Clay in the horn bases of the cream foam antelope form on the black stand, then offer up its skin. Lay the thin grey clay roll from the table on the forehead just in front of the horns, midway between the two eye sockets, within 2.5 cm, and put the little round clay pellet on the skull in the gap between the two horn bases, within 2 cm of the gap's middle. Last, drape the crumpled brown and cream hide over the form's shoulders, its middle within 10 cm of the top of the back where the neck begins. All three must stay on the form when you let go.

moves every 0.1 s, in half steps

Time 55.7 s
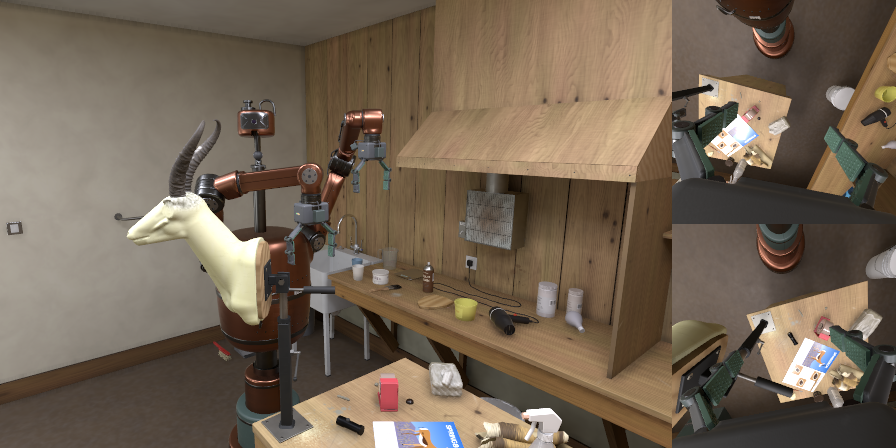C511 R481592579500600500580500560138e397542604 L534548659500600500580500560138e508524733

hold
R498500504502496500500
R498502508504490498500
R496504516508484496500
R494508522512476496500
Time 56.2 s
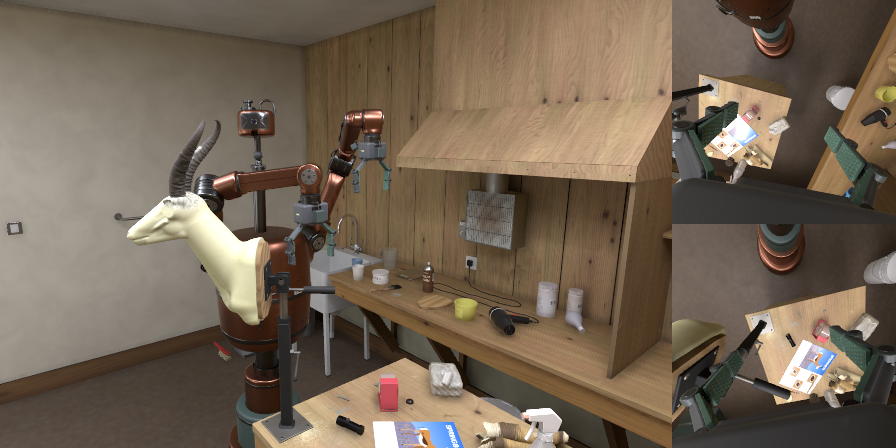C511 R481592580501600502577498564138e396543603 L534548659500600500580500560138e508525733

R490510526514470496500
R488510530516464494500
R488510530516460494500
R488510532514456494500e486514482
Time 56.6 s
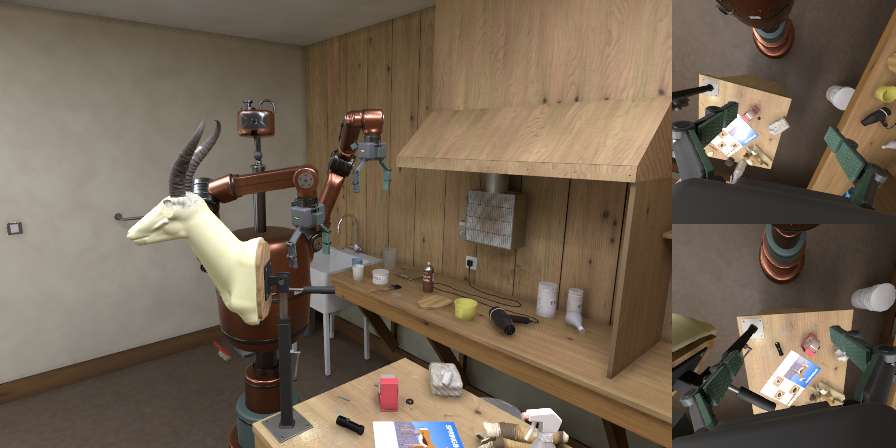C511 R479594585503599511563490577138e392545599 L534548659500600500580500560138e508525733

R488510528510454496500e490512486
R488510528508454496500e492510488
R488508526506454498500
R488510522504454498500
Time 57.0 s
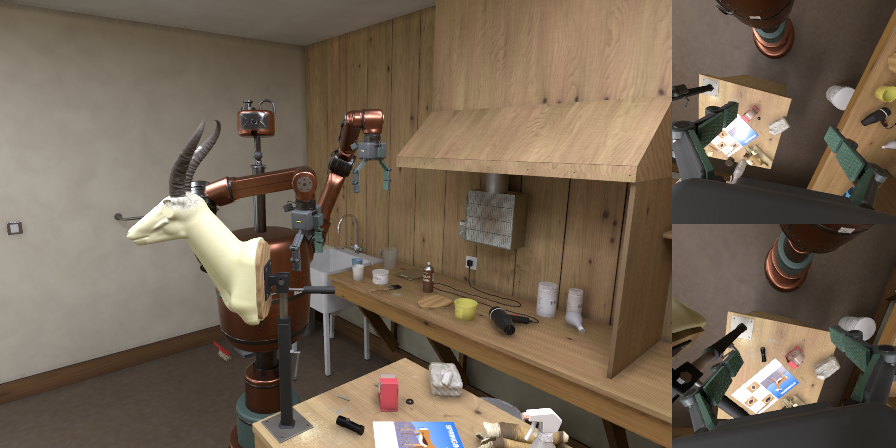C511 R477596589501599517539484591138e391547597 L534548659500600500580500560138e508525732

R488510520502454496500
R488510518502454496500
R490510518500454496500
R490512518500452496500e494506492
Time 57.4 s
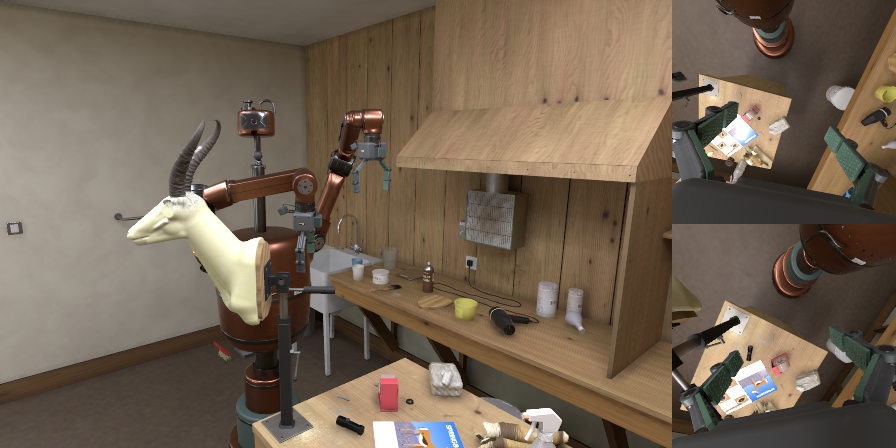C511 R475598593499598518512483598138e390550594 L534548659500600500580500560138e508525732

R492512516498452494500
R492512516496454494500
R492512514496454494500
R492514512496454494500
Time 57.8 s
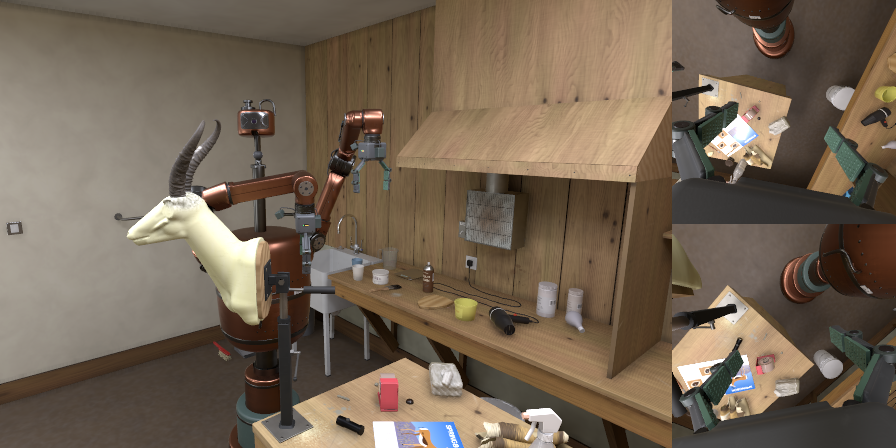C511 R474600595497599515484485598138e388551593 L534548659500600500580500560138e508524733

R492514510496454492500
R494514510494456492500
R494516510494456492500e486508494
R496516510494456492500
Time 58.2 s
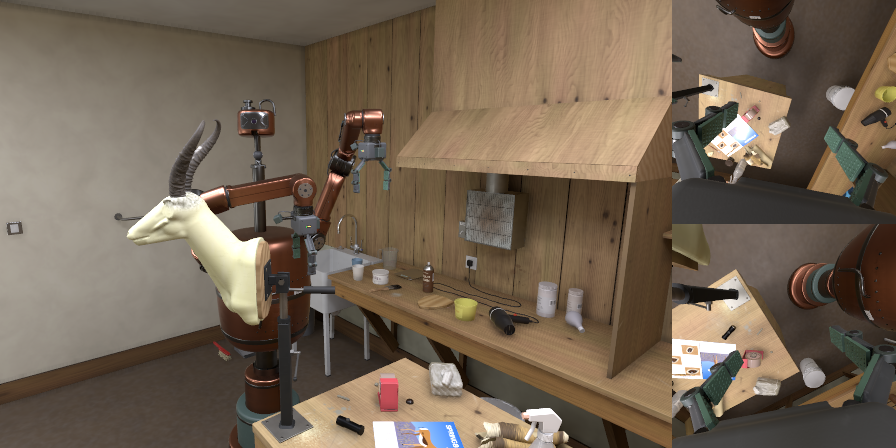C511 R473602597498599511457489590138e386553591 L534548659500600500580500560138e508524733

R496516508494454490500
R498518508492454490500
R498520506492456490500
R498522504492456490500
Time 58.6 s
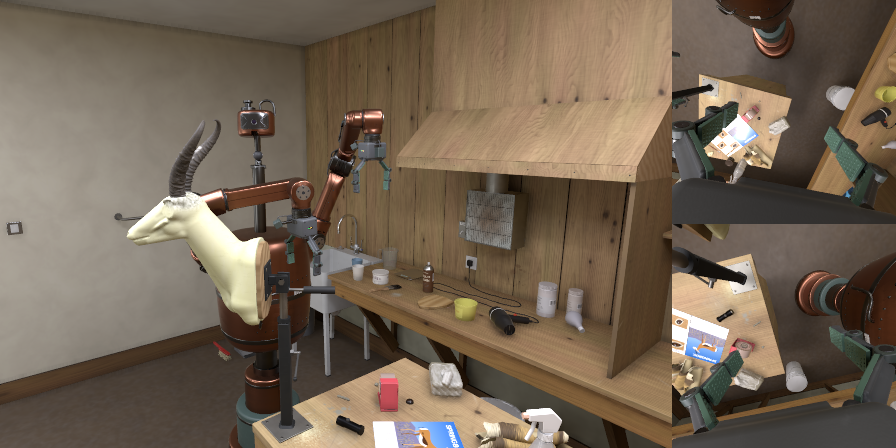C511 R472606598501600507434496575138e384555589 L534548659500600500580500560138e508525732

R500522504492456488500e480512488
R500522504490456488476
R500524504490456488500
R502524502490456488500
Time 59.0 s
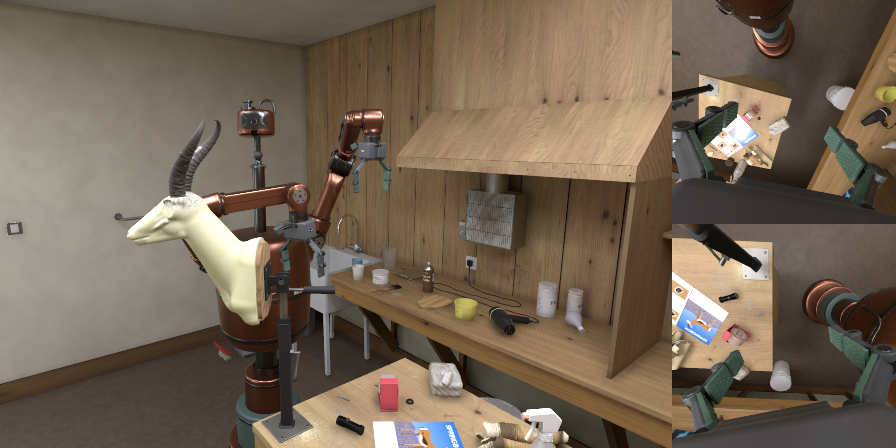C511 R472609599507600502417505555134e380558587 L534548659500600500580500560138e508524733

R502520502492466490500
R502512500496480494500
hold
hold
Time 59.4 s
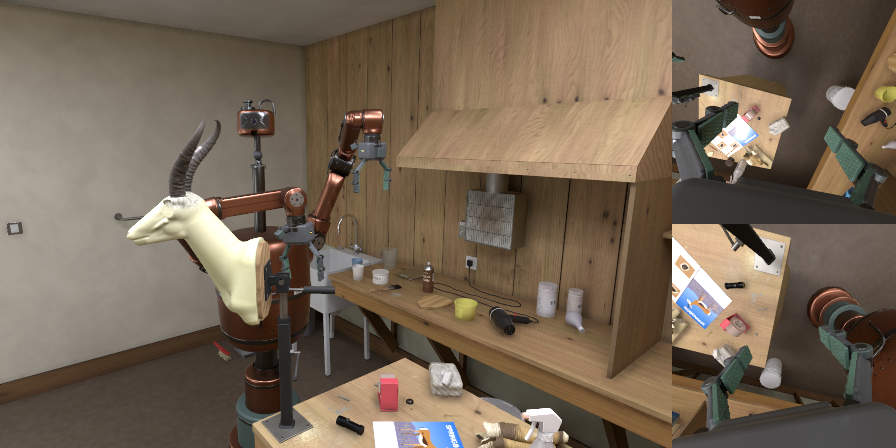C511 R473612599511599500410510541114e378560585 L534548659500600500580500560138e508524733

hold
R500510500496486496465
R502520500492472492460
R504530498488460488460
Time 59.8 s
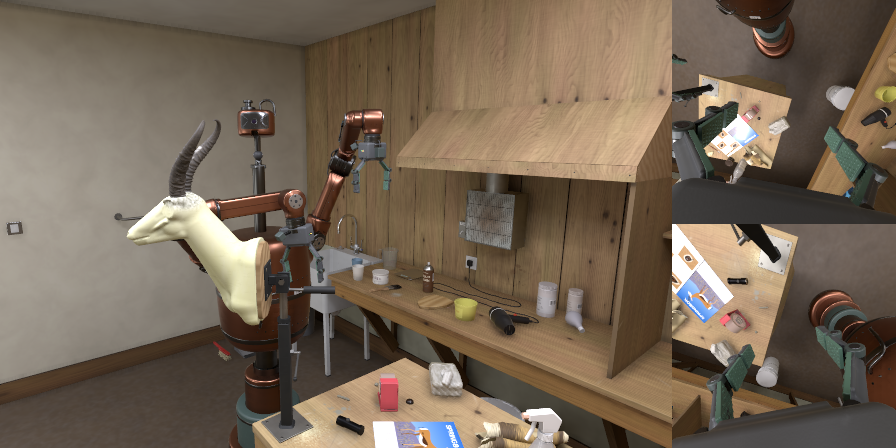C511 R473614599514599499406514532102e377561584 L534548659500600500580500560138e508524733

R506532498488456486460e476522488
R508534498488456486460
R508534498488458484460
R510536498486458484460
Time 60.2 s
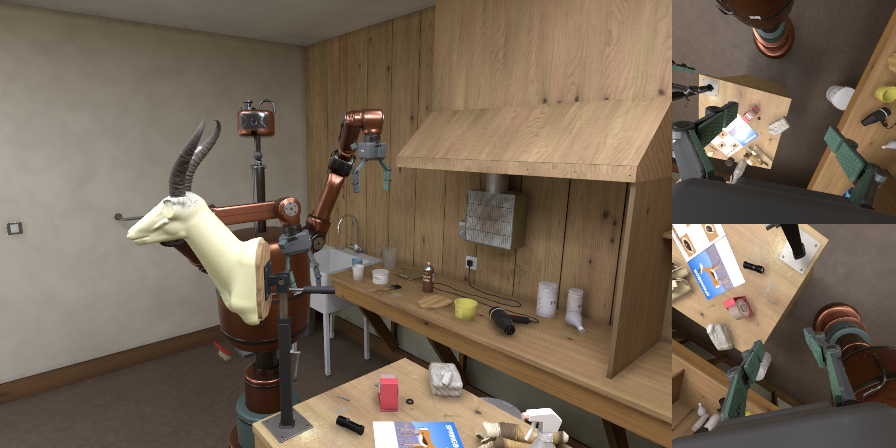C511 R475620598523597496403523506066e373566582 L534548659500600500580500560138e508525732

R510538494486458484460
R512540494484458484460
R514542494484458484467
R516544494484460484500
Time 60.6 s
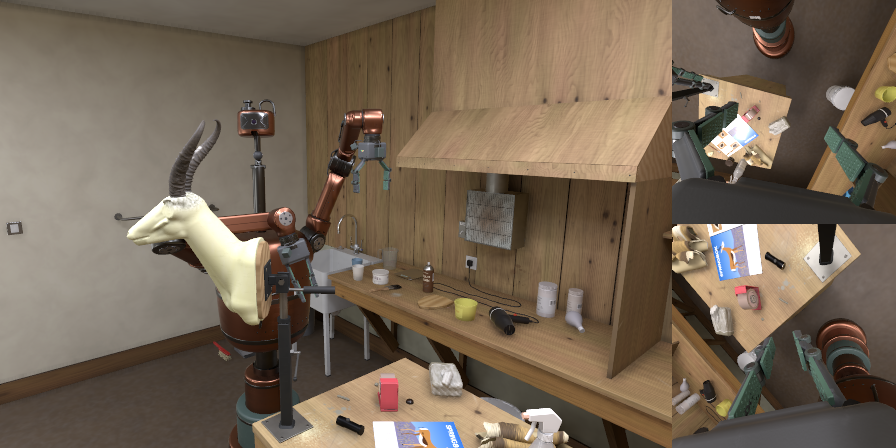C511 R477627597533594494407531479030e369572579 L534548659500600500580500560138e508525732

R516546492484460484500e474534486
R516550490482460484500e476534488
R518554488480460484500
R520558488478462482500
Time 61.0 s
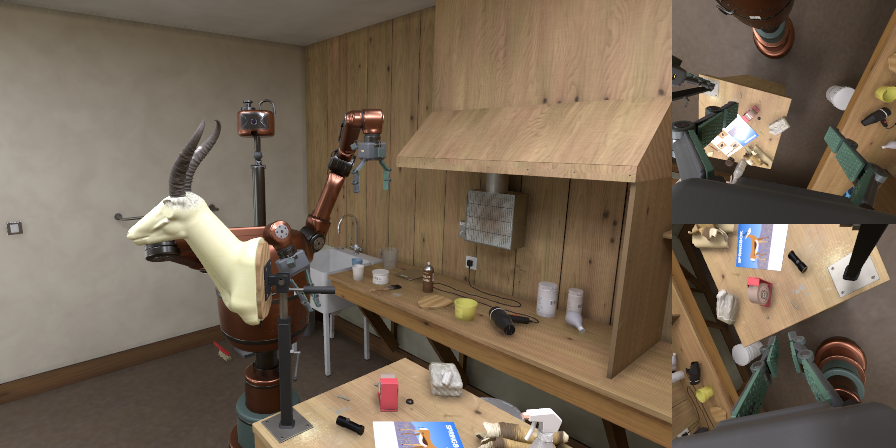C511 R480636595543590493418535454020e365578577 L534548659500600500580500560138e508525732

R522560488478462482500
R524564486478464482500
R528568484476464482500
R530574482472466482500
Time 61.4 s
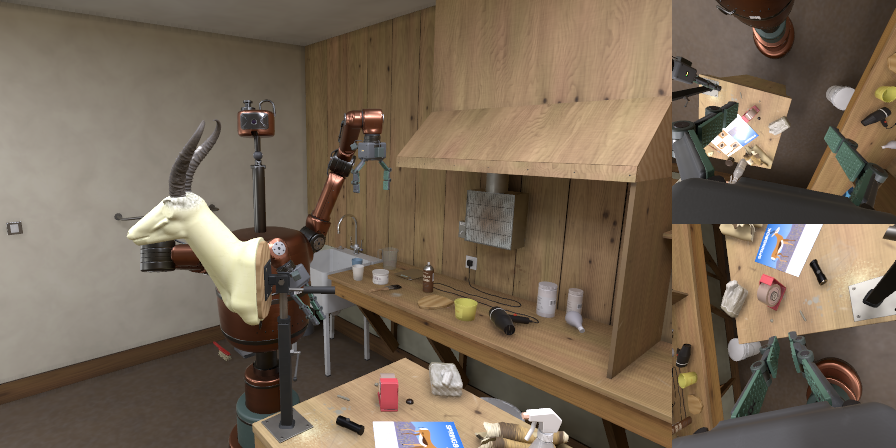C511 R484647593554584491434535433020e363587574 L534548659500600500580500560138e508525732

R534580480470468482500
R536590480468472482500
R540598478464476484500
R544608476462482484500
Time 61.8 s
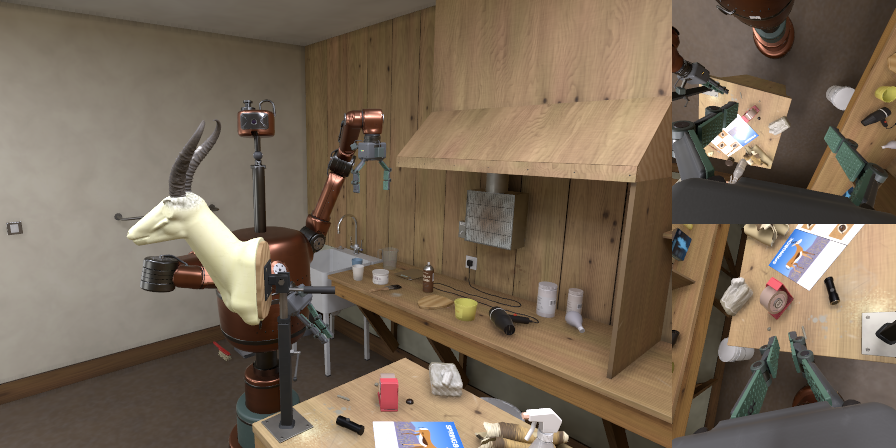C511 R491662589563576485450526417020e364600570 L534548659500600500580500560138e508525732

R548616474460488486500
R550622474460498490500
R548620474462508494500
R544610478468514496500
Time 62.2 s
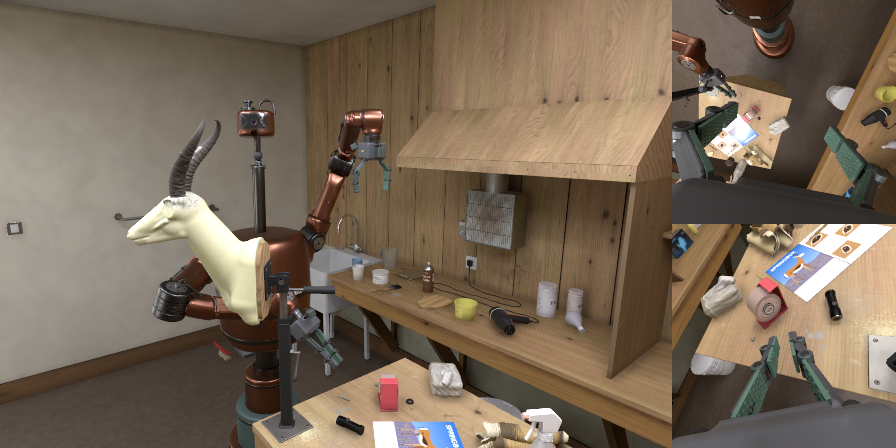C511 R499683584567568470452508413020e373621567 L534548659500600500580500560138e508525732

R536600482474516498500
R524586488484514500500
R514574492490510500500
R506558496
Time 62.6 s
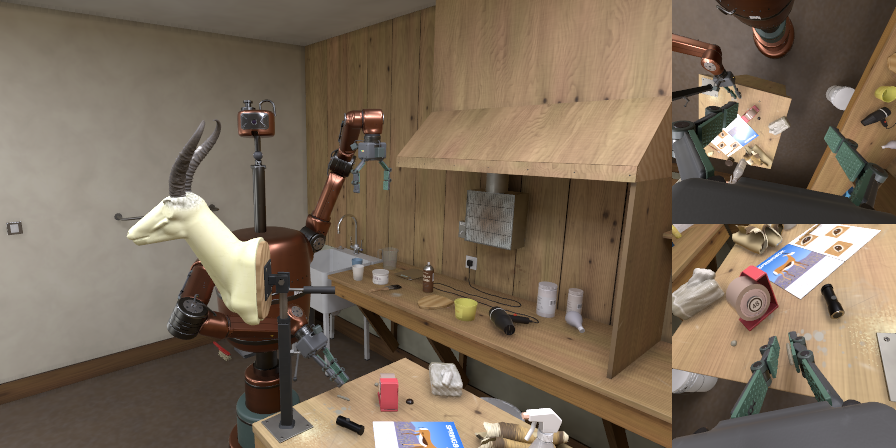C511 R503697582564565459446500416020e383636569 L534548659500600500580500560138e508525732

R500544498
R498526498
hold
hold
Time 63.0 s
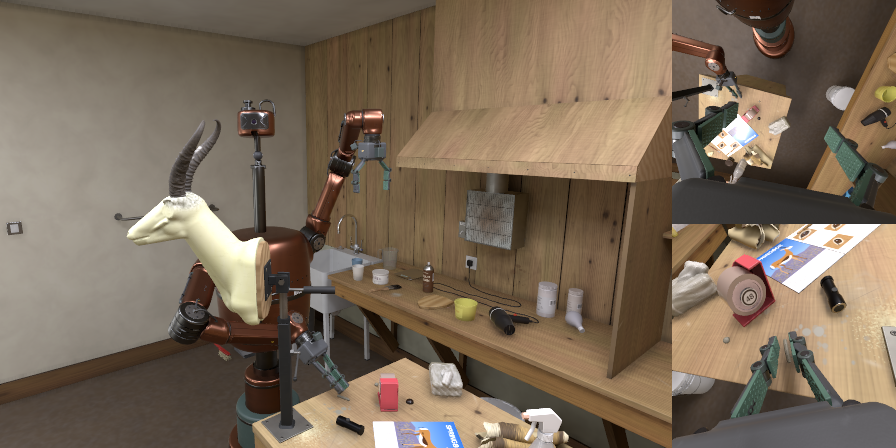C511 R503702582564564458445500416020e384640570 L534548659500600500580500560138e508525732

hold
R500510500
R500522500
R500528500
R500528502500498500500
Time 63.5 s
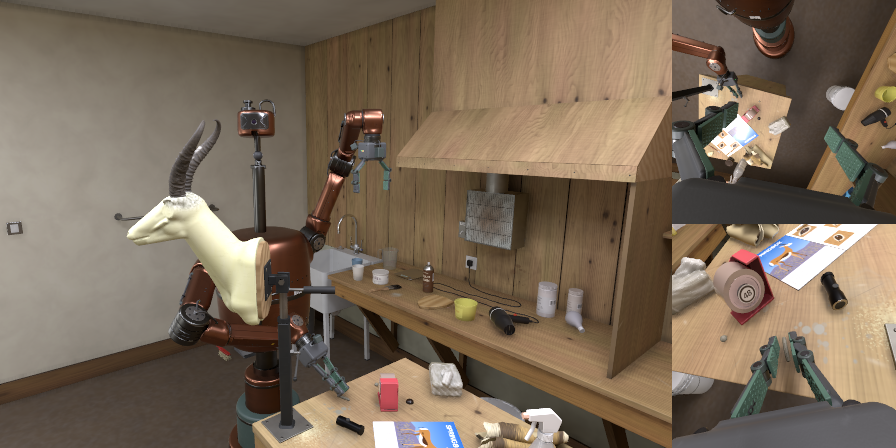C511 R503705582564564458445500416020e384642571 L534548659500600500580500560138e508525732

R500522500
R500518500
R500510500
hold
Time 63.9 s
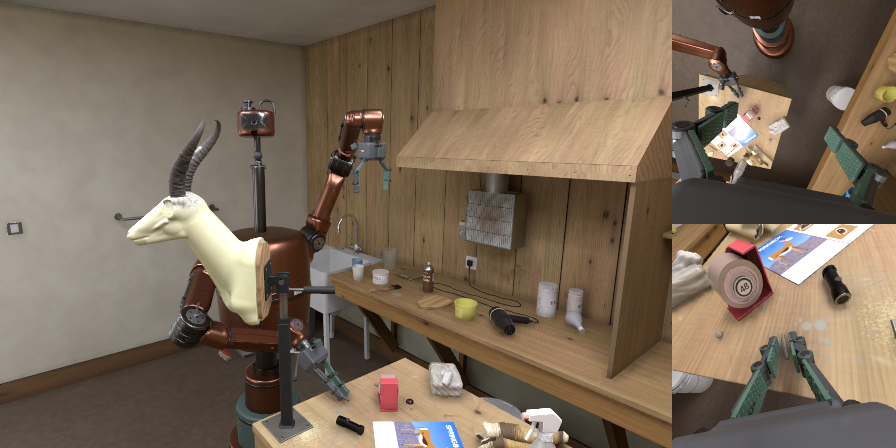C511 R503708582564564459446500416020e384644571 L534548659500600500580500560138e508525732

hold
R498500500500500500488
hold
hold
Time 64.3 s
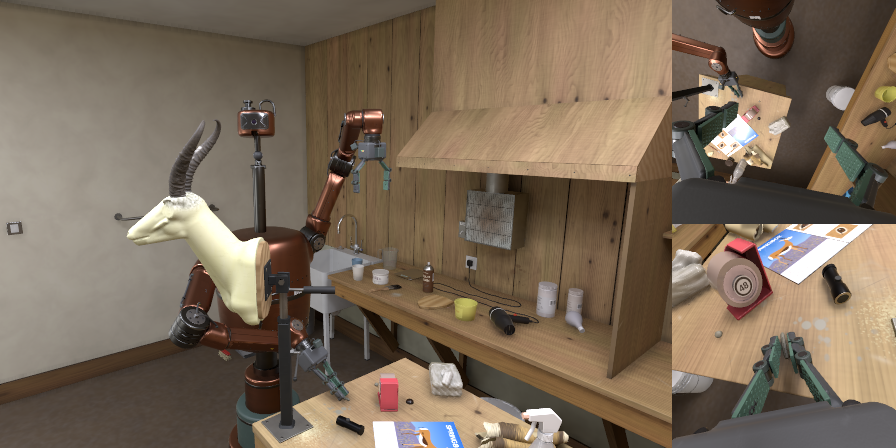C511 R503709582564564459446500416011e384644571 L534548659500600500580500560138e508525732

hold
hold
hold
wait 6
R500482500
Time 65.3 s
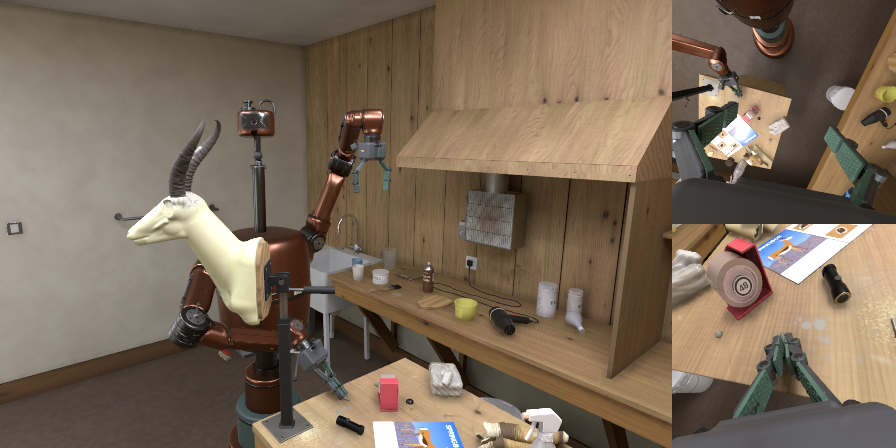C511 R503709582564564459446500416006e384644571 L534548659500600500580500560138e508525732

R500462500
R500438500e498452488
R496424502500498500500
R490412504502492498500
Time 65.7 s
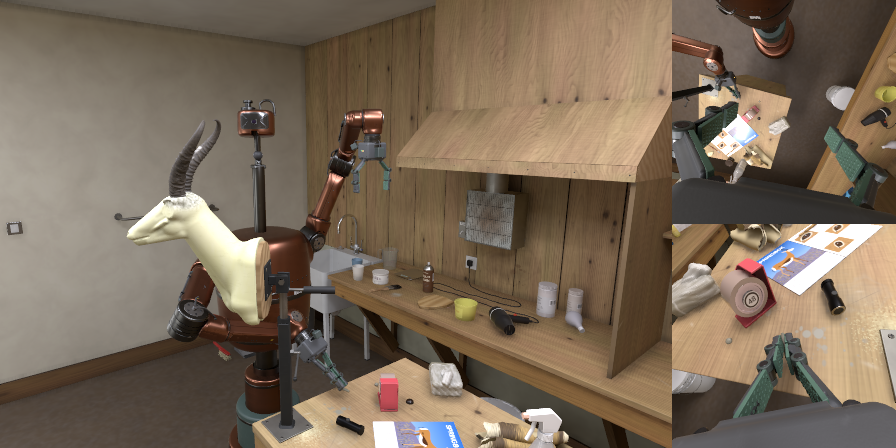C511 R503698582565564459447500415006e383638570 L534548659500600500580500560138e508524732

R480404504506486498500
R470392504508480496500
R462382504510478498500
R458376504510480502500
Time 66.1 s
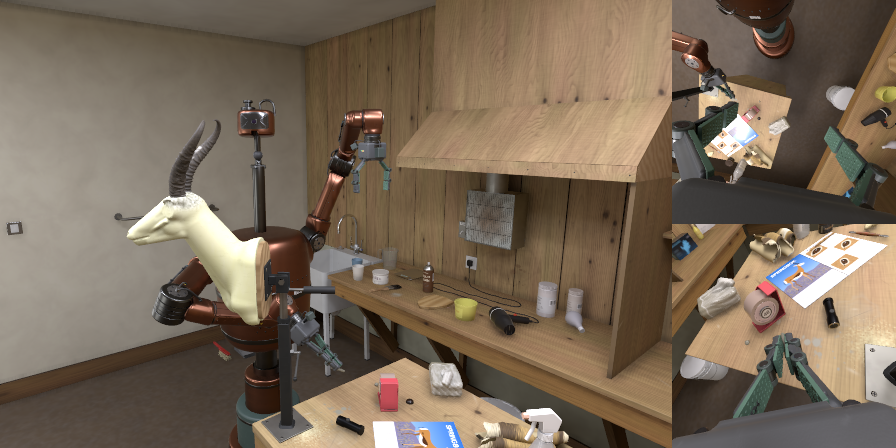C511 R498680583570565470456505410006e373623568 L534548659500600500580500560138e508524733

R458374506512486506500
R458372506512494512500
R456372506512502516500
R454374504512508518500
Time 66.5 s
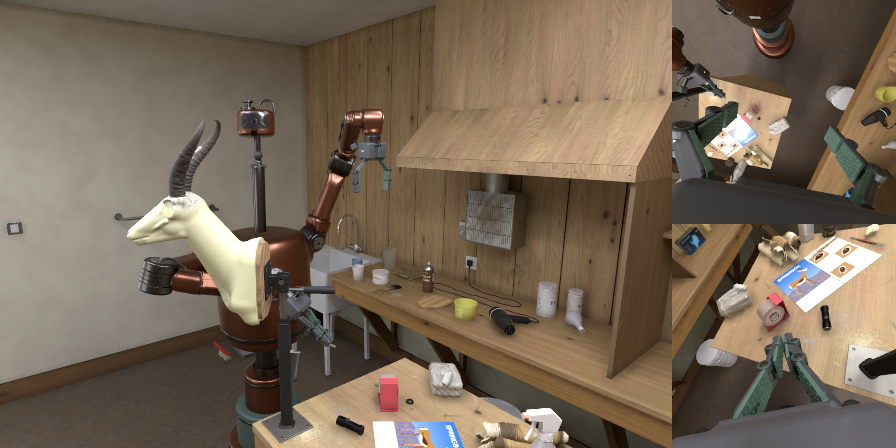C511 R490658583566571476459508409006e363601570 L534548659500600500580500560138e508524733

R450376504510514520500
R448376502510520522500
R448384504508522522500
R464418504504516518500
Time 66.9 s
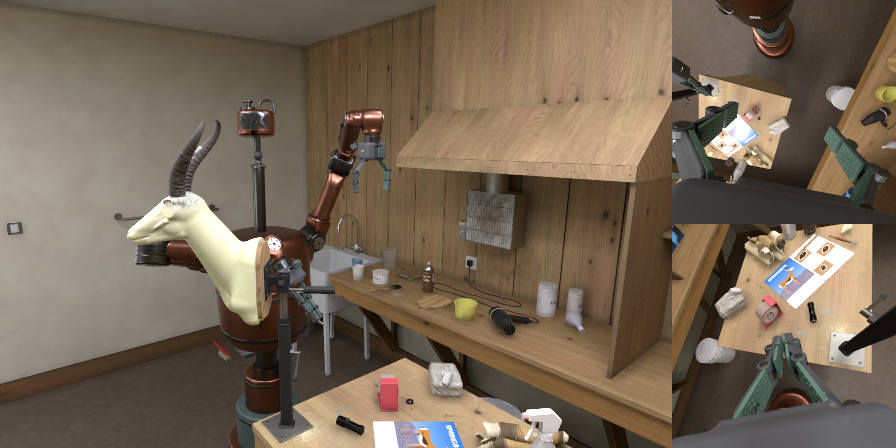C511 R482638584556579474449508415006e359582576 L534548659500600500580500560138e508524733

R480458504
hold
hold
hold
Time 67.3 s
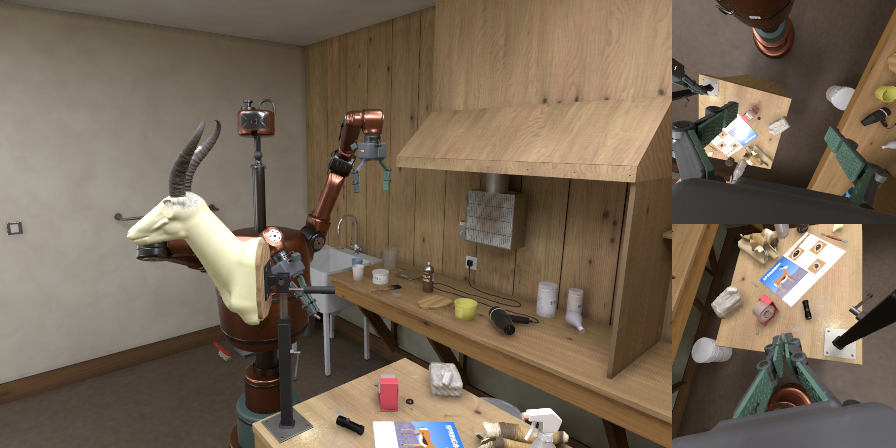C511 R480635584552581473447507416006e359578578 L534548659500600500580500560138e508524733

hold
R480458502502510506500e496468516
R460418502504522512500e494442530
R444386502502530514500e490428540
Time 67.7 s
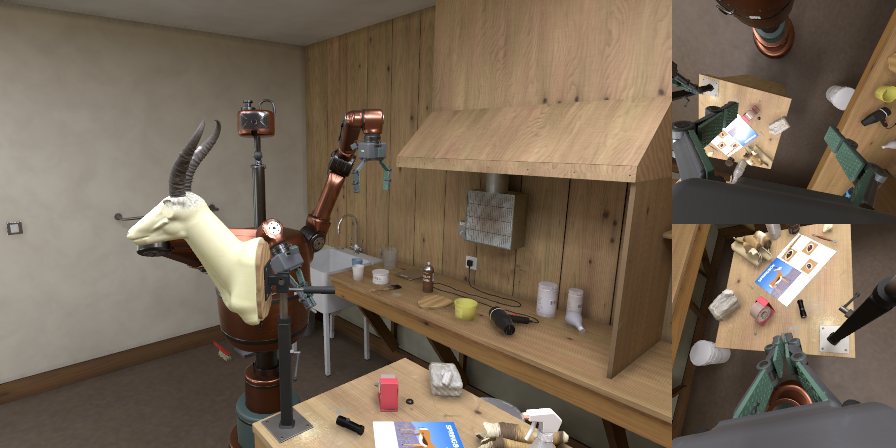C511 R476627584547583471440506420006e358574580 L534548659500600500580500560138e508524733

R436382506502532516500e490432540
R432382504500532514500
R430382504500534510500
R426386502498534506500
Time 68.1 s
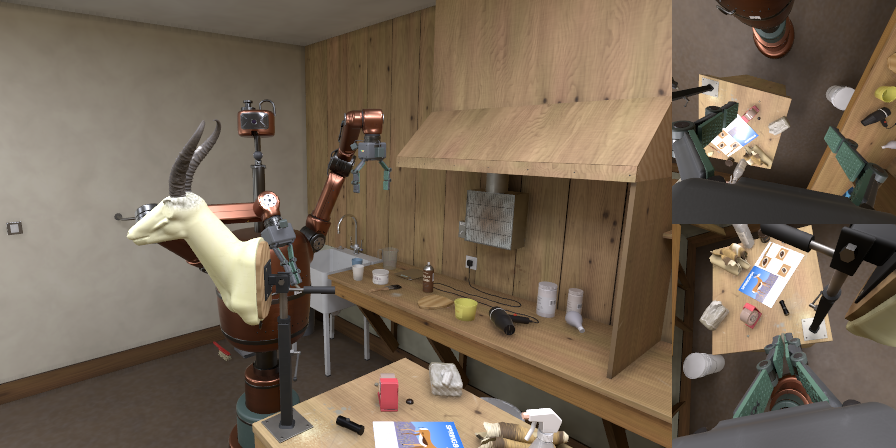C511 R465607585536586463426502433006e356564586 L534548659500600500580500560138e508525732

R424388502496534502500
R420390502494534498500e466464538
R418390500494534496500e460468538
R416392498494532490500e452476538
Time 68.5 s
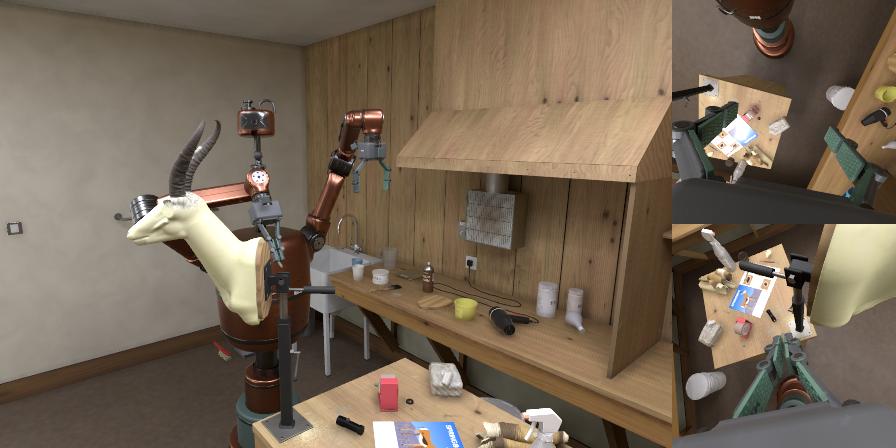C511 R451588585529584454415501448006e350558593 L534548659500600500580500560138e508524732

R414396496492532486500
R410398496492530482500
R408400494490528478500
R406402492492526474500
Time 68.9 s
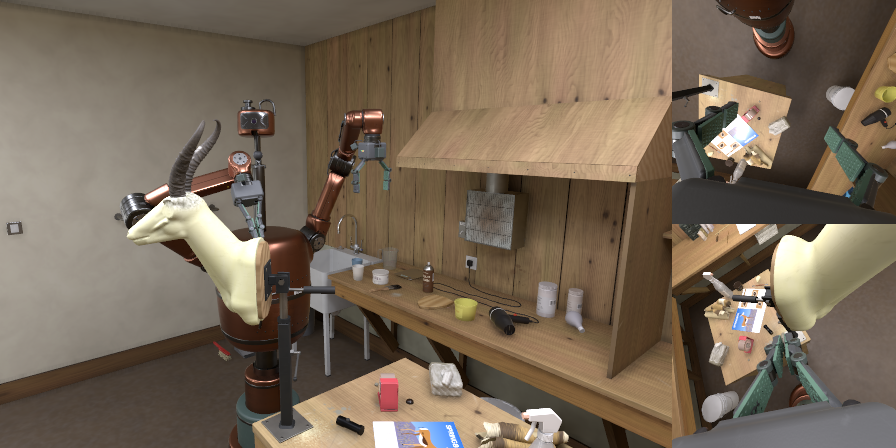C511 R436570584530578445408510463006e340557598 L534548659500600500580500560138e508524733

R406404490490524470500
R404408486492522468500
R402410484490522466500
R400412478492520464500
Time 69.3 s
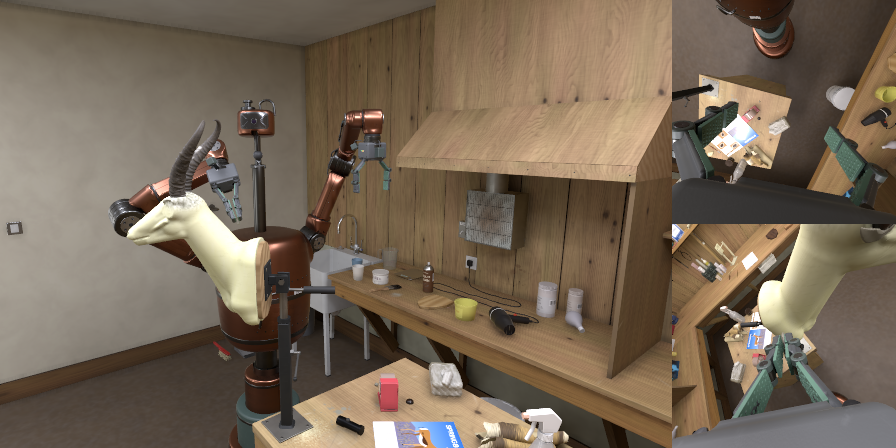C511 R420554582537568437407526474006e328562603 L534548659500600500580500560138e508524733

R400412474492520464500
R400416468494518464500
R400418462496516466500
R402422454498516470500
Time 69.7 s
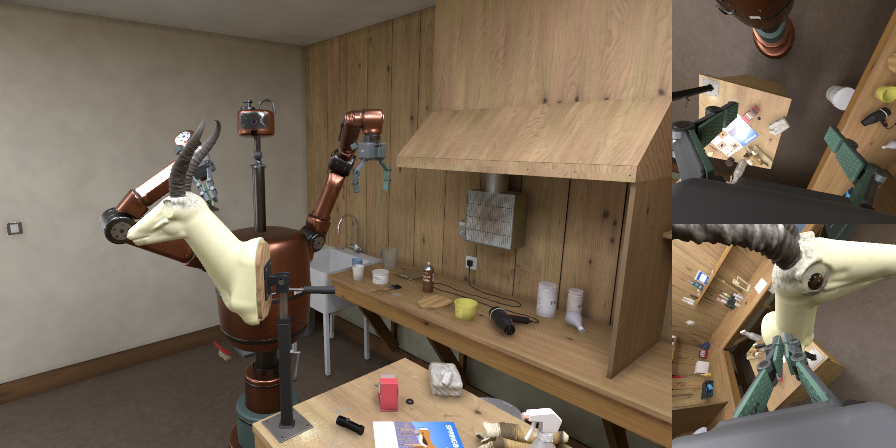C511 R402540577544558431413545482006e318569606 L534548659500600500580500560138e508524733

R402424448500518476500
R408428438504520484500e492502508
R414434430506522492500
R424442424508522500500
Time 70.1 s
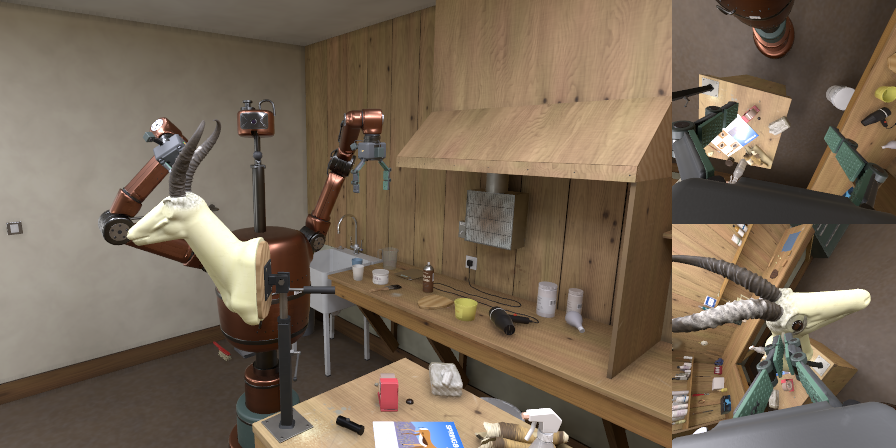C511 R386528566542556428416554493006e316570608 L534548659500600500580500560138e508525733

R438454422508522506500
R458472422508518508500
R476490426506514508500
R492506430
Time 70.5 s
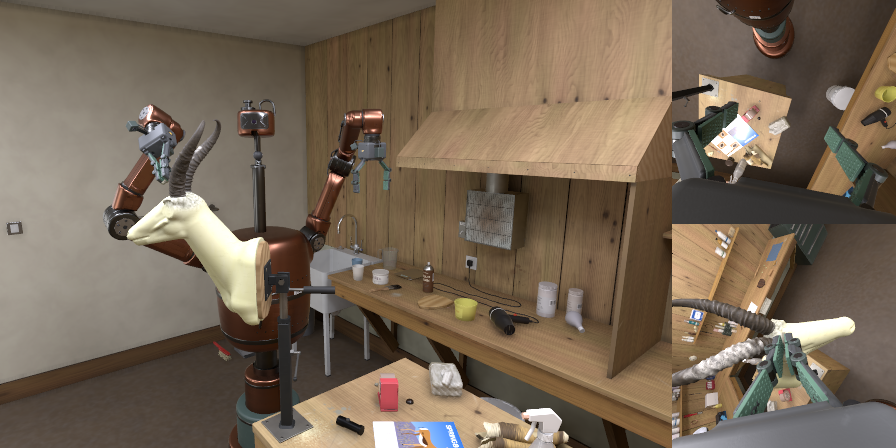C511 R379523553533561428414551504006e321565606 L534548659500600500580500560138e508525733

R504518436
R510524442
R510524452
R510524468
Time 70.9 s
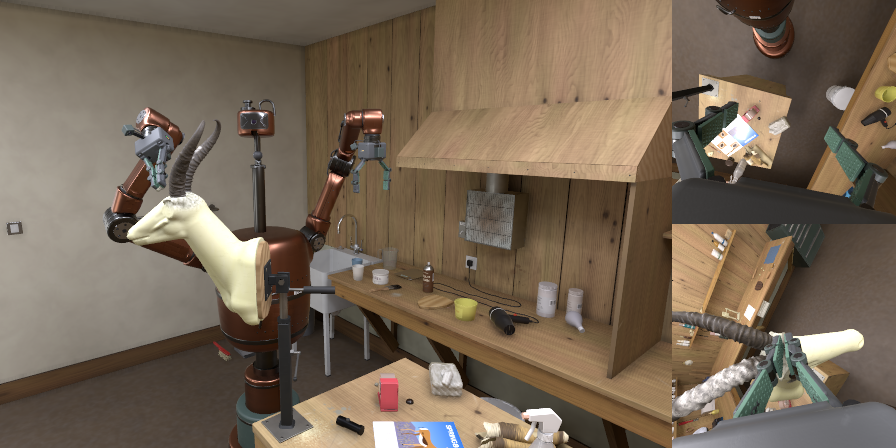C511 R380527543531561427414550505006e322567604 L534548659500600500580500560138e508525733

R510522482
R506516492
hold
hold
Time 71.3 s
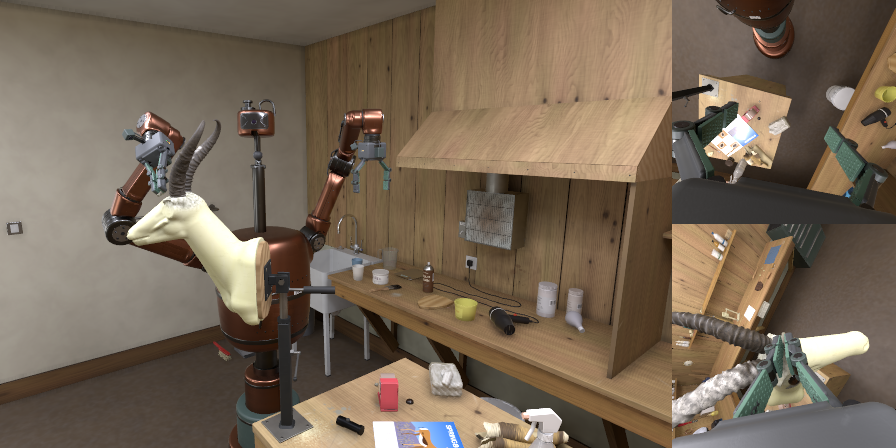C511 R381530541531561427414550505006e321569604 L534548659500600500580500560138e508525733

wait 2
R504502502
R504506504
R506510504
R506510504
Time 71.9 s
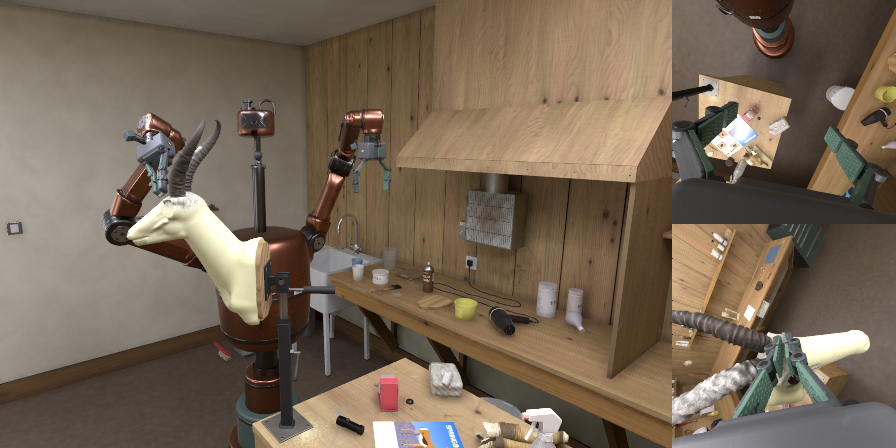C511 R381531542531561427414550505006e320569604 L534548659500600500580500560138e508525733

R506510504
R506510504
hold
hold
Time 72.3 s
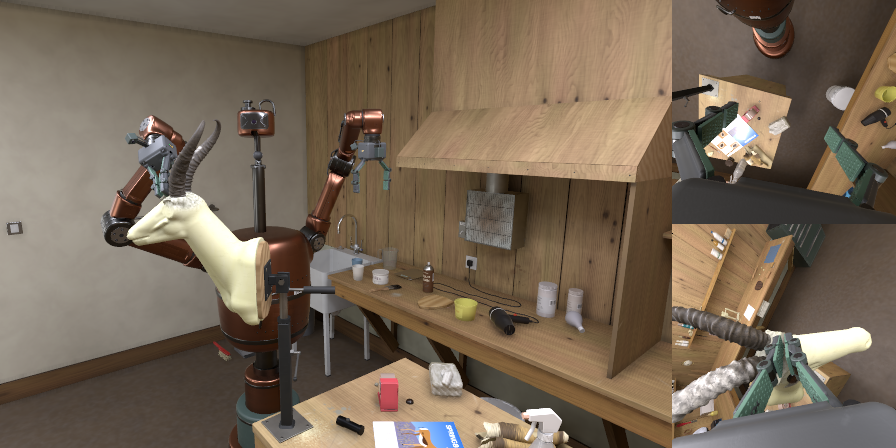C511 R382532542531561427414550505006e319570604 L534548659500600500580500560138e508525733

hold
hold
R502498500500500500505
R504498500500500500508
hold
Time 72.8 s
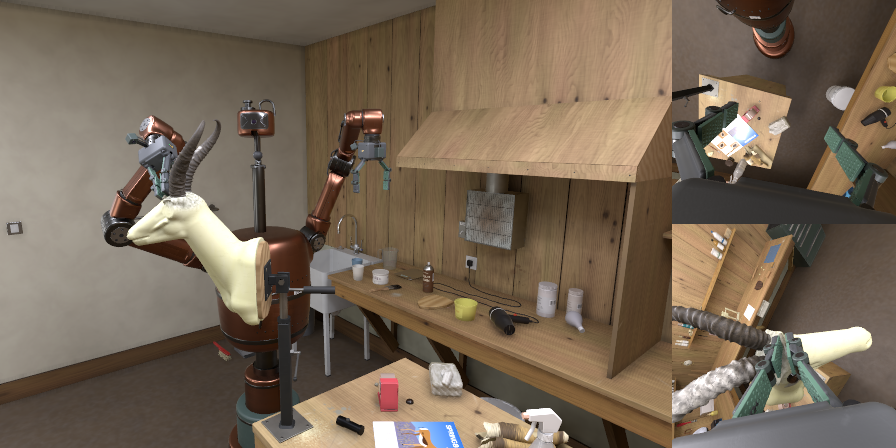C511 R383532542531561427414550505013e320570604 L534548659500600500580500560138e508525733

R506498500
R506496500
R506496500
R506496502
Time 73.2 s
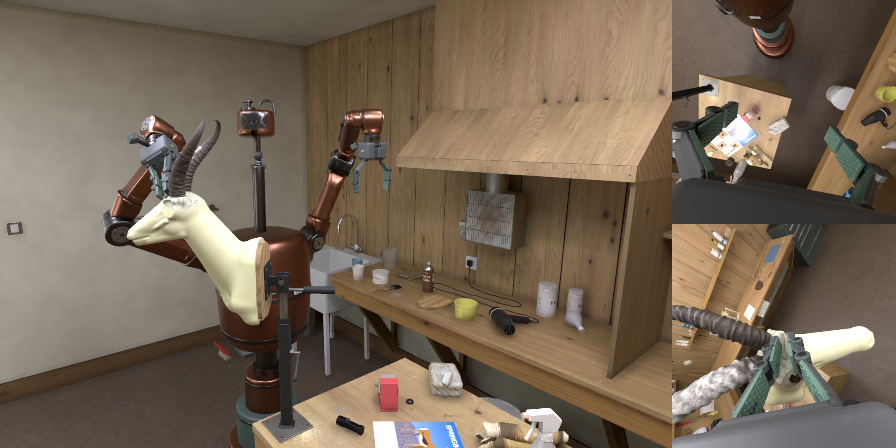C511 R383532542531561427414550505014e320569604 L534548659500600500580500560138e508525733

R506496502
R508496502
R506496500
R502498500
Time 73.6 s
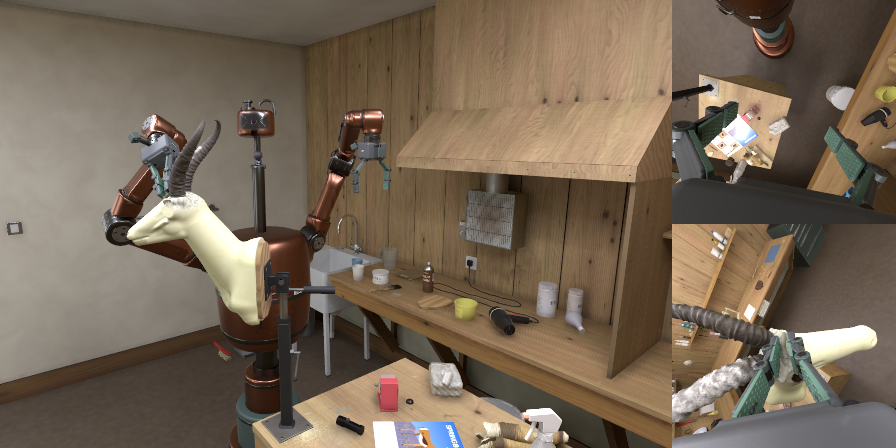C511 R385532542531561427414550505014e321569603 L534548659500600500580500560138e508525733

R498500500
R494500500
R492500502
R490500502
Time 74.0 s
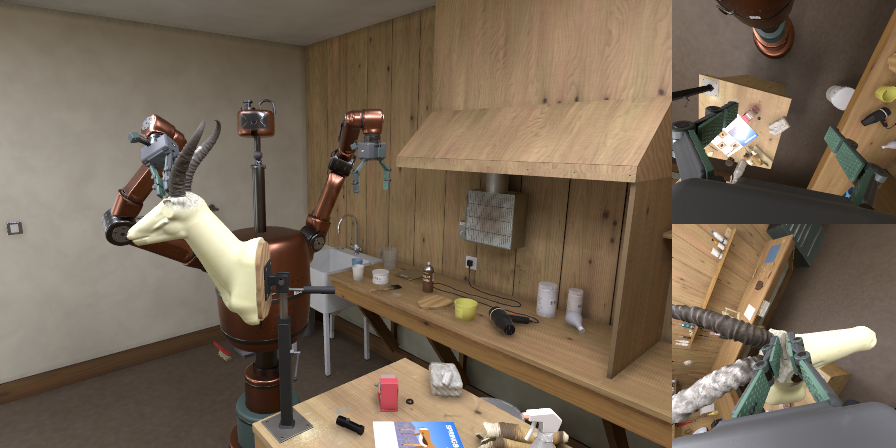C511 R384532542531561427414550505014e321569604 L534548659500600500580500560138e508525733

R490500502
R488494500
R488486500
R486480500
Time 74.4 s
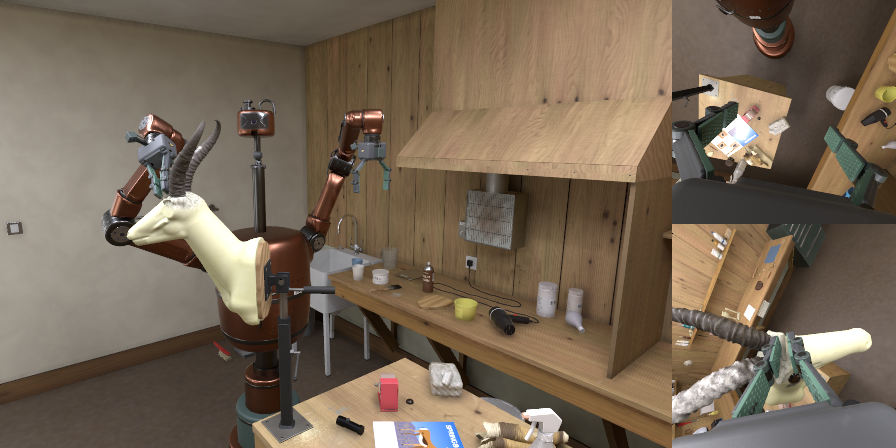C511 R382531542531561427414550505014e320569604 L534548659500600500580500560138e508525733

R488480500
R490486500e502490506
hold
hold
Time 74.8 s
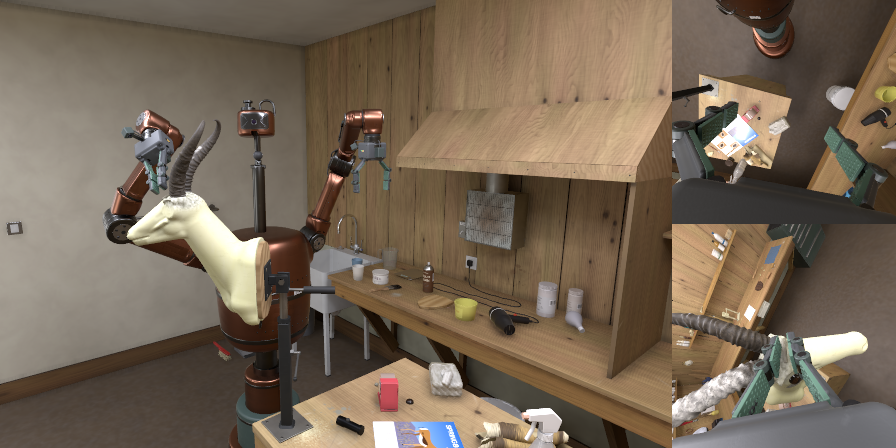C511 R380528542531561427414550505014e321568604 L534548659500600500580500560138e508525732

hold
hold
R500494518
R502486538
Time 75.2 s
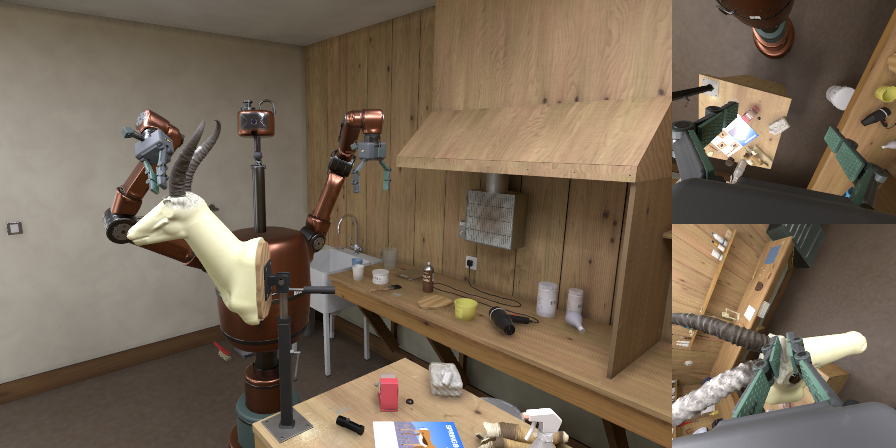C511 R380528543531561427414550505014e321568605 L534548659500600500580500560138e508525732

R502480562
R506478574498498500500
R516484580496494498500
R532492582494490496500
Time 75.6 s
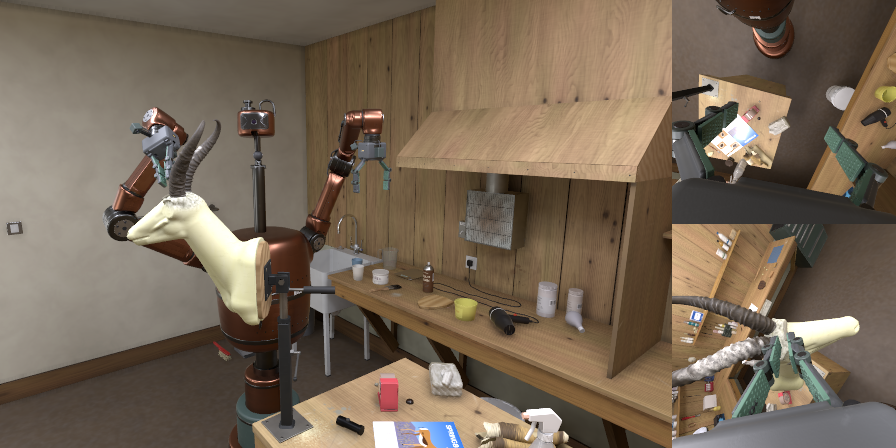C511 R382525555533559427414551502014e321566606 L534548659500600500580500560138e508525732

R558508582490482496500
R580520580486476496500
R600530572486474500500
R612538562488472506500e500498500
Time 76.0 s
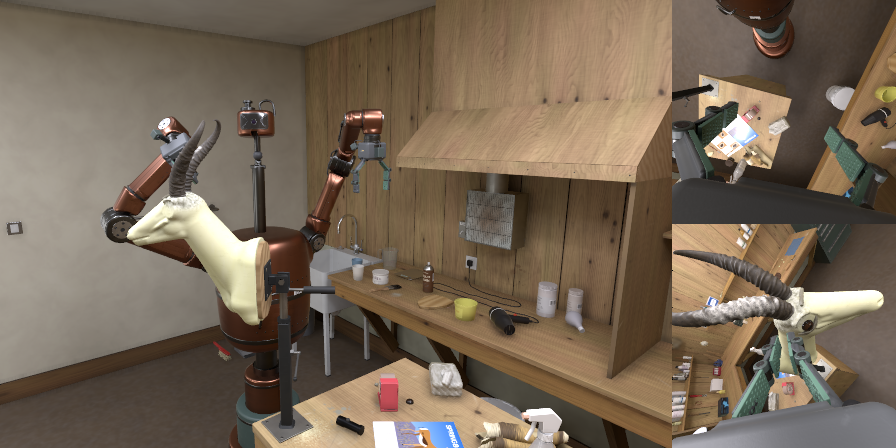C511 R395528568543553427415551487014e319568606 L534548659500600500580500560138e508525732

R620544550490472514500e514486496
R624548540492472520500
R624554532494472522500
R624558526494472522500
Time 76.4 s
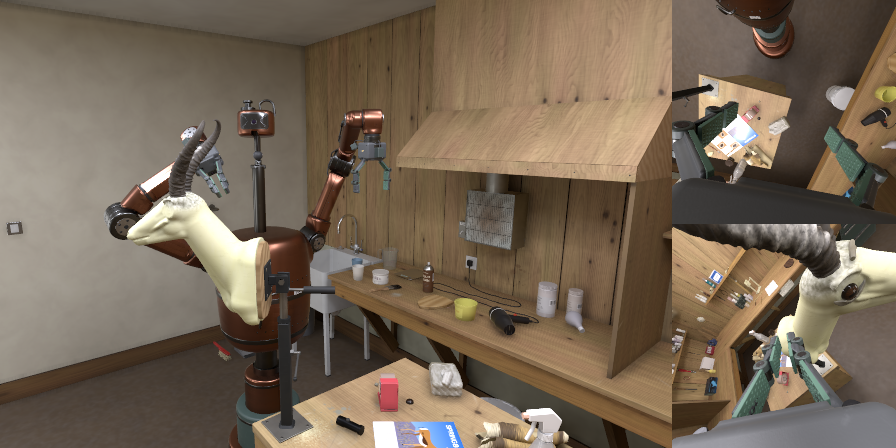C511 R416536575548554431413540471014e323565605 L534548659500600500580500560138e508525732

R622564522496470522500
R618568518496468522500
R614572516498466520500e538486480
R612578514498466518500e536492480
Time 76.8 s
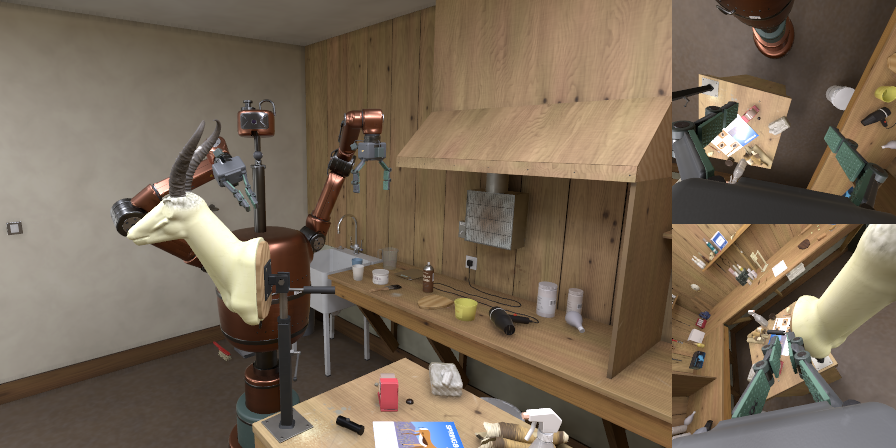C511 R437548578552560439415528455014e330561601 L534548659500600500580500560138e508525733

R608582514498464516500e532498478
R604588512498464512509e532504476
R600592512500462510500
R596596514500462506516
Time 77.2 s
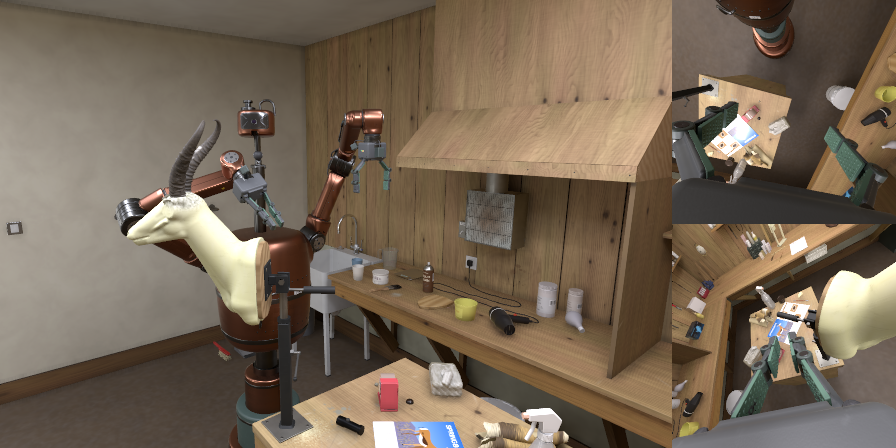C511 R455563580559564451425521438021e336561597 L534548659500600500580500560138e508524733

R592598514500462504500
R588602516500464500500
R586606516500464498500
R578602518500466496500e516530472
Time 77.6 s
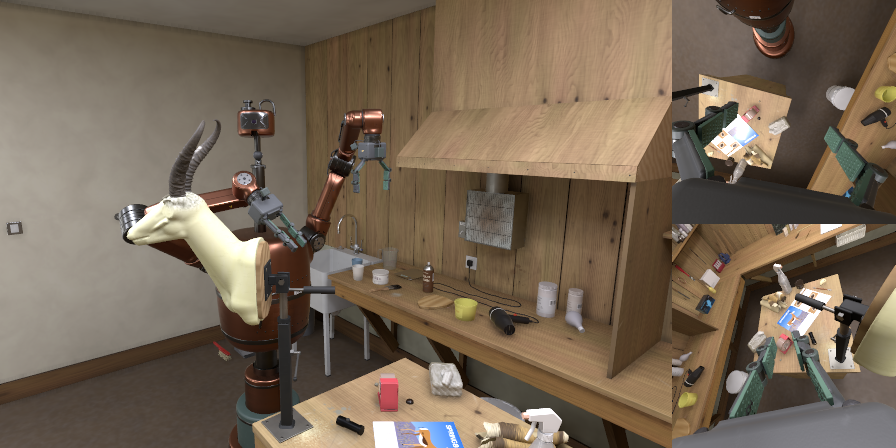C511 R470581583567564464439520423030e341565591 L534548659500600500580500560138e508524733

R552572512500476496500
R526536508
hold
hold
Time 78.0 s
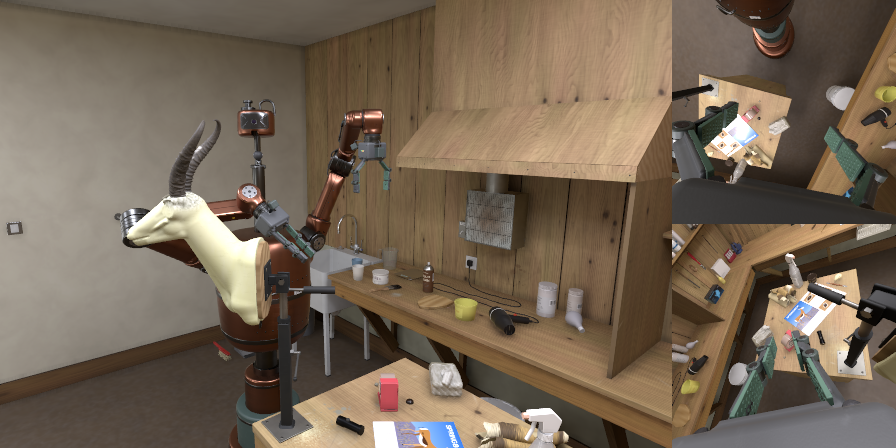C511 R475588584571563469446521419030e342568589 L534548659500600500580500560138e508525733

hold
R524538506498490496500 L500500500
R548576512498480494500
R566608518498474492500
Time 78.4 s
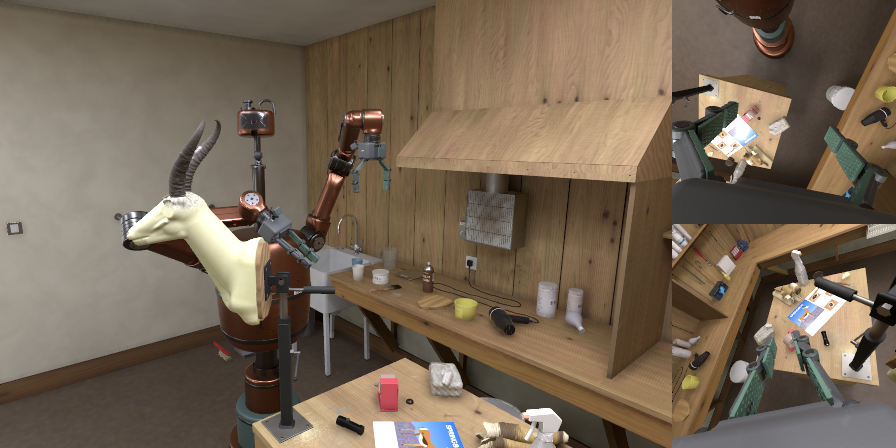C511 R480595585574562474452522415030e343570587 L534548659500600500580500560138e508524733

R570614520498474490500
R566618524498476488500e534554460
R564618528496478486500
R560620530494480486500
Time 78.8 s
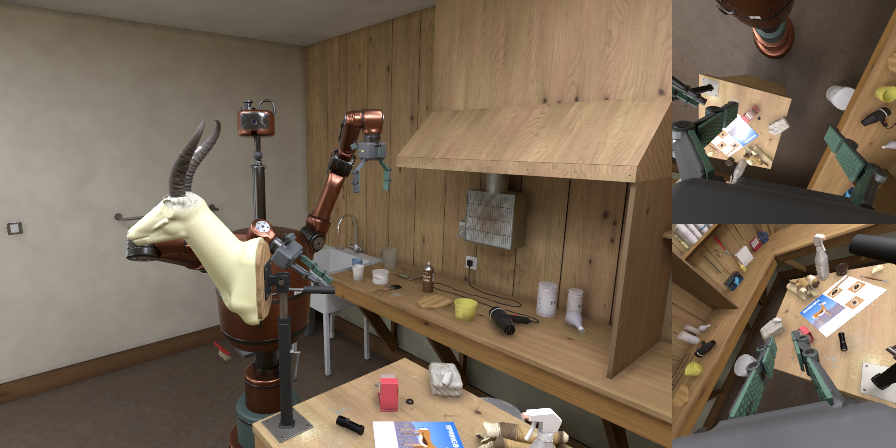C511 R491615589581556483465523409030e350579580 L534548659500600500580500560138e508525732

R558620530494482486500
R556622530494486486500
R554622530494492486500
R554620530492496486500
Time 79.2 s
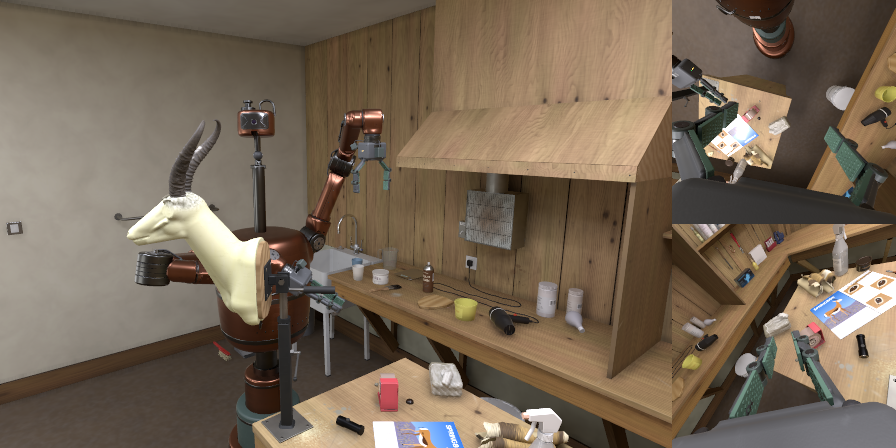C511 R501636594586550487473521406030e359596572 L534548659500600500580500560138e508525732

R552620530490500488500
R552620530490506490500
R552620530488510492500
R552620530488516494500
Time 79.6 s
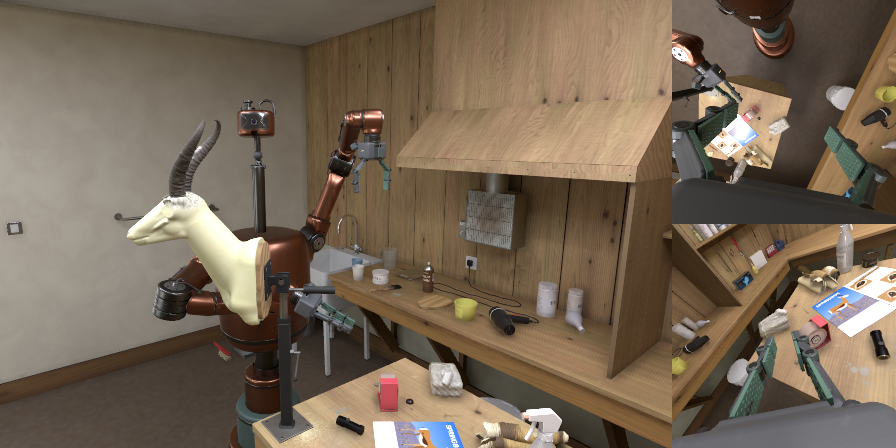C511 R510657598588544481471517406030e373620567 L534548659500600500580500560138e508525732

R552620528486520496500
R552620528486528500500
R552620528484534504500
R550616528484538506500
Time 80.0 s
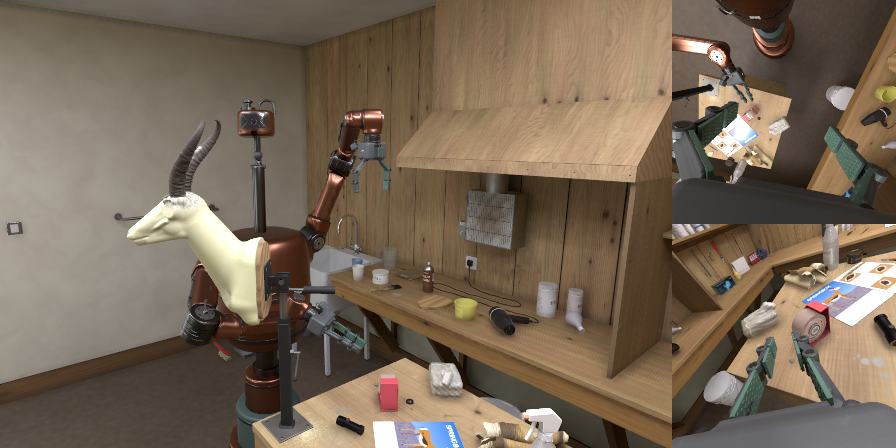C511 R519678603583542463456509411030e392642572 L534548659500600500580500560138e508525732

R548610526486538508500
R540596520488532508500
R532584512490524506500
R524574502494516504500
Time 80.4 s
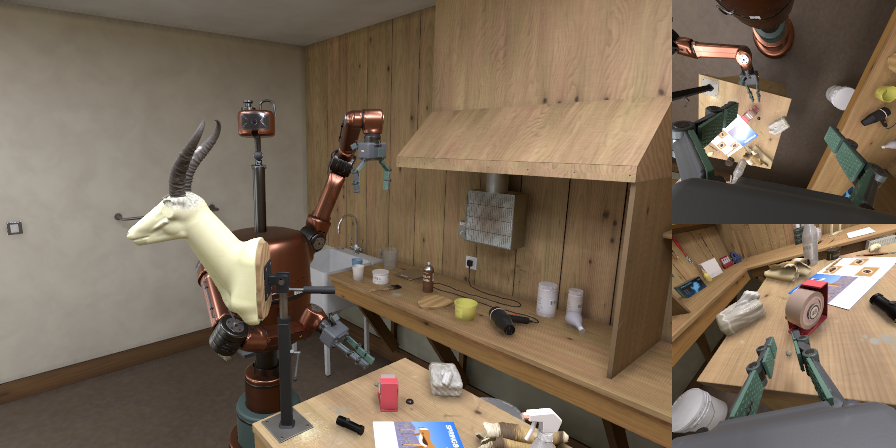C511 R526695606573542446440501420030e411657582 L534548659500600500580500560138e508525732

R520566494
R516554490
R512540492
R506524496
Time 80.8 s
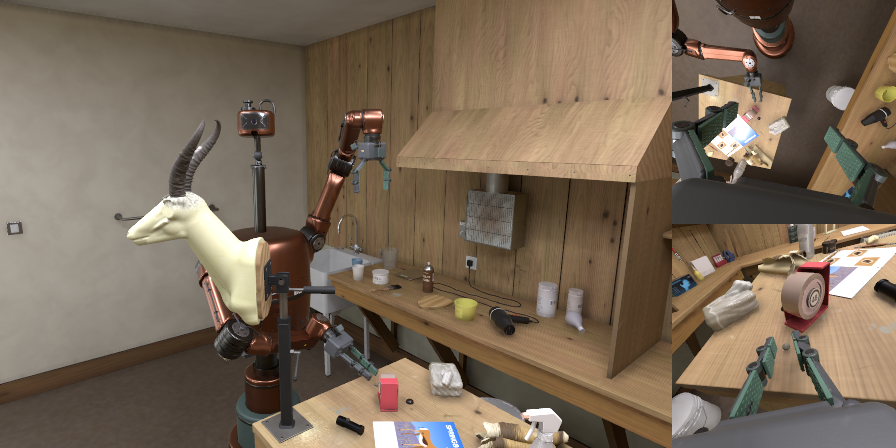C511 R529704604571542444438500421030e414662586 L534548659500600500580500560138e508525732

hold
R500502500
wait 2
R504508498
R510516494
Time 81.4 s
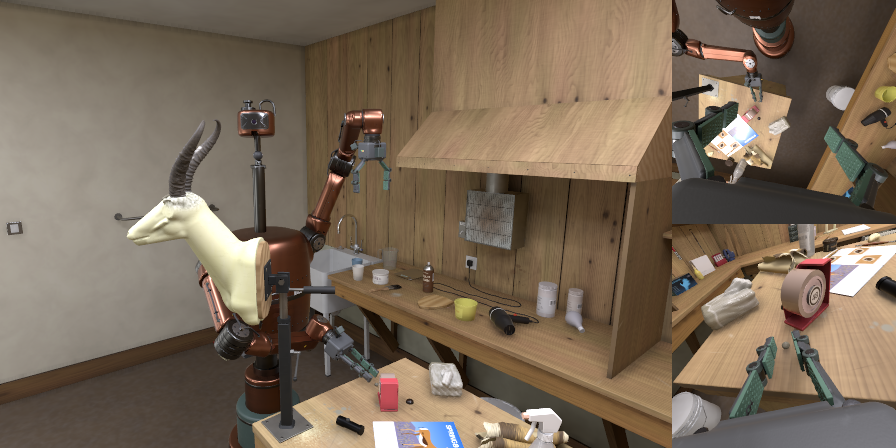C511 R529705604571542444439500421030e414662587 L534548659500600500580500560138e508525732

R512522494
R512520494
R508518496
R506514496
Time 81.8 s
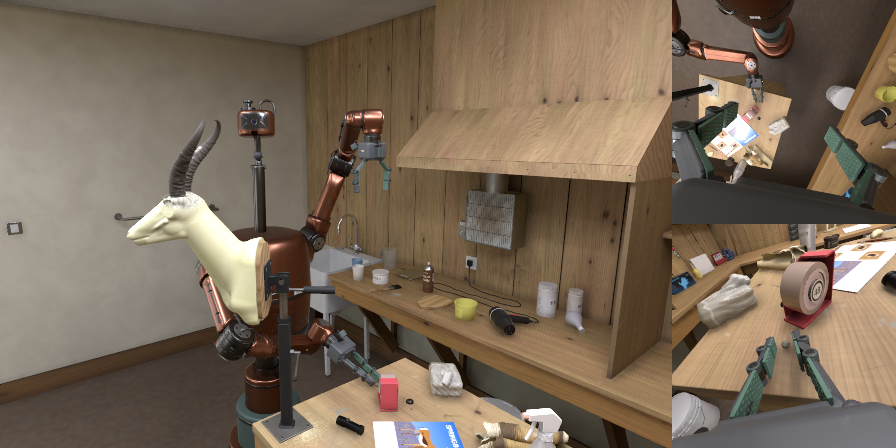C511 R532708603571542444439500421030e415664588 L534548659500600500580500560138e508525732

hold
hold
hold
R500500500500500500483
hold
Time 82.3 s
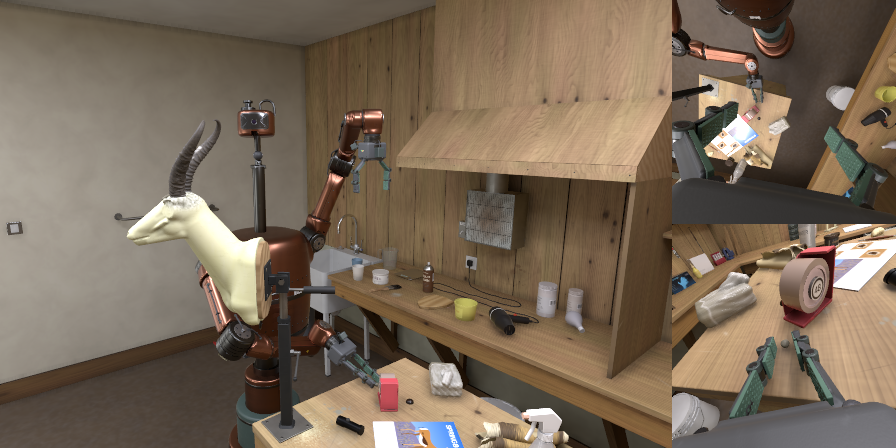C511 R532709603571542444439500421030e415664588 L534548659500600500580500560138e508525732

hold
hold
hold
hold
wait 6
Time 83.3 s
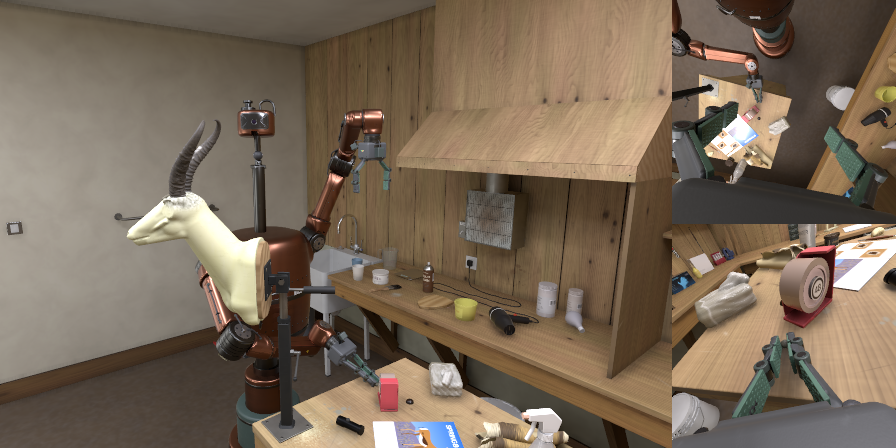C511 R532709603571542444439500421013e415664588 L534548659500600500580500560138e508525732

R492484506
R484466512
R474446518
R468434520500498498500
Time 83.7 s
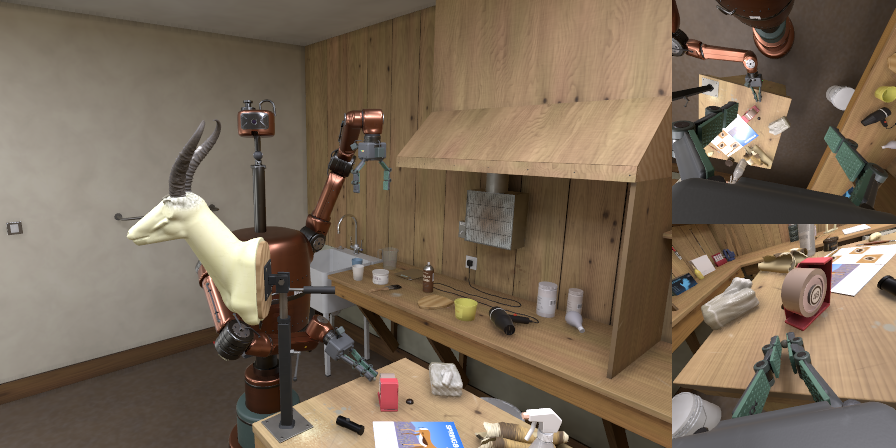C511 R529704605572542444439500421013e414663587 L534548659500600500580500560138e508525732

R462424518502492494500
R460418512504486488500e450460458
R456410502506478482500
R454410496506474478500
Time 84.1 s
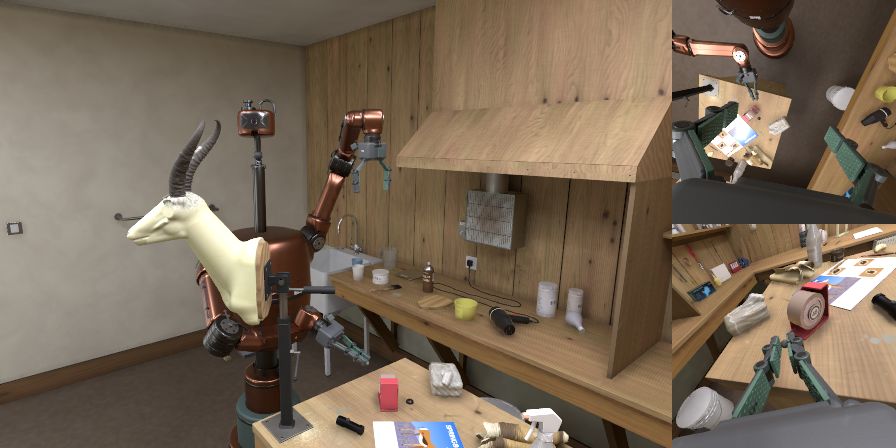C511 R522689607579538452446506416013e407657581 L534548659500600500580500560138e508525733

R466434496506478482500
hold
R496490502
hold
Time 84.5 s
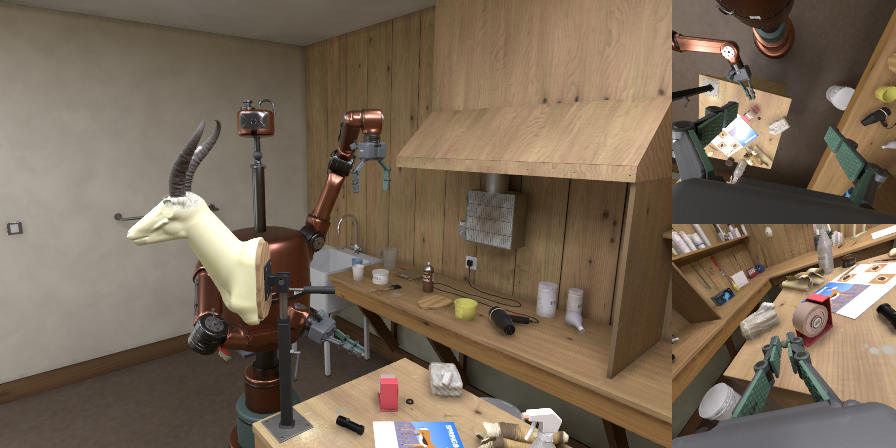C511 R519683606585534459453511412013e397652576 L534548659500600500580500560138e508524733

hold
hold
R480464496502488490500
R460428494504476482500
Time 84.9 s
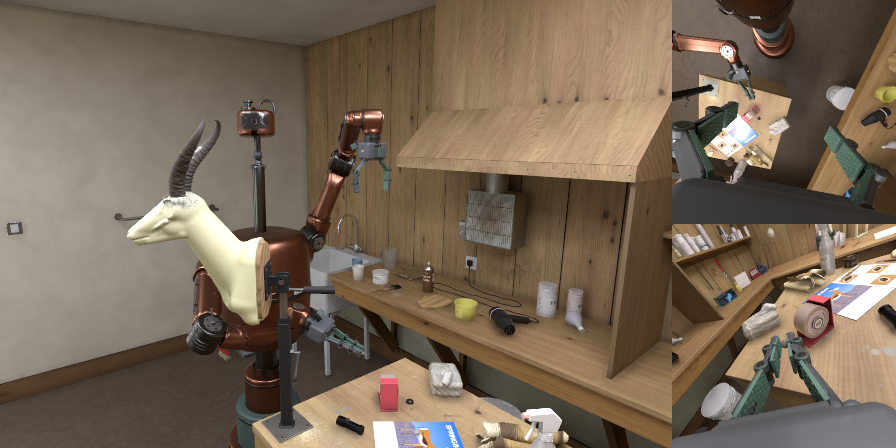C511 R518680606587532462456513411013e395652575 L534548659500600500580500560138e508524733

R442394490506468474500
R432384492508466470500
R428382492508466470500
R428382494506468470500
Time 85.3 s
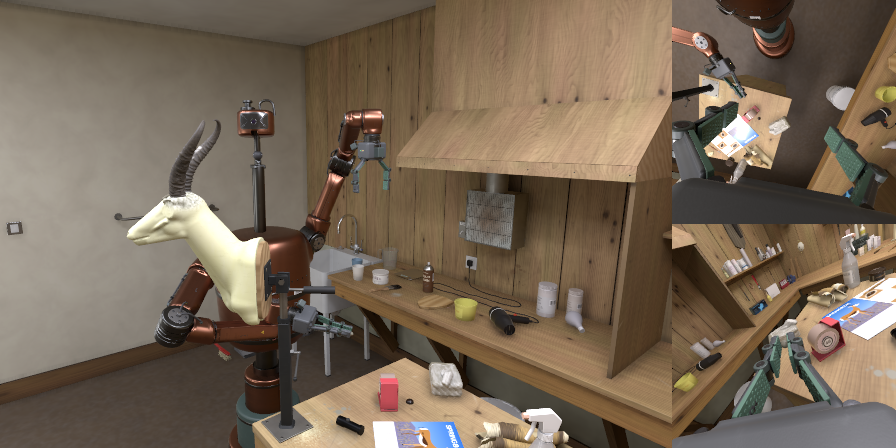C511 R506661605597518481477523405013e372643571 L534548659500600500580500560138e508524733

R426382494504472472500
R424384492504474474500
R420386490504478476500
R418388490502480478500
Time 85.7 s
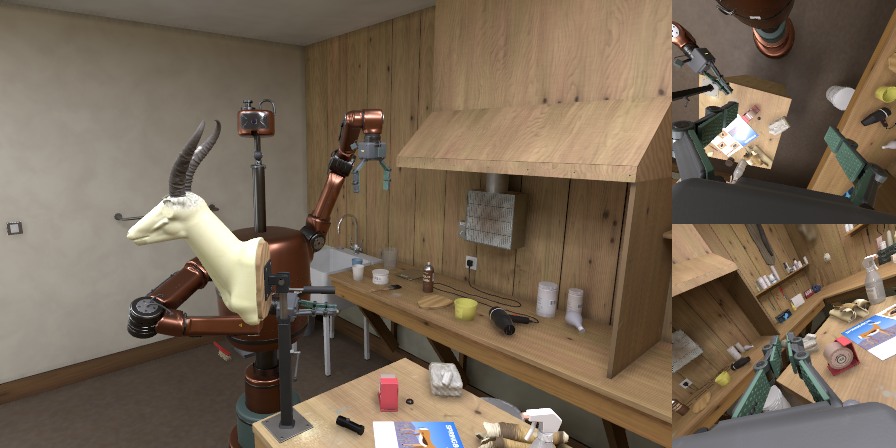C511 R493641603600504496495527404013e348637574 L534548659500600500580500560138e508524733

R418392490500484480500
R416392488500486482500
R416394484500488482500
R412394482500490484500
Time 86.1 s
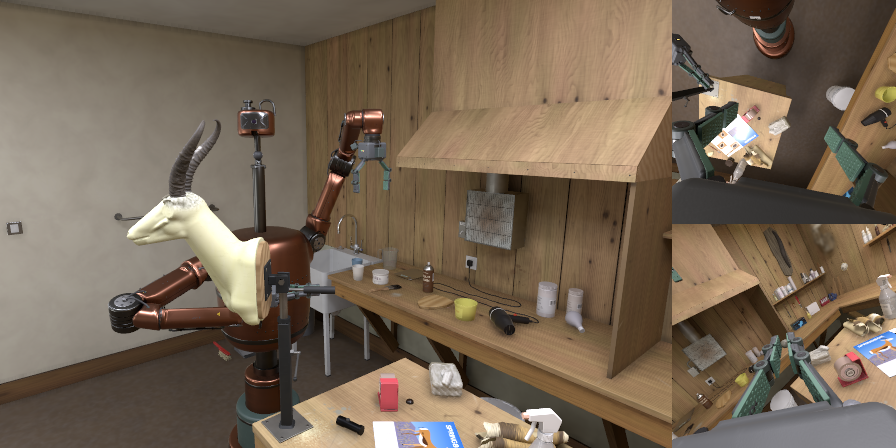C511 R479623601600494504506527404013e329637583 L534548659500600500580500560138e508524733

R410398480500494486500
R408398478498496488500
R408398478498498490500
R406398476498498490500
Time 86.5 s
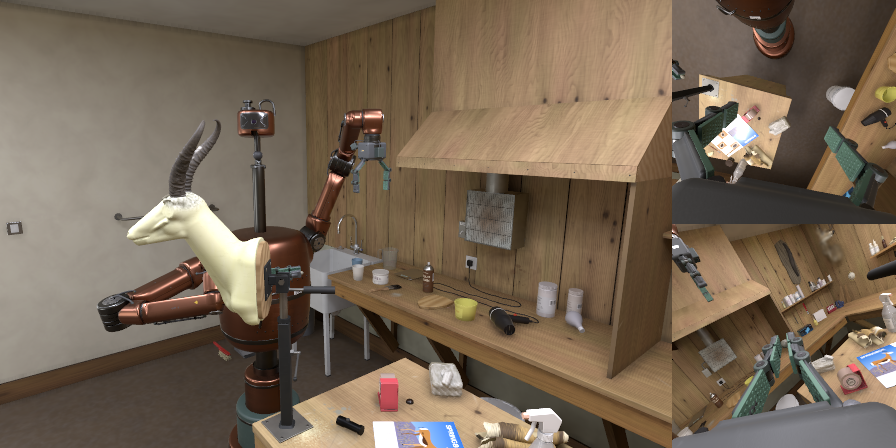C511 R463606598599489507510526404013e316640593 L534548659500600500580500560138e508524733

R406400474498500492500
R404402470498502492500
R402404468498504494500
R402404466498504496500
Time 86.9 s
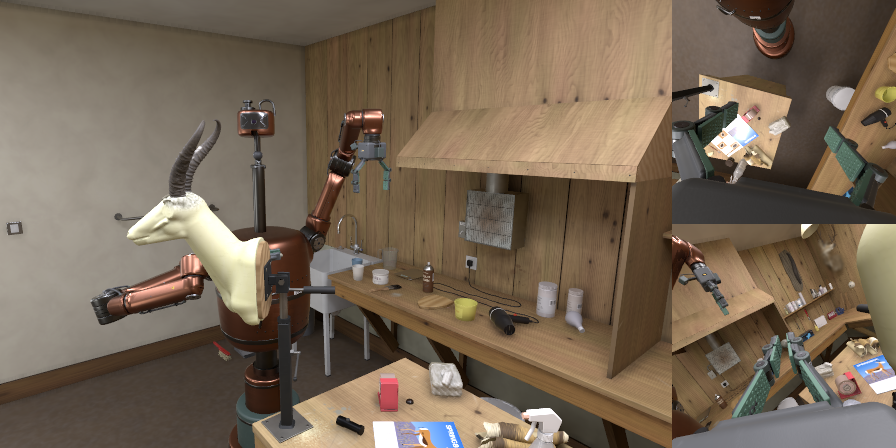C511 R447590594599487507510524403013e306639603 L534548659500600500580500560138e508524733

R400406466496504498500
R400406464496504500500
R400408460496506502500
R398408458496506502500
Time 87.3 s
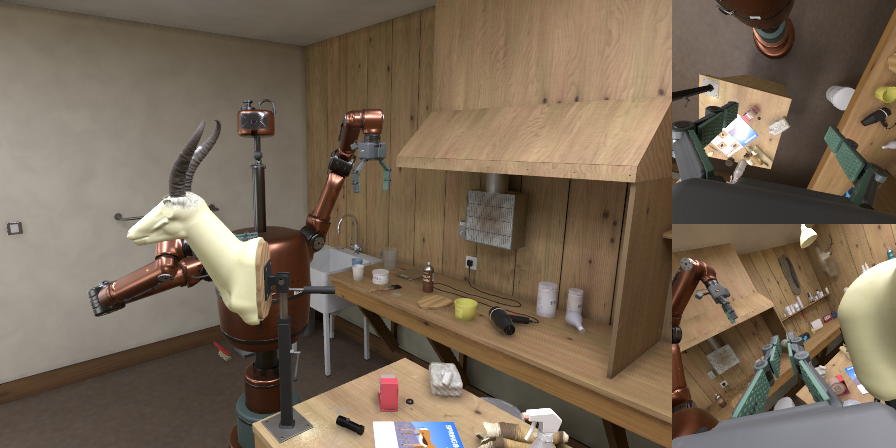C511 R430575588599489505507521402013e299635610 L534548659500600500580500560138e508524733

R398408458496508502500
R398410456496508504500
R398410454496508504500
R398412452496508506500
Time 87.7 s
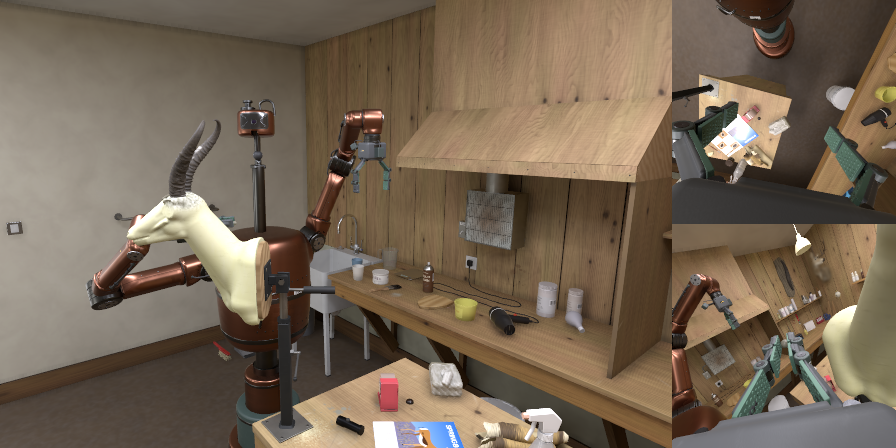C511 R413560581600492501502518402013e297630612 L534548659500600500580500560138e508524733

R398412450496508506500
R398414450496510508500
R400416446496510508500e500436500
R400416444496510508500
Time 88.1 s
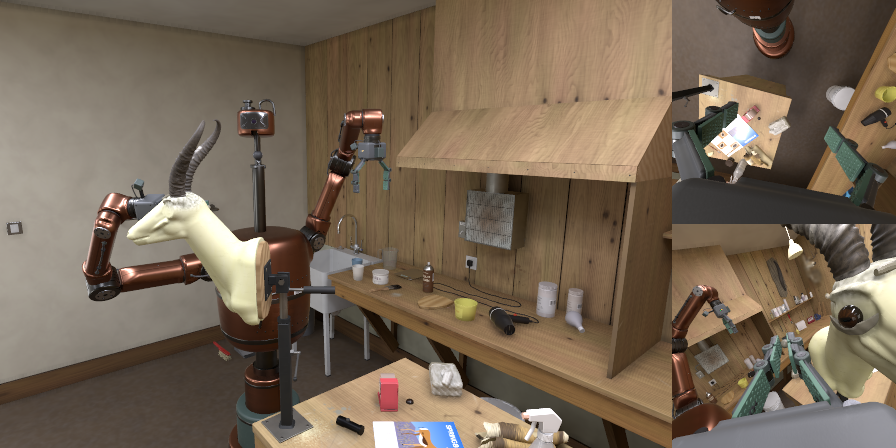C511 R396546573600498496496516401013e296621612 L534548659500600500580500560138e508524733

R402416442494510510500
R404418438494510510500
R408420432494512510500
R412424426494512510500
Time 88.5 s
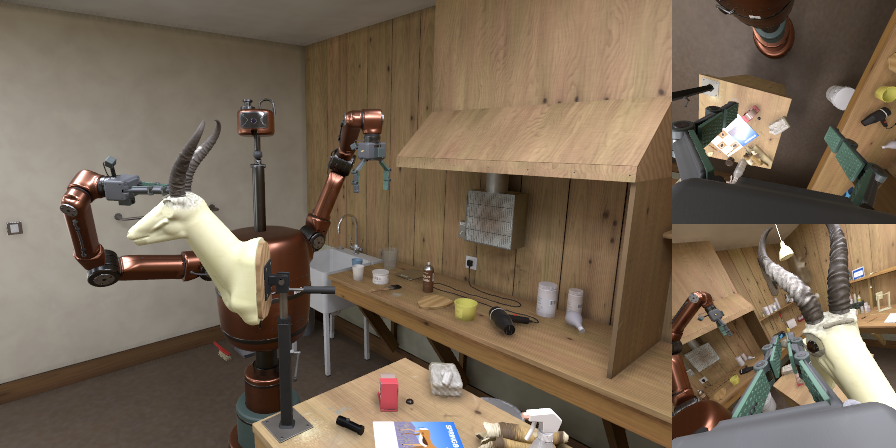C511 R380533562599504490490512401013e299607610 L534548659500600500580500560138e508524733

R428430420494510508500
R450442418492508504500
R484466422
R512490428496506498500
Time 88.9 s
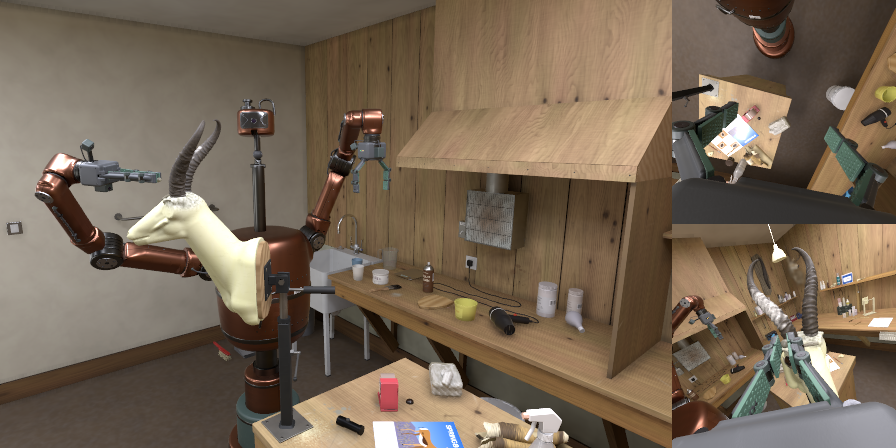C511 R373524549599507487487508401013e305592609 L534548659500600500580500560138e508524733

R532512438
R540522450498504498500
R538524464
R536520478
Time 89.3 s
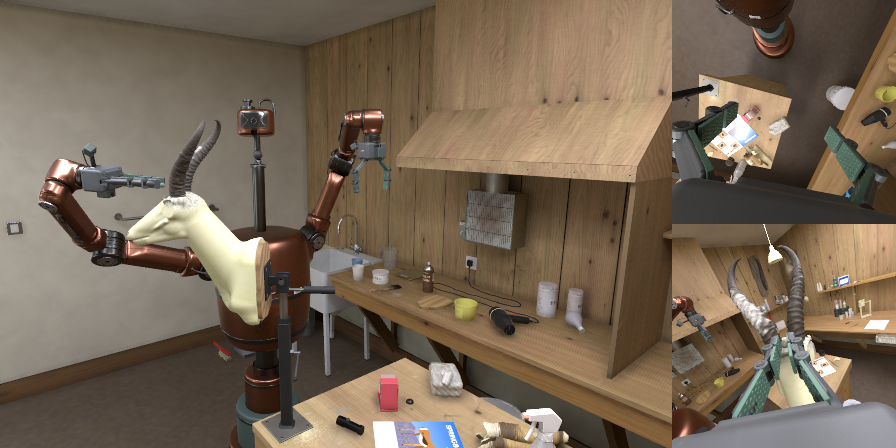C511 R379527541599506486485507401013e306589608 L534548659500600500580500560138e508524733

R530514488
R526510496
R518506498
hold
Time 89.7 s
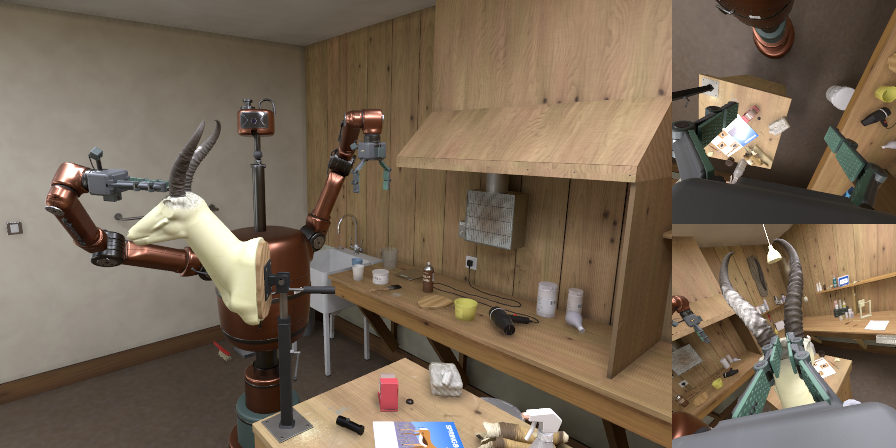C511 R383529540599506485485507401013e306590608 L534548659500600500580500560138e508524733

hold
hold
R504504502
R508506502
R512508502
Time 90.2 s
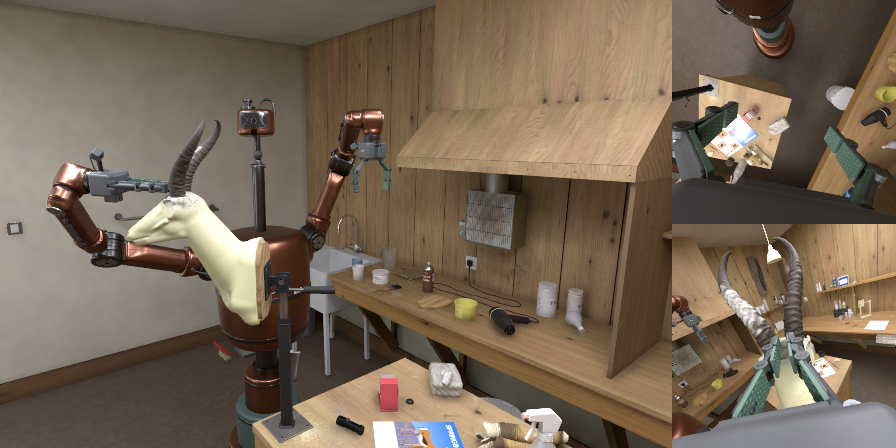C511 R384530540599506485485507401013e306590608 L534548659500600500580500560138e508524733

R514510502
R512510502
R508510502
hold
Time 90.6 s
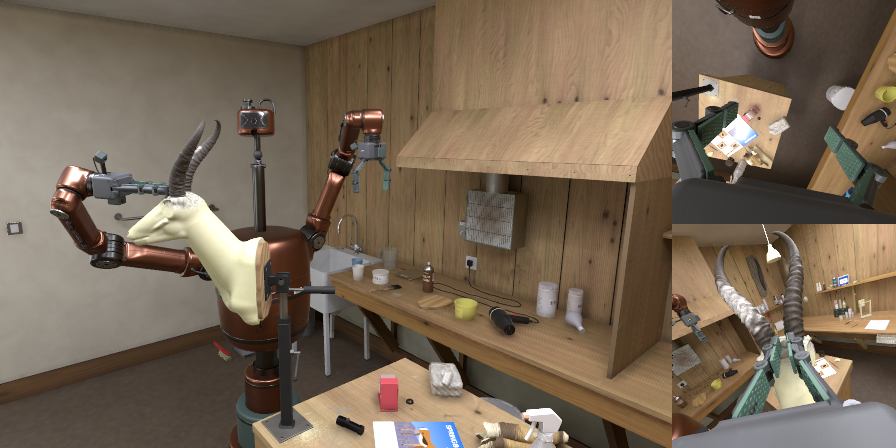C511 R386531540599506485485507401013e305592608 L534548659500600500580500560138e508524733

hold
hold
R502504502500500502506
R500502500
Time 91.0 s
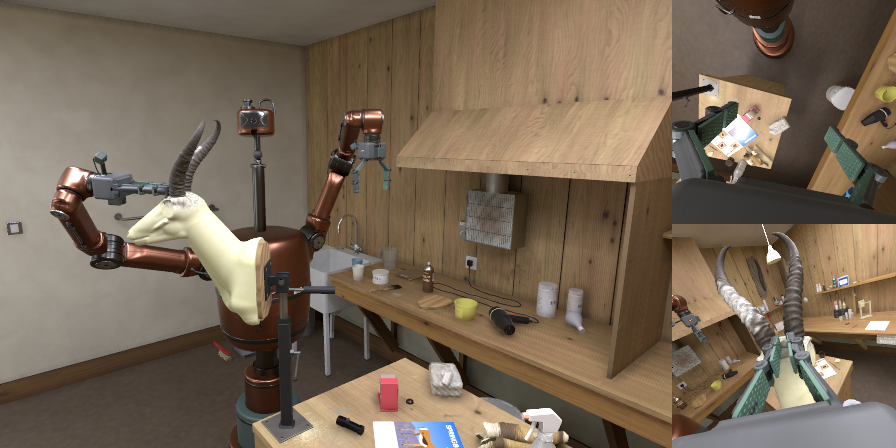C511 R386531540599505485484507401016e305592608 L534548659500600500580500560138e508524733

hold
R500502500
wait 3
R500500502
R500498502
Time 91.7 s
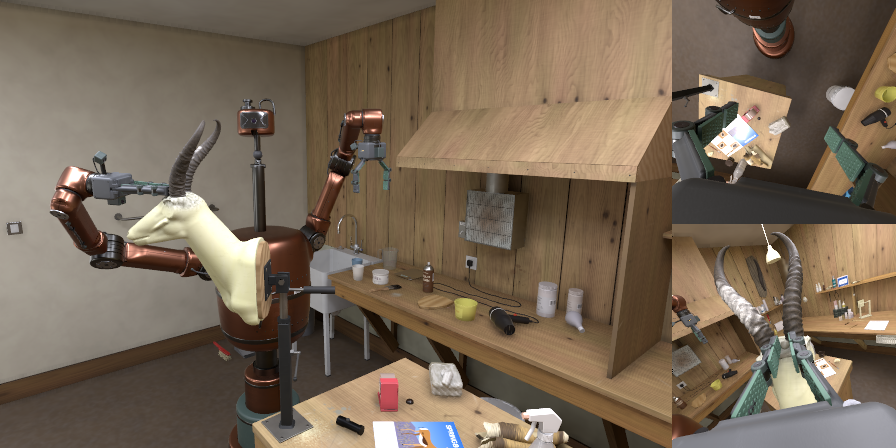C511 R386531540599506485484507401018e305592608 L534548659500600500580500560138e508524733

R498496502
R498494502
R498490502
R498488502
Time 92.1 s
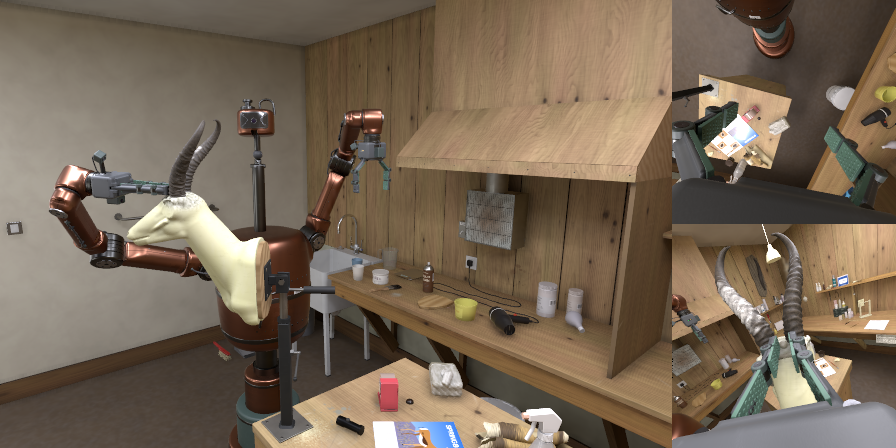C511 R385531540599506485485507401019e306591608 L534548659500600500580500560138e508524733

R498488500
R498488500
R498488500
R498490500
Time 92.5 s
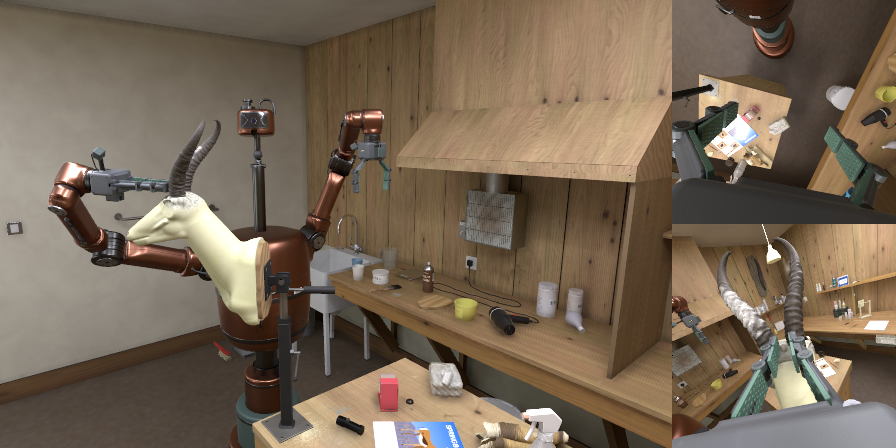C511 R385529540599506485485507401019e307589608 L534548659500600500580500560138e508524733

R498492500
hold
hold
hold
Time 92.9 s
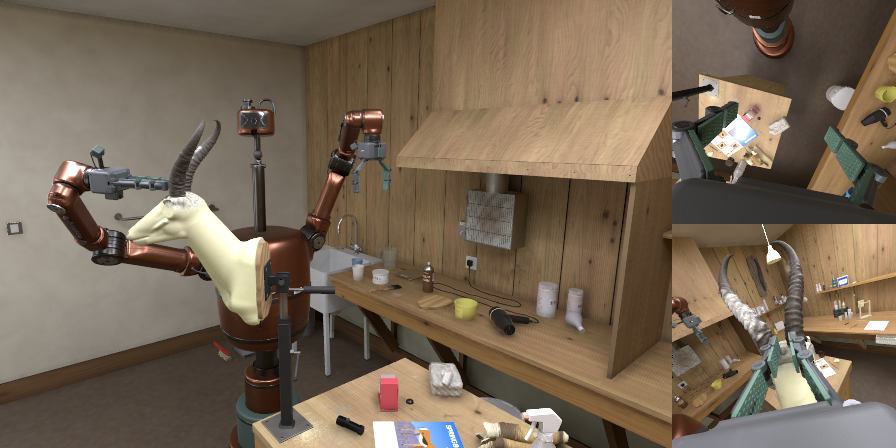C511 R385528539599506485485507401019e307588608 L534548659500600500580500560138e508524733

hold
hold
hold
hold
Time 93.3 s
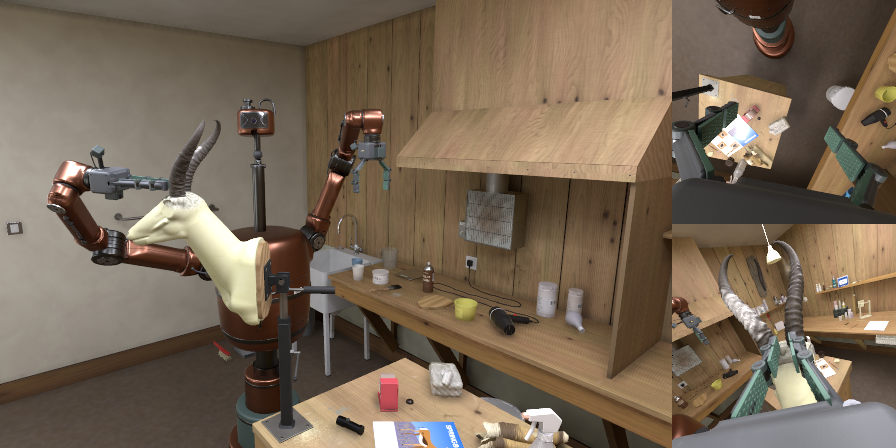C511 R385528539599506485485507401019e307588608 L534548659500600500580500560138e508524733

hold
hold
hold
hold
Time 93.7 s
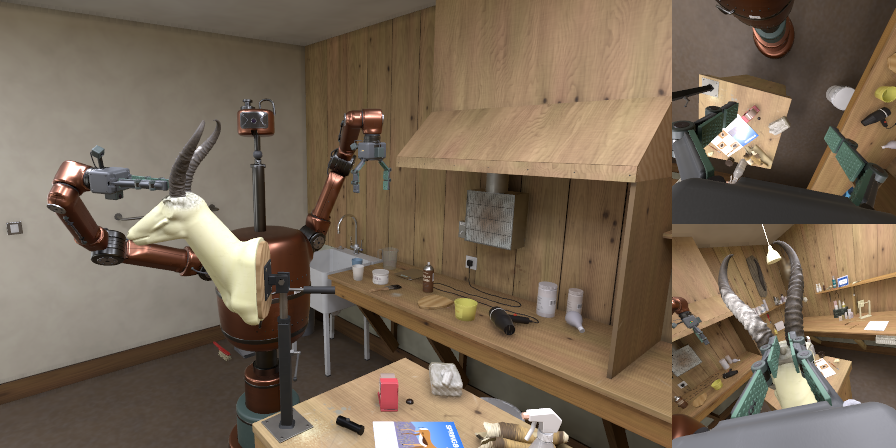C511 R385528539599506485485507401019e307588608 L534548659500600500580500560138e508524733

hold
hold
hold
hold
hold
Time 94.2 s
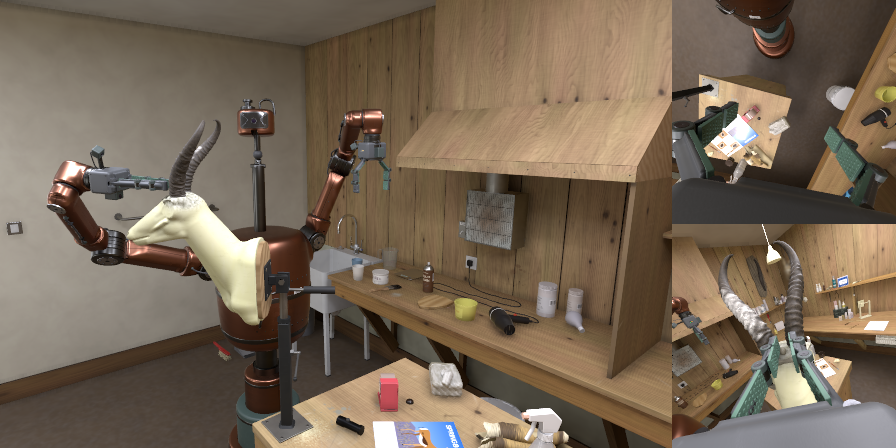C511 R385528539599506485485507401019e307588608 L534548659500600500580500560138e508524733

hold
hold
hold
R494498506
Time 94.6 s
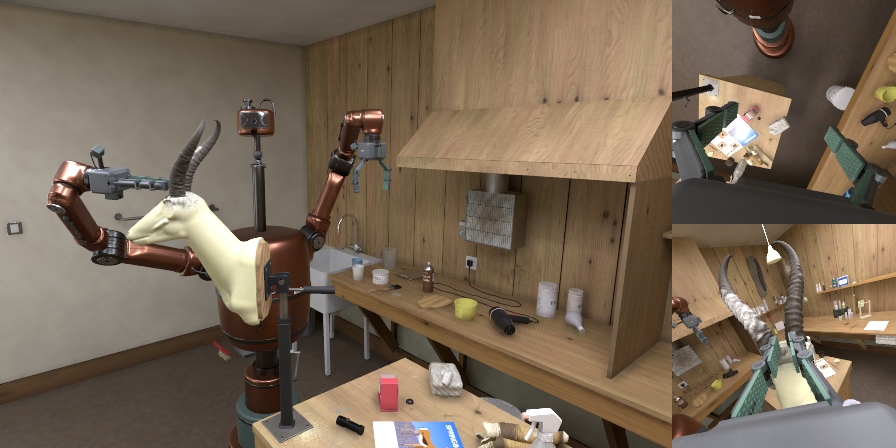C511 R385528539599506485485507401019e307588608 L534548659500600500580500560138e508524733

R486498512500500500508
R484498520
R488500524500500500518
R494502528
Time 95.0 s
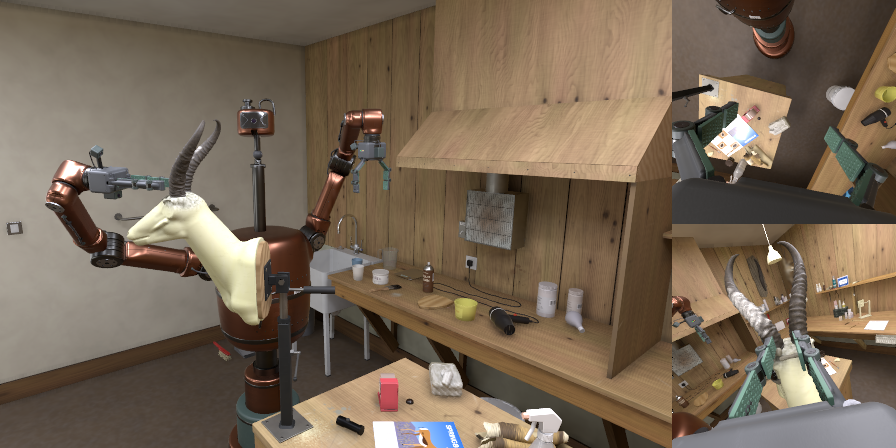C511 R382528542599506485484507401037e306590608 L534548659500600500580500560138e508524733

R500504532500498500516
R504504534
R504506532500500500509
R506506524500500500500
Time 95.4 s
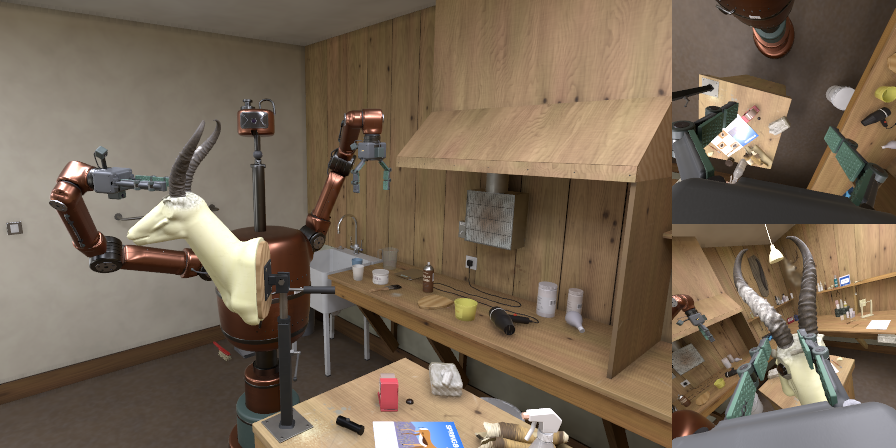C511 R383529548599506485485507401050e304594608 L534548659500600500580500560138e508524733

R510510516
R512508510
R514508504
R514504500
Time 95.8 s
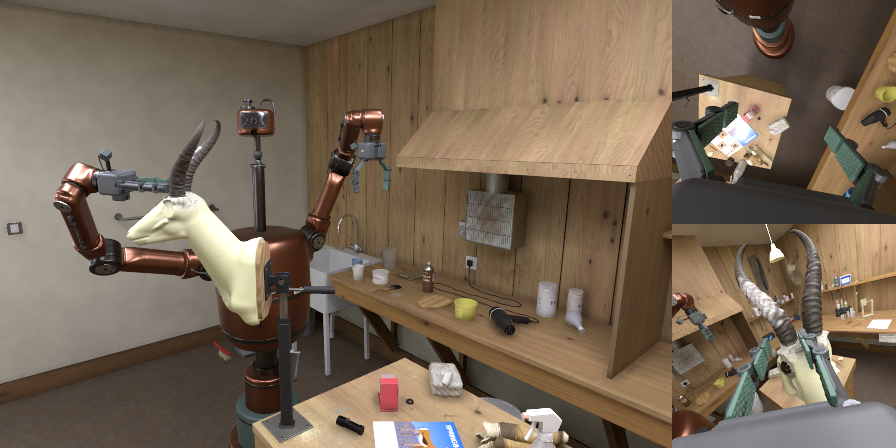C511 R385530549599506485485507401050e303597608 L534548659500600500580500560138e508524733

R514502498
R512500498
R512500498
R512500498
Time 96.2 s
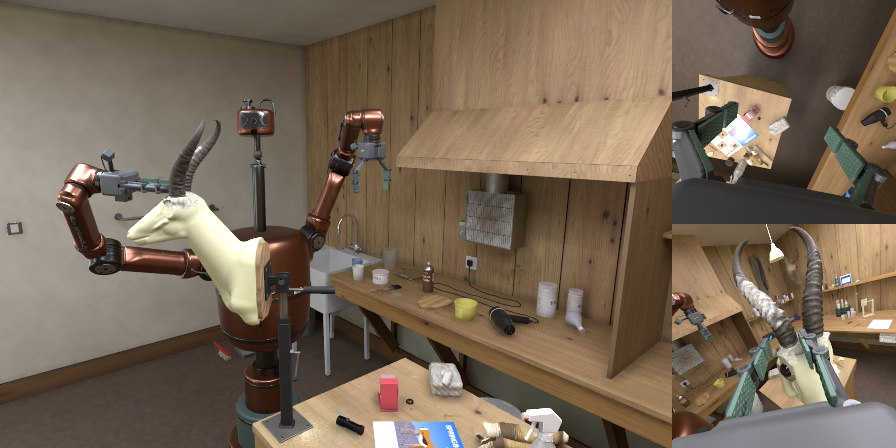C511 R387530549599506485485507401050e303596608 L534548659500600500580500560138e508524733

R512500498
R510500498
R510498498
R508498498
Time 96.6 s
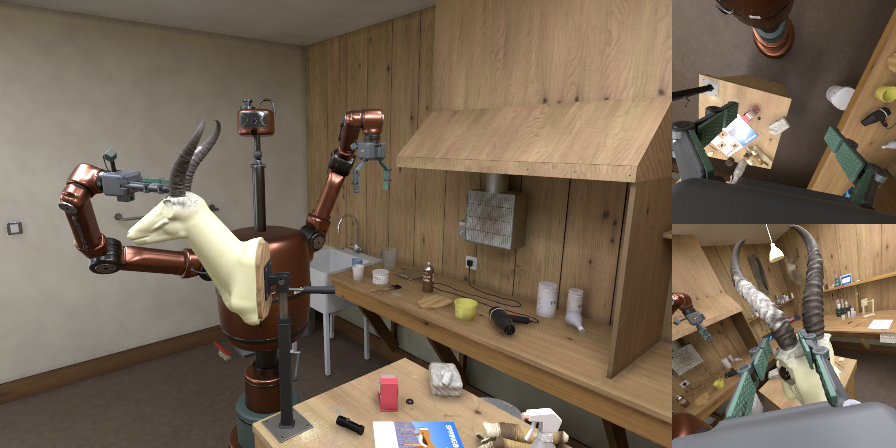C511 R388530548599506485485507401050e303596608 L534548659500600500580500560138e508524733

R508498498
R502500500
R496500502
R492500502
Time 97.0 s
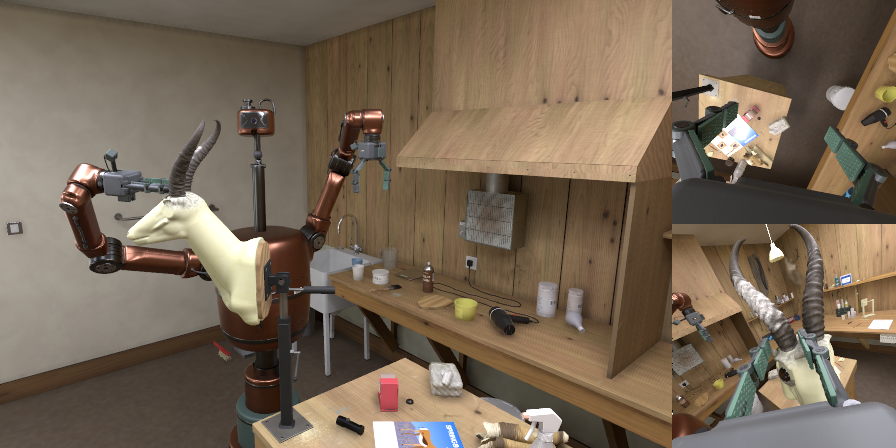C511 R389531548599506485485507401050e304595608 L534548659500600500580500560138e508524733

R490498502
R488498500
R486498500
R484498500
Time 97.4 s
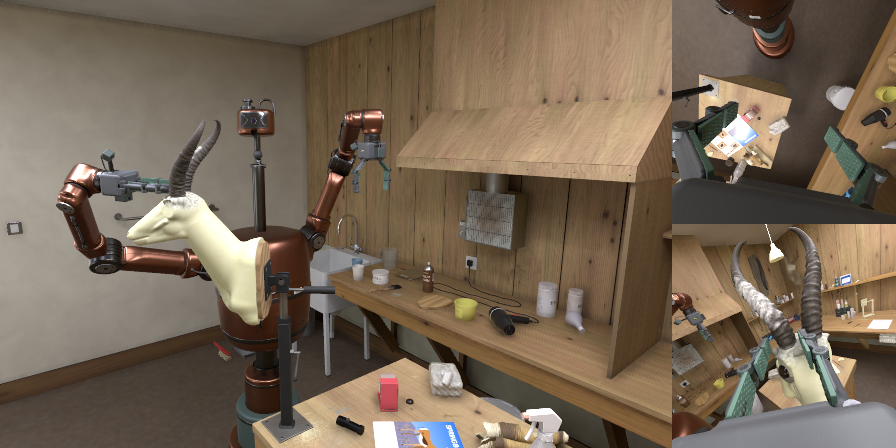C511 R386530548599506485485507401050e303596608 L534548659500600500580500560138e508524733

R484498502
R488500502
hold
hold
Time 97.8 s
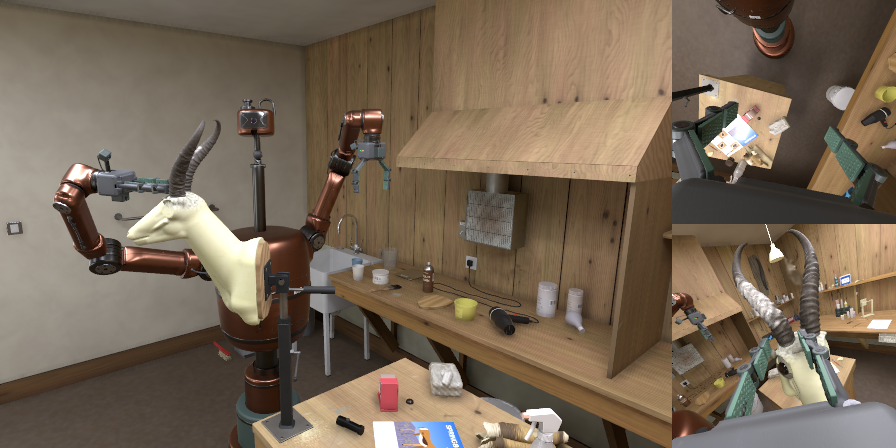C511 R384530548599506485485507401050e303596608 L534548659500600500580500560138e508524733

hold
hold
hold
hold
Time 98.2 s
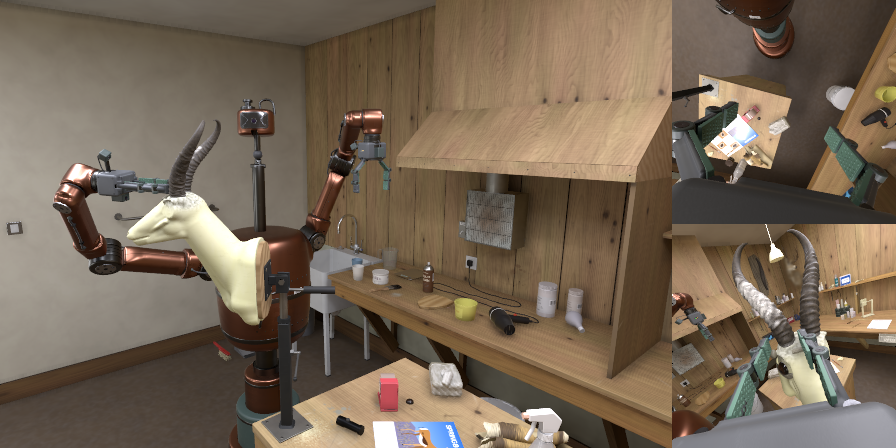C511 R385530548599506485485507401050e303596608 L534548659500600500580500560138e508524733

hold
hold
hold
hold
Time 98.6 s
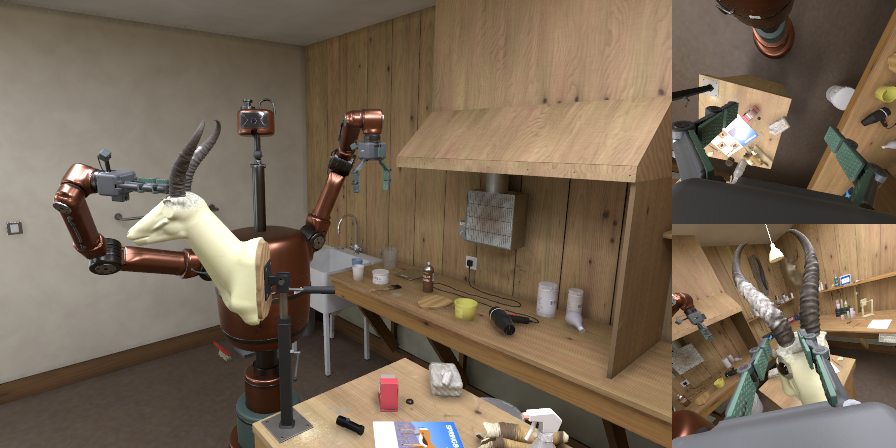C511 R385530548599506485485507401050e303596608 L534548659500600500580500560138e508524733

hold
R500494500
R498490500
R498484500
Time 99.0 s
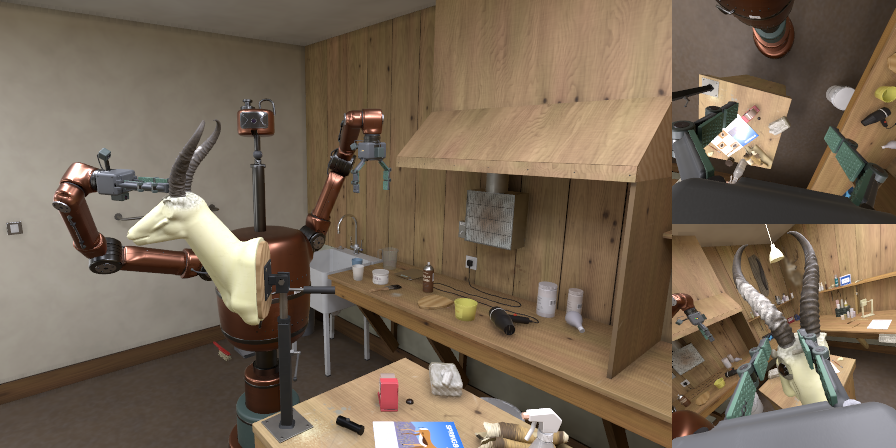C511 R384529548599506485485507401050e304596608 L534548659500600500580500560138e508524733

R496484500
R496484498
R496486494
R498488486
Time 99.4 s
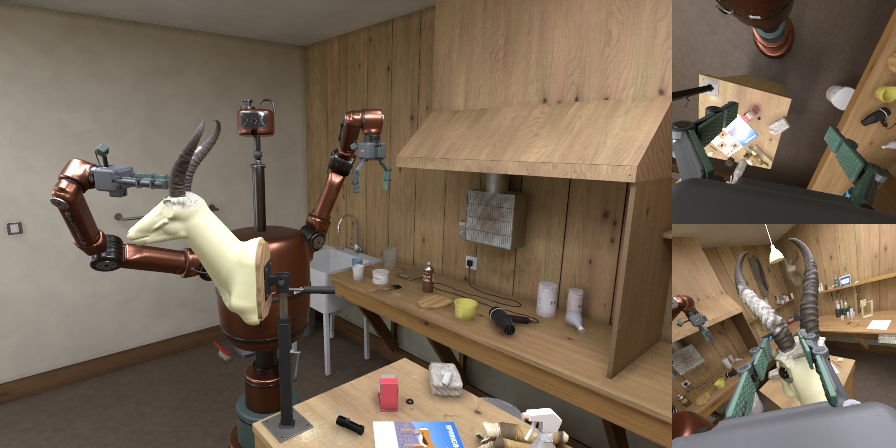C511 R384527547599506485485507401050e305593608 L534548659500600500580500560138e508524733

R500494480
R502498476
R502502474
R502502472
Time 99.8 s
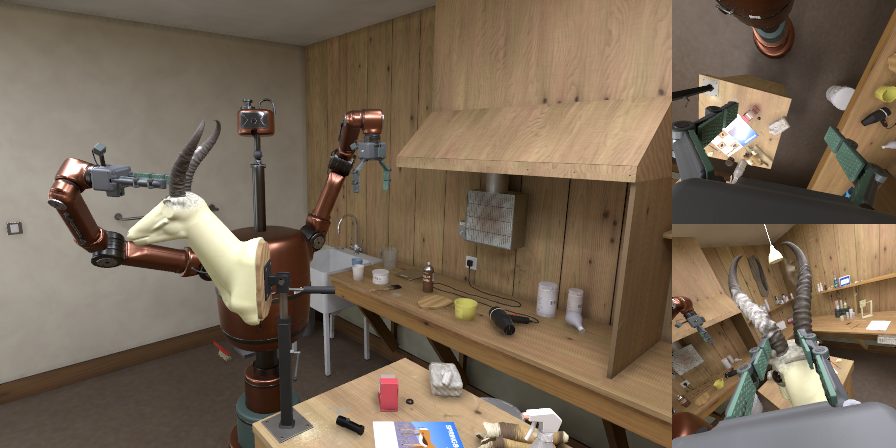C511 R384527543599506486485507401050e306590608 L534548659500600500580500560138e508524733

R500502472
R500502472
R502502474
R502502478
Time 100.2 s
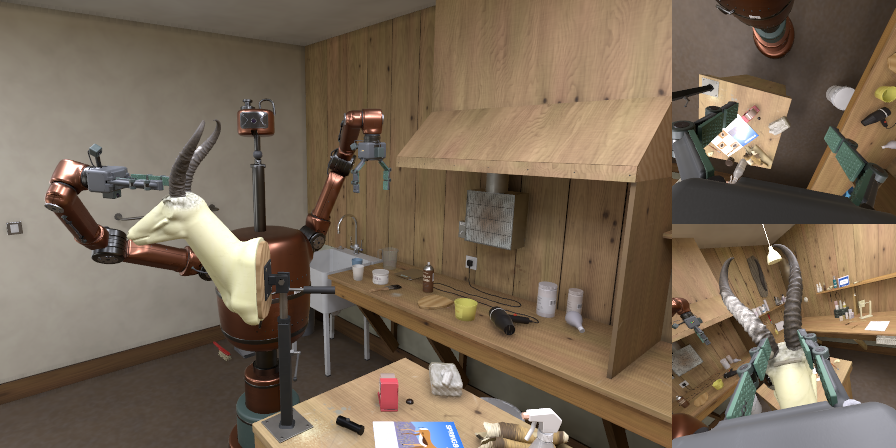C511 R384527538599506486485507401050e308587607 L534548659500600500580500560138e508524733

R504504482
R504504486
R506504488
R506504490
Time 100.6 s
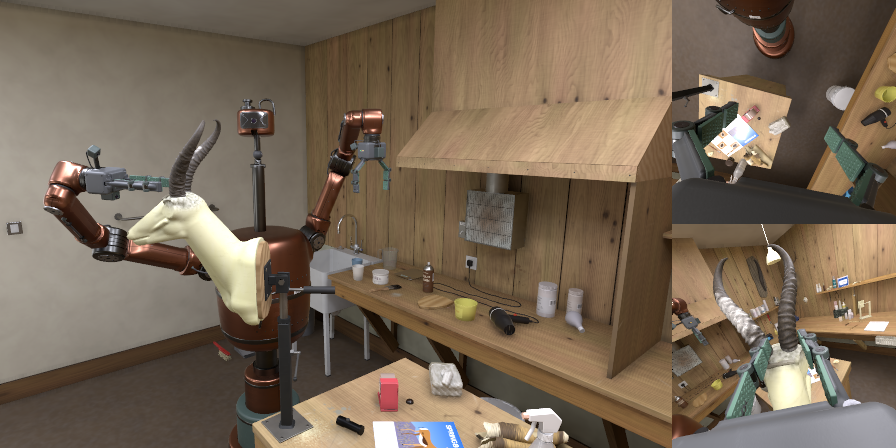C511 R384528535599506486485507401050e309586607 L534548659500600500580500560138e508524733

R506504490
hold
hold
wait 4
R502498502
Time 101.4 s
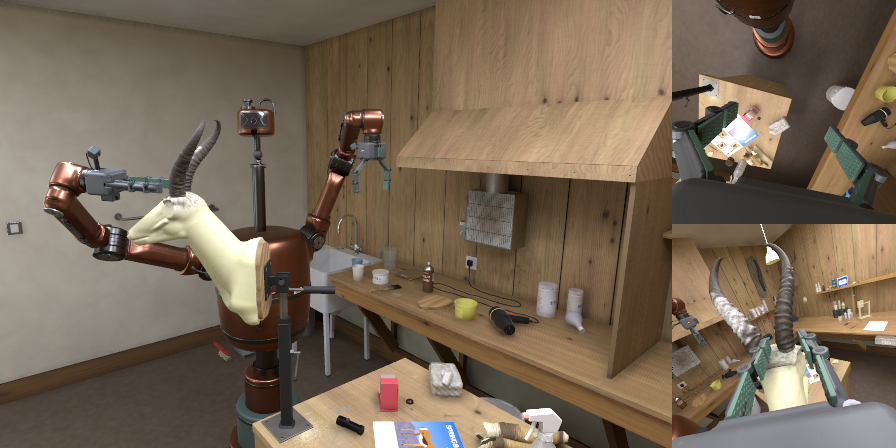C511 R385528534599506485485507401050e309585607 L534548659500600500580500560138e508524733

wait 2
R500498498
R500500494
R498500490
R500502488
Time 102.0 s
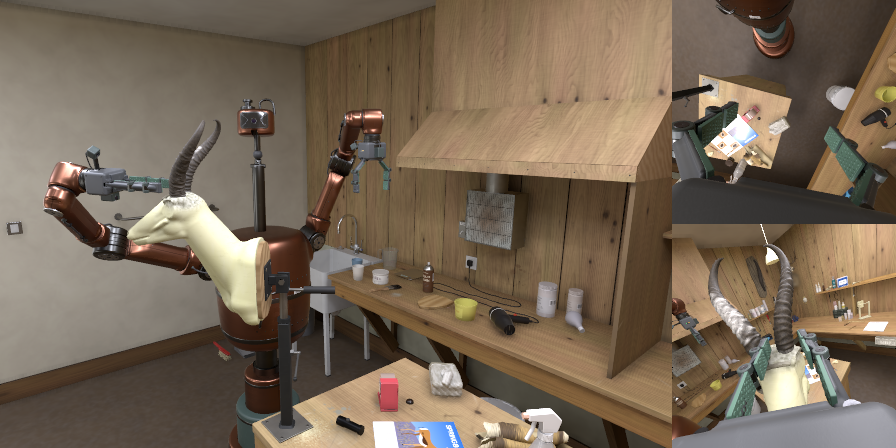C511 R385528534599506485485507401050e310584607 L534548659500600500580500560138e508524733

R498500486
R498500488
R498500492
hold
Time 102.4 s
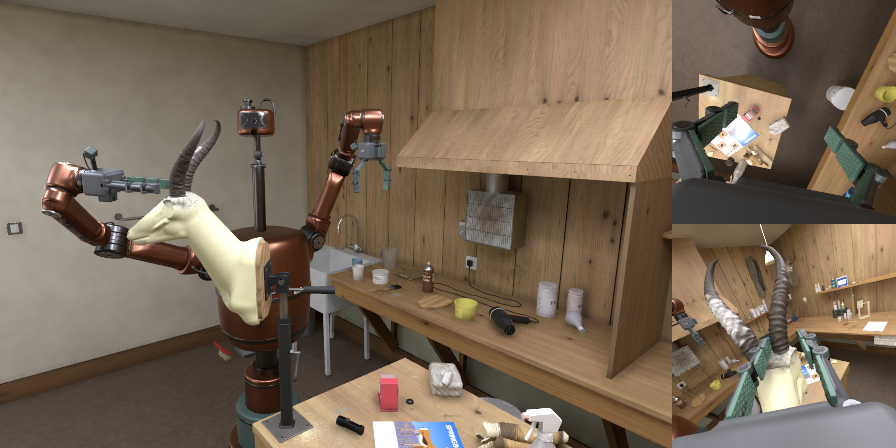C511 R384528531599506485485507401050e311583607 L534548659500600500580500560138e508524733

hold
hold
hold
hold
R504498502
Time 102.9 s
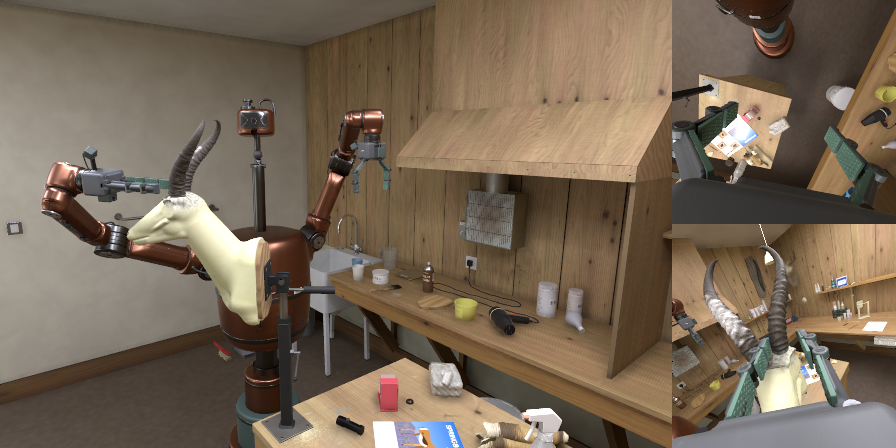C511 R384528531599506485485507401050e311583607 L534548659500600500580500560138e508524733

R506498504
R508496506
R508496506
R510496506
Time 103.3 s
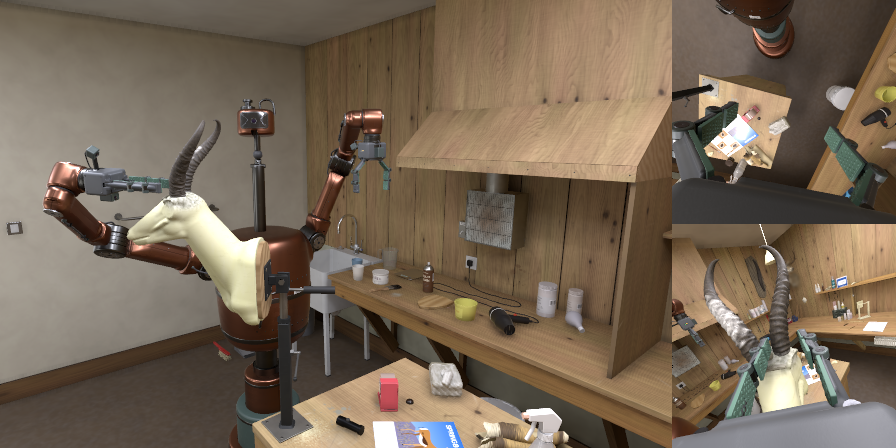C511 R385528532599506485485507401050e311583607 L534548659500600500580500560138e508524733

R510498504
R510498504
R510500502
R510500502
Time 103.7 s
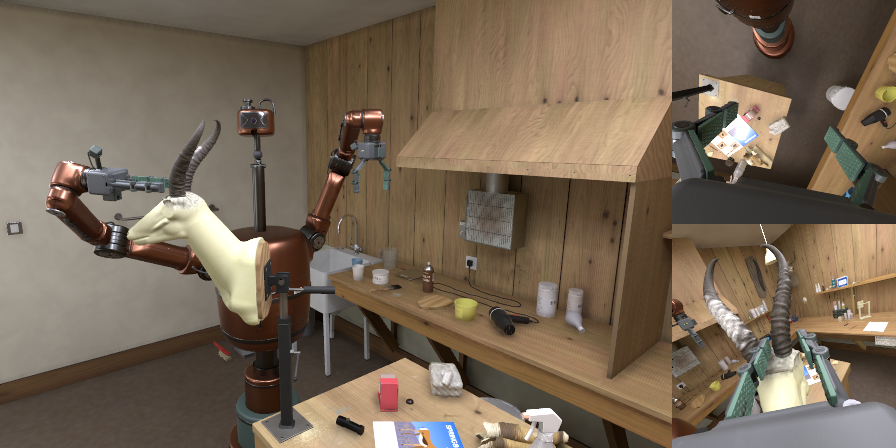C511 R387528532599506485485507401050e311583607 L534548659500600500580500560138e508524733

R510500502
R508502502
hold
R504504500
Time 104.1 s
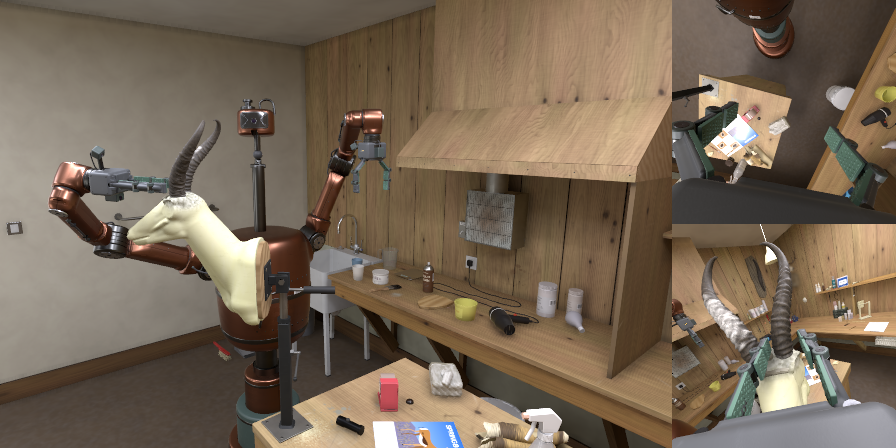C511 R388528532599506485485507401050e311583607 L534548659500600500580500560138e508524733

R502504500
hold
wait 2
R500498502
R500496502
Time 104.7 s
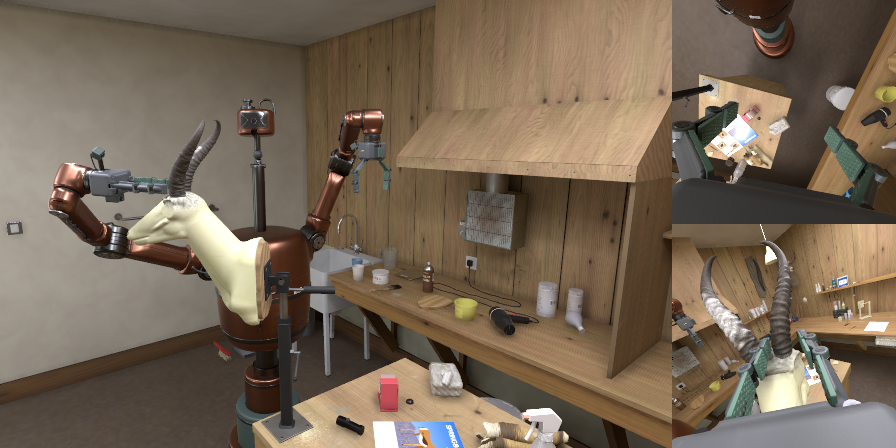C511 R389529532599506485485507401050e311583607 L534548659500600500580500560138e508524733

hold
R502494500
R502494500
R502494500
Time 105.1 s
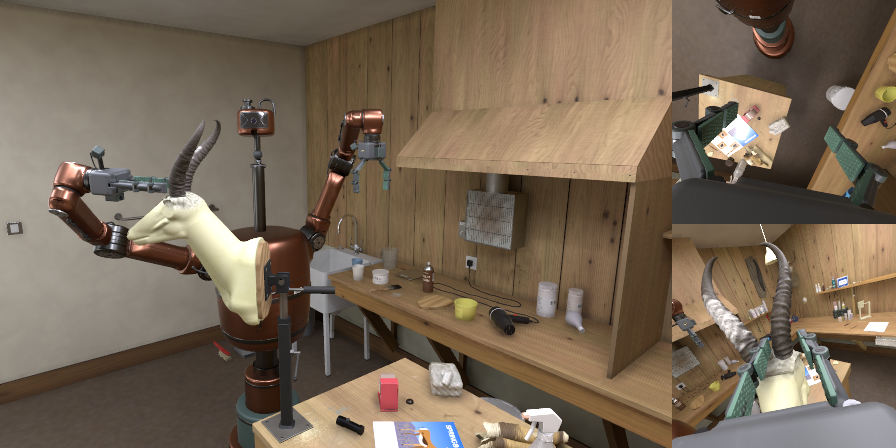C511 R389528532599506485485507401050e311582607 L534548659500600500580500560138e508524733

R500492500
R498490502
R496490502
R492492502
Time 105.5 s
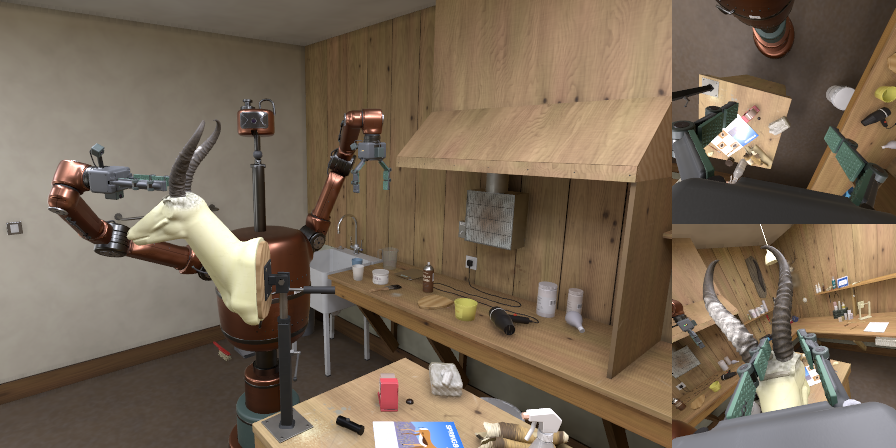C511 R388526532599506485485507401050e312581607 L534548659500600500580500560138e508524733

R486496502
R484498502
R482498504
R484498506
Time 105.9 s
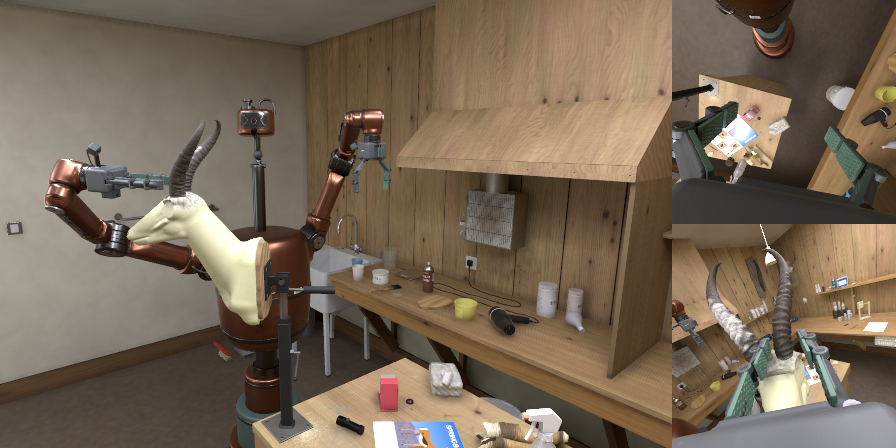C511 R386526532599506485485507401050e312582607 L534548659500600500580500560138e508524733

R486498510
hold
hold
hold
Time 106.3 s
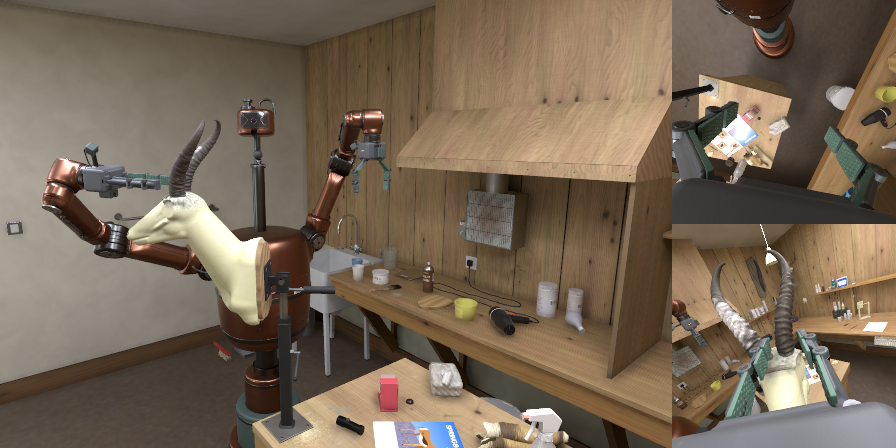C511 R384526534599506485485507401050e311582607 L534548659500600500580500560138e508524733

hold
R502500500
R506502498
R508502498
R510502498
R512502498
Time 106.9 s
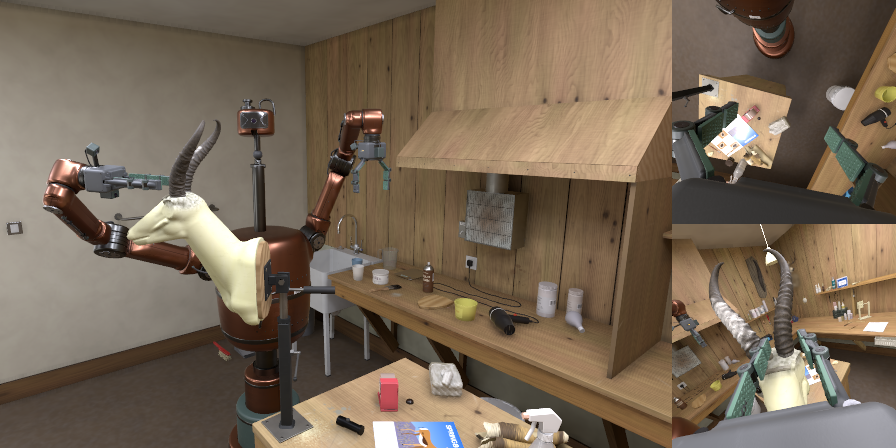C511 R385526533599506485485507401050e311582607 L534548659500600500580500560138e508524733

R514502498
R514502500
R514502500
R512502500
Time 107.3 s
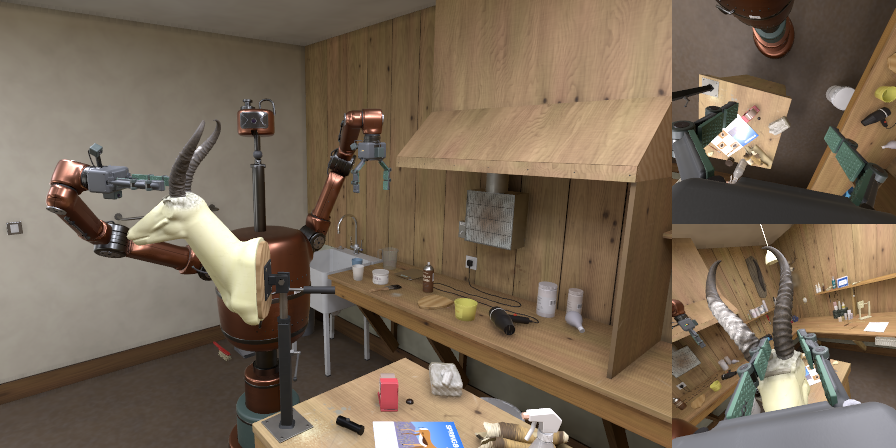C511 R387527533599506485485507401050e311582607 L534548659500600500580500560138e508524733

R512502498
R510500500
R512500500
R510500500
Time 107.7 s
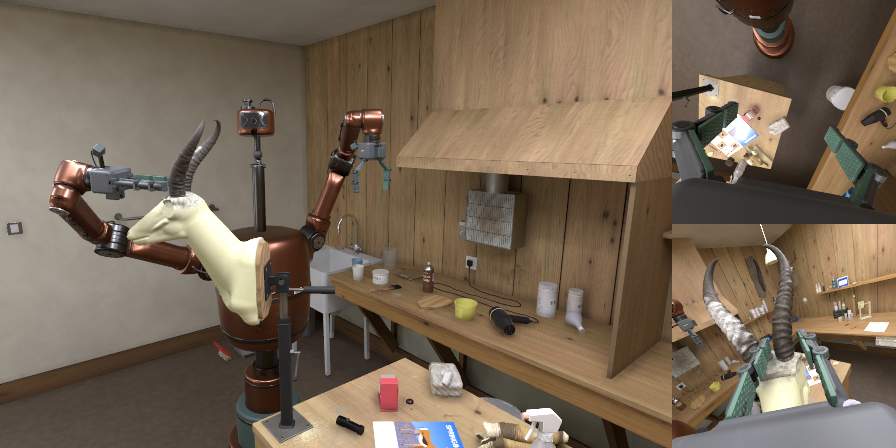C511 R389527532599506485485507401050e312582607 L534548659500600500580500560138e508524733

R510502500
R508504500
R506506500
R504506500
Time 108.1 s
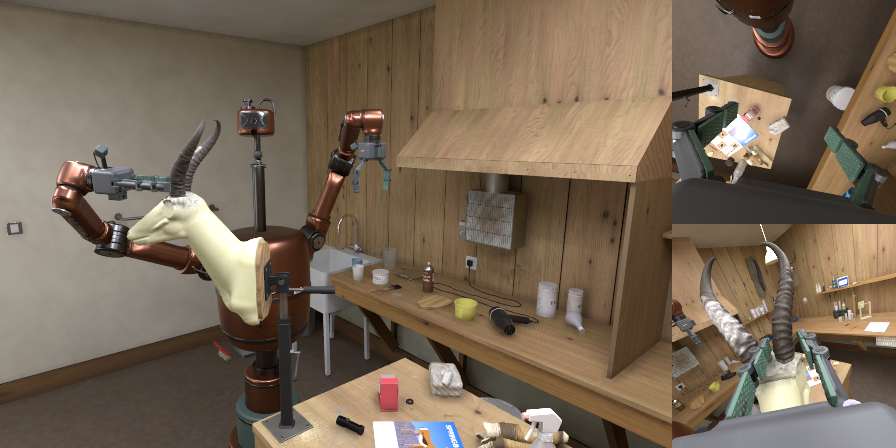C511 R391528532599506485485507401050e312582607 L534548659500600500580500560138e508524733

R502506502
R500506502
R500506502
R500506502
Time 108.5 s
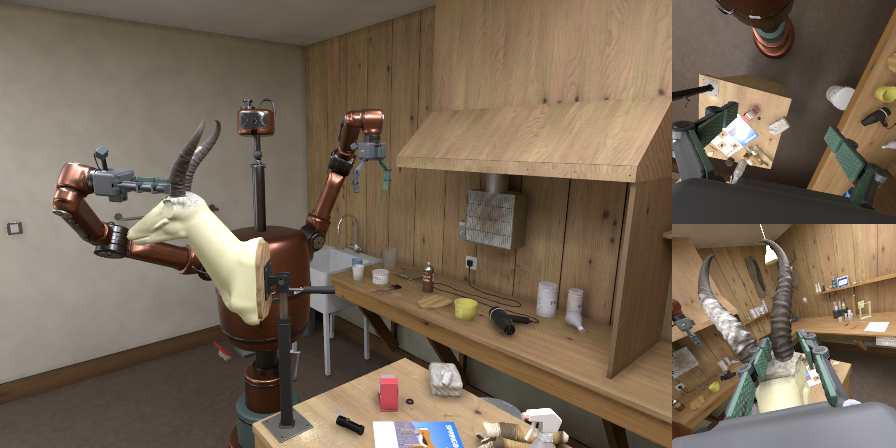C511 R391529532599506485485507401050e311583607 L534548659500600500580500560138e508524733

hold
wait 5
R500498502
hold
R500496502
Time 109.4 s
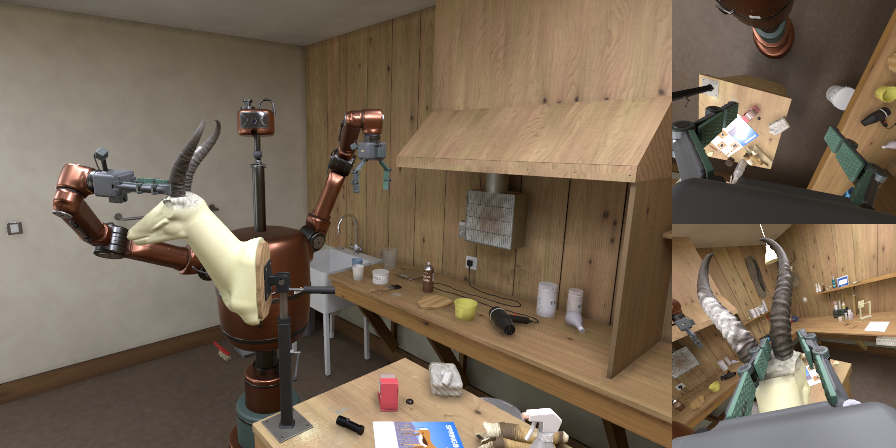C511 R391529532599506485485507401050e311583607 L534548659500600500580500560138e508524733

R502494502
hold
R502494502
R500494502
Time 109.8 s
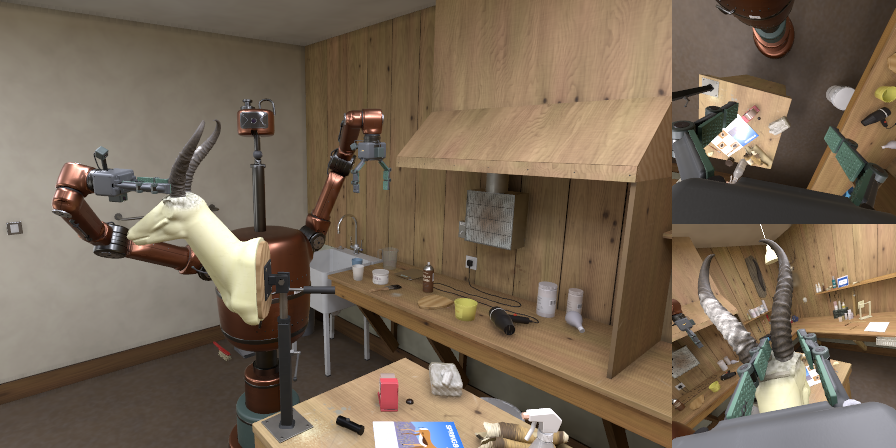C511 R391528532599506485485507401050e311583607 L534548659500600500580500560138e508524733

R500494502
R500494502
R500492502
R500490502
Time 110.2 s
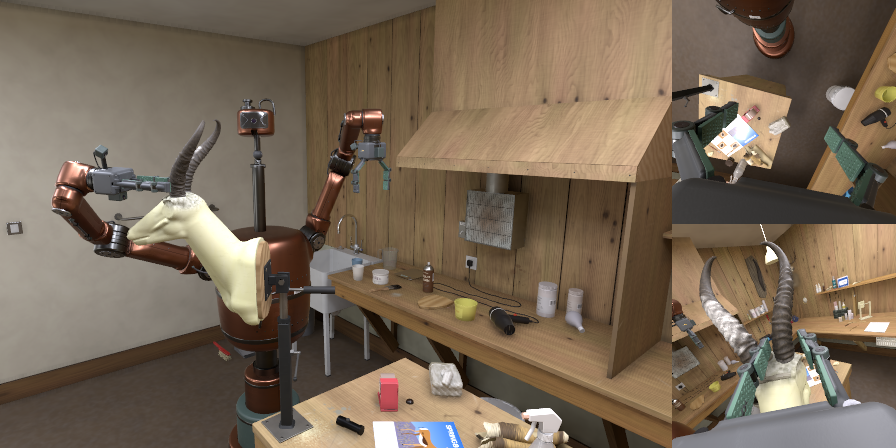C511 R391527532599506485485507401050e312582607 L534548659500600500580500560138e508524733

R500490500
R500490500
R500492500
R500492500
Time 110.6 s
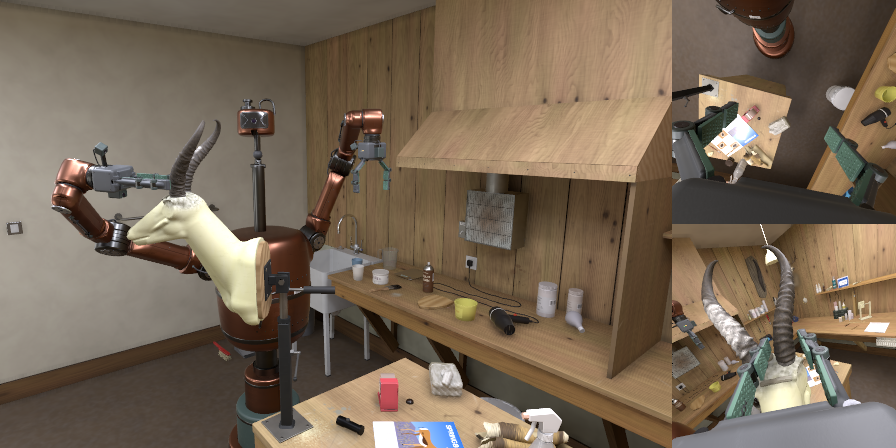C511 R391526532599506485485507401050e313581607 L534548659500600500580500560138e508524733

hold
hold
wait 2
R502502502
R504506502
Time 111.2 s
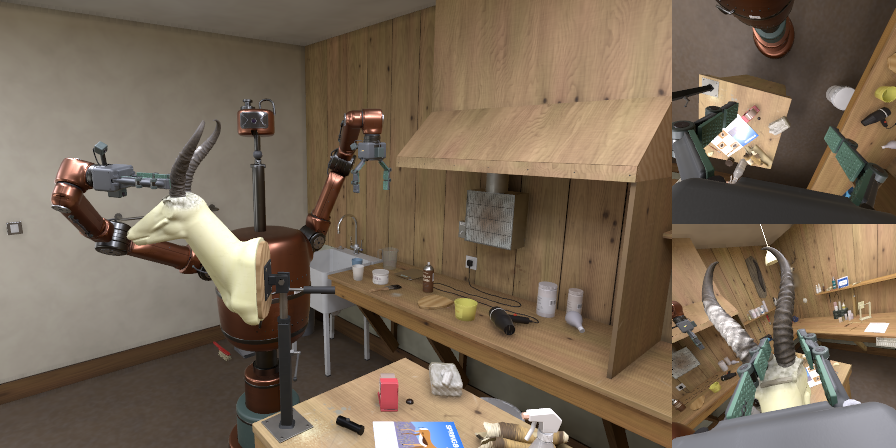C511 R391526532599506485485507401050e313580606 L534548659500600500580500560138e508524733

R504508502
R504508500
R504508500
R504510502
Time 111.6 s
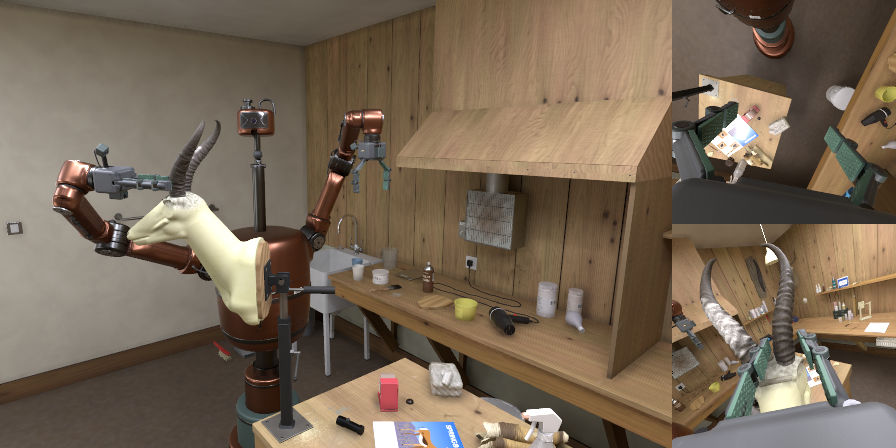C511 R391527532599506485485507401050e312581607 L534548659500600500580500560138e508524733

R502510502
R500508502
R500508502
R498510504
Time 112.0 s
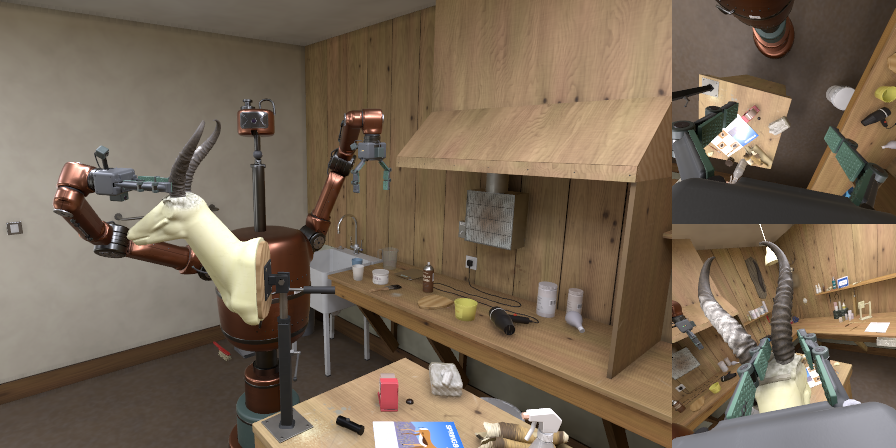C511 R391528532599505485485508401049e311582607 L534548659500600500580500560138e508524733

R496510504
R494508504
R494506504
R494504504
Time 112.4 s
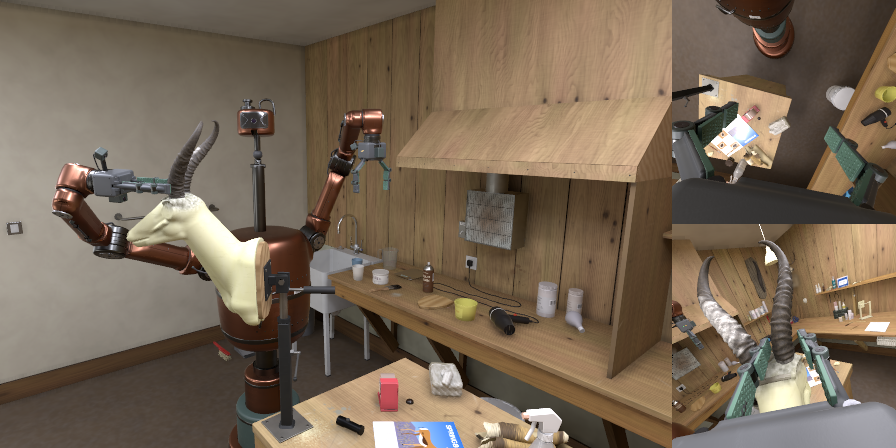C511 R391529532599505485485508402049e311583607 L534548659500600500580500560138e508524733

R492504504
R490502504
R488502504
R486502504
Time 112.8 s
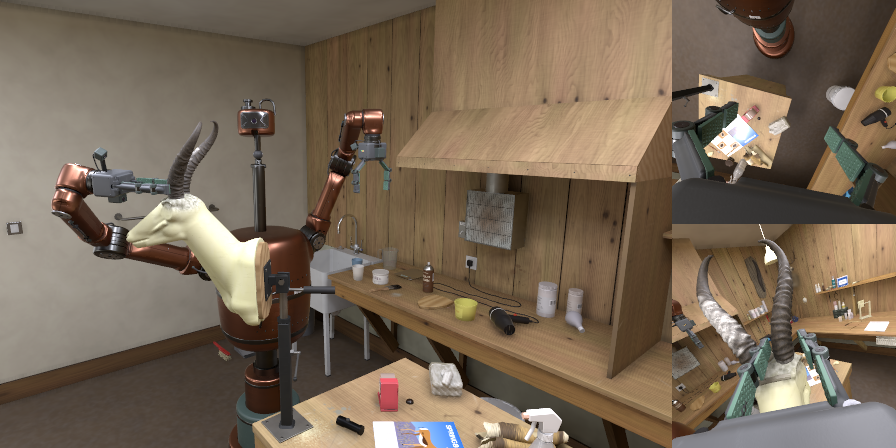C511 R390529532599506485485508401049e311584607 L534548659500600500580500560138e508524733

R484500504
R482500502
R482500502
R486500500
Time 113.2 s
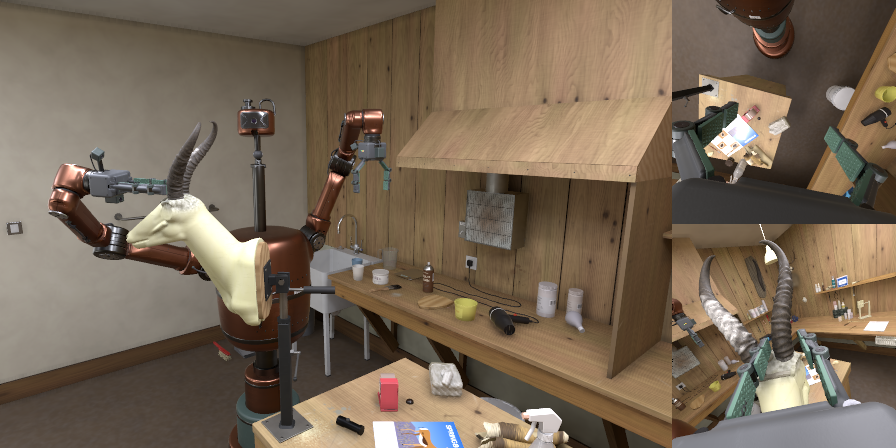C511 R388529532599506485485507401050e310584607 L534548659500600500580500560138e508524733

R494500498
R496500498
R496498500
hold
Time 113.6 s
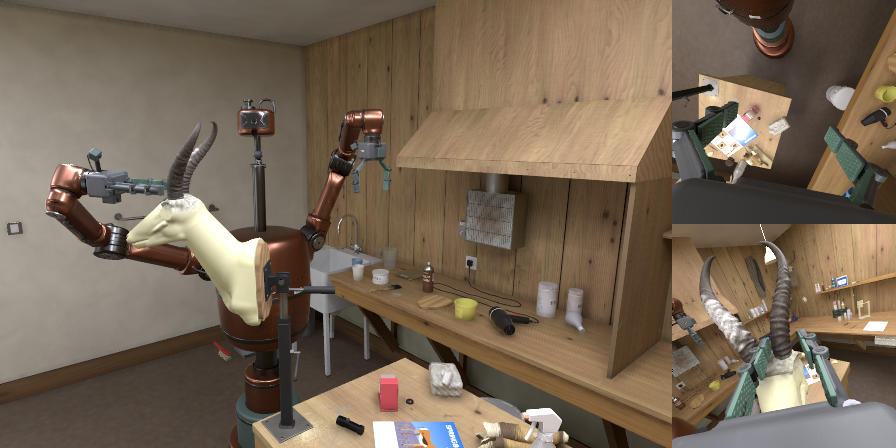C511 R387529532599506485485507401050e310584607 L534548659500600500580500560138e508524733

R496494500
R498494500
R500492500
R500492502
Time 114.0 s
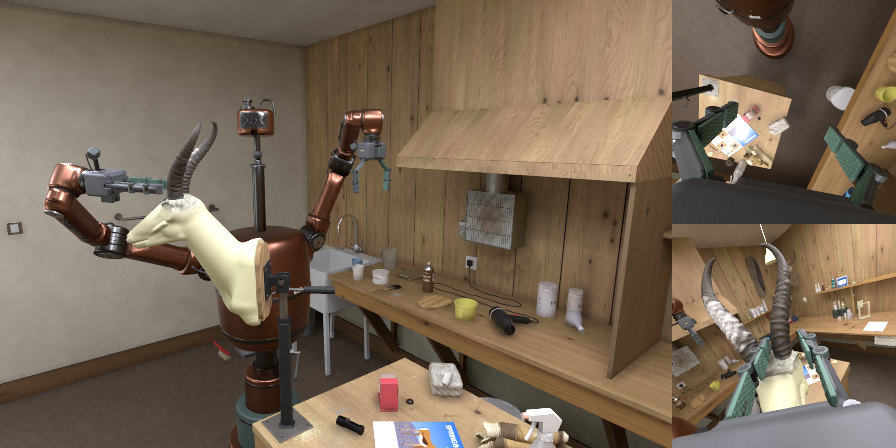C511 R386529532599506485485507401050e311583607 L534548659500600500580500560138e508524733

R498492504
R498492504
R500492502
R500490502
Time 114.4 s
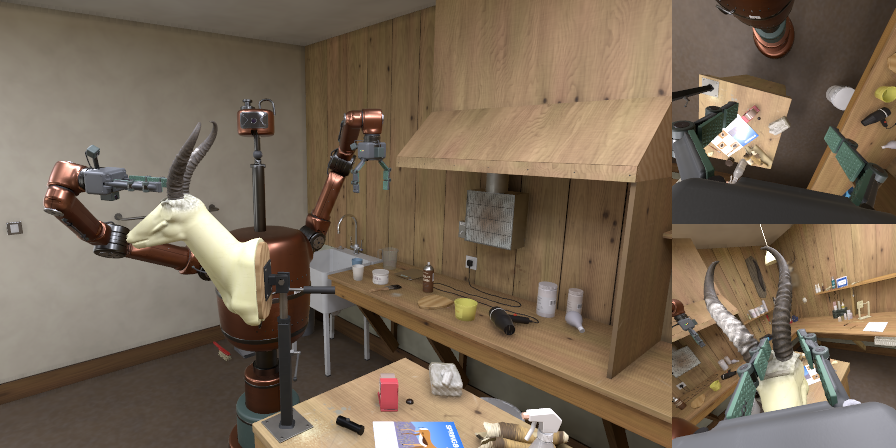C511 R385527532599506485485507401050e311582607 L534548659500600500580500560138e508524733

hold
hold
hold
hold
hold
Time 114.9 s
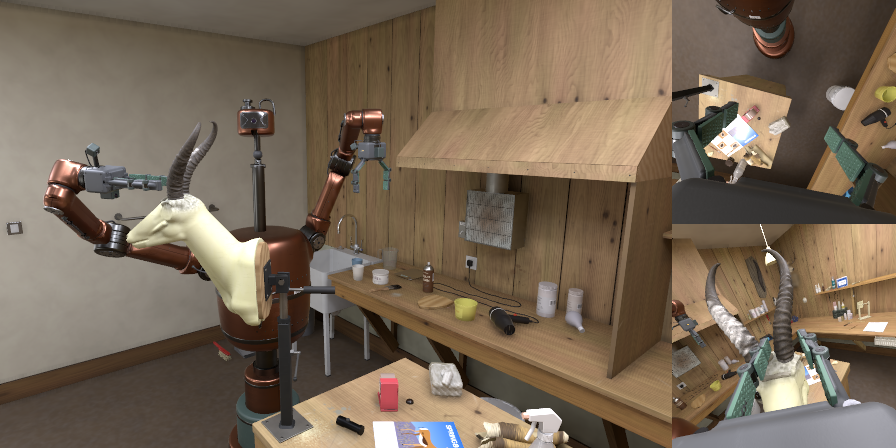C511 R385526532599506485485507401050e312582607 L534548659500600500580500560138e508524733

R502500500
R504502502
R506504502
R508504502
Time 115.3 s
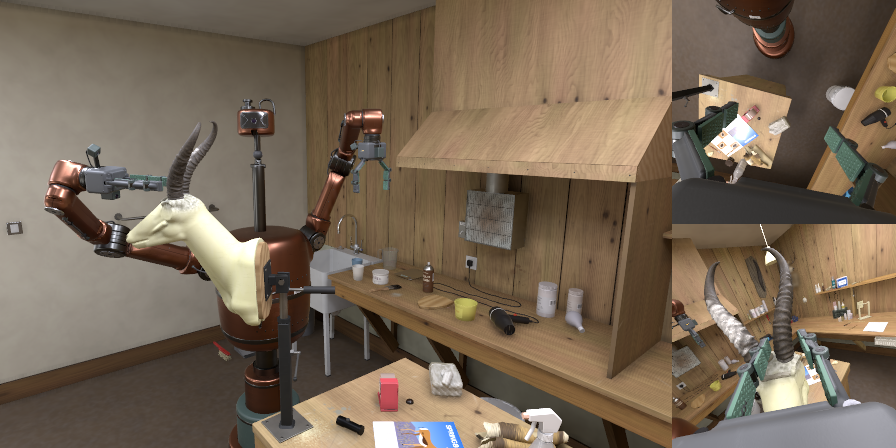C511 R386527532599506485485507401050e311582607 L534548659500600500580500560138e508524733

R508504502
R510504502
R510504502
R510504500
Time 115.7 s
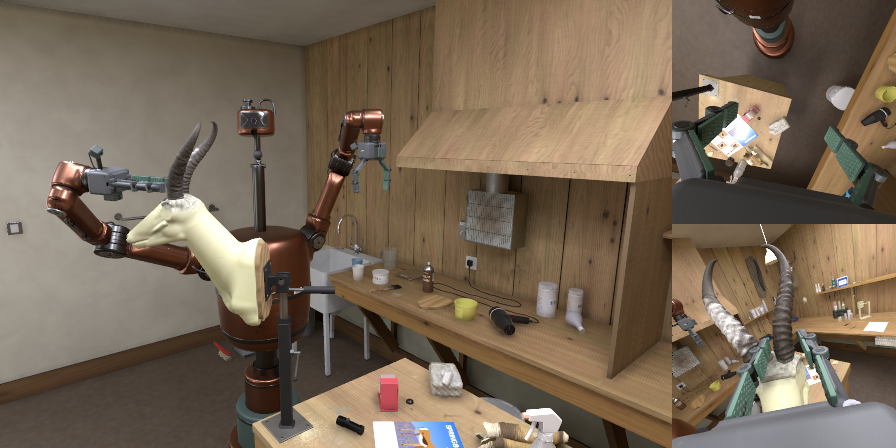C511 R388528532599506485485507401050e311583607 L534548659500600500580500560138e508524733

R508504500
R506506500
R504506502
R502506502
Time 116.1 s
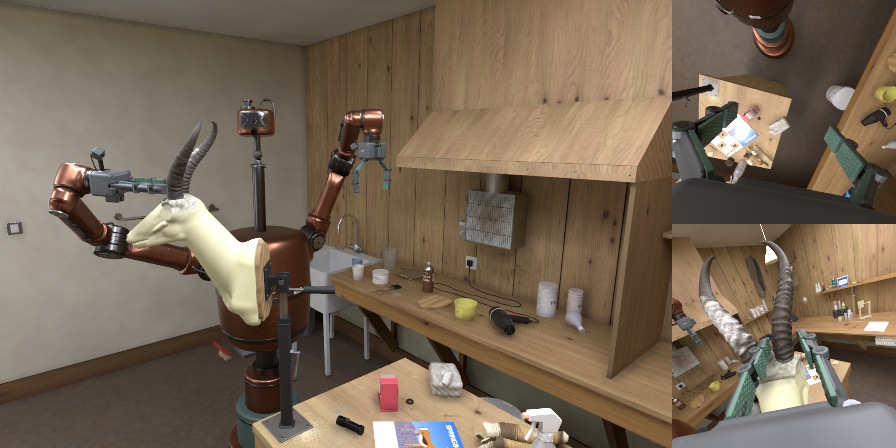C511 R389529532599506485485507401050e311583607 L534548659500600500580500560138e508524733

R500504502
R500506502
R500506502
R500506500
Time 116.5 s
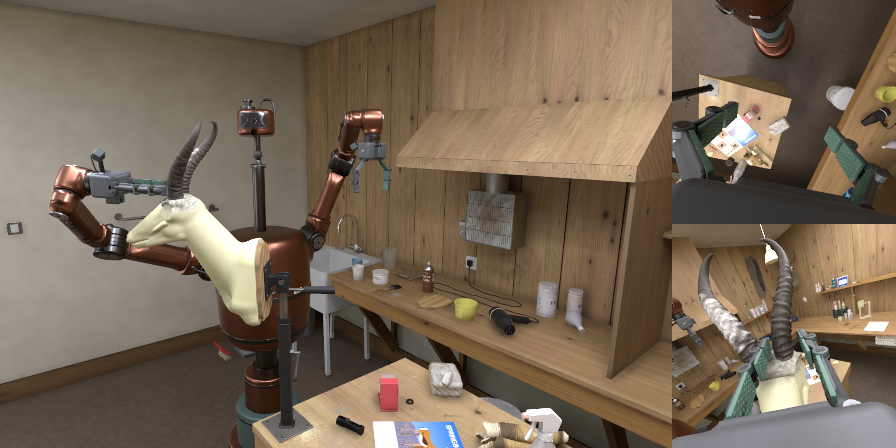C511 R389530532599506485485507401050e310584607 L534548659500600500580500560138e508524733

R500506500
hold
hold
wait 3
R502500502
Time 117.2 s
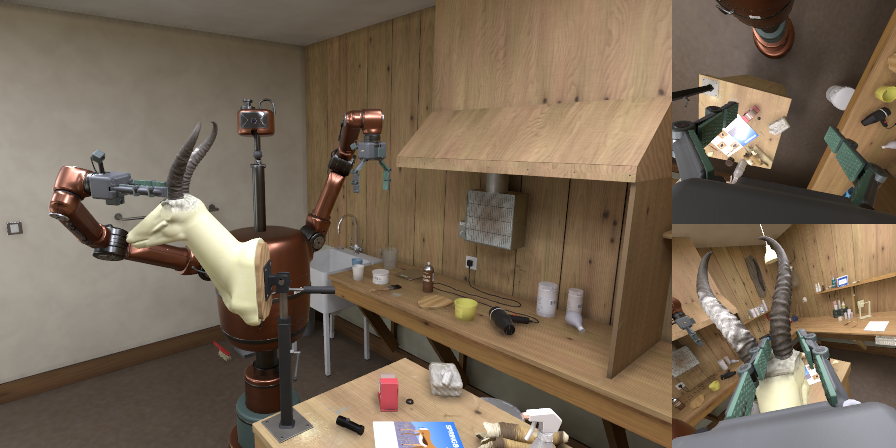C511 R389531532599506485485507401050e310585607 L534548659500600500580500560138e508524733

R502502502
hold
hold
R502502502
hold
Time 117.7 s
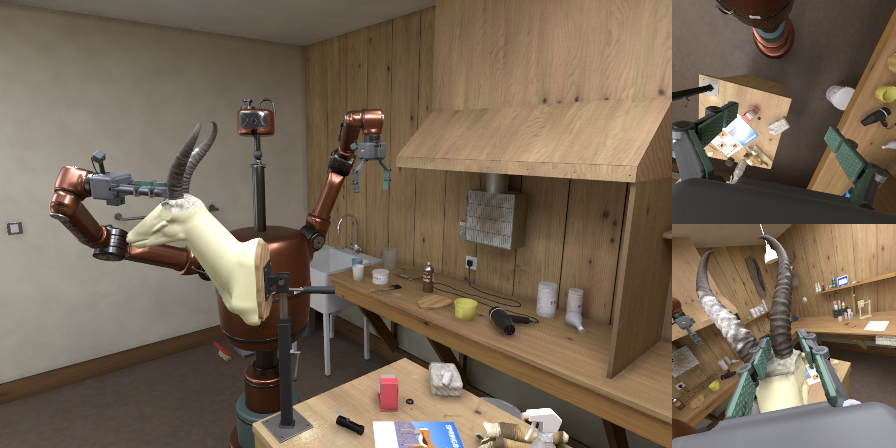C511 R389531532599506485485507401050e310585607 L534548659500600500580500560138e508524733

R502504500
R502504500
hold
hold
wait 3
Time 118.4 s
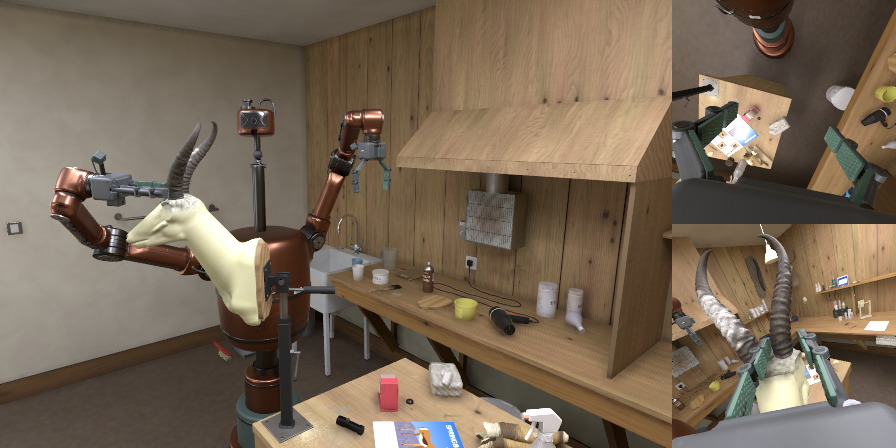C511 R389531532599506485485507401050e309585607 L534548659500600500580500560138e508524733

hold
R502500500
hold
R502498500
R500496502
R500494502
hold
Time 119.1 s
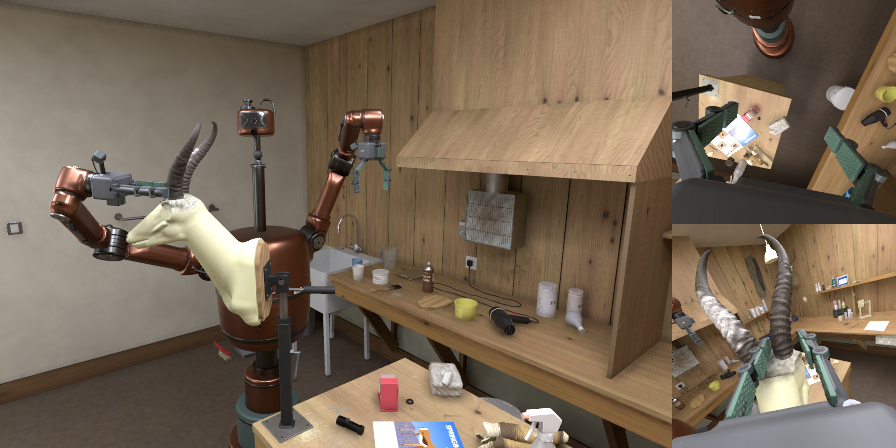C511 R389531532599506485485507401050e310585607 L534548659500600500580500560138e508524733

R500494500
R500494500
R500494500
R502494502
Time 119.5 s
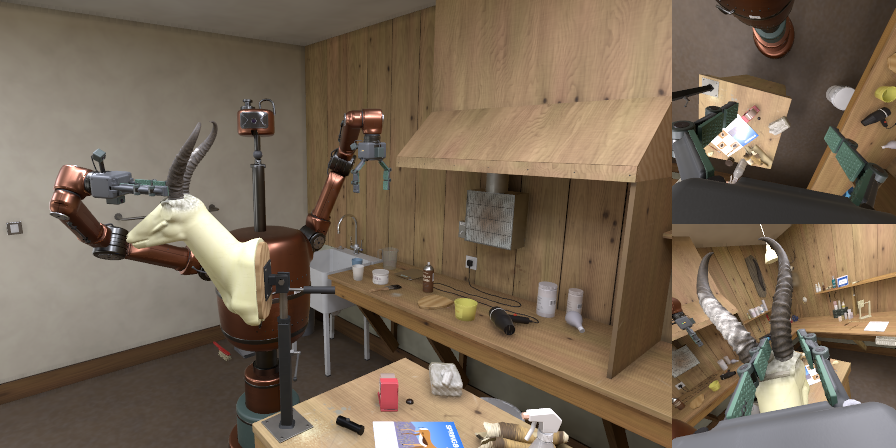C511 R389530532599506485485507401050e310584607 L534548659500600500580500560138e508524733

hold
R500494502
R500494502
R500492502
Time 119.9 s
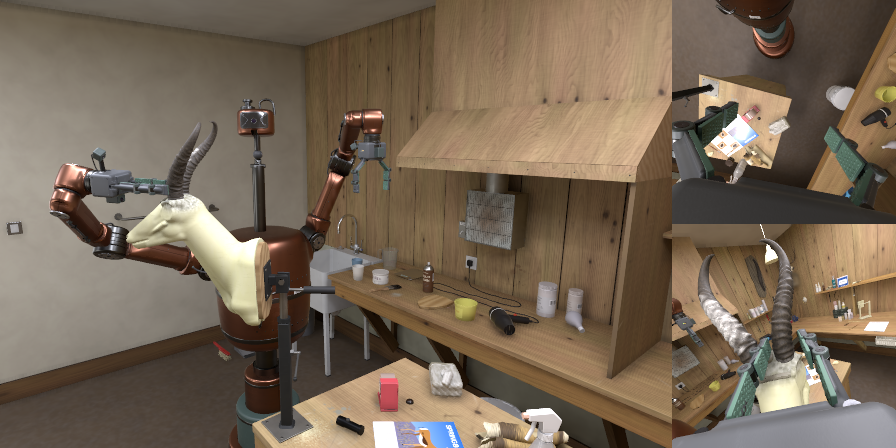C511 R389529532599506485485507401050e310584607 L534548659500600500580500560138e508524733

R500492500
R500490500
R498490500
R500488500
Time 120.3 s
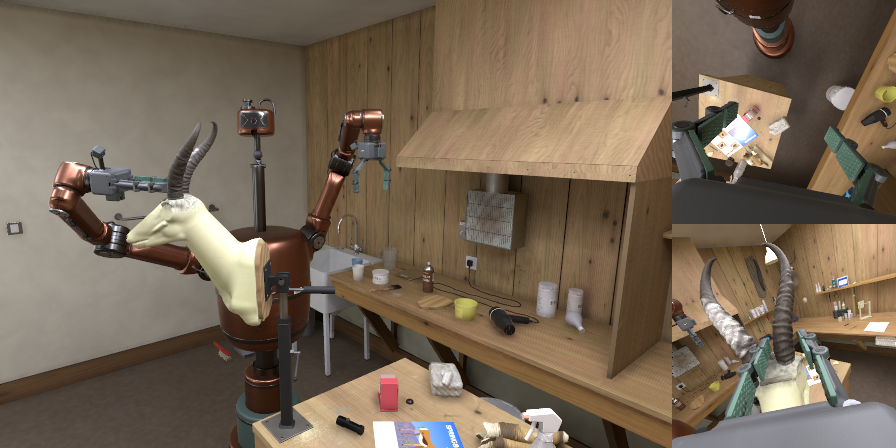C511 R389528532599506485485507401050e311582607 L534548659500600500580500560138e508524733

R500492500
hold
hold
hold
R500502502
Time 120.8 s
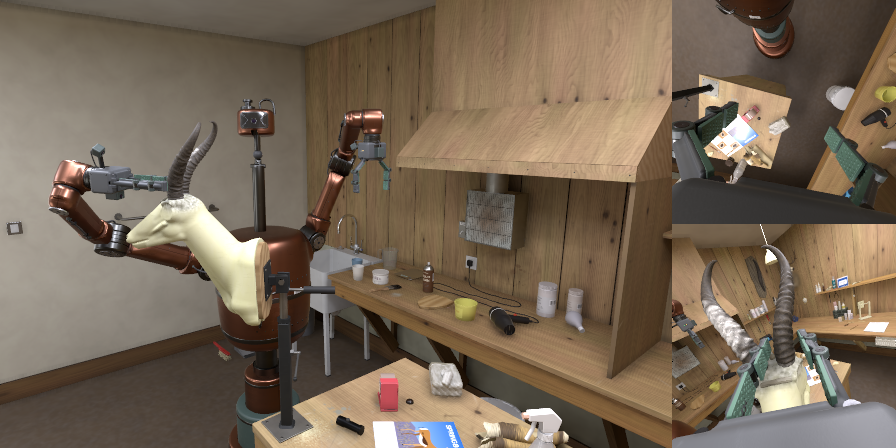C511 R389527532599506485485507401050e312581607 L534548659500600500580500560138e508524733

R500504502
R500506502
R500506502
R500508502
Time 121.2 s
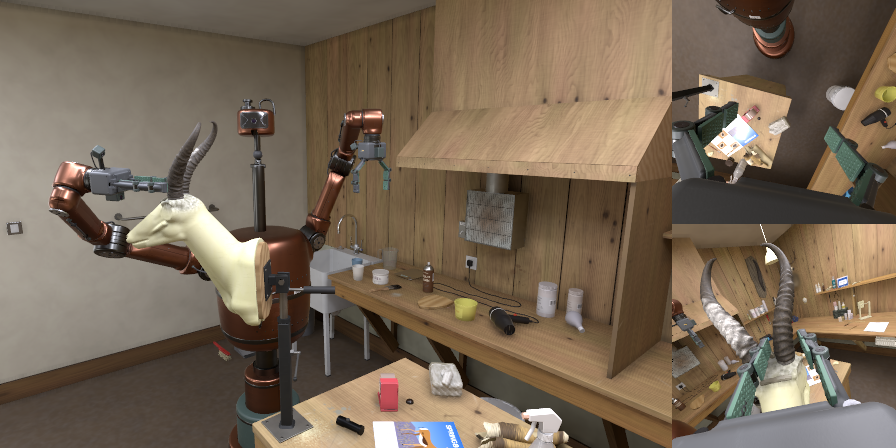C511 R389528532599506485485507401050e311582607 L534548659500600500580500560138e508524733

R500508502
R500508500
R500508500
hold
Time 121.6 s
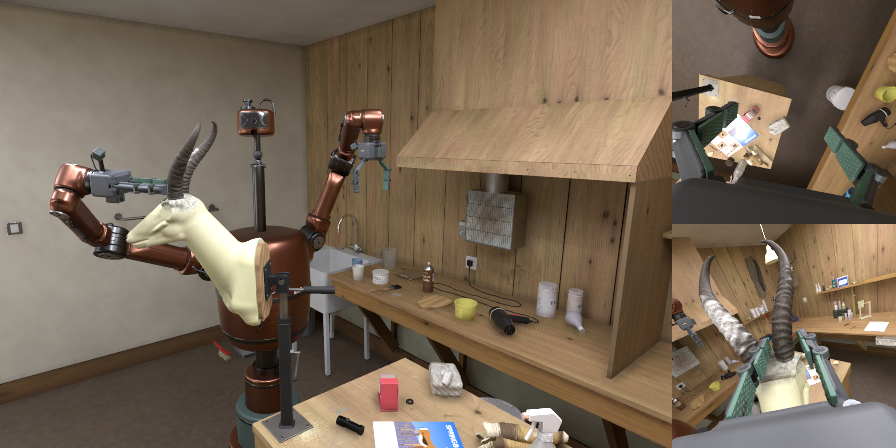C511 R389529532599506485485507401050e310584607 L534548659500600500580500560138e508524733

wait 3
R500500502
R498500502
R496500502
R494498502
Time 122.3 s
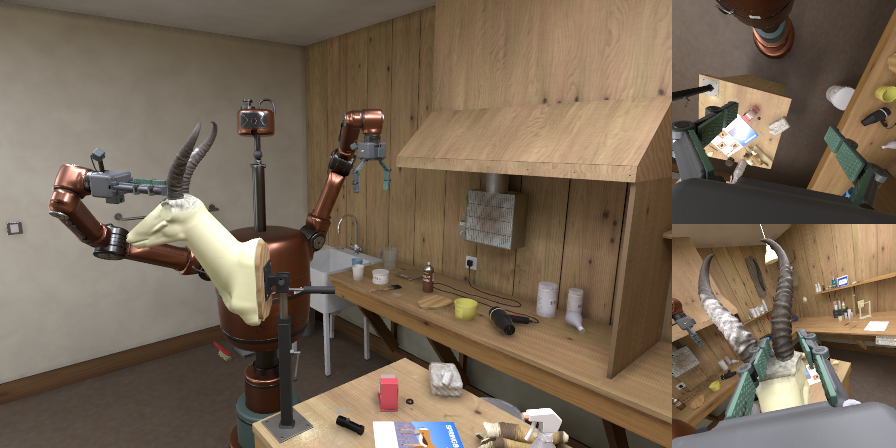C511 R388530533599506485485507401050e310584607 L534548659500600500580500560138e508524733

R492498502
R492498502
R494498502
R494498502
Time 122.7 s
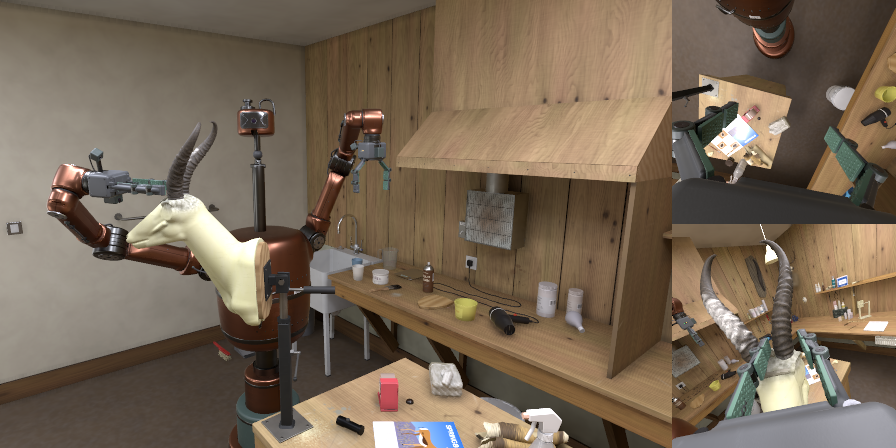C511 R387529533599506485485507401050e310584607 L534548659500600500580500560138e508524733

R494498502
R494498502
R494498502
R494498502
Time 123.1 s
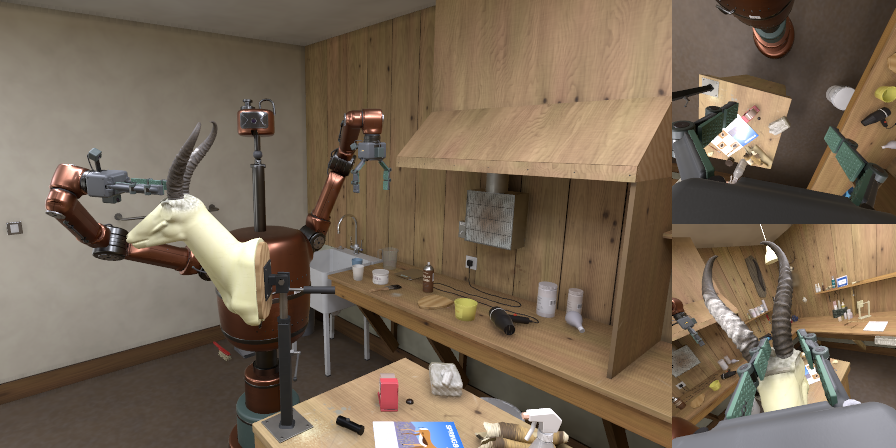C511 R386529533599506485485507401050e310585607 L534548659500600500580500560138e508524733

hold
hold
hold
R498500502
R496498502
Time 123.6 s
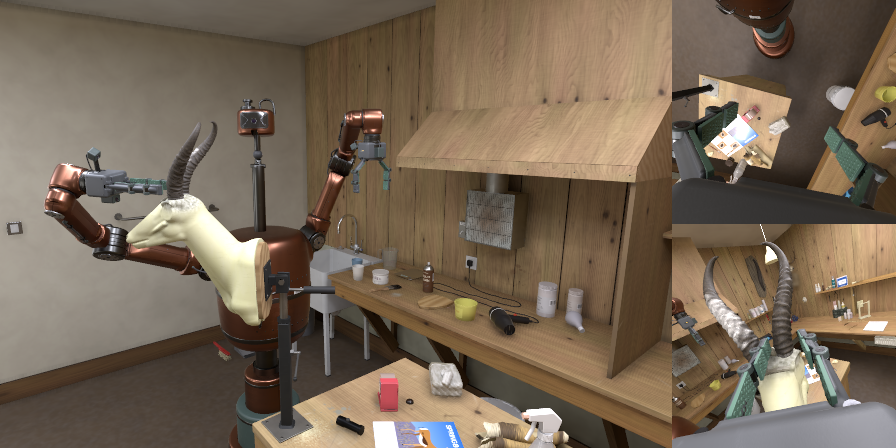C511 R385529533599506485485507401050e310585607 L534548659500600500580500560138e508524733

R494498502
R494498502
R496498502
R496498502
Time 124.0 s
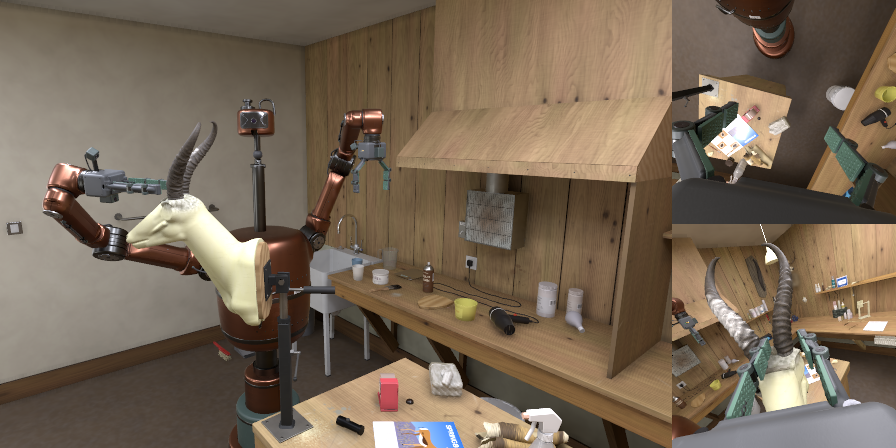C511 R384529533599506485485507401050e310585607 L534548659500600500580500560138e508524733

R494498502
R494498502
hold
R498498502
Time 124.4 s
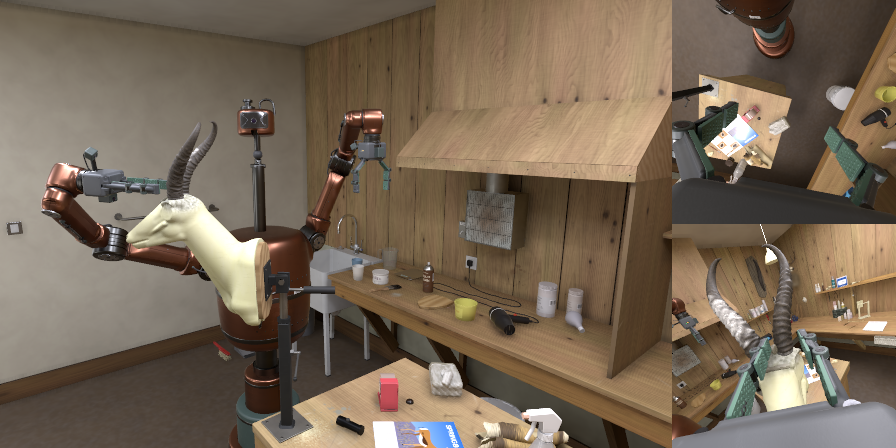C511 R383529533599506485485507401050e310585607 L534548659500600500580500560138e508524733

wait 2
R502502502
hold
R500506502
R500506502
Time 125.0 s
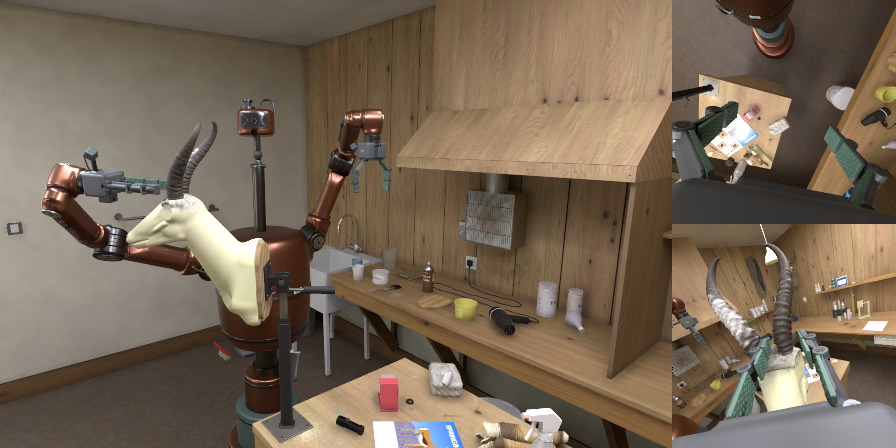C511 R384529533599506485485507401050e309585607 L534548659500600500580500560138e508524733

R500506502
R502506502
hold
R500504500
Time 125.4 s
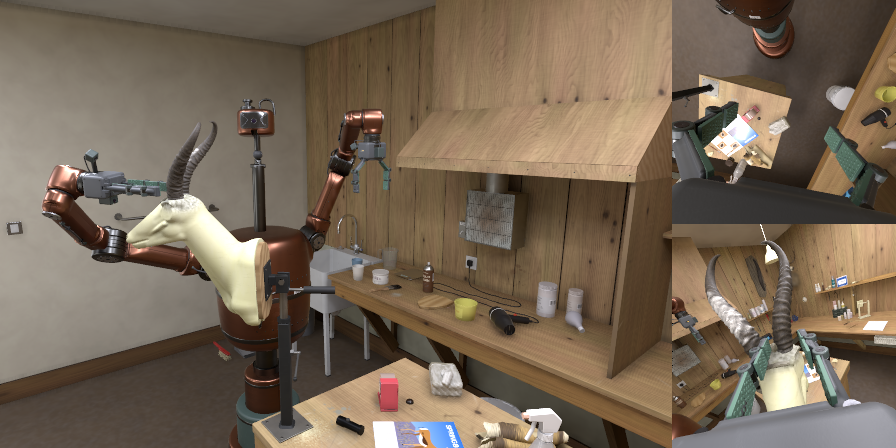C511 R384530534599506485485507401050e309586607 L534548659500600500580500560138e508524733

R498504500
R498504498
R498504500
R500504500
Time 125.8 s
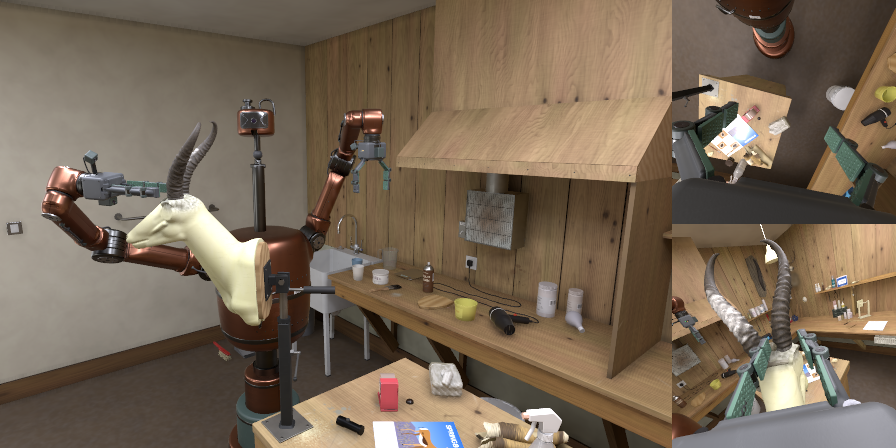C511 R383531533599506485485507401050e308587607 L534548659500600500580500560138e508524733

R500504500
R500504500
hold
hold
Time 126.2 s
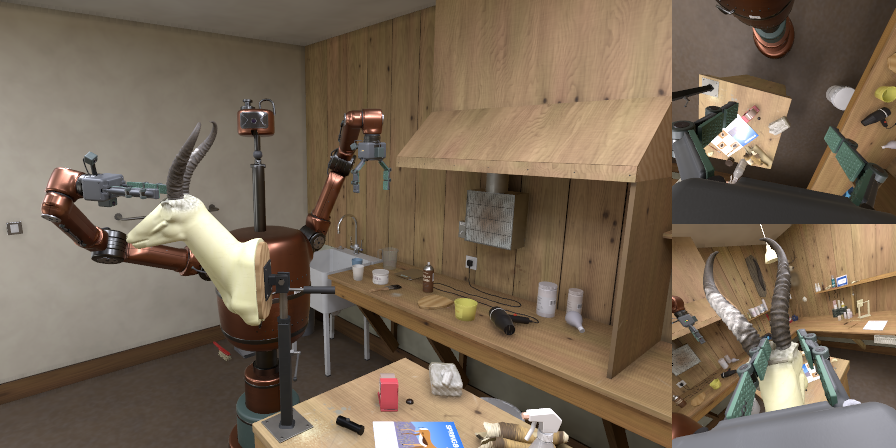C511 R383532533599506485485507401050e308588607 L534548659500600500580500560138e508524733

hold
R498498500
R496498500
R496498500
R496500498
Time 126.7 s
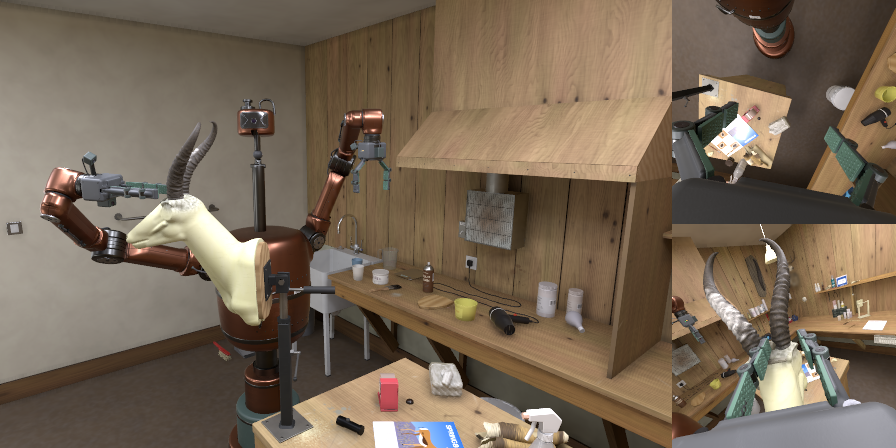C511 R382532533599506485485507401050e308587607 L534548659500600500580500560138e508524733

R496500498
R496500496
R498500494
R498500494
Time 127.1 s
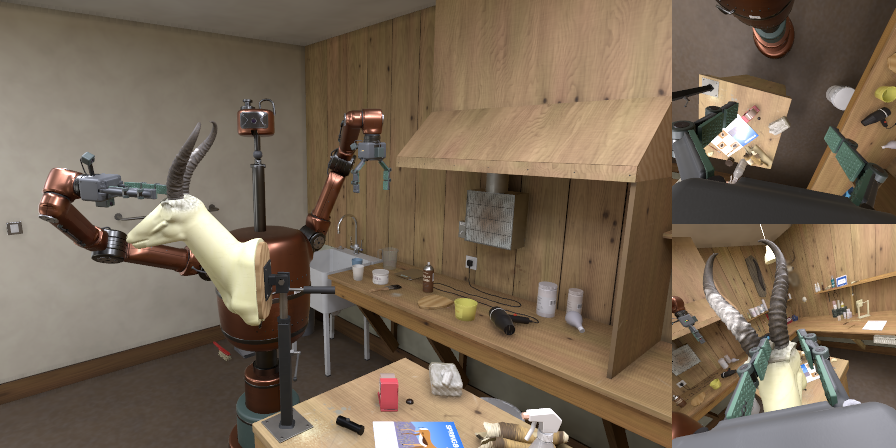C511 R382532532599506485485507401050e308587607 L534548659500600500580500560138e508524733

hold
hold
hold
R500498500
hold
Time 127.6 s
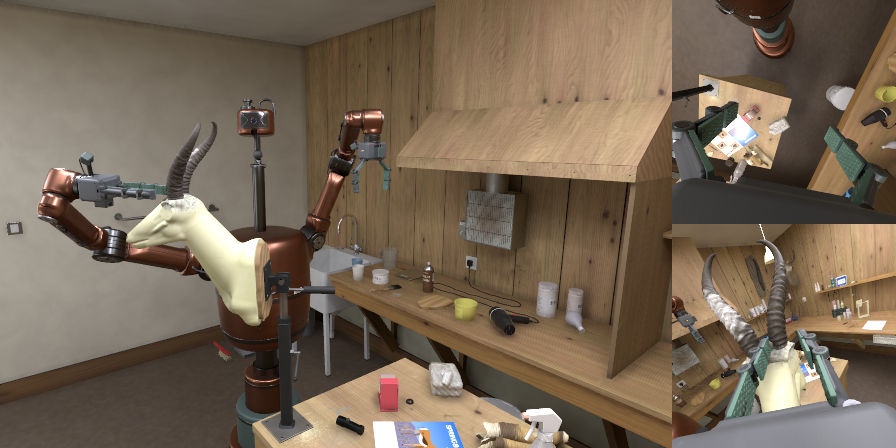C511 R381532532599506485485507401050e309586607 L534548659500600500580500560138e508524733

hold
R502500498
R502502496
R502502494
R504504494
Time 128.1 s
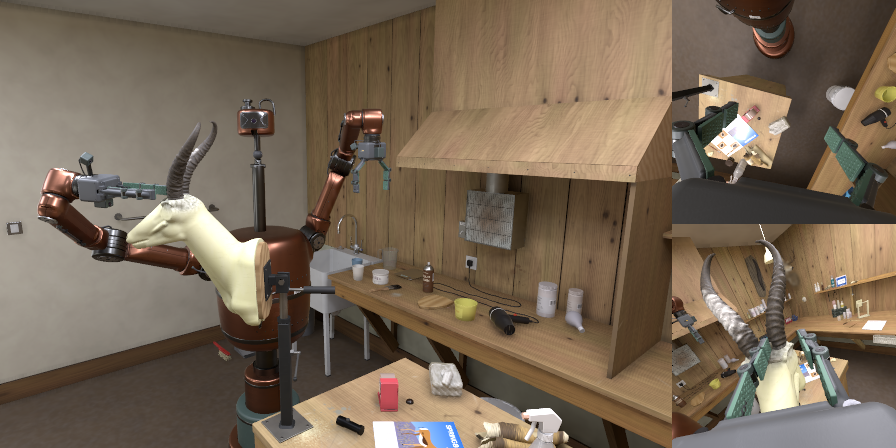C511 R381532531599506485485507401050e309586607 L534548659500600500580500560138e508524733

R506502498
hold
R508500504
R508500506
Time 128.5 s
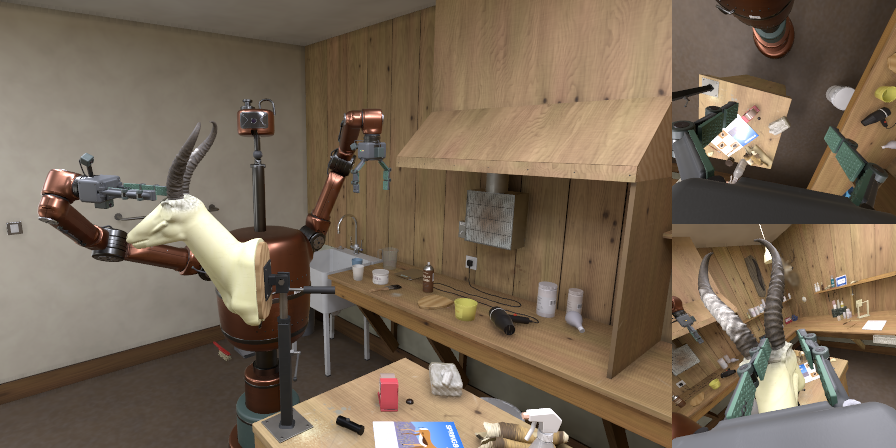C511 R382533531599506485485507401050e309586607 L534548659500600500580500560138e508524733

R510500506
R510498506
hold
R510498504
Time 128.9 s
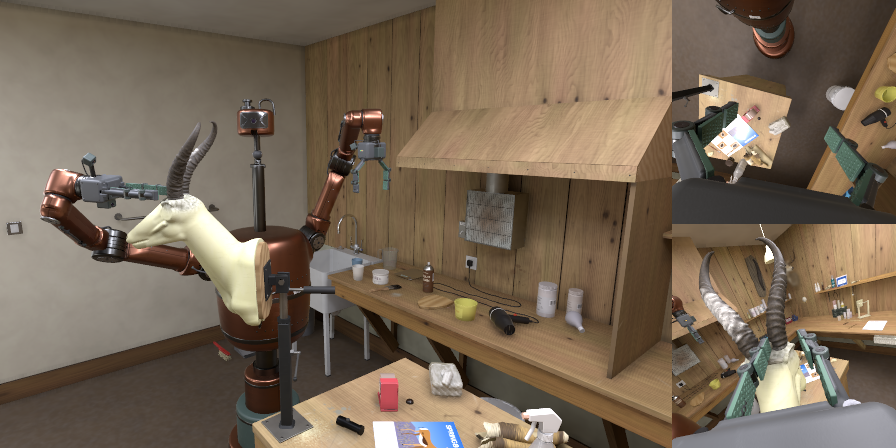C511 R383532532599506485485507401050e309586607 L534548659500600500580500560138e508524733

R510500504
R510500504
R508500504
R508498502
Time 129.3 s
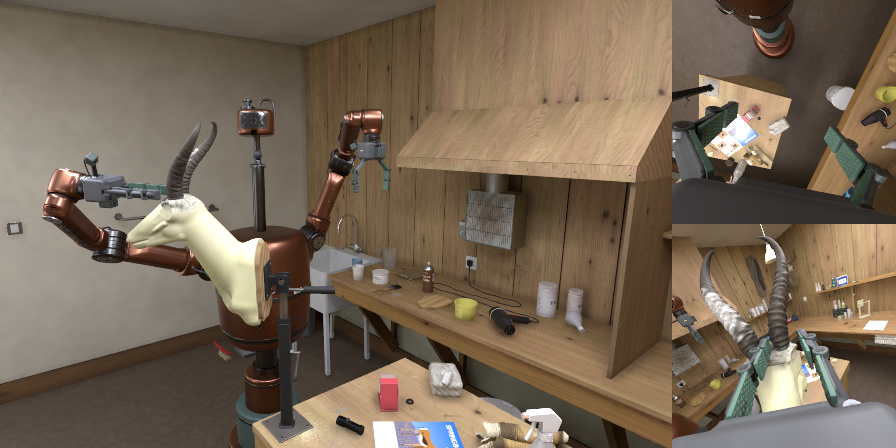C511 R384532532599506486485507401050e309587607 L534548659500600500580500560138e508524733

R508498502
R508498500
R508500500
hold
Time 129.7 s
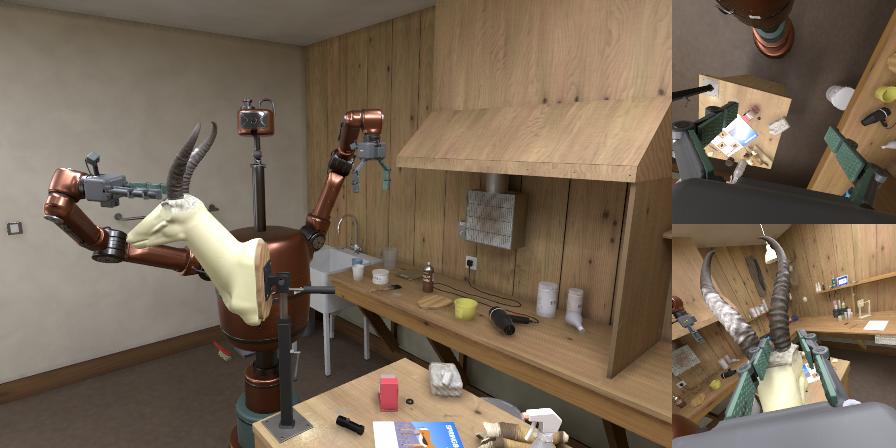C511 R385532533599506486485507401050e309587607 L534548659500600500580500560138e508524733

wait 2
R502500500
R500500500
hold
R498500500
hold
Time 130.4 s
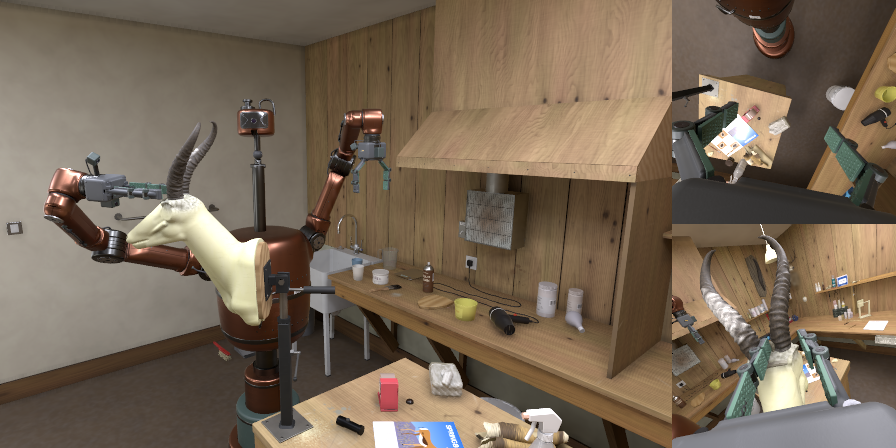C511 R385532533599506485485507401050e308587607 L534548659500600500580500560138e508524733

R496500500
R496498502
R494498502
R494496504
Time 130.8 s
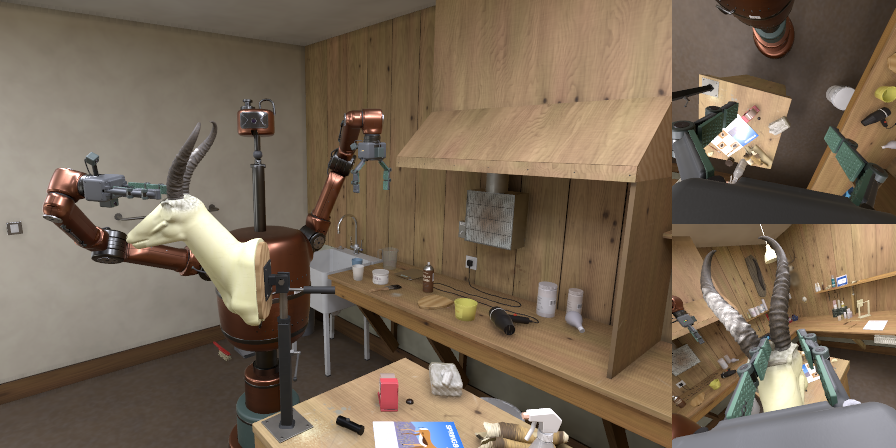C511 R384532533599506485485507401050e308587607 L534548659500600500580500560138e508524733

R492496504
R490496504
R490496504
hold
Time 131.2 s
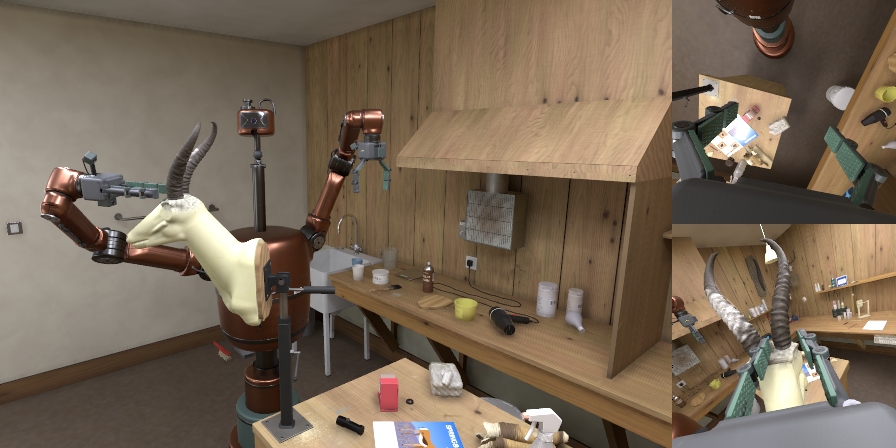C511 R382532533599506485485507401050e308588607 L534548659500600500580500560138e508524733

hold
R500500502
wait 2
R502498500
R506496500
R508496500
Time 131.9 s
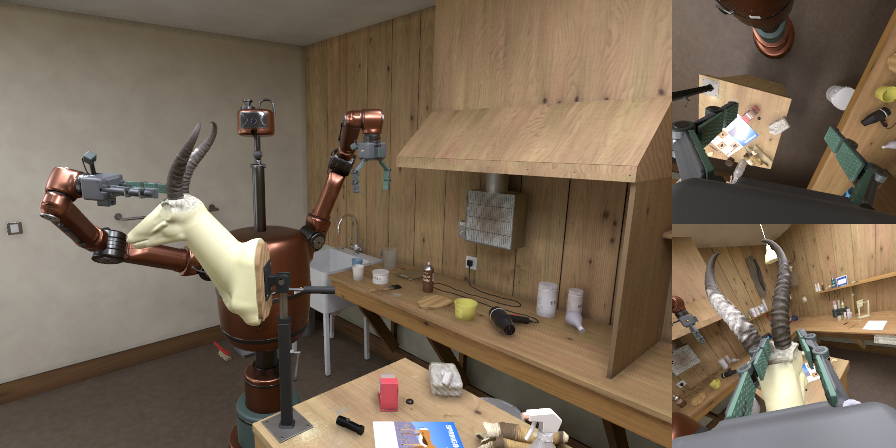C511 R382531533599506485485507401050e308587607 L534548659500600500580500560138e508524733

R510496500
R512496500
R510496498
R510498498
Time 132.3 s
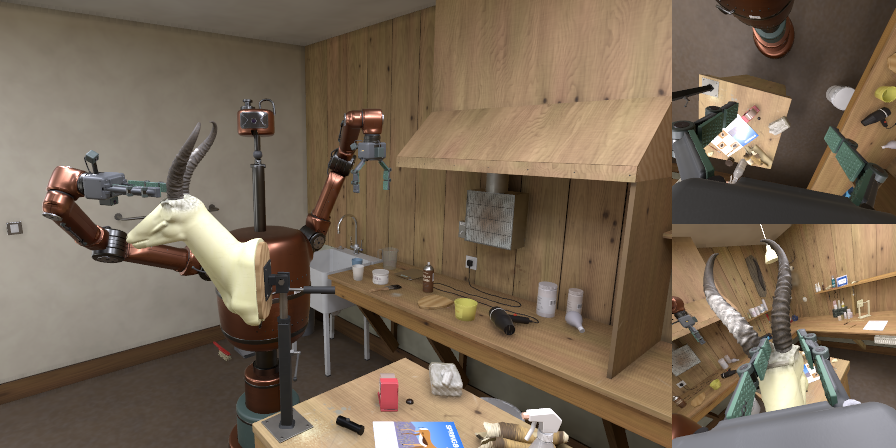C511 R384531533599506485485507401050e309586607 L534548659500600500580500560138e508524733

R508498498
R508498500
R508498502
R510500502
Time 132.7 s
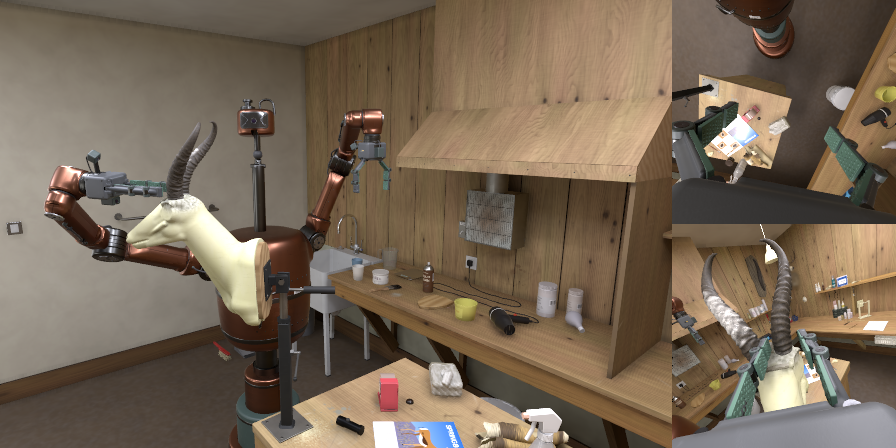C511 R385531533599506485485507401050e309586607 L534548659500600500580500560138e508524733

R510500500
R508502500
R506504500
hold
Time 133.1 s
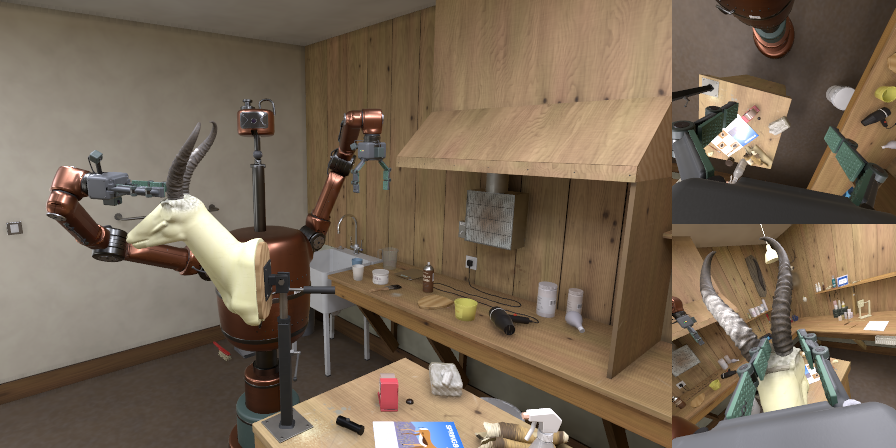C511 R387531533599506485485507401050e309586607 L534548659500600500580500560138e508524733

R502504500
hold
hold
hold
R500502500
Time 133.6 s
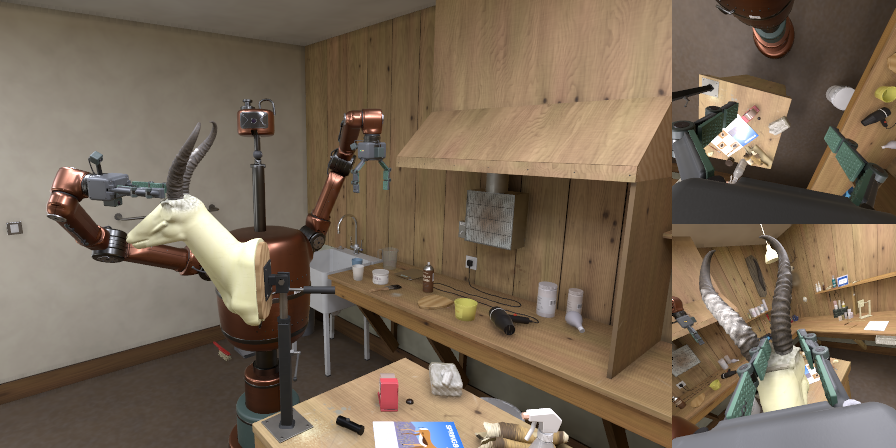C511 R387531533599506486485507401050e309586607 L534548659500600500580500560138e508524733

hold
R498502500
hold
R498502500
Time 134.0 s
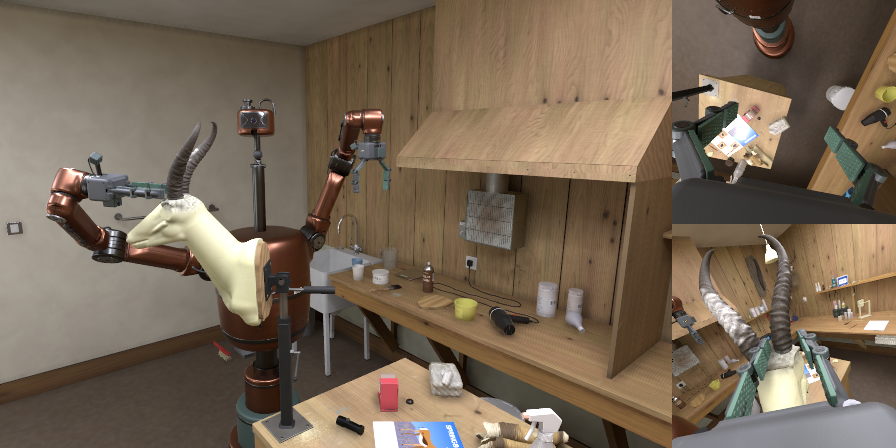C511 R386532533599506485485507401050e309587607 L534548659500600500580500560138e508524733

R496500500
R496502500
R496500500
R496502502
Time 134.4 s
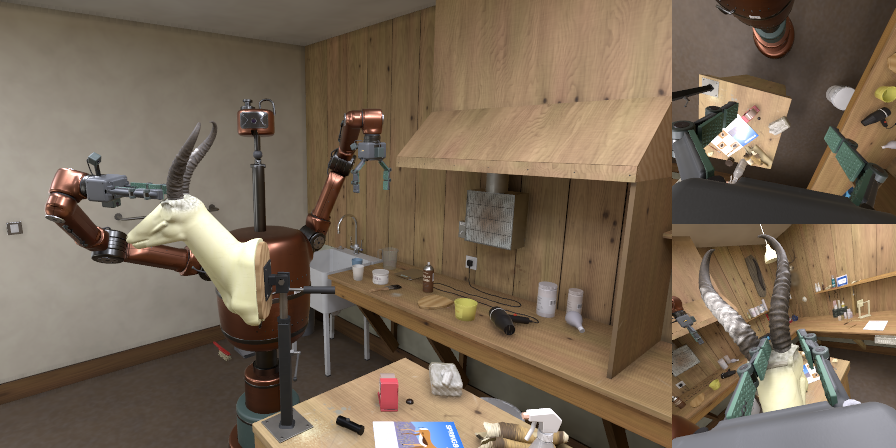C511 R386532533599506485485507401050e308587607 L534548659500600500580500560138e508524733

hold
R496502502
R496500502
R494500502
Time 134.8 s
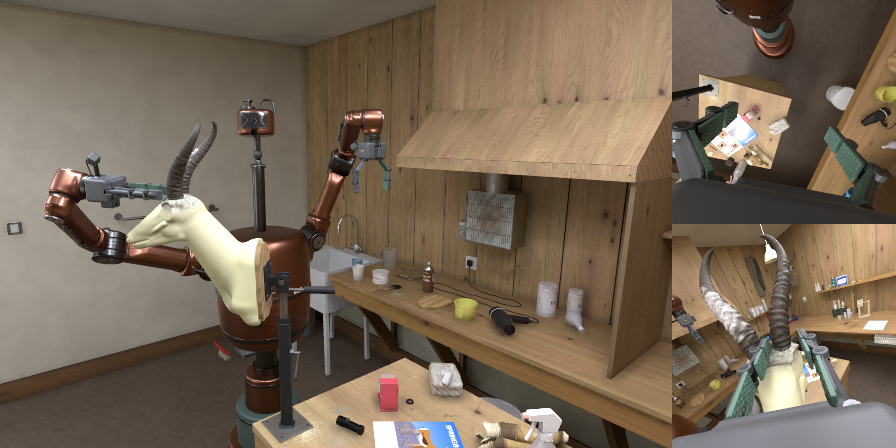C511 R385533533599506485485507401050e308588607 L534548659500600500580500560138e508524733

R492500504
R492502504
R492502504
R492502502
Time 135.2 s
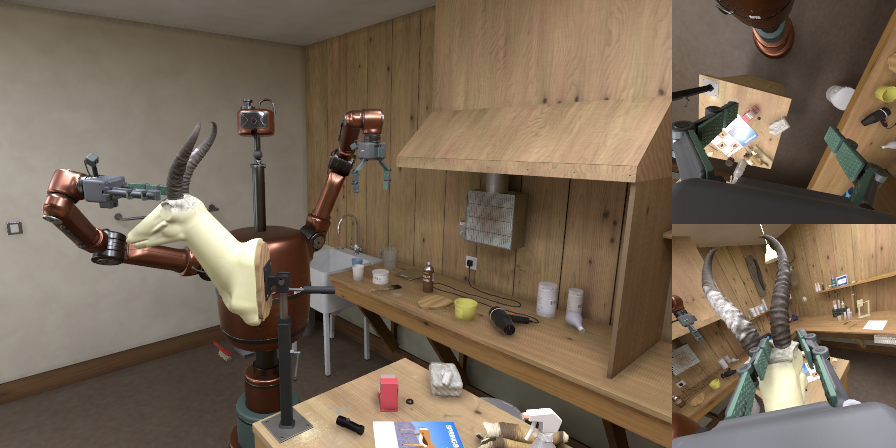C511 R383533534599506485485507401050e308589607 L534548659500600500580500560138e508524733

R492500502
hold
hold
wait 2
R502498500
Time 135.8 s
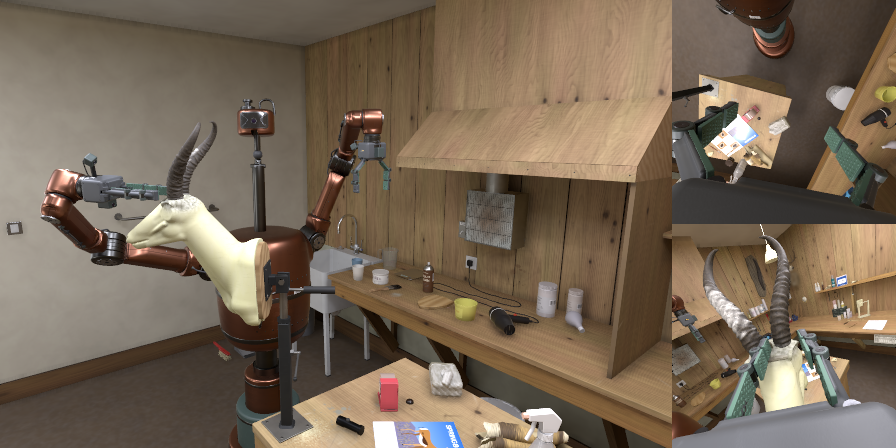C511 R382533534599506485485507401050e307589607 L534548659500600500580500560138e508524733

R504498500
R506496500
R508496500
R510496498
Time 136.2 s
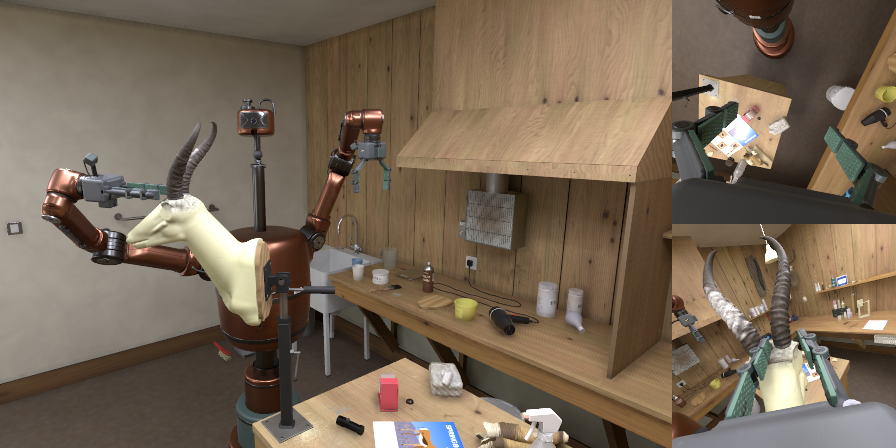C511 R383532533599506485485507401050e308588607 L534548659500600500580500560138e508524733

R508498498
R506500498
R504500496
R502502496
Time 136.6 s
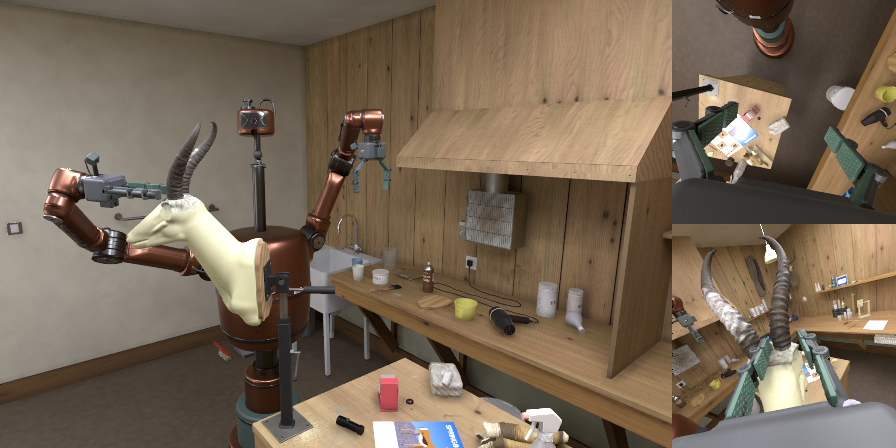C511 R384532533599506485485507401050e308588607 L534548659500600500580500560138e508524733

R502502496
R500502496
R500500496
R500500496
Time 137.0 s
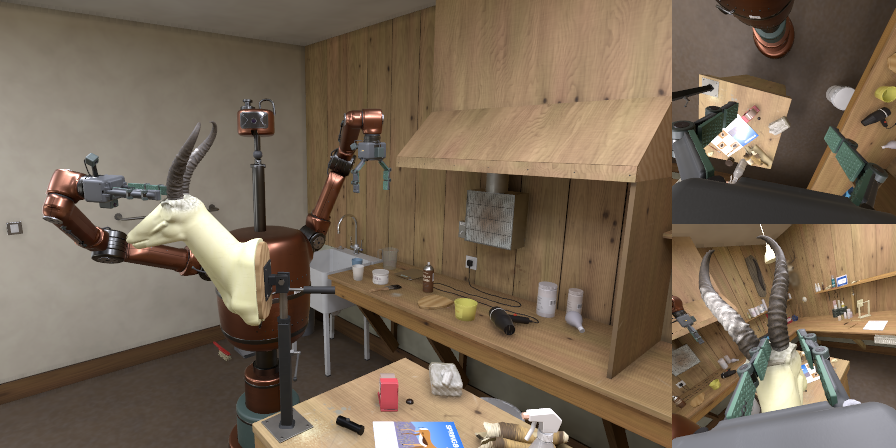C511 R384533532599506485485507401050e308587607 L534548659500600500580500560138e508524733

R500500496
R500500494
hold
R498500496
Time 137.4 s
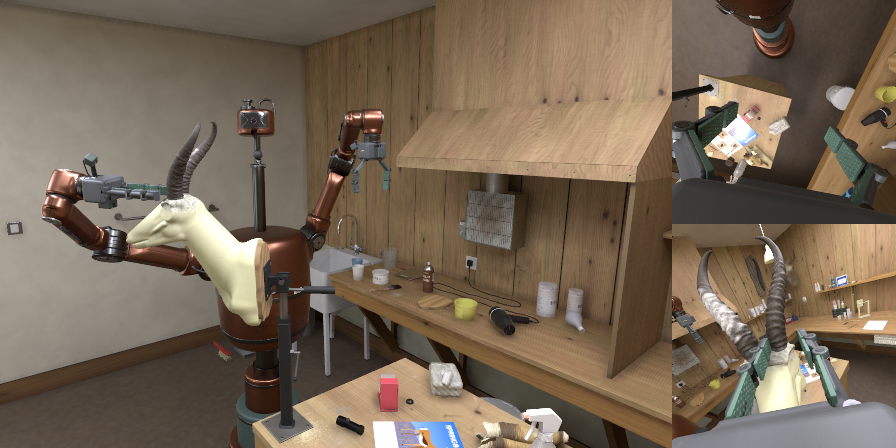C511 R384533531599506485485507401050e309586607 L534548659500600500580500560138e508524733

R498500496
R498500496
R498500496
R496500498
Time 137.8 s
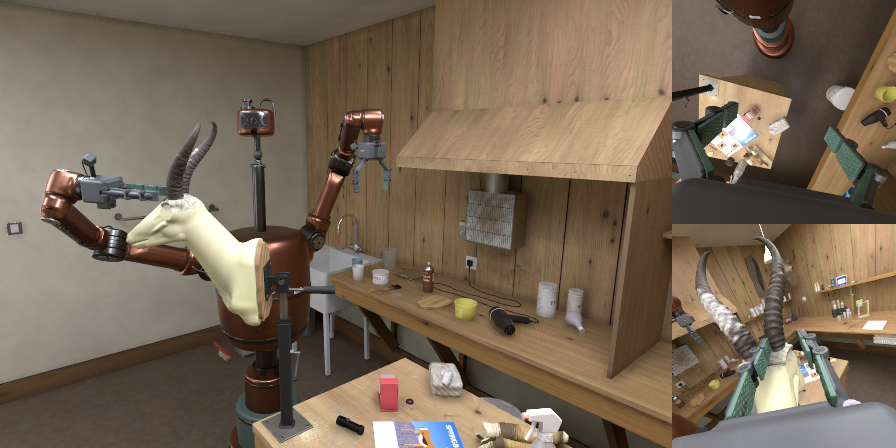C511 R384533530599506485485507401050e309586607 L534548659500600500580500560138e508524733

R496500498
R494500498
R494498500
R492498502
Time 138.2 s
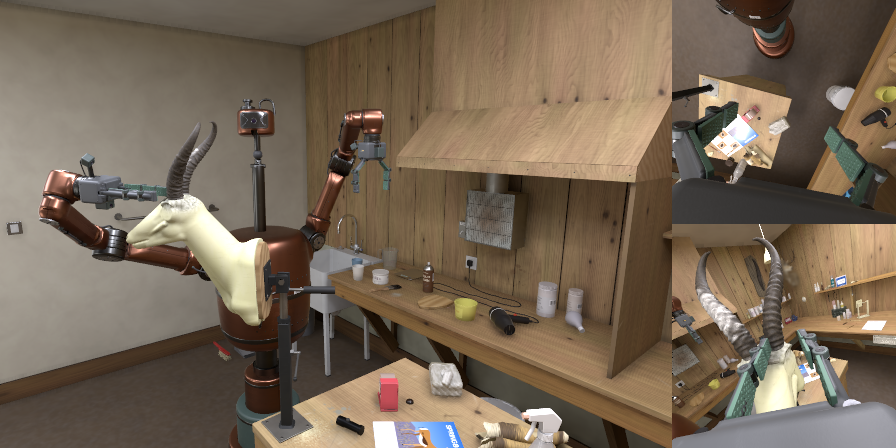C511 R383533530599506485485507401050e309586607 L534548659500600500580500560138e508524733

R492498504
R494498508
R496496510
R498494514
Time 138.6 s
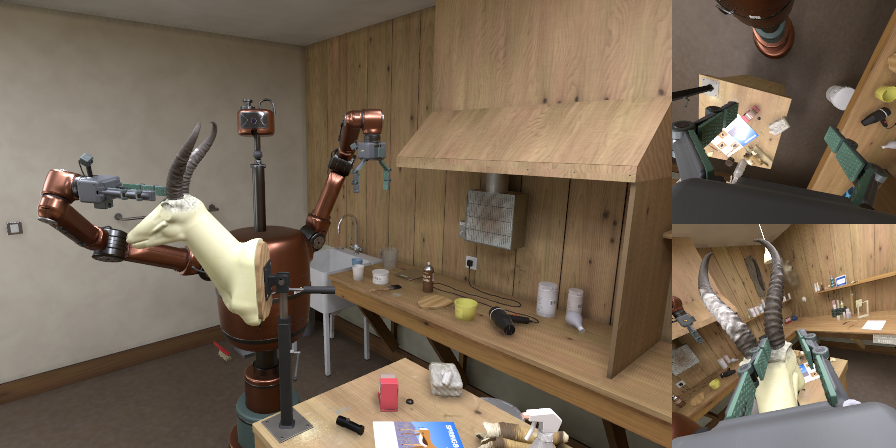C511 R381533531599506485485507401050e309586607 L534548659500600500580500560138e508524733

R498494516
R498494516
R498494516
hold
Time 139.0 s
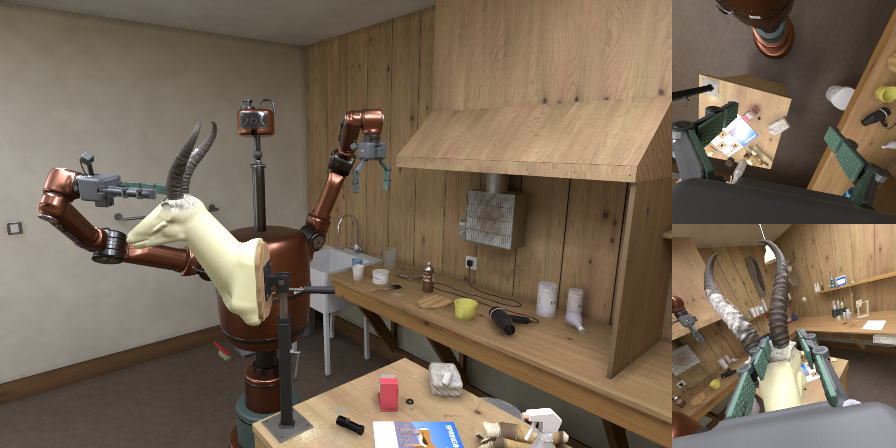C511 R381532533599506485485507401050e308588607 L534548659500600500580500560138e508524733

hold
hold
hold
R500496500
R500494498
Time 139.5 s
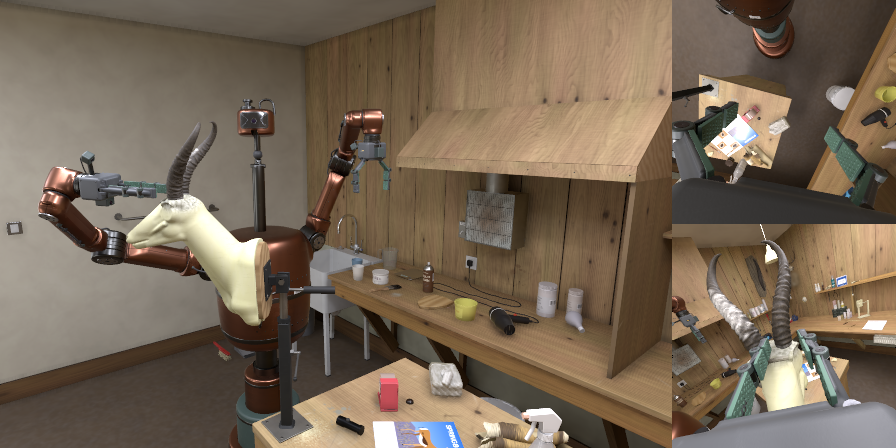C511 R381531534599506485485507401050e308588607 L534548659500600500580500560138e508524733

R500490498
R500488496
R500486496
R500484494
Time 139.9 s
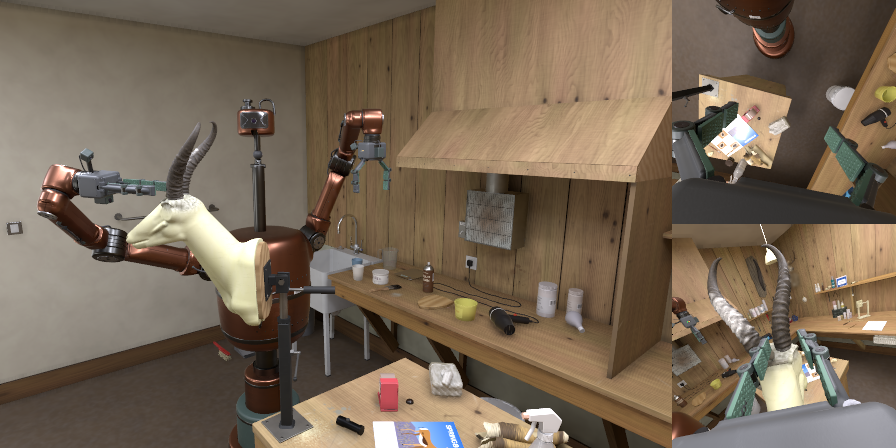C511 R381529533599506485485507401050e309585607 L534548659500600500580500560138e508524733

R500486494
R500484492
R500486494
R500486494
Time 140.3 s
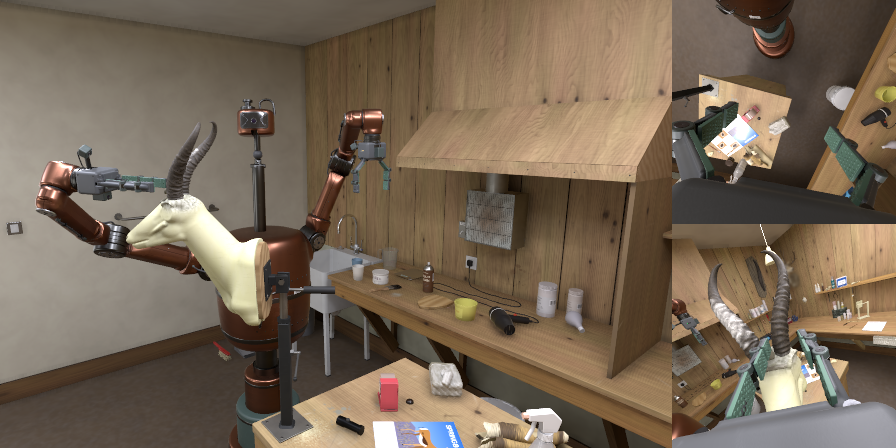C511 R381527532599506485485507401050e311582607 L534548659500600500580500560138e508524733

R502490498
hold
R500498500
hold
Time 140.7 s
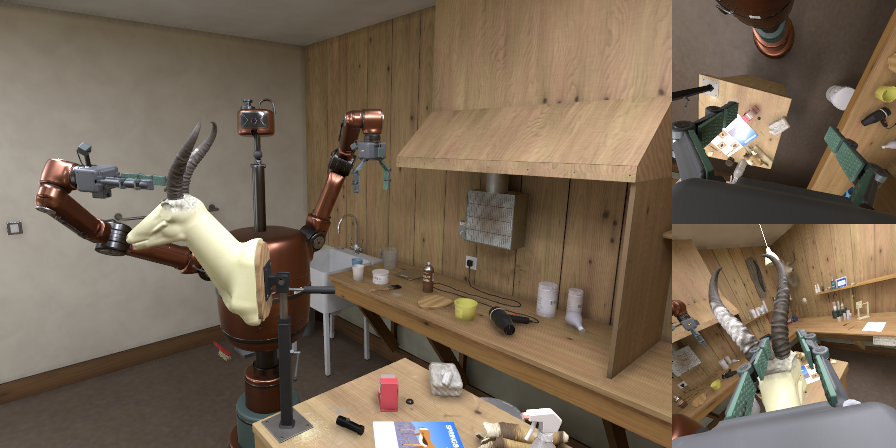C511 R381526531599506485485507401050e312581607 L534548659500600500580500560138e508524733

hold
hold
hold
hold
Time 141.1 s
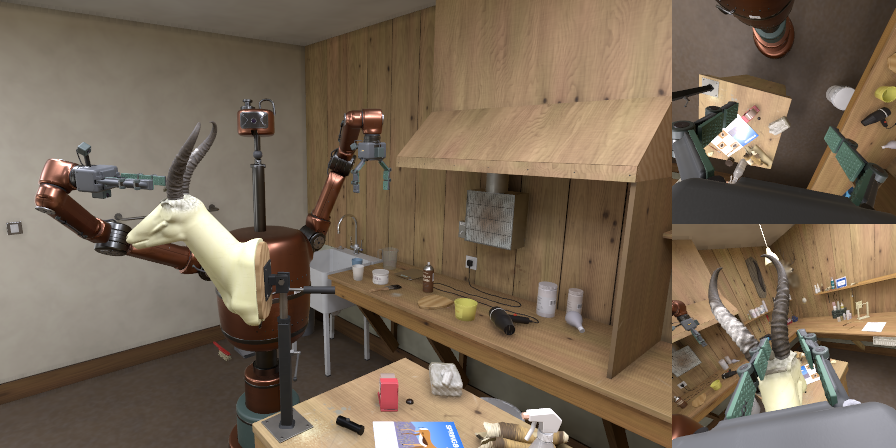C511 R381526531599506485485507401050e312581607 L534548659500600500580500560138e508524733

hold
hold
hold
hold
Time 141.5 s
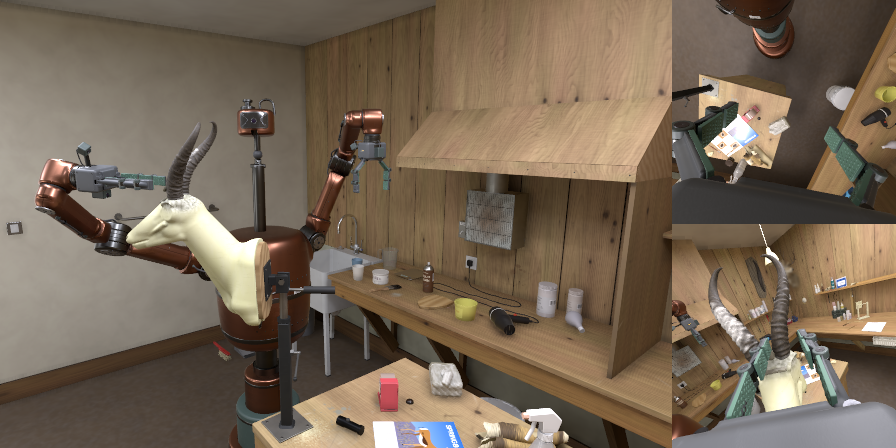C511 R381526531599506485485507401050e312581607 L534548659500600500580500560138e508524733

hold
hold
hold
hold
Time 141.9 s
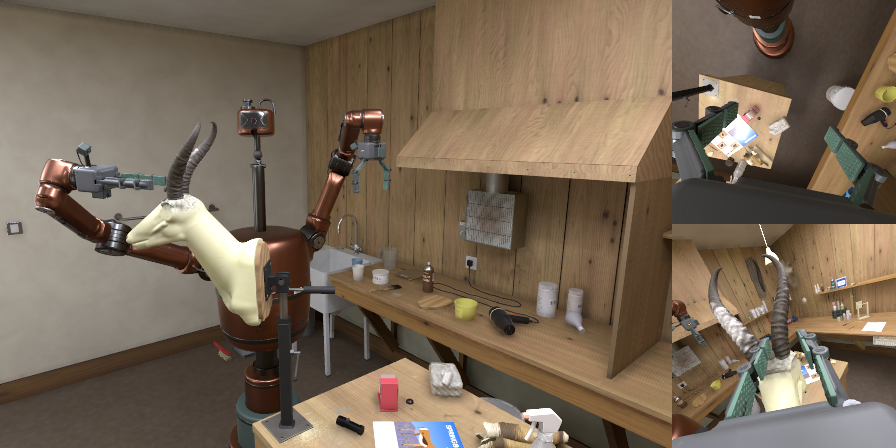C511 R381526531599506485485507401050e312581607 L534548659500600500580500560138e508524733

hold
hold
hold
hold
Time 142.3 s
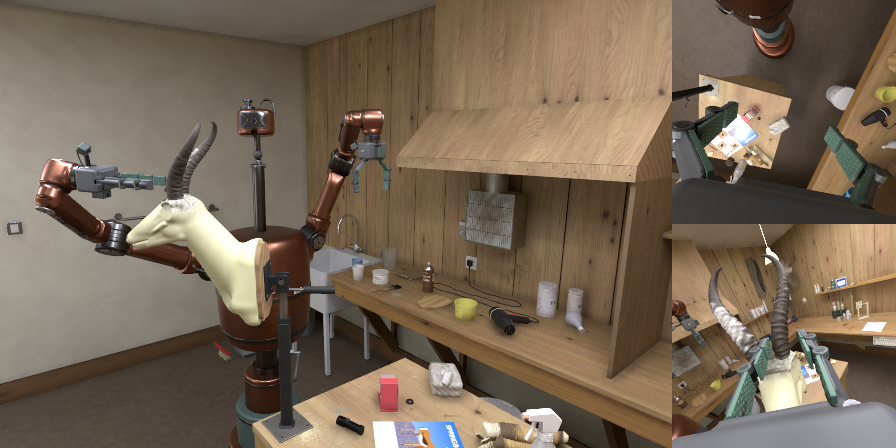C511 R381526531599506485485507401050e312581607 L534548659500600500580500560138e508524733

R502498502
R506496502
R508492502
R510490502
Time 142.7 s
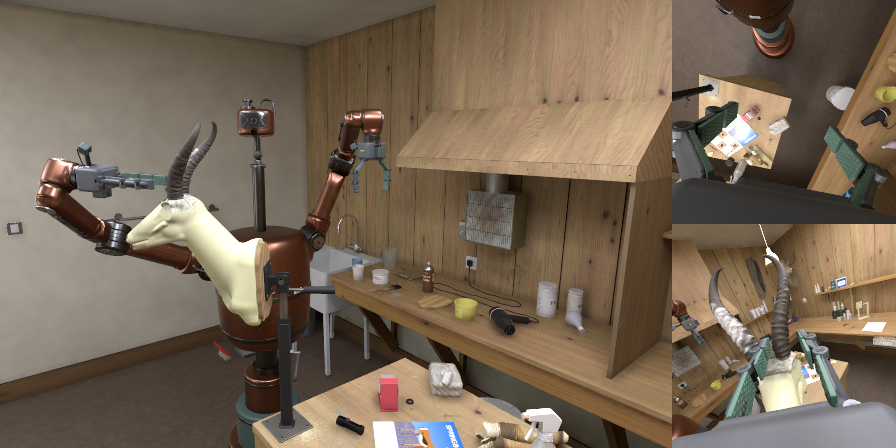C511 R381525531599506485485507401050e313580607 L534548659500600500580500560138e508524733

R512490502
R514490504
R514488504
R514488504
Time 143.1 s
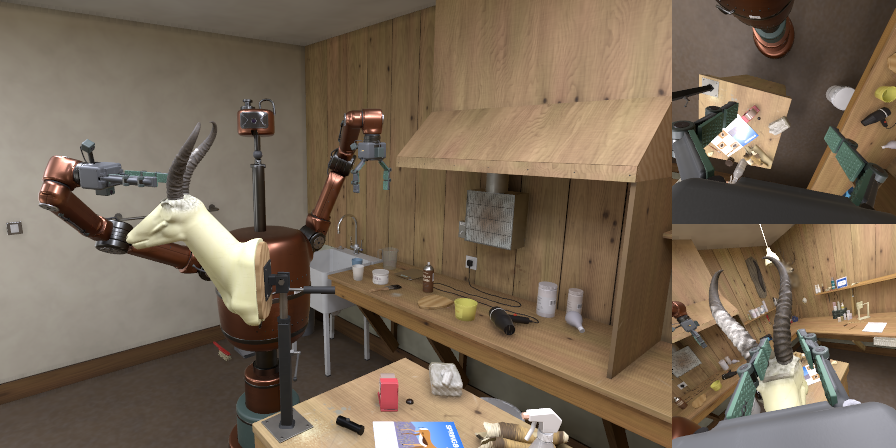C511 R383524532599506485485507401050e314579607 L534548659500600500580500560138e508524733

R514492502
R514496502
R514498502
R514498502
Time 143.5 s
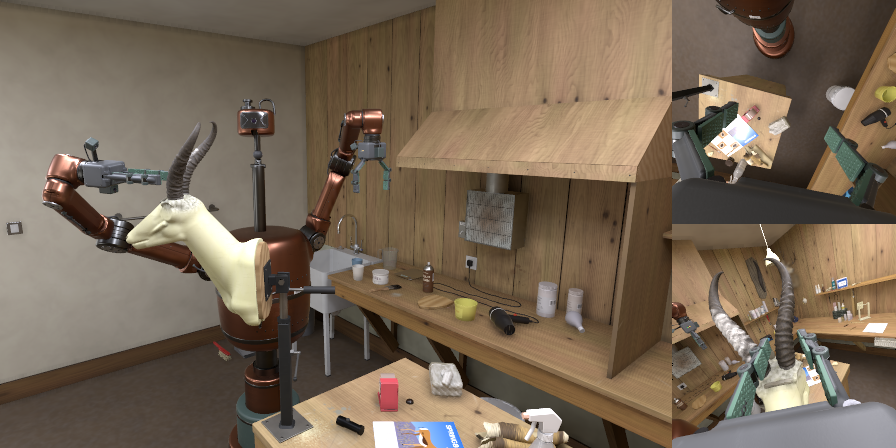C511 R386523532599506485485507401050e314578607 L534548659500600500580500560138e508524733

R514498502
R514500502
R514502502
R512504502
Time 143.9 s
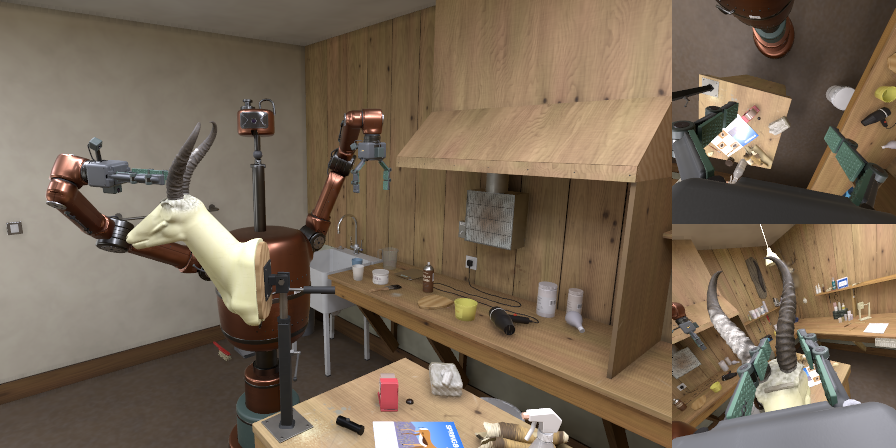C511 R388523532599506485485507401050e314578607 L534548659500600500580500560138e508524733

R508506502
R504508502
R502510502
R500510502
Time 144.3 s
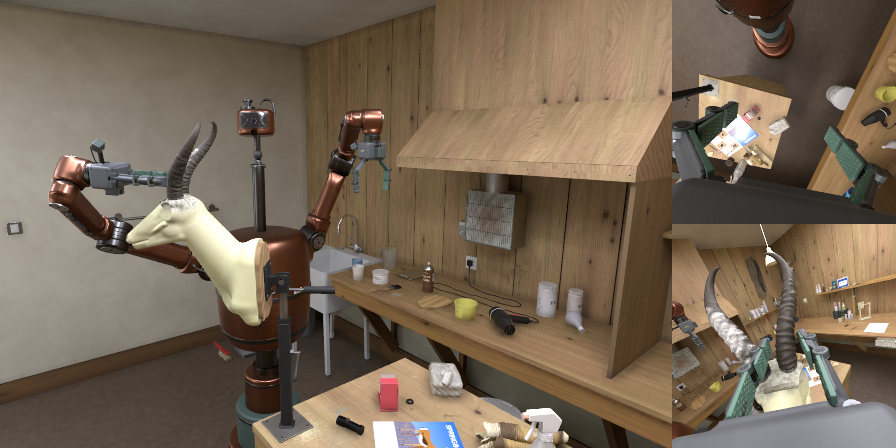C511 R389524532599506485485507401050e313579607 L534548659500600500580500560138e508524733

R500512502
R500512502
R500512502
R500510502
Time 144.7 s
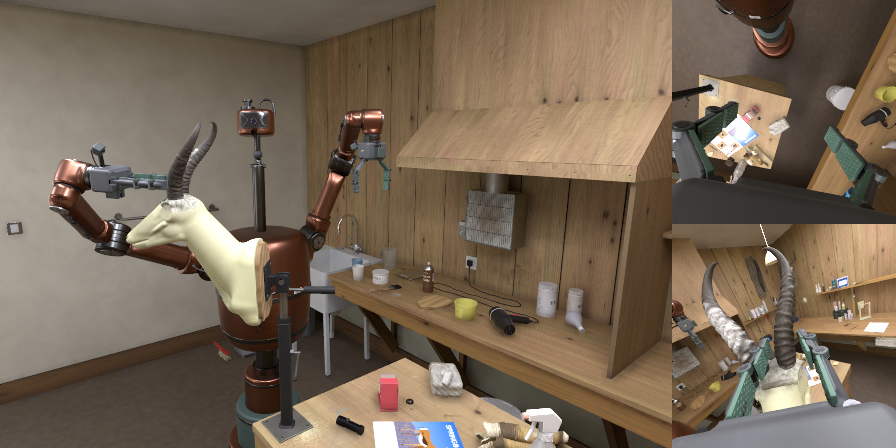C511 R389526532599506485485507401050e312581607 L534548659500600500580500560138e508524733

R500510502
R500510500
R500512500
R500512500
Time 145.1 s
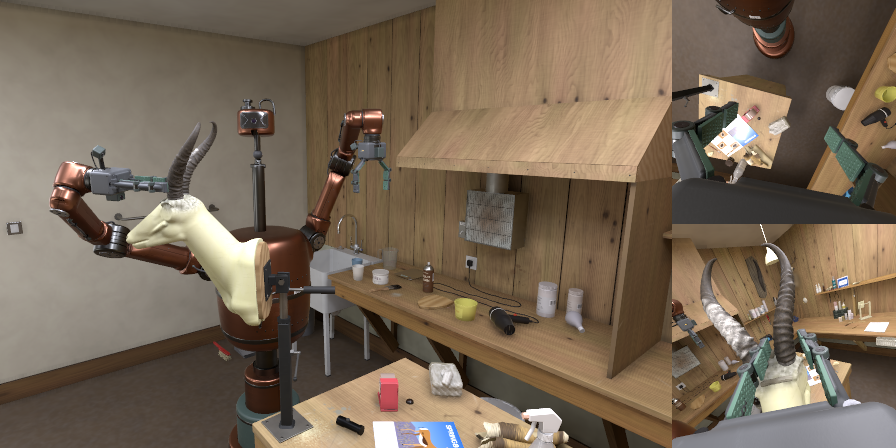C511 R389528532599506485485507401050e311583607 L534548659500600500580500560138e508524733

hold
R500506500
hold
hold
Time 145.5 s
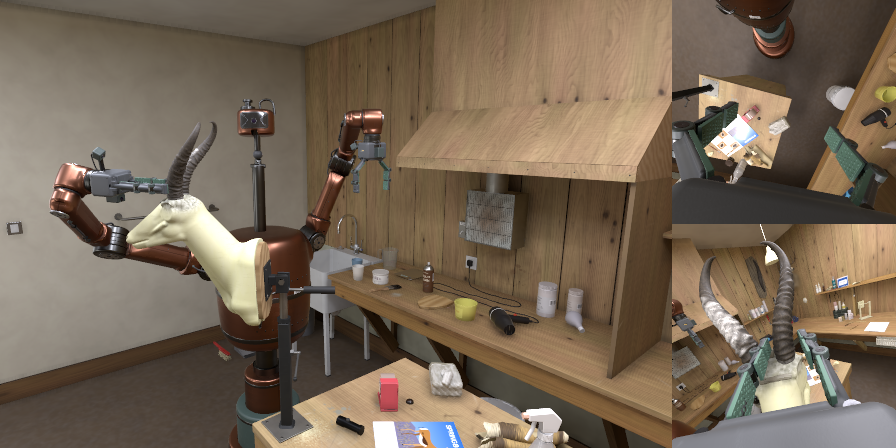C511 R389529532599506485485507401050e310584607 L534548659500600500580500560138e508524733

hold
R502504500
R502506500
R502508500
hold
R502504500
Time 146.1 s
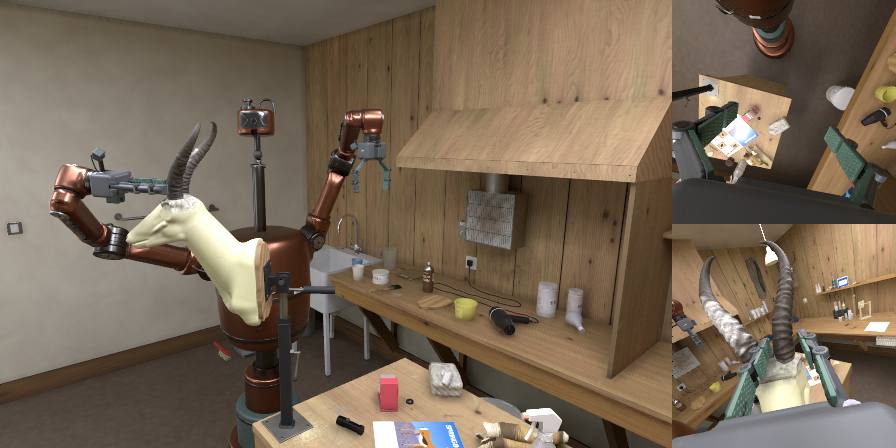C511 R389529532599505485485508401050e310584607 L534548659500600500580500560138e508524733

R502500500
R500498500
R500494500
R500492500
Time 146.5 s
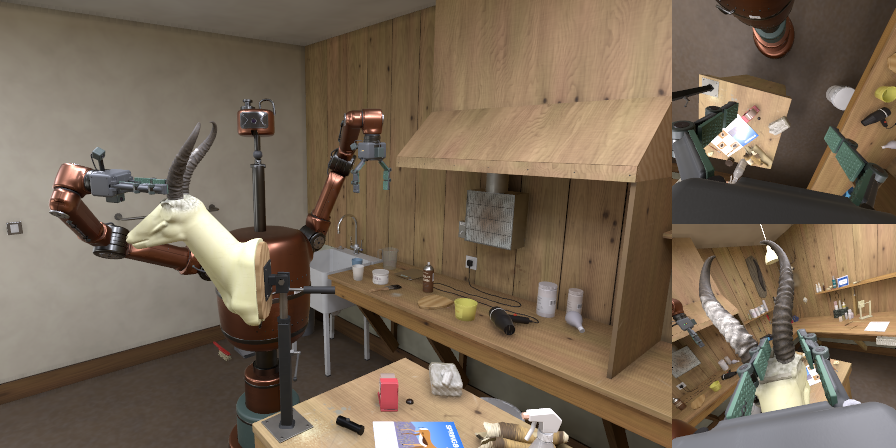C511 R389529532599506486485507401050e311583607 L534548659500600500580500560138e508524733

R498490498
R496490500
R494490500
R494490502
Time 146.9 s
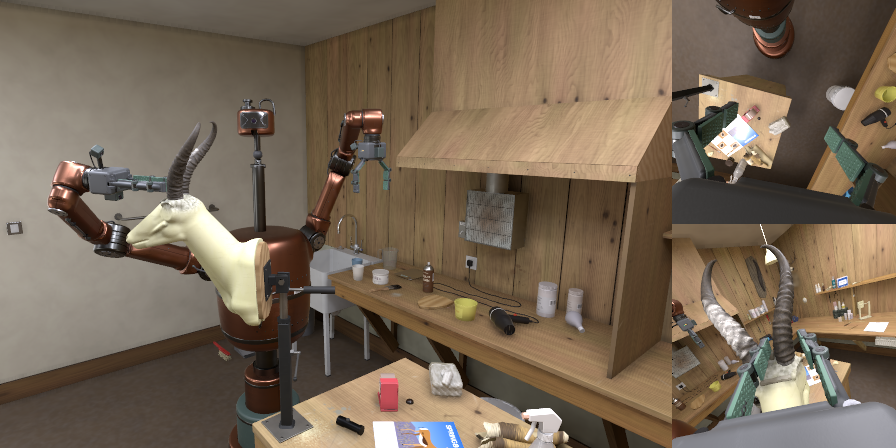C511 R388527532599506485485507401050e311582607 L534548659500600500580500560138e508524733

R494490502
R492490502
R490492502
R488492502
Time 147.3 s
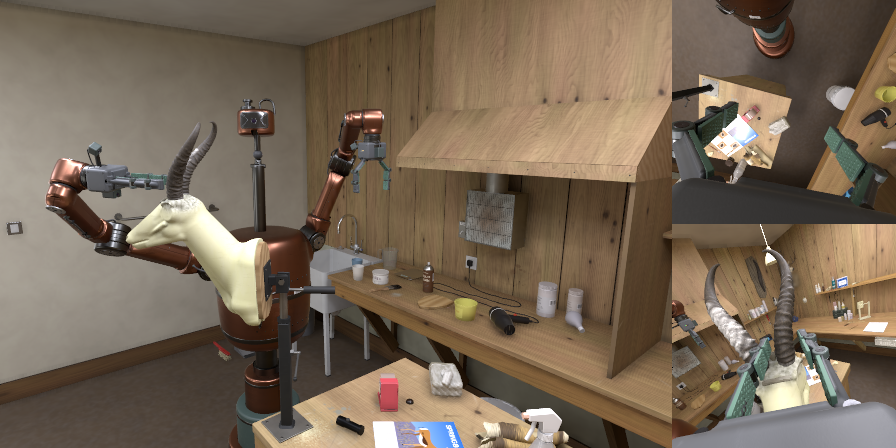C511 R387526532599506485485507401050e312581607 L534548659500600500580500560138e508524733

R486494504
R486494504
R488496504
R492496502
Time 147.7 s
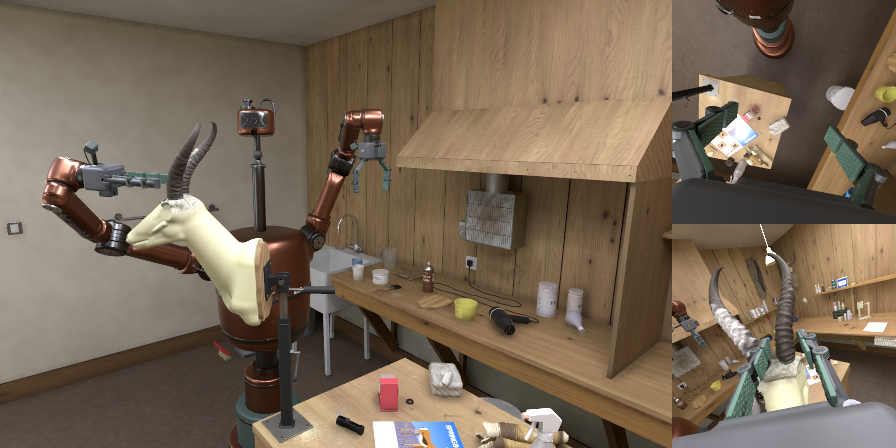C511 R384525533599506485485507401050e312581607 L534548659500600500580500560138e508524733

hold
hold
hold
R490496504
R480494506
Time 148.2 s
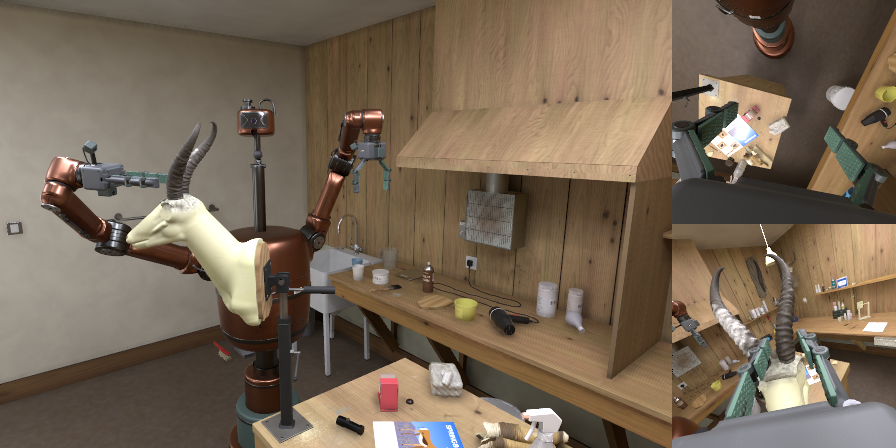C511 R383525533599506485485507401050e312581607 L534548659500600500580500560138e508524733

R464490510
R454488512
R446488524500502500500
R444492538500504502500
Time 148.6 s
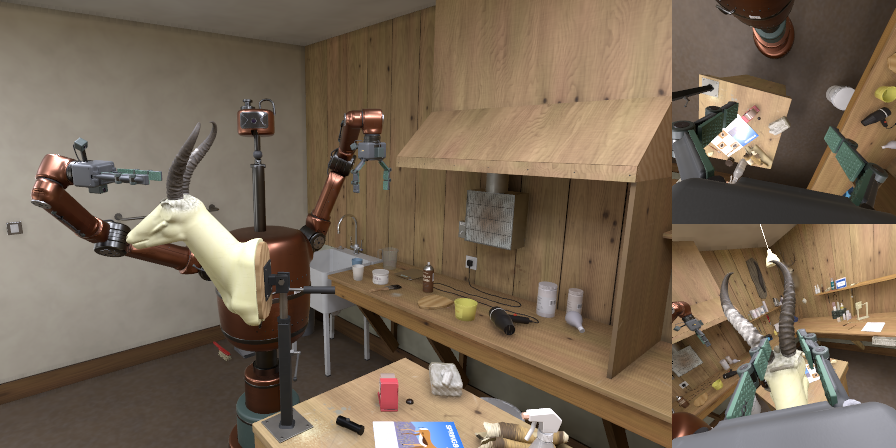C511 R375523536599506485484507402050e311581607 L534548659500600500580500560138e508524733

R448504560498508504500
R456512576496512504500e458578502
R462520590496514504500
R464522594496516504500
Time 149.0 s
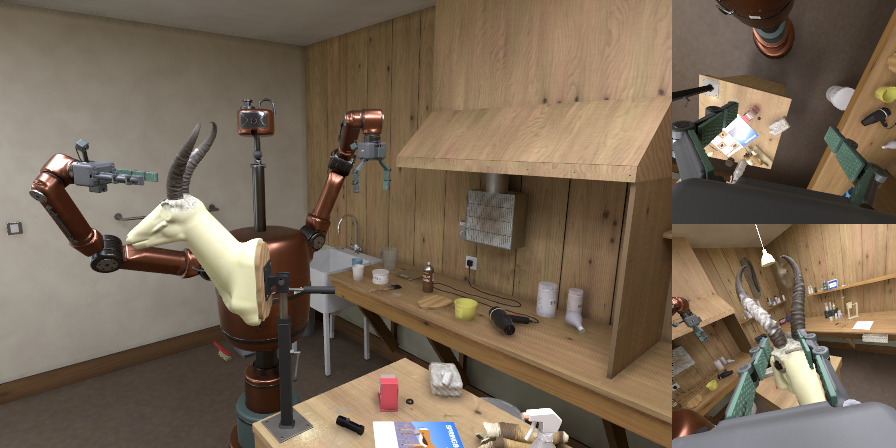C511 R368525548597508477477505403050e305593607 L534548659500600500580500560138e508524733

R464522598496516504500
R466522596496516506500
R468522588496516506500
R470520580498514506500
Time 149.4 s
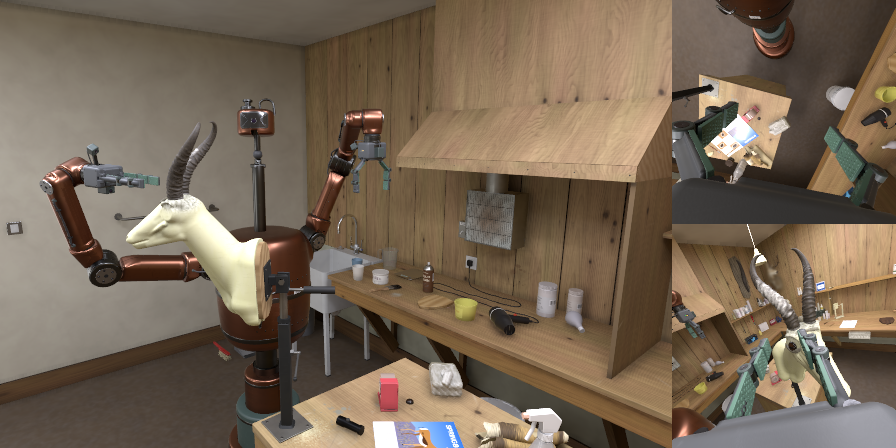C511 R362529564594509467466502406050e301606608 L534548659500600500580500560138e508524733

R476516566498510504500
R480514556498508504500
R486510542
R490508532500504502500
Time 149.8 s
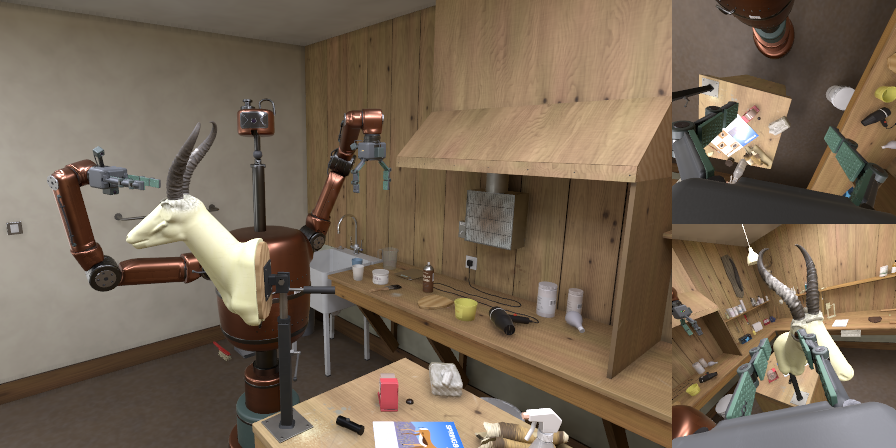C511 R359531574592510462461500408050e300611608 L534548659500600500580500560138e508524733

hold
hold
hold
hold
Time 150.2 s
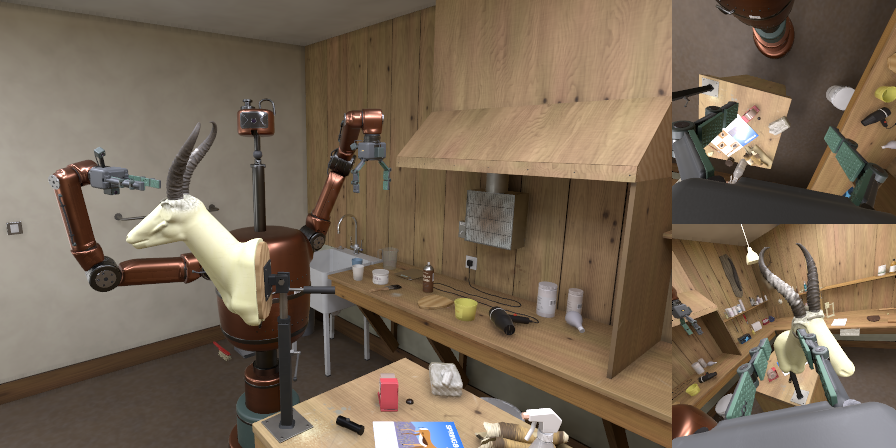C511 R358532575592510461461500408050e300611608 L534548659500600500580500560138e508524733

hold
L504500498500500498500
L512502494498498496500
L522504486496496494500
L532508478494496490500
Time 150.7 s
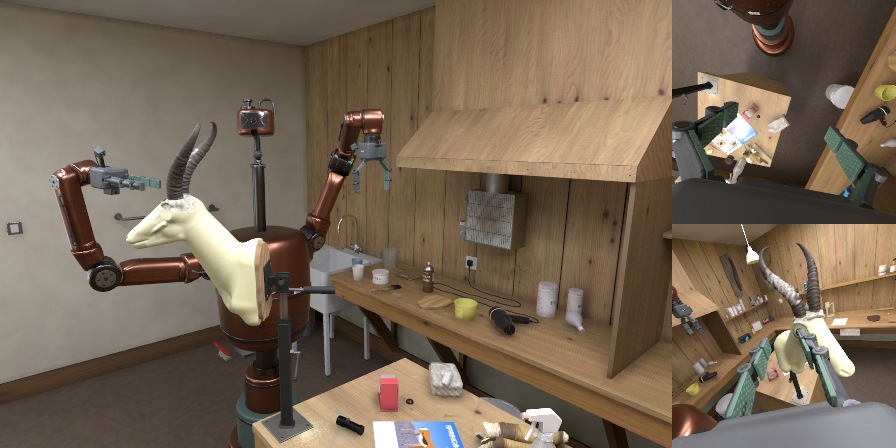C511 R358532575592510461461500408050e300611608 L535548658502600499579499561138e508524733

L542510470494494488500
L552510462492494482500
L562510454490494480500
L572510448488494474500
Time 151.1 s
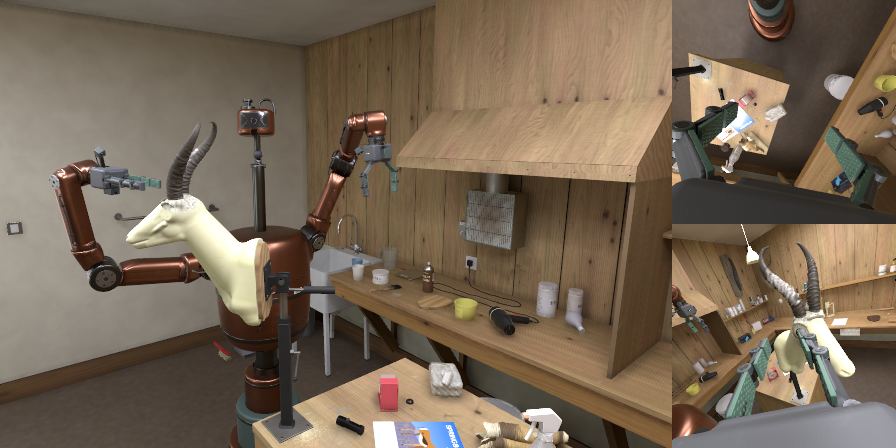C511 R358532575592510461461500408050e300611608 L543549652511599495577495564138e510525730

L582510444488494472500
L590508438486494468500
L598504432484496464500e522514476
L604500426484498460500e524516474
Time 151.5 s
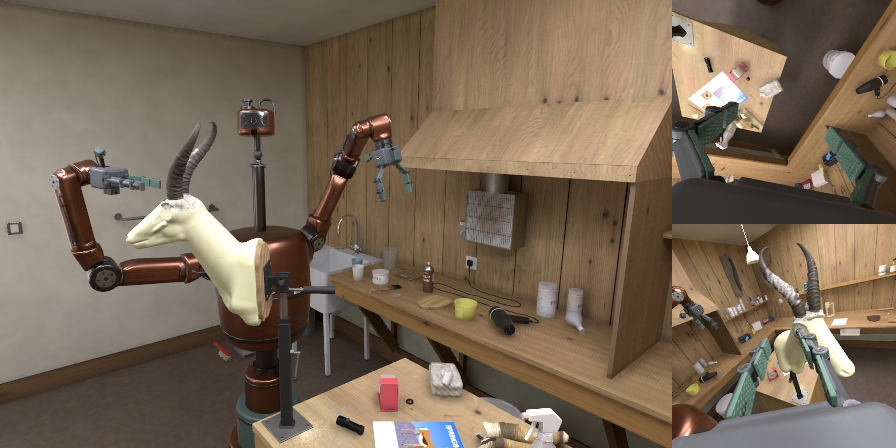C511 R358532575592510461461500408050e300611608 L558551641528595489573487567138e512526725

L610494420484500456500e526518472
L614488414482504452500e524518470
L614482408482508448500e526520470
R500500502 L610476402484514444500e526522470
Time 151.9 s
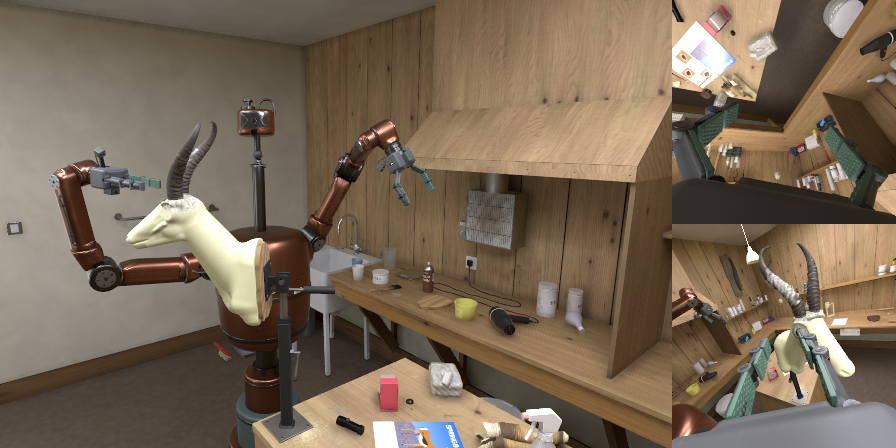C511 R358532575592510461461500408050e300611608 L577550627551583480569475568138e516530718

L602468394484518442500e528524468
L590462388486522440500e528524468
L574456382486526438500e528526468
L556450376488530436500e526526468
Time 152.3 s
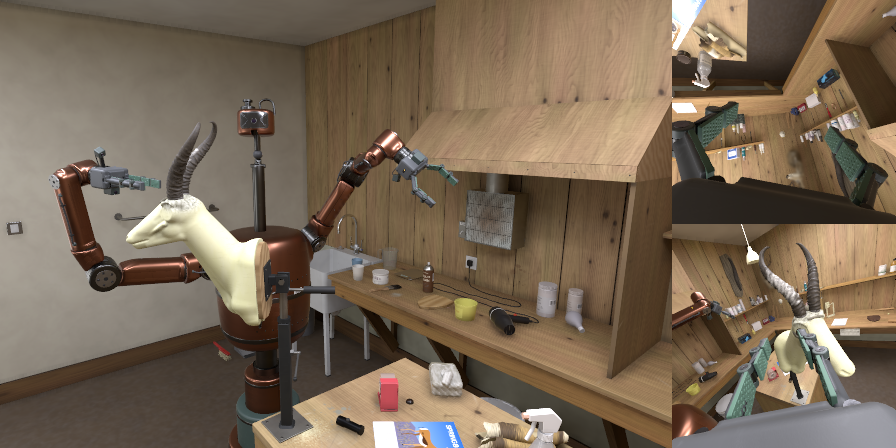C511 R358532575592510461461500408050e300611608 L593544608572561467565457563138e521534711

L534446370488534436500e524528468
L510446366490538438500e522528466
L484454360492542438500e522530466
L458466354496548438500
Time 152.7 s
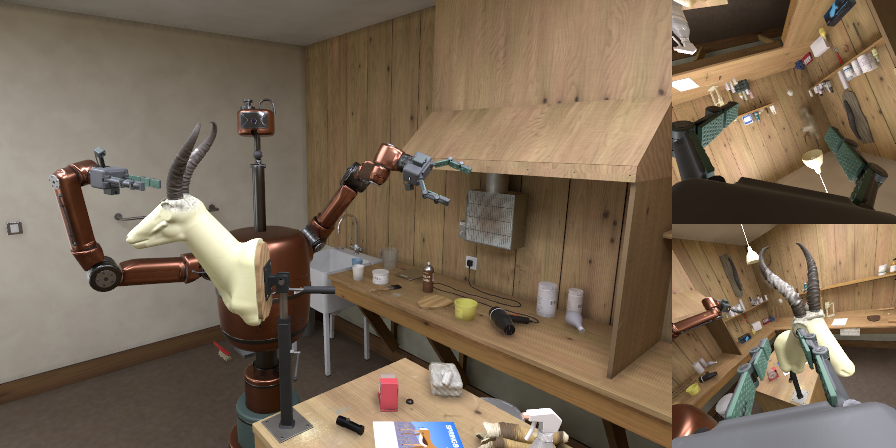C511 R358532575592510461461500408050e300611608 L597535586580531449557438553138e524539704

L432484350502554440500
L410506350508558442500
L388532354512562446500e524536466
L372556364518564448500e524538468
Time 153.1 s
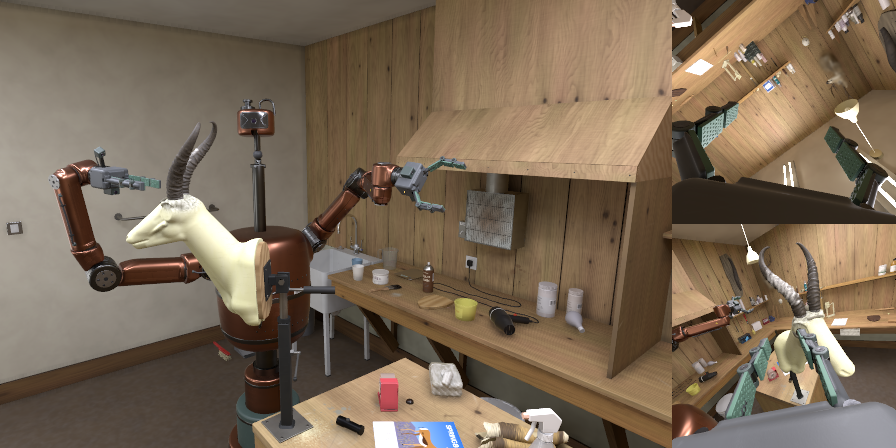C511 R358532575592510461461500408050e300611608 L583535561567507426547419534138e527545697

L362572380522566448500e528540474
L362574404524566446500e534542480
L372568432526564444500
L386556460524558442500
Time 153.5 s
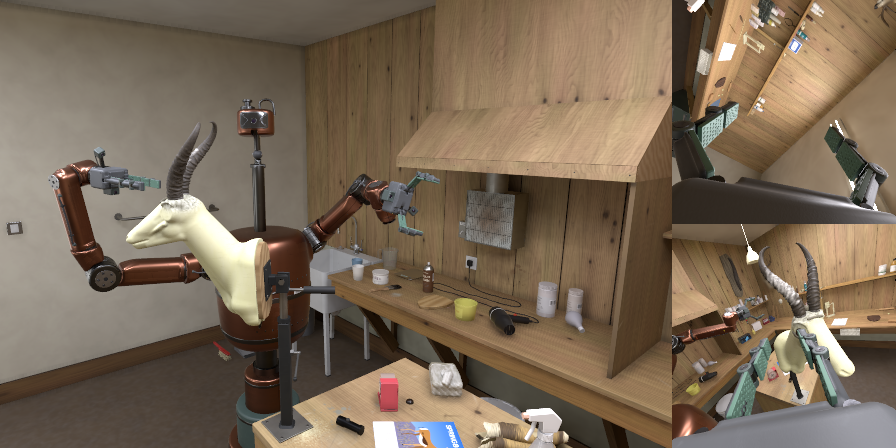C511 R358532575592510461461501408050e300611608 L560546543537503407527404508138e531551693

L402542484522554440500
L418534502520550440500
L432528516518546440500
L444528524518542442500e544540520
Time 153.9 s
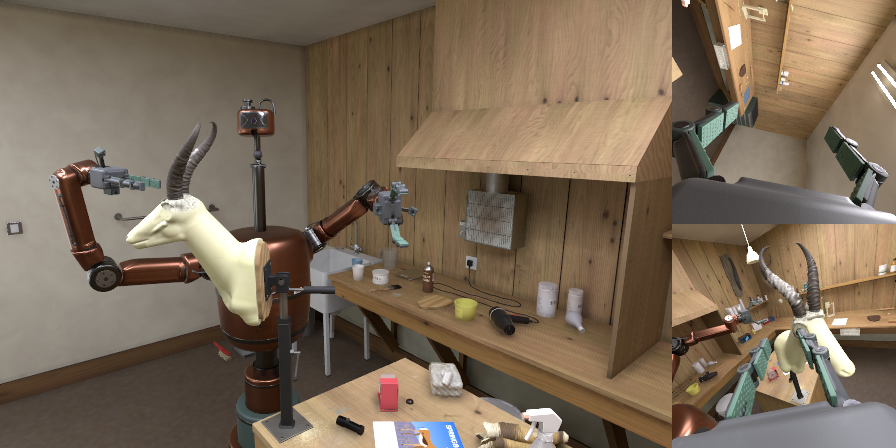C511 R358532575592510461461500408050e300611608 L545553541511507401491401492138e539557695

L454532528518538442500e540540516
L468540528518530442500e536538512
L476550524520526444500e528534506
L486556520522520446500e520530500
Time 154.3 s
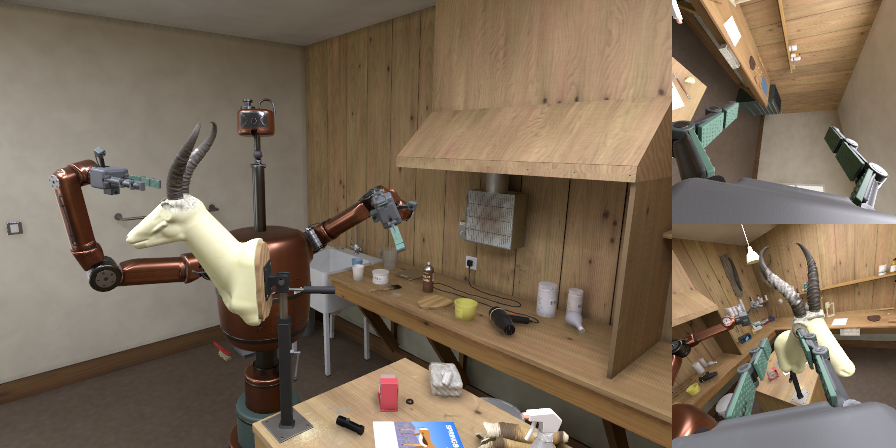C511 R358532575592510461461500408050e300611608 L538560545496516401457411488138e545563697

L494562516524516446500e514526494
L506564512524510448500e510522490
L520562512522504450500e508518490
L534560512522500452500e506518490
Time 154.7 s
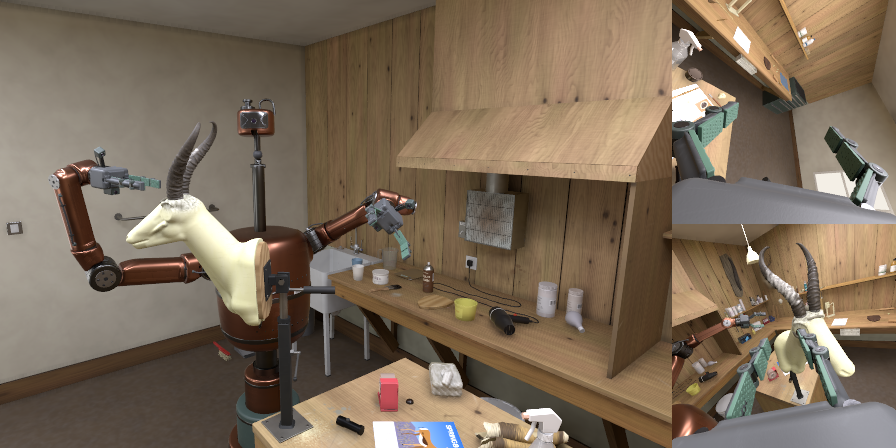C511 R358532575592510461461500408050e300611608 L538571548496530405430431481138e547567696

L548556514522498454500e506518492
L558550514522494456500e506518490
L566544516520492458500e506514492
L570534516518488462500e504512494
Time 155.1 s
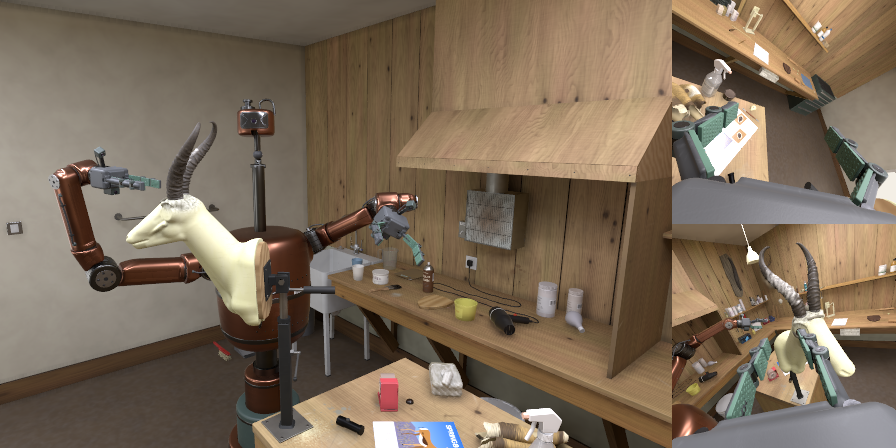C511 R358532575592510461461500408050e300611608 L547580550508541409415455472138e548570695

L574530518518486464500e502510494
L574524520516486468500e502510494
L574520520516484470500e502510494
L572516520514484474500e502510496
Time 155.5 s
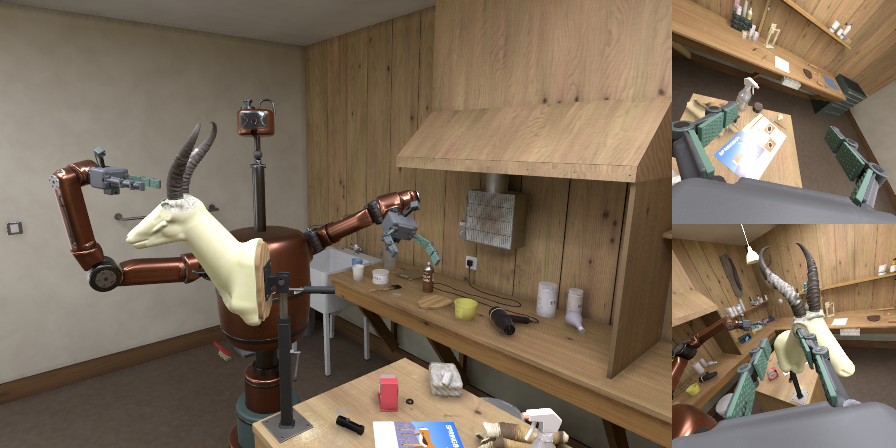C511 R358532575592510461461500408050e300611608 L560585553524546415411476462138e549572694

L568510520512484476500e502508496
L564506520510486478500e502508498
L558504520508486480500e502506498
L552504518508488484500e502506498
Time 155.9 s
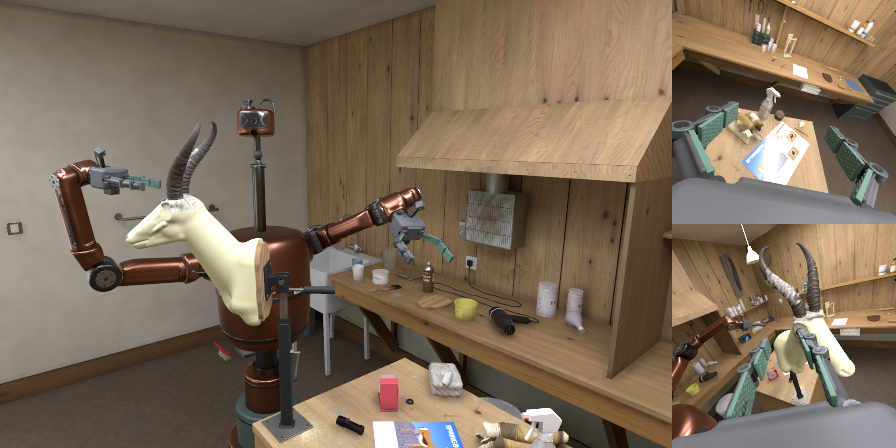C511 R358532575592510461461500408050e300611608 L571586556537547420412491454138e549574694

L544502516506488486500e502504498
L536500514506490490500e500504498
L526500512504492492500e500504498
L518498508502494494500
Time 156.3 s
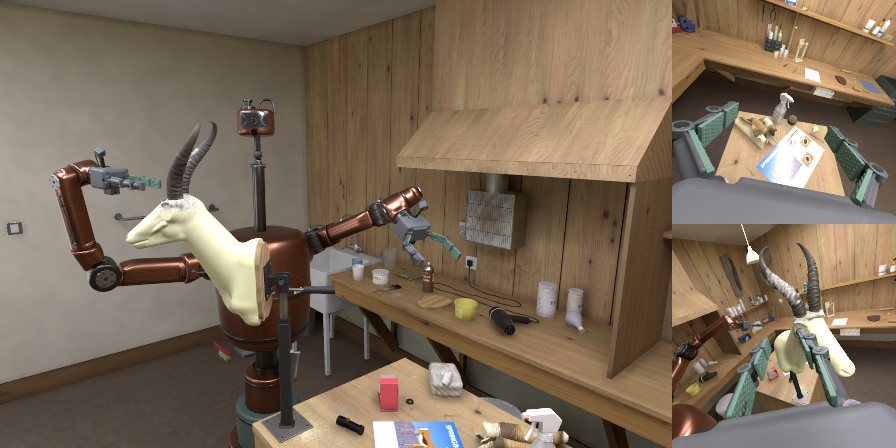C511 R358532575592510461461500408050e300611608 L578587558545547424414498448138e550574693

L512500504
hold
hold
hold
hold
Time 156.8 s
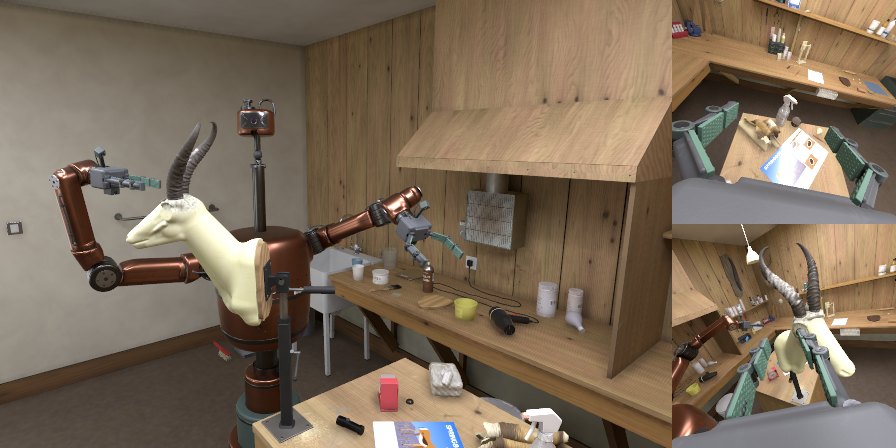C511 R358532575592510461461500408050e300611608 L579587559547547425415500447138e550574693

R500502500 L500502502
R500508500e500508500 L500508502e502512498
R502516500e502516496 L500516502e504522498
R502526500e506526492 L502528500e506536496
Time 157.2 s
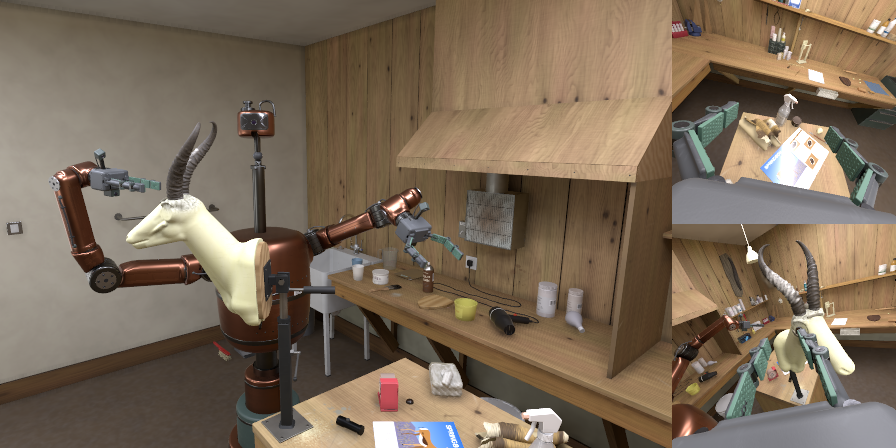C511 R358533575592510461461500408050e300613608 L579588559547547425415500447138e550576693

R502534500e508534490 L500536500e506544496
R500544500e510544488 L502544500e506552496
R500552500e510552488 L502554500e508560496
R500558500e510558488 L502560500e510564498
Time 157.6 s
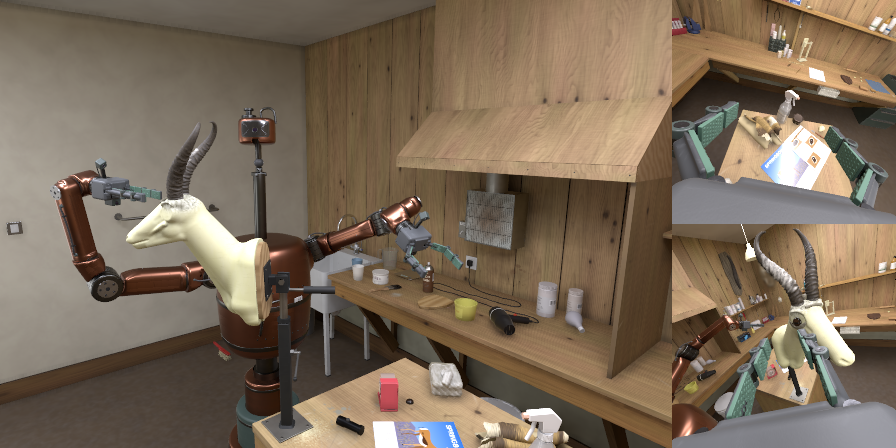C511 R358541575592510461461500408050e301620606 L579596559547547425415500447138e551584693

R502566500e510566486 L500568500e512568498
R502568500e510568486 L500570500e512568498
R502564500e510564488 L502564500e512566498
R502558500e508556488 L500558500e510562498
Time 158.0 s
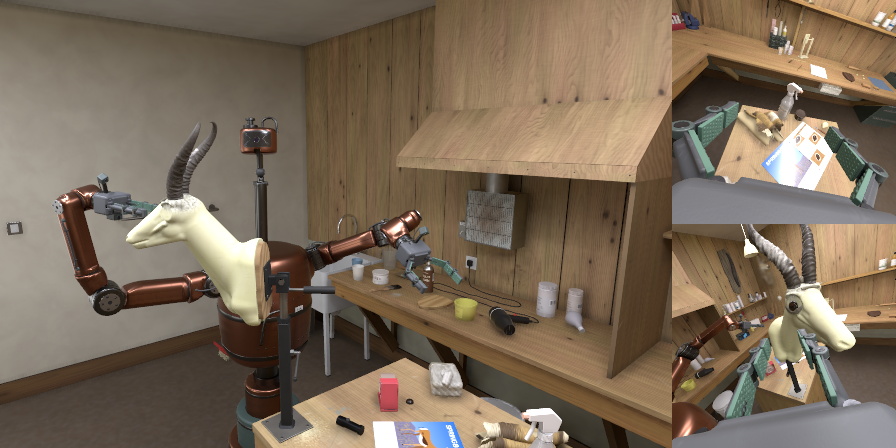C511 R359553575592510461461500408050e303631604 L579608558547547425415500447138e553596692

R500554502e508552490 L500554502e510560496
R500554502e510552488 L500554502502500500500e510560496
R500552500e508550488 L500552500e508556496
R502552500e510550488 L500554498e510556496
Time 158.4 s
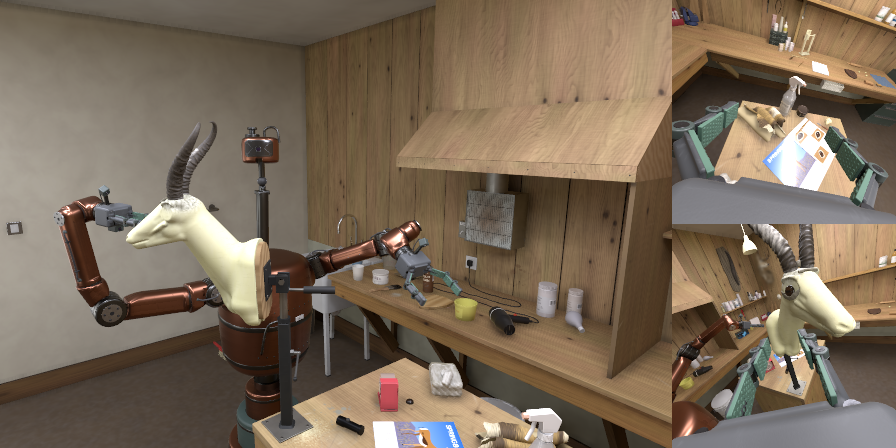C511 R359562575592510461461500408050e304641602 L580618558547547425415500447138e555606692

R502548500e508546490 L500550500e510552498
R502546500e508544490 L502548500e510550498
R500542500e508540490 L502544502e510548498
R500544500e508542490 L502546500e510548498
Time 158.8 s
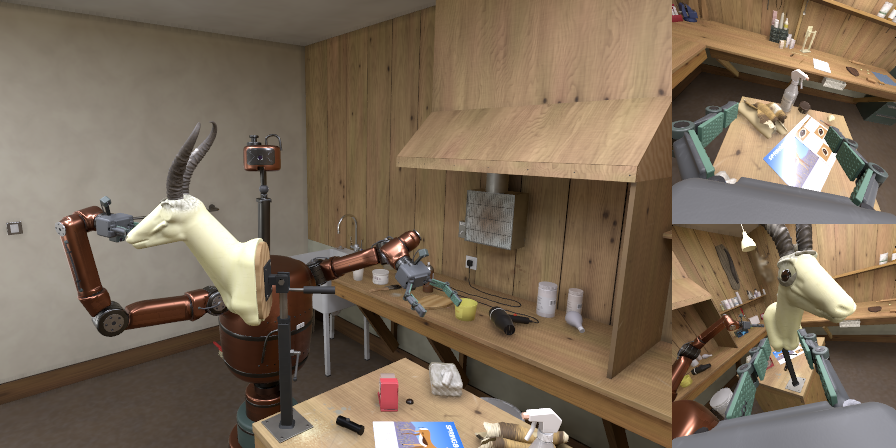C511 R359570574592510461461500408050e306649600 L580626558547547425415500447138e556615692

R500544500e508540490 L500544500e510548498
R502546500500500502500e510542488 L500546500e510550498
R502550500e510546488 L500550500e512554498
R502548500e510544488 L500550500e512554496
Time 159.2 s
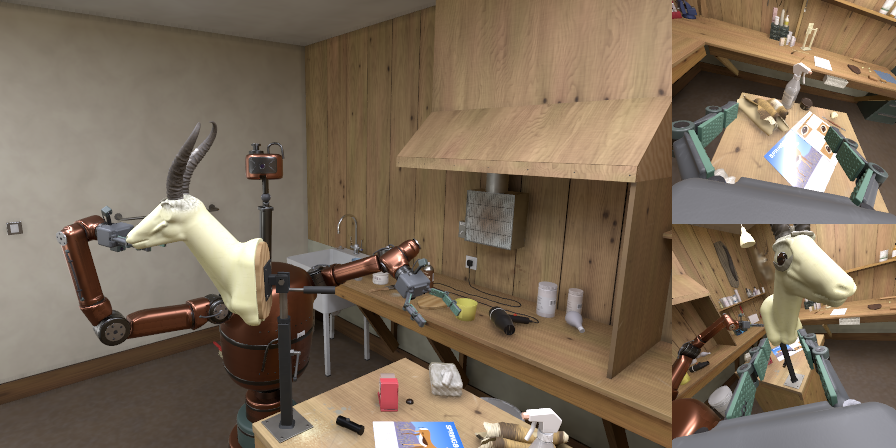C511 R359578574591511461461500408050e307656598 L580634558547547425415500447138e558624691

R500550500e510550486 L502552500e512556496
R500554502e512552484 L502552500e514558496
R500550502e512548484 L502550502e514556496
R502546500e512544486 L500548500e514554496
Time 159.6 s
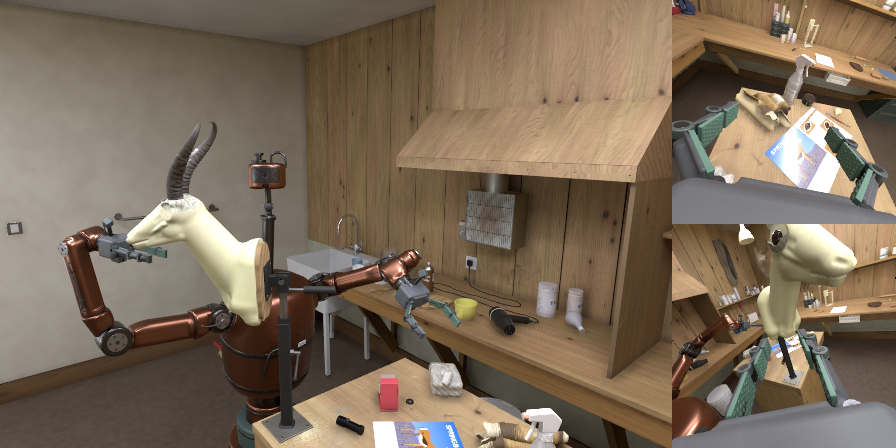C511 R359587574591511461461500408050e309665596 L580643558547547426415500447138e561634691

R502546500e512544486 L500548500e514554496
R500550502e512548484 L498550500e514558494
R500552502e514550484 L500552500e516560496
R500554500e514550482 L502554502e518562496
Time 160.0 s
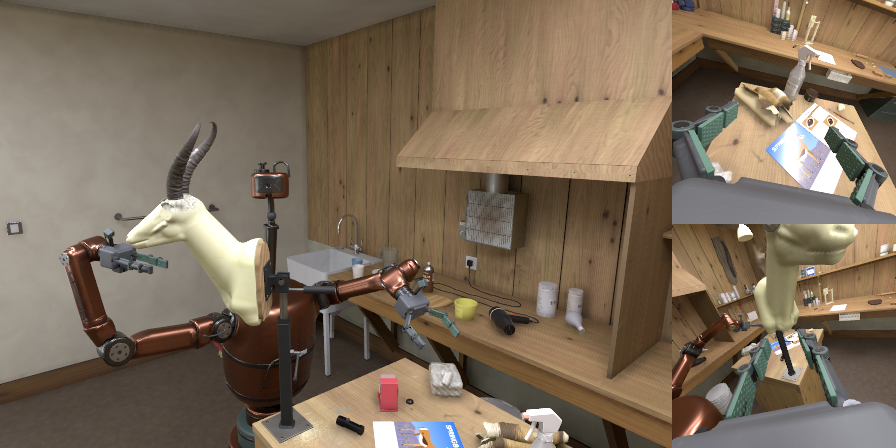C511 R359596574591511461461500408050e311673593 L580652558547547425415500447138e563643690

R502546500e514544484 L502548502e516554496
R500548502e514546484 L500548502e516556494
R500552502e516548482 L498552500e518560494
R500554502e516548480 L500554500e518564492
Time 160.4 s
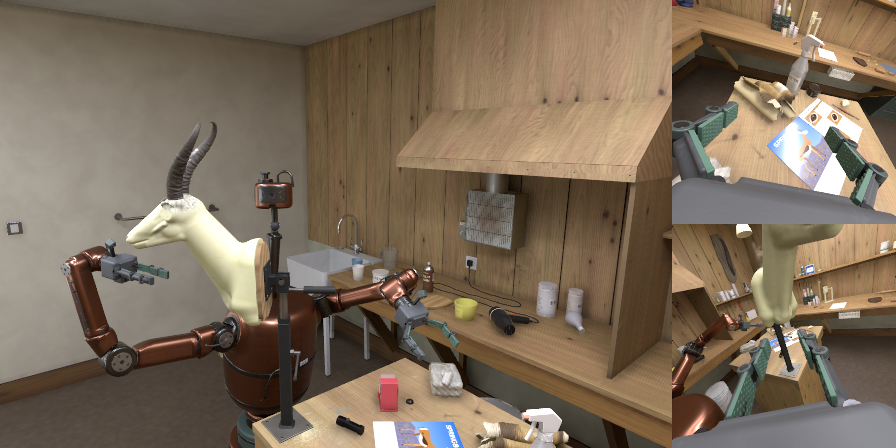C511 R359605574591511461461500408050e314681590 L580661558547547425415500447138e566653689

R500546502e516542482 L500546500e516556494
R500546504e516540482 L500542502e518556494
R498544504e516540482 L498542504e518556494
R498544502e516538482 L498540502e516556492
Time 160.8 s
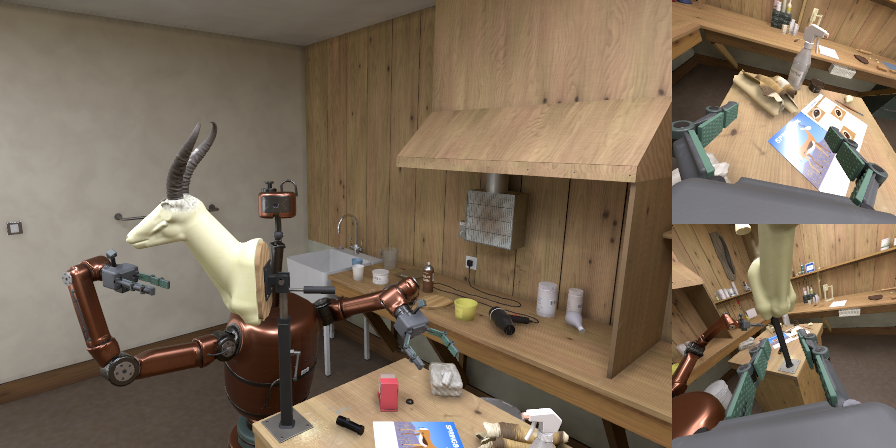C511 R359613574591511461461500408050e316688587 L580669558547547425415500447138e569663688

R498536502e516530484 L500534502e516552492
R498528504500500500500e516522486 L500524504e514548490
R498518504e514514488 L500516504e510536492
R498508504 L498506502e508524496
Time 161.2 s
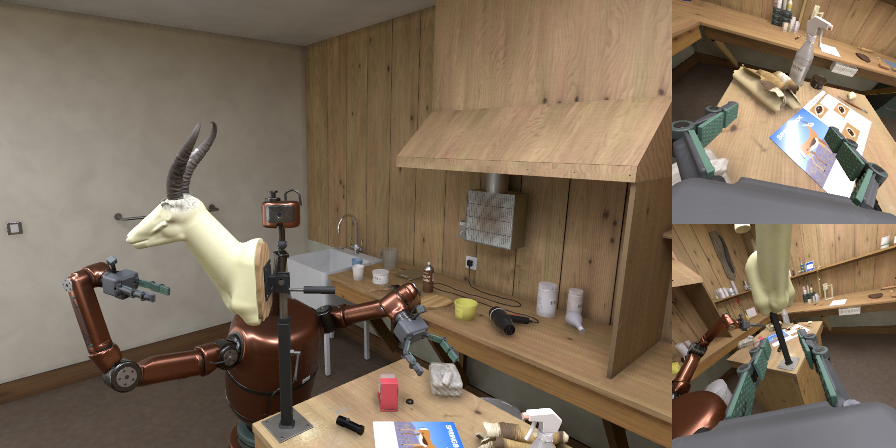C511 R359617574592511461461500408050e319693584 L580673558547547425415500447138e572671686

R498502506 L498498502498500500500
hold
hold
R502502496500500500500
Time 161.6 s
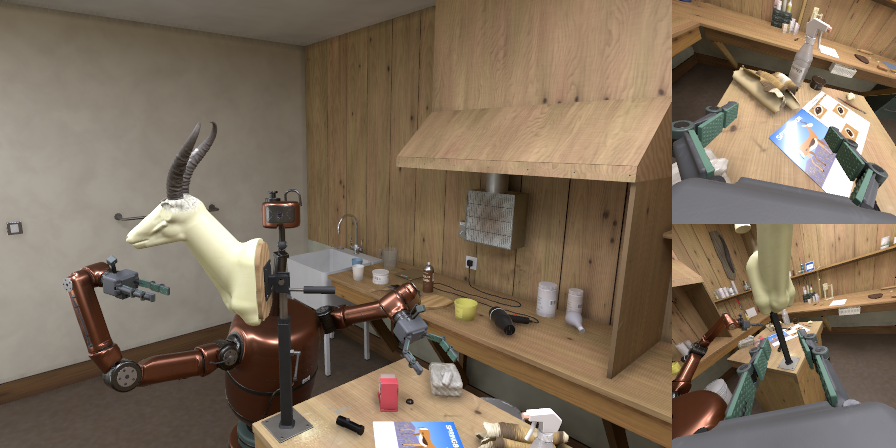C511 R358617575591511461461500408050e319693584 L579672559547547425415500447138e572673686

hold
L500502500500500500493
L506514492
L514530482500500500480
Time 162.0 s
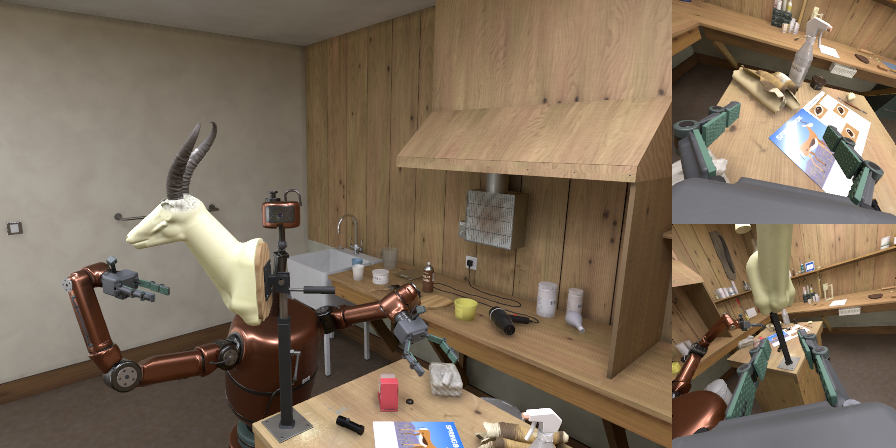C511 R358617575592511461461500408050e319693584 L580673558547547425415500447130e572673686

L526548468
L534562458500500500477
L542574450
L544580444500500500476
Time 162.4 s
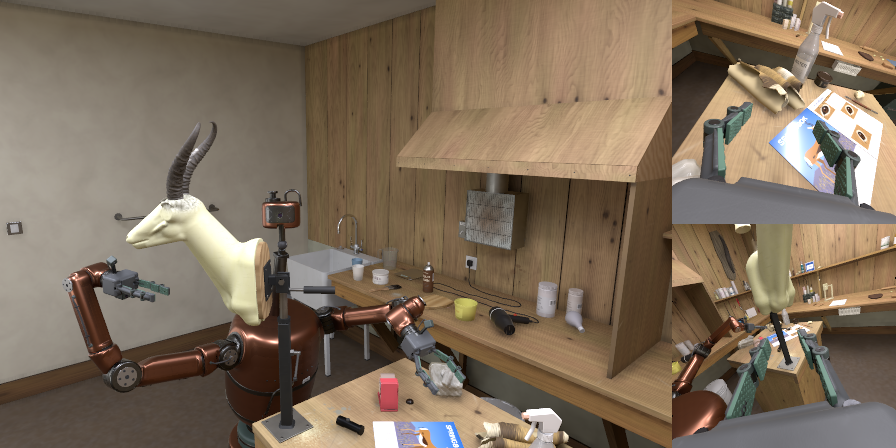C511 R358617575591511461461500408050e319693584 L585684550547547425415500447100e572678682

L546584442
L546582442500500500483
L542578448
L538566454500500498490
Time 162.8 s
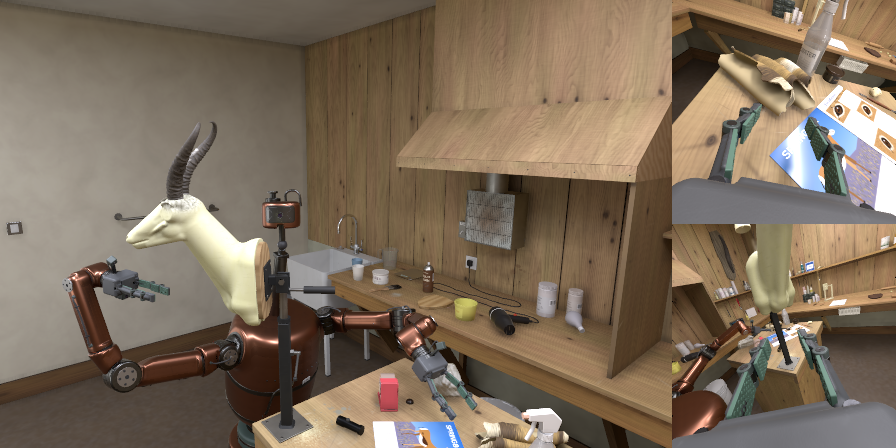C511 R358617575591511461461500408050e319693584 L593698541547548426415500447077e571685675

R500500502 L530552462
L526536468
L520526474
L518522478
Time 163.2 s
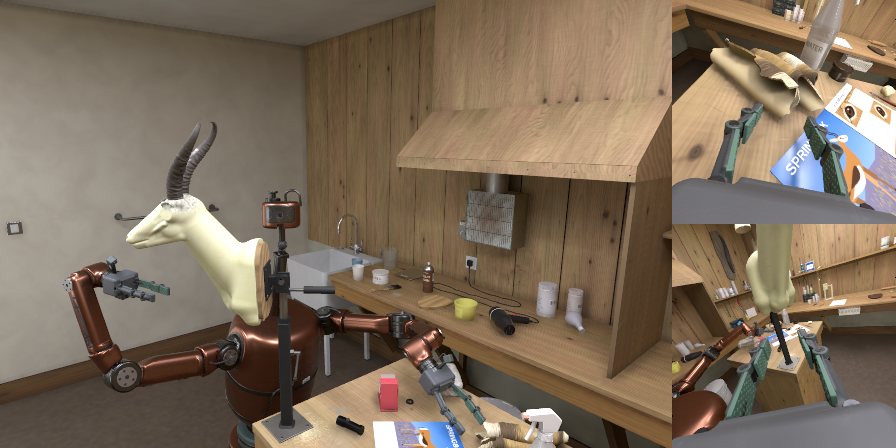C511 R358618575591511461461500408050e319693584 L597704535547547426415501447075e569689670

L516518478
L518514476
L516512476
L514512480
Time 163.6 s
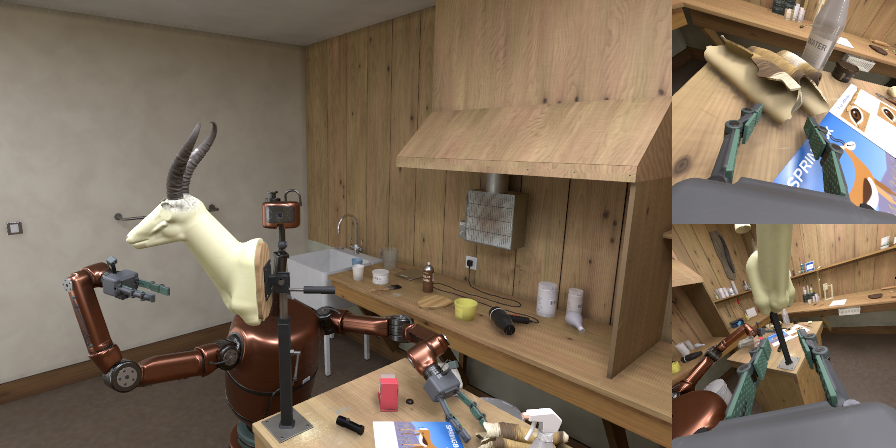C511 R358618575591511461461500408050e319693584 L600707531547547426415501447075e567691666

L510508486
hold
hold
L500498502500500500460
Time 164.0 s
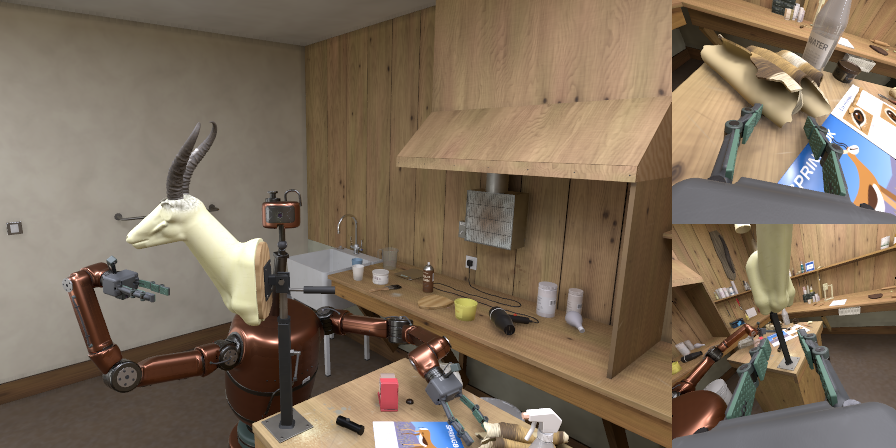C511 R358618575591511461461500408050e319693584 L601708529547547425415501447075e566692665

L500498502500500500460
L500498502500500500460
L500498500500500500460
L500500500500500500460
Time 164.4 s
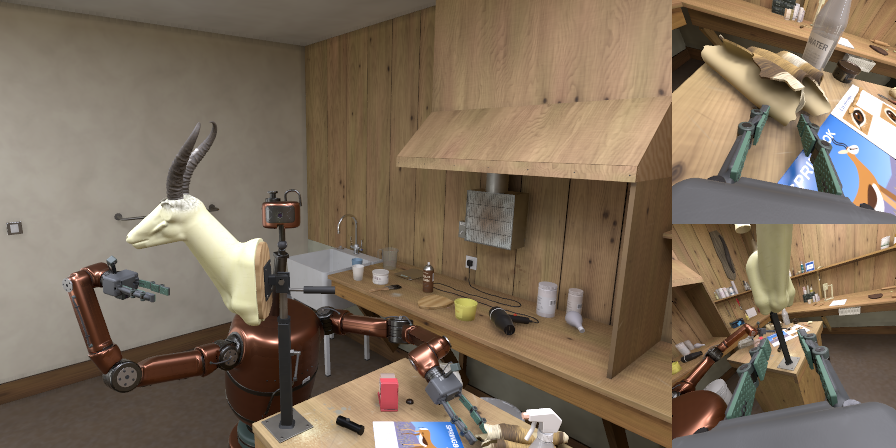C511 R358618575592511461461500408050e319693584 L601708529547547426415501447047e566692665

L500500500500500500460
L500500502498500500460
L500500502498500500490
L500500502500500500490
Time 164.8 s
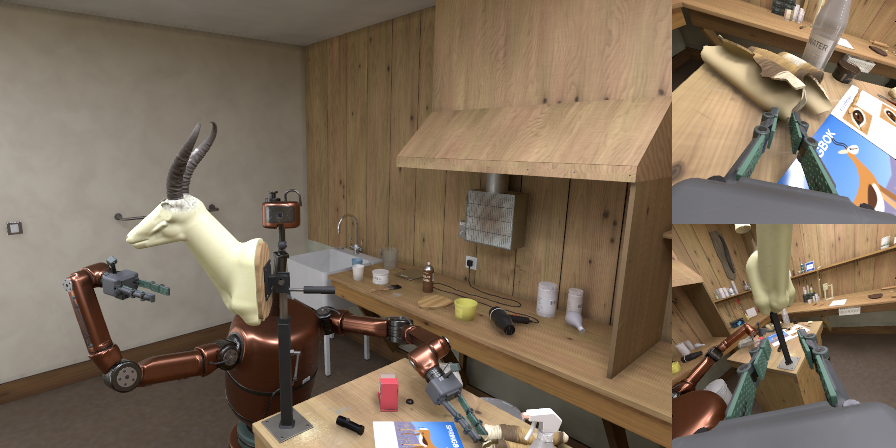C511 R358618575592511461461500408050e319693584 L601708529547547425415500447024e566692665

L500498500500500500490
L500498500500500500490
L500498500500500500491
L500500502500500500494
L500500502500500500494
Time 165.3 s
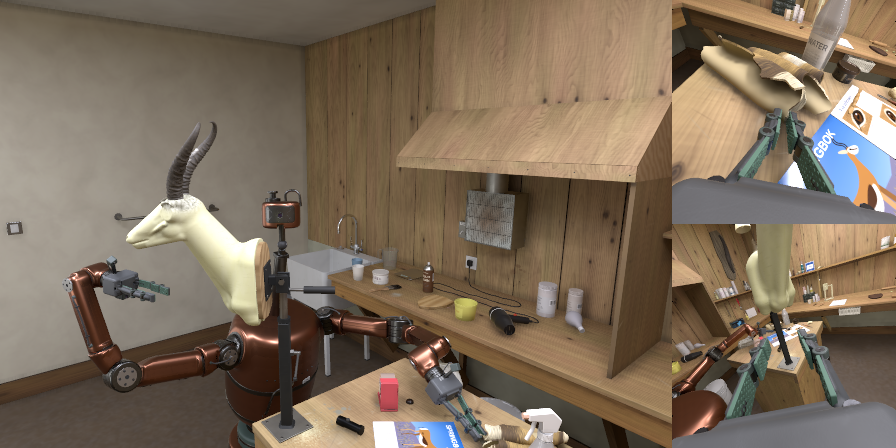C511 R358618575592511461461500408050e319693584 L601708529547547425415501447011e566692665

L500500502500500500494
hold
L500500500500500500495
hold
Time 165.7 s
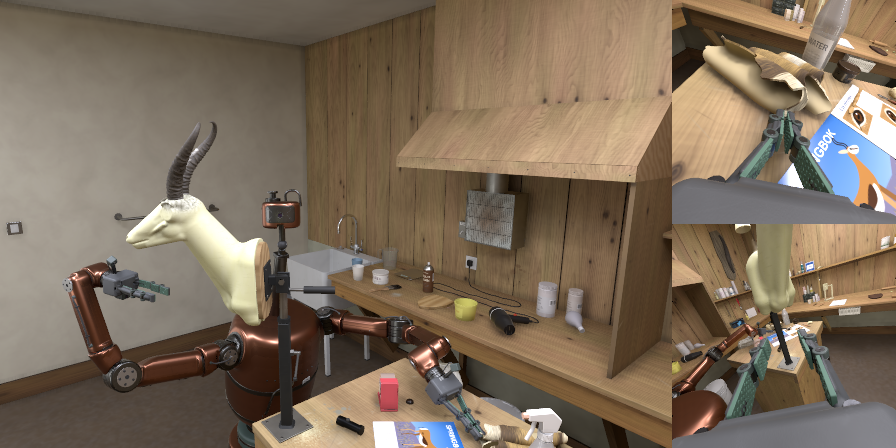C511 R358618575592511461461500408050e319693584 L601708530547547425415501447003e566692665

hold
hold
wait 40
L492492514502502502500
L482484530506502504500
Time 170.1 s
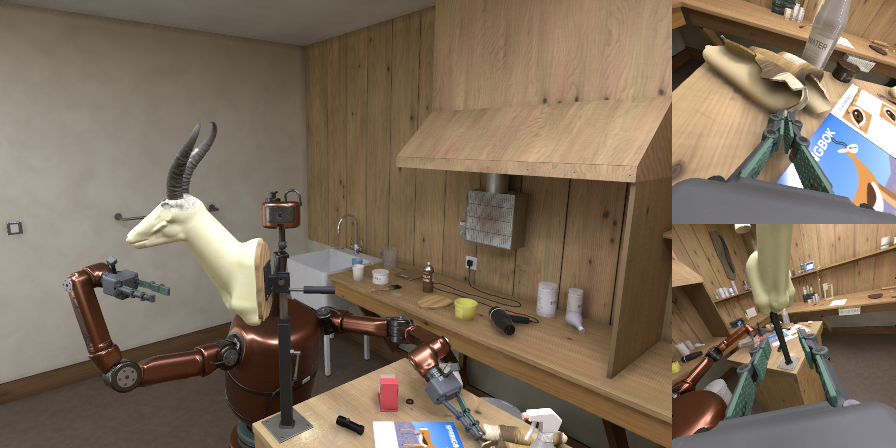C511 R358618575591511461461500408050e319693584 L601708530547548425415500447003e566692665

L470472550510504506500
L462466562512504508500
L458468570512504508500
L456474576512504508500
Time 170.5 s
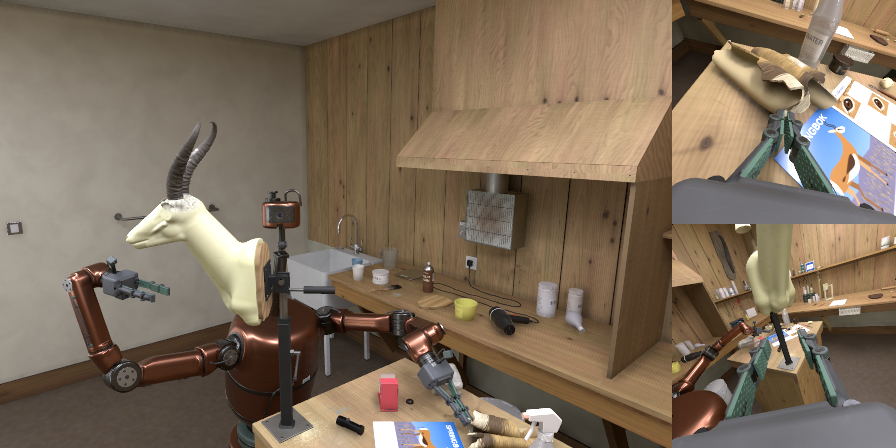C511 R358618575592511461461500408050e319693584 L594703541543554428414500449003e570688672

L458484576512504508500
L460490576512502508500e520476556
L462498576512502508500
L462504576512502506500
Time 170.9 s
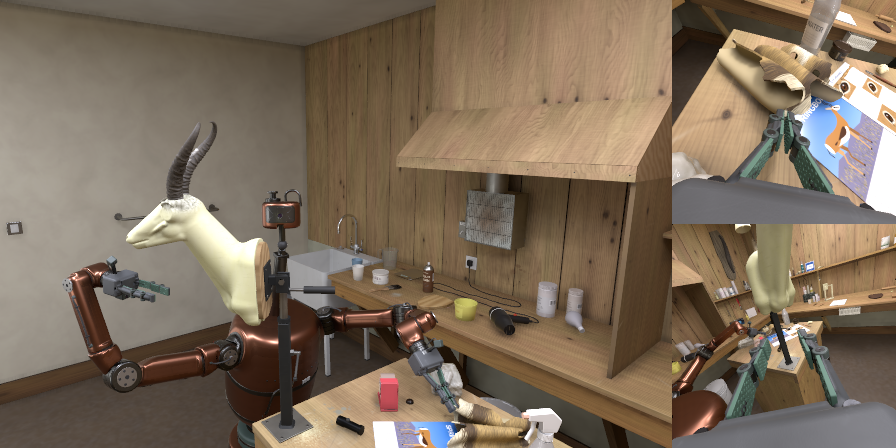C511 R358618575592511461461500408050e320693584 L588701554540560431413500450003e574684682

L464506576510502506500
L466508574510502506500
L466508572510502506500
L468508566
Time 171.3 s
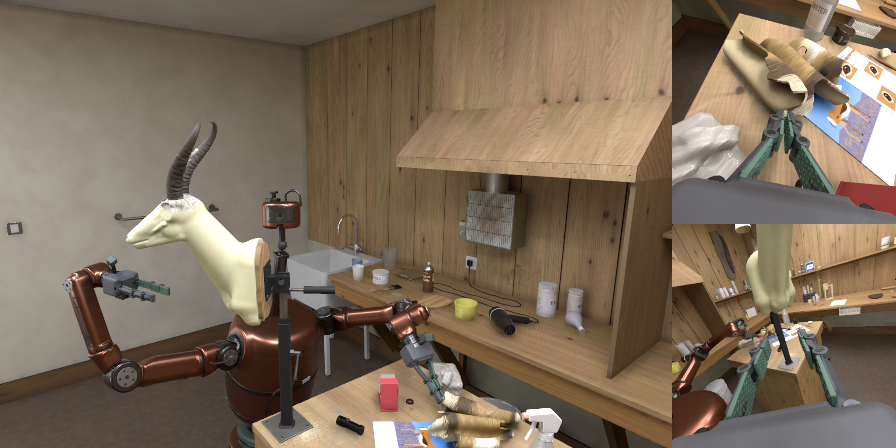C511 R358618575592511461461500408050e320693584 L582702566537564433413500451003e576683691

L474506554508502504500
L482504540
L490502524
L494502510502500502500
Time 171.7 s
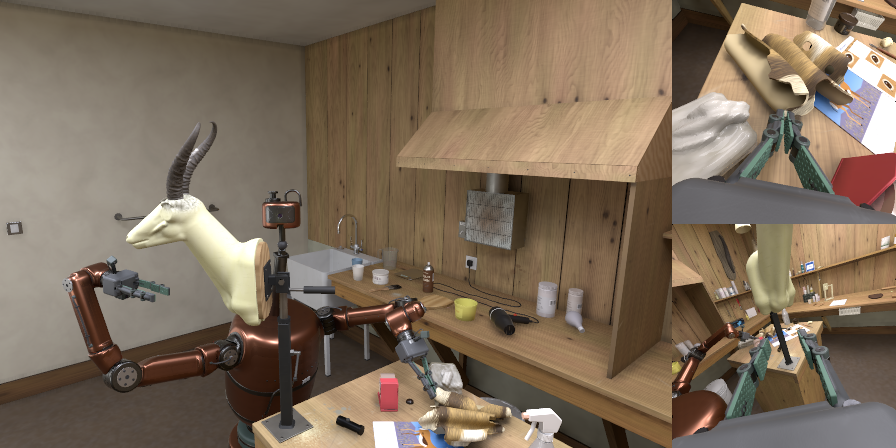C511 R358618575592511461461500408050e320693584 L579703573536567435412500452003e578682696

hold
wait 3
L500498502
hold
hold
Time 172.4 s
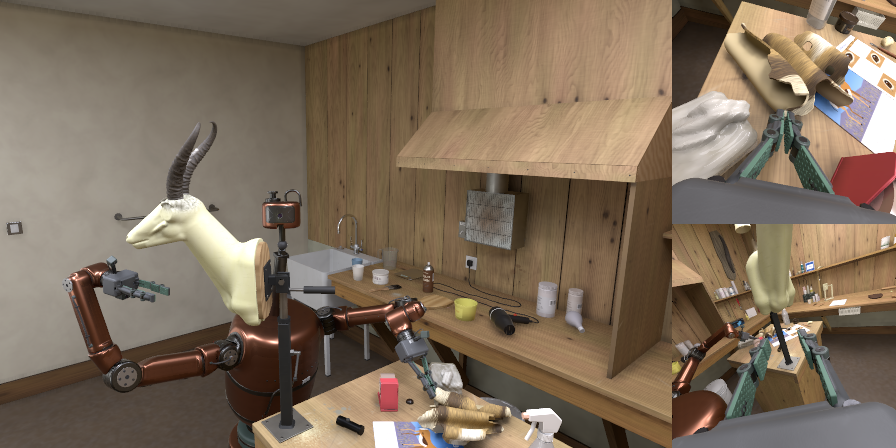C511 R358618575592511461461500408050e320693584 L579703573536567435412500452003e578682696

L500498500500500500511
L500498500
hold
hold
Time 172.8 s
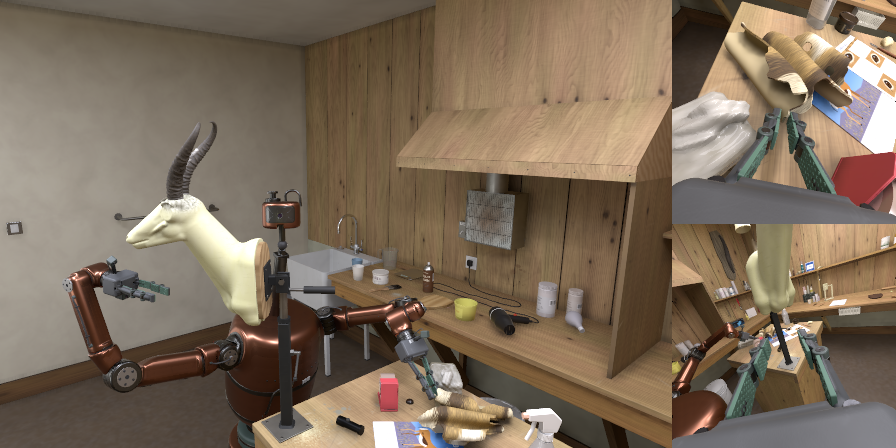C511 R358618575591511461461500408050e320693584 L579703573536567435412500452014e578682696

hold
hold
L500500502500500500512
hold
hold
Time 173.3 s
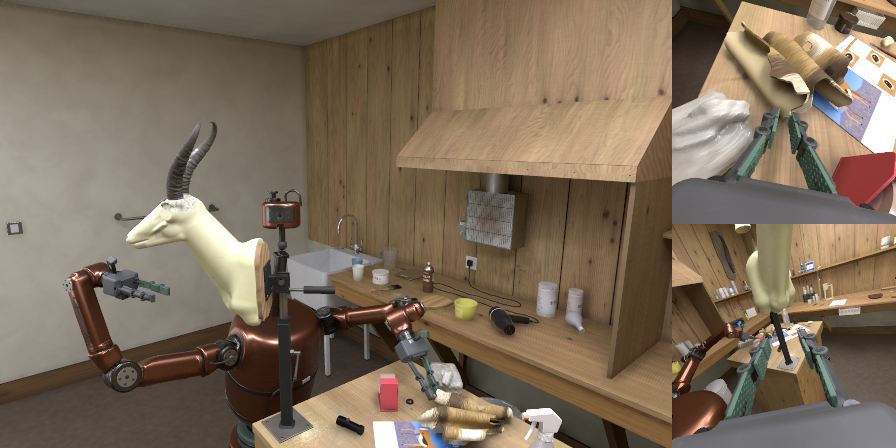C511 R358618575592511461461500408050e320693584 L579703573536567435412500452023e578682696

hold
L500498500
hold
L498492504500500500504
L494482510
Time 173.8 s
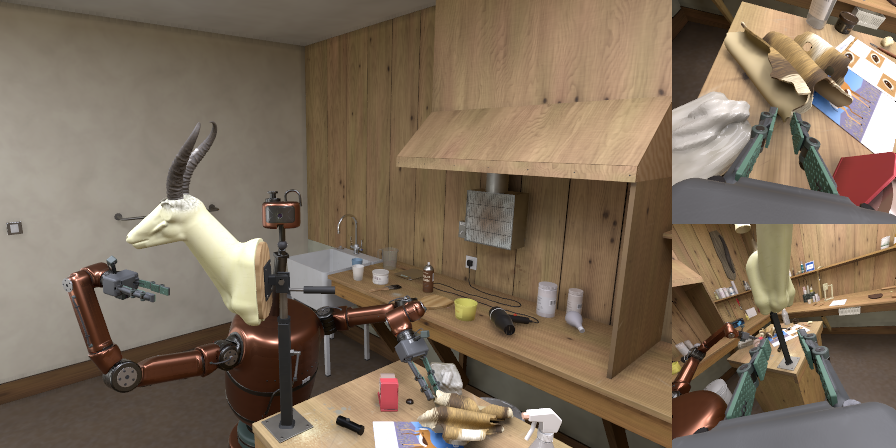C511 R358618575591511461461500408050e320693584 L579703573536567435412500452026e578682696

L490468518500500500509
L488458522500498500500
L488450516500492500506
L490442502498484498500
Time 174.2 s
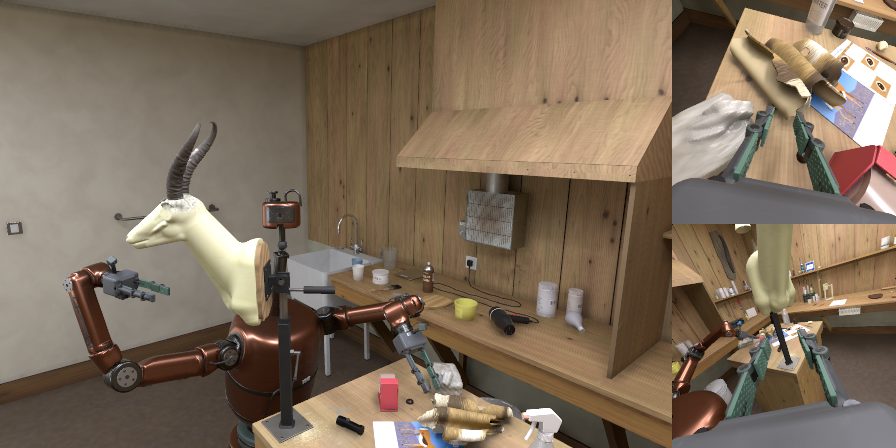C511 R358617575592511461461500408050e320693584 L577696576537567436413500450039e577679697

L492436484498476498507
L496432472496470498500
L500436462498466498507
L504444458496464496500
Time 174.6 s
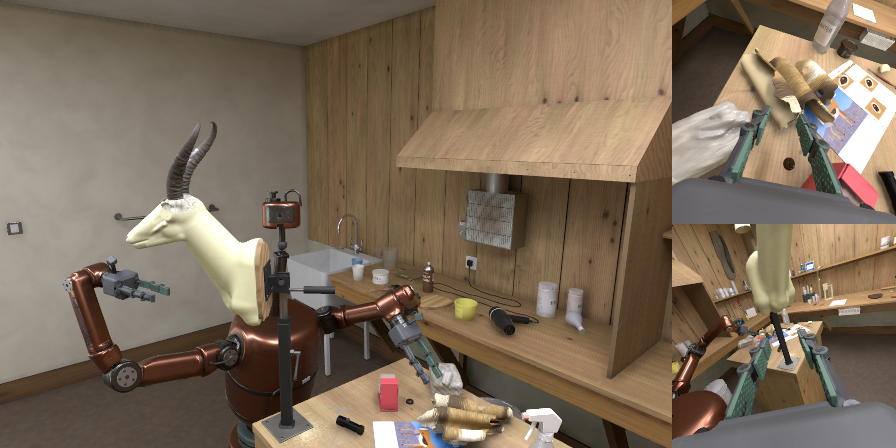C511 R358618575591511461461500408050e320693584 L576686572547566441422500437050e573672688

L510458450498462496500
L518474444498458496500
L524488436498456496500
L528500430498456496500
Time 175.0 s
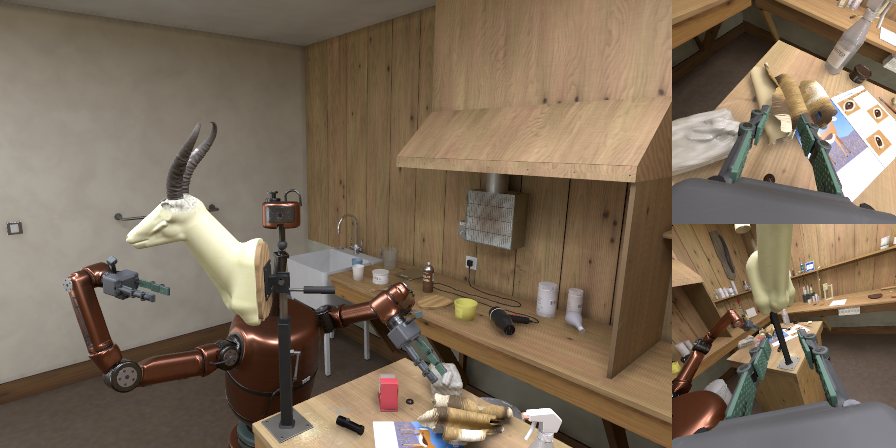C511 R358618575591511461461500408050e320693584 L579680563561565454439500421050e563667672

L530506428496456494504
L532508428496456494500
L530510432498460494503
L528512440498464496500
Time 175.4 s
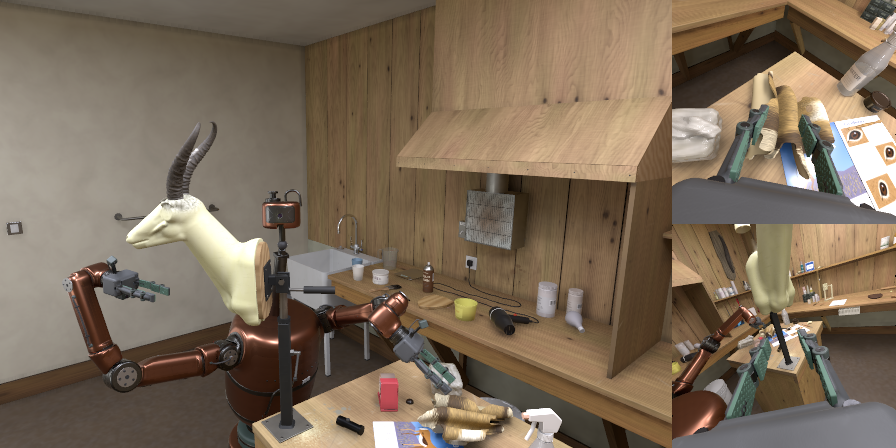C511 R358618575591511461461500408050e320693584 L584681550572563470462501408055e546665653

L528520454498472496500
L532534470
L534540482498492498500
L532540490
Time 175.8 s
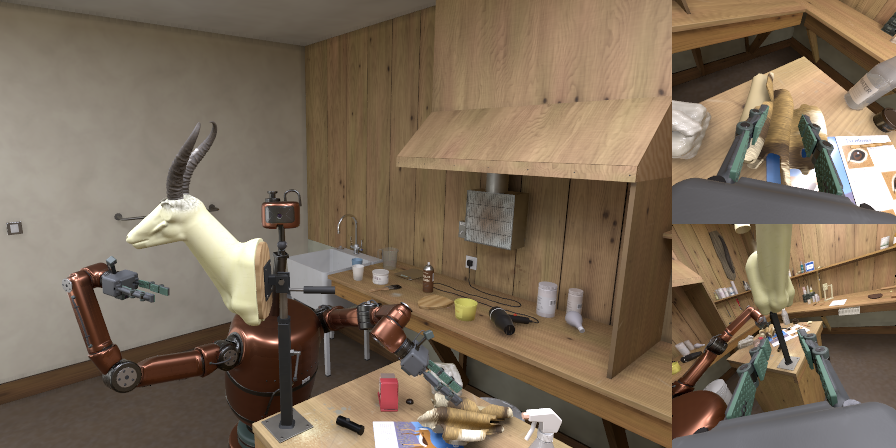C511 R358618575591511461461500408050e320693584 L588686544576562480474501403055e533667642

L522528494
hold
hold
hold
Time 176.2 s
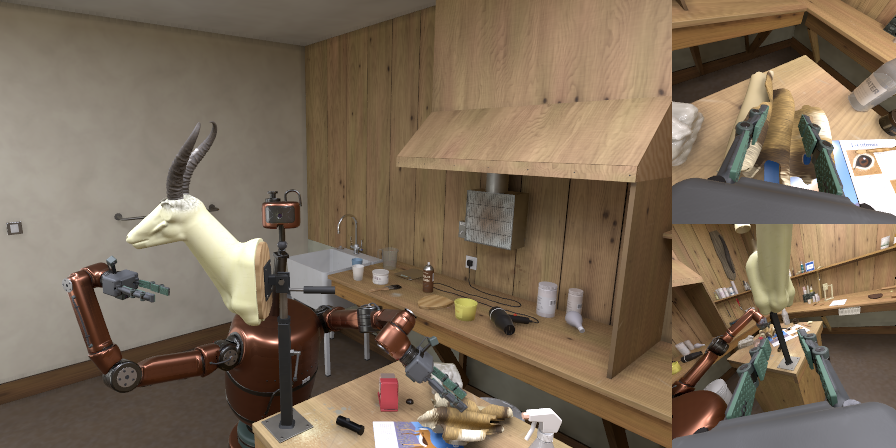C511 R358618575591511461461500408050e320693584 L591689543576562480474500403055e533669641

hold
hold
L508514498500500498497
L514526496500500498495
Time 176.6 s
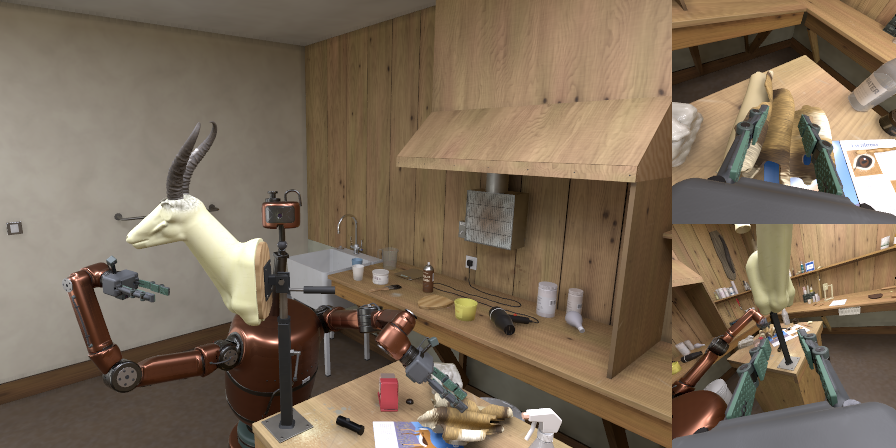C511 R358618575592511461461500408050e320693584 L592690543576561480474500403052e533669641

L520538494500500498500
L520540494500500498500
L518534496
L514532498
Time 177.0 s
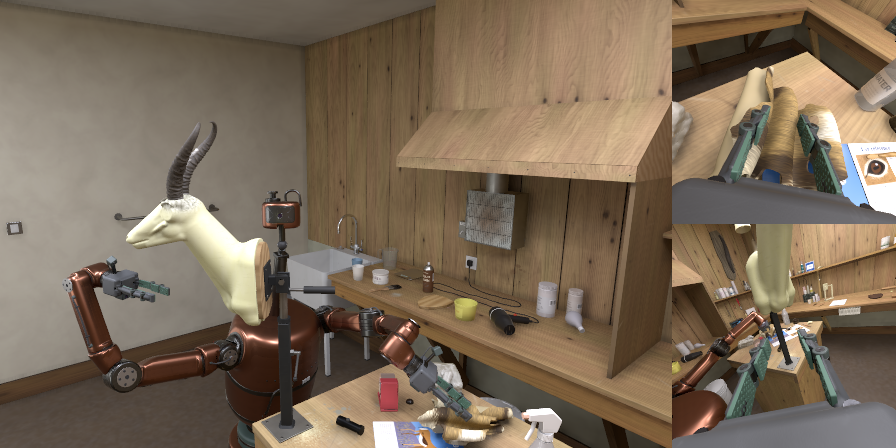C511 R358618575592511461461500408050e320693584 L595697541577561480474501403050e535672640

L512530498
L510526498
L506516498
L504508500
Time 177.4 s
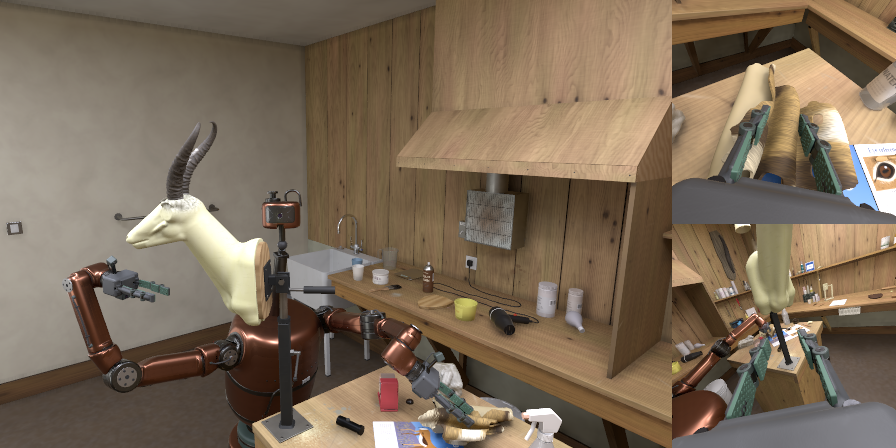C511 R358618575592511461461500408050e320693584 L596701541577560480474501403050e536675640

hold
L502500502498500500490
L500500502498500500490
L500500502500500500490
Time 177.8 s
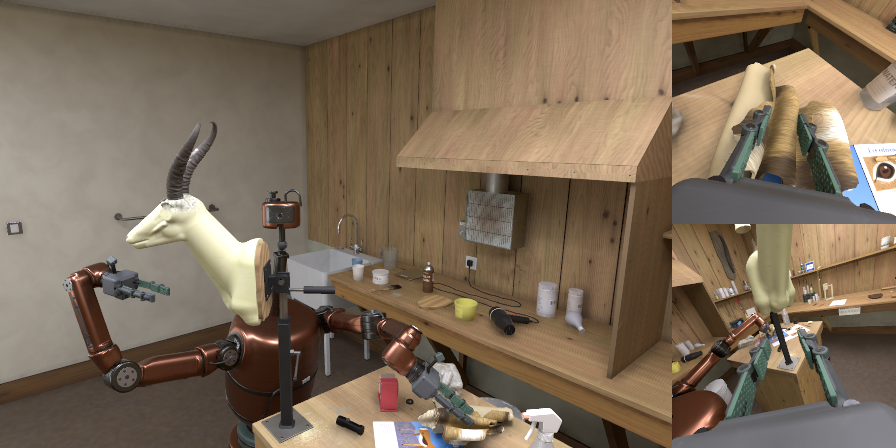C511 R358618575592511461461500408050e320693584 L596701541577560479474500403041e536675640

L500500502500500500490
L502500500500500500490
L502498500500500500490
L502500502500500500490
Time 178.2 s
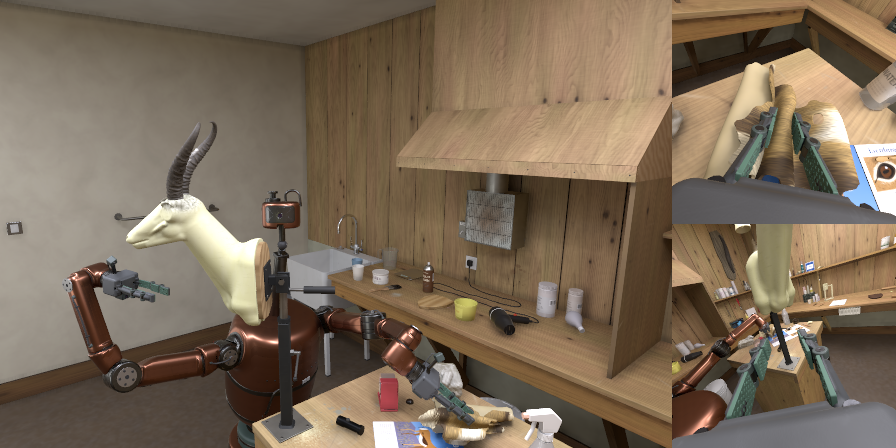C511 R358618575592511461461500408050e320693584 L597701541577560480474500403023e536675640

L500498502500500500490
L500500502500500500490
L500500502500500500491
L500500500500500500493
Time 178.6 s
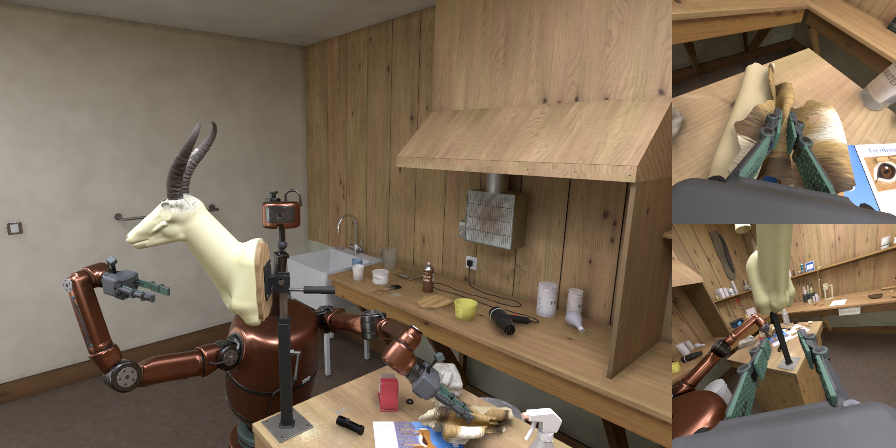C511 R358618575592511461461500408050e320693584 L596701541577560480474500403008e536675640

L500500500500500500495
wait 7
L500498502
hold
hold
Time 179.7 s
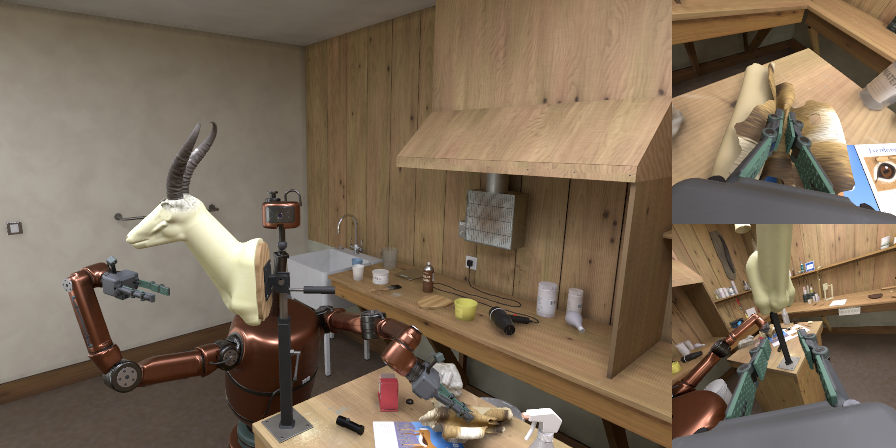C511 R358618575592511461461500408050e320693584 L596701541577560480474501403006e536675640

hold
L494482504
L488464506
L482440510
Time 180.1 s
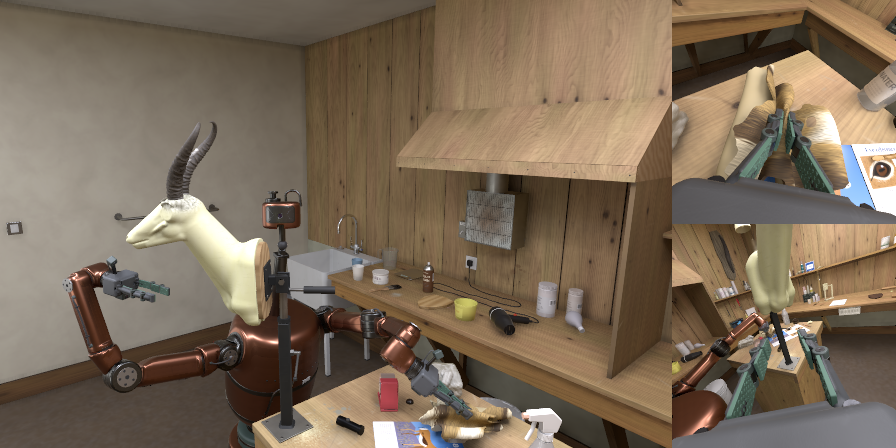C511 R358618575592511461461500408050e320693584 L595698541577560480474501403006e536674641

L478428512
L474420512
L474420514
L472420514500502500500
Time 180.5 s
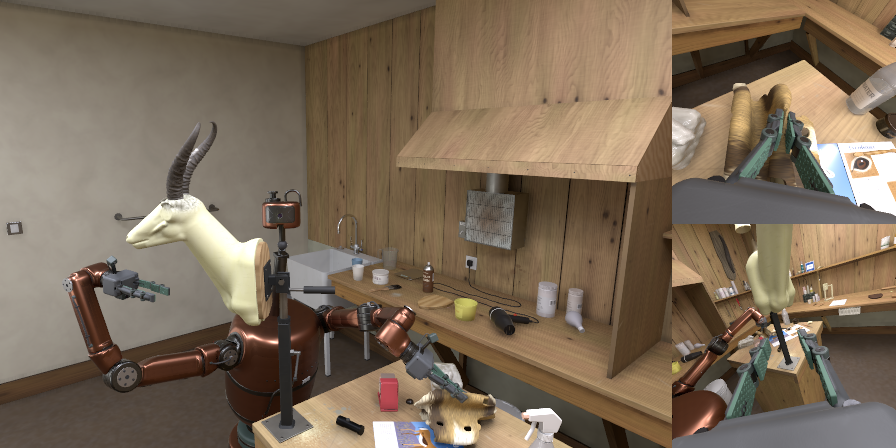C511 R358618575592511461461500408050e320693584 L591685543577560479474500403006e533667641

L470420516500504500500
L468420518500508500500
L464416522500512500500
L456414528500520500500
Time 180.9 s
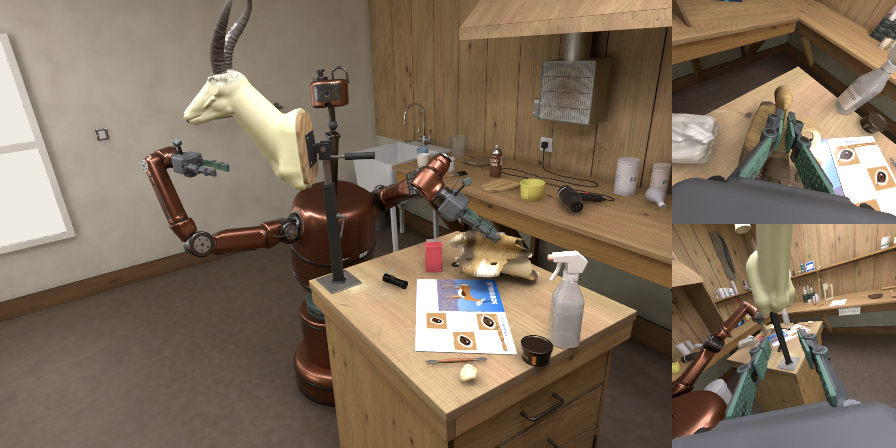C522 R387598634584511447447500415050e350673649 L607651569571560464454500411006e570641675

L454410540500526500500
L451410545500530500500
L449408545500532502500
L449410545500534502500
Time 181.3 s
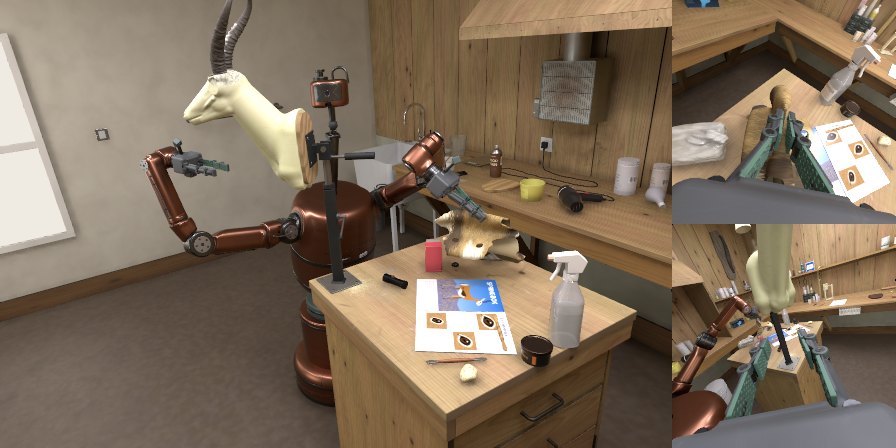C522 R387598634584511447447500415050e350673649 L598636577564560451439500421005e579634683

L451412545500534502500
L456420542500530500500
L463430534502526500500
L470446525502520500500
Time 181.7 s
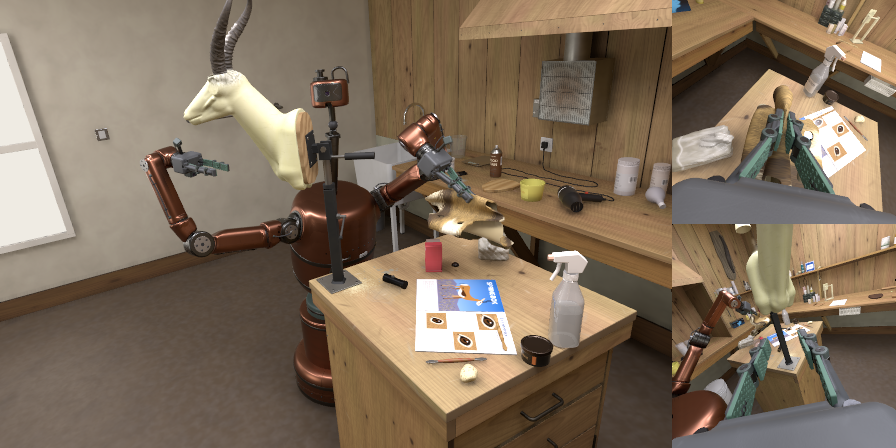C522 R387598634584511447447500415050e350673649 L591623583554560441426500432005e584628691

L479462518500514500500
L488478512
hold
hold
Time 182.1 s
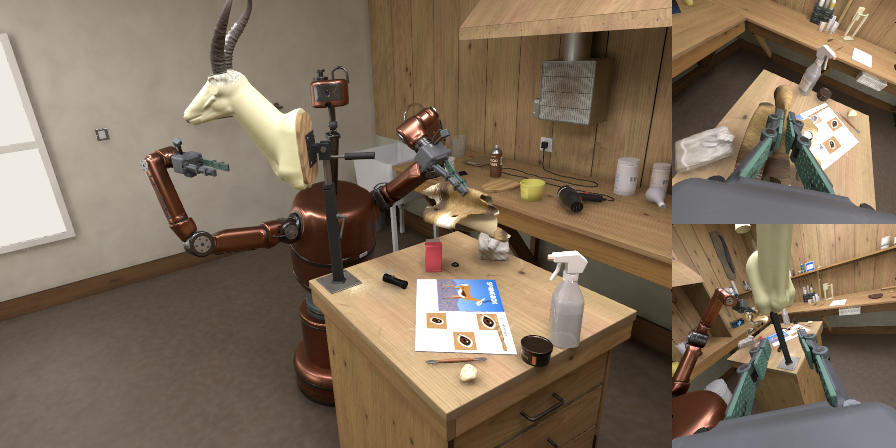C522 R387598634584511447447500415050e350673649 L589619585551560439423500436005e584626693

hold
hold
hold
hold
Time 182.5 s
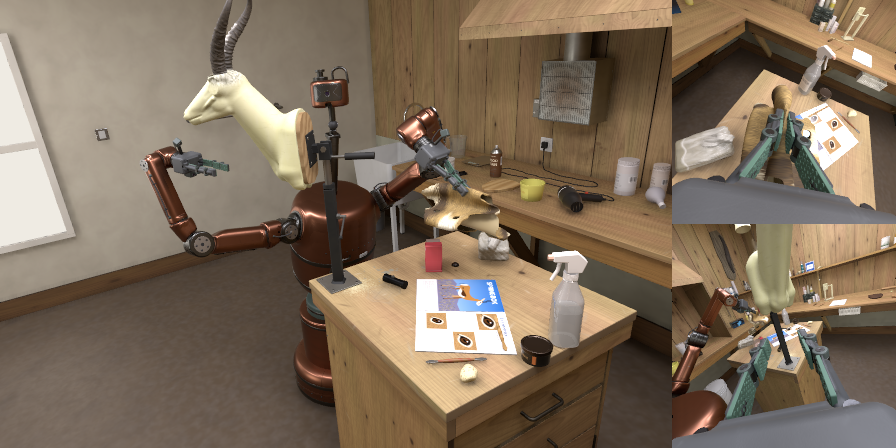C522 R387598634584511447447500415050e350673649 L589619585551560439423500436005e584626693

hold
hold
hold
hold
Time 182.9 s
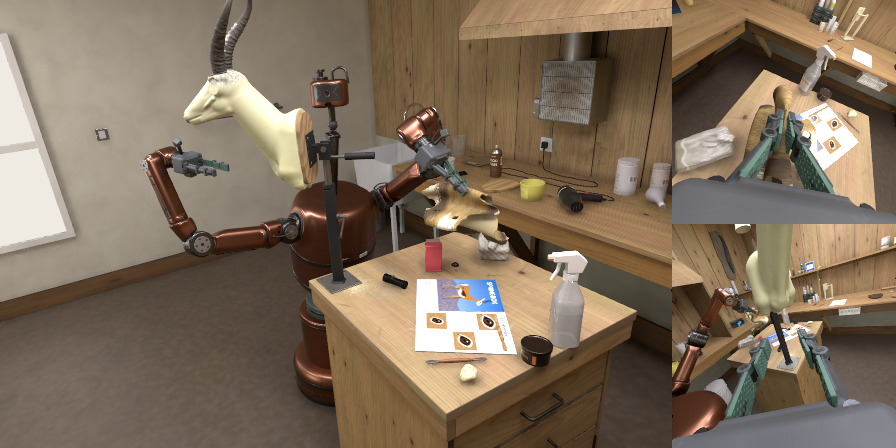C522 R387598634584511447447500415050e350673649 L589619585551560439423500436005e584626693

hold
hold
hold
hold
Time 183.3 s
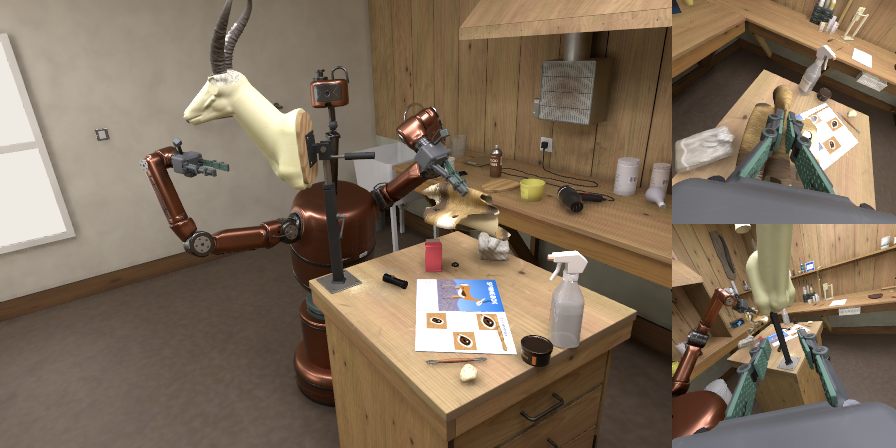C522 R387598634584511447447500415050e350673649 L589619585551560439423500436005e584626693

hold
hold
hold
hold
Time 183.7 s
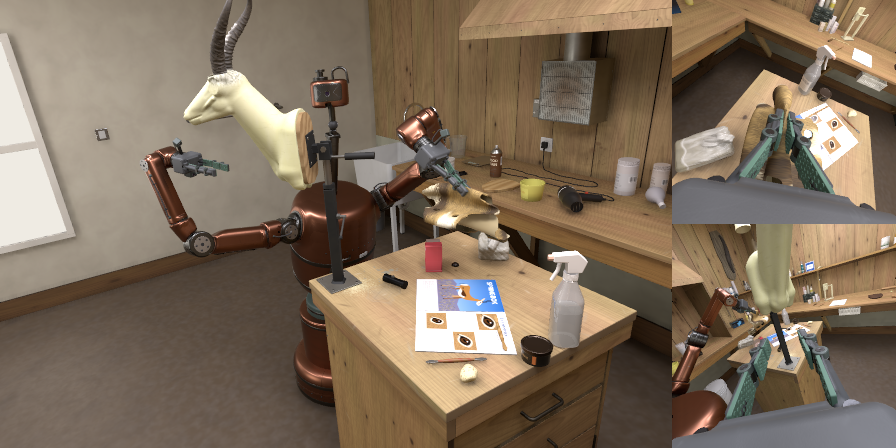C522 R387598634584511447447500415050e350673649 L589619585551560439423500436005e584626693

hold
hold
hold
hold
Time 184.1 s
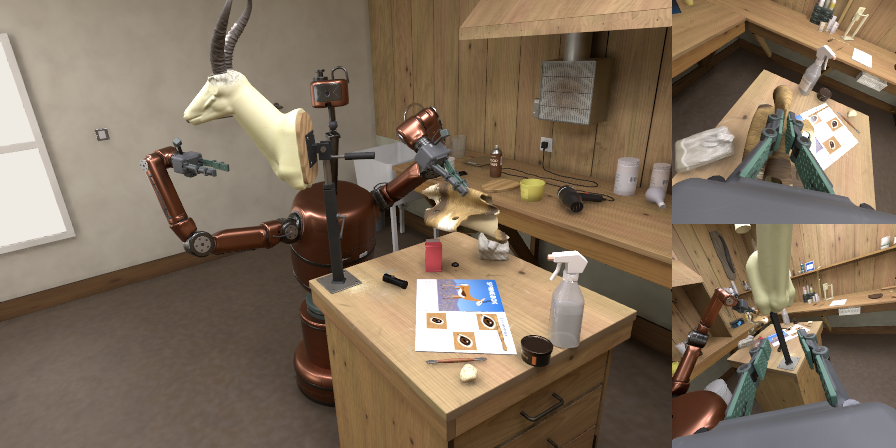C522 R387598634584511447447500415050e350673649 L589619585551560439423500436005e584626693

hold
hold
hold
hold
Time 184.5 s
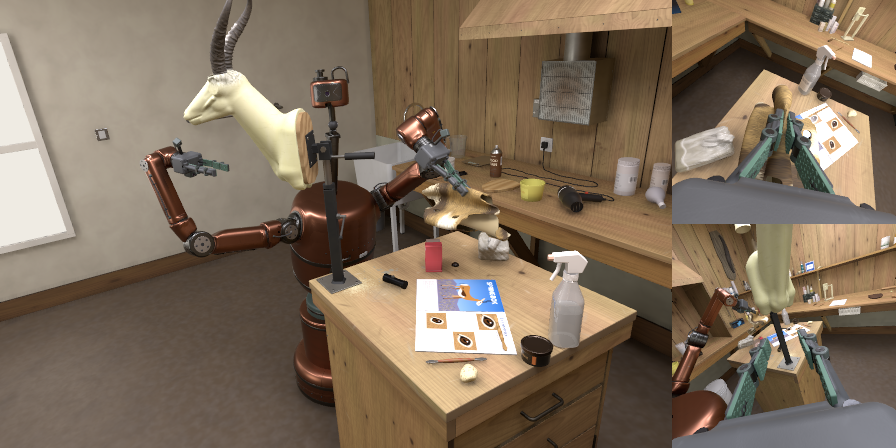C522 R387598634584511447447500415050e350673649 L589619585551560439423500436005e584626693

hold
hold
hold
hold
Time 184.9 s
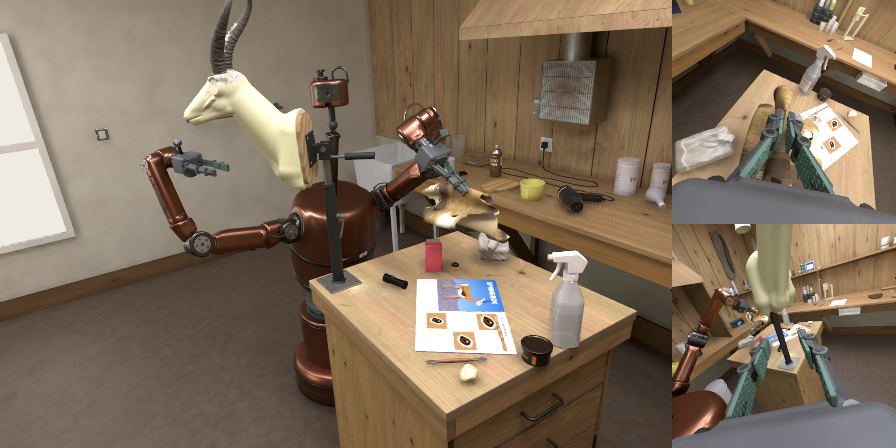C522 R387598634584511447447500415050e350673649 L589619585551560439423500436005e584626693

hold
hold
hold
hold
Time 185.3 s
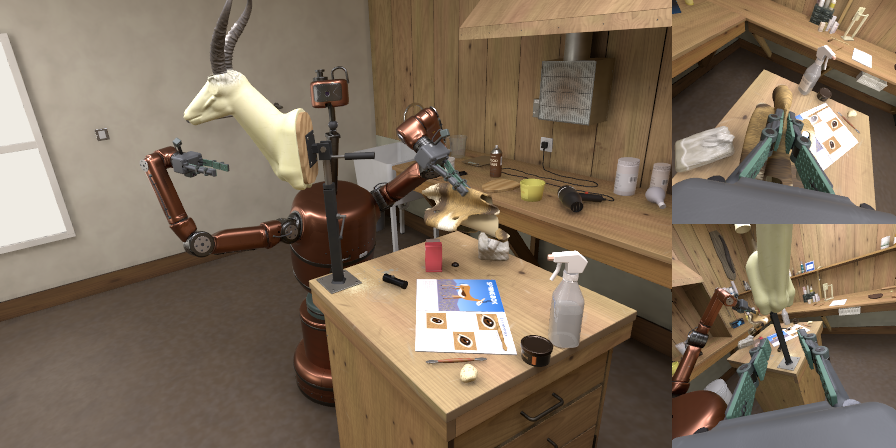C522 R387598634584511447447500415050e350673649 L589619585551560439423500436005e584626693

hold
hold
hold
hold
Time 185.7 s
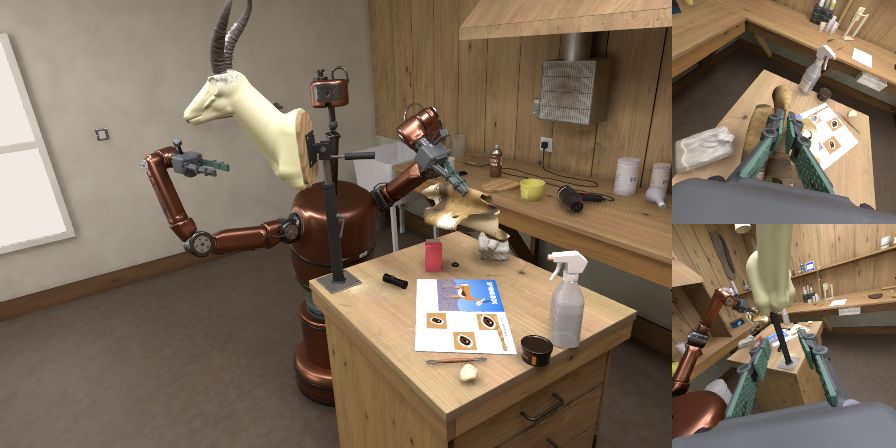C522 R387598634584511447447500415050e350673649 L589619585551560439423500436005e584626693

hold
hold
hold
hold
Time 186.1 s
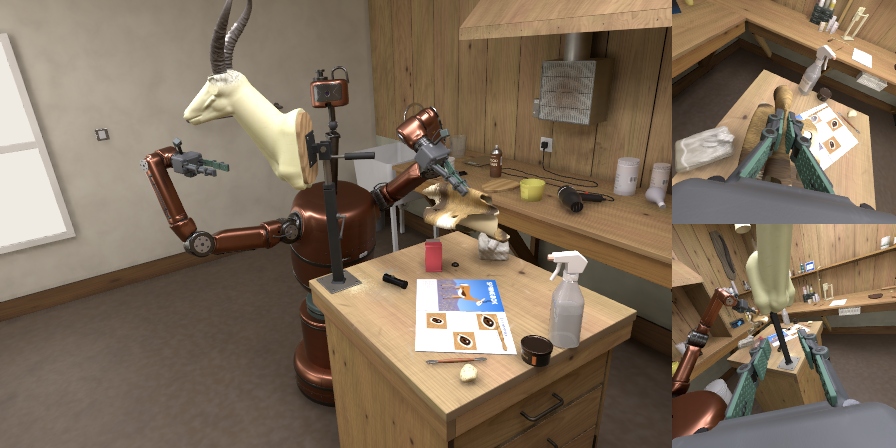C522 R387598634584511447447500415050e350673649 L589619585551560439423500436005e584626693

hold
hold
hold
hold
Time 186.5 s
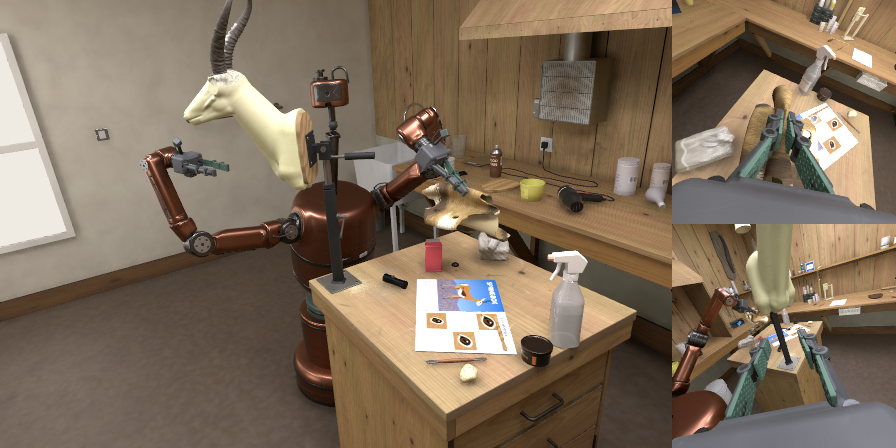C522 R387598634584511447447500415050e350673649 L589619585551560439423500436005e584626693

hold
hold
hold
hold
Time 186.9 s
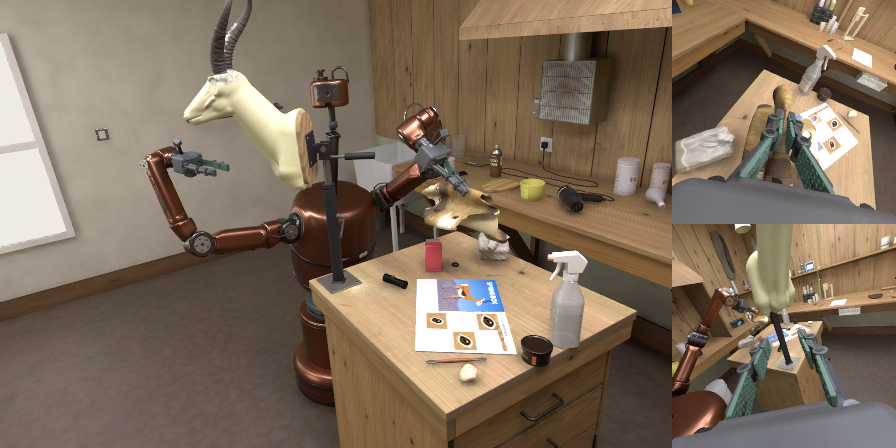C522 R387598634584511447447500415050e350673649 L589619585551560439423500436005e584626693

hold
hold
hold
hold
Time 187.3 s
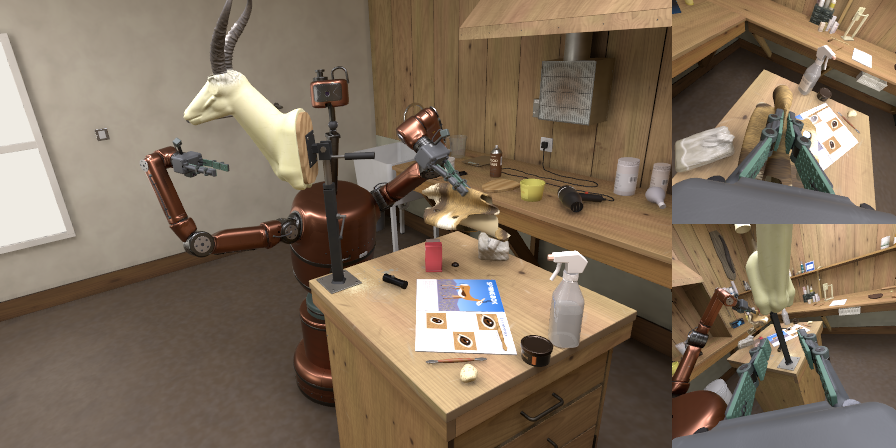C522 R387598634584511447447500415050e350673649 L589619585551560439423500436005e584626693

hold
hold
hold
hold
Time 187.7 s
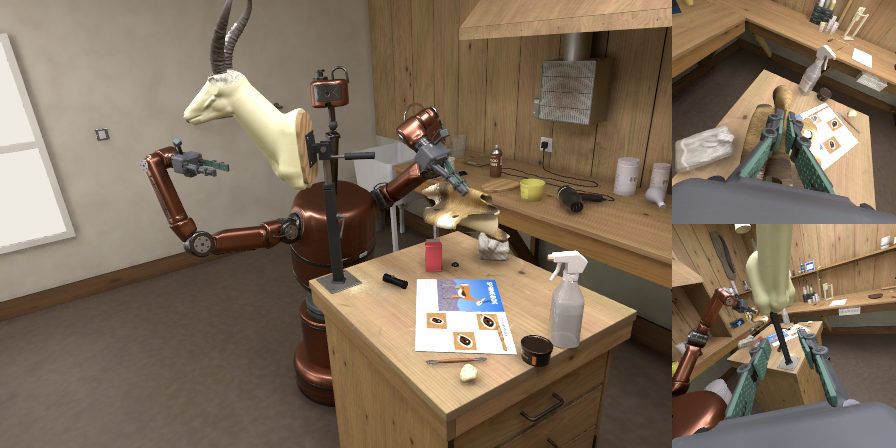C522 R387598634584511447447500415050e350673649 L589619585551560439423500436005e584626693

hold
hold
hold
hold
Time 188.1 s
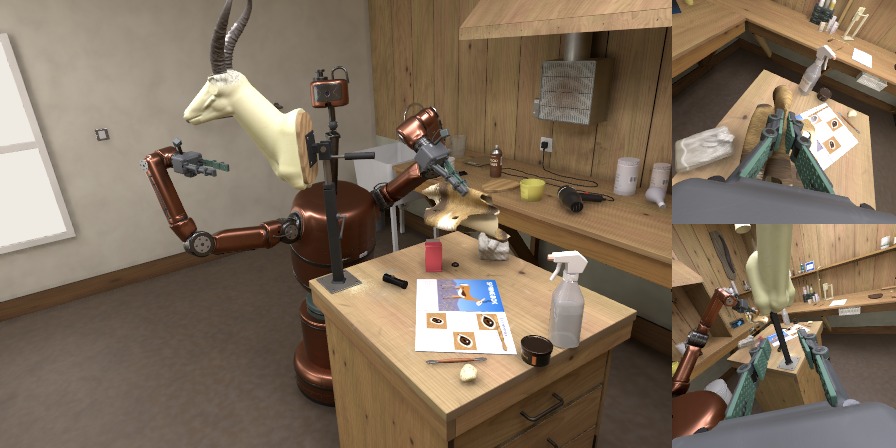C522 R387598634584511447447500415050e350673649 L589619585551560439423500436005e584626693

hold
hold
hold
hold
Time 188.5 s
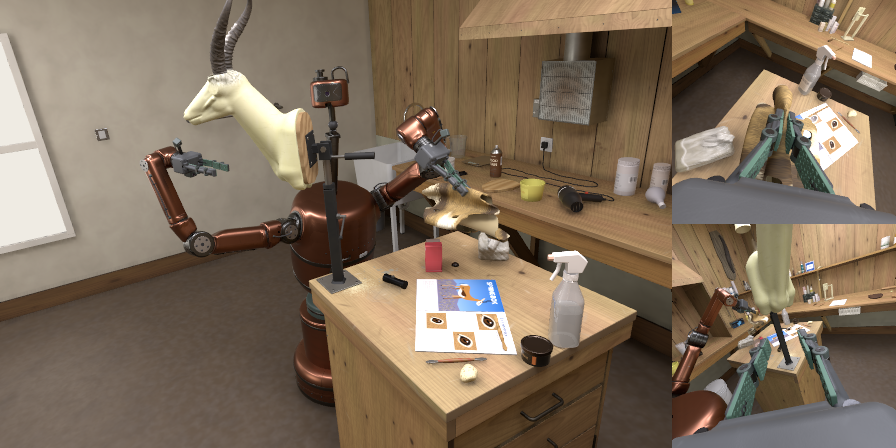C522 R387598634584511447447500415050e350673649 L589619585551560439423500436005e584626693

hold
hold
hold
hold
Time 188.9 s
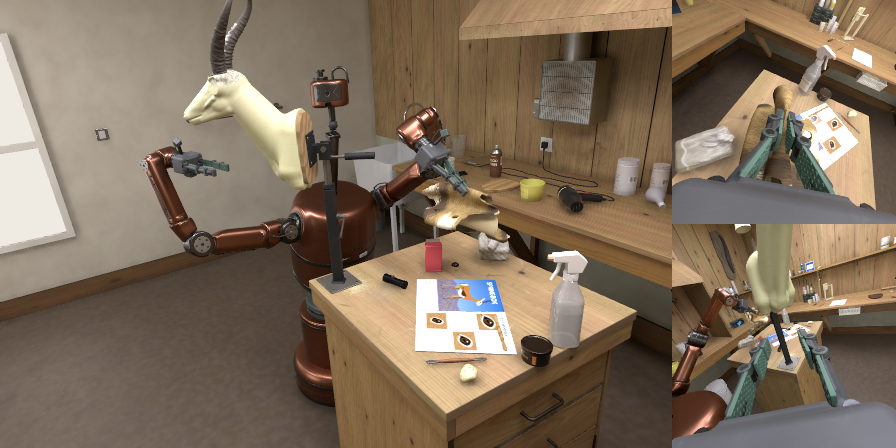C522 R387598634584511447447500415050e350673649 L589619585551560439423500436005e584626693

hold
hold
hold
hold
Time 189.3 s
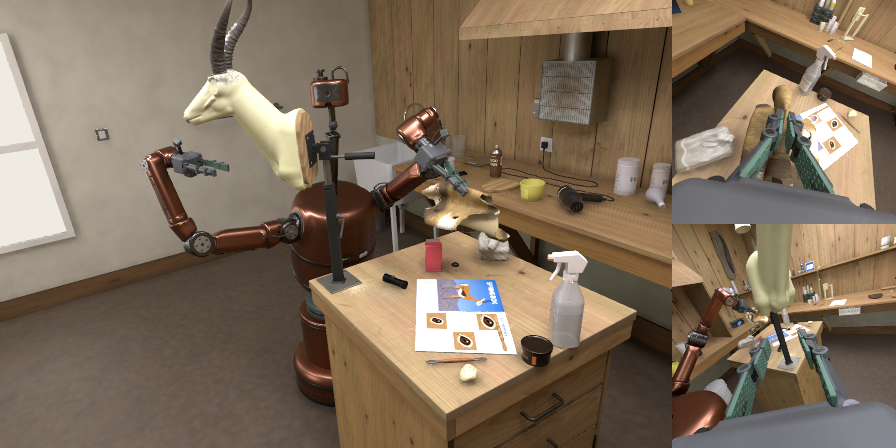C522 R387598634584511447447500415050e350673649 L589619585551560439423500436005e584626693

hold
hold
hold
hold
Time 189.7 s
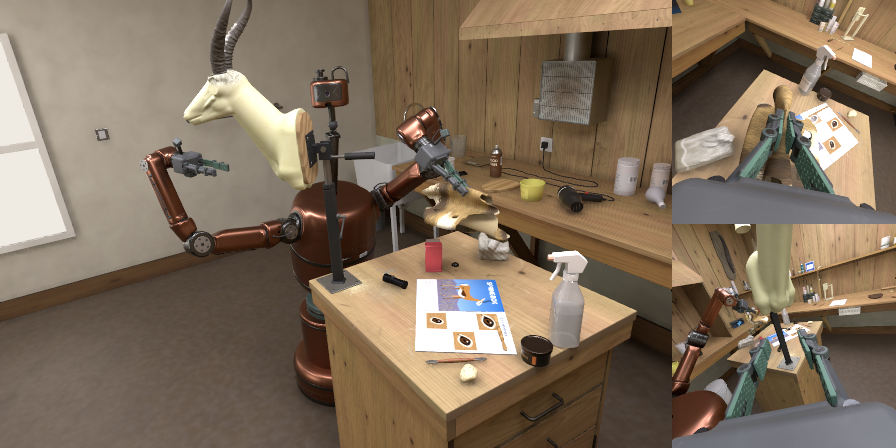C522 R387598634584511447447500415050e350673649 L589619585551560439423500436005e584626693

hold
L493496509500506500500
L483494519500512500500
L473490531500520500500
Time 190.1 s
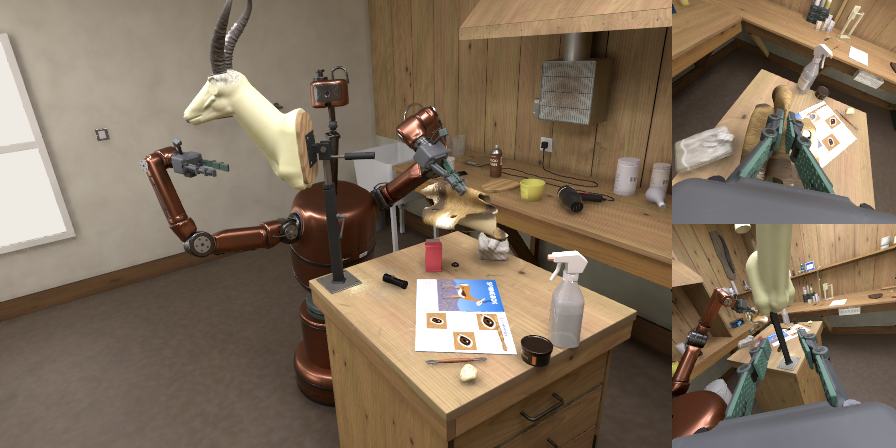C522 R387598634584511447447500415050e350673649 L587619587549560437421500439005e586626694

L466490540502524500500
L461488547502528500500
L457488548502530502500
L461488545500528502500
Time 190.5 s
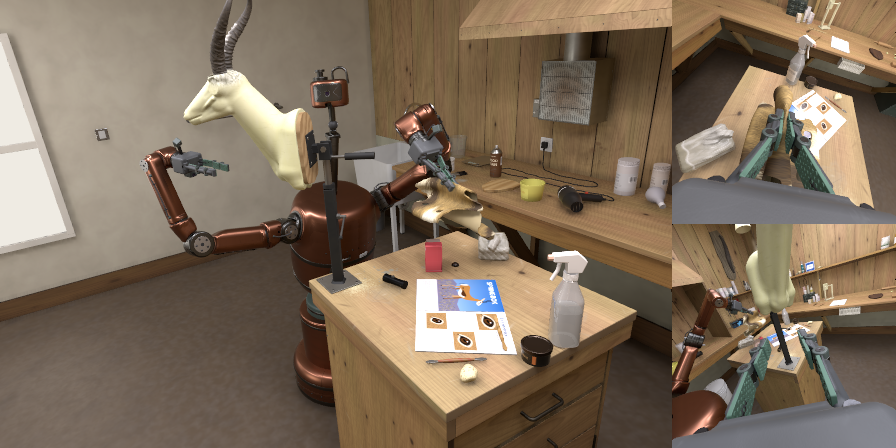C522 R387598634584511447447500415050e350673649 L580617594538560430412500452005e593628699

L466488540500524502500
L475492531500518500500
L481494519502514500490
L490496512
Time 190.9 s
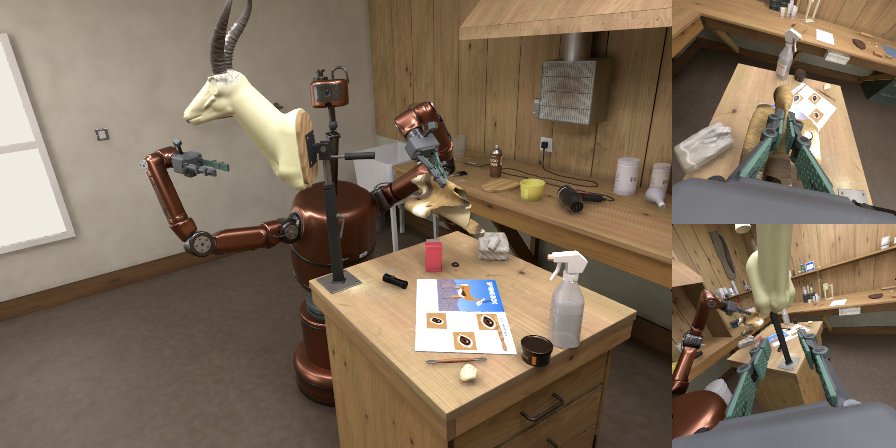C522 R387598634584511447447500415050e350673649 L576615599531560426408500462005e597629703

hold
hold
hold
hold
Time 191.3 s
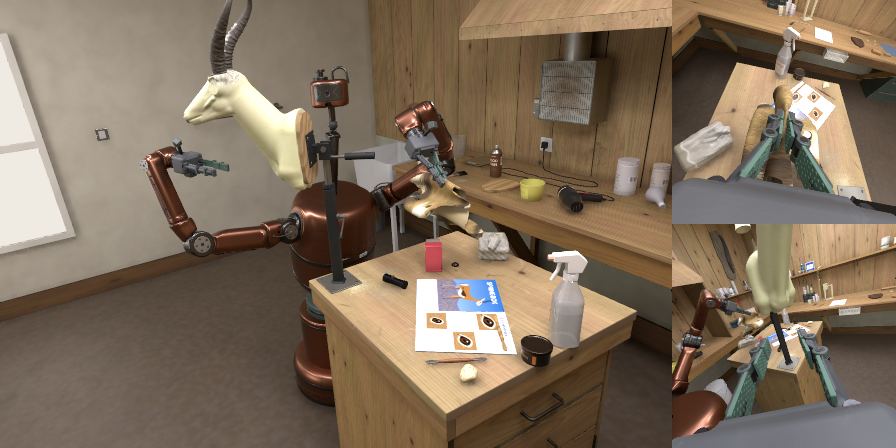C522 R387598634584511447447500415050e350673649 L575615599530561426407500463005e597628703

hold
hold
hold
R500496502 L498496502
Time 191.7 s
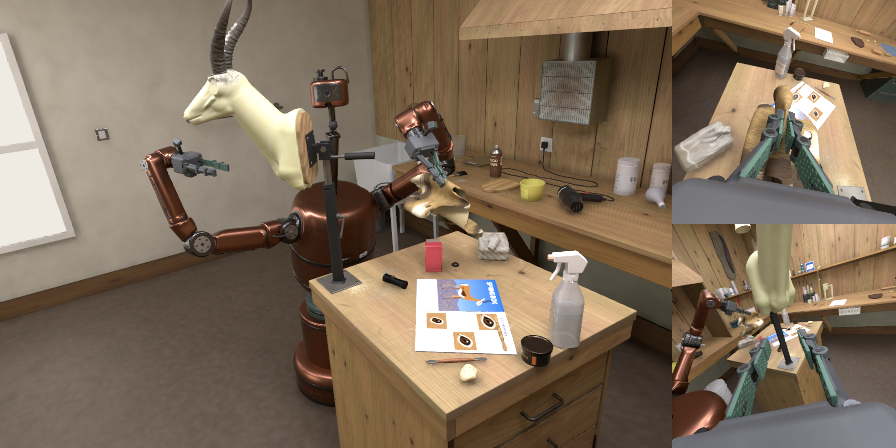C522 R387598634584511447447500415050e350673649 L576615599530561426407500463005e597628703

R501490504e500492500 L498490502e500496500
R499482504 L499480504e497486505
R499474506e497478505 L499470504498502500500e495476507
R497468505e495472507 L499462506e492466511
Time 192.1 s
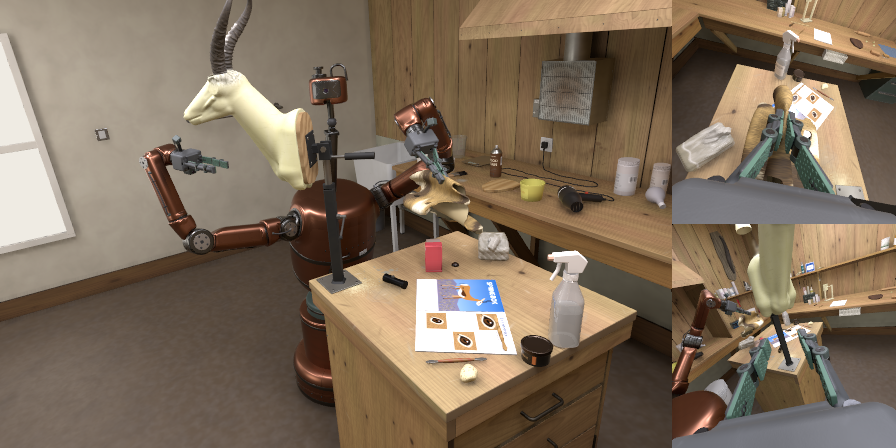C522 R387595635584511447447500415050e350671649 L575612600530560426407500463005e596626703

R499460504e493466509 L499456504e490458512
R498450502e492458513 L499450504e486448514
R499442504498500498500e492452515 L499442504e482444513
R499440504e492448515 L500438502e480444511
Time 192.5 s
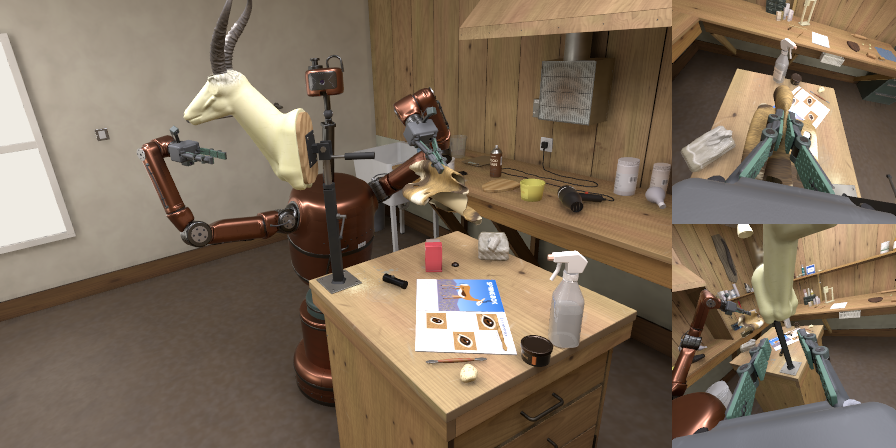C522 R386586635584510447447500415050e349663652 L575603601529560426407500463005e594618706

R500442502e492450513 L500442500500500498500e481446509
R500444502e492448513 L500444500e484444511
R500444502e492450513 L499442504e486444512
R500446502e492450513 L501444504e486444512
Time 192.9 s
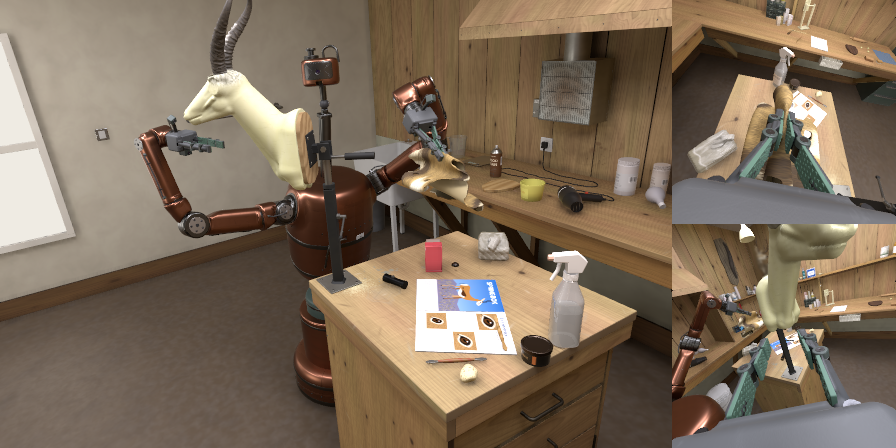C522 R386576635584510447447500415050e348655654 L575593601530560426407501463005e591608707

R500448500e492452513 L500448502e486446510
R500452500e492454513 L502452500e487450510
R500452500e492456511 L500452500e489452510
R500450502e492454511 L500448500e489448510
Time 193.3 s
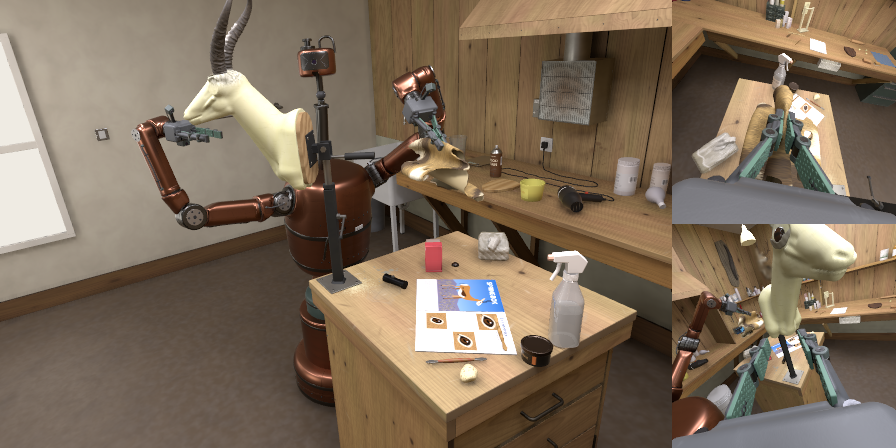C522 R386568635584510447447500415050e346647656 L575584600530560426407501463005e588599709

R500446502e494450511 L500446502e487444510
R500444502e494446513 L502444502e485444509
R500448500e494450511 L500450502e487448508
R500450500e494452511 L500452500e489452506
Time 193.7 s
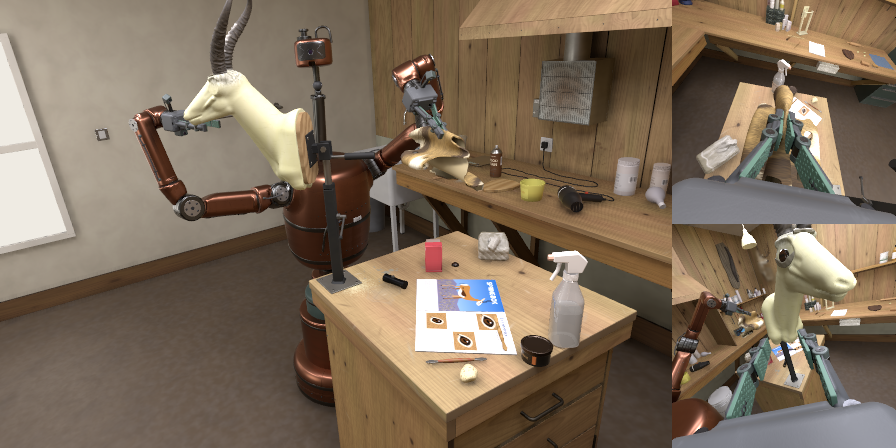C522 R386559635584510447447500415050e345638658 L575575600530560426407501463005e586590711

R502452500e493454509 L500452500e491450508
R502448502e493450509 L500446500e489446508
R500446502500500500500e495448509 L502444502e489444508
R500448502e495448509 L500446502e489446508
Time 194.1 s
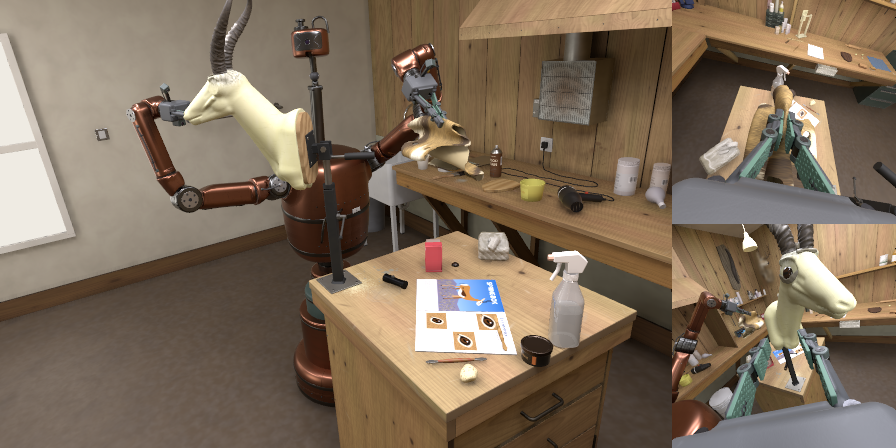C522 R387550635584510447447500415050e344630660 L575566600530560426407501463005e584581712

R500450500e495450509 L500450500e491450506
R502450500e495452509 L500452500e491450506
R502450500e495450509 L500450500e491450506
R500450500e497450507 L500450502e491448506
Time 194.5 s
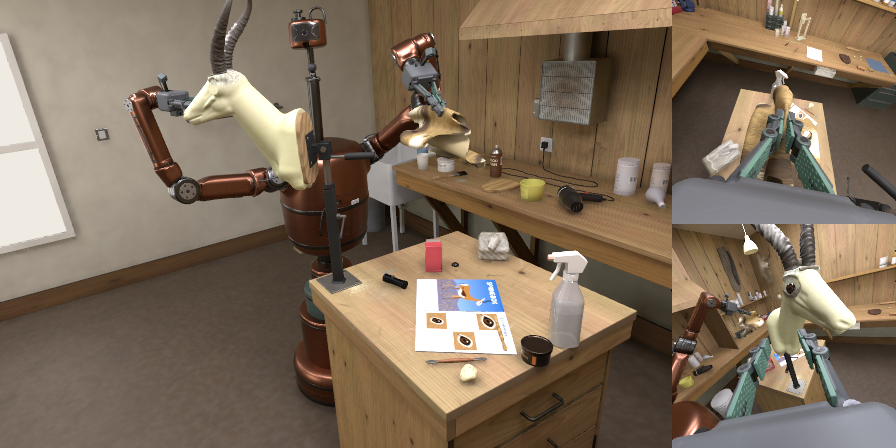C522 R387541635584510447447500415050e343621661 L575558600530560426407501463005e582572713

R500450502e497450507 L502450502e491450506
R500454500e497454505 L502454500e492452503
R502450500e497452507 L502452500e492452503
R502450500e497452507 L500450500e492450503
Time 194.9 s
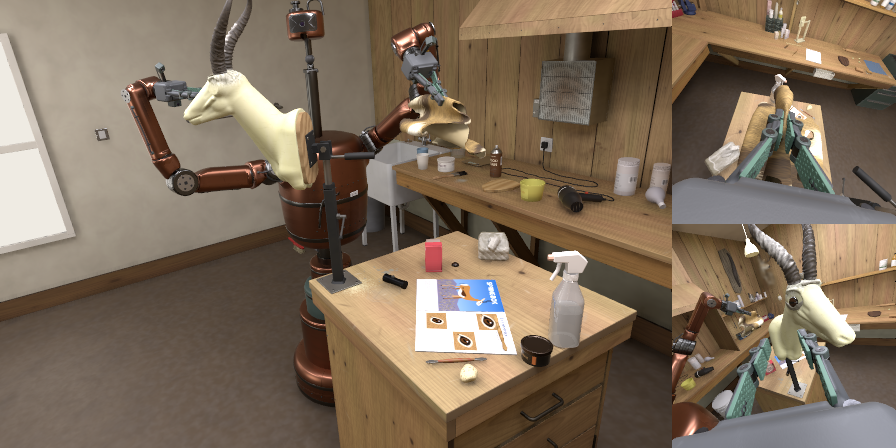C522 R387533634584510447447500415050e343613662 L575550600530560426407501463005e581564714

R500450502e497450507 L500450502e492450503
R500452502e497452505 L500452502e492452503
R500454500e497454505 L500456500e494454503
R502454500e499454504 L502456500e494454503
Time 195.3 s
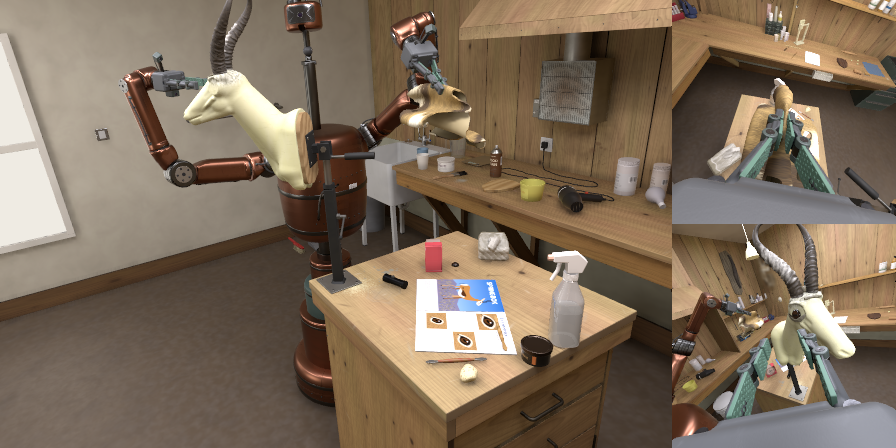C522 R387525634584510447447500415050e342605663 L575542600530560426407501463005e579556714

R502456500e499456504 L502456500e494454503
R500458502e498458502 L500456502e496456503
R500456500e498456502 L500456502e496454501
R500454500e498454502 L502454500e496452501
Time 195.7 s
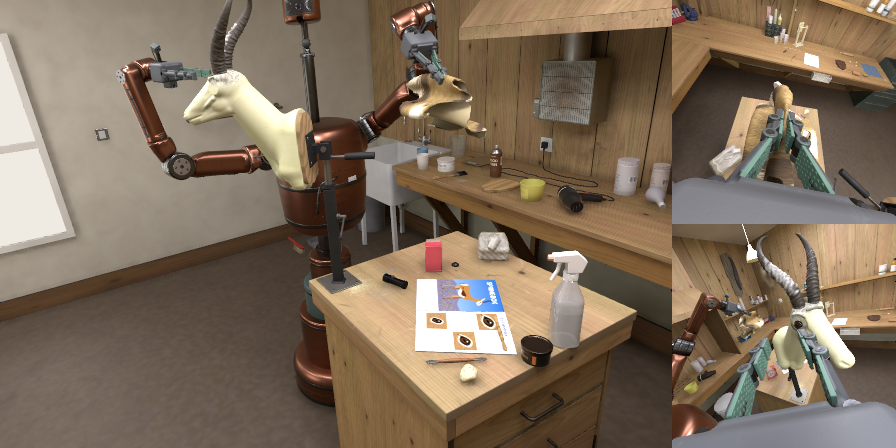C522 R387518634584510447447500415050e342598664 L575535600530560426407501463005e579548715

R502452500e499450504 L502452500e494450501
R502452502e499452504 L502454502e496452501
R502454502e498452502 L500454502500500500500e496452501
R500450502500500500500e498450502 L500452502e496450501
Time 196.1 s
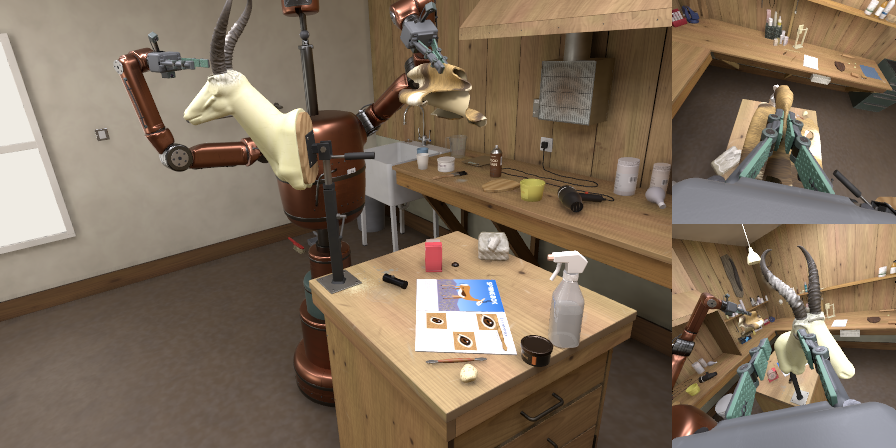C522 R387510634584510447447500415050e342590665 L575527600530560426407500463005e578540715

R500450500e498450502 L500450500e496448501
R500452500e500450502 L500452500e498448502
R502456500e500456500 L500456500e500450502
R502462500e502462498 L500462502e505454503
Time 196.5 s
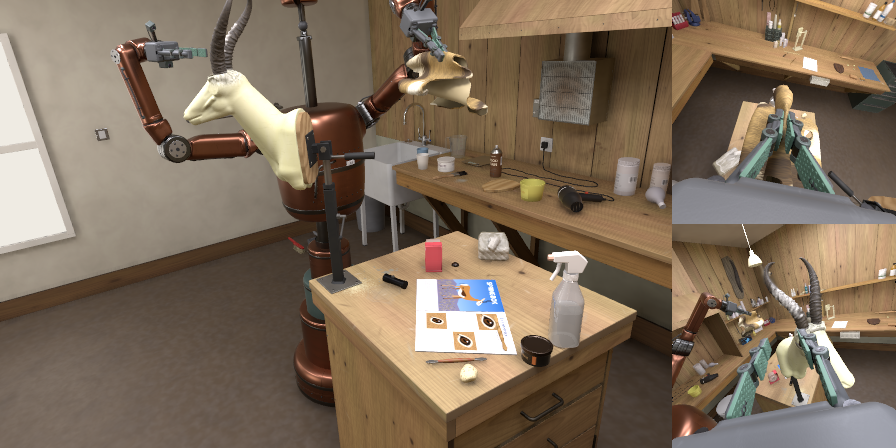C522 R387501634584510447447500415050e342582665 L575519599530560426407501463005e577531715

R502470500e502468498 L502470502e505464503
R500478500e502476498 L502478502e502474502
L502486502e502486500
Le500492500
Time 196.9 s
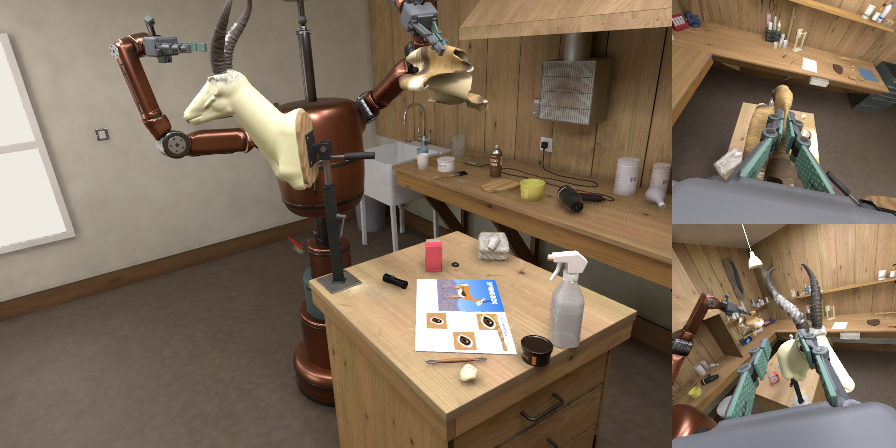C522 R387498634584510447447500415050e342578664 L575515599530560426407500463005e578526716

R500496502 L500496502
hold
hold
hold
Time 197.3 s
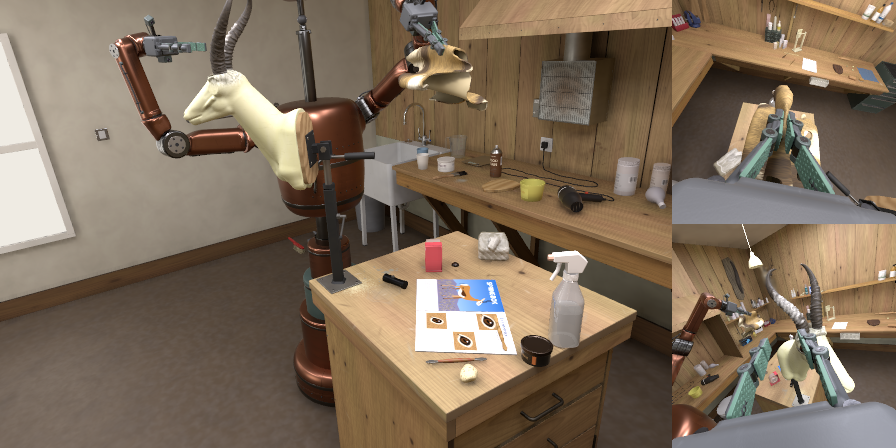C522 R387498634584510447447500415050e342577664 L575515599530560426407500463005e578526716

hold
hold
hold
hold
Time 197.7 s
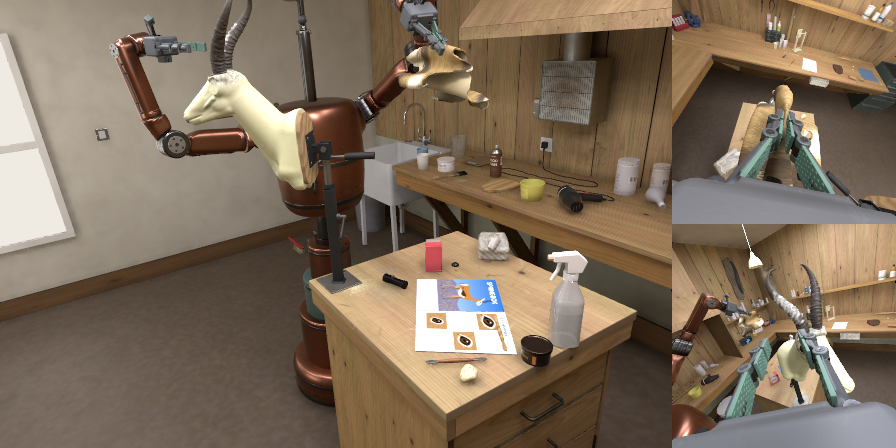C522 R387498634584510447447500415050e342577664 L575515599530560426407500463005e578526716

hold
hold
hold
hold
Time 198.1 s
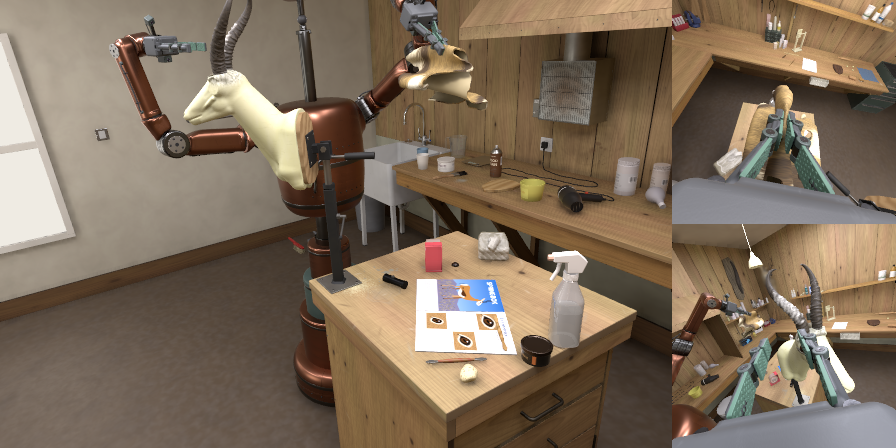C522 R387498634584510447447500415050e342577664 L575515599530560426407500463005e578526716

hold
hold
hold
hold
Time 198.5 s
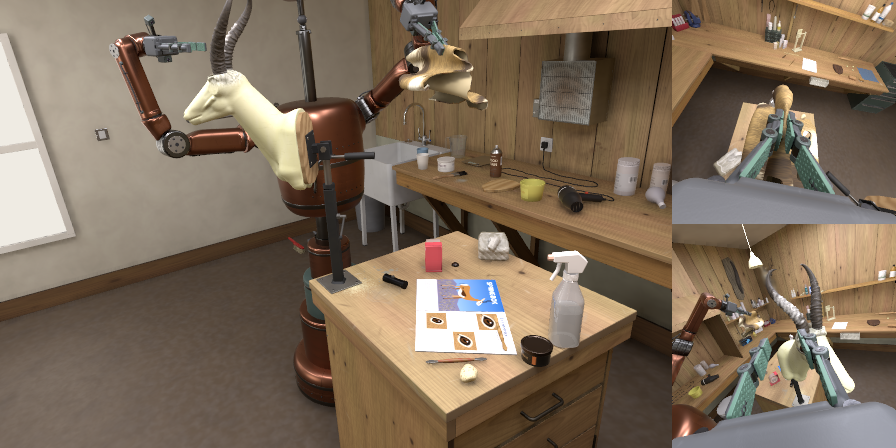C522 R387498634584510447447500415050e342577664 L575515599530560426407500463005e578526716

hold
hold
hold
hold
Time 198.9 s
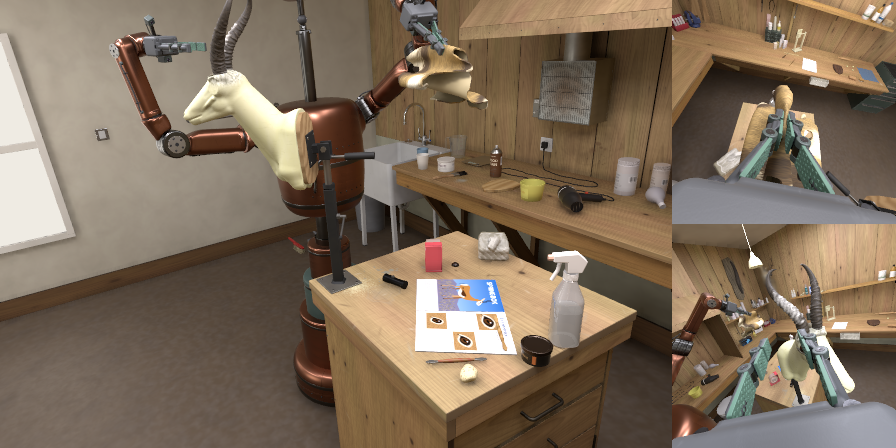C522 R387498634584510447447500415050e342577664 L575515599530560426407500463005e578526716

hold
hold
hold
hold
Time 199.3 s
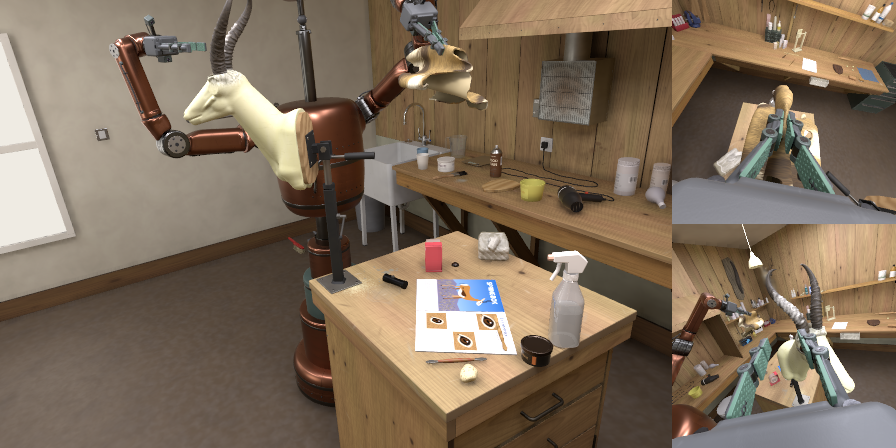C522 R387498634584510447447500415050e342577664 L575515599530560426407500463005e578526716

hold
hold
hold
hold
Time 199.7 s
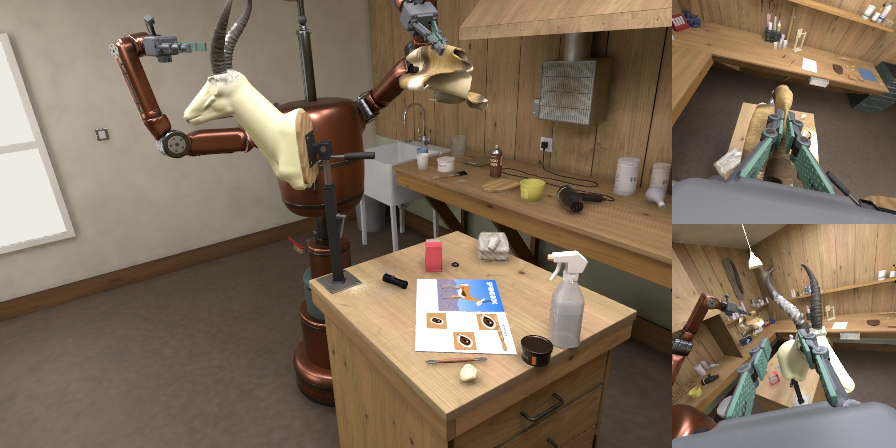C522 R387498634584510447447500415050e342577664 L575515599530560426407500463005e578526716

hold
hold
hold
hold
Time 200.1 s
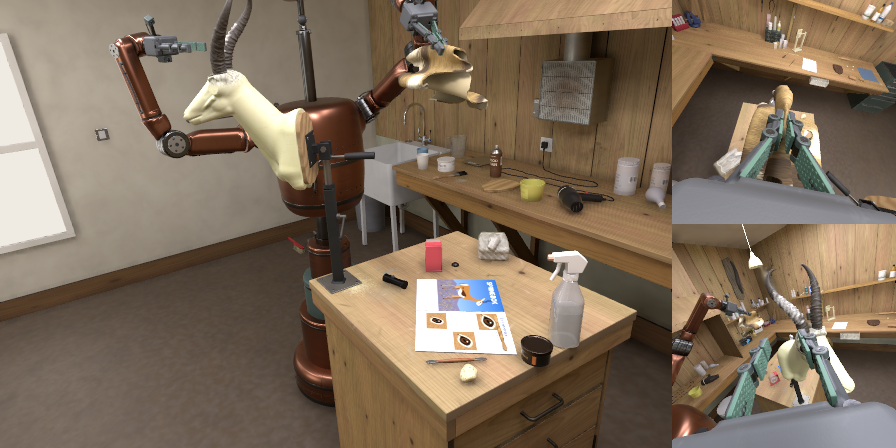C522 R387498634584510447447500415050e342577664 L575515599530560426407500463005e578526716

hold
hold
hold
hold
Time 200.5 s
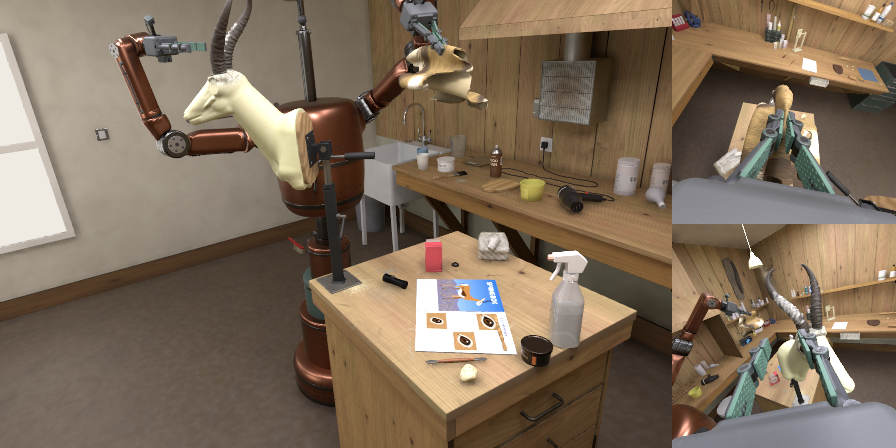C522 R387498634584510447447500415050e342577664 L575515599530560426407500463005e578526716

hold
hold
L482494501500504500500
L459490499500510500500
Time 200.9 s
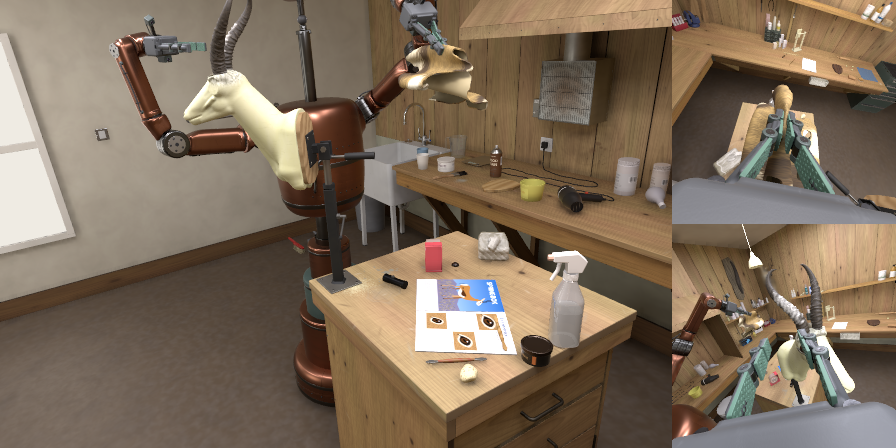C522 R387498634584510447447500415050e342577664 L574515599529560426407500464005e578526716

L431484499500516500500
L411480498500520500500
L390474498500524500500
L380472497500528500500
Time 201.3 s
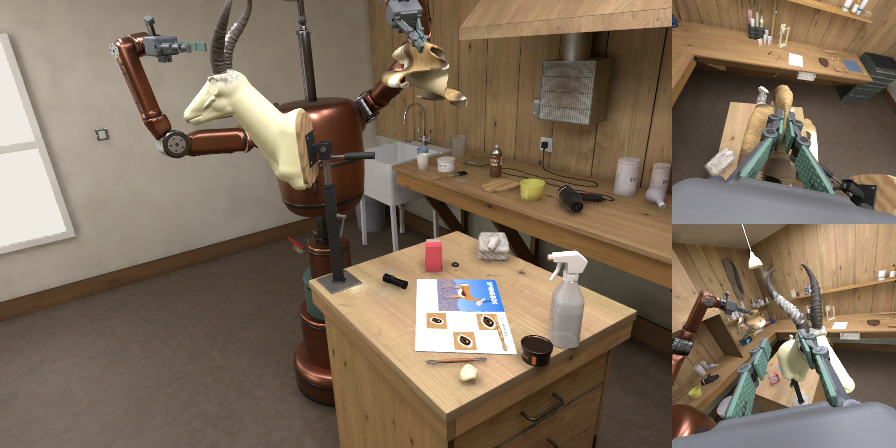C522 R387498634584510447447500415050e342577664 L559512599520560423403500475005e574524714

L374470496500530500500
L372470497500530502500
L372470497500530502500
L372470499500530500500
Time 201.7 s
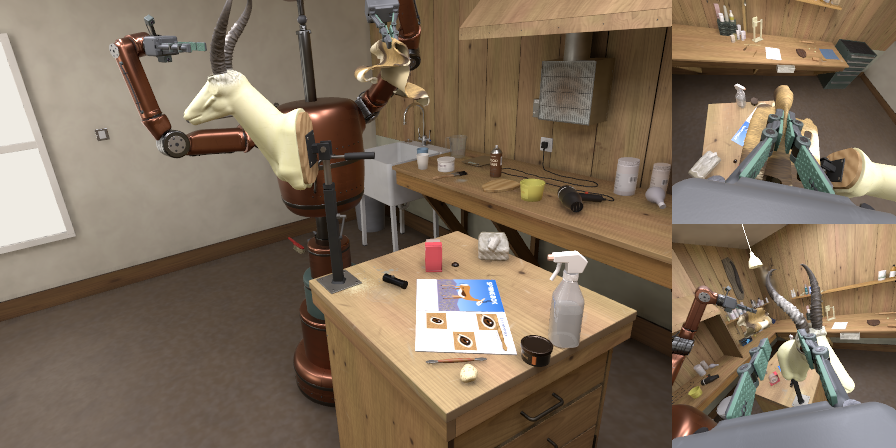C522 R387498634584510447447500415050e342577664 L537507598506561421400500492005e566521711

L372472497500530500500
L372470497498530500500
L374476496500528500500
L378480496498526500500
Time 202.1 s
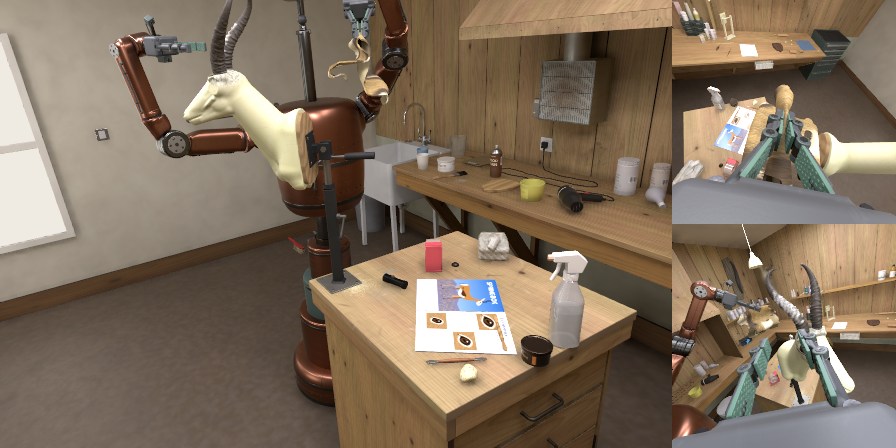C522 R387498634584510447447500415050e342577664 L515502597493561421400500509005e555519707

L385488493500520500500
L393494491498516500500
L397500491498512500500
L399506488498510500500
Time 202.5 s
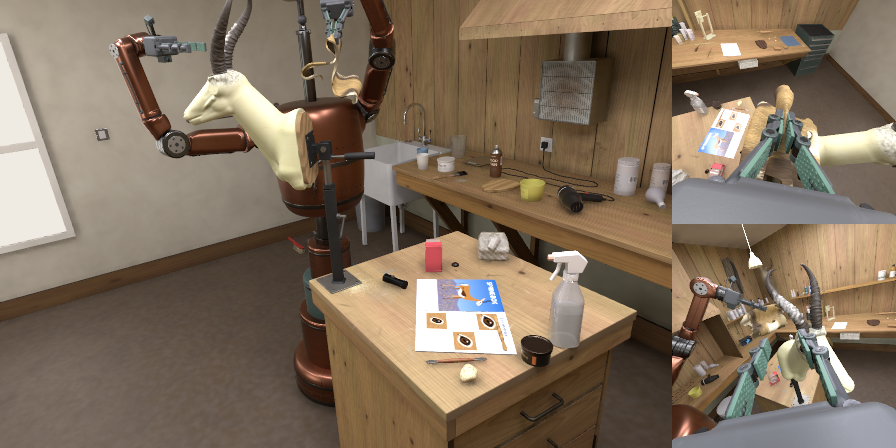C522 R387498634584510447447500415050e342577664 L496501596486561422402500518004e542518704

L401510488500508500500
L405514489500506500500
L412516492500506500500
L422522495
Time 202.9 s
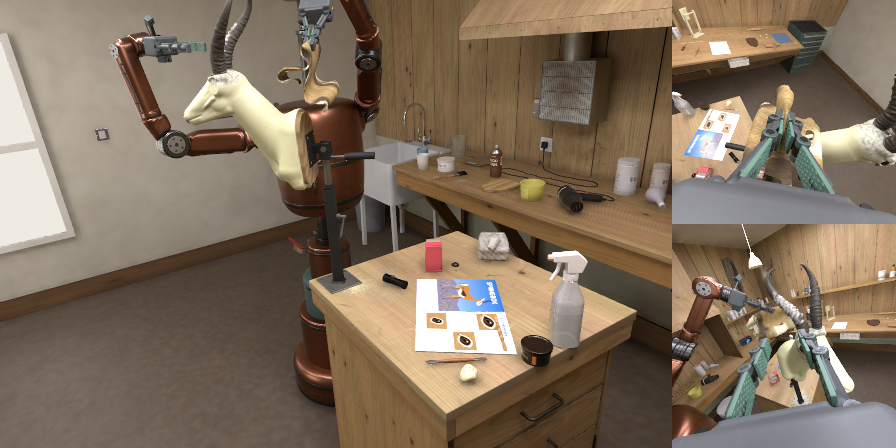C522 R387498634584510447447500415050e342577664 L479504594483561423402500522004e530518702

L431524499
L437530500
L438532502498502500500
L440536504
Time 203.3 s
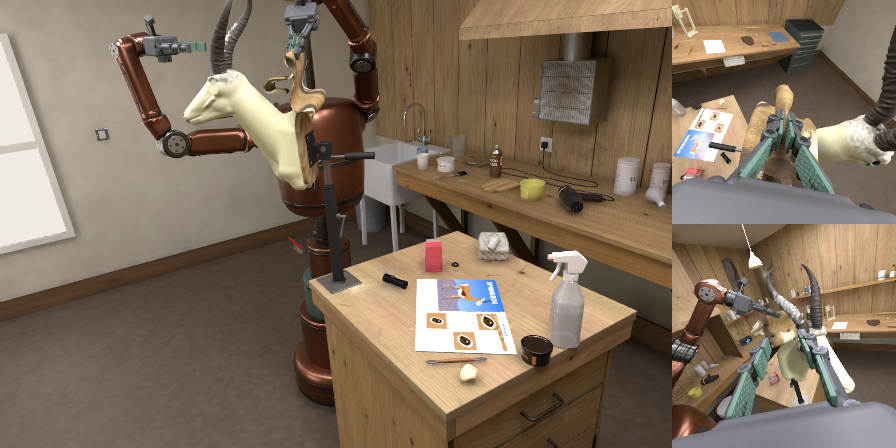C522 R387498634584510447447500415050e342577664 L468509594482560422403500522004e524519701

L440538504
L446540505
L456540505
L468540505
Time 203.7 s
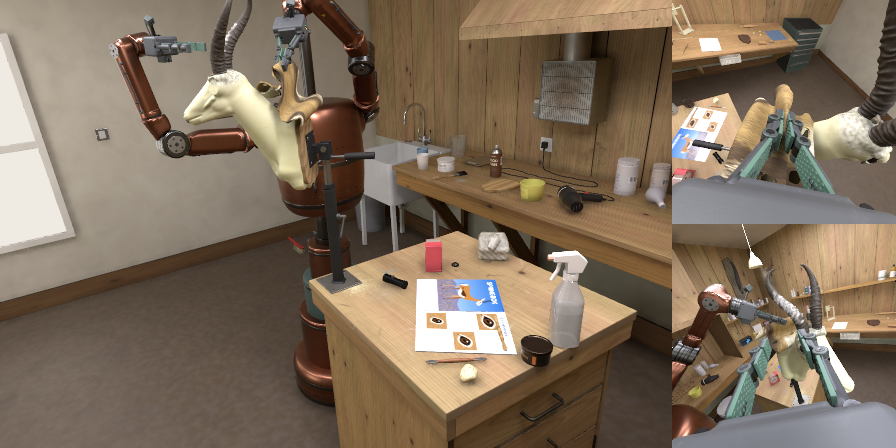C522 R387498634584510447447500415050e342577664 L459516594482560422403500522004e522521699

L478538504
L486538502
L490540504
L492542503
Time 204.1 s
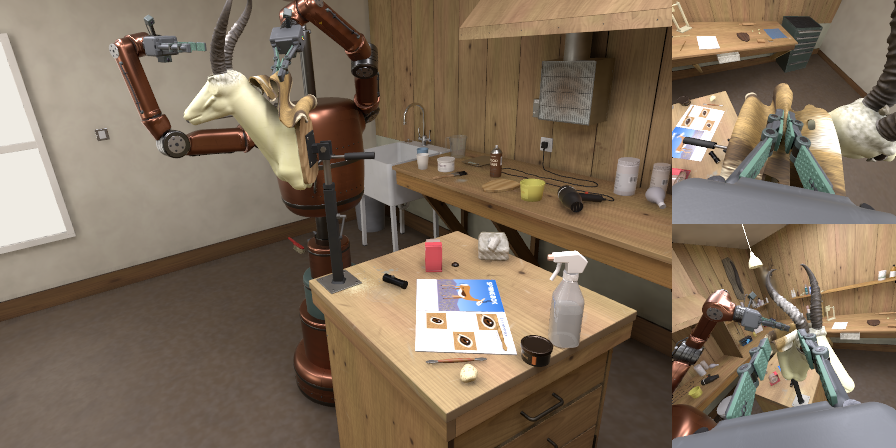C522 R387498634584510447447500415050e342577664 L456523594482560422403500523004e525524698

L492538503
L494532503
L498522502
hold
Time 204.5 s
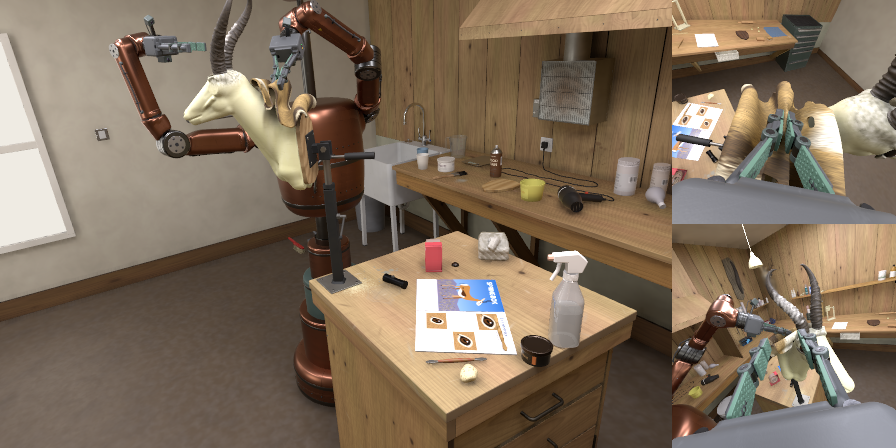C522 R387498634584510447447500415050e342577664 L455528595482560422403500523004e528526696

hold
hold
hold
hold
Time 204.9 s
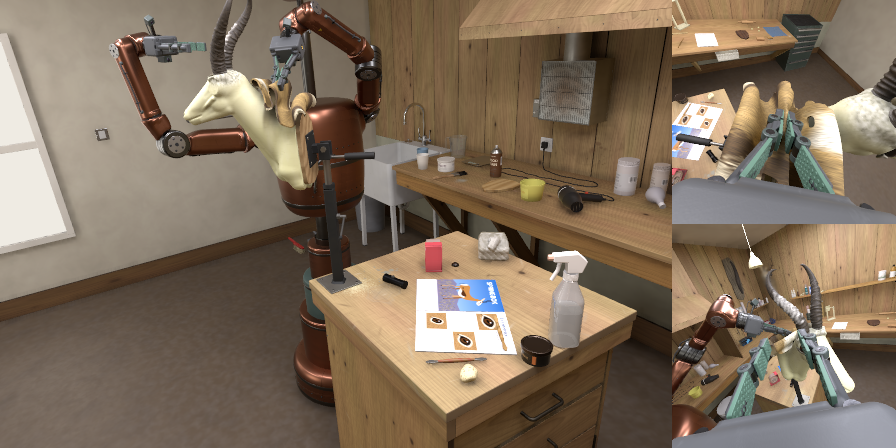C522 R387498634584510447447500415050e342577664 L455529595482560422403500523004e528526696

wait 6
L506488499500498500500
L512472498
L513460496500496500500
L512460496500496500500
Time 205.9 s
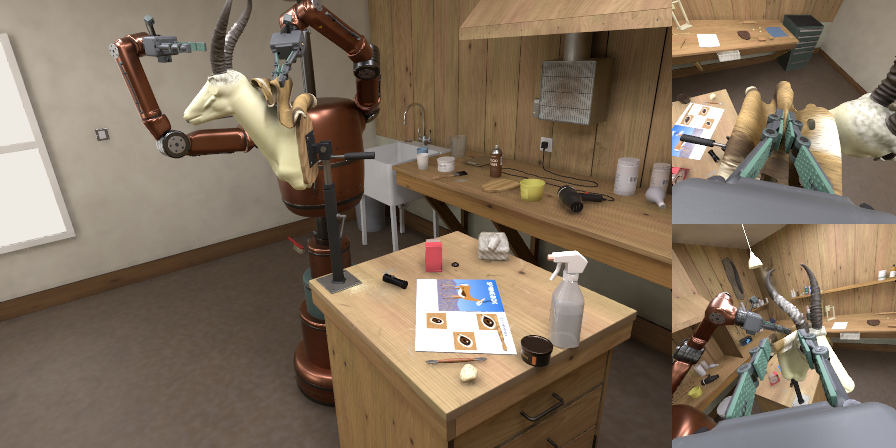C522 R387498634584510447447500415050e342577664 L456525594483560422402500522004e526525697

L507470493500494500500
L503486491500492500500
L497504492500492500500
L493518495498492500500
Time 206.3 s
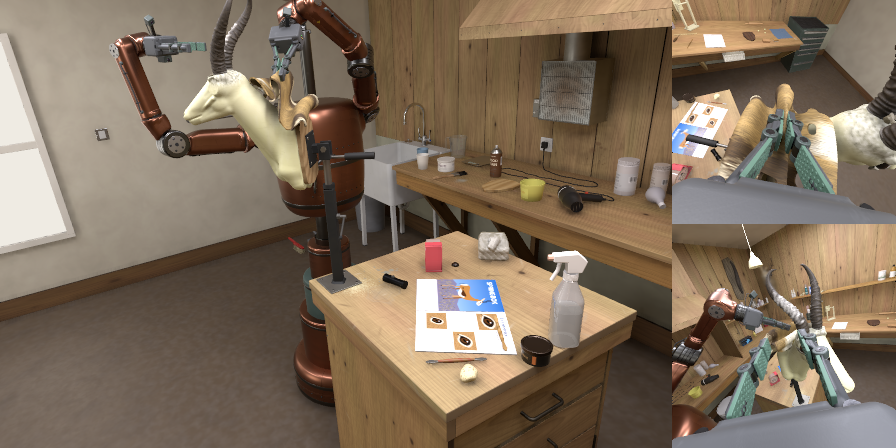C522 R387498634584510447447500415050e342577664 L457522593486561422402500517004e521523698

L490528500
L492532503
L493532505
L495528505
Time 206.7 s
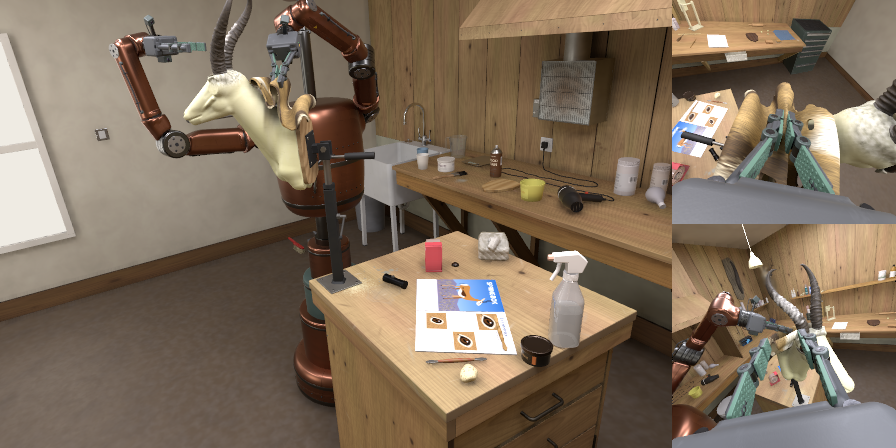C522 R387498634584510447447500415050e342577664 L455527593488560421401500515004e523524697

L496520503
L498510502502500500500
hold
hold
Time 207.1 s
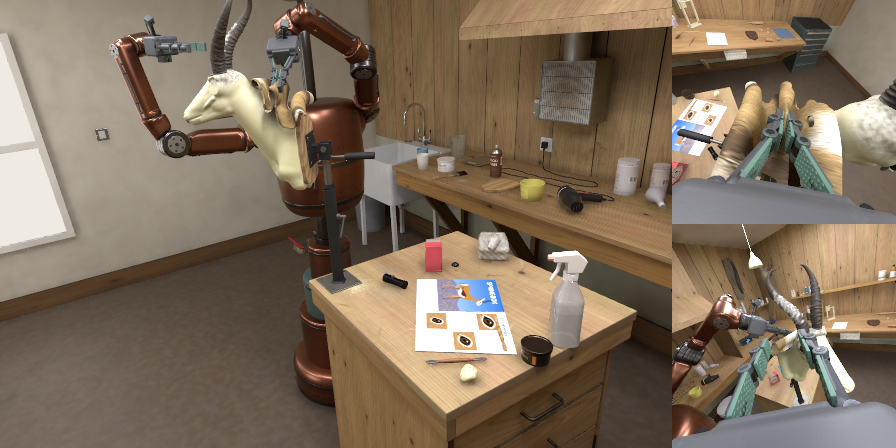C522 R387498634584510447447500415050e342577664 L454530593488560421401500515004e523525697

L502500500
hold
hold
hold
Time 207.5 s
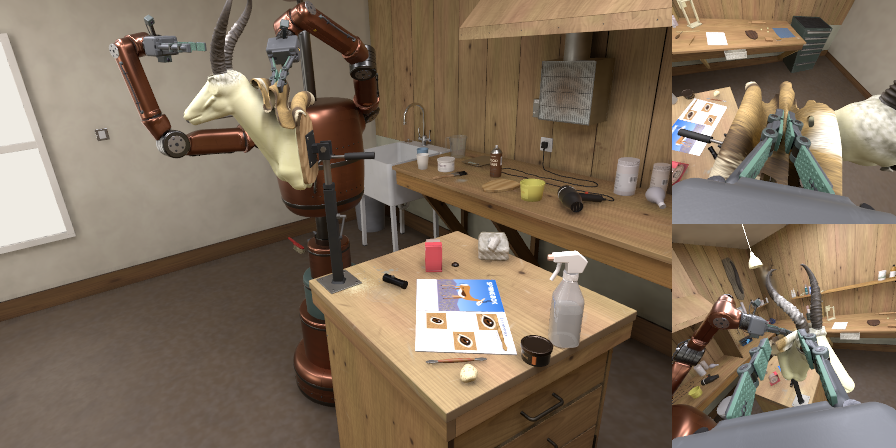C522 R387498634584510447447500415050e342577664 L455530593488561421401500516004e523525697

L500500502500500500510
L500500502500500500509
hold
hold
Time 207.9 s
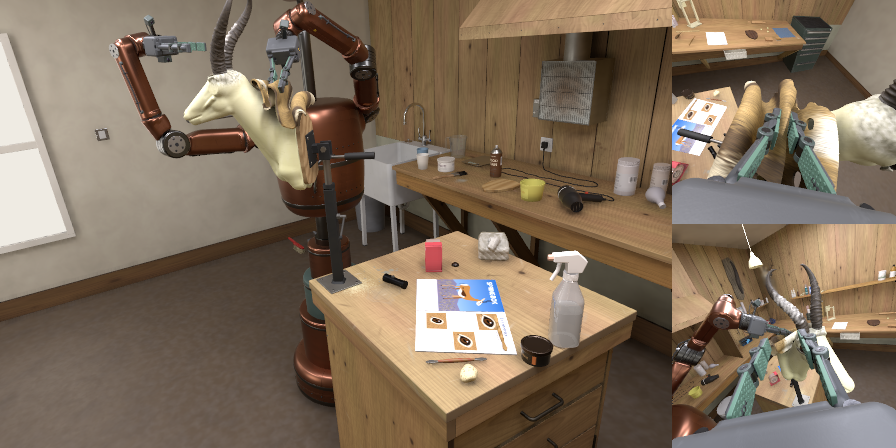C522 R387498634584510447447500415050e342577664 L454530593488561421401500516014e523525697

L502498500500500500506
hold
hold
hold
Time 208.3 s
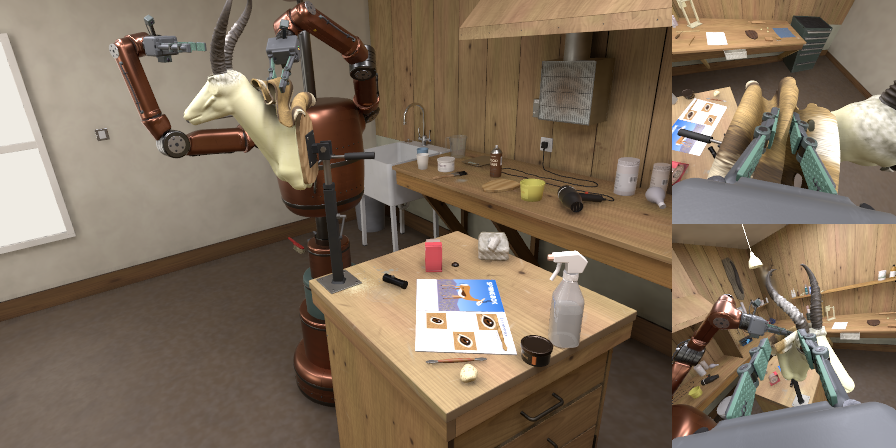C522 R387498634584510447447500415050e342577664 L454530593488561421401500516020e523525697

hold
hold
hold
hold
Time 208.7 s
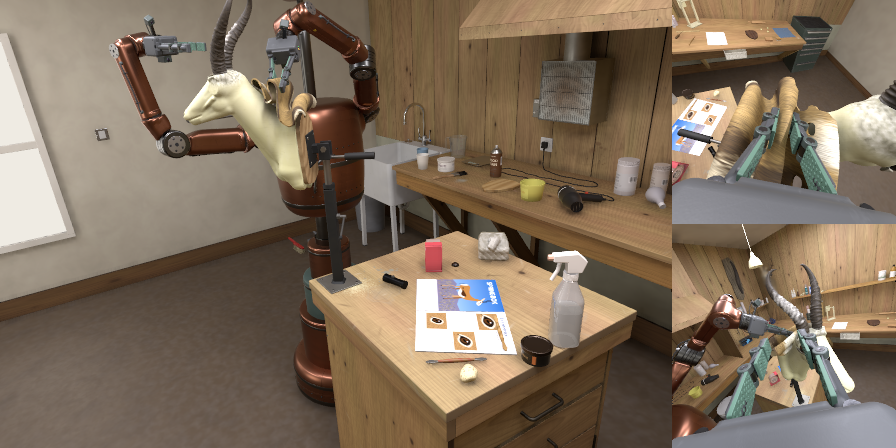C522 R387498634584510447447500415050e342577664 L454530593488561421401500516020e523525697

hold
hold
hold
hold
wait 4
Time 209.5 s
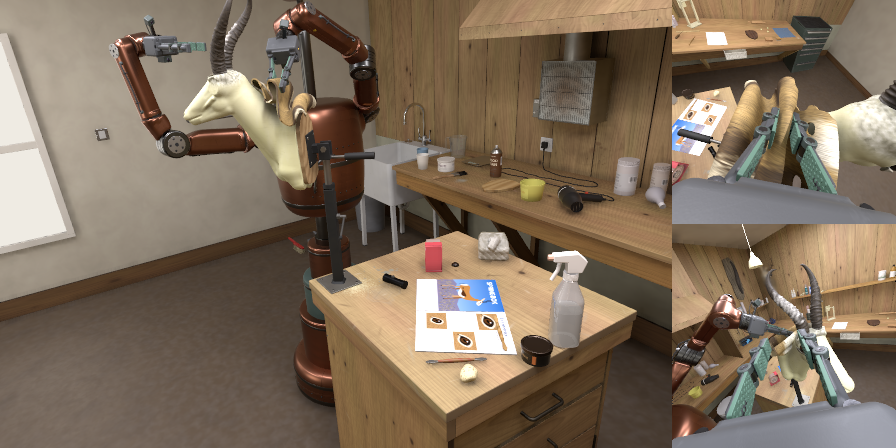C522 R387498634584510447447500415050e342577664 L454530593488561421401500516020e523525697

L502500502500500500508
hold
hold
hold
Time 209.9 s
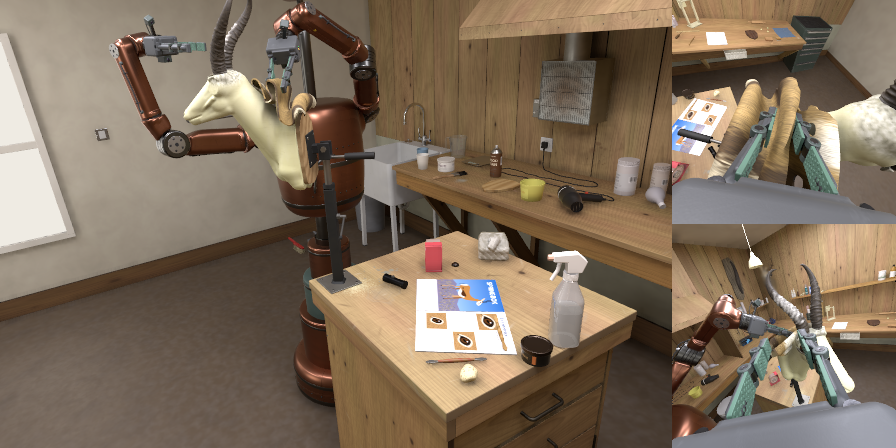C522 R387498634584510447447500415050e342577664 L454530593488561421401500516028e523525697

L502498502500500500507
hold
hold
hold
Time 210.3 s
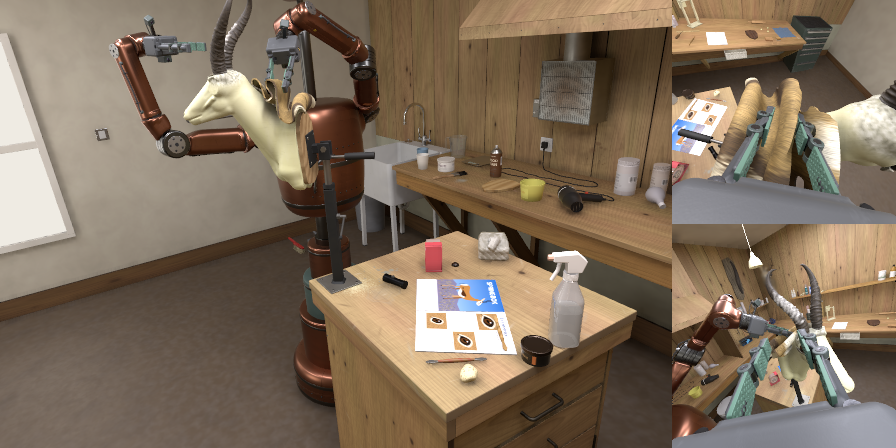C522 R387498634584510447447500415050e342577664 L455530593488561422401500516035e523525697

hold
hold
hold
hold
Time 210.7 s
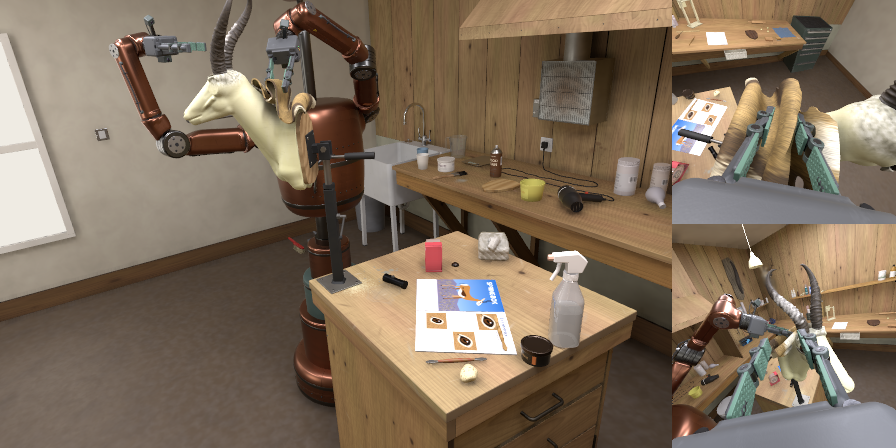C522 R387498634584510447447500415050e342577664 L455530593488561422401500516035e523525697

hold
hold
hold
hold
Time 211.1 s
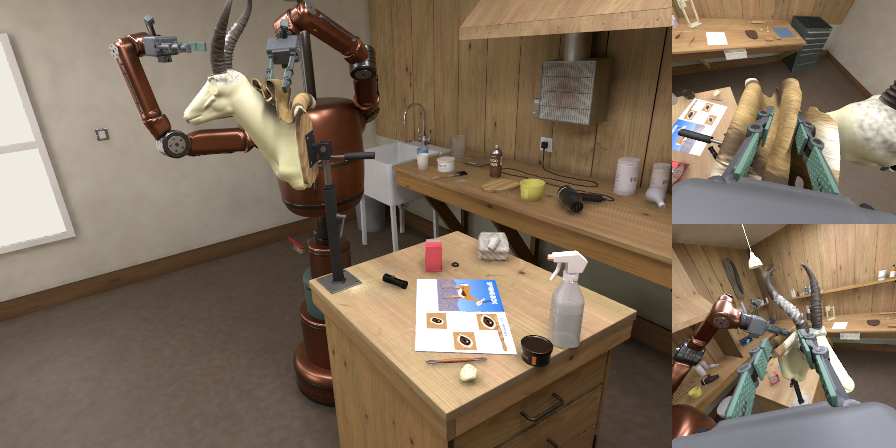C522 R387498634584510447447500415050e342577664 L455530593488561422401500516035e523525697

hold
hold
hold
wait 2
L500500502498500500508
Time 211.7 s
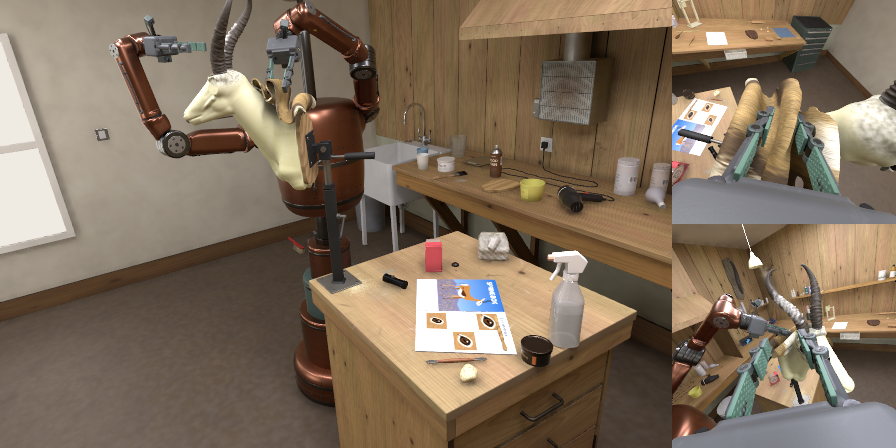C522 R387498634584510447447500415050e342577664 L455530593488561422401500516035e523525697

Le503506495
hold
hold
hold
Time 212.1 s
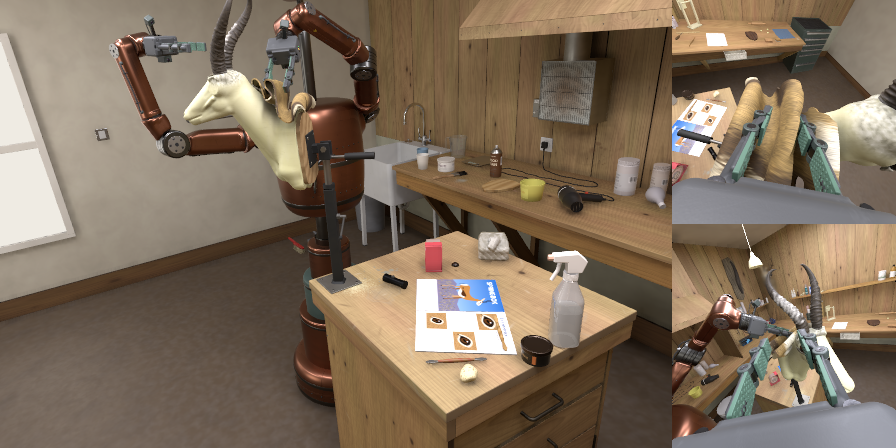C522 R387498634584510447447500415050e342577664 L454530593488560421401500516043e523526696

hold
hold
hold
hold
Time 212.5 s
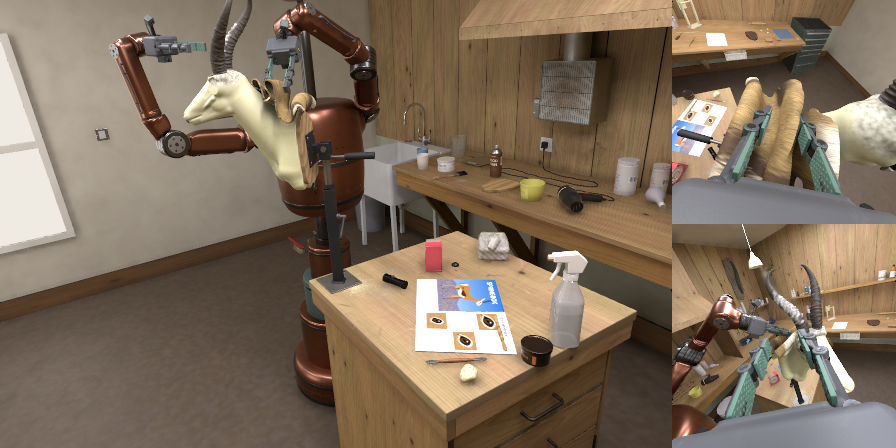C522 R387498634584510447447500415050e342577664 L454530593488560421401500516043e523526696

hold
hold
hold
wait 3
L502488500
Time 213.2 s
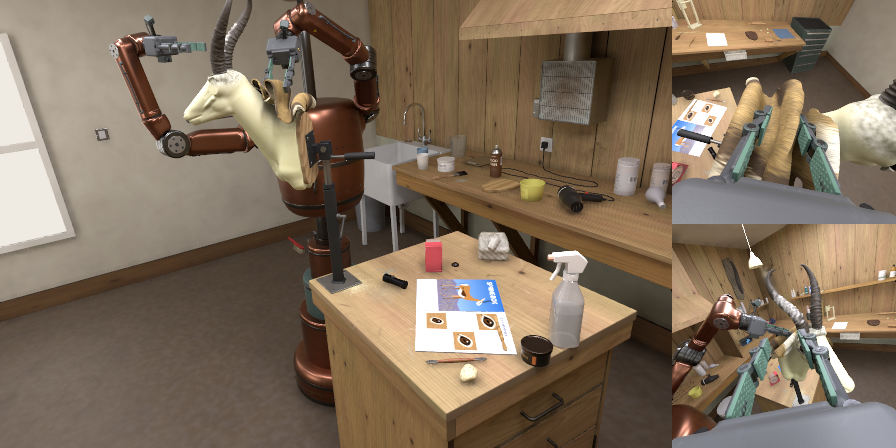C522 R387498634584510447447500415050e342577664 L454530593488560421401500516043e523526696

L502478500
L502470500
L500470502
L500470502
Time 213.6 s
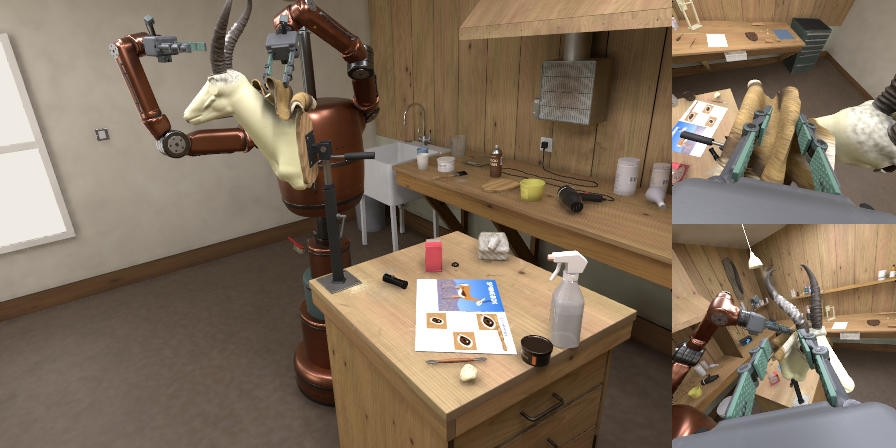C522 R387498634584510447447500415050e342577664 L455526593488560421401500516043e521525697

L500470502
L502468500500500500500
L502468500
L500468500
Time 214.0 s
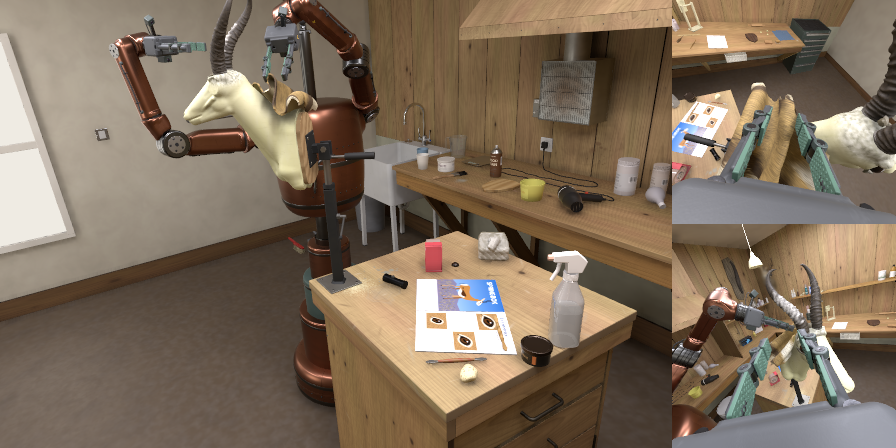C522 R387498634584510447447500415050e342577664 L455521593488560421401500516043e516523699

L500470500
L500470500
L502474500
hold
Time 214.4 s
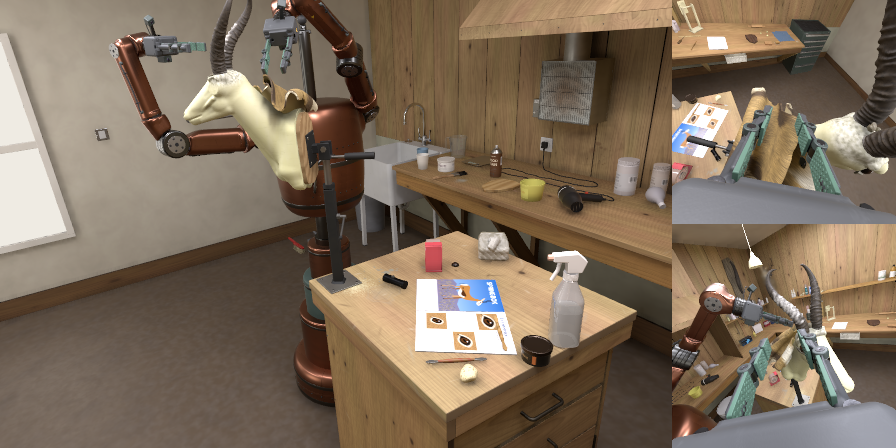C522 R387498634584510447447500415050e342577664 L454516592488561421401500516043e511521701

L502492502
hold
hold
hold
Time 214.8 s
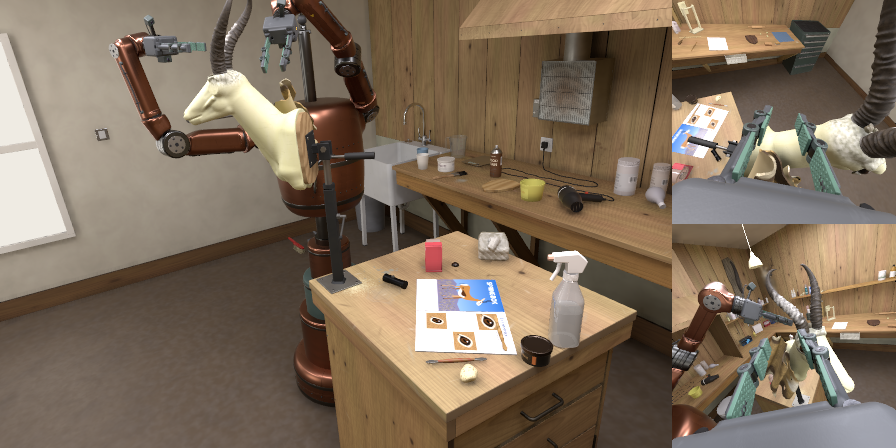C522 R387498634584510447447500415050e342577664 L454515592488560421401500516043e510521701

hold
hold
hold
hold
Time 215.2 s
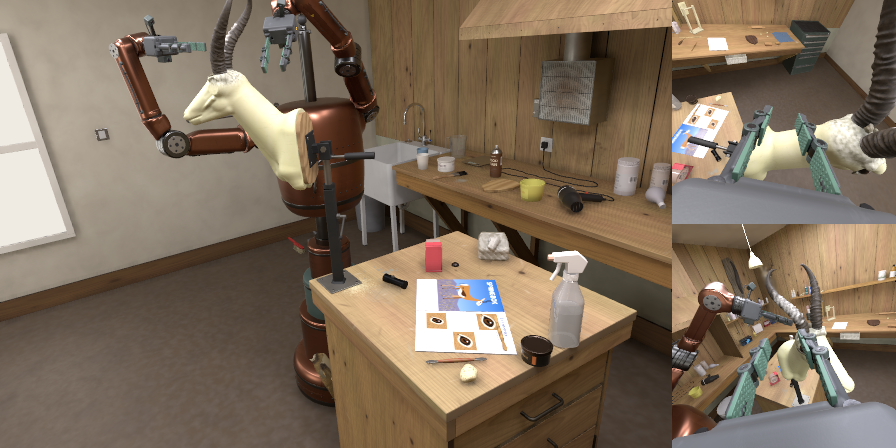C522 R387498634584510447447500415050e342577664 L454515592488560421401500516043e510521701

hold
hold
hold
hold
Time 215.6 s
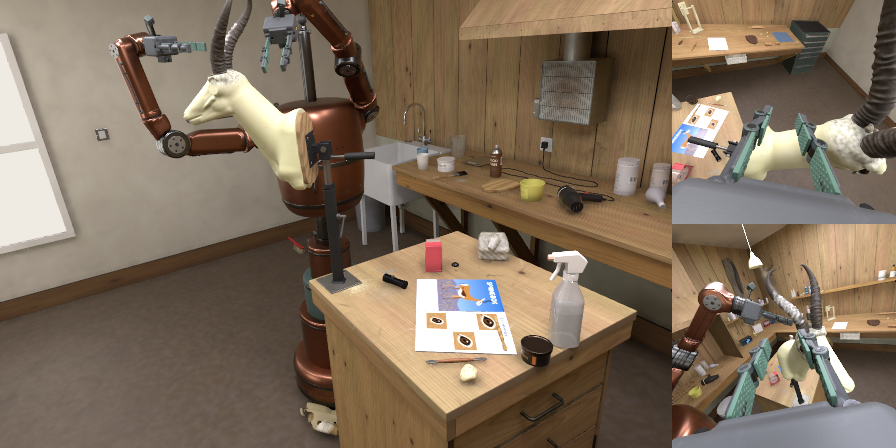C522 R387498634584510447447500415050e342577664 L454515592488560421401500516043e510521701

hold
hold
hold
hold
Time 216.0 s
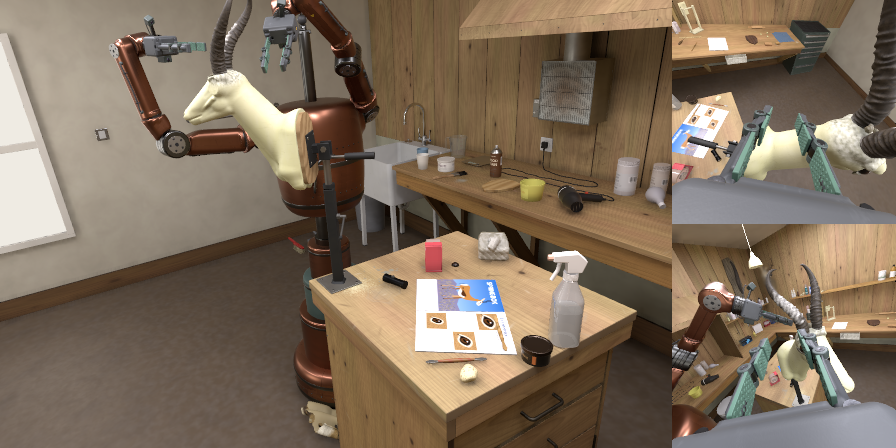C522 R387498634584510447447500415050e342577664 L454515592488560421401500516043e510521701

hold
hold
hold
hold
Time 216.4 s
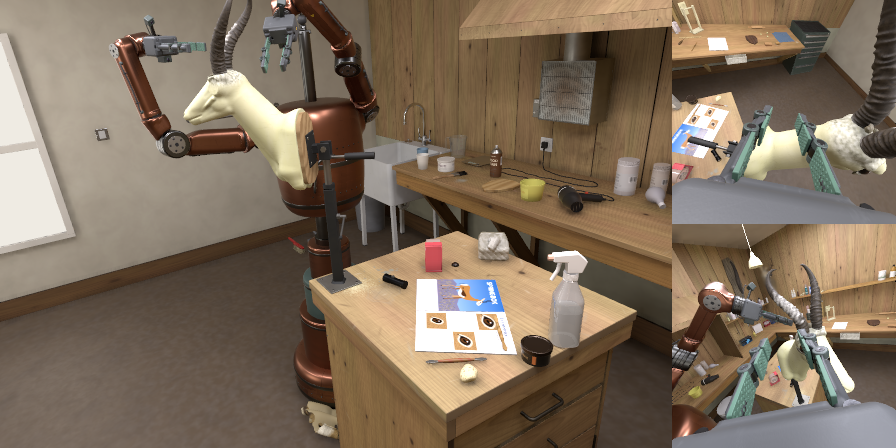C522 R387498634584510447447500415050e342577664 L454515592488560421401500516043e510521701

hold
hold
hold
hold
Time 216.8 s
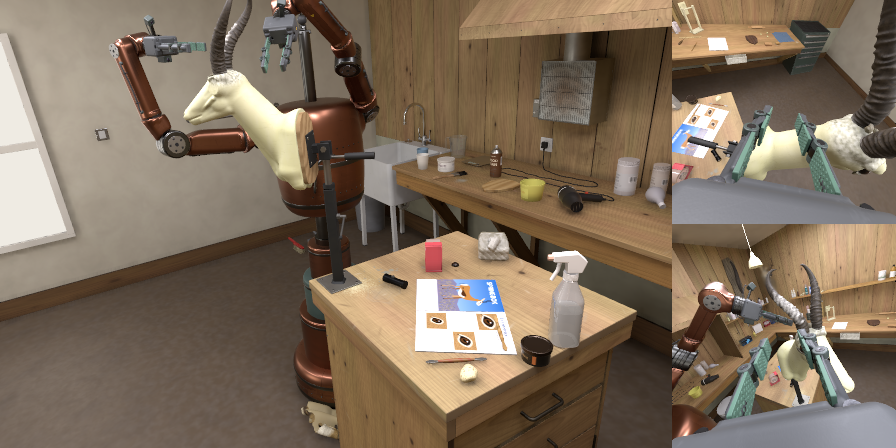C522 R387498634584510447447500415050e342577664 L454515592488560421401500516043e510521701

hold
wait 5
L505496517
L508494537
L516492562
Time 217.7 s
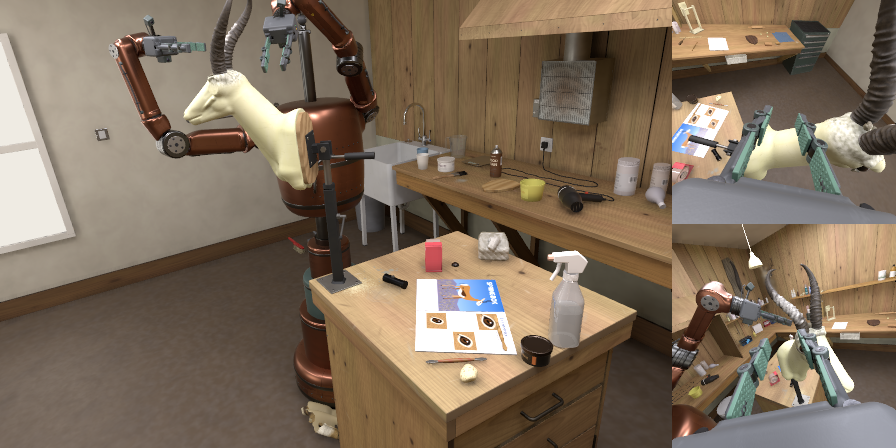C522 R387498634584510447447500415050e342577664 L455514595488560421401500516043e513520701

L523496579504500499509
L534502596510500500500
L544512604520500499521
L554522609528500497500
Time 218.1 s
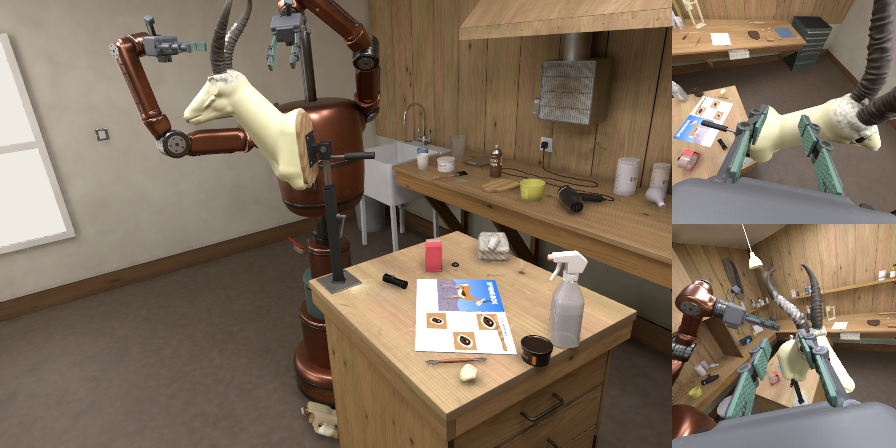C522 R387498634584510447447500415050e342577664 L460515609488563423401500515059e529517703

L561528610536502494520
L567534611539502494500
L569534610539502494521
L564532607537500494500
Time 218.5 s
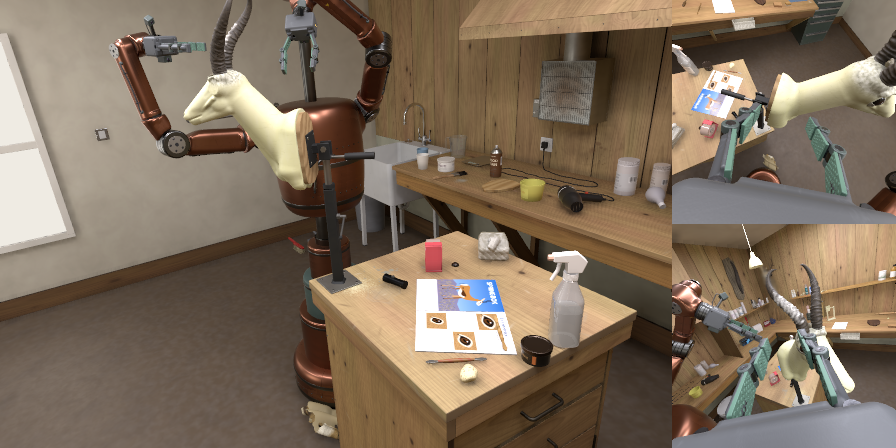C522 R387498634584510447447500415050e342577664 L470520628490577437401500516085e541515706

L559530602536500494512
L551526587534500494500
L542522572528500495507e531494515
L533516553522500496500e523488516
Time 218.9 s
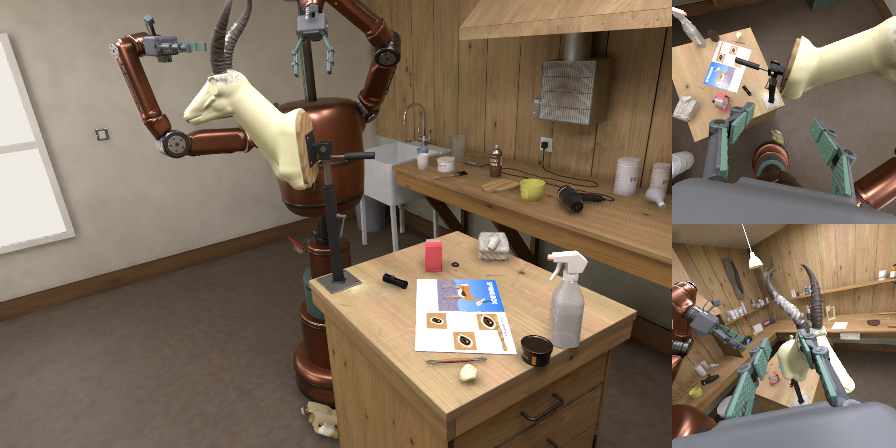C522 R387498634584510447447500415050e342577664 L480525643492587452401500516100e548516708

L523510539516500497500e517488517
L514504524e508492511
L506502511
hold
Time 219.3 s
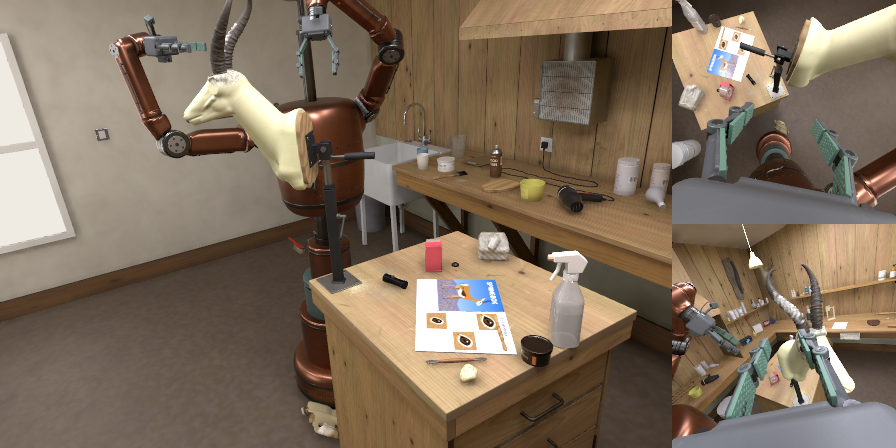C522 R387498634584510447447500415050e342577664 L483526648493590458401500516100e551514710

hold
R502502502501498494500 L517502507500500500497e520496511
R505504503502496488500 L539504514500502500491e543494525
R507510507503494479500 L565508524498504502500e572502533
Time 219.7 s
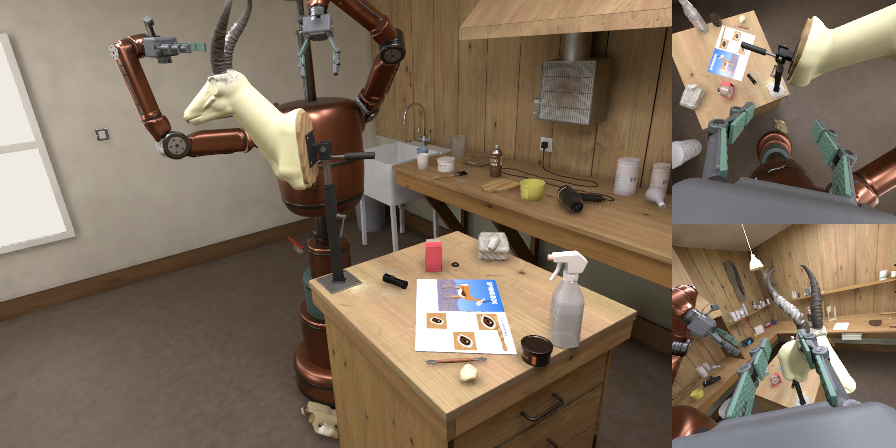C522 R387498634585508448448502415050e342579663 L485526649494590458401501516096e554513712

R516520510506492475500 L584510531496506503489
R534548511510490474500 L603514536496506503500
R555578511515490479500 L616514540496506501490
R569602511519492491500 L625516542496508501500
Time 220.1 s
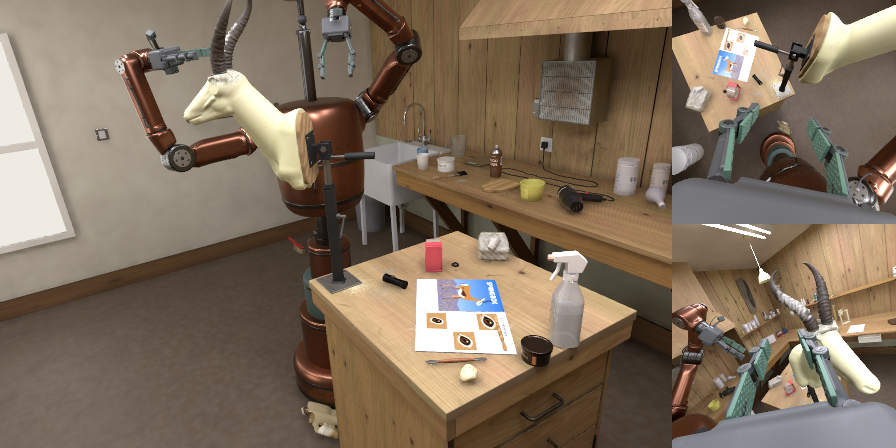C522 R391505635588498452453513413050e346592659 L501529654491589456402500520081e571517718

R575612512520494501500 L627516546496508501489
R575614512520494509500 L629518548496508501500
R572618508520496513500 L629518548496508501489
R568620505519496515500 L627518546496508503500
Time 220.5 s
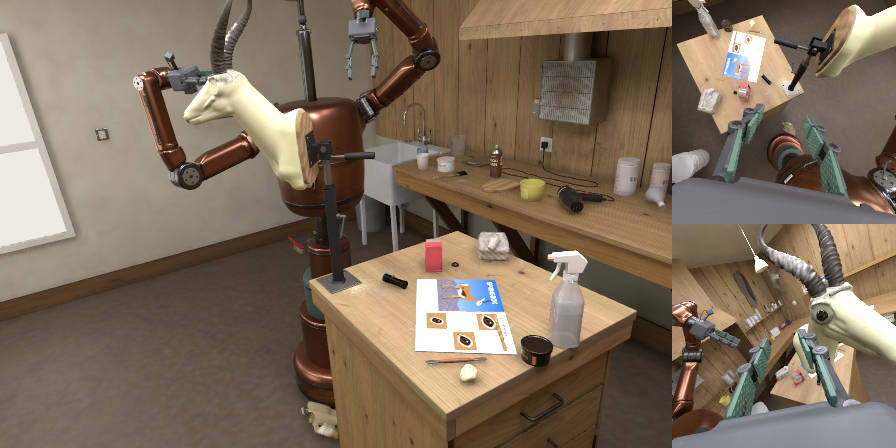C522 R404525637589504454455523414050e350608658 L523532662488588453403500525067e590525730

R563622502519496517500 L627518544496508503489
R561624502519494519500 L627516544496506501500
R559624502519494519500 L627516544496506501489
R555626501519496519500e497566543 L625516546496506501500
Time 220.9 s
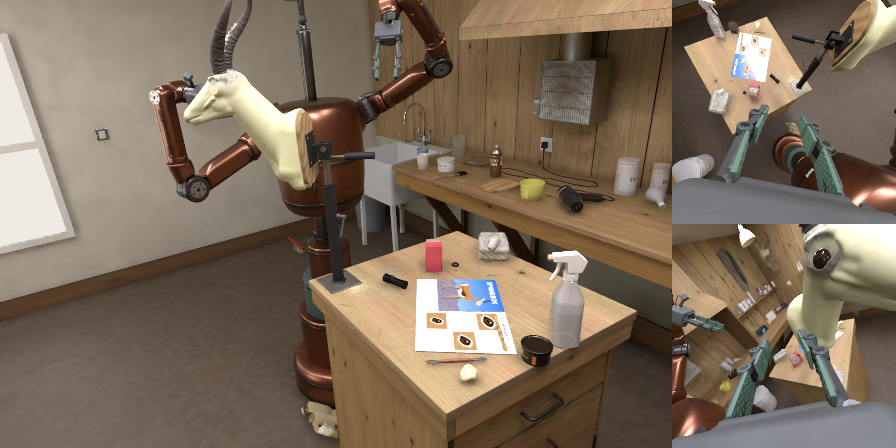C522 R415546637589518458454528416050e353621660 L544535669485586451404499529052e604535744

R553626499519496519500e492564552 L627516546494508501490
R548628498519496519500 L627518546494508501500
R544628499517494519516 L625516546494508501490
R542630497517494519500 L623518543496506501500
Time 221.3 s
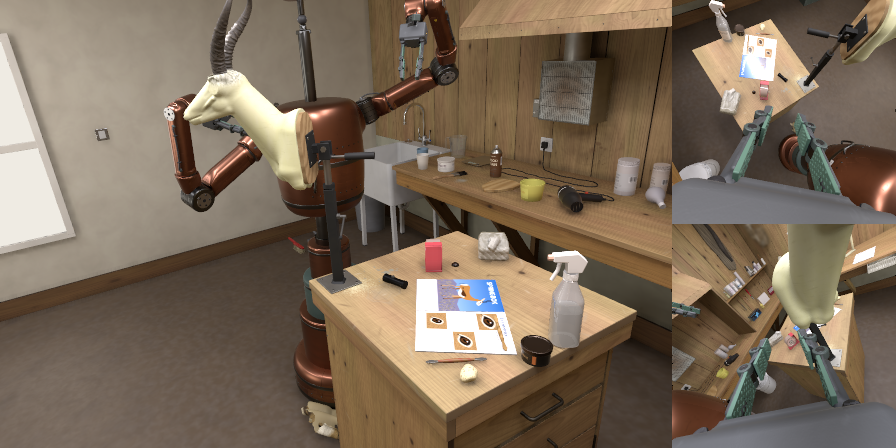C522 R424568637587532462453532418052e353633669 L566537677481584449406499533039e613544760

R540632495517494519530e508560551 L616516540496506501493
R536634496517494517500e506558560 L599514534498506500500
R530634497515492518524e508556560 L582510529498504498500
R526634498513492518500e508552560 L560508522498504498500
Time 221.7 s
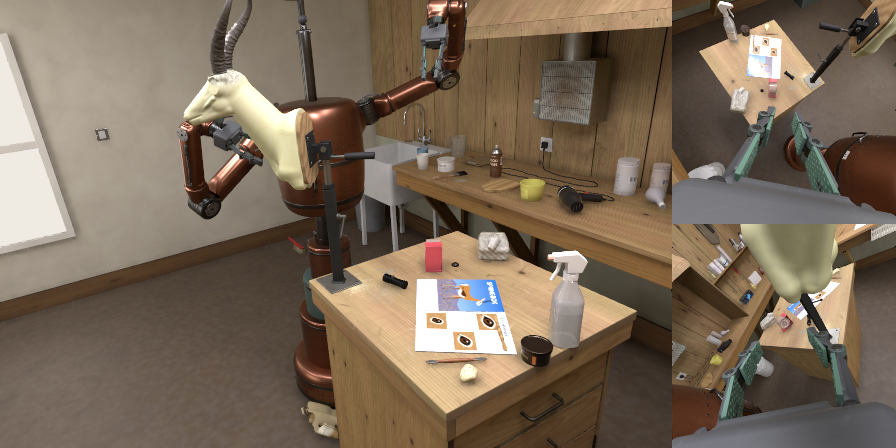C522 R430591636584544469453535419084e355643678 L584540683478582448407499537032e616550773

R523634494513492518500e489534571 L543506515
R523634494513492518500e485526571 L524504508
R517628495513492518500e490524562 L511500504500500500497
R512590498
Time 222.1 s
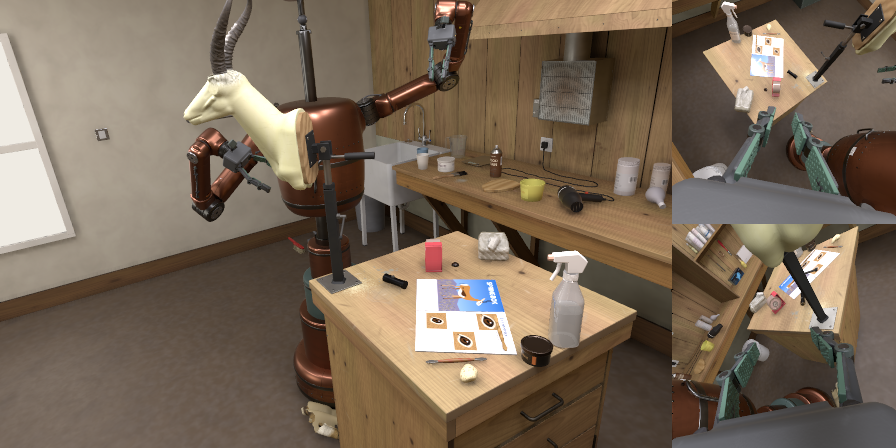C522 R435614635581555478453536420090e354650690 L590541685478582447408500538031e617551776

R504546499
hold
hold
hold
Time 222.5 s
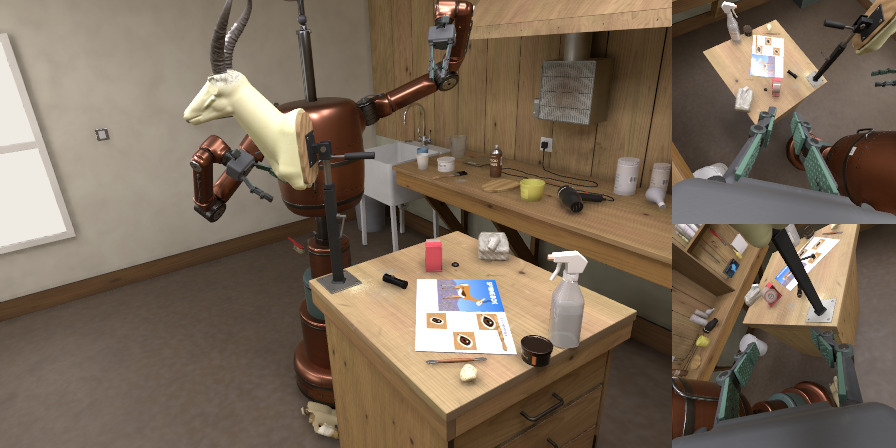C522 R435620635579557479453537420090e354651692 L590541685478582447408500538029e617551776

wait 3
R500500500
R500500498
L500500500
hold
hold
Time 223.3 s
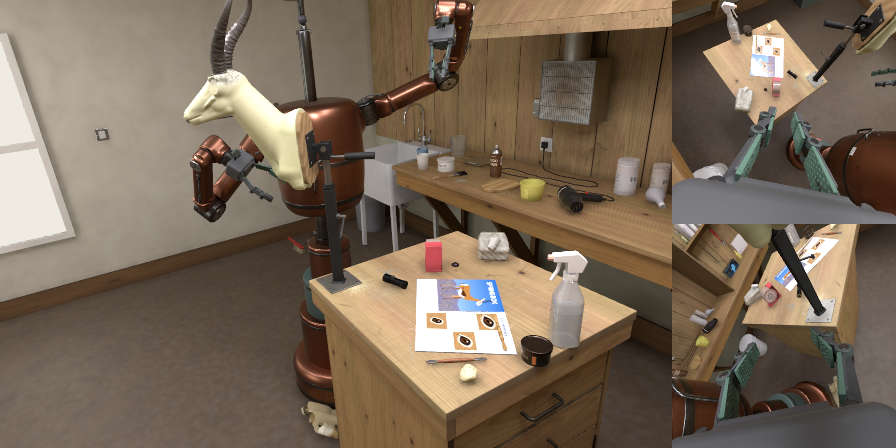C522 R435620634579557479453537420090e354651692 L590541685478582447408500538029e617551776

hold
R504544499503498508500
R508590499508494513500
R510628496511492516500
R510638496511490516500e513528544
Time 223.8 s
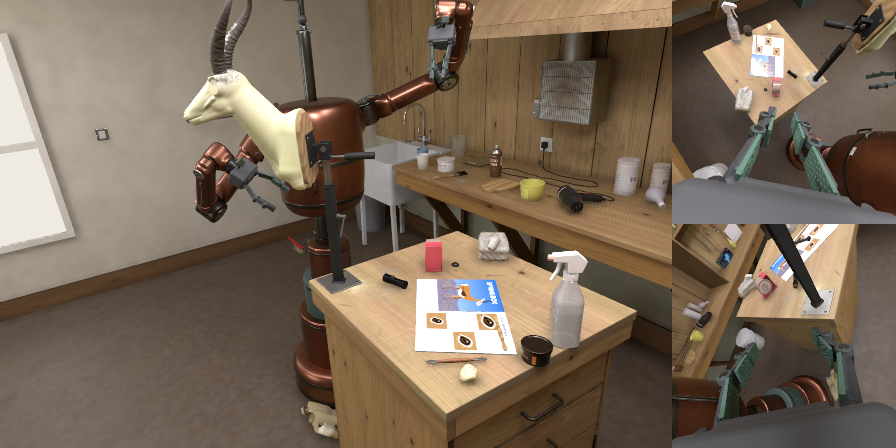C522 R436632634576562484453537420090e355654696 L590541685478582447408500538029e617551776

R506638497509490519500e513526540
R504638501509490519500e512520535
R502636502508490521500e509516529
R500636502508490521500e506512525
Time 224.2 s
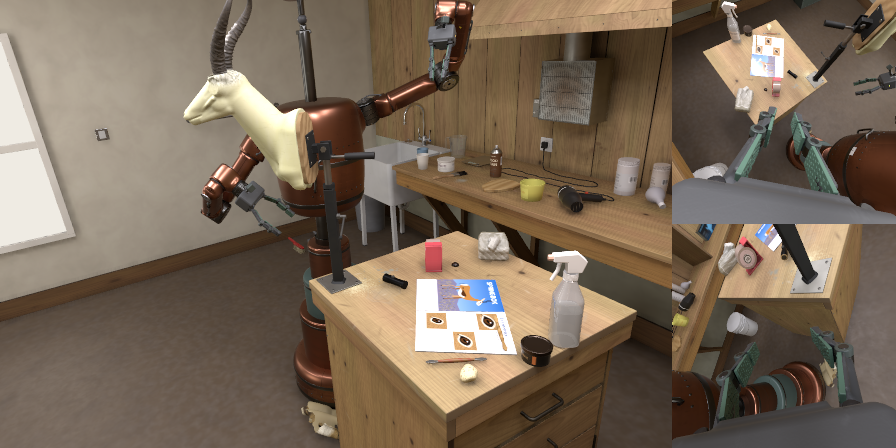C522 R437656634570571492454536419090e357658703 L590541685478582447408500538029e617551776

R498636502506488521500e505510519
R497636505506488521500e505508517
R495638509506488523500e506508513
R496636511506490525500e508508509
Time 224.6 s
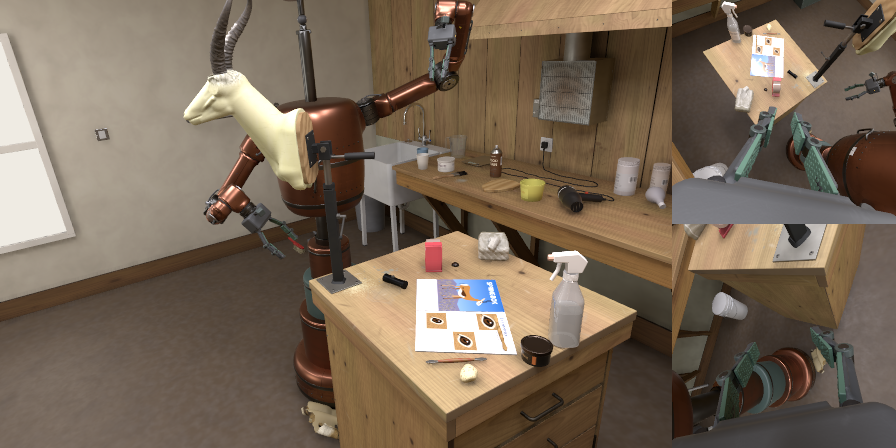C522 R437679634561579500456534417090e358659706 L590541685478582447407500538029e617551776

R494636511504490526500e509508503
R494634513504488526500e510508498
R495634517505488528500e513508496
R495634519505488530500e517510491
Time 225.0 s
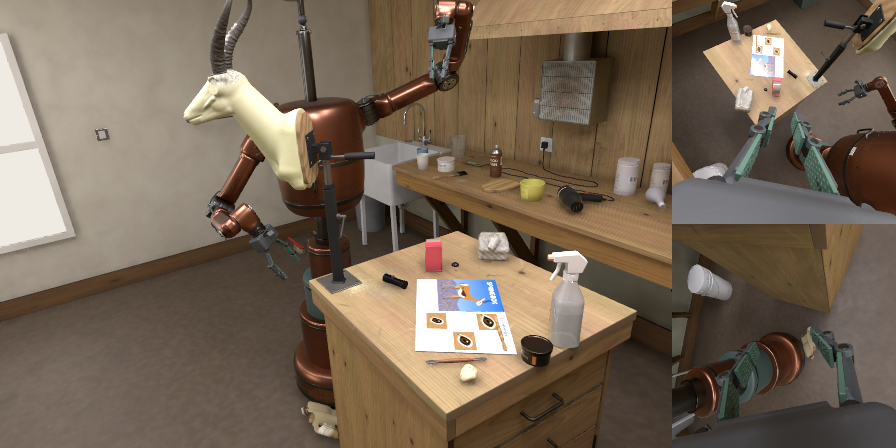C522 R436703637549587506457530415090e360661706 L590541685478582447407500538029e617551776

R496634523503488532500e520512489
R496634527504488534500e524514486
R499632531504488536500e530516483
R500630535504490536500e536520482
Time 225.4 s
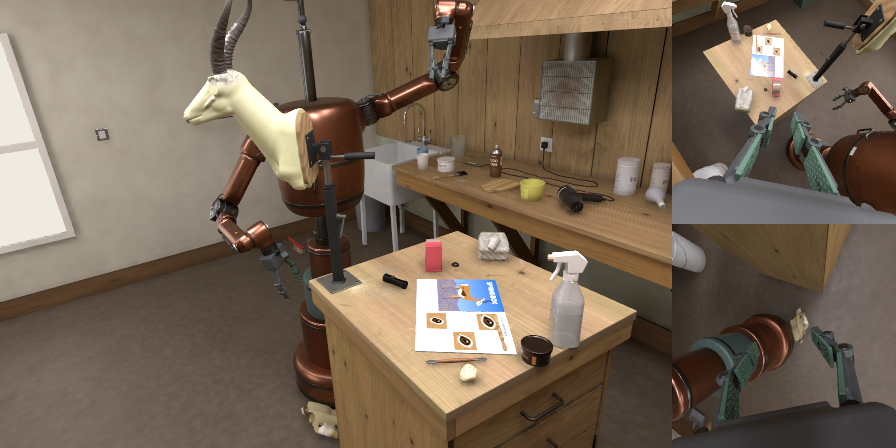C522 R436726641530595512458524413090e364663703 L590541685478582447407500538029e617551776

R500626536504490538500e541522481
R502616536502490536500e545524480
R504602534501492532500e546522482
R503584528501492528500e542520485
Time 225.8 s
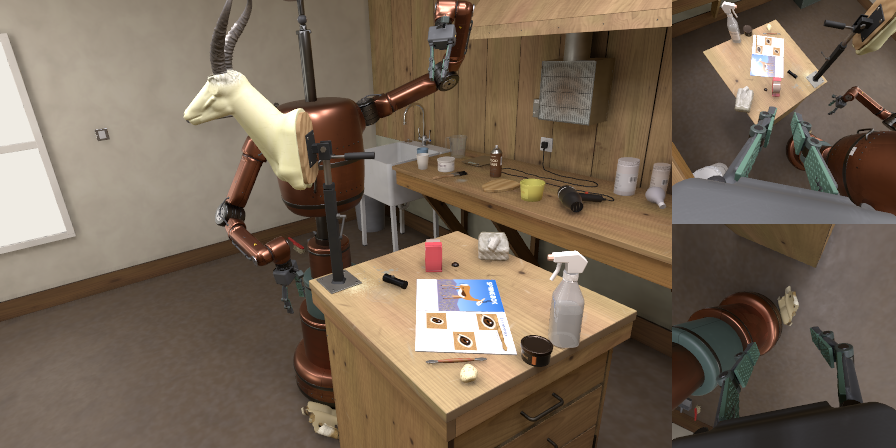C522 R436747647509598515459518411090e372667700 L590541685478582447407500538029e617551776

R504562522501494520500
R500542514500496514500
R499524508501498508500
hold
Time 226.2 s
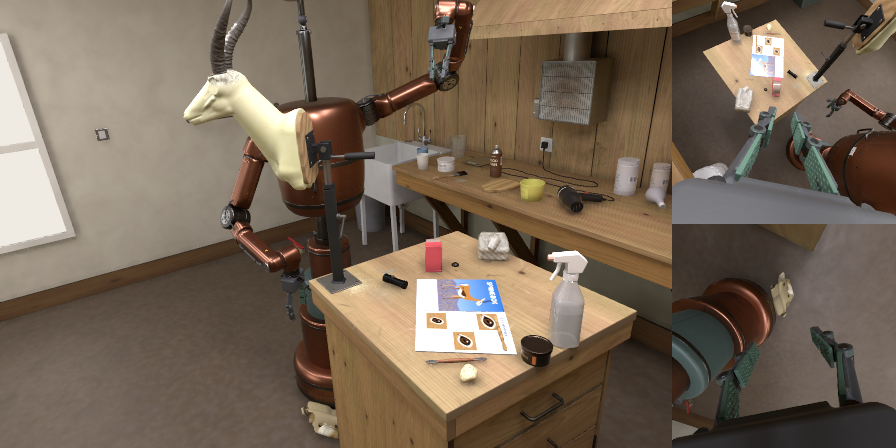C522 R436756650498599516460514410090e377669698 L590541685478582447408500538029e617551776

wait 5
L498500500
hold
hold
R500502500
R500506500e495500493 L500506500
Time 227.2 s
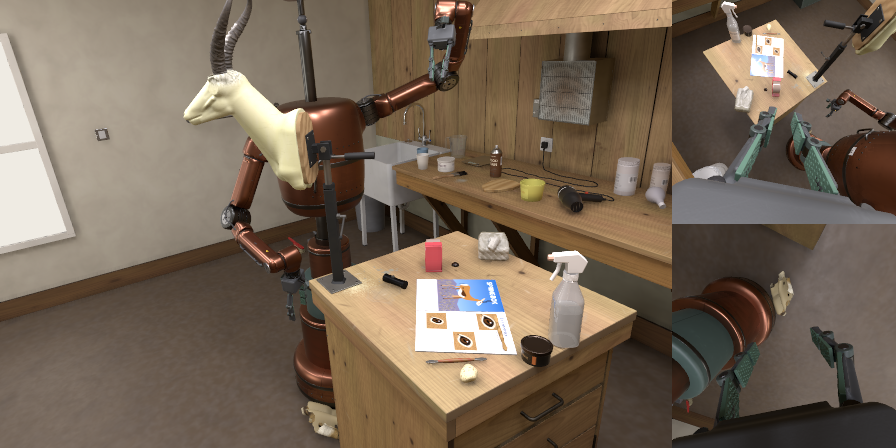C522 R436756650498599516460514410090e377669698 L590541685478582447408500538029e617551776

R500512500e489502482 L500512500e500512502
R500520500e484506474 L500522500e502524498
R500528500e484514474 L500530500e501534496
R500538500e486522476 L500538500e503542493
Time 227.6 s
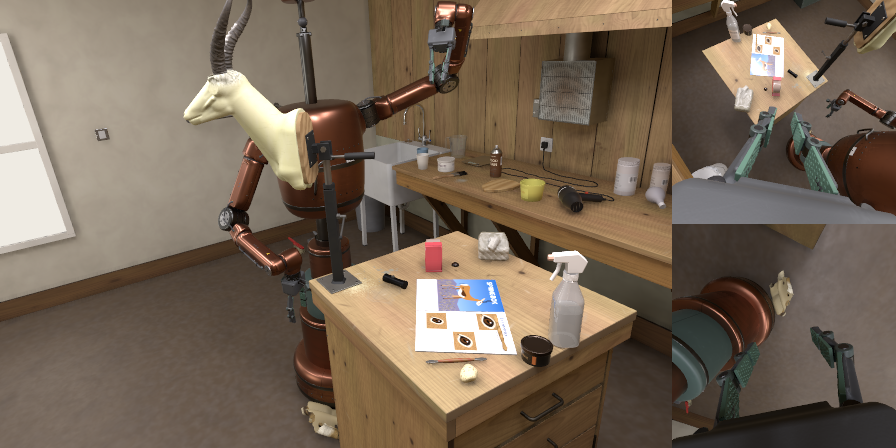C522 R436760650498599516460514410090e375670695 L590544685478582447408500538029e617555776

R500546500e488530476 L500546500e503548493
R500552500e488534478 L500552500e503554495
R500560502e492538477 L500558500e504558499
R500560500e492540479 L500560500e504558499
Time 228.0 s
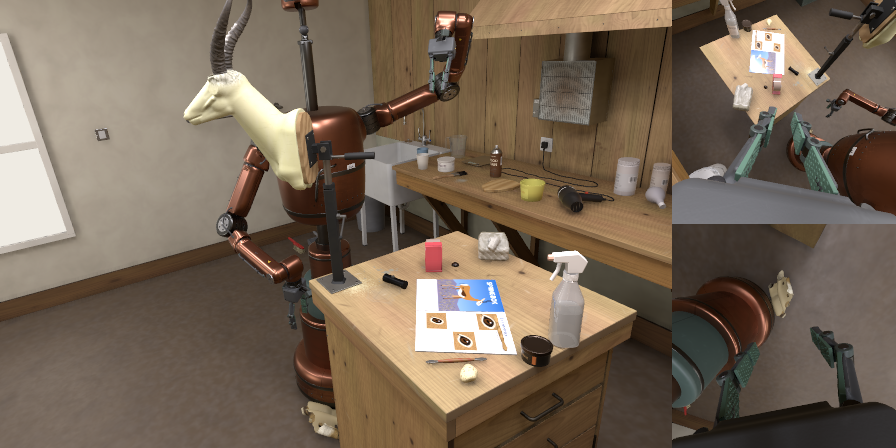C522 R437768650498599516460514410090e373676691 L590553685478582447407500538029e617564776

R500558500e493542481 L500558500e504558499
R500552500e493544485 L500554500e503556495
R498554500e493544485 L498554500e503556495
R498552500e494544487 L498554500e503556493
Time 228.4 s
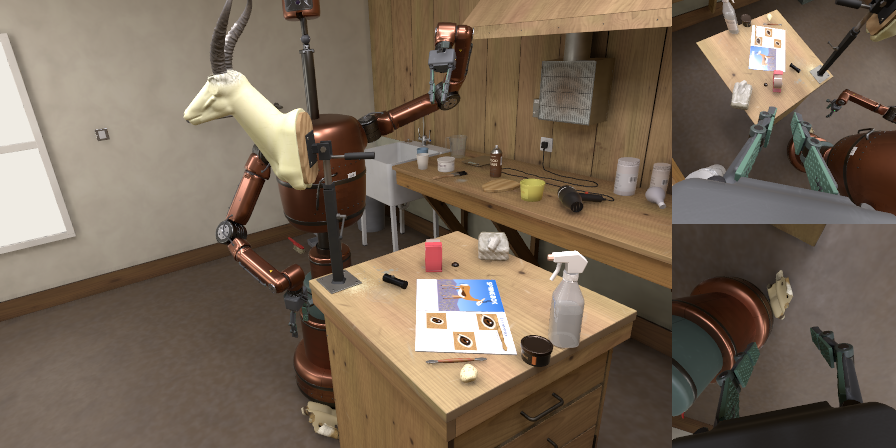C522 R437778650498599516460514410090e372683688 L590563685478582447407500538029e618574775

R500554500e496544487 L500554500e503556493
R500550500e496544487 L500550500e503554493
R500552500e496544487 L500550500e503554493
R498550500e494544487 L500550500e503552493
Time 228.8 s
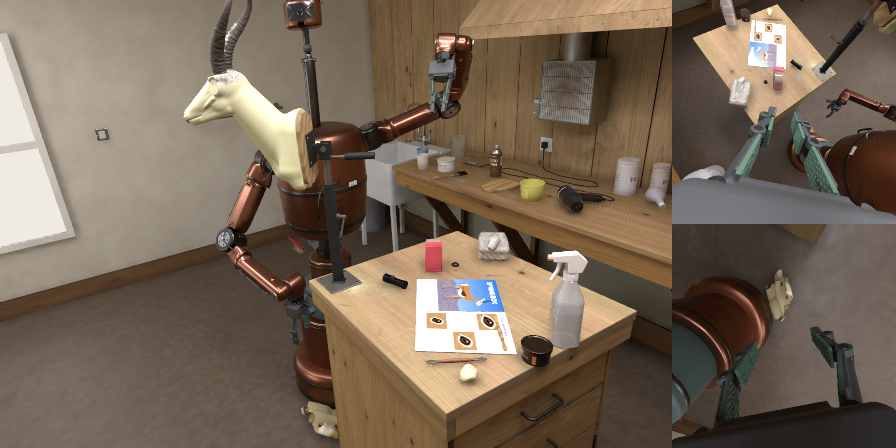C522 R436787650498599516460514410090e371691686 L590572684478582447407500538029e619583775

R500552502e496546488 L500554500e503554493
R500550500e496546488 L500552498e505554493
R500550500e496546488 L500552500e505554493
R498550500e496544487 L500550500e505552491
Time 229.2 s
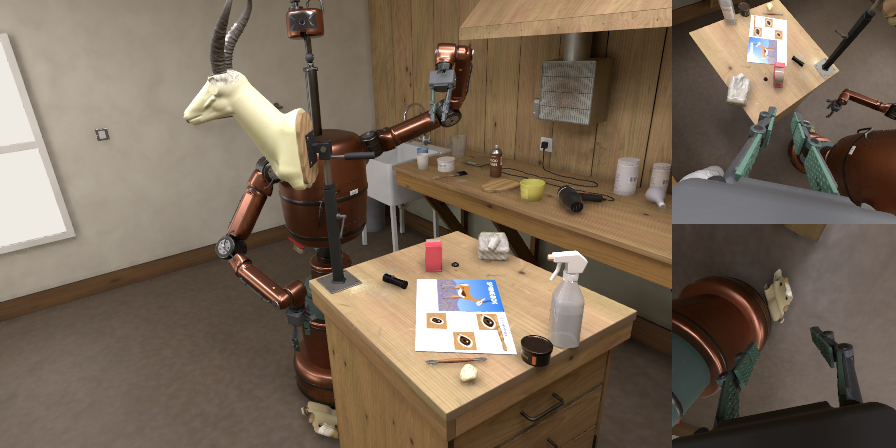C522 R436796650498599516460514410090e370698684 L590581684478582447407500538029e619593774

R500550500e496544487 L500550500e505552493
R500554502e498546488 L500554500e505554495
R500554500e498546488 L500554500e505554495
R498552500e498546488 L500552500e505554493
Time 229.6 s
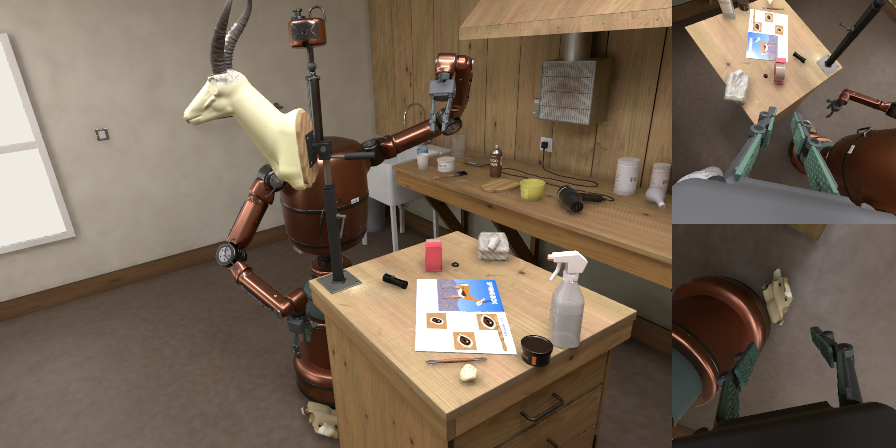C522 R436805650498599516460514410090e369706682 L590590684478582447407500538029e620602773

R500550500e498544486 L500550500e505552493
R500550500e498544486 L500550500e505552493
R500550502e498544486 L500550500e505552493
R500550500e498546488 L500550500e505552491
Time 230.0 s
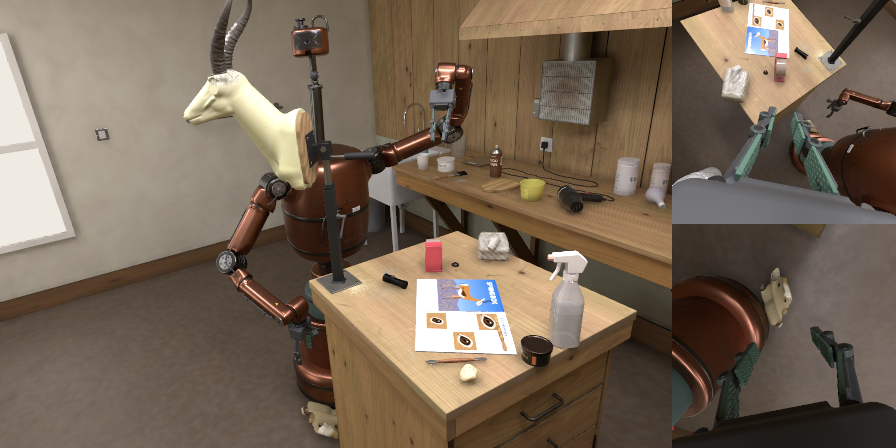C522 R436814650498599516460514410090e369714679 L590599684478582447407500538029e621611772

R498548500e496546488 L500548500e507552491
R498552500e498546486 L500552498e507554491
R498550500e498546486 L500552498e507552491
R500552502e500546486 L500554500502500502500e507554493
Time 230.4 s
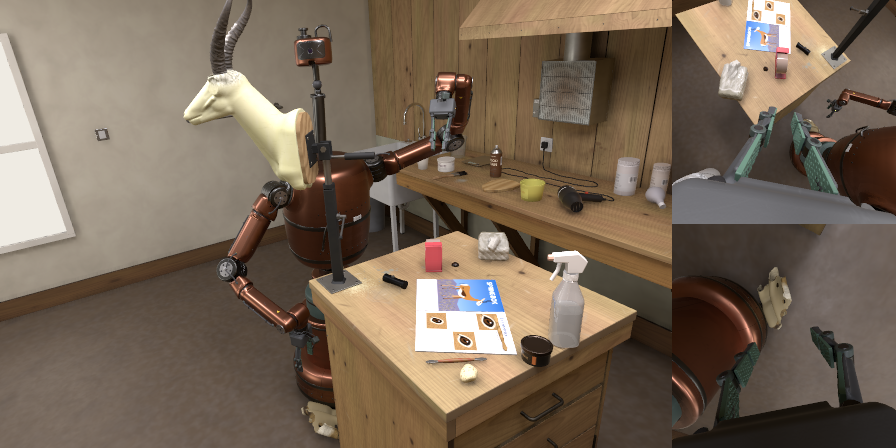C522 R436823650498599516460514410090e368721677 L590608684478582447407500538029e622621771

R500552502e500546486 L500552500e507552495
R500550502e499544484 L500550502e507552493
R500550500500500500500e499544484 L500550500500500500500e507554493
R500548498e499544484 L500550500e507554493
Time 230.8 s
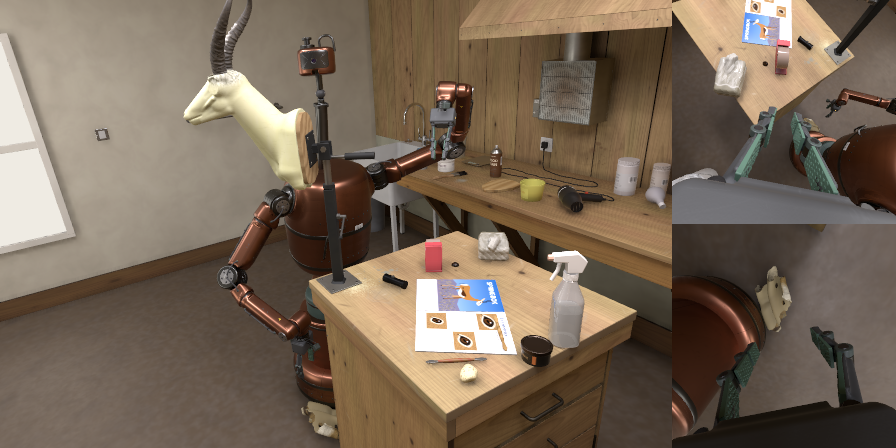C522 R436832651498599516460514410090e367729675 L590616684478582448407499538029e623630770

R500552500e500546486 L500552500e507554493
R500550500e498544486 L500550500e507554491
R500550502e497544484 L498550502e509554490
R500550500e497544482 L498550502e509554492
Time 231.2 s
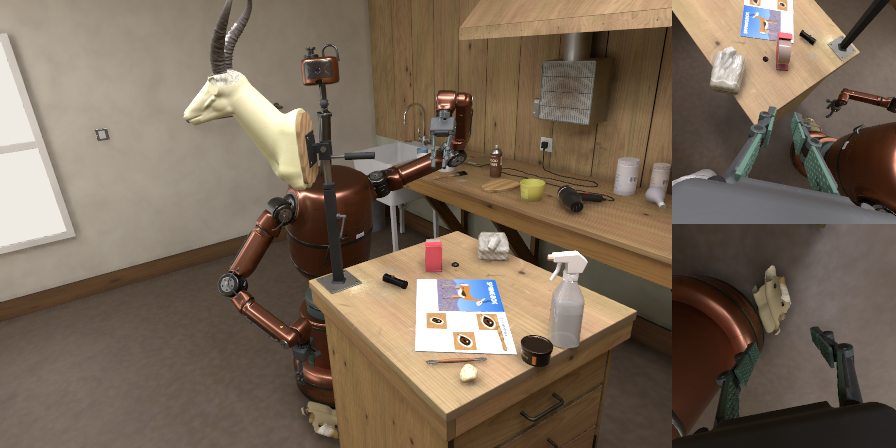C522 R436840651498599517459514410090e367736673 L590625684478582447407499538029e625639769

R500554500e499544482 L498552502e509556492
R500552500e499544482 L500550500e509554490
R500550498e497542482 L500548500e509554490
R500544498e495540481 L498544502e508552487
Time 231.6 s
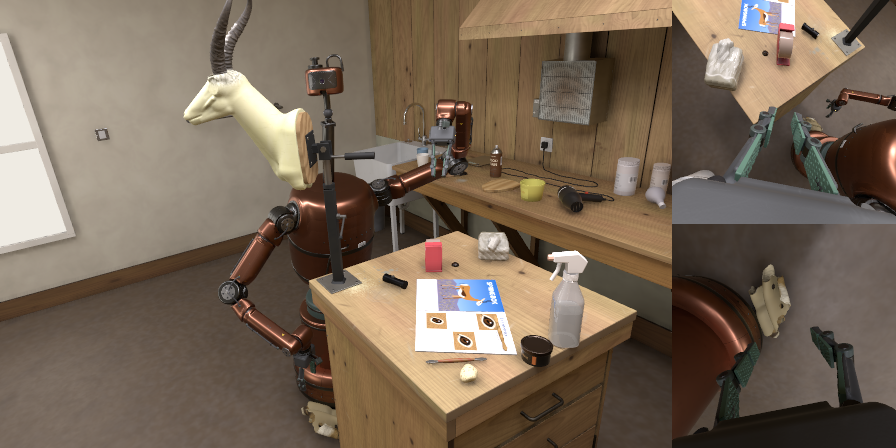C522 R436849651498599517459514410090e367744670 L590634684478582448407499538029e626648768

R500540498e494538479 L498540502e509552480
R500532500e495530481 L498532502e507544483
R502524500e497522482 L498524502e506532487
R500516498e500510486 L499514504e503520493
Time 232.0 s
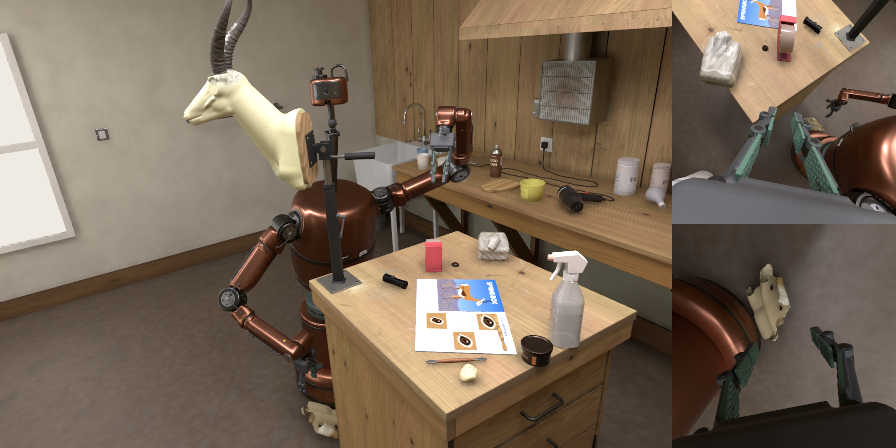C522 R436855650498599516460514410090e366749666 L590640684478582447407499538029e627656765

Re500504490 L497506505500500498500e502510498
R500504500 Le500502500
hold
L500502500500500500500
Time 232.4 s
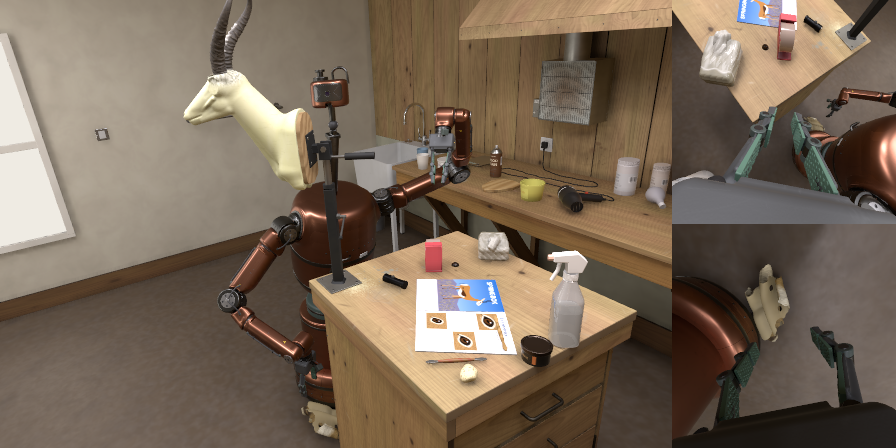C522 R437856650498599516460514410090e366750665 L590641685479582447407500538029e627657765

hold
hold
R503516508498500500497
R506534513496500499500
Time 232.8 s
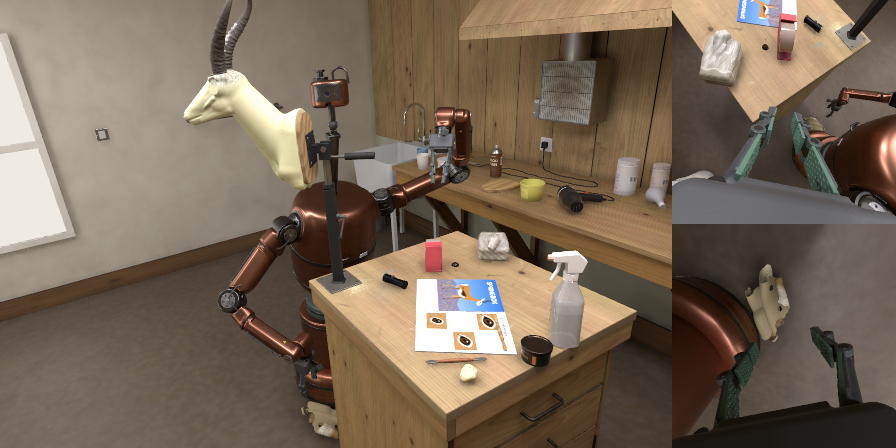C522 R437857650498599516460514410089e366750665 L590641685479582447407500538029e627657765

R512556524494500499493
R515570530494500499488
R518584536492500499500
R518592538492500499493
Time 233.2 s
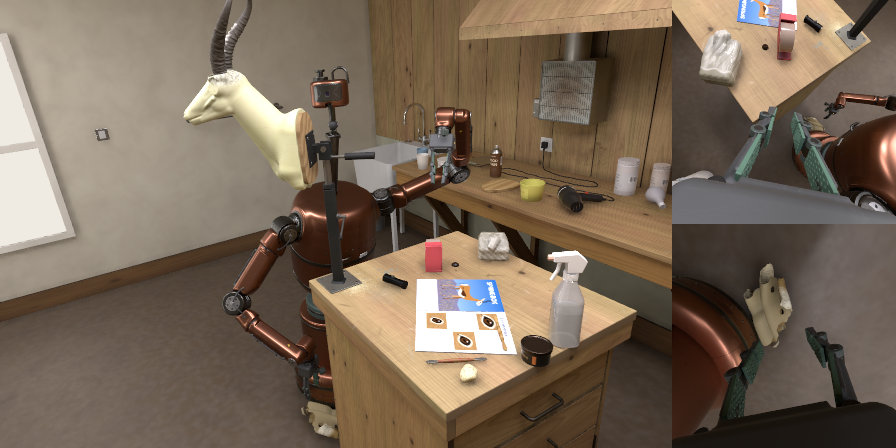C522 R439868655498599513460511409075e370756669 L590641685479582447407500538029e627657765

R519594541491500497500
R521594541489500498492
R521594541489502498500
R521596541490502500492
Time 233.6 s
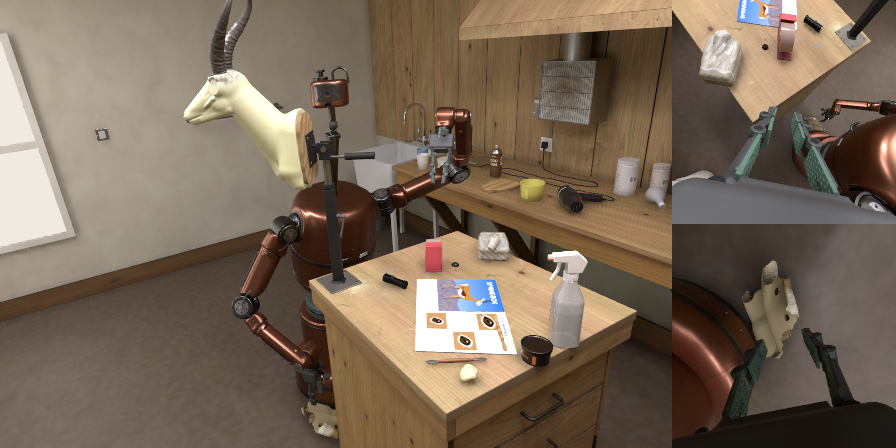C522 R443884662499600508459507409064e377764675 L590641685479582447407500538029e627657765

R519594539492500499500
R519592539492500499494
R518582534491500497500
R515570530491500497500
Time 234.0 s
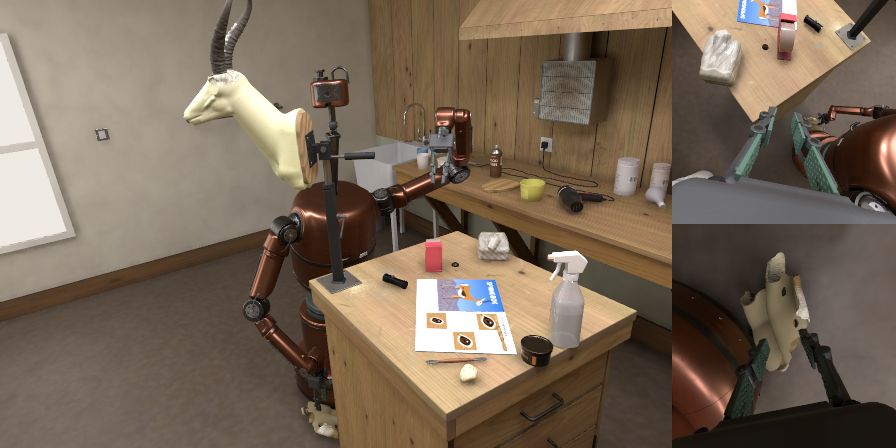C522 R446900668499600503459503409054e387771681 L590641685479582447407500538029e627657765

R512552522
R507536517
R504520510498500500500
R501508506498500500497
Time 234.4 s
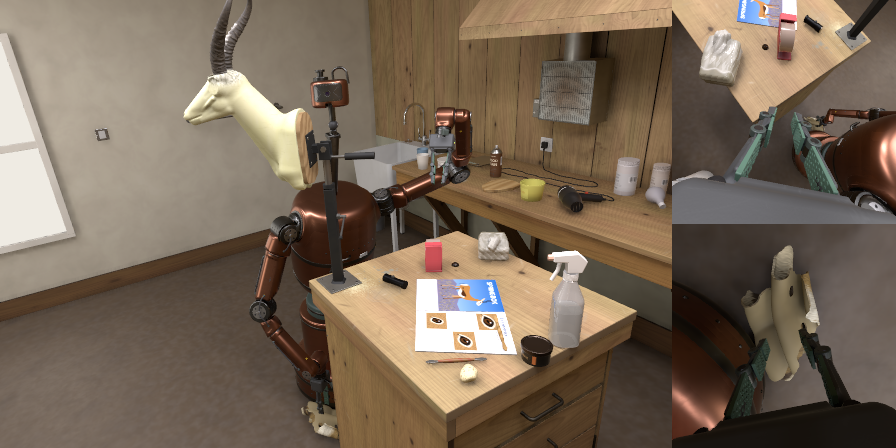C522 R447908671500600501459501409054e393774684 L590641685479582447407500538029e627657765

R500502500
hold
hold
R500500500
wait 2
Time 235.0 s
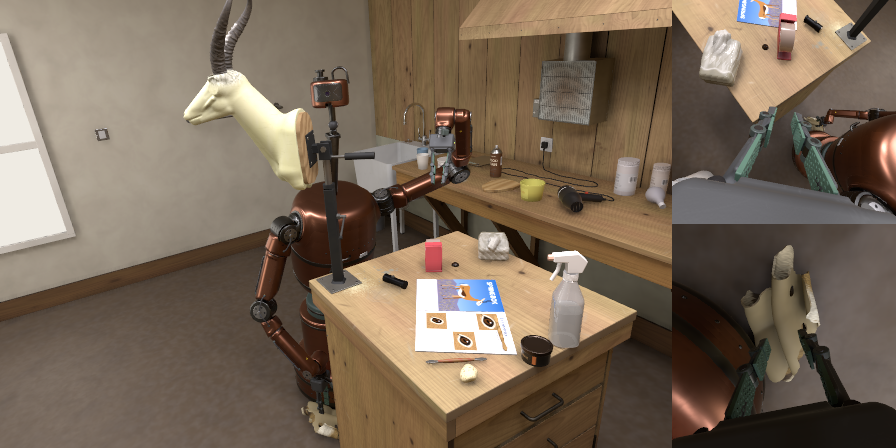C522 R448908671500600500459500409051e393774684 L590641685479582447407500538029e627657765

R497516494500500500497
R496532490
R496544490
R497544494
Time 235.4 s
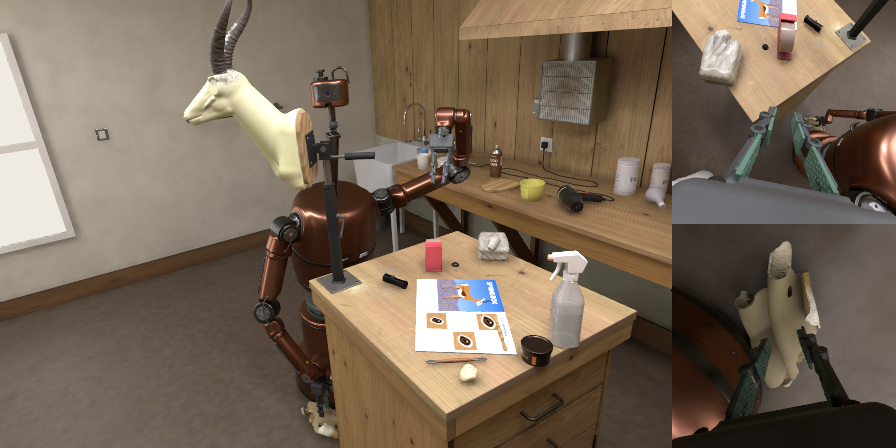C522 R447913670500600500459500409048e397776683 L590641685479582447407500538029e627657765

R497542496
R498542498
R502540498
R500534500
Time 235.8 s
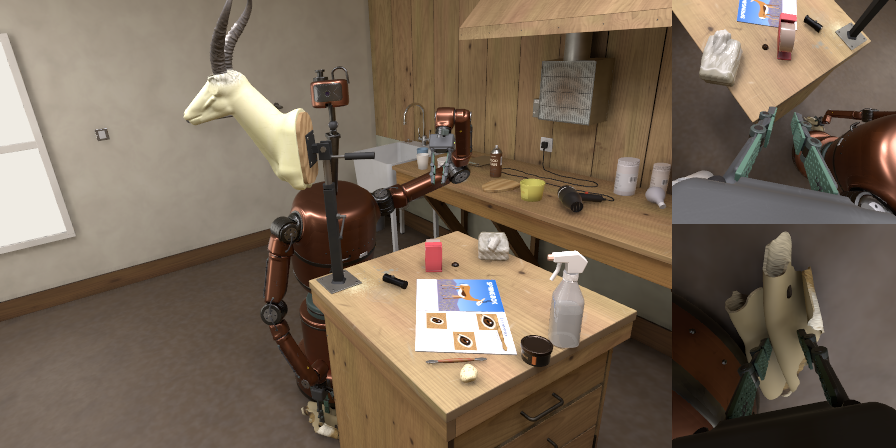C522 R447921670500600500459500409048e404778682 L590641685479582447407500538029e627657765

R500522500
hold
hold
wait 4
R500500502500500500460
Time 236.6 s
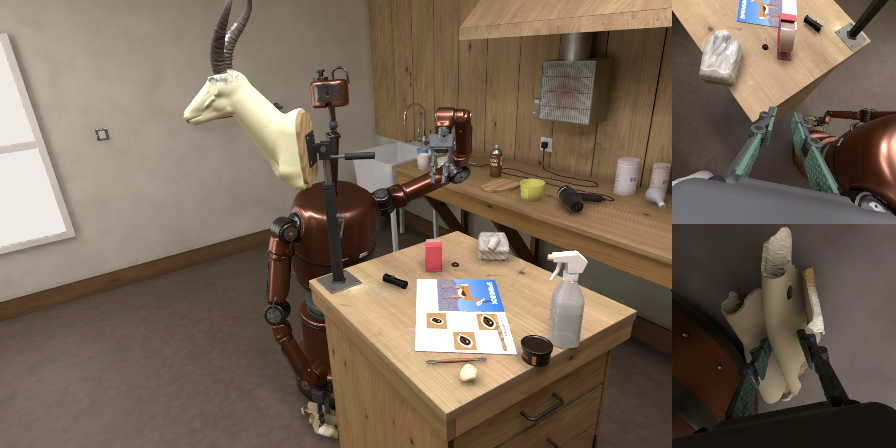C522 R447923670500600500459500409048e408779681 L590641685479582447407500538029e627657765

R501500504500500500490
R503500506500500500490
R503500508500500500490
R503500508500500500490
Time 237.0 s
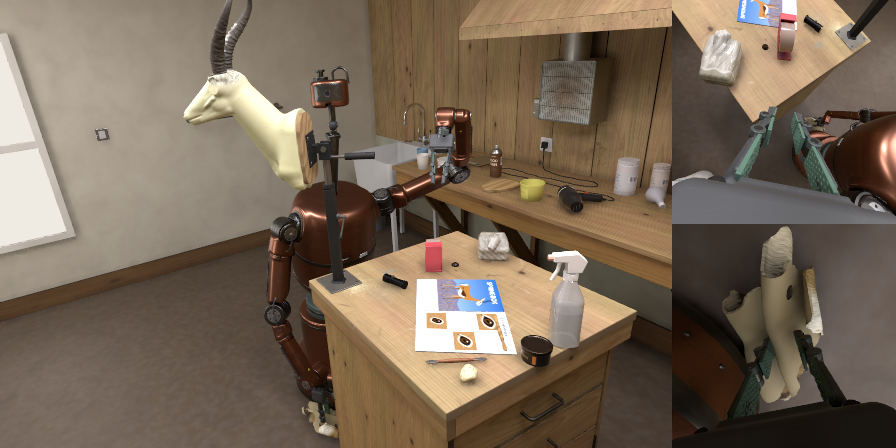C522 R447923670500600500459500409035e408779682 L590641685479582447407500538029e627657765

R503500508500500500490
R503500506500500500490
R500500502500500500490
R500500500500500500490
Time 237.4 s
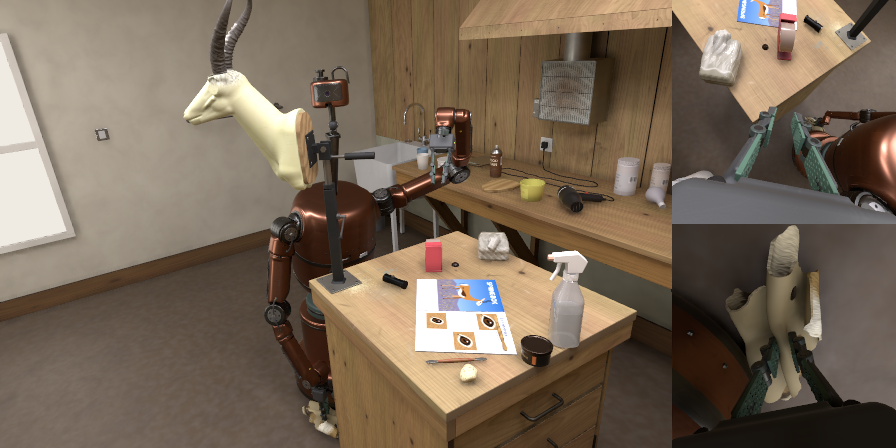C522 R448923671500600500459500409016e408779682 L590641685479582447407500538029e627657765

R500500500500500500492
R500500500500500500494
R500500500500500500495
hold
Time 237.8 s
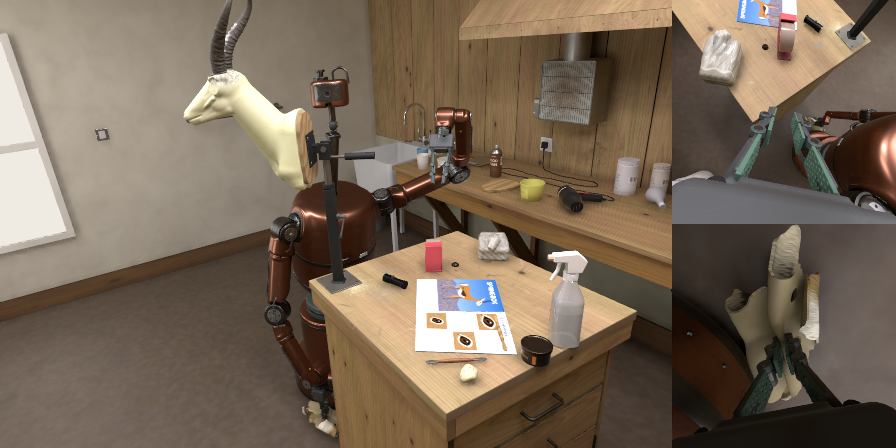C522 R448923671500600500459500409005e408779682 L590641685479582447407500538029e627657765

hold
hold
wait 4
R497484496
R496468490
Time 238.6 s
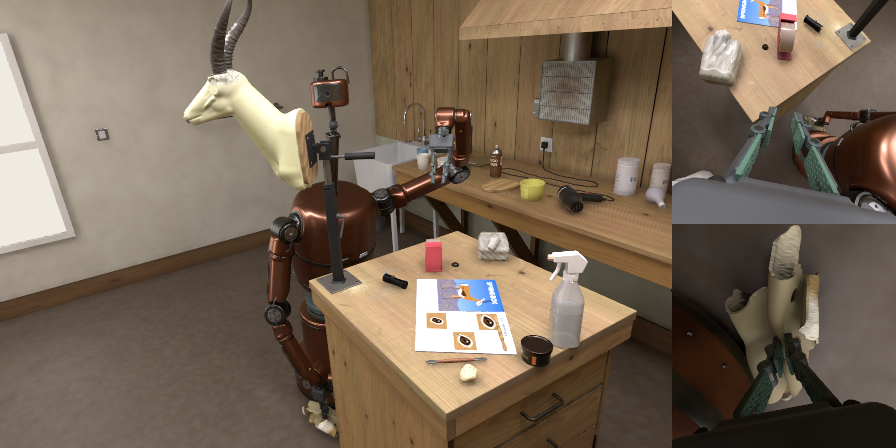C522 R448922671500600500459500409005e408779682 L590641685479582447407500538029e627657765

R494454487
R493450485
R493448485
R491446485
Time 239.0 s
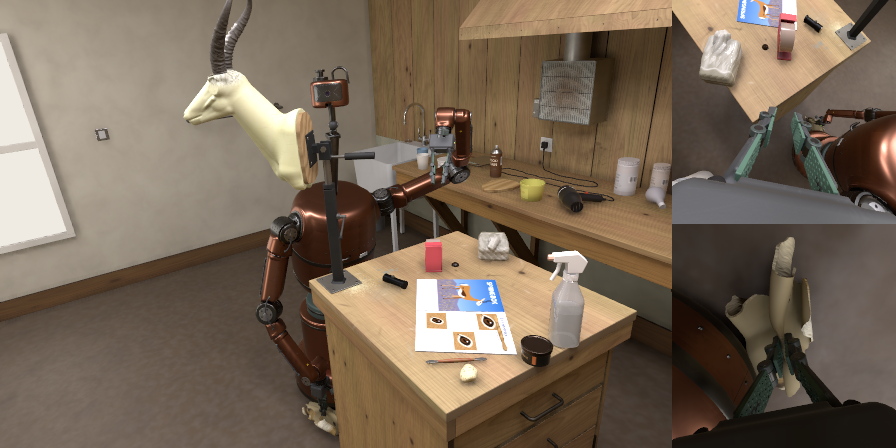C522 R446914669500600500459500409005e398776682 L590641685479582447407500538029e627657765

R493444485
R493442485e449478500
R493430483e445474499
R493418481
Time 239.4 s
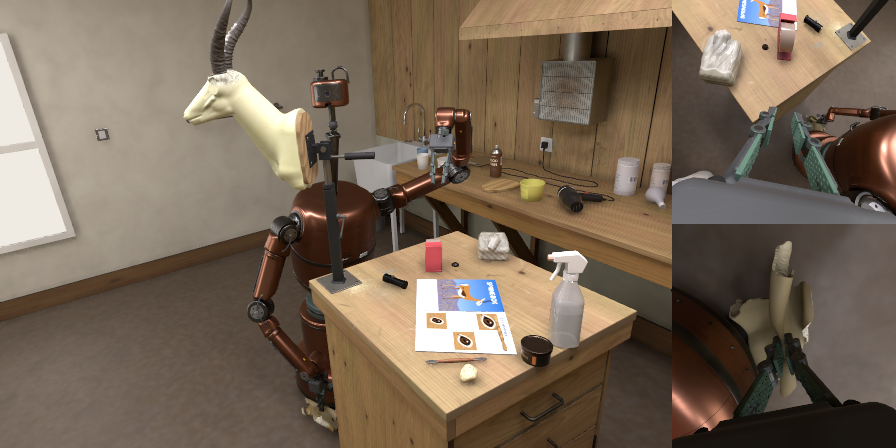C522 R445904666500600500459500409005e389772682 L590641685479582447407500538029e627657765

R491404479
R491398479
R491394479
R491394479
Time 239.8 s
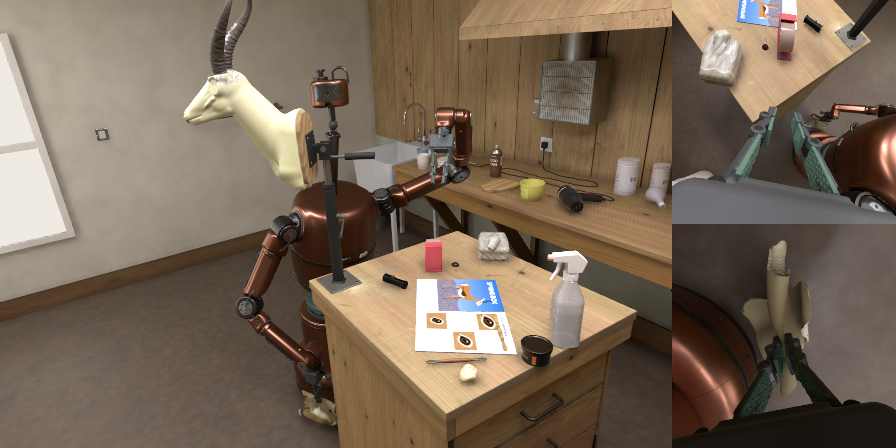C522 R444887663500600500459500409005e378765680 L590641685479582447407500538029e627657765

R491392479
R491392479
R491392479
R492394479
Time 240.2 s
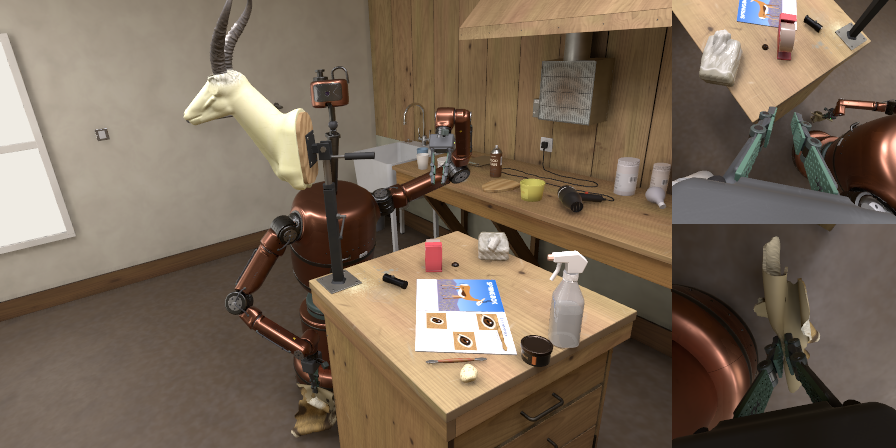C522 R442868659500600499459500409005e368757676 L590641685479582447407500538029e627657765

R492394477
R491394479
R491394479
R491396481
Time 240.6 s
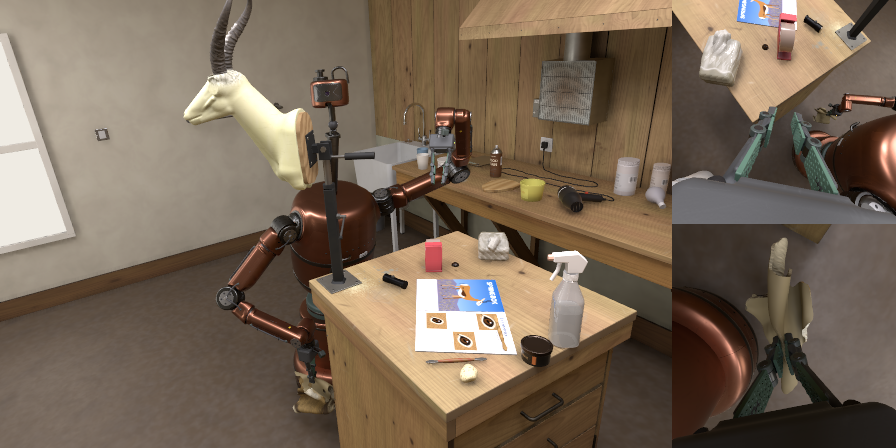C522 R440850656500600500459500409005e362749671 L590641685479582447407500538029e627657765

R493406481
R493420485
R494440487
R496456490
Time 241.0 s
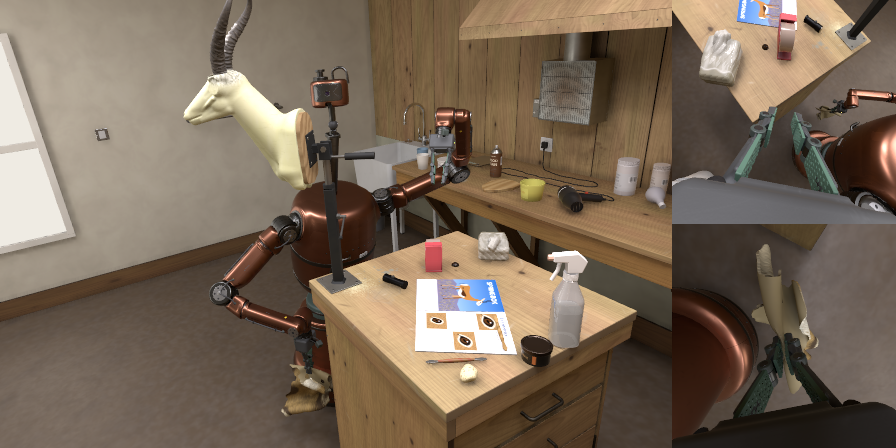C522 R439836653500600500459500409005e357741667 L590641685479582447407500538029e627657765

R497476494
hold
hold
hold
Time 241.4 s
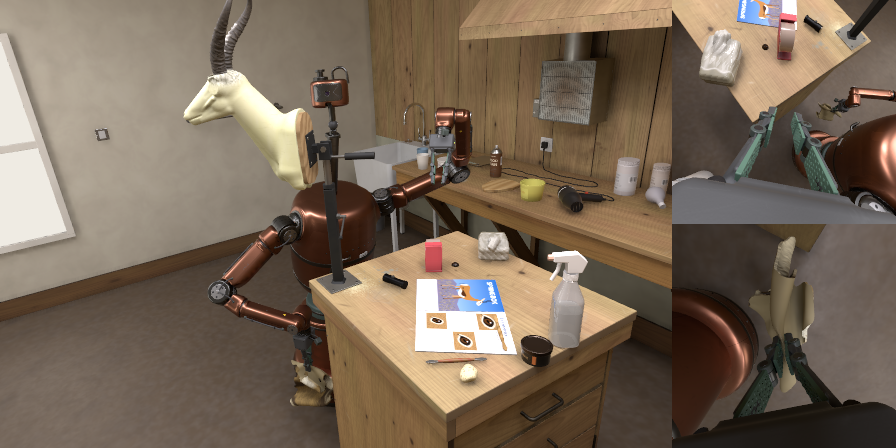C522 R439833652500600500459500409005e357740666 L590641685479582447407500538029e627657765

hold
hold
R500500500
hold
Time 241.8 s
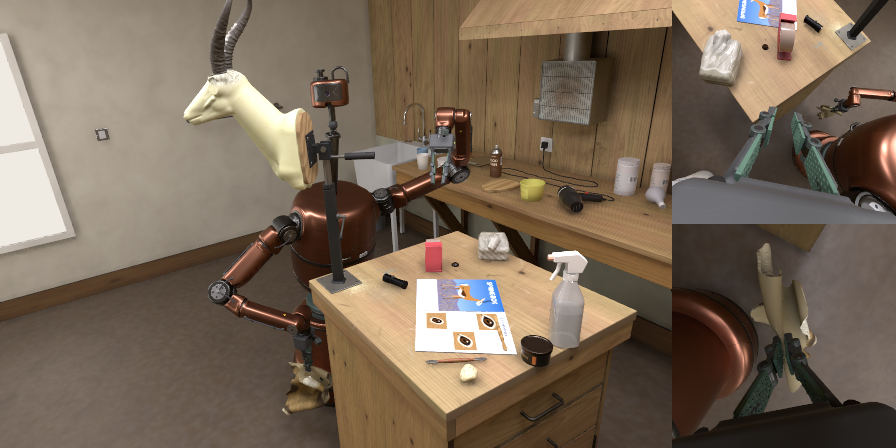C522 R439833652500600500459500409005e357740666 L590641685479582447407500538029e627657765

hold
hold
hold
hold
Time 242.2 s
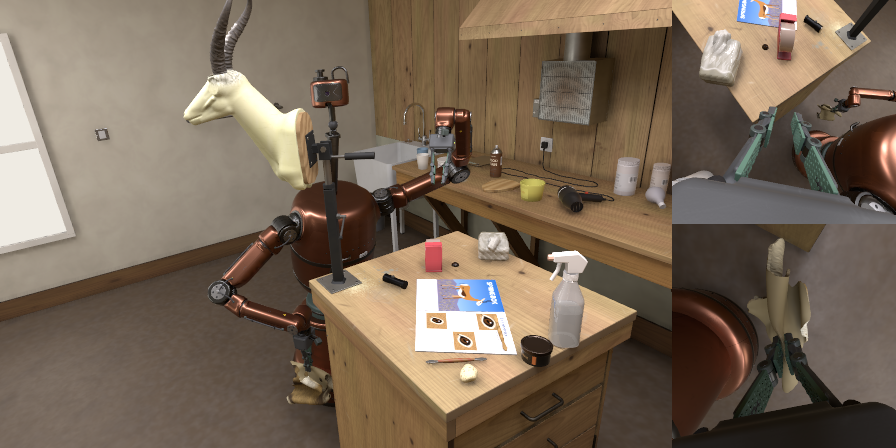C522 R439833652500600500459500409005e357740666 L590641685479582447407500538029e627657765

hold
hold
hold
hold
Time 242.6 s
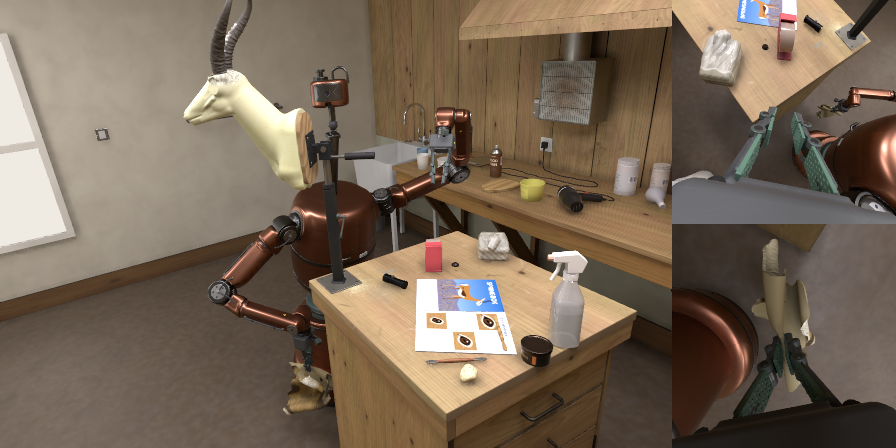C522 R439833652500600500459500409005e357740666 L590641685479582447407500538029e627657765

hold
hold
hold
R500498500 L498496500
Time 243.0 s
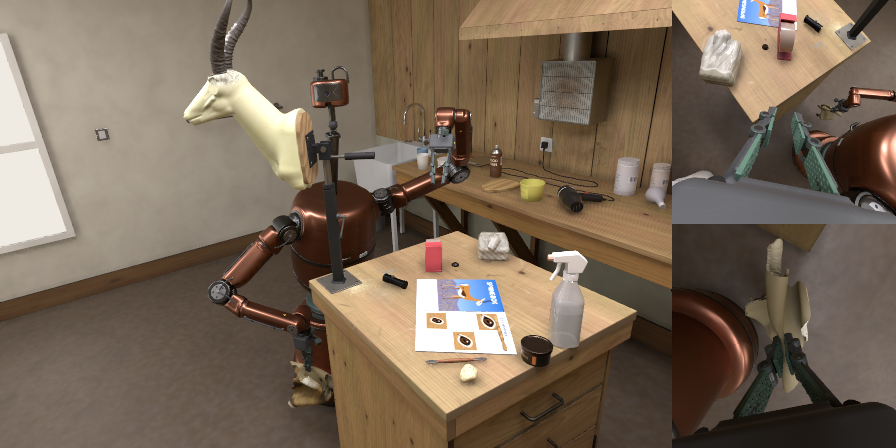C522 R439833652500600500459500409005e357740666 L590641685479582447407500538029e627657765

R500492500e499496506 L498492502e501496496
R500484500e499488506 L498484502e500490498
R500476500e499478504 L499474504e498480500
R500468498e500468502 L499466504e496470503
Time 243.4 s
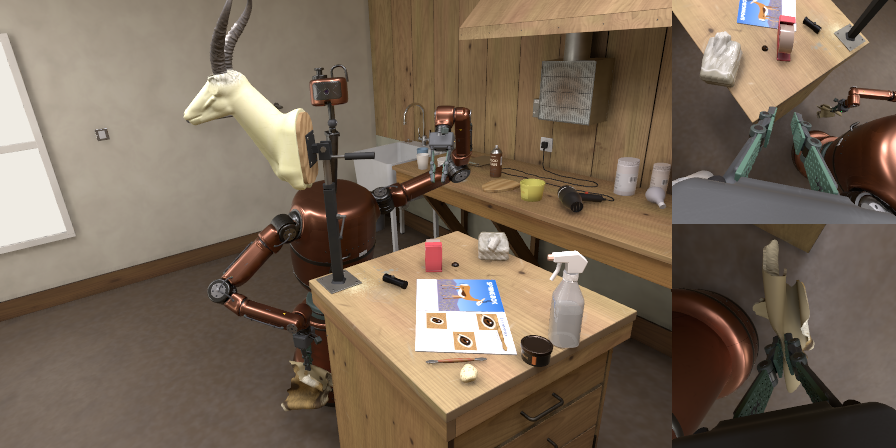C522 R439831652500600500459500409005e357738667 L590638685478582447407500538029e627655764

R502460498e500462502 L498460502e495462505
R502452500e498454502 L498452502e493454507
R500446502e498448502 L498444502498500500500e492448503
R500438500e496442503 L498438502e492444501
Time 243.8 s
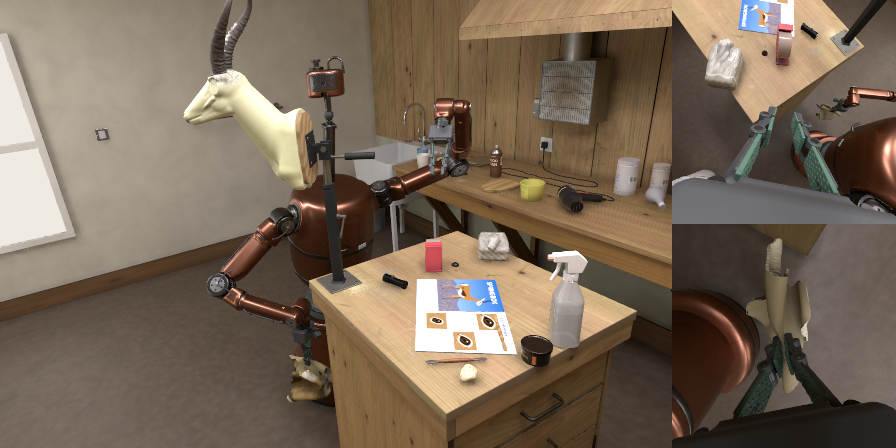C522 R439823652500600500459500409005e357731667 L589631686478582447407500538029e626648765

R500432498e496438503 L500432500e491440497
R500430500e496438503 L500432502e489436498
R500434500500500500500e496440503 L500436500e490438500
R500442500e499444504 L498442500e490442504
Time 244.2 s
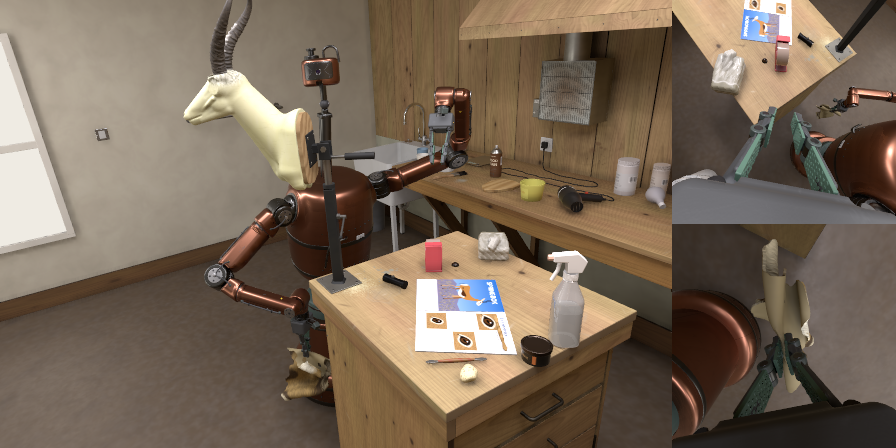C522 R439811652500600500459500409005e357721667 L589619686478582447407500538029e625637765

R500446500e499446504 L500446500e491444508
R500446500e499446506 L500446500e491444508
R500444500e499446506 L500446500e491444508
R500444502e499444504 L500444500e493444505
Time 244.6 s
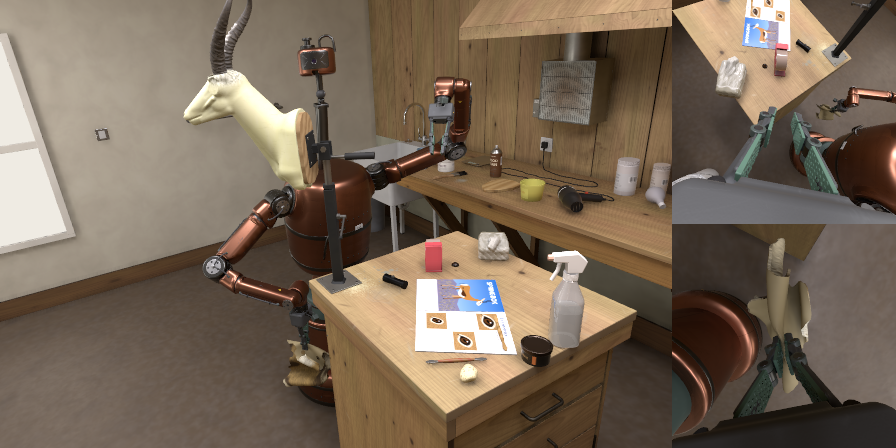C522 R439802651500600500459500409005e357711668 L589610686478582447407500538029e623628766

R500444502e499444504 L500444500e492442503
R500442500e498442502 L500442500e492442503
R500444500e499444504 L500446500e493442505
R500442500e499444504 L500444500e493442505
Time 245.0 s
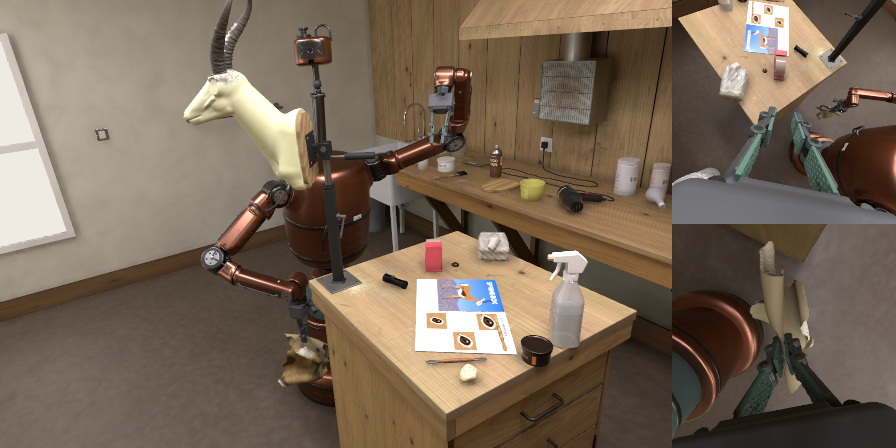C522 R439792652500600500459500409005e357702669 L589600686478582447407500538029e622618766

R500442500e498444502 L500444500e492442503
R500444500e498444502 L500444500e494444503
R498446500e498444502 L500448500e495446505
R498446500e498444502 L500446500e494444503
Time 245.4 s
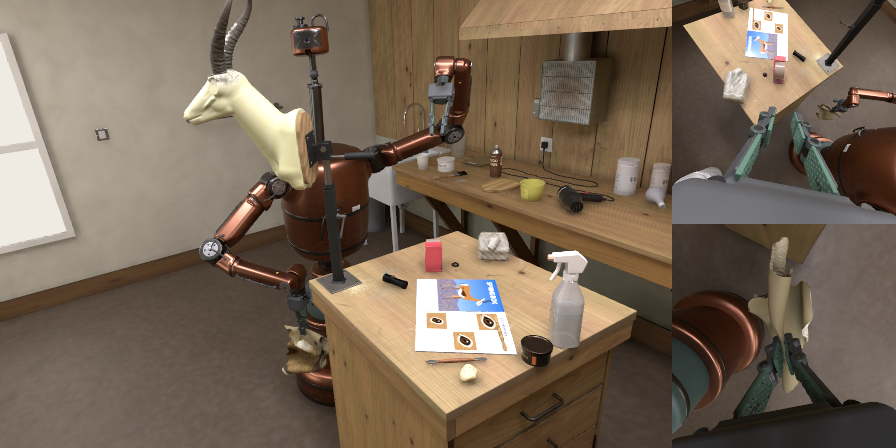C522 R439783652500600500459500409005e357692669 L589591685478582447407500538029e621608767

R500446500e500446502 L500446500e494444503
R500446500e500446502 L500448500e494446503
R500446500e500446502 L500446500e494444503
R500446502e500446502 L500448500e494446503
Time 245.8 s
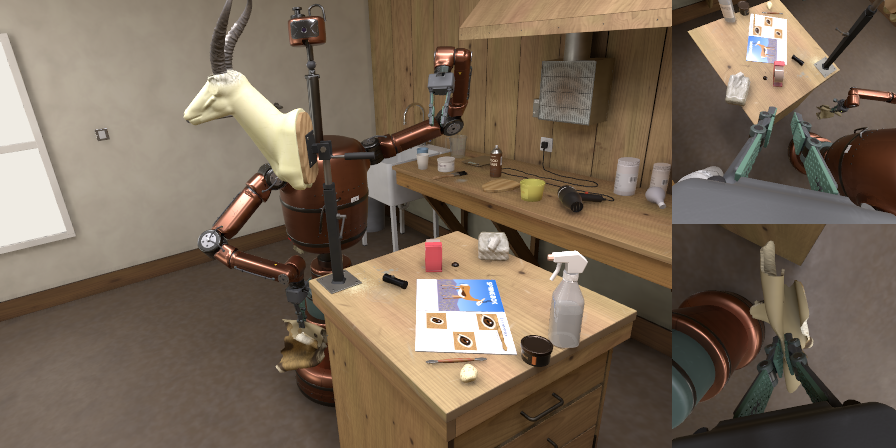C522 R439774652500600500459500409005e357683669 L589582685478582447407500538029e620599767

R500446502e500444500 L500446500e494444501
R500448502e500446502 L500448500e496446503
R500446500e500444502 L500448500e496444503
R500442500e500442500 L500444500e496442501
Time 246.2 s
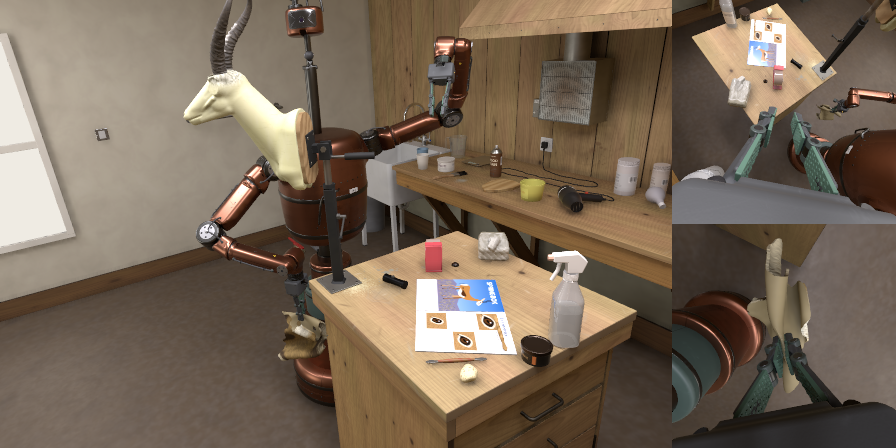C522 R439765652500600500459500409005e357674670 L590572685478582447407500538029e619590768

R500442500e500442500 L500444500e496442501
R498444500e500442500 L500444500e496442501
R498446500e500442500 L500446500e496442501
R500444502e500442500 L500446500e496442501
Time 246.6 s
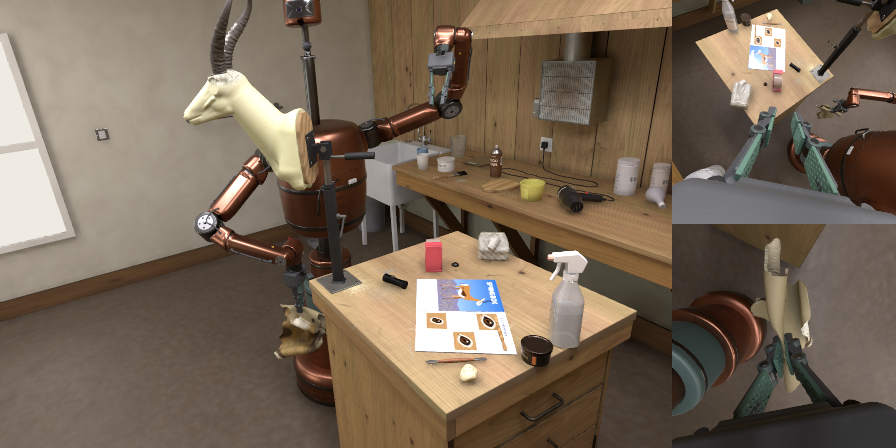C522 R439755652500600500459500409005e357664670 L590563685478582447407500538029e619580768

R500444502e500442500 L502446500e496444503
R500444500e500442498 L502446500500500500500e496444501
R500448500e502446498 L500448500e498446500
R500448500e500446498 L500448500e498446500
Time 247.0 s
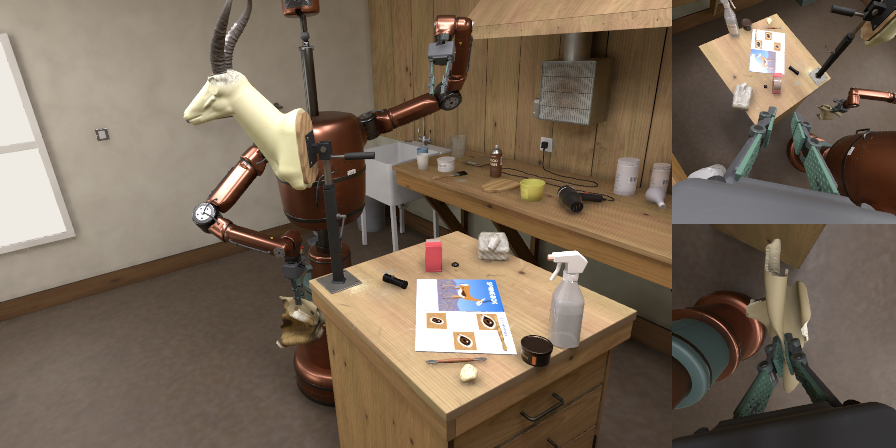C522 R439746652500600500459500409005e357654669 L590554685478582447407500538029e618571768

R500450500e502446498 L500450500e498448500
R500450500e502446498 L500450500e498448502
R500454500e502446498 L500456500e499450504
R500460500e502450500 L500462500e501454508
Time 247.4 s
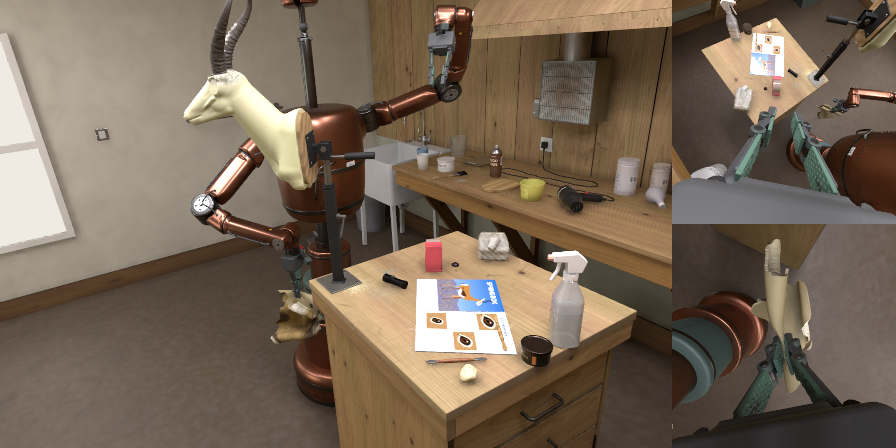C522 R439737652500600500459500409005e358645669 L590545685478582447407500538029e618562769

R498468500e502460500 L500470500e501464506
R498476500e502472498 L500476500500500500500e500474502
Re499484496 L500486500e500484498
R500492500 L500492500
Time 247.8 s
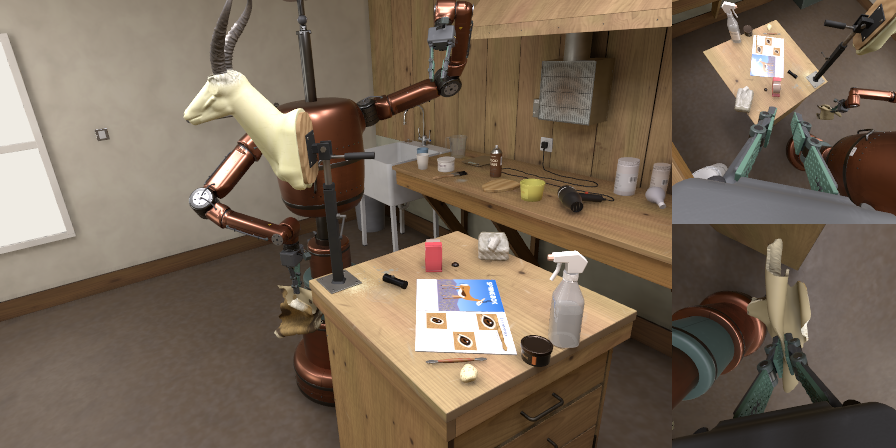C522 R439733652500600500459500409005e358639669 L590541685478582447407500538029e618557770

hold
hold
hold
R500496502
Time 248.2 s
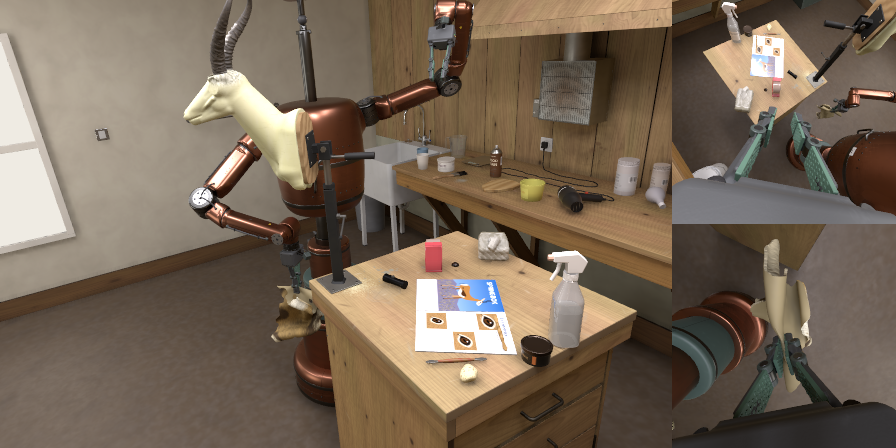C522 R439733652500600500459500409005e358639669 L590541685478582447407500538029e618557769

R500490500e501486496 L500490500e500490500
R500476500e501470494 L500476500e500476500
R500458500e503452491 L498458502e500458500
R500444500e501440492 L498444502e498446498
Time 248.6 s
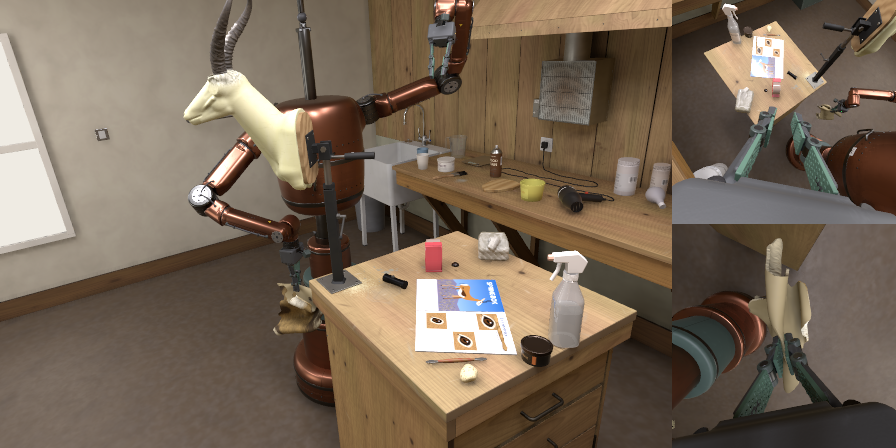C522 R439730652500600500459500409005e358635668 L590538685478582447407500538029e618553769

R500432500e498432490 L498432502e497438492
R500434500e499434492 L500436500e497440494
R500438502e499438494 L500440500e497442496
R500446502e501442496 L500446500e500446500
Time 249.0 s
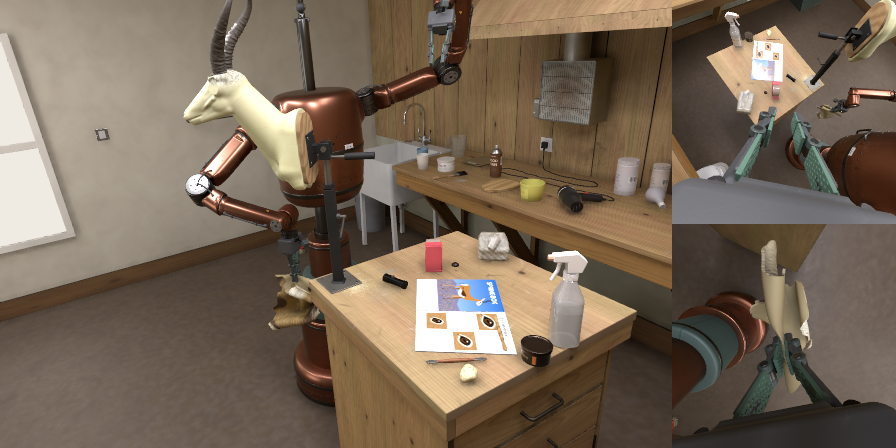C522 R439719652500600500459500409005e358624666 L590527685478582447407500538029e618543769

R500444500e501442496 L500444502e500444500
R500446500e501442496 L500446502e500446500
R500446498e501444496 L500448500e500446500
R500448500e501444496 L500448500e500448500
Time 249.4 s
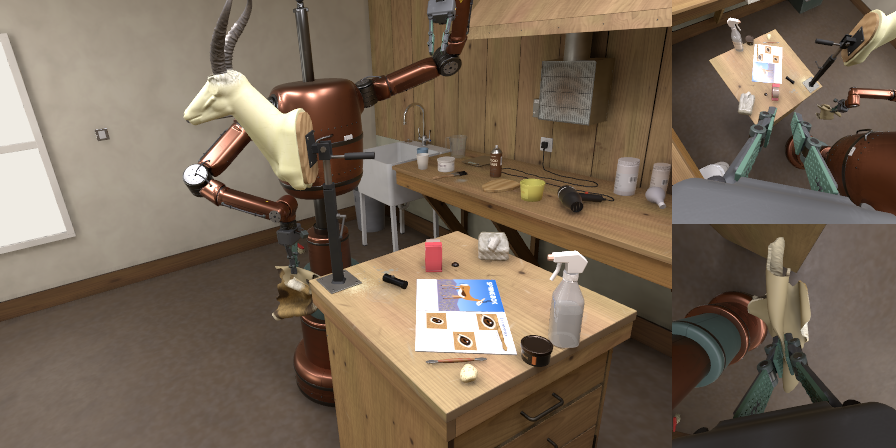C522 R439709652500600500459500409005e358614666 L590517685478582447407500538029e618534769

R498446500e499444496 L500448500e500446500
R498452500e501446496 L500452500e500450502
R498462500e504452499 L498464500e501458508
Re504470499 L498480500
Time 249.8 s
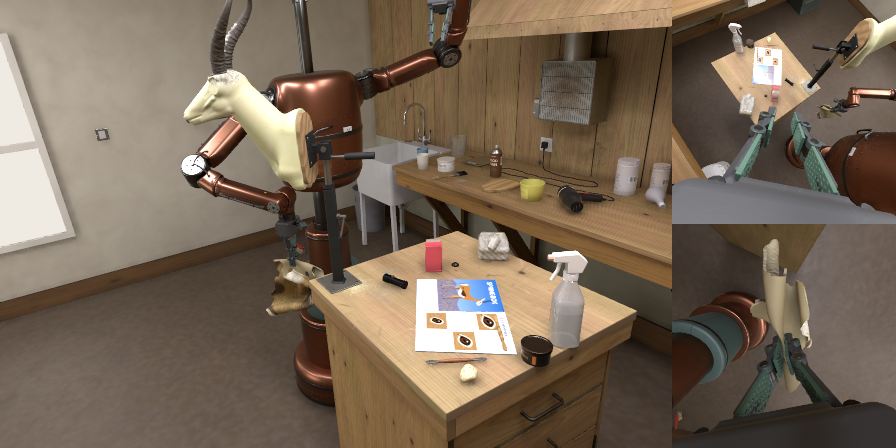C522 R439701652500600500459500409005e358605665 L590509685478582447407500538029e618525769

hold
hold
hold
hold
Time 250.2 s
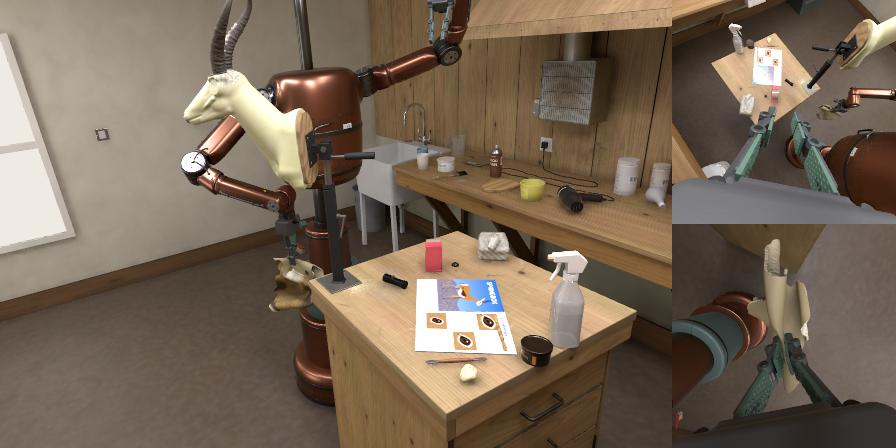C522 R439701652500600500459500409005e358603665 L590509685478582447407500538029e618524770

hold
L500498502
hold
hold
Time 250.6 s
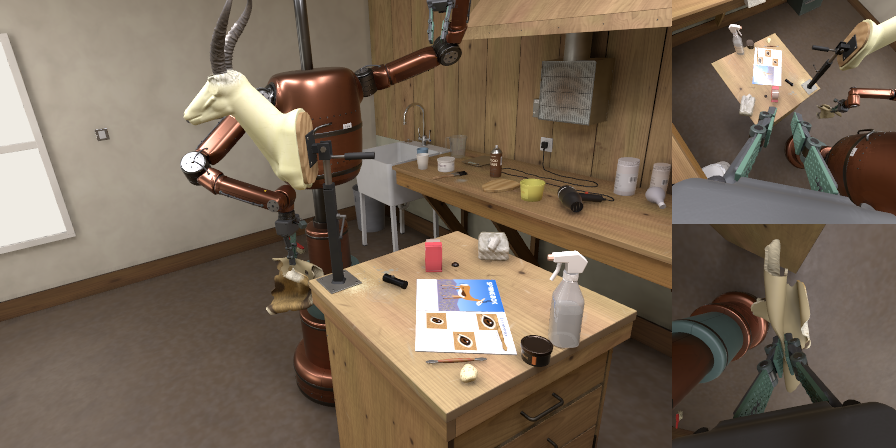C522 R439700652500600500459500409005e358603665 L590508685478582447407500538029e618524770

hold
hold
hold
hold
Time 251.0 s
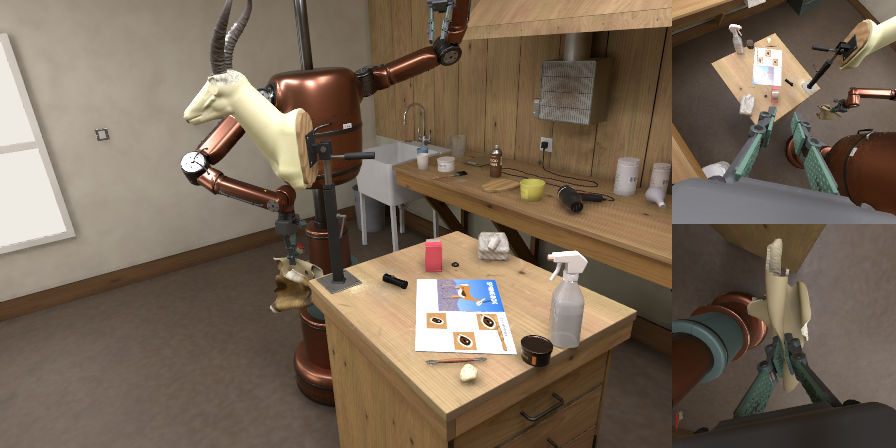C522 R439700652500600500459500409005e358603665 L590508685478582447407500538029e618524770

hold
hold
hold
hold
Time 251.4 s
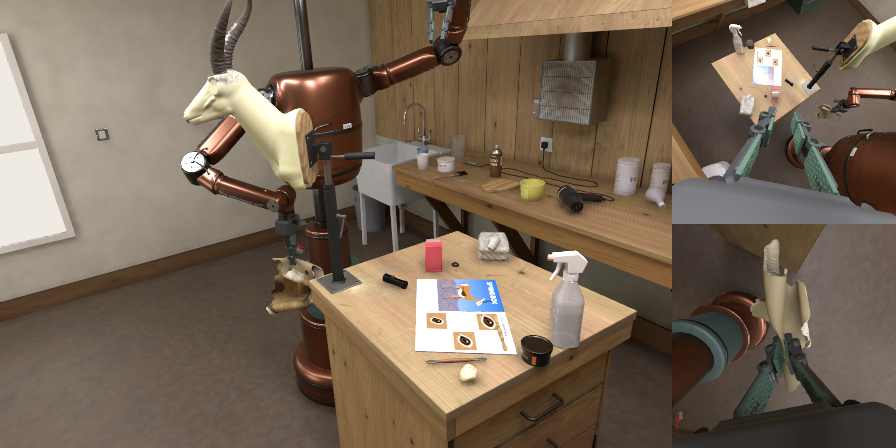C522 R439700652500600500459500409005e358603665 L590508685478582447407500538029e618524770

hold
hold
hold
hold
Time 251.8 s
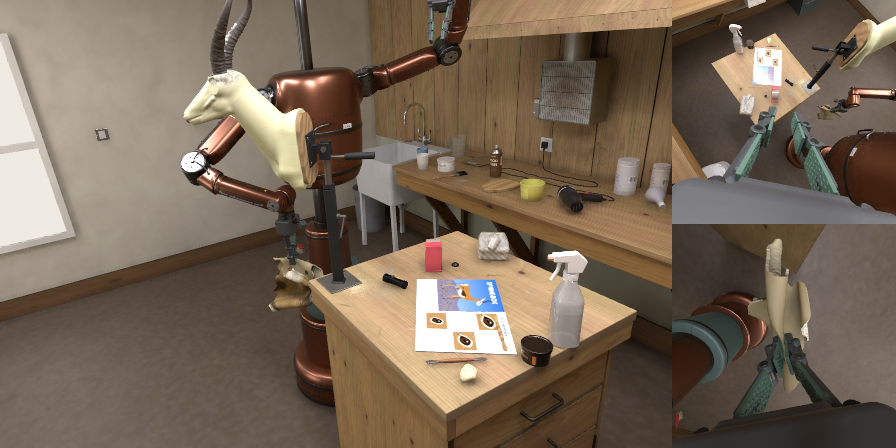C522 R439700652500600500459500409005e358603665 L590508685478582447407500538029e618524770

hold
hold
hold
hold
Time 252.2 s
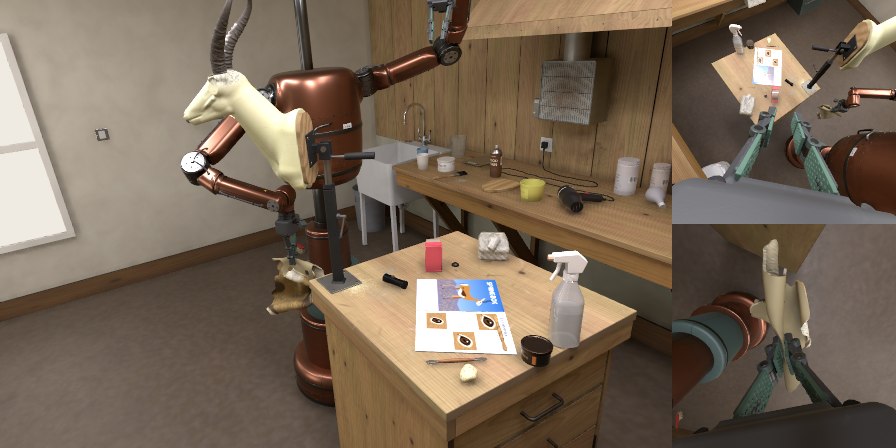C522 R439700652500600500459500409005e358603665 L590508685478582447407500538029e618524770

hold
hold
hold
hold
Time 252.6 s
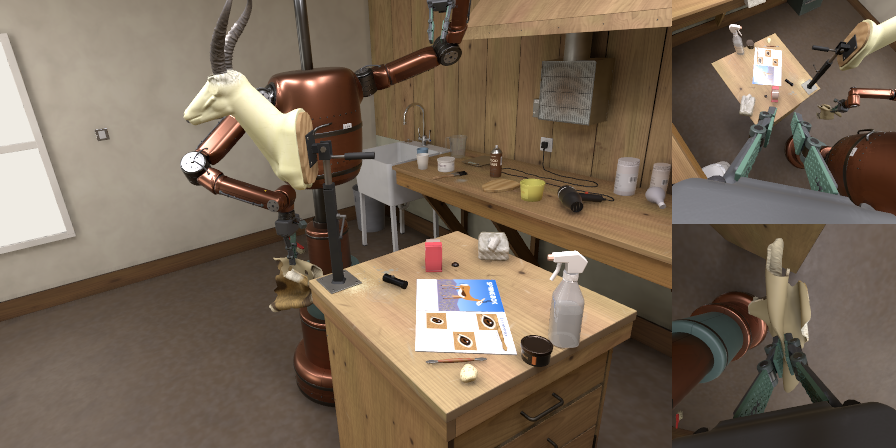C522 R439700652500600500459500409005e358603665 L590508685478582447407500538029e618524770

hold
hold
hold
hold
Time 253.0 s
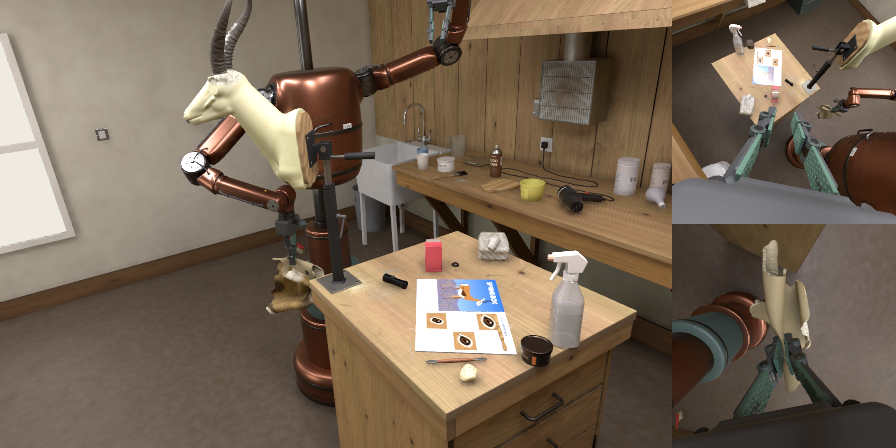C522 R439700652500600500459500409005e358603665 L590508685478582447407500538029e618524770

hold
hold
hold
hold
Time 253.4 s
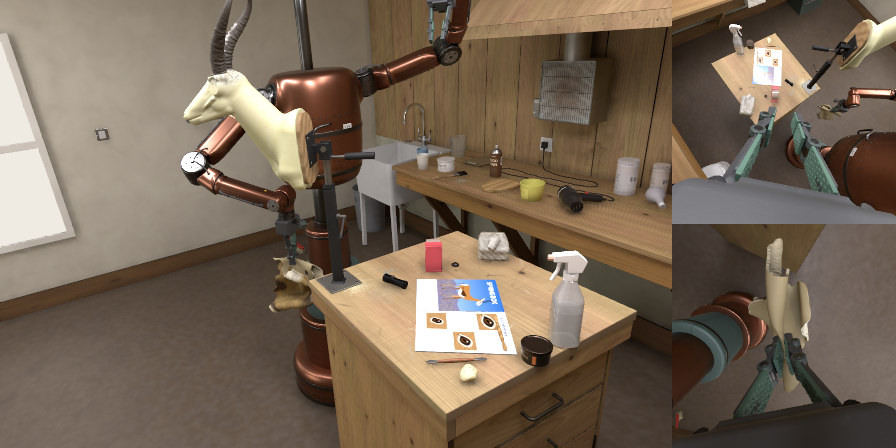C522 R439700652500600500459500409005e358603665 L590508685478582447407500538029e618524770

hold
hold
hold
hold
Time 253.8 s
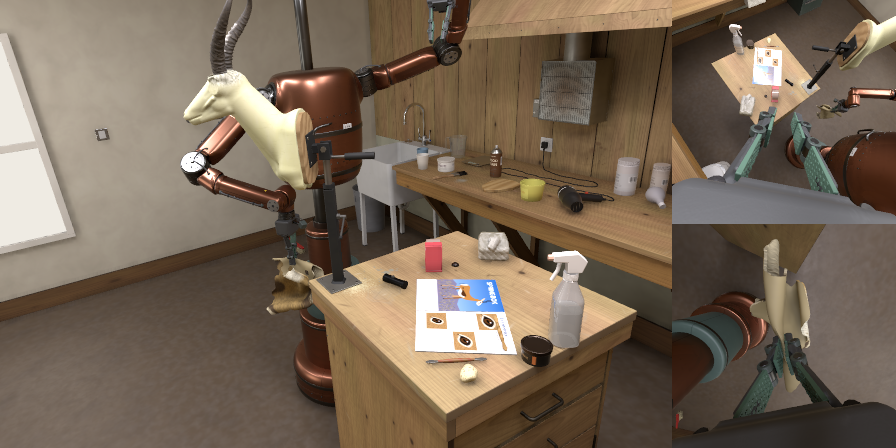C522 R439700652500600500459500409005e358603665 L590508685478582447407500538029e618524770

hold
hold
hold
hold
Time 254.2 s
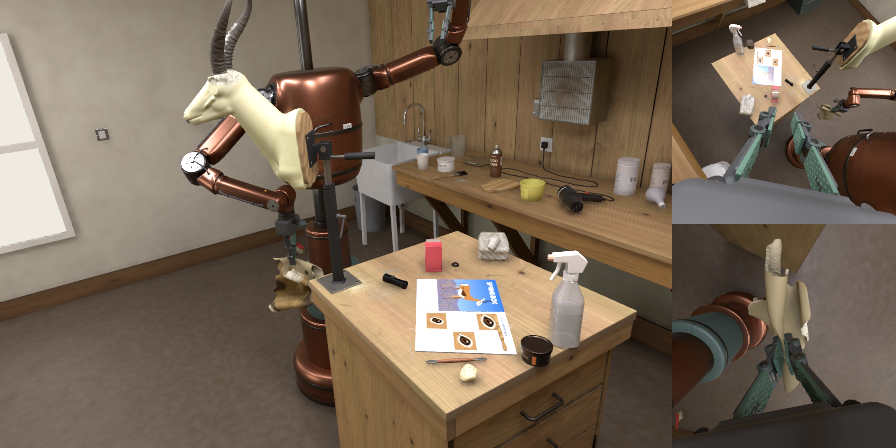C522 R439700652500600500459500409005e358603665 L590508685478582447407500538029e618524770

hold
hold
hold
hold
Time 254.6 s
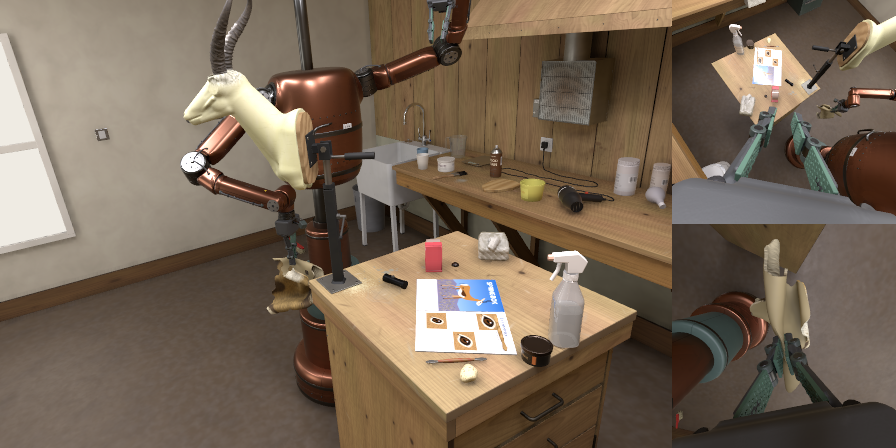C522 R439700652500600500459500409005e358603665 L590508685478582447407500538029e618524770

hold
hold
R500498500 L500502500
Re499502496 L500506500e500506498
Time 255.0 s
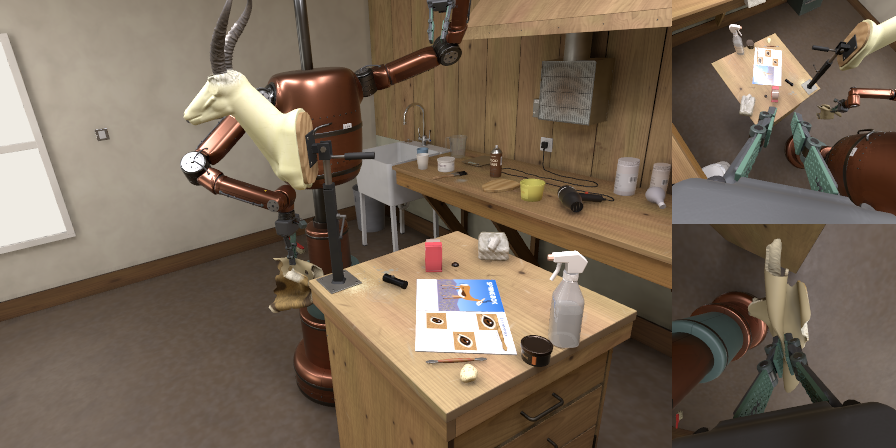C522 R439700652500600500459500409005e358603665 L590508685478582447407500538029e618524770

Re497506496 L500514500e500514498
R500498502e495512495 L500520500e500522498
Re493514493 L500528500e500528500
Re492518491 L498534502e500534500
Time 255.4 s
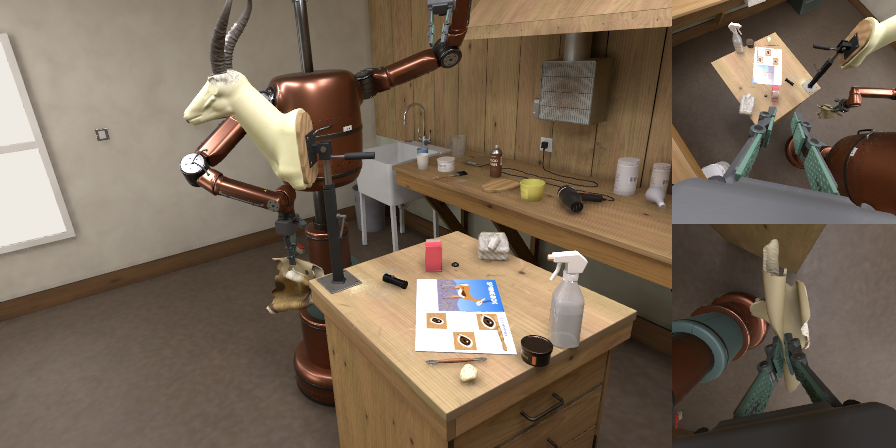C522 R439700652500600500459500409005e358605665 L590512685478582447407500538029e618527770

Re492520491 L498540502e500540500
R500496500e492522491 L500544502e500544498
Re492524489 L500548500e500548498
Re492526489 L500550500e500550498
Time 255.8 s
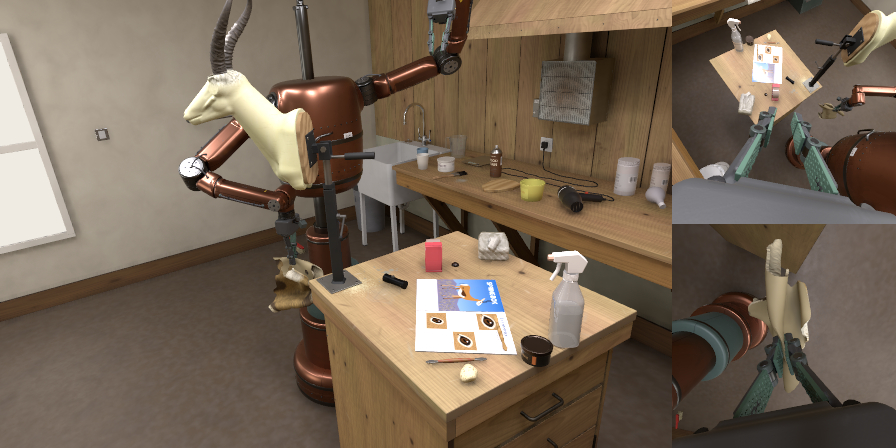C522 R439700652500600500459500409005e356608663 L590519685478582447407500538029e618535770

Re492526489 L500552500e500552498
R500500500e494526489 L500552500e500552500
Re494526489 L500552500e500552500
Re494526489 L500552500e500552500
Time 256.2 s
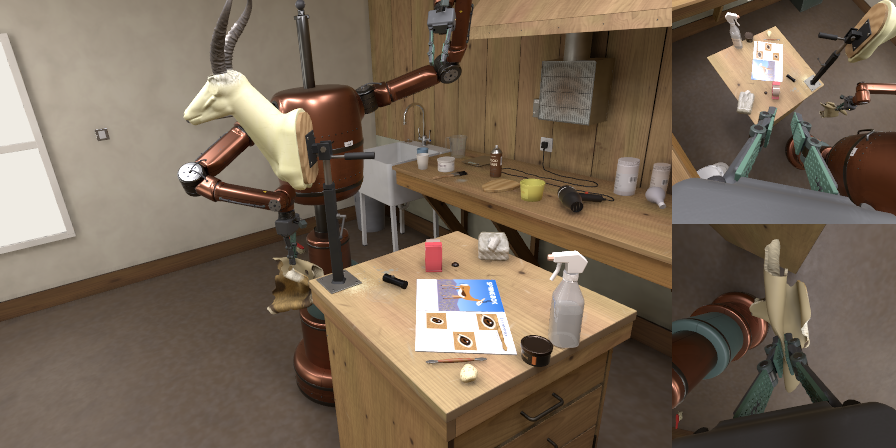C522 R439700652500600500459500409005e355613661 L590528685478582447407500538029e618544770

Re494526489 L500548502e500550498
Re494524491 L498546502e500546498
Re496520490 L498540502e500540498
Re497518492 L498534500e500534498
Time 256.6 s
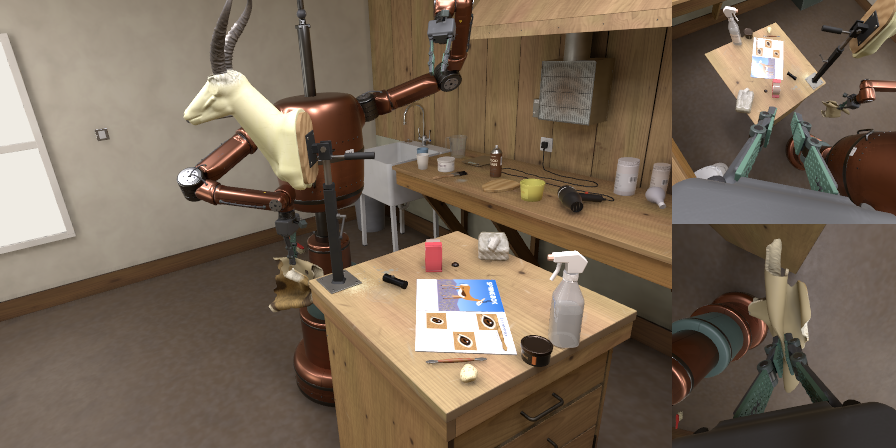C522 R439700652500600500459500409005e354617660 L590536685478582447407500538029e618552770

R498502500 L500528500e500526500
L500520500e500520498
L500514500e500512500
Le500506500
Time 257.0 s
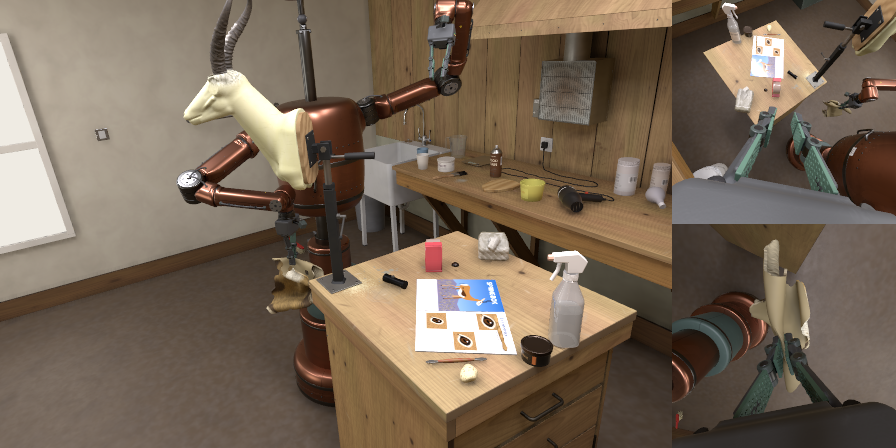C522 R439700652500600500459500409005e353619659 L590540685478582447407500538029e618556769

hold
hold
hold
hold
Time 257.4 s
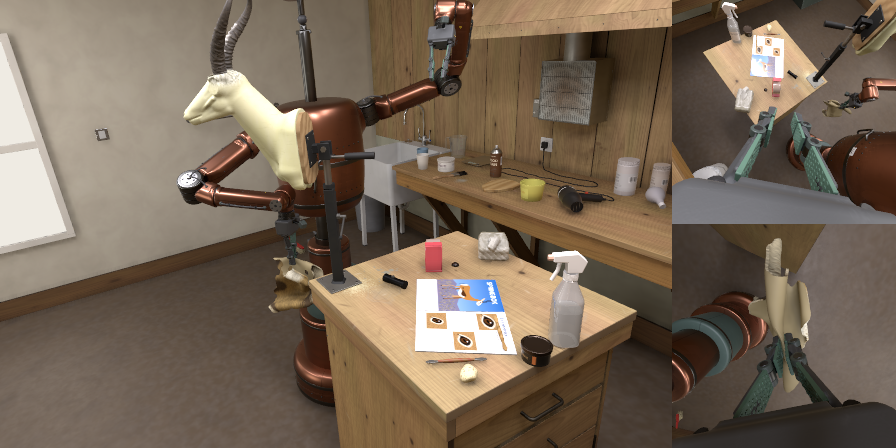C522 R439700652500600500459500409005e353619659 L590541685478582447407500538029e618556770

R500500502
hold
hold
hold
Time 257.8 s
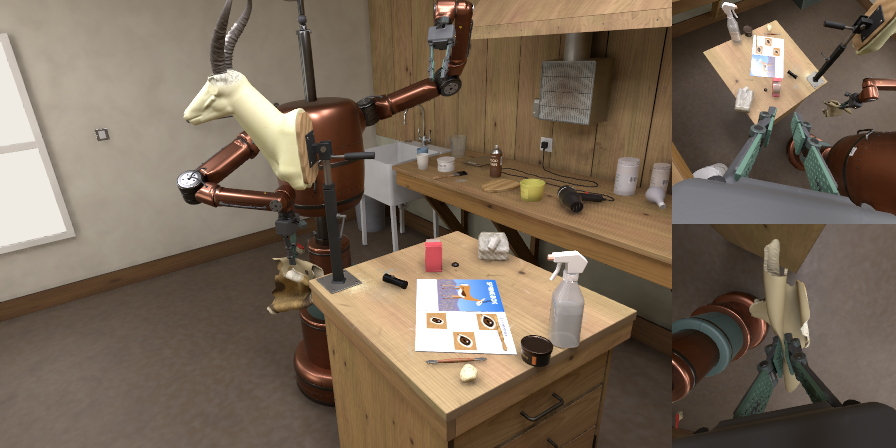C522 R439700652500600500459500409005e353619659 L590541685478582447407500538029e618556770

hold
hold
hold
hold
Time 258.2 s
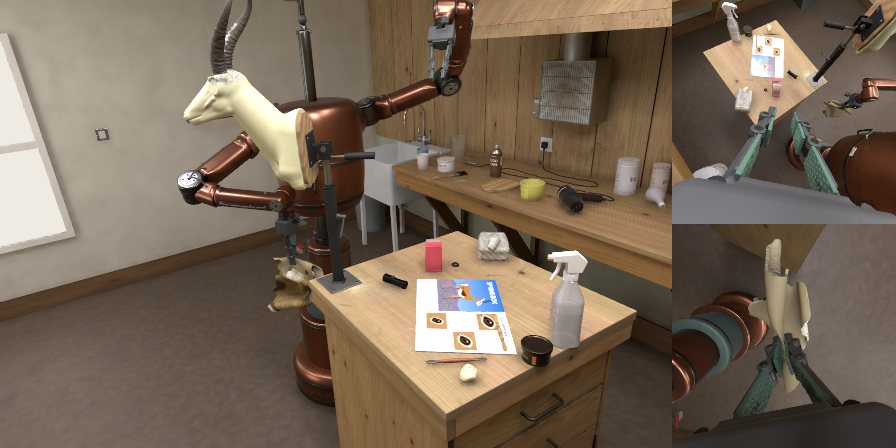C522 R439700652500600500459500409005e353619659 L590541685478582447407500538029e618556770

hold
hold
hold
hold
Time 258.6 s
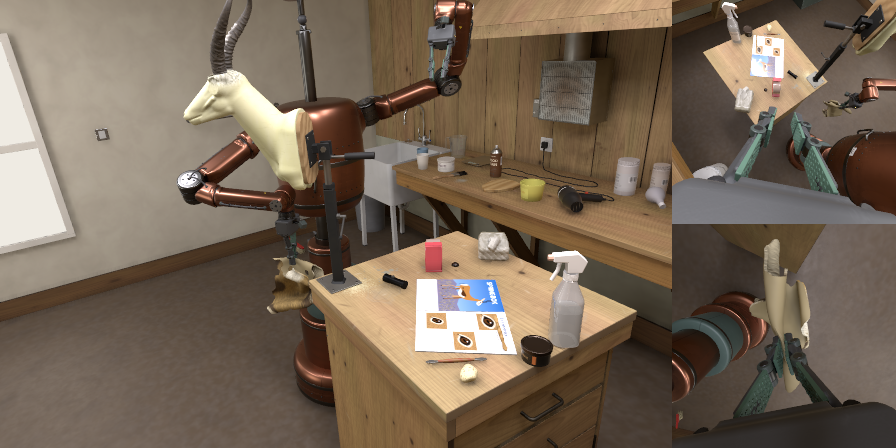C522 R439700652500600500459500409005e353619659 L590541685478582447407500538029e618556770

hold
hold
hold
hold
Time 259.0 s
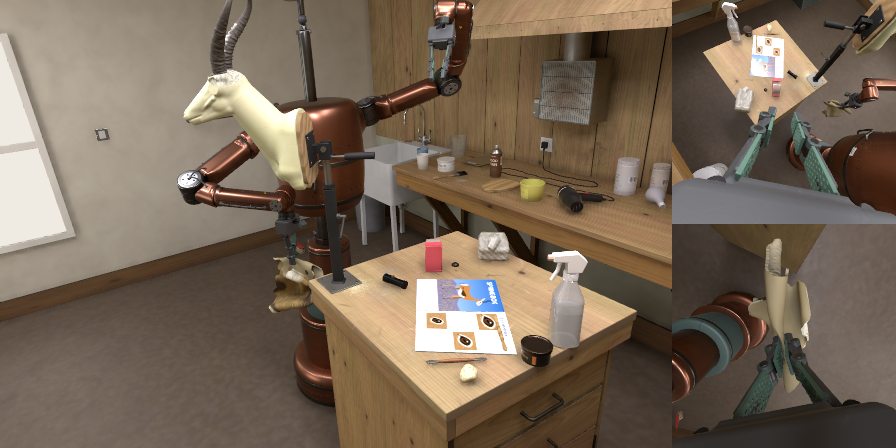C522 R439700652500600500459500409005e353619659 L590541685478582447407500538029e618556770

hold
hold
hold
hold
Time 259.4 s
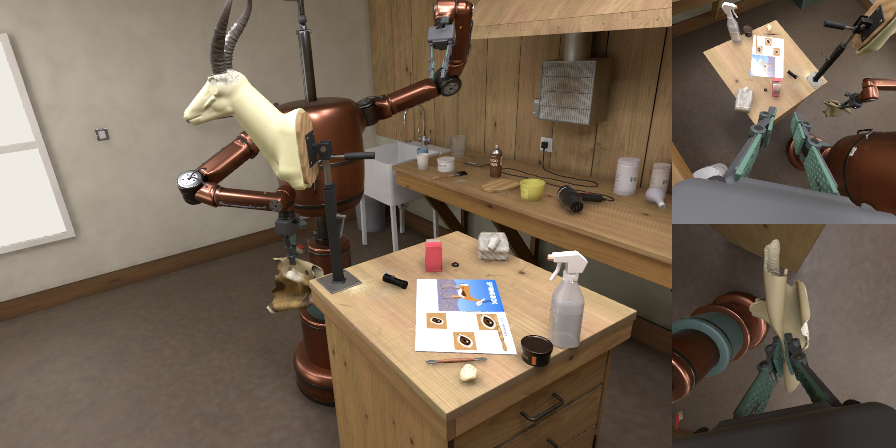C522 R439700652500600500459500409005e353619659 L590541685478582447407500538029e618556770

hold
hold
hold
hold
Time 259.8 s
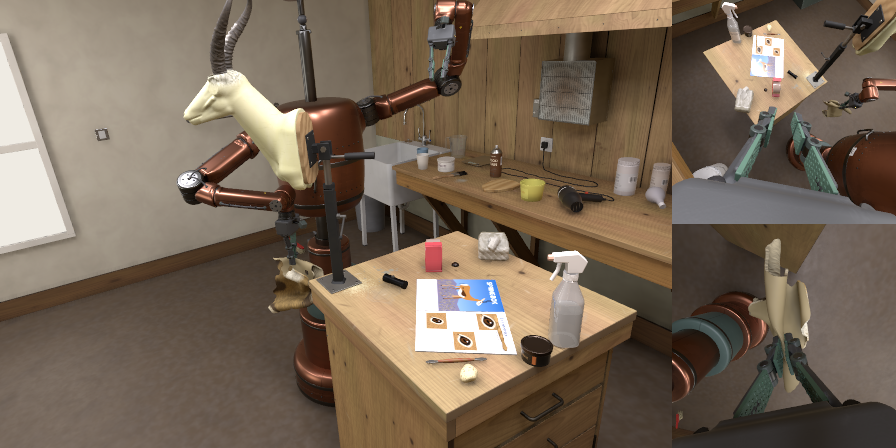C522 R439700652500600500459500409005e353619659 L590541685478582447407500538029e618556770

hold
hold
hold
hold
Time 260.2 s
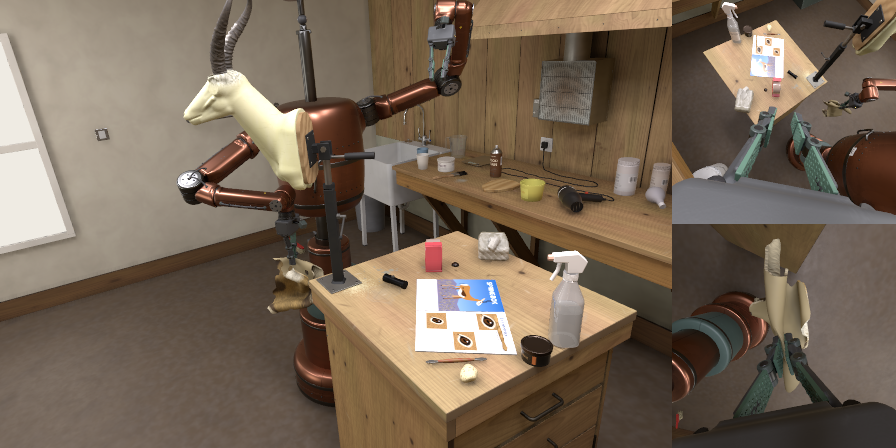C522 R439700652500600500459500409005e353619659 L590541685478582447407500538029e618556770

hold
R500480500500496498500
R500460502501490496500
R500432502501482494500
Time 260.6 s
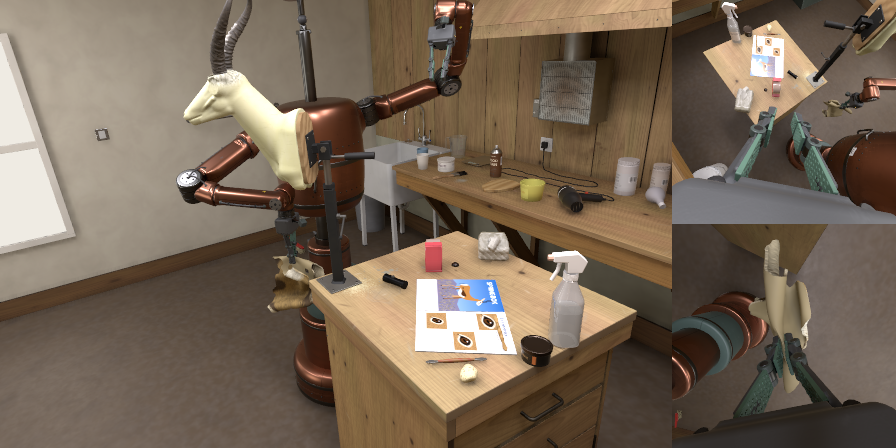C522 R439698652501600500461500408005e353617659 L590541685478582447407500538029e618556770

R501414504501478492500
R503398506500472490500
R503390508500470490500
R503384508500468488500
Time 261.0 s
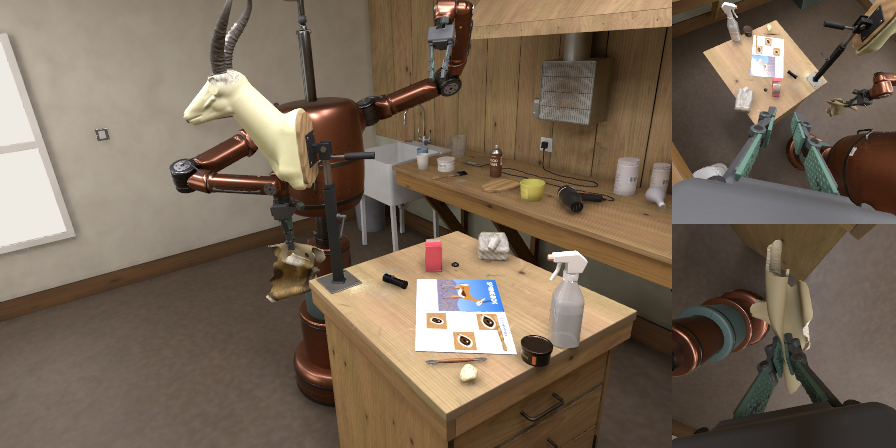C522 R439682653506600500475502403005e349605658 L590541685478582447407500538029e618556770

R501382506500468488500
R501382506500470488500
R505382507498470490500
R507382507498470490500
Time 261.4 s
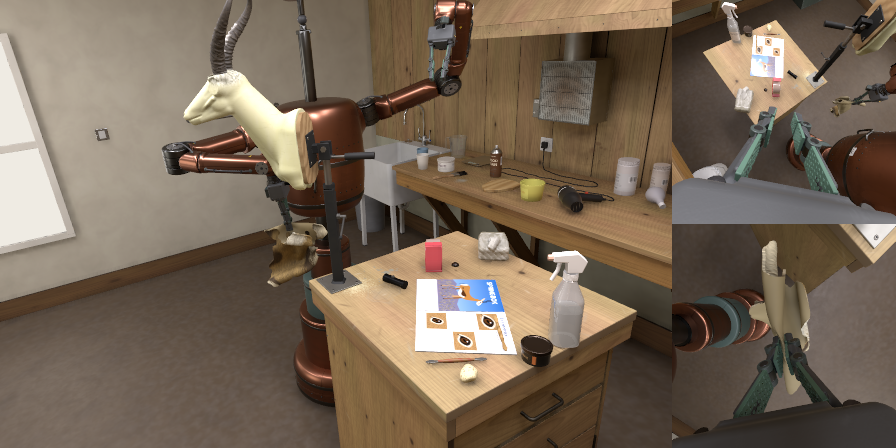C522 R439661654513599501493502400005e345589660 L590541685478582447407500538029e618556770

R511382508496472490500
R513384508495472493500
R514384510495474493500
R516384510493474493500
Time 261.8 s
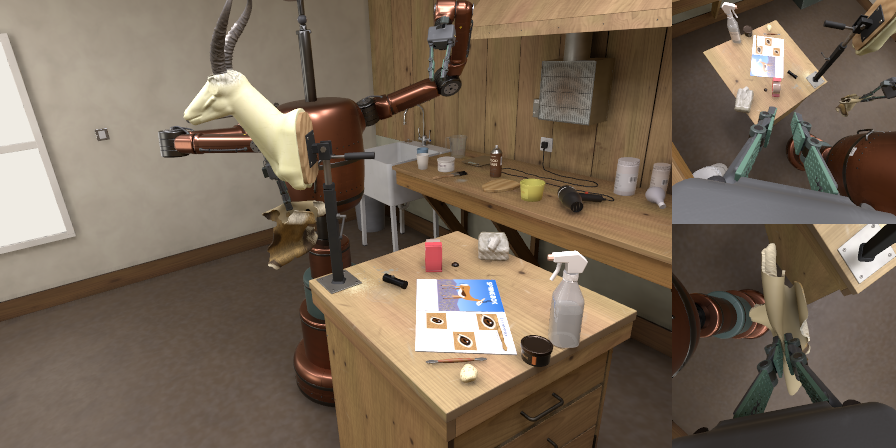C522 R442641655517598501510499400005e344575662 L590541685478582447407500538029e618556770

R518384509493476493500
R522386511491478493500
R526386510491480493500
R528388510489482494500
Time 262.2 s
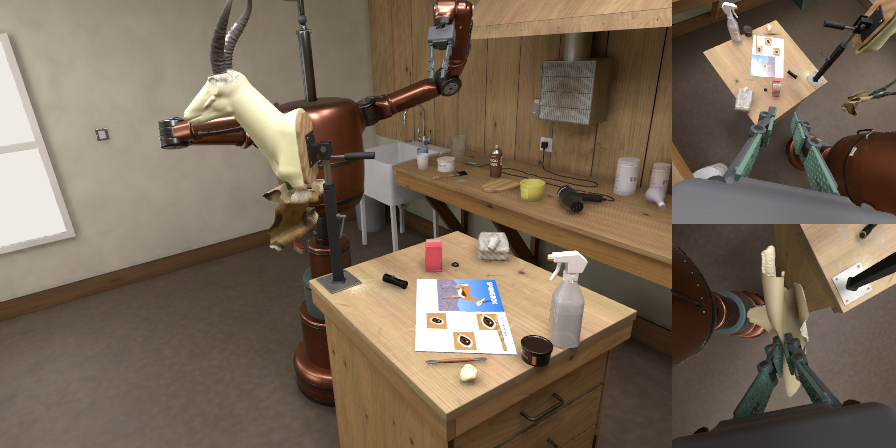C522 R445621657521598498523493403005e345569662 L590541685478582447407500538029e618556770

R530392509489484494500
R530404509487486496500
R528418510489488496500
R522438509491490497500
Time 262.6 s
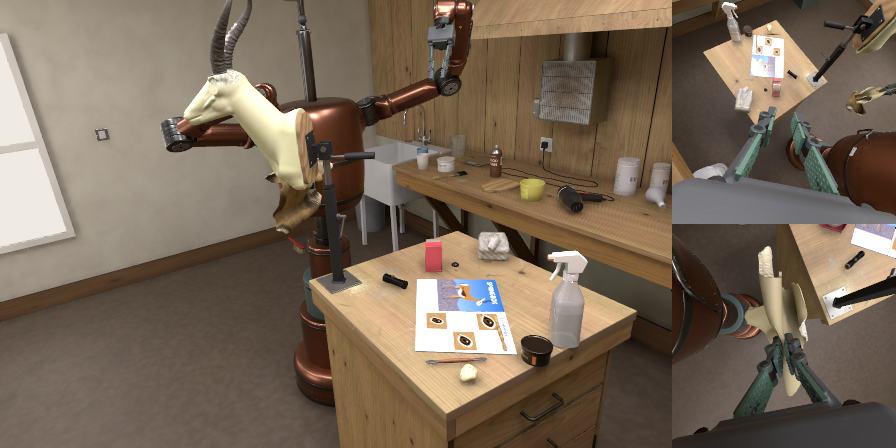C522 R450604658524597493531485406005e352568654 L590541685478582447407500538029e618556770

R515456506495494497500
R509476503
hold
hold
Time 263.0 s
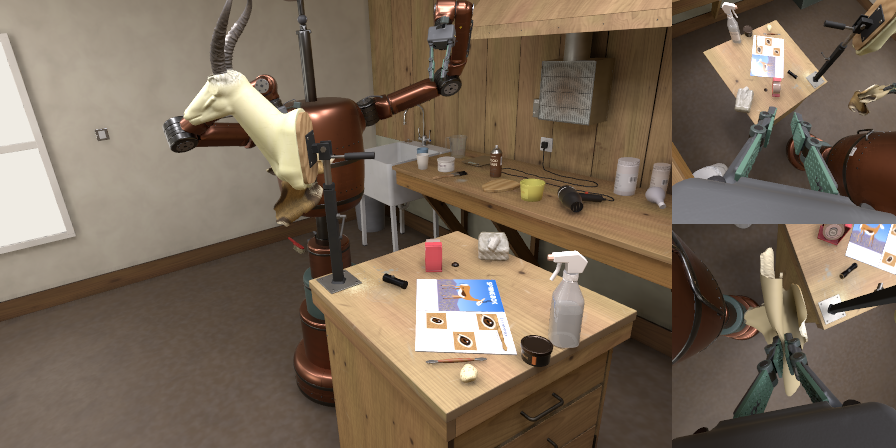C522 R452599659526596492533483407005e356568650 L590541685478582447407500538029e618556770

hold
R500498502498498500500
hold
hold
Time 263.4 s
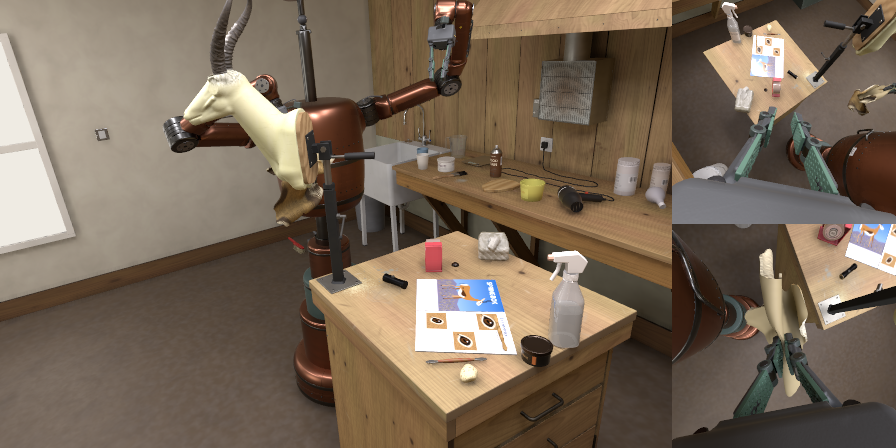C522 R452598659526596491534483408005e356568650 L590541685478582447407500538029e618556770

R500500500
hold
hold
hold
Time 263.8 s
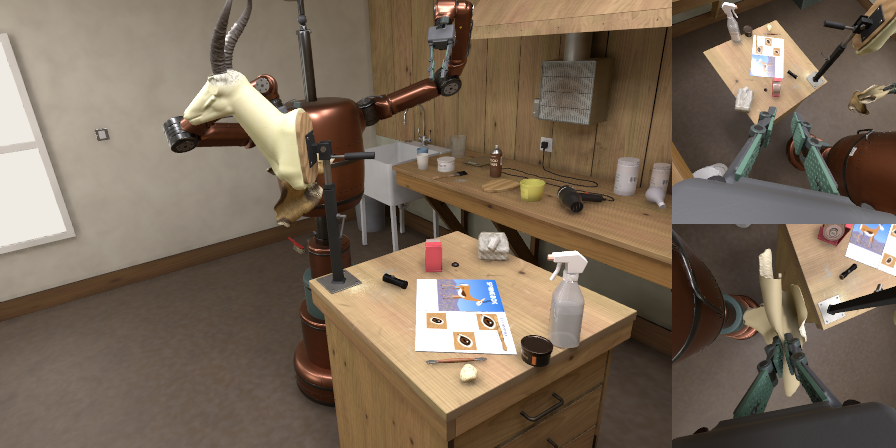C522 R452599659526596491534482408005e356568650 L590541685478582447407500538029e618556770

hold
hold
hold
hold
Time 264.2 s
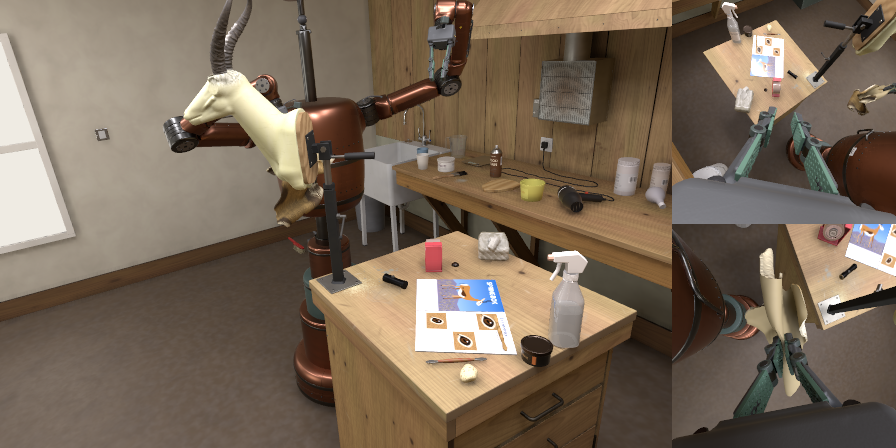C522 R452599659526596491534482408005e356568650 L590541685478582447407500538029e618556770

hold
hold
hold
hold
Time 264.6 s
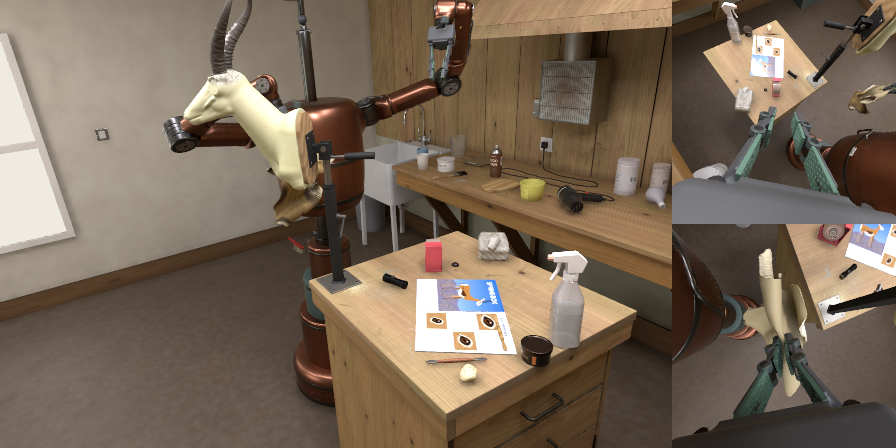C522 R452599659526596491534482408005e356568650 L590541685478582447407500538029e618556770

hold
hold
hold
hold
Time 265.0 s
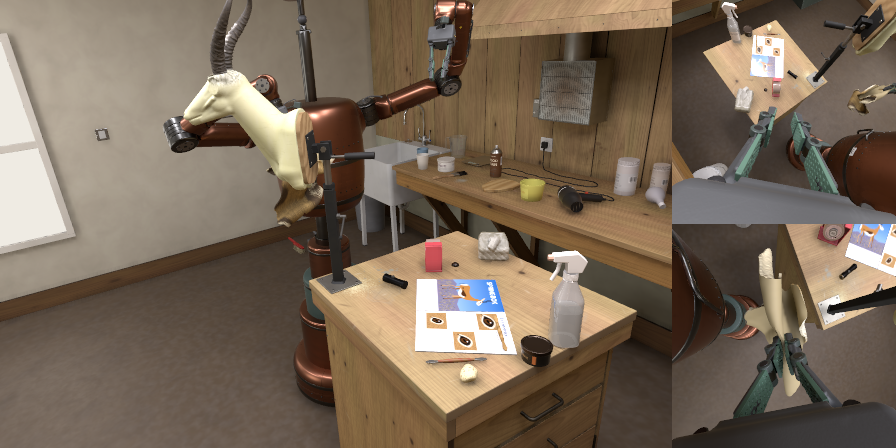C522 R452599659526596491534482408005e356568650 L590541685478582447407500538029e618556770

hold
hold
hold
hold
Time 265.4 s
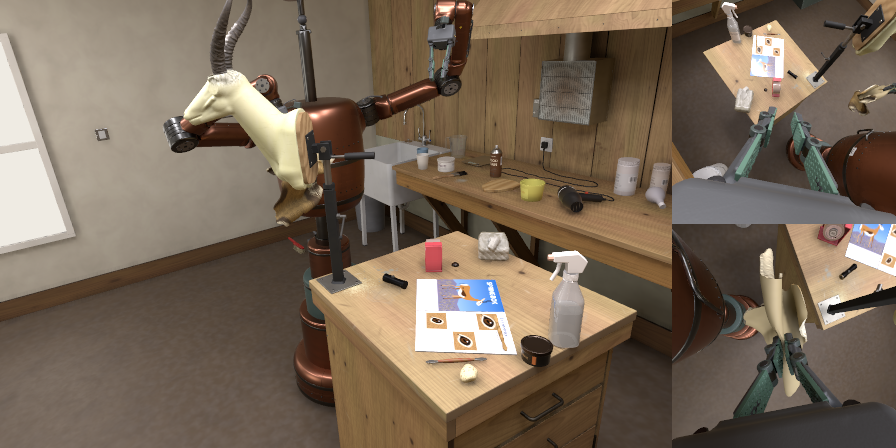C522 R452599659526596491534482408005e356568650 L590541685478582447407500538029e618556770

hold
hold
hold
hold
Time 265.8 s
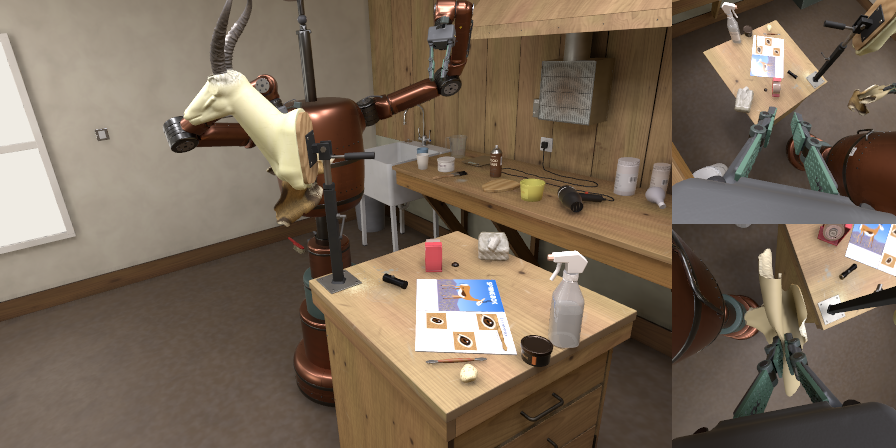C522 R452599659526596491534482408005e356568650 L590541685478582447407500538029e618556770

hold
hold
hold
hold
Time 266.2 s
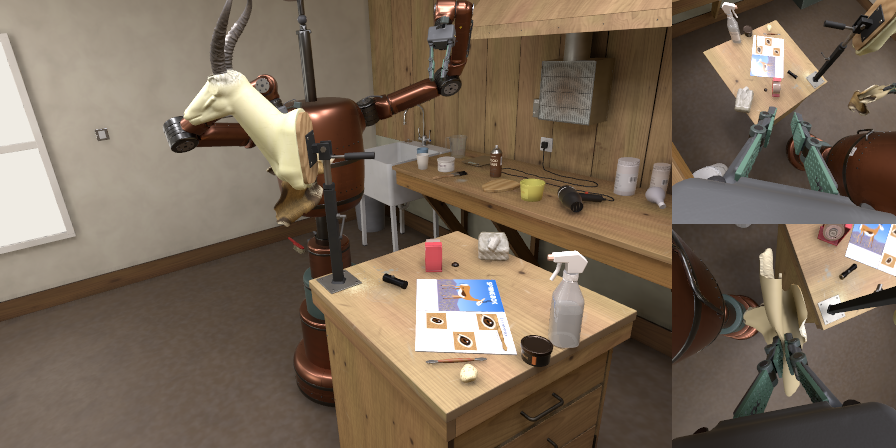C522 R452599659526596491534482408005e356568650 L590541685478582447407500538029e618556770

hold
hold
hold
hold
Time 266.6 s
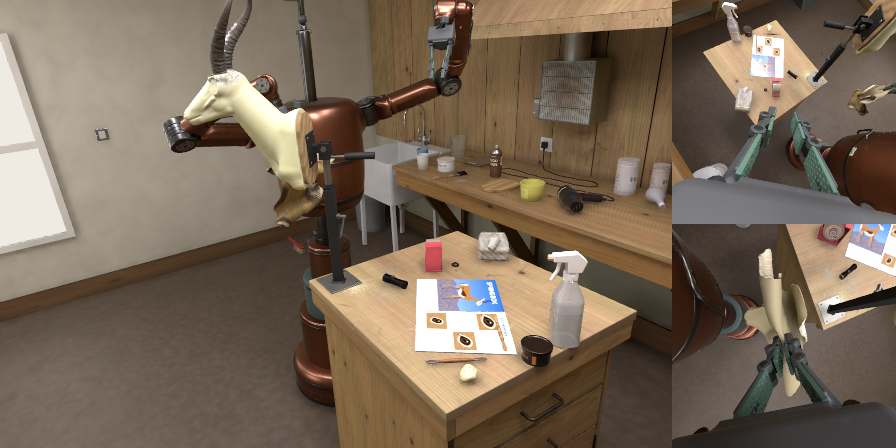C522 R452599659526596491534482408005e356568650 L590541685478582447407500538029e618556770

R509482503498500498500
R519462503493498497500
R532436507489496496500
R542420507487494494500
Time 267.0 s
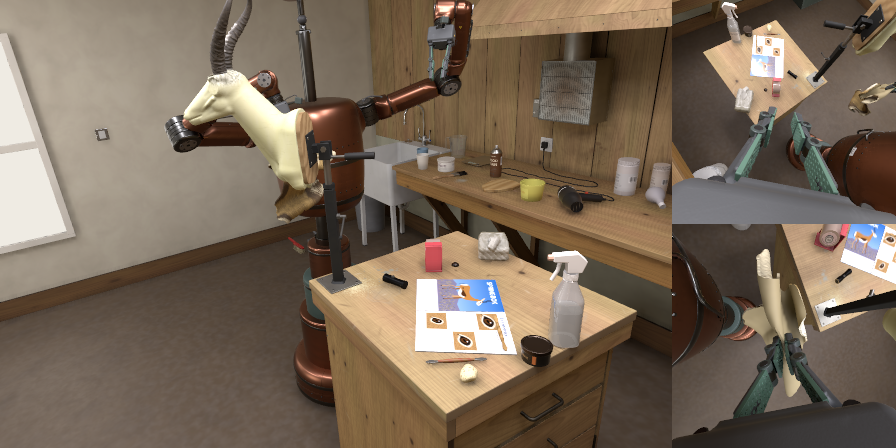C522 R455593659527596489534479408005e360566646 L590541685478582447407500538029e618556770

R552406510483494493500e581452450
R558400509482494491500e578428469
R564398510480496491500e577416477
R568398507480496489500e568410493
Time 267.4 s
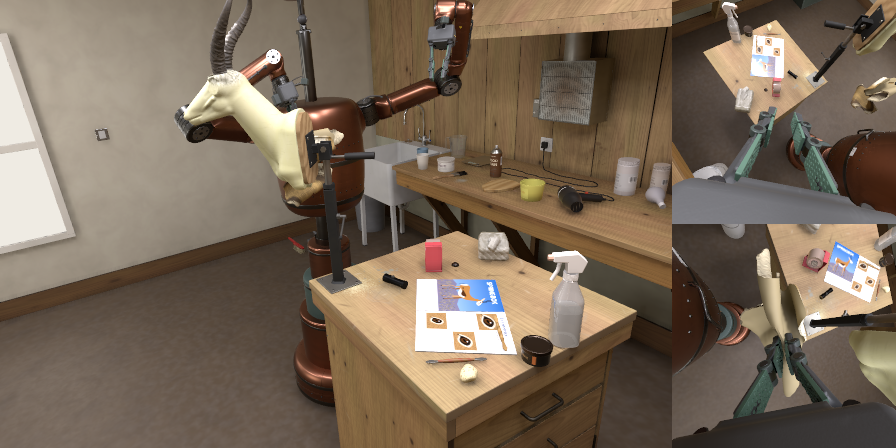C522 R464577661531593480536469412005e374556639 L590541685478582447407500538029e618556770

R572400504478498489500e570412497
R575400500478498487500e562412508
R577404498480500487500e566418509
R580406493480502487500e561420516
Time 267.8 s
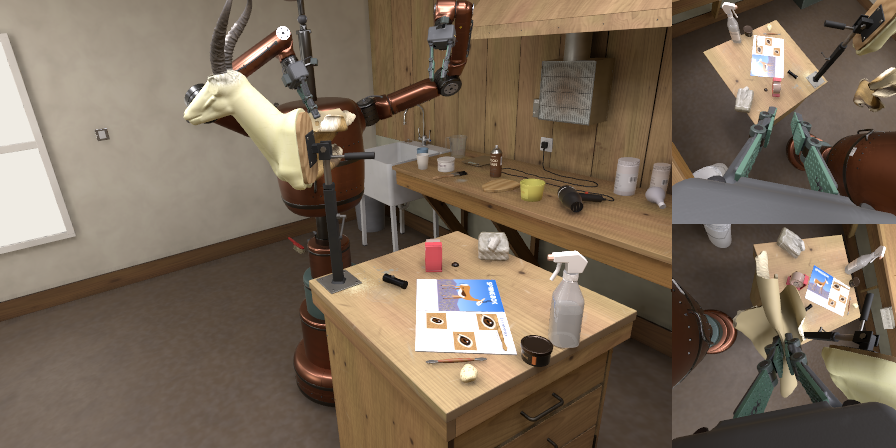C522 R477560661536588470535457417005e387540639 L590541685478582447407500538029e618556770

R581408487480502489500e560424521
R582410480478502489500e562432520
R583412474478502487500e562440520
R582414470476502488500e551438528
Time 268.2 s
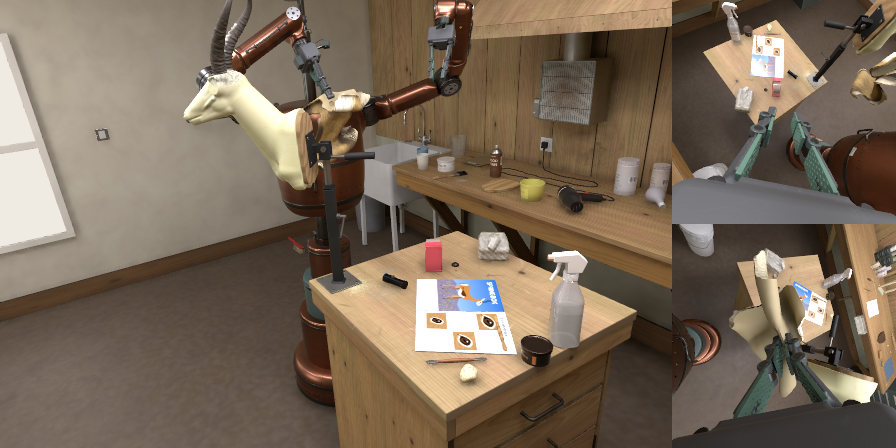C522 R491545658540582459532446422005e398528642 L590541685478582447407500538029e618556770

R581416462476504488500e548442531
R578418455476504490500
R576420447476504490500
R573422439476504492500
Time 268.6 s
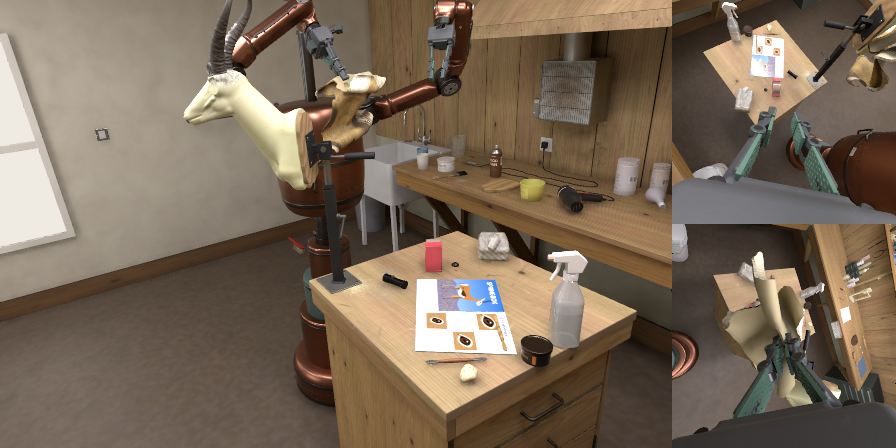C522 R505531651543574448527435429005e408519646 L590541685478582447407500538029e618556770

R569426428474504492500
R562430421474504492500
R555434414472504492500
R549438413473504494500
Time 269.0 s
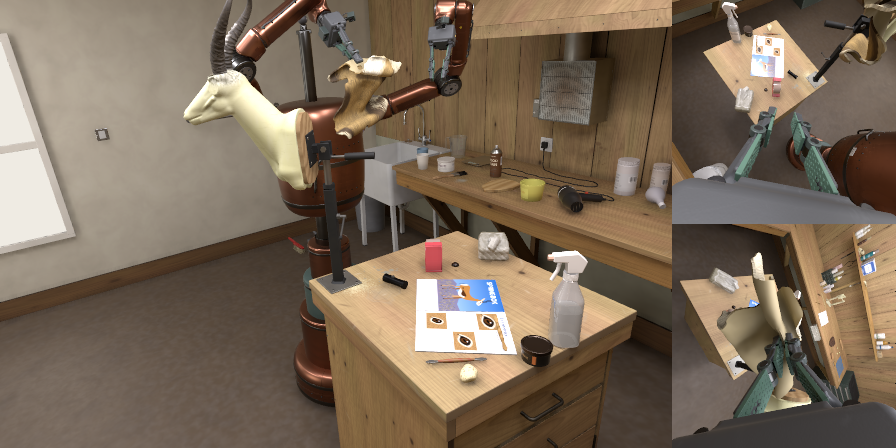C522 R516519638544564438523425438005e416516648 L590541685478582447407500538029e618556770

R543444416475504496500
R537452427479504495500
R527464445483502497500
R518474463487502496500
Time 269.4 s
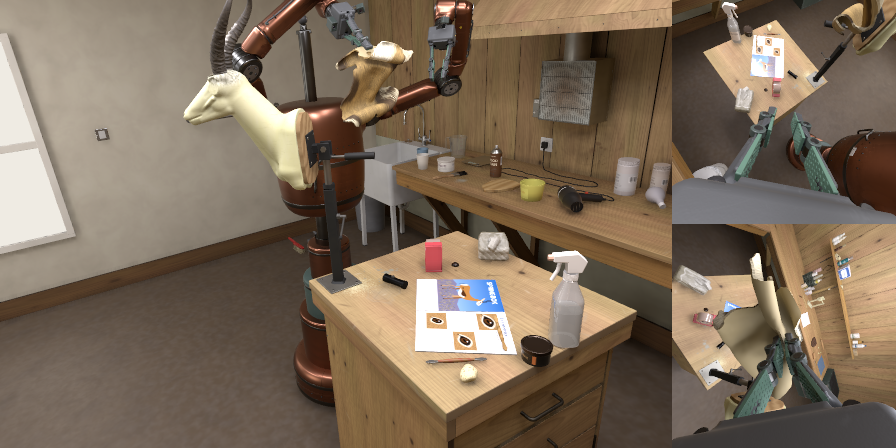C522 R523510625544556429520417447005e421514649 L590541685478582447407500538029e618556770

R509484478
hold
hold
hold
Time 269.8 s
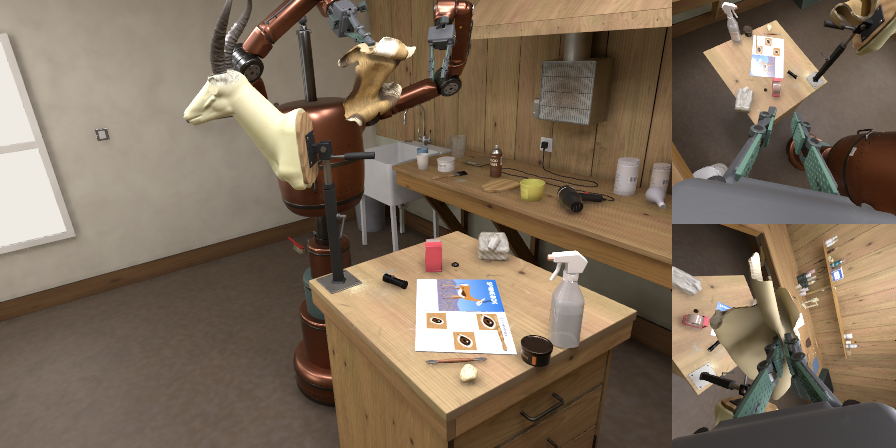C522 R524508622544553427519416450005e422514650 L590541685478582447407500538029e618556770

hold
R498500500
hold
hold
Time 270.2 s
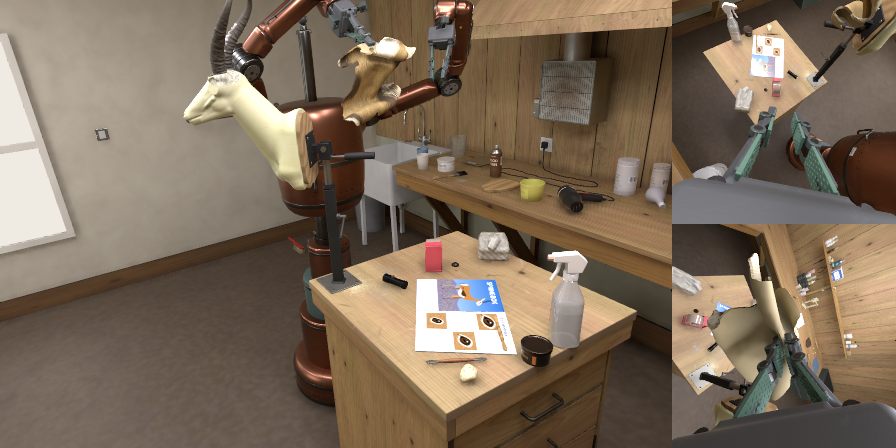C522 R524508622544553427519416450005e422514649 L590541685478582447407500538029e618556770

hold
hold
hold
hold
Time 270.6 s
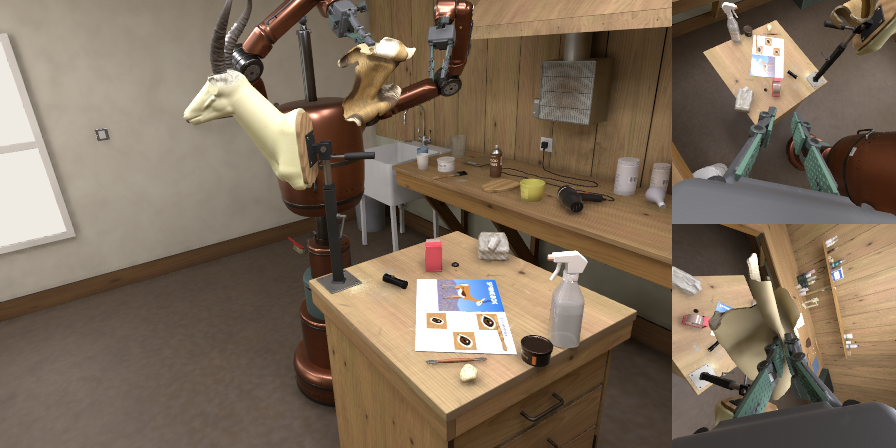C522 R524508622544553427519416450005e422515649 L590541685478582447407500538029e618556770

hold
hold
hold
hold
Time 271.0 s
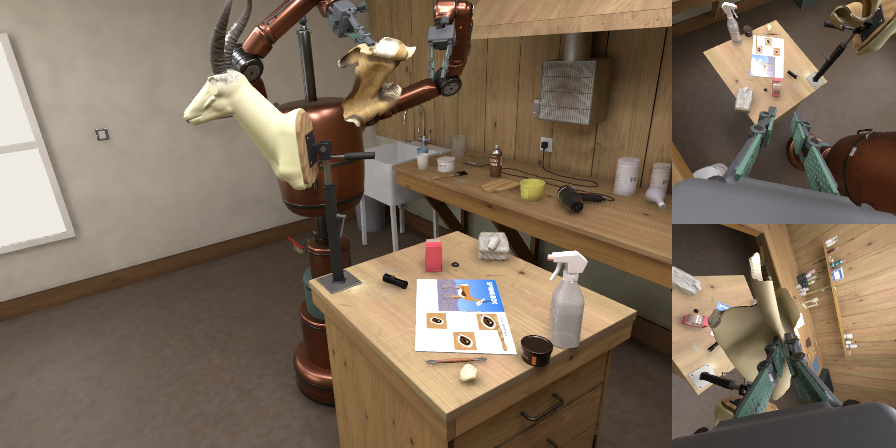C522 R524508622544553427519416450005e422515649 L590541685478582447407500538029e618556770

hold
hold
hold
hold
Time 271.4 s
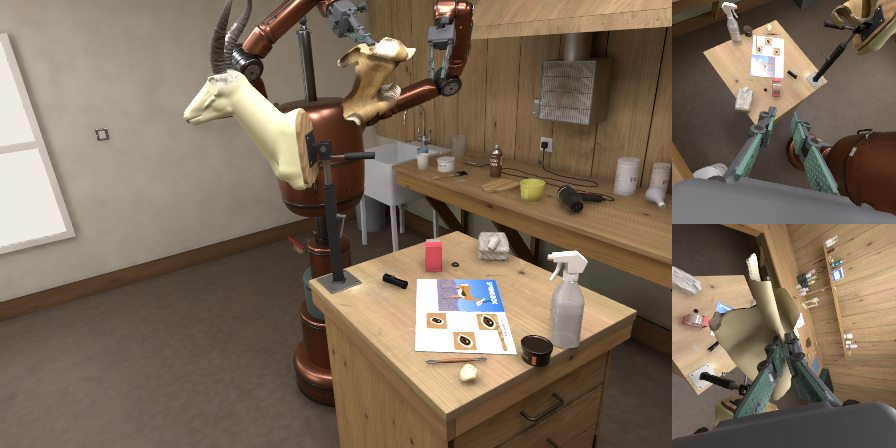C522 R524508622544553427519416450005e422515649 L590541685478582447407500538029e618556770

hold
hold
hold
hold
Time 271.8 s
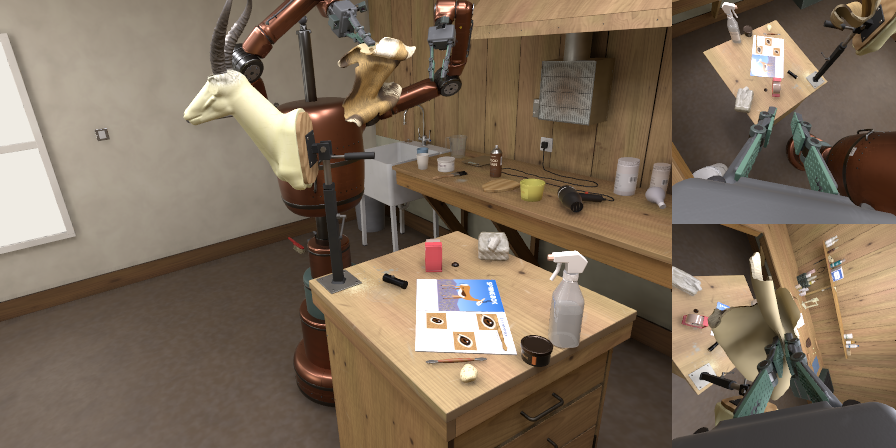C522 R524508622544553427519416450005e422515649 L590541685478582447407500538029e618556770

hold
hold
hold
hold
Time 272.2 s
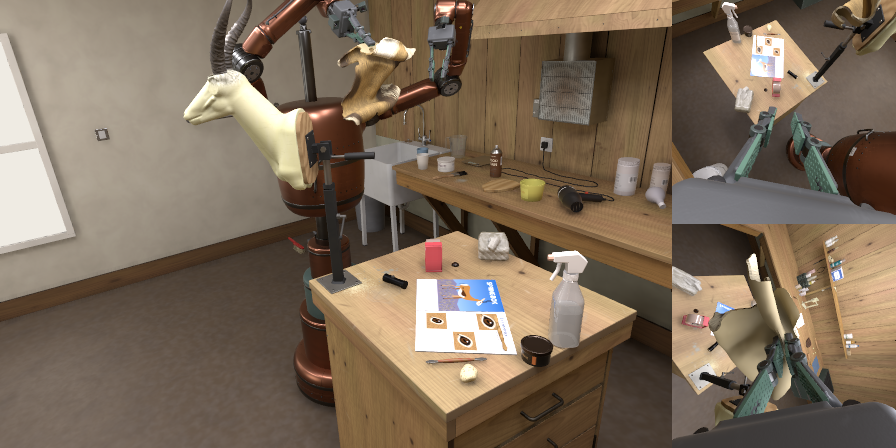C522 R524508622544553427519416450005e422515649 L590541685478582447407500538029e618556770

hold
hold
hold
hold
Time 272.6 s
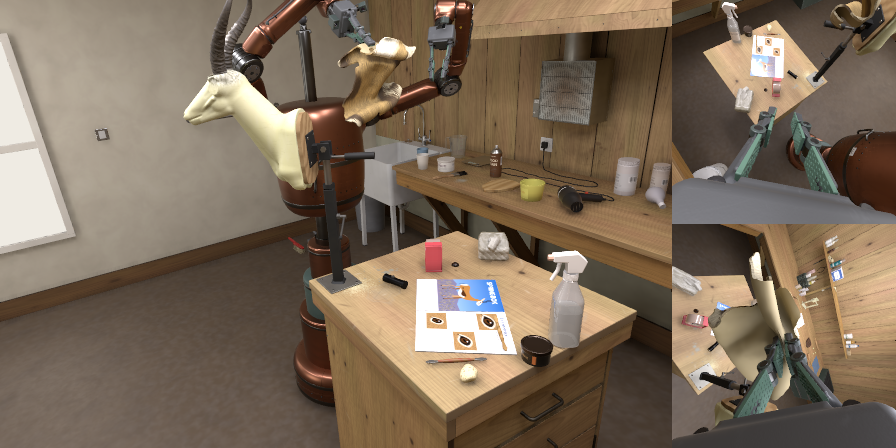C522 R524508622544553427519416450005e422515649 L590541685478582447407500538029e618556770

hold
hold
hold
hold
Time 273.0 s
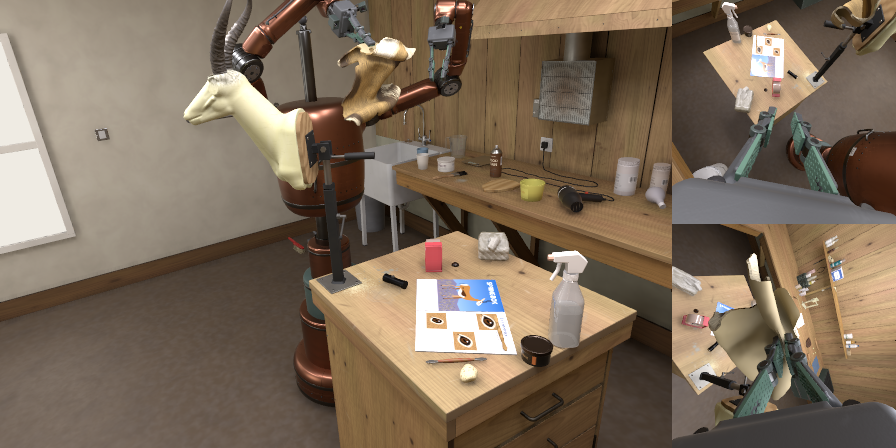C522 R524508622544553427519416450005e422515649 L590541685478582447407500538029e618556770

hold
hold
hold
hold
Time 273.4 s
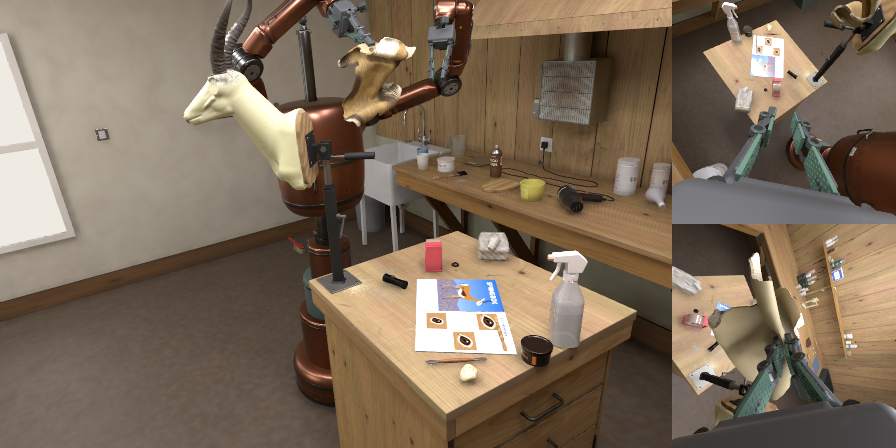C522 R524508622544553427519416450005e422515649 L590541685478582447407500538029e618556770

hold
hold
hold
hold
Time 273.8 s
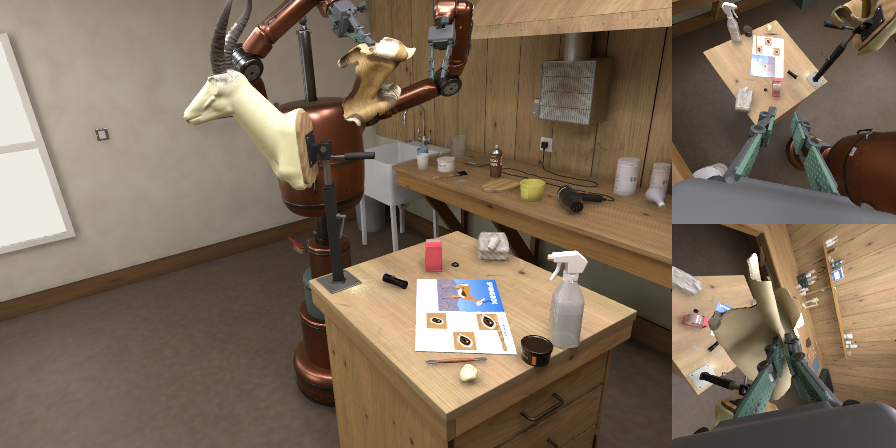C522 R524508622544553427519416450005e422515649 L590541685478582447407500538029e618556770

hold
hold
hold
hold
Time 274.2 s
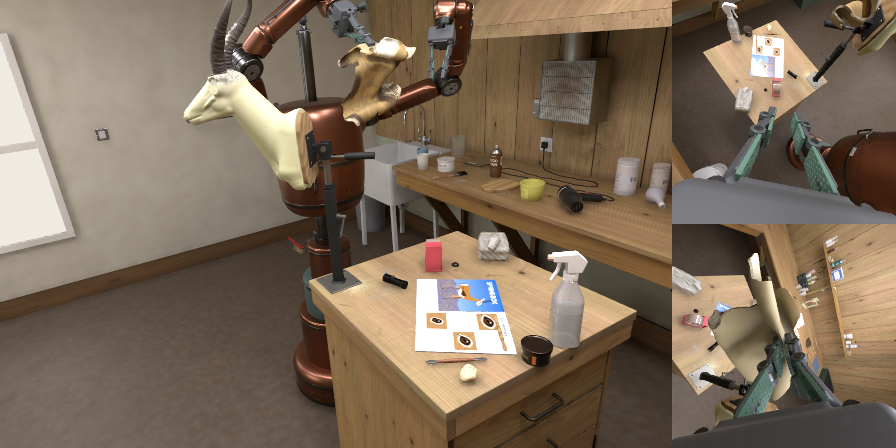C522 R524508622544553427519416450005e422515649 L590541685478582447407500538029e618556770

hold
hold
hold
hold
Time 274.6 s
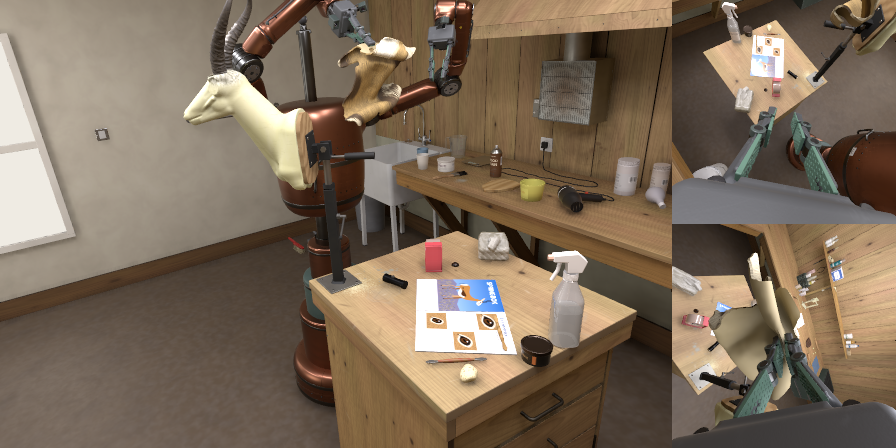C522 R524508622544553427519416450005e422515649 L590541685478582447407500538029e618556770

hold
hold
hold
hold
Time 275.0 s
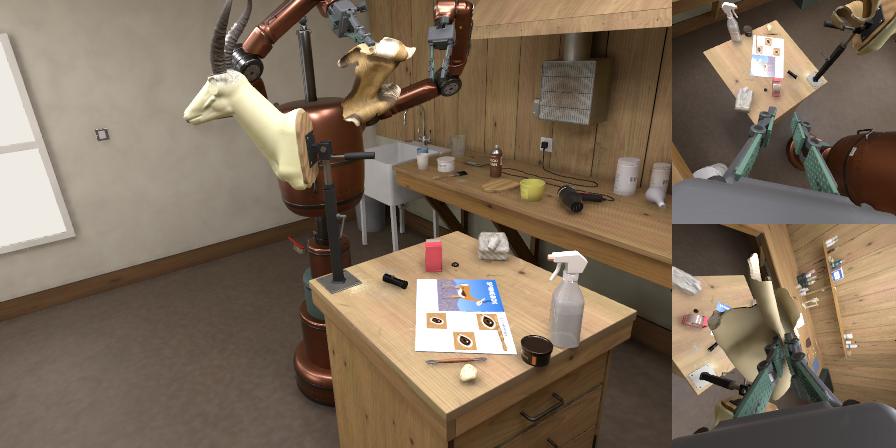C522 R524508622544553427519416450005e422515649 L590541685478582447407500538029e618556770

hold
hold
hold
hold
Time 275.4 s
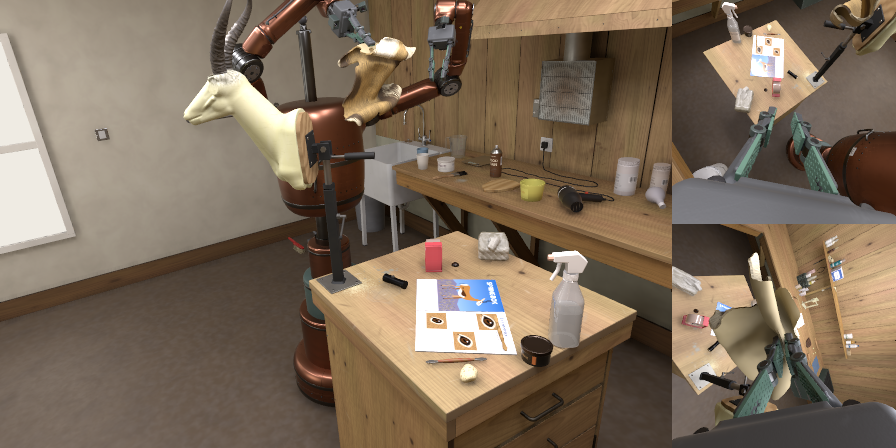C522 R524508622544553427519416450005e422515649 L590541685478582447407500538029e618556770

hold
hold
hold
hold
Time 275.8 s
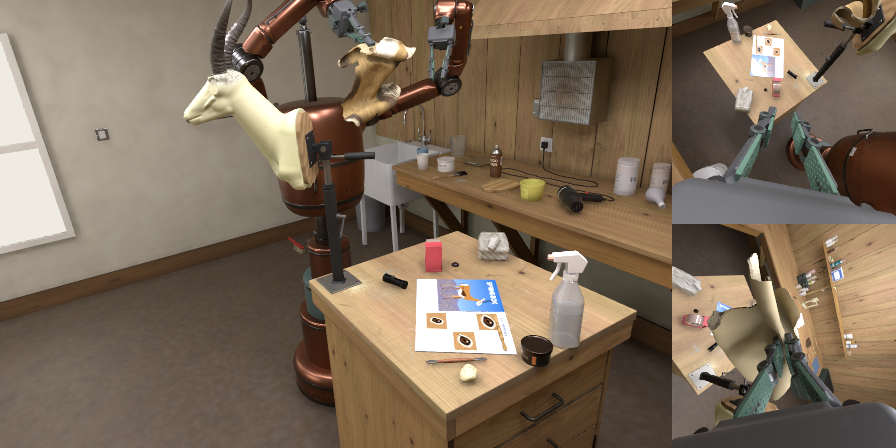C522 R524508622544553427519416450005e422515649 L590541685478582447407500538029e618556770

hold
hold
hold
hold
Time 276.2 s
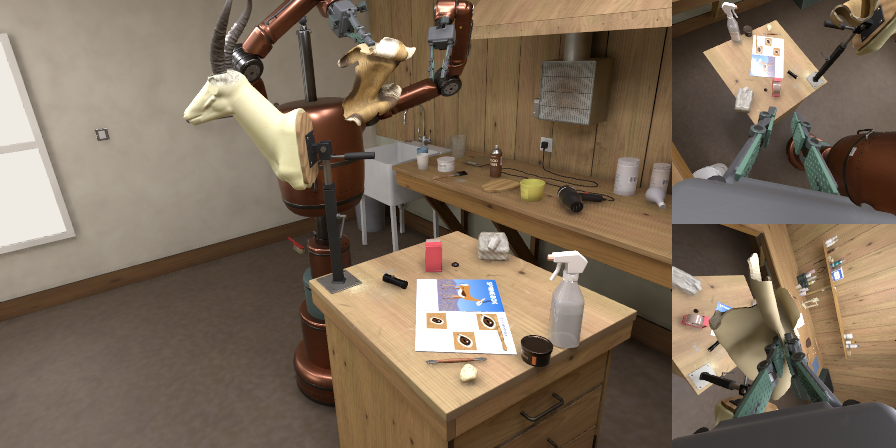C522 R524508622544553427519416450005e422515649 L590541685478582447407500538029e618556770

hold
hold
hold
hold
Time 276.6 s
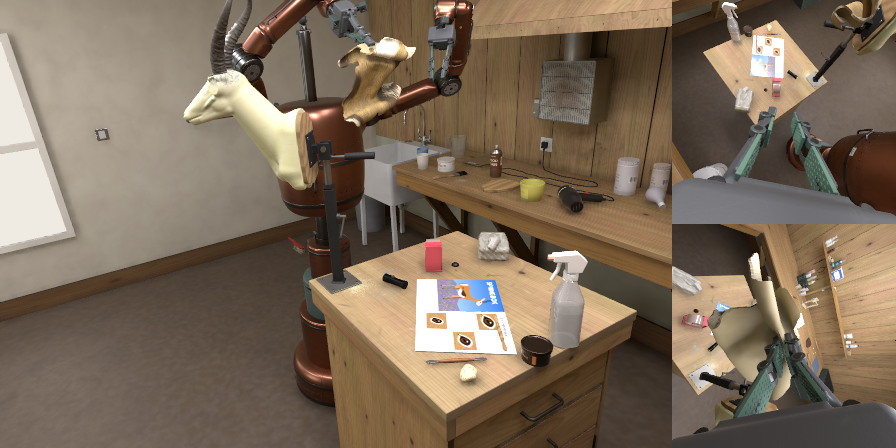C522 R524508622544553427519416450005e422515649 L590541685478582447407500538029e618556770

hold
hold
R499494484494502501500
R502486465490502500500
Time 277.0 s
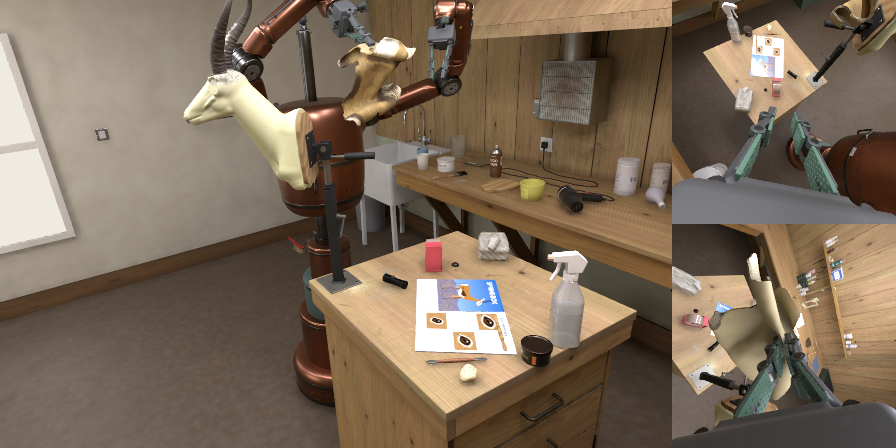C522 R524508622544553427519415450005e422515649 L590541685478582447407500538029e618556770

R504478440486504498500
R504474424483506497500
R500474411479508497500
R495474406477508498500
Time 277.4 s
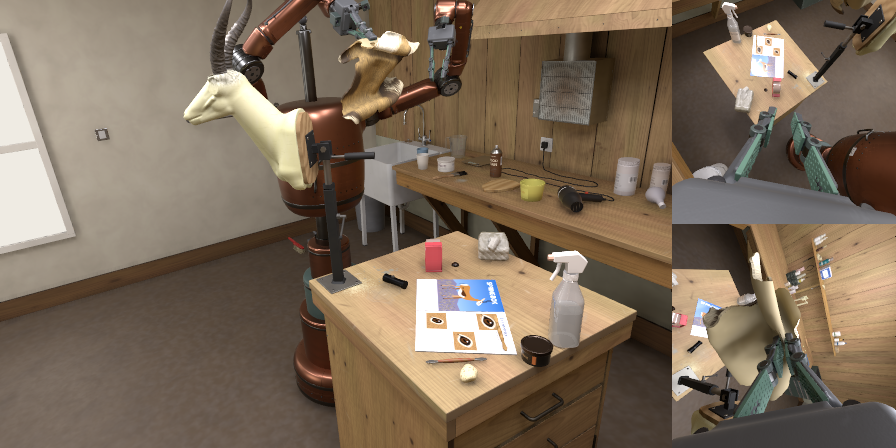C522 R525504610542546421517411457005e422515649 L590541685478582447407500538029e618556770

R488476405475510498500
R482478404475510498500
R474482405477512498500
R468488406477512498500
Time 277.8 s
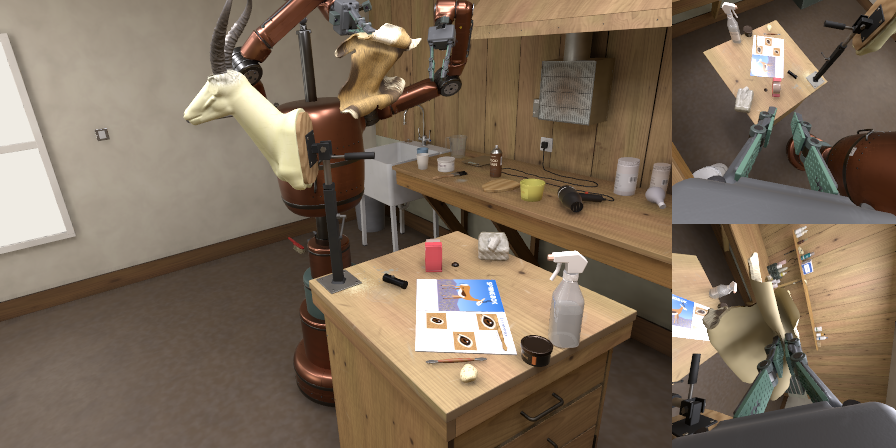C522 R523501593537535414514406468005e421517647 L590541685478582447407500538029e618556770

R461494409479514497500
R453498412479516495500
R446502418481518495500
R439506423481518497500
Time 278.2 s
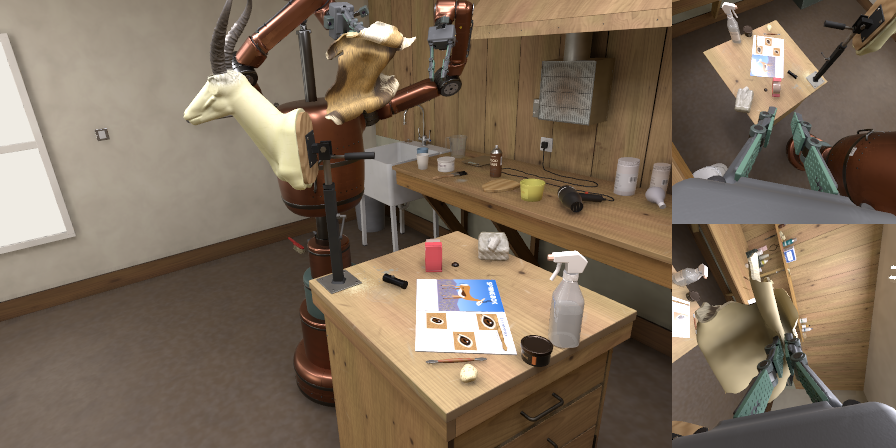C522 R515500578529524407510403478005e417521644 L590541685478582447407500538029e618556770

R433510428483520497500
R426514433485520496500e463512494
R419516440487522496500
R417518449489522498500
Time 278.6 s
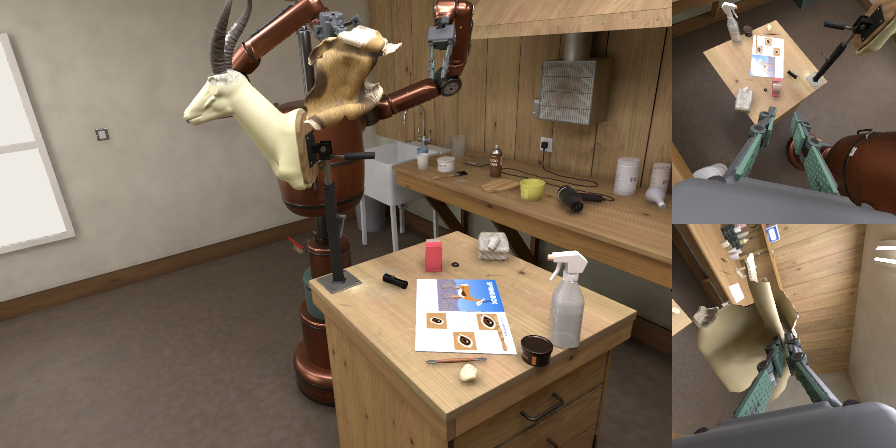C522 R503503566519514403506401486005e410523643 L590541685478582447407500538029e618556770

R412520458491524497500
R409522466496526499500
R404522473498528498500
R401520480500528498500
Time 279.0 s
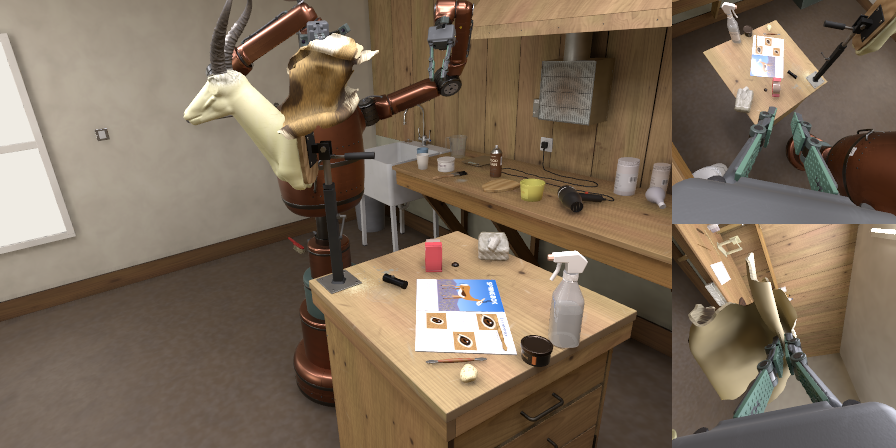C522 R488506559504511401503401489005e403525643 L590541685478582447407500538029e618556770

R403520488502528498500
R401520490502528498500
R410520493502526498500
R420518493502522500500
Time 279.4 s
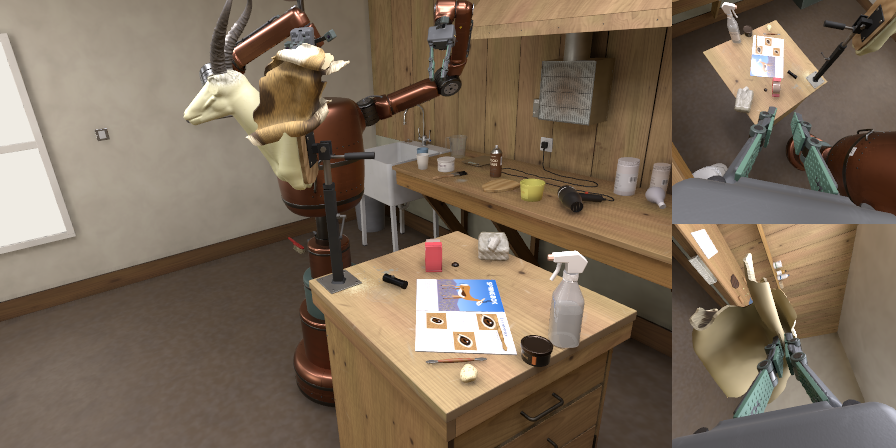C522 R471510557489512401501401488005e397527643 L590541685478582447407500538029e618556770

R439514496502518500500
R455508497502514500500
R476504500
hold
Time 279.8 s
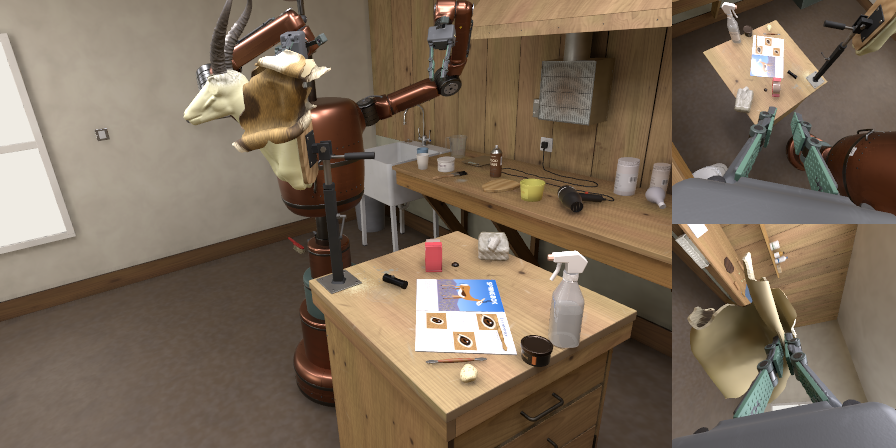C522 R462512556480513403499401487005e395527644 L590541685478582447407500538029e618556770

hold
R498498500
hold
hold
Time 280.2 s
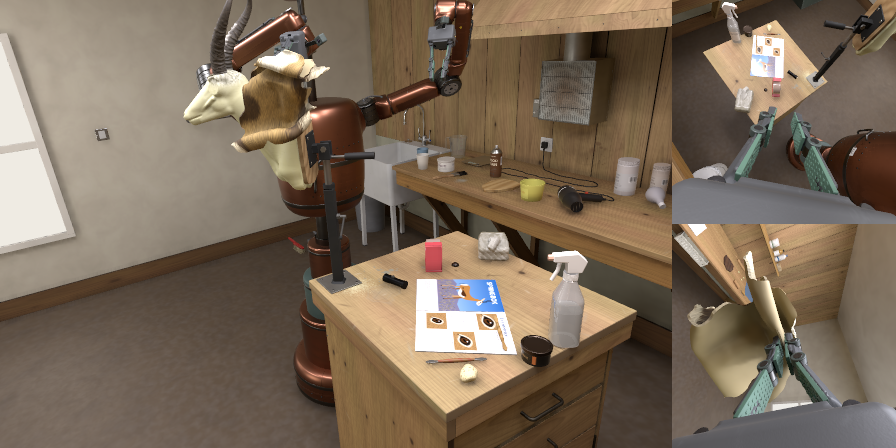C522 R462512556480513403499401487005e395527644 L590541685478582447407500538029e618556770

hold
hold
R498498502
hold
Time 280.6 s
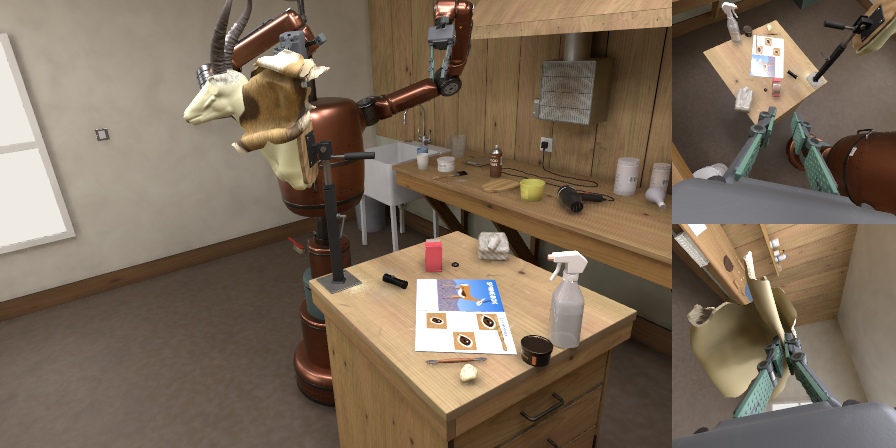C522 R462512556480513403499401487005e395527644 L590541685478582447407500538029e618556770

hold
hold
R500498500
hold
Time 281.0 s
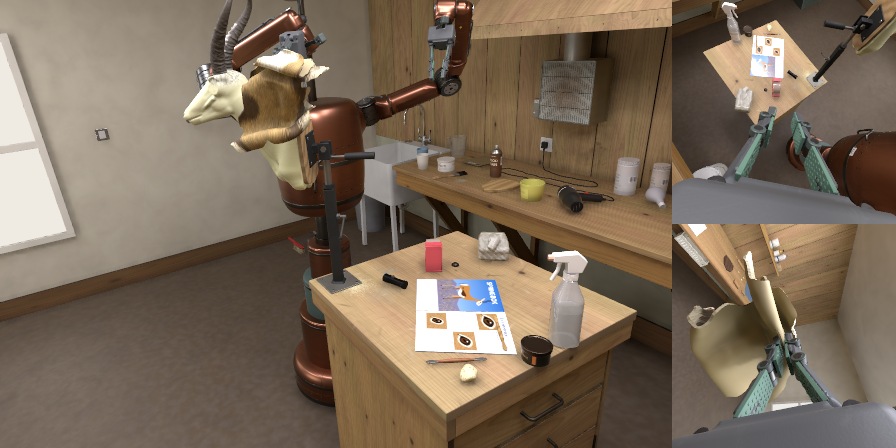C522 R462512556480513403499401487005e394527644 L590541685478582447407500538029e618556770

hold
hold
hold
hold
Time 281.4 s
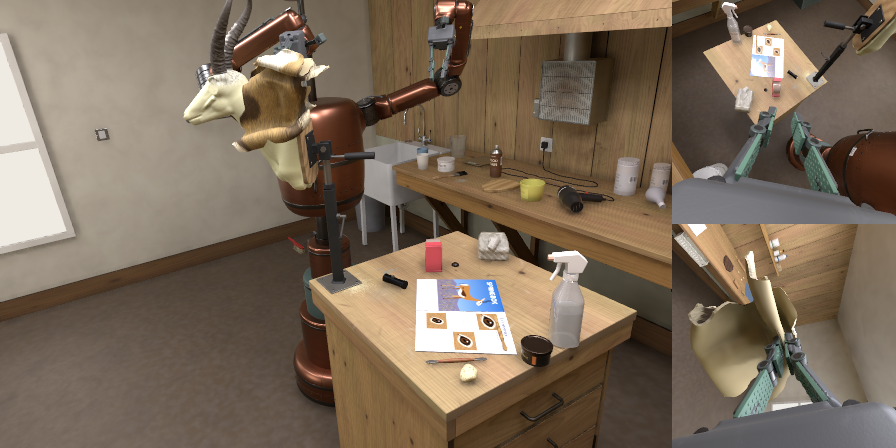C522 R462512556480513403499401487005e395527644 L590541685478582447407500538029e618556770

hold
hold
hold
hold
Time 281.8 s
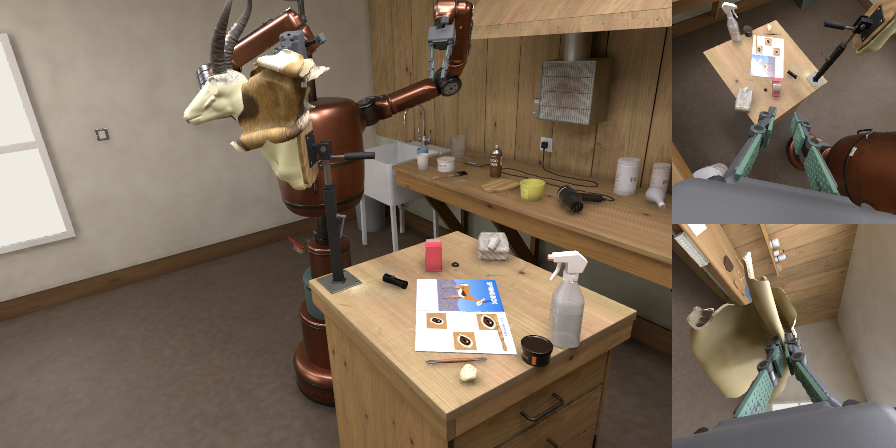C522 R462512556480513403499401487005e395527644 L590541685478582447407500538029e618556770

hold
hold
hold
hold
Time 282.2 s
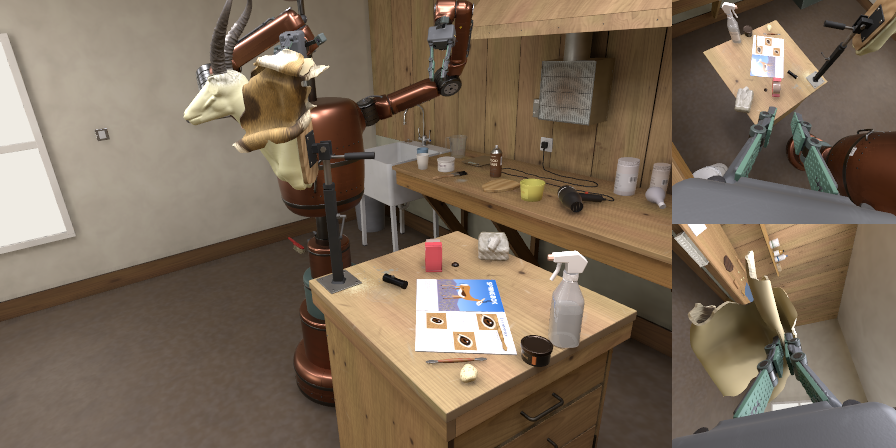C522 R462512556480513403499401487005e395527644 L590541685478582447407500538029e618556770

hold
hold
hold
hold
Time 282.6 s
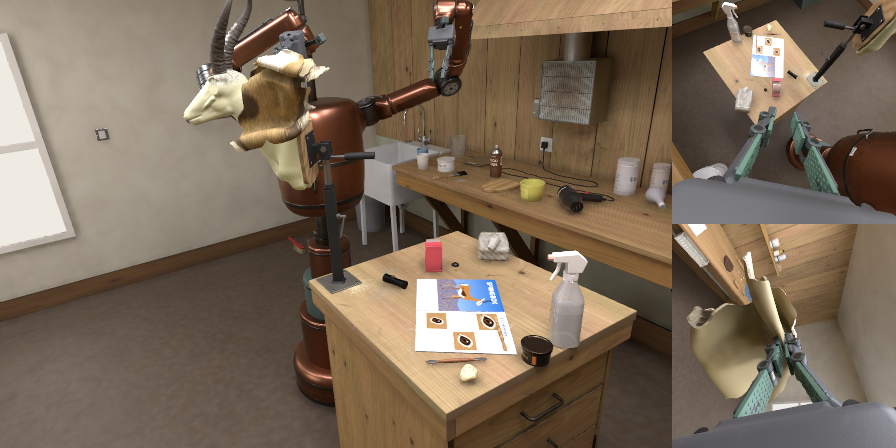C522 R462512556480513403499401487005e395527644 L590541685478582447407500538029e618556770

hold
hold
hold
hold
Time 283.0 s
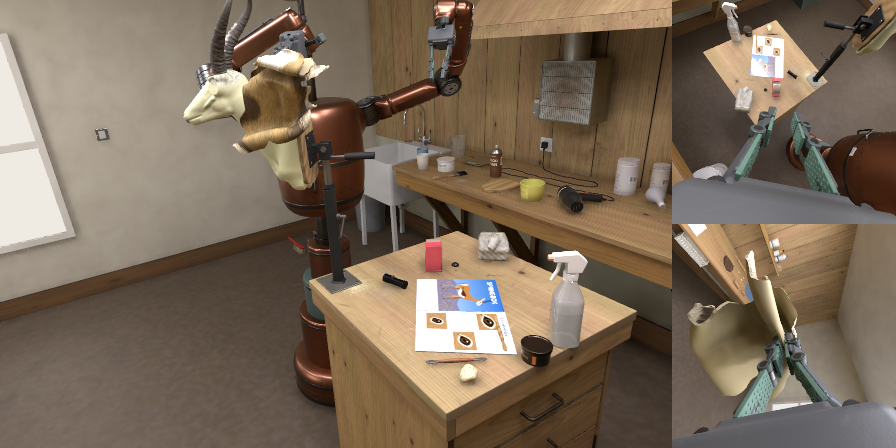C522 R462512556480513403499401487005e395527644 L590541685478582447407500538029e618556770

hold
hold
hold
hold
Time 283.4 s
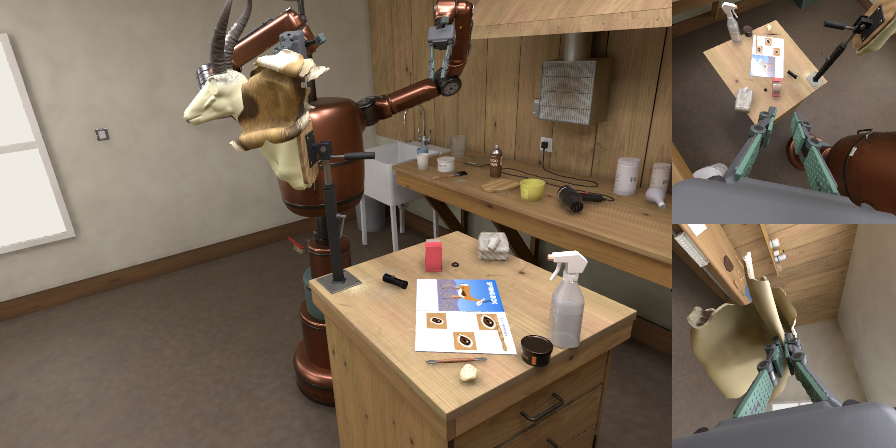C522 R462512556480513403499401487005e395527644 L590541685478582447407500538029e618556770

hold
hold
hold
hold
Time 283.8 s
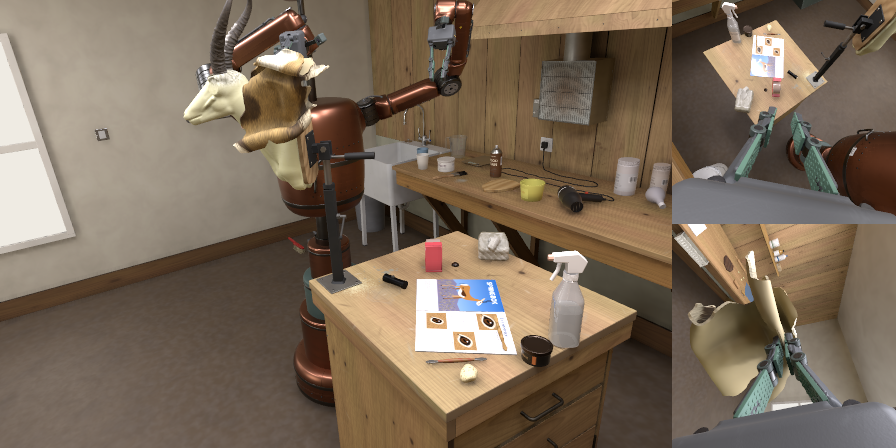C522 R462512556480513403499401487005e395527644 L590541685478582447407500538029e618556770

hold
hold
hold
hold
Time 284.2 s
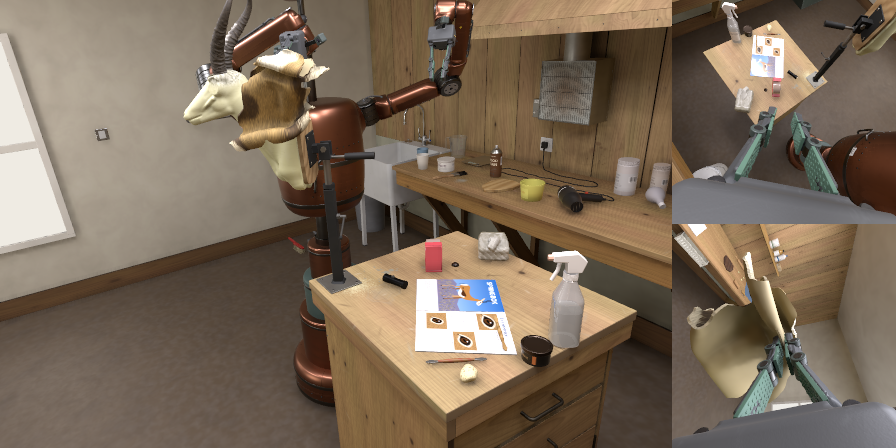C522 R462512556480513403499401487005e395527644 L590541685478582447407500538029e618556770

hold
R490506516500502498500
R479512534502504498500
R470518550504506497500
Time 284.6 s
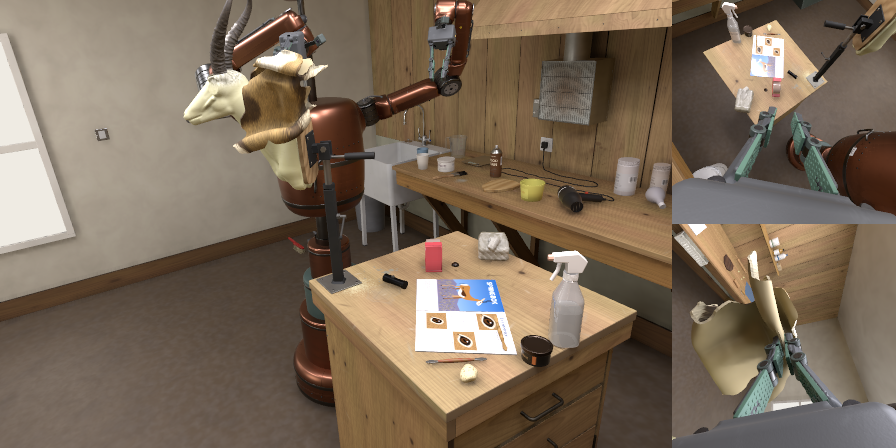C522 R461513558479513403499401487005e393527644 L590541685478582447407500538029e618556770

R465520556504506497500 L498498502
R467522560504506497500e470494517
R469522560504506497500
R479520558504504497500
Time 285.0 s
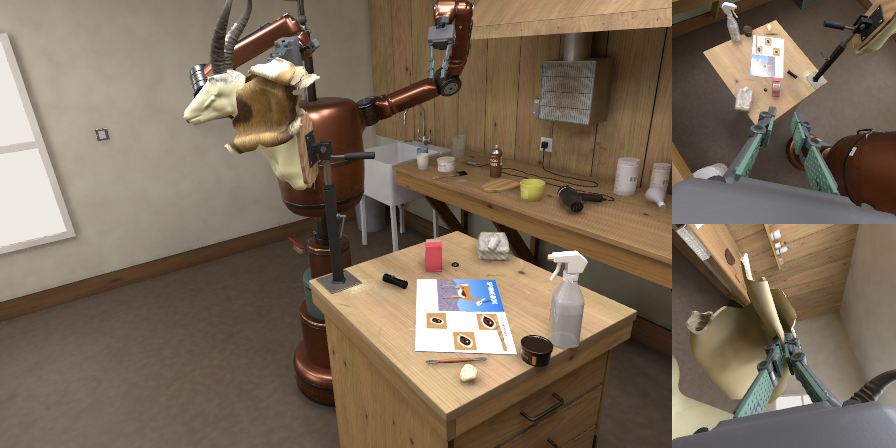C522 R455516568477515404497401485005e387527647 L590541685478582447407500538029e618556770

R485518555504502497500
R494516552502498498500
R498516549502496500500
R504516548502496500500
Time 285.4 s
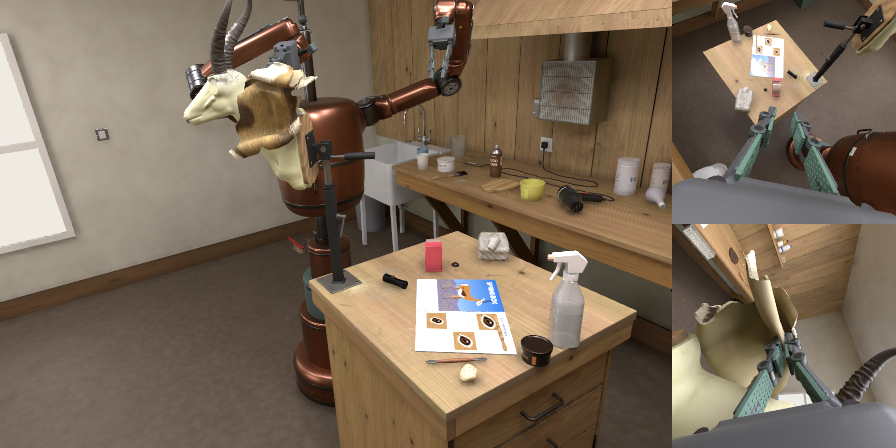C522 R454520577478517404496401484005e384527649 L590541685478582447407500538029e618556770

R506514550500496500500
R508514549500494500500
R508512549500494500500
R505512544502494500500
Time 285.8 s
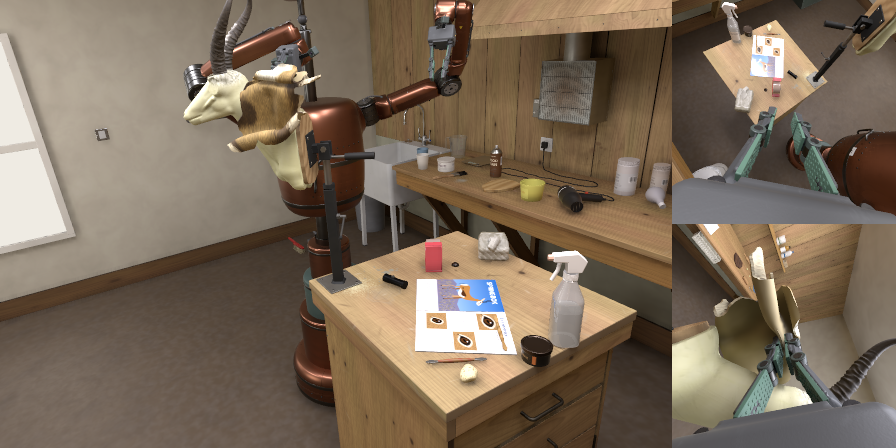C522 R455522586481517403497401484005e382527650 L590541685478582447407500538029e618556770

R504512538
hold
R502504512
R501500504500500500500
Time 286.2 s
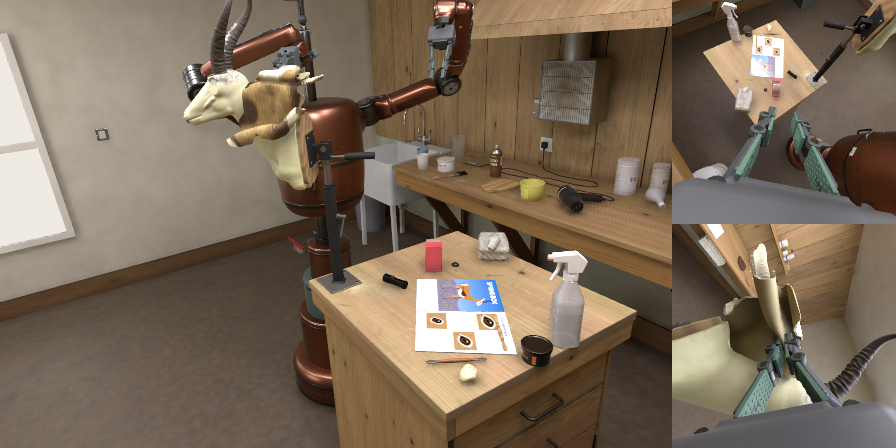C522 R456524590482517403497402483005e381527650 L590541685478582447407500538029e618556770

hold
hold
hold
hold
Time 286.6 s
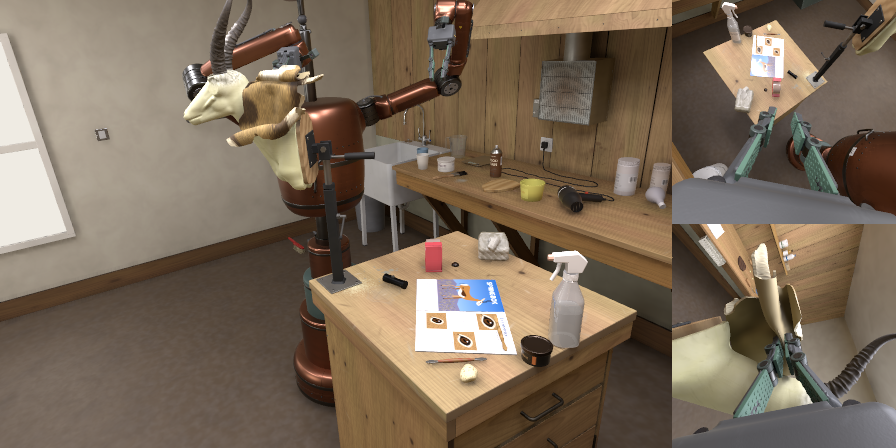C522 R456524590483517403497402483005e381527651 L590541685478582447407500538029e618556770

hold
hold
hold
hold
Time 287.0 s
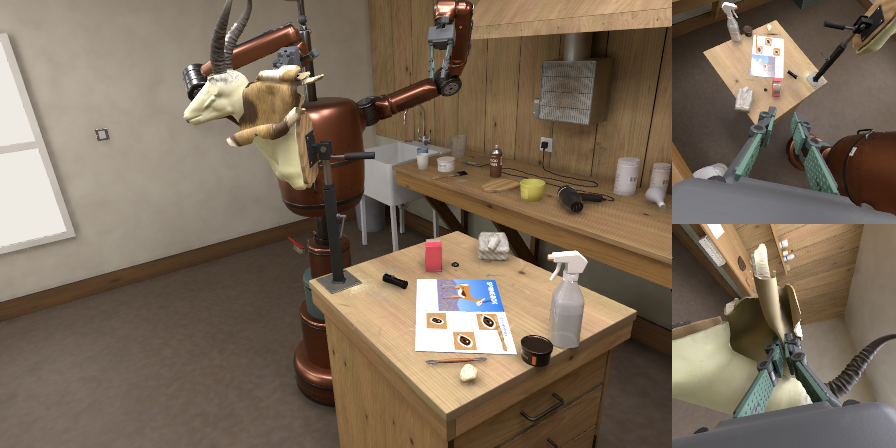C522 R456524590483517403497402483005e381527651 L590541685478582447407500538029e618556770

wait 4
R501500504
R500506514500498500500
R503512528500494500500
R503518540500492500500
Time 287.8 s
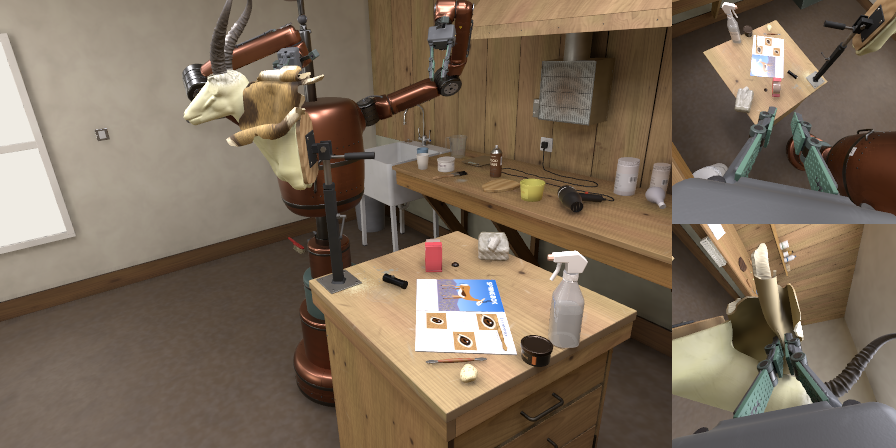C522 R456525592484517403498401483005e381527651 L590541685478582447407500538029e618556770

R504520546500492500500
R504522546502492498500
R504524546502492500500
R503524544502492500500
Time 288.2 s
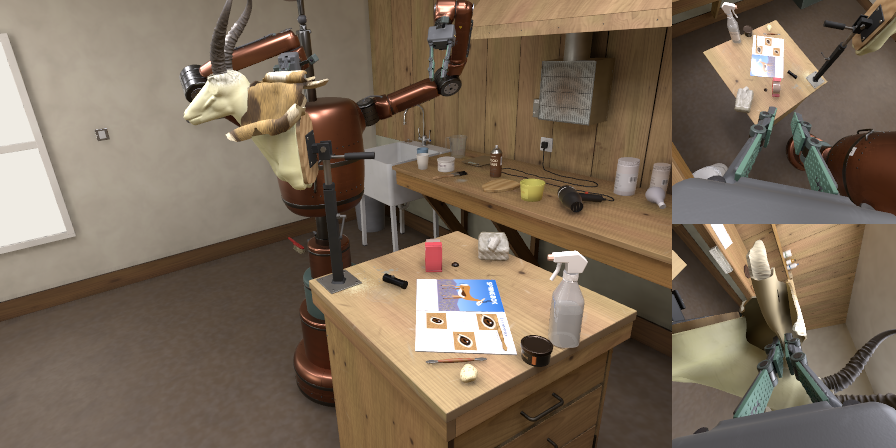C522 R457528600489517402498402483005e378527652 L590541685478582447407500538029e618556770

R501524544502494500500
R501524542502494500500
R500524538502494500500
R497524533502494500500e489498510
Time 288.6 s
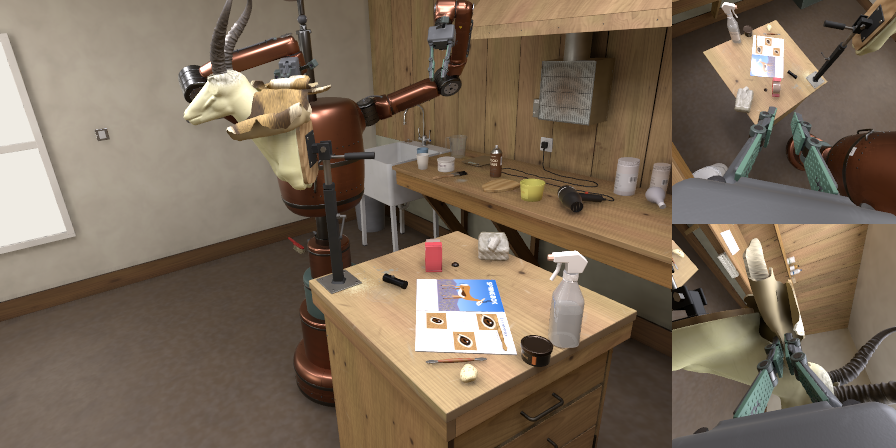C522 R457533607493518402499402482005e377528652 L590541685478582447407500538029e618556770

R497524529504496499500
R495524529504496499500
R497524529504496499500
R496524527504496499500
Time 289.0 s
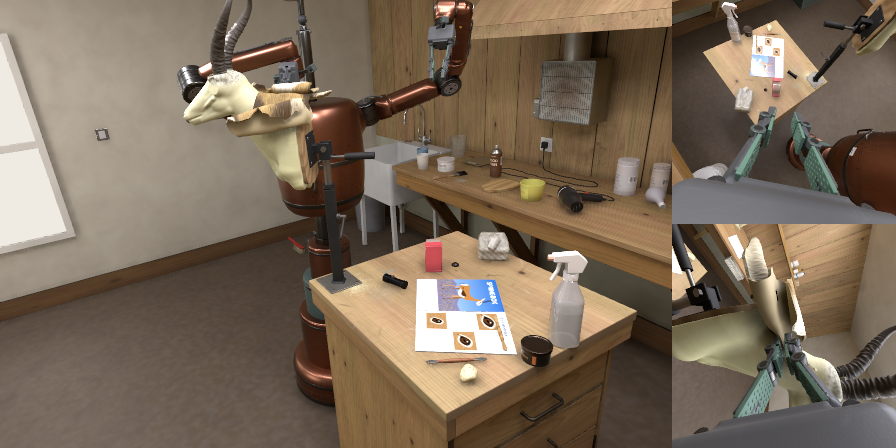C522 R457537612496520402499402480005e375528654 L590541685478582447407500538029e618556770

R498520523504496499500
R496512515
R497506509
hold
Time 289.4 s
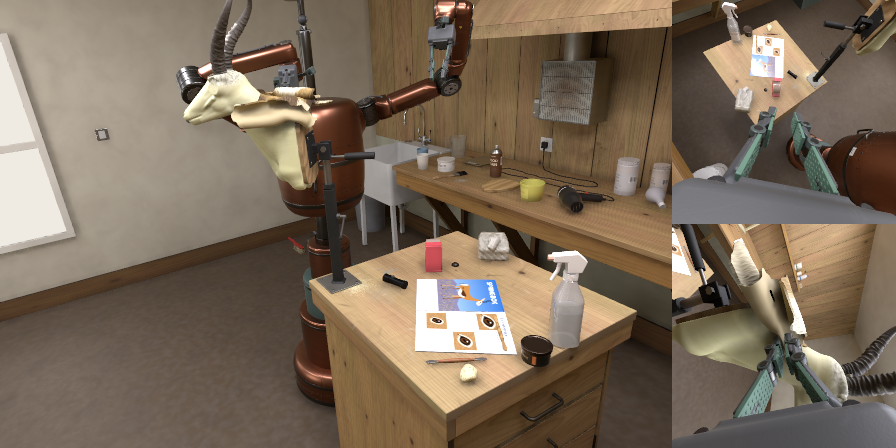C522 R456540615498521402500402479005e374528654 L590541685478582447407500538029e618556770

hold
hold
hold
hold
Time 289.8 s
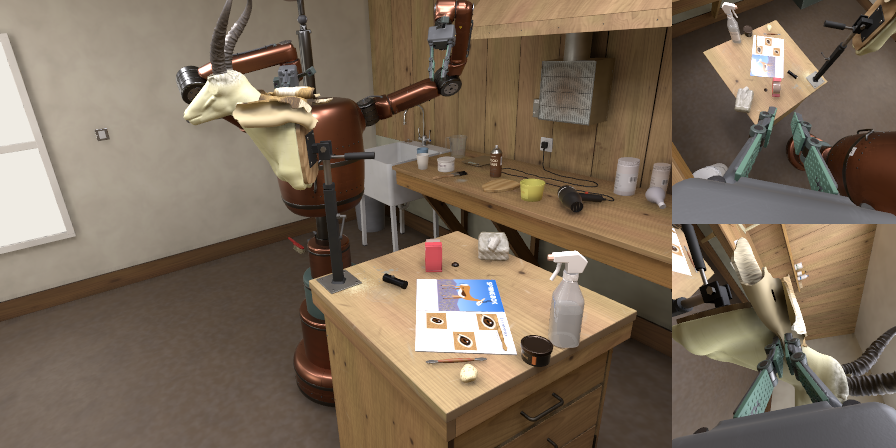C522 R456540615498521402500402479005e374528654 L590541685478582447407500538029e618556770

hold
hold
hold
hold
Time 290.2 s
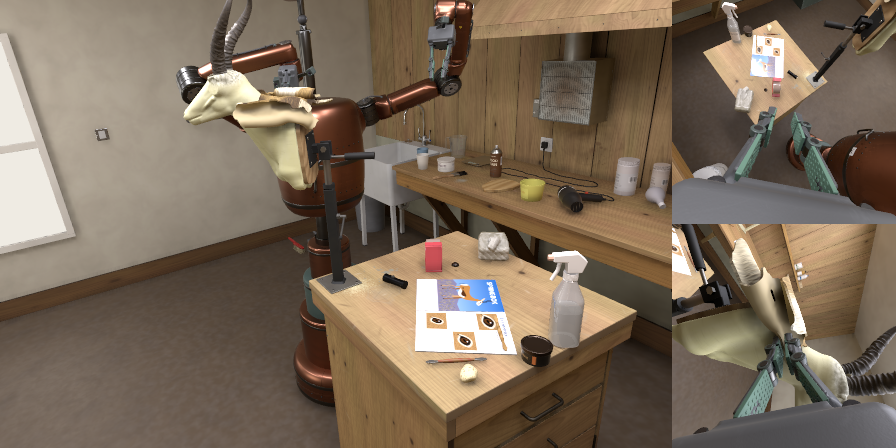C522 R456540615498521402500402479005e374528654 L590541685478582447407500538029e618556770

hold
hold
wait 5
R488502500
R478504502
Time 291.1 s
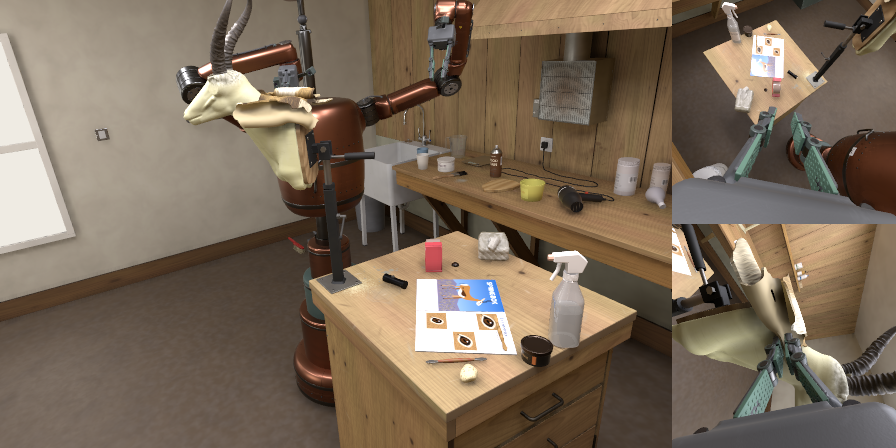C522 R456540615498521402500402479005e374528654 L590541685478582447407500538029e618556770

R470506501
R466504502
R468504501
R472504503
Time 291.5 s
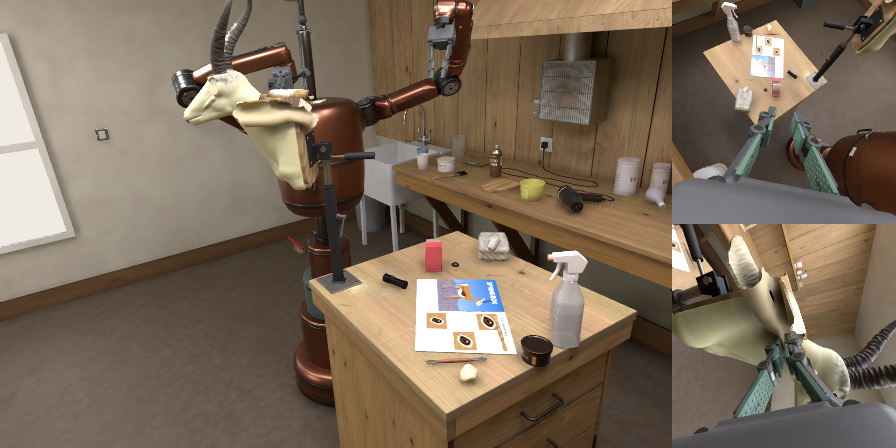C522 R451541615498521402500402479005e368531657 L590541685478582447407500538029e618556770

R482504501
hold
R496500501
hold
hold
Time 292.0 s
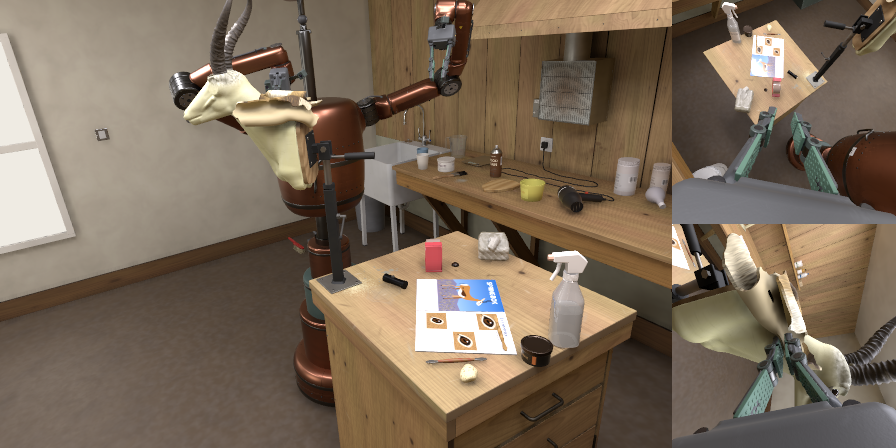C522 R449541615498521402500402479005e366532658 L590541685478582447407500538029e618556770

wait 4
R504502501
R510506500
R514510500
R516510499
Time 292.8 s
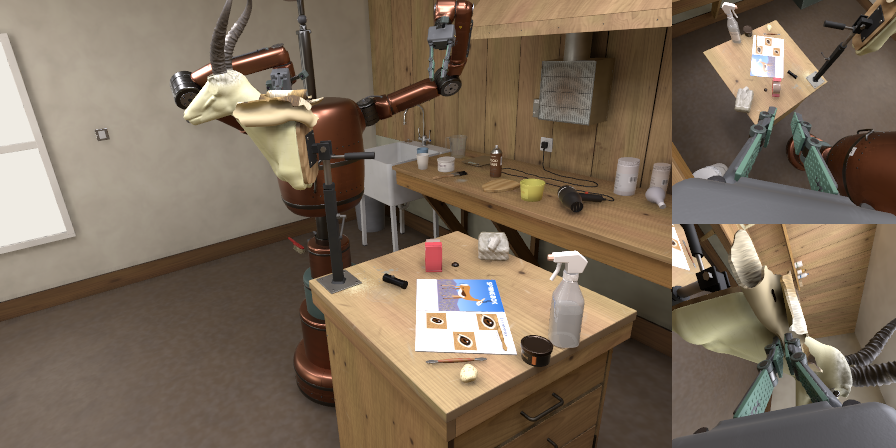C522 R450542615498521402500402479005e368531657 L590541685478582447407500538029e618556770

R516510501
R514508502500500500510
R509508503500500500509
R502508502500500500515
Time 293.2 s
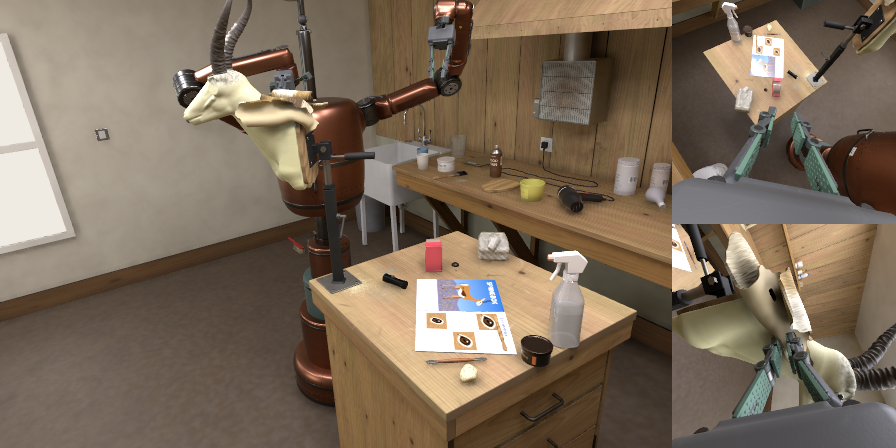C522 R453544615498521402500402479014e371531655 L590541685478582447407500538029e618556770

R500510502
R498512502500500500520
R501514504
R501516506500500500516
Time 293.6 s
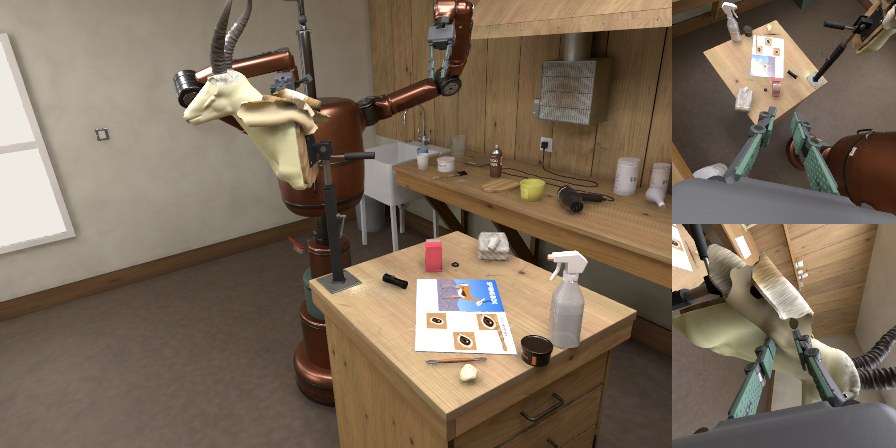C522 R453546615498521402500402479036e371531655 L590541685478582447407500538029e618556770

R501516506
R499514506
R499510504
hold
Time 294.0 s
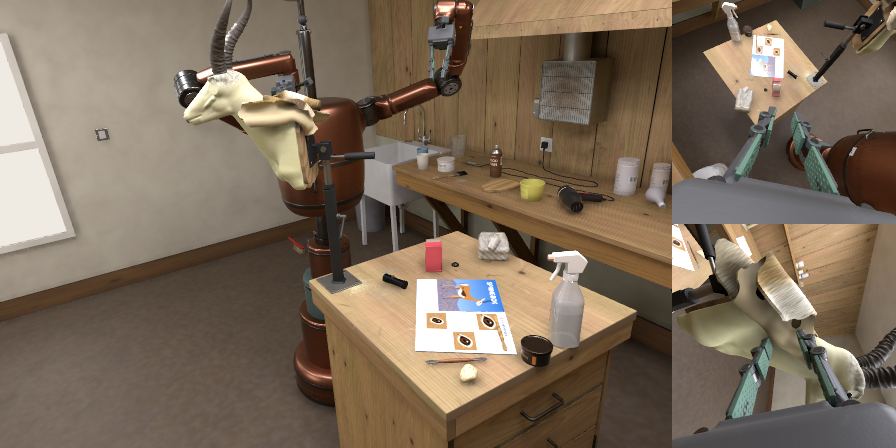C522 R453548616498521402500402479046e371531654 L590541685478582447407500538029e618556770

hold
hold
hold
hold
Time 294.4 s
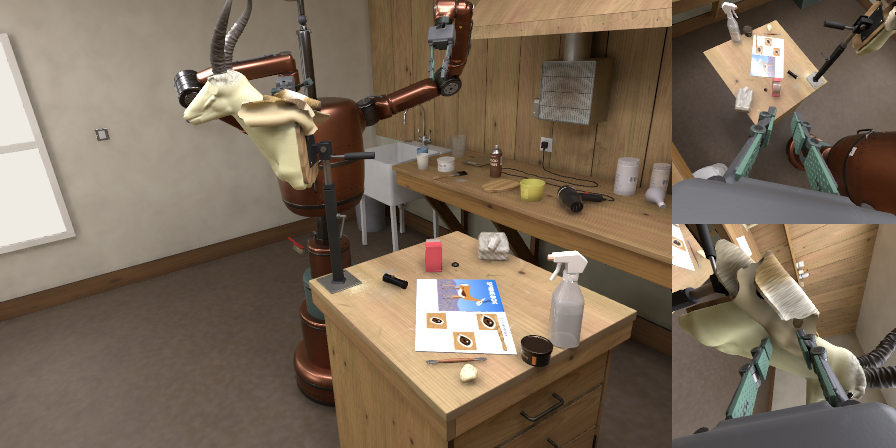C522 R453549616498521402500402479046e372531654 L590541685478582447407500538029e618556770

hold
hold
hold
hold
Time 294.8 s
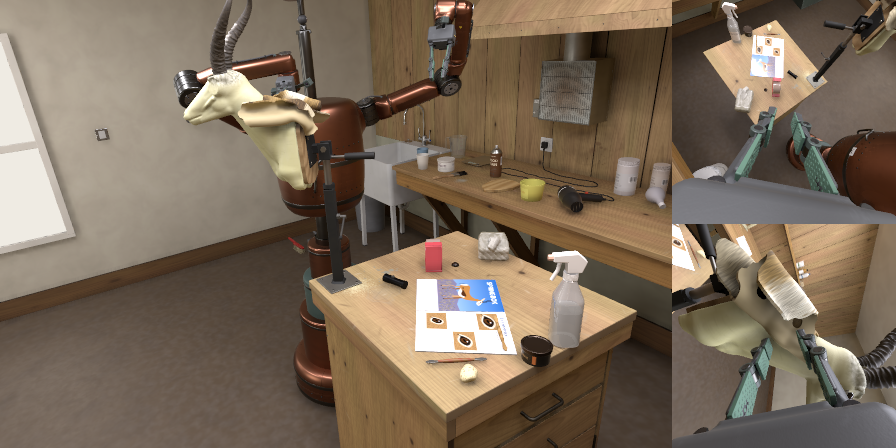C522 R453549616498521402500402479046e372531654 L590541685478582447407500538029e618556770

hold
hold
hold
hold
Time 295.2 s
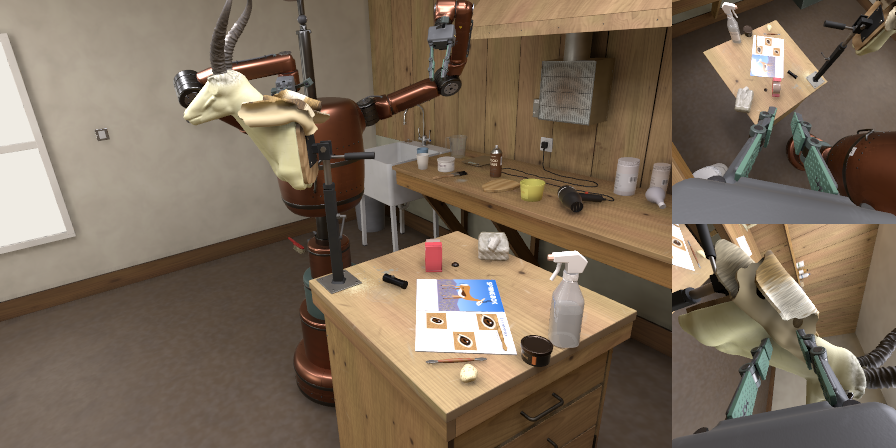C522 R453549616498521402500402479046e372531654 L590541685478582447407500538029e618556770

hold
hold
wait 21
R499496516
R498494535500498500500e502484510
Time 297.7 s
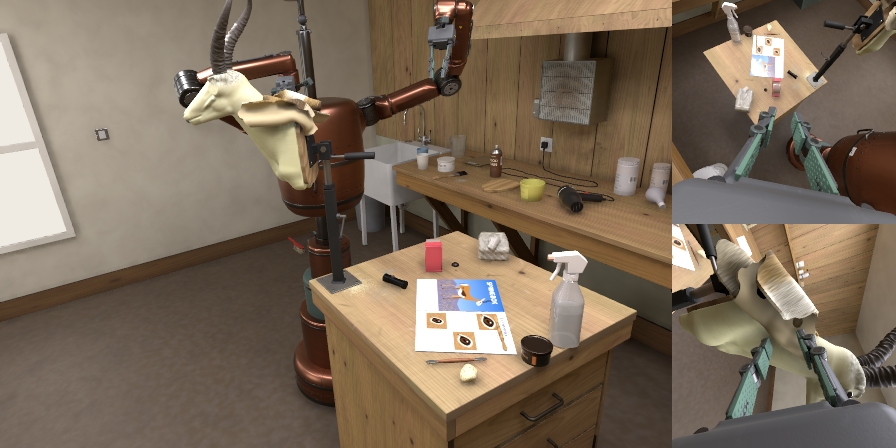C522 R453548618498521402500402479046e372531654 L590541685478582447407500538029e618556770

R496490549502496500500e503476520
R495490556e498468527
R493486556506494501500
R493482556512492502500
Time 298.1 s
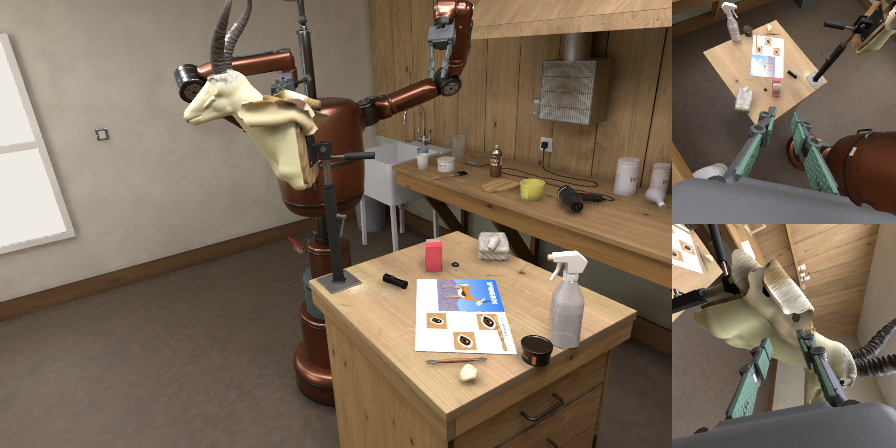C522 R452546627501523403501403477046e372526658 L590541685478582447407500538029e618556770

R492476550519488503500
R490470548523484502500
R487468547525480504500
R486464549527478504500
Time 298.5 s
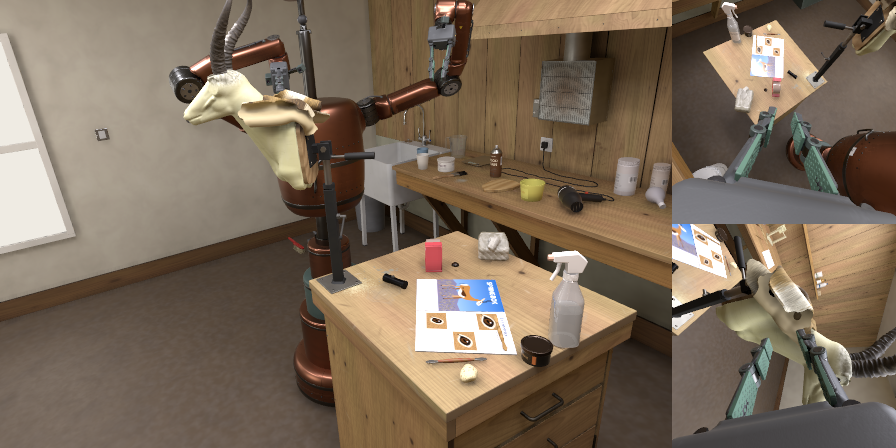C522 R450542635510536407505407464046e366527662 L590541685478582447407500538029e618556770

R488464549527478504500
R490464548525478504500
R491468546523480504500
R490470540521482503500
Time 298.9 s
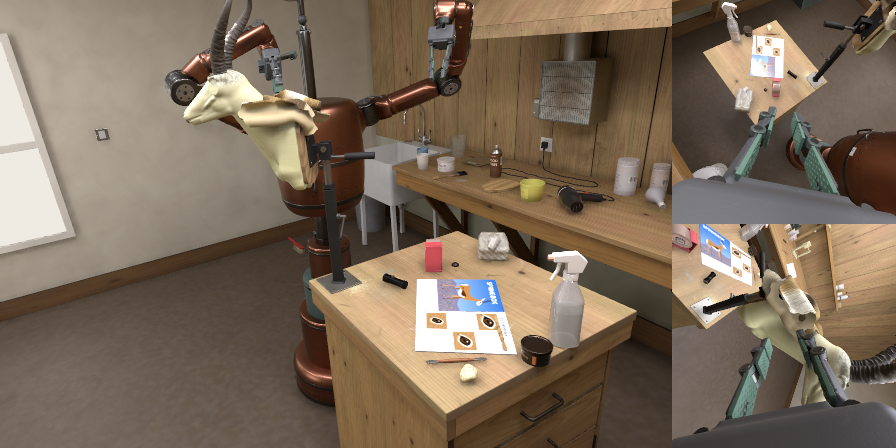C522 R449536644520550416513413452046e360529666 L590541685478582447407500538029e618556770

R491478532518486501500
R494482523512490502500
R496490513
R499496506502498502500
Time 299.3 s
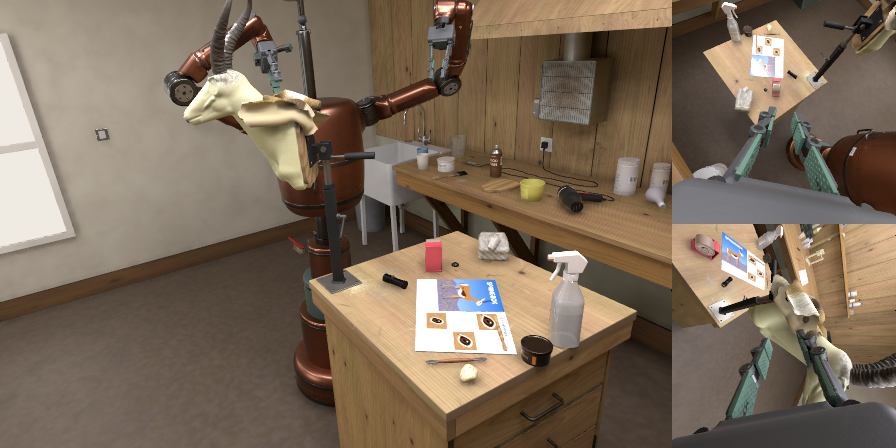C522 R448533647524556421517417447046e359530667 L590541685478582447407500538029e618556770

hold
hold
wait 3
R500500498
hold
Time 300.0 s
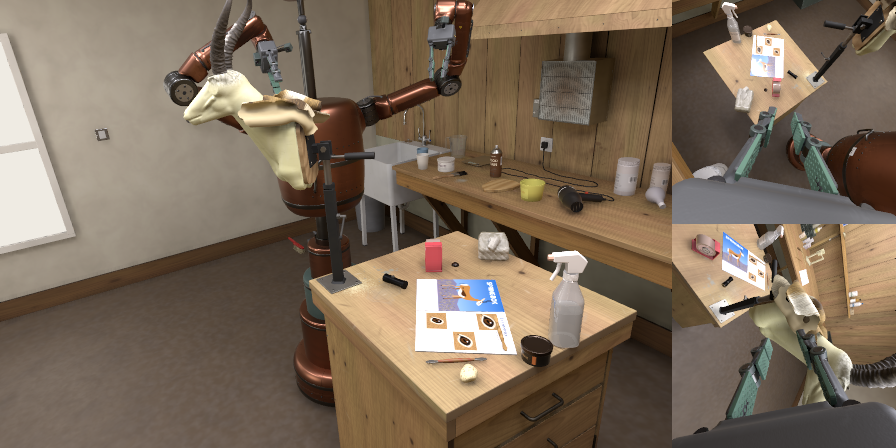C522 R448533647524556421517417447046e359530667 L590541685478582447407500538029e618556770

hold
R500500500
hold
hold
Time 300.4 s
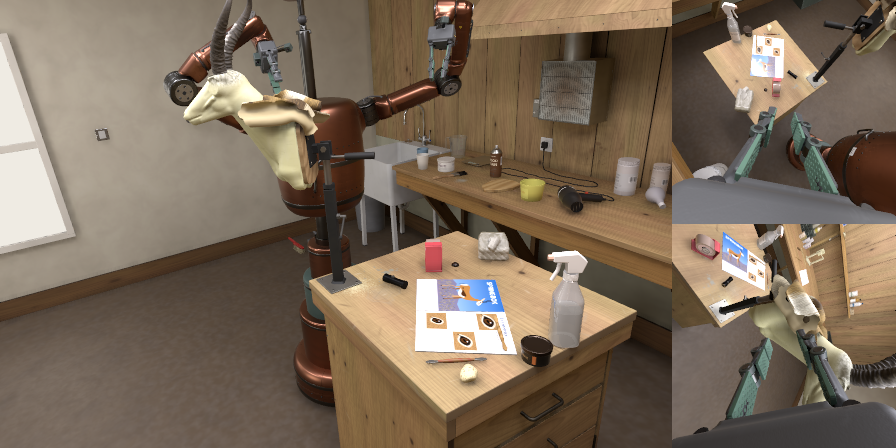C522 R448533647524556421517417447046e359530667 L590541685478582447407500538029e618556770

hold
hold
hold
hold
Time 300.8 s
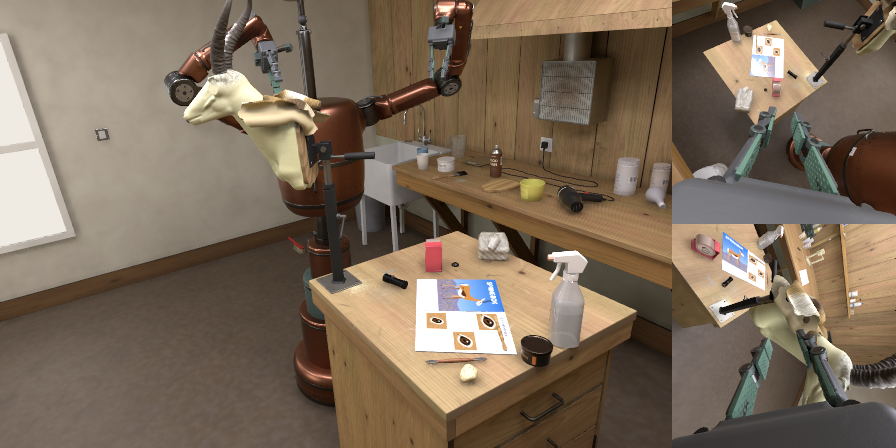C522 R448533647524556421517417447046e359530667 L590541685478582447407500538029e618556770

done
